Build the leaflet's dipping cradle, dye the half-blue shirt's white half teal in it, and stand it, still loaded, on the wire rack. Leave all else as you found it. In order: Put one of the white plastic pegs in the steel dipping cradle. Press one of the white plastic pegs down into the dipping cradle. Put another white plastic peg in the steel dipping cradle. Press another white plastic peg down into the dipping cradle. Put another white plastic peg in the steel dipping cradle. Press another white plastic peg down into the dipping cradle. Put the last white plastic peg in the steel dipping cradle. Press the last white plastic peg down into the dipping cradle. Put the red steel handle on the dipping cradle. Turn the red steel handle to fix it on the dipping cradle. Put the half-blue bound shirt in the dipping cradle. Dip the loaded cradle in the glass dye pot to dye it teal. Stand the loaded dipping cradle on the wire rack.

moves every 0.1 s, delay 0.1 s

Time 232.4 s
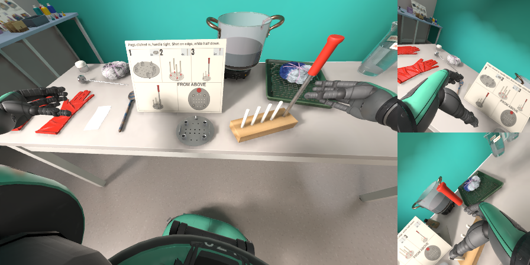C552 R575559332429532562570523568096t515488623i521606624m504606625r487607622l472604602e595592219 L400558328572540557560505420096t515512623i521394624m504394625r487393622l472396602e418601234 E514544

hold
R500497500e506493497 L500497500
R500490499e515479491 L500490499e498491496
R500482498e520465487 L500482499501500500500e497482494
R500476498501500500500e520458487 L500476498e496477494
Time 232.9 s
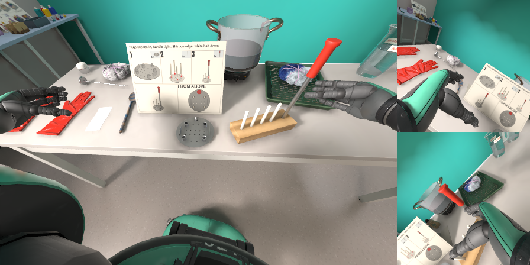C552 R575558333429532562570523568096t515488623i521606624m504606625r487607622l472604602e601588217 L400558329572539557560505420096t515512623i521394624m504394625r487393622l472396602e417601235 E514544

R500472499e518457491 L499473499e493475496
R500476500e513462493 L500476500e495476496
R500479500e509466494 L500479501e497477496
R500481500e507468494 L500481500e499479497
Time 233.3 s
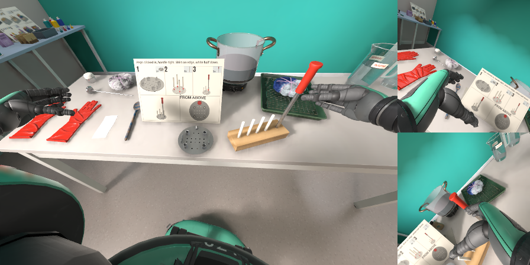C550 R576558337429531563570523568096t515488623i521606624m504606625r487607622l472604602e607584219 L401557333572539557560505420096t515512623i521394624m504394625r487393622l472396602e416602237 E514544

R501480500e507468496 L500480500e498479497
R501482500e506470496 L500481500e499479497
R500482500e506469496 L500481500e498479497
R500482500499500500500e507468496 L500482501e498479497
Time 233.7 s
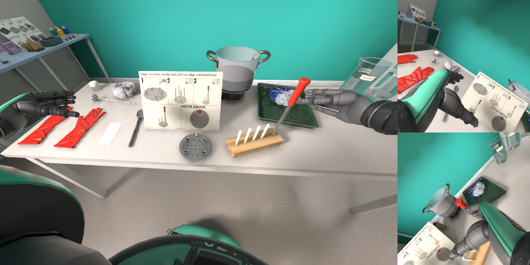C548 R577559340429531563570523568096t515488623i521606624m504606625r487607622l472604602e611580220 L402559337572539557560505420096t515512623i521394624m504394625r487393622l472396602e416603240 E514544

R500485500e506468495 L500484501499500500500e500479496
R500490501e505471494 L500490500e503482494
R501497501e505481495 L500497500e502490495
R501501500
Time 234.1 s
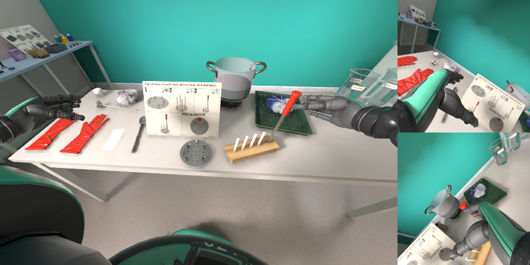C546 R578562343429532562570523568096t515488623i521606624m504606625r487607622l472604602e614575220 L403562339572540557560505420096t515512623i521394624m504394625r487393622l472396602e417603240 E514544

hold
hold
hold
B500502501
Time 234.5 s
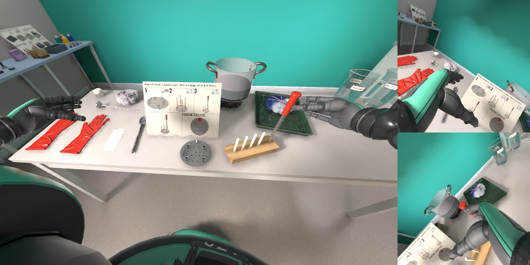C546 R578563343429532562570523568096t515488623i521606624m504606625r487607622l472604602e615573219 L403562339572540557560504420096t515512623i521394624m504394625r487393622l472396602e417602240 E514544

B498509504
B495520508
B494528511
B494529512
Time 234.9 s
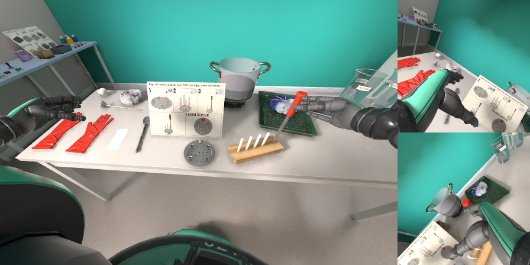C546 R578563343428531562570524568096t515488623i521606624m504606625r487607622l472604602e615573219 L402561339572540557560505420096t515512623i521394624m504394625r487393622l472396602e417602240 E514544

B495522509
B497511506
B503506511
B511508526
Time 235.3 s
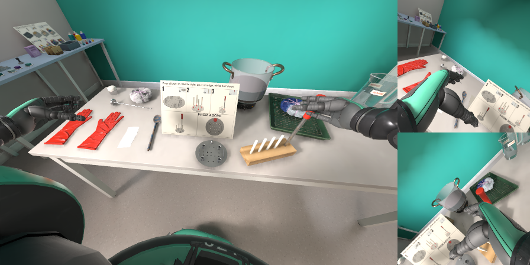C546 R578562343429532563570523568096t515488623i521606624m504606625r487607622l472604602e615573220 L403562340573539557560505420096t515512623i521394624m504394625r487393622l472396602e417602241 E514544

B517512540
B518514544
B515512535
B507506518
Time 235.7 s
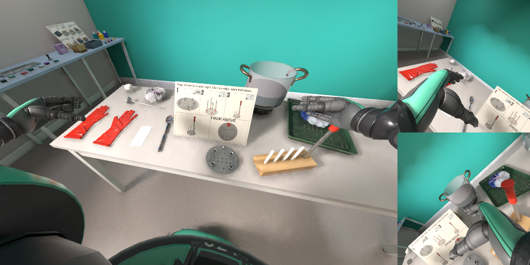C547 R578563343429532562570523568096t515488623i521606624m504606625r487607622l472604602e616573215 L403562339572540556560504420096t515512623i521394624m504394625r487393622l472396602e418602239 E514544

hold
hold
hold
hold
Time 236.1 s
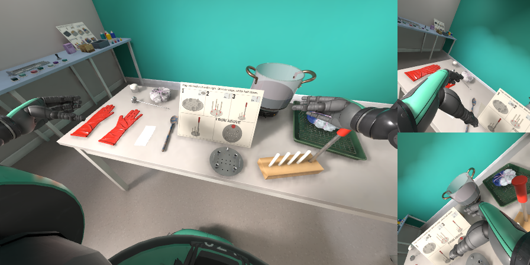C546 R578562343429531563570523568096t515488623i521606624m504606625r487607622l472604602e614573221 L402561340572540557560505420096t515512623i521394624m504394625r487393622l472396602e416602241 E514544

hold
hold
L501498498
hold
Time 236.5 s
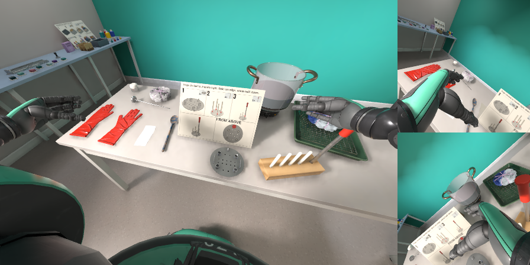C547 R578563343429532562570523568096t515488623i521606624m504606625r487607622l472604602e615573219 L403562339572540556560504420096t515512623i521394624m504394625r487393622l472396602e417602239 E514544

hold
E499500
E484499
E456497
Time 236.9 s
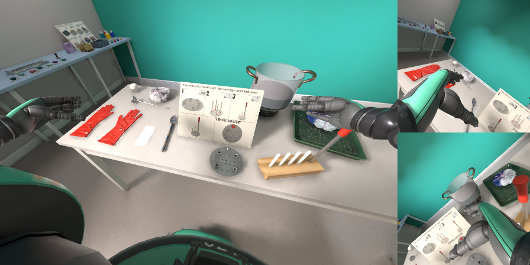C546 R578563343428532562569523568096t515488623i521606624m504606625r487607622l472604602e615573220 L402562339572540557560504420096t515512623i521394624m504394625r487393622l472396602e417602239 E513544

E422494
E394491
E379490
E382491
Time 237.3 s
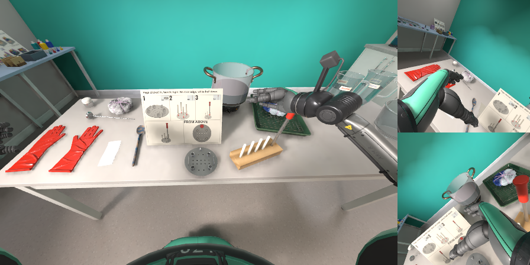C545 R538563363412532536544523587096t515488623i521606624m504606625r487607622l472604602e613574258 L373562302550540577583505444096t515512623i521394624m504394625r487393622l472396602e419603212 E495542

E402493
E436495
hold
hold
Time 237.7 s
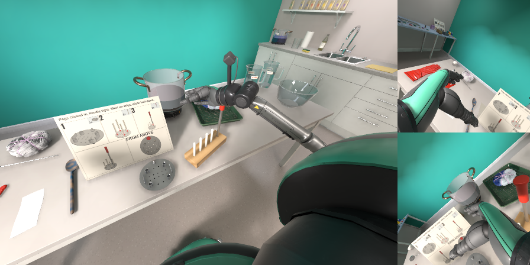C543 R485564368405532499506523597096t515488623i521606624m504606625r487607622l472604602e595574300 L357563248516540590598504481096t515512623i521394624m504394625r487393622l472396602e434603183 E472541

hold
hold
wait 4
Ri501500500m501500500r500484501l500495502
Ri502500500r500456492l502471507
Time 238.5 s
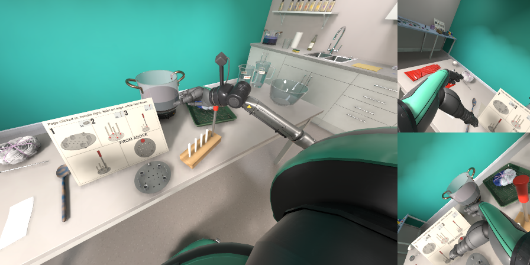C543 R481564367405532496504523597096t515488623i521606624m504606625r487606622l472604602e593574303 L356563244514540591598504483096t515512623i521394624m504394625r487393622l472396602e435603181 E470541

Ri502500500m502500500r502439465l506443491
Rr503454448l507443463
Rr502480460l504469453
Rr501497482
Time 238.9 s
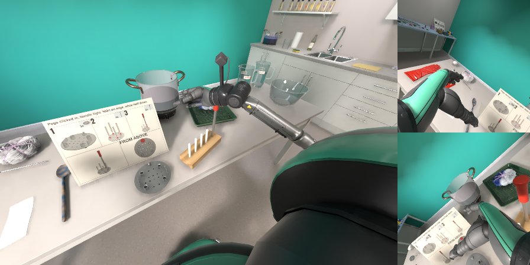C543 R481564367405532496504523597096t515488623i523605624m506606625r489542588l478545592e593574303 L356563244514540591598504483096t515512623i521394624m504394625r487393622l472396602e435603181 E470541

Rl500501489
Rr500501495l501500497
Rr500501496 Lt511493502i500495498m500498500
Rr500500498 Lt543468499i502485493m500490498r500495498l499499499
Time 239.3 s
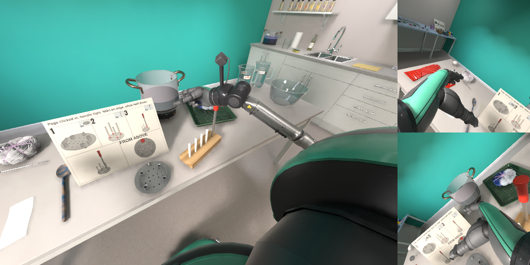C543 R481564367405532496504523597096t515488623i523606624m506606625r490540569l479539561e593574303 L356563244514540591598504483096t515512623i521394624m504394625r487393622l472396602e435603181 E470541

Rr500500499 Lt559437483i504470481m500476494r498486495l496494496
Lt543416463i505472479m500462483r496472485l492487490
Lt498416454i504478479m500466480r496471481l491485487
Lt482447469i502490489m501484488l493488488
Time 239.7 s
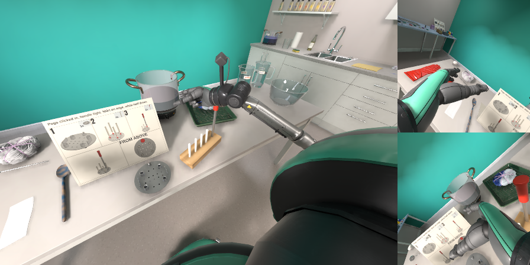C543 R481564367405532496504523597096t515488623i523606624m506606625r490540566l479539560e593574303 L356563244514540591598504483070t578452607i525367608m504367618r485377615l468391599e435603181 E470541

Lt484478486i500496496m501493493r499493494l496493492
Lt492495498i498504504m500502501l497496495
Lt496509507i492531522m499527516r500517512l498501500
Lt490523512i490565527m499580514r503562518l503530514
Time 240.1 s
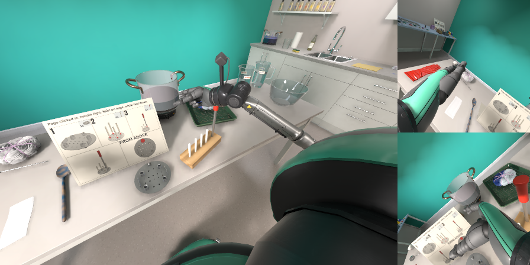C543 R481564367405532496504523597096t515488623i523606624m506606625r490540566l479539560e593574303 L356563244514540591598504483028t559400578i525363604m504352607r483359602l461381590e435603181 E470541

Lt481536509i493574518m502598475r506593488l512568502
Lt469543497i499556503m503570455r506576453l515573471
Lt475532493i502530497l509544457
Lt485519494i501510498l506511469
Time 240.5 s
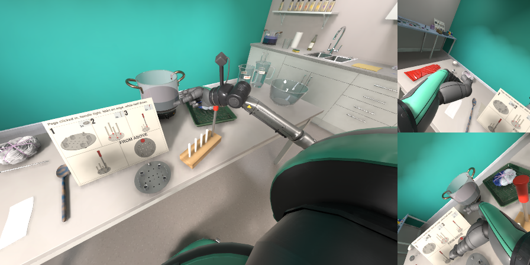C543 R481564367405532496504523597096t515488623i523606624m506606625r490540566l479539560e593574303 L357563244514540591598504483000t538435587i516438628m505452592r489454593l472450592e435603181 E470541

Lt494507498i500504499m500501494r501501493
R500500500t500502500i500495501m500498500 Lt497502499i500504499m500500495r500500495l501499496
R502502500500501499500t500507501i500490501m500493500 L502501502500501501500t497502499
R504505501500502498500t500512501i501486501m500488500 L504503505499502502500i501503499
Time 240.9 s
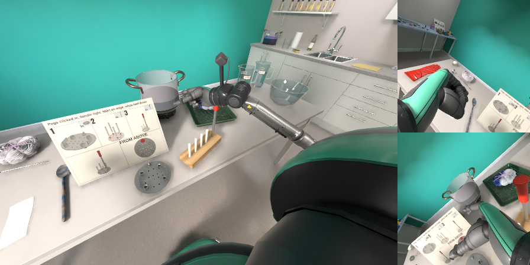C543 R481564367405532496504523597096t515488623i523604625m506606625r490540566l479539560e593574303 L356563244514540591599504483000t523454582i517449626m506456576r490460568l477461561e435603181 E470541

R508509502500505496500t500514501i501488500m500488500 L508505509499504504500t499501499
R512514502500507494500t500511500i500489500m500488500 L511508514499507507500i500501500
R517520503500509492500t500509500i500489500m500488500 L516511519498509510500
R520524504500511490500t500511500i500488500m500488500 L519513523497511511500e510498489
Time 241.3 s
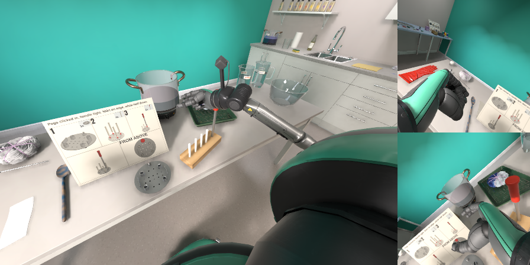C543 R485568368407537502512523597071t515504624i524587626m506591625r490540566l479539560e595575301 L360565248517542589597510477000t521456580i517452625m506456574r490460566l478461560e438604182 E470541

R522527504500513488500t500512500i500488500m500488500 L521515526496512512500e508496485
R523528504500514488500t500511500i500488500m500488500 L520516526496512513500e507498493
R523529505500514488500t500510500i500494500m500488500 L521516527497512513500
R522529505500514488500t500509500i500496500m500495500 L522516528497513513500
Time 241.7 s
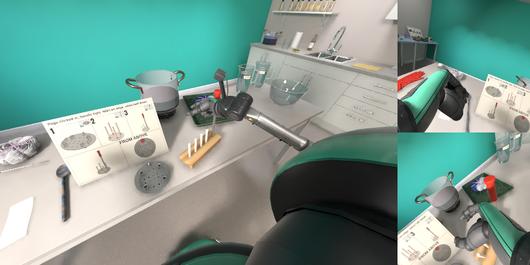C543 R496581371418554521535518592039t515518624i524570626m506574625r490540566l479539560e597576296 L370573260524551582587527458000t521456580i517453624m506456574r490460566l478461560e442604179 E470541

R521528505499513488500t500503500m500496500 L522515527497512512500
R519526505499512489500t500503500e503493504 L520513524497511511500
R515522504500510491500t500504499i500497499m500496499l500501499e511467518 L518511520498510510500
R512516502500507493500t500501500i500500499m500499500e514451525 L514508515498508508500
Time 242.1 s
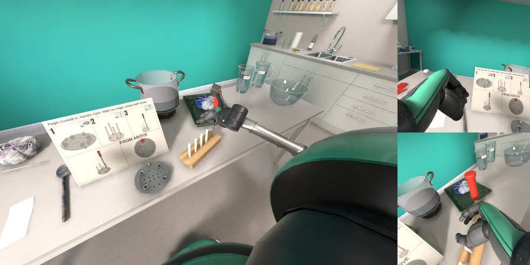C543 R504593373431565533552513584029t515524625i524568626m506568625r490540566l479539560e597576296 L378579270528559576574538444000t521456580i517453624m506456574r490460566l478461560e443604180 E470541

R510512502500506494500t500501500m500501500e508453524 L511506512498505505500
R510511502499505495500i500501500l500500501e503460519 L509505510499505505500
R510510503499505495500i500500501e500467516 L509506510499505505500
R511511502499505496500e496473514 L510507511499505505500
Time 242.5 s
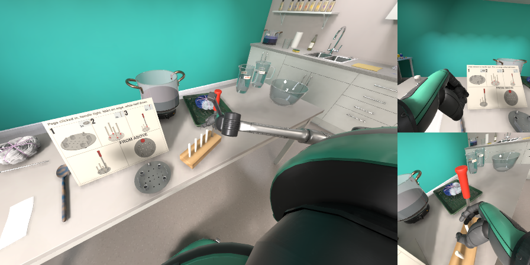C543 R509599374441571539561507579027t515526624i524568625m506568625r490540566l479539559e601557306 L383582275529563572564543436000t521456580i517453624m506456574r490460566l478461560e442604180 E470541

R510511502500505496500e496478512 L511507513498506506500
R510511502500505496500e495485510 L512507514498507507500
R509510502499505496500e494489509 L513508515498507507500
R507509501499504496500e495493507 L516510519498508509500
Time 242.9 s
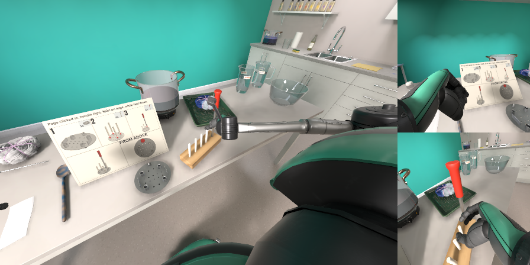C543 R514604376449574544568503574027t515526624i524568626m506568625r490540566l479539560e599546312 L389586281529568567552547429000t521456580i517453624m506456574r490460566l478461560e440604181 E470541

R506507501500503496500e495495506 L520513524497511511500
R504506500500502497500e496496505 L523515526497512512500
Re499498502 L524515527497513513500
L524516528497513513500
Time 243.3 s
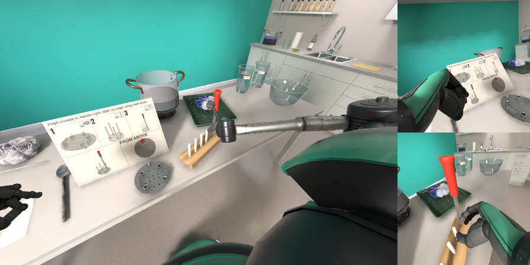C543 R516607376454576546570500571027t515526624i524567626m506568625r490540566l479539560e597544314 L396592290528575560535551421000t521456580i517453624m506456574r490460566l478461560e437604183 E470541

R500500500 L524515528497513513500
L524515527497513513500
L524515527496513513500
L524515527497512513500
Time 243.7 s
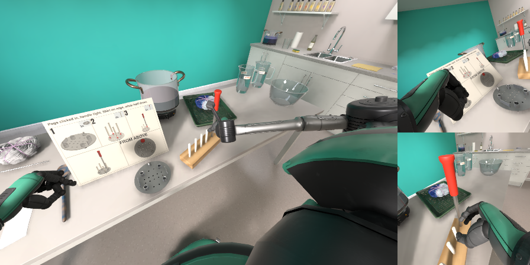C543 R516607376454576546570500571027t515526624i524567626m506568625r490540566l479539560e597545314 L406599302523583551508551414000t521456580i517453624m506456574r490460566l478461560e430604188 E470541

L523515526497512513500
L521513523497511511500
L517511519498509509500
L513508514499506507500
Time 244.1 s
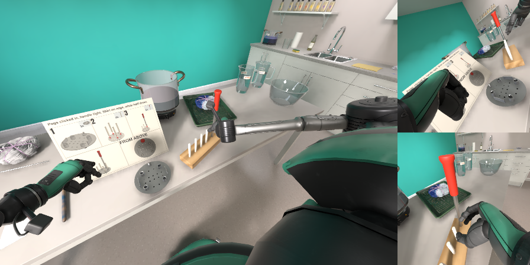C543 R516607376454577546570500571027t515526624i524567626m506568625r490540566l479539560e597545314 L416606314515589542481545412000t521456580i517453624m506456574r490460566l478461560e423604198 E470541

L509504509499504504500
L505502505500502502500
L501501501500501501500
L500500500
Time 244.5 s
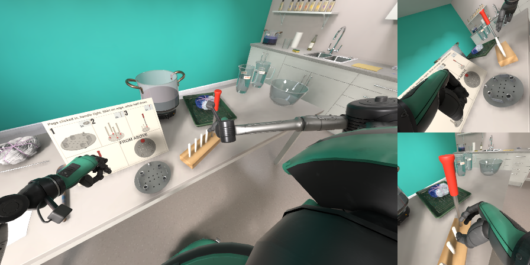C543 R516607376454577545570500571027t515526624i524567626m506568625r490540566l479539560e597545314 L419608317512591541474542413000t521456580i517453624m506456574r490460566l478461560e422604201 E470541

L500499500
hold
hold
R495495498499499502500
R488489495499498504500
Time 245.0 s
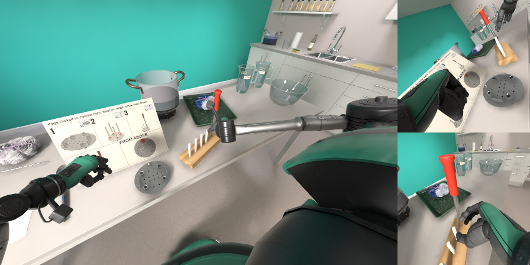C543 R516607376454577545570500571027t515526624i524567626m506568625r490540566l479539560e597545314 L419608317512591540474542413000t521456580i517453624m506456574r490460566l478461560e422604201 E470541

R478480492498496507500
R470473489498493510500
R464471487498492512500
R462472486497492513500
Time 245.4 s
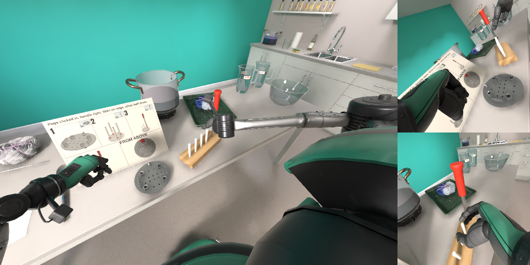C543 R507599373444573540565508575027t515526624i524567626m506568625r490540566l479539560e597544314 L419608317512591540474542413000t521456580i517453624m506456574r490460566l478461560e422604201 E470541

R459474486497491513500
R458478485497491514500
R457480485497491514500
R457481485497490514500
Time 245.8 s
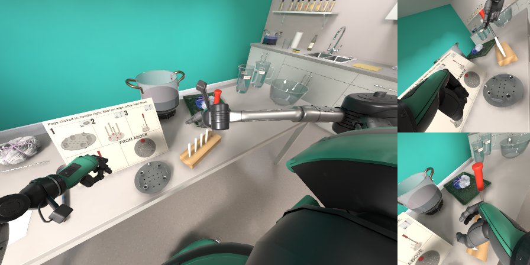C543 R489588366427561529553524582027t515526624i524567626m506568625r490540566l479539560e594544317 L419608317512591540474542413000t521456580i517453624m506456574r490460566l478461560e422604201 E470541

R457482485497490514500e486502511
R457482485497491515500e484501512
R457481485497491515500
R457482485498490514500
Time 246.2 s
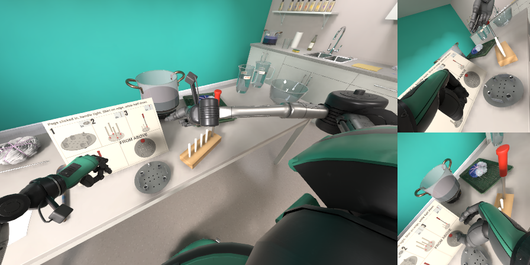C543 R469579359412545516534537586027t515526624i524567626m506568625r490540566l479539560e587545322 L419608317512591540474542413000t521456580i517453624m506456574r490460566l478461560e422604201 E470541

R458483486498491513500
R461484487497492513500
R471488490498494510500
R481492493499496506500
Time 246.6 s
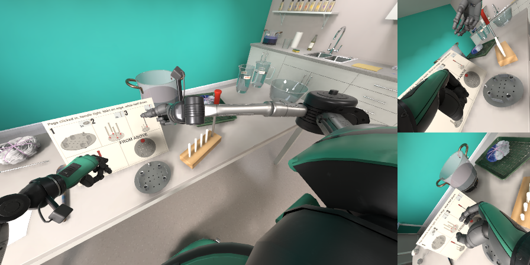C543 R451571352404527502515546588027t515526624i524567626m506568625r490540566l479539560e578548327 L419608317512591540474542413000t521456580i517453624m506456574r490460566l478461560e422604201 E470541

R491496496500498503500
R498499499500499501500
hold
hold
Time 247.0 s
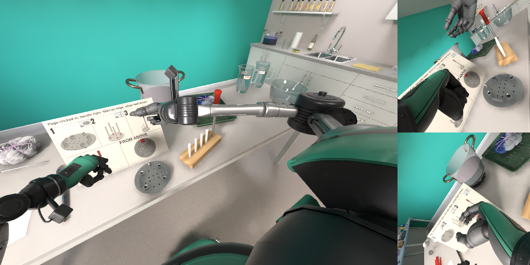C543 R446568350402521498508547588027t515526624i524567626m506568625r490540566l479539560e574549328 L419608317512591540474542413000t521456580i517453624m506456574r490460566l478461560e422604201 E470541

hold
R499500499498500501500
R498500495494499503500
R495501489489498506500
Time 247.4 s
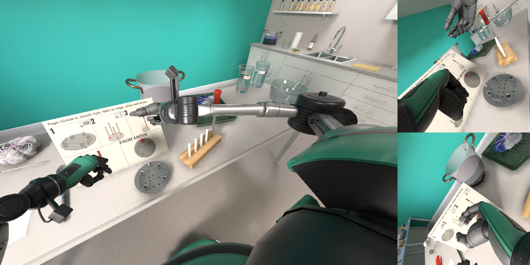C543 R445569349402520497508549587027t515526624i524567626m506568625r490540566l479539560e574549328 L419608317512591540474542413000t521456580i517453624m506456574r490460566l478461560e422604201 E470541

R493501484483498509500
R491500479477497512500
R489498475471496514500
R489494472464496517500
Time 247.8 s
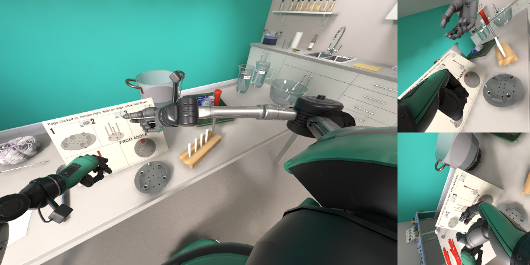C543 R442568342401503490496572569027t515526624i524567626m506568625r490540566l479539560e575552328 L419608317512591540474542413000t521456580i517453624m506456574r490460566l478461560e422604201 E470541

R489488470458497520500e501506498
R491482471453498521500e502508497
R493477475448498522500
R496471481443498524500
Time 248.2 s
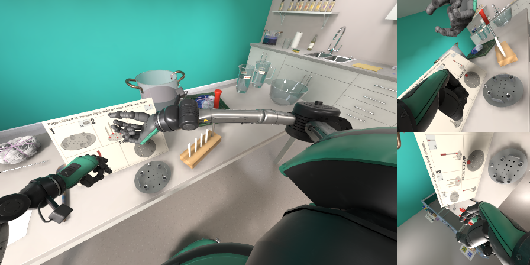C543 R438561330405469496469594511027t515526624i524567626m506568625r490540566l479539560e575555327 L419608317512591540474542413000t521456580i517453624m506456574r490460566l478461560e422604201 E470541

R500467490438499526500
R505465501435500526500
R509466512433501527500
R513470523431502528500e503516491
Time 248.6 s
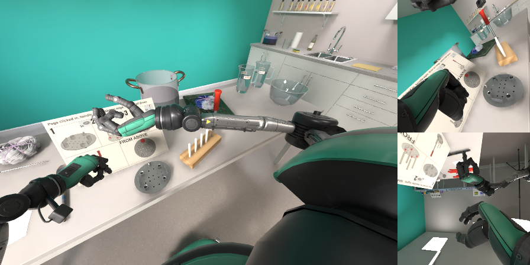C543 R439546329421452537440550437027t515526624i524567626m506568625r490540566l479539560e576561324 L419608317512591540474542413000t521456580i517453624m506456574r490460566l478461560e422604201 E470541

R518477532430502529500e504517490
R523487541431503530500e504516490
R527499547433506530500e505516489
R530512549435508530500e504515488
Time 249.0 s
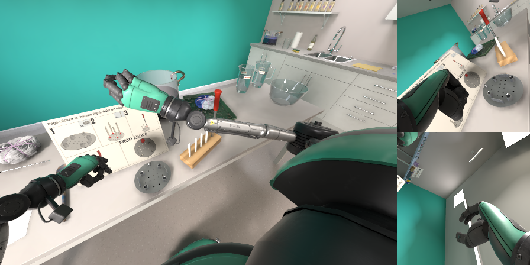C543 R449539347438485577437450440027t515526624i524567626m506568625r490540566l479539560e578567320 L420608317512591540474542413000t521456580i517453624m506456574r490460566l478461560e422603201 E470541

R532523547438510530500e505514488
R534533542442513529500e505513488
R535541536446515527500e504512489
R534545529451516525500e504511489
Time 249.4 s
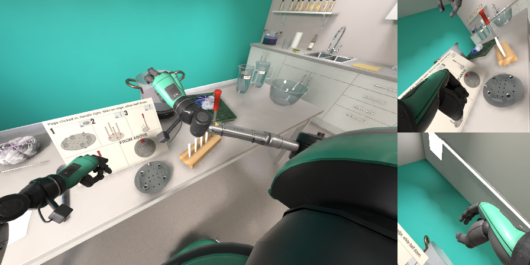C543 R463553366446534577468407519027t515526624i524567626m506568625r490540566l479539560e580573315 L419608317512591540474542413000t521456580i517453624m506456574r490460566l478461560e422604201 E470541

R532547521456517522500e504510490
R530545513461517519500e503508491
R527542507466517516500e503507492
R523537502472515512500e502506493
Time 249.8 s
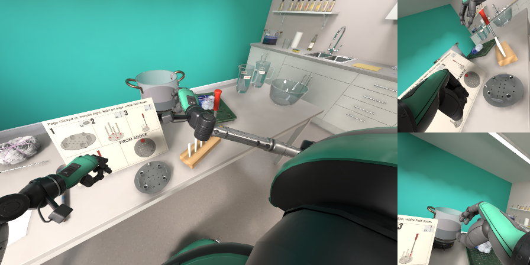C543 R478576373447563557510438578027t515526624i524567626m506568625r490540566l479539560e583577310 L419608317512591540474542413000t521456580i517453624m506456574r490460566l478461560e422604201 E470541

R519531499477513509500e502505494
R515524498482510506500e501504496
R511516497488507504500e501503497
R506509498493505502500e500501499
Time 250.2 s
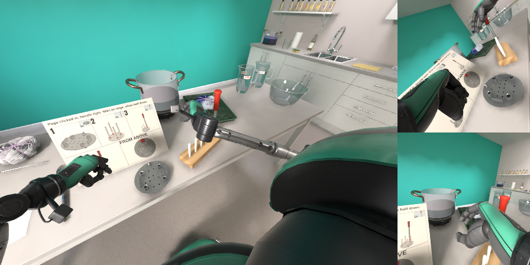C543 R484586372447571546527462589027t515526624i524567626m506568625r490540566l479539560e584578308 L419608317512591540474542413000t521456580i517453624m506456574r490460566l478461560e422603201 E470541

Re499500500
hold
hold
hold
R505503500499502501500
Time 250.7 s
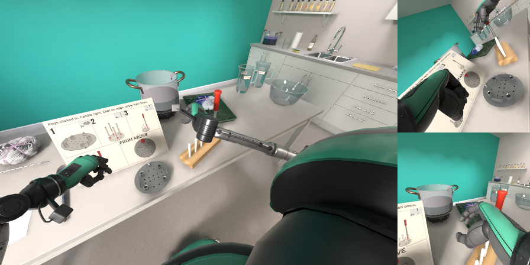C543 R485588372448572545530466589027t515526624i524567626m506568625r490540566l479539560e584579308 L419608317512591540474542413000t521456580i517453624m506456574r490460566l478461560e422604201 E470541

R512507501498504502500
R520512502495508503500
R527516503493511505500
R532519504492513506500
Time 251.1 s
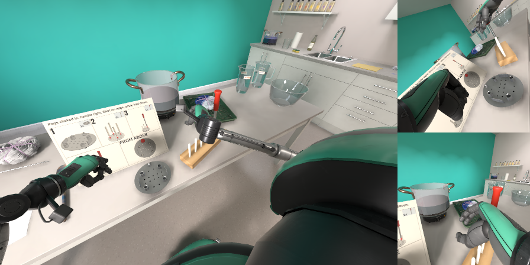C543 R490591373449573546537470588027t515526624i524567626m506568625r490540566l479539560e586579306 L419608317512591540474542413000t521456580i517453624m506456574r490460566l478461560e422604201 E470541

R534520505492514505500
R534520504491514505500e513494492
R534520504491514505500e513492493
R533519504492513505500
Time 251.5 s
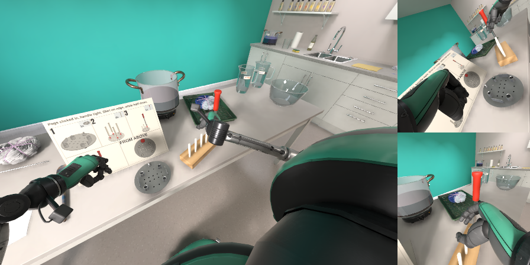C543 R504600374452574547556485582027t515526624i524567626m506568625r490540566l479539560e593577301 L419608317512591540474542413000t521456580i517453624m506456574r490460566l478461560e422604201 E470541

R530518504492512505500
R523514503494510504500
R515509502496507502500
R507504501
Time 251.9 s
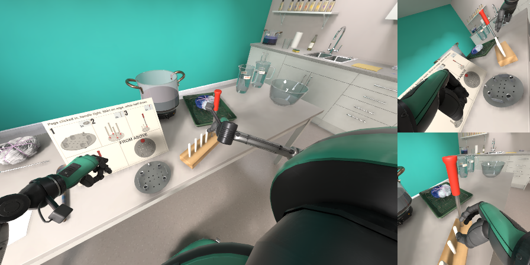C543 R518608376455576547571499571027t515526624i524567626m506568625r490540566l479539560e597574297 L419608317512591540474542413000t521456580i517453624m506456574r490460566l478461560e422604201 E470541

hold
R500499500500500500500
hold
R500501500
R499505502
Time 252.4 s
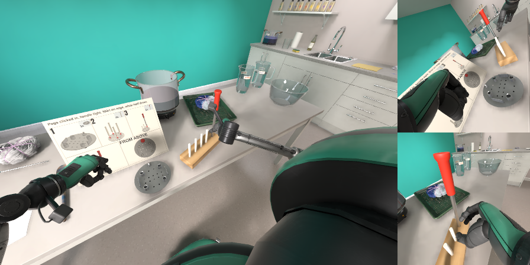C543 R519609376455576546572500570027t515526624i524567626m506568625r490540566l479539560e598574297 L419608317512591540474542413000t521456580i517453624m506456574r490460566l478461560e422604201 E470541

R497510505
R494515508
R492518510
R491519511
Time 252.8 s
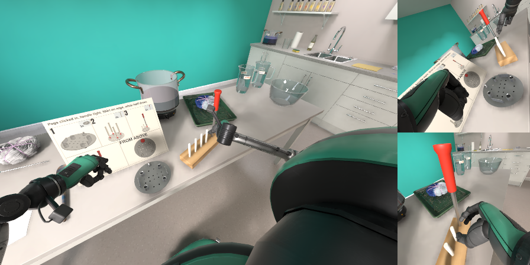C543 R517614379455577546572500570027t515526624i524567626m506568625r490540566l479539560e594579297 L419608317512591540474542413000t521456580i517453624m506456574r490460566l478461560e422604201 E470541

R490517511e487511504
R492513509
R494509506
R497505502
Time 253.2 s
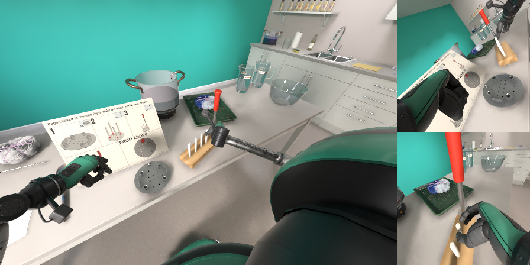C543 R514620383455577546572500570027t515526624i524567626m506568625r490540566l479539560e590582298 L419608317512591540474542413000t521456580i517453624m506456574r490460566l478461560e422604201 E470541

hold
hold
R500499500t500503500i500496500m500497500
Rt500505500i500494500m500495500
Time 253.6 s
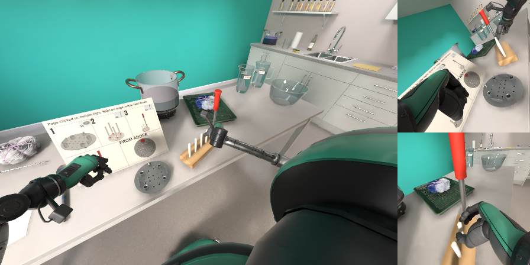C543 R513622383455576546572500570025t515527624i524567626m506568625r490540566l479539560e588583299 L419608317512591540474542413000t521456580i517453624m506456574r490460566l478461560e422604201 E470541

Ri500494500m500495500
Rt500504500i500494500m500495500
Rt500504500i500494500m500495500
Rt500504500i500493500m500495500
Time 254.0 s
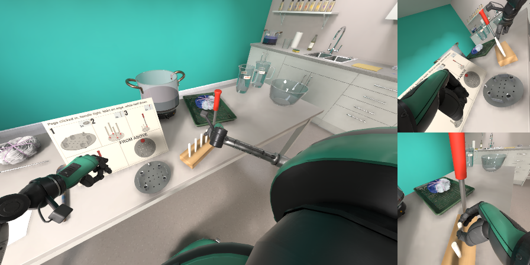C543 R513621383455576546572500570012t515532624i524559626m506561625r490540566l479539560e588583299 L419608317512591540474542413000t521456580i517453624m506456574r490460566l478461560e422604201 E470541

Rt500504500i500493500m500495500
Rt499500500i500498499m500495500
Rm500495500
Rm500495500
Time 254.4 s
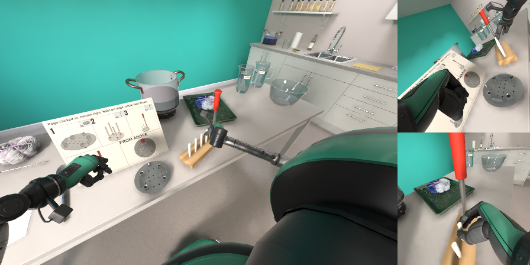C543 R513621383455576546572500570008t515532625i524556626m506555626r490540566l479539560e588583299 L419608317512591540474542413000t521456580i517453624m506456574r490460566l478461560e422604201 E470541

Rt501505499i499496499m500500499l500500499
Rt501510497i499494498m500499498r500500498l500500498
R500499500t501511497i499494499r500500497l501500497
R500493500m500497499r500500497
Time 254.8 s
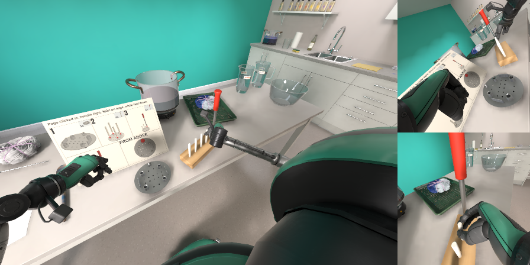C543 R513621383455577546572500570006t515534624i524555626m506554625r490540565l478539559e588583299 L419608317512591540474542413000t521456580i517453624m506456574r490460566l478461560e422604201 E470541

R501485500i498494498r500500497l501500497
R501476499i498493497m500496498r500500497
R503471497r500500497l500500498
R511475488t502509498r500500497l500500498e517482500
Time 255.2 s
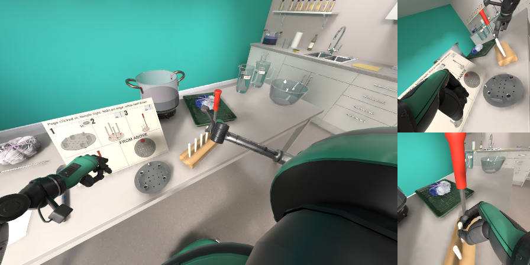C543 R513612383455576546572500570005t514534624i524554626m506554625r490540560l479540555e590581300 L419608317512591540474542413000t521456580i517453624m506456574r490460566l478461560e422604201 E470541

R517483478500499500500i498494498l500501498
R507490468500494500500t503510497r500501498l500501498
R491496462500490500500t503512497m499495498l500501498
R476502465500487500500t503512496i498493497r500501498
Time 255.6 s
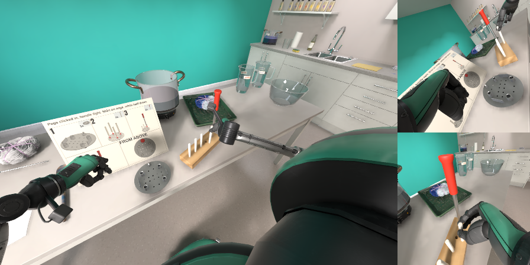C543 R516607372453576544568500574005t514534624i524555626m506555625r490540558l479541553e598573297 L419608317512591540474542413000t521456580i517453624m506456574r490460566l478461560e422604201 E470541

R466507471500486500500r499501499l500501499e496507499
R459507475499485500500i498492497r499501499l500501499e488515503
R455505476499484500500r500501499e482519504
R453502476500484500500e479520504
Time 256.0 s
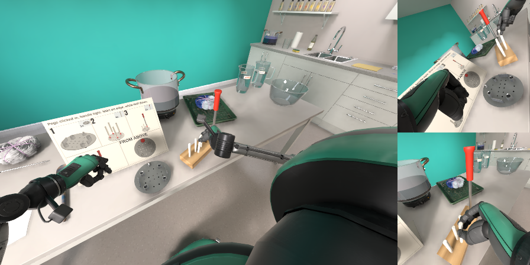C543 R501609359445577533551500586005t514535624i524555626m506554625r490541557l478542551e597575296 L420608317512591540474542413000t521456580i517453624m506456574r490460566l478461560e422603201 E470541

R453498475500484500500r500502499e477519505 Le503501501
R454496473500484500500e477518506
R456495472500484500500e477516506
R458493471500483500500e478513506
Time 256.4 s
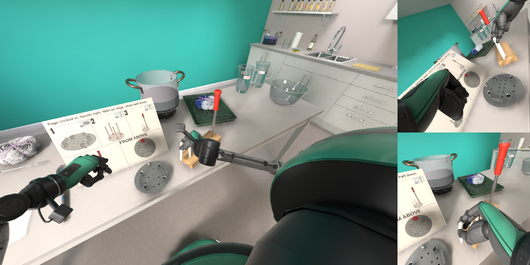C543 R481609348439577519529499596005t514535624i524555626m506554625r490543556l478542551e587584299 L419608317512591540474542413000t521456580i517453624m506456574r490460566l478461560e423604201 E470541

R459493471500483500500e476512506
R456495479500484500500e471512508
R452498488500485500500e465510511
R449499496500486500500e461507514
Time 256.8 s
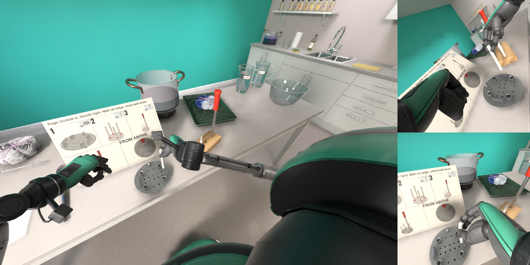C543 R459606336436577502503499600005t514535624i524555626m506554625r490543556l478542551e571591303 L419608317512591540474542413000t521456580i517453624m506456574r490460566l478461560e423604202 E470541

R448499501499486500500
R452501503499487501500
R460503503500490501500
R475507502500494500500
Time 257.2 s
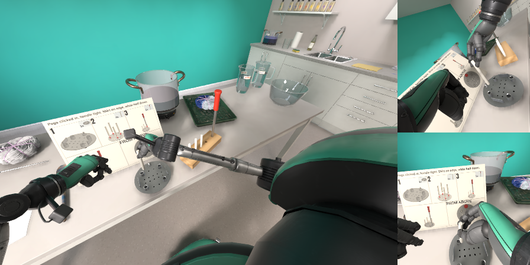C543 R438607336437577490484500599005t514535624i524555626m506554625r490543556l478542551e555593307 L419608317512591540474542413000t521456580i517453624m506456574r490460566l478461560e423604201 E470541

R490508501500497500500
R499506501
hold
hold
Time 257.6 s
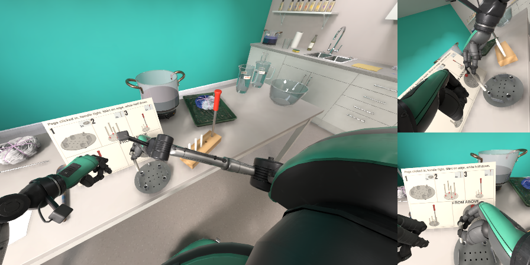C543 R435609336437577488481500598005t514535624i524555626m506554625r490543556l478542551e553593308 L419608317512591540474542413000t521456580i517453624m506456574r490460566l478461560e423604201 E470541

hold
R499503500501500500500
R499507500502500499500
R500510499503500498500
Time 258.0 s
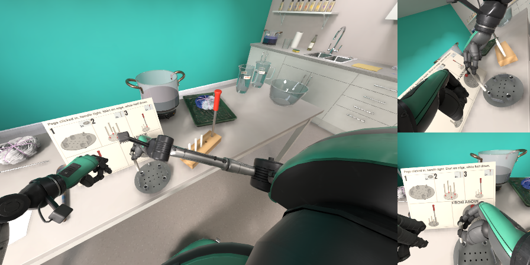C543 R435610336437577489481499598005t514535624i524555626m506554625r490543556l478542551e553593307 L419608317512591540474542413000t521456580i517453624m506456574r490460566l478461560e423604201 E470541

R500511499504501498500
R500510499503501498500
R500508499502500498500e499499501
hold
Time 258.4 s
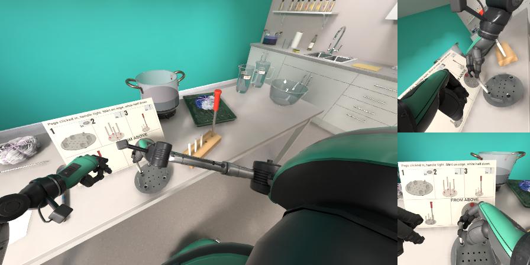C543 R435615336440579493482495598005t514535624i524555626m506554625r490543556l478542551e553594306 L419608317512591540474542413000t521456580i517453624m506456574r490460566l478461560e423604201 E470541

R500501500
hold
hold
R499499500499500498500
R498500501497500497500
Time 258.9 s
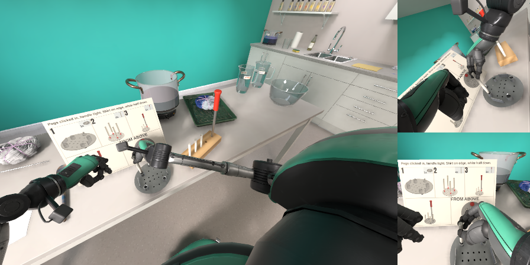C543 R435616336440580493482495598005t514535624i524555626m506554625r490543556l478542551e553594306 L419608317512591540474542413000t521456580i517453624m506456574r490460566l478461560e423604201 E470541

hold
R500502501499500499500
R500505501499500499500
R500507500
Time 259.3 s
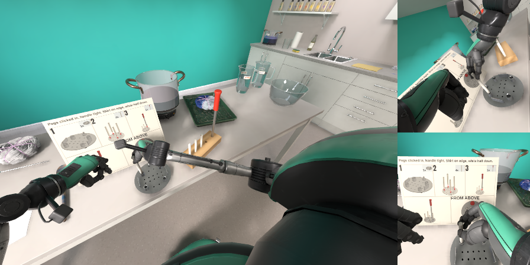C543 R435616336443581491481498598005t514535624i524555626m506554625r490543556l478542551e551594307 L419608317512591540474542413000t521456580i517453624m506456574r490460566l478461560e423604201 E470541

R500508500
R500508500
hold
hold
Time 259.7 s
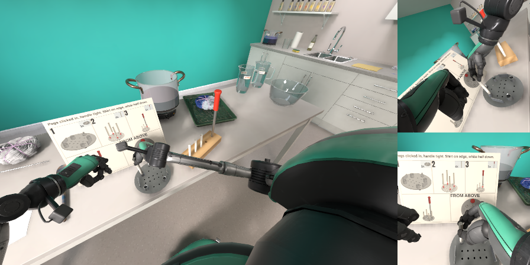C543 R435620336443582490481499598005t514535624i524555626m506554625r490543556l478542551e551594306 L419608317512591540474542413000t521456580i517453624m506456574r490460566l478461560e423604201 E470541

R500500500
hold
Rt503508498i499494498m500496498
Rt501503499i500498499m500499499
Rt500499500i500501500m500501500
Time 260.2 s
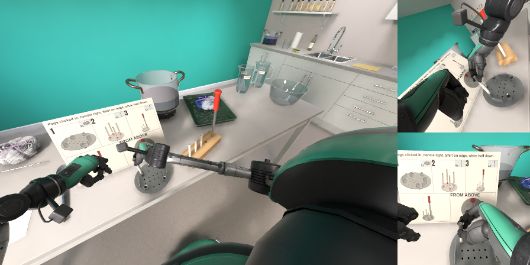C543 R435620336443582490481499598005t515534624i524555626m506554625r490543556l478542551e551594306 L419608317512591540474542413000t521456580i517453624m506456574r490460566l478461560e423604201 E470541

Rt500499500m500502500
Rt500498500i499502500m500503500
Rt500498500i499502500m500503500
Rt500495500i500507500m500507501r500499501l500499501
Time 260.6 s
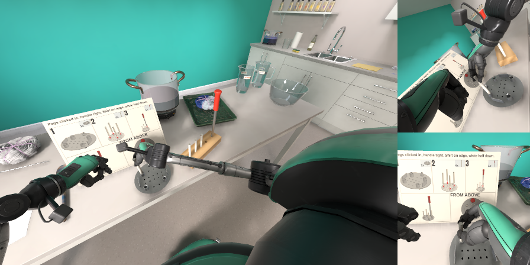C543 R435620336443582490481499598010t514532624i524557626m506557625r490543556l478542551e551594306 L419608317512591540474542413000t521456580i517453624m506456574r490460566l478461560e423604201 E470541

Ri500508500m500508501r500499502
Rt501498500m500506500r500498506l501498505
Rr500499504l501499504
R501499500t501499500m500502500r500499507l501498504
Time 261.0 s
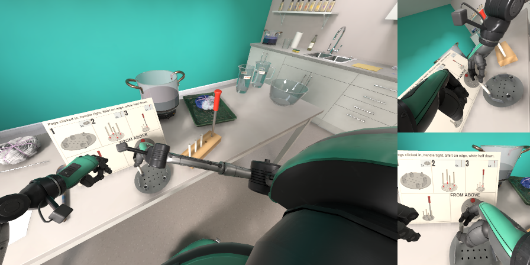C543 R435620336443582490481499598022t515528624i524565626m506565625r490541561l479540555e551594306 L419608317512591540474542413000t521456580i517453624m506456574r490460566l478461560e423604201 E470541

R504493500t500497500i500503499m500503500r500499505l501499503
R508486501r500499503
R513479502i500502500r500500502l500500502
R519475504500501500500
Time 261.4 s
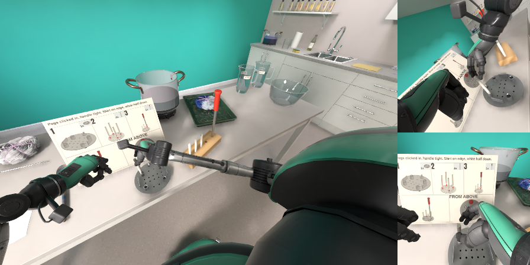C543 R437616336443582490481499598027t515526624i524568625m506567625r490540565l479539558e553594307 L419608317512591540474542413000t521456580i517453624m506456574r490460566l478461560e423604201 E470541

R528480508500505500500e523492505
R536488513500509501500e529492501
R542496517500511502500l500500501e534493496 L504499504
R545499518500512502500e536493492 L509498510
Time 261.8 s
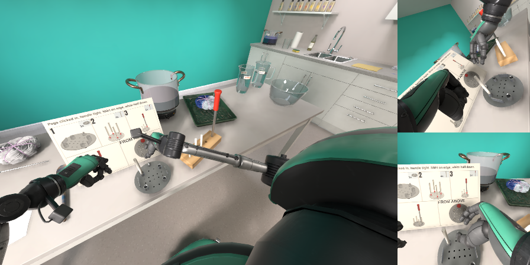C543 R450609341441581496491498600027t515526624i524568626m506568625r490540566l479539559e562591308 L420608317512591540474542413000t521456580i517453624m506456574r490460566l478461560e423604201 E470541

R546500519500513501500e535491491 L516497519
R546500519500514501500e534488492 L521496526
R546501519500514502500e533485491 L523496529
R545501519500513502500e532484491 L523497527
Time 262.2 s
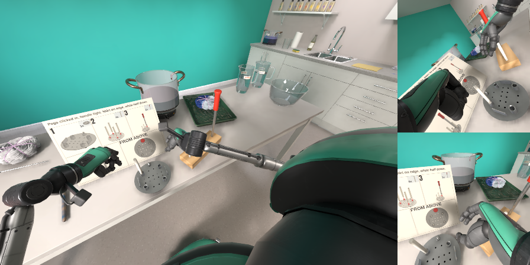C543 R473609351440579509513498599027t515526624i524568626m506568625r490540566l479539560e581585304 L428607328512591540474542413000t521456580i517453624m506456574r490460566l478461560e426605212 E470541

R545500519500513501500e530481492 L518497521
R545500519500514501500 L511498513
R545499519500514502500 L505498506
R545500519500513501500
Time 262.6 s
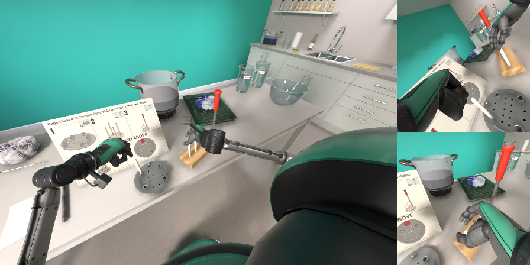C543 R490609359441578520531499595027t515526624i524568626m506568625r490540566l479539560e591578301 L433606334512591540474542413000t521456580i517453624m506456574r490460566l478461560e427605218 E470541

R545500519500513501500
R543500518500513501500e520471496
R535500515500511501500e515474499
R525500511500508501500
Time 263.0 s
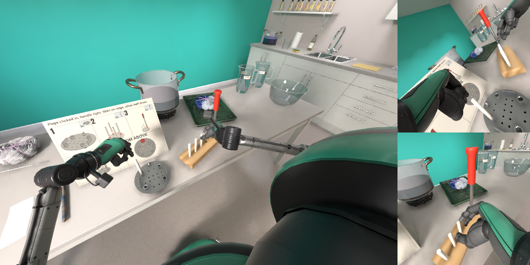C543 R509609367444577531548499588027t515526624i524568626m506568625r490540566l479539560e602567298 L433606334512591540474542413000t521456580i517453624m506456574r490460566l478461560e428605218 E470541

R513500506500505500500
hold
R500500500
hold
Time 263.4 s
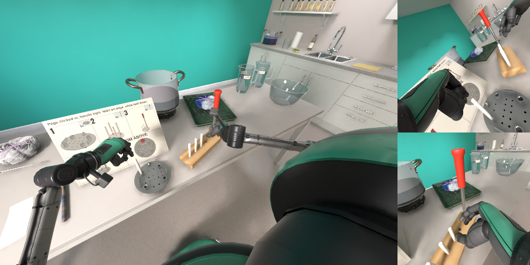C543 R514609370446576534553500585027t515526624i524568626m506568625r490540566l479539560e604562298 L433606334512591541474542413000t521456580i517453624m506456574r490460566l478461560e428605218 E470541

hold
R498504502 L500503500
R495509505 L500507500
R491515507 L500511500
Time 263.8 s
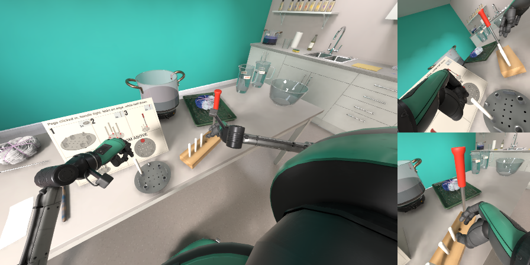C543 R513611371446577534553500585027t515526624i524568626m506568625r490540566l479539560e603565298 L433608334512591540474542413000t521456580i517453624m506456574r490460566l478461560e428605218 E470541

R488518508 L500514500
R487518508 L500516500
R488517508 L500515500
R490514506 L500513499
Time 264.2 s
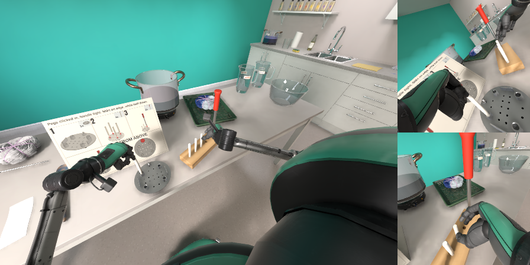C543 R508618374446577534553500585027t515526624i524568626m506568625r490540566l479539560e598574298 L433612335512590541474543413000t521456580i517452625m506456574r490460566l478461560e429605216 E470541

R493510504 L500515499
R496505503
L499514500
R499501502
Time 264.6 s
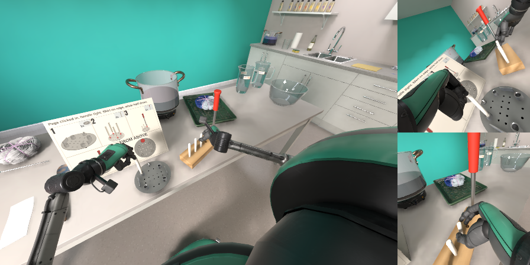C543 R506621376446577534553500585027t515526624i524568626m506568625r490540566l479539560e593579298 L433613335512590543474544414000t521456580i517449625m506456574r490460566l478461560e429606216 E470541

Rt500503500i500497500m500497500 Li501504499
Rt500505500i500494500m500495500
Rt500505500i500494500 Li501505498
Rt500504500i500494500m501495500 Li501507498
Rt500504500i500494500m501495500 Li501507498
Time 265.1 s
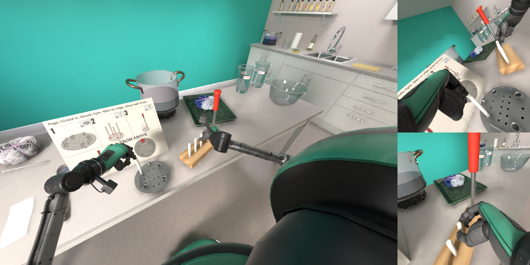C543 R506621376446576534553500585018t515530624i524563626m506563625r490540566l479539560e593579298 L433613335512590543475545414000t521456580i517448626m506456574r490460566l478461560e428606216 E470541

Rt500504500i500494500m500495500 Li501506498
Rt500504500i500494500m500495500 Li501509497
Rt500502500i500495500m500495500
Rt500499500i500499499m500495500
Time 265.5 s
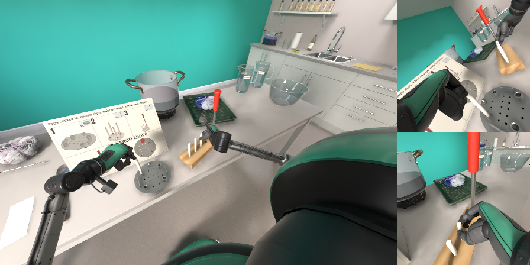C543 R506621375446576534553500585009t515533625i524557626m506557625r490540566l479539560e593579298 L433613335512589543475545414000t521456580i517450625m506456574r490460566l478461560e428606216 E470541

Rt500502500i499498499
Rt501507498i499495498m500499499r500500499l500501499 Li501507497
Rt501512497i499492498m500498498r500500497l501501498 Li501508497
R499500501t501514495i498491497m499496497l501500497 L500513500
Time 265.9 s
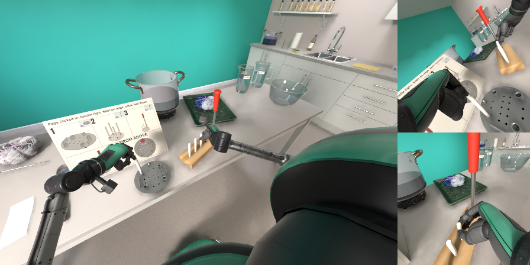C543 R506621375446576534553500585006t515533625i524556626m506553625r490540566l478539560e593579298 L433613335512589543475545414000t521456580i517450625m506456574r490460566l478461560e428606216 E470541

R499494501t501512496r500500497l501500497e502495503 L500506500
R499487502t502512496r500500497e503492505 L499497499
R499478501t503510497r500500497l500500498e504490506 L495487494i502509497
R502472498t503508498i499493498m500497499r500500497l500500498 L490480486i501507497
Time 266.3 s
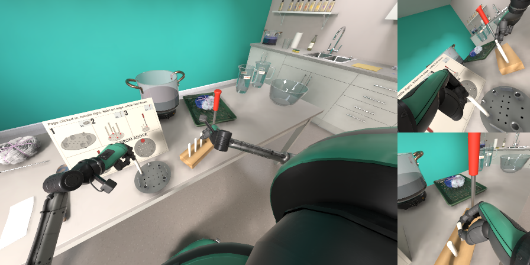C543 R506618375446577534553500585004t514535624i524555626m506553625r490540562l479539556e595576299 L433612334512591541474542413000t521456580i518456623m506456574r490460566l478461560e428605215 E470541

R511474489r500500497l500501498 L482487473i500498501
R517482480500499500500t503509498l500501498 L476497464i499495502e492498469
R510492473500495500500i498492497r500501498l500501498 L478502467
R497500470500491500500t503511497l500501498 L484502476
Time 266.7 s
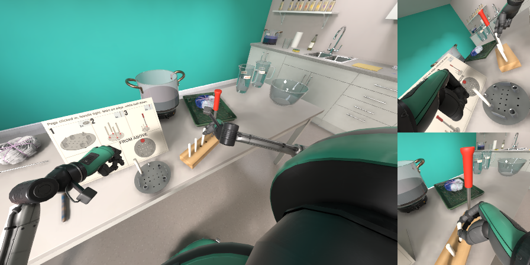C543 R510608371446577534553500585004t514535624i525555626m506552624r491540559l479540553e601568299 L426607324512591541474542413000t521456580i518455624m506456574r490460566l478461560e425605207 E470541

R482508473500488500500i497491497r499501498 L491502488
R471512477499485500500t503512496l500501499
R462508478500484500500r499501499e488521502
R457502477500483500500t503512496r500502499e483523505
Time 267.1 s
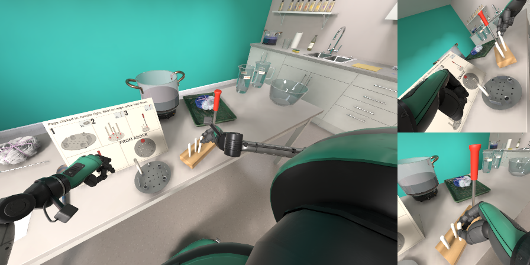C543 R501611358440577523535500594003t514535624i525555627m506552624r490541557l478542551e601568297 L422608317512591541474542413000t521456580i517452625m506456574r490460566l478461560e424604201 E470541

R455497476500483500500i497490496e481523506
R456495475500483500500e479521507
R457495477500483500500e478519508
R457496482500483500500e475518510
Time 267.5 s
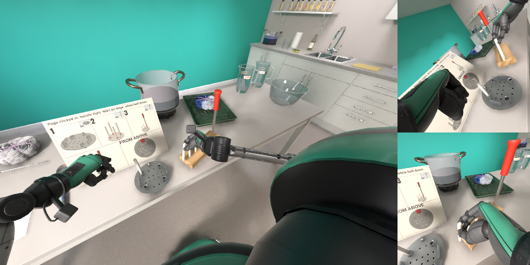C543 R484610348437577509514499599003t514535624i524555626m506552625r490543556l478542551e595576299 L422608317512591540474542413000t521456580i517452625m506456574r490460566l478461560e424604201 E470541

R455497495500485500500e468518514
R454500507499487500500
R456503511499488500500
R463505511500490500500
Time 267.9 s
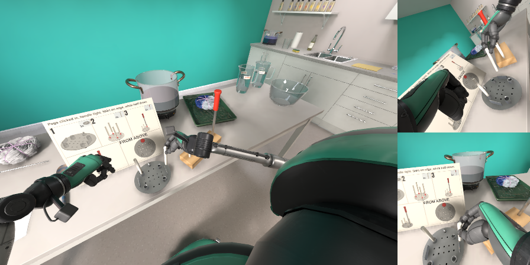C543 R465609344436577495491500600003t514535624i524555626m506552625r490543556l478542551e581584305 L422608318512591540474542413000t521456580i517452625m506456574r490460566l478461560e424604201 E470541

R478508507
R492509503500498501500
R499506501t504510497m500499499
Rt504508498i498491497
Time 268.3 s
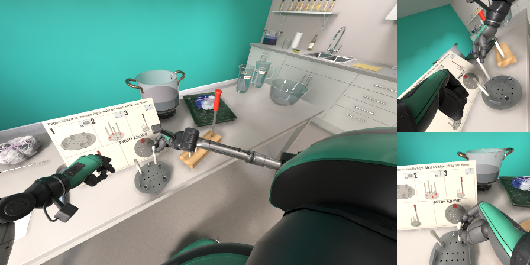C543 R454612347437577488481500598003t514535624i524555626m506552625r490543556l478542551e572587308 L422608317512591540474542413000t521456580i517452625m506456574r490460566l478461560e424604201 E470541

hold
R500500501
Rm500500501
hold
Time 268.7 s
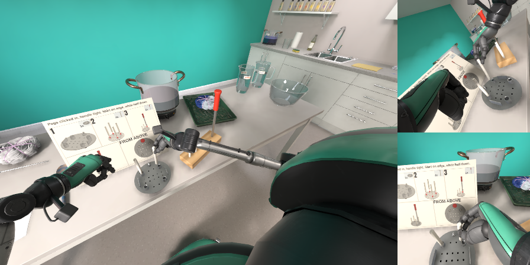C543 R454613347437576488481500598004t514535624i524555626m506552624r490543556l478542551e572587308 L422608317512591540474542413000t521456580i517452625m506456574r490460566l478461560e424604201 E470541

R500500500499500498500
R500502501498500495500
R500503502498501494500
R500504502497501493500
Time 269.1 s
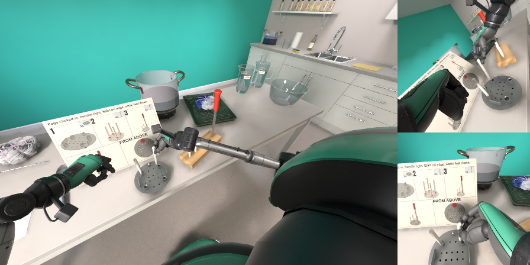C543 R454613347439578487481502598004t514535624i524555626m506552625r490543556l478542551e571587309 L422608318512591540474542413000t521456580i517452625m506456574r490460566l478461560e423604201 E470541

R500502501497500495500
hold
R500500500500500499500
hold
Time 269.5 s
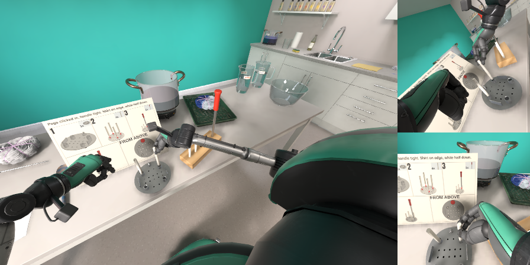C543 R454615347445582485482506598004t514535624i524555626m506552625r490543556l478542551e568586310 L422608317512591540474542413000t521456580i517452625m506456574r490460566l478461560e424604201 E470541

hold
R499500500501500499500
R499501499502500499500
R499501499502500499500
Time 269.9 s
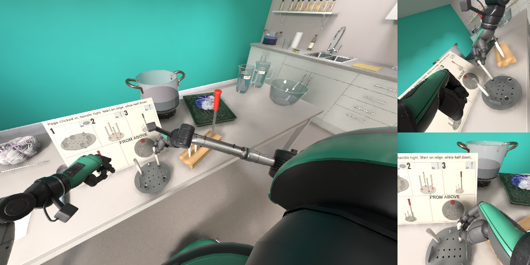C543 R454615347445582485482506598004t514535624i524555626m506552625r490543556l478542551e568586311 L422608317512591540474542413000t521456580i517452625m506456574r490460566l478461560e424604201 E470541

R499502498t505509498
R500505499501500500500
R500508500
R500509500t504510497m500499498
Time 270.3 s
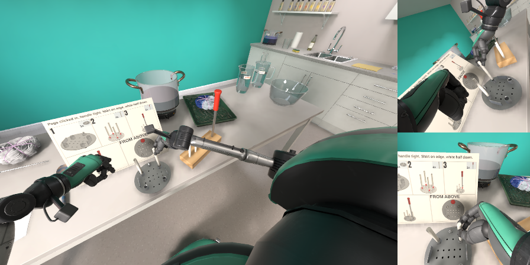C543 R454617347446583487482504598004t515535625i524555626m506552625r490543556l478542551e567587310 L422608317512591540474542413000t521456580i517452625m506456574r490460566l478461560e424604201 E470541

R500508500
hold
Ri498490496m500499500
Rt504510497
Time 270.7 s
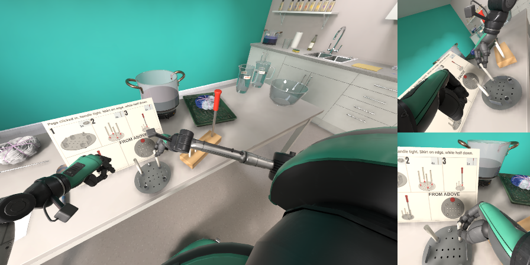C543 R454619347446583487482504598003t515535625i524555627m506551623r490543556l478542551e568588309 L422608317512591540474542413000t521456580i517452625m506456574r490460566l478461560e424604201 E470541

Rt504511497i497490496
Rt503508498i497492498
Rt501503499i499497499
Rt500499500i501500500m500501500
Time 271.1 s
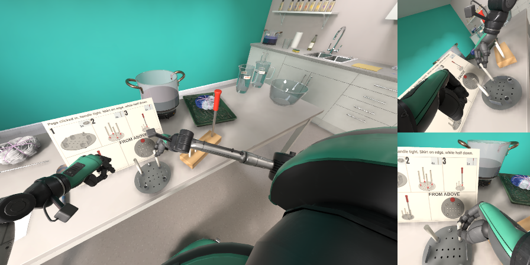C543 R454619347446583487482504598003t515535625i524555627m506550623r490543556l478542551e568588309 L422608317512591540474542413000t521456580i517452625m506456574r490460566l478461560e424604201 E470541

Rt500499500i500501500m500502500
Rt500498500i500502500m500503500
Rt500498500i500502499m500503500
Rt500495500i500507499m500507501r500499501l500499501
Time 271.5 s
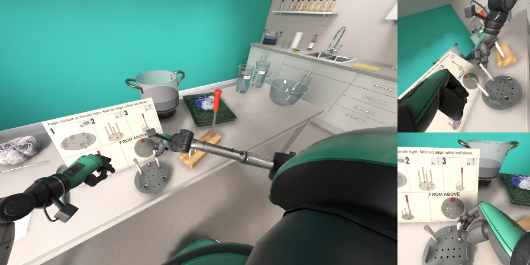C543 R454619347446583487482504598007t515533625i525557627m506552623r490543556l478542551e568588309 L422608317512591540474542413000t521456580i517452625m506456574r490460566l478461560e424604201 E470541

Rt500495499i499509499m500510501r500500503l500500503
Rt500498500i499507500m500509502r500499504l500499504
Ri499503500r500497504l501497504
R500499500t500499500i500502500m500504501r500498505l501498504
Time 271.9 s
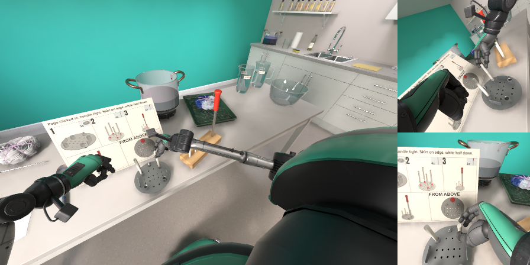C543 R454619347446583487482504598021t515528624i524565626m506562625r490542559l478541554e568588309 L422608317512591540474542413000t521456580i517452625m506456574r490460566l478461560e424604201 E470541

R503494500t500498500i500502500m500504500r500500504l501499504e504494504
R508486501i500502500r500501503e508491506
R513478503r500500502
R517475504500502500500l500500501
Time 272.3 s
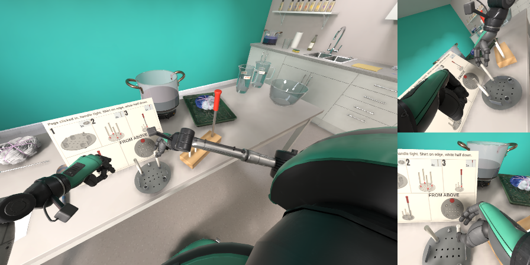C543 R455616347446583487482503598025t515527625i524567626m506567625r490541564l479539559e569586310 L422608318512591540474542413000t521456580i517452625m506456574r490460566l478461560e424604201 E470541

R523480505500506501500r500499501
R528489506500511502500 L501500500
R532496506501515502500r500500501 L505500504
R533499506502516502500 L510499509
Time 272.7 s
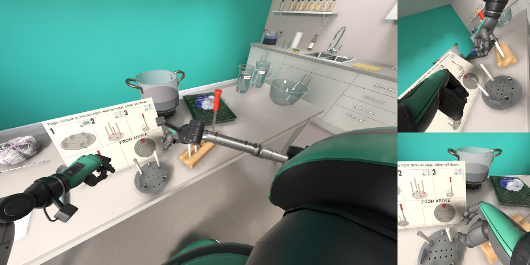C543 R465608350444582492491503600026t515526625i524568626m506567625r490540566l479539560e577582310 L422608317512591540474542413000t521456580i517452625m506456574r490460566l478461560e424604201 E470541

R534501507502517502500 L517498516
R534501508501517502500e520492490 L524498523
R534501507501518502500e518492491 L529498527
R533501507501518502500 L531497528
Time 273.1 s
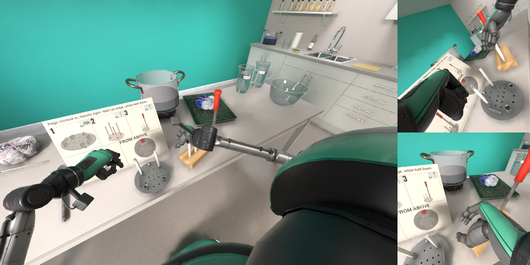C543 R481608354442580511519501598026t515526625i524568626m506567625r490540566l479539560e589579304 L431607326512591540474542413000t521456580i517452625m506456574r490460566l478461560e427606211 E470541

R533501507501517502500 L531497527e505498525
R533501507502517502500 L530497527e494494523
R532502508502518502500 L529497526e493493524
R531502508501517502500 L527498524e496494523
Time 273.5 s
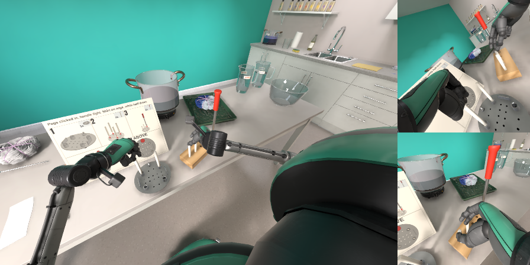C543 R496609358444578528544500590026t515526625i524568626m506567625r490540566l479539560e595576300 L444607338512591540474542413000t521456580i517452625m506456574r490460566l478461560e427604222 E470541

R526501506501514502500 L521498519e497494518
R519500503501510501500 L513498512e498495512
R510500501 L506499505
R503500500500502500500
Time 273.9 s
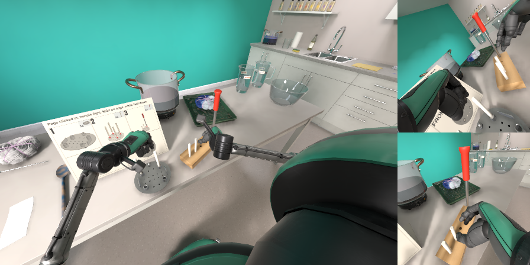C543 R506609360448576539560500580026t515526625i524568626m506567625r490540566l479539560e597573298 L451606345512591540474542413000t521456580i517452625m506456574r490460566l478461560e426602227 E470541

R500500500
hold
hold
hold
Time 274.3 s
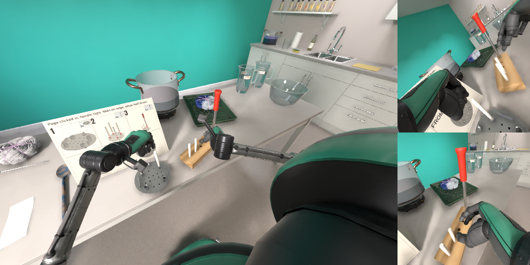C543 R506609361449576539560500580026t515526625i524568626m506567625r490540566l479539560e597574298 L452606345512591541474542413000t521456580i517452625m506456574r490460566l478461560e426602227 E470541

R497505501 L500503500e495499499
R494510504 L499507500e493498498
R491514507 L499511500e496499497
R489517509 L500513500
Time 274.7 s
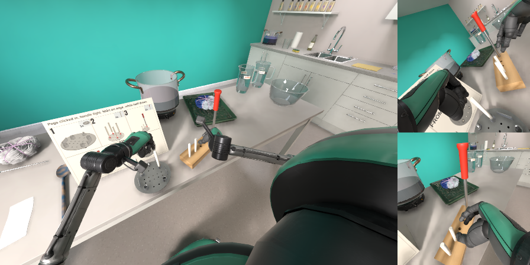C543 R504613362449576539560500580026t515526625i524568626m506567625r490540566l479539560e595577298 L451609345512591541474542413000t521456580i517452625m506456574r490460566l478461560e425602227 E470541

R488518509 L500516500
R488517508 L500516500
R490514507 L500513499
R493510505 L500514498
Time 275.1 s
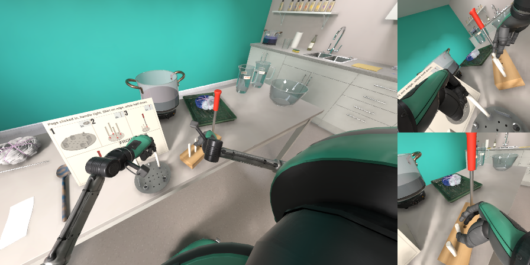C543 R499620366449576539560500580026t515526625i524568626m506567625r490540566l479539560e588584298 L451613346513590542474544414000t521456580i517449626m506456574r490460566l478461560e425602225 E470541

R496505503 L499514499i501504499
Li501506498
hold
Rt500504500i500496500m500497500 Li501507498
Rt500506500i500494500m500495500 Li501506498
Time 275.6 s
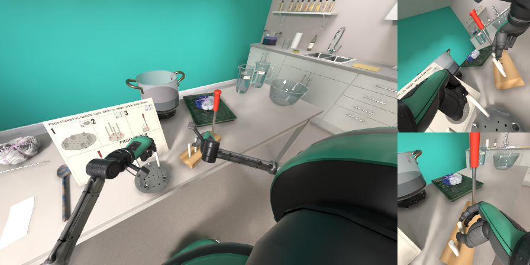C543 R498622367449576539560500580026t515526625i524568626m506567625r490540566l479539560e587585298 L451613346513589543475545414000t521456580i516448626m506456574r490460566l478461560e425602225 E470541

Rt500506500i500494500 Li501507498
Rt500505500i500494500m500495500 Li501508497
Rt500505500i500494500m500495500
Rt500505500i500494500m500495500 Li502509497
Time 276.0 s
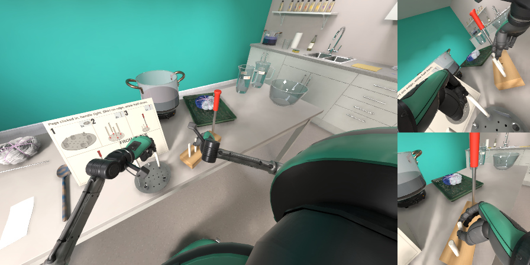C543 R498622367449576539560500580014t515533625i524561626m506562625r490540566l479539560e587585298 L451613346513589543475545414000t521456580i517449626m506456574r490460566l478461560e425602225 E470541

Rt500506500i500493500m500495500 Li502510497
Rt500500499i499498499m500495500 Li502511496
R500501502m500495500
Rt501503499i499498499 L500514500i501506498
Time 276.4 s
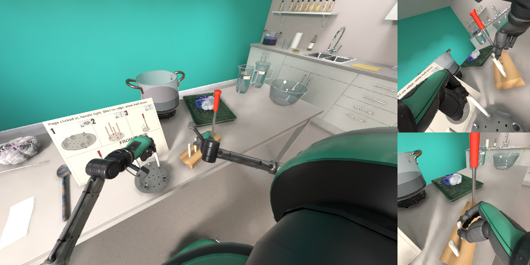C543 R498621367449576539560500580006t514535625i525557627m506555626r490540566l479539560e587585298 L451613346513589543475545414000t521456580i518452624m506456574r490460566l478461560e425602225 E470541

Rt501510498i500493499m500499499r500500499l500500499 Li501506498
Rt501514497i499492498m500498498r500500497l501500497
R499500501 L500513499
R500494501t502511497i498492497m500496497r500500497l501501497 L500506500
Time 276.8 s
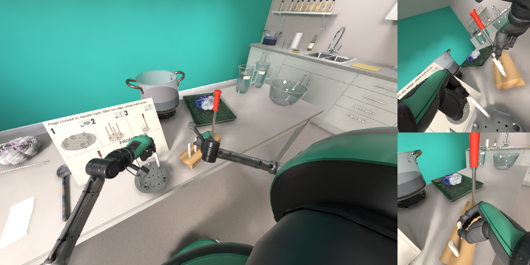C543 R498621367449576539560500580005t514536625i525556627m506555626r490540564l479539558e587585298 L451613346513589543475545414000t521456580i517452624m506456574r490460566l478461560e425602225 E470541

R500486501r500500497l501500497 L499497499i501506498
R501476501r500500497l500500498e503492507 L495487495
R503471497m500496498r500500497l500500498e506489508 L488479489
R511475489 L477484480i500499500
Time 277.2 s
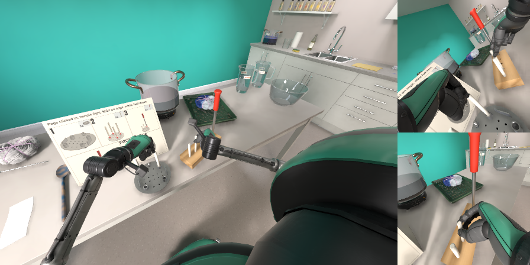C543 R499614366449576539560500580004t514536625i525556626m506555625r490540561l479539555e589582299 L450609343512591541474542413000t521456580i518456623m506456574r490460566l478461560e423602224 E470541

R516484482500498500500r500501497l500501498 L469495471i500498501
R506496481500493500500t503512496 L465501467
R490505484500487499500t503513496i497491497m499495498l500501498 L464502467
R479510485500484499500t503511496i497492497r499501499 L463503468i499498501
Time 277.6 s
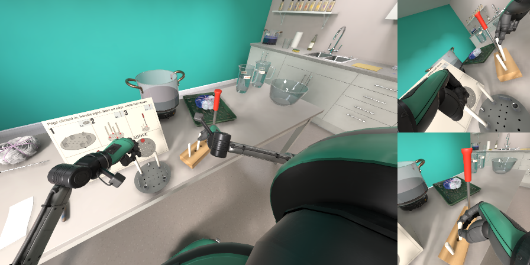C543 R502609360446576536555500584004t514537625i525556626m506555625r491541558l479540552e596575299 L437607331512590541474543413000t521456580i518454624m506456574r490460566l478461560e413599210 E470541

R474510484500482500500t503511497m500496498l500501499 L464503469i499498501
R473507482500481500500t503510497r499501499 L471502474
R473504480500481500500t504512497r500501499e498498504 L480501481e493492479
R473502479500482500500t504513496i498491497m500496498r500501499e497498506 L490501490
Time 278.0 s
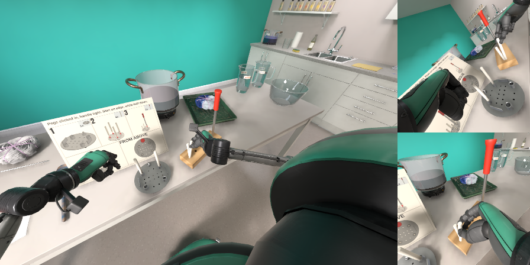C543 R492612353440577522534499594004t514536625i524556626m506554625r490542557l478541551e596576298 L425608320512591541474543413000t521456580i517453624m506456574r490460566l478461560e408595199 E470541

R473499480500481500500t504514495e496500506 L497501497
R474498480499481500500e495501506
R474497479499481500500t503514496i498490497m499495498e494500506
R474495477500481500500t503513496e493500507
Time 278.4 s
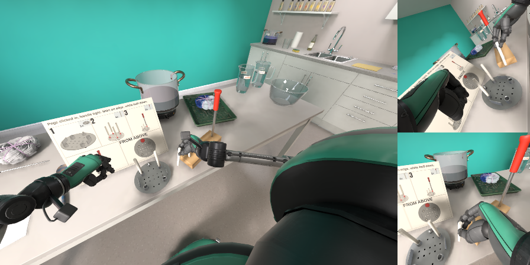C543 R480612343436577505507499600004t514537624i524557627m507554625r490543556l478541551e593576301 L422608317512591540474542413000t521456580i517453624m506456574r490460566l478461560e407594196 E470541

R476494475500481500500e493500508
R477494474500482500500e492501509
R477494475500482500500
R475495479500481500500
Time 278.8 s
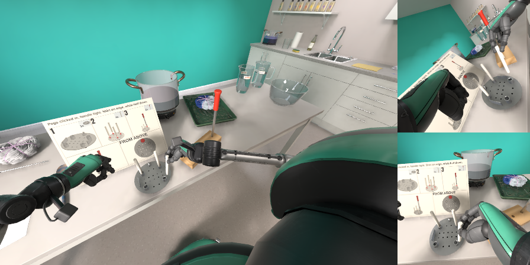C543 R469610332437577487479499598003t514537625i525556627m506554625r490543556l478541551e590577304 L422608318512591540474542413000t521456580i517453624m506456574r490460566l478461560e407594197 E470541

R472497484499481500500
R468499489499481500500
R466500492500482500500
R468503494500483500500
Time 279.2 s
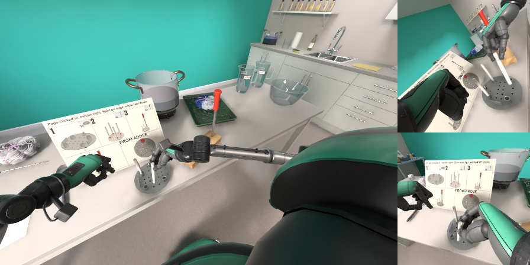C543 R455609323445577468449500586003t514537625i525556627m506553625r490543556l478541551e578580311 L422608318512591540474542413000t521456580i517453624m506456574r490460566l478461560e407594197 E470541

R473505496500486500500
R483507498500491500500t505514496i497490496m500497498
R493509499500496500500
Rt504512497m500498499
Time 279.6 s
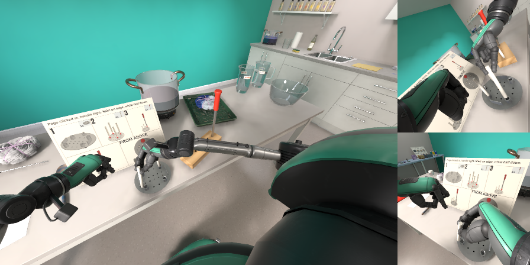C543 R446611320451577459435500576003t514537625i525556627m506553624r490543556l478541551e571581314 L422608318512591540474542413000t521456580i517453624m506456574r490460566l478461560e407594196 E470541

R500502500t504510497i497491497m500499500
Ri497490497
hold
R500500500
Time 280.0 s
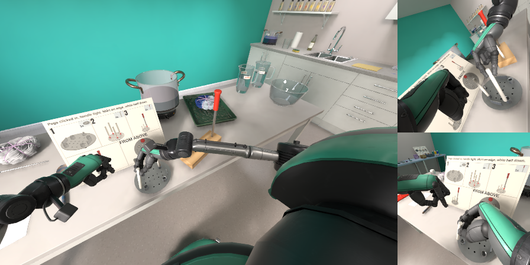C543 R446613320451577458435500576003t515537625i525557627m506553624r490543556l478541551e571581314 L422608318512591540474542413000t521456580i517453624m506456574r490460566l478461560e407594196 E470541

R500500500501500497500
R499501499503500495500
R497501499505500493500
R496501500506500491500
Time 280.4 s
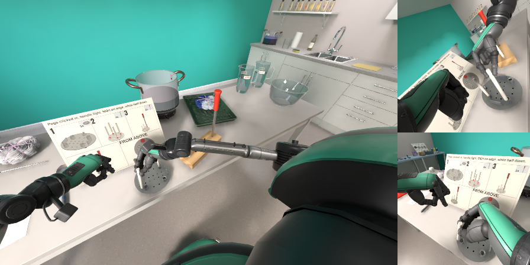C543 R446613320454579460435501576003t514537625i525557627m506553624r490543556l478541551e569581315 L422608318512591540474542413000t521456580i517453624m506456574r490460566l478461560e407594196 E470541

R497501500505501491500e486498507
R498501499504501493500
R499500500
Rm500501500
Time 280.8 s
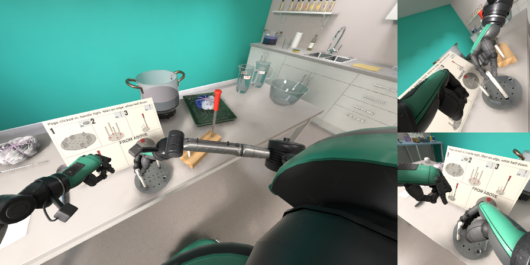C543 R445614320464587467435503576003t514537625i525557627m506553624r490543556l478541551e563581317 L422608318512591540474542413000t521456580i517453624m506456574r490460566l478461560e407594196 E470541

R500500500
hold
hold
hold
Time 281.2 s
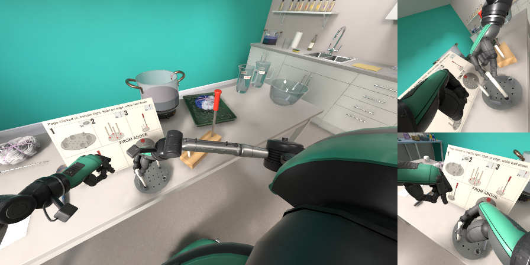C543 R445614320465587467435503576003t514537625i525557627m506553624r490543556l478541551e563581317 L422608318512591540474542413000t521456580i517453624m506456574r490460566l478461560e407594196 E470541

R500500499500499501500
R500500498500499502500
R500501499500500502500
R500502499
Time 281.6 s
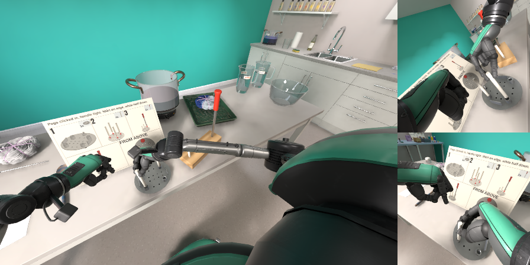C543 R445614320463587466435502576003t514537625i525557627m506553624r490543556l478541551e564581317 L422608318512591540474542413000t521456580i517453624m506456574r490460566l478461560e407594196 E470541

R500505500
R500508500
R500508500
R500507499
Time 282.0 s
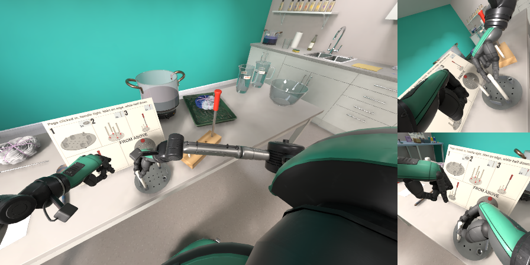C543 R445617320463587466435501576003t514537625i525557627m506553624r490543556l478541551e564582316 L422608318512591540474542413000t521456580i517453624m506456574r490460566l478461560e407594196 E470541

R500505500500500501500
hold
R501500500
hold
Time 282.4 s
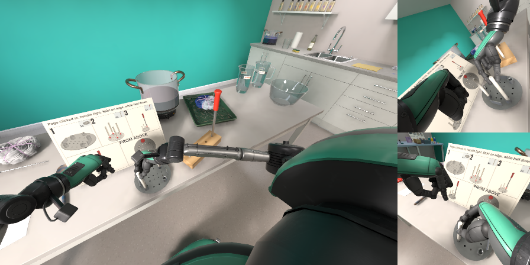C543 R445618320462586466435501576003t514537625i525557627m506553624r490543556l478541551e565583315 L422608318512591540474542413000t521456580i517453624m506456574r490460566l478461560e407594196 E470541

Rt503508498i498492497m500501501
Rt501503499i499497499m500500501
Rt500499500i500501500m500501500
Rt500499500i500501500
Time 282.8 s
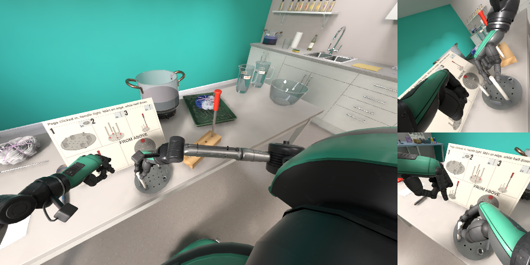C543 R445618320462586467435501576004t514536625i525557627m506553625r490543556l478541551e565583315 L422608318512591540474542413000t521456580i517453624m506456574r490460566l478461560e407594196 E470541

Rt500498500i500502500m500503500
Rt500498500i499502500m500503500
Rt501495499i499506499m500506500r500499501l500499501
Rt501494500i499508499m500509501r500497503l501498503
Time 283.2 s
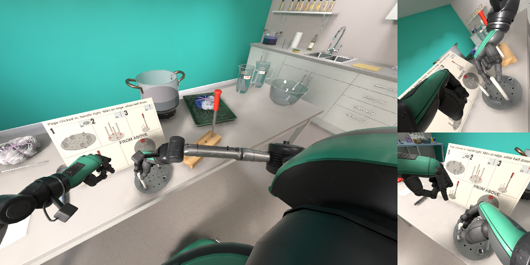C543 R445618320462586466435501576009t514534625i524560627m506556624r490543556l478541551e565583315 L422608318512591540474542413000t521456580i517453624m506456574r490460566l478461560e407594196 E470541

Rt501495500i500505499r500498506l501498505
Rt500498500
Rr500500503
Ri500499500m501500500r500500502l500500502
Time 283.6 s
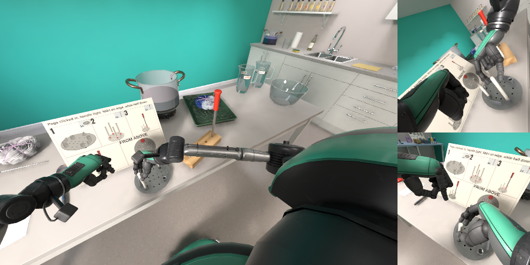C543 R445618320462586466435501576021t515529625i524566626m506565625r490540562l479539556e565583315 L422608318512591540474542413000t521456580i517453624m506456574r490460566l478461560e407594196 E470541

R500498500t500498500i500501500m501502500r500500502
R502492502t500497500i500502500m500503500r500500502l500500502
R505485505m500503500r500500502
R509478508500501500500r500500502l500500502
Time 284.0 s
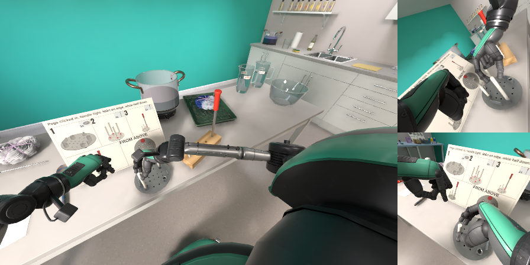C543 R446615321462586467435501576026t515526625i524567626m506567625r490540565l478539558e566582316 L422608318512591540474542413000t521456580i517453624m506456574r490460566l478461560e407594196 E470541

R513474510500502500500
R518480511500506501500
R522489512500512502500 L501499500
R525497512500515502500l501500500 L506499500
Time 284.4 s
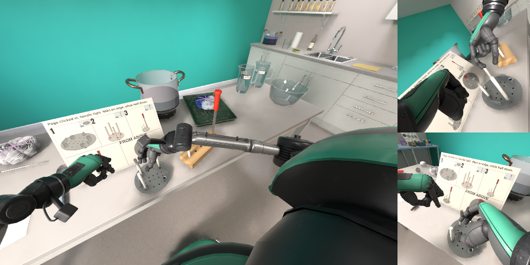C543 R453607326458586471443500582027t515526624i524567626m506568625r490540566l478539560e573578316 L422608318512591540474542413000t521456580i517453624m506456574r490460566l478461560e407594196 E470541

R526500512500517502500e523494491 L512498500
R526501512500518503500 L523498500
R525501513500518503500 L532497500
R525502513500517502500 L536497500
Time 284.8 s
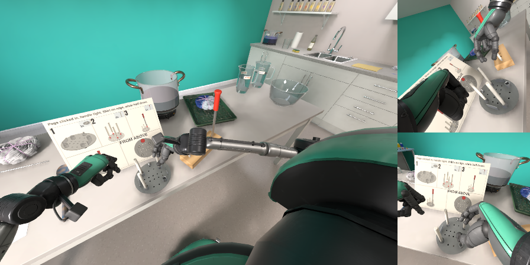C543 R462607331449584481463498593027t515526624i524567626m506568625r490540566l479539560e580576313 L429608318512591540474542413000t521456580i517453624m506456574r490460566l478461560e409596197 E470541

R525502513500517502500 L534496501
R523503515500518503500 L526497501
R521504518500518503500 L517498500
R521505518500518503500 L508499499
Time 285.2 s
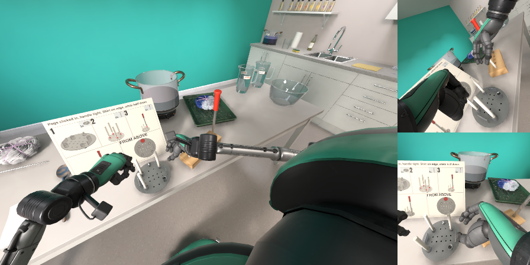C543 R472608338443582496489498599027t515526624i524567626m506568625r490540566l479539560e587575308 L442606318512591540474542413000t521456580i517453624m506456574r490460566l478461560e415600200 E470541

R521505518500518502500
R521505517500518502500e506499496
R522504516500518502500
R524503515501518502500
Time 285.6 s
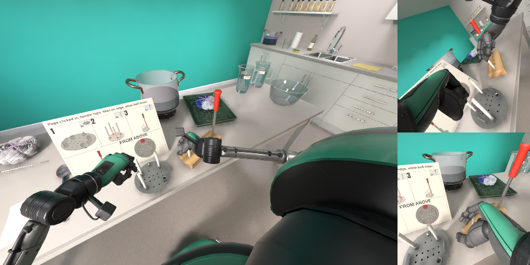C543 R482610347441580511516498599027t515526624i524567626m506568625r490540566l479539560e591574306 L443606318512591540474542413000t521456580i517453624m506456574r490460566l478461560e416601200 E470541

R524502514501518503500
R526500510500518503500
R527498507500517502500 L500500500
R524496502500514502500
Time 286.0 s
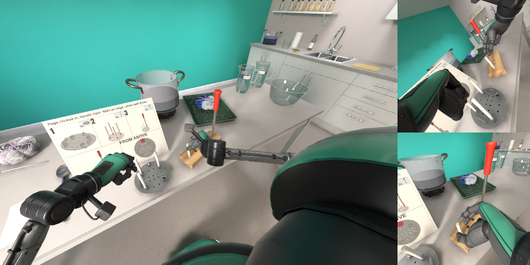C543 R493611353443577527542499591027t515526624i524567626m506568625r490540566l479539560e594574303 L443606318512591540474542413000t521456580i517453624m506456574r490460566l478461560e416601200 E470541

R519494498500510501500
R511495498500505500500
R503498499500502500500
hold
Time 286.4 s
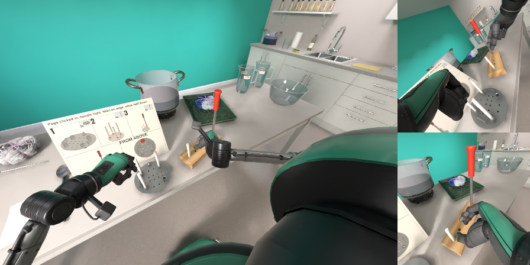C543 R500609353445576534553500585027t515526624i524567626m506568625r490540566l479539560e597571302 L443606318512591540474542413000t521456580i517453624m506456574r490460566l478461560e416601200 E470541

hold
R496504501 L500503500
R491509503 L501507500
R486514506 L500512500
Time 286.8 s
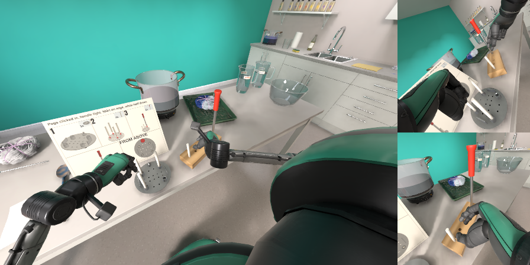C543 R499610353446576534553500585027t515526624i524567626m506568625r490540566l479539560e596572301 L443607318512591540474542413000t521456580i517453624m506456574r490460566l478461560e416601200 E470541

R484517508 L500514500
R484519508e484516502 L500516500
R486518508 L500516499
R489514507 L500513499
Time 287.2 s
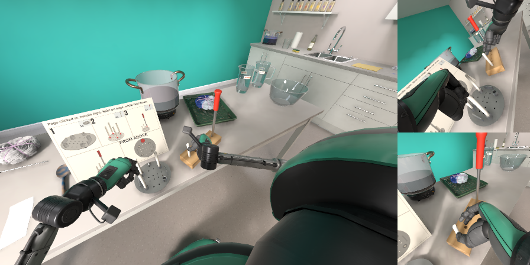C543 R492618356446577534553500585027t515526624i524567626m506568625r490540566l479539560e589580301 L443612318512590541474543413000t521456580i517452624m506456574r490460566l478461560e417601198 E470541

R492510505 L500515499i500501500
R496506503 Li500501500
Li500502499
Li501504499
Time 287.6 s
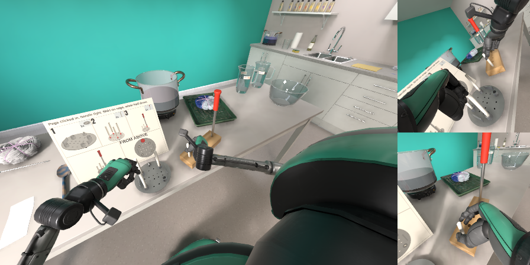C543 R489621358445576534553500585027t515526624i524567626m506568625r490540566l479539560e585584302 L443613319513590543474545414000t521456580i517449625m506456574r490460566l478461560e417601198 E470541

Rt500503500i500496500m500497500
Rt500506500i500493500m500495500 Li501504499
Ri500493500m500495500
Rt500505500i500493500m500495500 L500514500i501505498
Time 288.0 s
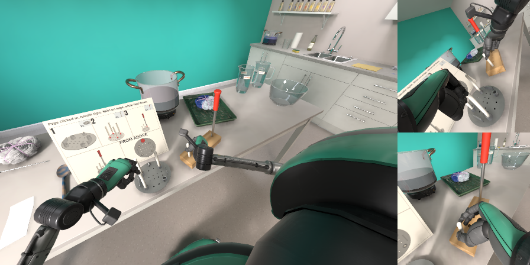C543 R489621358445576534553500585017t515531625i524561626m506564625r490540566l479539560e585584302 L443613319513589543474545414000t521456580i517450625m506456574r490460566l478461560e417601198 E470541

Rt500505500i500493500m500495500 Li501506498
Rt500505500i499493499m500495500
Rt500505500i499493499m500495500 Li501506498
Rt500500499i499498499m500495500 Li501507498
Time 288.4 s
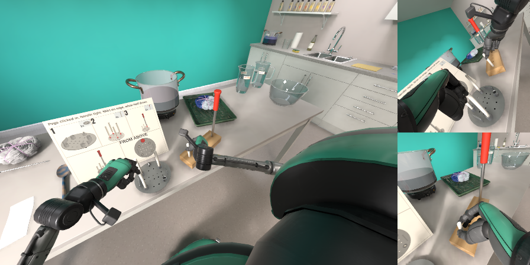C543 R489621358445576534553500585008t515534625i524556626m506558625r490540566l479539560e585584302 L443613319513589543475545414000t521456580i517449625m506456574r490460566l478461560e417601198 E470541

Rm500495500 Li501508497
Rm500495500
Rt501509498i499495499m500499499 Li501508497
Rt501514497i499494498m500499498r500500497l500500498
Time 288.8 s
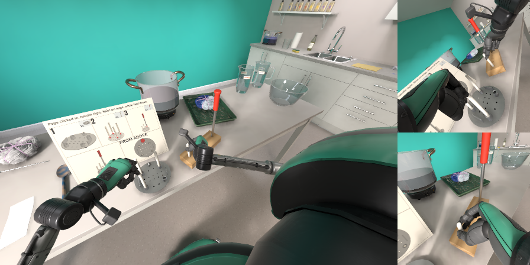C543 R489621358445576534553500585007t514532624i524555626m507553626r490540566l479539560e585584302 L443613319513589543474545414000t521456580i517453624m506456574r490460566l478461560e417601198 E470541

R499500501t501513497 L500513499i501506498
R499494501t501511498i499493498m499497498r500500497l501500497 L500505500
R500486501t501509498m499496498r500500497 L498496500i501505498
R500478501l501501497 L491487500i500503499
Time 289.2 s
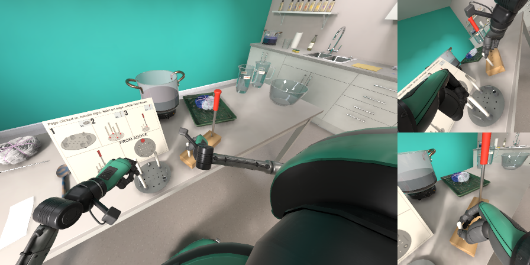C543 R489619358445576534553500585005t514535625i525556626m506555625r490540563l479539557e585584302 L443612318512590541474543414000t521456580i518454624m506456574r490460566l478461560e417601198 E470541

R499472499500499500500t502510497i498492497r500500497 L482480500i500503499
R497473496500496500500r500500497l500500498 L468486499i499497501e484490499
R495479494500493500500t502511497m500496498l500500498 L457497498i500498501
R491489491500488500500r500501497l500500498 L460503499i499497501
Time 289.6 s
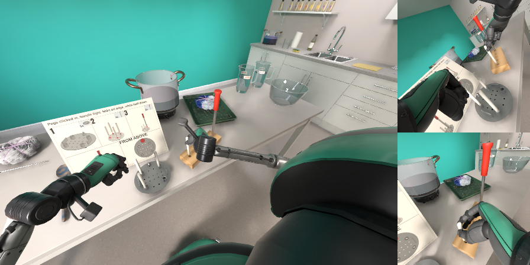C543 R488609357444576532549500587005t514535625i525555626m506555625r490540559l479540554e586581304 L433607318512591540474542413000t521456580i518455623m506456574r490460566l478461560e412598198 E470541

R488497488500484500500l500501498e510487503 L470503500i500497501
R488501487500483499500t502512496e511486503 L484501500
R488501486500482500500t503513496i498492497m500495498r500501499l500501499
R487501486500482500500l500501499
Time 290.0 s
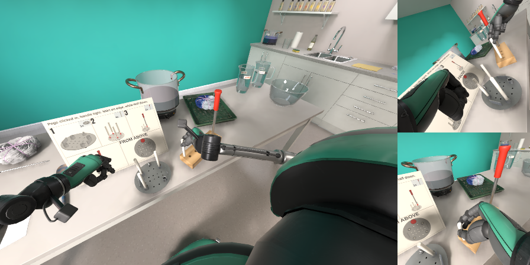C543 R483607351439577519529499596005t514535625i525555626m506555625r490541557l479541552e590576305 L422608317512591540474542413000t521456580i518454624m506456574r490460566l478461560e407594196 E470541

R487501486500482500500t503513496r499502499
R487500487500483500500m499494497
R487501487500483500500
R487501487500482500500
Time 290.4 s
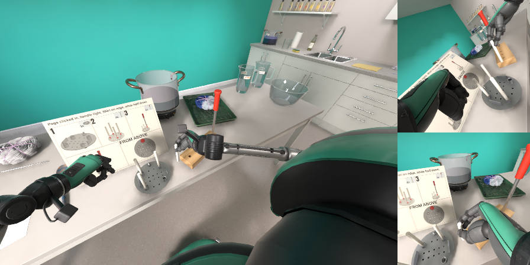C543 R477608345436577502503499600005t514535625i525555626m506555625r490543556l478541551e592572306 L422608317512591540474542413000t521456580i518454624m506456574r490460566l478461560e407594196 E470541

R487501487499482500500
R487500487499482500500
R487501487500483500500
R487501487500483500500
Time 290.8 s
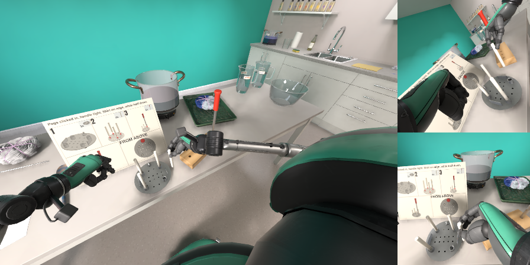C543 R472608338438577485476500597005t514535625i525555626m506555625r490543556l478541551e592570308 L422608317512591540474542413000t521456580i518454624m506456574r490460566l478461560e407594196 E470541

R486501487500483500500
R488502489500484500500
R490505490500487500500
R494508494500492500500
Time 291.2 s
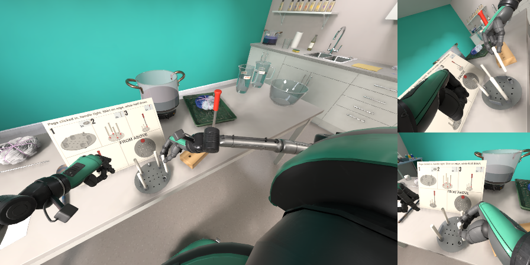C543 R466609332443577471454499589005t514535625i525555626m506555625r490543556l478541551e590569311 L423608317512591540474542413000t521456580i518454624m506456574r490460566l478461560e407594196 E470541

R497509497
R499505499500499500500
R500502500
hold
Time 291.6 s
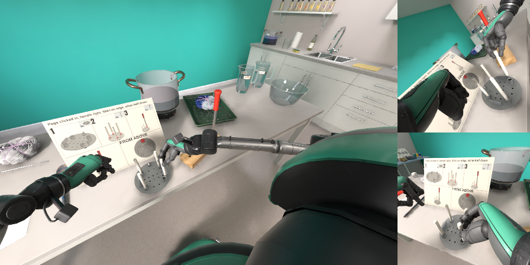C543 R465612331445577468449499586005t514535625i525555626m506555625r490543556l478541551e588570311 L423608317512591540474542413000t521456580i518454624m506456574r490460566l478461560e407594196 E470541

hold
R498503499498500499500t504513496i497491497
R496506498497500498500
R494507498497500498500
R495506498498500499500e493503504
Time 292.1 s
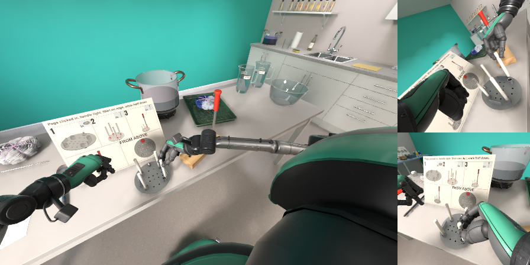C543 R464613331446577466449502586005t514535625i524555626m506555625r490543556l478541551e587571312 L422608317512591540474542413000t521456580i518454624m506456574r490460566l478461560e407594196 E470541

R497504499499500499500
hold
hold
hold
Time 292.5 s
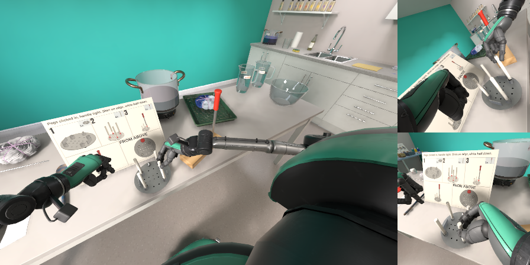C543 R463615330447577464449505586005t514535625i524555626m506555625r490543556l478541551e585571313 L423608317512591540474542413000t521456580i518454624m506456574r490460566l478461560e407594196 E470541

R500500501499500501500
R499500502
R499501502
R500502501499500500500
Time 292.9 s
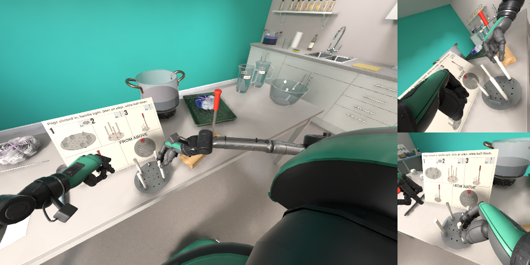C543 R462615331446576464449505586005t514535625i524555626m506555625r490543556l478541551e585571313 L423608317512591540474542413000t521456580i518454624m506456574r490460566l478461560e407594196 E470541

R500505500
R500508500
R500509500
R501508500
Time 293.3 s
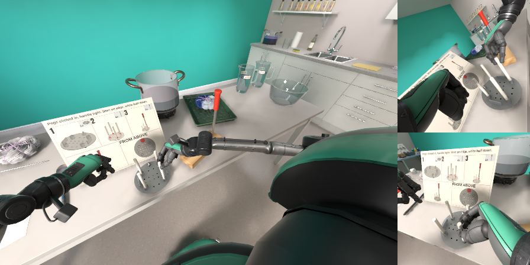C543 R462618331446576463449506586005t514535625i524555626m506555625r490543556l478541551e585572312 L423608317512591540474542413000t521456580i518454624m506456574r490460566l478461560e407594196 E470541

hold
R500501500
hold
R500500500
Rt502510497i498493497m500496498
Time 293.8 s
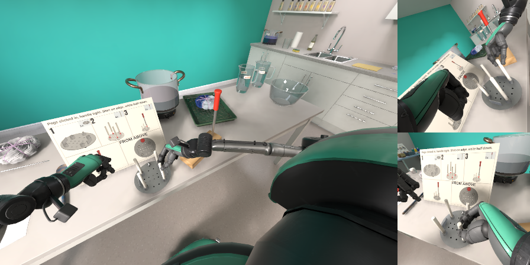C543 R462619331446576463449506586005t514535625i524555626m506555625r490543556l478541551e585573312 L423608317512591540474542413000t521456580i518454624m506456574r490460566l478461560e407594196 E470541

Rt501503499i499498499m500499499
Rt500499500i500501500m500501500
Rt500499500i500501500m500502500
Rt500498500i500502500m500503500
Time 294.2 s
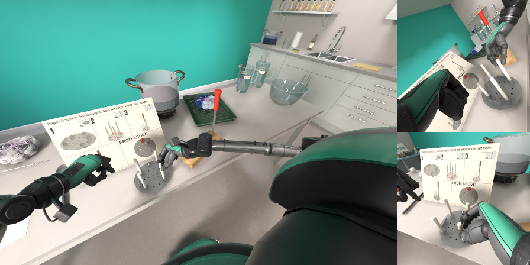C543 R462619331446576463449506586008t514533625i524557626m506556625r490543556l478541551e585573312 L423608317512591540474542413000t521456580i518454624m506456574r490460566l478461560e407594196 E470541

Rt500498500i500502500m500503500
Rt501495500i500506500m500505501r500499501l500499501
Ri500508499m500507500r500497503l501498503
Rr500498506l501498505
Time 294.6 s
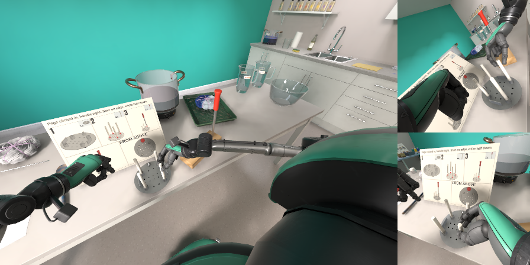C543 R462619331446576463449506586018t515529625i524562626m506561625r490541557l478540552e585573312 L423608317512591540474542413000t521456580i518454624m506456574r490460566l478461560e407594196 E470541

Rt500500499r500499504
Ri500501500r500500503
Rr500500502l500500502
R501499500t500497500i500502500m500503500r500500502
R504493502t500491500i500508500m500509500r500500502l500500502
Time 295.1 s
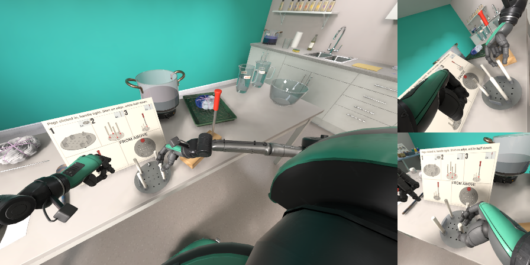C543 R463619331446576463449506586021t515529624i524566625m506565625r490540563l478539557e585573312 L423608317512591540474542413000t521456580i518454624m506456574r490460566l478461560e407594196 E470541

R508486505t500486500i500513500m500514500r500500502
R512478509t500487500i500513500m500513500r500500502l501500502
R516471512501501499500r500500502
R520467517502502496500
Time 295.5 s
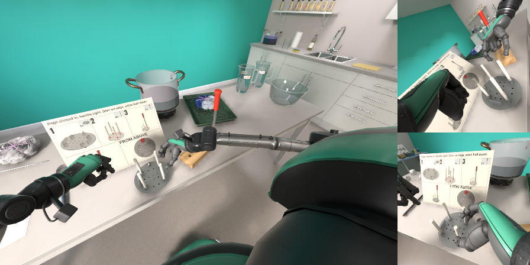C543 R467612334446576464449505586050t515515624i524579625m506580625r490540565l479539559e588568313 L423608317512591540474542413000t521456580i518454624m506456574r490460566l478461560e407594196 E470541

R522464522502503494500 L501499500
R523463526503503493500 L506499502
R523462527504504492500 L513499504
R524464528504504491500 L523499506
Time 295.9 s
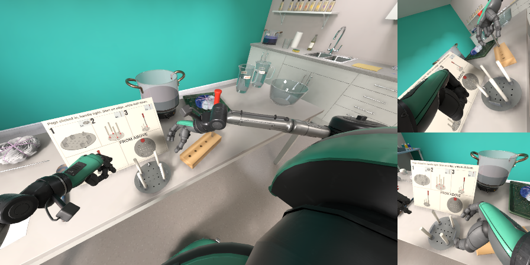C543 R476597344452582469454506588054t515513624i524581625m506581625r490540566l479539560e593557314 L424608318512591540474542413000t521456580i518454624m506456574r490460566l478461560e407594197 E470541

R525466529504504490500 L533499509
R526468531504505490500 L538498511
R527470533505505490500 L540497511
R528472533505505489500 L541497511
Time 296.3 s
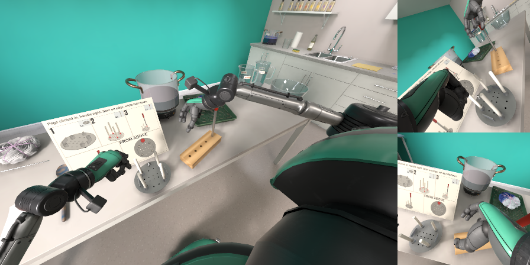C543 R487583357462590478461506592054t515513624i524581625m506581625r490540566l479539560e595550315 L438607322512591540474542413000t521456580i518454624m506456574r490460566l478461560e412599202 E470541

R528471533505505489500 L540498510
R528471533505505489500e495492506 L539498510
R527472533505505489500 L536498510
R527474533505505489500 L527498507
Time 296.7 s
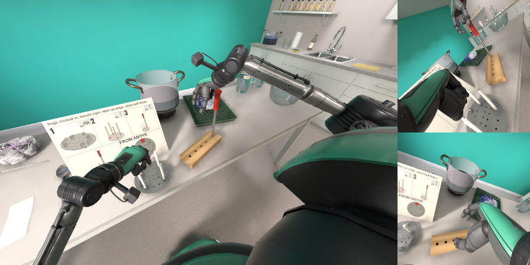C543 R502570374478597488469505595054t515513624i524581625m506581625r490540566l479539560e593546318 L457606327512591540474542413000t521456580i518454624m506456574r490460566l478461560e424604212 E470541

R528477534505505489500 L518499504
R530481536506505489500 L508499502
R529485535506506488500 L502499501
R524489529505505490500
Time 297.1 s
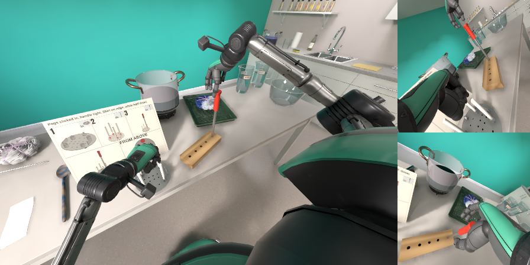C543 R513562388491600496476502597054t515513624i524581625m506581625r490540566l479539560e589545320 L461606328512591540474542413000t521456580i518454624m506456574r490460566l478461560e427605214 E470541

R517493521504503493500
R509497511
R503499503501501498500
hold
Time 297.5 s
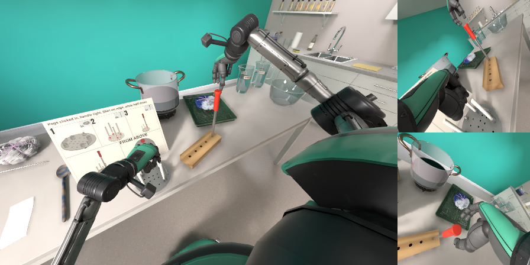C543 R520560396500600500480500598054t515513624i524581625m506581625r490540566l479539560e586545322 L461606329512591541474542413000t521456580i518454624m506456574r490460566l478461560e427605214 E470541

hold
R500500500
hold
R500501500 L500502500e503502499
R501503500 L500505499
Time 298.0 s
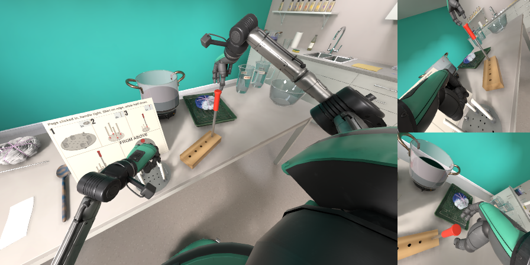C543 R520560396501600500481500598054t515513624i524581625m506581625r490540566l479539560e586545323 L461606329512591541474542413000t521456580i518454624m506456574r490460566l478461560e427605214 E470541

R501507501 L500509499
R502512501 L500513500
R502516501 L500515500
R501517501 L500515500
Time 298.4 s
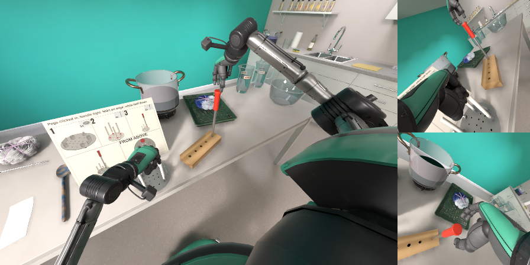C543 R521564396501600500481500598054t515513624i524581625m506581625r490540566l479539560e588546321 L461611329512591541474542413000t521456580i518454624m506456574r490460566l478461560e428606212 E470541

R500518500 L500514500
R500518500 L500514499i499499500
R500515501 L500515499i499500500
R499511502 Li499499500
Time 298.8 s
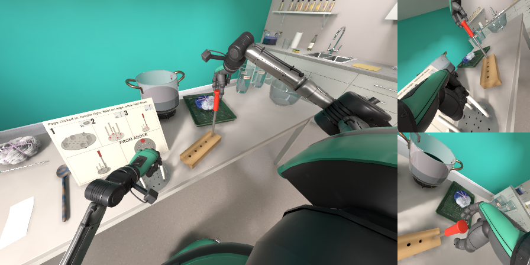C543 R521571396500600500481500598054t515513624i524581625m506581625r490540566l479539560e589547321 L462613329513590543475544414000t521456580i517451625m506456574r490460566l478461560e428606211 E470541

R499507502 L499514500
Li500501500
Li500502499
Rt500504500i500497500m500498500
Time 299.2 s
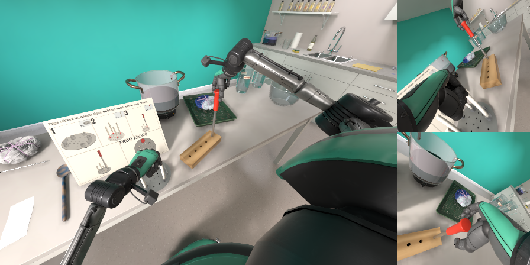C543 R521573396500600500481500598054t515513624i524581625m506581625r490540566l479539560e589547320 L462613329513589543475545414000t521456580i517450625m506456574r490460566l478461560e428606211 E470541

R499501502t500506500i500495500m500495500 Li500501500
Ri500495500 Li500502499
Rt500504500i500495500m500495500
Rt500504500i500495500m500496500 Li500502499
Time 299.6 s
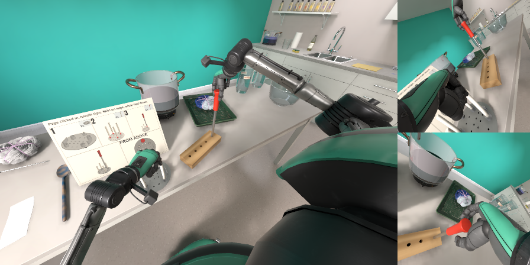C543 R520574396500600500481500598042t515518624i524576625m506576625r490540566l479539560e589548320 L462613329513589543475545414000t521456580i517451625m506456574r490460566l478461560e428606211 E470541

Ri500495500m500496500 Li500503499
Rt500503500i500495500m500496500
Rt500504500i500495500m500496500
Ri500495500m500496500
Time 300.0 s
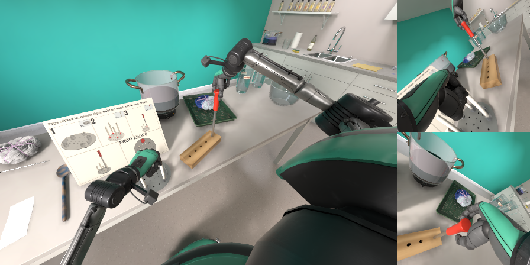C543 R520574396500600500481500598034t515522624i524570625m506571625r490540566l479539560e589548320 L462613329513589543475545414000t521456580i517451625m506456574r490460566l478461560e428606211 E470541

Rt500504500i500495500m500496500
Rt500504500i500495500m500496500
Rt500504500i500495500m500496500
Rt500504500i500494500m500496500
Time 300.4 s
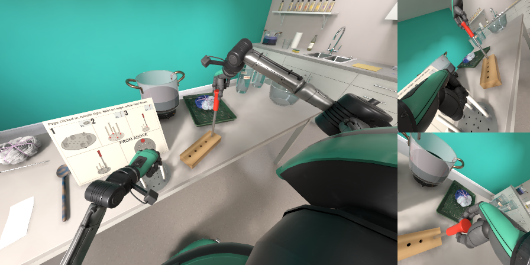C543 R520574396500600500481500598024t515526624i524564626m506566625r490540566l479539560e589548320 L462613329513589543475545414000t521456580i517451625m506456574r490460566l478461560e428606211 E470541

Rt500499500i500499499m500496500
Rm500496500
Rm500496500
Rm500496500
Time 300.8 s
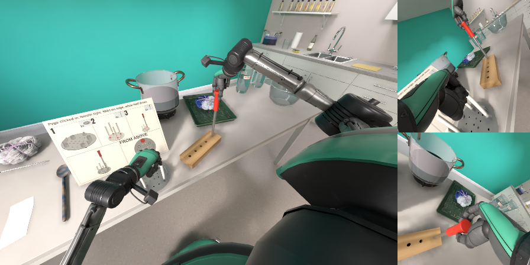C543 R520574396500600500481500598022t515525625i524563625m506561625r490540566l479539560e589548320 L462613329513589543475545414000t521456580i517451625m506456574r490460566l478461560e428606211 E470541

Ri500501500m500496500
Rt500502500m501500500
Rt501509499i499498500m500499499r500500499l500500499 Li500502499
Rt501512497i499495499m500497498r500500497l500500497
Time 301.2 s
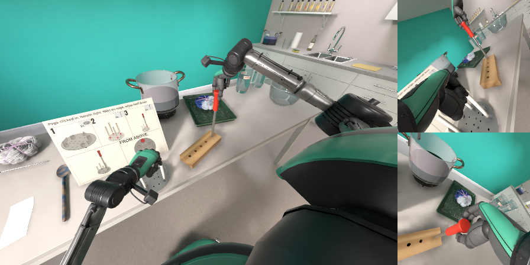C543 R520574396500600500481500598021t515525625i524564625m507559625r490540566l479539560e589548320 L462613329513589543475545414000t521456580i517451625m506456574r490460566l478461560e428606211 E470541

Rt501509498
R500500501t501510497i499493498m500495498r500500497l501500497 L499512500i500501499
R500495501t501511497i499492498r500500497e501496500 L499505500i500500499
R499489502t501512497m499495498l501501498e500494501 L498497500
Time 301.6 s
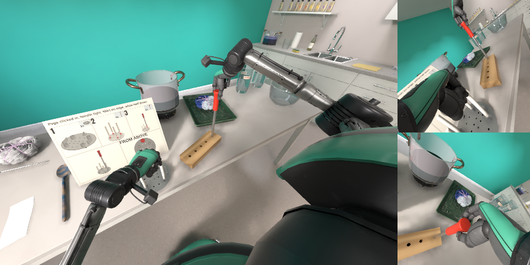C543 R521573396500600500481500598017t515528624i524564625m507558624r490540562l479539556e589547320 L462613329513590542475544414000t521456580i517452624m506456574r490460566l478461560e428606211 E470541

R499479502t501514497i498491498m499494498r500500497l500501498e497495503 L492486499
R500470500t501514496i498491497l500500498 L484479497
R500461498t501516495i498489496r500501497l500500498 L471485492i500499500
R500454498t501518494i498488496m500494497l500501498 L459495488
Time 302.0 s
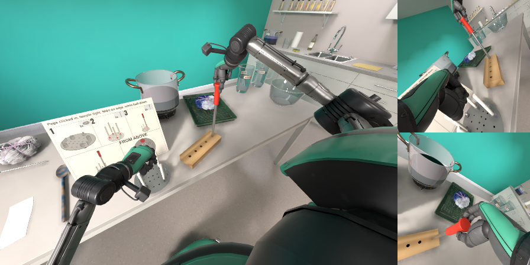C543 R521564396500600500481500598016t515529624i524563625m506556624r490540559l479540554e588545321 L457607327512591541474542413000t521456580i518454624m506456574r490460566l478461560e426605211 E470541

R499449499t502519494r500501498 L453500486i500499500
R498447499r500501498l500501499 L452503487i500499500
R495453497500497500500i498488496r500501499l500501499 L452503487e477486479
R492462494500493500500r500501499 L454502487i500499500
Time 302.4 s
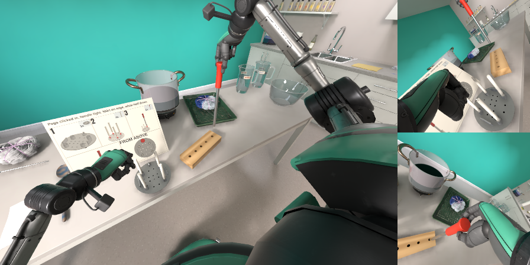C543 R520540396500600500479500598015t515529624i524563625m506556624r490542557l478541551e579540327 L435608321512591541474542413000t521456580i518455623m506456574r490460566l478461560e412598201 E470541

R489477493500491500500 L463501489
R487490492500490500500 L473501493
R486497492500489500500 L486501496i500499500
R486498492500489500500
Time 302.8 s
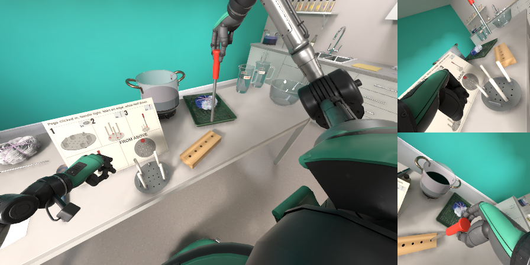C543 R515533393500600500466500594015t515529624i524563625m506556624r490542556l478542551e576538329 L423608318512591540474542413000t521456580i518455623m506456574r490460566l478461560e407594197 E470541

R485499491500489500500 L500500500
R484499491500488500500e498498501
R484499491500488500500
R484499490500488500500
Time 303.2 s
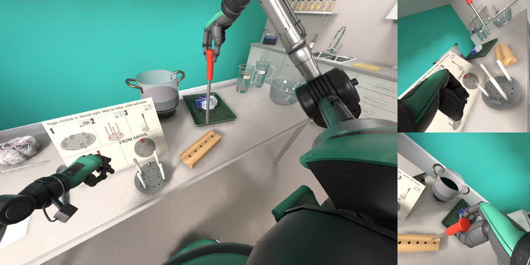C543 R508533389500600500451500587015t515529624i524563625m506556624r490542556l478542551e574537329 L423608317512591540474542413000t521456580i518455623m506456574r490460566l478461560e406593196 E470541

R484499490500488501500
R485500491500488500500
R484500491500488500500
R484500491500488500500
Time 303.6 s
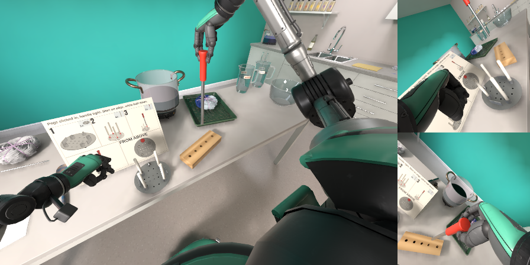C543 R502533385500600501436500576015t515529624i524563625m506556624r490542556l478542551e572538330 L423608317512591540474542413000t521456580i518455623m506456574r490460566l478461560e406594196 E470541

R484499491499489500500
R484499491499489500500
R484500490500488500500
R485500490500488500500t501518494i498487496m500495498r499501499
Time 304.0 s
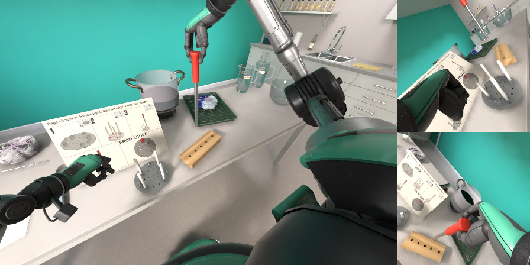C543 R494533380500600500422500562015t515529624i524563625m506556624r490542556l478542551e568538332 L423608317512591540474542413000t521456580i518455623m506456574r490460566l478461560e406594196 E470541

R484499490500488500500
R484499491500488500500
R484500491500488500500
R484499491500488500500
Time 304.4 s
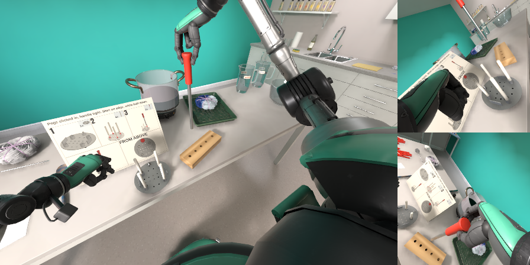C543 R488533377500600500413500549015t514530624i524563625m506556624r490543556l478542551e564539333 L423608317512591540474542413000t521456580i518455623m506456574r490460566l478461560e406594196 E470541

R484499490500488500500
R485499491500489500500
R485499491500489500500
R484499490500488500500
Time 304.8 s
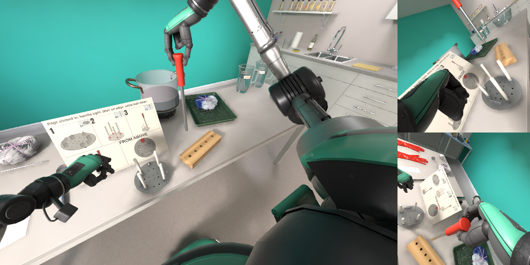C543 R480533372500600501405500531015t514530624i524563625m506556624r490543556l478542551e558539334 L423608317512591540474542413000t521456580i518455623m506456574r490460566l478461560e406594196 E470541

R484500490500488500500
R484500491500488500500
R484500491500488500500
R484499491499488500500
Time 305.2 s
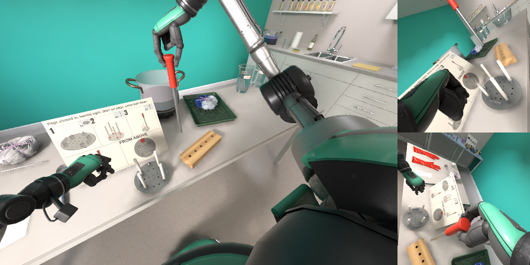C543 R474533369500600501401500516015t514530624i524563625m506556624r490543556l478542551e554538335 L423608317512591540474542413000t521456580i518455623m506456574r490460566l478461560e406594196 E470541

R484499491500488500500
R484499490500488500500
R485499490500489500500
R485499491500489500500
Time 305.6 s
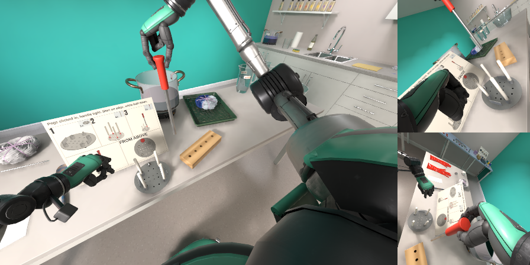C543 R466533364500600501400500496015t514530624i524563625m506556624r490543556l478542551e545537335 L423608317512591540474542413000t521456580i518455623m506456574r490460566l478461560e406594196 E470541

R484500491500488500500
R484500491500488500500
R484499491500488500500t502518495i498486495m500495498
R484499490500488500500
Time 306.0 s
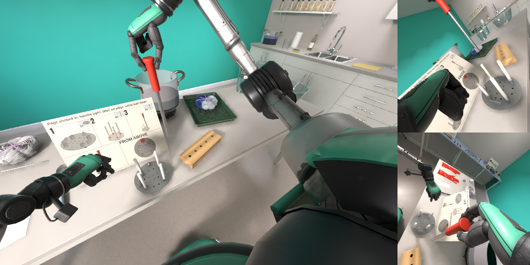C543 R459533360500600500403500478015t514529624i524563625m506556625r490543556l478542551e538536335 L423608317512591540474542413000t521456580i518455623m506456574r490460566l478461560e406594196 E470541

R484499490500488500500
R485499491500488500500
R485499491500488500500
R484499490500489500500
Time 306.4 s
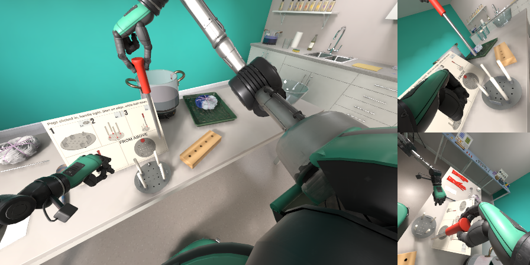C543 R454533357500600500407500462015t514529624i524563625m506556625r490543556l478542551e532534334 L423608317512591540474542413000t521456580i518455623m506456574r490460566l478461560e406594196 E470541

R484500491500489500500
R485500491500488500500
R485499491500488500500
R485501491500489500500
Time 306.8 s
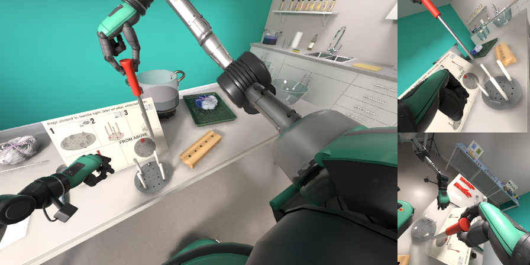C543 R446533352500600500417500445015t514529624i524563625m506556625r490543556l478542551e522531331 L423608317512591540474542413000t521456580i518455623m506456574r490460566l478461560e406594196 E470541

R484510490501488499500e487493494
R484522491501488499500t504518494e492498496
R490535495500492500500e500513501
R496543498
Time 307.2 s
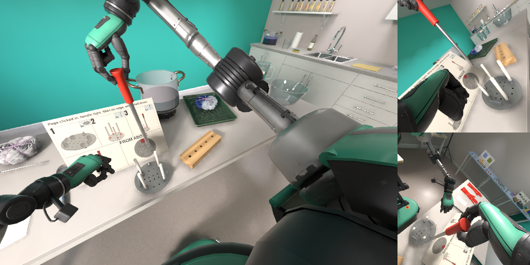C543 R440540349500600501426501433015t514529624i525563625m506556625r490543556l478542551e518529330 L423608317512591540474542413000t521456580i518455623m506456574r490460566l478461560e406594196 E470541

R500542500
R501535501
R501523500
R500513499
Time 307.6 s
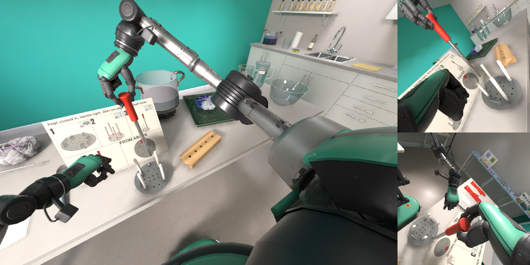C543 R439557349500600501426500432015t515529624i525563625m506556625r490543556l478542551e521540331 L423608317512591540474542413000t521456580i518455623m506456574r490460566l478461560e406594196 E470541

R500505499
hold
hold
R499502500i497485495m500496499
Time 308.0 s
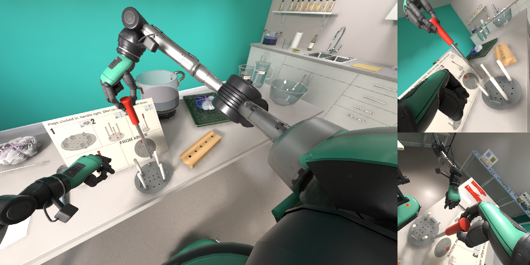C543 R440560349500600501426500432015t515529624i525563625m506556625r490543556l478542551e522543331 L423608317512591540474542413000t521456580i518455623m506456574r490460566l478461560e406594196 E470541

R498504500499499500500
R497508499499499501500
R497510499
R497511499500500501500
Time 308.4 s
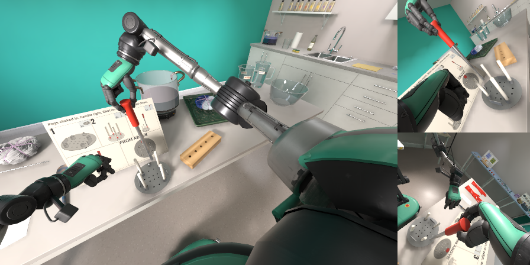C543 R438563349499600500427499432015t515529624i524563625m506556625r490543556l478542551e522544331 L423608317512591540474542413000t521456580i518455623m506456574r490460566l478461560e406594196 E470541

R497510499499500502500
R498508499
R498506500
hold
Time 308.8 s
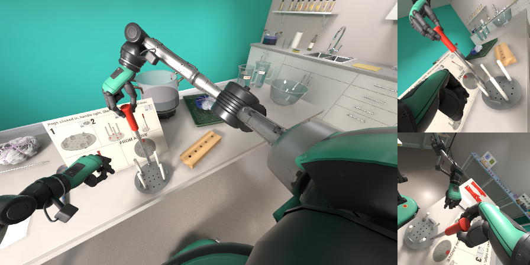C543 R437567348497600499427497432015t515529624i524563625m506556625r490543556l478542551e522547330 L423608317512591540474542413000t521456580i518455623m506456574r490460566l478461560e406594196 E470541

hold
hold
hold
hold
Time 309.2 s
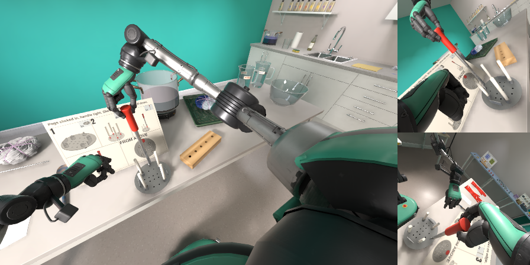C543 R437567348497600499427497432015t515529624i524563625m506556625r490543556l478542551e522547330 L423608317512591540474542413000t521456580i518455623m506456574r490460566l478461560e406594196 E470541

hold
R500498499
hold
hold
hold
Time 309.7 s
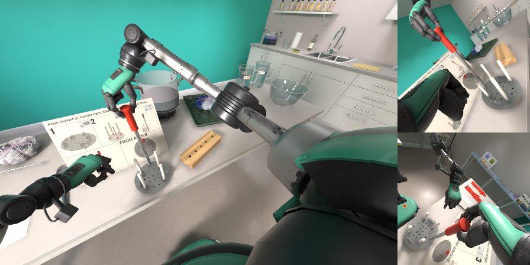C543 R437567348497600499427497432015t515529624i524563625m506556625r490543556l478542551e522547330 L423608317512591540474542413000t521456580i518455623m506456574r490460566l478461560e406594196 E470541

R501500501500500501500
R500501501500500502500
R500501501
R500501501499500501500
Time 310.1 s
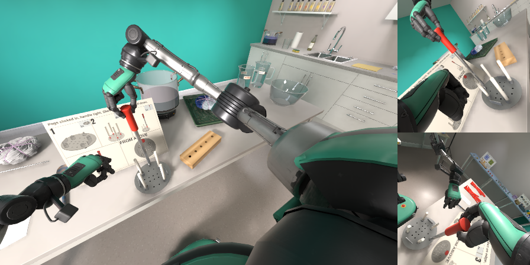C543 R437567349496600499427496432015t515529624i524563625m506556625r490543556l478542551e522547331 L423608317512591540474542413000t521456580i518455623m506456574r490460566l478461560e406594196 E470541

hold
R500501500
R500503499
R501506499
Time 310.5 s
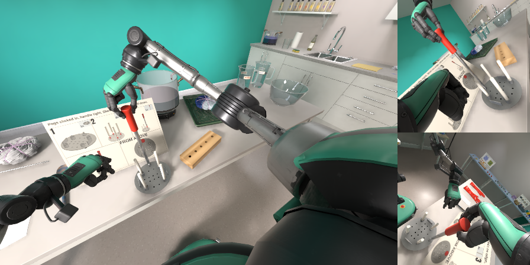C543 R437568349495600498427495432015t515529624i524563625m506556625r490543556l478542551e522548330 L423608317512591540474542413000t521456580i518455623m506456574r490460566l478461560e406594196 E470541

R501506500
R500504500
hold
hold
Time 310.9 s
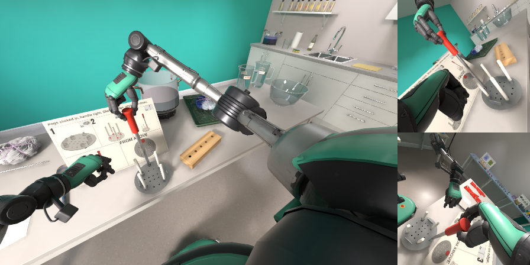C543 R437570349495600498427495432015t515529624i524562625m506556625r490543556l478542551e523549330 L423608317512591540474542413000t521456580i518455623m506456574r490460566l478461560e406594196 E470541

hold
R500498499
R500494499
R500490500
R500487500
R501487499
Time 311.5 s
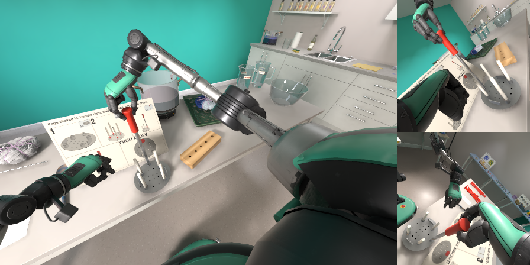C543 R437569349495600498427495432015t515529624i524563626m506556625r490543556l478542551e522549330 L423608317512591540474542413000t521456580i518455623m506456574r490460566l478461560e406594196 E470541

R501489499
hold
hold
hold
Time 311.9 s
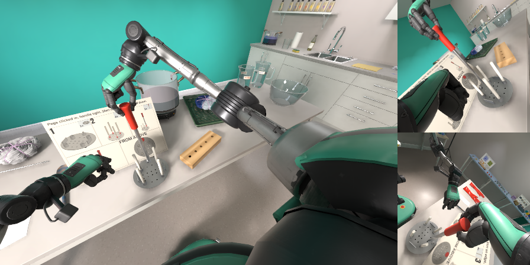C543 R437565349495600498427495432015t515529624i524563626m506556625r490543556l478542551e522547331 L423608317512591540474542413000t521456580i518455623m506456574r490460566l478461560e406594196 E470541

hold
R499500501
R498500504
R496501507499500499500
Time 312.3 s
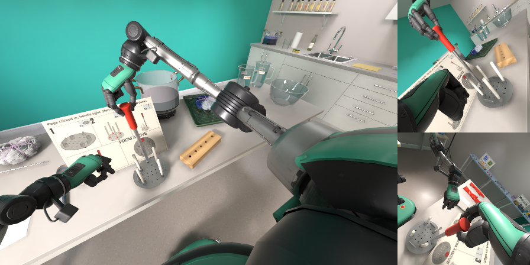C543 R437565349495600498427495432015t515529624i524563626m506556625r490543556l478542551e522547330 L423608317512591540474542413000t521456580i518455623m506456574r490460566l478461560e406594196 E470541

R494502508
R494503508499500499500
R495502508499500499500
R496501507499500499500
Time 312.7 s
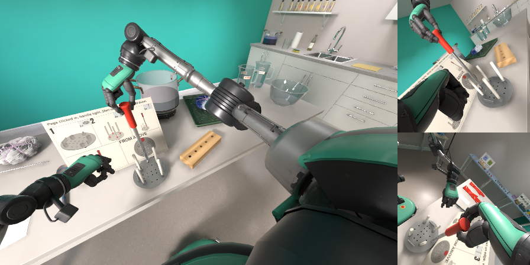C543 R434566352496600496427495432015t515529624i524563626m506556625r490543556l478542551e517544329 L423608317512591540474542413000t521456580i518455623m506456574r490460566l478461560e406594196 E470541

R497501505
hold
hold
hold
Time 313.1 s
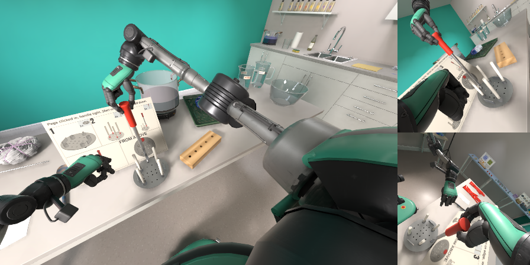C543 R433567354497600495427495432015t515529624i524563626m506556625r490543556l478542551e513541328 L423608317512591540474542413000t521456580i518455623m506456574r490460566l478461560e406594196 E470541

R500500501
R499501502
hold
R499500501
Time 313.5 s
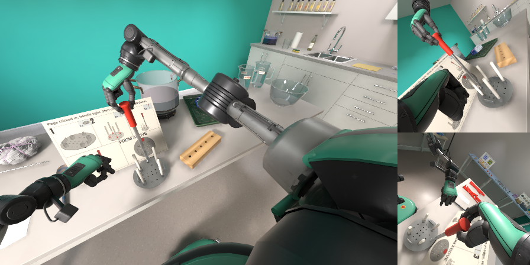C543 R433568355497600495427495432015t515529624i524563626m506556625r490543556l478542551e513541327 L423608317512591540474542413000t521456580i518455623m506456574r490460566l478461560e406594196 E470541

hold
R500501500t503517495i497485494m500497498
R501503499
R501505499
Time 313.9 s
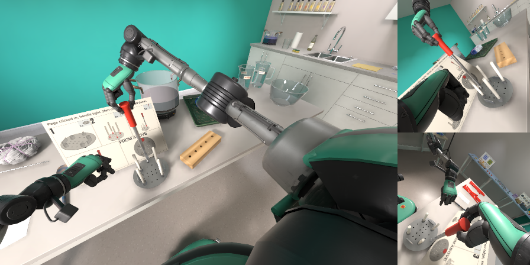C543 R433568355497600495427495432015t515529624i524563625m506556625r490543556l478542551e512540327 L423608317512591540474542413000t521456580i518455623m506456574r490460566l478461560e406594196 E470541

R500506500
R500506501499500500500
R500506501
hold
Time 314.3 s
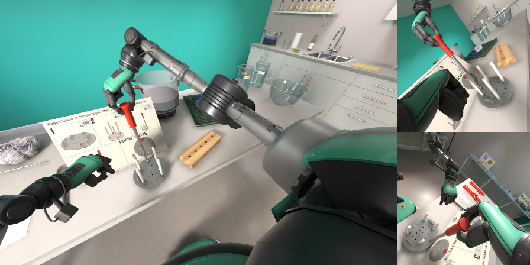C543 R432569355497600495427494432015t515529624i524563625m506556624r490543556l478542551e512541327 L422608318512591540474542413000t521456580i518455623m506456574r490460566l478461560e406594196 E470541

hold
R501503501
R501500500
R500496500
R500491500
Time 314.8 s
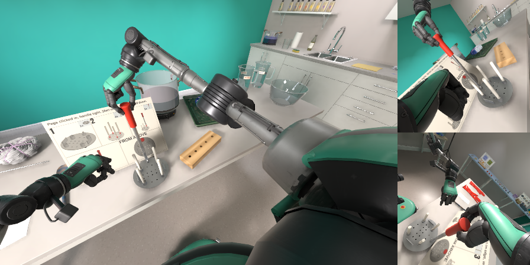C543 R433569355497600495427494432015t515529624i524563625m506556624r490543556l478542551e512541327 L423608317512591540474542413000t521456580i518455623m506456574r490460566l478461560e406594196 E470541

R500489500
R500491499
R500495499
Rt502518495m500498500
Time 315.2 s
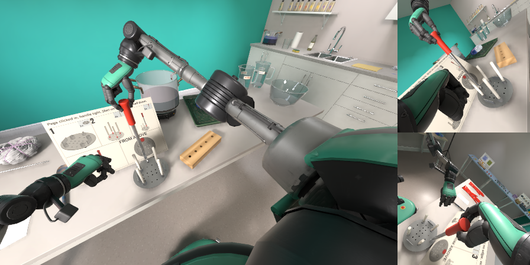C543 R433565355497600495427494432015t515529624i524563625m506556624r490543556l478542551e512539327 L423608317512591540474542413000t521456580i518455623m506456574r490460566l478461560e406594196 E470541

hold
R500499500
hold
R501500499
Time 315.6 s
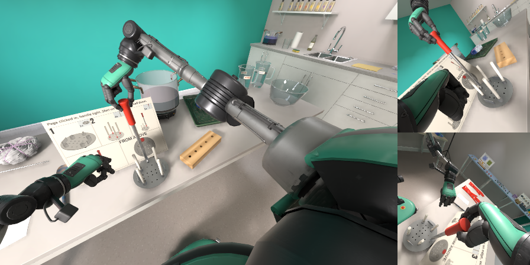C543 R433565355497600494427494432016t514529624i524563625m506556625r490543556l478542551e512539327 L423608317512591540474542413000t521456580i518455623m506456574r490460566l478461560e406594196 E470541

R501502499501500500500
R501504499
R500504499502500500500
R500503499
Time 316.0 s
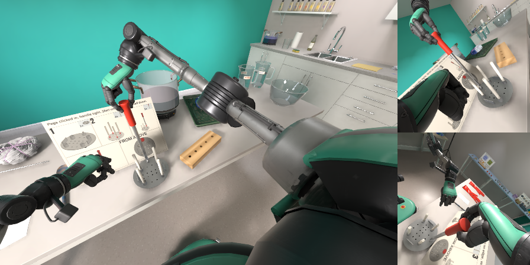C543 R433567355497600496427495432016t514529624i524563625m506556625r490543556l478542551e513541327 L423608317512591540474542413000t521456580i518455623m506456574r490460566l478461560e406594196 E470541

R501502499
hold
R500500500
hold
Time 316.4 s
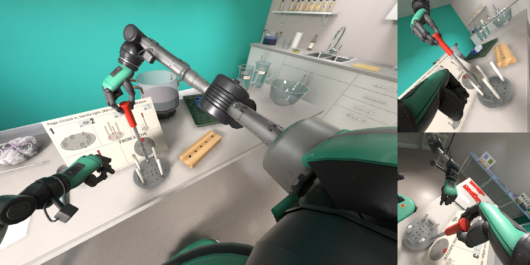C543 R433568355497600497427496432016t514529624i524563625m506556625r490543556l478542551e513541328 L423608317512591540474542413000t521456580i518455623m506456574r490460566l478461560e406594196 E470541

hold
R500499499501500500500
hold
R500500500
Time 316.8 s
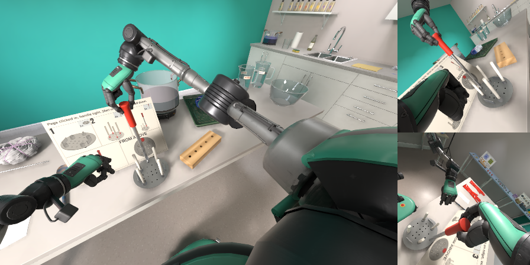C543 R433568355497600498427496432016t514529624i524563625m506556625r490543556l478542551e514542328 L423608317512591540474542413000t521456580i518455623m506456574r490460566l478461560e406594196 E470541

R500501500e503498501
R500503500
R500506500
R500506500
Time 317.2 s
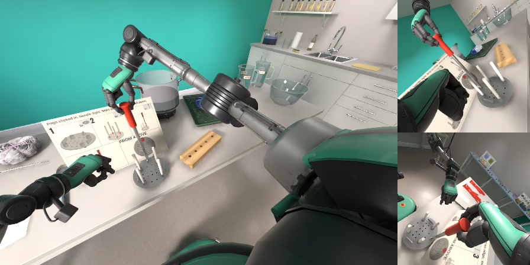C543 R433569355497600498427496432015t514529624i524563625m506556625r490543556l478542551e514541328 L423608317512591540474542413000t521456580i518455623m506456574r490460566l478461560e406594196 E470541

R501506500
hold
R500506501
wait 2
R501503501
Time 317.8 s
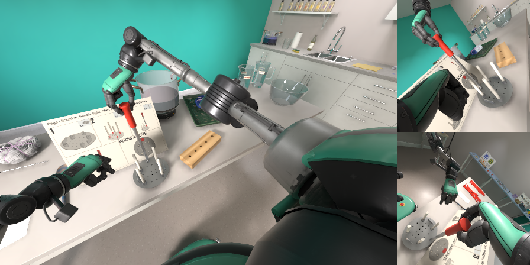C543 R432569355497600498427496432015t514529624i524562625m506556625r490543556l478542551e514542328 L423608317512591540474542413000t521456580i518455623m506456574r490460566l478461560e406594196 E470541

R501501501
R500499500
R499498499t504518495m500497498
R499498498
R500497498
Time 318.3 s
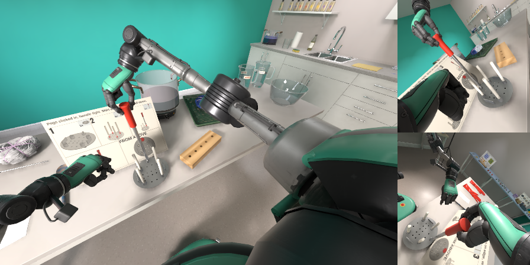C543 R433568354497600498427496432015t514529624i524562625m506556625r490543556l478542551e514541328 L423608317512591540474542413000t521456580i518455623m506456574r490460566l478461560e406594196 E470541

hold
hold
hold
R501500500
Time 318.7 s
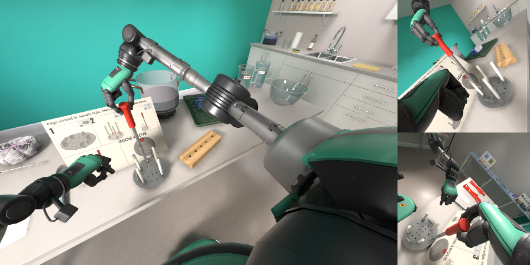C543 R432568354497600498427496432016t515529624i524562625m506556625r490543556l478542551e514541328 L423608317512591540474542413000t521456580i518455623m506456574r490460566l478461560e406594196 E470541

R502500500
R503499501
R504499501
hold
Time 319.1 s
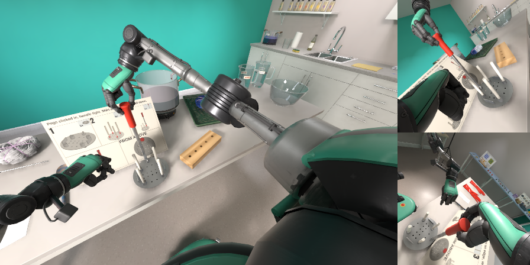C543 R433568354497600498427496432016t515529624i524562625m506556625r490543556l478542551e515542328 L423608317512591540474542413000t521456580i518455623m506456574r490460566l478461560e406594196 E470541

hold
hold
R500499499
R501499499
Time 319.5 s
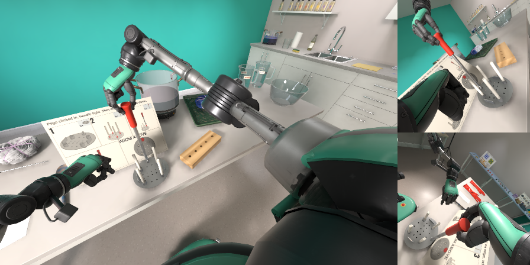C543 R434568354497600498427496432016t515529624i524562625m506556625r490543556l478542551e516542329 L423608317512591540474542413000t521456580i518455623m506456574r490460566l478461560e406594196 E470541

R501499499
R501499499
R501501499
R500502499
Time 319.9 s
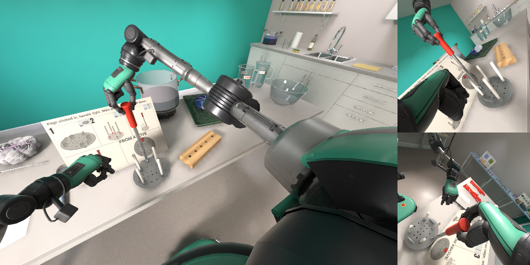C543 R434568354497600498427496432016t515529624i524562625m506556625r490543556l478542551e516543329 L423608317512591540474542413000t521456580i518455623m506456574r490460566l478461560e406594196 E470541

R500503500
R500503500
R500503500
R500502499
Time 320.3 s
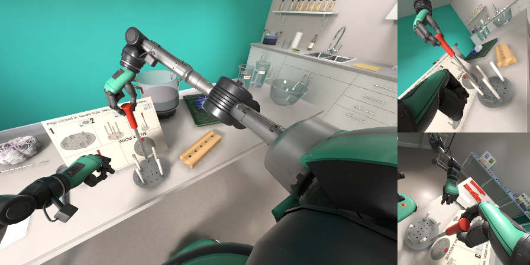C543 R434570354497600498427496432016t515529624i524562625m506556625r490543556l478542551e516543329 L423608317512591540474542413000t521456580i518455623m506456574r490460566l478461560e406594196 E470541

hold
R501501500
hold
hold
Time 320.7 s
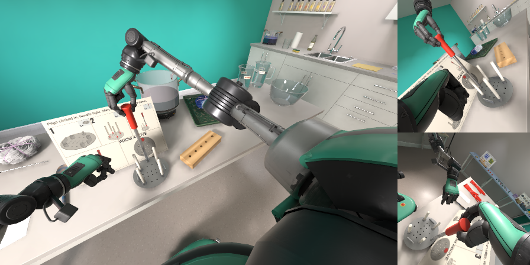C543 R434570354497600498427496432016t515529624i524562625m506556625r490543556l478542551e516543329 L423608317512591540474542413000t521456580i518455623m506456574r490460566l478461560e406594196 E470541

Rt503519494m500497499 L504499511
Rt503520494i497484494 L509498523
L514498536
L516498544
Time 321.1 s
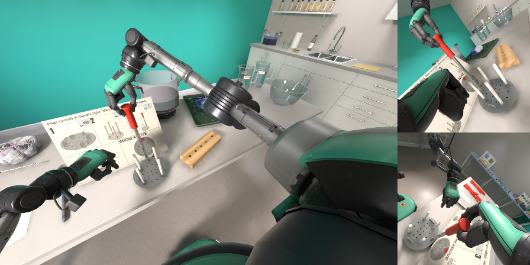C543 R434570354497600498427496432015t515529624i523563625m506556625r490543556l478542551e516543329 L426608327512591540474542413000t521456580i518455623m506456574r490460566l478461560e408596206 E470541

L515500541
L512505531
R501501499501500499500 L507511516
R501501498501500498500 L502516505
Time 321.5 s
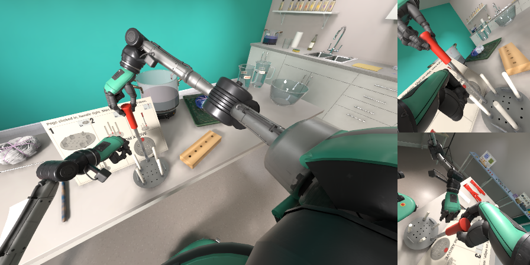C543 R434570354497600498427496432015t515529624i523563625m506556625r490543556l478542551e516543328 L430609340512591540474542413000t521456580i518455623m506456574r490460566l478461560e411597218 E470541

R501501498501500498500 L500516499
R501501499502503498500 L500512499
R501501499501520498500 L500511499
R501502499500538499500
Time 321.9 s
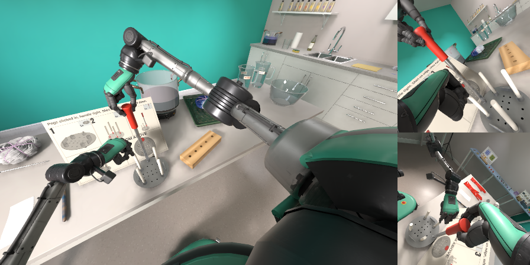C543 R434570355500600501419501441016t512528624i523561625m506556625r490543556l478542551e519545330 L430612341513590542474544414000t521456580i518455624m506456574r490460566l478461560e413598219 E470541

R501502499500549501500t506522494m500496499 Li499499501
R501501498500554501500e539512507
R500501497500556501500t509521494m500495498 Li499496501
R499501497500556502500
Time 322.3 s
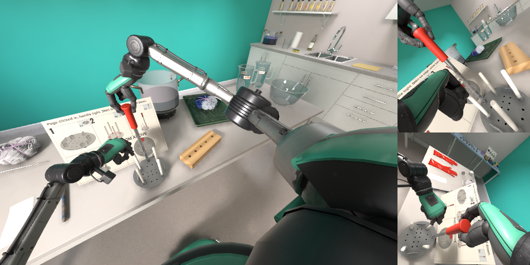C543 R434570355501600501400501504015t510529624i523561625m506557625r490543556l478542551e531550333 L430612341513590542474544414000t521456580i517453624m506456574r490460566l478461560e412598219 E470541

R498501497500556502500t510521493m500494497 Li499496501
R498501497500556501500 Li499495502
R497501497500556501500 Li498494502
R497501498500556501500t510520493e464492493 Li499495502
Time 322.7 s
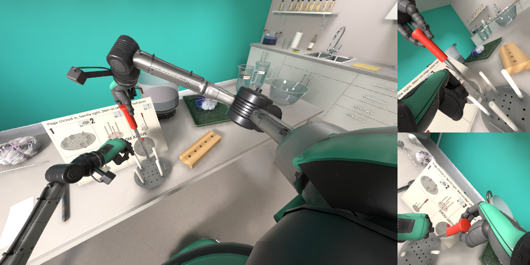C543 R434570355500600500436500577015t511530624i523562625m506557625r490543556l478542551e532550333 L430612341512590542474544414000t521456580i517452625m506456574r490460566l478461560e412598219 E470541

R497501499500557501500e459486490 Li499498501
R497501500500557501500e455476487 L500511501i500499500
R497501500501556500500e457464484
R497502501501555500500t508519495i498486495m500495499e455456478 Li499498501
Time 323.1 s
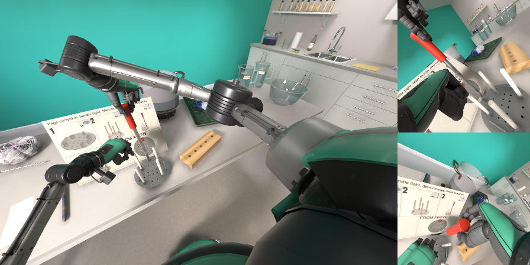C543 R434570354500600500513500599015t513529624i523562625m506557625r490543556l478542551e517544330 L430613341512590542474544414000t521456580i517452624m506456574r490460566l478461560e412598219 E470541

R498500502501540500500t503509498i499494498m500498499e467464480 Li499497501
R498500502500519500500t499500500i499500500m500501500
Rt499499500i500501500m500502500e497490496 Li500501500
Rt500498500i500501500m500502500 Li500501500
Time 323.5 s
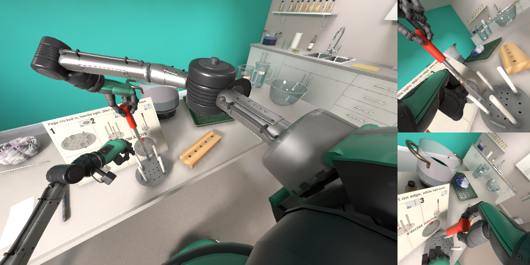C542 R434571354500600501557499582018t513528624i523564625m507558625r490543556l478542551e504531323 L430613341513590542474544414000t521456580i517449626m506456574r490460566l478461560e412598219 E470541

R499500502t500497500i500501500m500502500 Li500503499
Rt500496500i500502500m500503500e500496500
R498500501t501492500i500509499m500515499r500499504l501498502
R498500501500499500500t502492500i500512499m500519499r500499503l501497503e503493500
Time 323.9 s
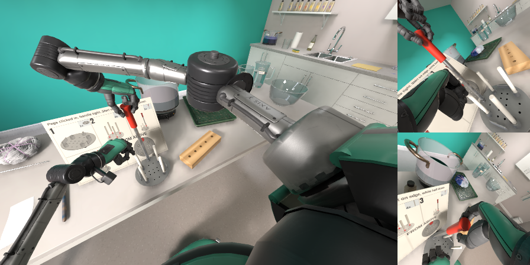C543 R434570354500600501557499582026t513525624i523568626m507562625r490543556l478542551e504528322 L430612341513590542474544414000t521456580i517449626m506456574r490460566l478461560e412597219 E470541

R498499502500483500500t502495500i500511499m499517499r500498506l500499504e517485508
R500501502500461499500i500506500m500505500r500499504l500499503e538484519
R501502501499448499500i500498500m500498500
R501502500499445499500i500496501m500496501r500500502l501500502 Li501506498
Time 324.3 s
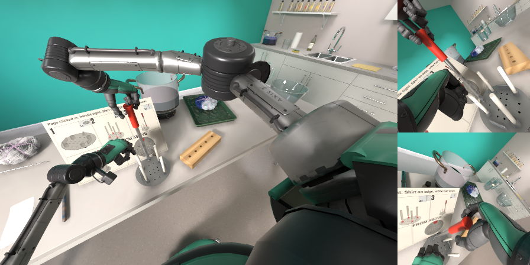C543 R434571354500600501512499599046t515518624i523579625m506578625r490541562l478539556e517523329 L431613341513590542474544414000t521456580i516447626m506456574r490460566l478461560e412598219 E470541

R499501501499444499500i500496501m500497501r500500502l501500502
R498501501499444499500r500500502 Li501509497
R499501501499444500500r500500502l500500502 Li501510497
R500501501499445500500r500500502
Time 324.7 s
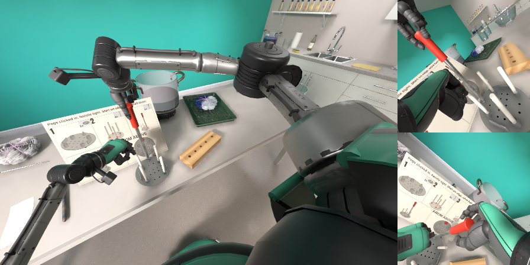C543 R434571354501600500443500582043t515518624i523576626m506576625r490541564l479539558e531526334 L431613341513590542474544414000t521456580i516448626m506456574r490460566l478461560e412598219 E470541

R499501502500448500500e521512503
R499500502500450500500
R498500502499451500500
R498501502499450499500
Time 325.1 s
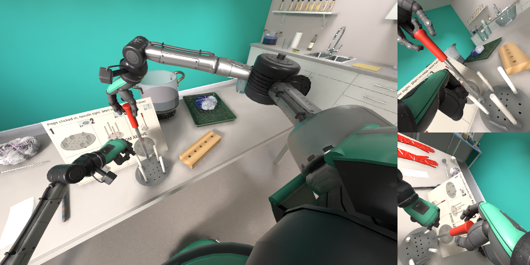C543 R434570354501600501402501520042t515518624i523576626m506575625r490541566l478539559e540531335 L430613341513590542474544414000t521456580i517450625m506456574r490460566l478461560e412598219 E470541

R498501502499449499500
R498500501499450500500 Li501509497
R498500501499452500500 Li501508497
R499500501500468499500
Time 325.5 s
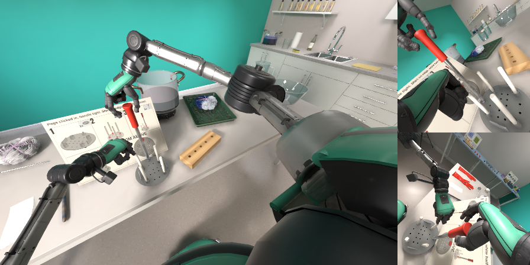C543 R434570354500600500414500448042t515518624i523576626m506575625r490541566l478539559e528536334 L430613341513590542474544414000t521456580i517451625m506456574r490460566l478461560e412598219 E470541

R499501500500487499500 Li502509497
Li502510496
Li502511496
Li501512496
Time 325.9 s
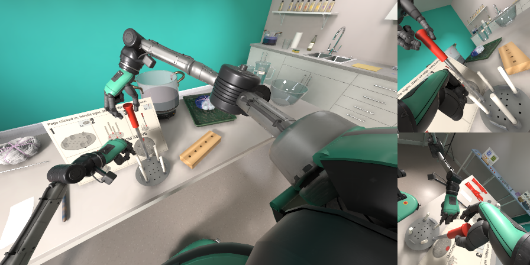C543 R434570354500600500427500432042t515518624i523576626m506575625r490541566l478539559e519536331 L430613341513590542474544414000t521456580i517449625m506456574r490460566l478461560e412598219 E470541

Li501512495
R498500501
R497501501 Li501508497
Li501508497
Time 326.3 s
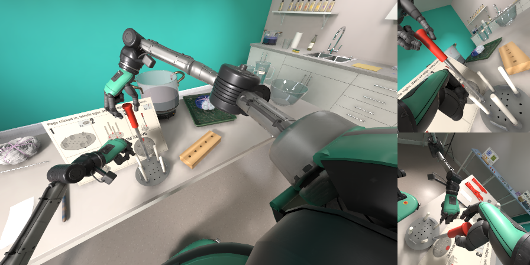C543 R434570354500600500426500432042t515518624i523576626m506575625r490541566l478539559e519536331 L430613341513590542474544414000t521456580i517453624m506456574r490460566l478461560e412598219 E470541

R498501501
Li501508497
hold
Rt500502500i500496500m500497500
R499500502t500504500i500494500m500495500
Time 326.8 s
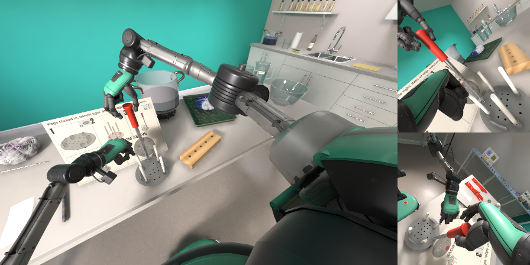C543 R433571354500600500426500432042t515518624i523575626m506575625r490541566l478539559e518535330 L430613341513590542474544414000t521456580i517452624m506456574r490460566l478461560e412598219 E470541

R500500503t500504500i500494500m500495500 Li501508497
R500500503t500504500i500494500m500495500
R500500504t500504500m500495500
R499499504t500504500m500497500
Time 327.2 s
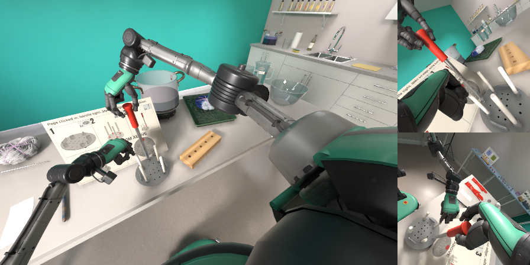C543 R434571355500600500426500432033t515522624i523568626m506570626r490541566l478539559e518535330 L430613341513590542474544414000t521456580i517452624m506456574r490460566l478461560e412598219 E470541

R499499503t500504500i500497500m500496500 Li501507497
R499500502t500505500i500494500m500495500
Rt500505500i500493500m500494500 Li501508497
Rt499500500m500494500
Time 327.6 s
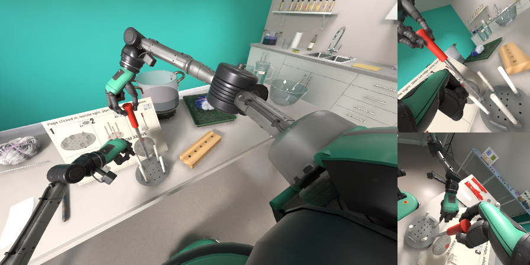C543 R434570356500600500426500432023t515526624i523564626m506564626r490541566l478539559e517535330 L430613341513590542474544414000t521456580i517453624m506456574r490460566l478461560e412598219 E470541

R499501500500503500500i500499499m500494500
R499502501500519500500t500508498i500495498m500498498e526502510 Li501507497
R499502502500536500500t502518495i499492497m500496497r500500498l501500498
R500501501500546501500t503525493i498489497m499493496r500500497
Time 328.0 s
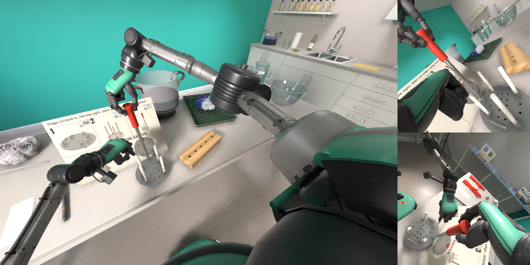C543 R434570356500600501419501441020t515525625i524561626m506559626r490541566l478539559e522535332 L431613341513590542474544414000t521456580i517452624m506456574r490460566l478461560e413598219 E470541

R500501500500550502500t504525492i497487496m499490495l501501497
R499501499500550502500r500500497e532488504
R498501499500549502500t505523493i497486495r500500497l501500498
R498501499500549501500t506523493l500500498
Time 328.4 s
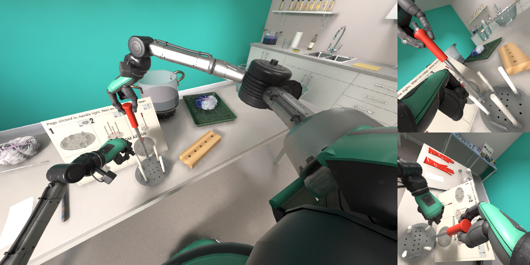C543 R434570356500600500401500517017t513528624i524561626m506560625r490541562l479540556e540531335 L430612341513590542474544414000t521456580i517453624m506456574r490460566l478461560e412598219 E470541

R499501500500551500500i498486495r500500497l500500498e494479497 Li501506497
R499501500500553500500 Li501505497
R499500500501555501500t507523493r500501497l500501498
R498500500501556500500 Li501504498
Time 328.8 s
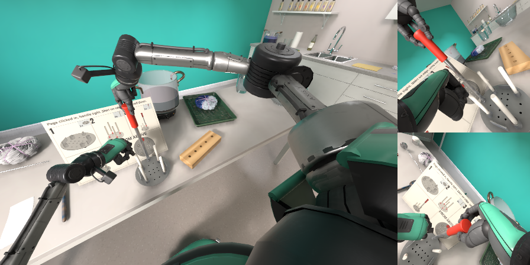C543 R434570356500600500441500580017t513529624i525561626m506560625r490540559l479540553e533524334 L430613341513590542474544414000t521456580i517453624m506456574r490460566l478461560e412598219 E470541

R498500501501557500500e451493487
R498500501501557500500i497485495r500501498l500501499 Li500503498
R498499502501556500500e445498478 Li500503498
R498499501500553500500t505518495i497489496m500493497r500501499 Li500502499
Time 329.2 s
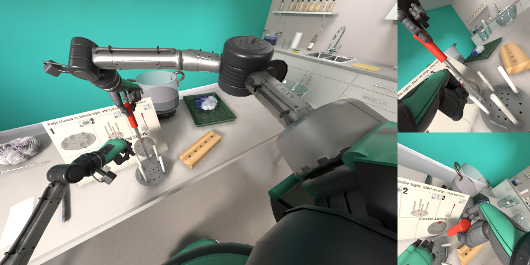C543 R434571356499600500509500600017t514528624i525561626m506559625r490542557l478541552e518523329 L430613341512590542474544414000t521456580i517453624m506456574r490460566l478461560e412598219 E470541

R499499501500534499500t502506499i499497499m500498499r500500501 Li500501499
R499499500500513499500t500499500i500501500m500501500r500499501l500499501 Li500501499
Rt500499500i500501500m500501500 Li500500499
R500500501500499499500t501499500i500502500m500502500
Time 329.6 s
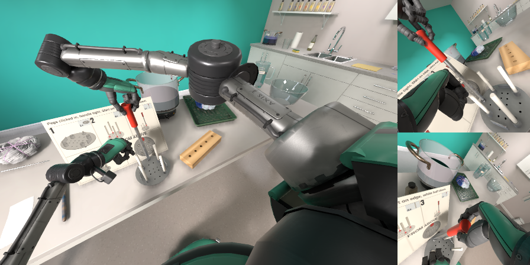C543 R434570356499600501557500582020t513526625i525562626m506561625r490541557l478541552e505524322 L430613341513590542474544414000t521456580i517452624m506456574r490460566l478461560e413598219 E470541

R499501501500492499500t501498500i500503500m500502500 Li500499500
R498501500499485499500t501495500i500507500m500505500r500500501l501500501
R498501500499482499500t501497500m500506500r500499504
R499500501500481500500t501500500i499504500m501506500l501499505 Li499499500
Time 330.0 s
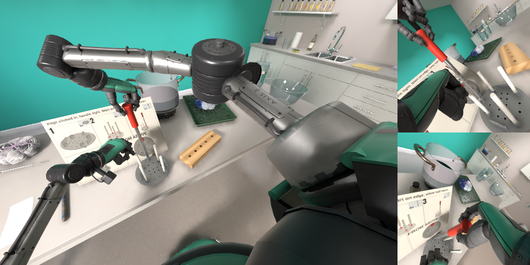C543 R434570356500600501547499588027t514524625i525566626m506565625r490541558l478541552e507523324 L430613341513590542474544414000t521456580i517451625m506456574r490460566l478461560e412598219 E470541

R500500501500481500500t501502500
R500501501499479499500i499500499m501500500r500500502e520496510
R499501501499467499500r500500502l500500502 Li499499500
R499501501499453499500m500498500r500500502l500500502
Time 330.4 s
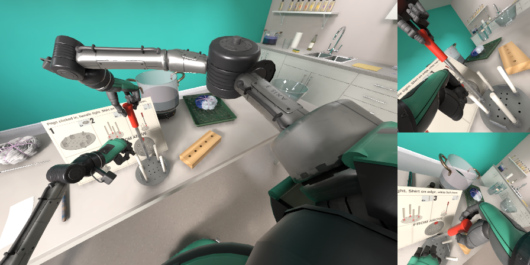C543 R434570356500600501519499598031t515524625i524569626m507570625r490540562l479540557e515523328 L430613341513590542474544414000t521456580i517450625m506456574r490460566l478461560e412598219 E470541

R500502501499446499500r500500502e548504515
R500501501499444500500r500500502 Li499499500
R500501501499445500500r500500502l500500501
R499501501499446500500e527512505
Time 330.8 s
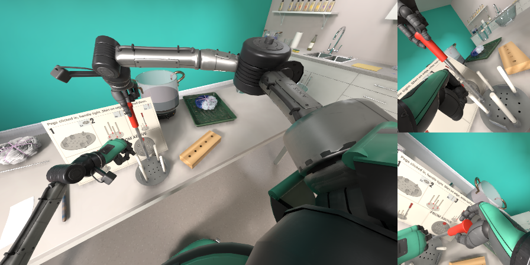C543 R434570356501600500438500578030t515524625i524569625m507569625r490540565l479540559e536526335 L430613341513590542474544414000t521456580i517450625m506456574r490460566l478461560e412598219 E470541

R499501501499448500500 Li499498500
R499501502499451500500
R499501502499451500500
R498501502499450500500
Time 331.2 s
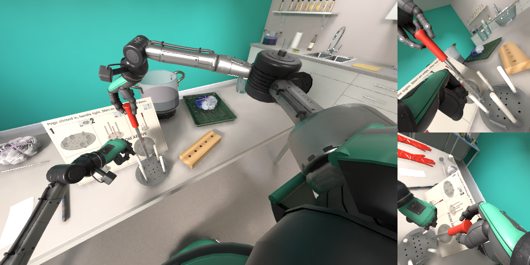C543 R434570356501600501401501514030t515524625i524569625m507569625r490540566l478539560e538532335 L430613341513590542474544414000t521456580i517450625m506456574r490460566l478461560e412598219 E470541

R498501502499450499500t500506500i500496500m500495500
R499501502499451499500
R498500501500456499500t500503500i500496500m500495500
R498501500500473500500t500500499i500495500m500495500
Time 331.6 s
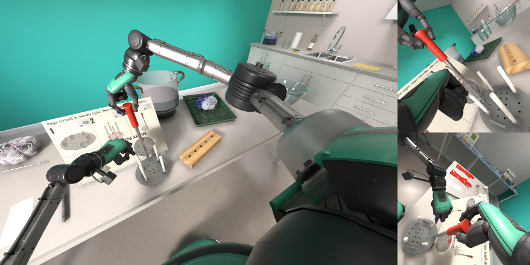C543 R434570356500600500412500452024t515527625i524566625m507565625r490540566l478539560e526535333 L430613341513590542474544414000t521456580i517450625m506456574r490460566l478461560e412598219 E470541

R498500500500490500500m500495500
R500501501500498499500i500495500m500499500
R500501502500503499500i500495500 Li499498500
R499501502500519500500t500502500i500499500m500498499e526501509
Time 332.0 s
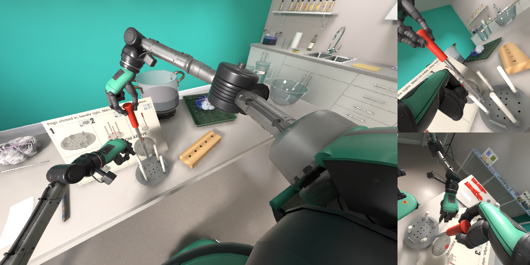C543 R434570356500600500427500432022t515524624i524561625m507561626r490540566l478539560e517535330 L430613341513590542474544414000t521456580i517450625m506456574r490460566l478461560e412598219 E470541

R499501501500537500500t501510498i499497498m499494497r500500499l501500499
R500501500500546501500t502518495i498493497m499491496r500500497l501500497
R500501501500550501500t503525492i498489496m499489495e541492507
R499501500500551502500t504523493r500500497l500500497
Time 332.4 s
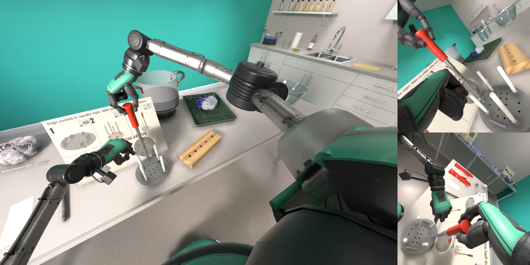C543 R434570356501600501402501480018t513527624i524560625m506560625r490540564l479540558e535534335 L430613340513590542474544414000t521456580i517450625m506456574r490460566l478461560e412598219 E470541

R499500499500550502500r500500497
R499500499500550501500r500500497l500500498
R499500499500552501500t506521493m500488495r500500497l501501498
R498500499500555501500 Li499497500
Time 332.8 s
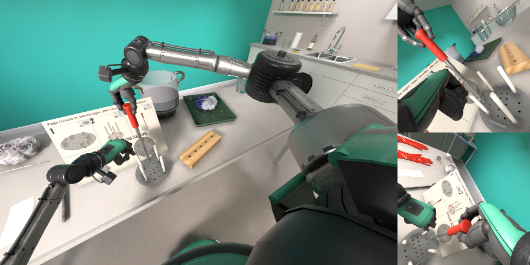C543 R434570357501600500415501552018t513528624i524560625m506560625r490540560l479540555e539527335 L430613341513590542474544414000t521456580i517450625m506456574r490460566l478461560e412598219 E470541

R498500499501556501500t506521494r500501498l500501498
R498500500501556500500e458489491
R498499500501557500500
R498499500501557500500i497488496r499501498l500501498e448496482
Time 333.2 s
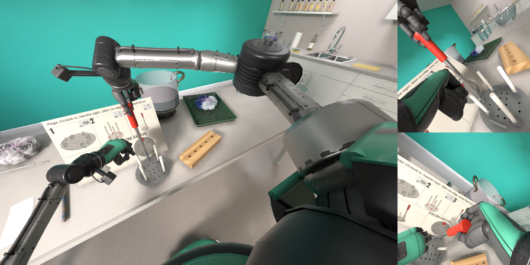C543 R434570357500600500480500598018t514528624i524561625m507560625r491541558l479541553e523523331 L430613341513590542474544414000t521456580i517450625m506456574r490460566l478461560e412598219 E470541

R498499500501557501500 Li499497500
R498499500501551500500t503515496i498491497m499492497r500501499l500500499
R498499500501531500500t501505499i500498499m500498499r500500501l500499501
R498499501501512500500t500499500i501501500m500501500
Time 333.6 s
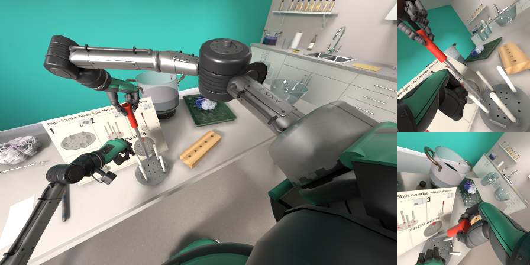C543 R434571356500600500548500588018t514527624i523561625m506560625r490541556l478542551e507524324 L430613341513590542474544414000t521456580i517450625m506456574r490460566l478461560e412598219 E470541

Ri501501500m500501500r500499501
R499500501500498499500t501498500i500502500m500501500 Li499497500
R499501501500491499500t501498500i500502500m500502500e507494504 Li499497500
R499501501500485500500t500496500i499506500m500506499r500500502l501500502 Li499497500
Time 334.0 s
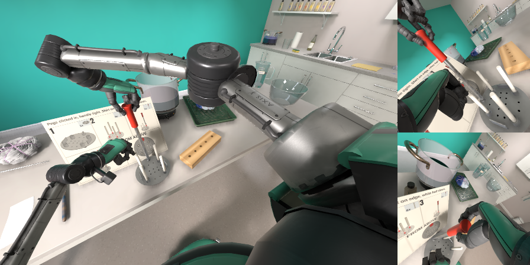C543 R434570356500600501556500583022t514526624i525563626m506563626r490541558l478541552e504525322 L430613341513590542474544414000t521456580i517449625m506456574r490460566l478461560e412598219 E470541

R499500501500482500500t500499500m500506499r500498503l501499504 Li499497500
R499501501499481500500m500505499r500500505l500499503
R499501501499481499500t500501500i500501500m500502500r500500504l500500503
R499501501500478499500m500499500r500500502l500500503
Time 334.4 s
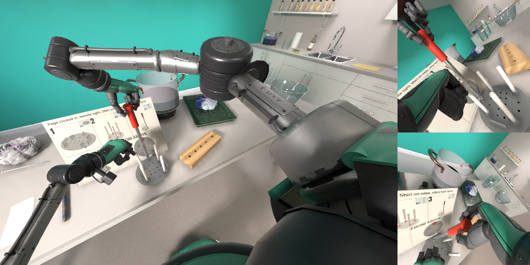C543 R434571356500600500530500595031t515524624i524569626m506570625r490540562l478540556e513523327 L430613341513590542474544414000t521456580i517449625m506456574r490460566l478461560e412598219 E470541

R499501501500465500500t500501500r500500502l500500502
R499501502499452500500r500500502e545501517
R500502501499446499500l500500501
R500501501499444499500r500500502e542509511
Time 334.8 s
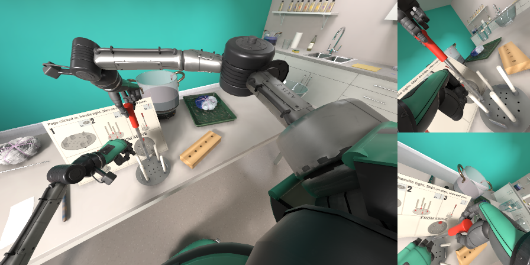C543 R434570356500600501473500596029t515525624i524569626m506569625r490540565l478540558e529524333 L430613341513590542474544414000t521456580i517449625m506456574r490460566l478461560e412598219 E470541

R500501501499445499500
R499501501499446500500l501499501 Li500498500
R499501502499449500500e514515503
R499501503499451500500 Li500499500
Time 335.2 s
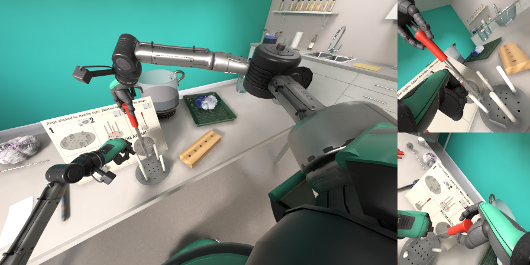C543 R434570356501600501416501555029t515525624i524569626m506569625r490540566l478540559e539527335 L430612340513590542474544414000t521456580i517449625m506456574r490460566l478461560e412598219 E470541

R499501502499451500500
R499501501499450499500
R498501502499450499500t500504500i500494499m500496500
R498501502499451499500
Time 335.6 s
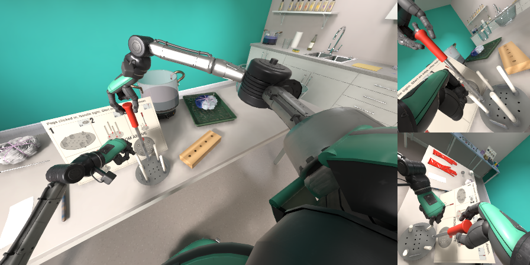C543 R434570356501600501401501485029t515525624i524569626m506569625r490540566l479539560e535534335 L430613340513590542474544414000t521456580i517449625m506456574r490460566l478461560e412598219 E470541

R499501501499457499500t500501500i500494500m500496500
R499501500499474500500t500499500i500496500m500496500
Ri500496500m500496500
Ri500495500m500496500 Li499499500
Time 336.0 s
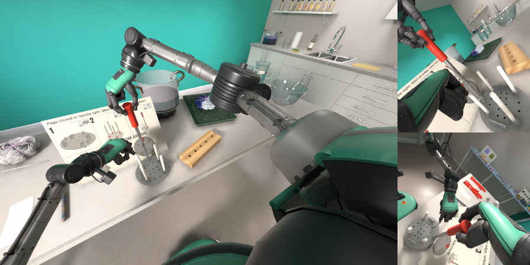C543 R434570356499600500427500432023t515525625i524562625m506563625r490540566l479539560e518535330 L431613341513590542474544414000t521456580i517449625m506456574r490460566l478461560e413598219 E470541

Ri500495500m500495500
Rt500507499i499498499m500498499
Rt501516496i498495497m500495497r500501498l500500498
R499501502500512500500t502524493i498492496m499492495r500500497e518498506
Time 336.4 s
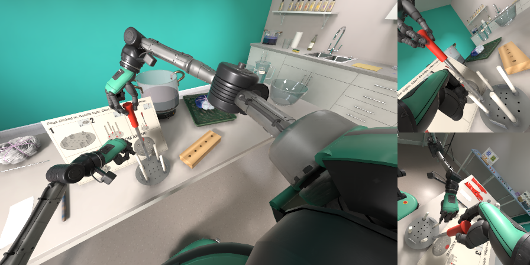C543 R434570356500600500427500432021t515524625i524559626m506561626r490540566l479539560e517535330 L430613341513590542474544414000t521456580i517449625m506456574r490460566l478461560e412598219 E470541

R499501502500531500500t503524492i498490496m499490495r500500497l501500497
R500501501500543500500t503523493i498489497m499489496r500500497
R500501500500548501500r500500497l501501497
R499501500500550502500i498489496r500500497
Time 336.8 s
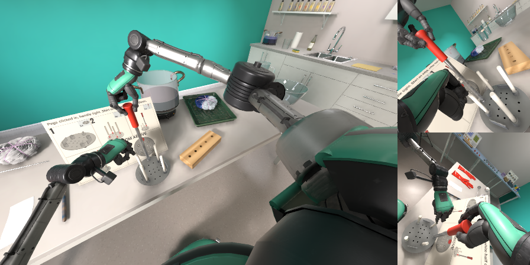C543 R434571356501600501407501465018t515528624i524560625m506561625r491540563l479539557e530535334 L430613341513590542474544414000t521456580i517449625m506456574r490460566l478461560e412598219 E470541

R499501501500550502500m500489495r500500497l500500498e523482502
R499501500500549501500r500500497l500500498
R499501500500551500500
R499501500500554500500
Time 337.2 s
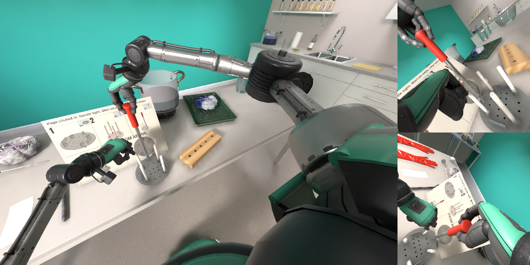C543 R434570356500600500407500536018t513528624i524560625m506562625r491540559l479540554e541528335 L430613340513590542474544414000t521456580i517449625m506456574r490460566l478461560e412598219 E470541

R499500500500556501500m500487494r499501498l500501498
R499500500501557500500 Li499498500
R499500500501557500500 Li499498500
R498499500501556500500t505521493r500502499l500501499 Li499498500
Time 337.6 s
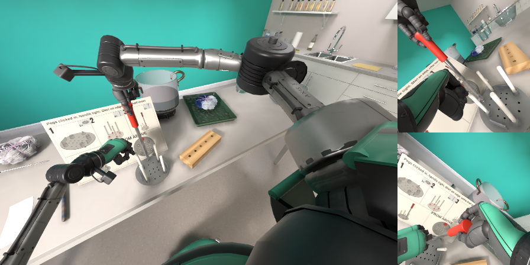C543 R434570356499600500462500593018t513528624i524560625m507562625r490540557l479541552e530523333 L430613340513590542474544414000t521456580i517450625m506456574r490460566l478461560e412598219 E470541

R498499500500556500500e445498479 Li499498500
R499498500500556499500t504519494i498489496m499488495l500501500
R499498500500541499500t502509498i499495498m499495498r500499500
R499499499500518499500t499500500i500501500m500501500l500499500
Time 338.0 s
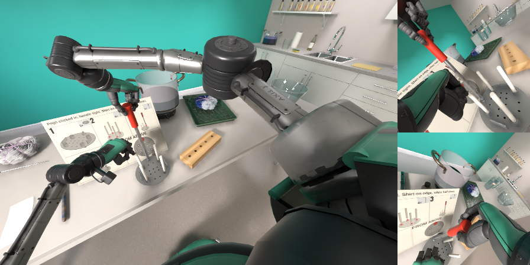C543 R434571357499600500543500590018t514528624i524560625m507562625r490542556l478542551e509523325 L430613341513590542474544414000t521456580i517450625m506456574r490460566l478461560e412598219 E470541

Rt500499500
Rt500499500i500502500m501501500
R499500501500495499500t500498500i500501500m500501500
R498501500500487499500t500496500i499503500m500503500 Li499497500
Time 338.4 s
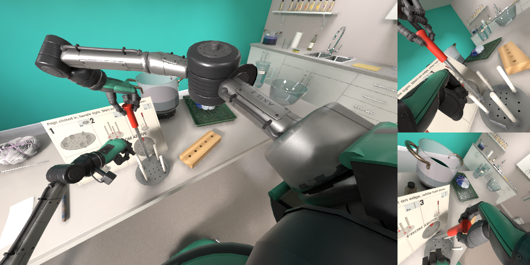C543 R434571356500600501556500583022t514527624i525563626m507565626r490541556l478541551e504524322 L430613341513590542474544414000t521456580i517450625m506456574r490460566l478461560e412598219 E470541

R499501500500482500500t501498500i499506499m500505499r500499502l501500501
R500501501499481500500i499506499m499504499r500499506l501499505
R500501501499482500500t501501500 Li499498500
R499501501500482499500i500501500m499500500l500499503e517495508
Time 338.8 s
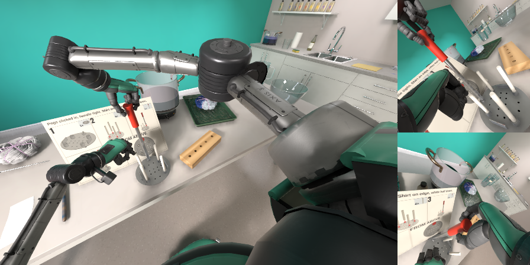C543 R434570356500600501536499593030t514524624i524569625m507569625r490540559l479540553e511524326 L430613341513590542474544414000t521456580i517449625m506456574r490460566l478461560e412598219 E470541

R499501501500482499500m500499500r500501504l500499504
R499500502500482500500i500499500
R499501502499481500500r500500502l500500503
R500501501499481500500r500500502
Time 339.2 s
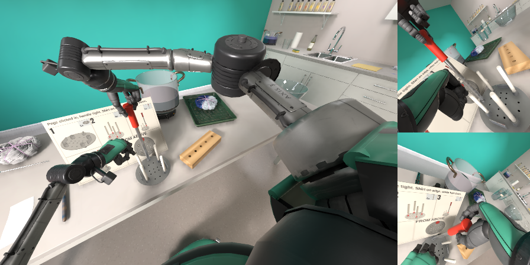C543 R434571356500600501509499600030t515525624i524570625m506569625r490540564l479539558e518522329 L430613341513590542474544414000t521456580i517449625m506456574r490460566l478461560e412598219 E470541

R499501501500482500500 Li499499500
R499501501500482500500
R499501501499471499500e525501507
R499501501499456499500
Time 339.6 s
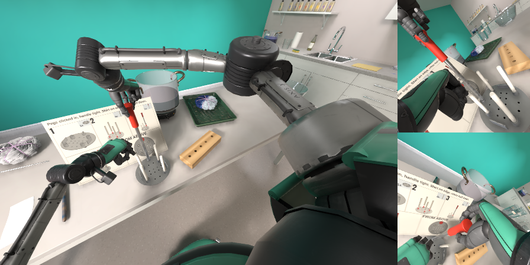C543 R434571356500600501476500597029t515525624i524569625m506569625r490540566l478539559e528523333 L430613341513590542474544414000t521456580i517449625m506456574r490460566l478461560e412598219 E470541

R500501501499447499500
R501501502499446500500e529513506
R500501502499448500500
R499501502500450500500
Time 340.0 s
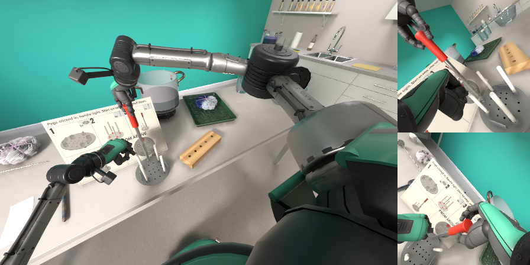C543 R434571356501600500421501561029t515525624i524569625m506569625r490540566l478539559e538527335 L430613341513590542474544414000t521456580i517449625m506456574r490460566l478461560e412598219 E470541

R498501502499451500500
R498501502499450500500
R499501501499450499500t500503500i500499500m500497500
R499501501499451499500t500504500i500497500m500496500
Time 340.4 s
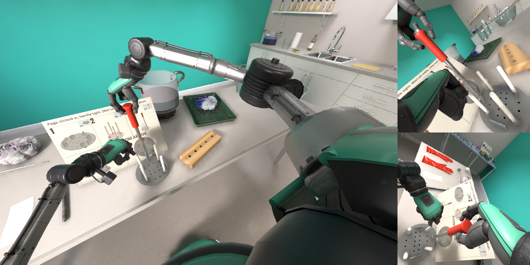C543 R434570356500600501400500492029t515525624i524569625m506569625r490540566l478539559e536534335 L430613341513590542474544414000t521456580i517449625m506456574r490460566l478461560e412598219 E470541

R498500501499453499500t500504500m500496500
R498500501500467499500t500499500i500497501m500496500
R498500500500485500500i500497501m500496500
Ri500496500m500496500
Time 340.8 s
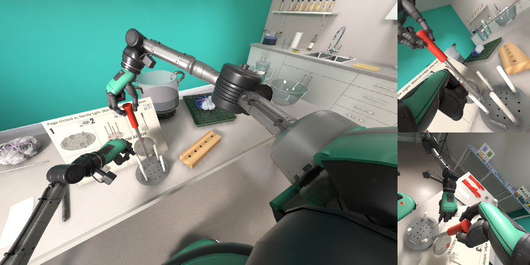C543 R434571356500600501426500433024t515525625i524566625m506564625r490540566l478539559e518535330 L430613341513590542474544414000t521456580i517449625m506456574r490460566l478461560e413598219 E470541

Ri500494500m500496500
R499501502500514499500i500494500m500498500e519499506
R499502501500533500500i500495500m500501500
R500502501500545501500t500505499i500498499m500499499
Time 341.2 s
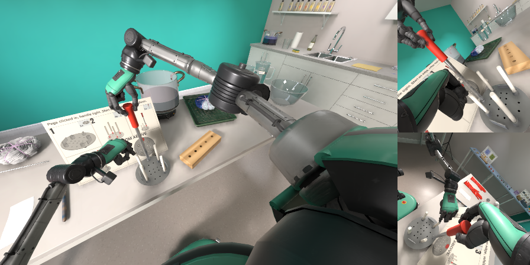C543 R434570356500600501422500438022t515524625i524561626m506561625r490540566l478539559e520535331 L430613341513590542474544414000t521456580i517449625m506456574r490460566l478461560e412598219 E470541

R501501501500549501500t502514497i499495498m500494498r500500498l501500499
R500501501500550501500t502521495i498492497m500489496r500500497l501500497e535486504
R499501501500550501500t503523493i498489496m499486494
R499501501500550501500r500500497l501500497
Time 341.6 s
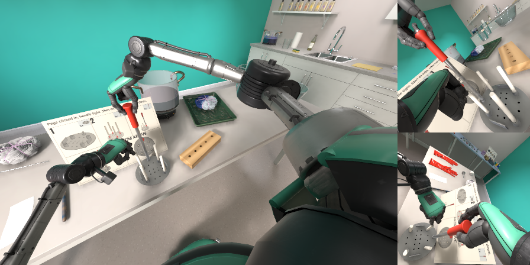C543 R434571356501600501400501502018t514527624i524559625m507562626r490540564l479539558e538533335 L430613341513590542474544414000t521456580i517449625m506456574r490460566l478461560e412598219 E470541

R499500501500551501500t504521494r500500497 Li500499500
R499500501501554501500l500500498
R499500501501556501500r500500497l500500498
R500500500501557501500
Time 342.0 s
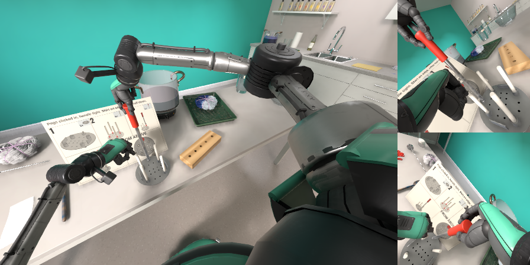C543 R434571356500600500437500578017t515528624i524559625m506562626r491540561l479539555e534524334 L430613340513590542474544414000t521456580i517449625m506456574r490460566l478461560e412598219 E470541

R499499500501557500500r499500497l500501498e454493488
R499499500501557500500
R499498500501557500500e446499478
R499498500500555500500t502517495i498491497m500487495r500501499l500501499 Li499498500
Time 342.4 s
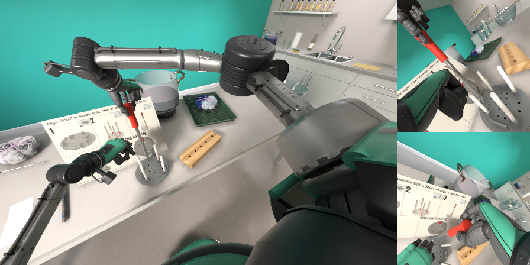C543 R434571357499600500505500600017t515529624i525559625m506562626r490540558l479540553e519523330 L430613340513590542474544414000t521456580i517450625m506456574r490460566l478461560e412598219 E470541

R499498499501538500500t501507498i499496499m500495498 Li499498500
R500499499501516499500t500500499i500501500m500501500r500500501l500500501 Li499498500
R500499500t500499500i500501500r500499501l500499501 Li499498500
Rt500499500i500501500m500501500
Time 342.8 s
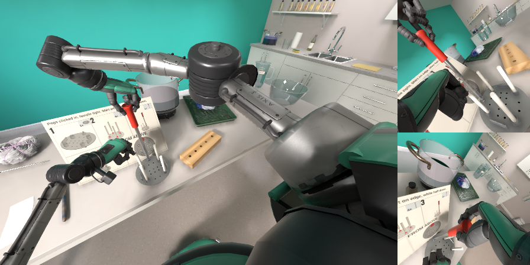C543 R434571356500600501556500583019t515527624i525560626m506563626r490541557l478541552e505525322 L431613341513590542474544414000t521456580i517450625m506456574r490460566l478461560e413598219 E470541

R499500500500494500500t500498500i500501499m500501499
R499500500500486500500t500496500i499504499m500504499
R499500500499482499500t500497500i499507499m500505499r500500502l500500502
R500501501499481499500t500499500i499507499m500504499r500501505l501500503e516493509
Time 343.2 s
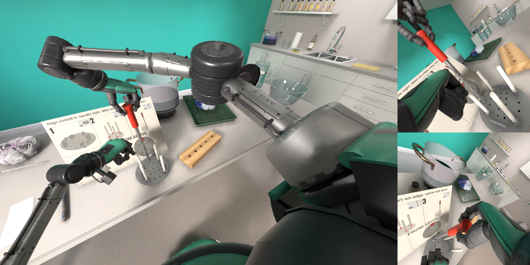C543 R434571356500600501548499588025t515525624i525564625m506566626r490540558l478540553e507524324 L430613341513590542474544414000t521456580i517449625m506456574r490460566l478461560e412598219 E470541

R499501501500481500500i499503500m500501500
R499501501500481500500t500501500r500500504
R499501501499469499500r500500502l500500502
R499501502499455499500i500499500r500500502
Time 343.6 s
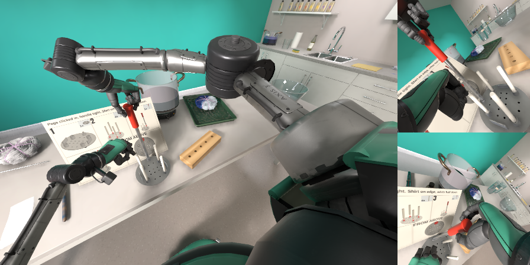C543 R434571356500600501516499599030t515524624i524570625m506570625r490540564l479540556e518523329 L430613341513590542474544414000t521456580i517449625m506456574r490460566l478461560e412598219 E470541

R500502502499447499500r500500502l500500502e548502516
R501502501499444500500l500500502
R500501500499444500500
R499500501500446500500
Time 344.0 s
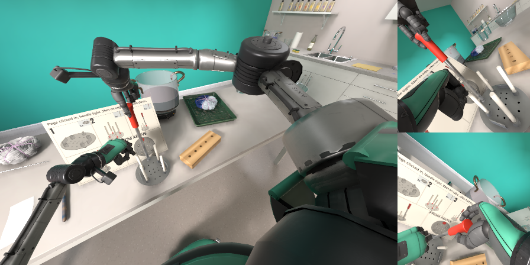C543 R434571356501600500441500581030t515525624i524569625m506569625r490540566l478540559e536526334 L430613341513590542474544414000t521456580i517449625m506456574r490460566l478461560e412598219 E470541

R499501502500448500500l501499501
R499501502499450500500
R499501502499451500500
R499501502499450499500
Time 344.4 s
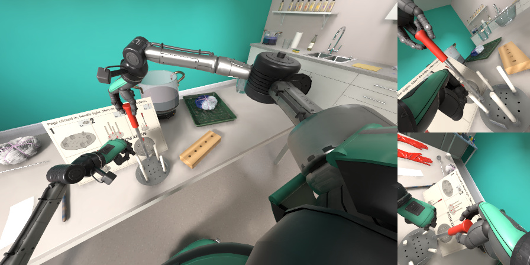C543 R434571356501600501402500518030t515525624i524569625m506569625r490540566l479539560e539533335 L430613341513590542474544414000t521456580i517449625m506456574r490460566l478461560e412598219 E470541

R498501502499450499500t500503501i500497501m500496500e466509496
R498501502499451499500m500495500
R498500502499454499500t500505500i500495500m500495500
R499501501499469500500t500500499i500493500m500495500
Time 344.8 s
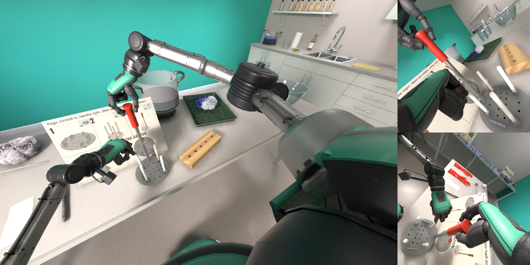C543 R434571356500600501411501455026t515526625i524567626m506566625r490540566l479539560e527535333 L430613341513590542474544414000t521456580i517449625m506456574r490460566l478461560e412598219 E470541

R499501500500487500500i500493500m500495500
Ri500494500m500495500
Ri500497500m500494500
Rt500509498i499496498m500497498r500500499l500500499
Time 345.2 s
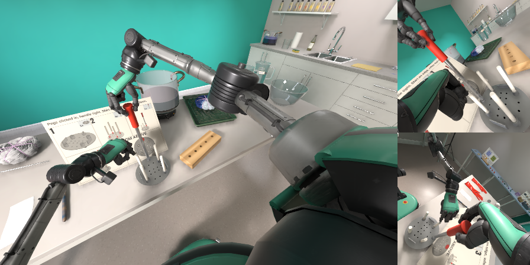C543 R434571356499600500427500432021t516524624i524560626m506561626r490540566l479539560e517535330 L430613341513590542474544414000t521456580i517449625m506456574r490460566l478461560e412598219 E470541

Rt501518496i498492497m500494496r500500497l500500498
R499501502500507500500t501520495i498491497m500493496l500500497
R499501501500525500500t501517496r500500497e533502511
R499501501500540500500i499491497r500500497l501501497
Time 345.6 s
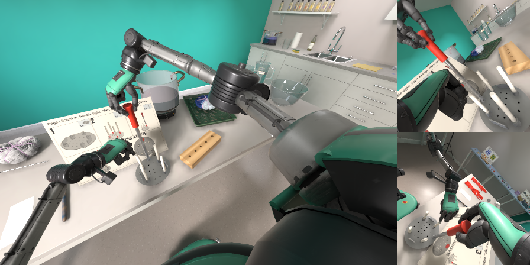C543 R434571356500600501424500435019t515526624i523560626m506560625r490540564l479539558e519535331 L430613341513590542474544414000t521456580i517449625m506456574r490460566l478461560e412598219 E470541

R500501501500547501500t502518495m500492496r500500497
R500501501500550502500t503521494i498489496m499490496r500500497l501501498
R499501500500550502500t504522493m499489495r500500497l500500498e527484503
R499501500500550501500t505522493l500500498
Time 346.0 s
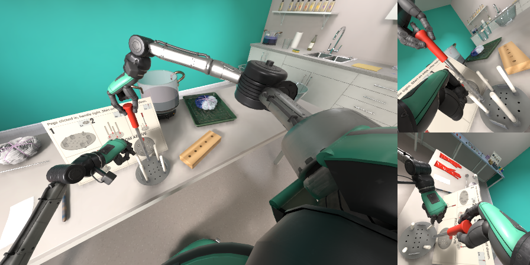C543 R434571356501600501400501495018t514527624i524559626m506561625r490540560l479540555e537534335 L430613341513590542474544414000t521456580i517449625m506456574r490460566l478461560e412598219 E470541

R500501500500551501500r500501498l500500498
R499501500500553501500i498488495m500488494l500501498
R499500500500555501500
R499500500501556500500t506520494r499501499
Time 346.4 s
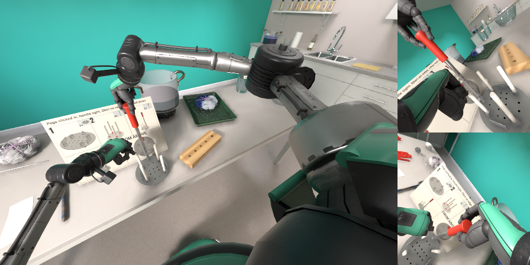C543 R434570356500600500431500572017t514528624i524560626m506562625r491541558l479541552e536525334 L430613340513590542474544414000t521456580i517450625m506456574r490460566l478461560e412598219 E470541

R499500500501557500500
R498499500501557500500e450494485
R498499499501557500500m499487494r500501499l500501500
R498498499501556500500
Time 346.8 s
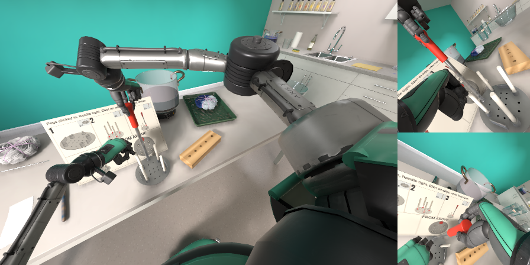C543 R434571357499600500507500600018t515528624i525560626m507562625r490541557l479541551e516523328 L430613341513590542474544414000t521456580i517450625m506456574r490460566l478461560e412598219 E470541

R499498500500546500500t502512497i498493498m499493497e453503476
R499499500500525499500t500501500i500499500m500499500r500499500l500499500
R499499500t500499500i500501500m500501500
Rt500499500i500501500m500502500
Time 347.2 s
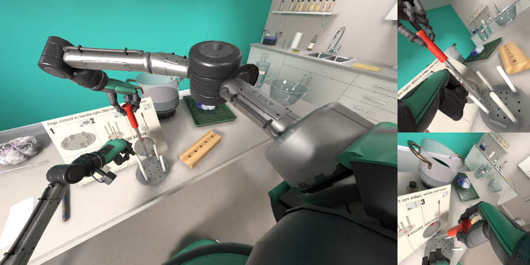C543 R434571356500600500556500583019t515527624i525560626m506562625r490542556l478542551e505524322 L430613341513590542474544414000t521456580i517450625m506456574r490460566l478461560e413598219 E470541

R500500500500496500500t500498499i500502499m500502499
R499500500500489500500i500502499m500502499
R499500500500483499500t500497500i499507499m500505499r500500503l501499502
R499501501500482499500t500499501i499507500r500499504l501499505
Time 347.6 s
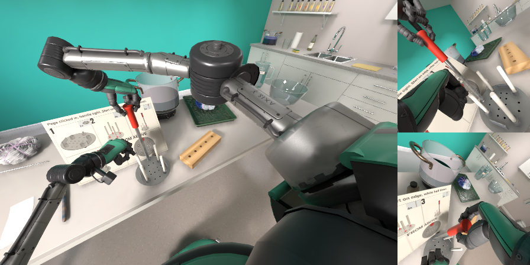C543 R434571356500600501551500586025t515525623i525564626m506566625r490541557l478541551e506524323 L430613341513590542474544414000t521456580i517449625m506456574r490460566l478461560e412598219 E470541

R499501501500482500500t500500501i499505500m500503500
R499501501499481500500i499500500m500500501r500500505
R499501501499481500500r500500504l500500502
R499501501500482500500m500499500r500500504e517497508
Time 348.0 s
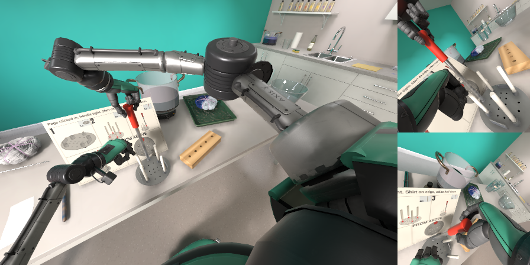C543 R434571356500600501525499597031t515524624i524570625m506570625r490540561l479540556e514523327 L430613341513590542474544414000t521456580i517449625m506456574r490460566l478461560e412598219 E470541

R499501501500482500500l500500502
R499501501500482499500r500500502
R499500502499482499500l500500502
R500501502499481500500
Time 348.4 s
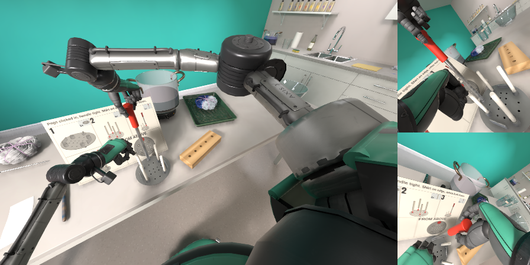C543 R434571356500600501497499600030t515524624i523569625m506569625r490540565l478540558e521523330 L430613341513590542474544414000t521456580i517449625m506456574r490460566l478461560e412598219 E470541

R500501501499474500500e524500508
R499501501499460500500l501499500
R499501501499450499500
R500502501500447499500
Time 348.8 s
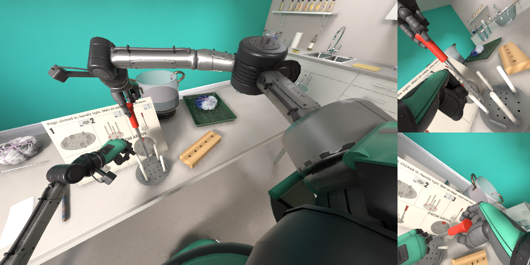C543 R434571356501600500448500585030t515524624i523569625m506569625r490540566l479539559e535525334 L430613341513590542474544414000t521456580i517449625m506456574r490460566l478461560e412598219 E470541

R500501501500447500500e524513504
R499501502499449500500
R498500502499451500500
R499501502499450500500
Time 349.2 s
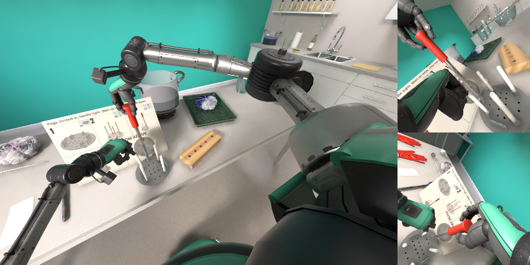C543 R434571356501600501406501534030t515524624i523569625m506569625r490540566l479539559e540530335 L430613341513590542474544414000t521456580i517449625m506456574r490460566l478461560e412598219 E470541

R499501502499449499500t500502500i500499500m500498500
R498501501499450499500t500505500i500496500m500495500
R498501501499452499500t500505500i500496500
R499501501499462499500t500501500i500495500m500495500
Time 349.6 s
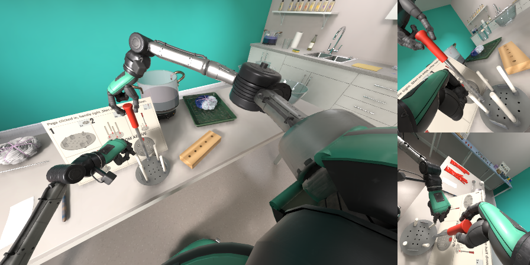C543 R434571356500600501408501461026t515526625i523568625m506567625r490540566l479539559e529536334 L430613341513590542474544414000t521456580i517449625m506456574r490460566l478461560e412598219 E470541

R498500500500481500500t500499500i500495500m500495500
R499500500500495500500i500495500m500495500
R500500501500499499500i500495500m500501500 Li500499500
R499501502500508499500i500495500e510498503
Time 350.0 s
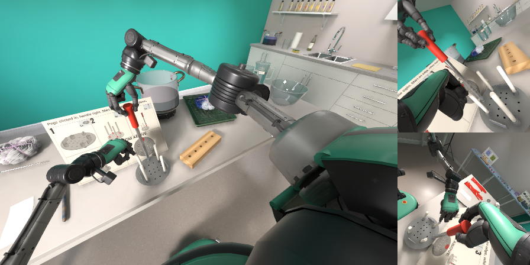C543 R434571356499600500426500432022t515524625i523561625m506561626r490540566l479539559e518535331 L430613341513590542474544414000t521456580i517449625m506456574r490460566l478461560e412598219 E470541

R499502502500527500500t500507499i500499500m500497499
R500501501500542500500t501515497i499496498m500492498r500500498l500501498
R500501501500548501500t502520495i498493497m499490497r500500497l500500497
R499501501500550502500t504524493i498489496m499488495r500500497l501500497e539488505
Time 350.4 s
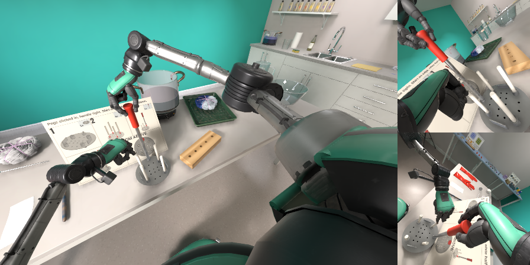C543 R434571356501600501405501470019t514527625i524560626m507561626r490540565l479539558e533535335 L430613341513590542474544414000t521456580i517449625m506456574r490460566l478461560e412598219 E470541

R499501500500550502500t504524492i498488495m499487494r500500497l501500498
R499501500500549501500r500500497l501501498
R499501500500550501500r500500497l500500498
R499500500500553501500t505522493r500500497l500500498
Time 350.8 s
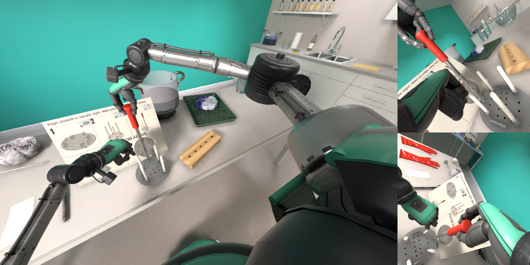C543 R434571357500600500409500542017t514528624i524560625m506562626r490540561l479540555e540528335 L430613341513590542474544414000t521456580i517449625m506456574r490460566l478461560e412598219 E470541

R499500500501556500500
R498500500501557500500m500486494r500501497l500501498 Li499498500
R498499500501557500500 Li499498500
R499499500501556500500e450494485 Li499498500
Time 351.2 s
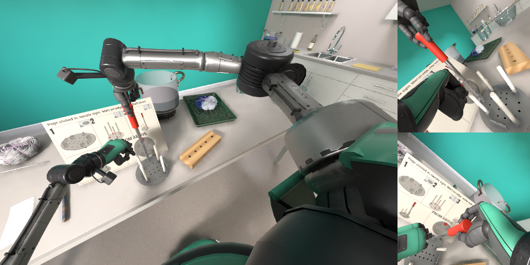C543 R434571357499600500459500591018t514529624i524561625m506562626r491540559l479540553e531524333 L430613341513590542474544414000t521456580i517450625m506456574r490460566l478461560e412598219 E470541

R499499500501556500500r499501499l500501499 Li499498500
R498498500501557500500 Li499498500
R498498499500544500500t502511497i499493498m499493497 Li499498500
R499498499500522499500t500501500i500501500m500499500r501499500l500499501 Li499498500
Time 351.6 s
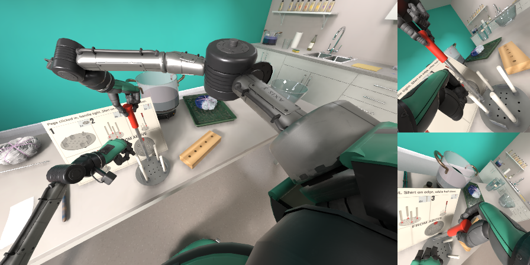C543 R434572357499600500540500592018t515528624i524560625m507562626r490541557l478541551e510524325 L430613341513590542474544414000t521456580i517450625m506456574r490460566l478461560e412598219 E470541

R500499501t500499500m500501500 Li499498500
Rt500499500i500502500m500502500
R499500500500496500500t500498500i500502500e504494501 Li499498500
R498500500500488500500t500498500i500502500m500502500e511494506 Li499498500e502502500
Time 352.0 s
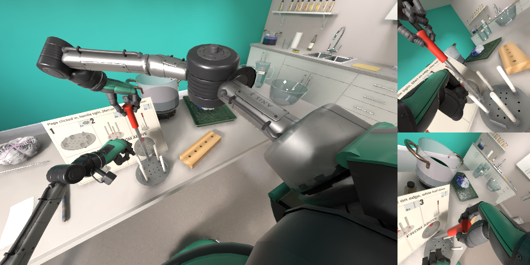C543 R434571356500600500556500583023t515526625i525564626m507565626r491540557l478540552e504525322 L430613341513590542474544414000t521456580i517449625m506456574r490460566l478461560e412598219 E470541

R499500500500483500500t500497500i499505500m500506499r500499502l500500502
R500503501500482499500t500499500r499501505l501499504
R499500502500482499500m500503499r499500505l500499503
R499501502499481499500m500500499r500499503
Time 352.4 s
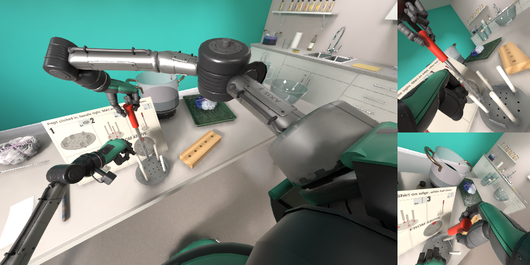C543 R434571356500600501538499593030t514524625i524568626m507570626r491540559l478540554e510523326 L430613341513590542474544414000t521456580i517449625m506456574r490460566l478461560e413598219 E470541

R499501501499473500500m500499500r500499503l500500502
R499501501499459500500m500499500e539498516
R500501501499448499500
R500501501499444499500r500501502l501500502e547506513
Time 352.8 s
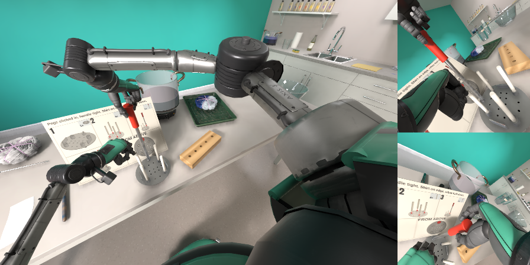C543 R434571356500600500495500600030t514524625i524569626m507570625r490539564l478539557e521523331 L430613341513590542474544414000t521456580i517449625m506456574r490460566l478461560e413598219 E470541

R500501501499445500500
R499501501499446500500
R499501501499447500500l500500501e521515504
R499501502499449500500
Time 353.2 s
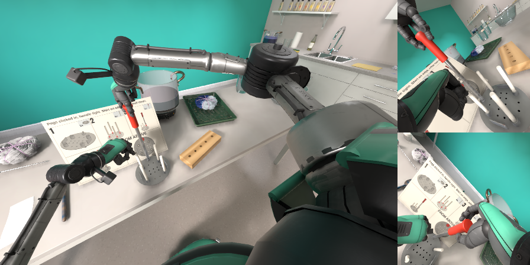C543 R434571356501600500418501557030t514524625i524569626m507569625r490540566l479539559e539528335 L430613341513590542474544414000t521456580i517449625m506456574r490460566l478461560e413598219 E470541

R499501502499451500500
R499501502499451500500
R499501502499450500500t501503500i500496500m500498500
R498501502499450500500t501506500i500494500m500495500 Li499499500
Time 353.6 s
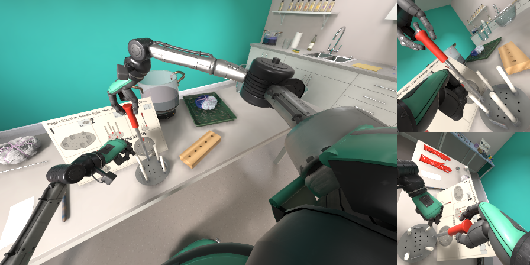C543 R434571356501600501401501487030t514524625i524569626m507569625r490540566l479539560e534535335 L430613341513590542474544414000t521456580i517449625m506456574r490460566l478461560e413598219 E470541

R498501502500452499500i500494500
R498500501500463499500t500501500i500493500m500495500
R498500500499482499500t499500499i500493499m500495500
R499500500i500498499m500495500
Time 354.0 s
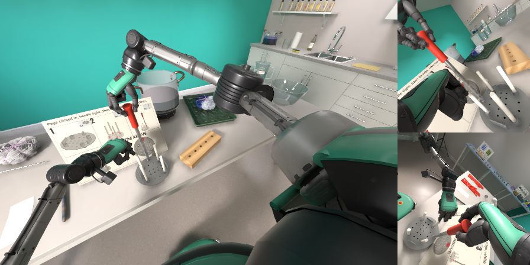C543 R434571356500600501424500435022t516527625i524563626m507564625r490540566l479539560e519535331 L430613341513590542474544414000t521456580i517449625m506456574r490460566l478461560e413598219 E470541

Rm500495500
Rt500507499i499496499m500499499
Rt501515497i498492498m499495497r500500498l500500498
R499501501501503500500t502519495i498490497m499493496r500500497l501500497e507498503
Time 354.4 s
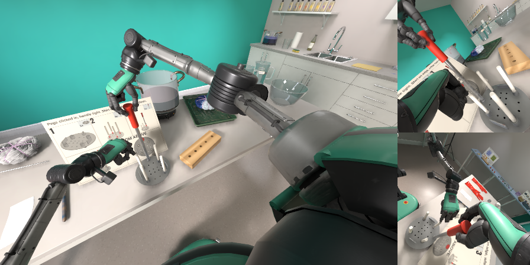C543 R434571356500600500427500432021t515525625i524560625m507561626r490540566l479539560e517535330 L430613341513590542474544414000t521456580i517449625m506456574r490460566l478461560e413598219 E470541

R499501502501519500500e529500509
R500501502500537501500t502518495m500492497r500500497l501501497
R500501501500546501500t502519495i498490497r500500497
R500501501500549501500t502521494i498489497m500491496r500500497l500500498
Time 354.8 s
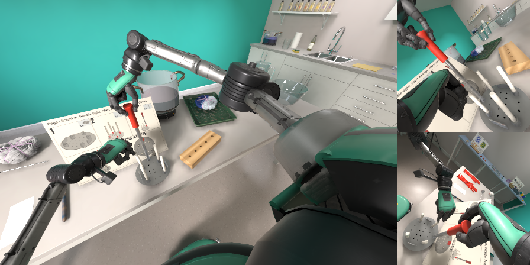C543 R434571356501600501411501455018t515527624i524559625m506561625r490540563l479539556e527535334 L430613341513590542474544414000t521456580i517449625m506456574r490460566l478461560e413598219 E470541

R499501501500550502500t503524493i498487496m499488495r500500497l500500498e532484503
R499501501500550502500t504523492l500500498
R500501500500550501500r500501497l500501498
R500501500500552500500t506523492l500501498
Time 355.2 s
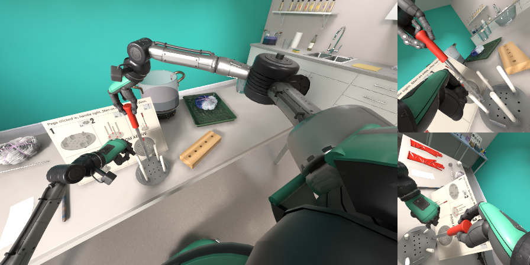C543 R434571356500600500406500535017t513528624i524559626m506562626r491540559l479540553e540528335 L430613341513590542474544414000t521456580i517449625m506456574r490460566l478461560e413598219 E470541

R499501500500555500500
R499501500501556500500t506522493m500486493r499501499l500501499
R499500500501556500500
R499500500500557500500
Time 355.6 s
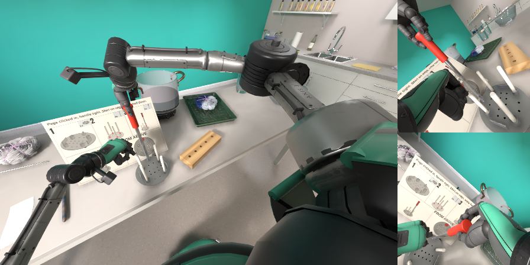C543 R434571356499600500451500587017t514529624i525559626m506562626r490541557l479541551e533524334 L430613341513590542474544414000t521456580i517450625m506456574r490460566l478461560e413598219 E470541

R499500500500557500500i497486495r500502499e446497482
R499499500501557499500
R499499499501551499500t504516495i497490496m499491496r500501500
R498499499500531499500t501505499i499498499m500497499r500499500
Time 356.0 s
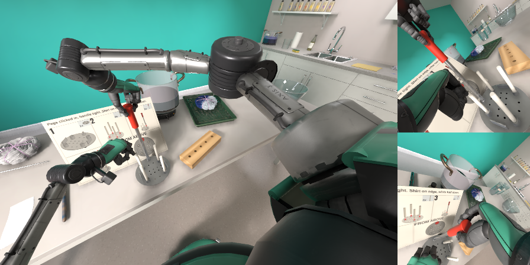C543 R434571357499600500532500595017t515528624i525559626m507562625r490543556l478542551e512523327 L430613341513590542474544414000t521456580i517450625m506456574r490460566l478461560e413598219 E470541

Rt500499500i500501500m500501500
R500500500500502499500t500499500i500501500m500501500r500499500
R500500501500499500500t500499500i500502500m500502500
R499500500500492500500t500498500i499502500
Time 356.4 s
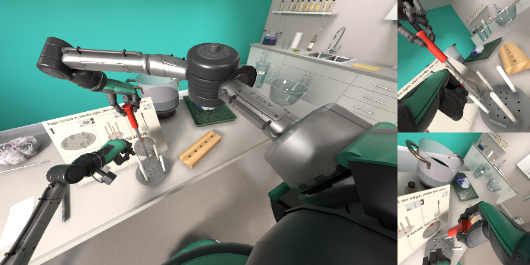C543 R434571356500600501556499583021t514527624i525561626m507564626r490542556l478542551e504525322 L430613341513590542474544414000t521456580i517450625m506456574r490460566l478461560e413598219 E470541

R499500500500485499500t500495500i499506499m500504499r500499502l500499501
R499501501500482499500t500497500i499508499m499504499r500499504l500498504e517494509
R500501501499481499500t501500500i499507499m499504499l500499503
R500501501499481499500i499502500m499501500r500499506l501499505
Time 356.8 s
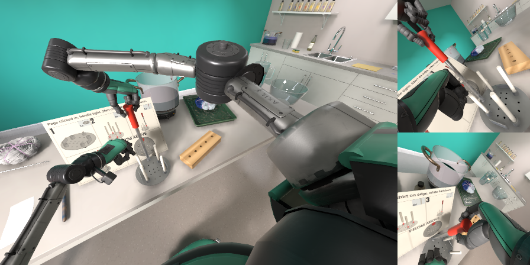C543 R434571356500600501537499593031t514523624i524569625m507569625r490541559l478540554e511523326 L430613341513590542474544414000t521456580i517449625m506456574r490460566l478461560e413598219 E470541

R499501501500481500500m500499500
R499501501500482500500i500498500r500500504l501499504
R499500501499482500500r500500502l500500502
R499500501499482500500r500500502l500500502
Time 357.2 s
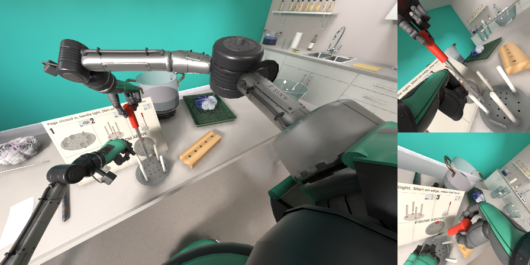C543 R434571356500600501510499600030t515524624i524569625m506569625r490540565l479539558e519523329 L430613341513590542474544414000t521456580i517449625m506456574r490460566l478461560e413598219 E470541

R499501501500482500500l500500501
R499501502500482500500
R499501502499478499500e520499506
R499502501499464499500
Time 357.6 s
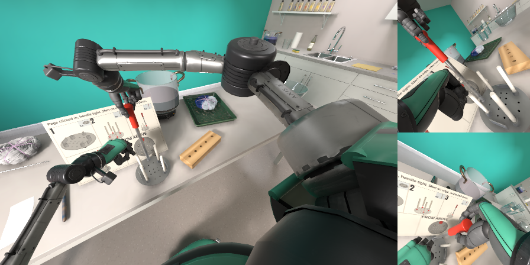C543 R434571356500600501482499598030t515524624i524569625m506569625r490540566l479539560e526523332 L430613341513590542474544414000t521456580i517449625m506456574r490460566l478461560e413598219 E470541

R500502500499452499500
R501501501499447500500e536510507
R500501501499447500500
R499500502500448500500
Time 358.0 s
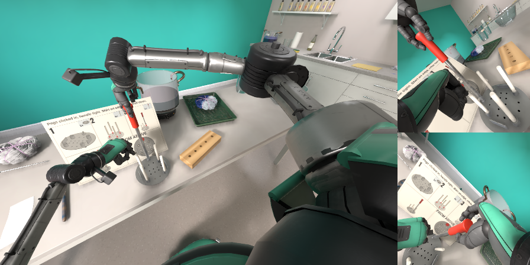C543 R434571356501600500429501571030t515524624i524569625m506569625r490540566l479539560e537526335 L430613341513590542474544414000t521456580i517449625m506456574r490460566l478461560e413598219 E470541

R498501502499450500500
R499501502499451500500
R499501502499450499500 Li500499500
R499501501499450499500t500505500i500495500m500496500
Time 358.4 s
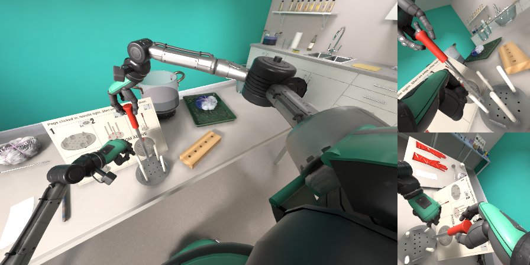C543 R434571356500600501400500503030t515524624i524569625m506569625r490540566l479539560e538533335 L430613341513590542474544414000t521456580i517449625m506456574r490460566l478461560e413598219 E470541

R498501501499451499500
R498501501500457499500i500495500m500495500
R498500500500474500500t499499500i500495500m500495500
Rt499499500i500495500m500495500
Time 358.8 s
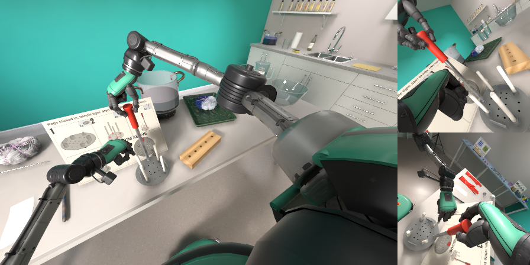C543 R434572356500600501422500438023t516527625i524564625m506565625r490540566l479539560e520536331 L430613341512590542474544414000t521456580i517449625m506456574r490460566l478461560e413598219 E470541

Ri500494500m500495500
Ri500494500m500501500
Rt500508499i499498499m500498499 Li499499500
Rt501516496i498495497m500494497r500501498l500500498
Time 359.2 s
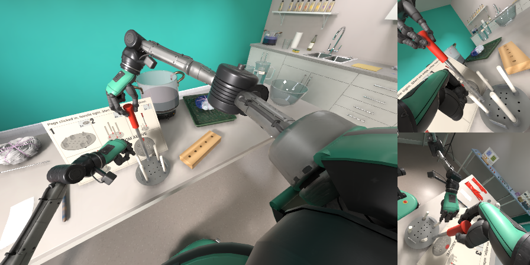C543 R434571356499600501427500432021t515524625i524559626m506561626r490540566l479539560e517535330 L430613341513590542474544414000t521456580i517449625m506456574r490460566l478461560e413598219 E470541

R500501502t501520495i498493497m499491497r500500497l501500497
Rt501518495i499492497r500500497
Ri499491497m499491496r500500497l501501497
Rr500500497
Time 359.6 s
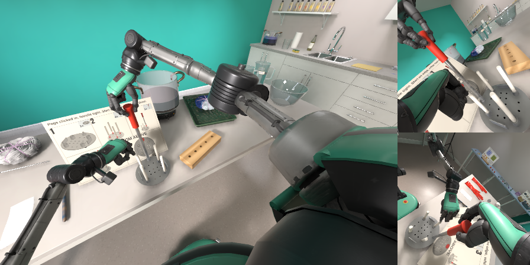C543 R434572356500600501427500432018t515527625i524560625m506561625r490540563l479539557e518535330 L430613341513590542474544414000t521456580i517449625m506456574r490460566l478461560e413598219 E470541

Rt502518495i498491497m500490496r500500497l500500498
Ri498491497r500500497l500500498
R499501502500512500500t502519494l500500498e516498507
R499501502500531500500t502520494i498490497r500501497l500501498
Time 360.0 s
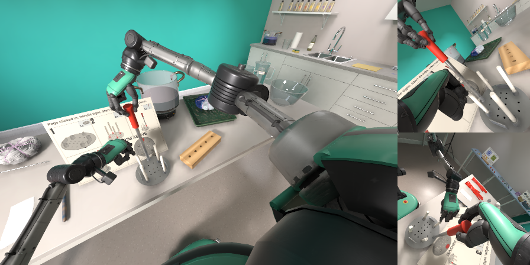C543 R434571356500600501425500434018t515527625i524559625m506561625r491540559l479540554e520535331 L430613341513590542474544414000t521456580i517449625m506456574r490460566l478461560e413598219 E470541

R500501501500543501500t502522493m500489495l500501498
R501501501500548501500t502524493i497488496m499488495
R500501501500551501500t502524492r499501499l500501499
R500501501500551502500m499487494e523482502
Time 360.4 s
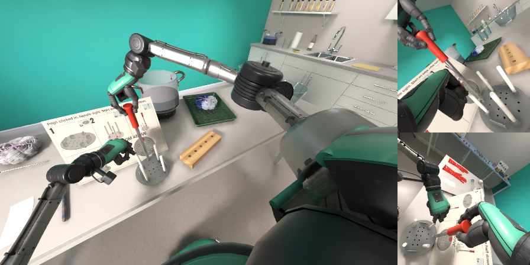C543 R434571356501600501400501491018t514528624i524559626m506561626r491541557l479541552e538533335 L430613341513590542474544414000t521456580i517449625m506456574r490460566l478461560e413598219 E470541

R500501501500549502500t503521494i498489496m500488495
R500501501500534501500t501509498i499495498m500494498
R500501501500515500500t500499500i501500500m500499500r501499500
R500501501500504500500t500499500i500501500m500501500
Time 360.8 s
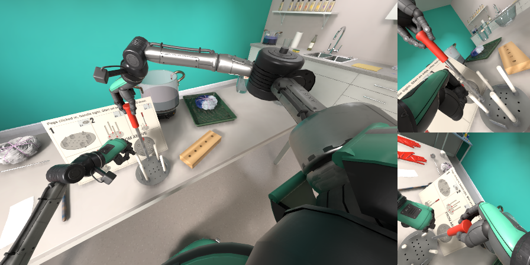C543 R434571357500600500411499545018t514528624i524560626m506562626r490542557l478542551e541528335 L431613341513590542474544414000t521456580i517449625m506456574r490460566l478461560e413598219 E470541

Rt501498500i500501500m500501500
Rt501498500i499502500m500501500
Rt500496500i499503500m500503499
Rt500492500i500512499m500510499r500499502l500500503
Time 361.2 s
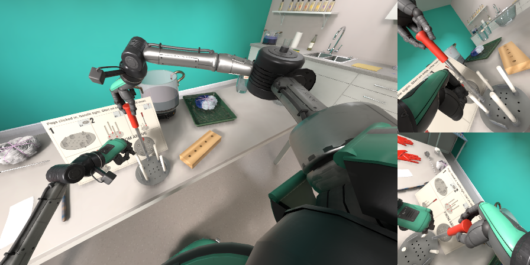C543 R434571356499600501412499548023t515525625i524563626m506565626r491541557l478542551e541527335 L430613341513590542474544414000t521456580i517449625m506456574r490460566l478461560e413598219 E470541

Rt500490500i500518499m500515499r499500505l500499504
Rt501494500i500512499m500510500r499500505l501497504
Ri500504500r500500503l500498504
Rm501500500r500500502l500499504
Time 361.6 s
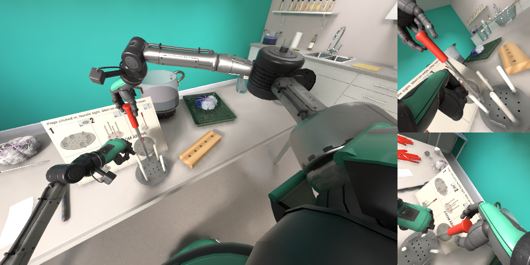C543 R434571356500600501412499548047t515516625i524579625m506578625r490540561l479540555e541527335 L430613341513590542474544414000t521456580i517449625m506456574r490460566l478461560e413598219 E470541

Rr500500502
R499492501t500494500i500505500m500505500r500500502
R499480501t500499500i500501500m500501500r500500502
R499470501t500495500i500505500m500505500r500500502
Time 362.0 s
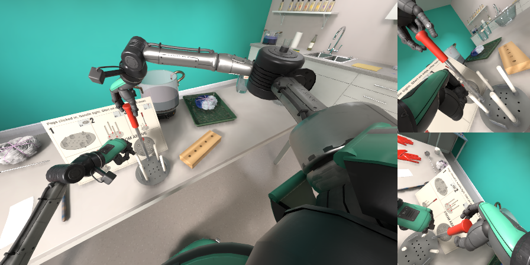C543 R434570356500600501412499548049t515515625i524579625m507579625r490540564l478539559e541527335 L430613341513590542474544414000t521456580i517449625m506456574r490460566l478461560e413598219 E470541

R499467500t500491500i500508500m500509500e496484497
R499475501
R499490501i500505500m500505500
hold
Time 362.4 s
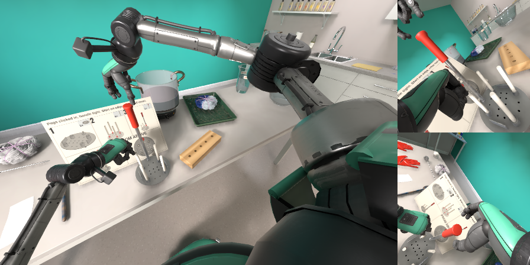C543 R434557356500600501412499548067t515506625i524587626m506588625r490540566l478539559e540522334 L430613341513590542474544414000t521456580i517449625m506456574r490460566l478461560e413598219 E470541

hold
hold
Rt508505501i500506499m500502500r500500501
Rt537525497i501522495m500512500r500499511l501499503
Rt554550483i502535487m499533497r497514540l499501520
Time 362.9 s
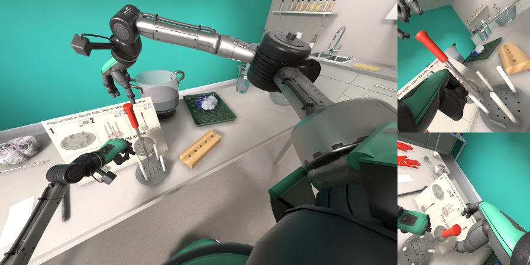C543 R434557356500600501412499548070t521507625i524593625m506591626r490540567l478539559e539522334 L430613341513590542474544414000t521456580i517449625m506456574r490460566l478461560e413598219 E470541

Rt544569464i502542476m498551485r494561551l490529543
Rt507573454i501528481m498543481r492595524l482573530
Rt485552465r495587489l483577505
Rt487524482i501507493m500508493r499540483l488548485
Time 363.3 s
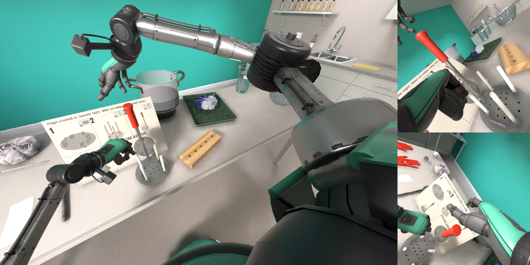C543 R434557356500600501412499548047t574577592i526636604m505641613r484598621l470570604e539522334 L430613341513590542474544414000t521456580i517449625m506456574r490460566l478461560e413598219 E470541

Rt494507495i500500499m500502499r500514488
Rt499502499i499481511m500488508r501499500l498501498
Rt502498502i497455513m500462513r502478511l502489507
Rt501496505i497451505m500449507r503453511l506469509
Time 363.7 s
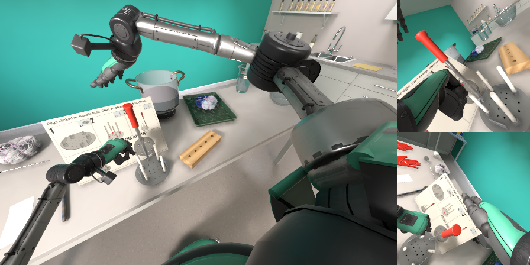C543 R434557356500600501412499548017t561602574i525627608m505640613r483639603l459617590e539522334 L430613341513590542474544414000t521456580i517449625m506456574r490460566l478461560e413598219 E470541

Rt502496504i498465495m500454495r503449502l508461504
Rt502498502m500476493r502464492l506466494
Rt502498501i500494496l503482493
Rt502498501i500497497m500497498
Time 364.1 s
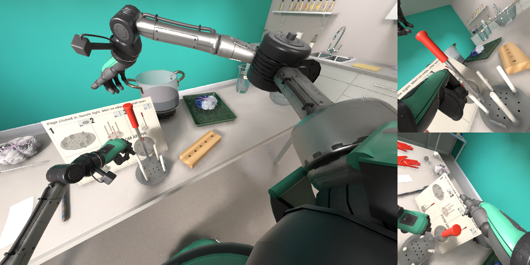C543 R434557356500600501412499548000t563598579i523583607m505588613r486584609l467576596e539522334 L430613341513590542474544414000t521456580i517449625m506456574r490460566l478461560e413598219 E470541

Rl501498498
R499501502498500501500m500498499
R499502503496500502500
R499503504492500504500
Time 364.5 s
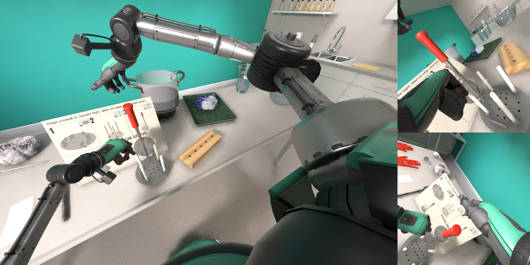C543 R434557356499600500412499548000t565596580i523580604m505585611r487579606l468569591e540522334 L430613341513590542474544414000t521456580i517449625m506456574r490460566l478461560e413598219 E470541

R499505505488501507500
R499506507486501509500
R499507507485500509500
R499507506484500509500
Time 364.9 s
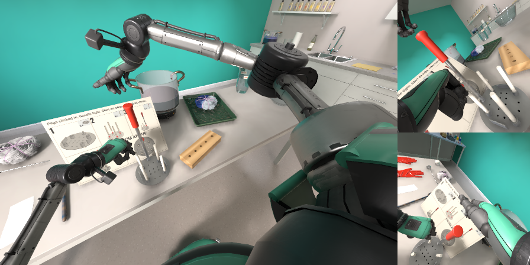C543 R434558357490598484413499549000t565596580i523580604m505584611r487579606l468569591e542527335 L430613341513590542474544414000t521456580i517449625m506456574r490460566l478461560e413598219 E470541

R498507506484501509500 Li500499500
R498508506484501510500
R498508506484501510500
R499508506484501509500
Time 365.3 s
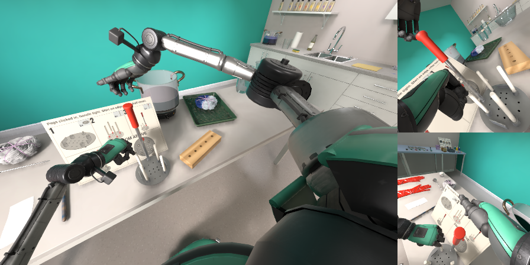C543 R433561359477589462413499550000t565596580i523580604m505584611r487579606l468569591e543535336 L430613341513590542474544414000t521456580i517449625m506456574r490460566l478461560e413598219 E470541

R498508506484500509500
R497508505484500510500e498516499
R497508505484501510500
R499508506485501509500
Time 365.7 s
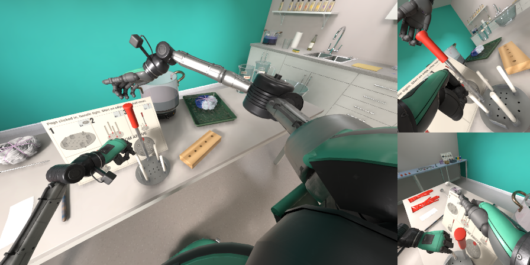C543 R432563360465574442414498550000t565596580i523580604m505584611r487579606l468569591e543542335 L430613341513590542474544414000t521456580i517449625m506456574r490460566l478461560e413598219 E470541

R499509505485500509500
R498509505484500509500
R497509505484501509500
R497509505484501509500
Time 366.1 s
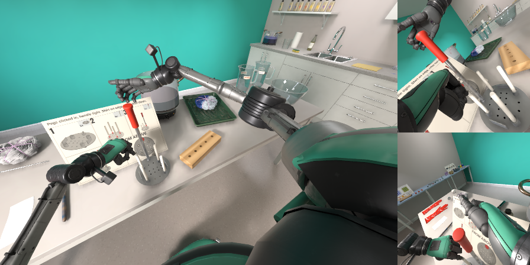C543 R431566361456553428414498551000t565596580i523580604m505584611r487579606l468569591e541551334 L430613341513590542474544414000t521456580i517449625m506456574r490460566l478461560e413598219 E470541

R497509504484500510500
R497509504484501510500
R497509504484501509500
R497508502485500509500
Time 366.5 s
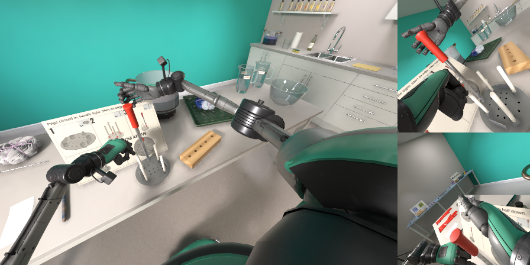C543 R430569363448524418415499553000t565596580i523580604m505584611r487579606l468569591e535560331 L430613341513590542474544414000t521456580i517449625m506456574r490460566l478461560e413598219 E470541

R497508500486500508500 Li499499500
R497507493489500506500
R496505484492500504500
R497503477
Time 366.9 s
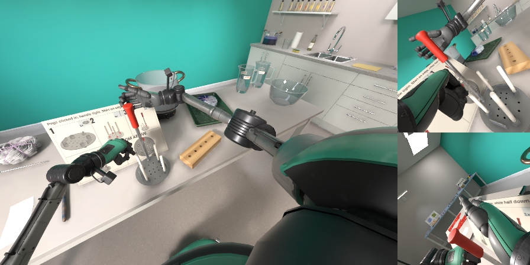C543 R429571360447503415415500553000t565596580i523580604m505584611r487579606l468569591e534567328 L430613341513590542474544414000t521456580i517449625m506456574r490460566l478461560e413598219 E470541

R497502474498500501500
R497502475
R497501478
R498501485500500500500
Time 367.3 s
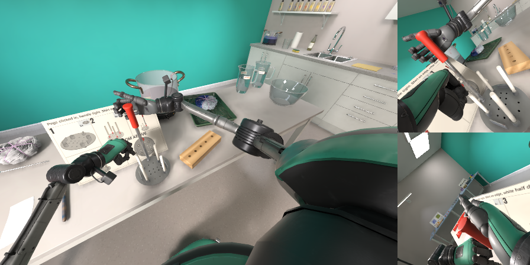C543 R428571351446500416416500554000t565596580i523580604m505584611r487579606l468569591e540571327 L430613341513590542474544414000t521456580i517449625m506456574r490460566l478461560e413598219 E470541

R498501491
R498502495
Li499499500
Rt499500500
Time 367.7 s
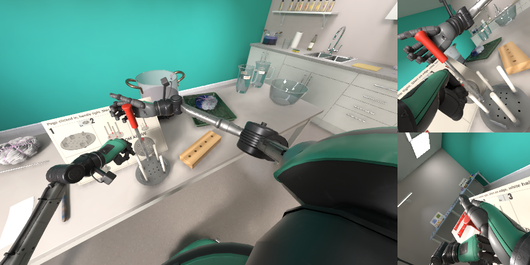C543 R428571346446500416416500554000t565596580i523580604m505584611r487579606l468569591e543573326 L430613341513590542474544414000t521456580i517450625m506456574r490460566l478461560e413598219 E470541

Li499498500
Li499498500
R498502498t499500501e497509495
R498501498e493516490
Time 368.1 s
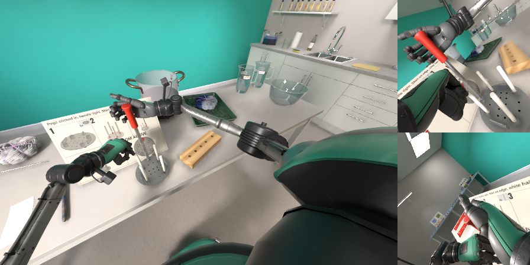C543 R428571346446501416416500554000t565596579i523580604m505584611r487579606l468569591e543574325 L430613341513590542474544414000t521456580i517450625m506456574r490460566l478461560e413598219 E470541

Re489519487 Li499497500
R498501499500500500500e487519485 Li499497500
Re485519484
Re483517484
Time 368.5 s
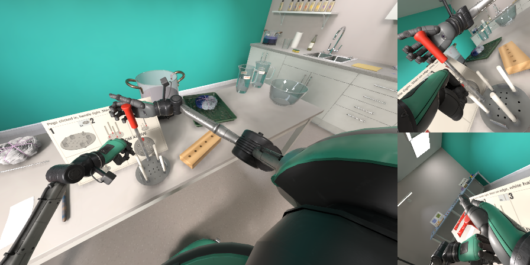C543 R428571346446501416416500554000t564596580i523580604m505584611r487579606l468569591e539580321 L430613341512590542474544414000t521456580i517450625m506456574r490460566l478461560e413598219 E470541

Re481516483 Li499497500
R497502500e479514483
Re479511484 Li499497500
Li499497500
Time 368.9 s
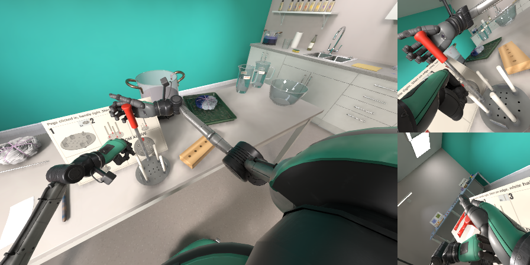C543 R428571346446501416416500554000t564596580i523580604m505584611r487579606l468569591e532586314 L430613341512590542474544414000t521456580i517450625m506456574r490460566l478461560e412598219 E470541

Rt500500499 Li499497500
Li499497500
Li499497500
Li499496500
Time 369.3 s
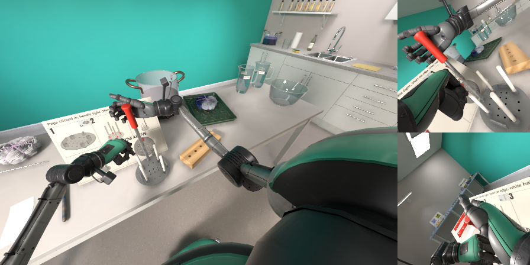C543 R428571346446501416416500554000t564595579i523580604m505584611r487579606l468569591e529588312 L430613341512590542474544414000t521456580i517450625m506456574r490460566l478461560e413598219 E470541

Rt499500500
Ri500488494m500487493r501487493l501490494
Rt500500501i500487493m500486492r501486492l502489493
Ri500488492m500487491r501487492l502490493
Ri500490491m500489490r500489490l501492492
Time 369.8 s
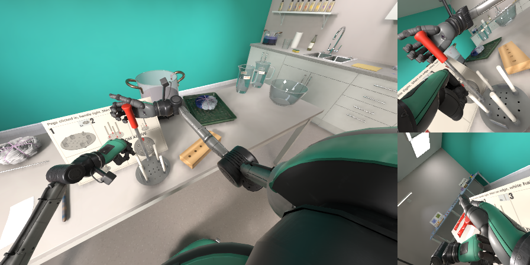C543 R428571346446501416416500554000t564595579i523570599m505573605r487568600l469560586e529588312 L430613341512590542474544414000t521456580i517449625m506456574r490460566l478461560e413598219 E470541

Rt499501500i500491491m500490490r500490490 Li499497500
Ri500492490m500491489r500492489l500501501 Li499497500
Ri500494490m500493489r500494489 Li499497500
Ri499494490m501493489r501494489 Li499497500
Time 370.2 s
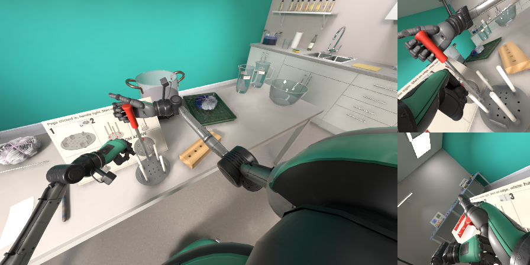C543 R428571346446500416416499554000t566595580i523559588m505560592r487555587l470555581e529588312 L430613341512590542474544414000t521456580i517449625m506456574r490460566l478461560e413598219 E470541

Ri500500501m500493488r500497496
Rm500493488r500501502 Li499498500
Ri500500499m500498497r500500499l500499499 Li499498500
Ri500499499m500500499l500498498 Li499498500
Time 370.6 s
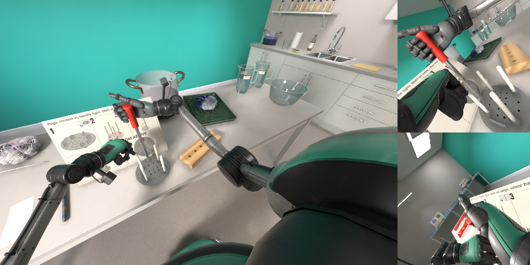C543 R428571346446501416416499554000t566595580i522556585m505552580r488552582l470557583e529588312 L430613341513590542474544414000t521456580i517449625m506456574r490460566l478461560e413598219 E470541

Ri500499498m500499498 Li499498500
Ri500498497m500499497r500499498l500498498
Rr500499497l500498497
Ri500498496m500499496l500498497 Li499499500
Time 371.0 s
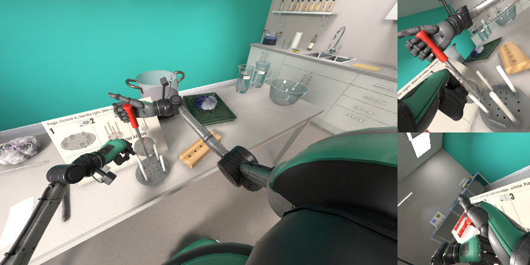C543 R428571346446501416416499554000t566595580i522555583m505552581r488552581l470555581e529588312 L430613341513590542474544414000t521456580i517449625m506456574r490460566l478461560e413598219 E470541

Rr500499497l500498498
Rm500499496
Ri500498496r500499497
hold
Rm500499496r500499497
hold
Rr500499497e511496508
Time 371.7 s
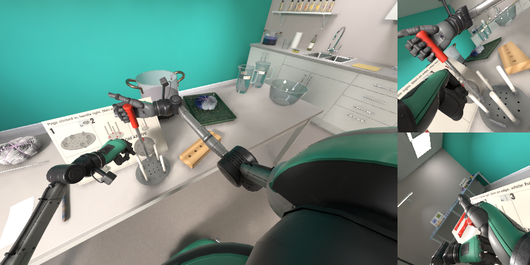C543 R428570346446500416416499554000t567594580i522554582m505552579r488550579l470553579e529588312 L430613341513590542474544414000t521456580i517449625m506456574r490460566l478461560e413598219 E470541

Rm500499496e520490515 Li500500499
R500504502l500499499e522487517
Rr500499497e520485516
Re518483516
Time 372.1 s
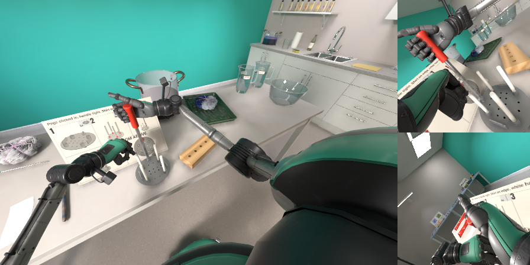C543 R428570345447500415415499553000t567594580i522554581m505551579r488550579l470553579e537582319 L430613341513590542474544414000t521456580i517449625m506456574r490460566l478461560e413598219 E470541

Rm500499496e516482515
R500505502e514481514
Re513481513
Re511481512
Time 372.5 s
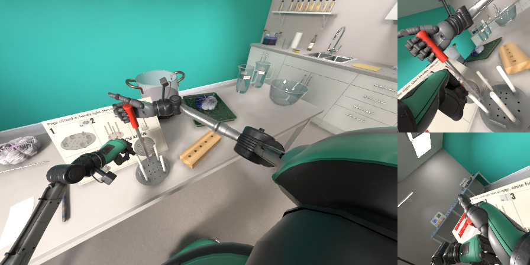C543 R428570345447500415415499553000t567594580i522554581m505551579r488550579l470553579e541576324 L430613341513590542474544414000t521456580i517449625m506456574r490460566l478461560e413598219 E470541

R499505504499505499500
R497505505499511499500
R497505505500515499500r500499497
R497505506499517500500
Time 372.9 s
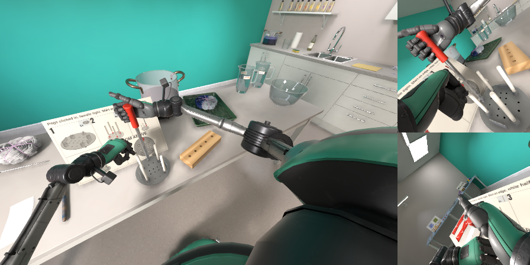C543 R426570346439501421421499561000t567594580i522554581m505551579r488550579l470553579e546572327 L430613341513590542474544414000t521456580i517449625m506456574r490460566l478461560e413598219 E470541

R496505506499517500500
R497505506499517500500
R498505506500513500500
R499505505500509499500
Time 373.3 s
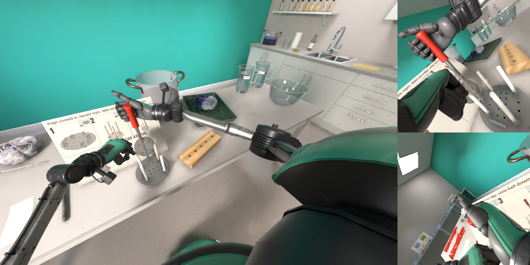C543 R424570349422501438438499578000t567594579i522554581m505551579r488550579l470552579e553574325 L430613341513590542474544414000t521456580i517449625m506456574r490460566l478461560e413598219 E470541

R500505504499507499500
R500505504499507500500
R500505504499507500500
R500505504499506500500
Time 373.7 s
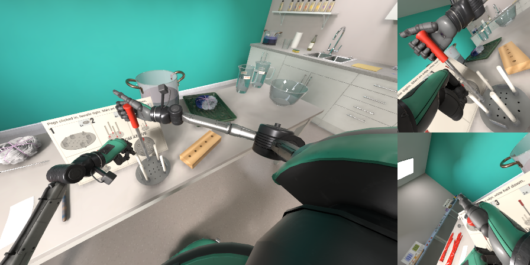C543 R423570349417501444444499583000t567594579i522554581m505551579r488550579l470552579e555573325 L430613341513590542474544414000t521456580i517449625m506456574r490460566l478461560e413598219 E470541

R501505504499506500500
R501505504499506500500
R501505504500506500500
R501505504500506500500l501499499
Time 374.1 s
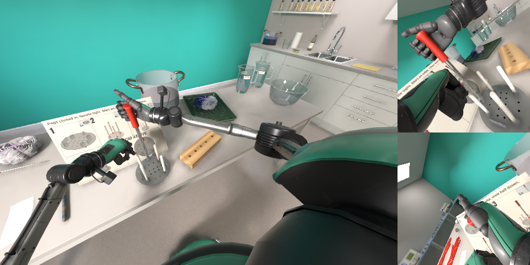C543 R423570350413501451451499587000t567594579i522554581m505551579r488550579l470552579e556572326 L430613341513590542474544414000t521456580i517449625m506456574r490460566l478461560e413598219 E470541

R501505504499507500500
R501505504499507500500
R501505504499506500500
R501505504499506500500 Li500500499
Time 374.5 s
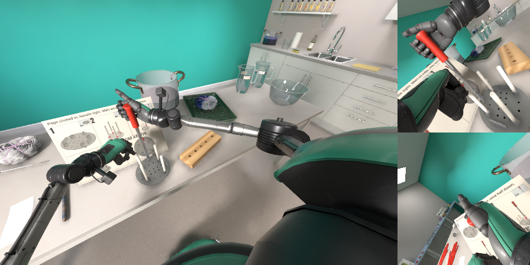C543 R422570351409501458458499591000t567594579i522554581m505551579r488550579l471552579e557570327 L431613341513590542474544414000t521456580i517449625m506456574r490460566l478461560e413598219 E470541

R502505505499507500500
R502505505499507500500
R502505504500506500500
R502505505500506500500
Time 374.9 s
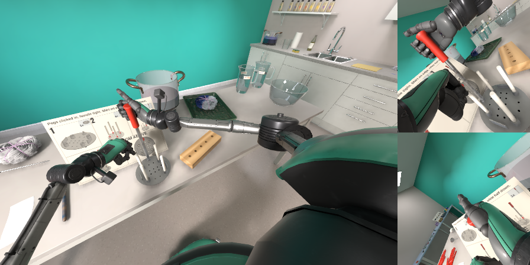C543 R422570352406501465465499594000t567594579i522554581m505551579r488550579l471552579e557567328 L431613341513590542474544414000t521456580i517449625m506456574r490460566l478461560e413598219 E470541

R502504506499510500500
R502504507499514500500r500499497
R502504508499516500500i500498496
R502504508499517500500
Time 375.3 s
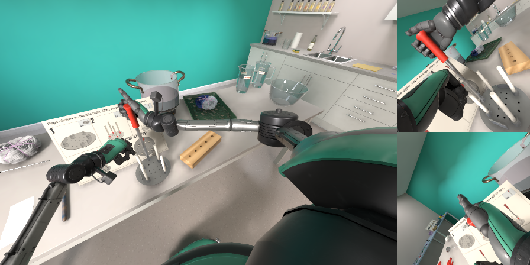C543 R421570355402501482482500598000t567594579i522554581m505551579r488550579l471552579e556563330 L431613341513590542474544414000t521456580i517449625m506456574r490460566l478461560e413598219 E470541

R503504508500517500500
R503504508500517500500m500499496
R503504508500517500500
R504504508499517500500r500499497l500499499 Li500501499
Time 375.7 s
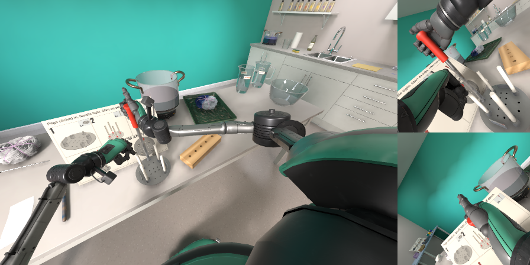C543 R421570358400501502502499600000t567594579i522554581m505551579r488550579l471552579e552564330 L431613341513590542474544414000t521456580i517449625m506456574r490460566l478461560e413598219 E470541

R504504507499517500500
R504504507500517500500
R505503507500517500500
R505503507500517500500 Li500501499
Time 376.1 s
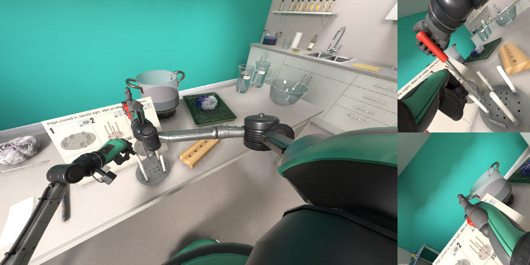C543 R421570361403501525525499597000t568594580i522553581m505551579r488549579l471552579e545567329 L431613341513590542474544414000t521456580i517449625m506456574r490460566l478461560e413598219 E470541

R505503505500512501500 Li500501499
Li500501499
R504504501499502500500 Li500501499
Rl500499499 Li500501499
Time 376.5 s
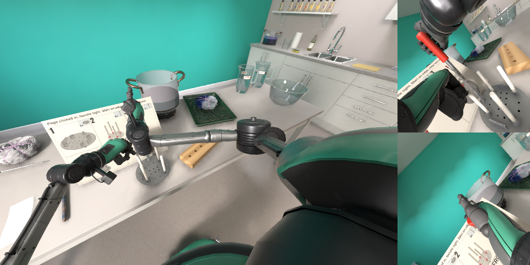C543 R422570363407501537537500593000t568594580i522553582m505551579r488549579l471552578e540570327 L431613341513590542474544414000t521456580i517449625m506456574r490460566l478461560e413598219 E470541

R500500501500500500500 Li500501499
Li500501499
Rm500499496r500499497
hold
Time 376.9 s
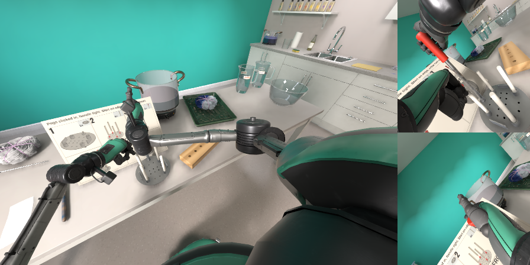C543 R422570363407500537537500593000t567594580i522553581m505550578r488549578l471551578e539570327 L430613341513590542474544414000t521456580i517449625m506456574r490460566l478461560e413598219 E470541

Rr500499497l500499499 Li500501499
R500500501500500500500m500499496
hold
Rr500499497l500499499
Rm500499496
R500501500i500499498m500499498r500499499
R502503500499501499500i500503505m500504510r500503508l500504504
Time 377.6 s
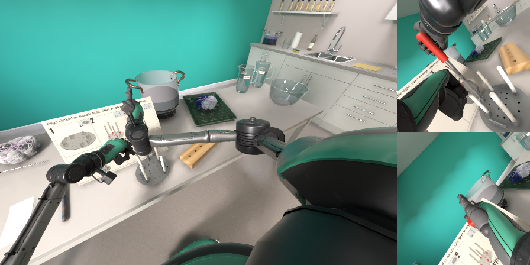C543 R422570363407499537537499593000t567594580i522553581m505550578r488549578l471550578e539570327 L430613341513590542474544414000t521456580i517449625m506456574r490460566l478461560e413598219 E470541

R504504500i500518519m500519526r499516521l499510510
R503505501499501499500i501524521m500532530r499529525l498514510
R500503500i501517513r499525517l498510507 Li500502499
R498502496t498501500i501512505m500516507l498509504
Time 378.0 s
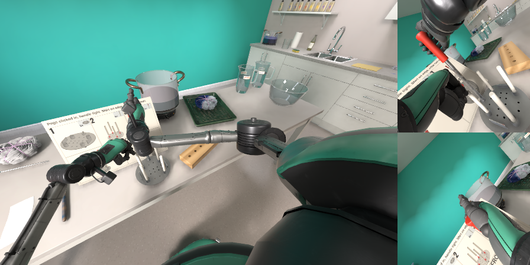C543 R423571363408501538538500592000t566595580i523573602m505574608r487570603l470562588e540570327 L430613341512590542474544414000t521456580i517449625m506456574r490460566l478461560e412598219 E470541

R498502492500497501500m500506502
R498502493500490501500
R498501495500484501500m500501500
R499501496500481500500
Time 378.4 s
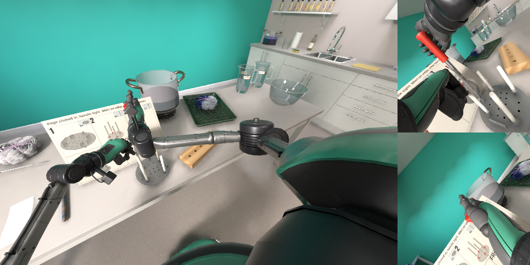C543 R422571359404500529529500596000t564596580i523580605m505584611r487578605l468569591e542571327 L430613341513590542474544414000t521456580i517449625m506456574r490460566l478461560e413598219 E470541

R500501496500481500500 Li500502499
R500501496500481500500
R500501497500481500500
R501501497500481499500
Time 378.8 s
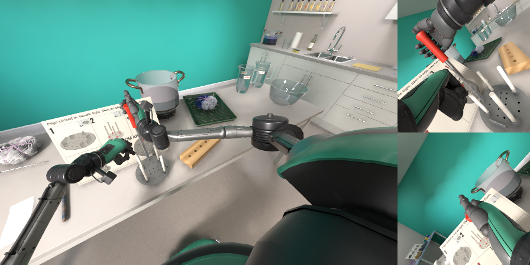C543 R422571355400500502502500600000t564596580i523580605m505584611r487578605l468569591e551567329 L430613341513590542474544414000t521456580i517449625m506456574r490460566l478461560e413598219 E470541

R501501497499481499500
R501501498499480500500 Li500502499
R501501498500480500500 Li500502499
R502502497500481500500 Li500502499
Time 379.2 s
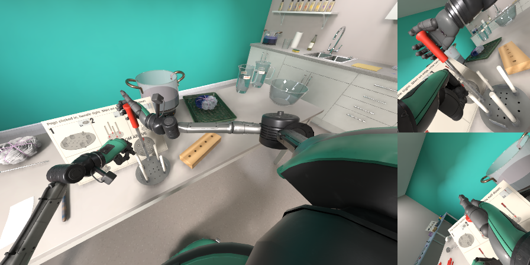C543 R423571352403500474474500597000t565596580i523580605m505584611r487578605l468569591e557565329 L430613341513590542474544414000t521456580i517449625m506456574r490460566l478461560e413598219 E470541

R502501497500481500500 Li500502499
R501502498500481499500 Li500502499
R502503499499481499500 Li500502499
R503502499499481500500
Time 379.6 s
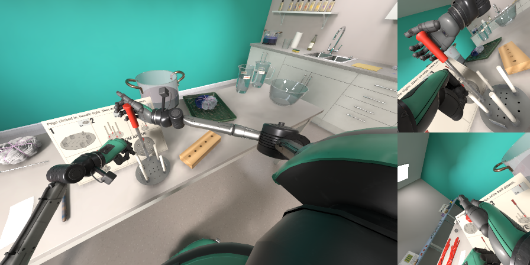C543 R425571349416501446446500584000t565595580i523580605m505584611r487578605l468569591e557574324 L430613341512590542474544414000t521456580i517449625m506456574r490460566l478461560e412598219 E470541

R502502498499481500500
R499502498499481500500t498501500
R497501498500481500500
R496501497500480500500
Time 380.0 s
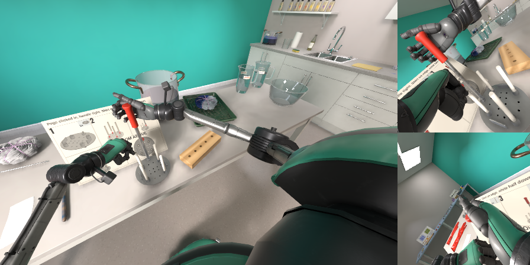C543 R427571347431501427427500569000t565595580i523580605m505584611r487578605l468569591e551576324 L430613341512590542474544414000t521456580i517449625m506456574r490460566l478461560e412598219 E470541

R496502497499483500500
R497502499t498501499
R498502501499497500500t497501499 Li500502499
Li500502499
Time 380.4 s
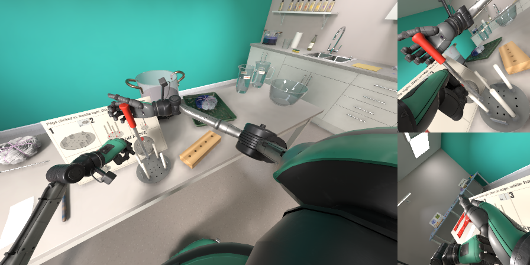C543 R427571346445501416416500555000t564595579i523580605m505584611r487578605l468569591e542574325 L430613341512590542474544414000t521456580i517449625m506456574r490460566l478461560e413598219 E470541

R498502501t497502500 Li500502499
Rt498501500 L499508499
L499504499i500502499
R498502502t498501500 L498500499
R497502503t499501500 L499493500i500502499
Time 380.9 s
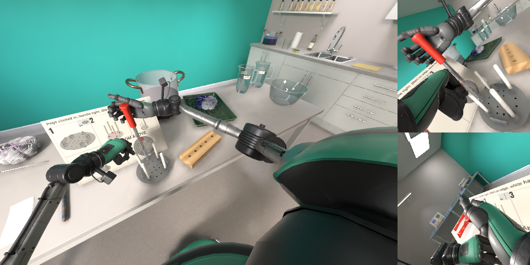C543 R427571346446501416416500554000t563596579i523580605m505584611r487578605l468569591e542574325 L430613341512590542474543414000t521456580i517449625m506456574r490460566l478461560e413598219 E470541

R497501502t500501501 L500488502
R498501501 L502490505i500499500
L504495506
Rt498501500 L504498506i500499500
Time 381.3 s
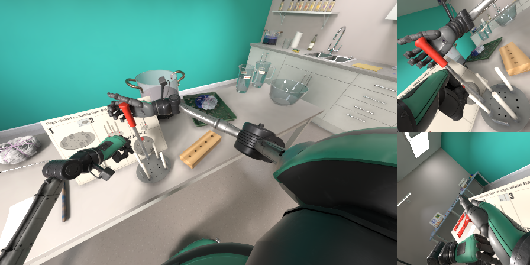C543 R426570346446501416416500554000t566595580i523580605m505584611r487578605l468569591e541573325 L430609341512591541474542413000t521456580i518454624m506456574r490460566l478461560e412597220 E470541

Rt499501500 L502500505i500499500
Rt498501500
Rt498500500 L500500501i500499500
Rt496501500
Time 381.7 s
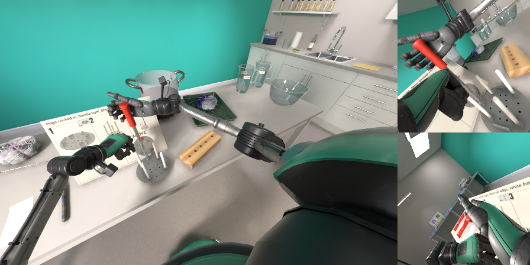C543 R426570347446501416416500554000t566595580i523580605m505584611r487578605l468569591e541573325 L432609343512591540474542413000t521456580i518455624m506456574r490460566l478461560e413597223 E470541

Rt497501500 Li499497501
Rt496502500
Rt499501500i499488494m500487493r500488493l501490494 Li500498501
R499500500i499487493m500486492r501486492l501489493
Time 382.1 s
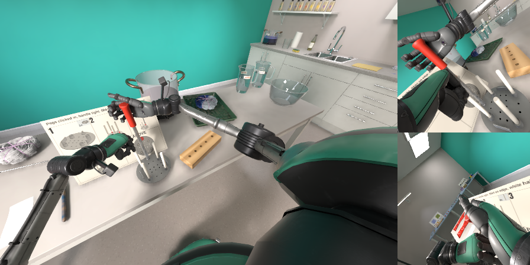C543 R426571346446501416416500554000t564595580i523580604m505583611r487577605l468568591e541573325 L432609343512591540474542413000t521456580i517454624m506456574r490460566l478461560e413597223 E470541

Ri499488492m500486492r501487492l501490493 Li500498501
R498500500t499500500i500490491m500488490r501489490l501492492
Ri500491491m500490490r500491490l500500501
Ri500492490m500492489r500492489
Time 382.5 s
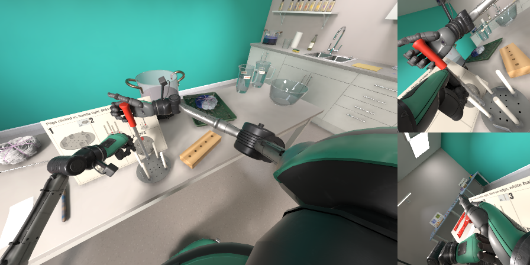C543 R426570347446500416416500554000t565595580i522564594m505566600r488561594l469556583e541573325 L432609343512591540474542413000t521456580i518453624m506456574r490460566l478461560e413597222 E470541

Ri500494490m500493489r500494489
Ri500494490m500493489r500494489
Ri500501502m500493488r500500501
Rt499501500i500502504m500494488 L500502502
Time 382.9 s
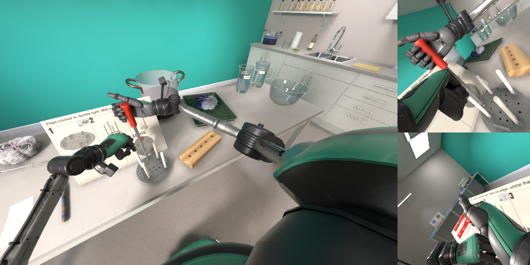C543 R426570347446500416416500554000t566594580i522555582m505554583r488551580l469558585e541574325 L432609343512591540474542413000t521456580i518453624m506456574r490460566l478461560e413597223 E470541

Ri500500499m500498497r500500499l501498498 L500504503
Ri500499499m500500499r500499499 L500506502
Ri500499498m500499498r500499498l501498498 L500508501
Ri500498497r500499498l500498498 L500511501
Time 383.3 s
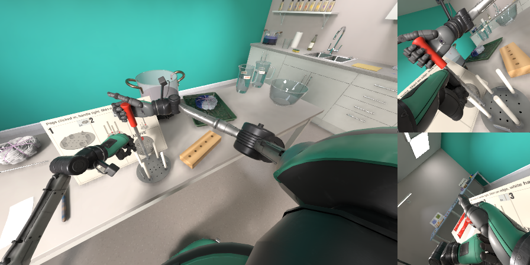C543 R426570347446500416416500554000t567594580i522556584m505552581r488551582l470556584e541573325 L432611344512591540474542413000t521456580i518453624m506456574r490460566l478461560e413597223 E470541

Rr500499497l500497497 L500511501
Ri500498496m500499496r500499497 L499510500
Rm500499496r500499497l500498498 L499511499i499499500
Ri500498496m500499496r500499497 L499511500
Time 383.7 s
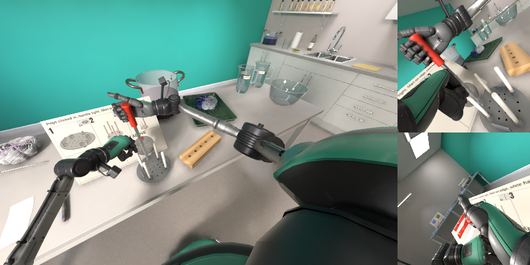C543 R426570347446500416416500554000t567594580i522555583m505551580r488551580l470554581e541574325 L432613345512590542474543414000t521456580i518452625m506456574r490460566l478461560e414598223 E470541

Rr500499497l500499499
Rm500499496r500499497l500499499 Li499498501
Rr500499497 L498511500
R498502502500502499500i500498496m500499496l500499499 Li500499500
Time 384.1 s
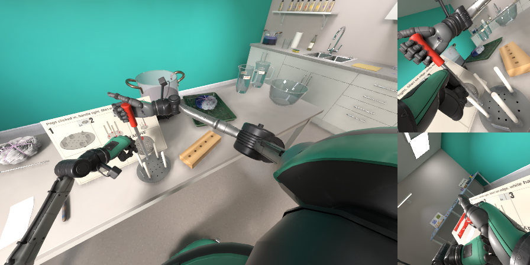C543 R426570347446500416416500554000t567594580i522553582m505550579r488550579l470552580e541574325 L432613345512590542474544414000t521456580i517451625m506456574r490460566l478461560e414598223 E470541

R496502503500507499500r500499497
R495502504500511500500m500499496l501499499 Li499500500
R495502504500513500500r500499497 Li499498501
R495502504500514499500i500498496m500499496r500499497l500499499 Li499499500
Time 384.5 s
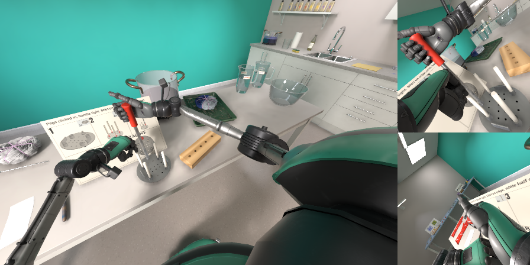C543 R425570348436499423423500564000t567594579i522553581m505549578r488549578l471552579e544575325 L432613345512590542474544414000t521456580i517450625m506456574r490460566l478461560e414598223 E470541

R495502505500514499500 Li500503499
R495502505500514500500r500499497l500499499 Li500503499
R495502506500515500500m500499496r500499497
R496502506501515500500l500499498 Li500502499
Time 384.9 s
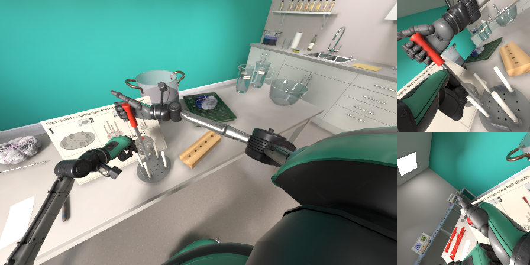C543 R423570350422499438438501578000t568594579i522552581m505549578r488548578l471551579e550577323 L432613345513590542474544414000t521456580i517451625m506456574r490460566l478461560e414598223 E470541

R497502506501514500500r500499497
R497502506500514500500
R497502507500515500500m500499496 Li499500500
R498502507500515500500r500499497
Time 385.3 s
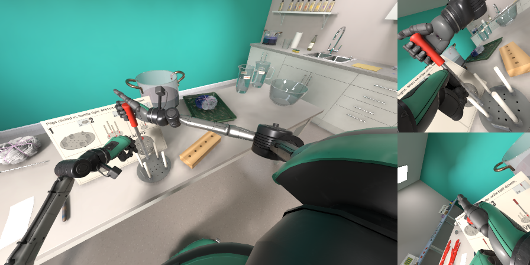C543 R421570352411499455455501589000t568594579i522552581m505548578r488548577l470550578e554573325 L432613345513590542474544414000t521456580i517453624m506456574r490460566l478461560e414598223 E470541

R499502507500514499500i500498496l500499498e501467515
R500502508500515499500m500499496r500499497 Li500501499
R500502508500515499500
R501502508501515499500r500499497
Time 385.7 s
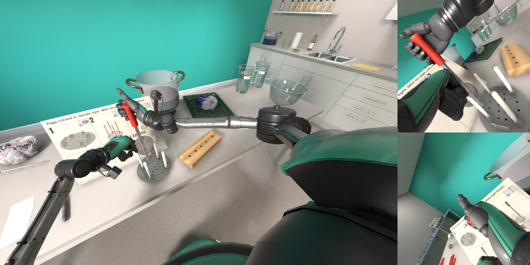C543 R420570355403499474474501597000t568594579i522550580m505547577r488547577l470550577e555562331 L432613345513590542474544414000t521456580i517452625m506456574r490460566l478461560e414598223 E470541

R501502508501515499500i500499496m500499495 Li499500500
R502502508500516499500 Li500499500
R503502508500516499500r500499496 Li499500500
R503502508501516499500i500499495 Li500501500
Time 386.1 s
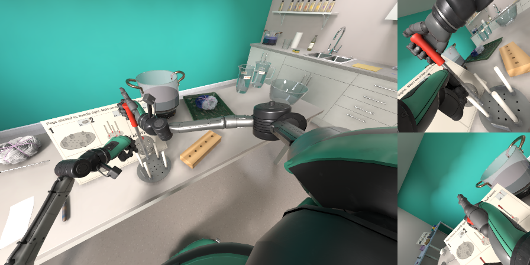C543 R419570358400500497497502600000t568594579i522549580m505546577r488546576l470549577e550559332 L432613345513590542474544414000t521456580i517451625m506456574r490460566l478461560e414598223 E470541

R503502508501516500500l501499499
R504502507501516500500m500500495r500499496 Li500503499
R504502507501516499500i500499495l501499498e486503499
R504502506500514499500m500500495 Li501505498
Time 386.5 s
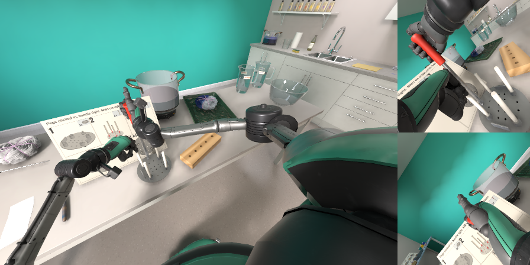C543 R420570361401499516516502599000t568594579i522548580m505546576r488545576l471549577e546561331 L432613345513590542474544414000t521456580i517449625m506456574r490460566l478461560e414598223 E470541

R503502504501511499500r500499496l500499498
R502502503501508499500
R502502502500506499500i501499495m500500495
R502502502500506499500
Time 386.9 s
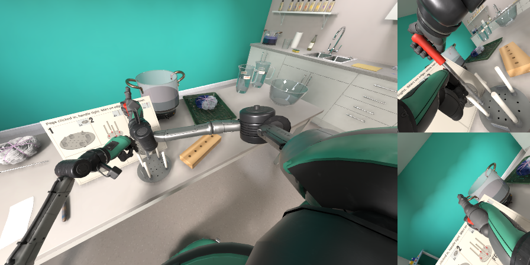C543 R420570363404499528528502596000t568594579i522547579m505545576r488544575l471548576e541562331 L432613345513590542474544414000t521456580i517449625m506456574r490460566l478461560e414598223 E470541

R502502502501507499500l500499498 Li501506498
R502502502501506499500 Li501507498
R502502501i500500494m500500495r500499496
hold
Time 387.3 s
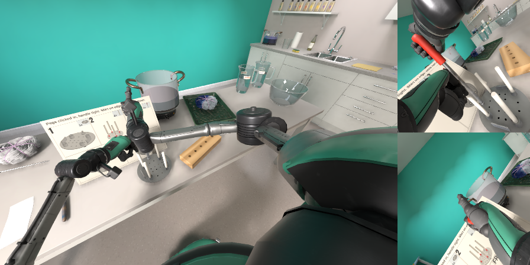C543 R420570364406499533533502594000t569593579i522546579m505544575r488543574l471547576e539563330 L432613345513590542474544414000t521456580i517449625m506456574r490460566l478461560e414598223 E470541

Rl500499498 Li501509497
Ri500500494m500500495
R500500501500500500500r500500496 Li501509497
hold
Rm501500495
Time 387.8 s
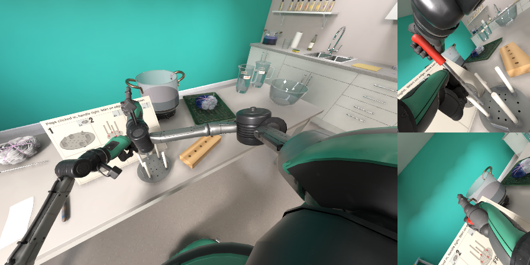C543 R420570364406498533533502594000t569593579i522546579m505544575r488543573l471547575e539563330 L432613345513590542474544414000t521456580i517451625m506456574r490460566l478461560e414598223 E470541

R500501501r500500496
R499500501500500500500
Rm500500495
Ri501500494
Rm500500495r500499496l500499498
R500501501t498501501i500499495r500500497
R501502500500501498500i500503503m500502505r500502505l500502503
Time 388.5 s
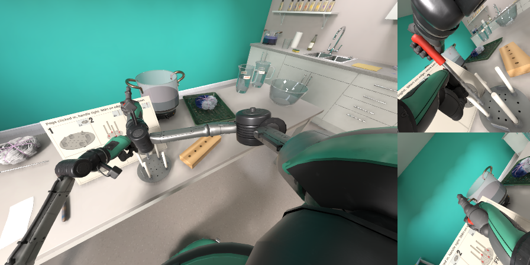C543 R420570364406497533533502594000t569593579i522546579m505543574r488542573l471546574e539563330 L432613345513590542474544414000t521456580i517452625m506456574r490460566l478461560e414598223 E470541

R502503500500502497500i500512515m500518526r499516523l499512512
Ri501530523m500536535r499530530l498519515 Li501507497
R500503500t495503500i501532520l498515510
R502502498500500499500t494503499i501521510m500520510r499517509l498508505
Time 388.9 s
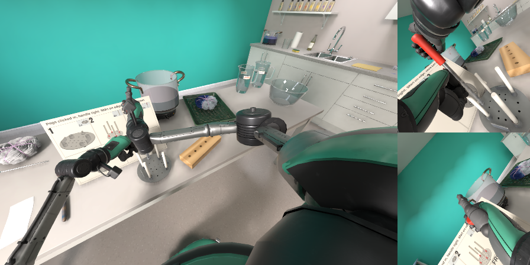C543 R421570364406499535535501594000t569593580i522559595m505559600r488556595l471557586e539563330 L432613345513590542474544414000t521456580i517452625m506456574r490460566l478461560e414598223 E470541

R506502495t494503499i501508503m500511503r499511503l499506502 Li501507497
R509501493
R509500493t501500500i500501500 Li501507497
R505500495501493500500
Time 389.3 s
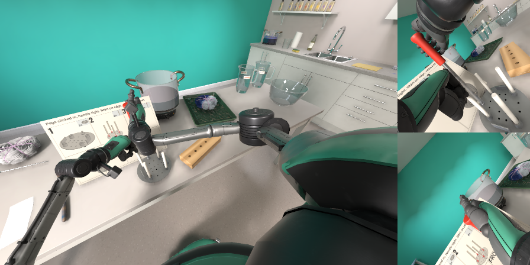C543 R424571361406500535535501594000t562596579i523580605m505583611r487577605l469568591e541564330 L432613345513590542474544414000t521456580i517453624m506456574r490460566l478461560e414598223 E470541

R501501496500486500500
R500501497500482500500l500498499e523489504
R500500497500481500500
R501501496499481500500l499498499 Li501506497
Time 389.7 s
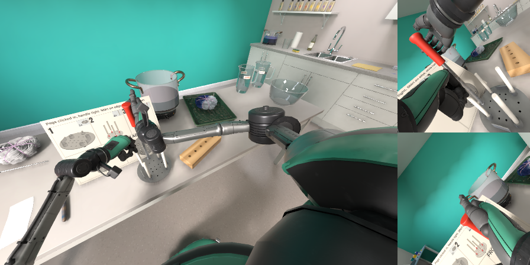C543 R425570359402500519519500598000t564596579i523581605m505584611r486578605l469570591e549561331 L432613345513590542474544414000t521456580i517454624m506456574r490460566l478461560e414598223 E470541

R501500496499482499500 Li501505497
R501501496500482499500
R501501496500481500500 Li501504498
R501501496499481500500l500497500
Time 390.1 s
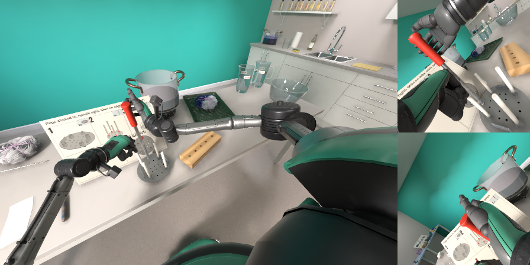C543 R426570356400500492492499600000t564596579i523581605m505584611r486578605l468570591e557558331 L432612345513590542474544414000t521456580i518454624m506456574r490460566l478461560e414598223 E470541

R501501497499481499500 Li500503498
R500501496499482499500 Li500503498
R499500495499484499500l499497499 Li499499500
R500501496499485499500
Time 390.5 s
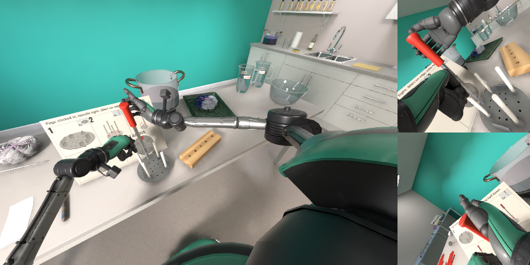C543 R426570354406500465465499594000t564596579i523581605m505584611r486578605l468569592e561563328 L432612345512590542474544414000t521456580i518455623m506456574r490460566l478461560e414598223 E470541

R502503498499485499500 Li499497500
R504504499499483499500l500496499 Li499497500
R503503498499482500500 Li499499500
R502502497498482500500 Li499498500
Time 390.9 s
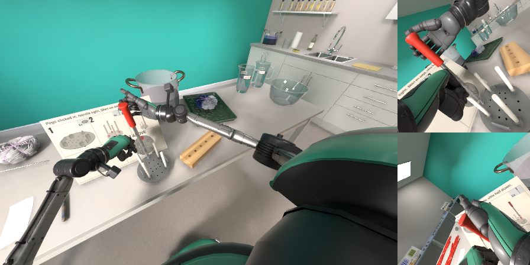C543 R428570353417501445445499583000t564596579i523581605m505584611r486578605l468570591e555580320 L432612344512590542474544414000t521456580i517454624m506456574r490460566l478461560e414598223 E470541

R502502496498481499500l499495499
R503501496498481499500l499494499 Li499497500
R503501496498481499500 Li499496501
R500501495498484499500
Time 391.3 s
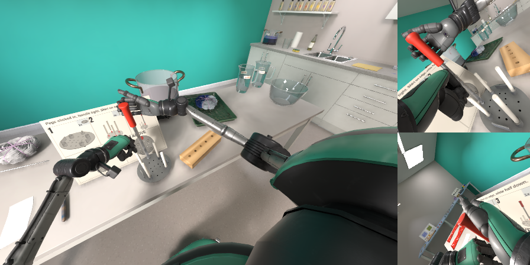C543 R430570352435501424424499565000t564596579i523581605m505584611r486578605l469570591e546580321 L432612344512590542474544414000t521456580i518454624m506456574r490460566l478461560e414598222 E470541

R495501492498491500500l498493499 Li499495501
R491501489l498493499
R491501490 Li498494501
R494500495l501502500 Li499496500
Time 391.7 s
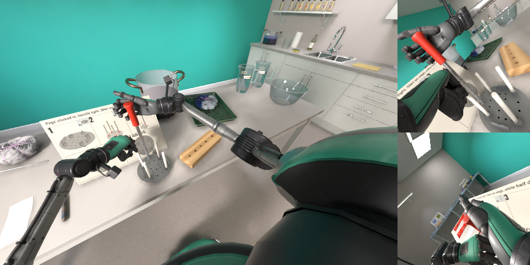C543 R430570349447500415415499553000t564596579i523581605m505584611r486578605l467565590e539578322 L433613344513590542474544414000t521456580i517450625m506456574r490460566l478461560e414598223 E470541

Rl501504501
Rl501504501 Li499496500
hold
R498502501t500500501l500501500
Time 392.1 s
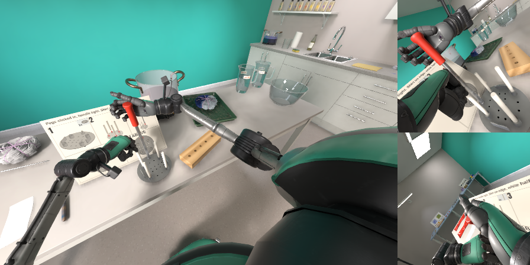C543 R428570348446500416416500554000t565596579i523581605m505584611r486578605l468567591e539578322 L432613344513590542474544414000t521456580i517449625m506456574r490460566l478461560e414598223 E470541

Ri500488494m500487493r501487493l501491494 Li499497500
Rt499500500i500487493m500486492r501486492l502490493 Li499497500
Ri499488492m500487491r501487492l502490493
Ri499490491m500489490r501489490l501492492
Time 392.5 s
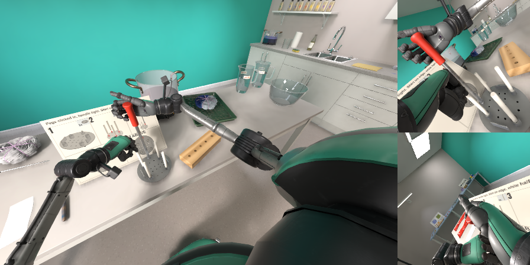C543 R428570348446500416416500554000t565595580i523569599m505571604r487566598l470559585e539578322 L432613344513590542474544414000t521456580i517449625m506456574r490460566l478461560e414598223 E470541

Ri500491491m500490490r500491490l500493491
Ri500492490m500491489r500492489l500501501 Li499498500
Ri500494490m500493489r500494489l500503504 Li499498500
R498502501500500499500i500494490m500493489r500494489
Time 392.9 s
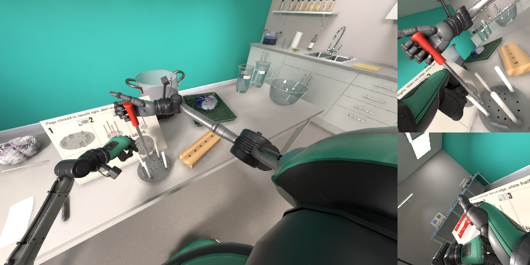C543 R428570348446499416416499554000t565595580i522558586m505559591r488554585l470555581e539578322 L432613344513590542474544414000t521456580i517449625m506456574r490460566l478461560e414598223 E470541

R498502501i500498497m500493488r500494488
Ri500501502m500493488r500501501 Li499499500
Ri500500499m500496492r500499500l500499499
Ri500500499m500500499r500500499l500498498
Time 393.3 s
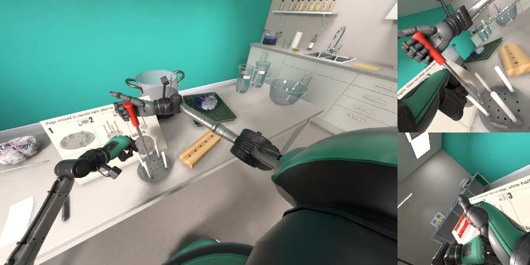C543 R428570347446500416416500554000t566594580i522556583m505551579r488551580l470557584e539578322 L432613344513590542474544414000t521456580i517449625m506456574r490460566l478461560e414598223 E470541

Ri500499498m500500499r500499499
Ri500499498m500499498r500499498l500498498
R498502502500502499500i500498497m500499497r500499497l500498498
R497502503499505499500i500498496l500498497 Li499500499
R497502503499508500500r500499497l500498497
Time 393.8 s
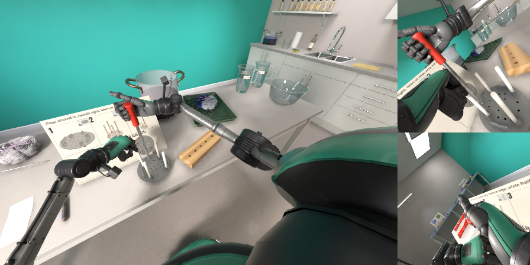C543 R428570348445500417417500555000t566594580i522554582m505551579r488550579l470554580e540579322 L432613344513590542474544414000t521456580i517449625m506456574r490460566l478461560e414598223 E470541

R497502504500510500500i500498496m500499496r500499497
R497502504501511500500r500499497
R497502504500511500500m500499496r500499497l501499499
R497502505500511500500i500498496m500499496r500499497
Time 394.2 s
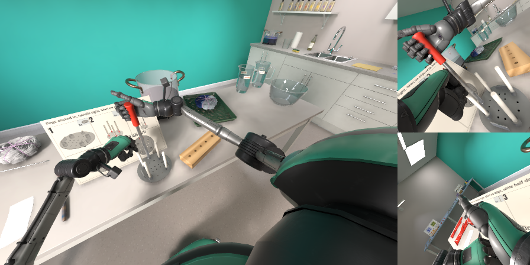C543 R426570348435500424424501565000t566594579i522553581m505550578r488548578l470552578e543581321 L432613344513590542474544414000t521456580i517449625m506456574r490460566l478461560e414598223 E470541

R497503505500511500500r500499497l500499499
R498502505500512501500m500499496r500499497 Li500500499
R498503506501512501500i500499496r500499497l500499499e514500499
R498503506501512500500m500499496r500499497e514497500
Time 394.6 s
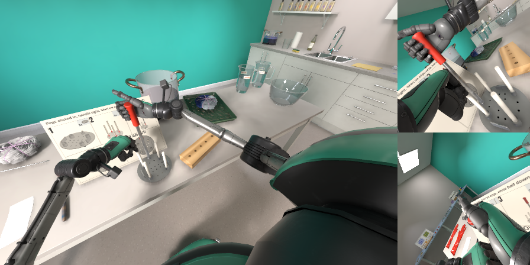C543 R425570350425499433433501575000t567594579i522550580m505548577r488547577l470551578e547582320 L432613344513590542474544414000t521456580i517449625m506456574r490460566l478461560e414598223 E470541

R499503506501513500500i500499495m500500495r500499497l500499498
R499503506501513500500m500500495r500499496
R499503506501513500500i500499495m500500495
R500503506501511501500m500500495l500499498
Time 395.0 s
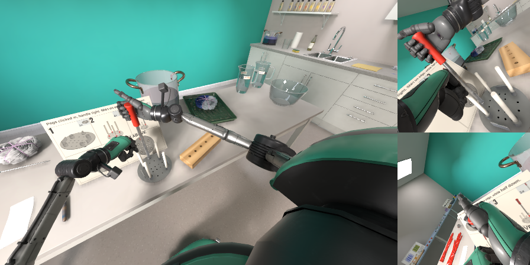C543 R423570352416500445445501584000t567594579i522548579m505546576r488545576l470550577e552580321 L433613345513590542474544414000t521456580i517449625m506456574r490460566l478461560e414598223 E470541

R501503505501507501500i500500495m500500495r500499496
R502503504i501500494
Rm500500495
Rr500500496
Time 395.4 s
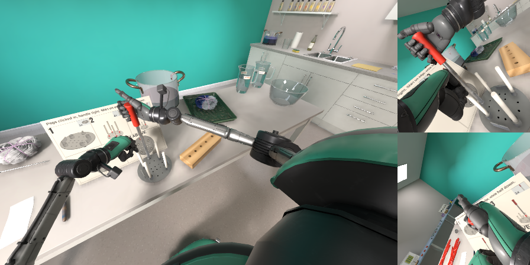C543 R423570352413500452452501587000t568594579i522546579m505544575r488543574l470549576e554578322 L433613345513590542474544414000t521456580i517449625m506456574r490460566l478461560e414598223 E470541

R500502502501504500500i500500494m500500495 L497510500
R499502503501508500500
R500502504501510500500m500500495r500500496l501499499e511451526
R501502506501511501500m500501495l501499499e506445525
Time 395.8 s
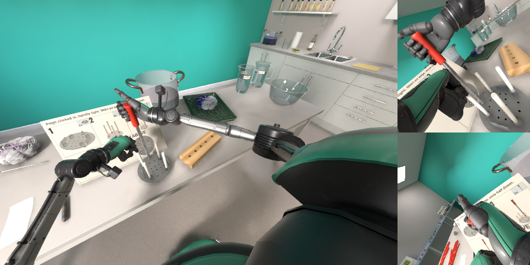C543 R421569352410499457457501590000t568593579i522546579m505544574r488543573l471549575e556569327 L432613344513590542474544414000t521456580i517450625m506456574r490460566l478461560e414598223 E470541

R503504510501513500500m500501495r500500496l500499498e501450519
R503504510501513500500i501500494m500501495r500500496e498464512 Li499499500
R502504509501511499500r500500496l500499498
R501504506501507499500i501500494m500501494r500500496
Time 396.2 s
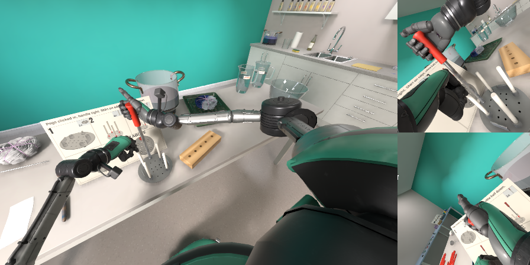C543 R422570355405499470470502595000t568593579i522544578m505542574r488541573l471548575e555554333 L433613345513590542474544414000t521456580i517448626m506456574r490460566l478461560e414598223 E470541

R500504504i500501493
R500504503502503499500i500501493r500500496
Rm500501494l500499498 Li500501499
Ri501501493r500500496
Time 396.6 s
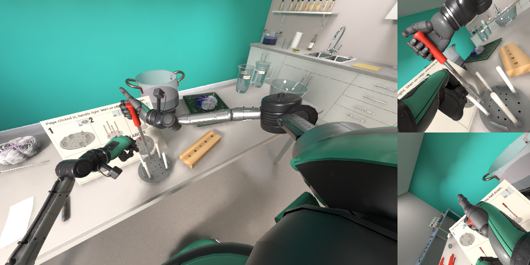C543 R422570355404499472472502596000t568593579i522543577m505542573r488540572l471547574e555553333 L433613345513590542474544414000t521456580i517448626m506456574r490460566l478461560e414598223 E470541

Li500502499
Li500502499
Rr500500495 Li500502499
R498501501500500500500l500499498 Li500502499
hold
Li500502499
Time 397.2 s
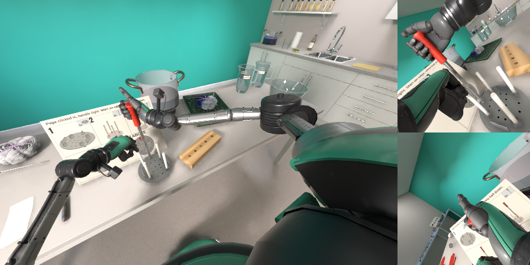C543 R421569355404498470470502595000t569593579i522543577m505541573r488540571l471547574e555554333 L433613345513590542474544414000t521456580i517449625m506456574r490460566l478461560e414598223 E470541

R500502503 Li500502499
R498501501500500500500 Li500502499
Li500502499
Li500502499
Rr500500496 Li500502499
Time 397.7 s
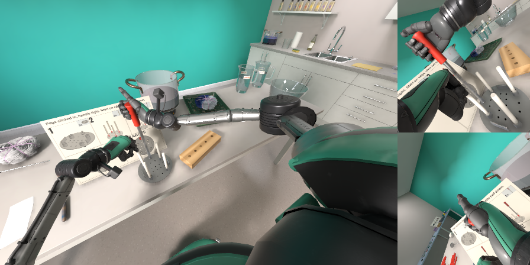C543 R421569355405497470470503595000t569593579i522543577m505542573r488540571l471546573e555554333 L433613345513590542474544414000t521456580i517449625m506456574r490460566l478461560e414598223 E470541

Rm500501495 Li500502499
Ri500504502m500502504r500503506l500502503 Li500502499
Ri500517518m500518526r500515521l499511512 Li500502499
Ri501533525m500533535r499531532l498520516 Li500502499
Rt499501500i501532521m500537529r499530525l498515511
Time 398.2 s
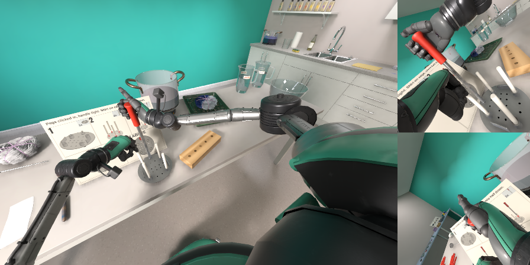C543 R421569355405498470470502595000t567594580i522553590m505550591r488548586l471553582e554554333 L432613345513590542474544414000t521456580i517450625m506456574r490460566l478461560e414598223 E470541

R498502502t498501500i501519508l498508505
Ri501508502m500513503r499512504l499505502
Rt497502500l499504501
R499502502 L496510500
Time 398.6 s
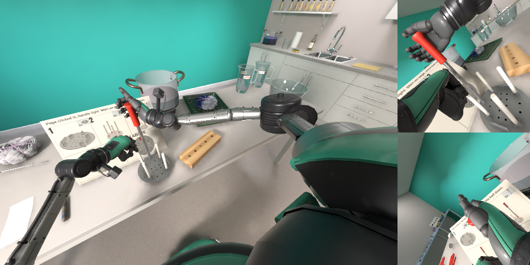C543 R421569355404499471471502596000t566594580i523579605m505583611r487576606l469567591e555553333 L432613345513590542474544414000t521456580i517450625m506456574r490460566l478461560e414598223 E470541

R504503507501502499500t497502500 L496504500
R510504513502503499500t496502500 L495496499
R517501518 L493482497i500501499
R522497521 L492466495i500499500
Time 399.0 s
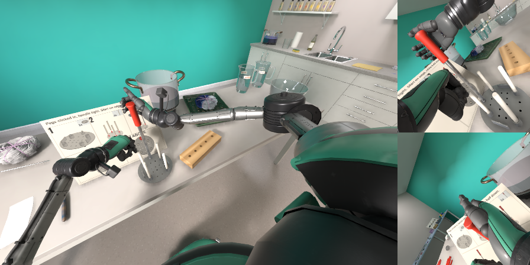C543 R425570358404501473473501596000t563596580i523580605m505584611r487578606l468569591e557552333 L432611344512591540474542413000t521456580i517454624m506456574r490460566l478461560e414598223 E470541

R524491521t501500500 L488457488i500499500
R524486518t502499500 L483453481
R522475513 L480452479i500499500
R519465509 L479454479i500499500
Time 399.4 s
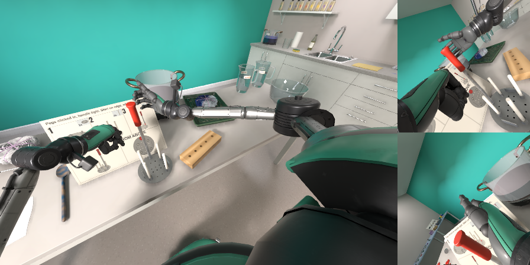C543 R436564368404500473473501596000t564596580i523580605m505584611r487578606l468569591e567552330 L425590337512591541474542413000t521456580i518455624m506456574r490460566l478461560e405592221 E470541

R517457506 L483462483
R517457504 L488472487i500499500
R515464504 L493484493
R511474503 Li499497501
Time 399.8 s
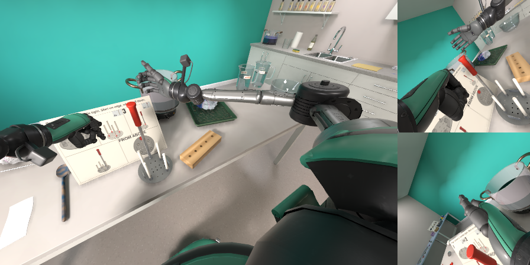C543 R443548370404500473473500596000t564595580i523580605m505584611r487578606l468569591e573543330 L420578331512591541474542413000t521456580i518455623m506456574r490460566l478461560e401589220 E470541

R506485502
Li500498501
Li500498501
hold
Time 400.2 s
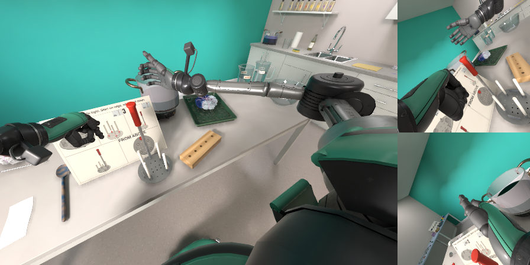C543 R445543370404500473473500596000t564595580i523580605m505584611r487578606l468569591e576538329 L419578331512591540474542413000t521456580i518454624m506456574r490460566l478461560e400588220 E470541

hold
hold
R500499499
R501499498
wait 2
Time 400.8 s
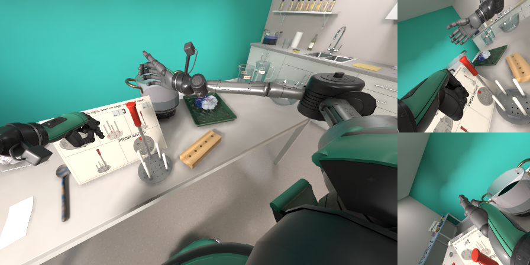C543 R445543370404500473473500596000t564595580i523580605m505584611r487578606l468569591e576538329 L419578331512591540474542413000t521456580i518453624m506456574r490460566l478461560e400588220 E470541

hold
Ri500505503m500501501
Rt501498502i503524508m500515507r499506503l500501501
Rt503495504i507548502m500542507r497528509l497513507
Rt505494504i510555486m501560493r493552501l491534506
Rt503494505m501550482r492555487l486544496
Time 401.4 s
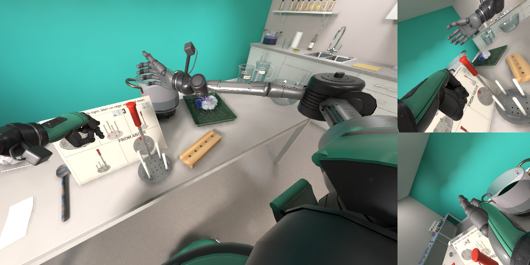C543 R445543370404500473473500596010t566592583i528620612m505616620r485598615l467577597e576538329 L419578331512591540474542413000t521456580i518453624m506456574r490460566l478461560e400588220 E470541

Rm501526483r494538479l487536486
Ri501505494m500510490l492519487
Rm500505494r499506493l497507493
Rl498503496
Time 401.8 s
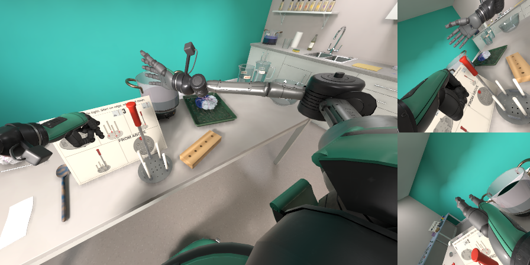C543 R445543370404500473473500596047t568588587i534644595m506654601r478646596l452620586e576538329 L419578331512591540474542413000t521456580i518453624m506456574r490460566l478461560e400588220 E470541

hold
Lt503497503i499490503m500500502
Rl500502497 Lt515486511i499459504m499499521r500501511l500501502
Lt530473514i504428492m498464548r498486540l498498522
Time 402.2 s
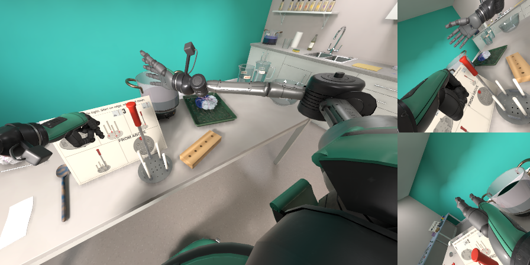C543 R445543370404500473473500596049t568588587i534646594m506657597r477648593l451622584e576538329 L419578331512591540474542413000t522455581i517451625m506456575r490460566l478461560e400588220 E470541

Lt539465506i513420470m498411538r492440552l487468543
Lt531472495i515444467m501396502r488399519l476425527
Lt518482489i511474477m502429477r490414489l475423499
Lt503492494i506491489l485453481
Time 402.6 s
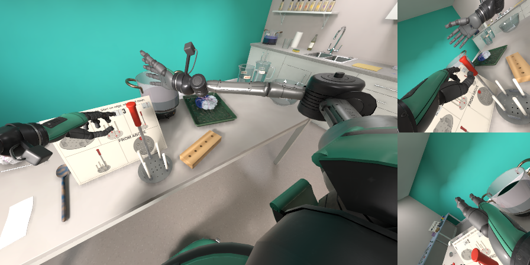C543 R445543370404500473473500596049t568588587i534646594m506657597r477648593l451622585e576538329 L419578331512591540474542413044t567418591i530359600m505359615r480379616l460407604e400588220 E470541

Lm500491489r499486486l496485487
Lt499499499r499493492l499494493
Ri500499500m500498503r500499502l500501498 Li501501501m500496495r501503503l501500500
R501499500499500500500i499494506m500492509r500494508l501497503 L500498500500499498500i500506507m500504504r502511512l502506506
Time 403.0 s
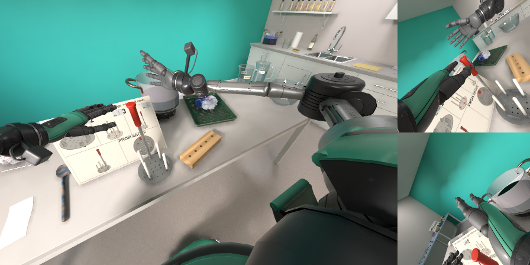C543 R445543370404500473473500596049t568588587i534646594m506657597r477648593l451622585e576538329 L419578331512591540474542413048t568413587i534354593m506346602r477354596l451378585e400588220 E470541

R502498500i499490511m500487514r501488512l502493507 L501496501500498497500i499511512m500510510r502513513l502508509
R503497500498501499500m500487513r501490510 L502494502500496494500i498512512r501506506l501504504
R505496500497501497500i499494504m500493506r501495504l501495504 L503491504500493491500i499505505m500506505r500504503l501504504
R506494501497500497500i500497501m500496503r501495504l499502498 L504487505499491489500i499504504m500498497
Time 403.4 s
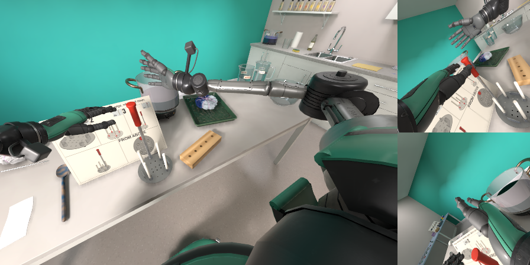C543 R446543370404500474474502596037t568588587i533634607m506645611r478637605l454613594e577536329 L420577331515590541479543412037t568413586i533364605m506357613r479366608l453385592e401588220 E470541

R508494501496500497500i500503496l499502497 L505485505499490487500m500496496l501503502
R509494502496501496500i501504496m500499501l499502497 L505484506499489485500i500503502m500496496l500502501
R509493502496501496500l500502498 L506484506499489485500m500496496
R508493501496501496500i501504496 L506484505499489486500
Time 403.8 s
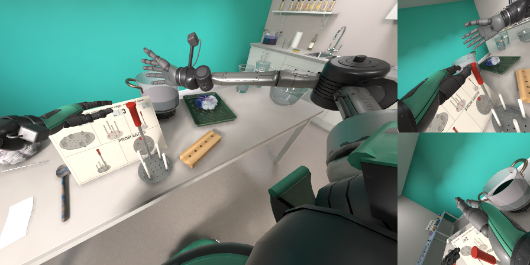C543 R449540371403504474475509596033t568588587i532631610m505641614r479632609l454612595e579528327 L422571334526586543501544410034t568413586i532369609m506359615r479368609l454388595e404590224 E470541

R508494501496501496500l499502497 L505485505500489486500m500496496
R508493501496500496500l499502497 L505485505500489485500m500496496
R508493501495500496500 L506485506499489485500
R508493501496501496500i501508492 L506484506499489486500i500501501m500492491r500501501l500501501
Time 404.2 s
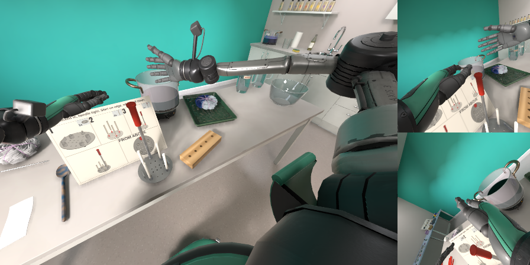C543 R453537371404508475476517596033t568588587i532631609m505641614r479632609l454611596e581516324 L425563337539578548528540413033t568413586i532369608m506359615r479368609l454389595e410592230 E470541

R508494502496501496500 L506485505499489486500t499498500i499502502m500493493r500503502l501502502
R508494501496501496500i501508492l499506494 L506485505499489486500t497497499i499504503m500496496r501504503l501503502
R508493501496501496500t500501500i500504495m500498502r500497503 L506485505499489486500t495496498i499504503m500499499r501505504l501503502
R508493501496500496500t498502499i500500499m500494504r501494505l499503497 L506485505499489485500t497498499i500504502m500499498r501506504l501503502
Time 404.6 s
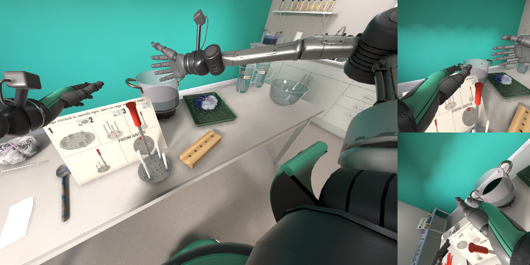C543 R456535372404512476479524595036t568588587i533637604m505641614r479632609l454612595e581510321 L427557339546571554548531418032t568411586i532371610m506356612r479370611l455391597e414593235 E470541

R508493502496500496500t496503499i499496503m500490507r501490507l500499500e502490493 L506485506499489485500t503503501i501496497m500503501r499496497l499497498e504496512
R508493501496500496500t498501499i499495503m500487507r501489506l501497502e505495495 L507484506499489486500e496492510
R509494502496501496500t497502499i500498501m500487507r501490505l501499500e506500496 L506485505499489486500e495491509
R509493502496501496500t496502499m500489505r501491504e506501496 L506485505499489486500e496491510
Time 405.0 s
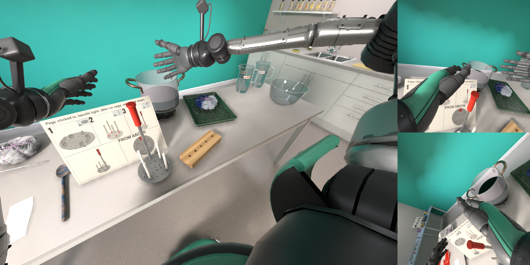C543 R460532373405517475481531593024t566590586i532630610m505628622r480620617l454610597e583505317 L431549342552559562568516428031t568412586i532369609m506362618r479369610l454389596e415590241 E470541

R509494501495501496500t504498501i500502497m500515491r498514492l499501498e505500496 L506485505499489485500e496490511
R508493501495501497500i500502497l499501498e504499496 L507484505499490485500e497489512
R508493501496501497500e504499497 L507485505499489486500e497489512
R508493501496501496500t501499500i501503497r500503497l500501498e503500497 L507485505499489486500e498488513
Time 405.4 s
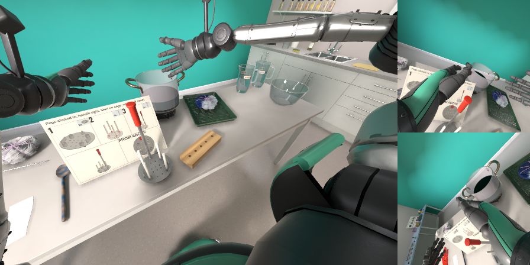C543 R464530373405520476485539591030t569588587i532628612m505639616r479631611l455608598e585504316 L433542345553548570580498440031t568412586i532369609m506363618r479368610l454389595e414586246 E470541

R508493501496501496500e503501498 L507485505499489485500e498487513
R507494501496500496500 L507484506499489485500e498485514
R506495501497500497500l499501498 L507484506499489486500e499484515
R505496501498500498500e502503500 L507485505499489486500e499484515
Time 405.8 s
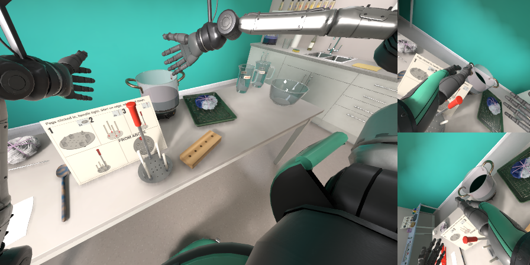C543 R467527374406524475488545589031t569588586i532628612m505640615r479632609l455607599e586504315 L436535347550538578586479454032t568412586i532369609m506363618r479368610l454389595e413580252 E470541

R503498501498500499500l499505495e502505501 L507485505499489485500e499484514
R502499501499500499500e501503501 L507485505499490486500e499483513
Rl499505495e500501501 L506487504499491488500e498483511
Rl499501498 L504490503500494492500e497486507
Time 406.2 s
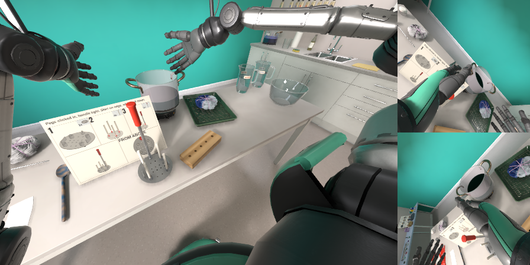C543 R469527374407525475489547588031t569588586i532628612m505640615r479632609l455608598e586506315 L438529350545529584586462467032t568412586i532369609m506363618r479368610l454389595e413574257 E470541

Rl499501498 L502494502500496495500e497490505
L501496501500498497500e498494503
Rl500502498
Rl500502498 L500499499500500500500
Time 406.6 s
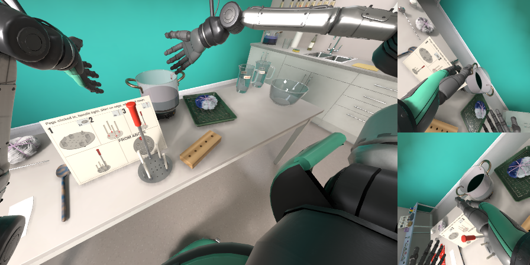C543 R469527374407525475489547588031t569588586i532628612m505640615r479632609l455607599e586506315 L440526351542525587584454473032t568412586i532369609m506363618r479368610l454389595e412570259 E470541

Rl500502498
Rl499505495
Rl499502498
Rl499504496
Rl499501498 B500497500
Rl500502498 B500493501
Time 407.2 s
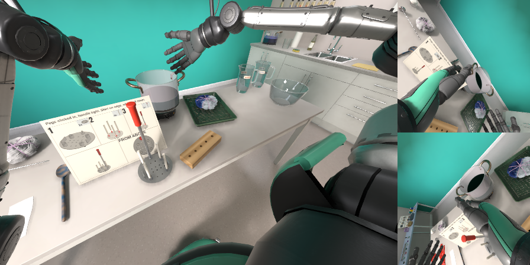C543 R469527374407525475489547588031t569588586i532628612m505640615r479632609l455607599e586506315 L440526351542525587584453473032t568412586i532369609m506363618r479368610l454389595e412570259 E470541

B500488503
Rl499505495 B500484503
R502500501l499501498 B499479504
Rl498505495 B499475505
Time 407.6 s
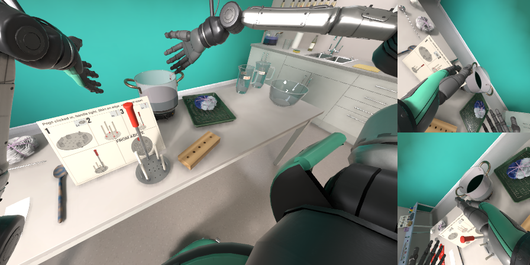C543 R469527374407525475489547588031t569588586i532628612m505640615r479632609l455607599e588506316 L440526351542525587584453473032t568412586i532369609m506363618r479368610l454389595e413570260 E470541

Rl499501498 B499471505
Rl500502498 B500467506
Rl500502498 B499463507
Rl499505495 B499460507
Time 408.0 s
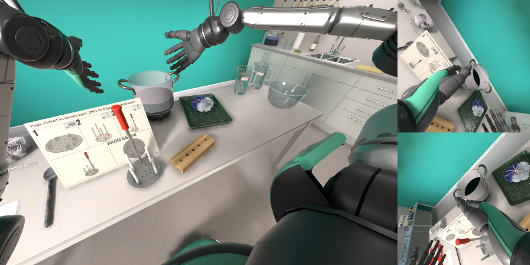C543 R468526374407526475489547588031t569588586i532628612m505640615r479632609l455606600e587506316 L440526351542525587584453473032t568412586i532369609m506363618r479368610l454389595e412570260 E470541

B499456508
Rl499501498 B500453509
Rl499501498 B499451509
Rl500501498 B499449509
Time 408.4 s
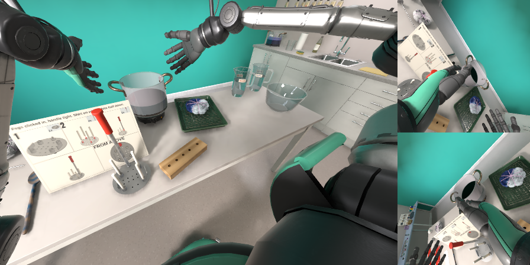C543 R468526374407525475489547588031t569588586i532628612m505640615r479632609l455608599e587506315 L440526351542525587584453473032t568412586i532369609m506363618r479368610l454389595e412570259 E470541

Rl500502498 B499446510
Rl499505495 B499445510
Rl500502498 B499444510
B499442511
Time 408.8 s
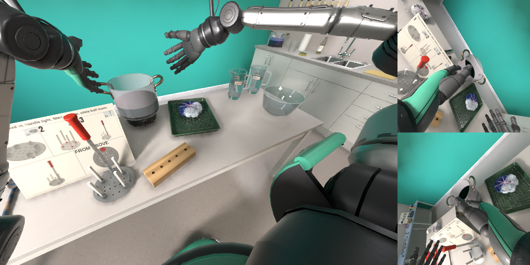C543 R468527374407525475489547588031t569588586i532628612m505640615r479632609l455606600e586506315 L440526351542525587584453473032t568412586i532369609m506363618r479368610l454389595e412570259 E470541

Rl499501498 B499441511
Rl498505495 B499442511
Rl498506495 B500442511
Rl499505495 B499442511
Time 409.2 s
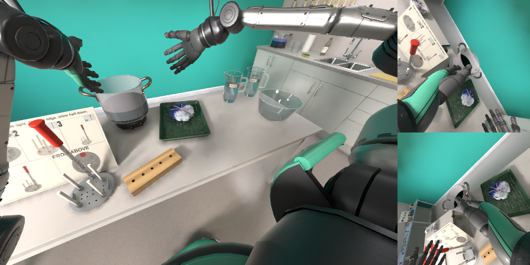C543 R468527374407525475489547588031t569588586i532628612m505640615r479632609l455606600e586506315 L440526351542525587584454473032t568412586i532369609m506363618r479368610l454389595e412570259 E470541

Rl500502498 B499443510
Rl500501498 B499444510
B499445510
Rl499501498 B499447510
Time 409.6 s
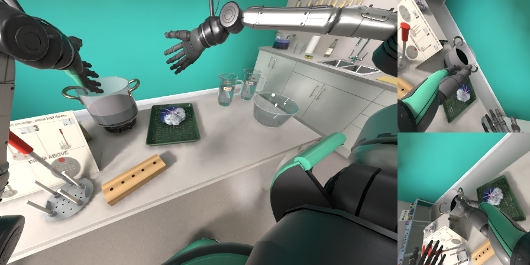C543 R468527374407525475489547588031t569588586i532628612m505640615r479632609l455607599e589506317 L440526351542525587584454473032t568412586i532369609m506363618r479368610l454389595e414570260 E470541

B500450509
Rl499505495 B499453509
Rl500502498 B499455508
Rl499505495 B499458508
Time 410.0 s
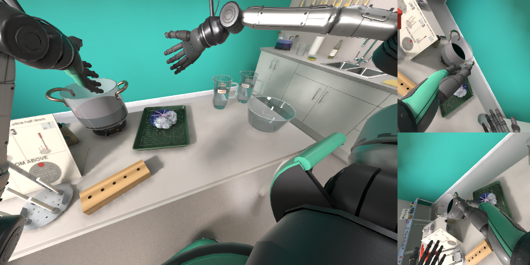C543 R468527374407525475489547588031t569588586i532628612m505640615r479632609l455607599e588506316 L440526351542526587584454473032t568412586i532369609m506363618r479368610l454389595e414569260 E470541

Rl499501498 B500462507
Rl499501498 B499465506
Rl500502498 B499469506
Rl500502498 B499473505
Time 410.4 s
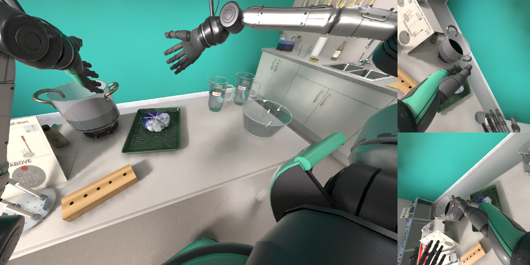C543 R468527374407525475489547588032t569588586i532628612m505640615r479632609l455606600e586506315 L440526351542525587584454473032t568412586i532369609m506363618r479368610l454389595e412570259 E470541

Rl499506495 B500478504
Ri500503497 B500482503
Ri500503497l499502498 B500486503
Ri500503497l499501498 B500490502
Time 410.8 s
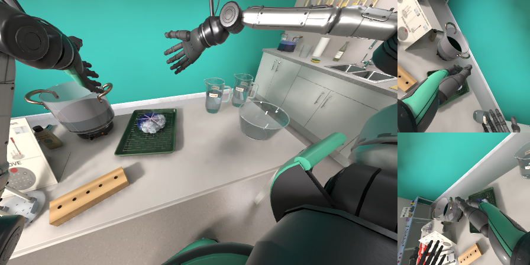C543 R468527374407525475489547588032t569588586i532628612m505640615r479632609l455608599e586506315 L440526351542525587584454473032t568412586i532369609m506363618r479368610l454389595e412570259 E470541

hold
Rl500502498
Rl499505495
Rl500502498
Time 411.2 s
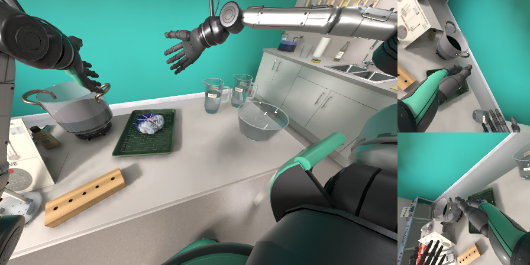C543 R468527374407525475489547588031t569588586i532628612m505640615r479632609l455606600e586506315 L440526351542526587584454473032t568412586i532369609m506362618r479368610l454389595e412569259 E470541

Rl499505495
Rl500501498
Rl499504496
Rl499501498
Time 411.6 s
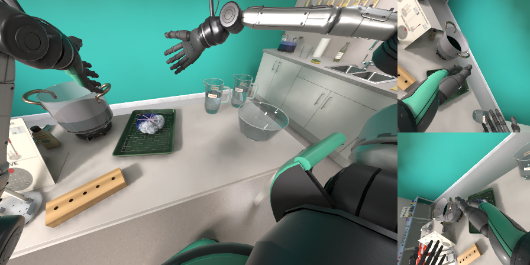C543 R468527374407525475489547588031t569588586i532628612m505640615r479632609l455608599e586506315 L440526351542525587584454473032t568412586i532369609m506362618r479368610l454389595e412570259 E470541

hold
hold
Rl499505495
Rl500502498e501505502
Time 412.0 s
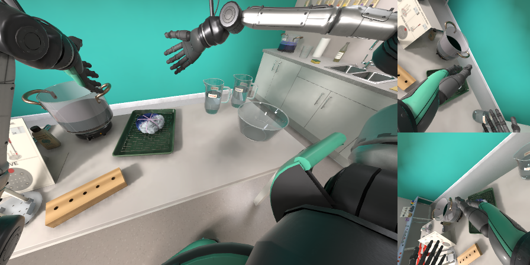C543 R468527374407525475489547588031t569588586i532628612m505640615r479632609l455606600e586506315 L440526351542525587584453473032t568412586i532369609m506362618r479368610l454389595e412570259 E470541

Rl499505495e503514505
Rl500502498e504520507
Rl499505496e503522508
Rl499501498e502521507
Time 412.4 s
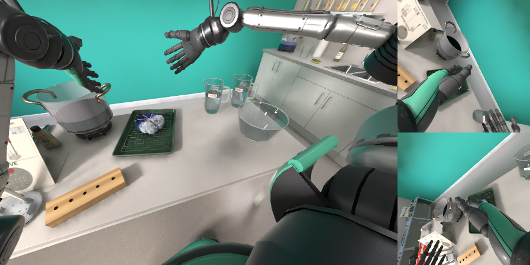C543 R468527374407525475489547588031t569588586i532628612m505640615r479632609l455608599e587511317 L440526351542525587584453473032t568412586i532369609m506362618r479368610l454389595e412569259 E470541

Re501519506
Rl499502498e500519506
Rl500502498e499518506
Rl500502498e499517505
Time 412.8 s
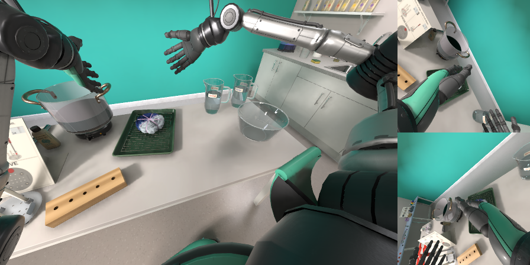C543 R468526374407525475489547588031t569588586i532628612m505640615r479632609l455607600e588519320 L440526351542525587584454473032t568412586i532369609m506362618r479368610l454389595e412569259 E470541

Rl499505495e498516505
Rl500502498e498517505
Rl499505495e498516505
Rl499501498e496516505 Le500501499
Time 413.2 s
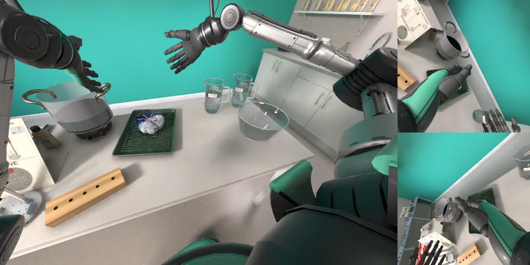C543 R469526374407525475489547588031t569588586i532628612m505640615r479632609l455607599e587526322 L440526351542525587584453473032t568412586i532369609m506362618r479368610l454389595e412569259 E470541

R499499499501500500500l498504496e495516504
Rl499501498e495518504
Rl500502498e493519505
Re493519504
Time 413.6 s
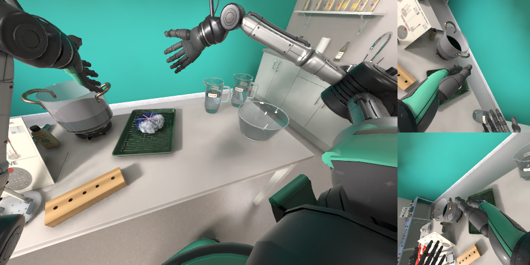C543 R469526374406525475489547588031t569588586i532628612m505640615r479632609l455607599e585535324 L440526350542525587584453473032t568412586i532369609m506362618r479368610l454389595e412569259 E470541

Rl500502498e492520504
R499499499l499505495e489521505
Rl499502498e487523505
Rl498505495e484525505
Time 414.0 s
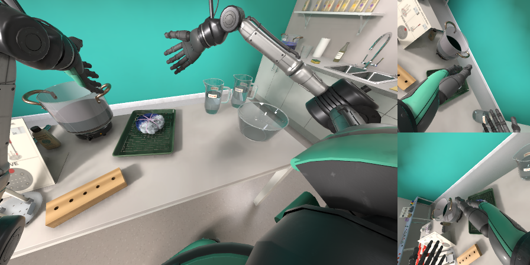C543 R469527374406525475489547588031t569588586i532628612m505640615r479632609l455606600e582543326 L440526351542525587584454473032t568412586i532369609m506362618r479368610l454389595e412570259 E470541

R499499499l499501498e481526505
Re478527504
R499499499l500502498e475528503
Rl499505495e479520502
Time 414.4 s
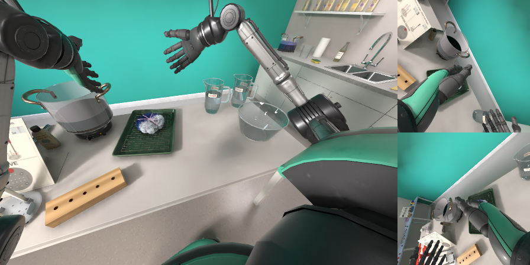C543 R469526374406525475489547588031t569588586i532628612m505640615r479632609l455606600e572557327 L440526351542525587584453473032t568412586i532369609m506362618r479368610l454389595e412569259 E470541

R499500500500500499500
hold
Rl500501498
R500500499l500501498
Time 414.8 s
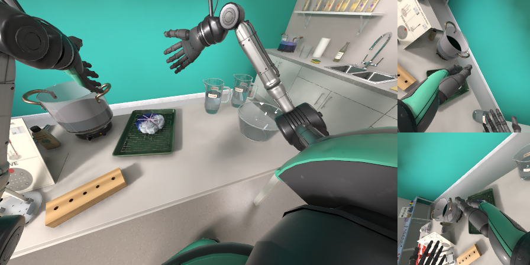C543 R469526375407526475490547588031t569588586i532628612m505640615r479632609l455608598e569559328 L440526351542525587584453473032t568412586i532369609m506362618r479368610l454389595e412570259 E470541

Rl499503496
R499503500l499501498e498505500 L500503500e504506502
R499508500l499501498e496512501 L500508500e511515504
R499515500l500502498e496519502 L500514501e514523506
R500519501l500502498e496523503 L500519501e514528508
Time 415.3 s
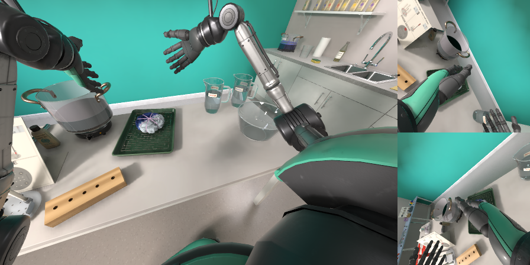C543 R469527374407526475490547588032t569588586i532628612m505640615r479632609l455606600e568561327 L440527350542525587584453473032t568412586i532369609m506362618r479368610l454389595e416573260 E470541

R500523501l499505495e497527503 L500524501e514532508
R500527501l500502498e497529502 L500527501e515535506
R500525500l499505495e498528502 L500525501500500500500e513531506
R499522500l499501498e498525503 L501522500e510528507
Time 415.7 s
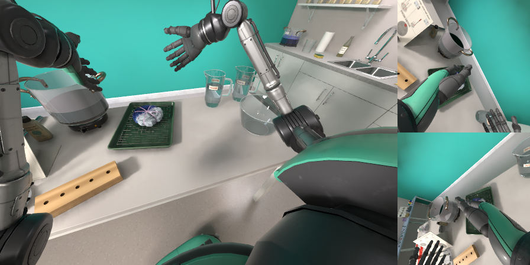C544 R470528372407526475490547588032t569588586i532628612m505640615r479632609l455607600e569564325 L441528348542526587584453473032t568412586i532369609m506362618r479368610l454389595e423578260 E470541

R500520500l499501498e497524504 L500520500e508526507
R500520500l499501498e498524504 L499521500e508526507
R499522500499499500500l499505495e498524504 L500522500e508526507
R500522500l499506495e498524504 L501522500e508526507
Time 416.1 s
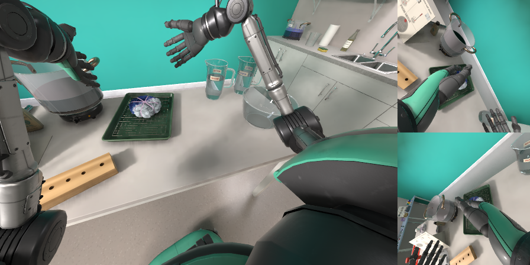C546 R472528369407526475490547588032t569588586i532628612m505640615r479632609l455606600e570563324 L443527345542526587584453473032t568412586i532369609m506362617r479368610l454389595e428578259 E470541

R500519500500500500500l500502498e498524505 L501519500500500500500m500497497e507524508
R500519499l500501498e498524505 L500520500e507524509
R500521499e498525505 L500520500e508525509
R500521500l499502498e498525505 L500520500e508525509
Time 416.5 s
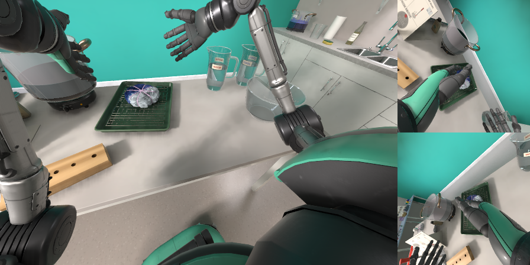C548 R475527365407526475490548587032t569588586i532628612m505640615r479632609l455606600e572565321 L446526341542526587584453473032t568412586i532369609m506363618r479368610l454389595e434580259 E470541

R500519500l498505495e498524506 L501519500e508524509
R500519500l499502498e498524506 L500520500e508525509
R500520499l499505495e498525506 L501521500e510526509
R500520499l500502498e498525506 L501520499e511525510
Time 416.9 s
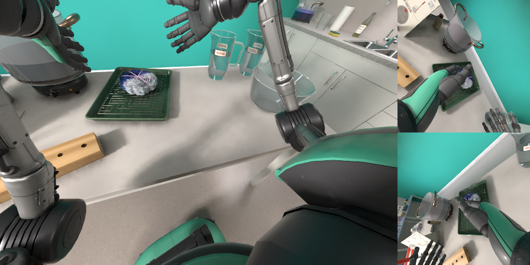C550 R477525361406526476490548587032t569588586i532628612m505640615r479632609l455607599e574563319 L448524337542526587584453473031t568412586i532369609m506363618r479368610l454389595e439579258 E470541

R500518499l500502498e498524507 L501518499e512523511
R501515499l500501498e497523508 L501515499e513522512
R501512499l499501498e496521509 L501511499e513518515
R501506498l498505495e497514507 L501505498e514511511
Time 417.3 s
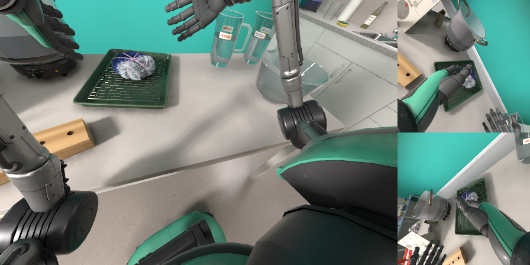C553 R482520355406526476491548587032t569588586i532629611m505640615r479632609l456606600e576562317 L452520332543526587584453472031t568412586i532369609m506363618r479368610l454389595e449578259 E470541

R501500498501500501500 Le513504504
Rl499505495 L501498498501500500500
R500500498l500502498
hold
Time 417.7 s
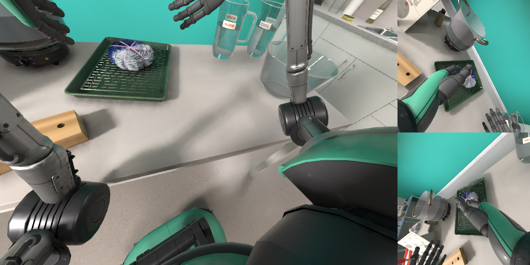C554 R483517353406525477491547588032t569588586i532629611m505640615r479632609l454608598e577560316 L453517330543525587584453472031t568412586i532369609m506363618r479368610l454389595e453575259 E470541

hold
Rl499501498 E503497
Rl499501498 E519479
Rl500502498 E546449
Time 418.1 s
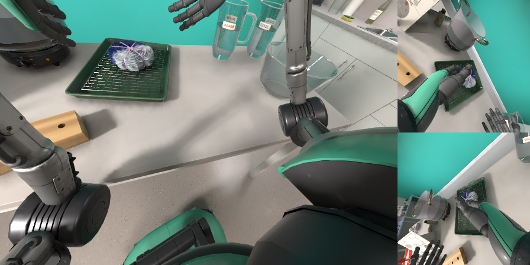C554 R483518353406525477491547588032t569588586i532629611m505640615r479632609l455607600e577560316 L454517330543525587584453472031t568412586i532369609m506363618r479368610l454389595e453576259 E470540

Rl499505495 E575416
Rl499506495 E594394
Rl499502498 E597390
Rl499501498 E583407
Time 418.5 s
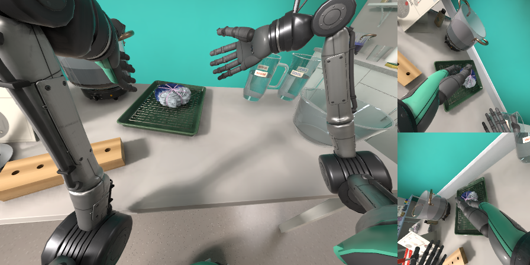C539 R514521350403525501513547587032t569588586i532629611m505640615r479632609l455608599e596564291 L479521335563525573574453452031t568412586i532369609m506363618r479368610l454389595e461579266 E485524

E554439
Rl500502498
Rl499505495
Rl500502498
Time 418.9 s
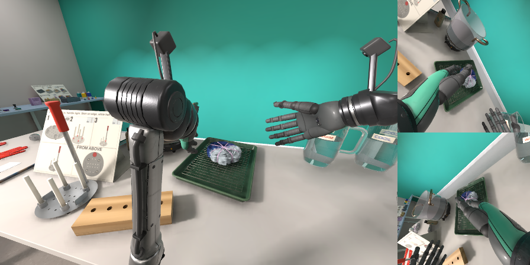C521 R546527340407525527536547581032t569588586i532629611m505640615r479632609l455606600e608570260 L509527334581525553558453433031t568412586i532369609m506363618r479368610l454389595e472585273 E502505

Rl499505495
Rl500502498
Rl499501498
Rl499501498
Rl499501498 Le486499509
Rl499506495 Le470497519
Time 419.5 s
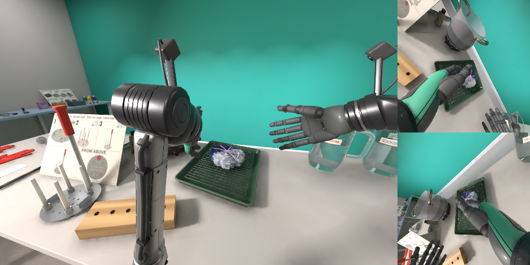C521 R547527339407525528537547580032t569588586i532629611m505640615r479632609l455606600e608570259 L510527334582525552557453433031t568412586i532369609m506363618r479368610l454389595e472585274 E502505

Le461493522
L498499501e460490520
Rl499501498 Le460487518
Rl499501498 Le460484517
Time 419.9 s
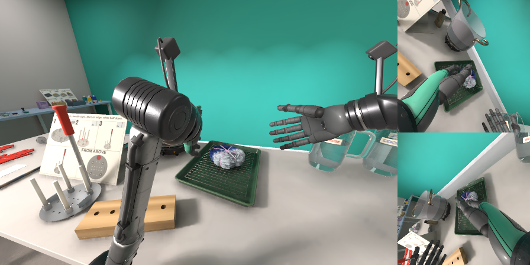C521 R547527339407525528537547580032t569588586i532629611m505640615r479632609l455609598e608570259 L510527334581525552558453433031t568412586i532369609m506363618r479368610l454389595e458582282 E502505

Le460481515
Rl500502498 Le461478513
Rl500502498 L499499500e465478510
Rl500502498 Le479486506
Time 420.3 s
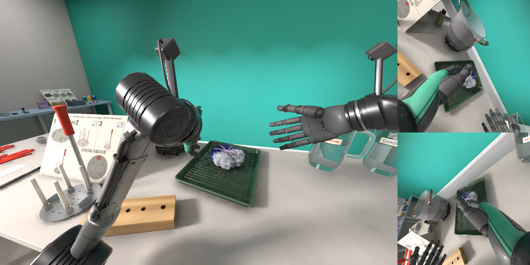C521 R547527339407525528537547580032t569588586i532629611m505640615r479632609l455606600e608570259 L510527334581525552558453433031t568412586i532369609m506363618r479368610l454389595e437572289 E502505

Rl499505495 L499499499500500500500
Rl499502498
Rl499505495
Rl499501498 L500500500
R500501502l499504496 L500501502e497499500
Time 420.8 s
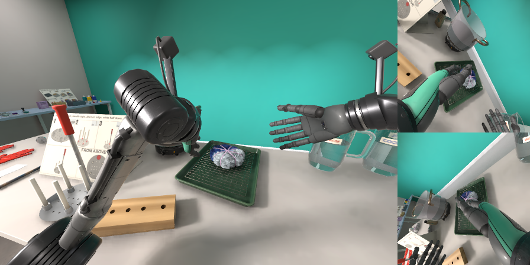C521 R547527339407525528537547580032t569588586i532629611m505640615r479632609l455607599e608570259 L509526334581525552558453433031t568412586i532369609m506363618r479368610l454389595e435571289 E502505

R501503507l499501498 L501503507e491495501
R501507515499500499500l500502498 L502507515499500500500e488494501
R502512525498499499500i500502497 L502512525e492499499
R503516534l500502498 L503516534498500500500e497503498
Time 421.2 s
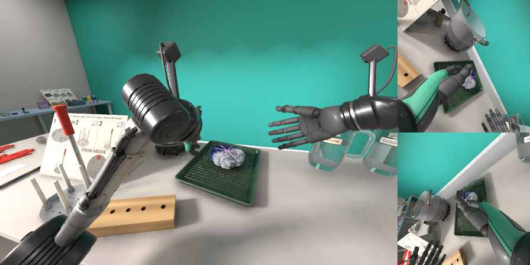C521 R547529342408526528537547580032t569588586i532629611m505640615r479632609l455607600e607570260 L510528337581526552558453433031t568412586i532369609m506363618r479368610l454389595e433569290 E502505

R505520542498500500500l498505495 L504520543498500500500e501504498
R506523547l499501498 L505523547498499499500e504503499
R505523548498501499500i501503497l499505495 L506524548498499499500e506501500
R505523548497501499500l500502498 L505523548497499500500
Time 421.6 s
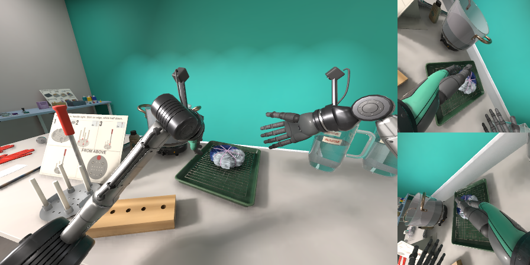C521 R549539362407527526536550579032t569588586i531628612m505640615r479632609l455606600e600569269 L512538357581527551557450435032t568412586i532369609m506363618r479368610l454389595e433570289 E502505

R505522548l500502498 L505522547497499500500
R505523548498500500500l499501498 L506523547
R506524547498501499500l499501498 L506523546498499499500
R505524543498501499500l498506495 L505524542e515491505
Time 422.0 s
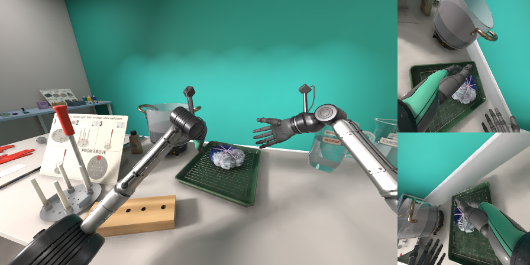C521 R550548380407528524536552577031t569588586i532628612m505640615r479632609l456606600e592566276 L515546376581529551558448437032t568412586i532369609m506363618r479368610l454389595e438569290 E502505

R502525535l499506495 L505526535499499500500
R499526526499501500500l499505495 L505528526499499500500
R497529517l500501498 L505529516
R496530509l499501498 L504529509
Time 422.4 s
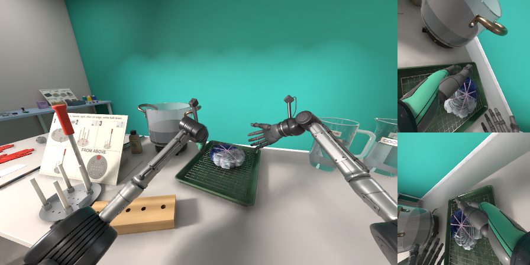C521 R551559395407529523536554576031t569588586i532628612m505640615r479632609l455609598e583559284 L517558391581529550558446439032t568412586i532369609m506363618r479368610l454389595e444566291 E502505

R496527505500501499500l499503496 L504527506
R497522503l500502498 L504523504
R497515502 L503515502
R498509501 L501509500
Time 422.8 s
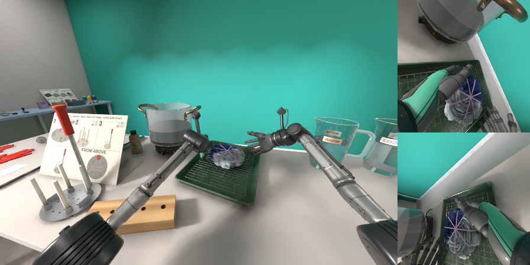C521 R549572398408530523537554576031t569588586i532628612m505640615r479632609l455607599e579563285 L519570395581529551558446439032t568412586i532369609m506363618r479368610l454389595e447570290 E502505

Rl499501498
Rl498505495
Rl499501498 L500499500
R500500499l499505495
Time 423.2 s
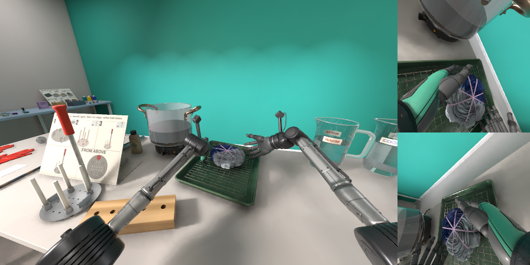C521 R549573399408530524537554576031t569588586i532628612m505640615r479632609l455607599e579563285 L519571395581529551558446439032t568412586i532369609m506363618r479368610l454389595e447571290 E502505

Rl500502498
Rl500502498 Lm500497496
Rl499501498
Rl499501498
R500498500l498505495
Rl499506495
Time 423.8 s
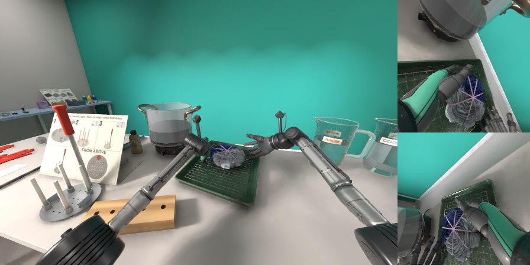C521 R549573398408530524537554576031t569588586i532628612m505640615r479632609l455606600e579563285 L519571395581529551558446439031t568412586i532369609m506363618r479368610l454389595e447570290 E502505

L500499499
Rl500502498
Rl500501498
hold
Rl499501498e506496498
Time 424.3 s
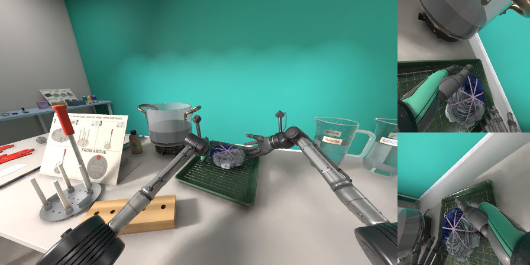C521 R549573399408530524537554576031t569588586i532628612m505640615r479632609l455607599e579563285 L519571395581529551558446439031t568412586i532369609m506363618r479368610l454389595e447570290 E502505

Re511492497
Rl499505495e513490497
R500500499l500502498e512490498
Rl500502498e511489498
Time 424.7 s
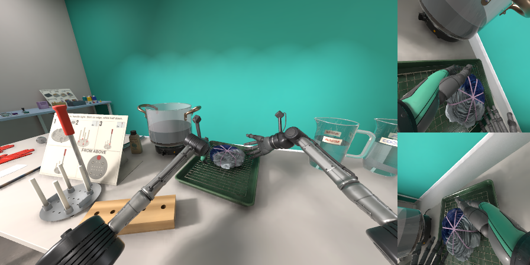C521 R549573399408530524537554576031t569588586i532628612m505640615r479632609l455607599e583560284 L519571395581529551558446439031t568412586i532369609m506363618r479368610l454389595e447570290 E502505

Rl499501498e510488498
Rl498505495e509488498
Re508487499
Rl500502498e506487499
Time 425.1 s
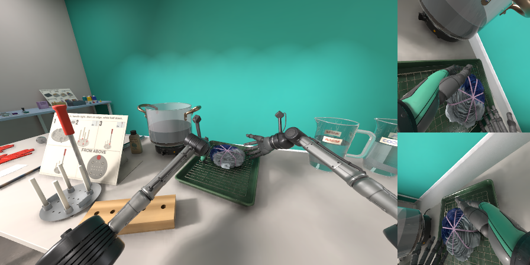C521 R548573399408530524537554576031t569588586i532628612m505640615r479632609l455607599e587555283 L519571395581529551558446439031t568412586i532369609m506363618r479368610l454389595e447570290 E502505

R501500499l500502498e505487499
Rl500502498e505486499
Rl500502498
Rl499505495
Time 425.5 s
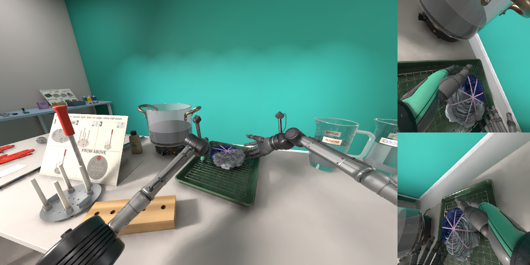C521 R549573399408530524537554576031t569588586i532628612m505640615r479632609l455606600e590549283 L519572395581529551558446439031t568412586i532369609m506363618r479368610l454389595e447571290 E502505

Rl499501498
Rl498505495
Rl499501498
hold
R498500500l500502498 L502500500
R495500499l500502498 L505500500
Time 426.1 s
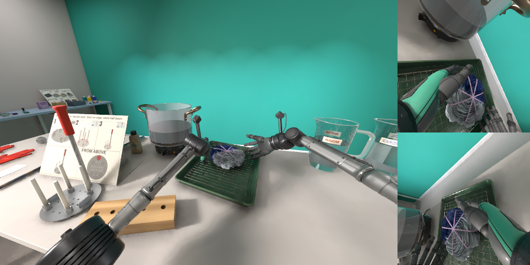C521 R549573399408530524537554576031t569588586i532628612m505640615r479632609l455606600e590549283 L519572395581529551558446439031t568412586i532369609m506363618r479368610l454389595e447570290 E502505

R491500498l499505495 L509499501
R489500498i500503497l499502498e502497499 L511499501
R489500498i500503497l499505495 L511499501
R490499498i500503497l500502498 L510500501
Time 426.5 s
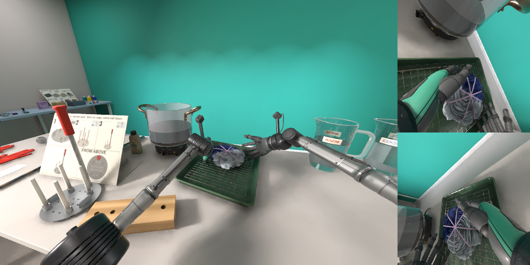C521 R545574398408530524537554576032t569588586i532628612m505640615r479632609l455607599e590549282 L522571396581529551558446439031t568412586i532369609m506363618r479368610l454389595e450569290 E502505

R491498496500501500500l500502498 L506500499500501500500
R491499492500502501500l499501498 L503499495500502500500m500496496
R489499485500503500500l499501498 L497499489500503500500m500496495e487506499
R487500478500505500500l498506494 L492499483500505500500m500496494
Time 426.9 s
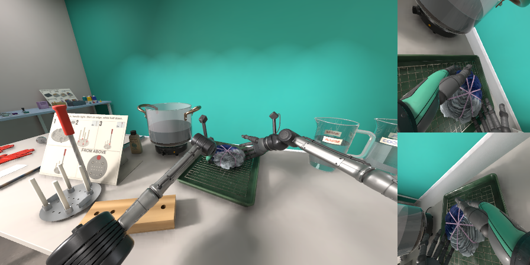C521 R541573396408530525538554575031t569588586i532628612m505640615r479634608l456606600e593548281 L525572395582530550557446438032t568412586i532369609m506362617r479367609l454389595e452569290 E502505

R485499474500506501500r500497502l499503496 L488499479500507500500m500496493r501501501
R484500472500506501500l499503496 L487499478500508499500m500499496r501502502
R485500471500506501500r500497503 L486499478500508499500m500500501
R485500472500506501500r500497503l500502498e515489486 L486500477500508499500m500501503r500504503
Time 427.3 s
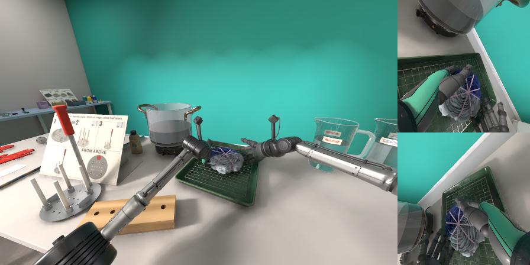C521 R536573386411531533545553572031t569588586i532628612m505640615r479634608l455608599e602545274 L521571387585530543552446433034t568412586i532369609m506358611r479365608l454389595e442574288 E502505

R485500472499507501500l500502498 L487499477500508500500m500502503
R484500472499507501500r500496503l500502498 L487499478500508500500
R485500474500506501500l499501498 L487499479500507499500r500503502e477506492
R486500476500505501500r500496503l499505496 L488500480500507499500r500504502
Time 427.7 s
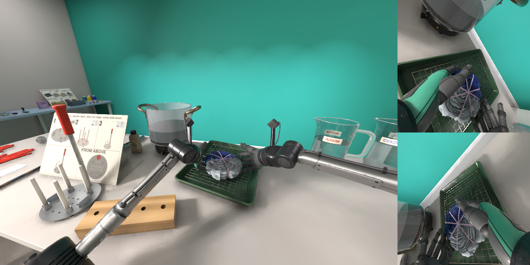C521 R530573374415530543552554566031t569588586i532628612m505640615r479633609l455607599e608542268 L515571376589530533545447428033t568412586i532369609m506359614r479367609l454389595e432579284 E502505

R492499482500504501500l500501498 L489499486500506499500r500504503
R498499489l499504496 L490499492
R506498495500501500500l499502498 L489498497
R512498497l499502498 L487497500499501500500
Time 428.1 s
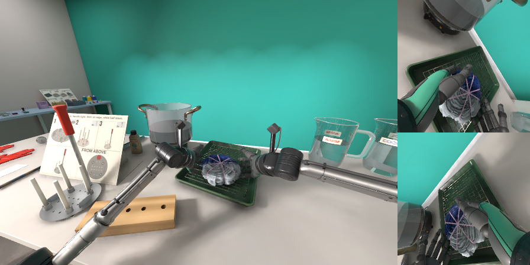C521 R527573367418530548556553563031t569588586i532628612m505640615r479632610l455607599e610543266 L510571370592530527539446425033t568412586i532369609m506359614r479368610l454389595e425581281 E502505

R513496499498499500500r500499500 L487496502498500500500r500501500
R513494500496498500500r500502498 L489495501496499500500r500498498
R510491503492497500500r500503498l499505495 L493492500493497500500r500497498
R507489505489495500500e496486505 L498489499489495500500
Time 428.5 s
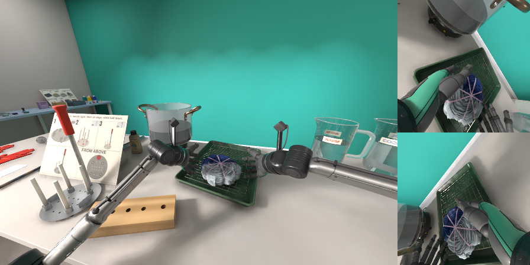C521 R532571366417531547556555562031t569588586i532628612m505640615r479630611l455606600e613542263 L505570370592530526539444427033t568412586i532369609m506359614r479370611l454389595e422580281 E502505

R504487506487494500500l499505495 L501488498487494500500
R504487507486494500500l500501498 L501489499486494500500
R503487507486494500500l500501498 L502488499486494500500
R503487508486494500500 L502488499486494500500
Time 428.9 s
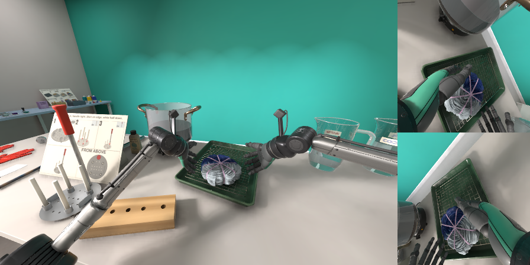C521 R534567368414539533551566555031t569588586i531628612m505640615r479632610l455608598e610537266 L504565370589535528545432442033t568412586i532369609m506359614r479368609l454389595e426575285 E502505

R502488508486494499500l499501498 L501488499487494500500
R502489508486494499500 L501489499487494500500
R501490509487494500500l499505495 L501489500486494501500
R501491509487494500500l499505495 L501489500486494501500e510476509
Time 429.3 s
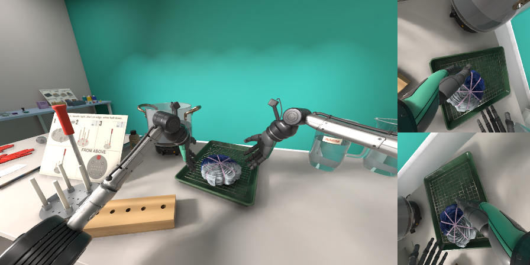C521 R536561371412545514546578543031t569588586i531628612m505640615r479632610l455606600e599533276 L505560370587541529549421464033t568412586i532369609m506359614r479368609l454389595e434566291 E502505

R501493507489495500500l499505495 L501491500489495500500e504477507
R500495504492496500500l500501498 L500494500493497500500e501483505
R500497502l500501498 L500497499496498500500
hold
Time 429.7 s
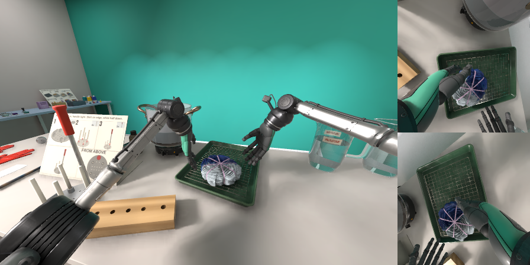C521 R536559373411546501543584534031t569588586i531628612m505640615r479632610l455608599e590531282 L505558370585545528551417480033t568412586i532369609m506359614r479368609l454389595e435559293 E502505

Rl499501498 L500498500
Rl499504496
Rl500502498
Rl499505495
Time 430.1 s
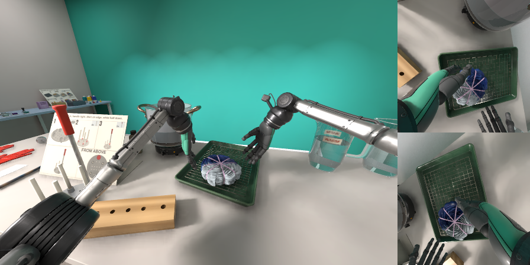C521 R536559374411546501543583534031t569588586i532628612m505640615r479632610l455607599e590531282 L505557370584546528551417480033t568412586i532369609m506359614r479368609l454389595e435559293 E502505

Rl499501498
R500500500
Rl500501498
Rl499505495
R500500499
hold
R500501499499500500500l500501498 L500501500
R497504499498500499500l500501498 L501505501499501500500
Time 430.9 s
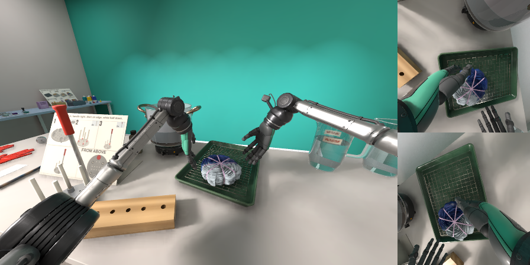C521 R536559374411546501543583534031t569588586i532628612m505640615r479632610l455608598e590531282 L505557370584546528551417480033t568412586i532369609m506359614r479368609l454389595e435559293 E502505

R495509499498501499500 L502509503497501500500e498496500
R495514500497502500500l499501498 L503513504496501500500e498494501
R496517501496502500500l499504496 L503516504496502499500e501498501
R495518502495502499500l500502498 L504519505496502499500
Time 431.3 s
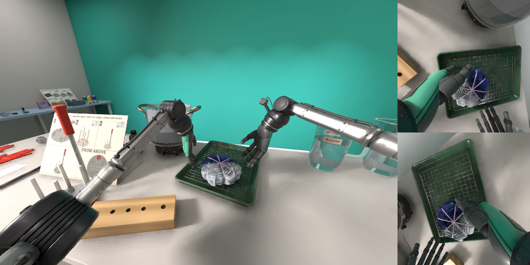C521 R534563373411546501544584531031t569588586i532628612m505640615r479632610l455607600e589532283 L506561371585546525551416483033t568412586i532369609m506359614r479368609l454389595e435558294 E502505

R494518502496502499500i501503497l499505495 L504518505496502500500
R492516501497501500500l499501498 L506516503496501500500
R490512500498501500500l499501498 L510512502
R487507499l500501498 L513507502499501500500
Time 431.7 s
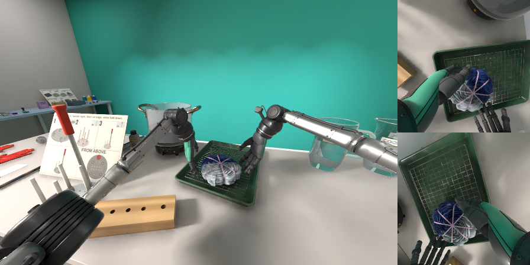C521 R531572374412547500546586524031t569588586i532628612m505640615r479632610l455607599e585536285 L508570373586547520550414487033t568412586i532369609m506359614r479368609l454389595e439558294 E502505

R485502498l499505495 L515503501
R484500497 L516500501
R484499498i500503496l500502498e495496502 L516499501
R483499498i500502496l500501498 L516499501
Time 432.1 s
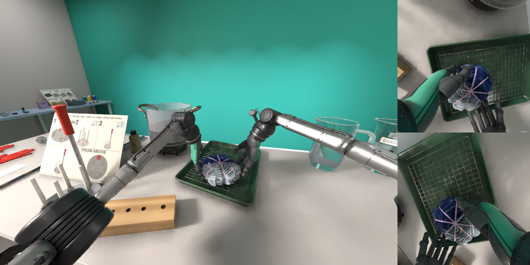C521 R526573374412548501547585523033t569588586i532630610m506641614r479633609l455608599e584536286 L513571374586548519550415487035t568412586i532367607m506358614r479366608l454389595e443557294 E502505

R484498498i500501496r500497502 L515498500i500504503r500503503
R488495498l499503496 L512494499i500506505m500504503r500505504
R490490498i500495502m500495504r500494504l499503497 L509488499i500507506
R492483498i501494505m501494505r500493505 L507482499i499508507m500506504r499508505
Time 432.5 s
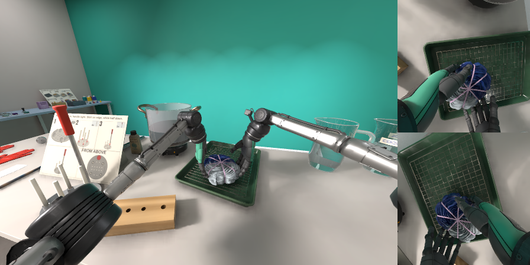C521 R522572373413550501548584523038t569588586i532637601m505645611r479637606l455610596e582534286 L517570374585550519552416488037t568412586i532364604m506356612r479364606l454388595e447554295 E502505

R492476498i501492507m501493506r500492506 L507476498i499509507m500506505r499508506
R492469498i501491508m501492506r500492506 L507469498i500510507m500506505r499508506
R492464498i500491508m501491506r500491507 L507464498i500510507m500506505
R492459498i500490509m501491506 L507459498i500510507r500508506
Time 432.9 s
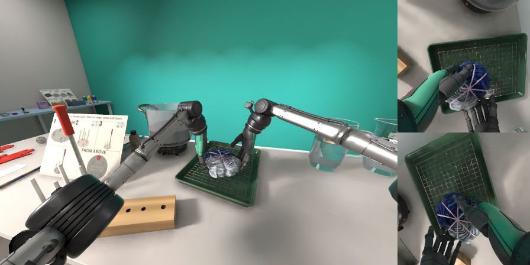C521 R522564373413550501549584523037t569588586i532635603m506644612r479635607l454611595e581531286 L517562375585550519552416488035t568412586i532366606m506358613r479366608l454388595e448549295 E502505

R492460498r500492506 L507459498
R491466498i500490508m500494505 L507466498i500510507m500505504
R491476498i500490508r500493505 L507476499r500507505e502483498
R492487498e495493501 Li500511507
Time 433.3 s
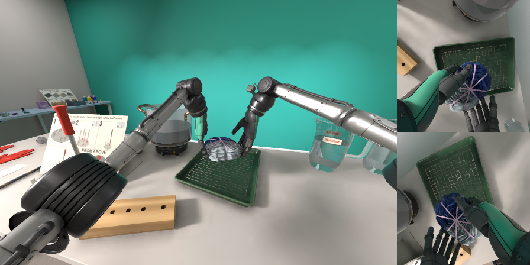C521 R522549374413550501549584523034t569588586i532633606m506640614r479632609l454611595e576525287 L517547375584550519553416488034t568412586i532367607m506360615r479367609l454388595e452538295 E502505

Ri501490508 L507495499
Ri501490507
Ri501489507
R492496498i500489507r500495504 L508495498501501496500m499504502
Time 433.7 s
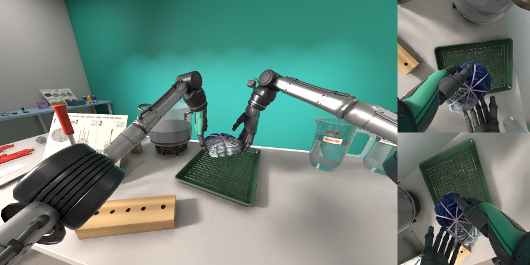C521 R522546373413550501549584523033t569588586i532632608m506640615r479631610l454611595e575522286 L517544375584550519553416488033t568412586i532369608m506360615r479368610l454388595e452535295 E502505

R491488497m500496503e496493498 L507487497e501492497
R491478496e491483496 L507477496502501496500i500509507m499503502e503480493
R491470496501498503500m500497503e487475495 L508469495m500502502e507469489
R492471496e482476496 L508471496i500510507e511467488
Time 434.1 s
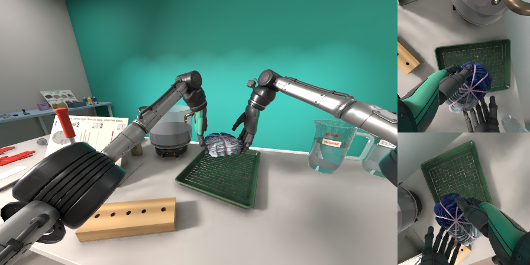C519 R523545375413550501549584523032t569588586i532631609m506640615r479631610l454611595e572520287 L517543377585550520552416487033t568412586i532368608m505360615r479368610l454388595e454531294 E502505

R492479498m500496503e481480497 L507479498m500503502e511470489
R492488501i500491506m499496502r501496503e480483497 L508487501e511472489
R491496502499499504500e482489499 L508496502500501497500r500506504e510479491
R491502501e489498501 L508501501e507493496
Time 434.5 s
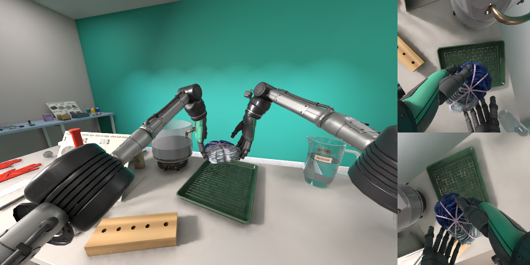C516 R523549382413550501549584523032t569588586i532631609m506640615r479632610l454611595e564524292 L517547383585550520552416487033t568412586i532369609m506360615r479368610l454388595e458531296 E502505

L507502500500501496500
Rm499498502r500496503 Lm499502501r500505503
Rr500496502
hold
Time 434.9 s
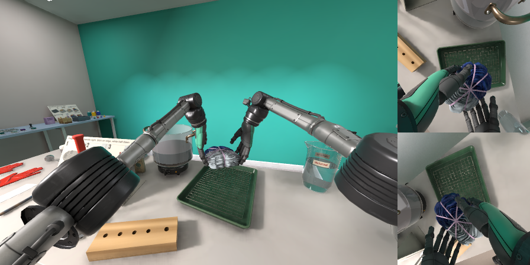C516 R523551383413550501549584522033t569588586i532631609m506640615r479632610l454611595e563525293 L517549384585549520552416488033t568412586i532369609m506360615r479369610l454388595e459532297 E502505

Rm500497502 Lm500502502r500504504
R492497497500498503500i499491505
Lm500502502r500505504
R492499499
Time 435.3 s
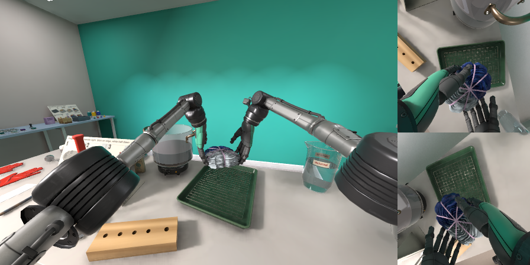C516 R523551383413550501549584522033t569588586i532631608m506641614r479632609l454611595e563525293 L517549384585549520552416488033t568412586i532369608m506360614r479367609l454388595e459532297 E502505

Ri500491506 Li500510506
Rr501496504 Lm499502502
R491497497501498504500i500491507 L509496497
R487496495503499506500 L512495496503502495500
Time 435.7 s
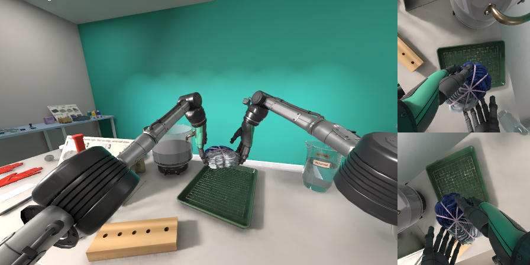C516 R523551383413550501549584522033t569588586i532631607m506641614r479633609l454611595e563525293 L517549384585549520552416488033t568412586i532369608m506359614r479368609l454388595e459532297 E502505

R485495491506499507500 L512494493507503494500e477522508
R485494485510499506500i500489508r501494504 L508494487510503495500e464529509
R484493480513499505500i500488509m499495504 L505493481513503496500e461532506
R483492476515498505500i500487509r500494504 L503492477516503496500e461532502
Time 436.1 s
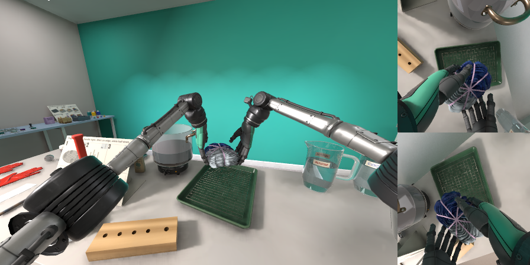C516 R521549379412547508547583531035t569588586i532634606m506642613r479633609l454611595e583526287 L518547381585547524552417478034t568412586i533368607m506359614r479367609l454388595e445541299 E502505

R483492474517498505500i500486509r500494504 L503493475518504496500i499511508m499503502e464532498
R483493474518499505500i500486509 L503494475518504496500m499504502r501506504e469531496
R484495474518498505500i500486509m500495504 L502495476518503496500i499512509l500501501
R484496475517498505500e525502480 L502496477518503496500
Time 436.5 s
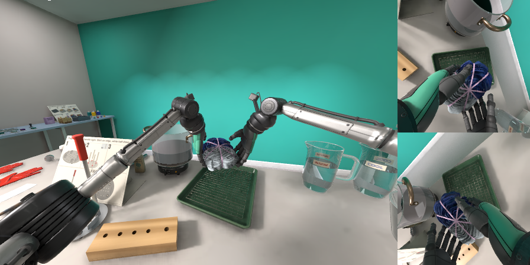C516 R518546371412542521547573550034t569588586i532632608m506641614r479631610l454611595e599527278 L515545372585540533552426457034t568412586i532367607m505360614r479368609l454388594e431553298 E502505

R483496476517498504500e520502482 L502496478518504496500i500513509l501502501
R483496476518498504500e517504484 L501496477518505496500m500502502
R483499476518498504500i500486509r501496503 L501498477518504497500i500513508
R483499477517497504500m499496503 L502498479518504497500
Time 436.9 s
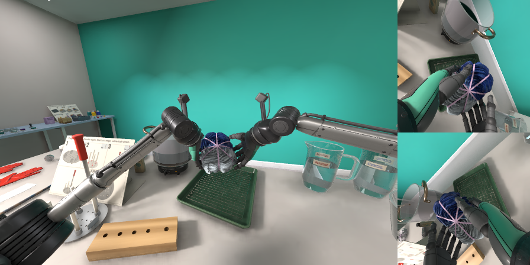C516 R516545363412536532548560564033t569588586i532632608m506640615r479631610l454611595e606528272 L512544365586532540551438441033t568412586i532368608m506360614r479368610l454389595e422558295 E502505

R484500478517497503500r501497503 L502499479518505497500i499513508
R483500478518497503500 L501500479518505497500m499502502
R482500478518497503500m499497503 L501500480519505498500r501504503
R483500480518496503500 L501501481519504498500i499511507
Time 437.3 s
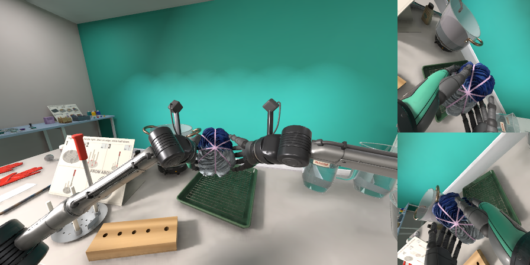C516 R512545354413524543549540578032t569588586i532631609m506640615r479632610l454611595e612533266 L509544356586520547551458425032t568412586i532370609m506360615r479369610l454389594e411566288 E502505

R484502481518496502500m499497502e504526499 L501501481518504498500m499502502l500501502
R484502482518497502500e501531502 L501502482518505498500m499501501r500503503
R484502483518497502500i500491506r501497502e499534503 L500502483518505498500i499510506l501502502e488522481
R483503483518497502500t499500500i500492505m500499501e497540503 L500503483518505499500r500503502e493529479
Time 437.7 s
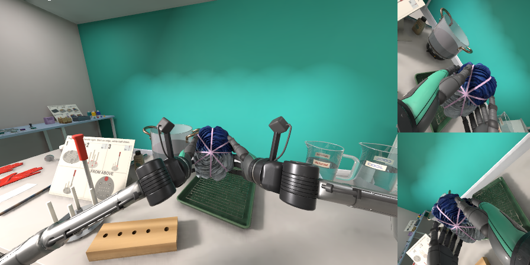C516 R509545347413511549550519585031t569588586i532628611m505639616r479631610l454611595e613544266 L507545350587507549550480416032t568412586i532370609m505360615r479368610l453388595e405574281 E502505

R484503484518497502500e494545501 L500502484518505499500i500509506m500502501l501502501e496530478
R485502486518497502500i500493504m500499501e492546500 L500502484518505499500e497530476
R485502487518497502500i500494504m499499501r501498501e490543498 L500502485518504499500i500509506m501501501e499529475
R487502489516497501500i500495503e490538497 L499502488516504500500i500509506r501502501e502527476
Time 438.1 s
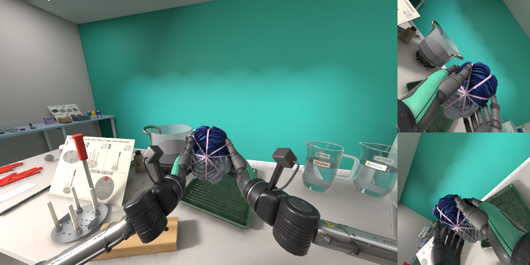C516 R506546342414499551551500586032t570587587i532627611m506639615r479631610l454611595e611558265 L504545345588497548548499412032t568412586i532370609m505360615r479369610l454389595e403583274 E502505

R489502492512498501500i500496503e491530496 L500501490513504500500r501501501e503522480
R492502495508498501500t497502500i500497502m500499500r500501500e492521497 L502500492509503500500
R494500497505498501500i501498502m500500499e495512498 L503499494506502500500
Rt496503500i501498502r500501500 Lr500501501l501500500
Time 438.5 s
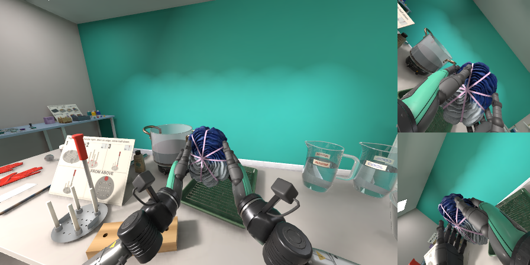C516 R504546339414488550552484584032t570586587i532628610m505639616r479631610l454611595e608572263 L502546342588489545547516413033t568412586i531369609m506359615r479369610l454390596e404592265 E502505

Ri501498502 Li501508506l500499500
Rt496503500m500501500 Lm500501500
R496500500m501501500r500499500
Ri500496503 L504498496i501509506l501500500
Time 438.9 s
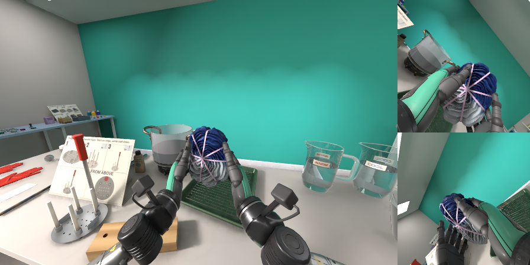C516 R503547338415487550552484584034t569587587i533631609m505641614r479632610l454611595e608572263 L502546342588488545547517413033t568412586i532369609m506360614r479368609l454388595e404593265 E502505

R496498500t496503499e498502500 L504497496l501501500e503502499
R495492499501497499500e492513494 L504491496e514511490
R495485498i500496502e485520486 L505483495502503500500e525513482
R495478498e479519482 L504476494r501501501e530507478
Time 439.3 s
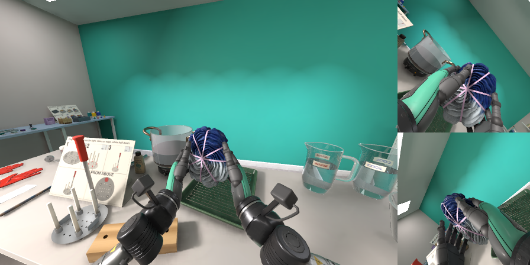C515 R503546339414487550551483584033t569588586i532631609m506641614r479632609l454611595e605580261 L503546343589488545546517413033t568412586i532369609m506360614r479368609l454389595e409599262 E502505

R496473498r500501500e475514483 L504472494i502509505e531500480
R496473499t497502500m499499501e474509485 L504472496e529494484
R496478501i500497503e477503486 L504476497e523490486
R496480502e479498488 L504478498r501502502l499500500e520487487
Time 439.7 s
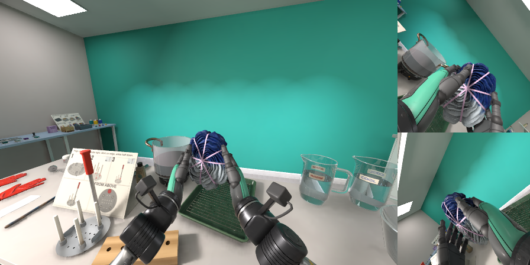C512 R503546344414487550551482584033t569588586i532631608m505641614r479633609l454611595e595595260 L503545348589487544546518413033t568412586i532369608m506360614r479367609l454389595e421608260 E502505

R496480501i500497503m500499501r500499501e480496489 L504479498i501509506e518485488
R496481500e480494489 L504480497r501503502e516484489
R495482500e480493489 L504480497m500501501e516484489
R495482501m500499500r500499500e478493490 L504479498l501500501e517483490
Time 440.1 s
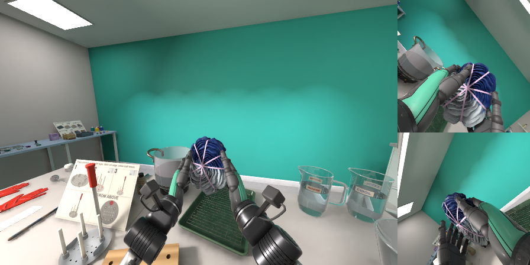C510 R504548349414487550551483584033t569588587i532632608m505641615r479633610l454611595e586604259 L503548352589487544546518413033t568412586i532369608m506360614r479368609l453388594e429612260 E502505

R496482502e476493489 L504480498500502500500e518483490
R496484502r500499500e474493488 L504483498e519484488
R496489502t497501500e474494486 L505488498r500502502e519485486
Re476500488 L505494498l501501500e517492489
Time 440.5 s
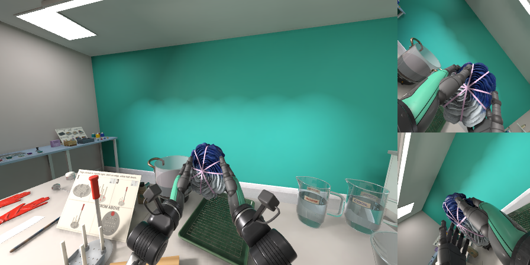C508 R504550353414487550551483584033t569588587i532632608m505640614r479632609l454611595e578611257 L503550356589487544546517413033t568412586i532369608m506359614r479368609l454388595e435616259 E502505

Ri500495503 Li501509507e510499495
Lr500503502
L504497499l500501500
Rr500501500
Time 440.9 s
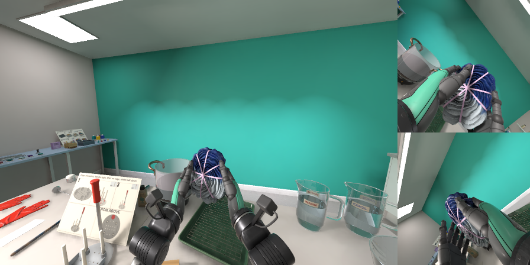C508 R504552354414487550551483584033t568587587i532630609m505640614r479631610l454611595e572613254 L503552357589487544546516413033t568412586i532370609m506360615r478368610l454389595e441616256 E502505

Ri501498502 Lm500499500
R496500500t497502500e500499503 L503497497i501508505r502502501
R497504501m500501500e491506500 L503502497i501508504l500499500e505504499
R497512502t497503500i500497503e482517497 L503509498m500501500e513513496
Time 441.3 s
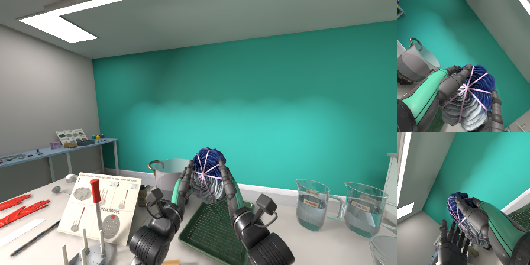C508 R504552354414487550551483584033t569587587i532631608m505640614r479633609l454611595e571613254 L503552357589487544546517413033t568412586i532370610m506358614r478369609l454390595e441616257 E502505

R496520502e479526497 L503517499500501500500i501507504e517521495
R496526502t497503499e479529496 L503524499m500501500r502501502e516525495
R497528502499498499500e481529495 L503526499i501506504e513526494
R497525501m500499500e484526498 L503522498e511524497
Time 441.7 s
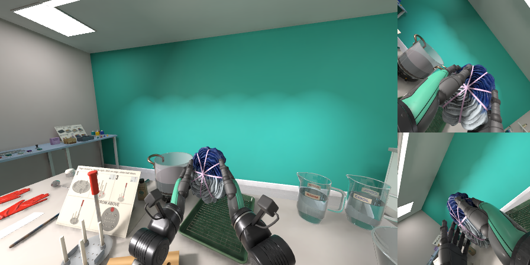C510 R504553351414487550551483584033t569588587i532631609m505641614r479633609l454611595e562615248 L503553354589488544546515413033t568412586i532370609m506360614r479367609l454388595e447616250 E502505

R496520500499499500500e488524501 L503517497e509523500
R496519500i500497502e489524502 L503516497e509522501
R496519500e489524502 L503516498e509522501
R496520500e488524502 L503517497e509522501
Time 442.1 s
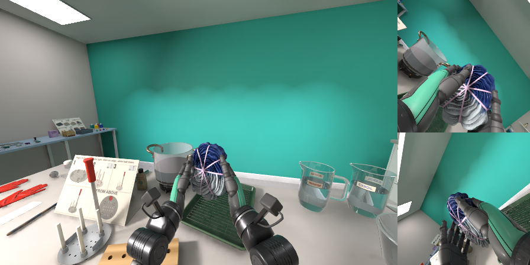C512 R503552347414487550552484584033t569588587i532631609m505640614r479633609l454611595e556616241 L503553350589488545546516413033t568412586i532369609m506360614r479367609l454388595e452615244 E502505

R497518500500498499500e486524502 L503514497i501506504e511522501
R497512499e483523506 L503509496e513521504
R496503499m501501500e485513506 L503500496r502503502e512512504
R496498499t497501499e491504504 L503496497e506503502
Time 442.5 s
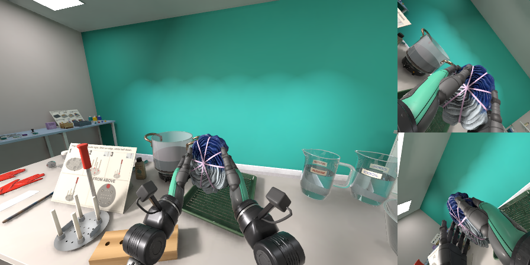C514 R503549341414487550551483584033t569588586i532631608m506640614r479633609l454611595e549615236 L503548344589488545546515413033t568412586i532369608m506360614r479367609l454388595e457614239 E502505

Le500498501
Lr501503502l500501501
Rt497502500 Li500506505
Rm499499500
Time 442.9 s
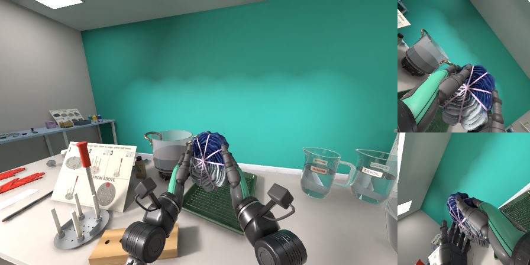C514 R503547341414487550551483584034t569587586i532631608m506641614r479633609l454611595e546616237 L503547344589488545546516413033t568412586i532369608m505360614r479368609l454389595e460615239 E502505

hold
hold
R496504503498502494500e505500506 L500499498501505498500e482503507
R496507505497504489500i501497502e508499511 L498500499500507497500e470503512
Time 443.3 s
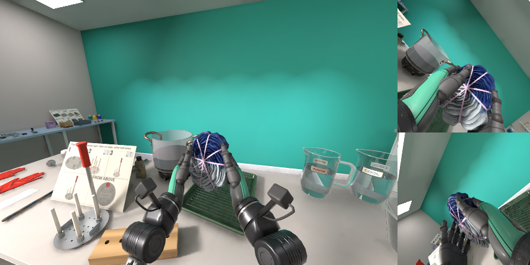C514 R503548341414488550551483584033t569587586i532631608m506640614r479632609l454611595e546616236 L503547344589487544546516412033t568412586i532368609m505360614r479368609l454389595e459615239 E502505

R496509508494502492500e509498513 L499502502496505498500i501507504r502502502e478501512
R498509510491500498500e508497514 L503503505493503500500
R500510511488499500500e510496516 L507506507491502502500e496497514
R501511512487499501500e513495520 L508507509489501503500e493496518
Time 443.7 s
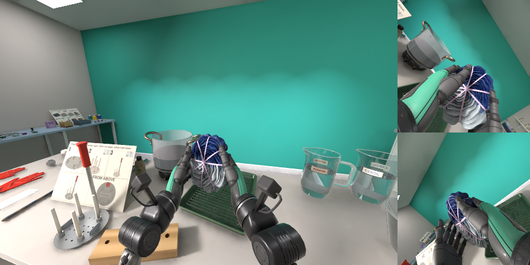C514 R504552345416501554554489583033t569588586i533631608m505640614r479632609l454611595e549615242 L502550347591490541541505409033t568412586i532369608m505359614r479367609l454389595e452615245 E502505

R501511514487498501500m500501500e516494521 L507507510488501503500l500499500e492495521
R501512515486498501500t497502501e517493523 L507506510488501503500e491494522
R501511515486499501500i500497503e518491523 L508506511489501503500i502506504e489493524
R501512514486499501500e519490523 L508506511489501503500l501501500e488492525
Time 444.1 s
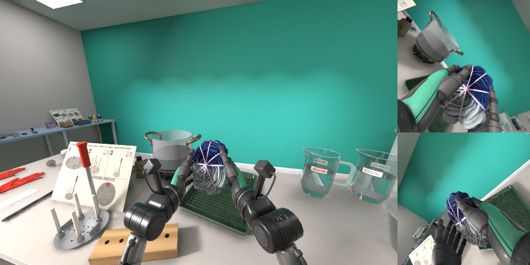C514 R505555350416507553554504584034t569588587i533631608m505641614r479632609l454611595e554614248 L504554351591499542542491410033t568412586i532369608m505359614r479367609l453387595e450613251 E502505

R501512515486498501500t497502500e519489523 L508507512489501502500r502504503e487490526
R501512516486498501500m500499500e518488523 L508507512489501502500m501500501l501501500e487488526
R501512516486498502500i499495503e518486522 L508506512488502502500l500501500e488486526
R501512516486498502500e518485521 L508506512488502503500i500505504e488485527
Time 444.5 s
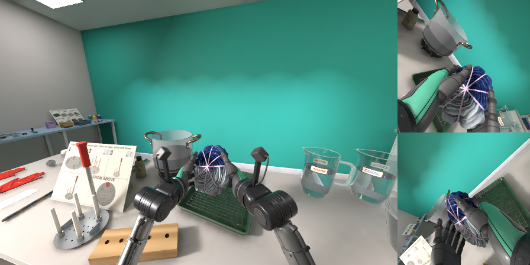C514 R507560356415515551553521582034t569588587i533632608m505640614r479633609l454611595e561610257 L506559357590510542543476413034t568412586i533369608m506358614r479367609l454388594e445610261 E502505

R501513516487498501500e516485520 L508506513489501503500m500502502e489483526
R500513515487498501500i500496503e510486519 L508507513489501502500r502505503e489483524
R500513514487498501500e508486518 L507507512489502501500m500503502e489482523
R499513513487499501500e505487516 L506507511489502501500r502505504l500501501e490482521
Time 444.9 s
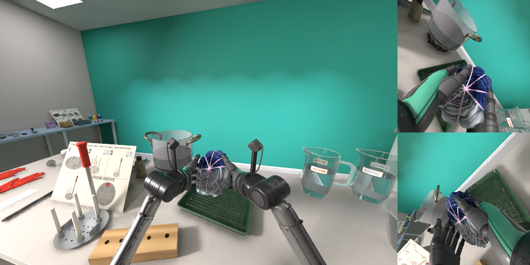C514 R509565362415521548552537577033t569588587i532631608m505640614r479632609l454611595e567604264 L508563364590520539544462419034t568412586i532368608m505358614r479367609l454389594e440603271 E502505

R498512511487499501500t496502500e505486515 L505507509490502501500i501506504e490482519
R497512510487498501500e502488514 L505507508490502501500m501502501e490483517
R497513509488498501500i501496504 L504507507490501501500e491483516
R497513509488498500500t497501500 L504507507490501500500m501502501l501501501e491483515
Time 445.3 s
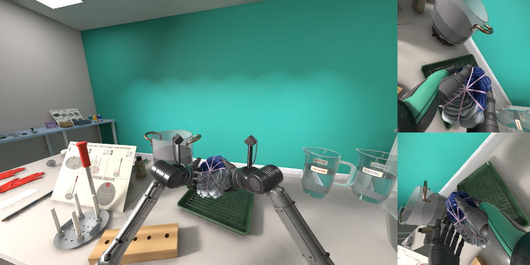C514 R509571367414529543552552568033t568588586i532632608m505640614r479632609l454611595e569598272 L509569369589529535545448427033t568412586i532369609m506360614r479367609l454389595e435594281 E502505

R496512509488498500500 L504507508490502500500i500506504e493483513
R496513509488498501500i500495504m500501501e500487512 L504507508490502500500e499485512
R496513509489499501500e505485512 L504508507490501500500e499485511
R497514509489499501500m500499500e502486512 L505508508490501500500e499484511
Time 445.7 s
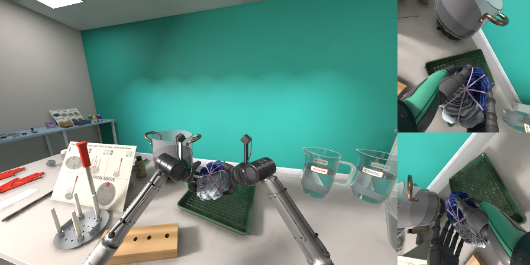C514 R510575371414534538551561560034t569587586i532631609m505642614r479632609l454611595e569594275 L509574372589535530546439435033t568412586i532369609m506360614r479367609l454389595e433589285 E502505

R497514510488499501500m500499500 L504508509490502500500i500505504e502485511
R496514510488498501500m500499499 L504508509490502499500r503505504e503485511
R496514510488498501500m500501496e496486512 L505509508490501499500e502483511
R497513509489499501500i500496502m500503495e501483512 L505508509491501499500i500506504l500500501e502481510
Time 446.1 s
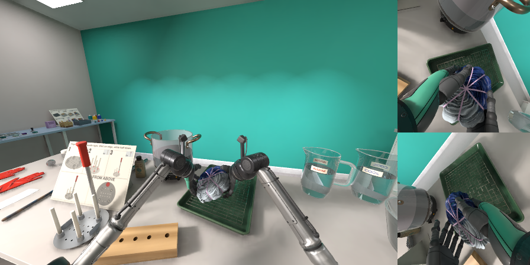C515 R510581376414540531551572548033t569587586i532631609m505639616r479632609l454611595e568587281 L509580377589540523546428448033t568412586i532369609m506360614r479367609l454389595e433580290 E502505

R497512508490499501500m500502494e498485510 L505507508492501500500e504482509
R497511507491499501500m500502497e494488509 L505506507493501500500i500505503r502505504e506485508
R496509505493499501500m500501501e496491507 L504503505495501499500l500501501
R496506503495499501500m500499503e499493505 L504501502497501498500m500501501
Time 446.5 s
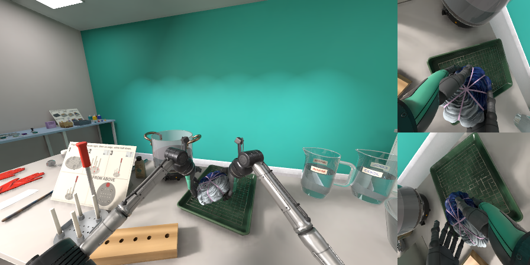C514 R510586379414543527551577539033t569588586i532630609m505641611r479633609l454611595e568583284 L509584380588544518547424456033t568412586i532369609m506360614r479368609l454388595e435575293 E502505

R496503501m500499503e500496503 L504498500
Rt497502501i501497502m500499502
Rm500499501 L504495499501501499500l500501500
hold
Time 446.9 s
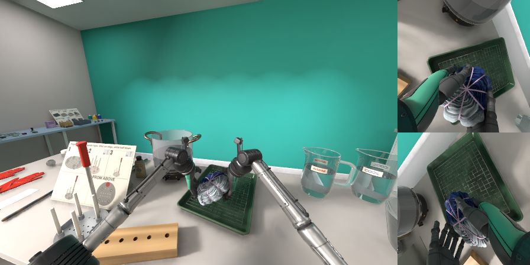C515 R510586379414544526551578537033t569588587i532630608m505641615r479632609l454611595e568581286 L509585381588544517547422458033t568412586i532369608m506359614r479368609l454389596e436574294 E502505

Ri500497503
Rt497502500
R496503498i500497503 L505498499
R497505499 L505500499r501506504
R498508499498498501500m500500499 L506503499500501498500
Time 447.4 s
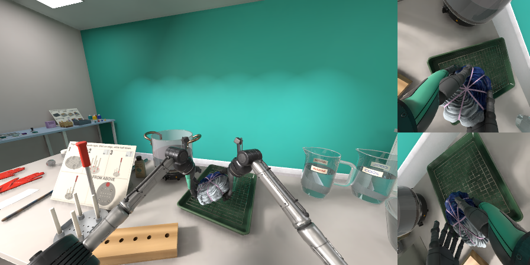C515 R510587379414544526551578537033t569588587i532632608m505640615r479632609l454611595e568581285 L509585381588544517547423458033t568412586i532369608m506359614r479368609l454389595e436574294 E502505

R498510500 L506505500499501498500
R498512500498498501500 L506507500499500499500m500501502l500500499
R498513500498498501500i500496503 L507508500499500499500r502504503
R498513500498498501500m501501500 L507508499m501502502
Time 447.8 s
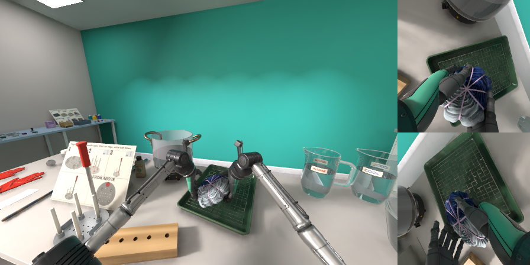C515 R511590380414544524550578536033t569588587i532632608m505640614r479632609l454611595e568582285 L510589381588545517547422460033t568412586i532369608m505359614r479368610l454389595e437575294 E502505

R499513499498498501500 L507508499499500498500
R499512499498498501500t496502499i500496503 L506507500m501503501l500500501
R501510499498499501500 L506505500
R503506499t497501499m499500501 L505502499500501499500i501504503
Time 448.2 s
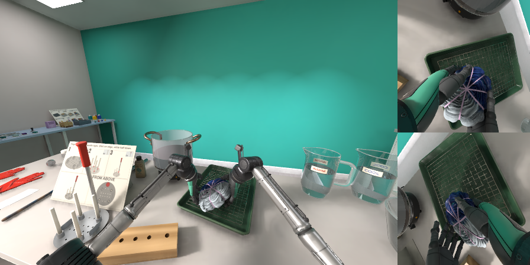C515 R512595380413545522550579535033t569588587i532631608m506641614r479632609l454611595e568583284 L511594381588545517548421462033t568412586i532369608m505359615r479368610l454389594e438576293 E502505

R505503499499499500500t497501500
R507501499m499499501 Lr502504503
R509500499
R509500498m500499500 L503497500
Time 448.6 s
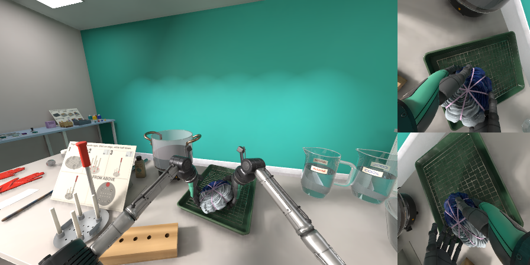C515 R515597380413545522550580534033t568587586i532630609m505641615r479632609l454611595e569583284 L511595381588545516548420463032t568412586i533370609m506360615r479369610l454389595e439576293 E502505

R509499499t498502500i501498501m500500499 Li499503502r502503502
R510499499i501499501 Li499502501m500499500
R511499499 Li499501501m500499499r501502501
R511499499t499501500i501500500 Li499500500m500499499r501501501
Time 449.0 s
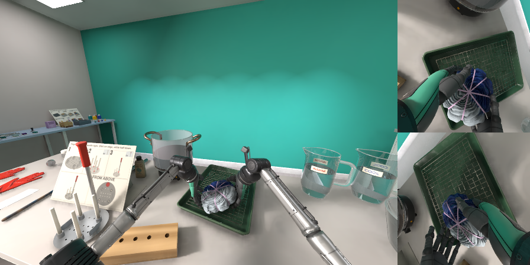C515 R520597380413545521550580534031t567589587i532629610m505640614r479632609l454611595e572583283 L512594381588544516547420462031t568412586i532372610m506360615r480370611l454389595e439576293 E502505

R510499499t501499500 Li500498498r500500501
R510500499t502499500i500500499 Li500497498
R511500499t502499500i499500500 Lr500501500
R512499500i499501500 Lr500500499
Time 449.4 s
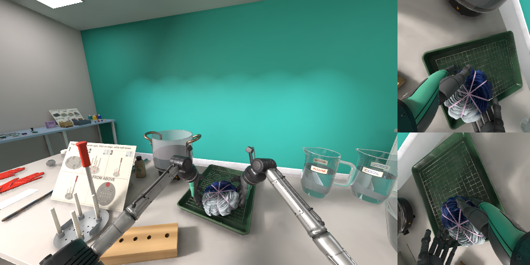C515 R524597380413545521549580534032t567588587i533630609m505640614r479632609l454611595e574583282 L512594381588544516547420462032t568412586i532370609m506360614r480369611l454389595e439576293 E502505

R511499500 L499500500
R511498499 L496499500r499498499
R511498499 L493498500
R511496500i500500499 L491496500
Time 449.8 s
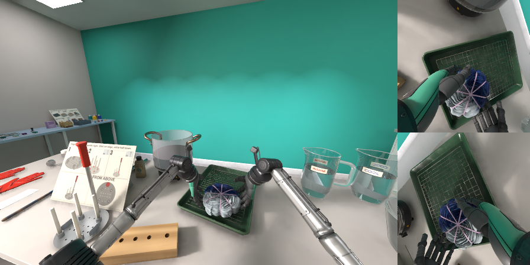C515 R529597380413545521549580534033t568588587i532631609m505641614r479633609l454611595e576583282 L512594381588544516547420462033t568412586i532369609m506360614r480369610l454389595e439576293 E502505

R511495500499500500500 L490495500
R509491500498500500500 L492490501498500500500
R505485501497500500500 L494485502497500500500
R503481503496500500500 L496481503496500500500
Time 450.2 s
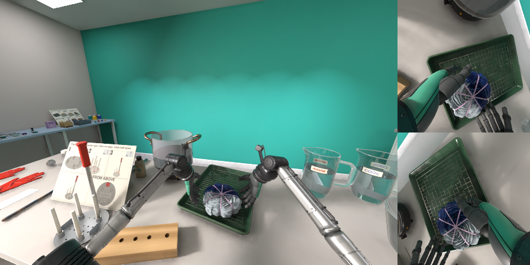C515 R534594380413545520549581533033t568588587i532631608m505641614r479633609l454611595e577580283 L507591382588544515547420463033t568412586i532369609m506360614r479368610l454389595e437574294 E502505

R502480503495500500500 L496480503495500500500
R501483503496500500500 L498482502496500500500
R500487502497500500500 L499488501497500500500
R500493500 L499494500
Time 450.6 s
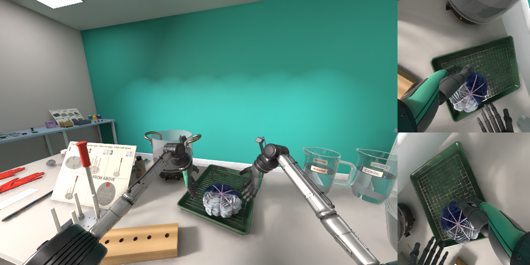C514 R534587381413546517549582528033t568588587i532631608m505641614r479633609l454611595e576575287 L506584383588545513547418468033t568412586i532369609m506360614r479368610l454389595e439569296 E502505

R500497500 L500497500
hold
hold
hold
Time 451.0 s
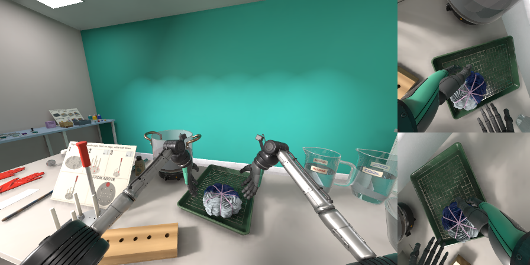C515 R534585381413546517549583527033t568588587i532631608m505641614r479633609l454611595e575574287 L506583383588545512547417469033t568412586i532369609m506360614r479368610l454389595e440568297 E502505

R498500500 L498500500 B500500498
R494500501500499500500 L494500499500499500500 B501501495
R491500501500498500500 L490499499500498500500 B501503491
R487499502500497500500 L487500499500497500500e488502498 B501504487
R485499502500497500500 L484500498500496500500 B502505484
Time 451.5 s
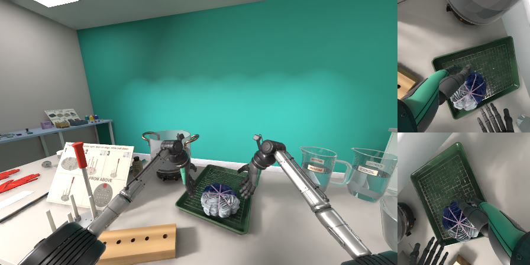C515 R531586382412546514548583528033t568588587i532631608m505641614r479633609l454611595e573573288 L502583383588545515548417470033t568412586i532369609m506360614r479368610l454389595e436569296 E502505

R483498502500496500500 L483499497500496500500 B503505481
R482501502500496500500 L482500497500496500500 B502506479
R482500502500496500500 L482500497500496500500 B502506479
R482499501500496500500 L481499496500496500500 B503506480
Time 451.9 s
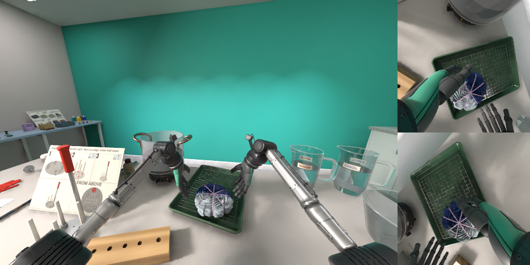C515 R524586382412546510547583531033t568588587i532631608m505641614r479633609l454611595e570571290 L495583382587545520549417473033t568412586i532369609m506360614r479368610l454389595e431571294 E502505

R482498501500496500500 L482499497500497500500 B503505481
R485501501500497500500 L485501498500497500500 B502505483
R489500501500498500500 L489500497500498500500 B501504486
R492498500501498500500 L492499497500498500500 B501503490
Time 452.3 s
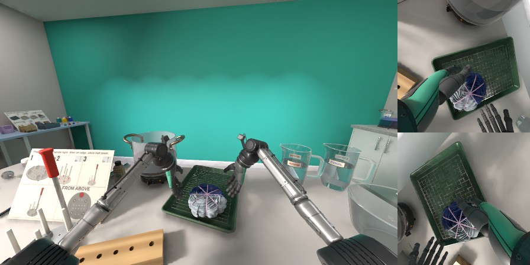C514 R517586383411546505545583533033t568588587i532631608m505641614r479633609l454611595e565569292 L488583381586545524551417475033t568412586i532369609m506360614r479368610l454389595e426574292 E502505

R495498499 L495499498 B501502494
hold
hold
R500500500
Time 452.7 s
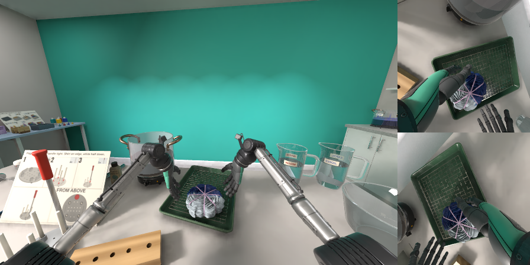C514 R515586383411546504544583534033t568588587i532631608m505641614r479633609l454611595e564569292 L487583380585545525551417476033t568412586i532369609m506360614r479368610l454389595e425574292 E502505

hold
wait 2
R503501499499502500500 L499503501499501500500
R505504498498505501500 L499508503497502500500
R504509498497506501500 L502512506496504499500
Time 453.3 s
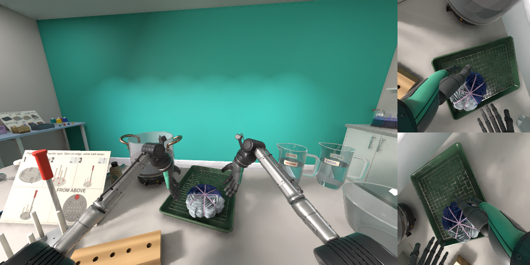C514 R515586383411546505545583533033t568588587i532631608m505641614r479633609l454611595e564569292 L487583381586546525551417476033t568412586i532369609m506360614r479368610l454389595e425574292 E502505

R500513499497506500500 L505514508496506500500
R498515500496506500500 L506515508496506500500
R498515501496506500500 L506515507496506500500
R496514501496506500500 L507514506496505500500
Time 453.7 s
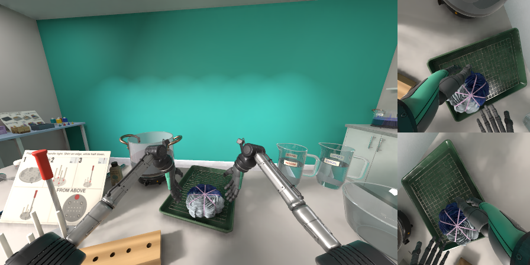C514 R516591382412546511547585525033t568588587i532631608m505641614r479633609l454611595e564572291 L488589383587546515549415478033t568412586i532369609m506360614r479368610l454389595e430572294 E502505

R492512501497504500500 L510511504497504500500
R488508501 L513508502
R485504500 L515504500
R484501500500501499500 L516501499
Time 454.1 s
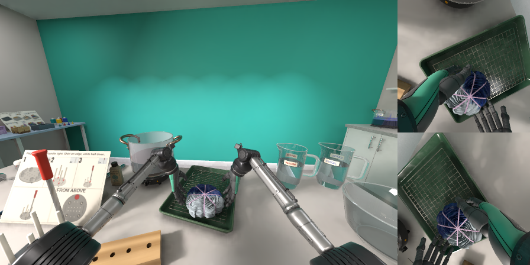C514 R513596383412546514548586518033t568588587i532631608m505641614r479633609l454611595e562573291 L492595385588546507547414478033t568412586i532369609m506360614r479368610l454389595e436568296 E502505

R484499500 L516500499
R485499500 L516499499
R486498500r500496503 L515498498r500503502
R488495499m501497503r501494505 L512496497m499503503r500505503
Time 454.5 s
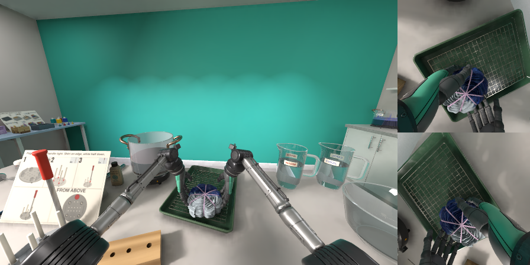C514 R507597383414548514550585518034t568588587i532631608m505643612r479637606l454612594e558572292 L498595385588548508548415479035t568412586i532368608m506357612r479364607l454389595e440567297 E502505

R490492497i500499501r501492506 L510492496m499505504r499506505
R492486495m502495505r501491507l500498502 L508486494i500503502m499506506r499508506
R493481493i500498502m502494505r501490507 L507480491i500504503m499507506r499509507
R493475490m502493506r501489508e506498500 L506475489i500505503m500508507r499510508
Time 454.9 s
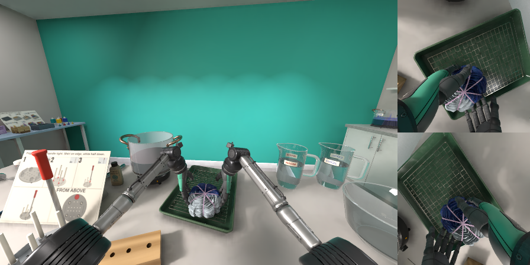C514 R506595382414550514552584517036t568588587i532633607m505644611r479637606l454613593e558572292 L500593384587549508550416479037t568412586i532366606m506355611r480363605l453388594e440567297 E502505

R493471488i500498502m502492505r501489508l501497502e512495501 L506471488i500505504m500509506r499510507
R493467487i500498502m502492505r501489508l501497502e516491502 L506467486i500505504m500509506r499511508l501502501
R493467486i500498502r501489508l501498502e516488502 L507466485m500508506e491492502
R492471488r501489508l500498502e513488501 L507470488m500507505r498510507e490488502
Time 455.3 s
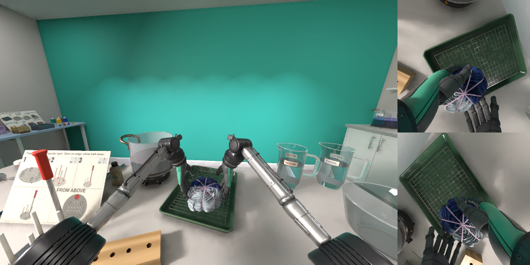C514 R505583378415550515552584517033t568588587i532632608m505641614r479634607l454612594e563569292 L499582380587549509550416479034t568412586i532368608m506359614r480366608l454388594e437566297 E502505

R492478491m502494504e507492501 L506477491i500504503r498510507l501501501e494491502
R493488495 L506488493
Rm502495504r501490507
Ri499498501r501490507
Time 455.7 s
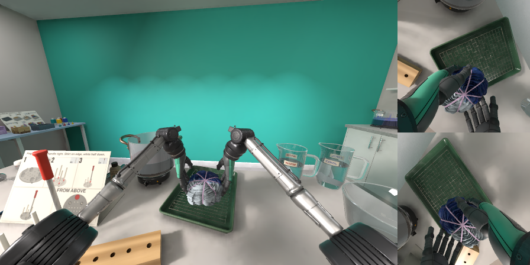C514 R505575375415550515552584517032t568588587i533631609m505640614r479633609l454612595e567565293 L499573377586550509550416478033t568412586i532369608m506360615r479367609l454389595e434562298 E502505

Lr499509506l500501501
R493498498501499504500m502496504
R493497497502499504500l501497502 L508497497501501497500
R492496497504499503500 L508496495503500497500
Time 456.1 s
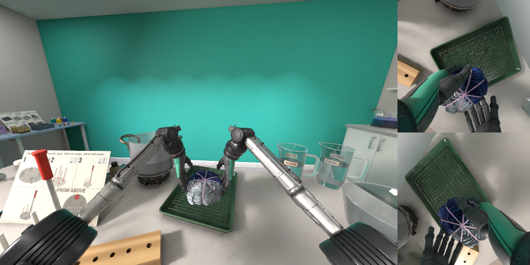C514 R505575374414550514552584517032t568588587i532630609m506640615r479632609l454612595e567565293 L499573376587549508550416478033t568412586i532369608m506360615r479368609l454389595e434562298 E502505

R492494495506500502500i499499501 L508494493506500497500
R492493492509500502500 L507492491508500497500
R492491490511500501500 L508491489510500498500r498510506
R491491489513500500500m501495503l500499501 L509491488512499498500
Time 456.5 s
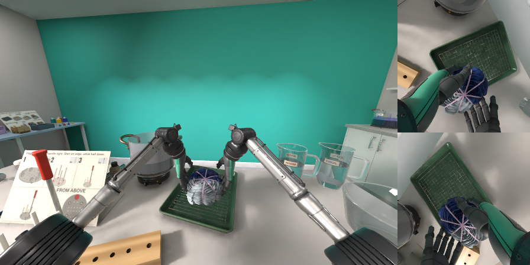C514 R505573372415550519553581525033t568588587i532631609m506641615r479632610l454611595e571568291 L500571374586550513551419470033t568412586i532369609m506360615r479368609l454389595e430566296 E502505

R491491489513500501500i499499500 L508490488513499498500m500505504l501501502
R491491489513499501500r501491506 L508491488512500498500m500504503
R491491489513499501500 L508492488512500498500i500503502r499508506
R491492489514500501500 L508492488512500499500
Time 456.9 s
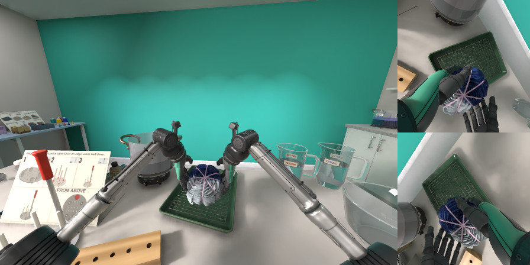C514 R505570369418549528557574537033t568588587i532631608m505640615r479632610l454612595e574572289 L500568371584549523554427458033t568412586i532369609m505360615r478368609l454388595e425569294 E502505

R492493490514500501500i500500501 L509492488513500498500
R492492490513500501500 L509492489513499498500l501502501
R491492490513500501500m502496502l501498502 L508493490512499498500
R491493490514499501500e509507493 L508494490512500498500m500504503r500509506
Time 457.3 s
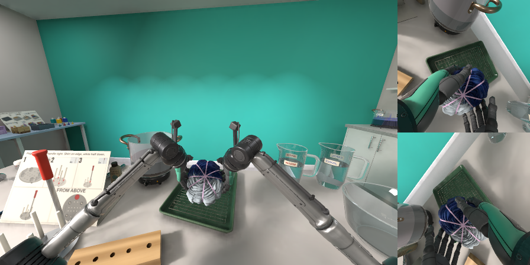C514 R504567366420546539560563549033t568588587i532632608m505640615r479632610l454612595e578576285 L501565368582546534557437447033t568412586i532369609m505360615r478367609l454388595e421573291 E502505

R492494491514499501500i499498502r501492506 L508495489513500498500e491508493
R492494491513499501500 L508495489513500498500
R492494489513499501500m502496503l501497501 L508494488513500497500i500502502r500509506
R492496488514499501500i500498501 L507496487513501497500
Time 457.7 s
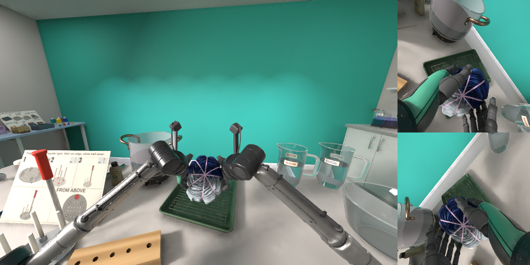C514 R503564363422540548563551558033t568588587i532632608m505640614r479633609l454612595e583578282 L501562364580540544559450437033t568412586i532369609m505360615r479368609l454388595e417575289 E502505

R492496487515498502500r502490506 L507496486513502497500
R492496486515497502500m502496504 L506497486514502497500
R493496486514497502500 L506497485514502496500
R493497486514497502500l500498502 L506498485514502496500
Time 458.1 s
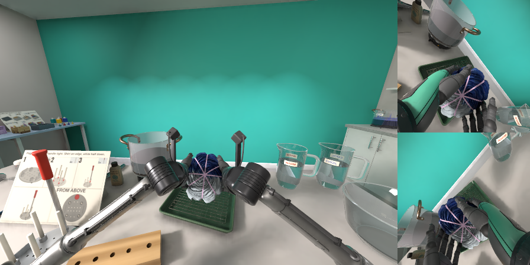C514 R503563358423531556564537567033t568588587i532631608m506640614r479632609l454611594e586582278 L501561360580531551560463429033t568412586i532369608m505360615r479368609l454388595e413579284 E502505

R493498486515497502500 L507498485514502497500m501503502l501503501e491509488
R492498487515497502500 L506498486513503497500
R493497488514497502500 L506498486513503497500
R493498488514496502500l501498502e507509487 L506499487514503497500i499503501l501502502
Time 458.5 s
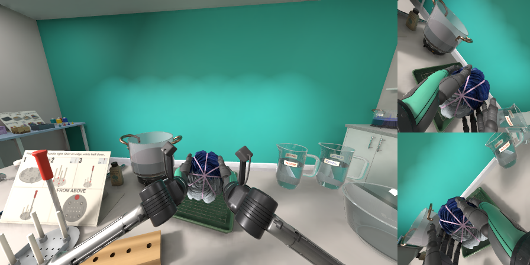C514 R503562353424518562565521573033t568588587i532631608m506641614r479632609l454611595e590588270 L501560355580518557560479422033t568412586i532369608m505360614r479368610l454389594e408584278 E502505

R493498488515496502500r501492506e507508487 L506499487514503497500
R493498489515496502500 L506499488514503497500
R492498489514496501500 L506499488514503498500
R492498489514496501500e497516483 L507499488513503498500i500503503l501502502e501515485
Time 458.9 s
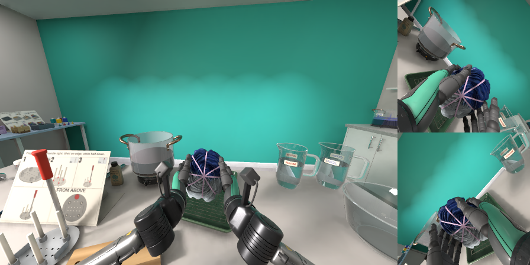C514 R503561349424507564564507576033t568588587i532631609m506641615r479633609l454612595e593590266 L501559351580507559560493420033t568412586i532369607m506360614r479368610l454389594e406587274 E502505

R493498490515496501500l501497503e493521480 L507499488513503497500e505520482
R493498490515496502500m501496503e490522478 L507499489514504497500r499508505e508524479
R493498491513496501500e488522479 L507500490512504498500e510524478
R493497493511496501500r501490507e486520481 L506500492510503498500i499505504l501502503e511521480
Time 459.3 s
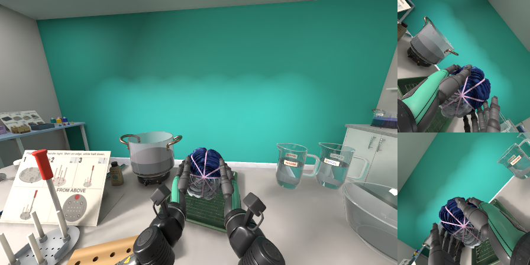C514 R503560345424495564564491576033t568588587i532631609m506641614r479633609l454612595e591598258 L501558347580495559559509420034t568412586i532368607m506360614r479368609l454388595e407595266 E502505

R493498495509496501500l501496502e488515486 L506499493508503498500e510516485
R493499497506496501500e490510490 L506499495505504499500e508511489
L507500497502504499500r500508506l501504502e505506494
Ri499500500
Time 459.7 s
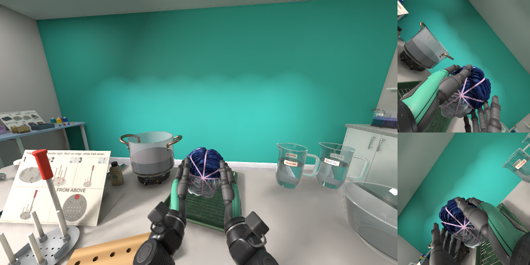C514 R503560344424488563564482574033t568588587i532630609m506641615r479632609l454611595e586605250 L501558345581488558559519422033t568412586i532368608m506360614r479368609l454388595e411602259 E502505

L507499497l501503501
Ri500501500 Li500505504l501502501
Rl501496503
R493498498501496501500 B499503500
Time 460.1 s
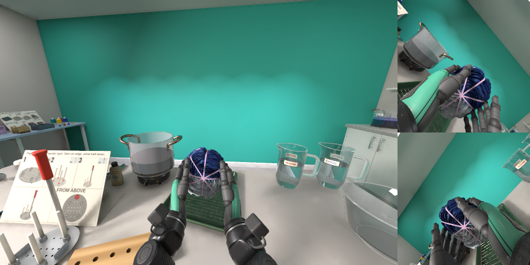C514 R503560344424488563564482574033t568588587i532632608m506641615r479632609l454611595e586605250 L501558345580488558559519422033t568412586i532368608m506360614r479368609l454389595e411603259 E502505

Rm501496502 B498507500
R492497498i500499500 B497513501
Rl501497503 L504499497 B495518501
Li499505503 B494523501
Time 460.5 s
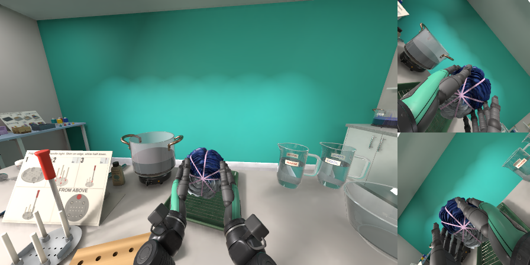C514 R503560343424488563565482574033t568588587i532632609m506640614r479632609l454611595e585605250 L501558345580488558559519422033t568412586i532369608m506360614r479368609l454389594e411603259 E502505

Lr501508505 B493528501
Lm500502502 B491533502
Rm501498503r502491506 B490537502
B489541502
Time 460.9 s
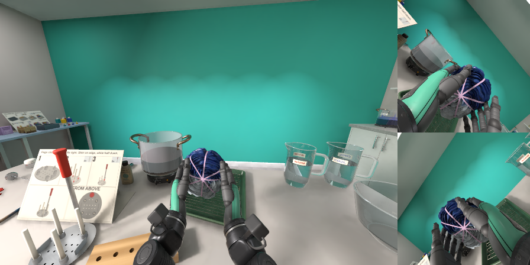C515 R503560343424488563565482574032t568588587i532631608m506640614r479632609l454612595e585605250 L501558345580488558559519422033t568412586i532369608m506360615r479368610l454389594e411602259 E502505

Rl501496503 Lr500507505 B488545502
B487548503
B487551503
Li499504503l501503503 B486553503
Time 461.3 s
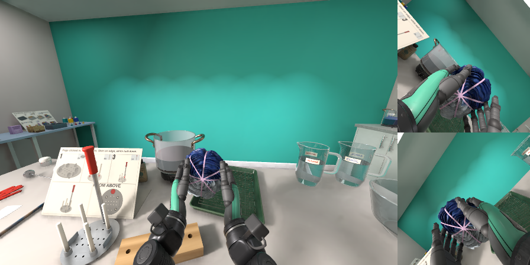C514 R503560343424488563565482574033t568588587i532631608m506641614r479632610l454612595e586605250 L501558345580487558559519422033t568412586i532369608m506359614r479368609l454388594e411603259 E502505

Lr499507505 B485555503
Rm501496502 B485556503
Rm501495502 B485557503
B485558503
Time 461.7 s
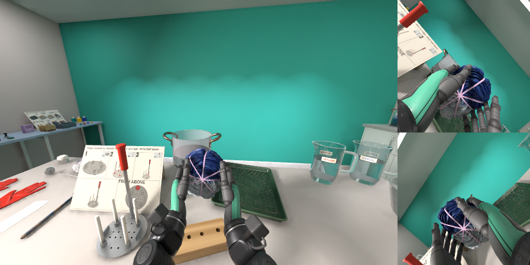C514 R503560343424488563564482574033t568588587i532631608m506641615r479632610l454611595e586605250 L501558345580487558559519422033t568412586i532369608m506359614r479367609l454388595e411603259 E502505

Rr502492506 Li500503503 B485557503
Rm501498502 Lm500503502 B485556503
B485555503
Rm501498502l502496502 B485554503
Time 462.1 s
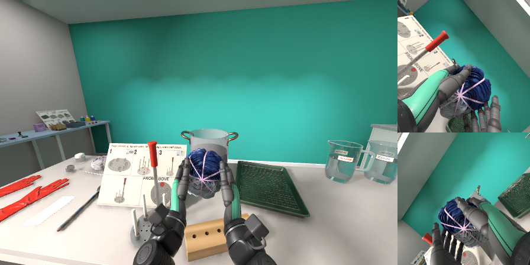C514 R503560343424488563564482574032t568588587i532631608m506639614r479633609l453611595e586605250 L501558345580487558559518422033t568412586i532368608m506359614r479367609l454388595e412602259 E502505

Lr500508506 B486551503
Rr501491506 Li499505503 B487548502
B488545502
Rm501498502l501497503 B489541502
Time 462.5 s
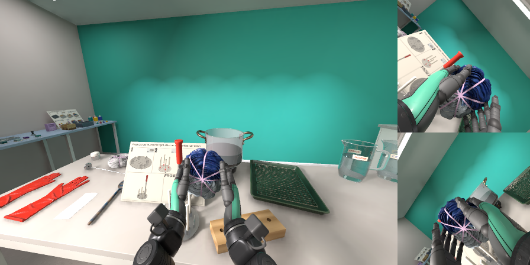C514 R503560343424488563564482574033t568588587i532631608m506640614r479632610l454611595e584605250 L501558345581487558559519422033t568412586i532369608m506360615r479368610l454388595e409603258 E502505

Li499504503r500508505 B491537502
B492533502
Rm501497503 B492529502
Rr501492505 B493524501
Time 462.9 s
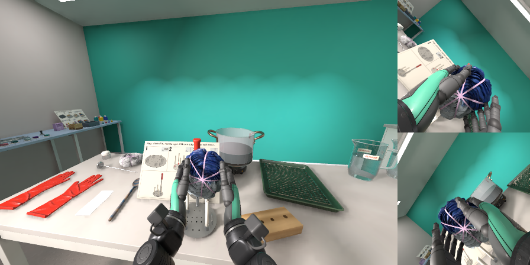C514 R503560343424488563564482574033t568588587i532631608m506641614r479632610l454612595e585605250 L501558345581487558559518422033t568412586i532369608m505360615r479368610l454389595e410602258 E502505

Li499504503l500503502 B495519501
Lr500507505 B497513501
B498507500
Lm501502501
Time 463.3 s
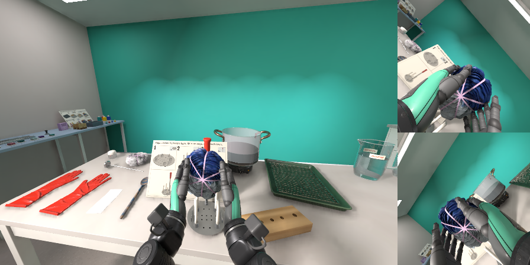C514 R503560343424488563564482574033t568588587i532631608m506641614r479632609l454612595e586605250 L501558345581487558559519422033t568412586i532369608m505360615r479368610l453389595e412603259 E502505

Rr501493505 Lr500507505
Rm501496503 Ll502503502
hold
Lr500507505
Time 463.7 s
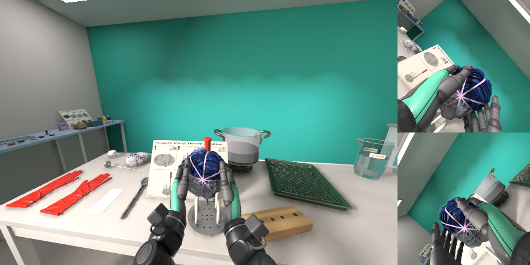C514 R503560343424488563564482574033t568588587i532631608m506641614r479632609l454612595e586605250 L501558345581488558559519422033t568412586i532369608m506360614r479368609l454389595e411602259 E502505

Rl502496504 Li500504503
Rm501496502
Rr502493506 Lm500501502l501503502
hold
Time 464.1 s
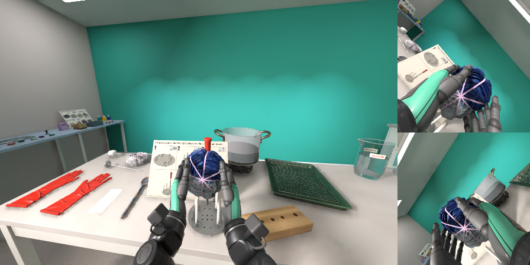C514 R503560343424488563564482574033t568588587i532631608m506640615r479632609l454612595e586605250 L501558345581487558559519422033t568412586i532369608m506360614r479368609l454389595e411602259 E502505

hold
R500499500500500500500l501495503 L500500500500500500500m500503502
Rm501498502r501491506 Li499504504
R498499502l501496502 L503499500i499503503m500503502
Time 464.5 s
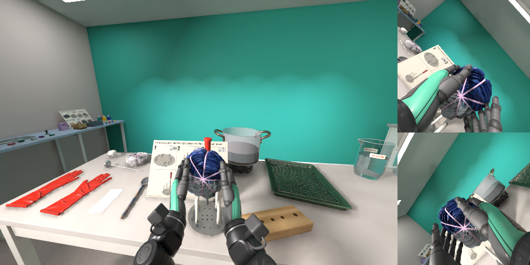C514 R503560343425488565566482573032t568588587i532631608m506639615r479633610l454611596e586605250 L500558346580488559560519423033t568412586i532369609m506359614r479368610l454389595e411603259 E502505

R498499506500497500500m500499501l501498501 L505499502499503499500m500502501l501501501
R499499510500497499500m500499501r501494504l501499500 L506500506499503498500r500506504
R500499513500497498500 L507501509499503497500i499502502
R502499515499497498500m500500501r501495503l501499501 L508501510l500501501
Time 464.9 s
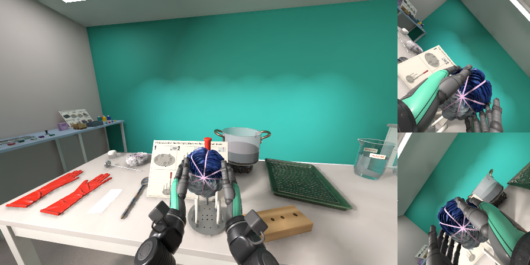C514 R505561347425490565566482573032t568588587i532631608m506640615r479631611l454610596e586604252 L501558348580487559561517422032t568412586i532370610m506360615r479369610l454390595e413603260 E502505

R502499516499497499500m500499501l501499501e507490512 L508500509498503498500i499502501m500501501l500500501e511503504
R502499516499497499500l501499501e506490512 L507500509498503497500r500505503e512504502
R501500515499497498500 L507502509m500501501e512504502
R501502513499497498500r501495504l501499501 L507504508499502498500l501501501e512505500
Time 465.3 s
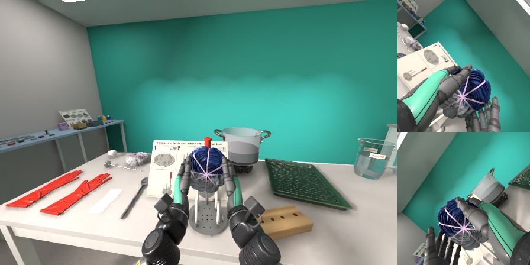C514 R506561353424493564564483574033t568588587i532631608m505640615r479631610l454611595e588601255 L502559352580486559560514421033t568412586i532370609m505360614r479368610l453389595e417604261 E502505

R500506510 L506507506498502498500i500502501e512507496
R499511505m501499501r501495504 L505512503l502501501e511509490
R497515502500498500500l501499502 L504516500l502501500e509510487
R496515500e491511490 L503517499m501502501e511511484
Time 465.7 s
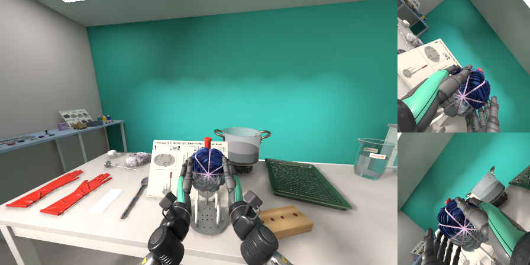C514 R508565358423495564564482575033t568588587i532631608m505641614r479632609l454611594e588600256 L503562356580486559560512421033t568412586i532369609m505359614r479368609l453389595e421607259 E502505

R496515499m501498501e488514487 L503516498i499501501e512511484
R496511498e491510490 L504511498e508507489
R497506499r501494504l502497502e496504495 L504507498r499506505e504503494
Re498501499 Ll501500501
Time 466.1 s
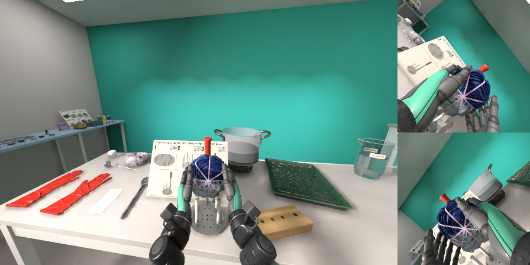C514 R508571358423496564563482575033t568588587i532631608m506641614r479632609l453612595e585605252 L503569356580486559560512421033t568412586i532369608m506359614r479368609l454389595e426611253 E502505

R496500499 Lm500502502r499506505
hold
hold
R496500499r501495503 L504500499
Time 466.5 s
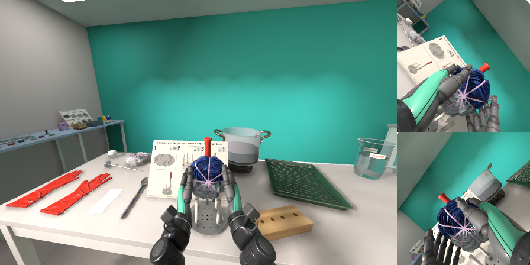C514 R508572358423496564564483575033t568588587i532631608m506640614r479632610l454611595e584605251 L503570356579486559561512421034t568412586i532369608m505359614r479367609l454389595e426612252 E502505

R496502499 L503502499i500502502m501503502
R495504499m500498501l501498501 L503506498r499507505
R494507499e492506494 L503508498m501503502e506504491
R495510498e489509491 L503510498e510506488
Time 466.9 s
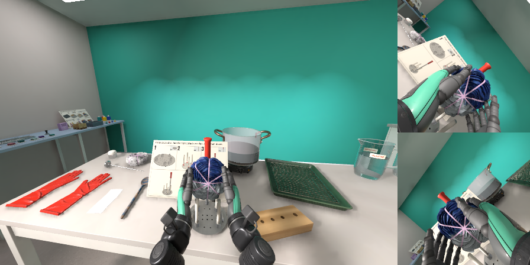C514 R508574358423496564564482575033t568588587i532631608m506640614r479632609l454611595e584606250 L503572356579486559561512421033t568412586i532369609m506359614r479367609l454389595e427612251 E502505

R495511498r501495504e488509490 L504512498500503499500r500507504e510506488
R495513499501497500500m500499502e489508490 L504515498
R496514499l501498502e487509488 L503515498m500502502r500507504
R496515499r501494505e484510486 L503516498i499502501
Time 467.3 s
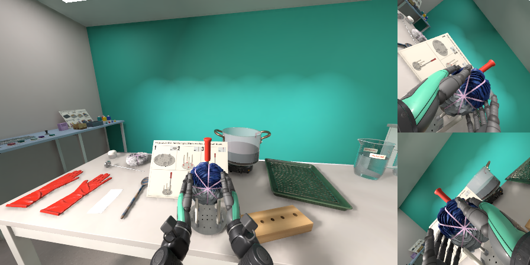C514 R507580358423496563563482576033t568588587i532631608m505641614r479633609l454611594e579610246 L502578356580486559560512421033t568412586i532369609m506360614r479368609l454389595e431615245 E502505

R496515499e485509488 L504516498500503500500
R496515499e487507489 L504515498
R496516499500497500500e484507488 L504517498r499506504
R496515499m501497502e480507487 L504516498l500501500
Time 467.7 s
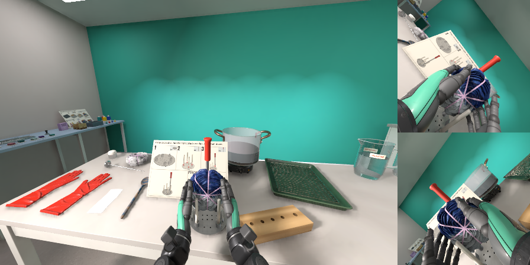C514 R508588357423496563563482576033t568588587i532631608m505641614r479633609l454612595e571614239 L502586355580486558560512421033t568412586i532369608m505359614r479368609l454389595e436616239 E502505

R496515499l501498503 L504516498501503499500
R496514499501497501500 L504515498
R496513499 L504514499m501503502l501500500e516502490
R496510499 L504510499e510501494
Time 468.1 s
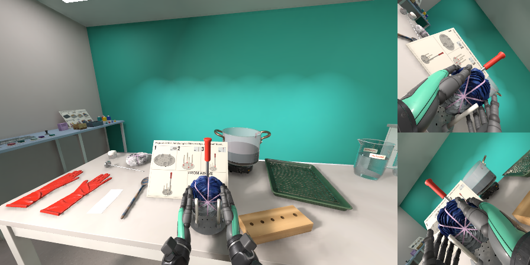C514 R508595357422496562562482576033t568588587i532631608m506640615r479632609l454612595e564616234 L502592355580486558559513421033t568412586i532369608m505359614r479368609l453389595e445618233 E502505

R496506499l502497501 L504508499499503500500r499506505e510500495
R496502500m501499501 Le507499497
Ll501500501e501500500
Rl501498501 Le498500502
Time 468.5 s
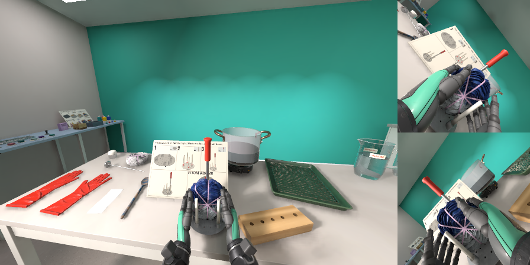C514 R508597357422496563562482576033t568588587i532631608m506641615r479632609l454611595e561617232 L502594355581487558559512420033t568412586i532369608m506360614r479367609l454389594e448618231 E502505

Le497500502
Le497500502
Li500502502e497500502
Ll502500501e497500502
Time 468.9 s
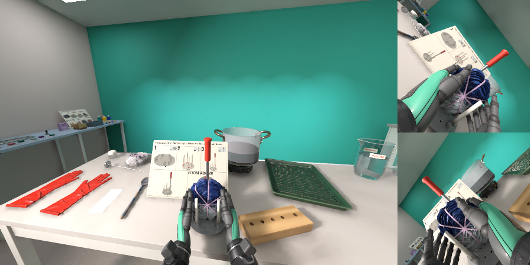C514 R508597357422496563562482576033t568588587i532631608m506641614r479632609l454611595e561617232 L502594355581487558559512420033t568412586i532369608m506360614r479367609l454388595e449617231 E502505

Rm500498501l501499501 Lr500507505e497500502
Le497501502
Rl501499502 Ll501501500e496500502
Rl501498502 Li499502502e496500503
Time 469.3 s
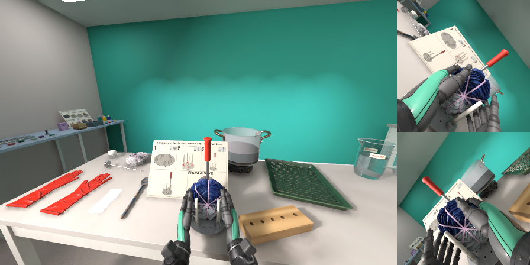C514 R508597357422496563562482576033t568588587i532631608m505640614r479632609l454612594e561617232 L502594355581487558559512420033t568412586i533369608m506360614r479367609l454388595e449617231 E502505

Le497500502
Lm500502502e497500502
Le497500502
Rl501498502 Lr499508504e497500502
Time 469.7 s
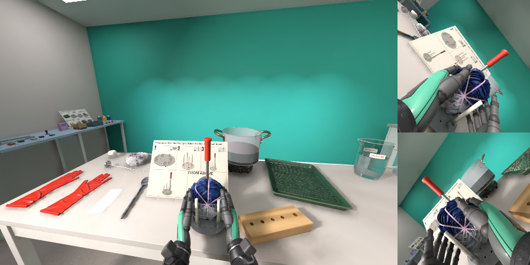C514 R508597357422496563562482576033t568588587i532631608m505640614r479632609l454612595e561617232 L502594355581487558559512420033t568412586i532369609m506359614r479367609l454389595e449617231 E502505

Li499503501m500503502e497501502
Le497500502
Rm501499501 Lr499506504l500501501e497500502
Rl502497502 Le497500502
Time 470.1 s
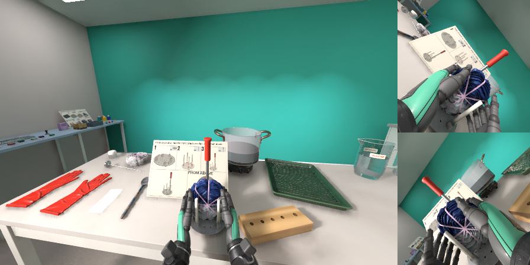C514 R508597357422496563562482576033t568588587i532631608m505640614r479632609l454612595e561617232 L502594355581487558559512420033t568412586i532370608m505360615r479369609l454389595e449618231 E502505

hold
Li500501501
R496498499 L504501498r500506505
R496500499 L504502498
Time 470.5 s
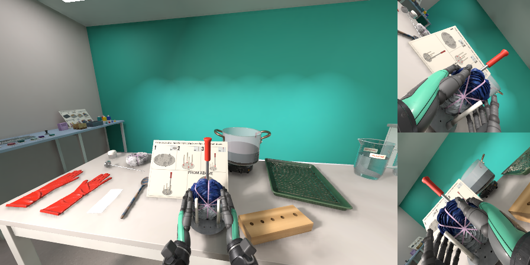C514 R508597357422496563562482576033t568588587i532631608m506641614r479632609l454611595e561617232 L502595355581487558559512420033t568412586i532369608m505360615r479368609l453389595e449617231 E502505

R496502499m501498502r501494503l501498502 L504504499i499502502l501500500
R497504499 L503504499
R498504499 L502504499
R500502499 L500503499m501502501
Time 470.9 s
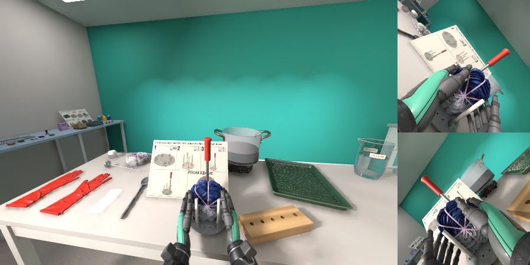C514 R508599357422496562562482576033t568588587i532631608m506641615r479631609l454611595e558617231 L501596355581487557559512420033t568412586i532369608m505360614r479368610l454389595e453617229 E502505

R503500499m500498501r500495504 L497503499
R505499499 L495501499l501500500
R507498499r500496504 L492500499r499505503
R508496498m499501499 L491498499r499504503l499500500
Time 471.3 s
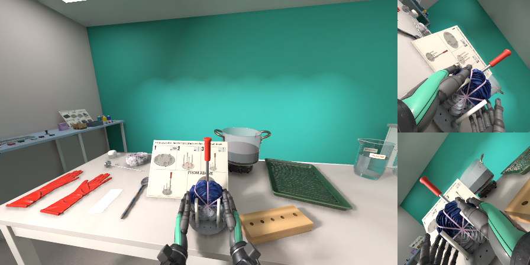C514 R510599357421496562561482577032t568588587i532631608m506639616r479630610l454610596e560617230 L499597355581487557558512420032t568412586i532370609m506361615r479370611l455389595e453617228 E502505

R509492496m499502499r501498502 L490494497i500499499m500499500r500502502
R510487493l499502499 L490488494i501498499r501500500e473501501
R508479490r500502498l499502498 L491480490r501498498e467499503
R505473486r500504497 L493473487m500500499r500496497e458497507
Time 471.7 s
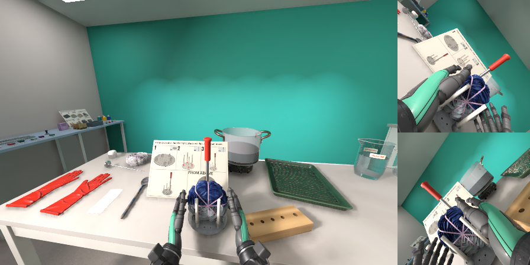C514 R514595354421495561561482577033t568588587i532631608m505641615r480628613l454611596e567616230 L496594353582486556557512419033t568412586i532369608m506360615r479372613l454389595e443618229 E502505

R506468484498499500500 L491467487499501500500r500496497
R509465483496498501500r500502498 L489463488498502501500
R514462484494497502500e556468514 L485460490495503502500
R518460484492496502500 L481457492493505503500
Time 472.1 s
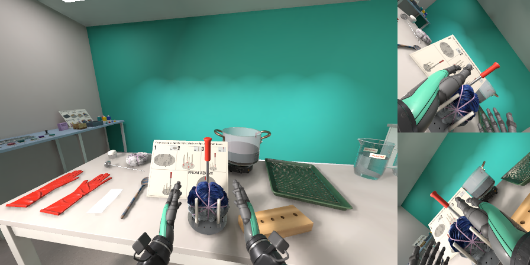C514 R519579347420497560559487579033t568588587i532631608m505641615r479632609l454611595e592606235 L491577347583490555555509417033t568412586i532369609m506360614r479368609l453389595e415611238 E502505

R519459484492495502500 L479456493492505503500
R518461484492495502500 L480458493492505503500
R514470487494496502500e533462503 L485466494494504503500e461460518
R509480492496497502500 L490476496496503502500
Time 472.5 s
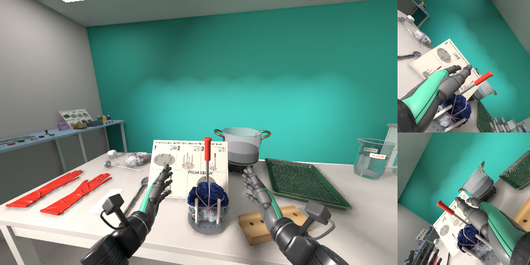C514 R525564341416501555555498584033t568588587i532631608m505641615r479632609l454611595e608592238 L484562344587499550550502413033t568412586i532369609m506360614r479368609l453389595e397598247 E502505

R505490497 L495488499
R501496499 L498496500
hold
hold
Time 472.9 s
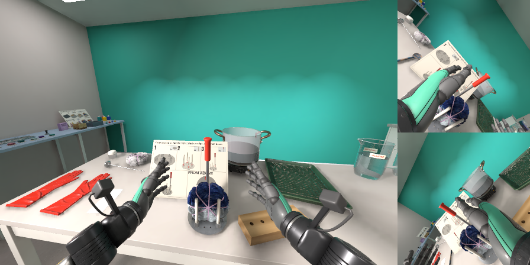C514 R527560339415501553553501585033t568588587i532631608m505641615r479632609l454611595e613585238 L482558343588501548548500412033t568412586i532369609m506360614r479368609l453389595e390590250 E502505

L500499500
R500495500e495504497 L500495499e506504497
R500489499e488508494 L500489499e514507493
R500482498e483505492 L501483498e519504490
R500478498e481500492 L501479498e520498490
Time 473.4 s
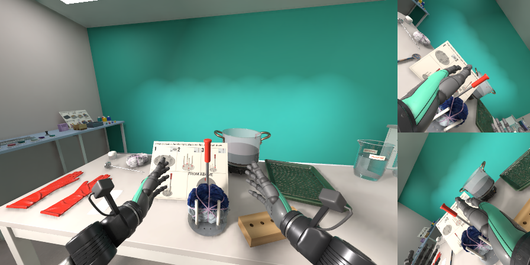C514 R527560340415501553553500585033t568588587i532631608m505641615r479632609l454611595e611588238 L482558344588501548548501412033t568412586i532369609m506360614r479368609l453389595e393594249 E502505

R500474499501500500500e481496494 L500474499e520494491
R500473500e482494496 L499473500500500500500e519492494
R500476501e485491497 L500476500e515489494
R500479501e488488496 L500480500e513487494
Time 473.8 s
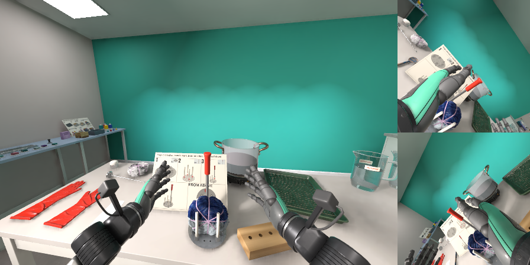C511 R527559345415500553553500585033t568588587i532631608m505641615r479632609l454611595e603598241 L482557348588501548548501412033t568412586i532369609m506360614r479368609l453389595e401602252 E502505

R500480500e488487496 L500480500500500500500e512486494
R500481499e489487495 L500481500e511485494
R500481500e489486496 L500481500e511485494
R500480500e489486497 L500481500e511485495
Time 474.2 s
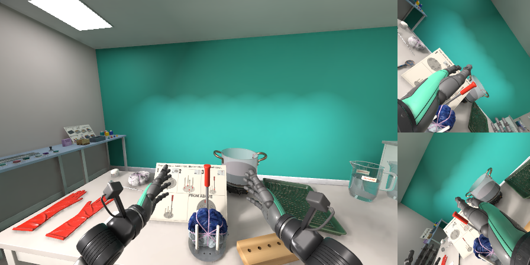C509 R527561349415500553553500585033t568588587i532631608m505641615r479632609l454611595e599602243 L482558353588501548548501412033t568412586i532369609m506360614r479368609l453389595e407606253 E502505

R500479500e489486498 L500480500e511485496
R500481501e489486497 L500482500e511485495
R500481501e489486497 L501481501e511484495
R500480500e488485497 L501480501e512484496
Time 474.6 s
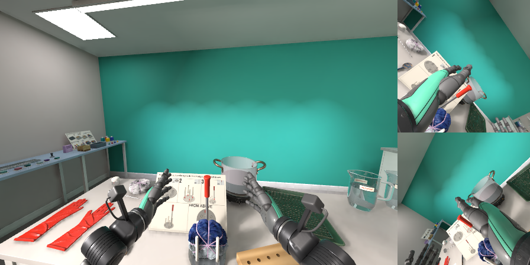C507 R527562353415500553553500585033t568588587i532631608m505641615r479632609l454611595e593606246 L482560357588501548548501412033t568412586i532369609m506360614r479368609l453389595e413609255 E502505

R500480500e487486497 L500480500e513484495
R500481500e486486497 L500481500e513485494
R500482500499500500500e485487496 L500483500499500500500e515485494
R500486500e484487494 L500486500e515486492
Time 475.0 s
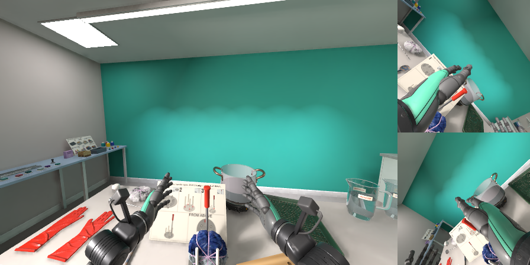C506 R528563356415500553553500585033t568588587i532631608m505641615r479632609l454611595e589610247 L482561359588501548548501412033t568412586i532369609m506360614r479368609l453389595e417612256 E502505

R500492501e484493494 L500492500e515491492
Re487500497 Le512499495
hold
hold
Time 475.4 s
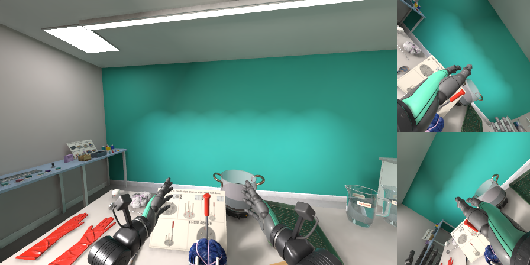C505 R528567358415501553553501585033t568588587i532631608m505641615r479632609l454611595e583613246 L482564361588501548548501412033t568412586i532369609m506360614r479368609l453389595e423615255 E502505

hold
L500498500
hold
Rt499503498i499503498m500501499r500501500
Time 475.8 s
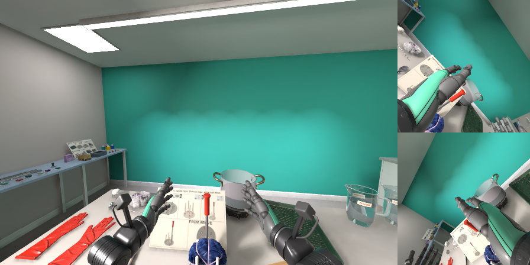C506 R528566358415501553553501585033t568588587i532631608m505641615r479632609l454611595e582613246 L482564361588501548548501412033t568412586i532369609m506360614r479368609l453389595e423615255 E502505

Rt496508493i497507494m500505495r500504498l501501499
Rt491513490i495509492m499508493r502508494l502505496
Rt493510491i496508492m499511489r503510491l505508494
Rt492507495i498506494r503507492l505508493
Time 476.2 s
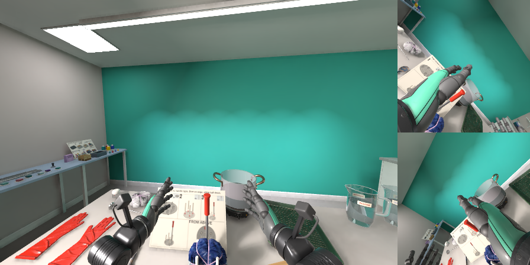C506 R528566358415501553553501585031t565596580i529638603m505645610r480637606l455613593e583613246 L482564361588501548548501412033t568412586i532369609m506360614r479368609l453389595e423615255 E502505

Rt494504498r501505494l504506494
Rt495502500i499500500r500502497
Rt499500501i499488509m500495505r500501498
Rt504497502i497465516m500474516r501488508l501496505
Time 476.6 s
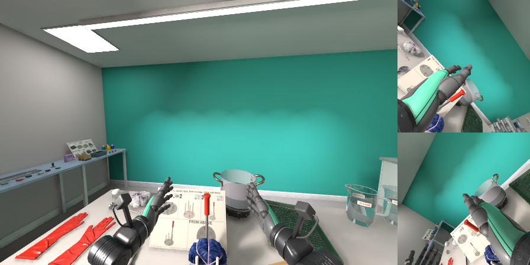C506 R528566358415501553553501585030t556603575i527643597m504653602r482642601l460622585e583613246 L482564361588501548548501412033t568412586i532369609m506360614r479368609l453389595e423615255 E502505

Rt507495503i497450508m500450515r503463514l503479512
Rt504496502i498457499m500446504r504446506l506461511
Ri499474492m500461493r503456496l506458502
Rt502498501l504471494
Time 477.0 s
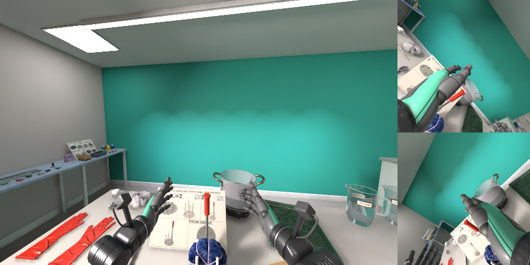C506 R528566358415501553553501585000t561599578i523588608m505596617r486594613l465590598e583613246 L482564361588501548548501412033t568412586i532369609m506360614r479368609l453389595e423615255 E502505

Rt503497502m500493496r500493497l502486494
Rr500496497
Ri500499500
R502502500499500499500t501499500
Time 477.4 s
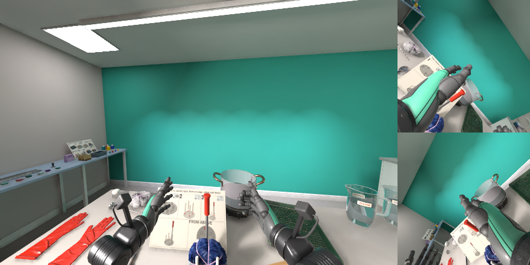C506 R528566358415501553553501585000t563596580i523581605m505584611r487580608l468569591e583613246 L482564361588501548548501412033t568412586i532369609m506360614r479368609l453389595e423615255 E502505

R505507500498500499500e501500496
R510515500496499499500e501501492
R516521500494498499500e504500488
R521527498492498498500e507499485
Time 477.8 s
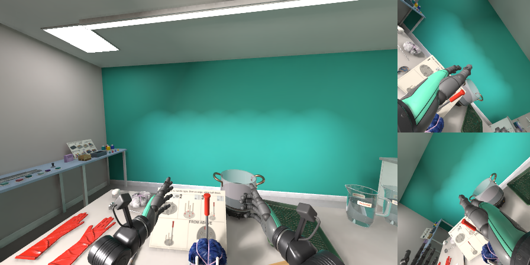C506 R531571358415504552552504585000t564595580i523580605m505584611r487579606l468569591e584613243 L482564361588501548548501412033t568412586i532369609m506360614r479368609l453389595e423615255 E502505

R525531496491497498500e508499483
R528534493491496499500e508499480
R532533489492496499500e510497477
R535531485493495499500e511495475
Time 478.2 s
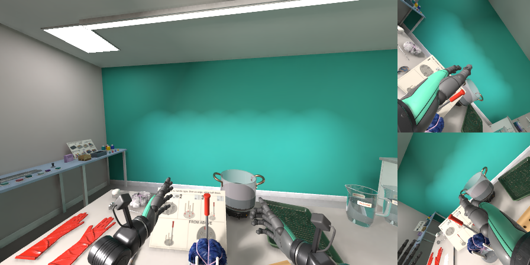C506 R540583356413512548549512586000t564595580i523580605m505584611r487579606l468569591e586613237 L482564361588501548548501412033t568412586i532369609m506360614r479368609l453389595e423615255 E502505

R537528482494495501500e511494475
R539523479495495502500e512492474
R540517476498494502500e512491474
R540510474501495502500e512489475
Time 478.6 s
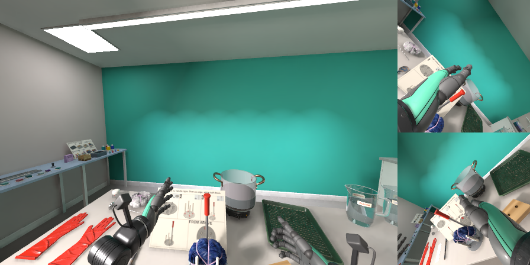C506 R558596346409515539542521588000t564595580i523580605m505584611r487579606l468569591e592610223 L482564361588501548548501412033t568412586i532369609m506360614r479368609l453389595e423615255 E502505

R541503474503496503500e511488476
R540496474505496503500e511487478
R538491475506497503500e510486480
R536487477508499502500e509487481
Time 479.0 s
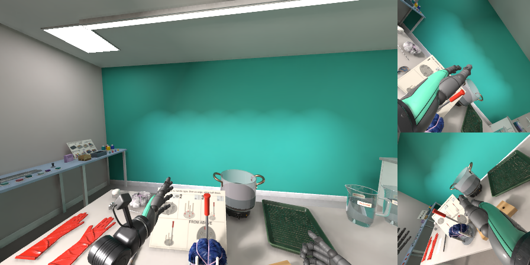C506 R574597336407510535537518591000t564595580i523580605m505584611r487579606l468569591e596605215 L482564361588501548548501412033t568412586i532369609m506360614r479368609l453389595e423615255 E502505

R533484479509500502500e508487484
R529484482508500502500e507488486
R525484485508500501500e506490489
R520487487507500501500e505492492
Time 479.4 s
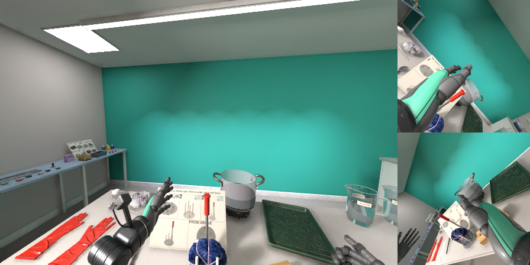C506 R589591327407504536536508593000t564595580i523580605m505584611r487579606l468569591e600600208 L482564361588501548548501412033t568412586i532369609m506360614r479368609l453389595e423615255 E502505

R515489491505501501500e503494494
R509492495504501501500e502496496
R504497497502500500500e501499499
R501499499
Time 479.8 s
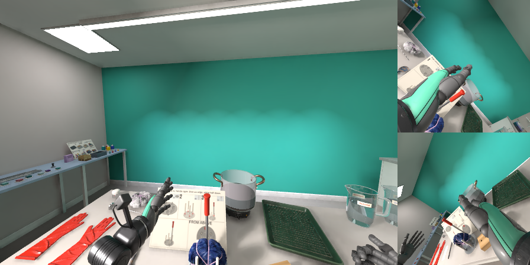C506 R595586323407500537537500593000t564595580i523580605m505584611r487579606l468569591e601597205 L482564361588501548548501412033t568412586i532369609m506360614r479368609l453389595e423615255 E502505

hold
hold
hold
B501499503
B505497513
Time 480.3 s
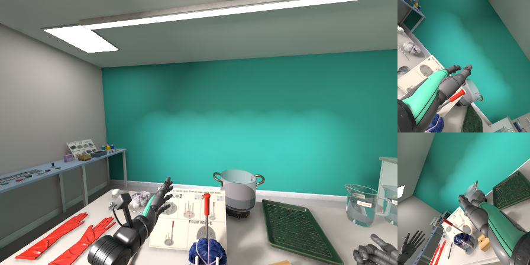C506 R596585323407500537537500593000t564595580i523580605m505584611r487579606l468569591e601597205 L482564361588501548548501412033t568412586i532369609m506360614r479368609l453389595e423615255 E502505

B511494525
B516492537
B520490548
B524488558
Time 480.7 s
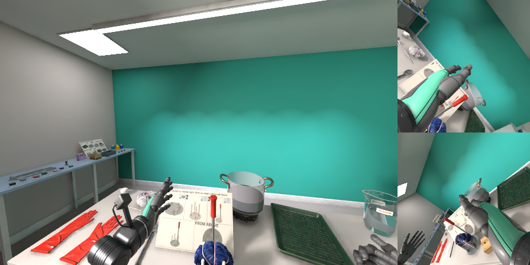C505 R596585323407500537537500593000t564595580i523580605m505584611r487579606l468569591e602597206 L482563361588501548548501412033t568412586i532369609m506360614r479368609l453389595e423615256 E502505

B528486566
B531485572
B532484576
B532484577
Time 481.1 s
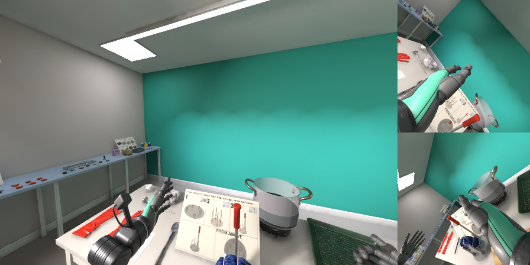C505 R596585323407500537537500593000t564595580i523580605m505584611r487579606l468569591e601597205 L482564361588501548548501412033t568412586i532369609m506360614r479368609l453389595e423615255 E502505

B532484576
B531485573
B529486568
B526487561
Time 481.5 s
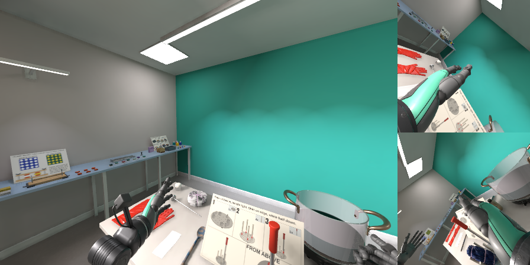C506 R596586322407500537537500593000t564595580i523580605m505584611r487579606l468569591e601597205 L482564361588501548548501412033t568412586i532369609m506360614r479368609l453389595e423615255 E502505

B522489552
B517491541
B512493529
B507496517
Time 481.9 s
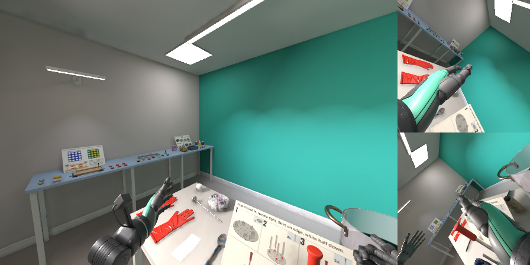C506 R596586322407500537537500593000t564595580i523580605m505584611r487579606l468569591e601597204 L482564361588501548548500412033t568412586i532369609m506360614r479368609l453389595e423615254 E502505

hold
hold
hold
hold
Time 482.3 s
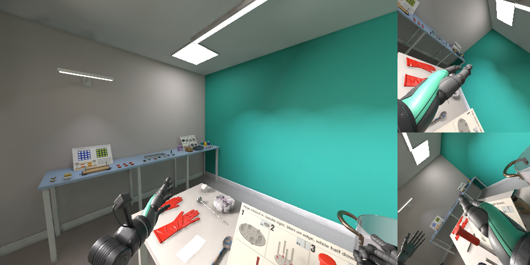C506 R596585322407500537537500593000t564595580i523580605m505584611r487579606l468569591e601597205 L482564361588501548548501412033t568412586i532369609m506360614r479368609l453389595e423615255 E502505

hold
E499501
E485510
E458527
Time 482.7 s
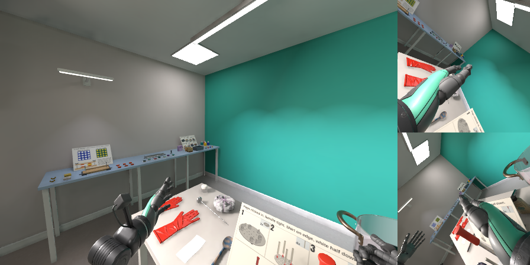C506 R596586323407500537537500593000t564595580i523580605m505584611r487579606l468569591e601597205 L482564361588501548548501412033t568412586i532369609m506360614r479368609l453389595e423615255 E502505

E424550
E393570
E371584
E363590
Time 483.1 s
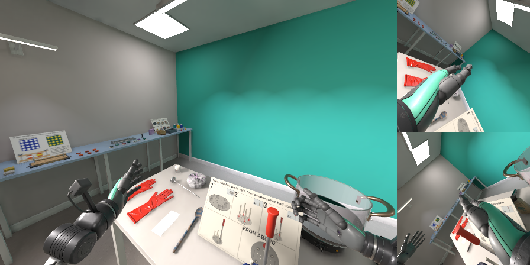C515 R569582345401500512512500599000t564595580i523580605m505584611r487579606l468569591e605594232 L449561352572501569569501428033t568412586i532369609m506360614r479368609l453389595e420612234 E487514

E369586
E390572
E422551
hold
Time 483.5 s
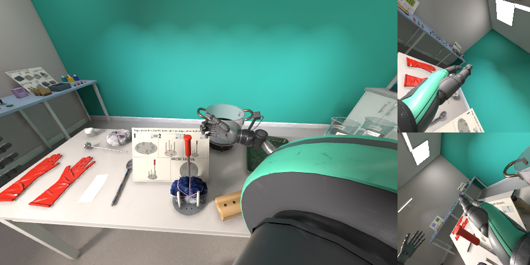C536 R497576366410500457457500590000t564595580i523580605m505584611r487579606l468569591e588587291 L392554309524501597597501476033t568412586i532369609m506360614r479368609l453389595e430605193 E455536

hold
hold
hold
hold
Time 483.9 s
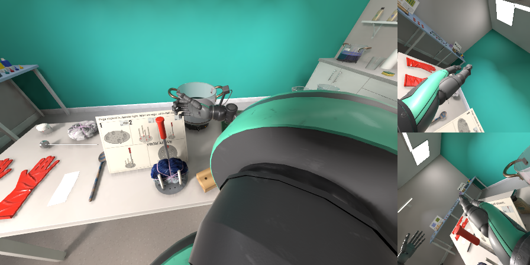C542 R477574365417500444444500583000t564595580i523580605m505584611r487579606l468569591e578586304 L382552293509501600600501490033t568412586i532369609m506360614r479368609l453389595e437604185 E446541

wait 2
R494502500500498500500 L499501499499501499500
R486506501500496500500 L497503498497503497500
R474511502500493500500 L494507497494505494500
R465515502500491500500 L492510496491507492500
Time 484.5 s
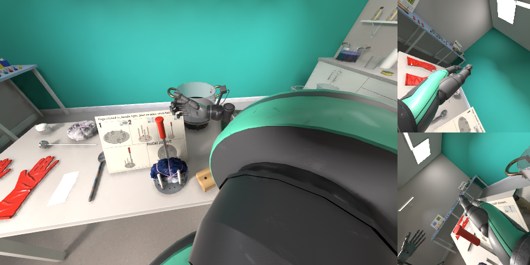C542 R473576366420500440440500580000t564595580i523580605m505584611r487579606l468569591e574586309 L381554293512504599599497488033t568412586i532369609m506360614r479368609l453389595e432602182 E446541

R464515498500491499500 L491511496490509491500
R468513493500493499500 L491511496490509490500
R476508485500496500500 L492511495490509490500
R485503478500498500500e500501498 L493511494489509490500
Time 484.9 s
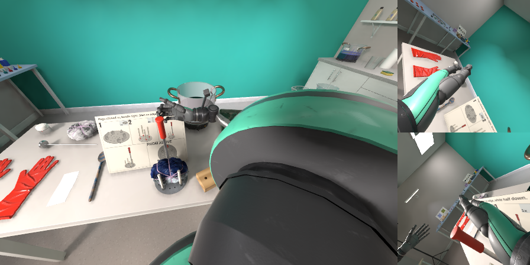C542 R460582364427500431431500573000t564595580i523580605m505584611r487579606l468569591e567588316 L379559291524514596596483478033t568412586i532369609m506360614r479368609l453389595e425597178 E446541

R490501475 L493511495489510491500
R493500477 L492512496490510491500
R494500480 L491512496490509490500
R494500483 L491512496489509490500
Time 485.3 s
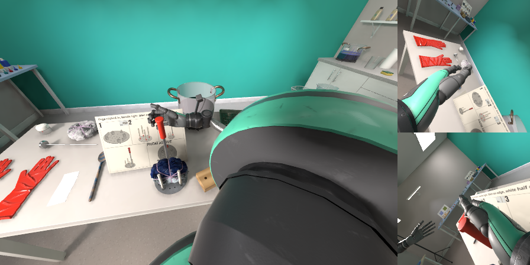C542 R455583355429500430430500571000t564595580i523580605m505584611r487579606l468569591e567589314 L376564289540524588589465469033t568412586i532369609m506360614r479368609l453389595e416590177 E446541

R496500488 L492512496489509491500
R498499493 L493511497491508492500
L495507498493506494500
R500500498 L497504498495504496500
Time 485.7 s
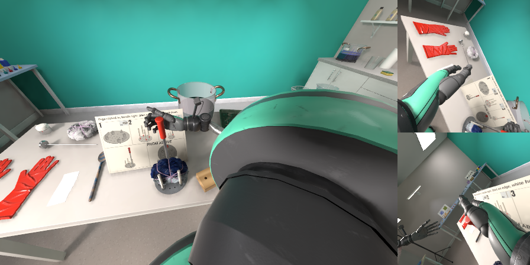C542 R453582349428500430430500572000t565595580i523580605m505584611r487579606l468569591e568589312 L373570287555530578578448465033t568412586i532369609m506360614r479368609l453389595e410585180 E446541

L499502499
hold
Rt499501500 L500500500500500500500
hold
Ri500492496m500491496r500492496l501493496
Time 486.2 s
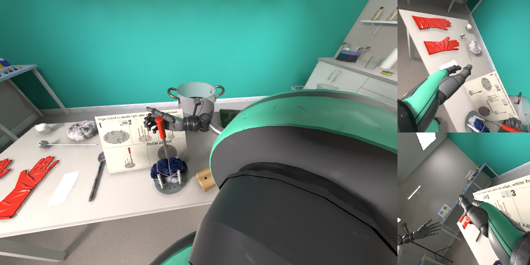C542 R453582349429500430430500571000t565595580i523580605m505584611r487579606l468569591e569589312 L372571286559531575575444465033t568412586i532369609m506360614r479368609l453389595e409583181 E446541

Ri499487493m500485492r501486492l501489493
Ri499488492m500486492r501487492l501490493
Ri500489491m500488491r501488491l501491492
Ri500491491m500490490r500490490l501493492
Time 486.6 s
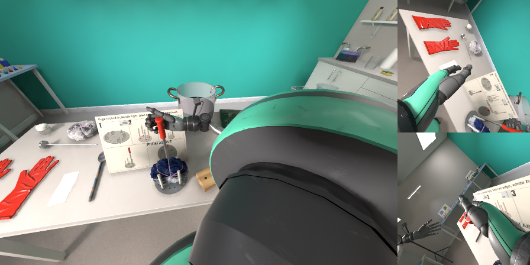C542 R453582349429500430430500571000t565596580i522568598m505570603r488566599l469559585e569589312 L372571286559531575575444465033t568412586i532369609m506360614r479368609l453389595e409583181 E446541

Ri500492490m500491489r500492489l500500501
R500501501500500500500i500493490m500493489r500493489
Ri500494490m501493489r500494489
R500501500i500500501m501493488r500494489
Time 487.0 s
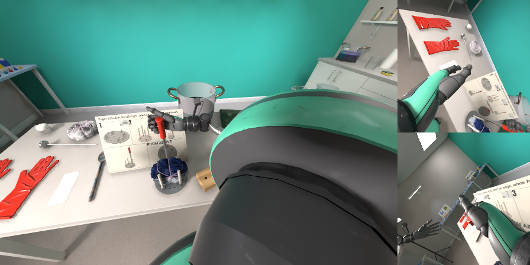C542 R453582349429500430430500571000t565596580i522558586m504558590r488554585l470556583e568589312 L372571286559531575575444465033t568412586i532369609m506360614r479368609l453389595e409583181 E446541

Rm500493488r500501501
Rt499500500i500500499r500500499l500499499
Ri500499499m500500499r500500499l500498498
Ri500499498m500499498
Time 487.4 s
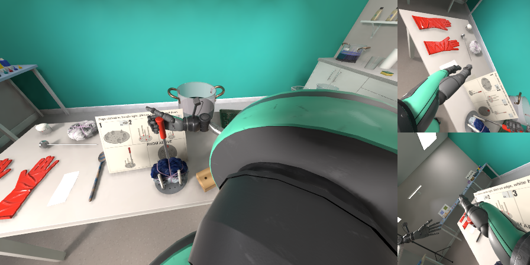C542 R453582349429500430430500571000t565595580i522556585m505552580r488551581l470555582e568589312 L372571286559531575575444465033t568412586i532369609m506360614r479368609l453389595e409583182 E446541

Ri500498497r500499498l501498498
Rm500499497r500499497l501498497
Ri500498496m500499496l500498497
Ri500498496r500499497l500498497
Rm500499496
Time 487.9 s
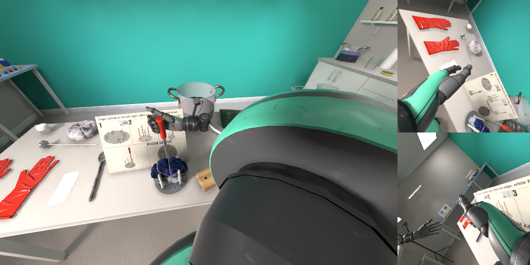C542 R453582349429500430430500571000t565595580i522555583m505552580r488551580l471553580e568589312 L372571287559531575575444465033t568412586i532369609m506360614r479368609l453389595e409583182 E446541

Rr500499497
Ri500498496m500499496r500499497
hold
Rr500499497
R502500501m500499496l500499499
R502498500r500499497
R502493498
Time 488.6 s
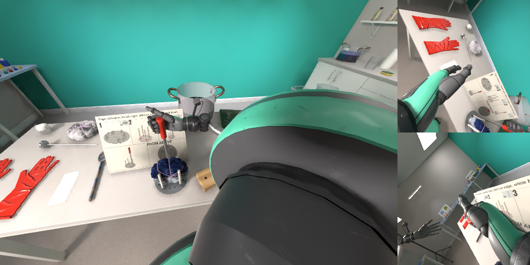C542 R453582348429500430430500571000t566594580i522554581m505551578r488550578l471552579e569589312 L372571286559531575575444465033t568412586i532369609m506360614r479368609l453389595e409583181 E446541

R502487495m500499496r500499497l500499499
R502479492i500498496r500499497l500499499
R502475490i500499497m500499496r500499497l500499499e511487506
R502470490t496502499i500499497r500499497l500499499e512485508
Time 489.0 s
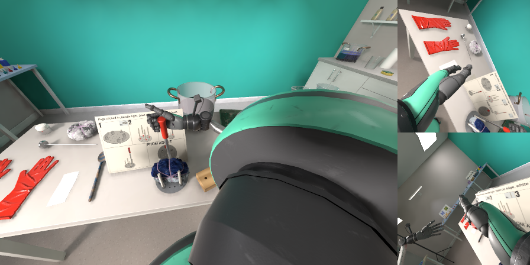C542 R453576346429499430430500571000t565595580i522552578m505550575r488548575l471551577e572586312 L372571286559531575575444465033t568412586i532369609m506360614r479368609l453389595e409583181 E446541

R502465492t493503499i500499497l500499498e511484510
R501461494t493504499m500500498l500499499e509482512
R501457496t493503499
R500455497i500500499r500500499l500499499
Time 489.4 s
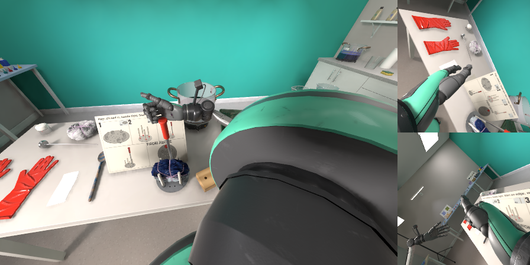C542 R454562343429500430430500571000t559598579i522551575m505549572r488548573l471550576e575581316 L372571286559531575575444465033t568412586i532369609m506360614r479368609l453389595e409583181 E446541

R500455499t498501499i500500499m500500499l500499498
R500463500t499500500i500500498m500500499r500500499
R500481500i500500498m500500498r500500498l500499498
Ri500500498m500500498l500499498
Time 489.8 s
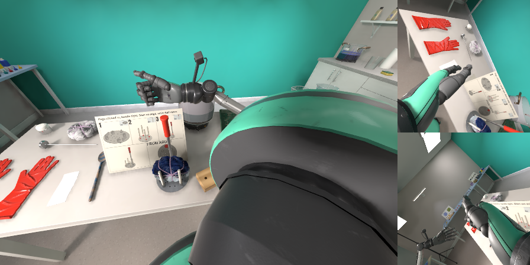C542 R454544343429500430430500571000t554600578i522551573m505550571r488548572l471549574e576573323 L372571286559531575575444465033t568412586i532369609m506360614r479368609l453389595e409583181 E446541

Ri500500498m500500498r500500498l500499498
R500500500i500500498m500500498r500500498l500499498
Ri500500497m500500497r500500497
Ri500500497m500500497r500500497l500499498
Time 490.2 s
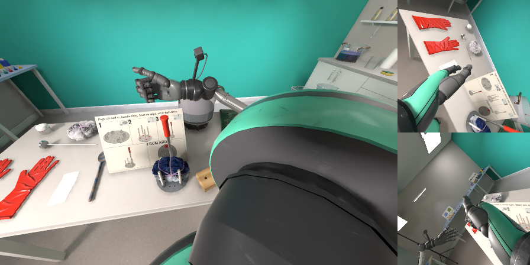C542 R454543343429500430430500571000t554600578i522551570m505550568r488548569l471548571e576572323 L372571286559531575575444465033t568412586i532369609m506360614r479368609l453389595e409583181 E446541

Ri500500497m500500497r500500497 B496501500
Ri500500497m500500497r500500497 B484502500
Ri501500497m500501497r500500497l500499498 B468504500
Ri501500497m500501497 B456506500
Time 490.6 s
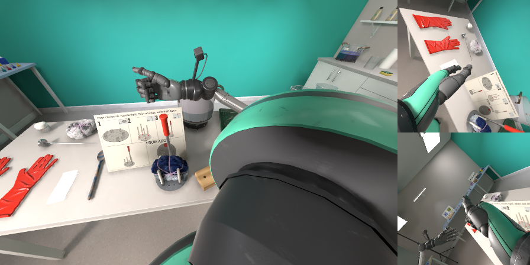C542 R454544343429500430430501571000t554600578i523551566m505549564r488548564l471547569e578572321 L372572286559531575574443465033t568412586i532369609m506360614r479368609l453389595e411583179 E446541

Ri500500497m500501497r500500497 B451506500
Ri500500497m500501497l500500498 B454506499
R499500501m500501497r500500498 B465505499
Ri500500497m500501497r500500498 B481502500
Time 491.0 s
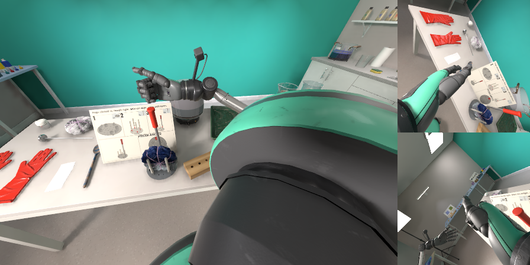C541 R453542343429500430430499571000t554600578i523550563m505549562r488548561l471546567e574572325 L372570287558531575575444464033t568412586i532369609m506360614r479368609l453389595e406583183 E446541

Rm500501497r500500498l500500499
Ri500500497m500501497r500500498l500500499
Rm500501497r500500497l500500499
Ri500501497m500501497l500500499
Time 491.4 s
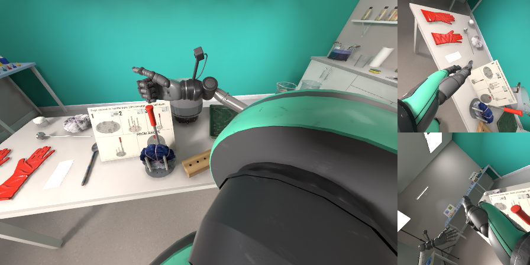C542 R454543343429500430430501571000t554600578i523549561m505548560r488547560l471546566e577572322 L372572286559531575575443465033t568412586i532369609m506360614r479368609l453389595e410583180 E446541

Ri500501497m500501497l500500499
Rm500501497r499501497l500500499
Ri500501497m500501497l500500499
Rm500501497r500501497l500500499
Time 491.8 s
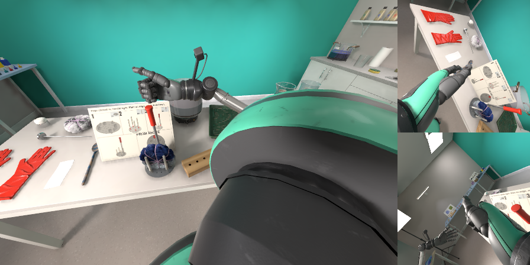C542 R454543343429500430430500571000t554600578i523548559m505547558r488546558l471546564e575572324 L372571287559531575575444465033t568412586i532369609m506360614r479368609l453389595e408583182 E446541

Ri501501497m500501497r500501497l500500499
Rm500501497l500500499
R501499500500501500500t501500500i500499502m500500503r500499503l500500502
R501500502500503500500t505498501i499502523m500502527r501503525l500505515
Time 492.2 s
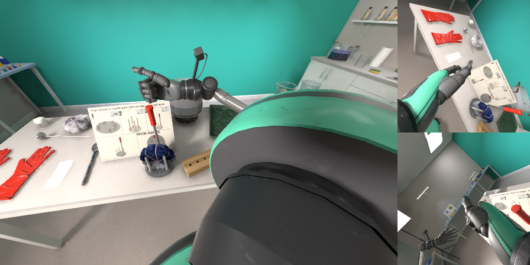C542 R454543343429500430430500571000t554600578i523547557m505545556r488545556l471546563e576572323 L372571286559531575575444465033t568412586i532369609m506360614r479368609l453389595e409583181 E446541

R501503506500507500500t508497501i499519541m500525550r500519542l499514523
R500505510500511500500t508497501i500533540m500535546r499534542l498521522
R500506512500514500500t506497501i501530523m500532525
R501507514500516500500m500516507l498510505
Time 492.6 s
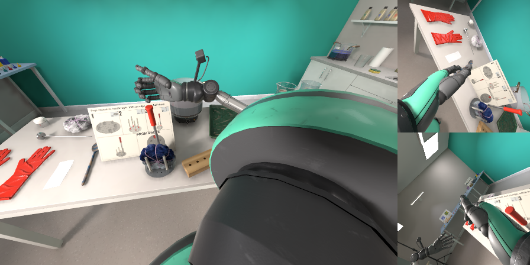C542 R454545347421500439439500579000t562597579i522569601m505571607r487568602l470563589e578571321 L372571286559531575575444465033t568412586i532369609m506360614r479368609l453389595e409583181 E446541

R501507513500516500500i501506502m500509502r499506501
R501505510500512501500e512477501
R503504508501509501500i500502500e498513491
R500504509500511500500e481553479
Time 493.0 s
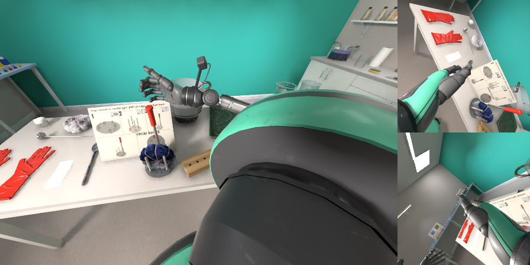C542 R454547352410500457457500590000t564595580i523580605m505583611r487579605l468569591e584563321 L372571286559531575575444465033t568412586i532369609m506360614r479368609l453389595e409583181 E446541

R498505512499515500500e473558477
R498506515500517500500
R499507516501518500500
R499507516500518500500
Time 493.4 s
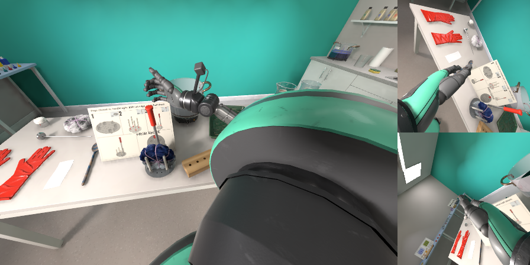C542 R453550359403500477477500597000t564595580i523581605m505584611r486579605l468569591e575584311 L372571286559531575575444465033t568412586i532369609m506360614r479368609l453389595e409583181 E446541

R499507516500519500500
R499507516500519500500
R499506516500518500500
R499506516501518500500e460521477
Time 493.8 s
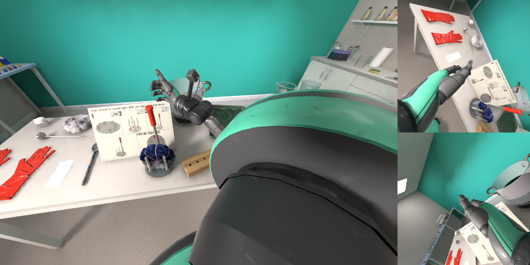C542 R453554368400500507507501600000t564595580i523581605m505584611r486579605l468569591e554603297 L372571286559531575575444465033t568412586i532369609m506360614r479368609l453389595e409583181 E446541

R499507516501518500500e459517477
R499508516500518500500e461512478
R499511515500519500500e465508480
R498514514500519500500e469506481
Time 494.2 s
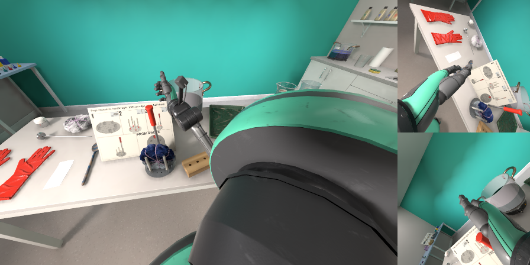C542 R452557374405500530530500595000t564595580i523581605m505584611r486579605l468569591e541608290 L372571286559531575575444465033t568412586i532369609m506360614r479368609l453389595e409583181 E446541

R498522514500518500500e473504480
R498528514500518500500e476502479
R497535512500517501500e478500479
R495537511500516500500e481499484
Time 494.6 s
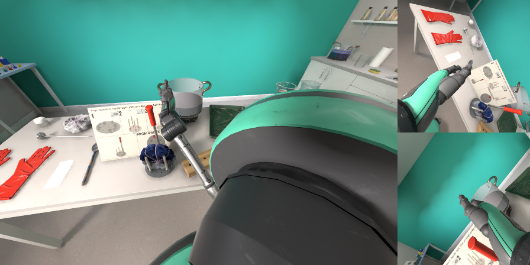C542 R452570382418500557557501582000t564595580i523581605m505584611r486579605l468569591e527610279 L372571286559531575575444465033t568412586i532369609m506360614r479368609l453389595e409583181 E446541

R493533509500513500500e486499494
R492526507500510500500e491500503
R493517505500506500500e496500507
R495508503e500500508
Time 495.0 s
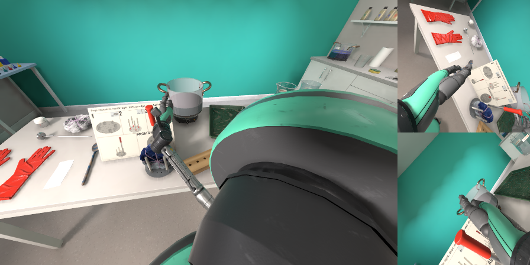C542 R449581385427500568568500573000t564595580i523581605m505584611r486579605l468569591e524609278 L372571286559531575575444465033t568412586i532369609m506360614r479368609l453389595e409583181 E446541

R498502502
hold
R500500500
hold
R499500500
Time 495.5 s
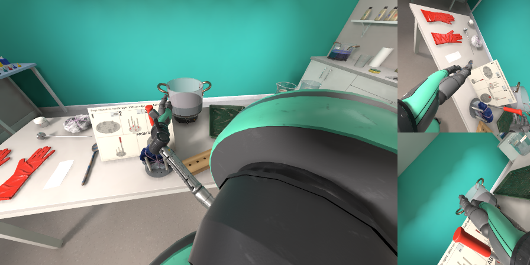C542 R448583386427500569569500573000t564595580i523581605m505584611r486579605l468569591e523609280 L372571286559531575575444465033t568412586i532369609m506360614r479368609l453389595e409583181 E446541

R496500501e500500505
R492501501e500499511
R485502502e499499516
R481503503e496498521
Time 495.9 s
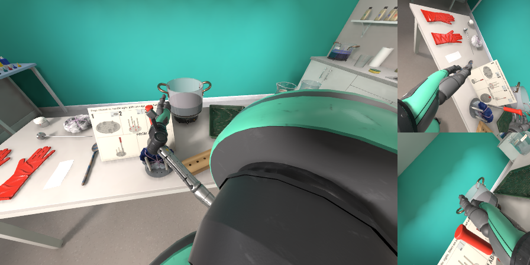C542 R446583386427500569569500573000t564595580i523581605m505584611r486579605l468569591e523609283 L372571286559531575575444465033t568412586i532369609m506360614r479368609l453389595e409583181 E446541

R480502504e496497522
R483502504e497497522
R486501503e497497518
R489500503e496497514
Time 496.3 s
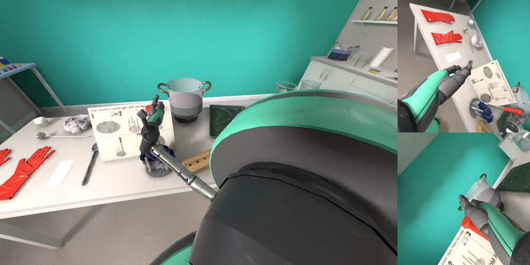C542 R437584387427500569569500573000t564595580i523581605m505584611r486579605l468569591e521608293 L372571286559531575575444465033t568412586i532369609m506360614r479368609l453389595e409583181 E446541

R492499503e497497511
R494500501e500498509
Re500499506
hold
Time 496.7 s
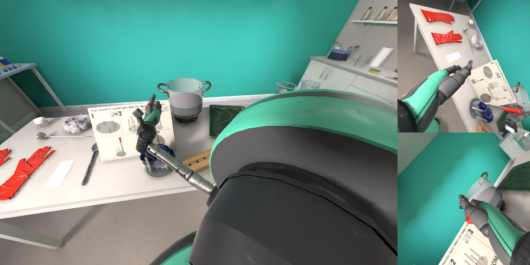C542 R434584388427500569569500573000t565595580i523581605m505584611r486579605l468569591e521607297 L372571286559531575575444465033t568412586i532369609m506360614r479368609l453389595e409583182 E446541

Rt500501500
hold
Ri500491496m500490495r501490495l501492495
Rt498501500i499487493m500485492r501486493l502489493
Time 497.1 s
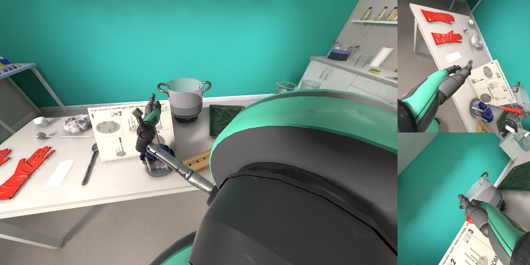C542 R434583388427500569569500573000t566595580i523580605m505584611r486578605l468568591e521607297 L372571286559531575575444465033t568412586i532369609m506360614r479368609l453389595e409583182 E446541

Ri499488493m500486492r501487492l502490493
Ri500489491m500488491r501489491l501492492
Ri500491491m500490490r500490490l501493492
Ri500492490m500491489r500491490l500500501
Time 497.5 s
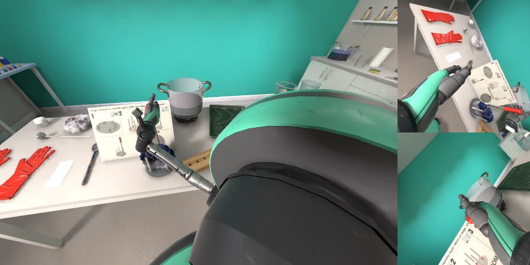C542 R434583388427500569569500573000t566595580i523562592m505563597r488559592l470555581e521607297 L372571286559531575575444465033t568412586i532369609m506360614r479368609l453389595e409583181 E446541

Ri500493490m500493489r500493489
Ri500494490m500493489r500494489
Ri500500501m500493488r500494489
Rm500494488r500501501
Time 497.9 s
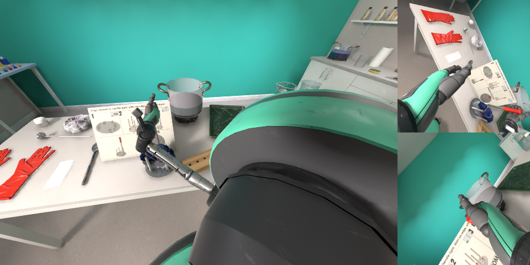C542 R434583388427500569569500573000t566595580i522556585m505555584r488551581l470556584e521607297 L372571286559531575575444465033t568412586i532369609m506360614r479368609l453389595e409583181 E446541

Ri500500499m500498497r500500499l500499499
Ri500499499r500500499l500498498
R501502500i500499498
Ri500498497r500499498l500498498
Ri500498496m500499497r500499497l500498497
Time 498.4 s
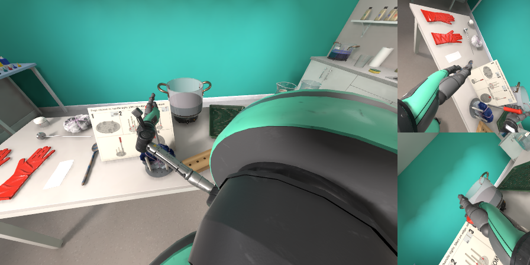C542 R434583389427500569569500573000t566595580i522557585m505552581r488551581l470555582e521607297 L372571286559531575575444465033t568412586i532369609m506360614r479368609l453389595e409583181 E446541

Ri500498496m500499496l500498497
Ri500498496r500499497l500498497
Rm500499496r500499497
hold
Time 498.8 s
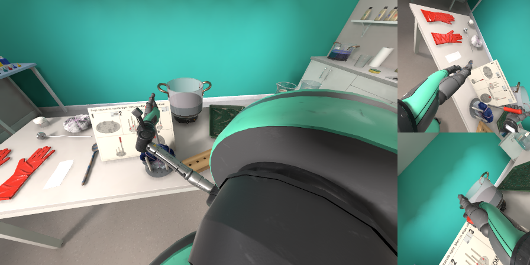C542 R434583389427500569569500573000t567595580i522555584m505552580r488550579l470553579e521607297 L372571286559531575575444465033t568412586i532369609m506360614r479368609l453389595e409583181 E446541

Ri500498496m500499496r500499497
hold
Rr500499497
R502501498i500498496m500499496e503499502
R502500497r500499497e506499505
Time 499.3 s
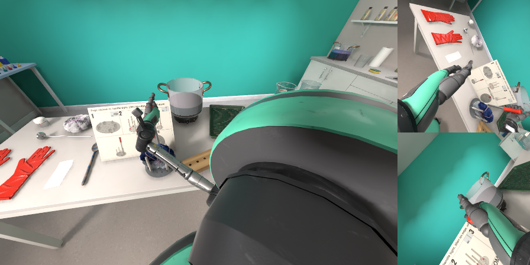C542 R434583389427500569569500573000t567595580i522554583m505551579r488549579l470552579e521607298 L372571286559531575575444465033t568412586i532369609m506360614r479368609l453389595e409583181 E446541

R502498495e506499505
R503496493m500499496r500499497e506500505
R503493491e507499505
R503492490i500498496r500499497e506499504
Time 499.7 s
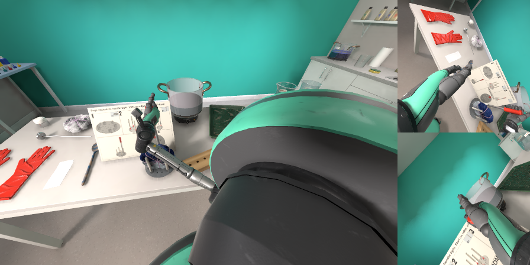C542 R434582387428499569569500573000t567595580i522554583m505551579r488549578l470552578e524606300 L372571286559531575575444465033t568412586i532369609m506360614r479368609l453389595e409583181 E446541

R503490489m500499496e506499504
R503488489r500499497e505499504
R502487490i500498496m500499496r500499497e502499502
R501485491m500499496r500499497e499499500
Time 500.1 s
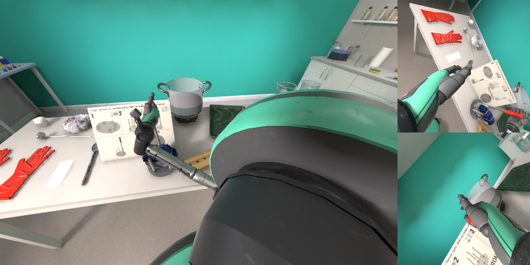C542 R435579383428498569569500572000t567595580i522552582m505550578r488548577l470552578e526606301 L372571286559531575575444465033t568412586i532369609m506360614r479368609l453389595e409583181 E446541

R501483492r500499497e497500500
R501484494498501498500i500498496m500499496r500499497
R501488496497500497500r500499497
R501491498m500499496r500499497l501499499
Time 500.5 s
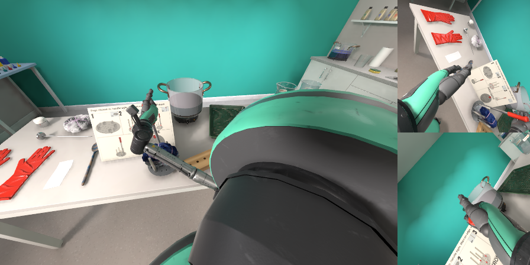C542 R436574380428498569569500572000t566595580i522551581m505549577r488546576l470552578e525606301 L372571286559531575575444465033t568412586i532369609m506360614r479368609l453389595e409583181 E446541

Rm500499496r500499497
Ri500499496r500499497
Rm500500495l500499499
R500498499498501497500i500499496m500500495r500499496
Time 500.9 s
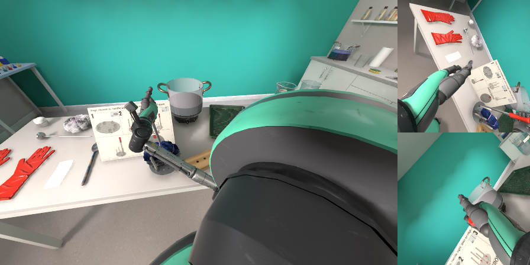C542 R436572379427499569569500573000t566595580i522549580m505547577r488545575l471552578e525606301 L372571286559531575575444465033t568412586i532369609m506360614r479368609l453389595e409583181 E446541

hold
Ri500499496m500500495
Rr500499496l500499499
Rm500500495
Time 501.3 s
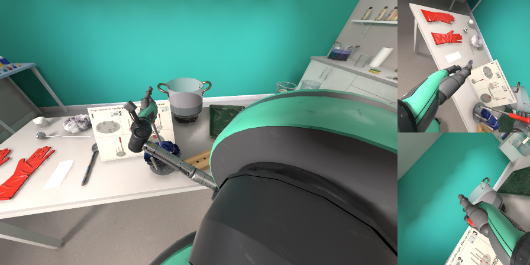C542 R436572379428500569569500572000t566595580i522548580m505547576r488544574l471551578e524606301 L372571286559531575575444465033t568412586i532369609m506360614r479368609l453389595e409583181 E446541

Ri500499495
Rl500499498
Rm500500495
R501498498
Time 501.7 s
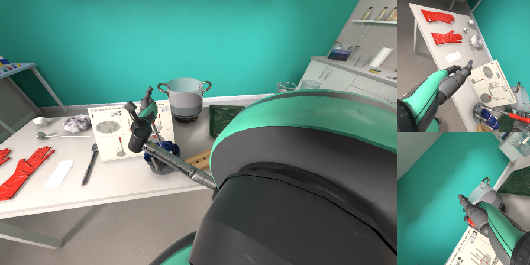C542 R436572379428500569569500572000t566595580i522548580m505546576r488543574l471550577e524606301 L372571286559531575575444465033t568412586i532369609m506360614r479368609l453389595e409583181 E446541

Rr500500496
Ri500499495
R500498499
Rr500500496
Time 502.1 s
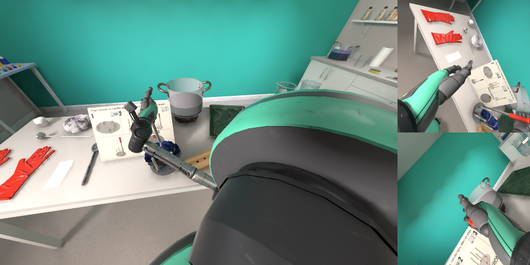C542 R436572379428500569569500572000t566595580i522547579m505546575r488543573l471550577e525606301 L372571286559531575575444465033t568412586i532369609m506360614r479368609l453389595e409583181 E446541

hold
Rm501500495
Rr500500496
hold
Rm500500495
Rr500500496
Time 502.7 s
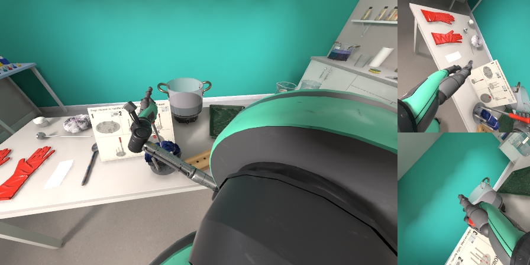C542 R436572379428500569569500572000t566595580i522547579m505545575r488542573l471550577e524606301 L372571286559531575575444465033t568412586i532369609m506360614r479368609l453389595e409583181 E446541

R501497499
R501494499l500499498
R501489499r500500496
R500483499
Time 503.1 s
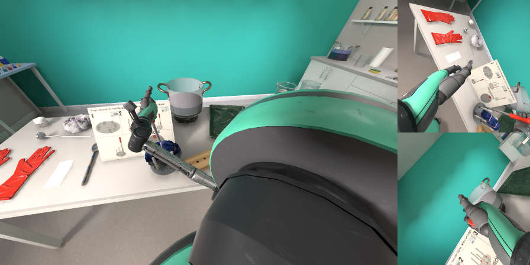C542 R436570379428499569569500572000t566595580i522547579m505545575r488542572l471550576e524606301 L372571286559531575575444465033t568412586i532369609m506360614r479368609l453389595e409583181 E446541

R500478499497500497500m500500495
R501472499r500500496
R501466498e488495510
R501461499i501499495e486494513
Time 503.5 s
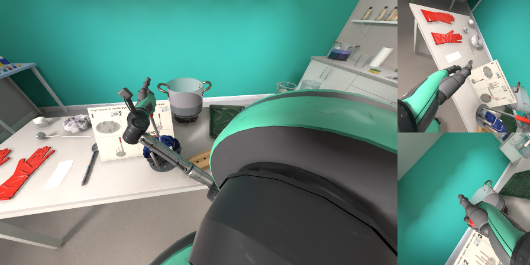C542 R436561379428501569569500572000t566595580i522547579m505545575r488541572l471549576e521605302 L372571286559531575575444465033t568412586i532369609m506360614r479368609l453389595e409583181 E446541

R501459499r500500496e482493513
R500459499e480492514
R500458499e481488518
R501458499m500500495r500500496e481487519
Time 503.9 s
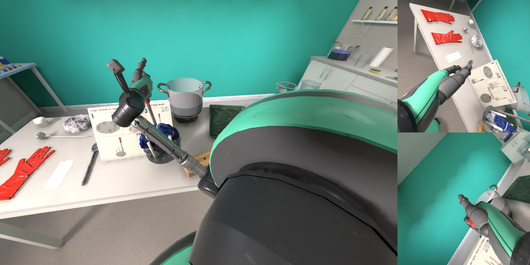C542 R436544379427500569569500573000t566595580i522546579m505544575r488541572l471549576e514602308 L372571286559531575575444465033t568412586i532369609m506360614r479368609l453389595e409583181 E446541

R501458499e481485520
R501458499e480483521
R501457499r500500496e477480518
R501458499e476480515
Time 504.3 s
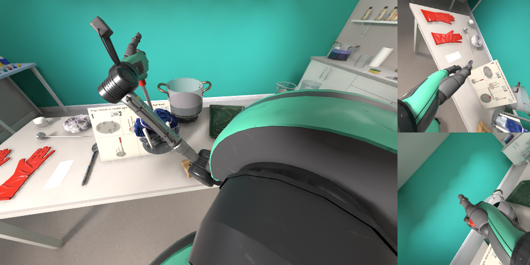C542 R436527379427500569569500573000t566595580i522546579m505544574r488541571l471549576e505595316 L372571286559531575575444465033t568412586i532369609m506360614r479368609l453389595e409583181 E446541

R501459498l500499498e476479513
R501463498r500500496
R500467499
R500472499
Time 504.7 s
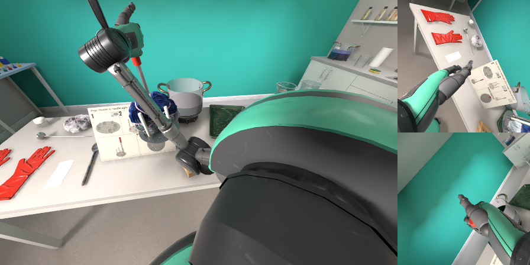C542 R436511379427501569569500573000t566595580i522546579m505544574r488540571l471549575e496586321 L372571286559531575575444465033t568412586i532369609m506360614r479368609l453389595e409583181 E446541

R501479499499501498500r500500496
R501485499
R501490499m500500495
hold
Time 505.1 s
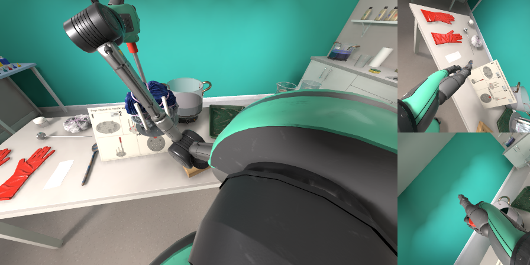C542 R436503379428500569569500572000t566595580i522546579m505544574r488540571l471549575e491580323 L372571286559531575575444465033t568412586i532369609m506360614r479368609l453389595e409583181 E446541

hold
hold
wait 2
B501499500
B502498500
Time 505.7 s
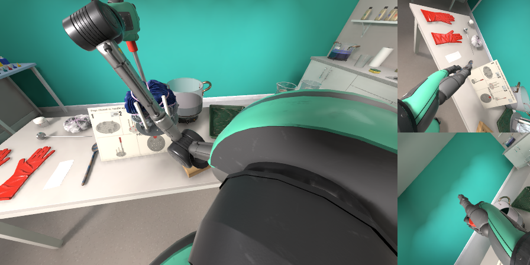C542 R436503379428500569569500572000t566595580i522546579m504544574r488540570l471549575e490580324 L372571286559531575575444465033t568412586i532369609m506360614r479368609l453389595e409583181 E446541

B503497500
B505496500
B506495500
B507495500
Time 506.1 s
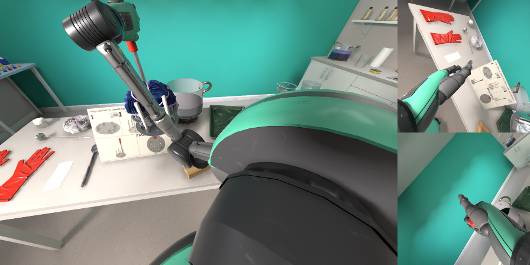C542 R436503379428500569569500572000t566595580i522546579m504544574r488540570l471549575e490580323 L372571286559531575575444465033t568412586i532369609m506360614r479368609l453389595e409583181 E446541

Rr500500496 B508495500
B508494500
B508493500
B508494500
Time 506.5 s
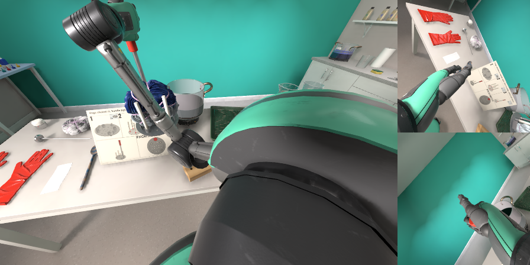C542 R436503379428500569569500572000t566595580i522546579m504544574r488539570l471549575e490580323 L372572286559531575575444465033t568412586i532369609m506360614r479368609l453389595e409583181 E446541

Rr500500496 B507494500
B506495500
B506496500
Rr500500496 B505497500
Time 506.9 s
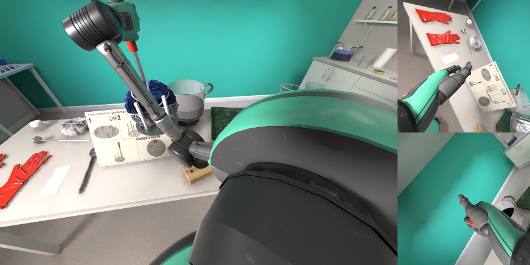C542 R436503379428500569569500572000t566595580i522546579m504544574r488538569l471549575e490580323 L372571286559531575575444465033t568412586i532369609m506360614r479368609l453389595e409583180 E446541

B503497500
Rr500500496
hold
Rr500500496 B501500500
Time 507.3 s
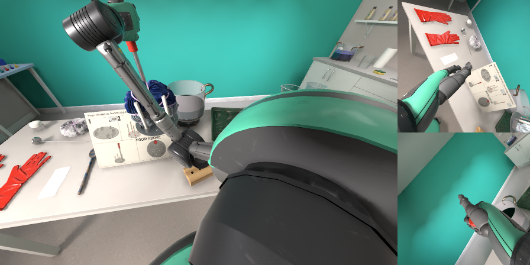C542 R436503379428500569569500572000t566595580i522546579m504544574r489538568l471549575e490580323 L372572286559531575575444465033t568412586i532369609m506360614r479368609l453389595e409583181 E446541

hold
B501499500
Rr500500496
B501499500
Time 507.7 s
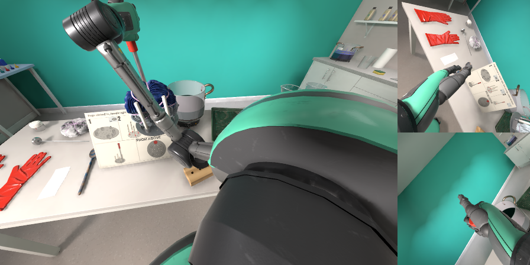C542 R436503379428500569569500572000t566595580i522546579m504544574r489537567l471549575e490580323 L372572286559531575575444465033t568412586i532369609m506360614r479368609l453389595e409583181 E446541

B502499500
Rr500501496 B502498500
B502498500
B502498500
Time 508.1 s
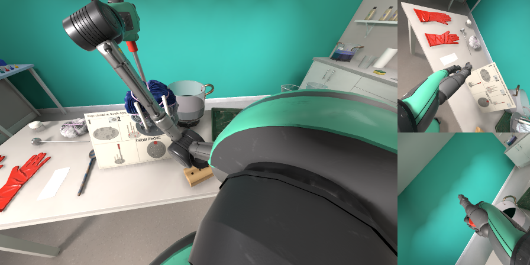C542 R436503379428500569569500572000t566595580i522546579m504544574r489536566l471549575e490580323 L372571286559531575575444465033t568412586i532369609m506360614r479368609l453389595e409583181 E446541

Rr500501496 B503498500
B503498500
B503498500
Rr500501496 B503497500
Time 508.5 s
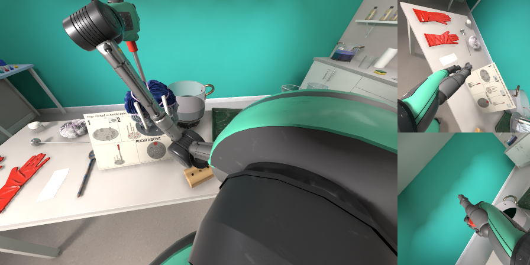C542 R436503379428500569569500572000t566595580i522546579m504544574r489536565l471549575e490580323 L372571286559531575575444465033t568412586i532369609m506360614r479368609l453389595e409583181 E446541

B504497500
B504497500
Rr500501496 B504497500
B504497500
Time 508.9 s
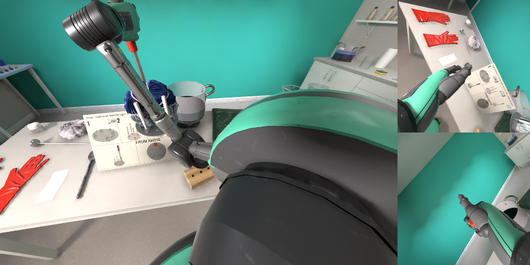C542 R436503379428500569569500572000t566595580i522546579m504544574r489536564l471548575e490580323 L372571286559531575575444465033t568412586i532369609m506360614r479368609l453389595e409583181 E446541

B504497500
Rl500499498 B504497500
Rr500501496 B504497500
B504496500
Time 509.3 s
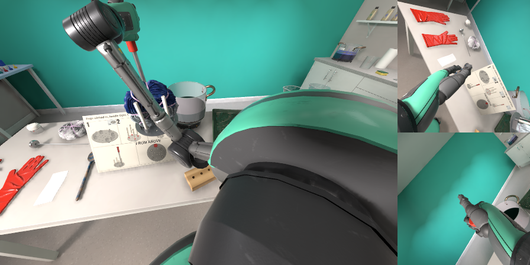C542 R436503379428500569569500572000t566595580i522546579m504544574r489535563l471548575e490580323 L372571286559531575575444465033t568412586i532369609m506360614r479368609l453389595e409583181 E446541

Rm501501494 B504496500
Rr500501496 B505497500
B505497500
B504496500
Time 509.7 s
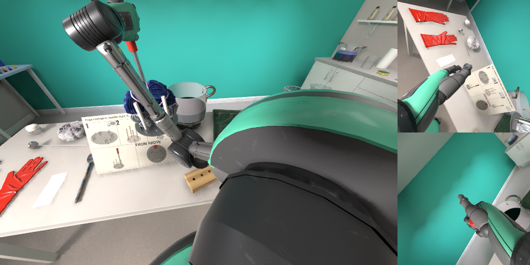C542 R436503379428500569569500572000t566595580i522546579m505544574r489535563l471548575e490580323 L372571286559531575575444465033t568412586i532369609m506360614r479368609l453389595e409583181 E446541

Ri500499495 B504496500
B504497500
Rl500499498 B504497500
B504497500
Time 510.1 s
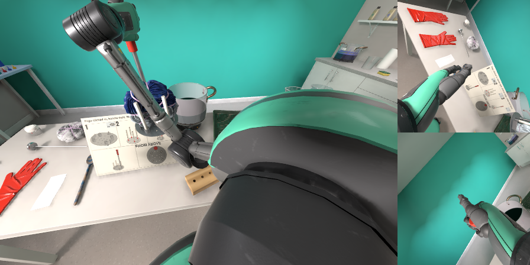C542 R436503379428500569569500572000t566595580i522545579m505543574r489535562l471548575e490580323 L372571286559531575575444465033t568412586i532369609m506360614r479368609l453389595e409583181 E446541

Rm500501495 B504497500
Rr500501496 B504497500
B504497500
B503497500
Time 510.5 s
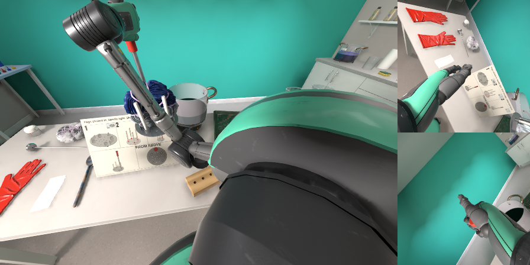C542 R436503379428500569569500572000t566595580i522545579m505543574r489535562l471547574e490580323 L372571286559531575575444465033t568412586i532369609m506360614r479368609l453389595e409583181 E446541

B503498500
B503498500
Ri500500495 B503498500
B502498500
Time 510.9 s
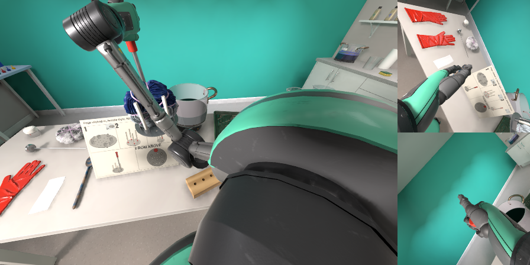C542 R436503379428500569569500572000t566595580i522545578m505543574r489535562l471547574e490580323 L372571286559531575575444465033t568412586i532369609m506360614r479368609l453389595e409583181 E446541

B502498500
B502498500
B502499500
B502499500
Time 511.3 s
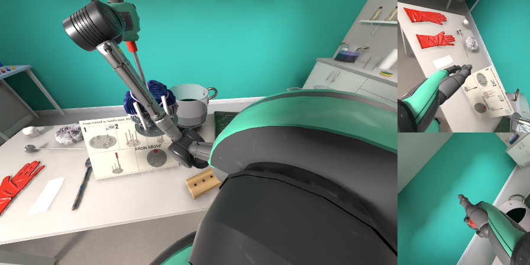C542 R436503379428500569569500572000t566595580i522545578m505543574r489535562l471547574e490580323 L372571286559531575575444465033t568412586i532369609m506360614r479368609l453389595e409583181 E446541

hold
B501499500
hold
hold
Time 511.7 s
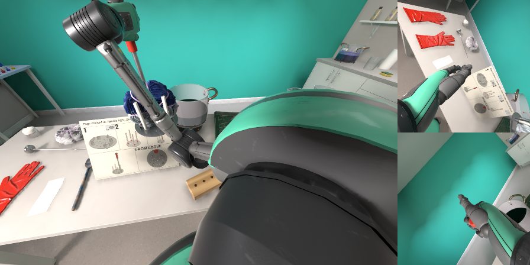C542 R436503379428500569569500572000t566595580i522545578m505543574r489534562l471547574e490580323 L372571286559531575575444465033t568412586i532369609m506360614r479368609l453389595e409583181 E446541

B502498500
B509493500
B516488500
B519485500
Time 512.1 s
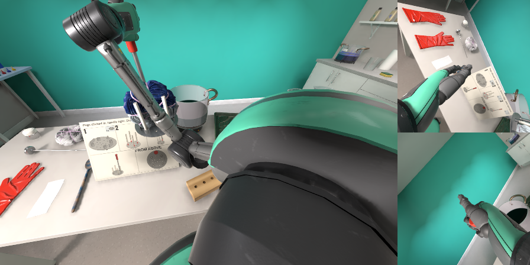C541 R436502379428499569569500572000t566595580i522545578m505543574r489534562l471547574e490580325 L372571287559530575575444464033t568412586i532369609m506360614r479368609l453389595e408583183 E446541

Rr500501496 B516487500
Rl500499498 B509493500
hold
hold
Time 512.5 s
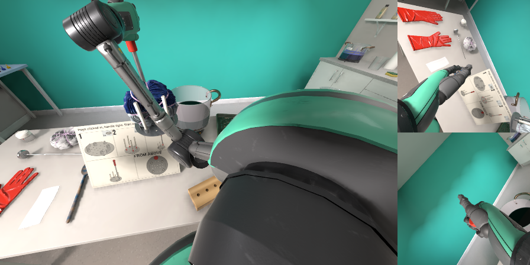C542 R436504379428500569569500572000t566595580i522545578m505543574r489534561l471547574e491579321 L372572286559531575574443465033t568412586i532369609m506360614r479368609l453389595e410583178 E446541

hold
R501498500497500497500
R499501506
hold
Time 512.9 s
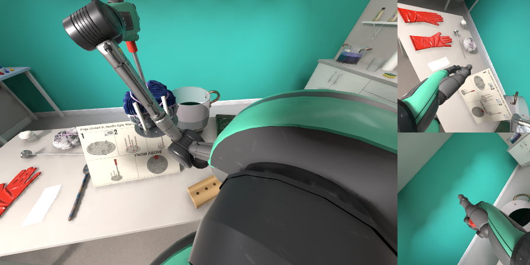C542 R436503379428500569569500572000t566595580i522545578m505543574r489534561l471546573e490580324 L372571287559531575575444465033t568412586i532369609m506360614r479368609l453389595e409583182 E446541

Rr500501496
R502496495498500498500
hold
Rm500501495
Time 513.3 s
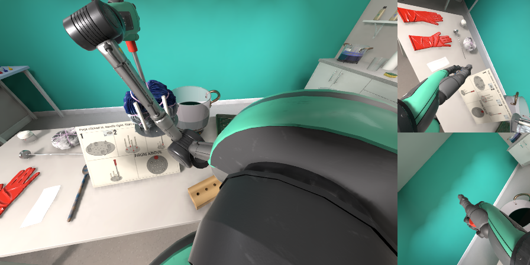C542 R436503379427500569569500573000t566595580i522545578m505543574r489534561l471546573e490580324 L372571287559531575575444465033t568412586i532369609m506360614r479368609l453389595e409583181 E446541

R500499501
hold
R501499502
R503498503
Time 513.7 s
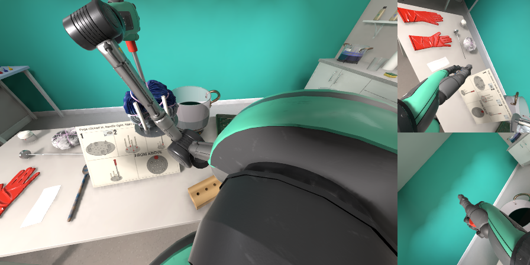C542 R436503380428500569569500572000t566595580i522545578m505543573r489534560l471546573e490580323 L372572286559531575575444465033t568412586i532369609m506360614r479368609l453389595e409583181 E446541

R505497507498501497500
R506497511
R507498517498502498500
R509498521498502498500
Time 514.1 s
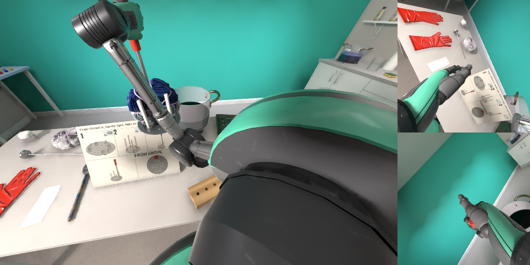C542 R438503384428500570570500572000t566595580i522545578m505543573r489534560l471546573e491579325 L372571286559531575575444465033t568412586i532369609m506360614r479368609l453389595e409583181 E446541

R512498525498502498500e508497510
R514498528498503498500e510496511
R515497531498504497500e508495510
R515496532498504497500e507494510
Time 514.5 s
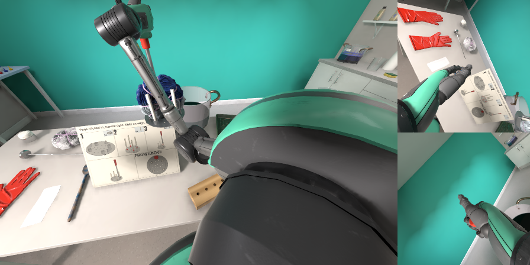C542 R443503396431500572572500569000t566595580i522545578m505543573r489534560l471546573e494579328 L372572286559531575575444465033t568412586i532369609m506360614r479368609l453389595e409583181 E446541

R515498532497503498500e507494511
R515498532497503498500e507493511
R515497532497504498500e505492510
R515496532498504498500e505490509
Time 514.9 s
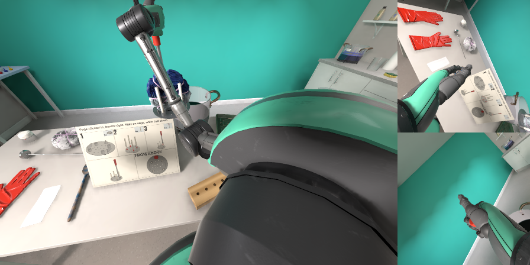C542 R449503411434500576576500566000t566595580i522545578m505543573r489534560l471546573e498576332 L372571286559531575575444465033t568412586i532369609m506360614r479368609l453389595e409583181 E446541

R515497532498504497500e506490509
R516496532497504498500e505489510
R515497532497503498500e504489509
R515497532497503498500e506487510
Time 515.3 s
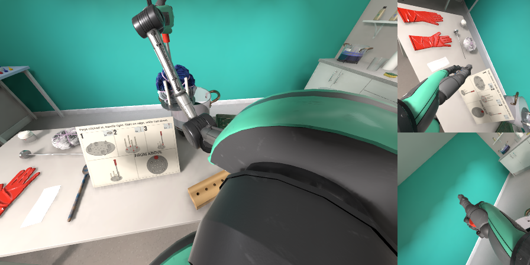C542 R456503427439500579579499561000t566595580i522545578m505543573r489534560l471546573e501571337 L372571286559531575575444465033t568412586i532369609m506360614r479368609l453389595e409583181 E446541

R514496531497504498500
R515497532497504498500
R515496531498504498500
R516496531498504498500
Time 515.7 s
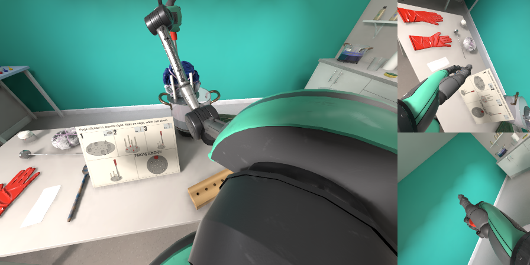C542 R462503442443500582582500557000t566595580i522545578m505543573r489534560l471546573e502565341 L372571286559531575575444465033t568412586i532369609m506360614r479368609l453389595e409583181 E446541

R515497531498503498500l500499498
R515497530497503498500
R513496527497503498500
R512496523497503498500
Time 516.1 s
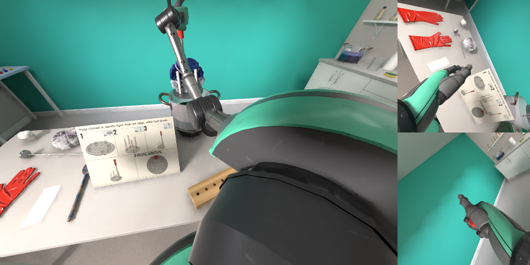C542 R467503455446500584584499554000t566595580i522545578m505543573r489534560l471546573e503559343 L372571286559531575575444465033t568412586i532369609m506360614r479368609l453389595e409583181 E446541

R509496518498503498500
R507496513
R505496509497502498500
R504496506
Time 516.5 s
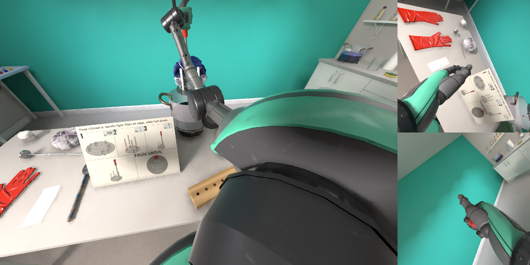C542 R471503463448499586586499552000t566595580i522545578m505543573r489534560l471545573e504552346 L372571286559531575575444465033t568412586i532369609m506360614r479368609l453389595e409583181 E446541

hold
hold
R500497498
R500497498497500499500
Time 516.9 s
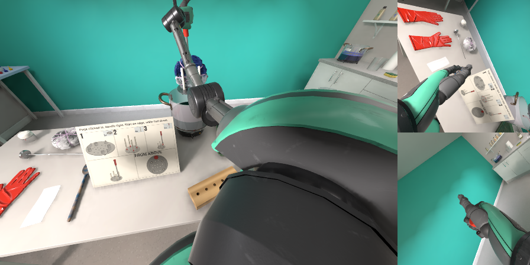C542 R471503464449500586586499551000t566595580i522545578m505543573r489534560l471545573e503550346 L372571286559531575575444465033t568412586i532369609m506360614r479368609l453389595e409583181 E446541

R500497498
hold
hold
R500499499
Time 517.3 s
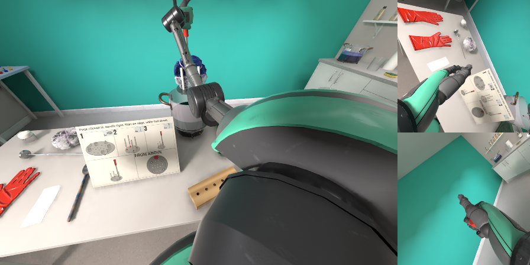C542 R471503464449500586586500551000t566595580i522545578m505543573r489534560l471545573e503550346 L372571286559531575575444465033t568412586i532369609m506360614r479368609l453389595e409583181 E446541

R500501500496500499500
R500504502
R500506504
R501511506496500500500
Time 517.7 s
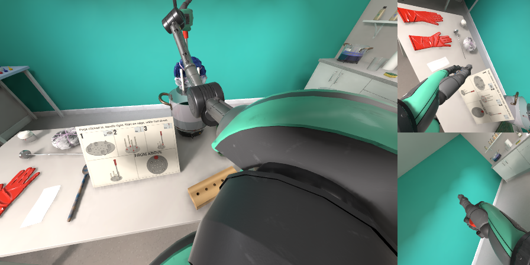C542 R471505466449500586586501551000t566595580i522545578m505543573r489534560l471545573e503550346 L372571286559531575575444465033t568412586i532369609m506360614r479368609l453389595e409583181 E446541

R501515506
R501519505496500500500
R502521504496501500500
R502524503m500501494
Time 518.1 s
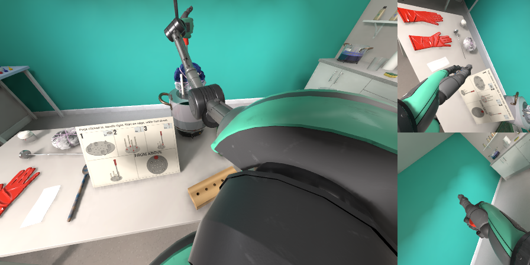C542 R472513469449500586586503551000t566595580i522545578m505543573r489534560l471545573e504552346 L372571286559531575575444465033t568412586i532369609m506360614r479368609l453389595e409583181 E446541

R502525502496500500500e508512498
R503526501e508513498
R502526501496500499500i500500495e505512496
R501525500e504510495
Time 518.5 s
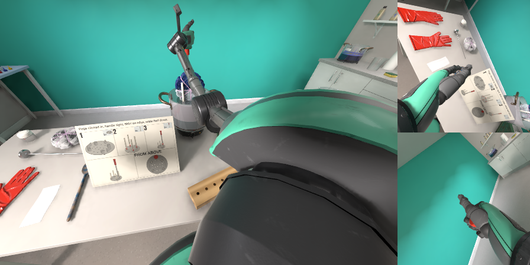C542 R473525470449500586586505551000t566595580i522545578m504543573r489534560l471545573e507557346 L372571286559531575575444465033t568412586i532369609m506360614r479368609l453389595e409583181 E446541

R501526499496500499500e504510495
R500524499
R500523499
R499521499
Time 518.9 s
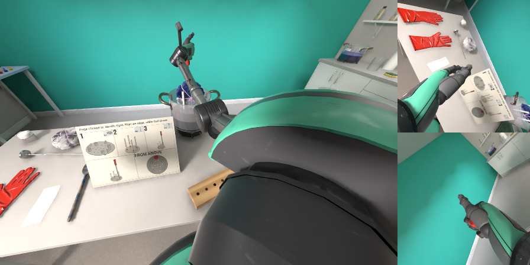C542 R473538470449501586586506551000t566595580i522545578m504543573r489534560l471545573e508563344 L372571286559531575575444465033t568412586i532369609m506360614r479368609l453389595e409583181 E446541

R499518499
R500515499
R500515499
R500514499
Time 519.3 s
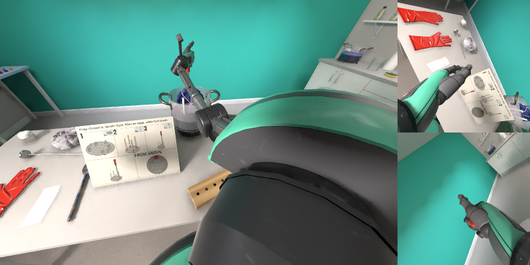C542 R473546470449501586586506551000t566595580i522545578m504543573r489534560l471545573e509567343 L372571286559531575575444465033t568412586i532369609m506360614r479368609l453389595e409583181 E446541

R500514499
R500513499
R500513500
R500513500
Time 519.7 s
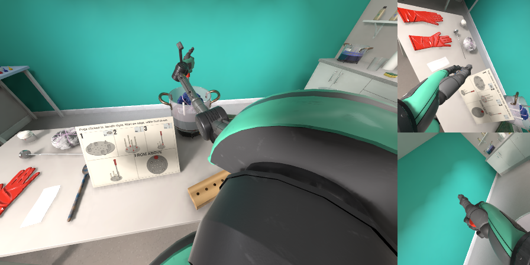C542 R473554470449501586586506551000t566595580i522545578m504543573r489534560l471545573e510569342 L372571286559531575575444465033t568412586i532369609m506360614r479368609l453389595e409583181 E446541

R500512499
R500510499
R500508500
R500505500
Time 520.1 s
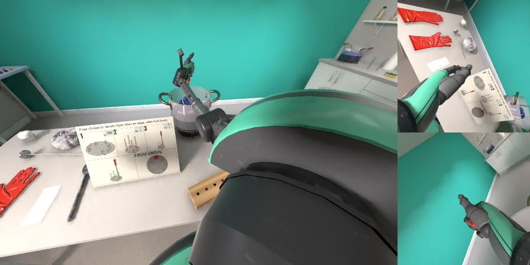C542 R473559470449501586586506551000t566595580i522545578m504543573r489534560l471545573e510570341 L372571286559531575575444465033t568412586i532369609m506360614r479368609l453389595e409583181 E446541

R500502499
hold
hold
hold
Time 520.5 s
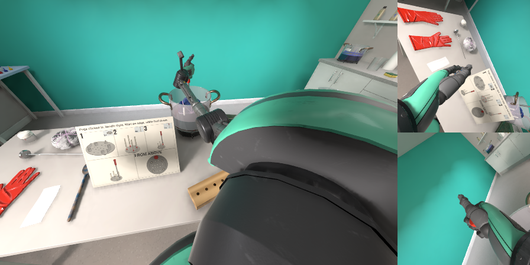C542 R473561470449501586586506551000t566595580i522545578m504543573r489534560l471545573e511571341 L372571286559531575575444465033t568412586i532369609m506360614r479368609l453389595e409583181 E446541

hold
R499497500
R499497501
hold
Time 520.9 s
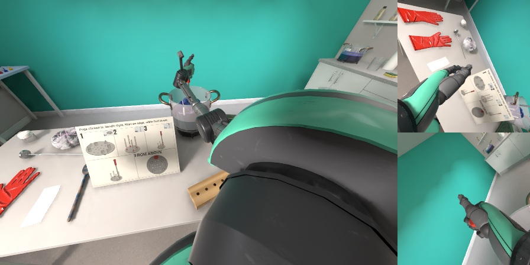C542 R473561470449501586586506551000t566595580i522545578m504543573r489534560l471545573e510570341 L372571286559531575575444465033t568412586i532369609m506360614r479368609l453389595e409583181 E446541

R500497500
hold
hold
hold
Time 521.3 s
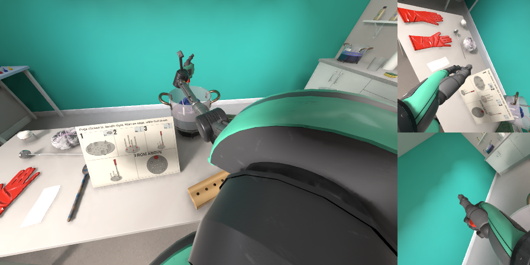C542 R473561470449501586586506551000t566595580i522545578m504543573r489534560l471545573e510570341 L372571286559531575575444465033t568412586i532369609m506360614r479368609l453389595e409583181 E446541

hold
R500499500
R500500500
R500501499
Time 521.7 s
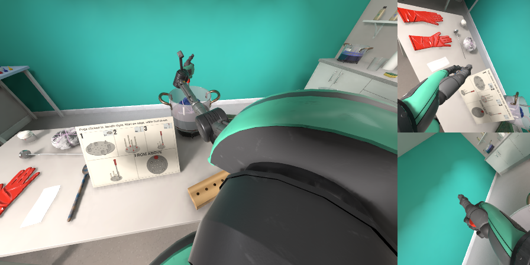C542 R473561471449501586586506551000t566595580i522545578m504543573r489534560l471545573e510570341 L372571286559531575575444465033t568412586i532369609m506360614r479368609l453389595e409583181 E446541

R500501499
R500502499
R499502500
R499502500
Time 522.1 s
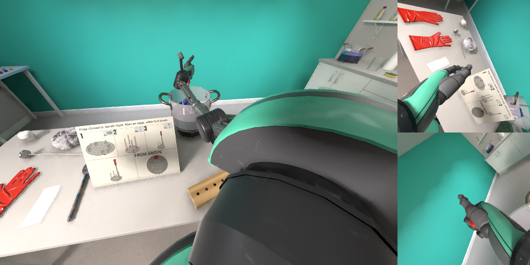C542 R473563470449501586586506551000t566595580i522545578m504543573r489534560l471545573e510571341 L372571286559531575575444465033t568412586i532369609m506360614r479368609l453389595e409583181 E446541

R500500500
R500500499
R500497499
hold
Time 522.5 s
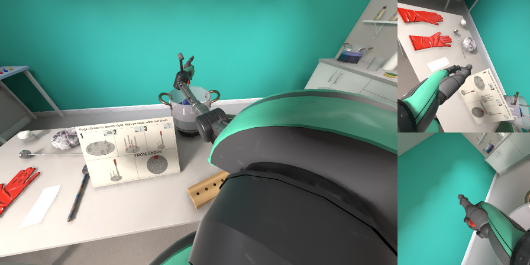C542 R473563471449502586586506551000t566595580i522545578m504543573r489534560l471545573e510570341 L372571286559531575575444465033t568412586i532369609m506360614r479368609l453389595e409583181 E446541

hold
Rr500501497
hold
hold
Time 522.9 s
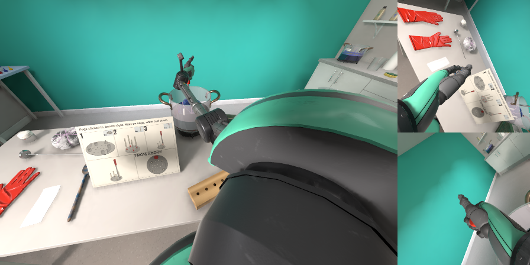C542 R473563470449501586586506551000t566595580i522545578m504543573r489534560l471545573e510571341 L372571286559531575575444465033t568412586i532369609m506360614r479368609l453389595e409583181 E446541

hold
R500498500498500499500
hold
hold
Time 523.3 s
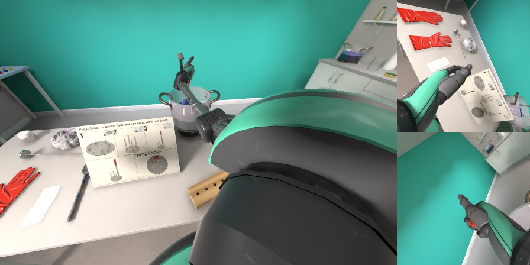C542 R473563470449501586586506551000t566595580i522545578m504543573r489534560l471545573e510571341 L372571286559531575575444465033t568412586i532369609m506360614r479368609l453389595e409583181 E446541

hold
hold
hold
hold
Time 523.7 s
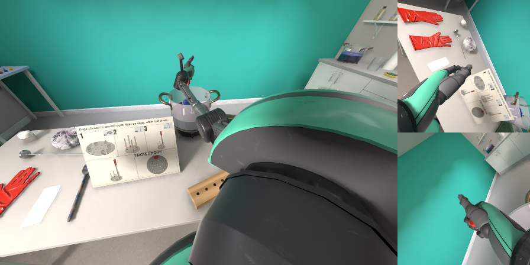C542 R473563470449501586586506551000t566595580i522545578m504543573r489534560l471545573e510570341 L372571286559531575575444465033t568412586i532369609m506360614r479368609l453389595e409583181 E446541

hold
hold
hold
hold
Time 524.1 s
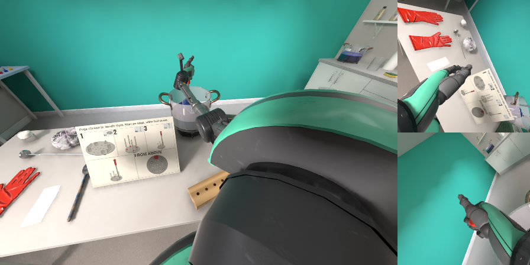C542 R473563470449501586586506551000t566595580i522545578m504543573r489534560l471545573e510570341 L372571286559531575575444465033t568412586i532369609m506360614r479368609l453389595e409583181 E446541

hold
hold
hold
hold
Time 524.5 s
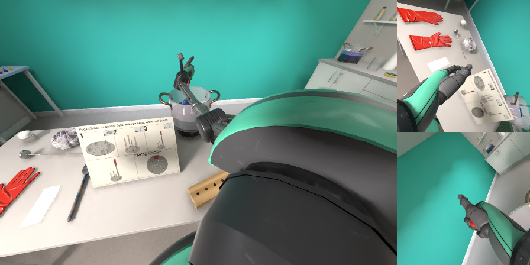C542 R473563470449501586586506551000t566595580i522545578m504543573r489534560l471545573e510570341 L372571286559531575575444465033t568412586i532369609m506360614r479368609l453389595e409583181 E446541

hold
hold
hold
hold
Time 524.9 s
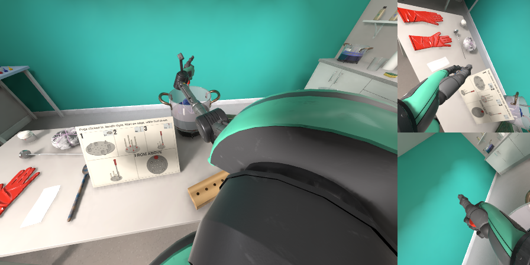C542 R473563470449501586586506551000t566595580i522545578m504543573r489534560l471545573e510570341 L372571286559531575575444465033t568412586i532369609m506360614r479368609l453389595e409583181 E446541

hold
hold
hold
hold
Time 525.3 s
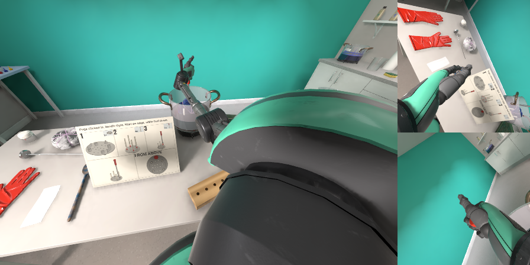C542 R473563470449501586586506551000t566595580i522545578m504543573r489534560l471545573e510570341 L372571286559531575575444465033t568412586i532369609m506360614r479368609l453389595e409583181 E446541

hold
hold
hold
hold
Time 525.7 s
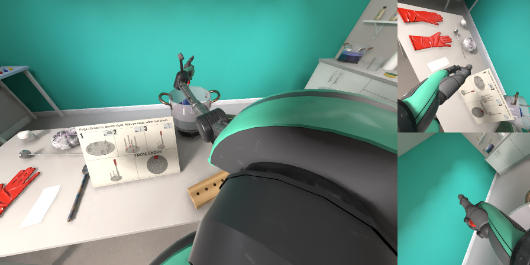C542 R473563470449501586586506551000t566595580i522545578m504543573r489534560l471545573e510570341 L372571286559531575575444465033t568412586i532369609m506360614r479368609l453389595e409583181 E446541

hold
hold
hold
hold
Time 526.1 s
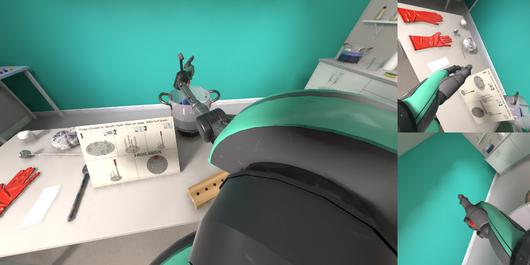C542 R473563470449501586586506551000t566595580i522545578m504543573r489534560l471545573e510570341 L372571286559531575575444465033t568412586i532369609m506360614r479368609l453389595e409583181 E446541

hold
hold
hold
hold
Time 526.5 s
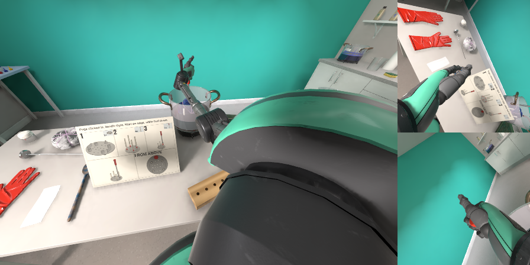C542 R473563470449501586586506551000t566595580i522545578m504543573r489534560l471545573e510570341 L372571286559531575575444465033t568412586i532369609m506360614r479368609l453389595e409583181 E446541

hold
hold
hold
hold
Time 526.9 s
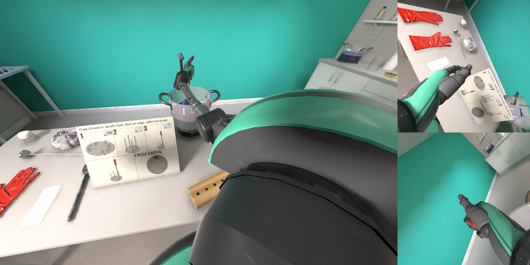C542 R473563470449501586586506551000t566595580i522545578m504543573r489534560l471545573e510570341 L372571286559531575575444465033t568412586i532369609m506360614r479368609l453389595e409583181 E446541

hold
hold
hold
hold
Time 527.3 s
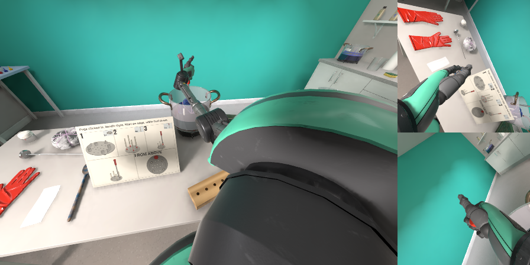C542 R473563470449501586586506551000t566595580i522545578m504543573r489534560l471545573e510570341 L372571286559531575575444465033t568412586i532369609m506360614r479368609l453389595e409583181 E446541

hold
hold
hold
hold
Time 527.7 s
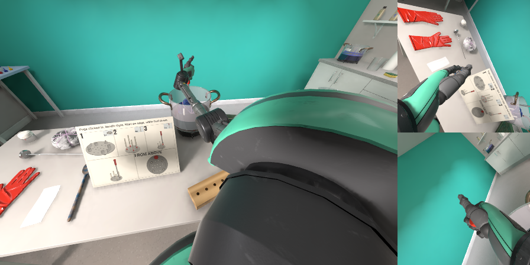C542 R473563470449501586586506551000t566595580i522545578m504543573r489534560l471545573e510570341 L372571286559531575575444465033t568412586i532369609m506360614r479368609l453389595e409583181 E446541

hold
hold
hold
hold
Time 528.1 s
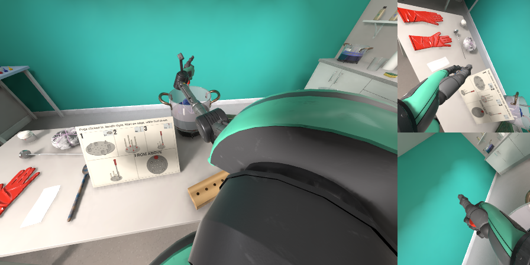C542 R473563470449501586586506551000t566595580i522545578m504543573r489534560l471545573e510570341 L372571286559531575575444465033t568412586i532369609m506360614r479368609l453389595e409583181 E446541

hold
hold
hold
hold
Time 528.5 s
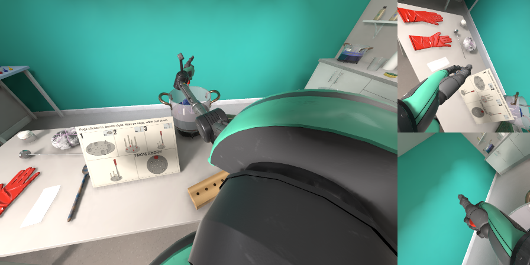C542 R473563470449501586586506551000t566595580i522545578m504543573r489534560l471545573e510570341 L372571286559531575575444465033t568412586i532369609m506360614r479368609l453389595e409583181 E446541

hold
hold
hold
hold
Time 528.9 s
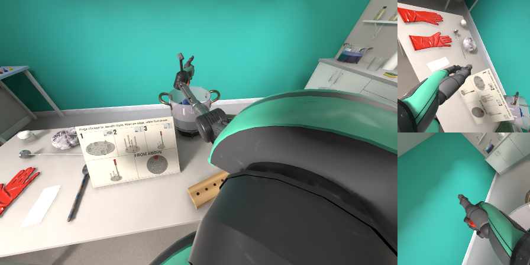C542 R473563470449501586586506551000t566595580i522545578m504543573r489534560l471545573e510570341 L372571286559531575575444465033t568412586i532369609m506360614r479368609l453389595e409583181 E446541

hold
hold
hold
hold
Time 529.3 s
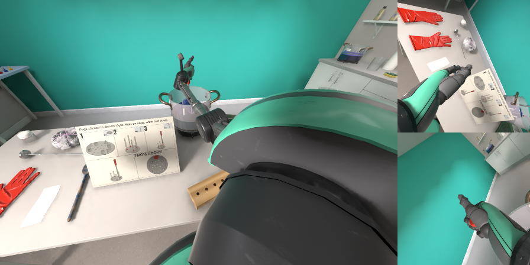C542 R473563470449501586586506551000t566595580i522545578m504543573r489534560l471545573e510570341 L372571286559531575575444465033t568412586i532369609m506360614r479368609l453389595e409583181 E446541

hold
hold
hold
hold
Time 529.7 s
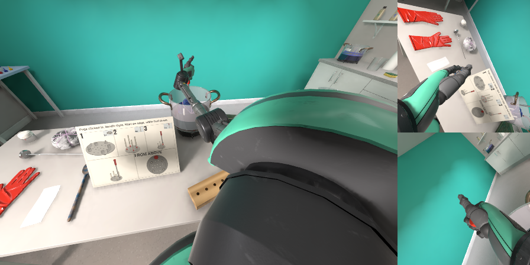C542 R473563470449501586586506551000t566595580i522545578m504543573r489534560l471545573e510570341 L372571286559531575575444465033t568412586i532369609m506360614r479368609l453389595e409583181 E446541

hold
hold
hold
hold
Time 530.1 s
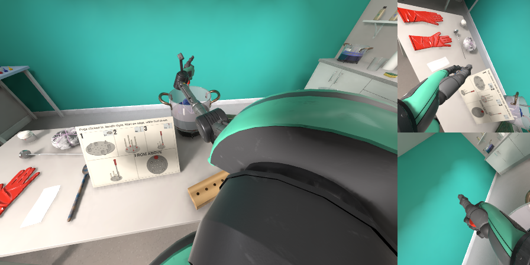C542 R473563470449501586586506551000t566595580i522545578m504543573r489534560l471545573e510570341 L372571286559531575575444465033t568412586i532369609m506360614r479368609l453389595e409583181 E446541

hold
hold
hold
hold
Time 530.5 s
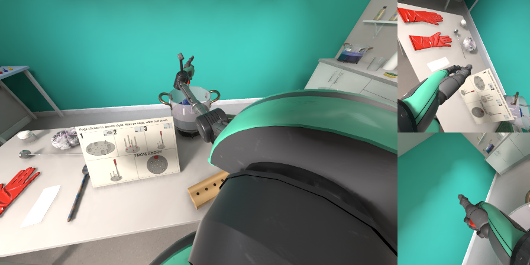C542 R473563470449501586586506551000t566595580i522545578m504543573r489534560l471545573e510570341 L372571286559531575575444465033t568412586i532369609m506360614r479368609l453389595e409583181 E446541

hold
hold
hold
hold
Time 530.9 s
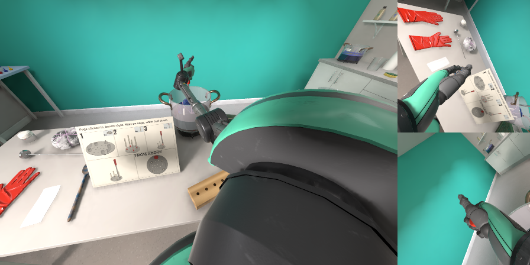C542 R473563470449501586586506551000t566595580i522545578m504543573r489534560l471545573e510570341 L372571286559531575575444465033t568412586i532369609m506360614r479368609l453389595e409583181 E446541

hold
hold
hold
hold
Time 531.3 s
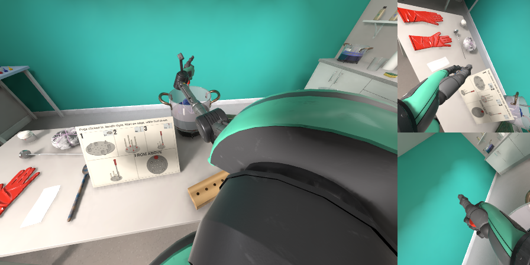C542 R473563470449501586586506551000t566595580i522545578m504543573r489534560l471545573e510570341 L372571286559531575575444465033t568412586i532369609m506360614r479368609l453389595e409583181 E446541

hold
hold
hold
hold
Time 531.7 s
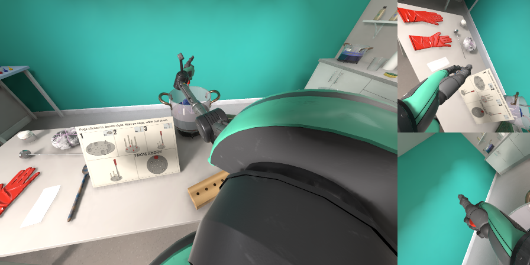C542 R473563470449501586586506551000t566595580i522545578m504543573r489534560l471545573e510570341 L372571286559531575575444465033t568412586i532369609m506360614r479368609l453389595e409583181 E446541

hold
hold
hold
hold
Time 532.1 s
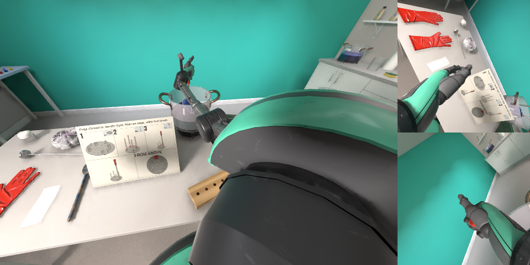C542 R473563470449501586586506551000t566595580i522545578m504543573r489534560l471545573e510570341 L372571286559531575575444465033t568412586i532369609m506360614r479368609l453389595e409583181 E446541

hold
hold
hold
hold
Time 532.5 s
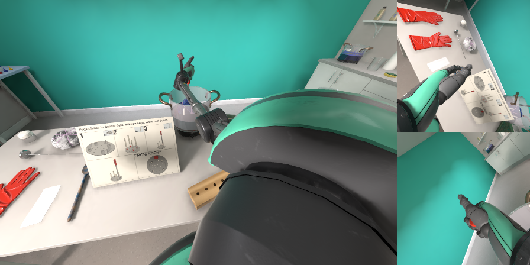C542 R473563470449501586586506551000t566595580i522545578m504543573r489534560l471545573e510570341 L372571286559531575575444465033t568412586i532369609m506360614r479368609l453389595e409583181 E446541

hold
hold
hold
hold
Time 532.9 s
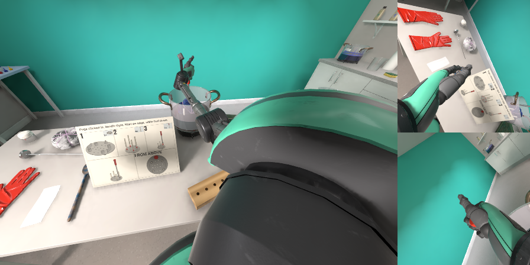C542 R473563470449501586586506551000t566595580i522545578m504543573r489534560l471545573e510570341 L372571286559531575575444465033t568412586i532369609m506360614r479368609l453389595e409583181 E446541

hold
hold
hold
hold
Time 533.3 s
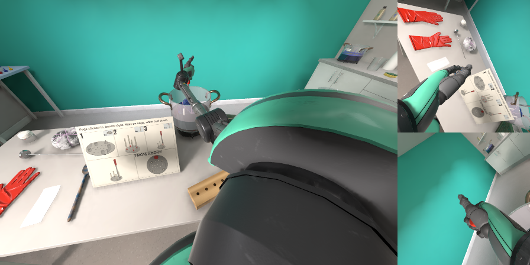C542 R473563470449501586586506551000t566595580i522545578m504543573r489534560l471545573e510570341 L372571286559531575575444465033t568412586i532369609m506360614r479368609l453389595e409583181 E446541

hold
hold
hold
hold
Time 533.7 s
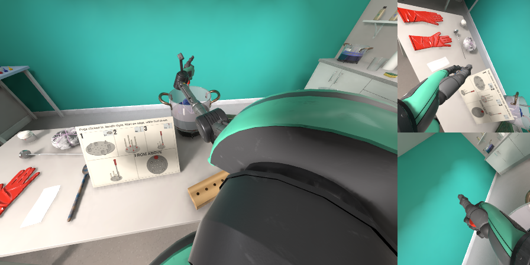C542 R473563470449501586586506551000t566595580i522545578m504543573r489534560l471545573e510570341 L372571286559531575575444465033t568412586i532369609m506360614r479368609l453389595e409583181 E446541

hold
hold
hold
hold
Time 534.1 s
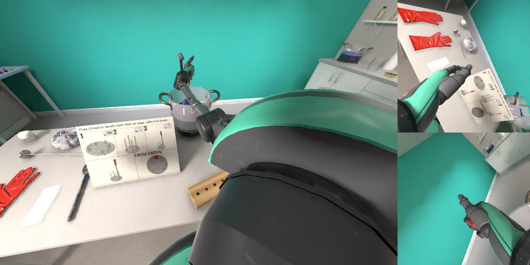C542 R473563470449501586586506551000t566595580i522545578m504543573r489534560l471545573e510570341 L372571286559531575575444465033t568412586i532369609m506360614r479368609l453389595e409583181 E446541

hold
hold
hold
hold
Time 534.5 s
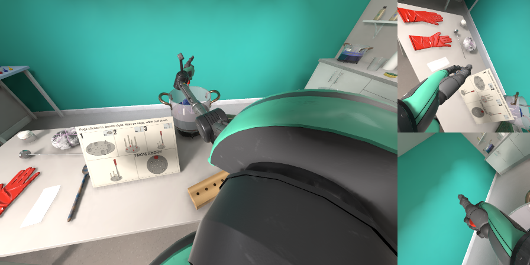C542 R473563470449501586586506551000t566595580i522545578m504543573r489534560l471545573e510570341 L372571286559531575575444465033t568412586i532369609m506360614r479368609l453389595e409583181 E446541

hold
hold
hold
hold
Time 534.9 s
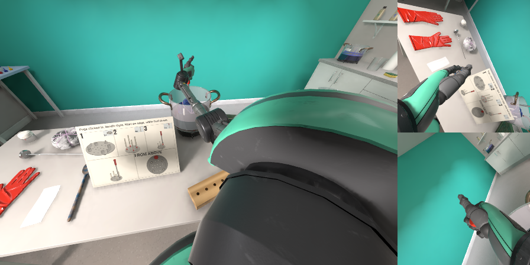C542 R473563470449501586586506551000t566595580i522545578m504543573r489534560l471545573e510570341 L372571286559531575575444465033t568412586i532369609m506360614r479368609l453389595e409583181 E446541

hold
hold
hold
hold
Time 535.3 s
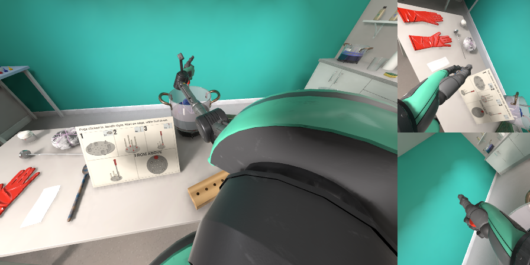C542 R473563470449501586586506551000t566595580i522545578m504543573r489534560l471545573e510570341 L372571286559531575575444465033t568412586i532369609m506360614r479368609l453389595e409583181 E446541

hold
hold
hold
hold
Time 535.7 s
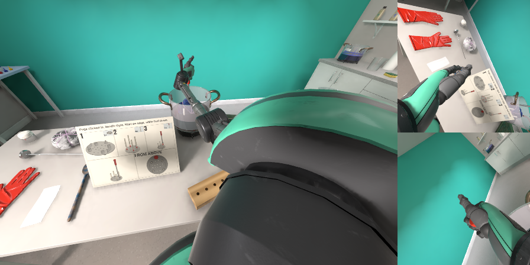C542 R473563470449501586586506551000t566595580i522545578m504543573r489534560l471545573e510570341 L372571286559531575575444465033t568412586i532369609m506360614r479368609l453389595e409583181 E446541

hold
hold
hold
hold
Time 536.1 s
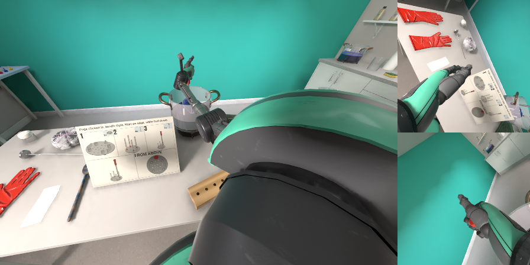C542 R473563470449501586586506551000t566595580i522545578m504543573r489534560l471545573e510570341 L372571286559531575575444465033t568412586i532369609m506360614r479368609l453389595e409583181 E446541

hold
hold
hold
hold
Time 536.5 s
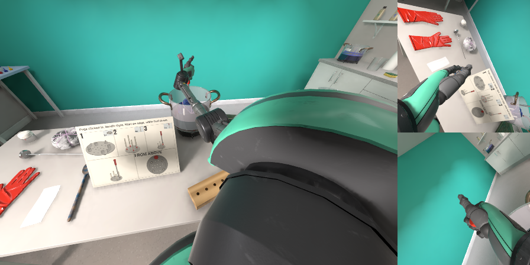C542 R473563470449501586586506551000t566595580i522545578m504543573r489534560l471545573e510570341 L372571286559531575575444465033t568412586i532369609m506360614r479368609l453389595e409583181 E446541

hold
hold
hold
hold
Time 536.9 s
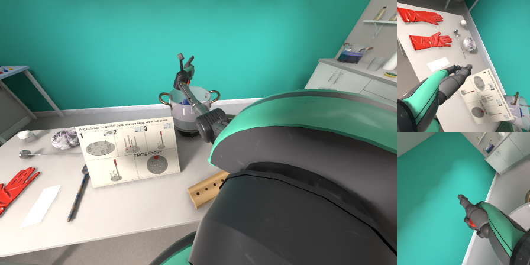C542 R473563470449501586586506551000t566595580i522545578m504543573r489534560l471545573e510570341 L372571286559531575575444465033t568412586i532369609m506360614r479368609l453389595e409583181 E446541

hold
hold
hold
hold
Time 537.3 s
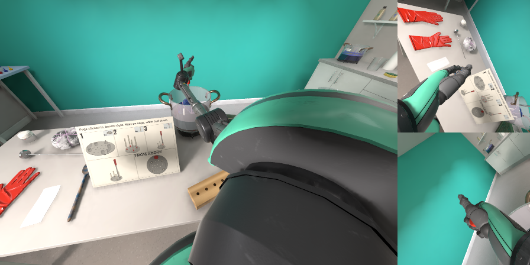C542 R473563470449501586586506551000t566595580i522545578m504543573r489534560l471545573e510570341 L372571286559531575575444465033t568412586i532369609m506360614r479368609l453389595e409583181 E446541

hold
hold
hold
hold
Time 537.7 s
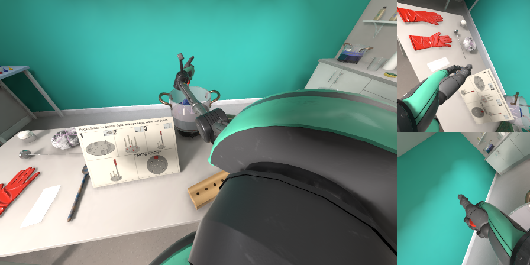C542 R473563470449501586586506551000t566595580i522545578m504543573r489534560l471545573e510570341 L372571286559531575575444465033t568412586i532369609m506360614r479368609l453389595e409583181 E446541

hold
hold
hold
hold
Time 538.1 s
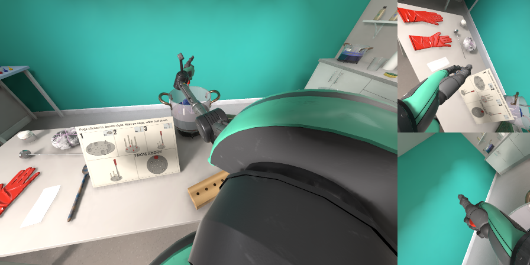C542 R473563470449501586586506551000t566595580i522545578m504543573r489534560l471545573e510570341 L372571286559531575575444465033t568412586i532369609m506360614r479368609l453389595e409583181 E446541

hold
hold
hold
hold
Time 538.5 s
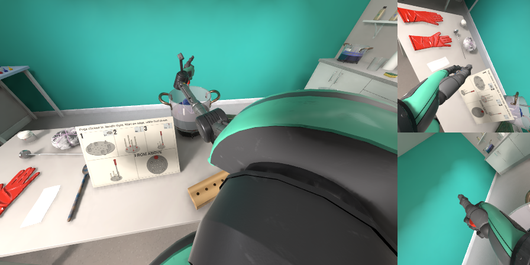C542 R473563470449501586586506551000t566595580i522545578m504543573r489534560l471545573e510570341 L372571286559531575575444465033t568412586i532369609m506360614r479368609l453389595e409583181 E446541

hold
hold
hold
hold
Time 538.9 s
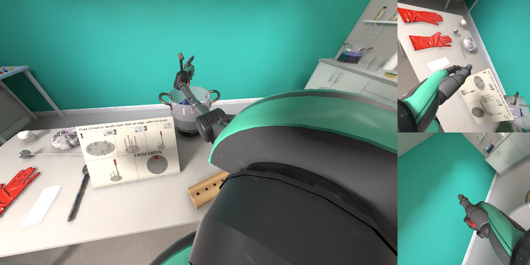C542 R473563470449501586586506551000t566595580i522545578m504543573r489534560l471545573e510570341 L372571286559531575575444465033t568412586i532369609m506360614r479368609l453389595e409583181 E446541

hold
hold
hold
hold
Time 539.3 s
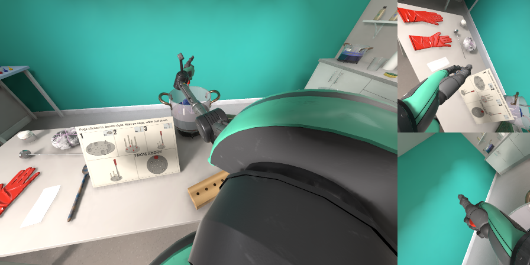C542 R473563470449501586586506551000t566595580i522545578m504543573r489534560l471545573e510570341 L372571286559531575575444465033t568412586i532369609m506360614r479368609l453389595e409583181 E446541

hold
hold
hold
hold
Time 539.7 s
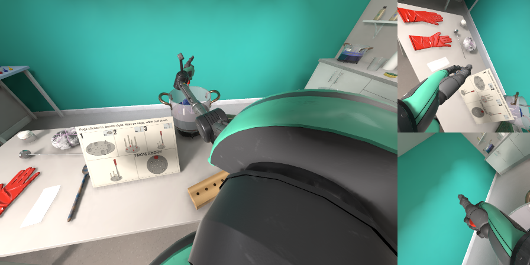C542 R473563470449501586586506551000t566595580i522545578m504543573r489534560l471545573e510570341 L372571286559531575575444465033t568412586i532369609m506360614r479368609l453389595e409583181 E446541

hold
hold
hold
hold
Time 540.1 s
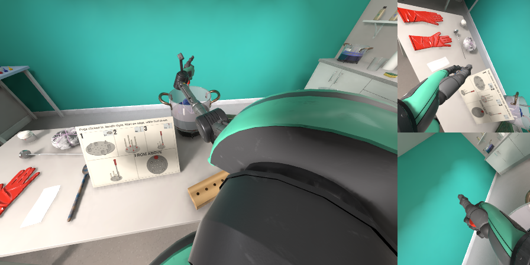C542 R473563470449501586586506551000t566595580i522545578m504543573r489534560l471545573e510570341 L372571286559531575575444465033t568412586i532369609m506360614r479368609l453389595e409583181 E446541

hold
hold
hold
hold
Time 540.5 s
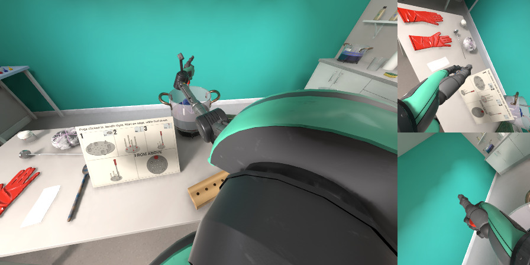C542 R473563470449501586586506551000t566595580i522545578m504543573r489534560l471545573e510570341 L372571286559531575575444465033t568412586i532369609m506360614r479368609l453389595e409583181 E446541

hold
hold
hold
hold
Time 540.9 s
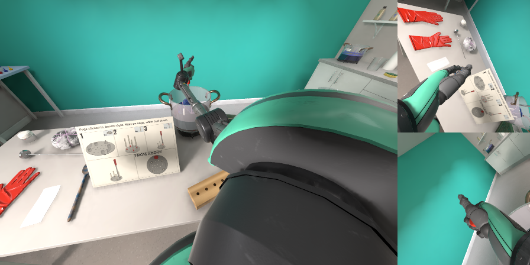C542 R473563470449501586586506551000t566595580i522545578m504543573r489534560l471545573e510570341 L372571286559531575575444465033t568412586i532369609m506360614r479368609l453389595e409583181 E446541

hold
hold
hold
hold
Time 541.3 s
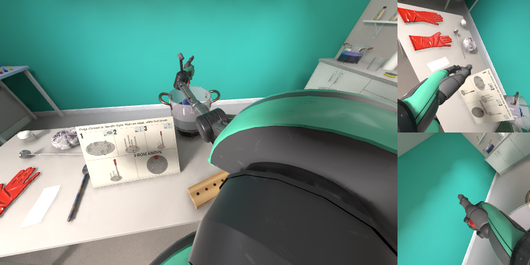C542 R473563470449501586586506551000t566595580i522545578m504543573r489534560l471545573e510570341 L372571286559531575575444465033t568412586i532369609m506360614r479368609l453389595e409583181 E446541

hold
hold
hold
hold
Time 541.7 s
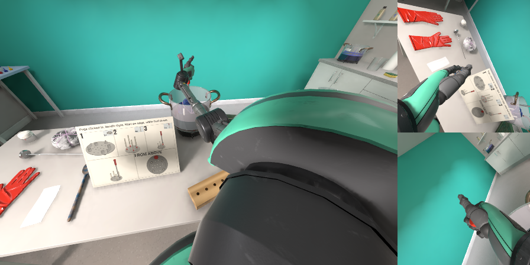C542 R473563470449501586586506551000t566595580i522545578m504543573r489534560l471545573e510570341 L372571286559531575575444465033t568412586i532369609m506360614r479368609l453389595e409583181 E446541

hold
hold
hold
hold
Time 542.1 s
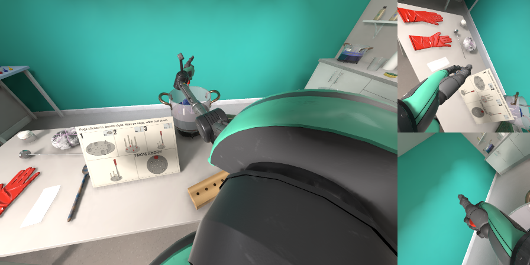C542 R473563470449501586586506551000t566595580i522545578m504543573r489534560l471545573e510570341 L372571286559531575575444465033t568412586i532369609m506360614r479368609l453389595e409583181 E446541

hold
hold
hold
hold
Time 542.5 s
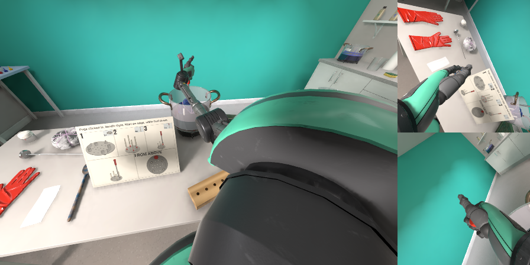C542 R473563470449501586586506551000t566595580i522545578m504543573r489534560l471545573e510570341 L372571286559531575575444465033t568412586i532369609m506360614r479368609l453389595e409583181 E446541

hold
hold
hold
hold
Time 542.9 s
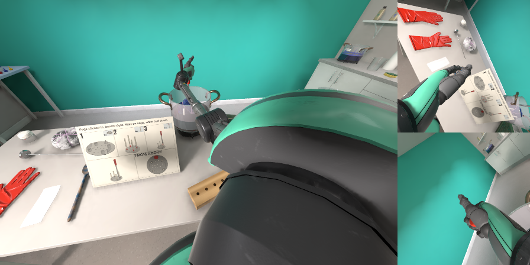C542 R473563470449501586586506551000t566595580i522545578m504543573r489534560l471545573e510570341 L372571286559531575575444465033t568412586i532369609m506360614r479368609l453389595e409583181 E446541

hold
hold
hold
hold
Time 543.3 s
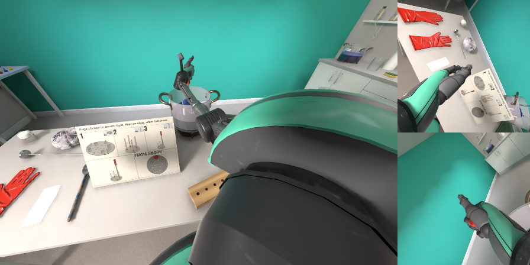C542 R473563470449501586586506551000t566595580i522545578m504543573r489534560l471545573e510570341 L372571286559531575575444465033t568412586i532369609m506360614r479368609l453389595e409583181 E446541

hold
hold
hold
hold
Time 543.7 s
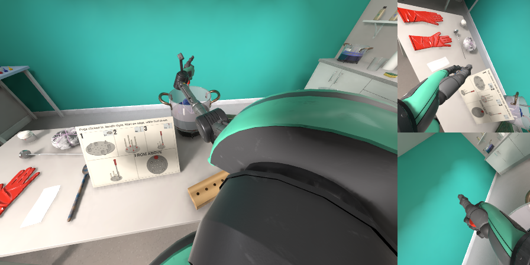C542 R473563470449501586586506551000t566595580i522545578m504543573r489534560l471545573e510570341 L372571286559531575575444465033t568412586i532369609m506360614r479368609l453389595e409583181 E446541

hold
hold
hold
hold
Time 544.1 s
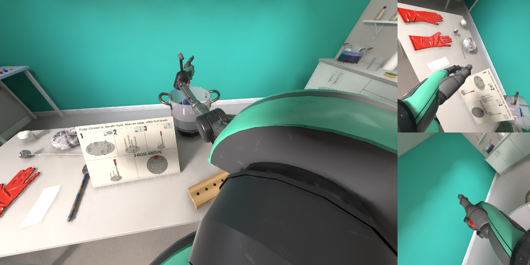C542 R473563470449501586586506551000t566595580i522545578m504543573r489534560l471545573e510570341 L372571286559531575575444465033t568412586i532369609m506360614r479368609l453389595e409583181 E446541

hold
hold
hold
hold
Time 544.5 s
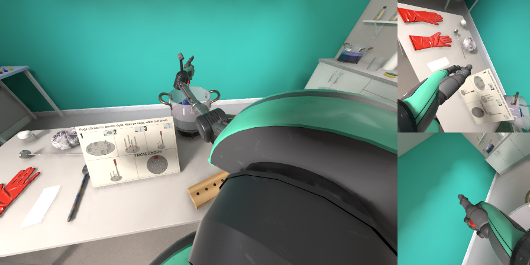C542 R473563470449501586586506551000t566595580i522545578m504543573r489534560l471545573e510570341 L372571286559531575575444465033t568412586i532369609m506360614r479368609l453389595e409583181 E446541

hold
hold
hold
hold
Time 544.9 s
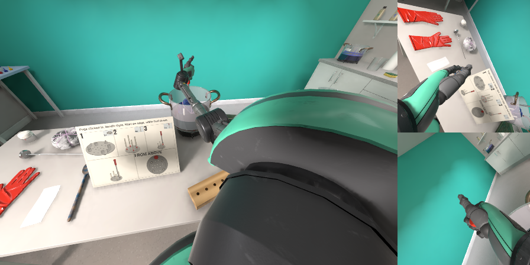C542 R473563470449501586586506551000t566595580i522545578m504543573r489534560l471545573e510570341 L372571286559531575575444465033t568412586i532369609m506360614r479368609l453389595e409583181 E446541

hold
hold
hold
hold
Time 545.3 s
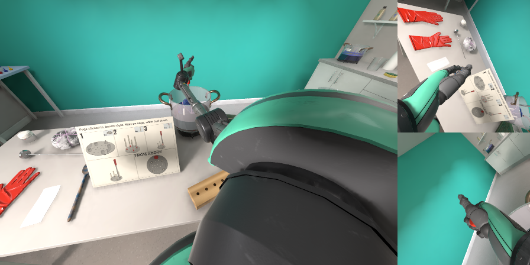C542 R473563470449501586586506551000t566595580i522545578m504543573r489534560l471545573e510570341 L372571286559531575575444465033t568412586i532369609m506360614r479368609l453389595e409583181 E446541

hold
hold
hold
hold
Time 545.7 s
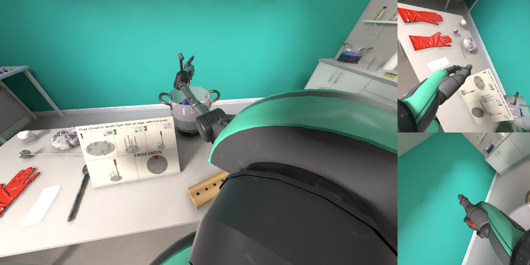C542 R473563470449501586586506551000t566595580i522545578m504543573r489534560l471545573e510570341 L372571286559531575575444465033t568412586i532369609m506360614r479368609l453389595e409583181 E446541

hold
hold
hold
hold
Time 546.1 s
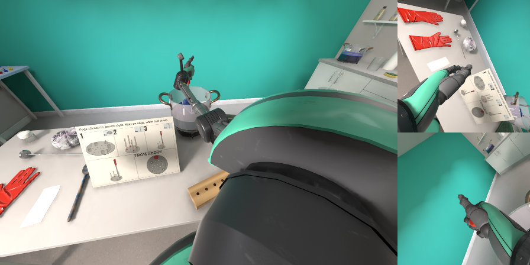C542 R473563470449501586586506551000t566595580i522545578m504543573r489534560l471545573e510570341 L372571286559531575575444465033t568412586i532369609m506360614r479368609l453389595e409583181 E446541

hold
hold
hold
hold
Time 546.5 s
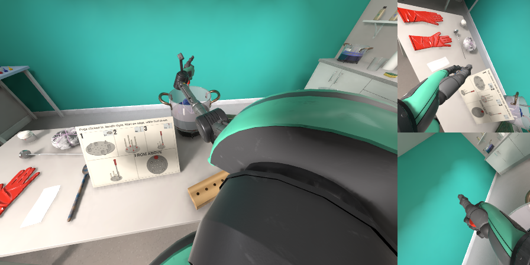C542 R473563470449501586586506551000t566595580i522545578m504543573r489534560l471545573e510570341 L372571286559531575575444465033t568412586i532369609m506360614r479368609l453389595e409583181 E446541

hold
hold
hold
hold
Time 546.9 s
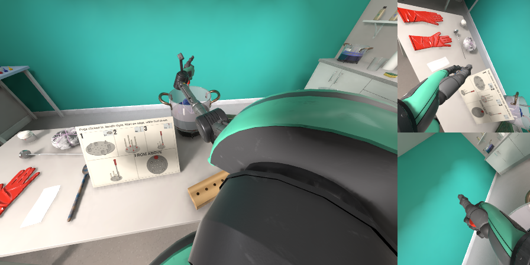C542 R473563470449501586586506551000t566595580i522545578m504543573r489534560l471545573e510570341 L372571286559531575575444465033t568412586i532369609m506360614r479368609l453389595e409583181 E446541

hold
hold
hold
hold
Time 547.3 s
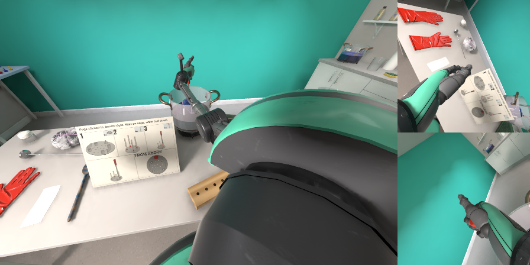C542 R473563470449501586586506551000t566595580i522545578m504543573r489534560l471545573e510570341 L372571286559531575575444465033t568412586i532369609m506360614r479368609l453389595e409583181 E446541

hold
hold
hold
hold
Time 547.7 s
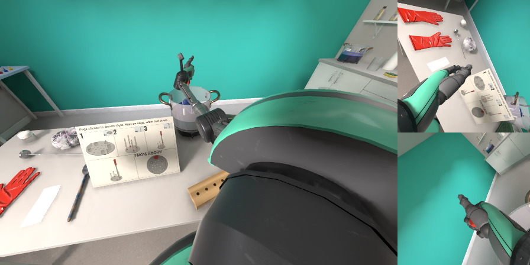C542 R473563470449501586586506551000t566595580i522545578m504543573r489534560l471545573e510570341 L372571286559531575575444465033t568412586i532369609m506360614r479368609l453389595e409583181 E446541

hold
hold
hold
R499496500
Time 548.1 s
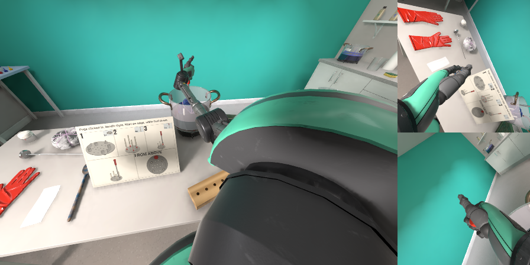C542 R473563470449501586586506551000t566595580i522545578m504543573r489534560l471545573e510570341 L372571286559531575575444465033t568412586i532369609m506360614r479368609l453389595e409583181 E446541

R499494500
R500491500
R500489499
R500486499
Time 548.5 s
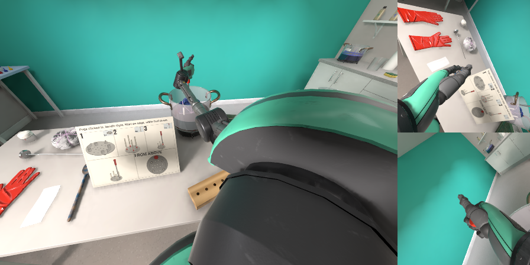C542 R473561471449501586586506551000t566595580i522545578m504543573r489534560l471545573e510570341 L372571286559531575575444465033t568412586i532369609m506360614r479368609l453389595e409583181 E446541

R500484499
R500481500
R500480500
R500480499
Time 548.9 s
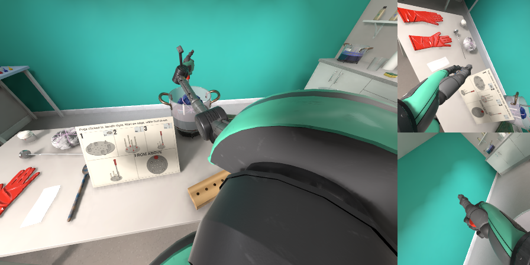C542 R473555471449500586586506551000t566595580i522545578m504543573r489534560l471545573e510569342 L372571286559531575575444465033t568412586i532369609m506360614r479368609l453389595e409583181 E446541

R500479499
R500479499
R500479499
R500479499
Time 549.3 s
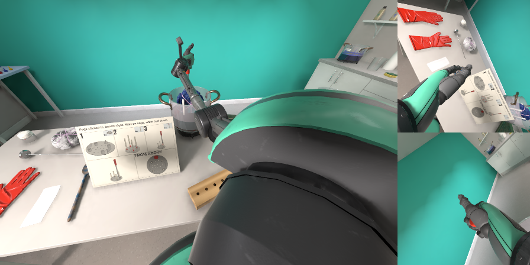C542 R473547471449501586586506551000t566595580i522545578m504543573r489534560l471545573e509567342 L372571286559531575575444465033t568412586i532369609m506360614r479368609l453389595e409583181 E446541

R500478499
R500478499
R501476499
R501474498
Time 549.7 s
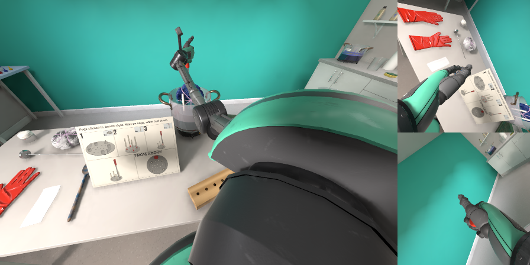C542 R473539471449500586586506551000t566595580i522545578m504543573r489534560l471545573e508564343 L372571286559531575575444465033t568412586i532369609m506360614r479368609l453389595e409583181 E446541

R500472498
R500471498
R500470498
R501470498
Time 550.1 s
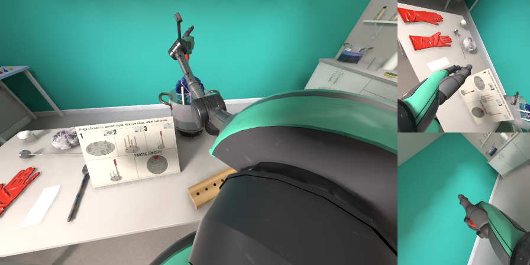C542 R473528471449500586586506551000t566595580i522545578m504543573r489534560l471545573e506559345 L372571286559531575575444465033t568412586i532369609m506360614r479368609l453389595e409583181 E446541

R501470498
R501470498
R501470498497501498500
R501472498
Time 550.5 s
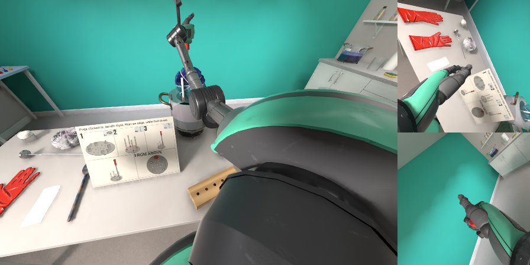C542 R473516471449500586586506551000t566595580i522545578m504543573r489534560l471545573e504552346 L372571286559531575575444465033t568412586i532369609m506360614r479368609l453389595e409583181 E446541

R500474498
R500478498
R501482498
R501488498
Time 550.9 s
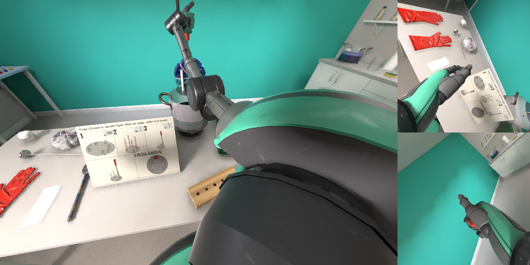C542 R473506471449501586586505551000t566595580i522545578m504543573r489534560l471545573e503544347 L372571286559531575575444465033t568412586i532369609m506360614r479368609l453389595e409583181 E446541

R500491498
R500494498
hold
hold
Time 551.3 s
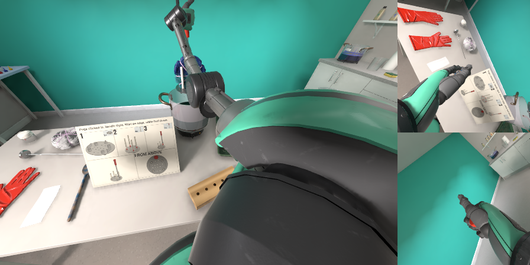C542 R473504471449501586586505551000t566595580i522545578m504543573r489534560l471545573e502542347 L372571286559531575575444465033t568412586i532369609m506360614r479368609l453389595e409583181 E446541

hold
hold
hold
R501497496
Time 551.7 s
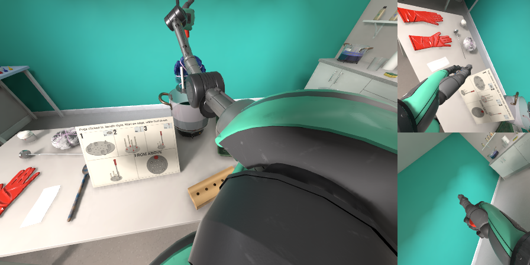C542 R473504471449500586586505551000t566595580i522545578m504543573r489534560l471545573e502542347 L372571286559531575575444465033t568412586i532369609m506360614r479368609l453389595e409583181 E446541

hold
R500497497496500499500
hold
hold
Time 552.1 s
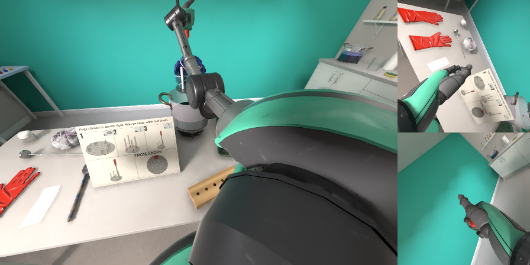C542 R473504470449501586586506551000t566595580i522545578m504543573r489534560l471545573e502543347 L372571286559531575575444465033t568412586i532369609m506360614r479368609l453389595e409583181 E446541

hold
hold
hold
hold
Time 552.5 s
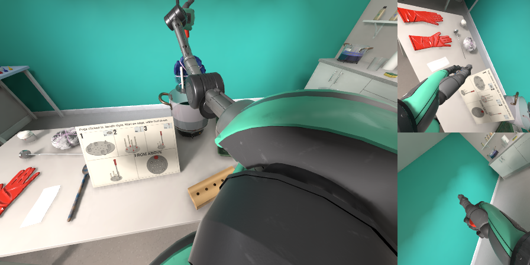C542 R473504470449501586586506551000t566595580i522545578m504543573r489534560l471545573e502543347 L372571286559531575575444465033t568412586i532369609m506360614r479368609l453389595e409583181 E446541

hold
hold
hold
hold
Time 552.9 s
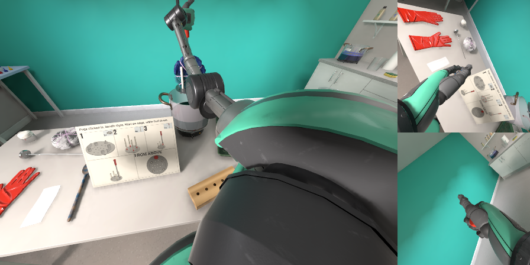C542 R473504470449501586586506551000t566595580i522545578m504543573r489534560l471545573e502543347 L372571286559531575575444465033t568412586i532369609m506360614r479368609l453389595e409583181 E446541

hold
hold
hold
hold
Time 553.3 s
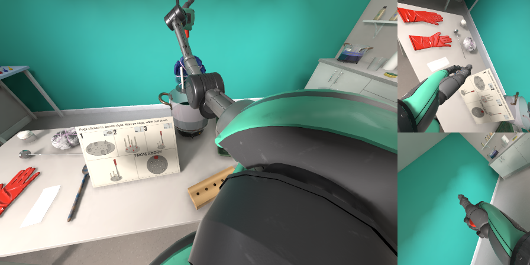C542 R473504470449501586586506551000t566595580i522545578m504543573r489534560l471545573e502543347 L372571286559531575575444465033t568412586i532369609m506360614r479368609l453389595e409583181 E446541

hold
hold
hold
hold
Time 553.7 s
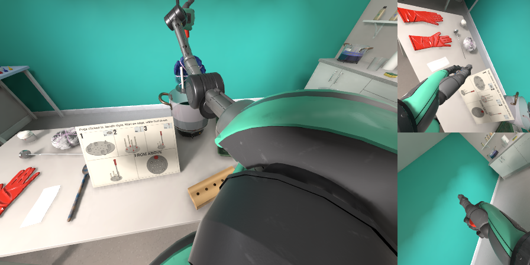C542 R473504470449501586586506551000t566595580i522545578m504543573r489534560l471545573e502543347 L372571286559531575575444465033t568412586i532369609m506360614r479368609l453389595e409583181 E446541

hold
hold
hold
hold
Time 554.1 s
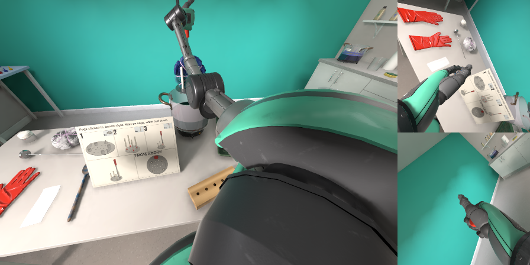C542 R473504470449501586586506551000t566595580i522545578m504543573r489534560l471545573e502543347 L372571286559531575575444465033t568412586i532369609m506360614r479368609l453389595e409583181 E446541

hold
hold
hold
hold
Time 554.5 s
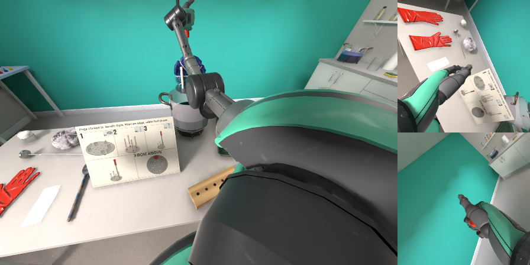C542 R473504470449501586586506551000t566595580i522545578m504543573r489534560l471545573e502543347 L372571286559531575575444465033t568412586i532369609m506360614r479368609l453389595e409583181 E446541

hold
hold
hold
hold
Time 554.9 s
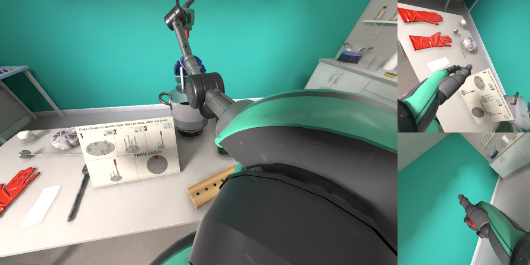C542 R473504470449501586586506551000t566595580i522545578m504543573r489534560l471545573e502543347 L372571286559531575575444465033t568412586i532369609m506360614r479368609l453389595e409583181 E446541

hold
hold
hold
hold
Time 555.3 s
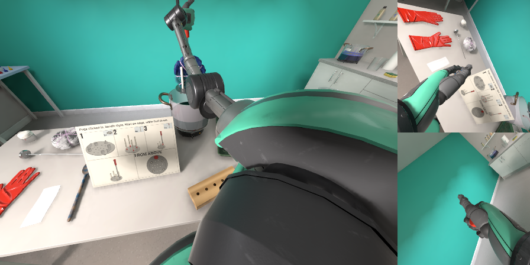C542 R473504470449501586586506551000t566595580i522545578m504543573r489534560l471545573e502543347 L372571286559531575575444465033t568412586i532369609m506360614r479368609l453389595e409583181 E446541

hold
hold
hold
hold
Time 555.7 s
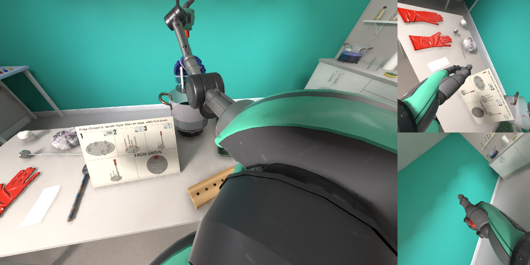C542 R473504470449501586586506551000t566595580i522545578m504543573r489534560l471545573e502543347 L372571286559531575575444465033t568412586i532369609m506360614r479368609l453389595e409583181 E446541

hold
hold
hold
hold
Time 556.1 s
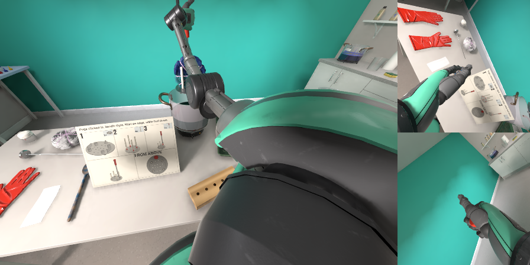C542 R473504470449501586586506551000t566595580i522545578m504543573r489534560l471545573e502543347 L372571286559531575575444465033t568412586i532369609m506360614r479368609l453389595e409583181 E446541

hold
hold
hold
hold
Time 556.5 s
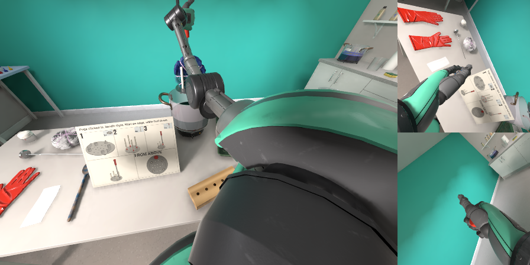C542 R473504470449501586586506551000t566595580i522545578m504543573r489534560l471545573e502543347 L372571286559531575575444465033t568412586i532369609m506360614r479368609l453389595e409583181 E446541

hold
hold
hold
hold
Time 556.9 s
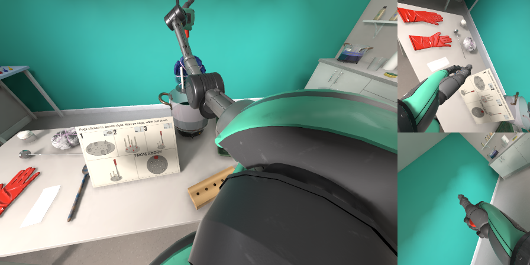C542 R473504470449501586586506551000t566595580i522545578m504543573r489534560l471545573e502543347 L372571286559531575575444465033t568412586i532369609m506360614r479368609l453389595e409583181 E446541

hold
hold
hold
hold
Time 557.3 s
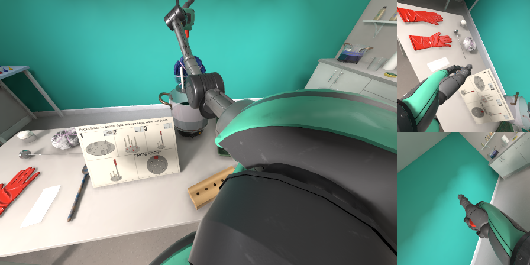C542 R473504470449501586586506551000t566595580i522545578m504543573r489534560l471545573e502543347 L372571286559531575575444465033t568412586i532369609m506360614r479368609l453389595e409583181 E446541

hold
hold
hold
hold
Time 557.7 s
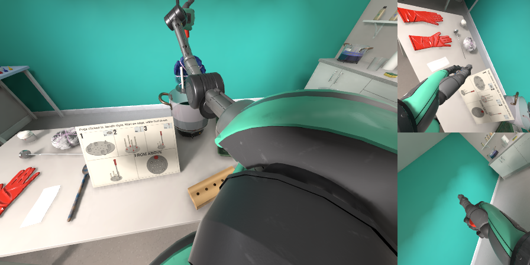C542 R473504470449501586586506551000t566595580i522545578m504543573r489534560l471545573e502543347 L372571286559531575575444465033t568412586i532369609m506360614r479368609l453389595e409583181 E446541

hold
hold
hold
hold
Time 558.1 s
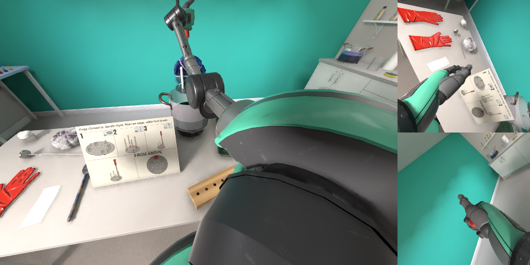C542 R473504470449501586586506551000t566595580i522545578m504543573r489534560l471545573e502543347 L372571286559531575575444465033t568412586i532369609m506360614r479368609l453389595e409583181 E446541

hold
hold
hold
hold
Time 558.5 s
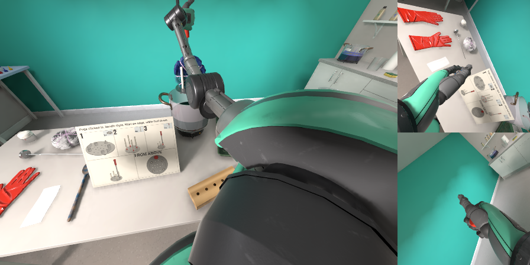C542 R473504470449501586586506551000t566595580i522545578m504543573r489534560l471545573e502543347 L372571286559531575575444465033t568412586i532369609m506360614r479368609l453389595e409583181 E446541

hold
hold
hold
hold
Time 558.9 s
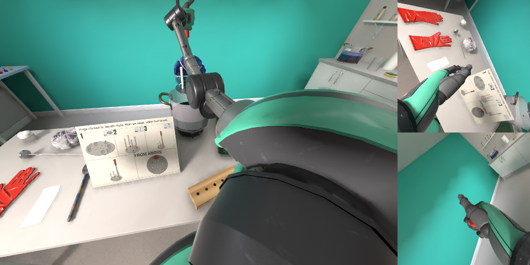C542 R473504470449501586586506551000t566595580i522545578m504543573r489534560l471545573e502543347 L372571286559531575575444465033t568412586i532369609m506360614r479368609l453389595e409583181 E446541

hold
hold
hold
hold
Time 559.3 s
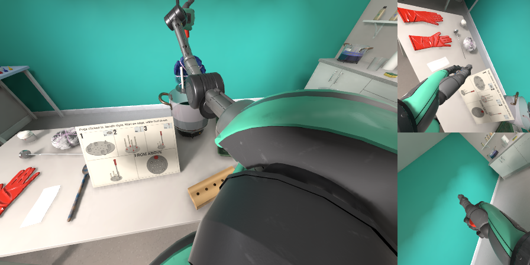C542 R473504470449501586586506551000t566595580i522545578m504543573r489534560l471545573e502543347 L372571286559531575575444465033t568412586i532369609m506360614r479368609l453389595e409583181 E446541

hold
hold
hold
hold
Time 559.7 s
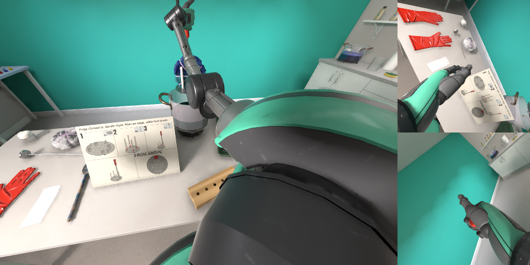C542 R473504470449501586586506551000t566595580i522545578m504543573r489534560l471545573e502543347 L372571286559531575575444465033t568412586i532369609m506360614r479368609l453389595e409583181 E446541

hold
hold
hold
hold
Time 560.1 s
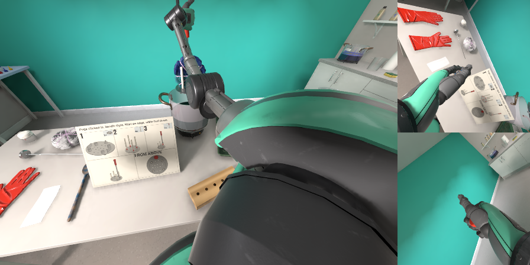C542 R473504470449501586586506551000t566595580i522545578m504543573r489534560l471545573e502543347 L372571286559531575575444465033t568412586i532369609m506360614r479368609l453389595e409583181 E446541

hold
hold
hold
hold
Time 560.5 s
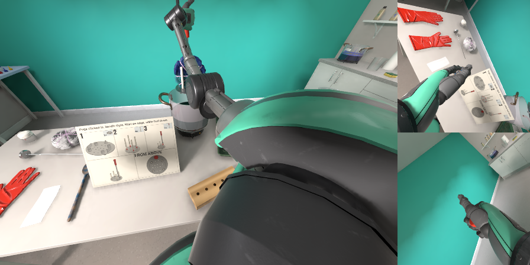C542 R473504470449501586586506551000t566595580i522545578m504543573r489534560l471545573e502543347 L372571286559531575575444465033t568412586i532369609m506360614r479368609l453389595e409583181 E446541

hold
hold
R501499498
R500503498
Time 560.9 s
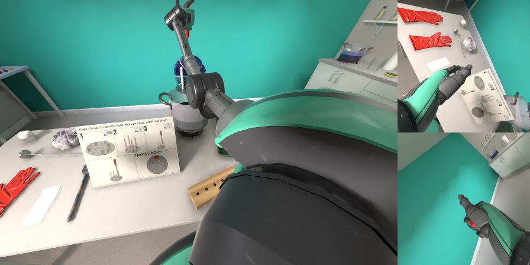C542 R473505470449501586586506551000t566595580i522545578m504543573r489534560l471545573e502543347 L372571286559531575575444465033t568412586i532369609m506360614r479368609l453389595e409583181 E446541

R500508499
R500513499
R500517498
R500522498
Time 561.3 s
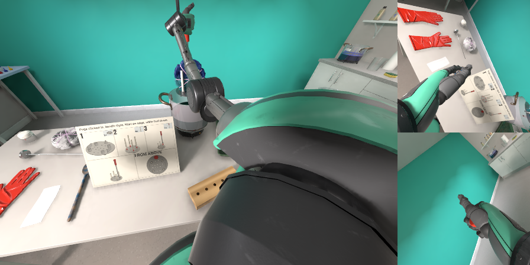C542 R473511470449501586586506551000t566595580i522545578m504543573r489534560l471545573e503548346 L372571286559531575575444465033t568412586i532369609m506360614r479368609l453389595e409583181 E446541

R500524499
R500525499e508516498
R500525498e508516497
R500526499e505514496
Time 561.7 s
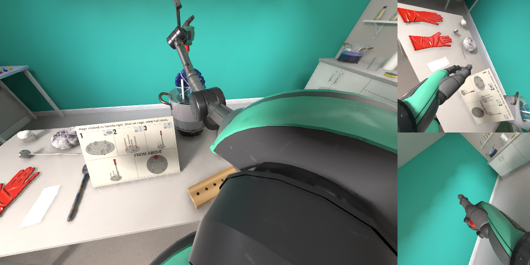C542 R473521470449501586586506550000t566595580i522545578m504543573r489534560l471545573e505553346 L372571286559531575575444465033t568412586i532369609m506360614r479368609l453389595e409582181 E446541

R499523499e503511495
R500525499e503511495
R499525499e503510494
R499525499e503509495
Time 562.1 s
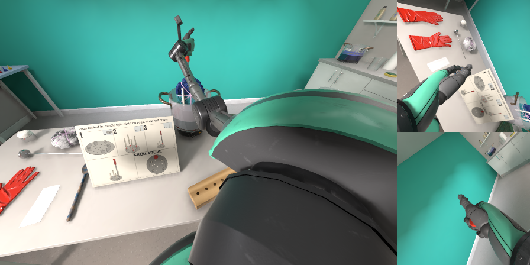C542 R473533470449501586586506550000t566595580i522545578m504543573r489534560l471545573e507561344 L372571286559531575575444465033t568412586i532369609m506360614r479368609l453389595e409583181 E446541

R500525499e503508495
R500524500e502507495
R500521500e502505496
R500520499e502505496
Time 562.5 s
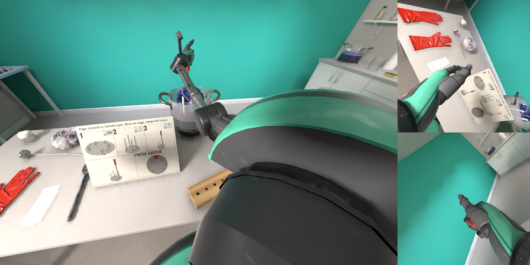C542 R473546470449501586586506550000t566595580i522545578m504543573r489534560l471545573e509566343 L372571286559531575575444465033t568412586i532369609m506360614r479368609l453389595e409583181 E446541

R500517499e501503496
R500517500
R500515500
R500513499
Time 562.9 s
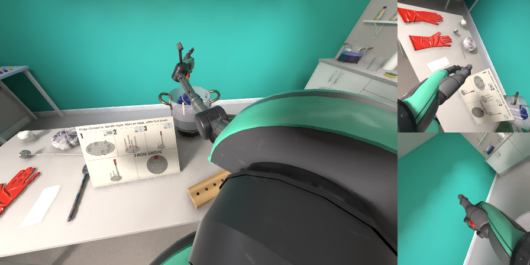C542 R473554470450501586586506550000t566595580i522545578m504543573r489534560l471545573e509568342 L372571286559531575575444465033t568412586i532369609m506360614r479368609l453389595e409583181 E446541

R499512499
R499510500
R500507500498500499500
R500506500
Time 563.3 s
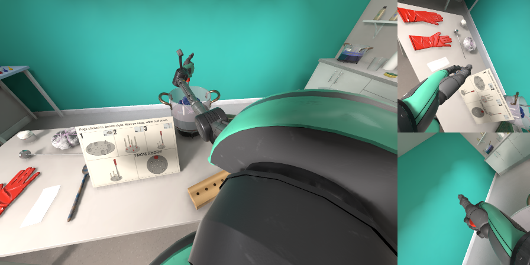C542 R473560470450501586586506550000t566595580i522545578m504543573r489534560l471545573e510570341 L372571286559531575575444465033t568412586i532369609m506360614r479368609l453389595e409583181 E446541

R500505500
R500503499
R500501499
hold
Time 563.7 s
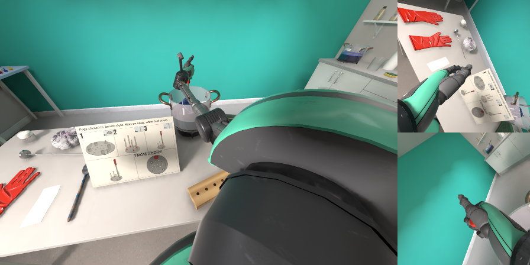C542 R473563470450501586586506550000t566595580i522545578m504543573r489534560l471545573e510570341 L372571286559531575575444465033t568412586i532369609m506360614r479368609l453389595e409583181 E446541

hold
R500498500
hold
hold
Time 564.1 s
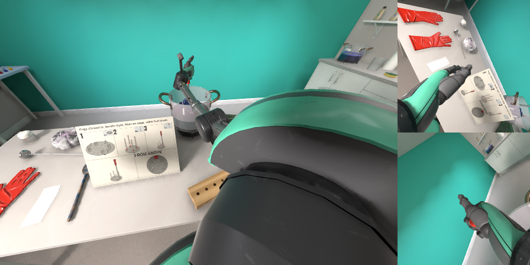C542 R473563470450501586586506550000t566595580i522545578m504543573r489534560l471545573e510570341 L372571286559531575575444465033t568412586i532369609m506360614r479368609l453389595e409583181 E446541

hold
hold
hold
hold
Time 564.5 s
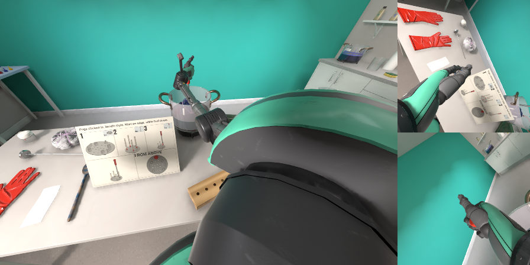C542 R473563470450501586586506550000t566595580i522545578m504543573r489534560l471545573e510570341 L372571286559531575575444465033t568412586i532369609m506360614r479368609l453389595e409583181 E446541

hold
hold
hold
hold
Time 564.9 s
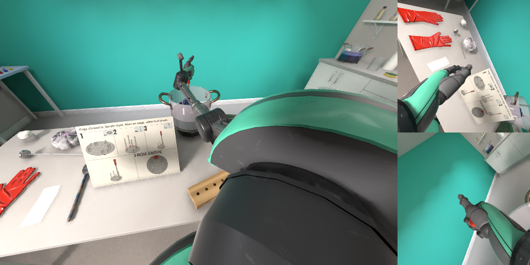C542 R473563470450501586586506550000t566595580i522545578m504543573r489534560l471545573e510570341 L372571286559531575575444465033t568412586i532369609m506360614r479368609l453389595e409583181 E446541

hold
hold
hold
hold
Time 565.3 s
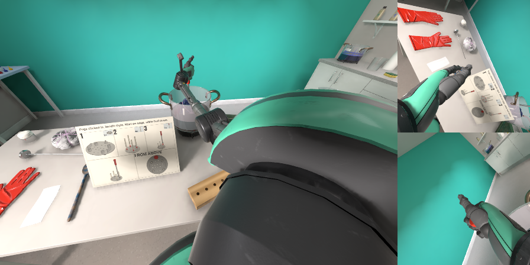C542 R473563470450501586586506550000t566595580i522545578m504543573r489534560l471545573e510570341 L372571286559531575575444465033t568412586i532369609m506360614r479368609l453389595e409583181 E446541

hold
hold
hold
hold
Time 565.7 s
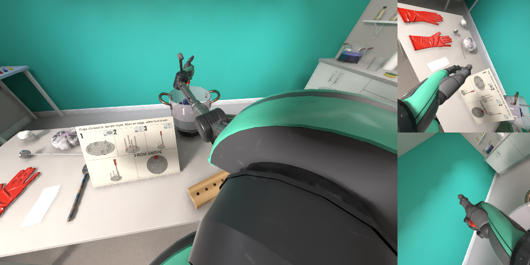C542 R473563470450501586586506550000t566595580i522545578m504543573r489534560l471545573e510570341 L372571286559531575575444465033t568412586i532369609m506360614r479368609l453389595e409583181 E446541

hold
hold
hold
hold
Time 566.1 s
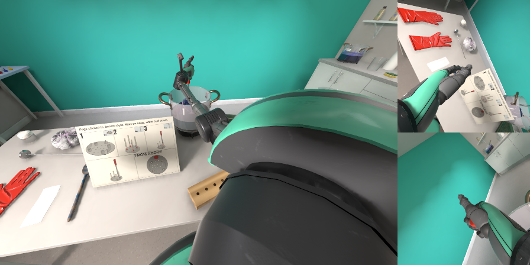C542 R473563470450501586586506550000t566595580i522545578m504543573r489534560l471545573e510570341 L372571286559531575575444465033t568412586i532369609m506360614r479368609l453389595e409583181 E446541

hold
hold
hold
hold
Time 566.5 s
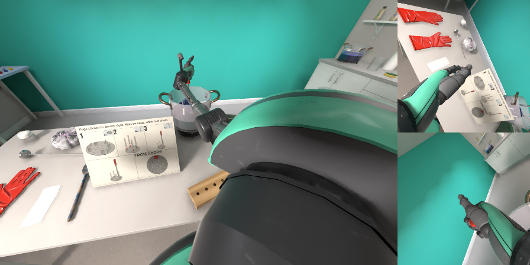C542 R473563470450501586586506550000t566595580i522545578m504543573r489534560l471545573e510570341 L372571286559531575575444465033t568412586i532369609m506360614r479368609l453389595e409583181 E446541

hold
hold
hold
hold
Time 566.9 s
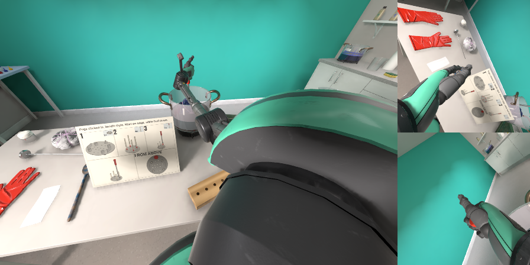C542 R473563470450501586586506550000t566595580i522545578m504543573r489534560l471545573e510570341 L372571286559531575575444465033t568412586i532369609m506360614r479368609l453389595e409583181 E446541

hold
hold
hold
hold
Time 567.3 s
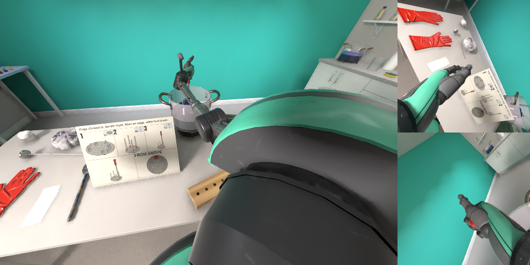C542 R473563470450501586586506550000t566595580i522545578m504543573r489534560l471545573e510570341 L372571286559531575575444465033t568412586i532369609m506360614r479368609l453389595e409583181 E446541

hold
hold
hold
hold
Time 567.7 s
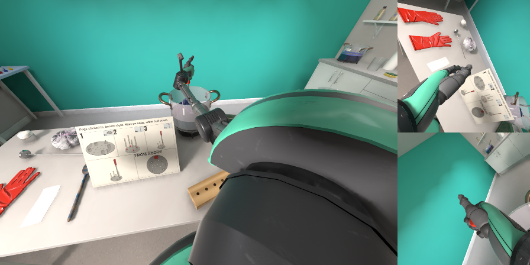C542 R473563470450501586586506550000t566595580i522545578m504543573r489534560l471545573e510570341 L372571286559531575575444465033t568412586i532369609m506360614r479368609l453389595e409583181 E446541

hold
hold
hold
hold
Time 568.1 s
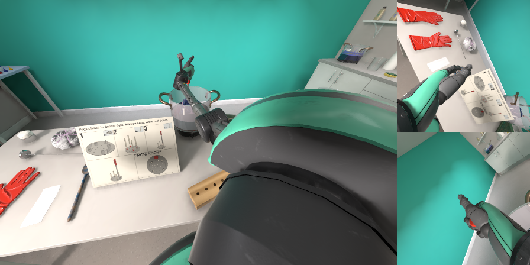C542 R473563470450501586586506550000t566595580i522545578m504543573r489534560l471545573e510570341 L372571286559531575575444465033t568412586i532369609m506360614r479368609l453389595e409583181 E446541

hold
hold
hold
hold
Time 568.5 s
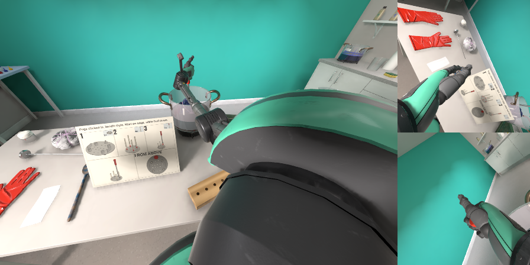C542 R473563470450501586586506550000t566595580i522545578m504543573r489534560l471545573e510570341 L372571286559531575575444465033t568412586i532369609m506360614r479368609l453389595e409583181 E446541

hold
hold
hold
hold
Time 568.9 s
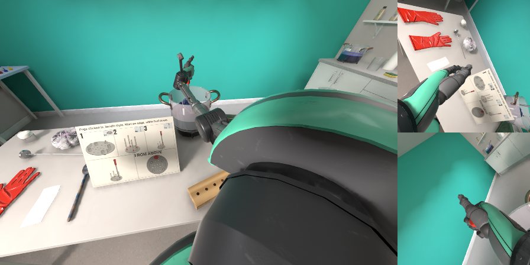C542 R473563470450501586586506550000t566595580i522545578m504543573r489534560l471545573e510570341 L372571286559531575575444465033t568412586i532369609m506360614r479368609l453389595e409583181 E446541

hold
hold
hold
hold
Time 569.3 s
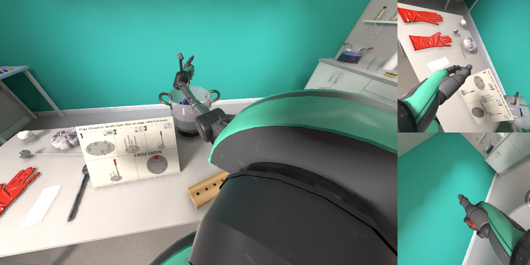C542 R473563470450501586586506550000t566595580i522545578m504543573r489534560l471545573e510570341 L372571286559531575575444465033t568412586i532369609m506360614r479368609l453389595e409583181 E446541

hold
hold
hold
hold
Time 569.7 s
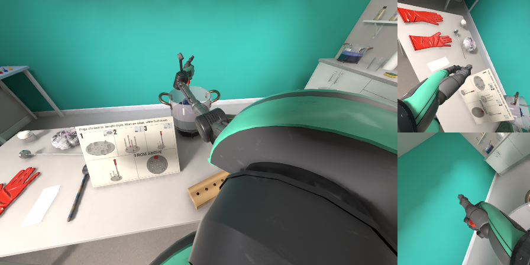C542 R473563470450501586586506550000t566595580i522545578m504543573r489534560l471545573e510570341 L372571286559531575575444465033t568412586i532369609m506360614r479368609l453389595e409583181 E446541

hold
hold
hold
hold
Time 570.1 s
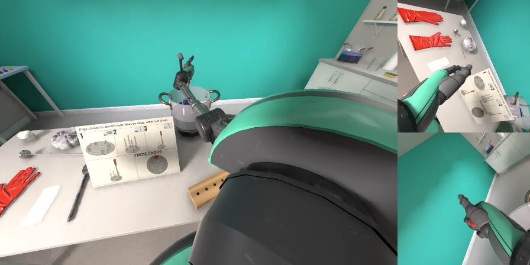C542 R473563470450501586586506550000t566595580i522545578m504543573r489534560l471545573e510570341 L372571286559531575575444465033t568412586i532369609m506360614r479368609l453389595e409583181 E446541

hold
hold
hold
hold
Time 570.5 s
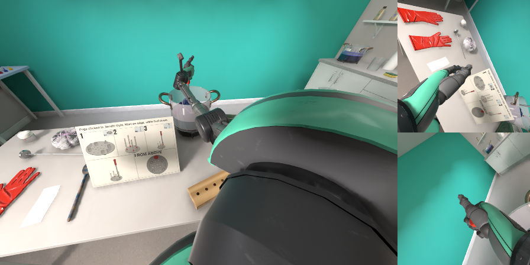C542 R473563470450501586586506550000t566595580i522545578m504543573r489534560l471545573e510570341 L372571286559531575575444465033t568412586i532369609m506360614r479368609l453389595e409583181 E446541

hold
hold
hold
hold
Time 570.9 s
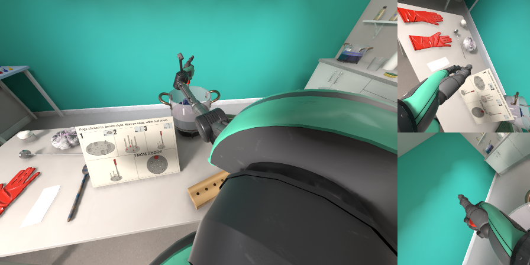C542 R473563470450501586586506550000t566595580i522545578m504543573r489534560l471545573e510570341 L372571286559531575575444465033t568412586i532369609m506360614r479368609l453389595e409583181 E446541

hold
hold
hold
hold
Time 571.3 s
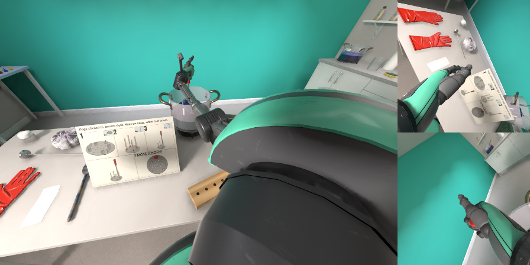C542 R473563470450501586586506550000t566595580i522545578m504543573r489534560l471545573e510570341 L372571286559531575575444465033t568412586i532369609m506360614r479368609l453389595e409583181 E446541

hold
hold
hold
hold
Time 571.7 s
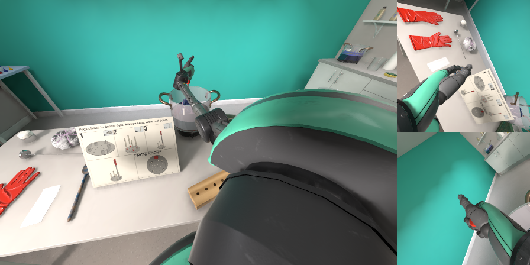C542 R473563470450501586586506550000t566595580i522545578m504543573r489534560l471545573e510570341 L372571286559531575575444465033t568412586i532369609m506360614r479368609l453389595e409583181 E446541

hold
hold
hold
hold
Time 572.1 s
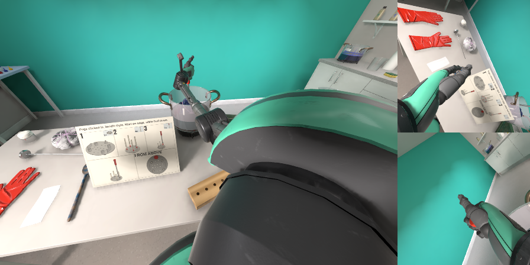C542 R473563470450501586586506550000t566595580i522545578m504543573r489534560l471545573e510570341 L372571286559531575575444465033t568412586i532369609m506360614r479368609l453389595e409583181 E446541

hold
hold
hold
hold
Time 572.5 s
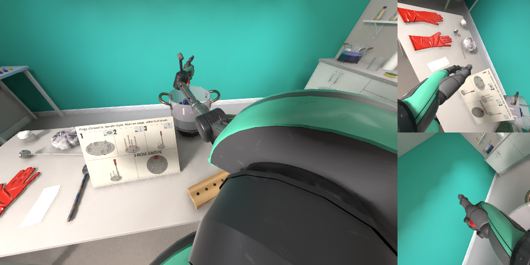C542 R473563470450501586586506550000t566595580i522545578m504543573r489534560l471545573e510570341 L372571286559531575575444465033t568412586i532369609m506360614r479368609l453389595e409583181 E446541

hold
hold
hold
hold
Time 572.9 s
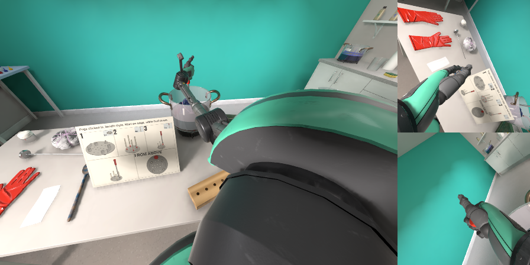C542 R473563470450501586586506550000t566595580i522545578m504543573r489534560l471545573e510570341 L372571286559531575575444465033t568412586i532369609m506360614r479368609l453389595e409583181 E446541

hold
hold
hold
hold
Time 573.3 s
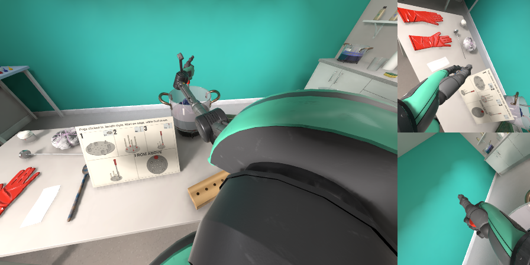C542 R473563470450501586586506550000t566595580i522545578m504543573r489534560l471545573e510570341 L372571286559531575575444465033t568412586i532369609m506360614r479368609l453389595e409583181 E446541

hold
hold
hold
hold
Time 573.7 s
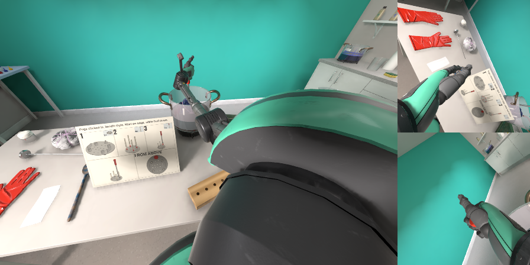C542 R473563470450501586586506550000t566595580i522545578m504543573r489534560l471545573e510570341 L372571286559531575575444465033t568412586i532369609m506360614r479368609l453389595e409583181 E446541

hold
hold
hold
hold
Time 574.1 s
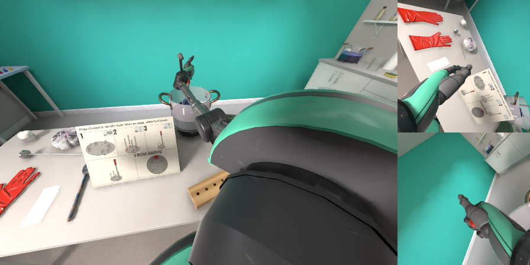C542 R473563470450501586586506550000t566595580i522545578m504543573r489534560l471545573e510570341 L372571286559531575575444465033t568412586i532369609m506360614r479368609l453389595e409583181 E446541

hold
hold
hold
hold
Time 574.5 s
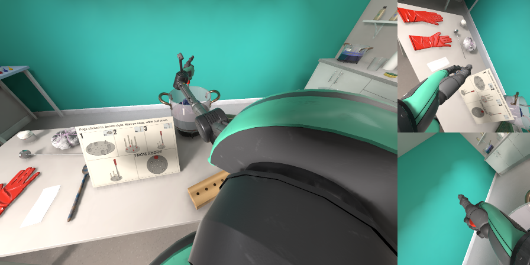C542 R473563470450501586586506550000t566595580i522545578m504543573r489534560l471545573e510570341 L372571286559531575575444465033t568412586i532369609m506360614r479368609l453389595e409583181 E446541

hold
hold
hold
hold
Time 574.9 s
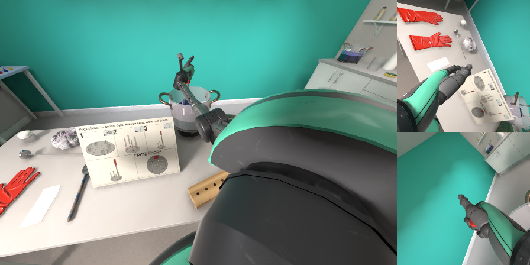C542 R473563470450501586586506550000t566595580i522545578m504543573r489534560l471545573e510570341 L372571286559531575575444465033t568412586i532369609m506360614r479368609l453389595e409583181 E446541

hold
hold
hold
hold
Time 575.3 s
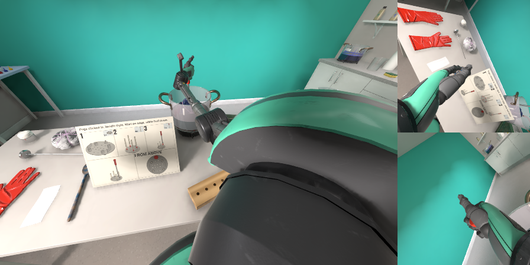C542 R473563470450501586586506550000t566595580i522545578m504543573r489534560l471545573e510570341 L372571286559531575575444465033t568412586i532369609m506360614r479368609l453389595e409583181 E446541

hold
hold
hold
hold
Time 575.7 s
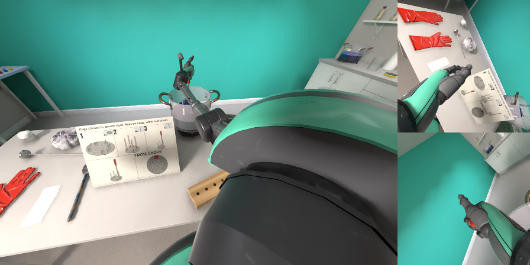C542 R473563470450501586586506550000t566595580i522545578m504543573r489534560l471545573e510570341 L372571286559531575575444465033t568412586i532369609m506360614r479368609l453389595e409583181 E446541

hold
hold
hold
hold
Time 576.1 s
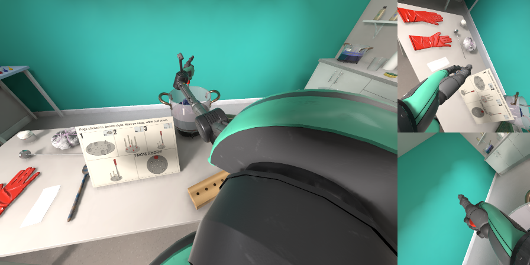C542 R473563470450501586586506550000t566595580i522545578m504543573r489534560l471545573e510570341 L372571286559531575575444465033t568412586i532369609m506360614r479368609l453389595e409583181 E446541

hold
hold
hold
hold
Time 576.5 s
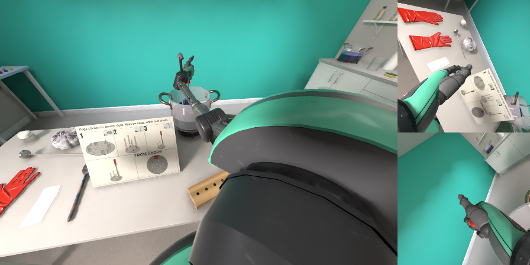C542 R473563470450501586586506550000t566595580i522545578m504543573r489534560l471545573e510570341 L372571286559531575575444465033t568412586i532369609m506360614r479368609l453389595e409583181 E446541

hold
hold
hold
hold
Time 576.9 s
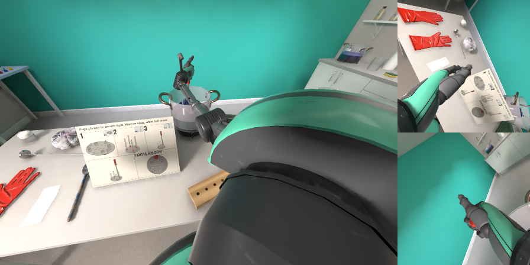C542 R473563470450501586586506550000t566595580i522545578m504543573r489534560l471545573e510570341 L372571286559531575575444465033t568412586i532369609m506360614r479368609l453389595e409583181 E446541

hold
hold
hold
hold
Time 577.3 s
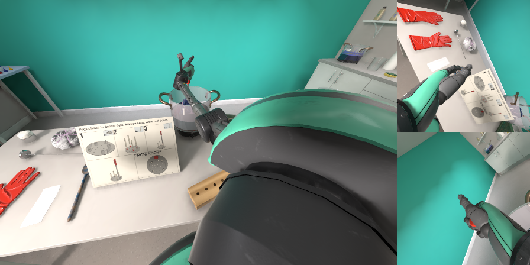C542 R473563470450501586586506550000t566595580i522545578m504543573r489534560l471545573e510570341 L372571286559531575575444465033t568412586i532369609m506360614r479368609l453389595e409583181 E446541

hold
hold
hold
hold
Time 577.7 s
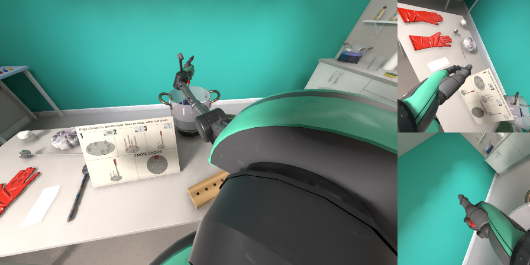C542 R473563470450501586586506550000t566595580i522545578m504543573r489534560l471545573e510570341 L372571286559531575575444465033t568412586i532369609m506360614r479368609l453389595e409583181 E446541

hold
hold
hold
hold
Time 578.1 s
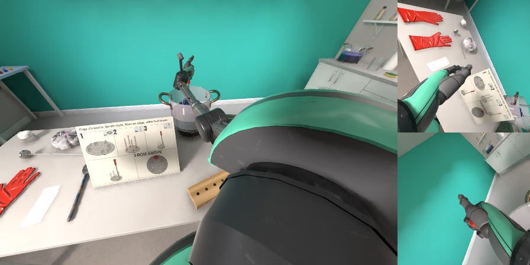C542 R473563470450501586586506550000t566595580i522545578m504543573r489534560l471545573e510570341 L372571286559531575575444465033t568412586i532369609m506360614r479368609l453389595e409583181 E446541

hold
hold
hold
hold
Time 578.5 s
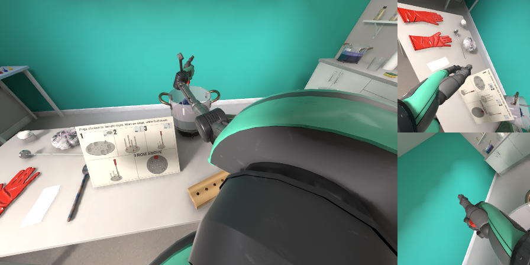C542 R473563470450501586586506550000t566595580i522545578m504543573r489534560l471545573e510570341 L372571286559531575575444465033t568412586i532369609m506360614r479368609l453389595e409583181 E446541

hold
hold
hold
hold
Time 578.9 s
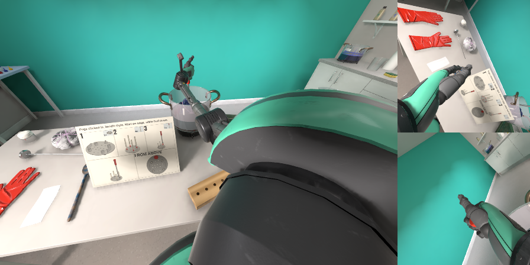C542 R473563470450501586586506550000t566595580i522545578m504543573r489534560l471545573e510570341 L372571286559531575575444465033t568412586i532369609m506360614r479368609l453389595e409583181 E446541

hold
hold
hold
hold
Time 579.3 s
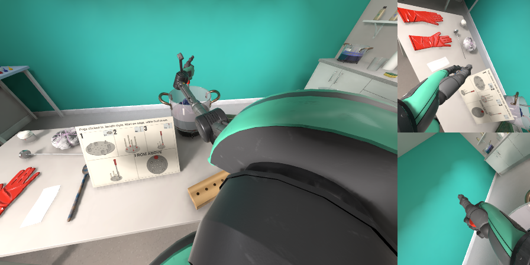C542 R473563470450501586586506550000t566595580i522545578m504543573r489534560l471545573e510570341 L372571286559531575575444465033t568412586i532369609m506360614r479368609l453389595e409583181 E446541

hold
hold
hold
hold
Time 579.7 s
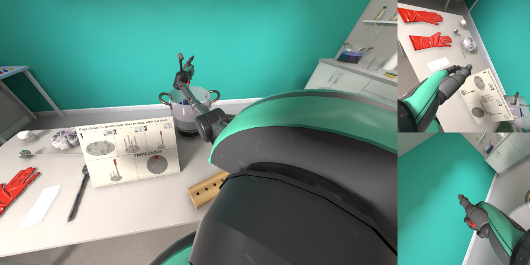C542 R473563470450501586586506550000t566595580i522545578m504543573r489534560l471545573e510570341 L372571286559531575575444465033t568412586i532369609m506360614r479368609l453389595e409583181 E446541

hold
hold
hold
hold
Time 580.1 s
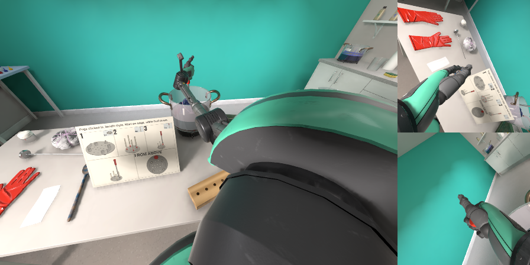C542 R473563470450501586586506550000t566595580i522545578m504543573r489534560l471545573e510570341 L372571286559531575575444465033t568412586i532369609m506360614r479368609l453389595e409583181 E446541

hold
hold
hold
hold
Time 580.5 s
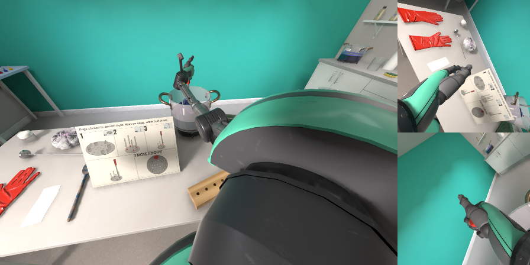C542 R473563470450501586586506550000t566595580i522545578m504543573r489534560l471545573e510570341 L372571286559531575575444465033t568412586i532369609m506360614r479368609l453389595e409583181 E446541

hold
hold
hold
hold
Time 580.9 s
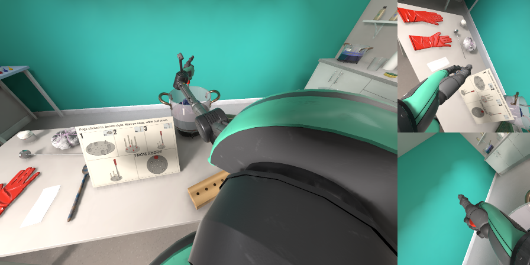C542 R473563470450501586586506550000t566595580i522545578m504543573r489534560l471545573e510570341 L372571286559531575575444465033t568412586i532369609m506360614r479368609l453389595e409583181 E446541

hold
hold
hold
hold
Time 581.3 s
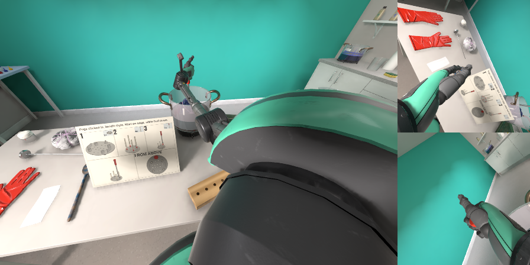C542 R473563470450501586586506550000t566595580i522545578m504543573r489534560l471545573e510570341 L372571286559531575575444465033t568412586i532369609m506360614r479368609l453389595e409583181 E446541

hold
hold
hold
hold
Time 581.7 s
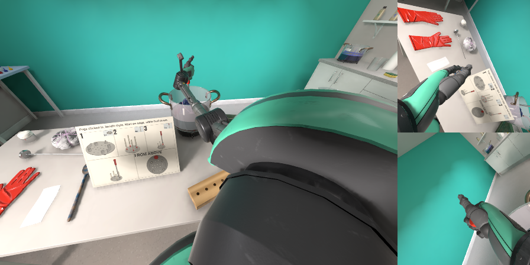C542 R473563470450501586586506550000t566595580i522545578m504543573r489534560l471545573e510570341 L372571286559531575575444465033t568412586i532369609m506360614r479368609l453389595e409583181 E446541

hold
hold
hold
hold
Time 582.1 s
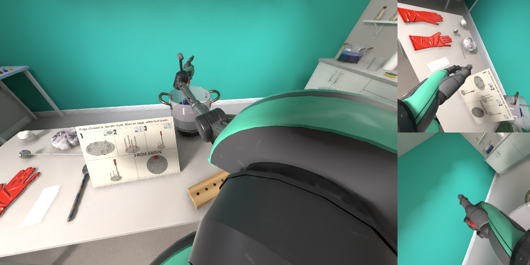C542 R473563470450501586586506550000t566595580i522545578m504543573r489534560l471545573e510570341 L372571286559531575575444465033t568412586i532369609m506360614r479368609l453389595e409583181 E446541

hold
hold
hold
hold
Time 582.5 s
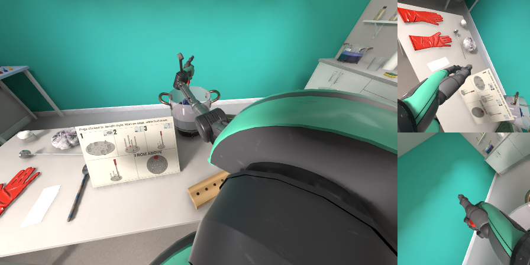C542 R473563470450501586586506550000t566595580i522545578m504543573r489534560l471545573e510570341 L372571286559531575575444465033t568412586i532369609m506360614r479368609l453389595e409583181 E446541

hold
hold
hold
hold
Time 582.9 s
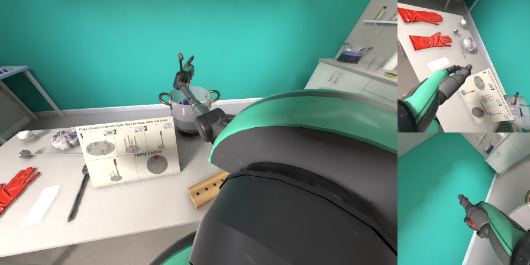C542 R473563470450501586586506550000t566595580i522545578m504543573r489534560l471545573e510570341 L372571286559531575575444465033t568412586i532369609m506360614r479368609l453389595e409583181 E446541

hold
hold
hold
hold
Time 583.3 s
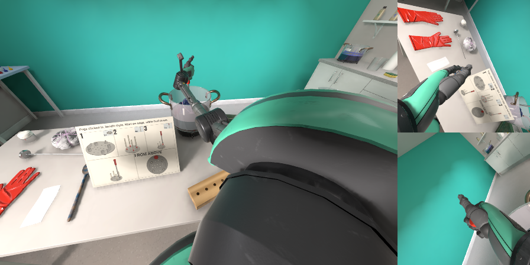C542 R473563470450501586586506550000t566595580i522545578m504543573r489534560l471545573e510570341 L372571286559531575575444465033t568412586i532369609m506360614r479368609l453389595e409583181 E446541

hold
hold
hold
hold
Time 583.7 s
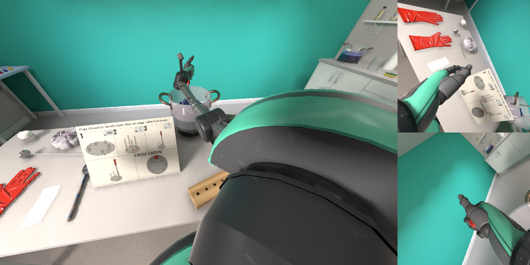C542 R473563470450501586586506550000t566595580i522545578m504543573r489534560l471545573e510570341 L372571286559531575575444465033t568412586i532369609m506360614r479368609l453389595e409583181 E446541

hold
hold
hold
hold
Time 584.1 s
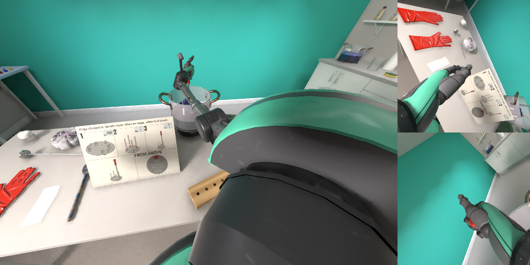C542 R473563470450501586586506550000t566595580i522545578m504543573r489534560l471545573e510570341 L372571286559531575575444465033t568412586i532369609m506360614r479368609l453389595e409583181 E446541

hold
hold
hold
hold
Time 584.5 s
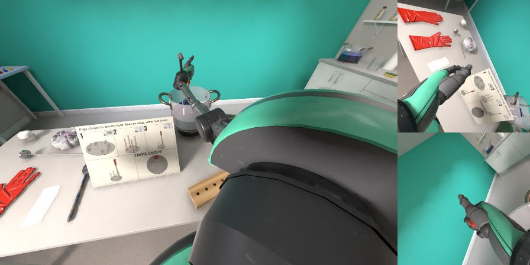C542 R473563470450501586586506550000t566595580i522545578m504543573r489534560l471545573e510570341 L372571286559531575575444465033t568412586i532369609m506360614r479368609l453389595e409583181 E446541

hold
hold
hold
hold
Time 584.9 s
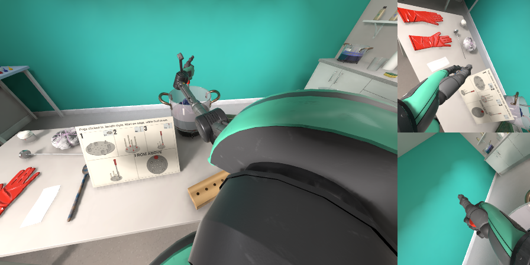C542 R473563470450501586586506550000t566595580i522545578m504543573r489534560l471545573e510570341 L372571286559531575575444465033t568412586i532369609m506360614r479368609l453389595e409583181 E446541

hold
hold
hold
hold
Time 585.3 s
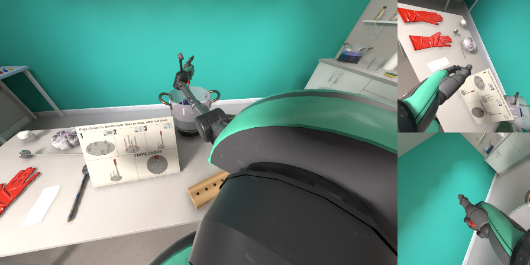C542 R473563470450501586586506550000t566595580i522545578m504543573r489534560l471545573e510570341 L372571286559531575575444465033t568412586i532369609m506360614r479368609l453389595e409583181 E446541

hold
hold
hold
hold
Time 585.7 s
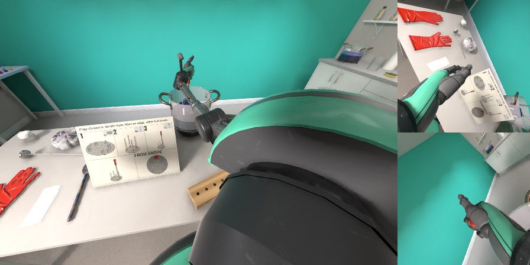C542 R473563470450501586586506550000t566595580i522545578m504543573r489534560l471545573e510570341 L372571286559531575575444465033t568412586i532369609m506360614r479368609l453389595e409583181 E446541

hold
hold
hold
hold
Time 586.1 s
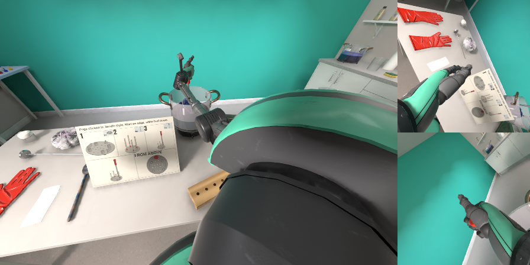C542 R473563470450501586586506550000t566595580i522545578m504543573r489534560l471545573e510570341 L372571286559531575575444465033t568412586i532369609m506360614r479368609l453389595e409583181 E446541

hold
hold
hold
hold
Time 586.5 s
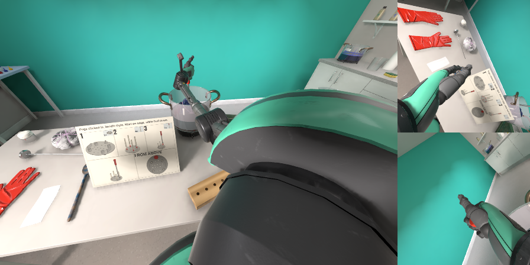C542 R473563470450501586586506550000t566595580i522545578m504543573r489534560l471545573e510570341 L372571286559531575575444465033t568412586i532369609m506360614r479368609l453389595e409583181 E446541

hold
hold
hold
hold
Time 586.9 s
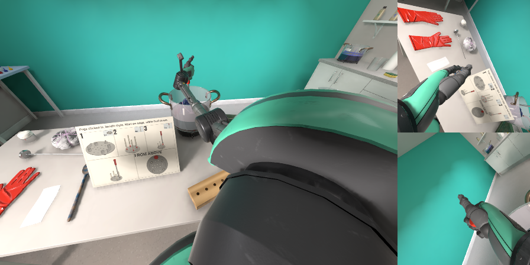C542 R473563470450501586586506550000t566595580i522545578m504543573r489534560l471545573e510570341 L372571286559531575575444465033t568412586i532369609m506360614r479368609l453389595e409583181 E446541

hold
hold
hold
hold
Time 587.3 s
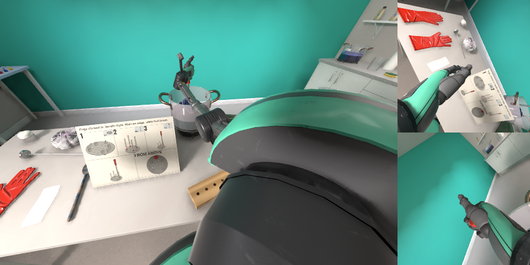C542 R473563470450501586586506550000t566595580i522545578m504543573r489534560l471545573e510570341 L372571286559531575575444465033t568412586i532369609m506360614r479368609l453389595e409583181 E446541

hold
hold
hold
hold
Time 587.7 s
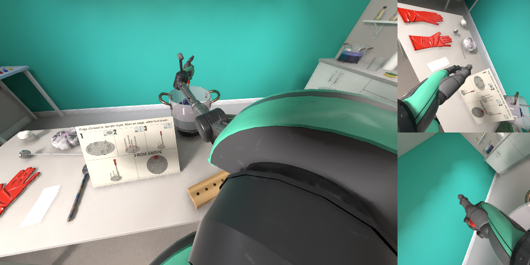C542 R473563470450501586586506550000t566595580i522545578m504543573r489534560l471545573e510570341 L372571286559531575575444465033t568412586i532369609m506360614r479368609l453389595e409583181 E446541

hold
hold
hold
hold
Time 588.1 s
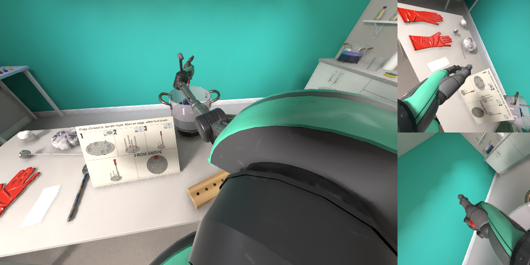C542 R473563470450501586586506550000t566595580i522545578m504543573r489534560l471545573e510570341 L372571286559531575575444465033t568412586i532369609m506360614r479368609l453389595e409583181 E446541

hold
hold
hold
hold
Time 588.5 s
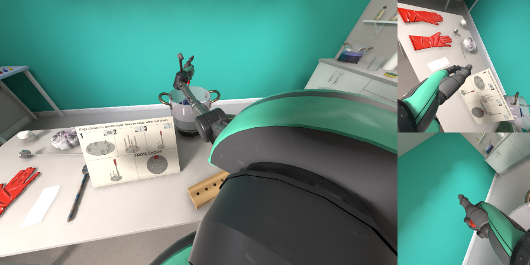C542 R473563470450501586586506550000t566595580i522545578m504543573r489534560l471545573e510570341 L372571286559531575575444465033t568412586i532369609m506360614r479368609l453389595e409583181 E446541

hold
hold
hold
hold
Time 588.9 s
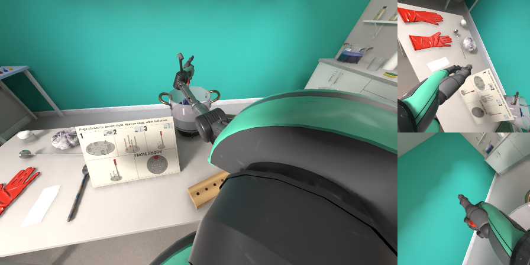C542 R473563470450501586586506550000t566595580i522545578m504543573r489534560l471545573e510570341 L372571286559531575575444465033t568412586i532369609m506360614r479368609l453389595e409583181 E446541

hold
hold
hold
hold
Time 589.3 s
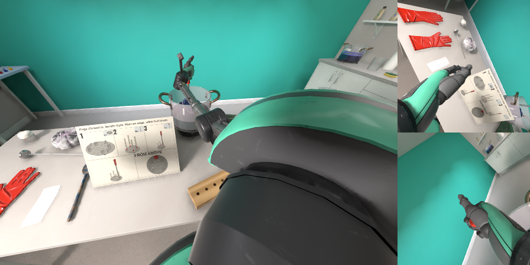C542 R473563470450501586586506550000t566595580i522545578m504543573r489534560l471545573e510570341 L372571286559531575575444465033t568412586i532369609m506360614r479368609l453389595e409583181 E446541

hold
hold
hold
hold
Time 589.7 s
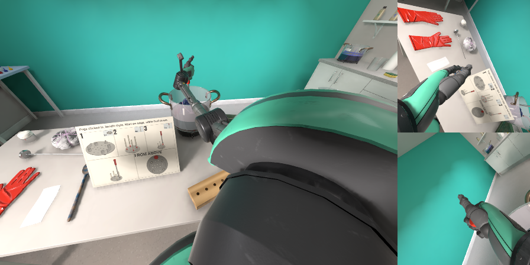C542 R473563470450501586586506550000t566595580i522545578m504543573r489534560l471545573e510570341 L372571286559531575575444465033t568412586i532369609m506360614r479368609l453389595e409583181 E446541

hold
hold
hold
hold
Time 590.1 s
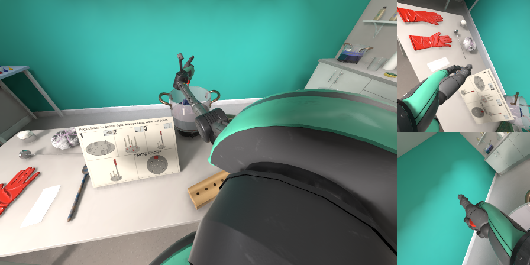C542 R473563470450501586586506550000t566595580i522545578m504543573r489534560l471545573e510570341 L372571286559531575575444465033t568412586i532369609m506360614r479368609l453389595e409583181 E446541

hold
hold
hold
hold
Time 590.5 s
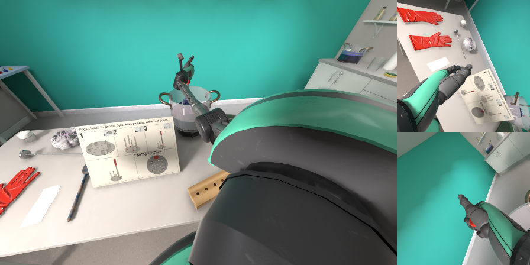C542 R473563470450501586586506550000t566595580i522545578m504543573r489534560l471545573e510570341 L372571286559531575575444465033t568412586i532369609m506360614r479368609l453389595e409583181 E446541

hold
hold
hold
hold
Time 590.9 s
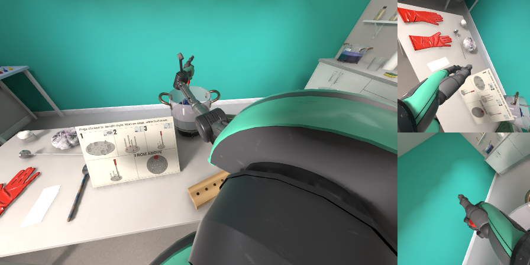C542 R473563470450501586586506550000t566595580i522545578m504543573r489534560l471545573e510570341 L372571286559531575575444465033t568412586i532369609m506360614r479368609l453389595e409583181 E446541

hold
hold
hold
hold
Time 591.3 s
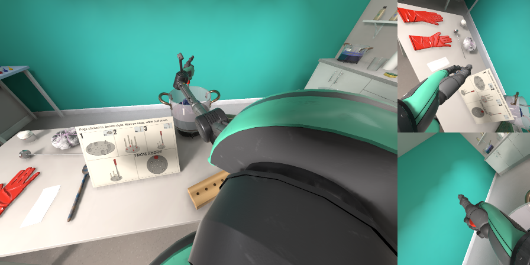C542 R473563470450501586586506550000t566595580i522545578m504543573r489534560l471545573e510570341 L372571286559531575575444465033t568412586i532369609m506360614r479368609l453389595e409583181 E446541

hold
hold
hold
hold
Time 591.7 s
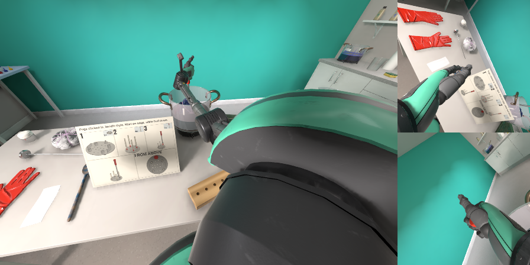C542 R473563470450501586586506550000t566595580i522545578m504543573r489534560l471545573e510570341 L372571286559531575575444465033t568412586i532369609m506360614r479368609l453389595e409583181 E446541

hold
hold
hold
hold
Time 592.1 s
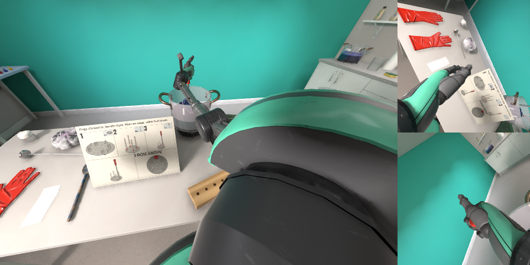C542 R473563470450501586586506550000t566595580i522545578m504543573r489534560l471545573e510570341 L372571286559531575575444465033t568412586i532369609m506360614r479368609l453389595e409583181 E446541

hold
hold
hold
hold
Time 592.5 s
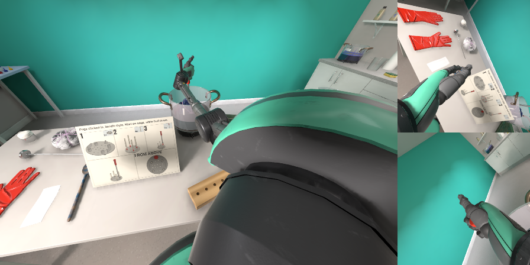C542 R473563470450501586586506550000t566595580i522545578m504543573r489534560l471545573e510570341 L372571286559531575575444465033t568412586i532369609m506360614r479368609l453389595e409583181 E446541

hold
hold
hold
hold
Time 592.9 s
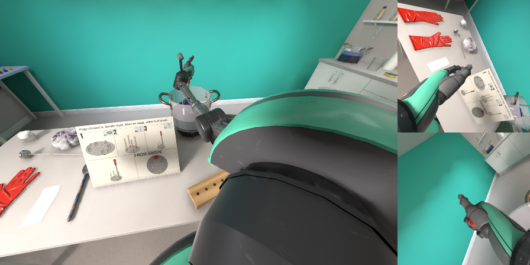C542 R473563470450501586586506550000t566595580i522545578m504543573r489534560l471545573e510570341 L372571286559531575575444465033t568412586i532369609m506360614r479368609l453389595e409583181 E446541

hold
hold
hold
hold
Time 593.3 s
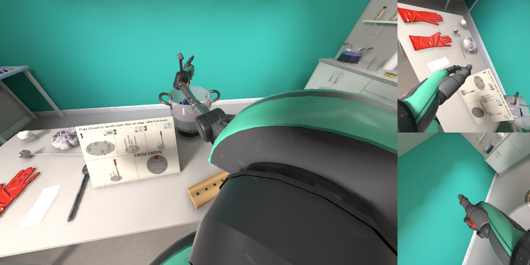C542 R473563470450501586586506550000t566595580i522545578m504543573r489534560l471545573e510570341 L372571286559531575575444465033t568412586i532369609m506360614r479368609l453389595e409583181 E446541

hold
hold
hold
hold
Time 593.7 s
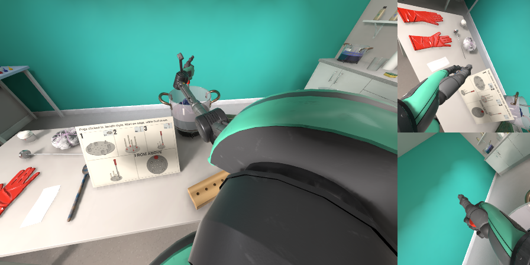C542 R473563470450501586586506550000t566595580i522545578m504543573r489534560l471545573e510570341 L372571286559531575575444465033t568412586i532369609m506360614r479368609l453389595e409583181 E446541

hold
hold
hold
hold
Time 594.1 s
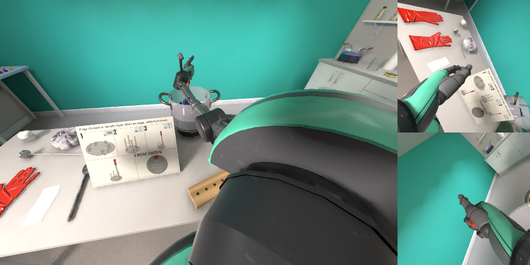C542 R473563470450501586586506550000t566595580i522545578m504543573r489534560l471545573e510570341 L372571286559531575575444465033t568412586i532369609m506360614r479368609l453389595e409583181 E446541

hold
hold
hold
hold
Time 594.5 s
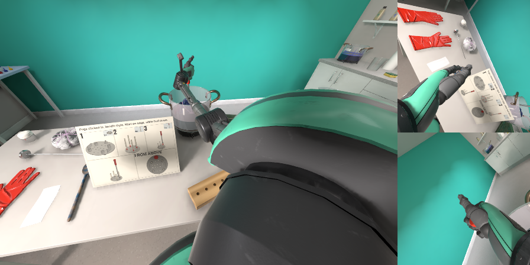C542 R473563470450501586586506550000t566595580i522545578m504543573r489534560l471545573e510570341 L372571286559531575575444465033t568412586i532369609m506360614r479368609l453389595e409583181 E446541

hold
hold
hold
hold
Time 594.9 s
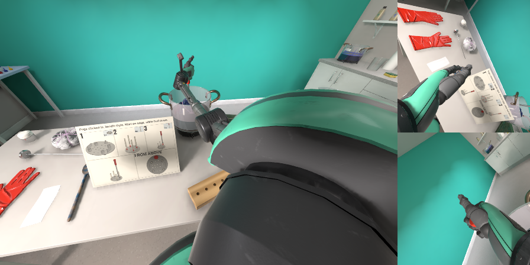C542 R473563470450501586586506550000t566595580i522545578m504543573r489534560l471545573e510570341 L372571286559531575575444465033t568412586i532369609m506360614r479368609l453389595e409583181 E446541

hold
hold
hold
hold
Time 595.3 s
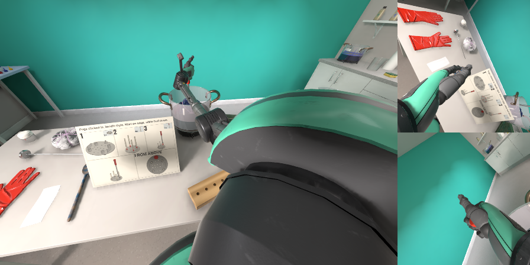C542 R473563470450501586586506550000t566595580i522545578m504543573r489534560l471545573e510570341 L372571286559531575575444465033t568412586i532369609m506360614r479368609l453389595e409583181 E446541

hold
hold
hold
hold
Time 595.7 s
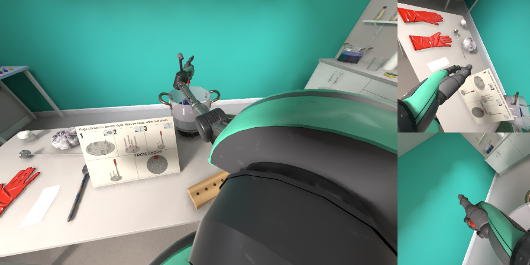C542 R473563470450501586586506550000t566595580i522545578m504543573r489534560l471545573e510570341 L372571286559531575575444465033t568412586i532369609m506360614r479368609l453389595e409583181 E446541

hold
hold
hold
hold
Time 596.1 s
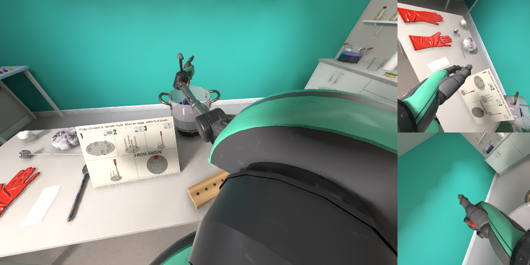C542 R473563470450501586586506550000t566595580i522545578m504543573r489534560l471545573e510570341 L372571286559531575575444465033t568412586i532369609m506360614r479368609l453389595e409583181 E446541

hold
hold
hold
hold
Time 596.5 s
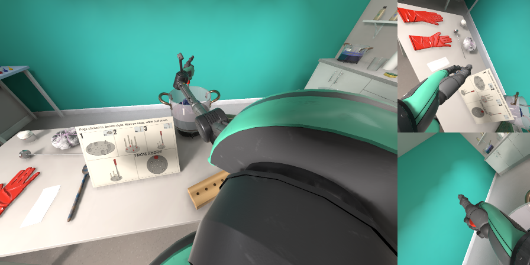C542 R473563470450501586586506550000t566595580i522545578m504543573r489534560l471545573e510570341 L372571286559531575575444465033t568412586i532369609m506360614r479368609l453389595e409583181 E446541

hold
hold
hold
hold
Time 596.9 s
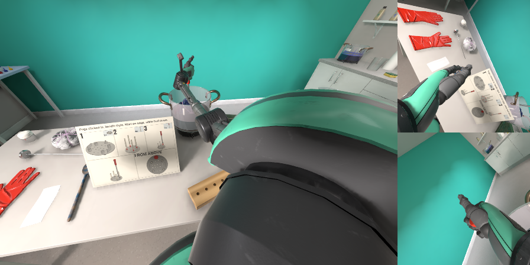C542 R473563470450501586586506550000t566595580i522545578m504543573r489534560l471545573e510570341 L372571286559531575575444465033t568412586i532369609m506360614r479368609l453389595e409583181 E446541

hold
hold
hold
hold
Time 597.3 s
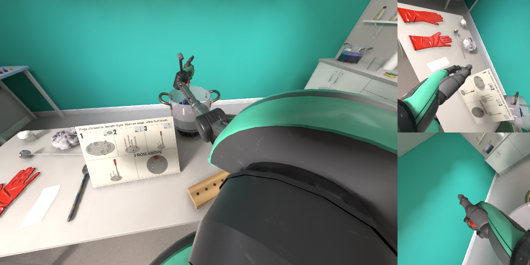C542 R473563470450501586586506550000t566595580i522545578m504543573r489534560l471545573e510570341 L372571286559531575575444465033t568412586i532369609m506360614r479368609l453389595e409583181 E446541

hold
hold
hold
hold
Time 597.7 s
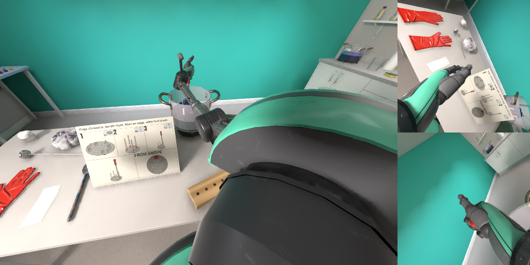C542 R473563470450501586586506550000t566595580i522545578m504543573r489534560l471545573e510570341 L372571286559531575575444465033t568412586i532369609m506360614r479368609l453389595e409583181 E446541

hold
hold
hold
hold
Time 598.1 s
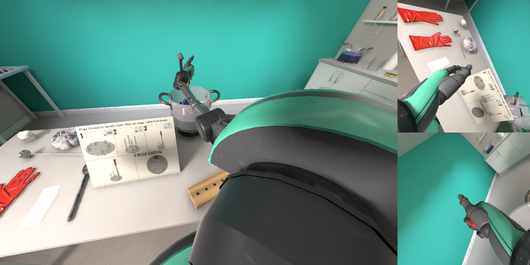C542 R473563470450501586586506550000t566595580i522545578m504543573r489534560l471545573e510570341 L372571286559531575575444465033t568412586i532369609m506360614r479368609l453389595e409583181 E446541

hold
hold
hold
hold
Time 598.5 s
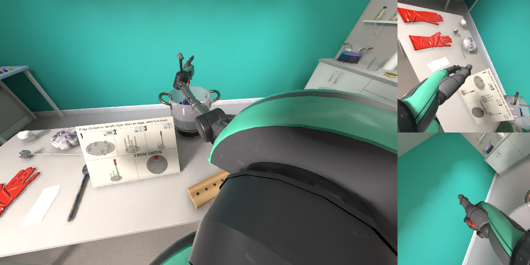C542 R473563470450501586586506550000t566595580i522545578m504543573r489534560l471545573e510570341 L372571286559531575575444465033t568412586i532369609m506360614r479368609l453389595e409583181 E446541

hold
hold
hold
hold
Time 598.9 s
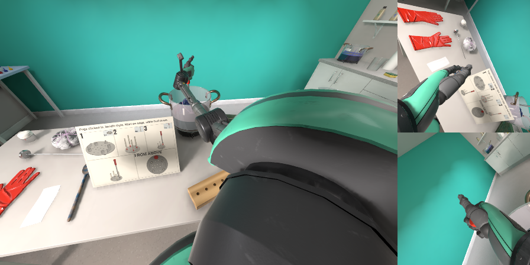C542 R473563470450501586586506550000t566595580i522545578m504543573r489534560l471545573e510570341 L372571286559531575575444465033t568412586i532369609m506360614r479368609l453389595e409583181 E446541

hold
hold
hold
hold
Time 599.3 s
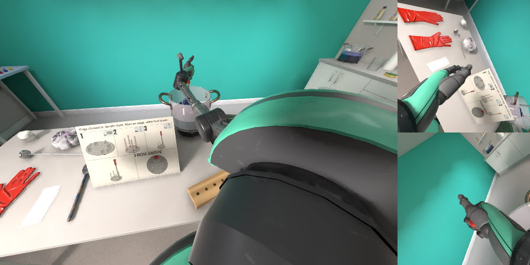C542 R473563470450501586586506550000t566595580i522545578m504543573r489534560l471545573e510570341 L372571286559531575575444465033t568412586i532369609m506360614r479368609l453389595e409583181 E446541

hold
hold
hold
hold
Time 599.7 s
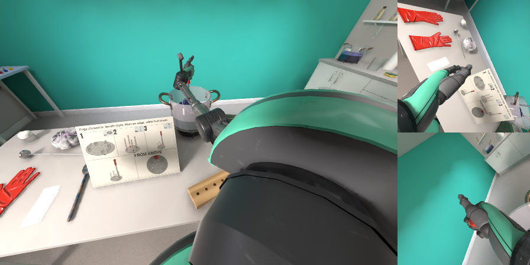C542 R473563470450501586586506550000t566595580i522545578m504543573r489534560l471545573e510570341 L372571286559531575575444465033t568412586i532369609m506360614r479368609l453389595e409583181 E446541

hold
hold
hold
hold
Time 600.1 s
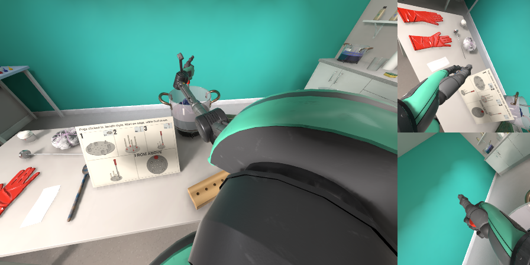C542 R473563470450501586586506550000t566595580i522545578m504543573r489534560l471545573e510570341 L372571286559531575575444465033t568412586i532369609m506360614r479368609l453389595e409583181 E446541

hold
hold
hold
hold
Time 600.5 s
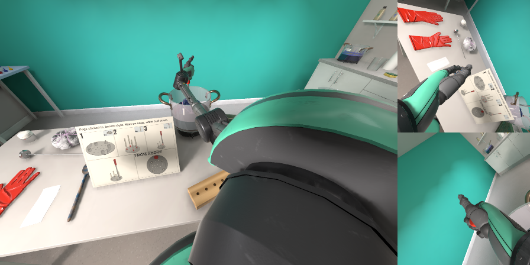C542 R473563470450501586586506550000t566595580i522545578m504543573r489534560l471545573e510570341 L372571286559531575575444465033t568412586i532369609m506360614r479368609l453389595e409583181 E446541

hold
hold
hold
hold
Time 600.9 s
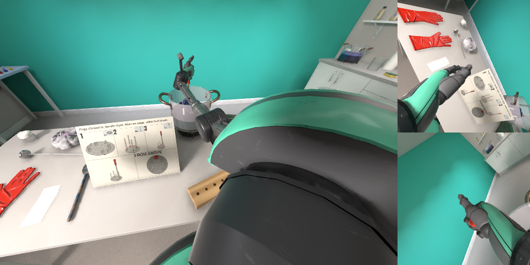C542 R473563470450501586586506550000t566595580i522545578m504543573r489534560l471545573e510570341 L372571286559531575575444465033t568412586i532369609m506360614r479368609l453389595e409583181 E446541

hold
hold
hold
hold
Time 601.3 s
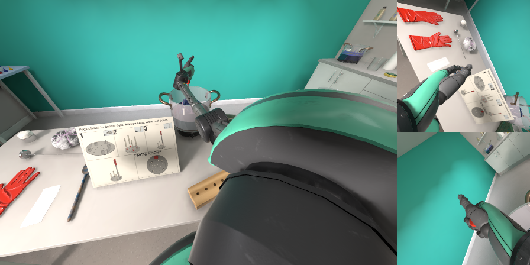C542 R473563470450501586586506550000t566595580i522545578m504543573r489534560l471545573e510570341 L372571286559531575575444465033t568412586i532369609m506360614r479368609l453389595e409583181 E446541

hold
hold
hold
hold
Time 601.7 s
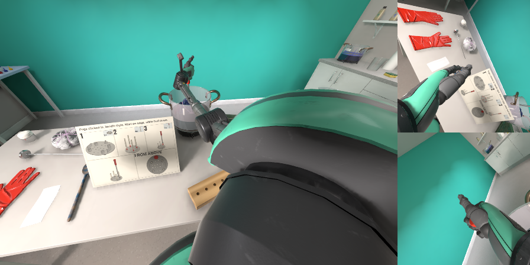C542 R473563470450501586586506550000t566595580i522545578m504543573r489534560l471545573e510570341 L372571286559531575575444465033t568412586i532369609m506360614r479368609l453389595e409583181 E446541

hold
hold
hold
hold
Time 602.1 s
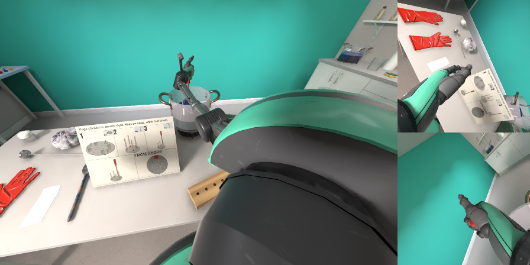C542 R473563470450501586586506550000t566595580i522545578m504543573r489534560l471545573e510570341 L372571286559531575575444465033t568412586i532369609m506360614r479368609l453389595e409583181 E446541

hold
hold
hold
hold
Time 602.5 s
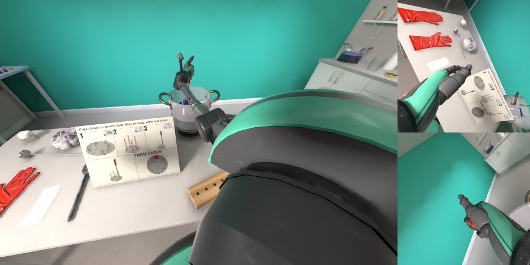C542 R473563470450501586586506550000t566595580i522545578m504543573r489534560l471545573e510570341 L372571286559531575575444465033t568412586i532369609m506360614r479368609l453389595e409583181 E446541

hold
hold
hold
hold
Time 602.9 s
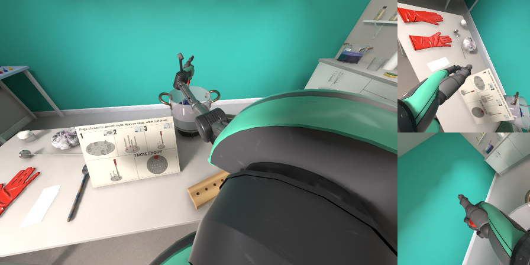C542 R473563470450501586586506550000t566595580i522545578m504543573r489534560l471545573e510570341 L372571286559531575575444465033t568412586i532369609m506360614r479368609l453389595e409583181 E446541

hold
hold
hold
hold
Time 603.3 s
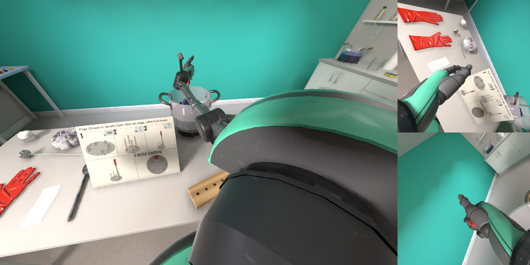C542 R473563470450501586586506550000t566595580i522545578m504543573r489534560l471545573e510570341 L372571286559531575575444465033t568412586i532369609m506360614r479368609l453389595e409583181 E446541

hold
hold
hold
hold
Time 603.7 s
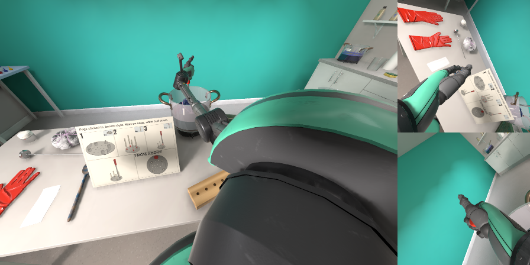C542 R473563470450501586586506550000t566595580i522545578m504543573r489534560l471545573e510570341 L372571286559531575575444465033t568412586i532369609m506360614r479368609l453389595e409583181 E446541

hold
hold
hold
hold
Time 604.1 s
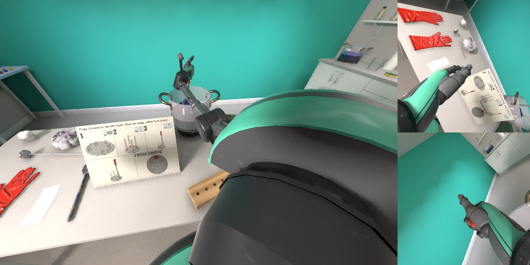C542 R473563470450501586586506550000t566595580i522545578m504543573r489534560l471545573e510570341 L372571286559531575575444465033t568412586i532369609m506360614r479368609l453389595e409583181 E446541

hold
hold
hold
hold
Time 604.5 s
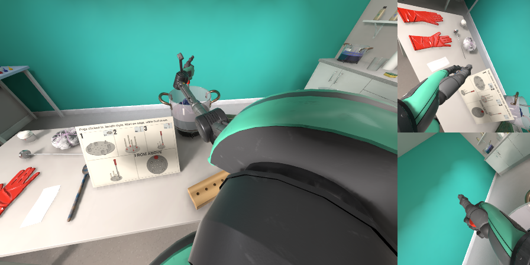C542 R473563470450501586586506550000t566595580i522545578m504543573r489534560l471545573e510570341 L372571286559531575575444465033t568412586i532369609m506360614r479368609l453389595e409583181 E446541

hold
hold
hold
hold
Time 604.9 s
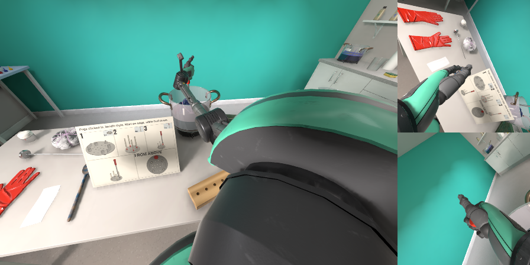C542 R473563470450501586586506550000t566595580i522545578m504543573r489534560l471545573e510570341 L372571286559531575575444465033t568412586i532369609m506360614r479368609l453389595e409583181 E446541

hold
hold
hold
hold
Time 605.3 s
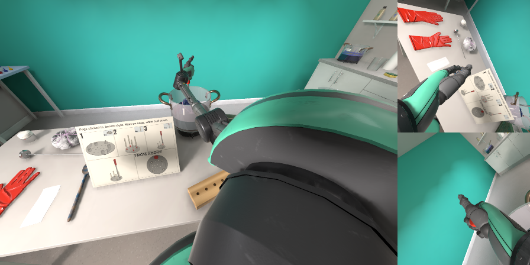C542 R473563470450501586586506550000t566595580i522545578m504543573r489534560l471545573e510570341 L372571286559531575575444465033t568412586i532369609m506360614r479368609l453389595e409583181 E446541

hold
hold
hold
hold
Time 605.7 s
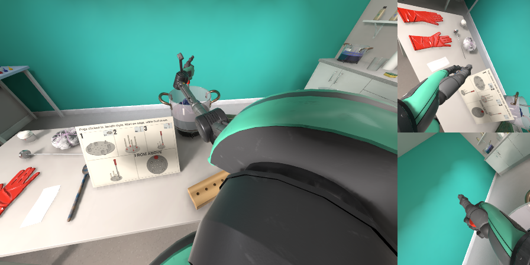C542 R473563470450501586586506550000t566595580i522545578m504543573r489534560l471545573e510570341 L372571286559531575575444465033t568412586i532369609m506360614r479368609l453389595e409583181 E446541

hold
hold
hold
hold
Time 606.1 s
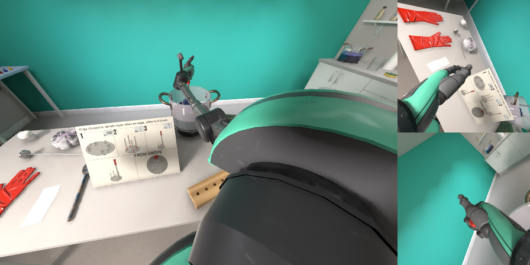C542 R473563470450501586586506550000t566595580i522545578m504543573r489534560l471545573e510570341 L372571286559531575575444465033t568412586i532369609m506360614r479368609l453389595e409583181 E446541

hold
hold
hold
hold
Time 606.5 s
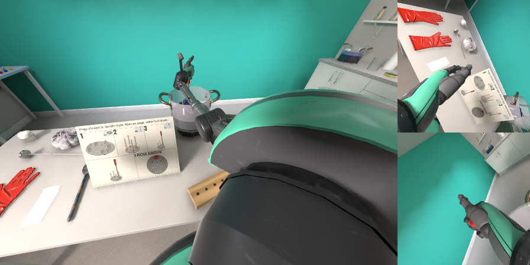C542 R473563470450501586586506550000t566595580i522545578m504543573r489534560l471545573e510570341 L372571286559531575575444465033t568412586i532369609m506360614r479368609l453389595e409583181 E446541

hold
hold
hold
hold
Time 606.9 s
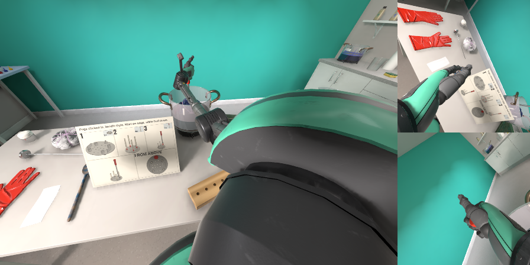C542 R473563470450501586586506550000t566595580i522545578m504543573r489534560l471545573e510570341 L372571286559531575575444465033t568412586i532369609m506360614r479368609l453389595e409583181 E446541

hold
hold
hold
hold
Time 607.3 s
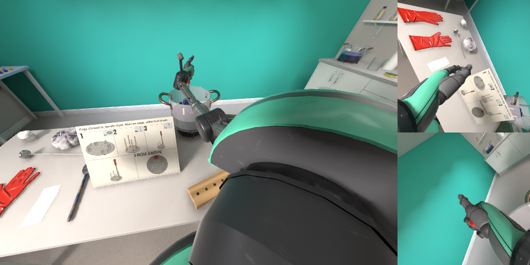C542 R473563470450501586586506550000t566595580i522545578m504543573r489534560l471545573e510570341 L372571286559531575575444465033t568412586i532369609m506360614r479368609l453389595e409583181 E446541

hold
hold
hold
hold
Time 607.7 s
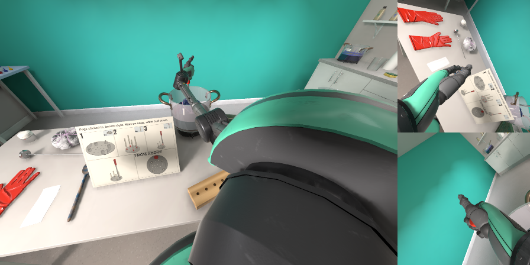C542 R473563470450501586586506550000t566595580i522545578m504543573r489534560l471545573e510570341 L372571286559531575575444465033t568412586i532369609m506360614r479368609l453389595e409583181 E446541

hold
hold
hold
hold
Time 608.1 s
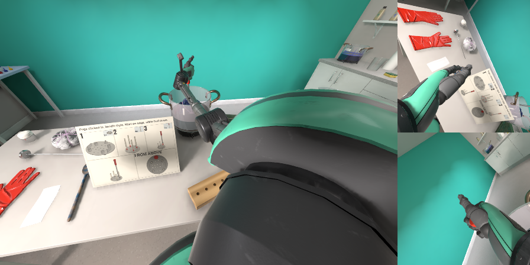C542 R473563470450501586586506550000t566595580i522545578m504543573r489534560l471545573e510570341 L372571286559531575575444465033t568412586i532369609m506360614r479368609l453389595e409583181 E446541

hold
hold
hold
hold
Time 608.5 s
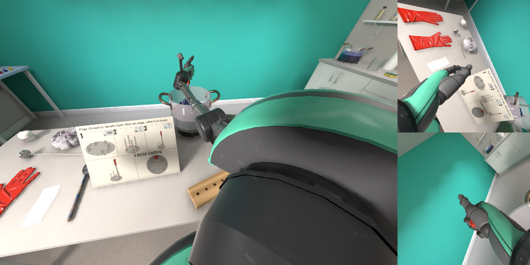C542 R473563470450501586586506550000t566595580i522545578m504543573r489534560l471545573e510570341 L372571286559531575575444465033t568412586i532369609m506360614r479368609l453389595e409583181 E446541

hold
hold
hold
hold
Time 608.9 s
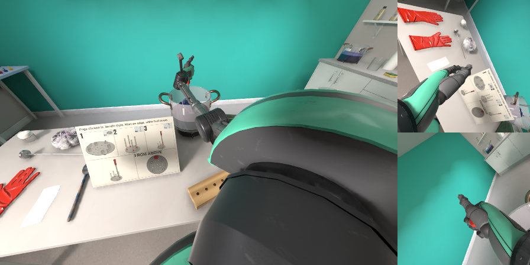C542 R473563470450501586586506550000t566595580i522545578m504543573r489534560l471545573e510570341 L372571286559531575575444465033t568412586i532369609m506360614r479368609l453389595e409583181 E446541

hold
hold
hold
hold
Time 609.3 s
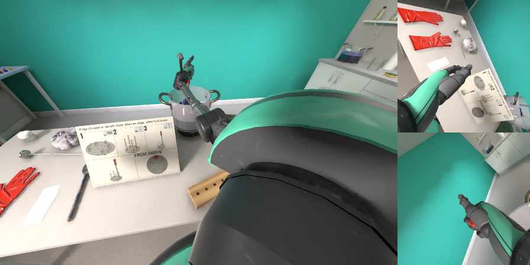C542 R473563470450501586586506550000t566595580i522545578m504543573r489534560l471545573e510570341 L372571286559531575575444465033t568412586i532369609m506360614r479368609l453389595e409583181 E446541

hold
hold
hold
hold
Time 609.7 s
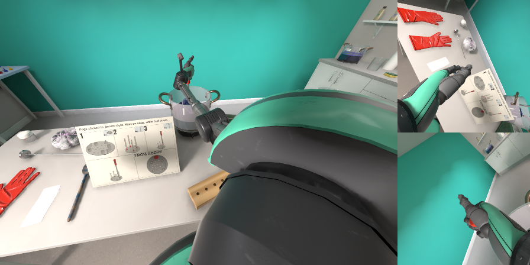C542 R473563470450501586586506550000t566595580i522545578m504543573r489534560l471545573e510570341 L372571286559531575575444465033t568412586i532369609m506360614r479368609l453389595e409583181 E446541

hold
hold
hold
hold
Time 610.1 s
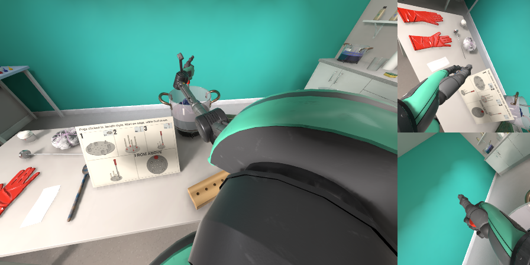C542 R473563470450501586586506550000t566595580i522545578m504543573r489534560l471545573e510570341 L372571286559531575575444465033t568412586i532369609m506360614r479368609l453389595e409583181 E446541

hold
hold
hold
hold
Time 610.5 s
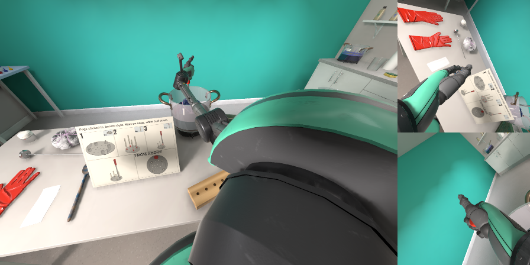C542 R473563470450501586586506550000t566595580i522545578m504543573r489534560l471545573e510570341 L372571286559531575575444465033t568412586i532369609m506360614r479368609l453389595e409583181 E446541

hold
hold
hold
hold
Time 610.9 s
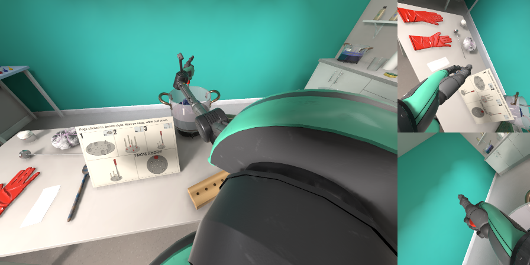C542 R473563470450501586586506550000t566595580i522545578m504543573r489534560l471545573e510570341 L372571286559531575575444465033t568412586i532369609m506360614r479368609l453389595e409583181 E446541

hold
hold
hold
hold
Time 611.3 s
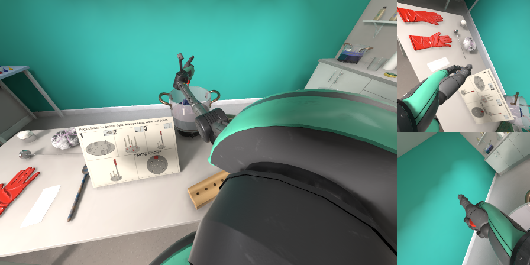C542 R473563470450501586586506550000t566595580i522545578m504543573r489534560l471545573e510570341 L372571286559531575575444465033t568412586i532369609m506360614r479368609l453389595e409583181 E446541

hold
hold
hold
hold
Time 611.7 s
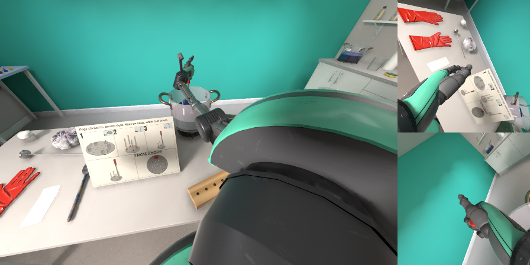C542 R473563470450501586586506550000t566595580i522545578m504543573r489534560l471545573e510570341 L372571286559531575575444465033t568412586i532369609m506360614r479368609l453389595e409583181 E446541

hold
hold
hold
hold
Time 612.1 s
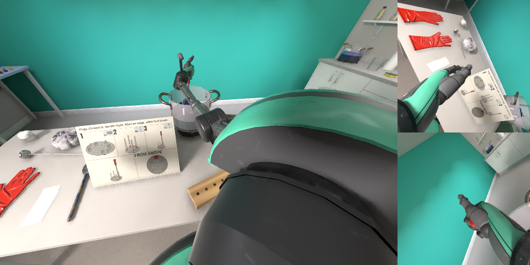C542 R473563470450501586586506550000t566595580i522545578m504543573r489534560l471545573e510570341 L372571286559531575575444465033t568412586i532369609m506360614r479368609l453389595e409583181 E446541

hold
hold
hold
hold
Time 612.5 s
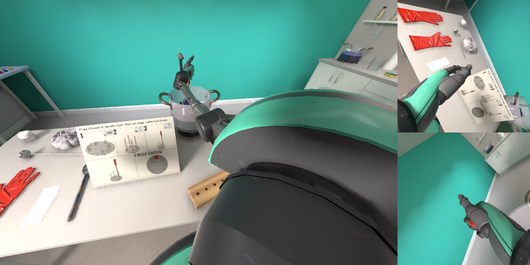C542 R473563470450501586586506550000t566595580i522545578m504543573r489534560l471545573e510570341 L372571286559531575575444465033t568412586i532369609m506360614r479368609l453389595e409583181 E446541

hold
hold
hold
hold
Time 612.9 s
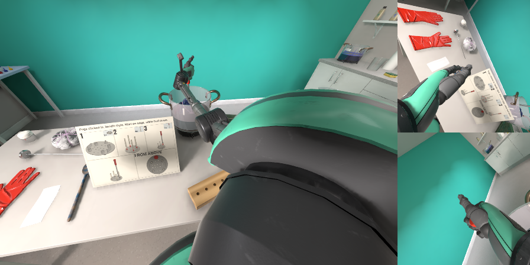C542 R473563470450501586586506550000t566595580i522545578m504543573r489534560l471545573e510570341 L372571286559531575575444465033t568412586i532369609m506360614r479368609l453389595e409583181 E446541

hold
hold
hold
hold
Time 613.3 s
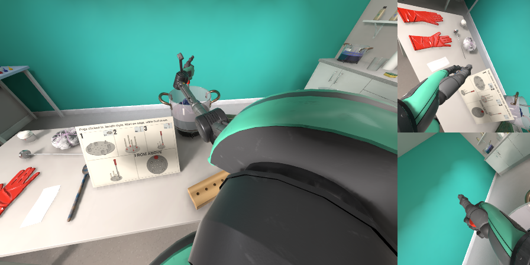C542 R473563470450501586586506550000t566595580i522545578m504543573r489534560l471545573e510570341 L372571286559531575575444465033t568412586i532369609m506360614r479368609l453389595e409583181 E446541

hold
hold
hold
hold
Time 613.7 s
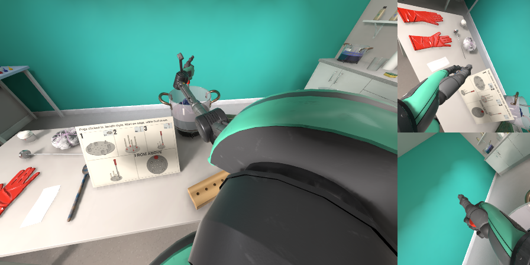C542 R473563470450501586586506550000t566595580i522545578m504543573r489534560l471545573e510570341 L372571286559531575575444465033t568412586i532369609m506360614r479368609l453389595e409583181 E446541

hold
hold
hold
hold
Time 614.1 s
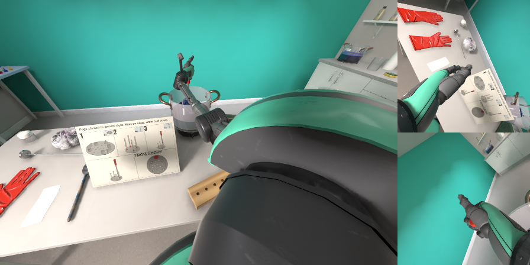C542 R473563470450501586586506550000t566595580i522545578m504543573r489534560l471545573e510570341 L372571286559531575575444465033t568412586i532369609m506360614r479368609l453389595e409583181 E446541

hold
hold
hold
hold
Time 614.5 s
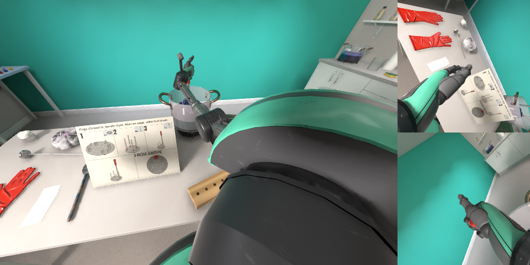C542 R473563470450501586586506550000t566595580i522545578m504543573r489534560l471545573e510570341 L372571286559531575575444465033t568412586i532369609m506360614r479368609l453389595e409583181 E446541

hold
hold
hold
hold
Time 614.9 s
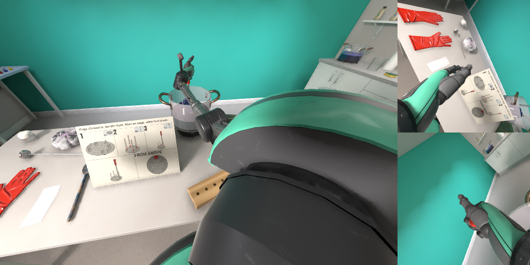C542 R473563470450501586586506550000t566595580i522545578m504543573r489534560l471545573e510570341 L372571286559531575575444465033t568412586i532369609m506360614r479368609l453389595e409583181 E446541

hold
hold
hold
hold
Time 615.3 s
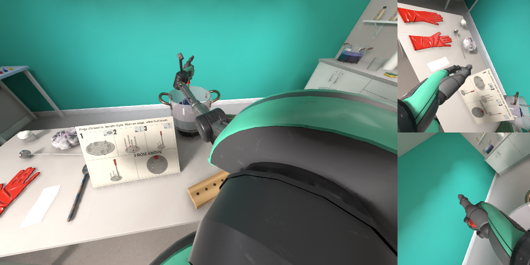C542 R473563470450501586586506550000t566595580i522545578m504543573r489534560l471545573e510570341 L372571286559531575575444465033t568412586i532369609m506360614r479368609l453389595e409583181 E446541

hold
hold
hold
hold
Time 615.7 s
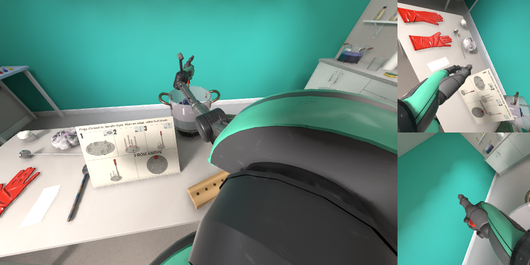C542 R473563470450501586586506550000t566595580i522545578m504543573r489534560l471545573e510570341 L372571286559531575575444465033t568412586i532369609m506360614r479368609l453389595e409583181 E446541

hold
hold
hold
hold
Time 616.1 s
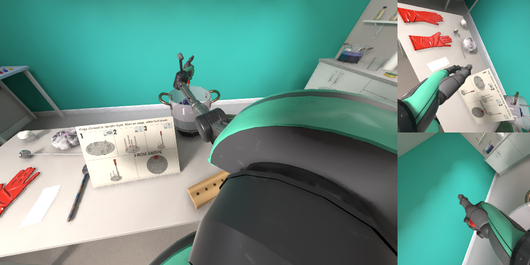C542 R473563470450501586586506550000t566595580i522545578m504543573r489534560l471545573e510570341 L372571286559531575575444465033t568412586i532369609m506360614r479368609l453389595e409583181 E446541

hold
hold
hold
hold
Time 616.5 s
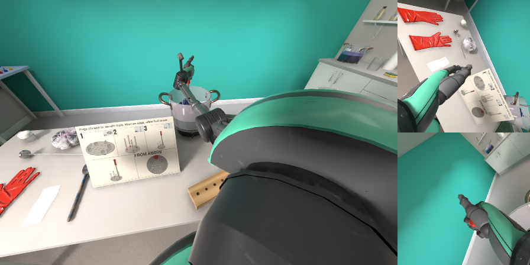C542 R473563470450501586586506550000t566595580i522545578m504543573r489534560l471545573e510570341 L372571286559531575575444465033t568412586i532369609m506360614r479368609l453389595e409583181 E446541

hold
hold
hold
hold
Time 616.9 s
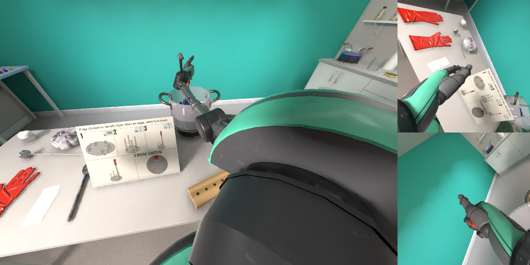C542 R473563470450501586586506550000t566595580i522545578m504543573r489534560l471545573e510570341 L372571286559531575575444465033t568412586i532369609m506360614r479368609l453389595e409583181 E446541

hold
hold
hold
hold
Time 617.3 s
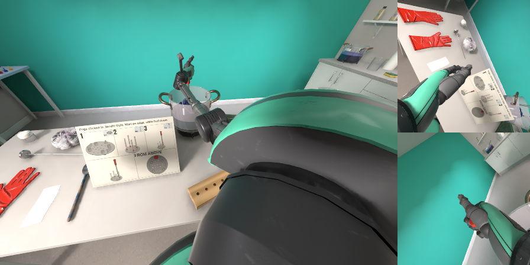C542 R473563470450501586586506550000t566595580i522545578m504543573r489534560l471545573e510570341 L372571286559531575575444465033t568412586i532369609m506360614r479368609l453389595e409583181 E446541

hold
hold
hold
hold
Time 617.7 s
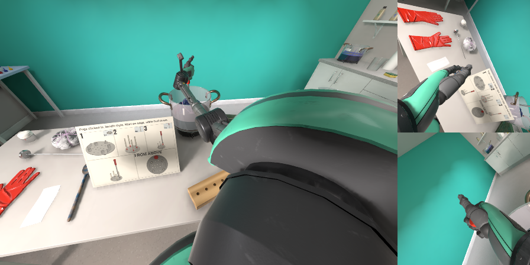C542 R473563470450501586586506550000t566595580i522545578m504543573r489534560l471545573e510570341 L372571286559531575575444465033t568412586i532369609m506360614r479368609l453389595e409583181 E446541

hold
hold
hold
hold
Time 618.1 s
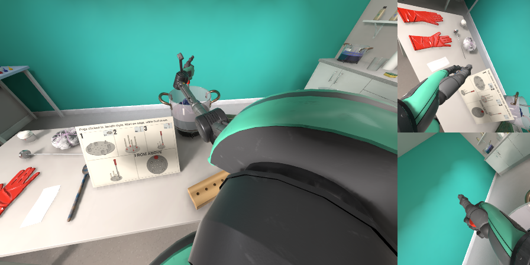C542 R473563470450501586586506550000t566595580i522545578m504543573r489534560l471545573e510570341 L372571286559531575575444465033t568412586i532369609m506360614r479368609l453389595e409583181 E446541

hold
hold
hold
hold
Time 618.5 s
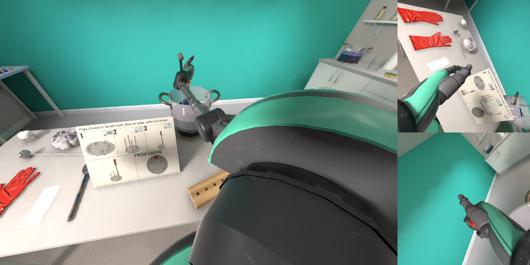C542 R473563470450501586586506550000t566595580i522545578m504543573r489534560l471545573e510570341 L372571286559531575575444465033t568412586i532369609m506360614r479368609l453389595e409583181 E446541

hold
hold
hold
hold
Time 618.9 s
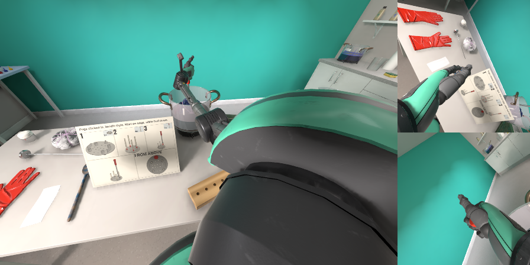C542 R473563470450501586586506550000t566595580i522545578m504543573r489534560l471545573e510570341 L372571286559531575575444465033t568412586i532369609m506360614r479368609l453389595e409583181 E446541

hold
hold
hold
hold
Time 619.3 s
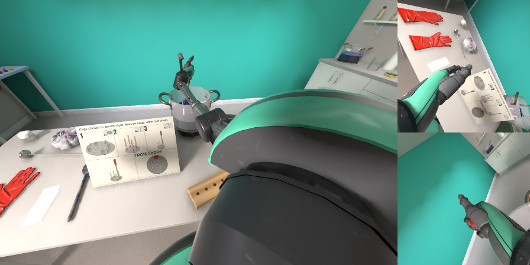C542 R473563470450501586586506550000t566595580i522545578m504543573r489534560l471545573e510570341 L372571286559531575575444465033t568412586i532369609m506360614r479368609l453389595e409583181 E446541

hold
hold
hold
hold
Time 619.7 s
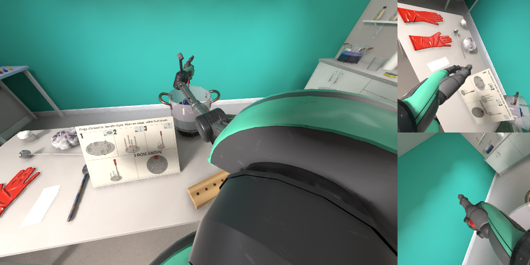C542 R473563470450501586586506550000t566595580i522545578m504543573r489534560l471545573e510570341 L372571286559531575575444465033t568412586i532369609m506360614r479368609l453389595e409583181 E446541

hold
hold
hold
hold
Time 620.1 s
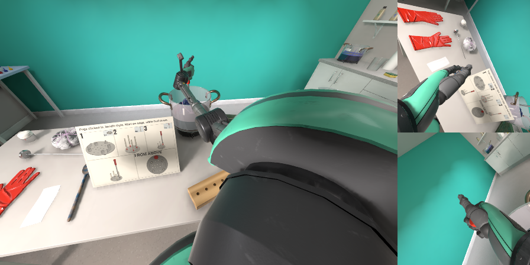C542 R473563470450501586586506550000t566595580i522545578m504543573r489534560l471545573e510570341 L372571286559531575575444465033t568412586i532369609m506360614r479368609l453389595e409583181 E446541

hold
hold
hold
hold
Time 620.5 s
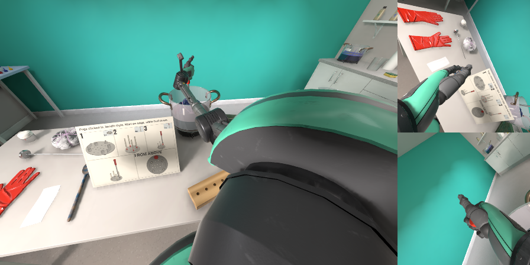C542 R473563470450501586586506550000t566595580i522545578m504543573r489534560l471545573e510570341 L372571286559531575575444465033t568412586i532369609m506360614r479368609l453389595e409583181 E446541

hold
hold
hold
hold
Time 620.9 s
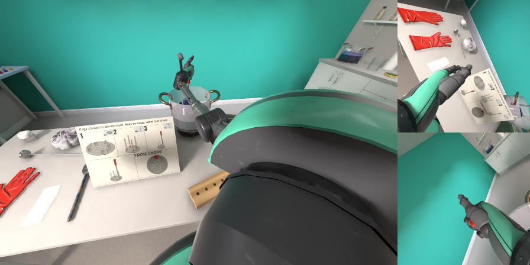C542 R473563470450501586586506550000t566595580i522545578m504543573r489534560l471545573e510570341 L372571286559531575575444465033t568412586i532369609m506360614r479368609l453389595e409583181 E446541

hold
hold
hold
hold
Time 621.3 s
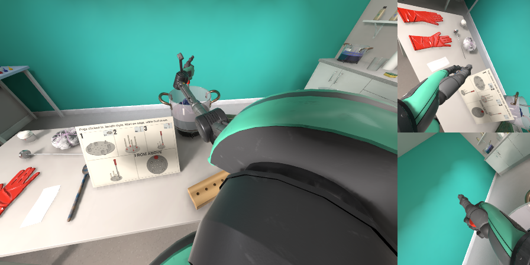C542 R473563470450501586586506550000t566595580i522545578m504543573r489534560l471545573e510570341 L372571286559531575575444465033t568412586i532369609m506360614r479368609l453389595e409583181 E446541

hold
hold
hold
hold
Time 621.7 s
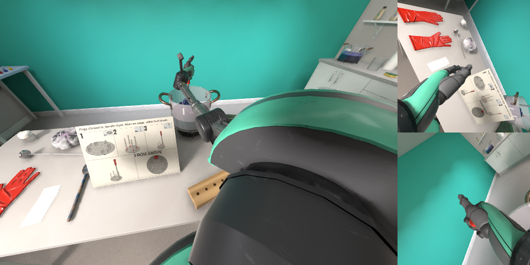C542 R473563470450501586586506550000t566595580i522545578m504543573r489534560l471545573e510570341 L372571286559531575575444465033t568412586i532369609m506360614r479368609l453389595e409583181 E446541

hold
hold
hold
hold
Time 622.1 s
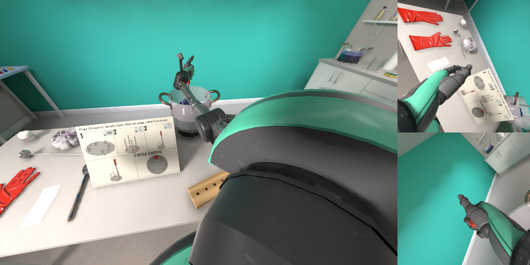C542 R473563470450501586586506550000t566595580i522545578m504543573r489534560l471545573e510570341 L372571286559531575575444465033t568412586i532369609m506360614r479368609l453389595e409583181 E446541

hold
hold
hold
hold
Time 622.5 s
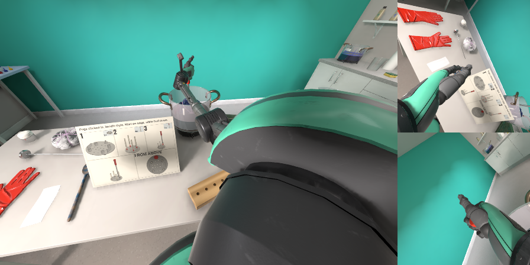C542 R473563470450501586586506550000t566595580i522545578m504543573r489534560l471545573e510570341 L372571286559531575575444465033t568412586i532369609m506360614r479368609l453389595e409583181 E446541

hold
hold
hold
hold
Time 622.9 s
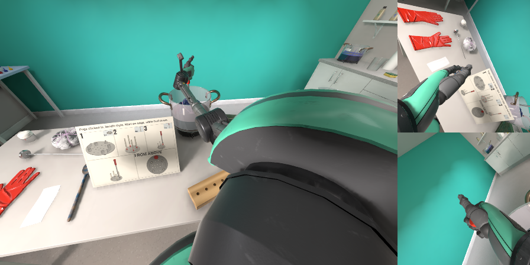C542 R473563470450501586586506550000t566595580i522545578m504543573r489534560l471545573e510570341 L372571286559531575575444465033t568412586i532369609m506360614r479368609l453389595e409583181 E446541

hold
hold
hold
hold
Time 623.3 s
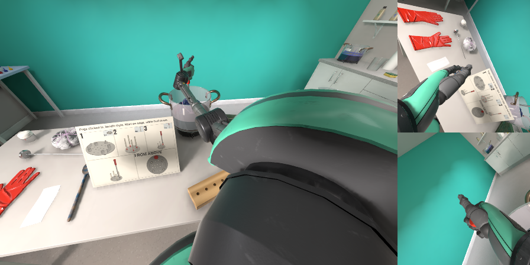C542 R473563470450501586586506550000t566595580i522545578m504543573r489534560l471545573e510570341 L372571286559531575575444465033t568412586i532369609m506360614r479368609l453389595e409583181 E446541

hold
hold
hold
hold
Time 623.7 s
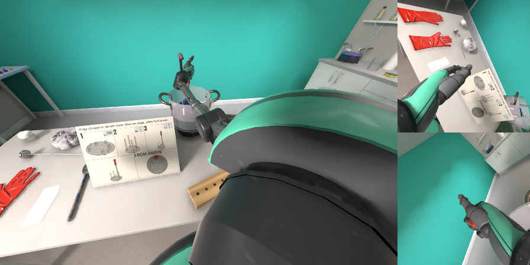C542 R473563470450501586586506550000t566595580i522545578m504543573r489534560l471545573e510570341 L372571286559531575575444465033t568412586i532369609m506360614r479368609l453389595e409583181 E446541

hold
hold
hold
R500496499
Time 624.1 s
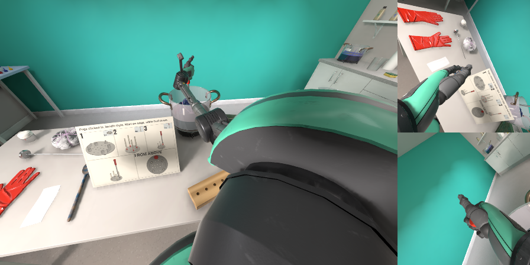C542 R473563470450501586586506550000t566595580i522545578m504543573r489534560l471545573e510570341 L372571286559531575575444465033t568412586i532369609m506360614r479368609l453389595e409583181 E446541

R500494499
R500492500
R500489500
R500485499
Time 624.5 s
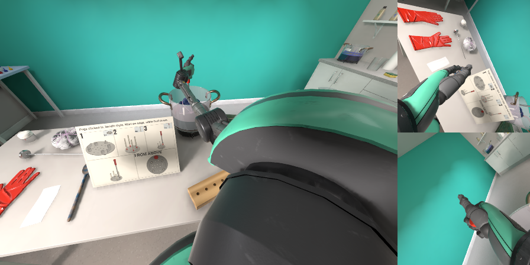C542 R473561470450501586586506550000t566595580i522545578m504543573r489534560l471545573e510570341 L372571286559531575575444465033t568412586i532369609m506360614r479368609l453389595e409583181 E446541

R500482499
R500481499
R500481499
R500481499
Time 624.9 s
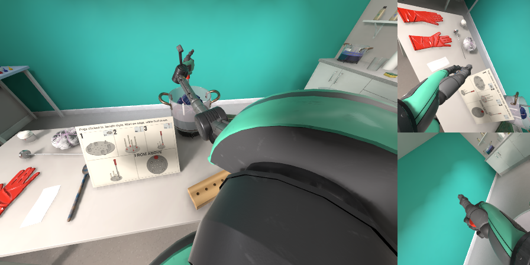C542 R473553470450501586586506550000t566595580i522545578m504543573r489534560l471545573e509569342 L372571286559531575575444465033t568412586i532369609m506360614r479368609l453389595e409583181 E446541

R500480499
R500480499
R500481499
R500481499
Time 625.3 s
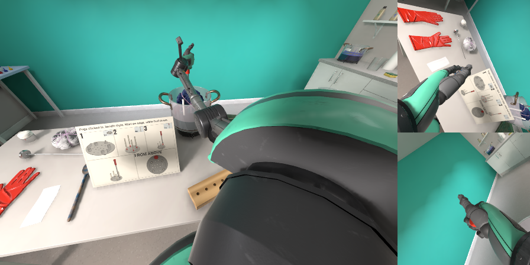C542 R473546470450501586586506550000t566595580i522545578m504543573r489534560l471545573e508566342 L372571286559531575575444465033t568412586i532369609m506360614r479368609l453389595e409583181 E446541

R500481499
R501484499
R501487499
R500490498
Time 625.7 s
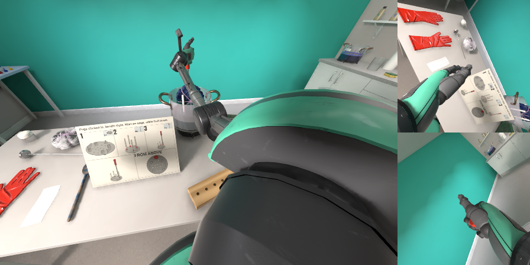C542 R473541471449501586586506550000t566595580i522545578m504543573r489534560l471545573e508565343 L372571286559531575575444465033t568412586i532369609m506360614r479368609l453389595e409583181 E446541

R500492498
hold
hold
hold
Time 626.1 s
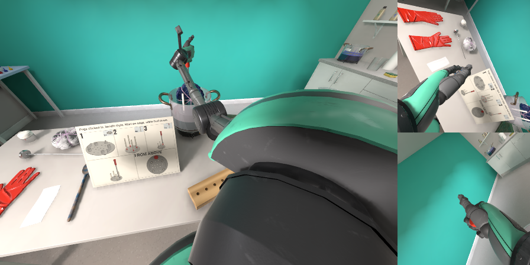C542 R473539470449500586586506550000t566595580i522545578m504543573r489534560l471545573e507564343 L372571286559531575575444465033t568412586i532369609m506360614r479368609l453389595e409583181 E446541

hold
hold
R500498500
hold
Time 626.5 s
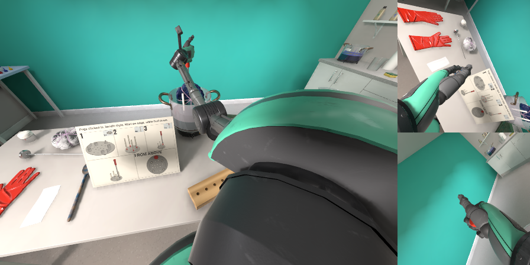C542 R473539470449500586586506550000t566595580i522545578m504543573r489534560l471545573e507564343 L372571286559531575575444465033t568412586i532369609m506360614r479368609l453389595e409583181 E446541

hold
hold
hold
hold
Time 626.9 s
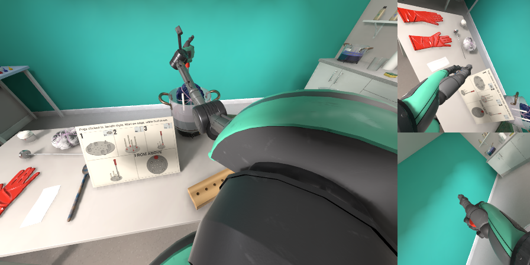C542 R473539471449500586586506550000t566595580i522545578m504543573r489534560l471545573e507564343 L372571286559531575575444465033t568412586i532369609m506360614r479368609l453389595e409583181 E446541

hold
hold
hold
hold
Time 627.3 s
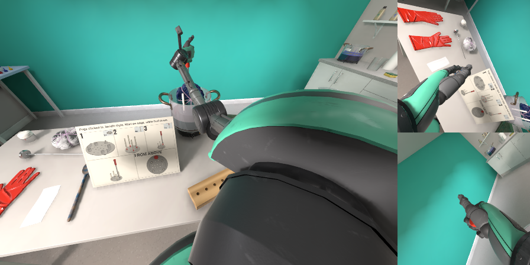C542 R473539471449500586586506550000t566595580i522545578m504543573r489534560l471545573e507564343 L372571286559531575575444465033t568412586i532369609m506360614r479368609l453389595e409583181 E446541

hold
hold
hold
hold
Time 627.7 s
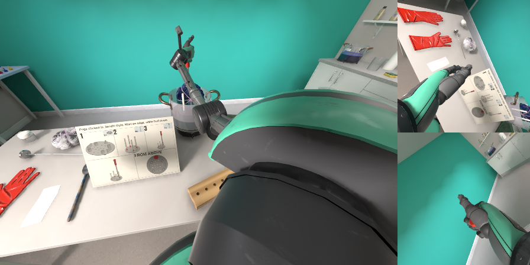C542 R473539471449500586586506550000t566595580i522545578m504543573r489534560l471545573e507564343 L372571286559531575575444465033t568412586i532369609m506360614r479368609l453389595e409583181 E446541

hold
hold
hold
hold
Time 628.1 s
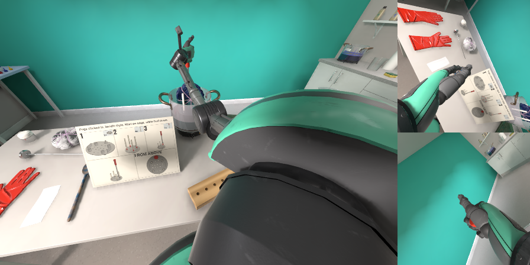C542 R473539471449500586586506550000t566595580i522545578m504543573r489534560l471545573e507564343 L372571286559531575575444465033t568412586i532369609m506360614r479368609l453389595e409583181 E446541

R500500499
R500504498
R500510498
R500514498
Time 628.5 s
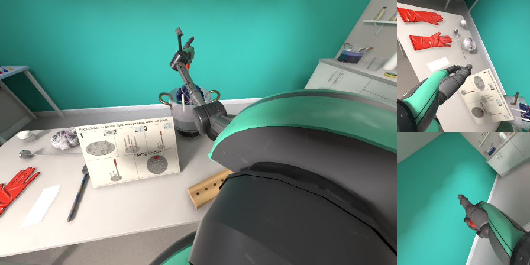C542 R473542470449501586586506550000t566595580i522545578m504543573r489534560l471545573e508565343 L372571286559531575575444465033t568412586i532369609m506360614r479368609l453389595e409583181 E446541

R500518498498500499500
R500521498
R500522498498500499500
R500521498
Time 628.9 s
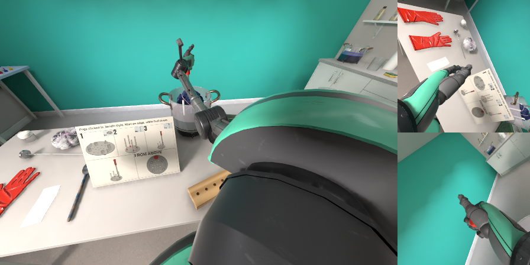C542 R473550470449500586586506551000t566595580i522545578m504543573r489534560l471545573e509568342 L372571286559531575575444465033t568412586i532369609m506360614r479368609l453389595e409583181 E446541

R500518498
R499515498
R499512499
R500509500
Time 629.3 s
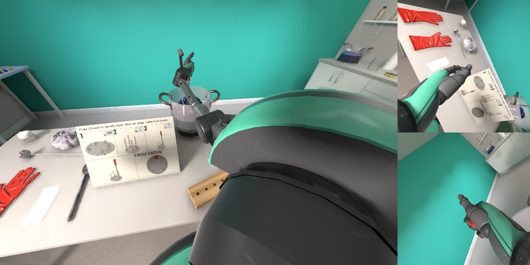C542 R473559469449499586586506551000t566595580i522545578m504543573r489534560l471545573e510571340 L372571286559531575575444465033t568412586i532369609m506360614r479368609l453389595e409583181 E446541

R500506500
R500505500
R500504499
R500501499498500499500
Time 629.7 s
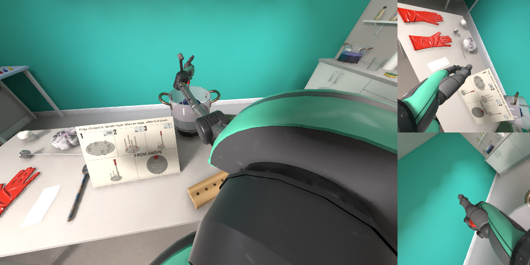C542 R473562469449500586586506551000t567595580i522545578m504543573r489534560l471545573e510572340 L372571286559531575575444465033t568412586i532369609m506360614r479368609l453389595e409583181 E446541

R499501499
R499502500
hold
hold
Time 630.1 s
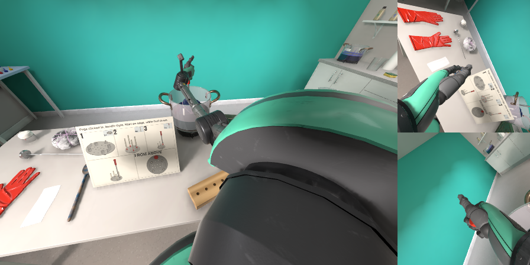C542 R473562470449500586586506551000t567595580i522545578m504543573r489534560l471545573e510572340 L372571286559531575575444465033t568412586i532369609m506360614r479368609l453389595e409583181 E446541

hold
hold
hold
hold
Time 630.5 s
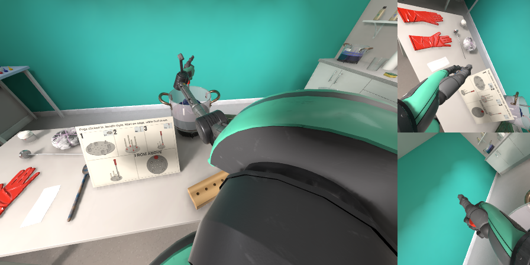C542 R473563470449500586586506551000t567595580i522545578m504543573r489534560l471545573e510572340 L372571286559531575575444465033t568412586i532369609m506360614r479368609l453389595e409583181 E446541

hold
hold
hold
hold
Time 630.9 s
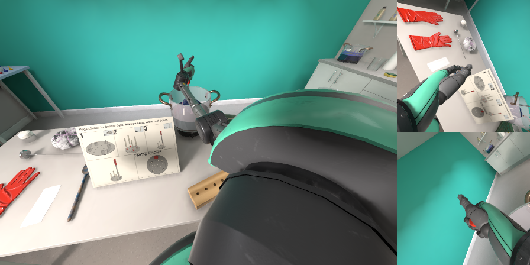C542 R473563470449500586586506551000t567595580i522545578m504543573r489534560l471545573e510572340 L372571286559531575575444465033t568412586i532369609m506360614r479368609l453389595e409583181 E446541

hold
hold
hold
hold
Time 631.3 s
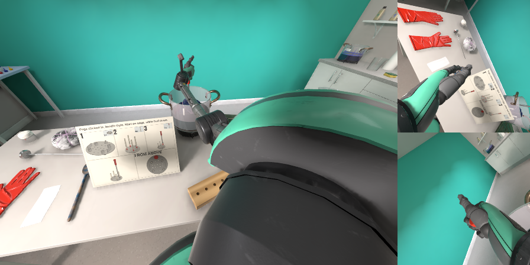C542 R473563470449500586586506551000t567595580i522545578m504543573r489534560l471545573e510572340 L372571286559531575575444465033t568412586i532369609m506360614r479368609l453389595e409583181 E446541

hold
hold
hold
hold
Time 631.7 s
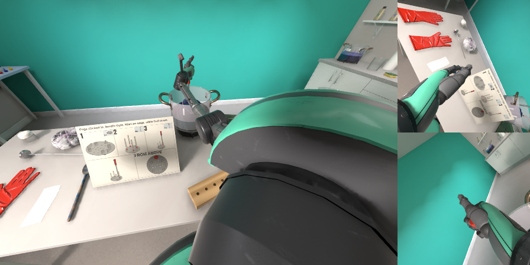C542 R473563470449500586586506551000t567595580i522545578m504543573r489534560l471545573e510572340 L372571286559531575575444465033t568412586i532369609m506360614r479368609l453389595e409583181 E446541

hold
hold
hold
hold
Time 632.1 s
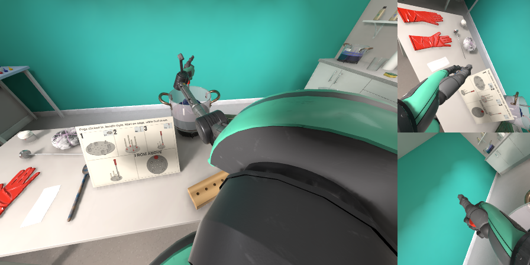C542 R473563470449500586586506551000t567595580i522545578m504543573r489534560l471545573e510572340 L372571286559531575575444465033t568412586i532369609m506360614r479368609l453389595e409583181 E446541

hold
hold
hold
hold
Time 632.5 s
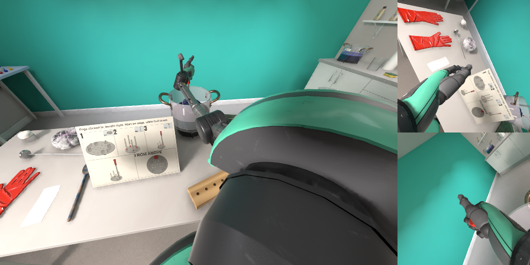C542 R473563470449500586586506551000t567595580i522545578m504543573r489534560l471545573e510572340 L372571286559531575575444465033t568412586i532369609m506360614r479368609l453389595e409583181 E446541

hold
hold
hold
hold
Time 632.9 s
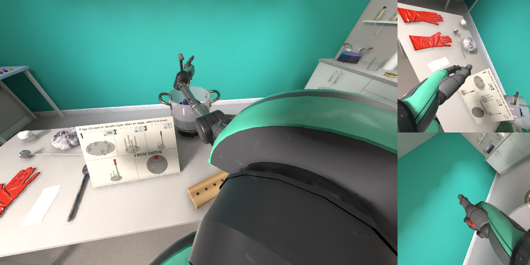C542 R473563470449500586586506551000t567595580i522545578m504543573r489534560l471545573e510572340 L372571286559531575575444465033t568412586i532369609m506360614r479368609l453389595e409583181 E446541

hold
hold
hold
hold
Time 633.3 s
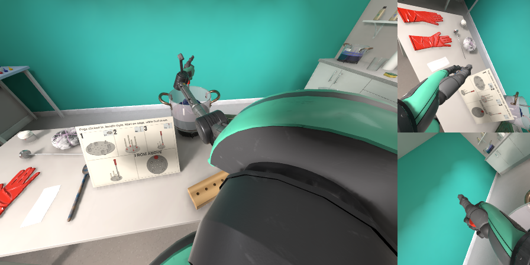C542 R473563470449500586586506551000t567595580i522545578m504543573r489534560l471545573e510572340 L372571286559531575575444465033t568412586i532369609m506360614r479368609l453389595e409583181 E446541

hold
hold
hold
hold
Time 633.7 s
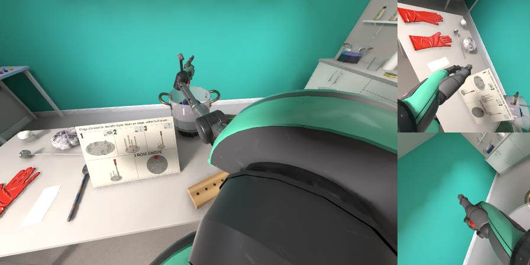C542 R473563470449500586586506551000t567595580i522545578m504543573r489534560l471545573e510572340 L372571286559531575575444465033t568412586i532369609m506360614r479368609l453389595e409583181 E446541

hold
hold
hold
hold
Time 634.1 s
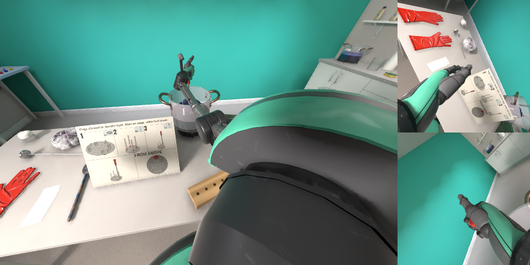C542 R473563470449500586586506551000t567595580i522545578m504543573r489534560l471545573e510572340 L372571286559531575575444465033t568412586i532369609m506360614r479368609l453389595e409583181 E446541

hold
hold
hold
hold
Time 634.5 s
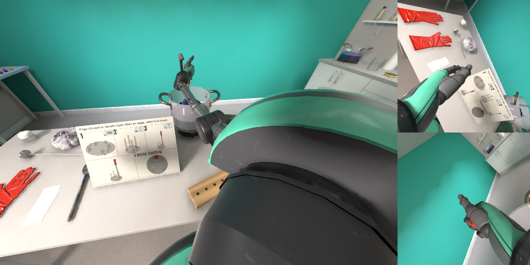C542 R473563470449500586586506551000t567595580i522545578m504543573r489534560l471545573e510572340 L372571286559531575575444465033t568412586i532369609m506360614r479368609l453389595e409583181 E446541

hold
hold
hold
hold
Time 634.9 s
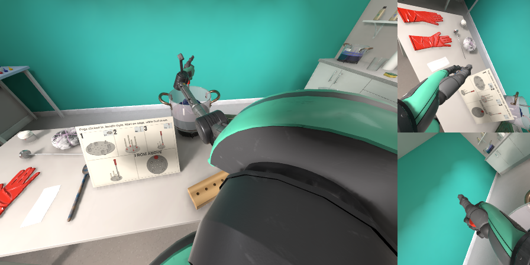C542 R473563470449500586586506551000t567595580i522545578m504543573r489534560l471545573e510572340 L372571286559531575575444465033t568412586i532369609m506360614r479368609l453389595e409583181 E446541

hold
hold
hold
hold
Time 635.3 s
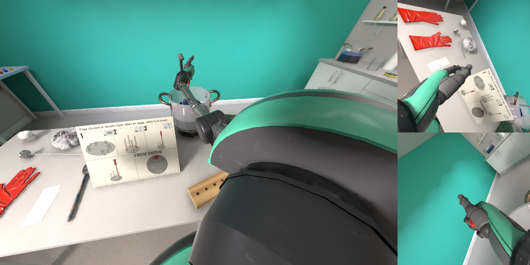C542 R473563470449500586586506551000t567595580i522545578m504543573r489534560l471545573e510572340 L372571286559531575575444465033t568412586i532369609m506360614r479368609l453389595e409583181 E446541

hold
hold
hold
hold
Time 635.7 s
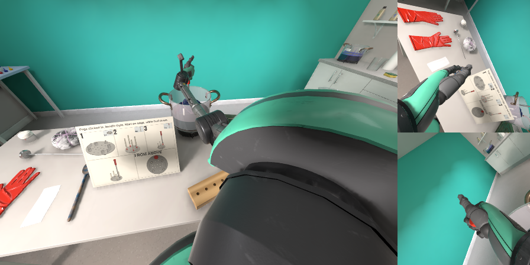C542 R473563470449500586586506551000t567595580i522545578m504543573r489534560l471545573e510572340 L372571286559531575575444465033t568412586i532369609m506360614r479368609l453389595e409583181 E446541

hold
hold
hold
hold
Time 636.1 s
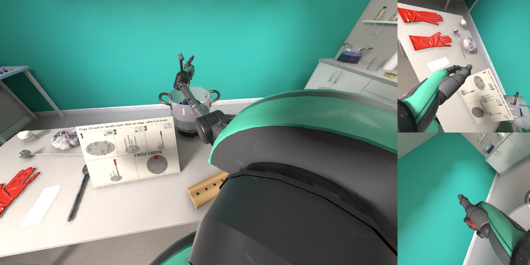C542 R473563470449500586586506551000t567595580i522545578m504543573r489534560l471545573e510572340 L372571286559531575575444465033t568412586i532369609m506360614r479368609l453389595e409583181 E446541

hold
hold
hold
hold
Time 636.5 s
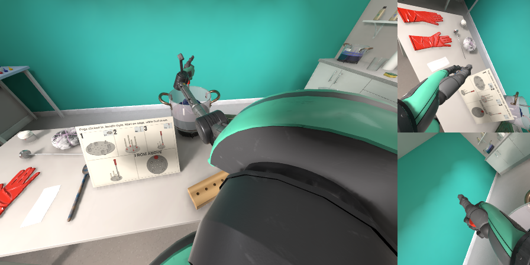C542 R473563470449500586586506551000t567595580i522545578m504543573r489534560l471545573e510572340 L372571286559531575575444465033t568412586i532369609m506360614r479368609l453389595e409583181 E446541

hold
hold
hold
hold
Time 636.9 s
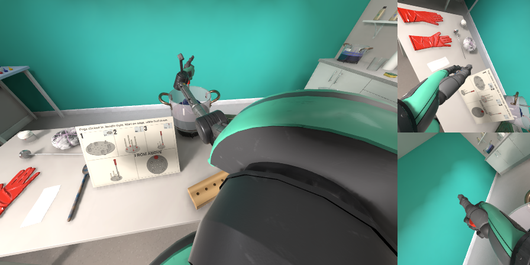C542 R473563470449500586586506551000t567595580i522545578m504543573r489534560l471545573e510572340 L372571286559531575575444465033t568412586i532369609m506360614r479368609l453389595e409583181 E446541

hold
hold
hold
hold
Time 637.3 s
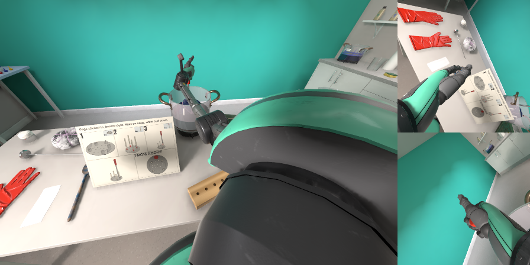C542 R473563470449500586586506551000t567595580i522545578m504543573r489534560l471545573e510572340 L372571286559531575575444465033t568412586i532369609m506360614r479368609l453389595e409583181 E446541

hold
hold
hold
hold
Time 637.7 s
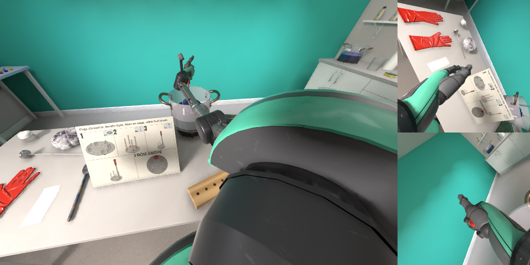C542 R473563470449500586586506551000t567595580i522545578m504543573r489534560l471545573e510572340 L372571286559531575575444465033t568412586i532369609m506360614r479368609l453389595e409583181 E446541

hold
hold
hold
hold
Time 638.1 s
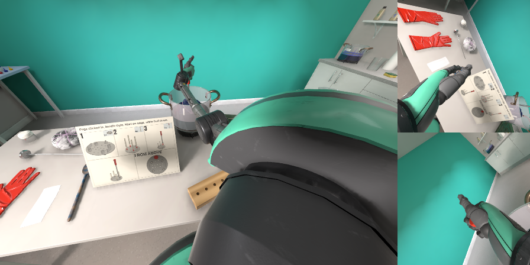C542 R473563470449500586586506551000t567595580i522545578m504543573r489534560l471545573e510572340 L372571286559531575575444465033t568412586i532369609m506360614r479368609l453389595e409583181 E446541

hold
hold
hold
hold
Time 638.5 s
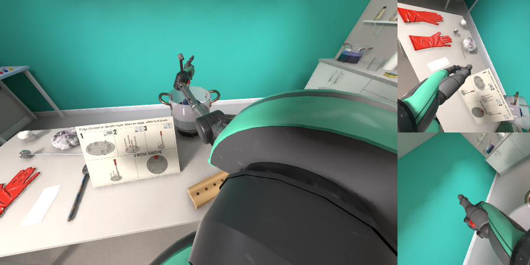C542 R473563470449500586586506551000t567595580i522545578m504543573r489534560l471545573e510572340 L372571286559531575575444465033t568412586i532369609m506360614r479368609l453389595e409583181 E446541

hold
hold
hold
hold
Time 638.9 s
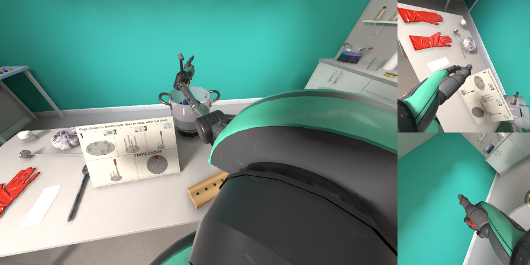C542 R473563470449500586586506551000t567595580i522545578m504543573r489534560l471545573e510572340 L372571286559531575575444465033t568412586i532369609m506360614r479368609l453389595e409583181 E446541

hold
hold
hold
hold
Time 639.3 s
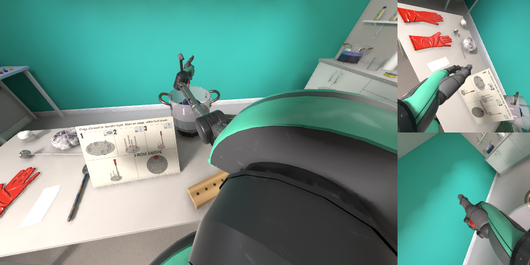C542 R473563470449500586586506551000t567595580i522545578m504543573r489534560l471545573e510572340 L372571286559531575575444465033t568412586i532369609m506360614r479368609l453389595e409583181 E446541

hold
hold
hold
hold
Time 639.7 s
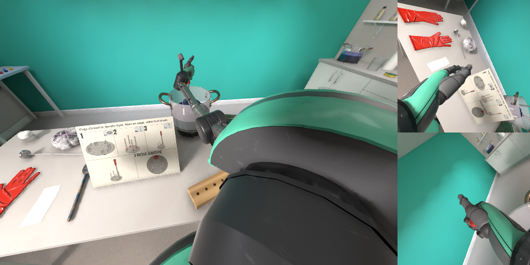C542 R473563470449500586586506551000t567595580i522545578m504543573r489534560l471545573e510572340 L372571286559531575575444465033t568412586i532369609m506360614r479368609l453389595e409583181 E446541

hold
hold
hold
hold
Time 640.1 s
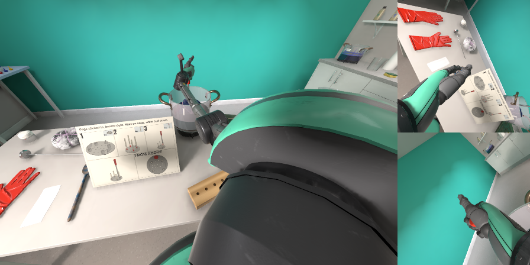C542 R473563470449500586586506551000t567595580i522545578m504543573r489534560l471545573e510572340 L372571286559531575575444465033t568412586i532369609m506360614r479368609l453389595e409583181 E446541

hold
hold
hold
hold
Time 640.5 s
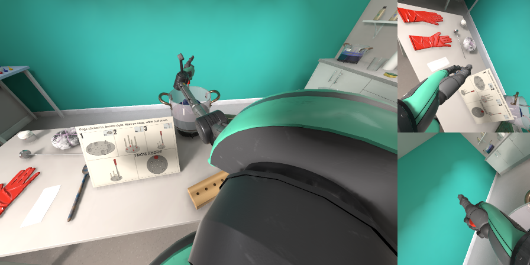C542 R473563470449500586586506551000t567595580i522545578m504543573r489534560l471545573e510572340 L372571286559531575575444465033t568412586i532369609m506360614r479368609l453389595e409583181 E446541

hold
hold
hold
hold
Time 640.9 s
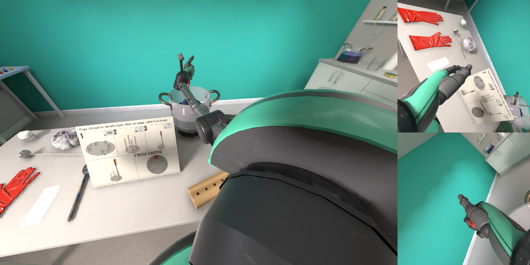C542 R473563470449500586586506551000t567595580i522545578m504543573r489534560l471545573e510572340 L372571286559531575575444465033t568412586i532369609m506360614r479368609l453389595e409583181 E446541

hold
hold
hold
hold
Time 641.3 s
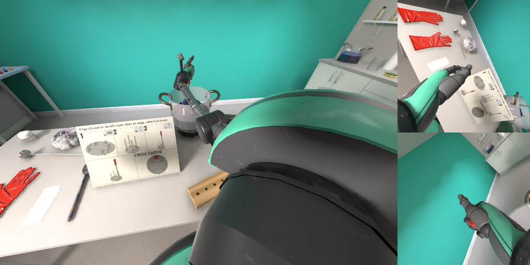C542 R473563470449500586586506551000t567595580i522545578m504543573r489534560l471545573e510572340 L372571286559531575575444465033t568412586i532369609m506360614r479368609l453389595e409583181 E446541

hold
hold
hold
hold
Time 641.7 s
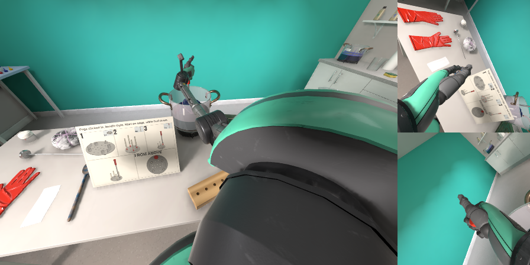C542 R473563470449500586586506551000t567595580i522545578m504543573r489534560l471545573e510572340 L372571286559531575575444465033t568412586i532369609m506360614r479368609l453389595e409583181 E446541

hold
hold
hold
hold
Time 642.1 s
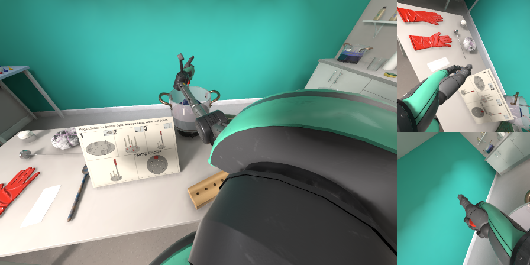C542 R473563470449500586586506551000t567595580i522545578m504543573r489534560l471545573e510572340 L372571286559531575575444465033t568412586i532369609m506360614r479368609l453389595e409583181 E446541

hold
hold
hold
hold
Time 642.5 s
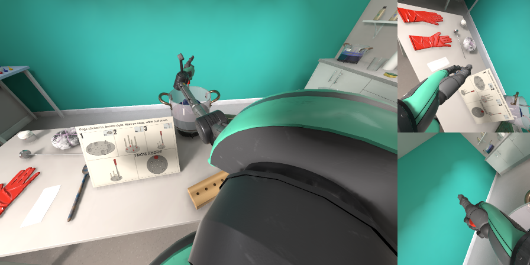C542 R473563470449500586586506551000t567595580i522545578m504543573r489534560l471545573e510572340 L372571286559531575575444465033t568412586i532369609m506360614r479368609l453389595e409583181 E446541

hold
hold
hold
hold
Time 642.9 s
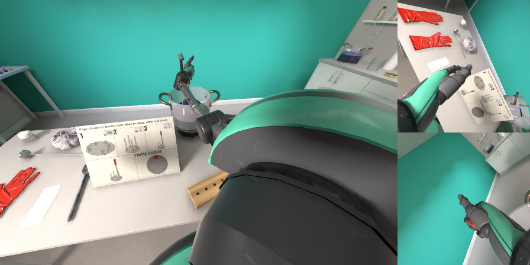C542 R473563470449500586586506551000t567595580i522545578m504543573r489534560l471545573e510572340 L372571286559531575575444465033t568412586i532369609m506360614r479368609l453389595e409583181 E446541

hold
hold
hold
hold
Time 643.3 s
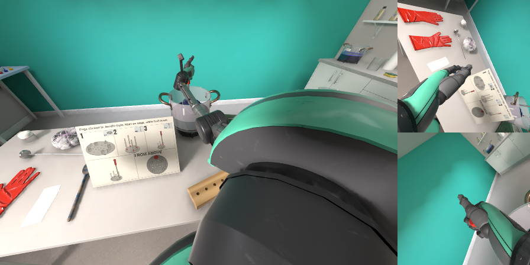C542 R473563470449500586586506551000t567595580i522545578m504543573r489534560l471545573e510572340 L372571286559531575575444465033t568412586i532369609m506360614r479368609l453389595e409583181 E446541

hold
hold
hold
hold
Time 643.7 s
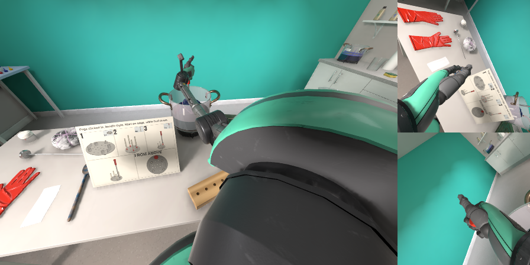C542 R473563470449500586586506551000t567595580i522545578m504543573r489534560l471545573e510572340 L372571286559531575575444465033t568412586i532369609m506360614r479368609l453389595e409583181 E446541

hold
hold
hold
hold
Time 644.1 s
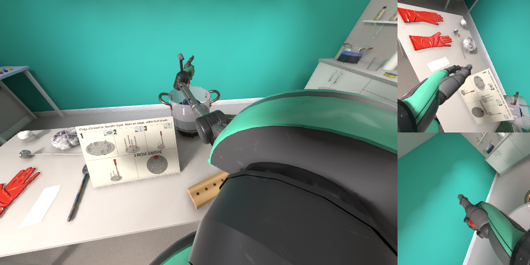C542 R473563470449500586586506551000t567595580i522545578m504543573r489534560l471545573e510572340 L372571286559531575575444465033t568412586i532369609m506360614r479368609l453389595e409583181 E446541

hold
hold
hold
hold
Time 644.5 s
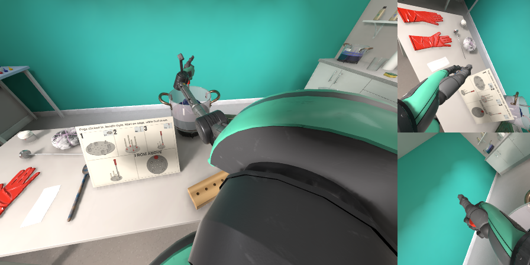C542 R473563470449500586586506551000t567595580i522545578m504543573r489534560l471545573e510572340 L372571286559531575575444465033t568412586i532369609m506360614r479368609l453389595e409583181 E446541

hold
hold
hold
hold
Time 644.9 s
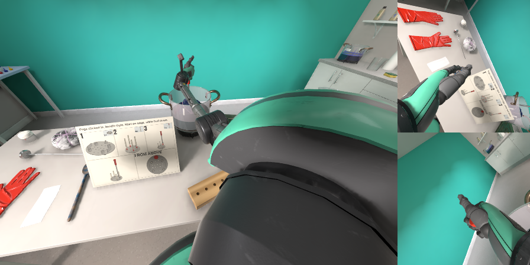C542 R473563470449500586586506551000t567595580i522545578m504543573r489534560l471545573e510572340 L372571286559531575575444465033t568412586i532369609m506360614r479368609l453389595e409583181 E446541

hold
hold
hold
hold
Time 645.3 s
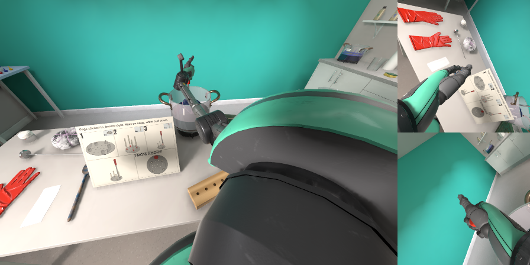C542 R473563470449500586586506551000t567595580i522545578m504543573r489534560l471545573e510572340 L372571286559531575575444465033t568412586i532369609m506360614r479368609l453389595e409583181 E446541

hold
hold
hold
hold
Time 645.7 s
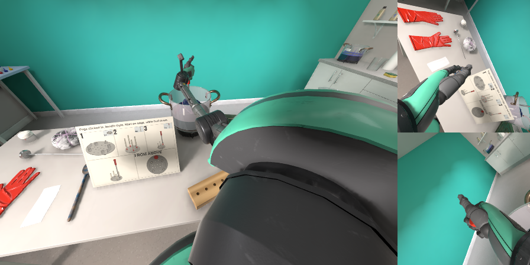C542 R473563470449500586586506551000t567595580i522545578m504543573r489534560l471545573e510572340 L372571286559531575575444465033t568412586i532369609m506360614r479368609l453389595e409583181 E446541

hold
hold
hold
hold
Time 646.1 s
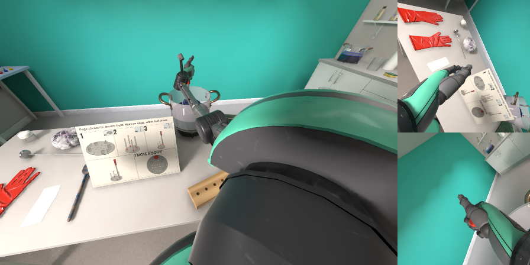C542 R473563470449500586586506551000t567595580i522545578m504543573r489534560l471545573e510572340 L372571286559531575575444465033t568412586i532369609m506360614r479368609l453389595e409583181 E446541

hold
hold
hold
hold
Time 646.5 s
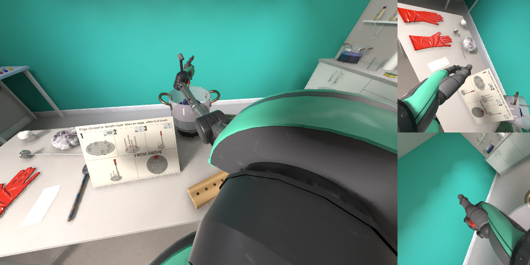C542 R473563470449500586586506551000t567595580i522545578m504543573r489534560l471545573e510572340 L372571286559531575575444465033t568412586i532369609m506360614r479368609l453389595e409583181 E446541

hold
hold
hold
hold
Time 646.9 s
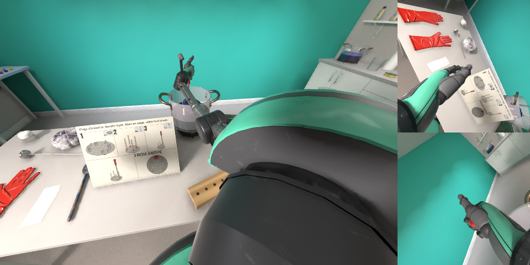C542 R473563470449500586586506551000t567595580i522545578m504543573r489534560l471545573e510572340 L372571286559531575575444465033t568412586i532369609m506360614r479368609l453389595e409583181 E446541

hold
hold
hold
hold
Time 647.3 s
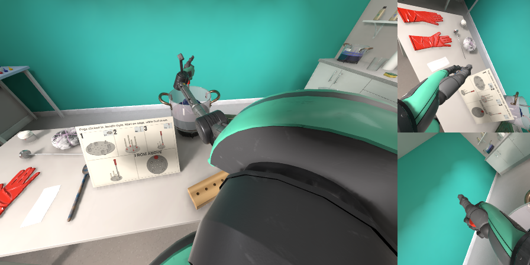C542 R473563470449500586586506551000t567595580i522545578m504543573r489534560l471545573e510572340 L372571286559531575575444465033t568412586i532369609m506360614r479368609l453389595e409583181 E446541

hold
hold
hold
hold
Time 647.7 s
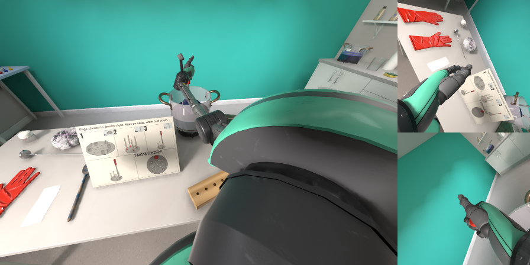C542 R473563470449500586586506551000t567595580i522545578m504543573r489534560l471545573e510572340 L372571286559531575575444465033t568412586i532369609m506360614r479368609l453389595e409583181 E446541

hold
hold
hold
hold
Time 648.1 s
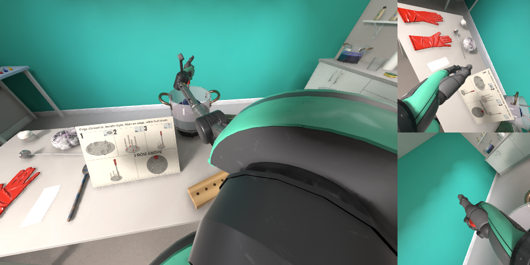C542 R473563470449500586586506551000t567595580i522545578m504543573r489534560l471545573e510572340 L372571286559531575575444465033t568412586i532369609m506360614r479368609l453389595e409583181 E446541

hold
hold
hold
hold
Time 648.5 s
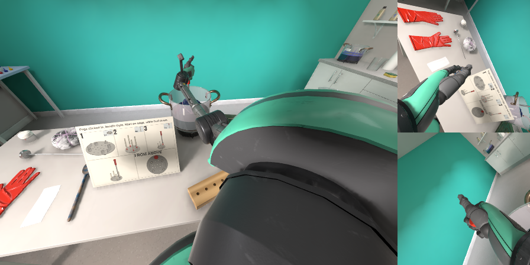C542 R473563470449500586586506551000t567595580i522545578m504543573r489534560l471545573e510572340 L372571286559531575575444465033t568412586i532369609m506360614r479368609l453389595e409583181 E446541

hold
hold
hold
hold
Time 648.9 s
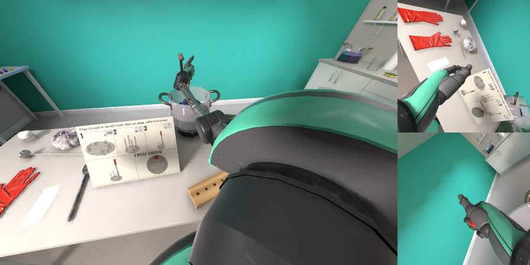C542 R473563470449500586586506551000t567595580i522545578m504543573r489534560l471545573e510572340 L372571286559531575575444465033t568412586i532369609m506360614r479368609l453389595e409583181 E446541

hold
hold
hold
hold
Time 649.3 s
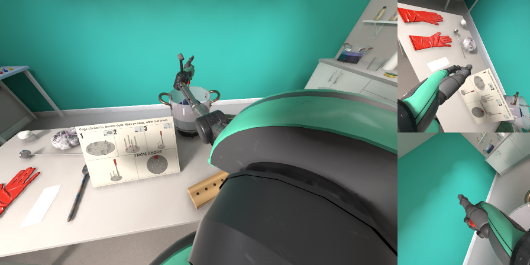C542 R473563470449500586586506551000t567595580i522545578m504543573r489534560l471545573e510572340 L372571286559531575575444465033t568412586i532369609m506360614r479368609l453389595e409583181 E446541

hold
hold
hold
hold
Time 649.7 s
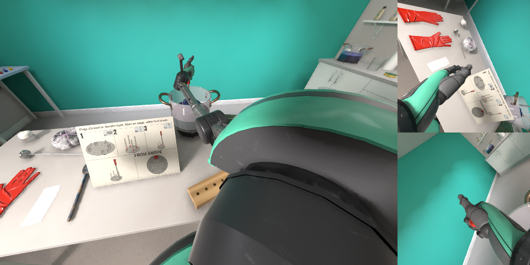C542 R473563470449500586586506551000t567595580i522545578m504543573r489534560l471545573e510572340 L372571286559531575575444465033t568412586i532369609m506360614r479368609l453389595e409583181 E446541

hold
hold
hold
hold
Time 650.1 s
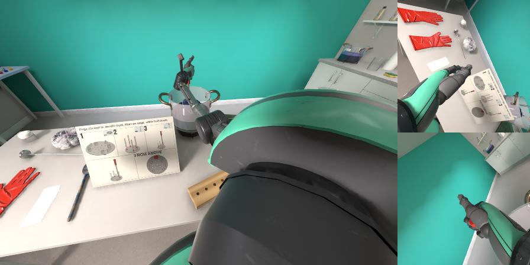C542 R473563470449500586586506551000t567595580i522545578m504543573r489534560l471545573e510572340 L372571286559531575575444465033t568412586i532369609m506360614r479368609l453389595e409583181 E446541

hold
hold
hold
hold
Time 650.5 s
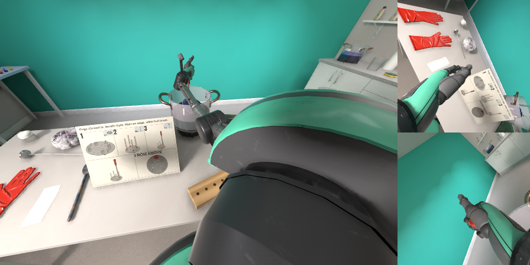C542 R473563470449500586586506551000t567595580i522545578m504543573r489534560l471545573e510572340 L372571286559531575575444465033t568412586i532369609m506360614r479368609l453389595e409583181 E446541

hold
hold
hold
hold
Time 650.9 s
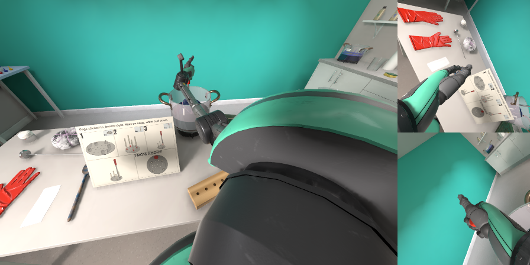C542 R473563470449500586586506551000t567595580i522545578m504543573r489534560l471545573e510572340 L372571286559531575575444465033t568412586i532369609m506360614r479368609l453389595e409583181 E446541

hold
hold
hold
hold
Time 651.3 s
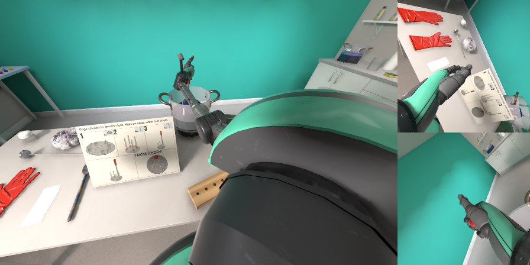C542 R473563470449500586586506551000t567595580i522545578m504543573r489534560l471545573e510572340 L372571286559531575575444465033t568412586i532369609m506360614r479368609l453389595e409583181 E446541

hold
hold
hold
hold
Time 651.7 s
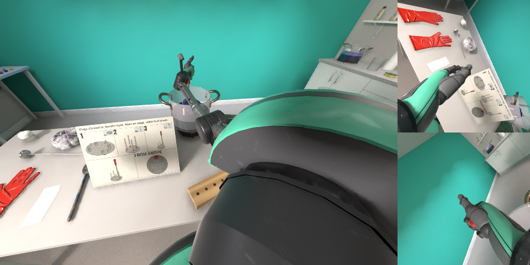C542 R473563470449500586586506551000t567595580i522545578m504543573r489534560l471545573e510572340 L372571286559531575575444465033t568412586i532369609m506360614r479368609l453389595e409583181 E446541

hold
hold
hold
hold
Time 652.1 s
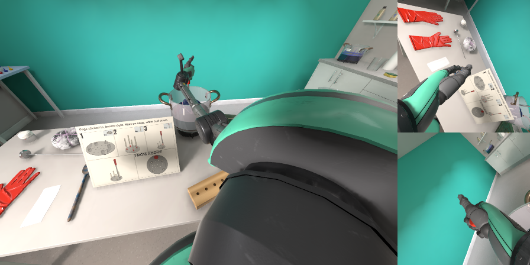C542 R473563470449500586586506551000t567595580i522545578m504543573r489534560l471545573e510572340 L372571286559531575575444465033t568412586i532369609m506360614r479368609l453389595e409583181 E446541

hold
hold
hold
hold
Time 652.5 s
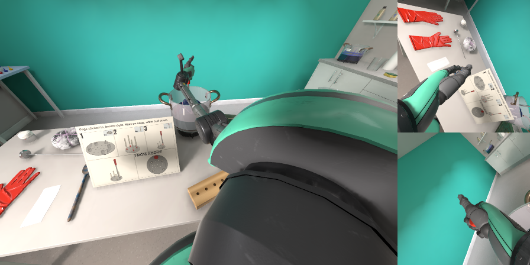C542 R473563470449500586586506551000t567595580i522545578m504543573r489534560l471545573e510572340 L372571286559531575575444465033t568412586i532369609m506360614r479368609l453389595e409583181 E446541

hold
hold
hold
hold
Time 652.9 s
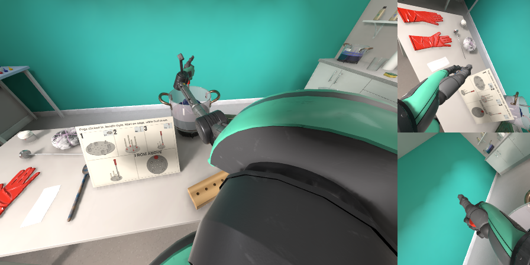C542 R473563470449500586586506551000t567595580i522545578m504543573r489534560l471545573e510572340 L372571286559531575575444465033t568412586i532369609m506360614r479368609l453389595e409583181 E446541

hold
hold
hold
hold
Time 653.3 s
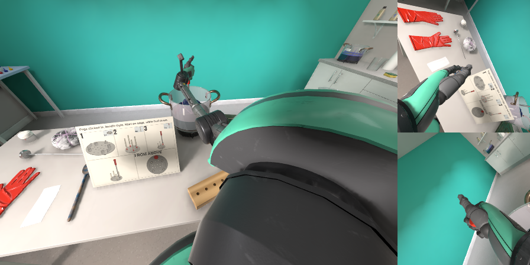C542 R473563470449500586586506551000t567595580i522545578m504543573r489534560l471545573e510572340 L372571286559531575575444465033t568412586i532369609m506360614r479368609l453389595e409583181 E446541

hold
hold
hold
hold
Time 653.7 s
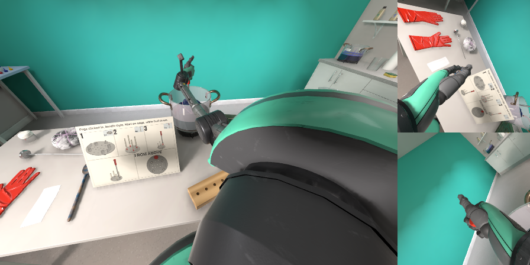C542 R473563470449500586586506551000t567595580i522545578m504543573r489534560l471545573e510572340 L372571286559531575575444465033t568412586i532369609m506360614r479368609l453389595e409583181 E446541

hold
hold
hold
hold
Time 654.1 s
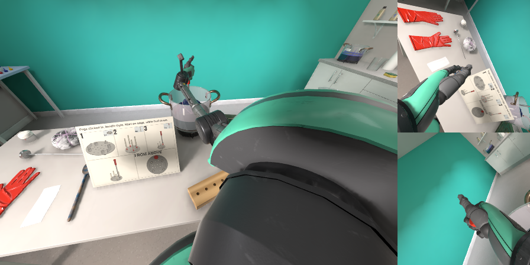C542 R473563470449500586586506551000t567595580i522545578m504543573r489534560l471545573e510572340 L372571286559531575575444465033t568412586i532369609m506360614r479368609l453389595e409583181 E446541

hold
hold
hold
hold
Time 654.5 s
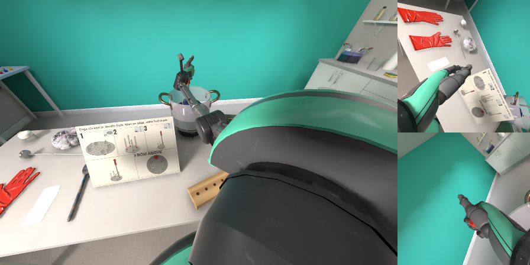C542 R473563470449500586586506551000t567595580i522545578m504543573r489534560l471545573e510572340 L372571286559531575575444465033t568412586i532369609m506360614r479368609l453389595e409583181 E446541

hold
hold
hold
hold
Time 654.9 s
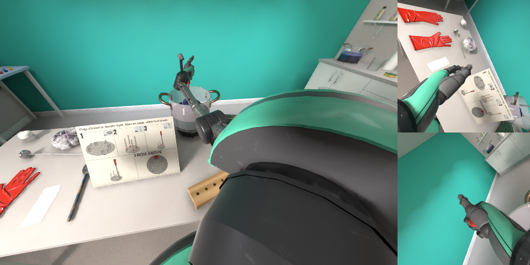C542 R473563470449500586586506551000t567595580i522545578m504543573r489534560l471545573e510572340 L372571286559531575575444465033t568412586i532369609m506360614r479368609l453389595e409583181 E446541

hold
hold
hold
hold
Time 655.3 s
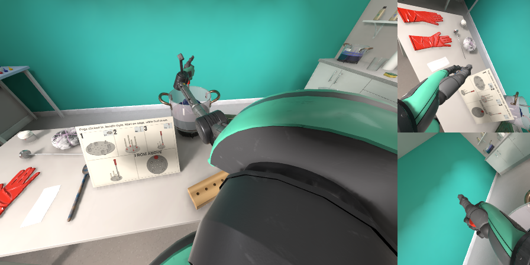C542 R473563470449500586586506551000t567595580i522545578m504543573r489534560l471545573e510572340 L372571286559531575575444465033t568412586i532369609m506360614r479368609l453389595e409583181 E446541

hold
hold
hold
hold
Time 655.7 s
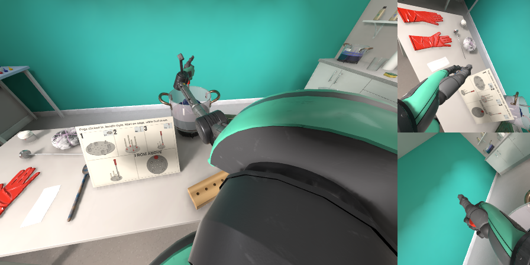C542 R473563470449500586586506551000t567595580i522545578m504543573r489534560l471545573e510572340 L372571286559531575575444465033t568412586i532369609m506360614r479368609l453389595e409583181 E446541

hold
hold
hold
hold
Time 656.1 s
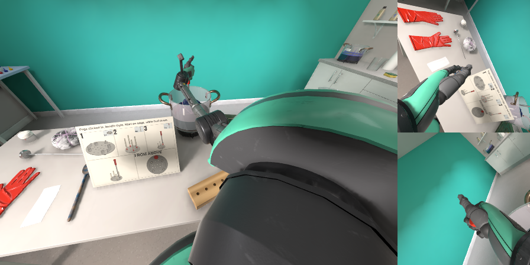C542 R473563470449500586586506551000t567595580i522545578m504543573r489534560l471545573e510572340 L372571286559531575575444465033t568412586i532369609m506360614r479368609l453389595e409583181 E446541

hold
hold
hold
hold
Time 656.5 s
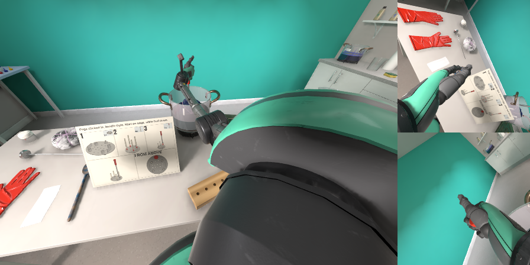C542 R473563470449500586586506551000t567595580i522545578m504543573r489534560l471545573e510572340 L372571286559531575575444465033t568412586i532369609m506360614r479368609l453389595e409583181 E446541

hold
hold
hold
hold
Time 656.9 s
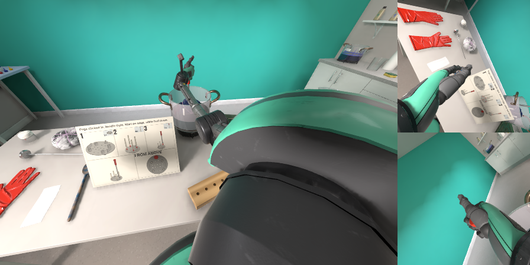C542 R473563470449500586586506551000t567595580i522545578m504543573r489534560l471545573e510572340 L372571286559531575575444465033t568412586i532369609m506360614r479368609l453389595e409583181 E446541

hold
hold
hold
hold
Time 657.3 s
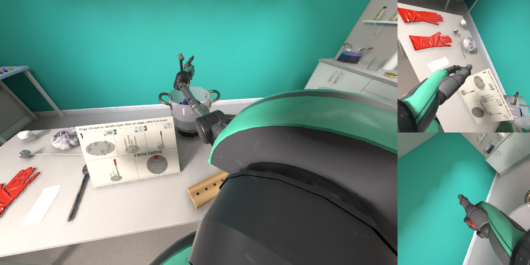C542 R473563470449500586586506551000t567595580i522545578m504543573r489534560l471545573e510572340 L372571286559531575575444465033t568412586i532369609m506360614r479368609l453389595e409583181 E446541

hold
hold
hold
hold
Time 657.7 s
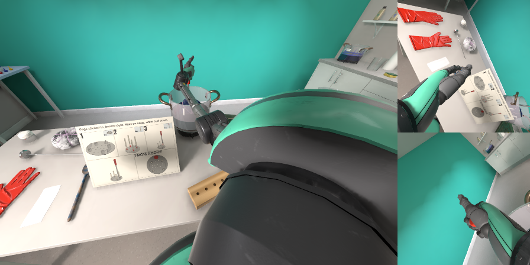C542 R473563470449500586586506551000t567595580i522545578m504543573r489534560l471545573e510572340 L372571286559531575575444465033t568412586i532369609m506360614r479368609l453389595e409583181 E446541

hold
hold
hold
hold
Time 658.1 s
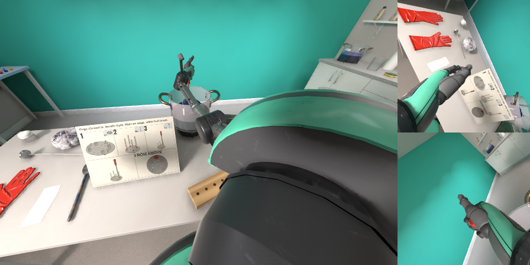C542 R473563470449500586586506551000t567595580i522545578m504543573r489534560l471545573e510572340 L372571286559531575575444465033t568412586i532369609m506360614r479368609l453389595e409583181 E446541

hold
hold
hold
hold
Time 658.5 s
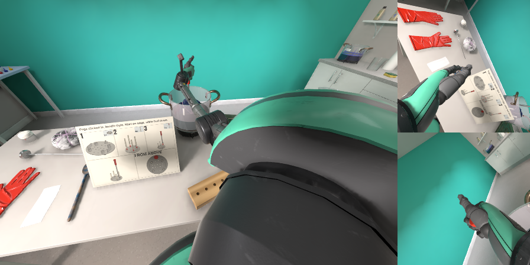C542 R473563470449500586586506551000t567595580i522545578m504543573r489534560l471545573e510572340 L372571286559531575575444465033t568412586i532369609m506360614r479368609l453389595e409583181 E446541

hold
hold
hold
hold
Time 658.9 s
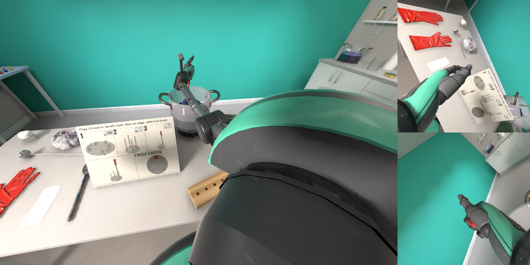C542 R473563470449500586586506551000t567595580i522545578m504543573r489534560l471545573e510572340 L372571286559531575575444465033t568412586i532369609m506360614r479368609l453389595e409583181 E446541

hold
hold
hold
hold
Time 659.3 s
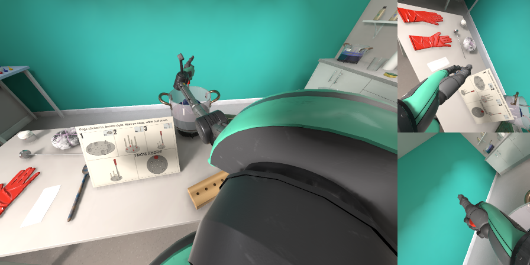C542 R473563470449500586586506551000t567595580i522545578m504543573r489534560l471545573e510572340 L372571286559531575575444465033t568412586i532369609m506360614r479368609l453389595e409583181 E446541

hold
hold
hold
hold
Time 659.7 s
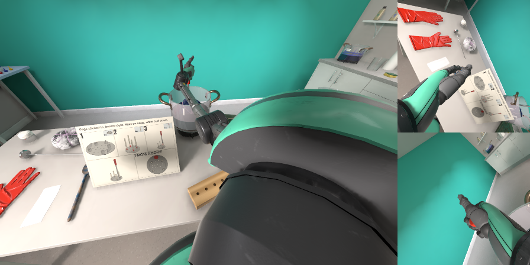C542 R473563470449500586586506551000t567595580i522545578m504543573r489534560l471545573e510572340 L372571286559531575575444465033t568412586i532369609m506360614r479368609l453389595e409583181 E446541

hold
hold
hold
hold
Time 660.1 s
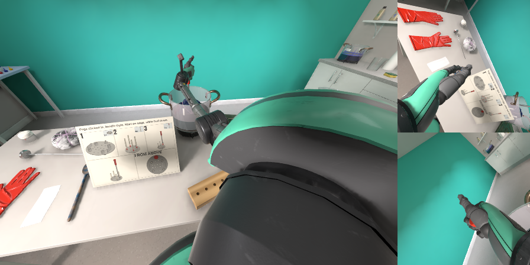C542 R473563470449500586586506551000t567595580i522545578m504543573r489534560l471545573e510572340 L372571286559531575575444465033t568412586i532369609m506360614r479368609l453389595e409583181 E446541

hold
hold
hold
R499500499
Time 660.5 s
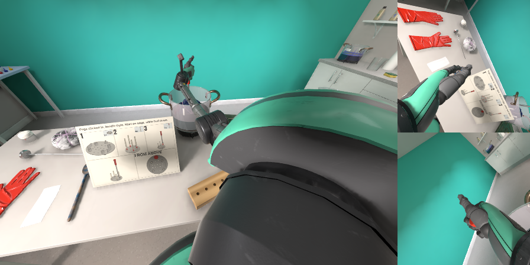C542 R473563470449500586586506551000t567595580i522545578m504543573r489534560l471545573e510572340 L372571286559531575575444465033t568412586i532369609m506360614r479368609l453389595e409583181 E446541

R499499499
R500496499
R500494499
R500490499
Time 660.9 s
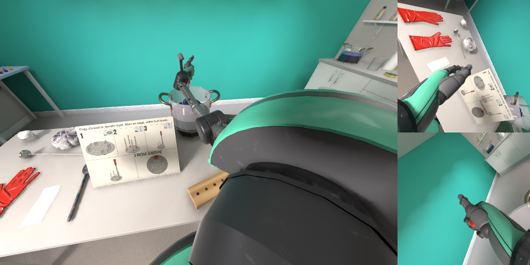C542 R473562469449500586586506551000t567595580i522545578m504543573r489534560l471545573e510572340 L372571286559531575575444465033t568412586i532369609m506360614r479368609l453389595e409583181 E446541

R500486499
R500483499
R501482499
R501480499
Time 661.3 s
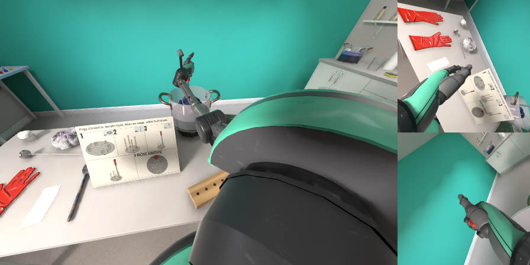C542 R473557469449499586586506551000t567595580i522545578m504543573r489534560l471545573e510571340 L372571286559531575575444465033t568412586i532369609m506360614r479368609l453389595e409583181 E446541

R500479499
R500478499
R500478499e501492503
R500478499
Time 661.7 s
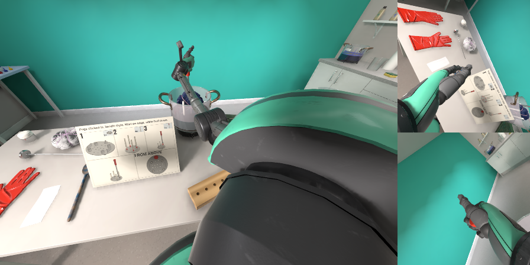C542 R473548469449499586586506551000t567595580i522545578m504543573r489534560l471545573e509569341 L372571286559531575575444465033t568412586i532369609m506360614r479368609l453389595e409583181 E446541

R501477499
R500475498
R500476498
R500475499
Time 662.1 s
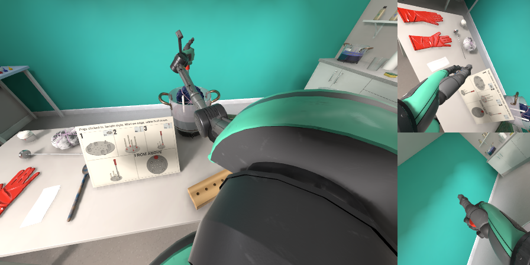C542 R473540469449499586586506551000t567595580i522545578m504543573r489534560l471545573e509567342 L372571286559531575575444465033t568412586i532369609m506360614r479368609l453389595e409583181 E446541

R501473499
R501470498
R501470498
R501469498
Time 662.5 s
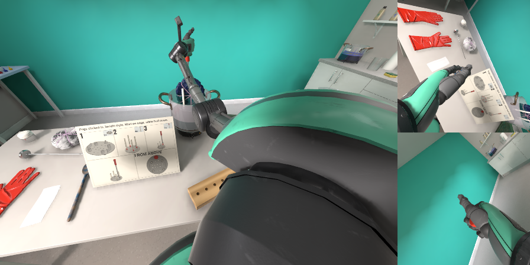C542 R473529469449499586586506551000t567595580i522545578m504543573r489534560l471545573e507562344 L372571286559531575575444465033t568412586i532369609m506360614r479368609l453389595e409583181 E446541

R500469498
R500468498
R501468498
R501469498
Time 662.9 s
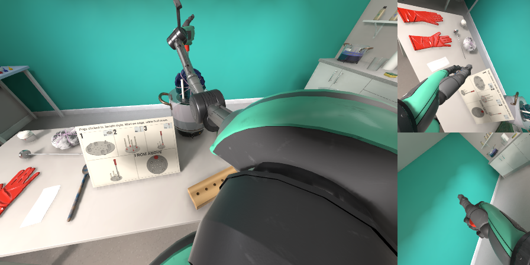C542 R473517469449499586586505551000t567595580i522545578m504543573r489534560l471545573e505555345 L372571286559531575575444465033t568412586i532369609m506360614r479368609l453389595e409583181 E446541

R501471498
R501474498497501499500
R501479498
R500485498
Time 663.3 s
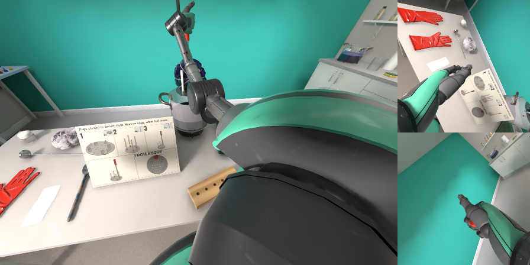C542 R473505469450499586586506550000t567595580i522545578m504543573r489534560l471545573e503546347 L372571286559531575575444465033t568412586i532369609m506360614r479368609l453389595e409583181 E446541

R500490498
R500493498
hold
hold
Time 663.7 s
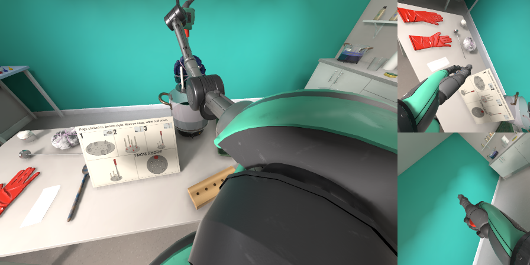C542 R473503469450499586586506550000t567595580i522545578m504543573r489534560l471545573e503544347 L372571286559531575575444465033t568412586i532369609m506360614r479368609l453389595e409583181 E446541

hold
hold
hold
hold
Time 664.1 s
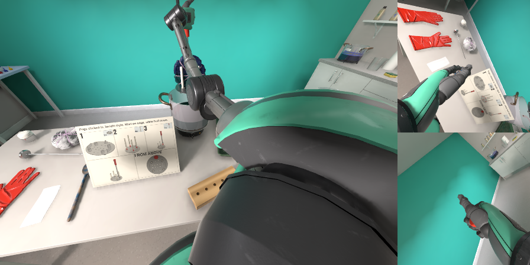C542 R473503469450499586586506550000t567595580i522545578m504543573r489534560l471545573e503544347 L372571286559531575575444465033t568412586i532369609m506360614r479368609l453389595e409583181 E446541

hold
hold
hold
hold
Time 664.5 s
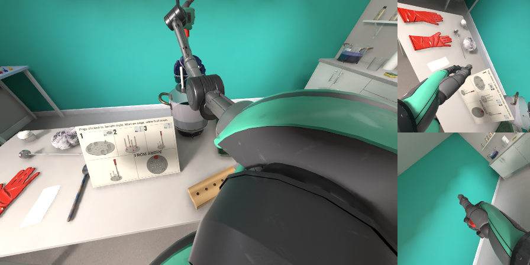C542 R473503469450499586586506550000t567595580i522545578m504543573r489534560l471545573e503544347 L372571286559531575575444465033t568412586i532369609m506360614r479368609l453389595e409583181 E446541

hold
hold
hold
hold
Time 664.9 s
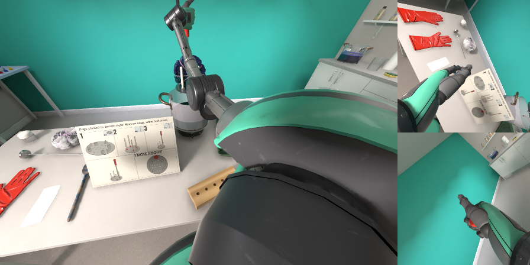C542 R473503469450499586586506550000t567595580i522545578m504543573r489534560l471545573e503544347 L372571286559531575575444465033t568412586i532369609m506360614r479368609l453389595e409583181 E446541

hold
hold
hold
hold
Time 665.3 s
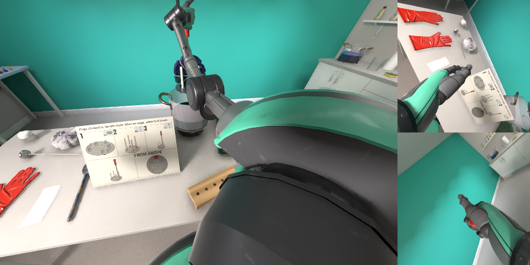C542 R473503469450499586586506550000t567595580i522545578m504543573r489534560l471545573e503544347 L372571286559531575575444465033t568412586i532369609m506360614r479368609l453389595e409583181 E446541

hold
hold
hold
hold
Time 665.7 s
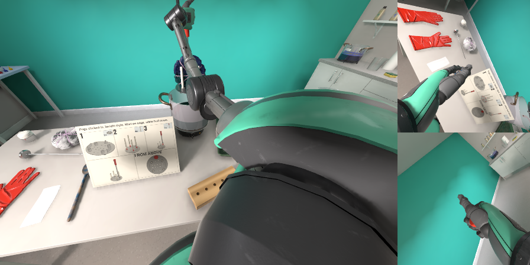C542 R473503469450499586586506550000t567595580i522545578m504543573r489534560l471545573e503544347 L372571286559531575575444465033t568412586i532369609m506360614r479368609l453389595e409583181 E446541

hold
hold
hold
hold
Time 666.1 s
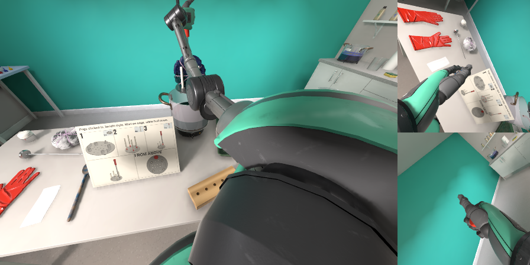C542 R473503469450499586586506550000t567595580i522545578m504543573r489534560l471545573e503544347 L372571286559531575575444465033t568412586i532369609m506360614r479368609l453389595e409583181 E446541

hold
hold
hold
hold
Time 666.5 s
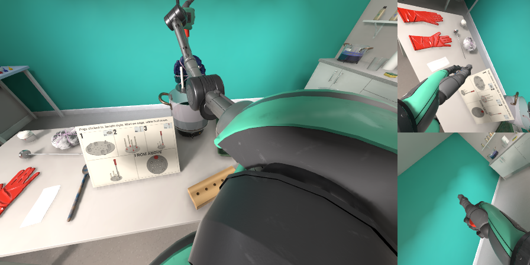C542 R473503469450499586586506550000t567595580i522545578m504543573r489534560l471545573e503544347 L372571286559531575575444465033t568412586i532369609m506360614r479368609l453389595e409583181 E446541

hold
hold
hold
hold
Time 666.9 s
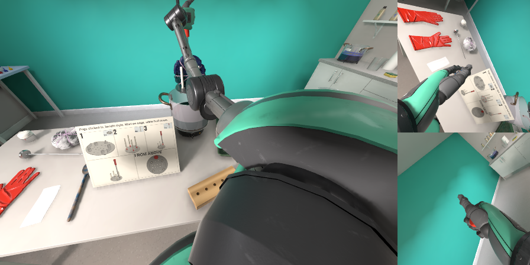C542 R473503469450499586586506550000t567595580i522545578m504543573r489534560l471545573e503544347 L372571286559531575575444465033t568412586i532369609m506360614r479368609l453389595e409583181 E446541

hold
hold
hold
hold
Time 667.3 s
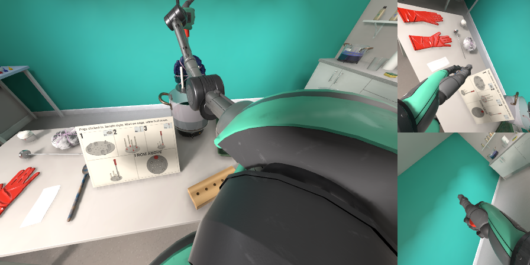C542 R473503469450499586586506550000t567595580i522545578m504543573r489534560l471545573e503544347 L372571286559531575575444465033t568412586i532369609m506360614r479368609l453389595e409583181 E446541

R504497497
R509497496497501499500
R515497496497502498500
R520497496497503498500
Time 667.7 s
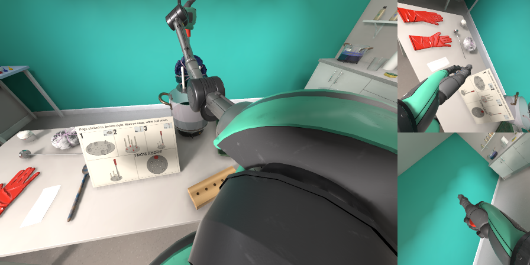C542 R477503469451499587587506549000t567595580i522545578m504543573r489534560l471545573e504547347 L372571286559531575575444465033t568412586i532369609m506360614r479368609l453389595e409583181 E446541

R527497495497504499500
R533497494497504499500e516512502
R536496493497504499500e518512502
R537497493497505498500e516509500
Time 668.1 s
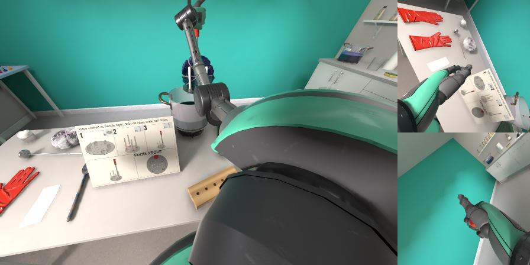C542 R488502467455498589589505545000t567595580i522545578m504543573r489534560l471545573e508550348 L372571286559531575575444465033t568412586i532369609m506360614r479368609l453389595e409582181 E446541

R537495494497505498500
R537496494496505499500
R536498493496505499500m501501494
R536497493497505499500
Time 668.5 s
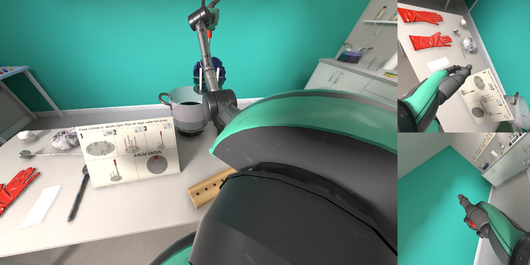C542 R504503466462499592592505538000t566595580i522545578m504543573r489534560l471545573e514556348 L372571286559531575575444465033t568412586i532369609m506360614r479368609l453389595e409583181 E446541

R536497494497505499500
R537497494497506499500
R537497494496506499500
R537497494496505499500e516502499
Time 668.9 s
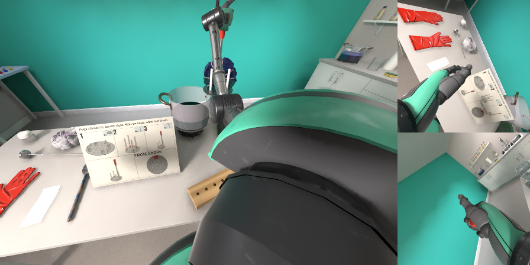C542 R521503464469498595595505531000t566595580i522545578m505542573r489534560l471545573e520559348 L372571286559531575575444465033t568412586i532369609m506360614r479368609l453389595e409583181 E446541

R537497493497505499500e517502499
R537497493496505500500e515502499
R536497494496505500500e513500499
R536499494496506500500e512500498
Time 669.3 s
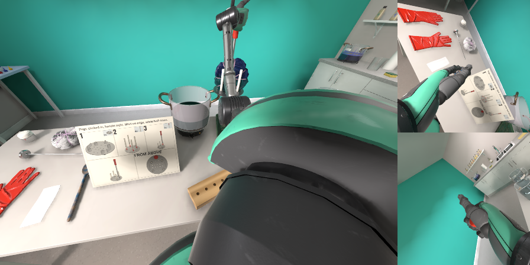C542 R537502462476498597597505524000t566595580i522545578m505542573r489534560l471545573e527560348 L372571286559531575575444465033t568412586i532369609m506360614r479368609l453389595e409583181 E446541

R536498493496507499500e512499498
R536499493496506499500e512500498
R536500493496506500500e511500498
R536499493497506500500r500501497e511498498
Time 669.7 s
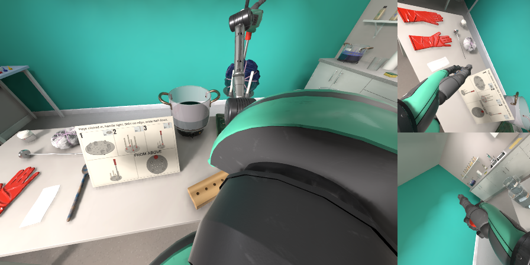C542 R553503460484499599599505516000t566595580i522545578m505542573r489534560l471545573e533561348 L372571286559531575575444465033t568412586i532369609m506360614r479368609l453389595e409583181 E446541

R535501494496506500500e511498497
R535502494496506500500e510498498
R532506494496506500500e509501497
R527509495496505500500e508503496
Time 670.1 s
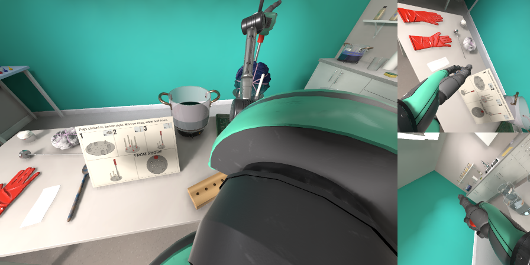C542 R571506458494499600600505506000t566595580i522545578m505542573r488534560l471545573e538563347 L372571286559531575575444465033t568412586i532369609m506360614r479368609l453389595e409583181 E446541

R521515496496504500500e505507494
R516522497e502511493
R511528498e500515491
R506532499e498517491
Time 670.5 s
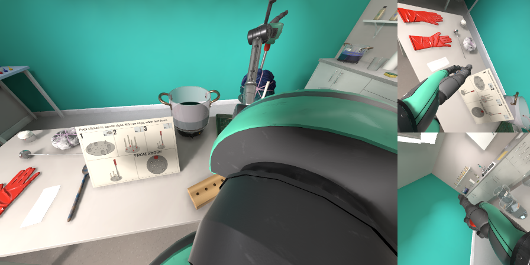C542 R579515458497499600600504503000t566595580i522545578m505542573r488534560l471545573e539567345 L372571286559531575575444465033t568412586i532369609m506360614r479368609l453389595e409583181 E446541

R503534500497501501500e497517490
R501534500e497516490
R500533499e496515490
R500534499e496515489
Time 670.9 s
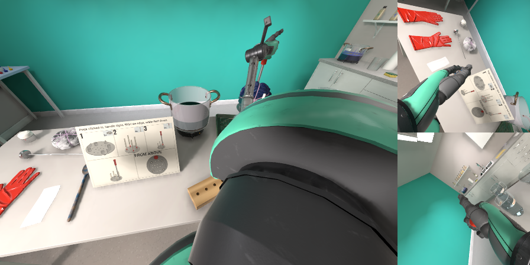C542 R580533458497498600600505503000t566595580i522545578m505542573r488534560l471545573e538577339 L372571286559531575575444465033t568412586i532369609m506360614r479368609l453389595e409583181 E446541

R499534499e496514489
R499535499496500501500e496513490
R499535500e496511491
R499535500e496510492
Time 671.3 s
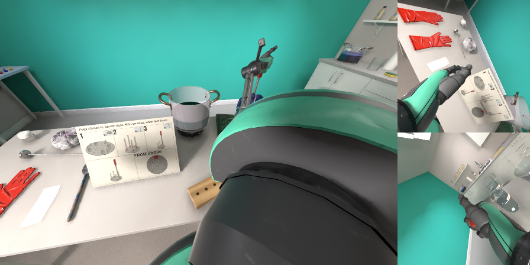C542 R580548458497499600600505503000t566595580i522545578m505542573r488534560l471545573e536582336 L372571286559531575575444465033t568412586i532369609m506360614r479368609l453389595e409583181 E446541

R499534500e495508492
R500533500e496507492
R500529500e497505493
R499526499e497505496
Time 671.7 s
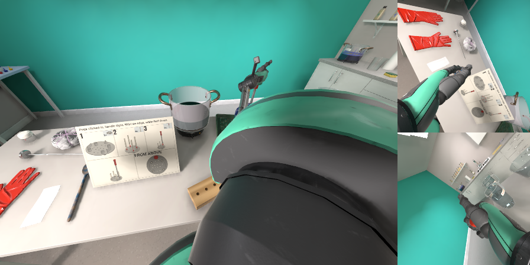C542 R580563458497499600600505503000t566595580i522545578m505542573r488534560l471545573e534586332 L372571286559531575575444465033t568412586i532369609m506360614r479368609l453389595e409583181 E446541

R500521499e498503497
R500518500e499501498
R499512500e500500499
R499509500
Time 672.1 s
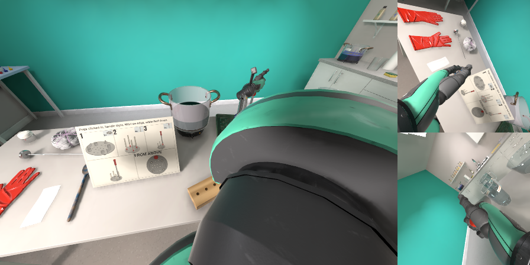C542 R580573458497499600600505503000t566595580i522545578m505542573r488534560l471545573e532588331 L372571286559531575575444465033t568412586i532369609m506360614r479368609l453389595e409583181 E446541

R500507500
R500505500
R500504500
R499504500
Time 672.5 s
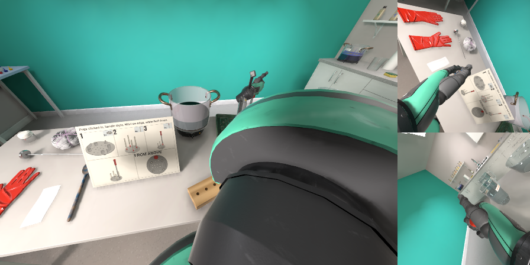C542 R581576458497499600600505503000t567595580i522545578m505542573r488534560l471545573e532589330 L372571286559531575575444465033t568412586i532369609m506360614r479368609l453389595e409583181 E446541

R499505500
hold
hold
hold
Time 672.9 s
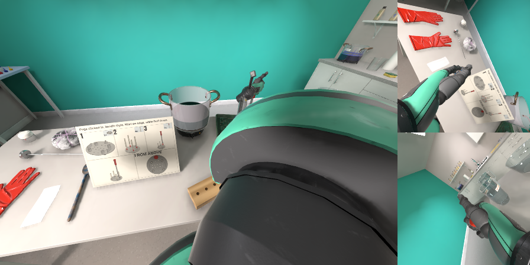C542 R581576458497500600600505503000t567595580i522545578m505542573r489534560l471545573e532588331 L372571286559531575575444465033t568412586i532369609m506360614r479368609l453389595e409583181 E446541

hold
hold
hold
R500498500496500500500
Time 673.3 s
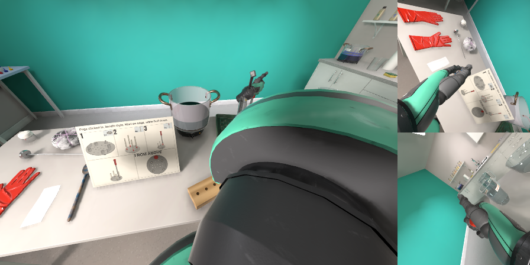C542 R581576458497500600600505503000t567595580i522545578m505542573r489534560l471545573e532588331 L372571286559531575575444465033t568412586i532369609m506360614r479368609l453389595e409583181 E446541

hold
hold
R499497499
Ri501500495
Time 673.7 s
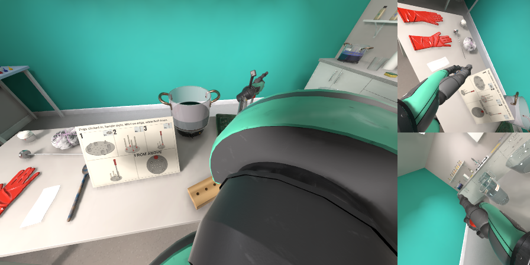C542 R581577458497501600600505503000t567595580i522545578m505542573r488533560l471545573e532588330 L372571286559531575575444465033t568412586i532369609m506360614r479368609l453389595e409583181 E446541

hold
hold
R500499500501500500500t499500500m500500495
Ri500502500m500502502r500501505l500501502
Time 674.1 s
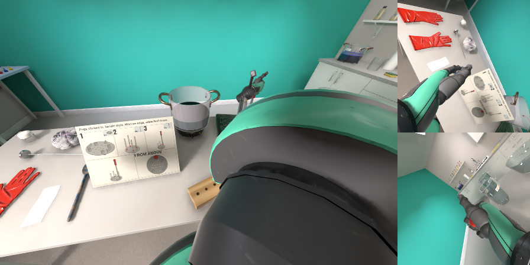C542 R581576458497500600600505503000t567595580i522544578m505542573r488533560l471545573e532589330 L372571286559531575575444465033t568412586i532369609m506360614r479368609l453389595e409583181 E446541

R499500500t498501500i500513516m500513522r500512528l500507509
Ri501528523m500533535r499534540l499518516
Ri501528521m500537531r498542536l497521515
Rr498532518l497517509
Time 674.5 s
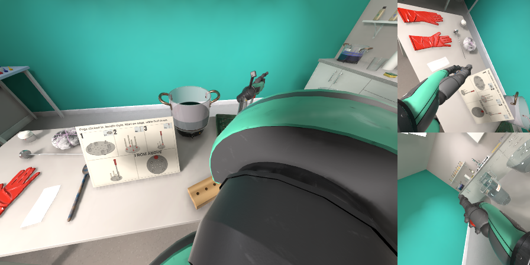C542 R581576458497499600600505503000t565595580i522564598m505563603r488554595l471557586e532588331 L372571286559531575575444465033t568412586i532369609m506360614r479368609l453389595e409583181 E446541

Ri500512504m500513504l498508503
Rm500505501r500505501
Rl500500499
hold
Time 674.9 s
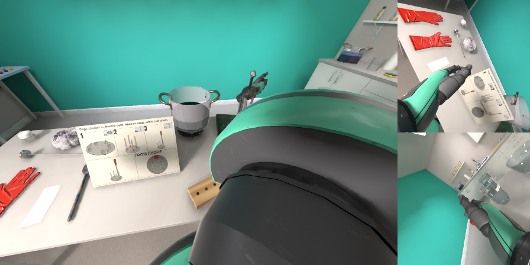C542 R581576458497500600600505503000t565596580i523580605m505583611r487578606l468569591e532588331 L372571286559531575575444465033t568412586i532369609m506360614r479368609l453389595e409583181 E446541

hold
hold
R500503498
R501506495501501501500
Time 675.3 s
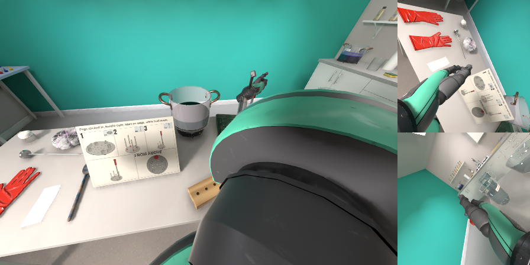C542 R581577458497500600600505503000t565596580i523581605m505584611r487578606l468569591e532589331 L372571286559531575575444465033t568412586i532369609m506360614r479368609l453389595e409583181 E446541

R504505490
R507502485
R511500479
R512500475e513516478
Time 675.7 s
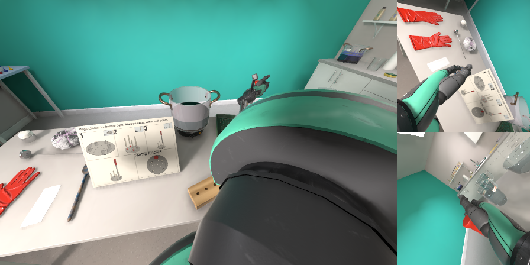C542 R583578453498499600600506502000t565596580i523581605m505584611r487578606l468569591e532591328 L372571286559531575575444465033t568412586i532369609m506360614r479368609l453389595e409583181 E446541

R513496472
R511491471500499500500
R508482469
R504474469
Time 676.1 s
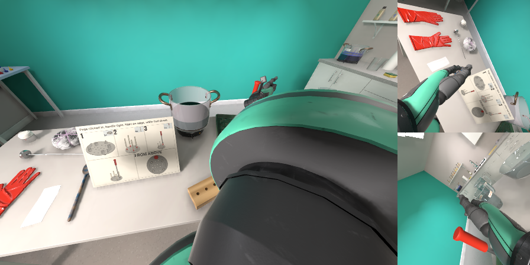C542 R589574439498499600600506503000t565596580i523581605m505584611r487578606l468569591e540600315 L372571286559531575575444465033t568412586i532369609m506360614r479368609l453389595e409583181 E446541

R501471471
R500472474e514505484
R500479480e512503488
R500487488
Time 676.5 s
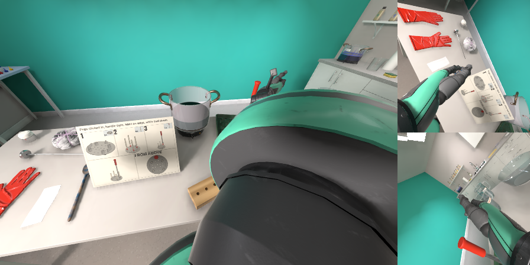C542 R589564429498499600600506502000t565596580i523581605m505584611r487578606l468569591e544602309 L372571286559531575575444465033t568412586i532369609m506360614r479368609l453389595e409583181 E446541

R500493495
hold
hold
hold
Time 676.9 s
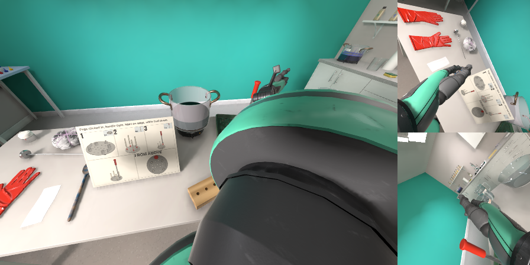C542 R589561427497499600600506503000t565596580i523581605m505584611r487578606l468569591e546602307 L372571286559531575575444465033t568412586i532369609m506360614r479368609l453389595e409583181 E446541

hold
hold
R501500501
R501501502
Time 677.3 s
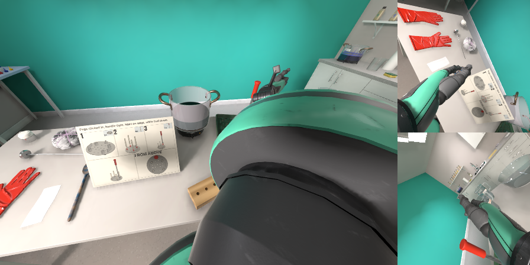C542 R589561427497499600600506503000t565596580i523581605m505584611r487578606l468569591e546602308 L372571286559531575575444465033t568412586i532369609m506360614r479368609l453389595e409583181 E446541

hold
hold
hold
hold
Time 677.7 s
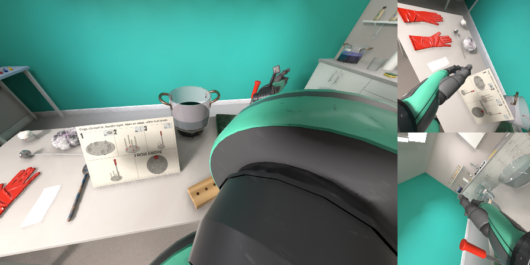C542 R589561427497499600600506503000t565596580i523581605m505584611r487578606l468569591e546602308 L372571286559531575575444465033t568412586i532369609m506360614r479368609l453389595e409583181 E446541

hold
hold
hold
hold
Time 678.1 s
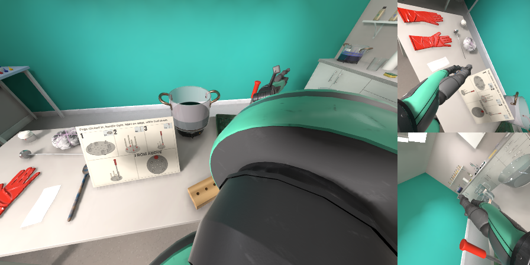C542 R589561427497499600600506503000t565596580i523581605m505584611r487578606l468569591e546602308 L372571286559531575575444465033t568412586i532369609m506360614r479368609l453389595e409583181 E446541

hold
hold
hold
hold
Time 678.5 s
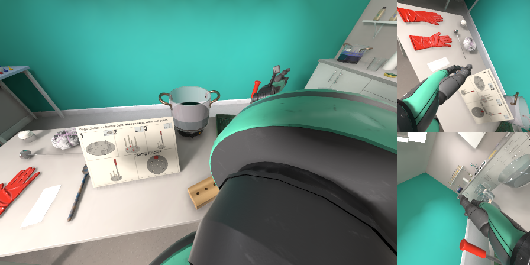C542 R589561427497499600600506503000t565596580i523581605m505584611r487578606l468569591e546602308 L372571286559531575575444465033t568412586i532369609m506360614r479368609l453389595e409583181 E446541

hold
hold
hold
hold
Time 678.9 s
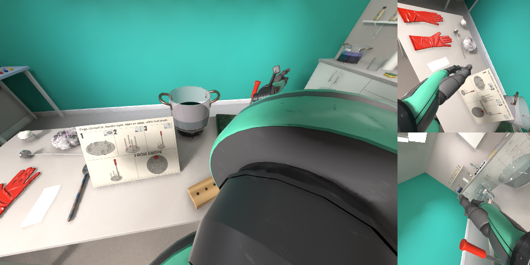C542 R589561427497499600600506503000t565596580i523581605m505584611r487578606l468569591e546602308 L372571286559531575575444465033t568412586i532369609m506360614r479368609l453389595e409583181 E446541

done
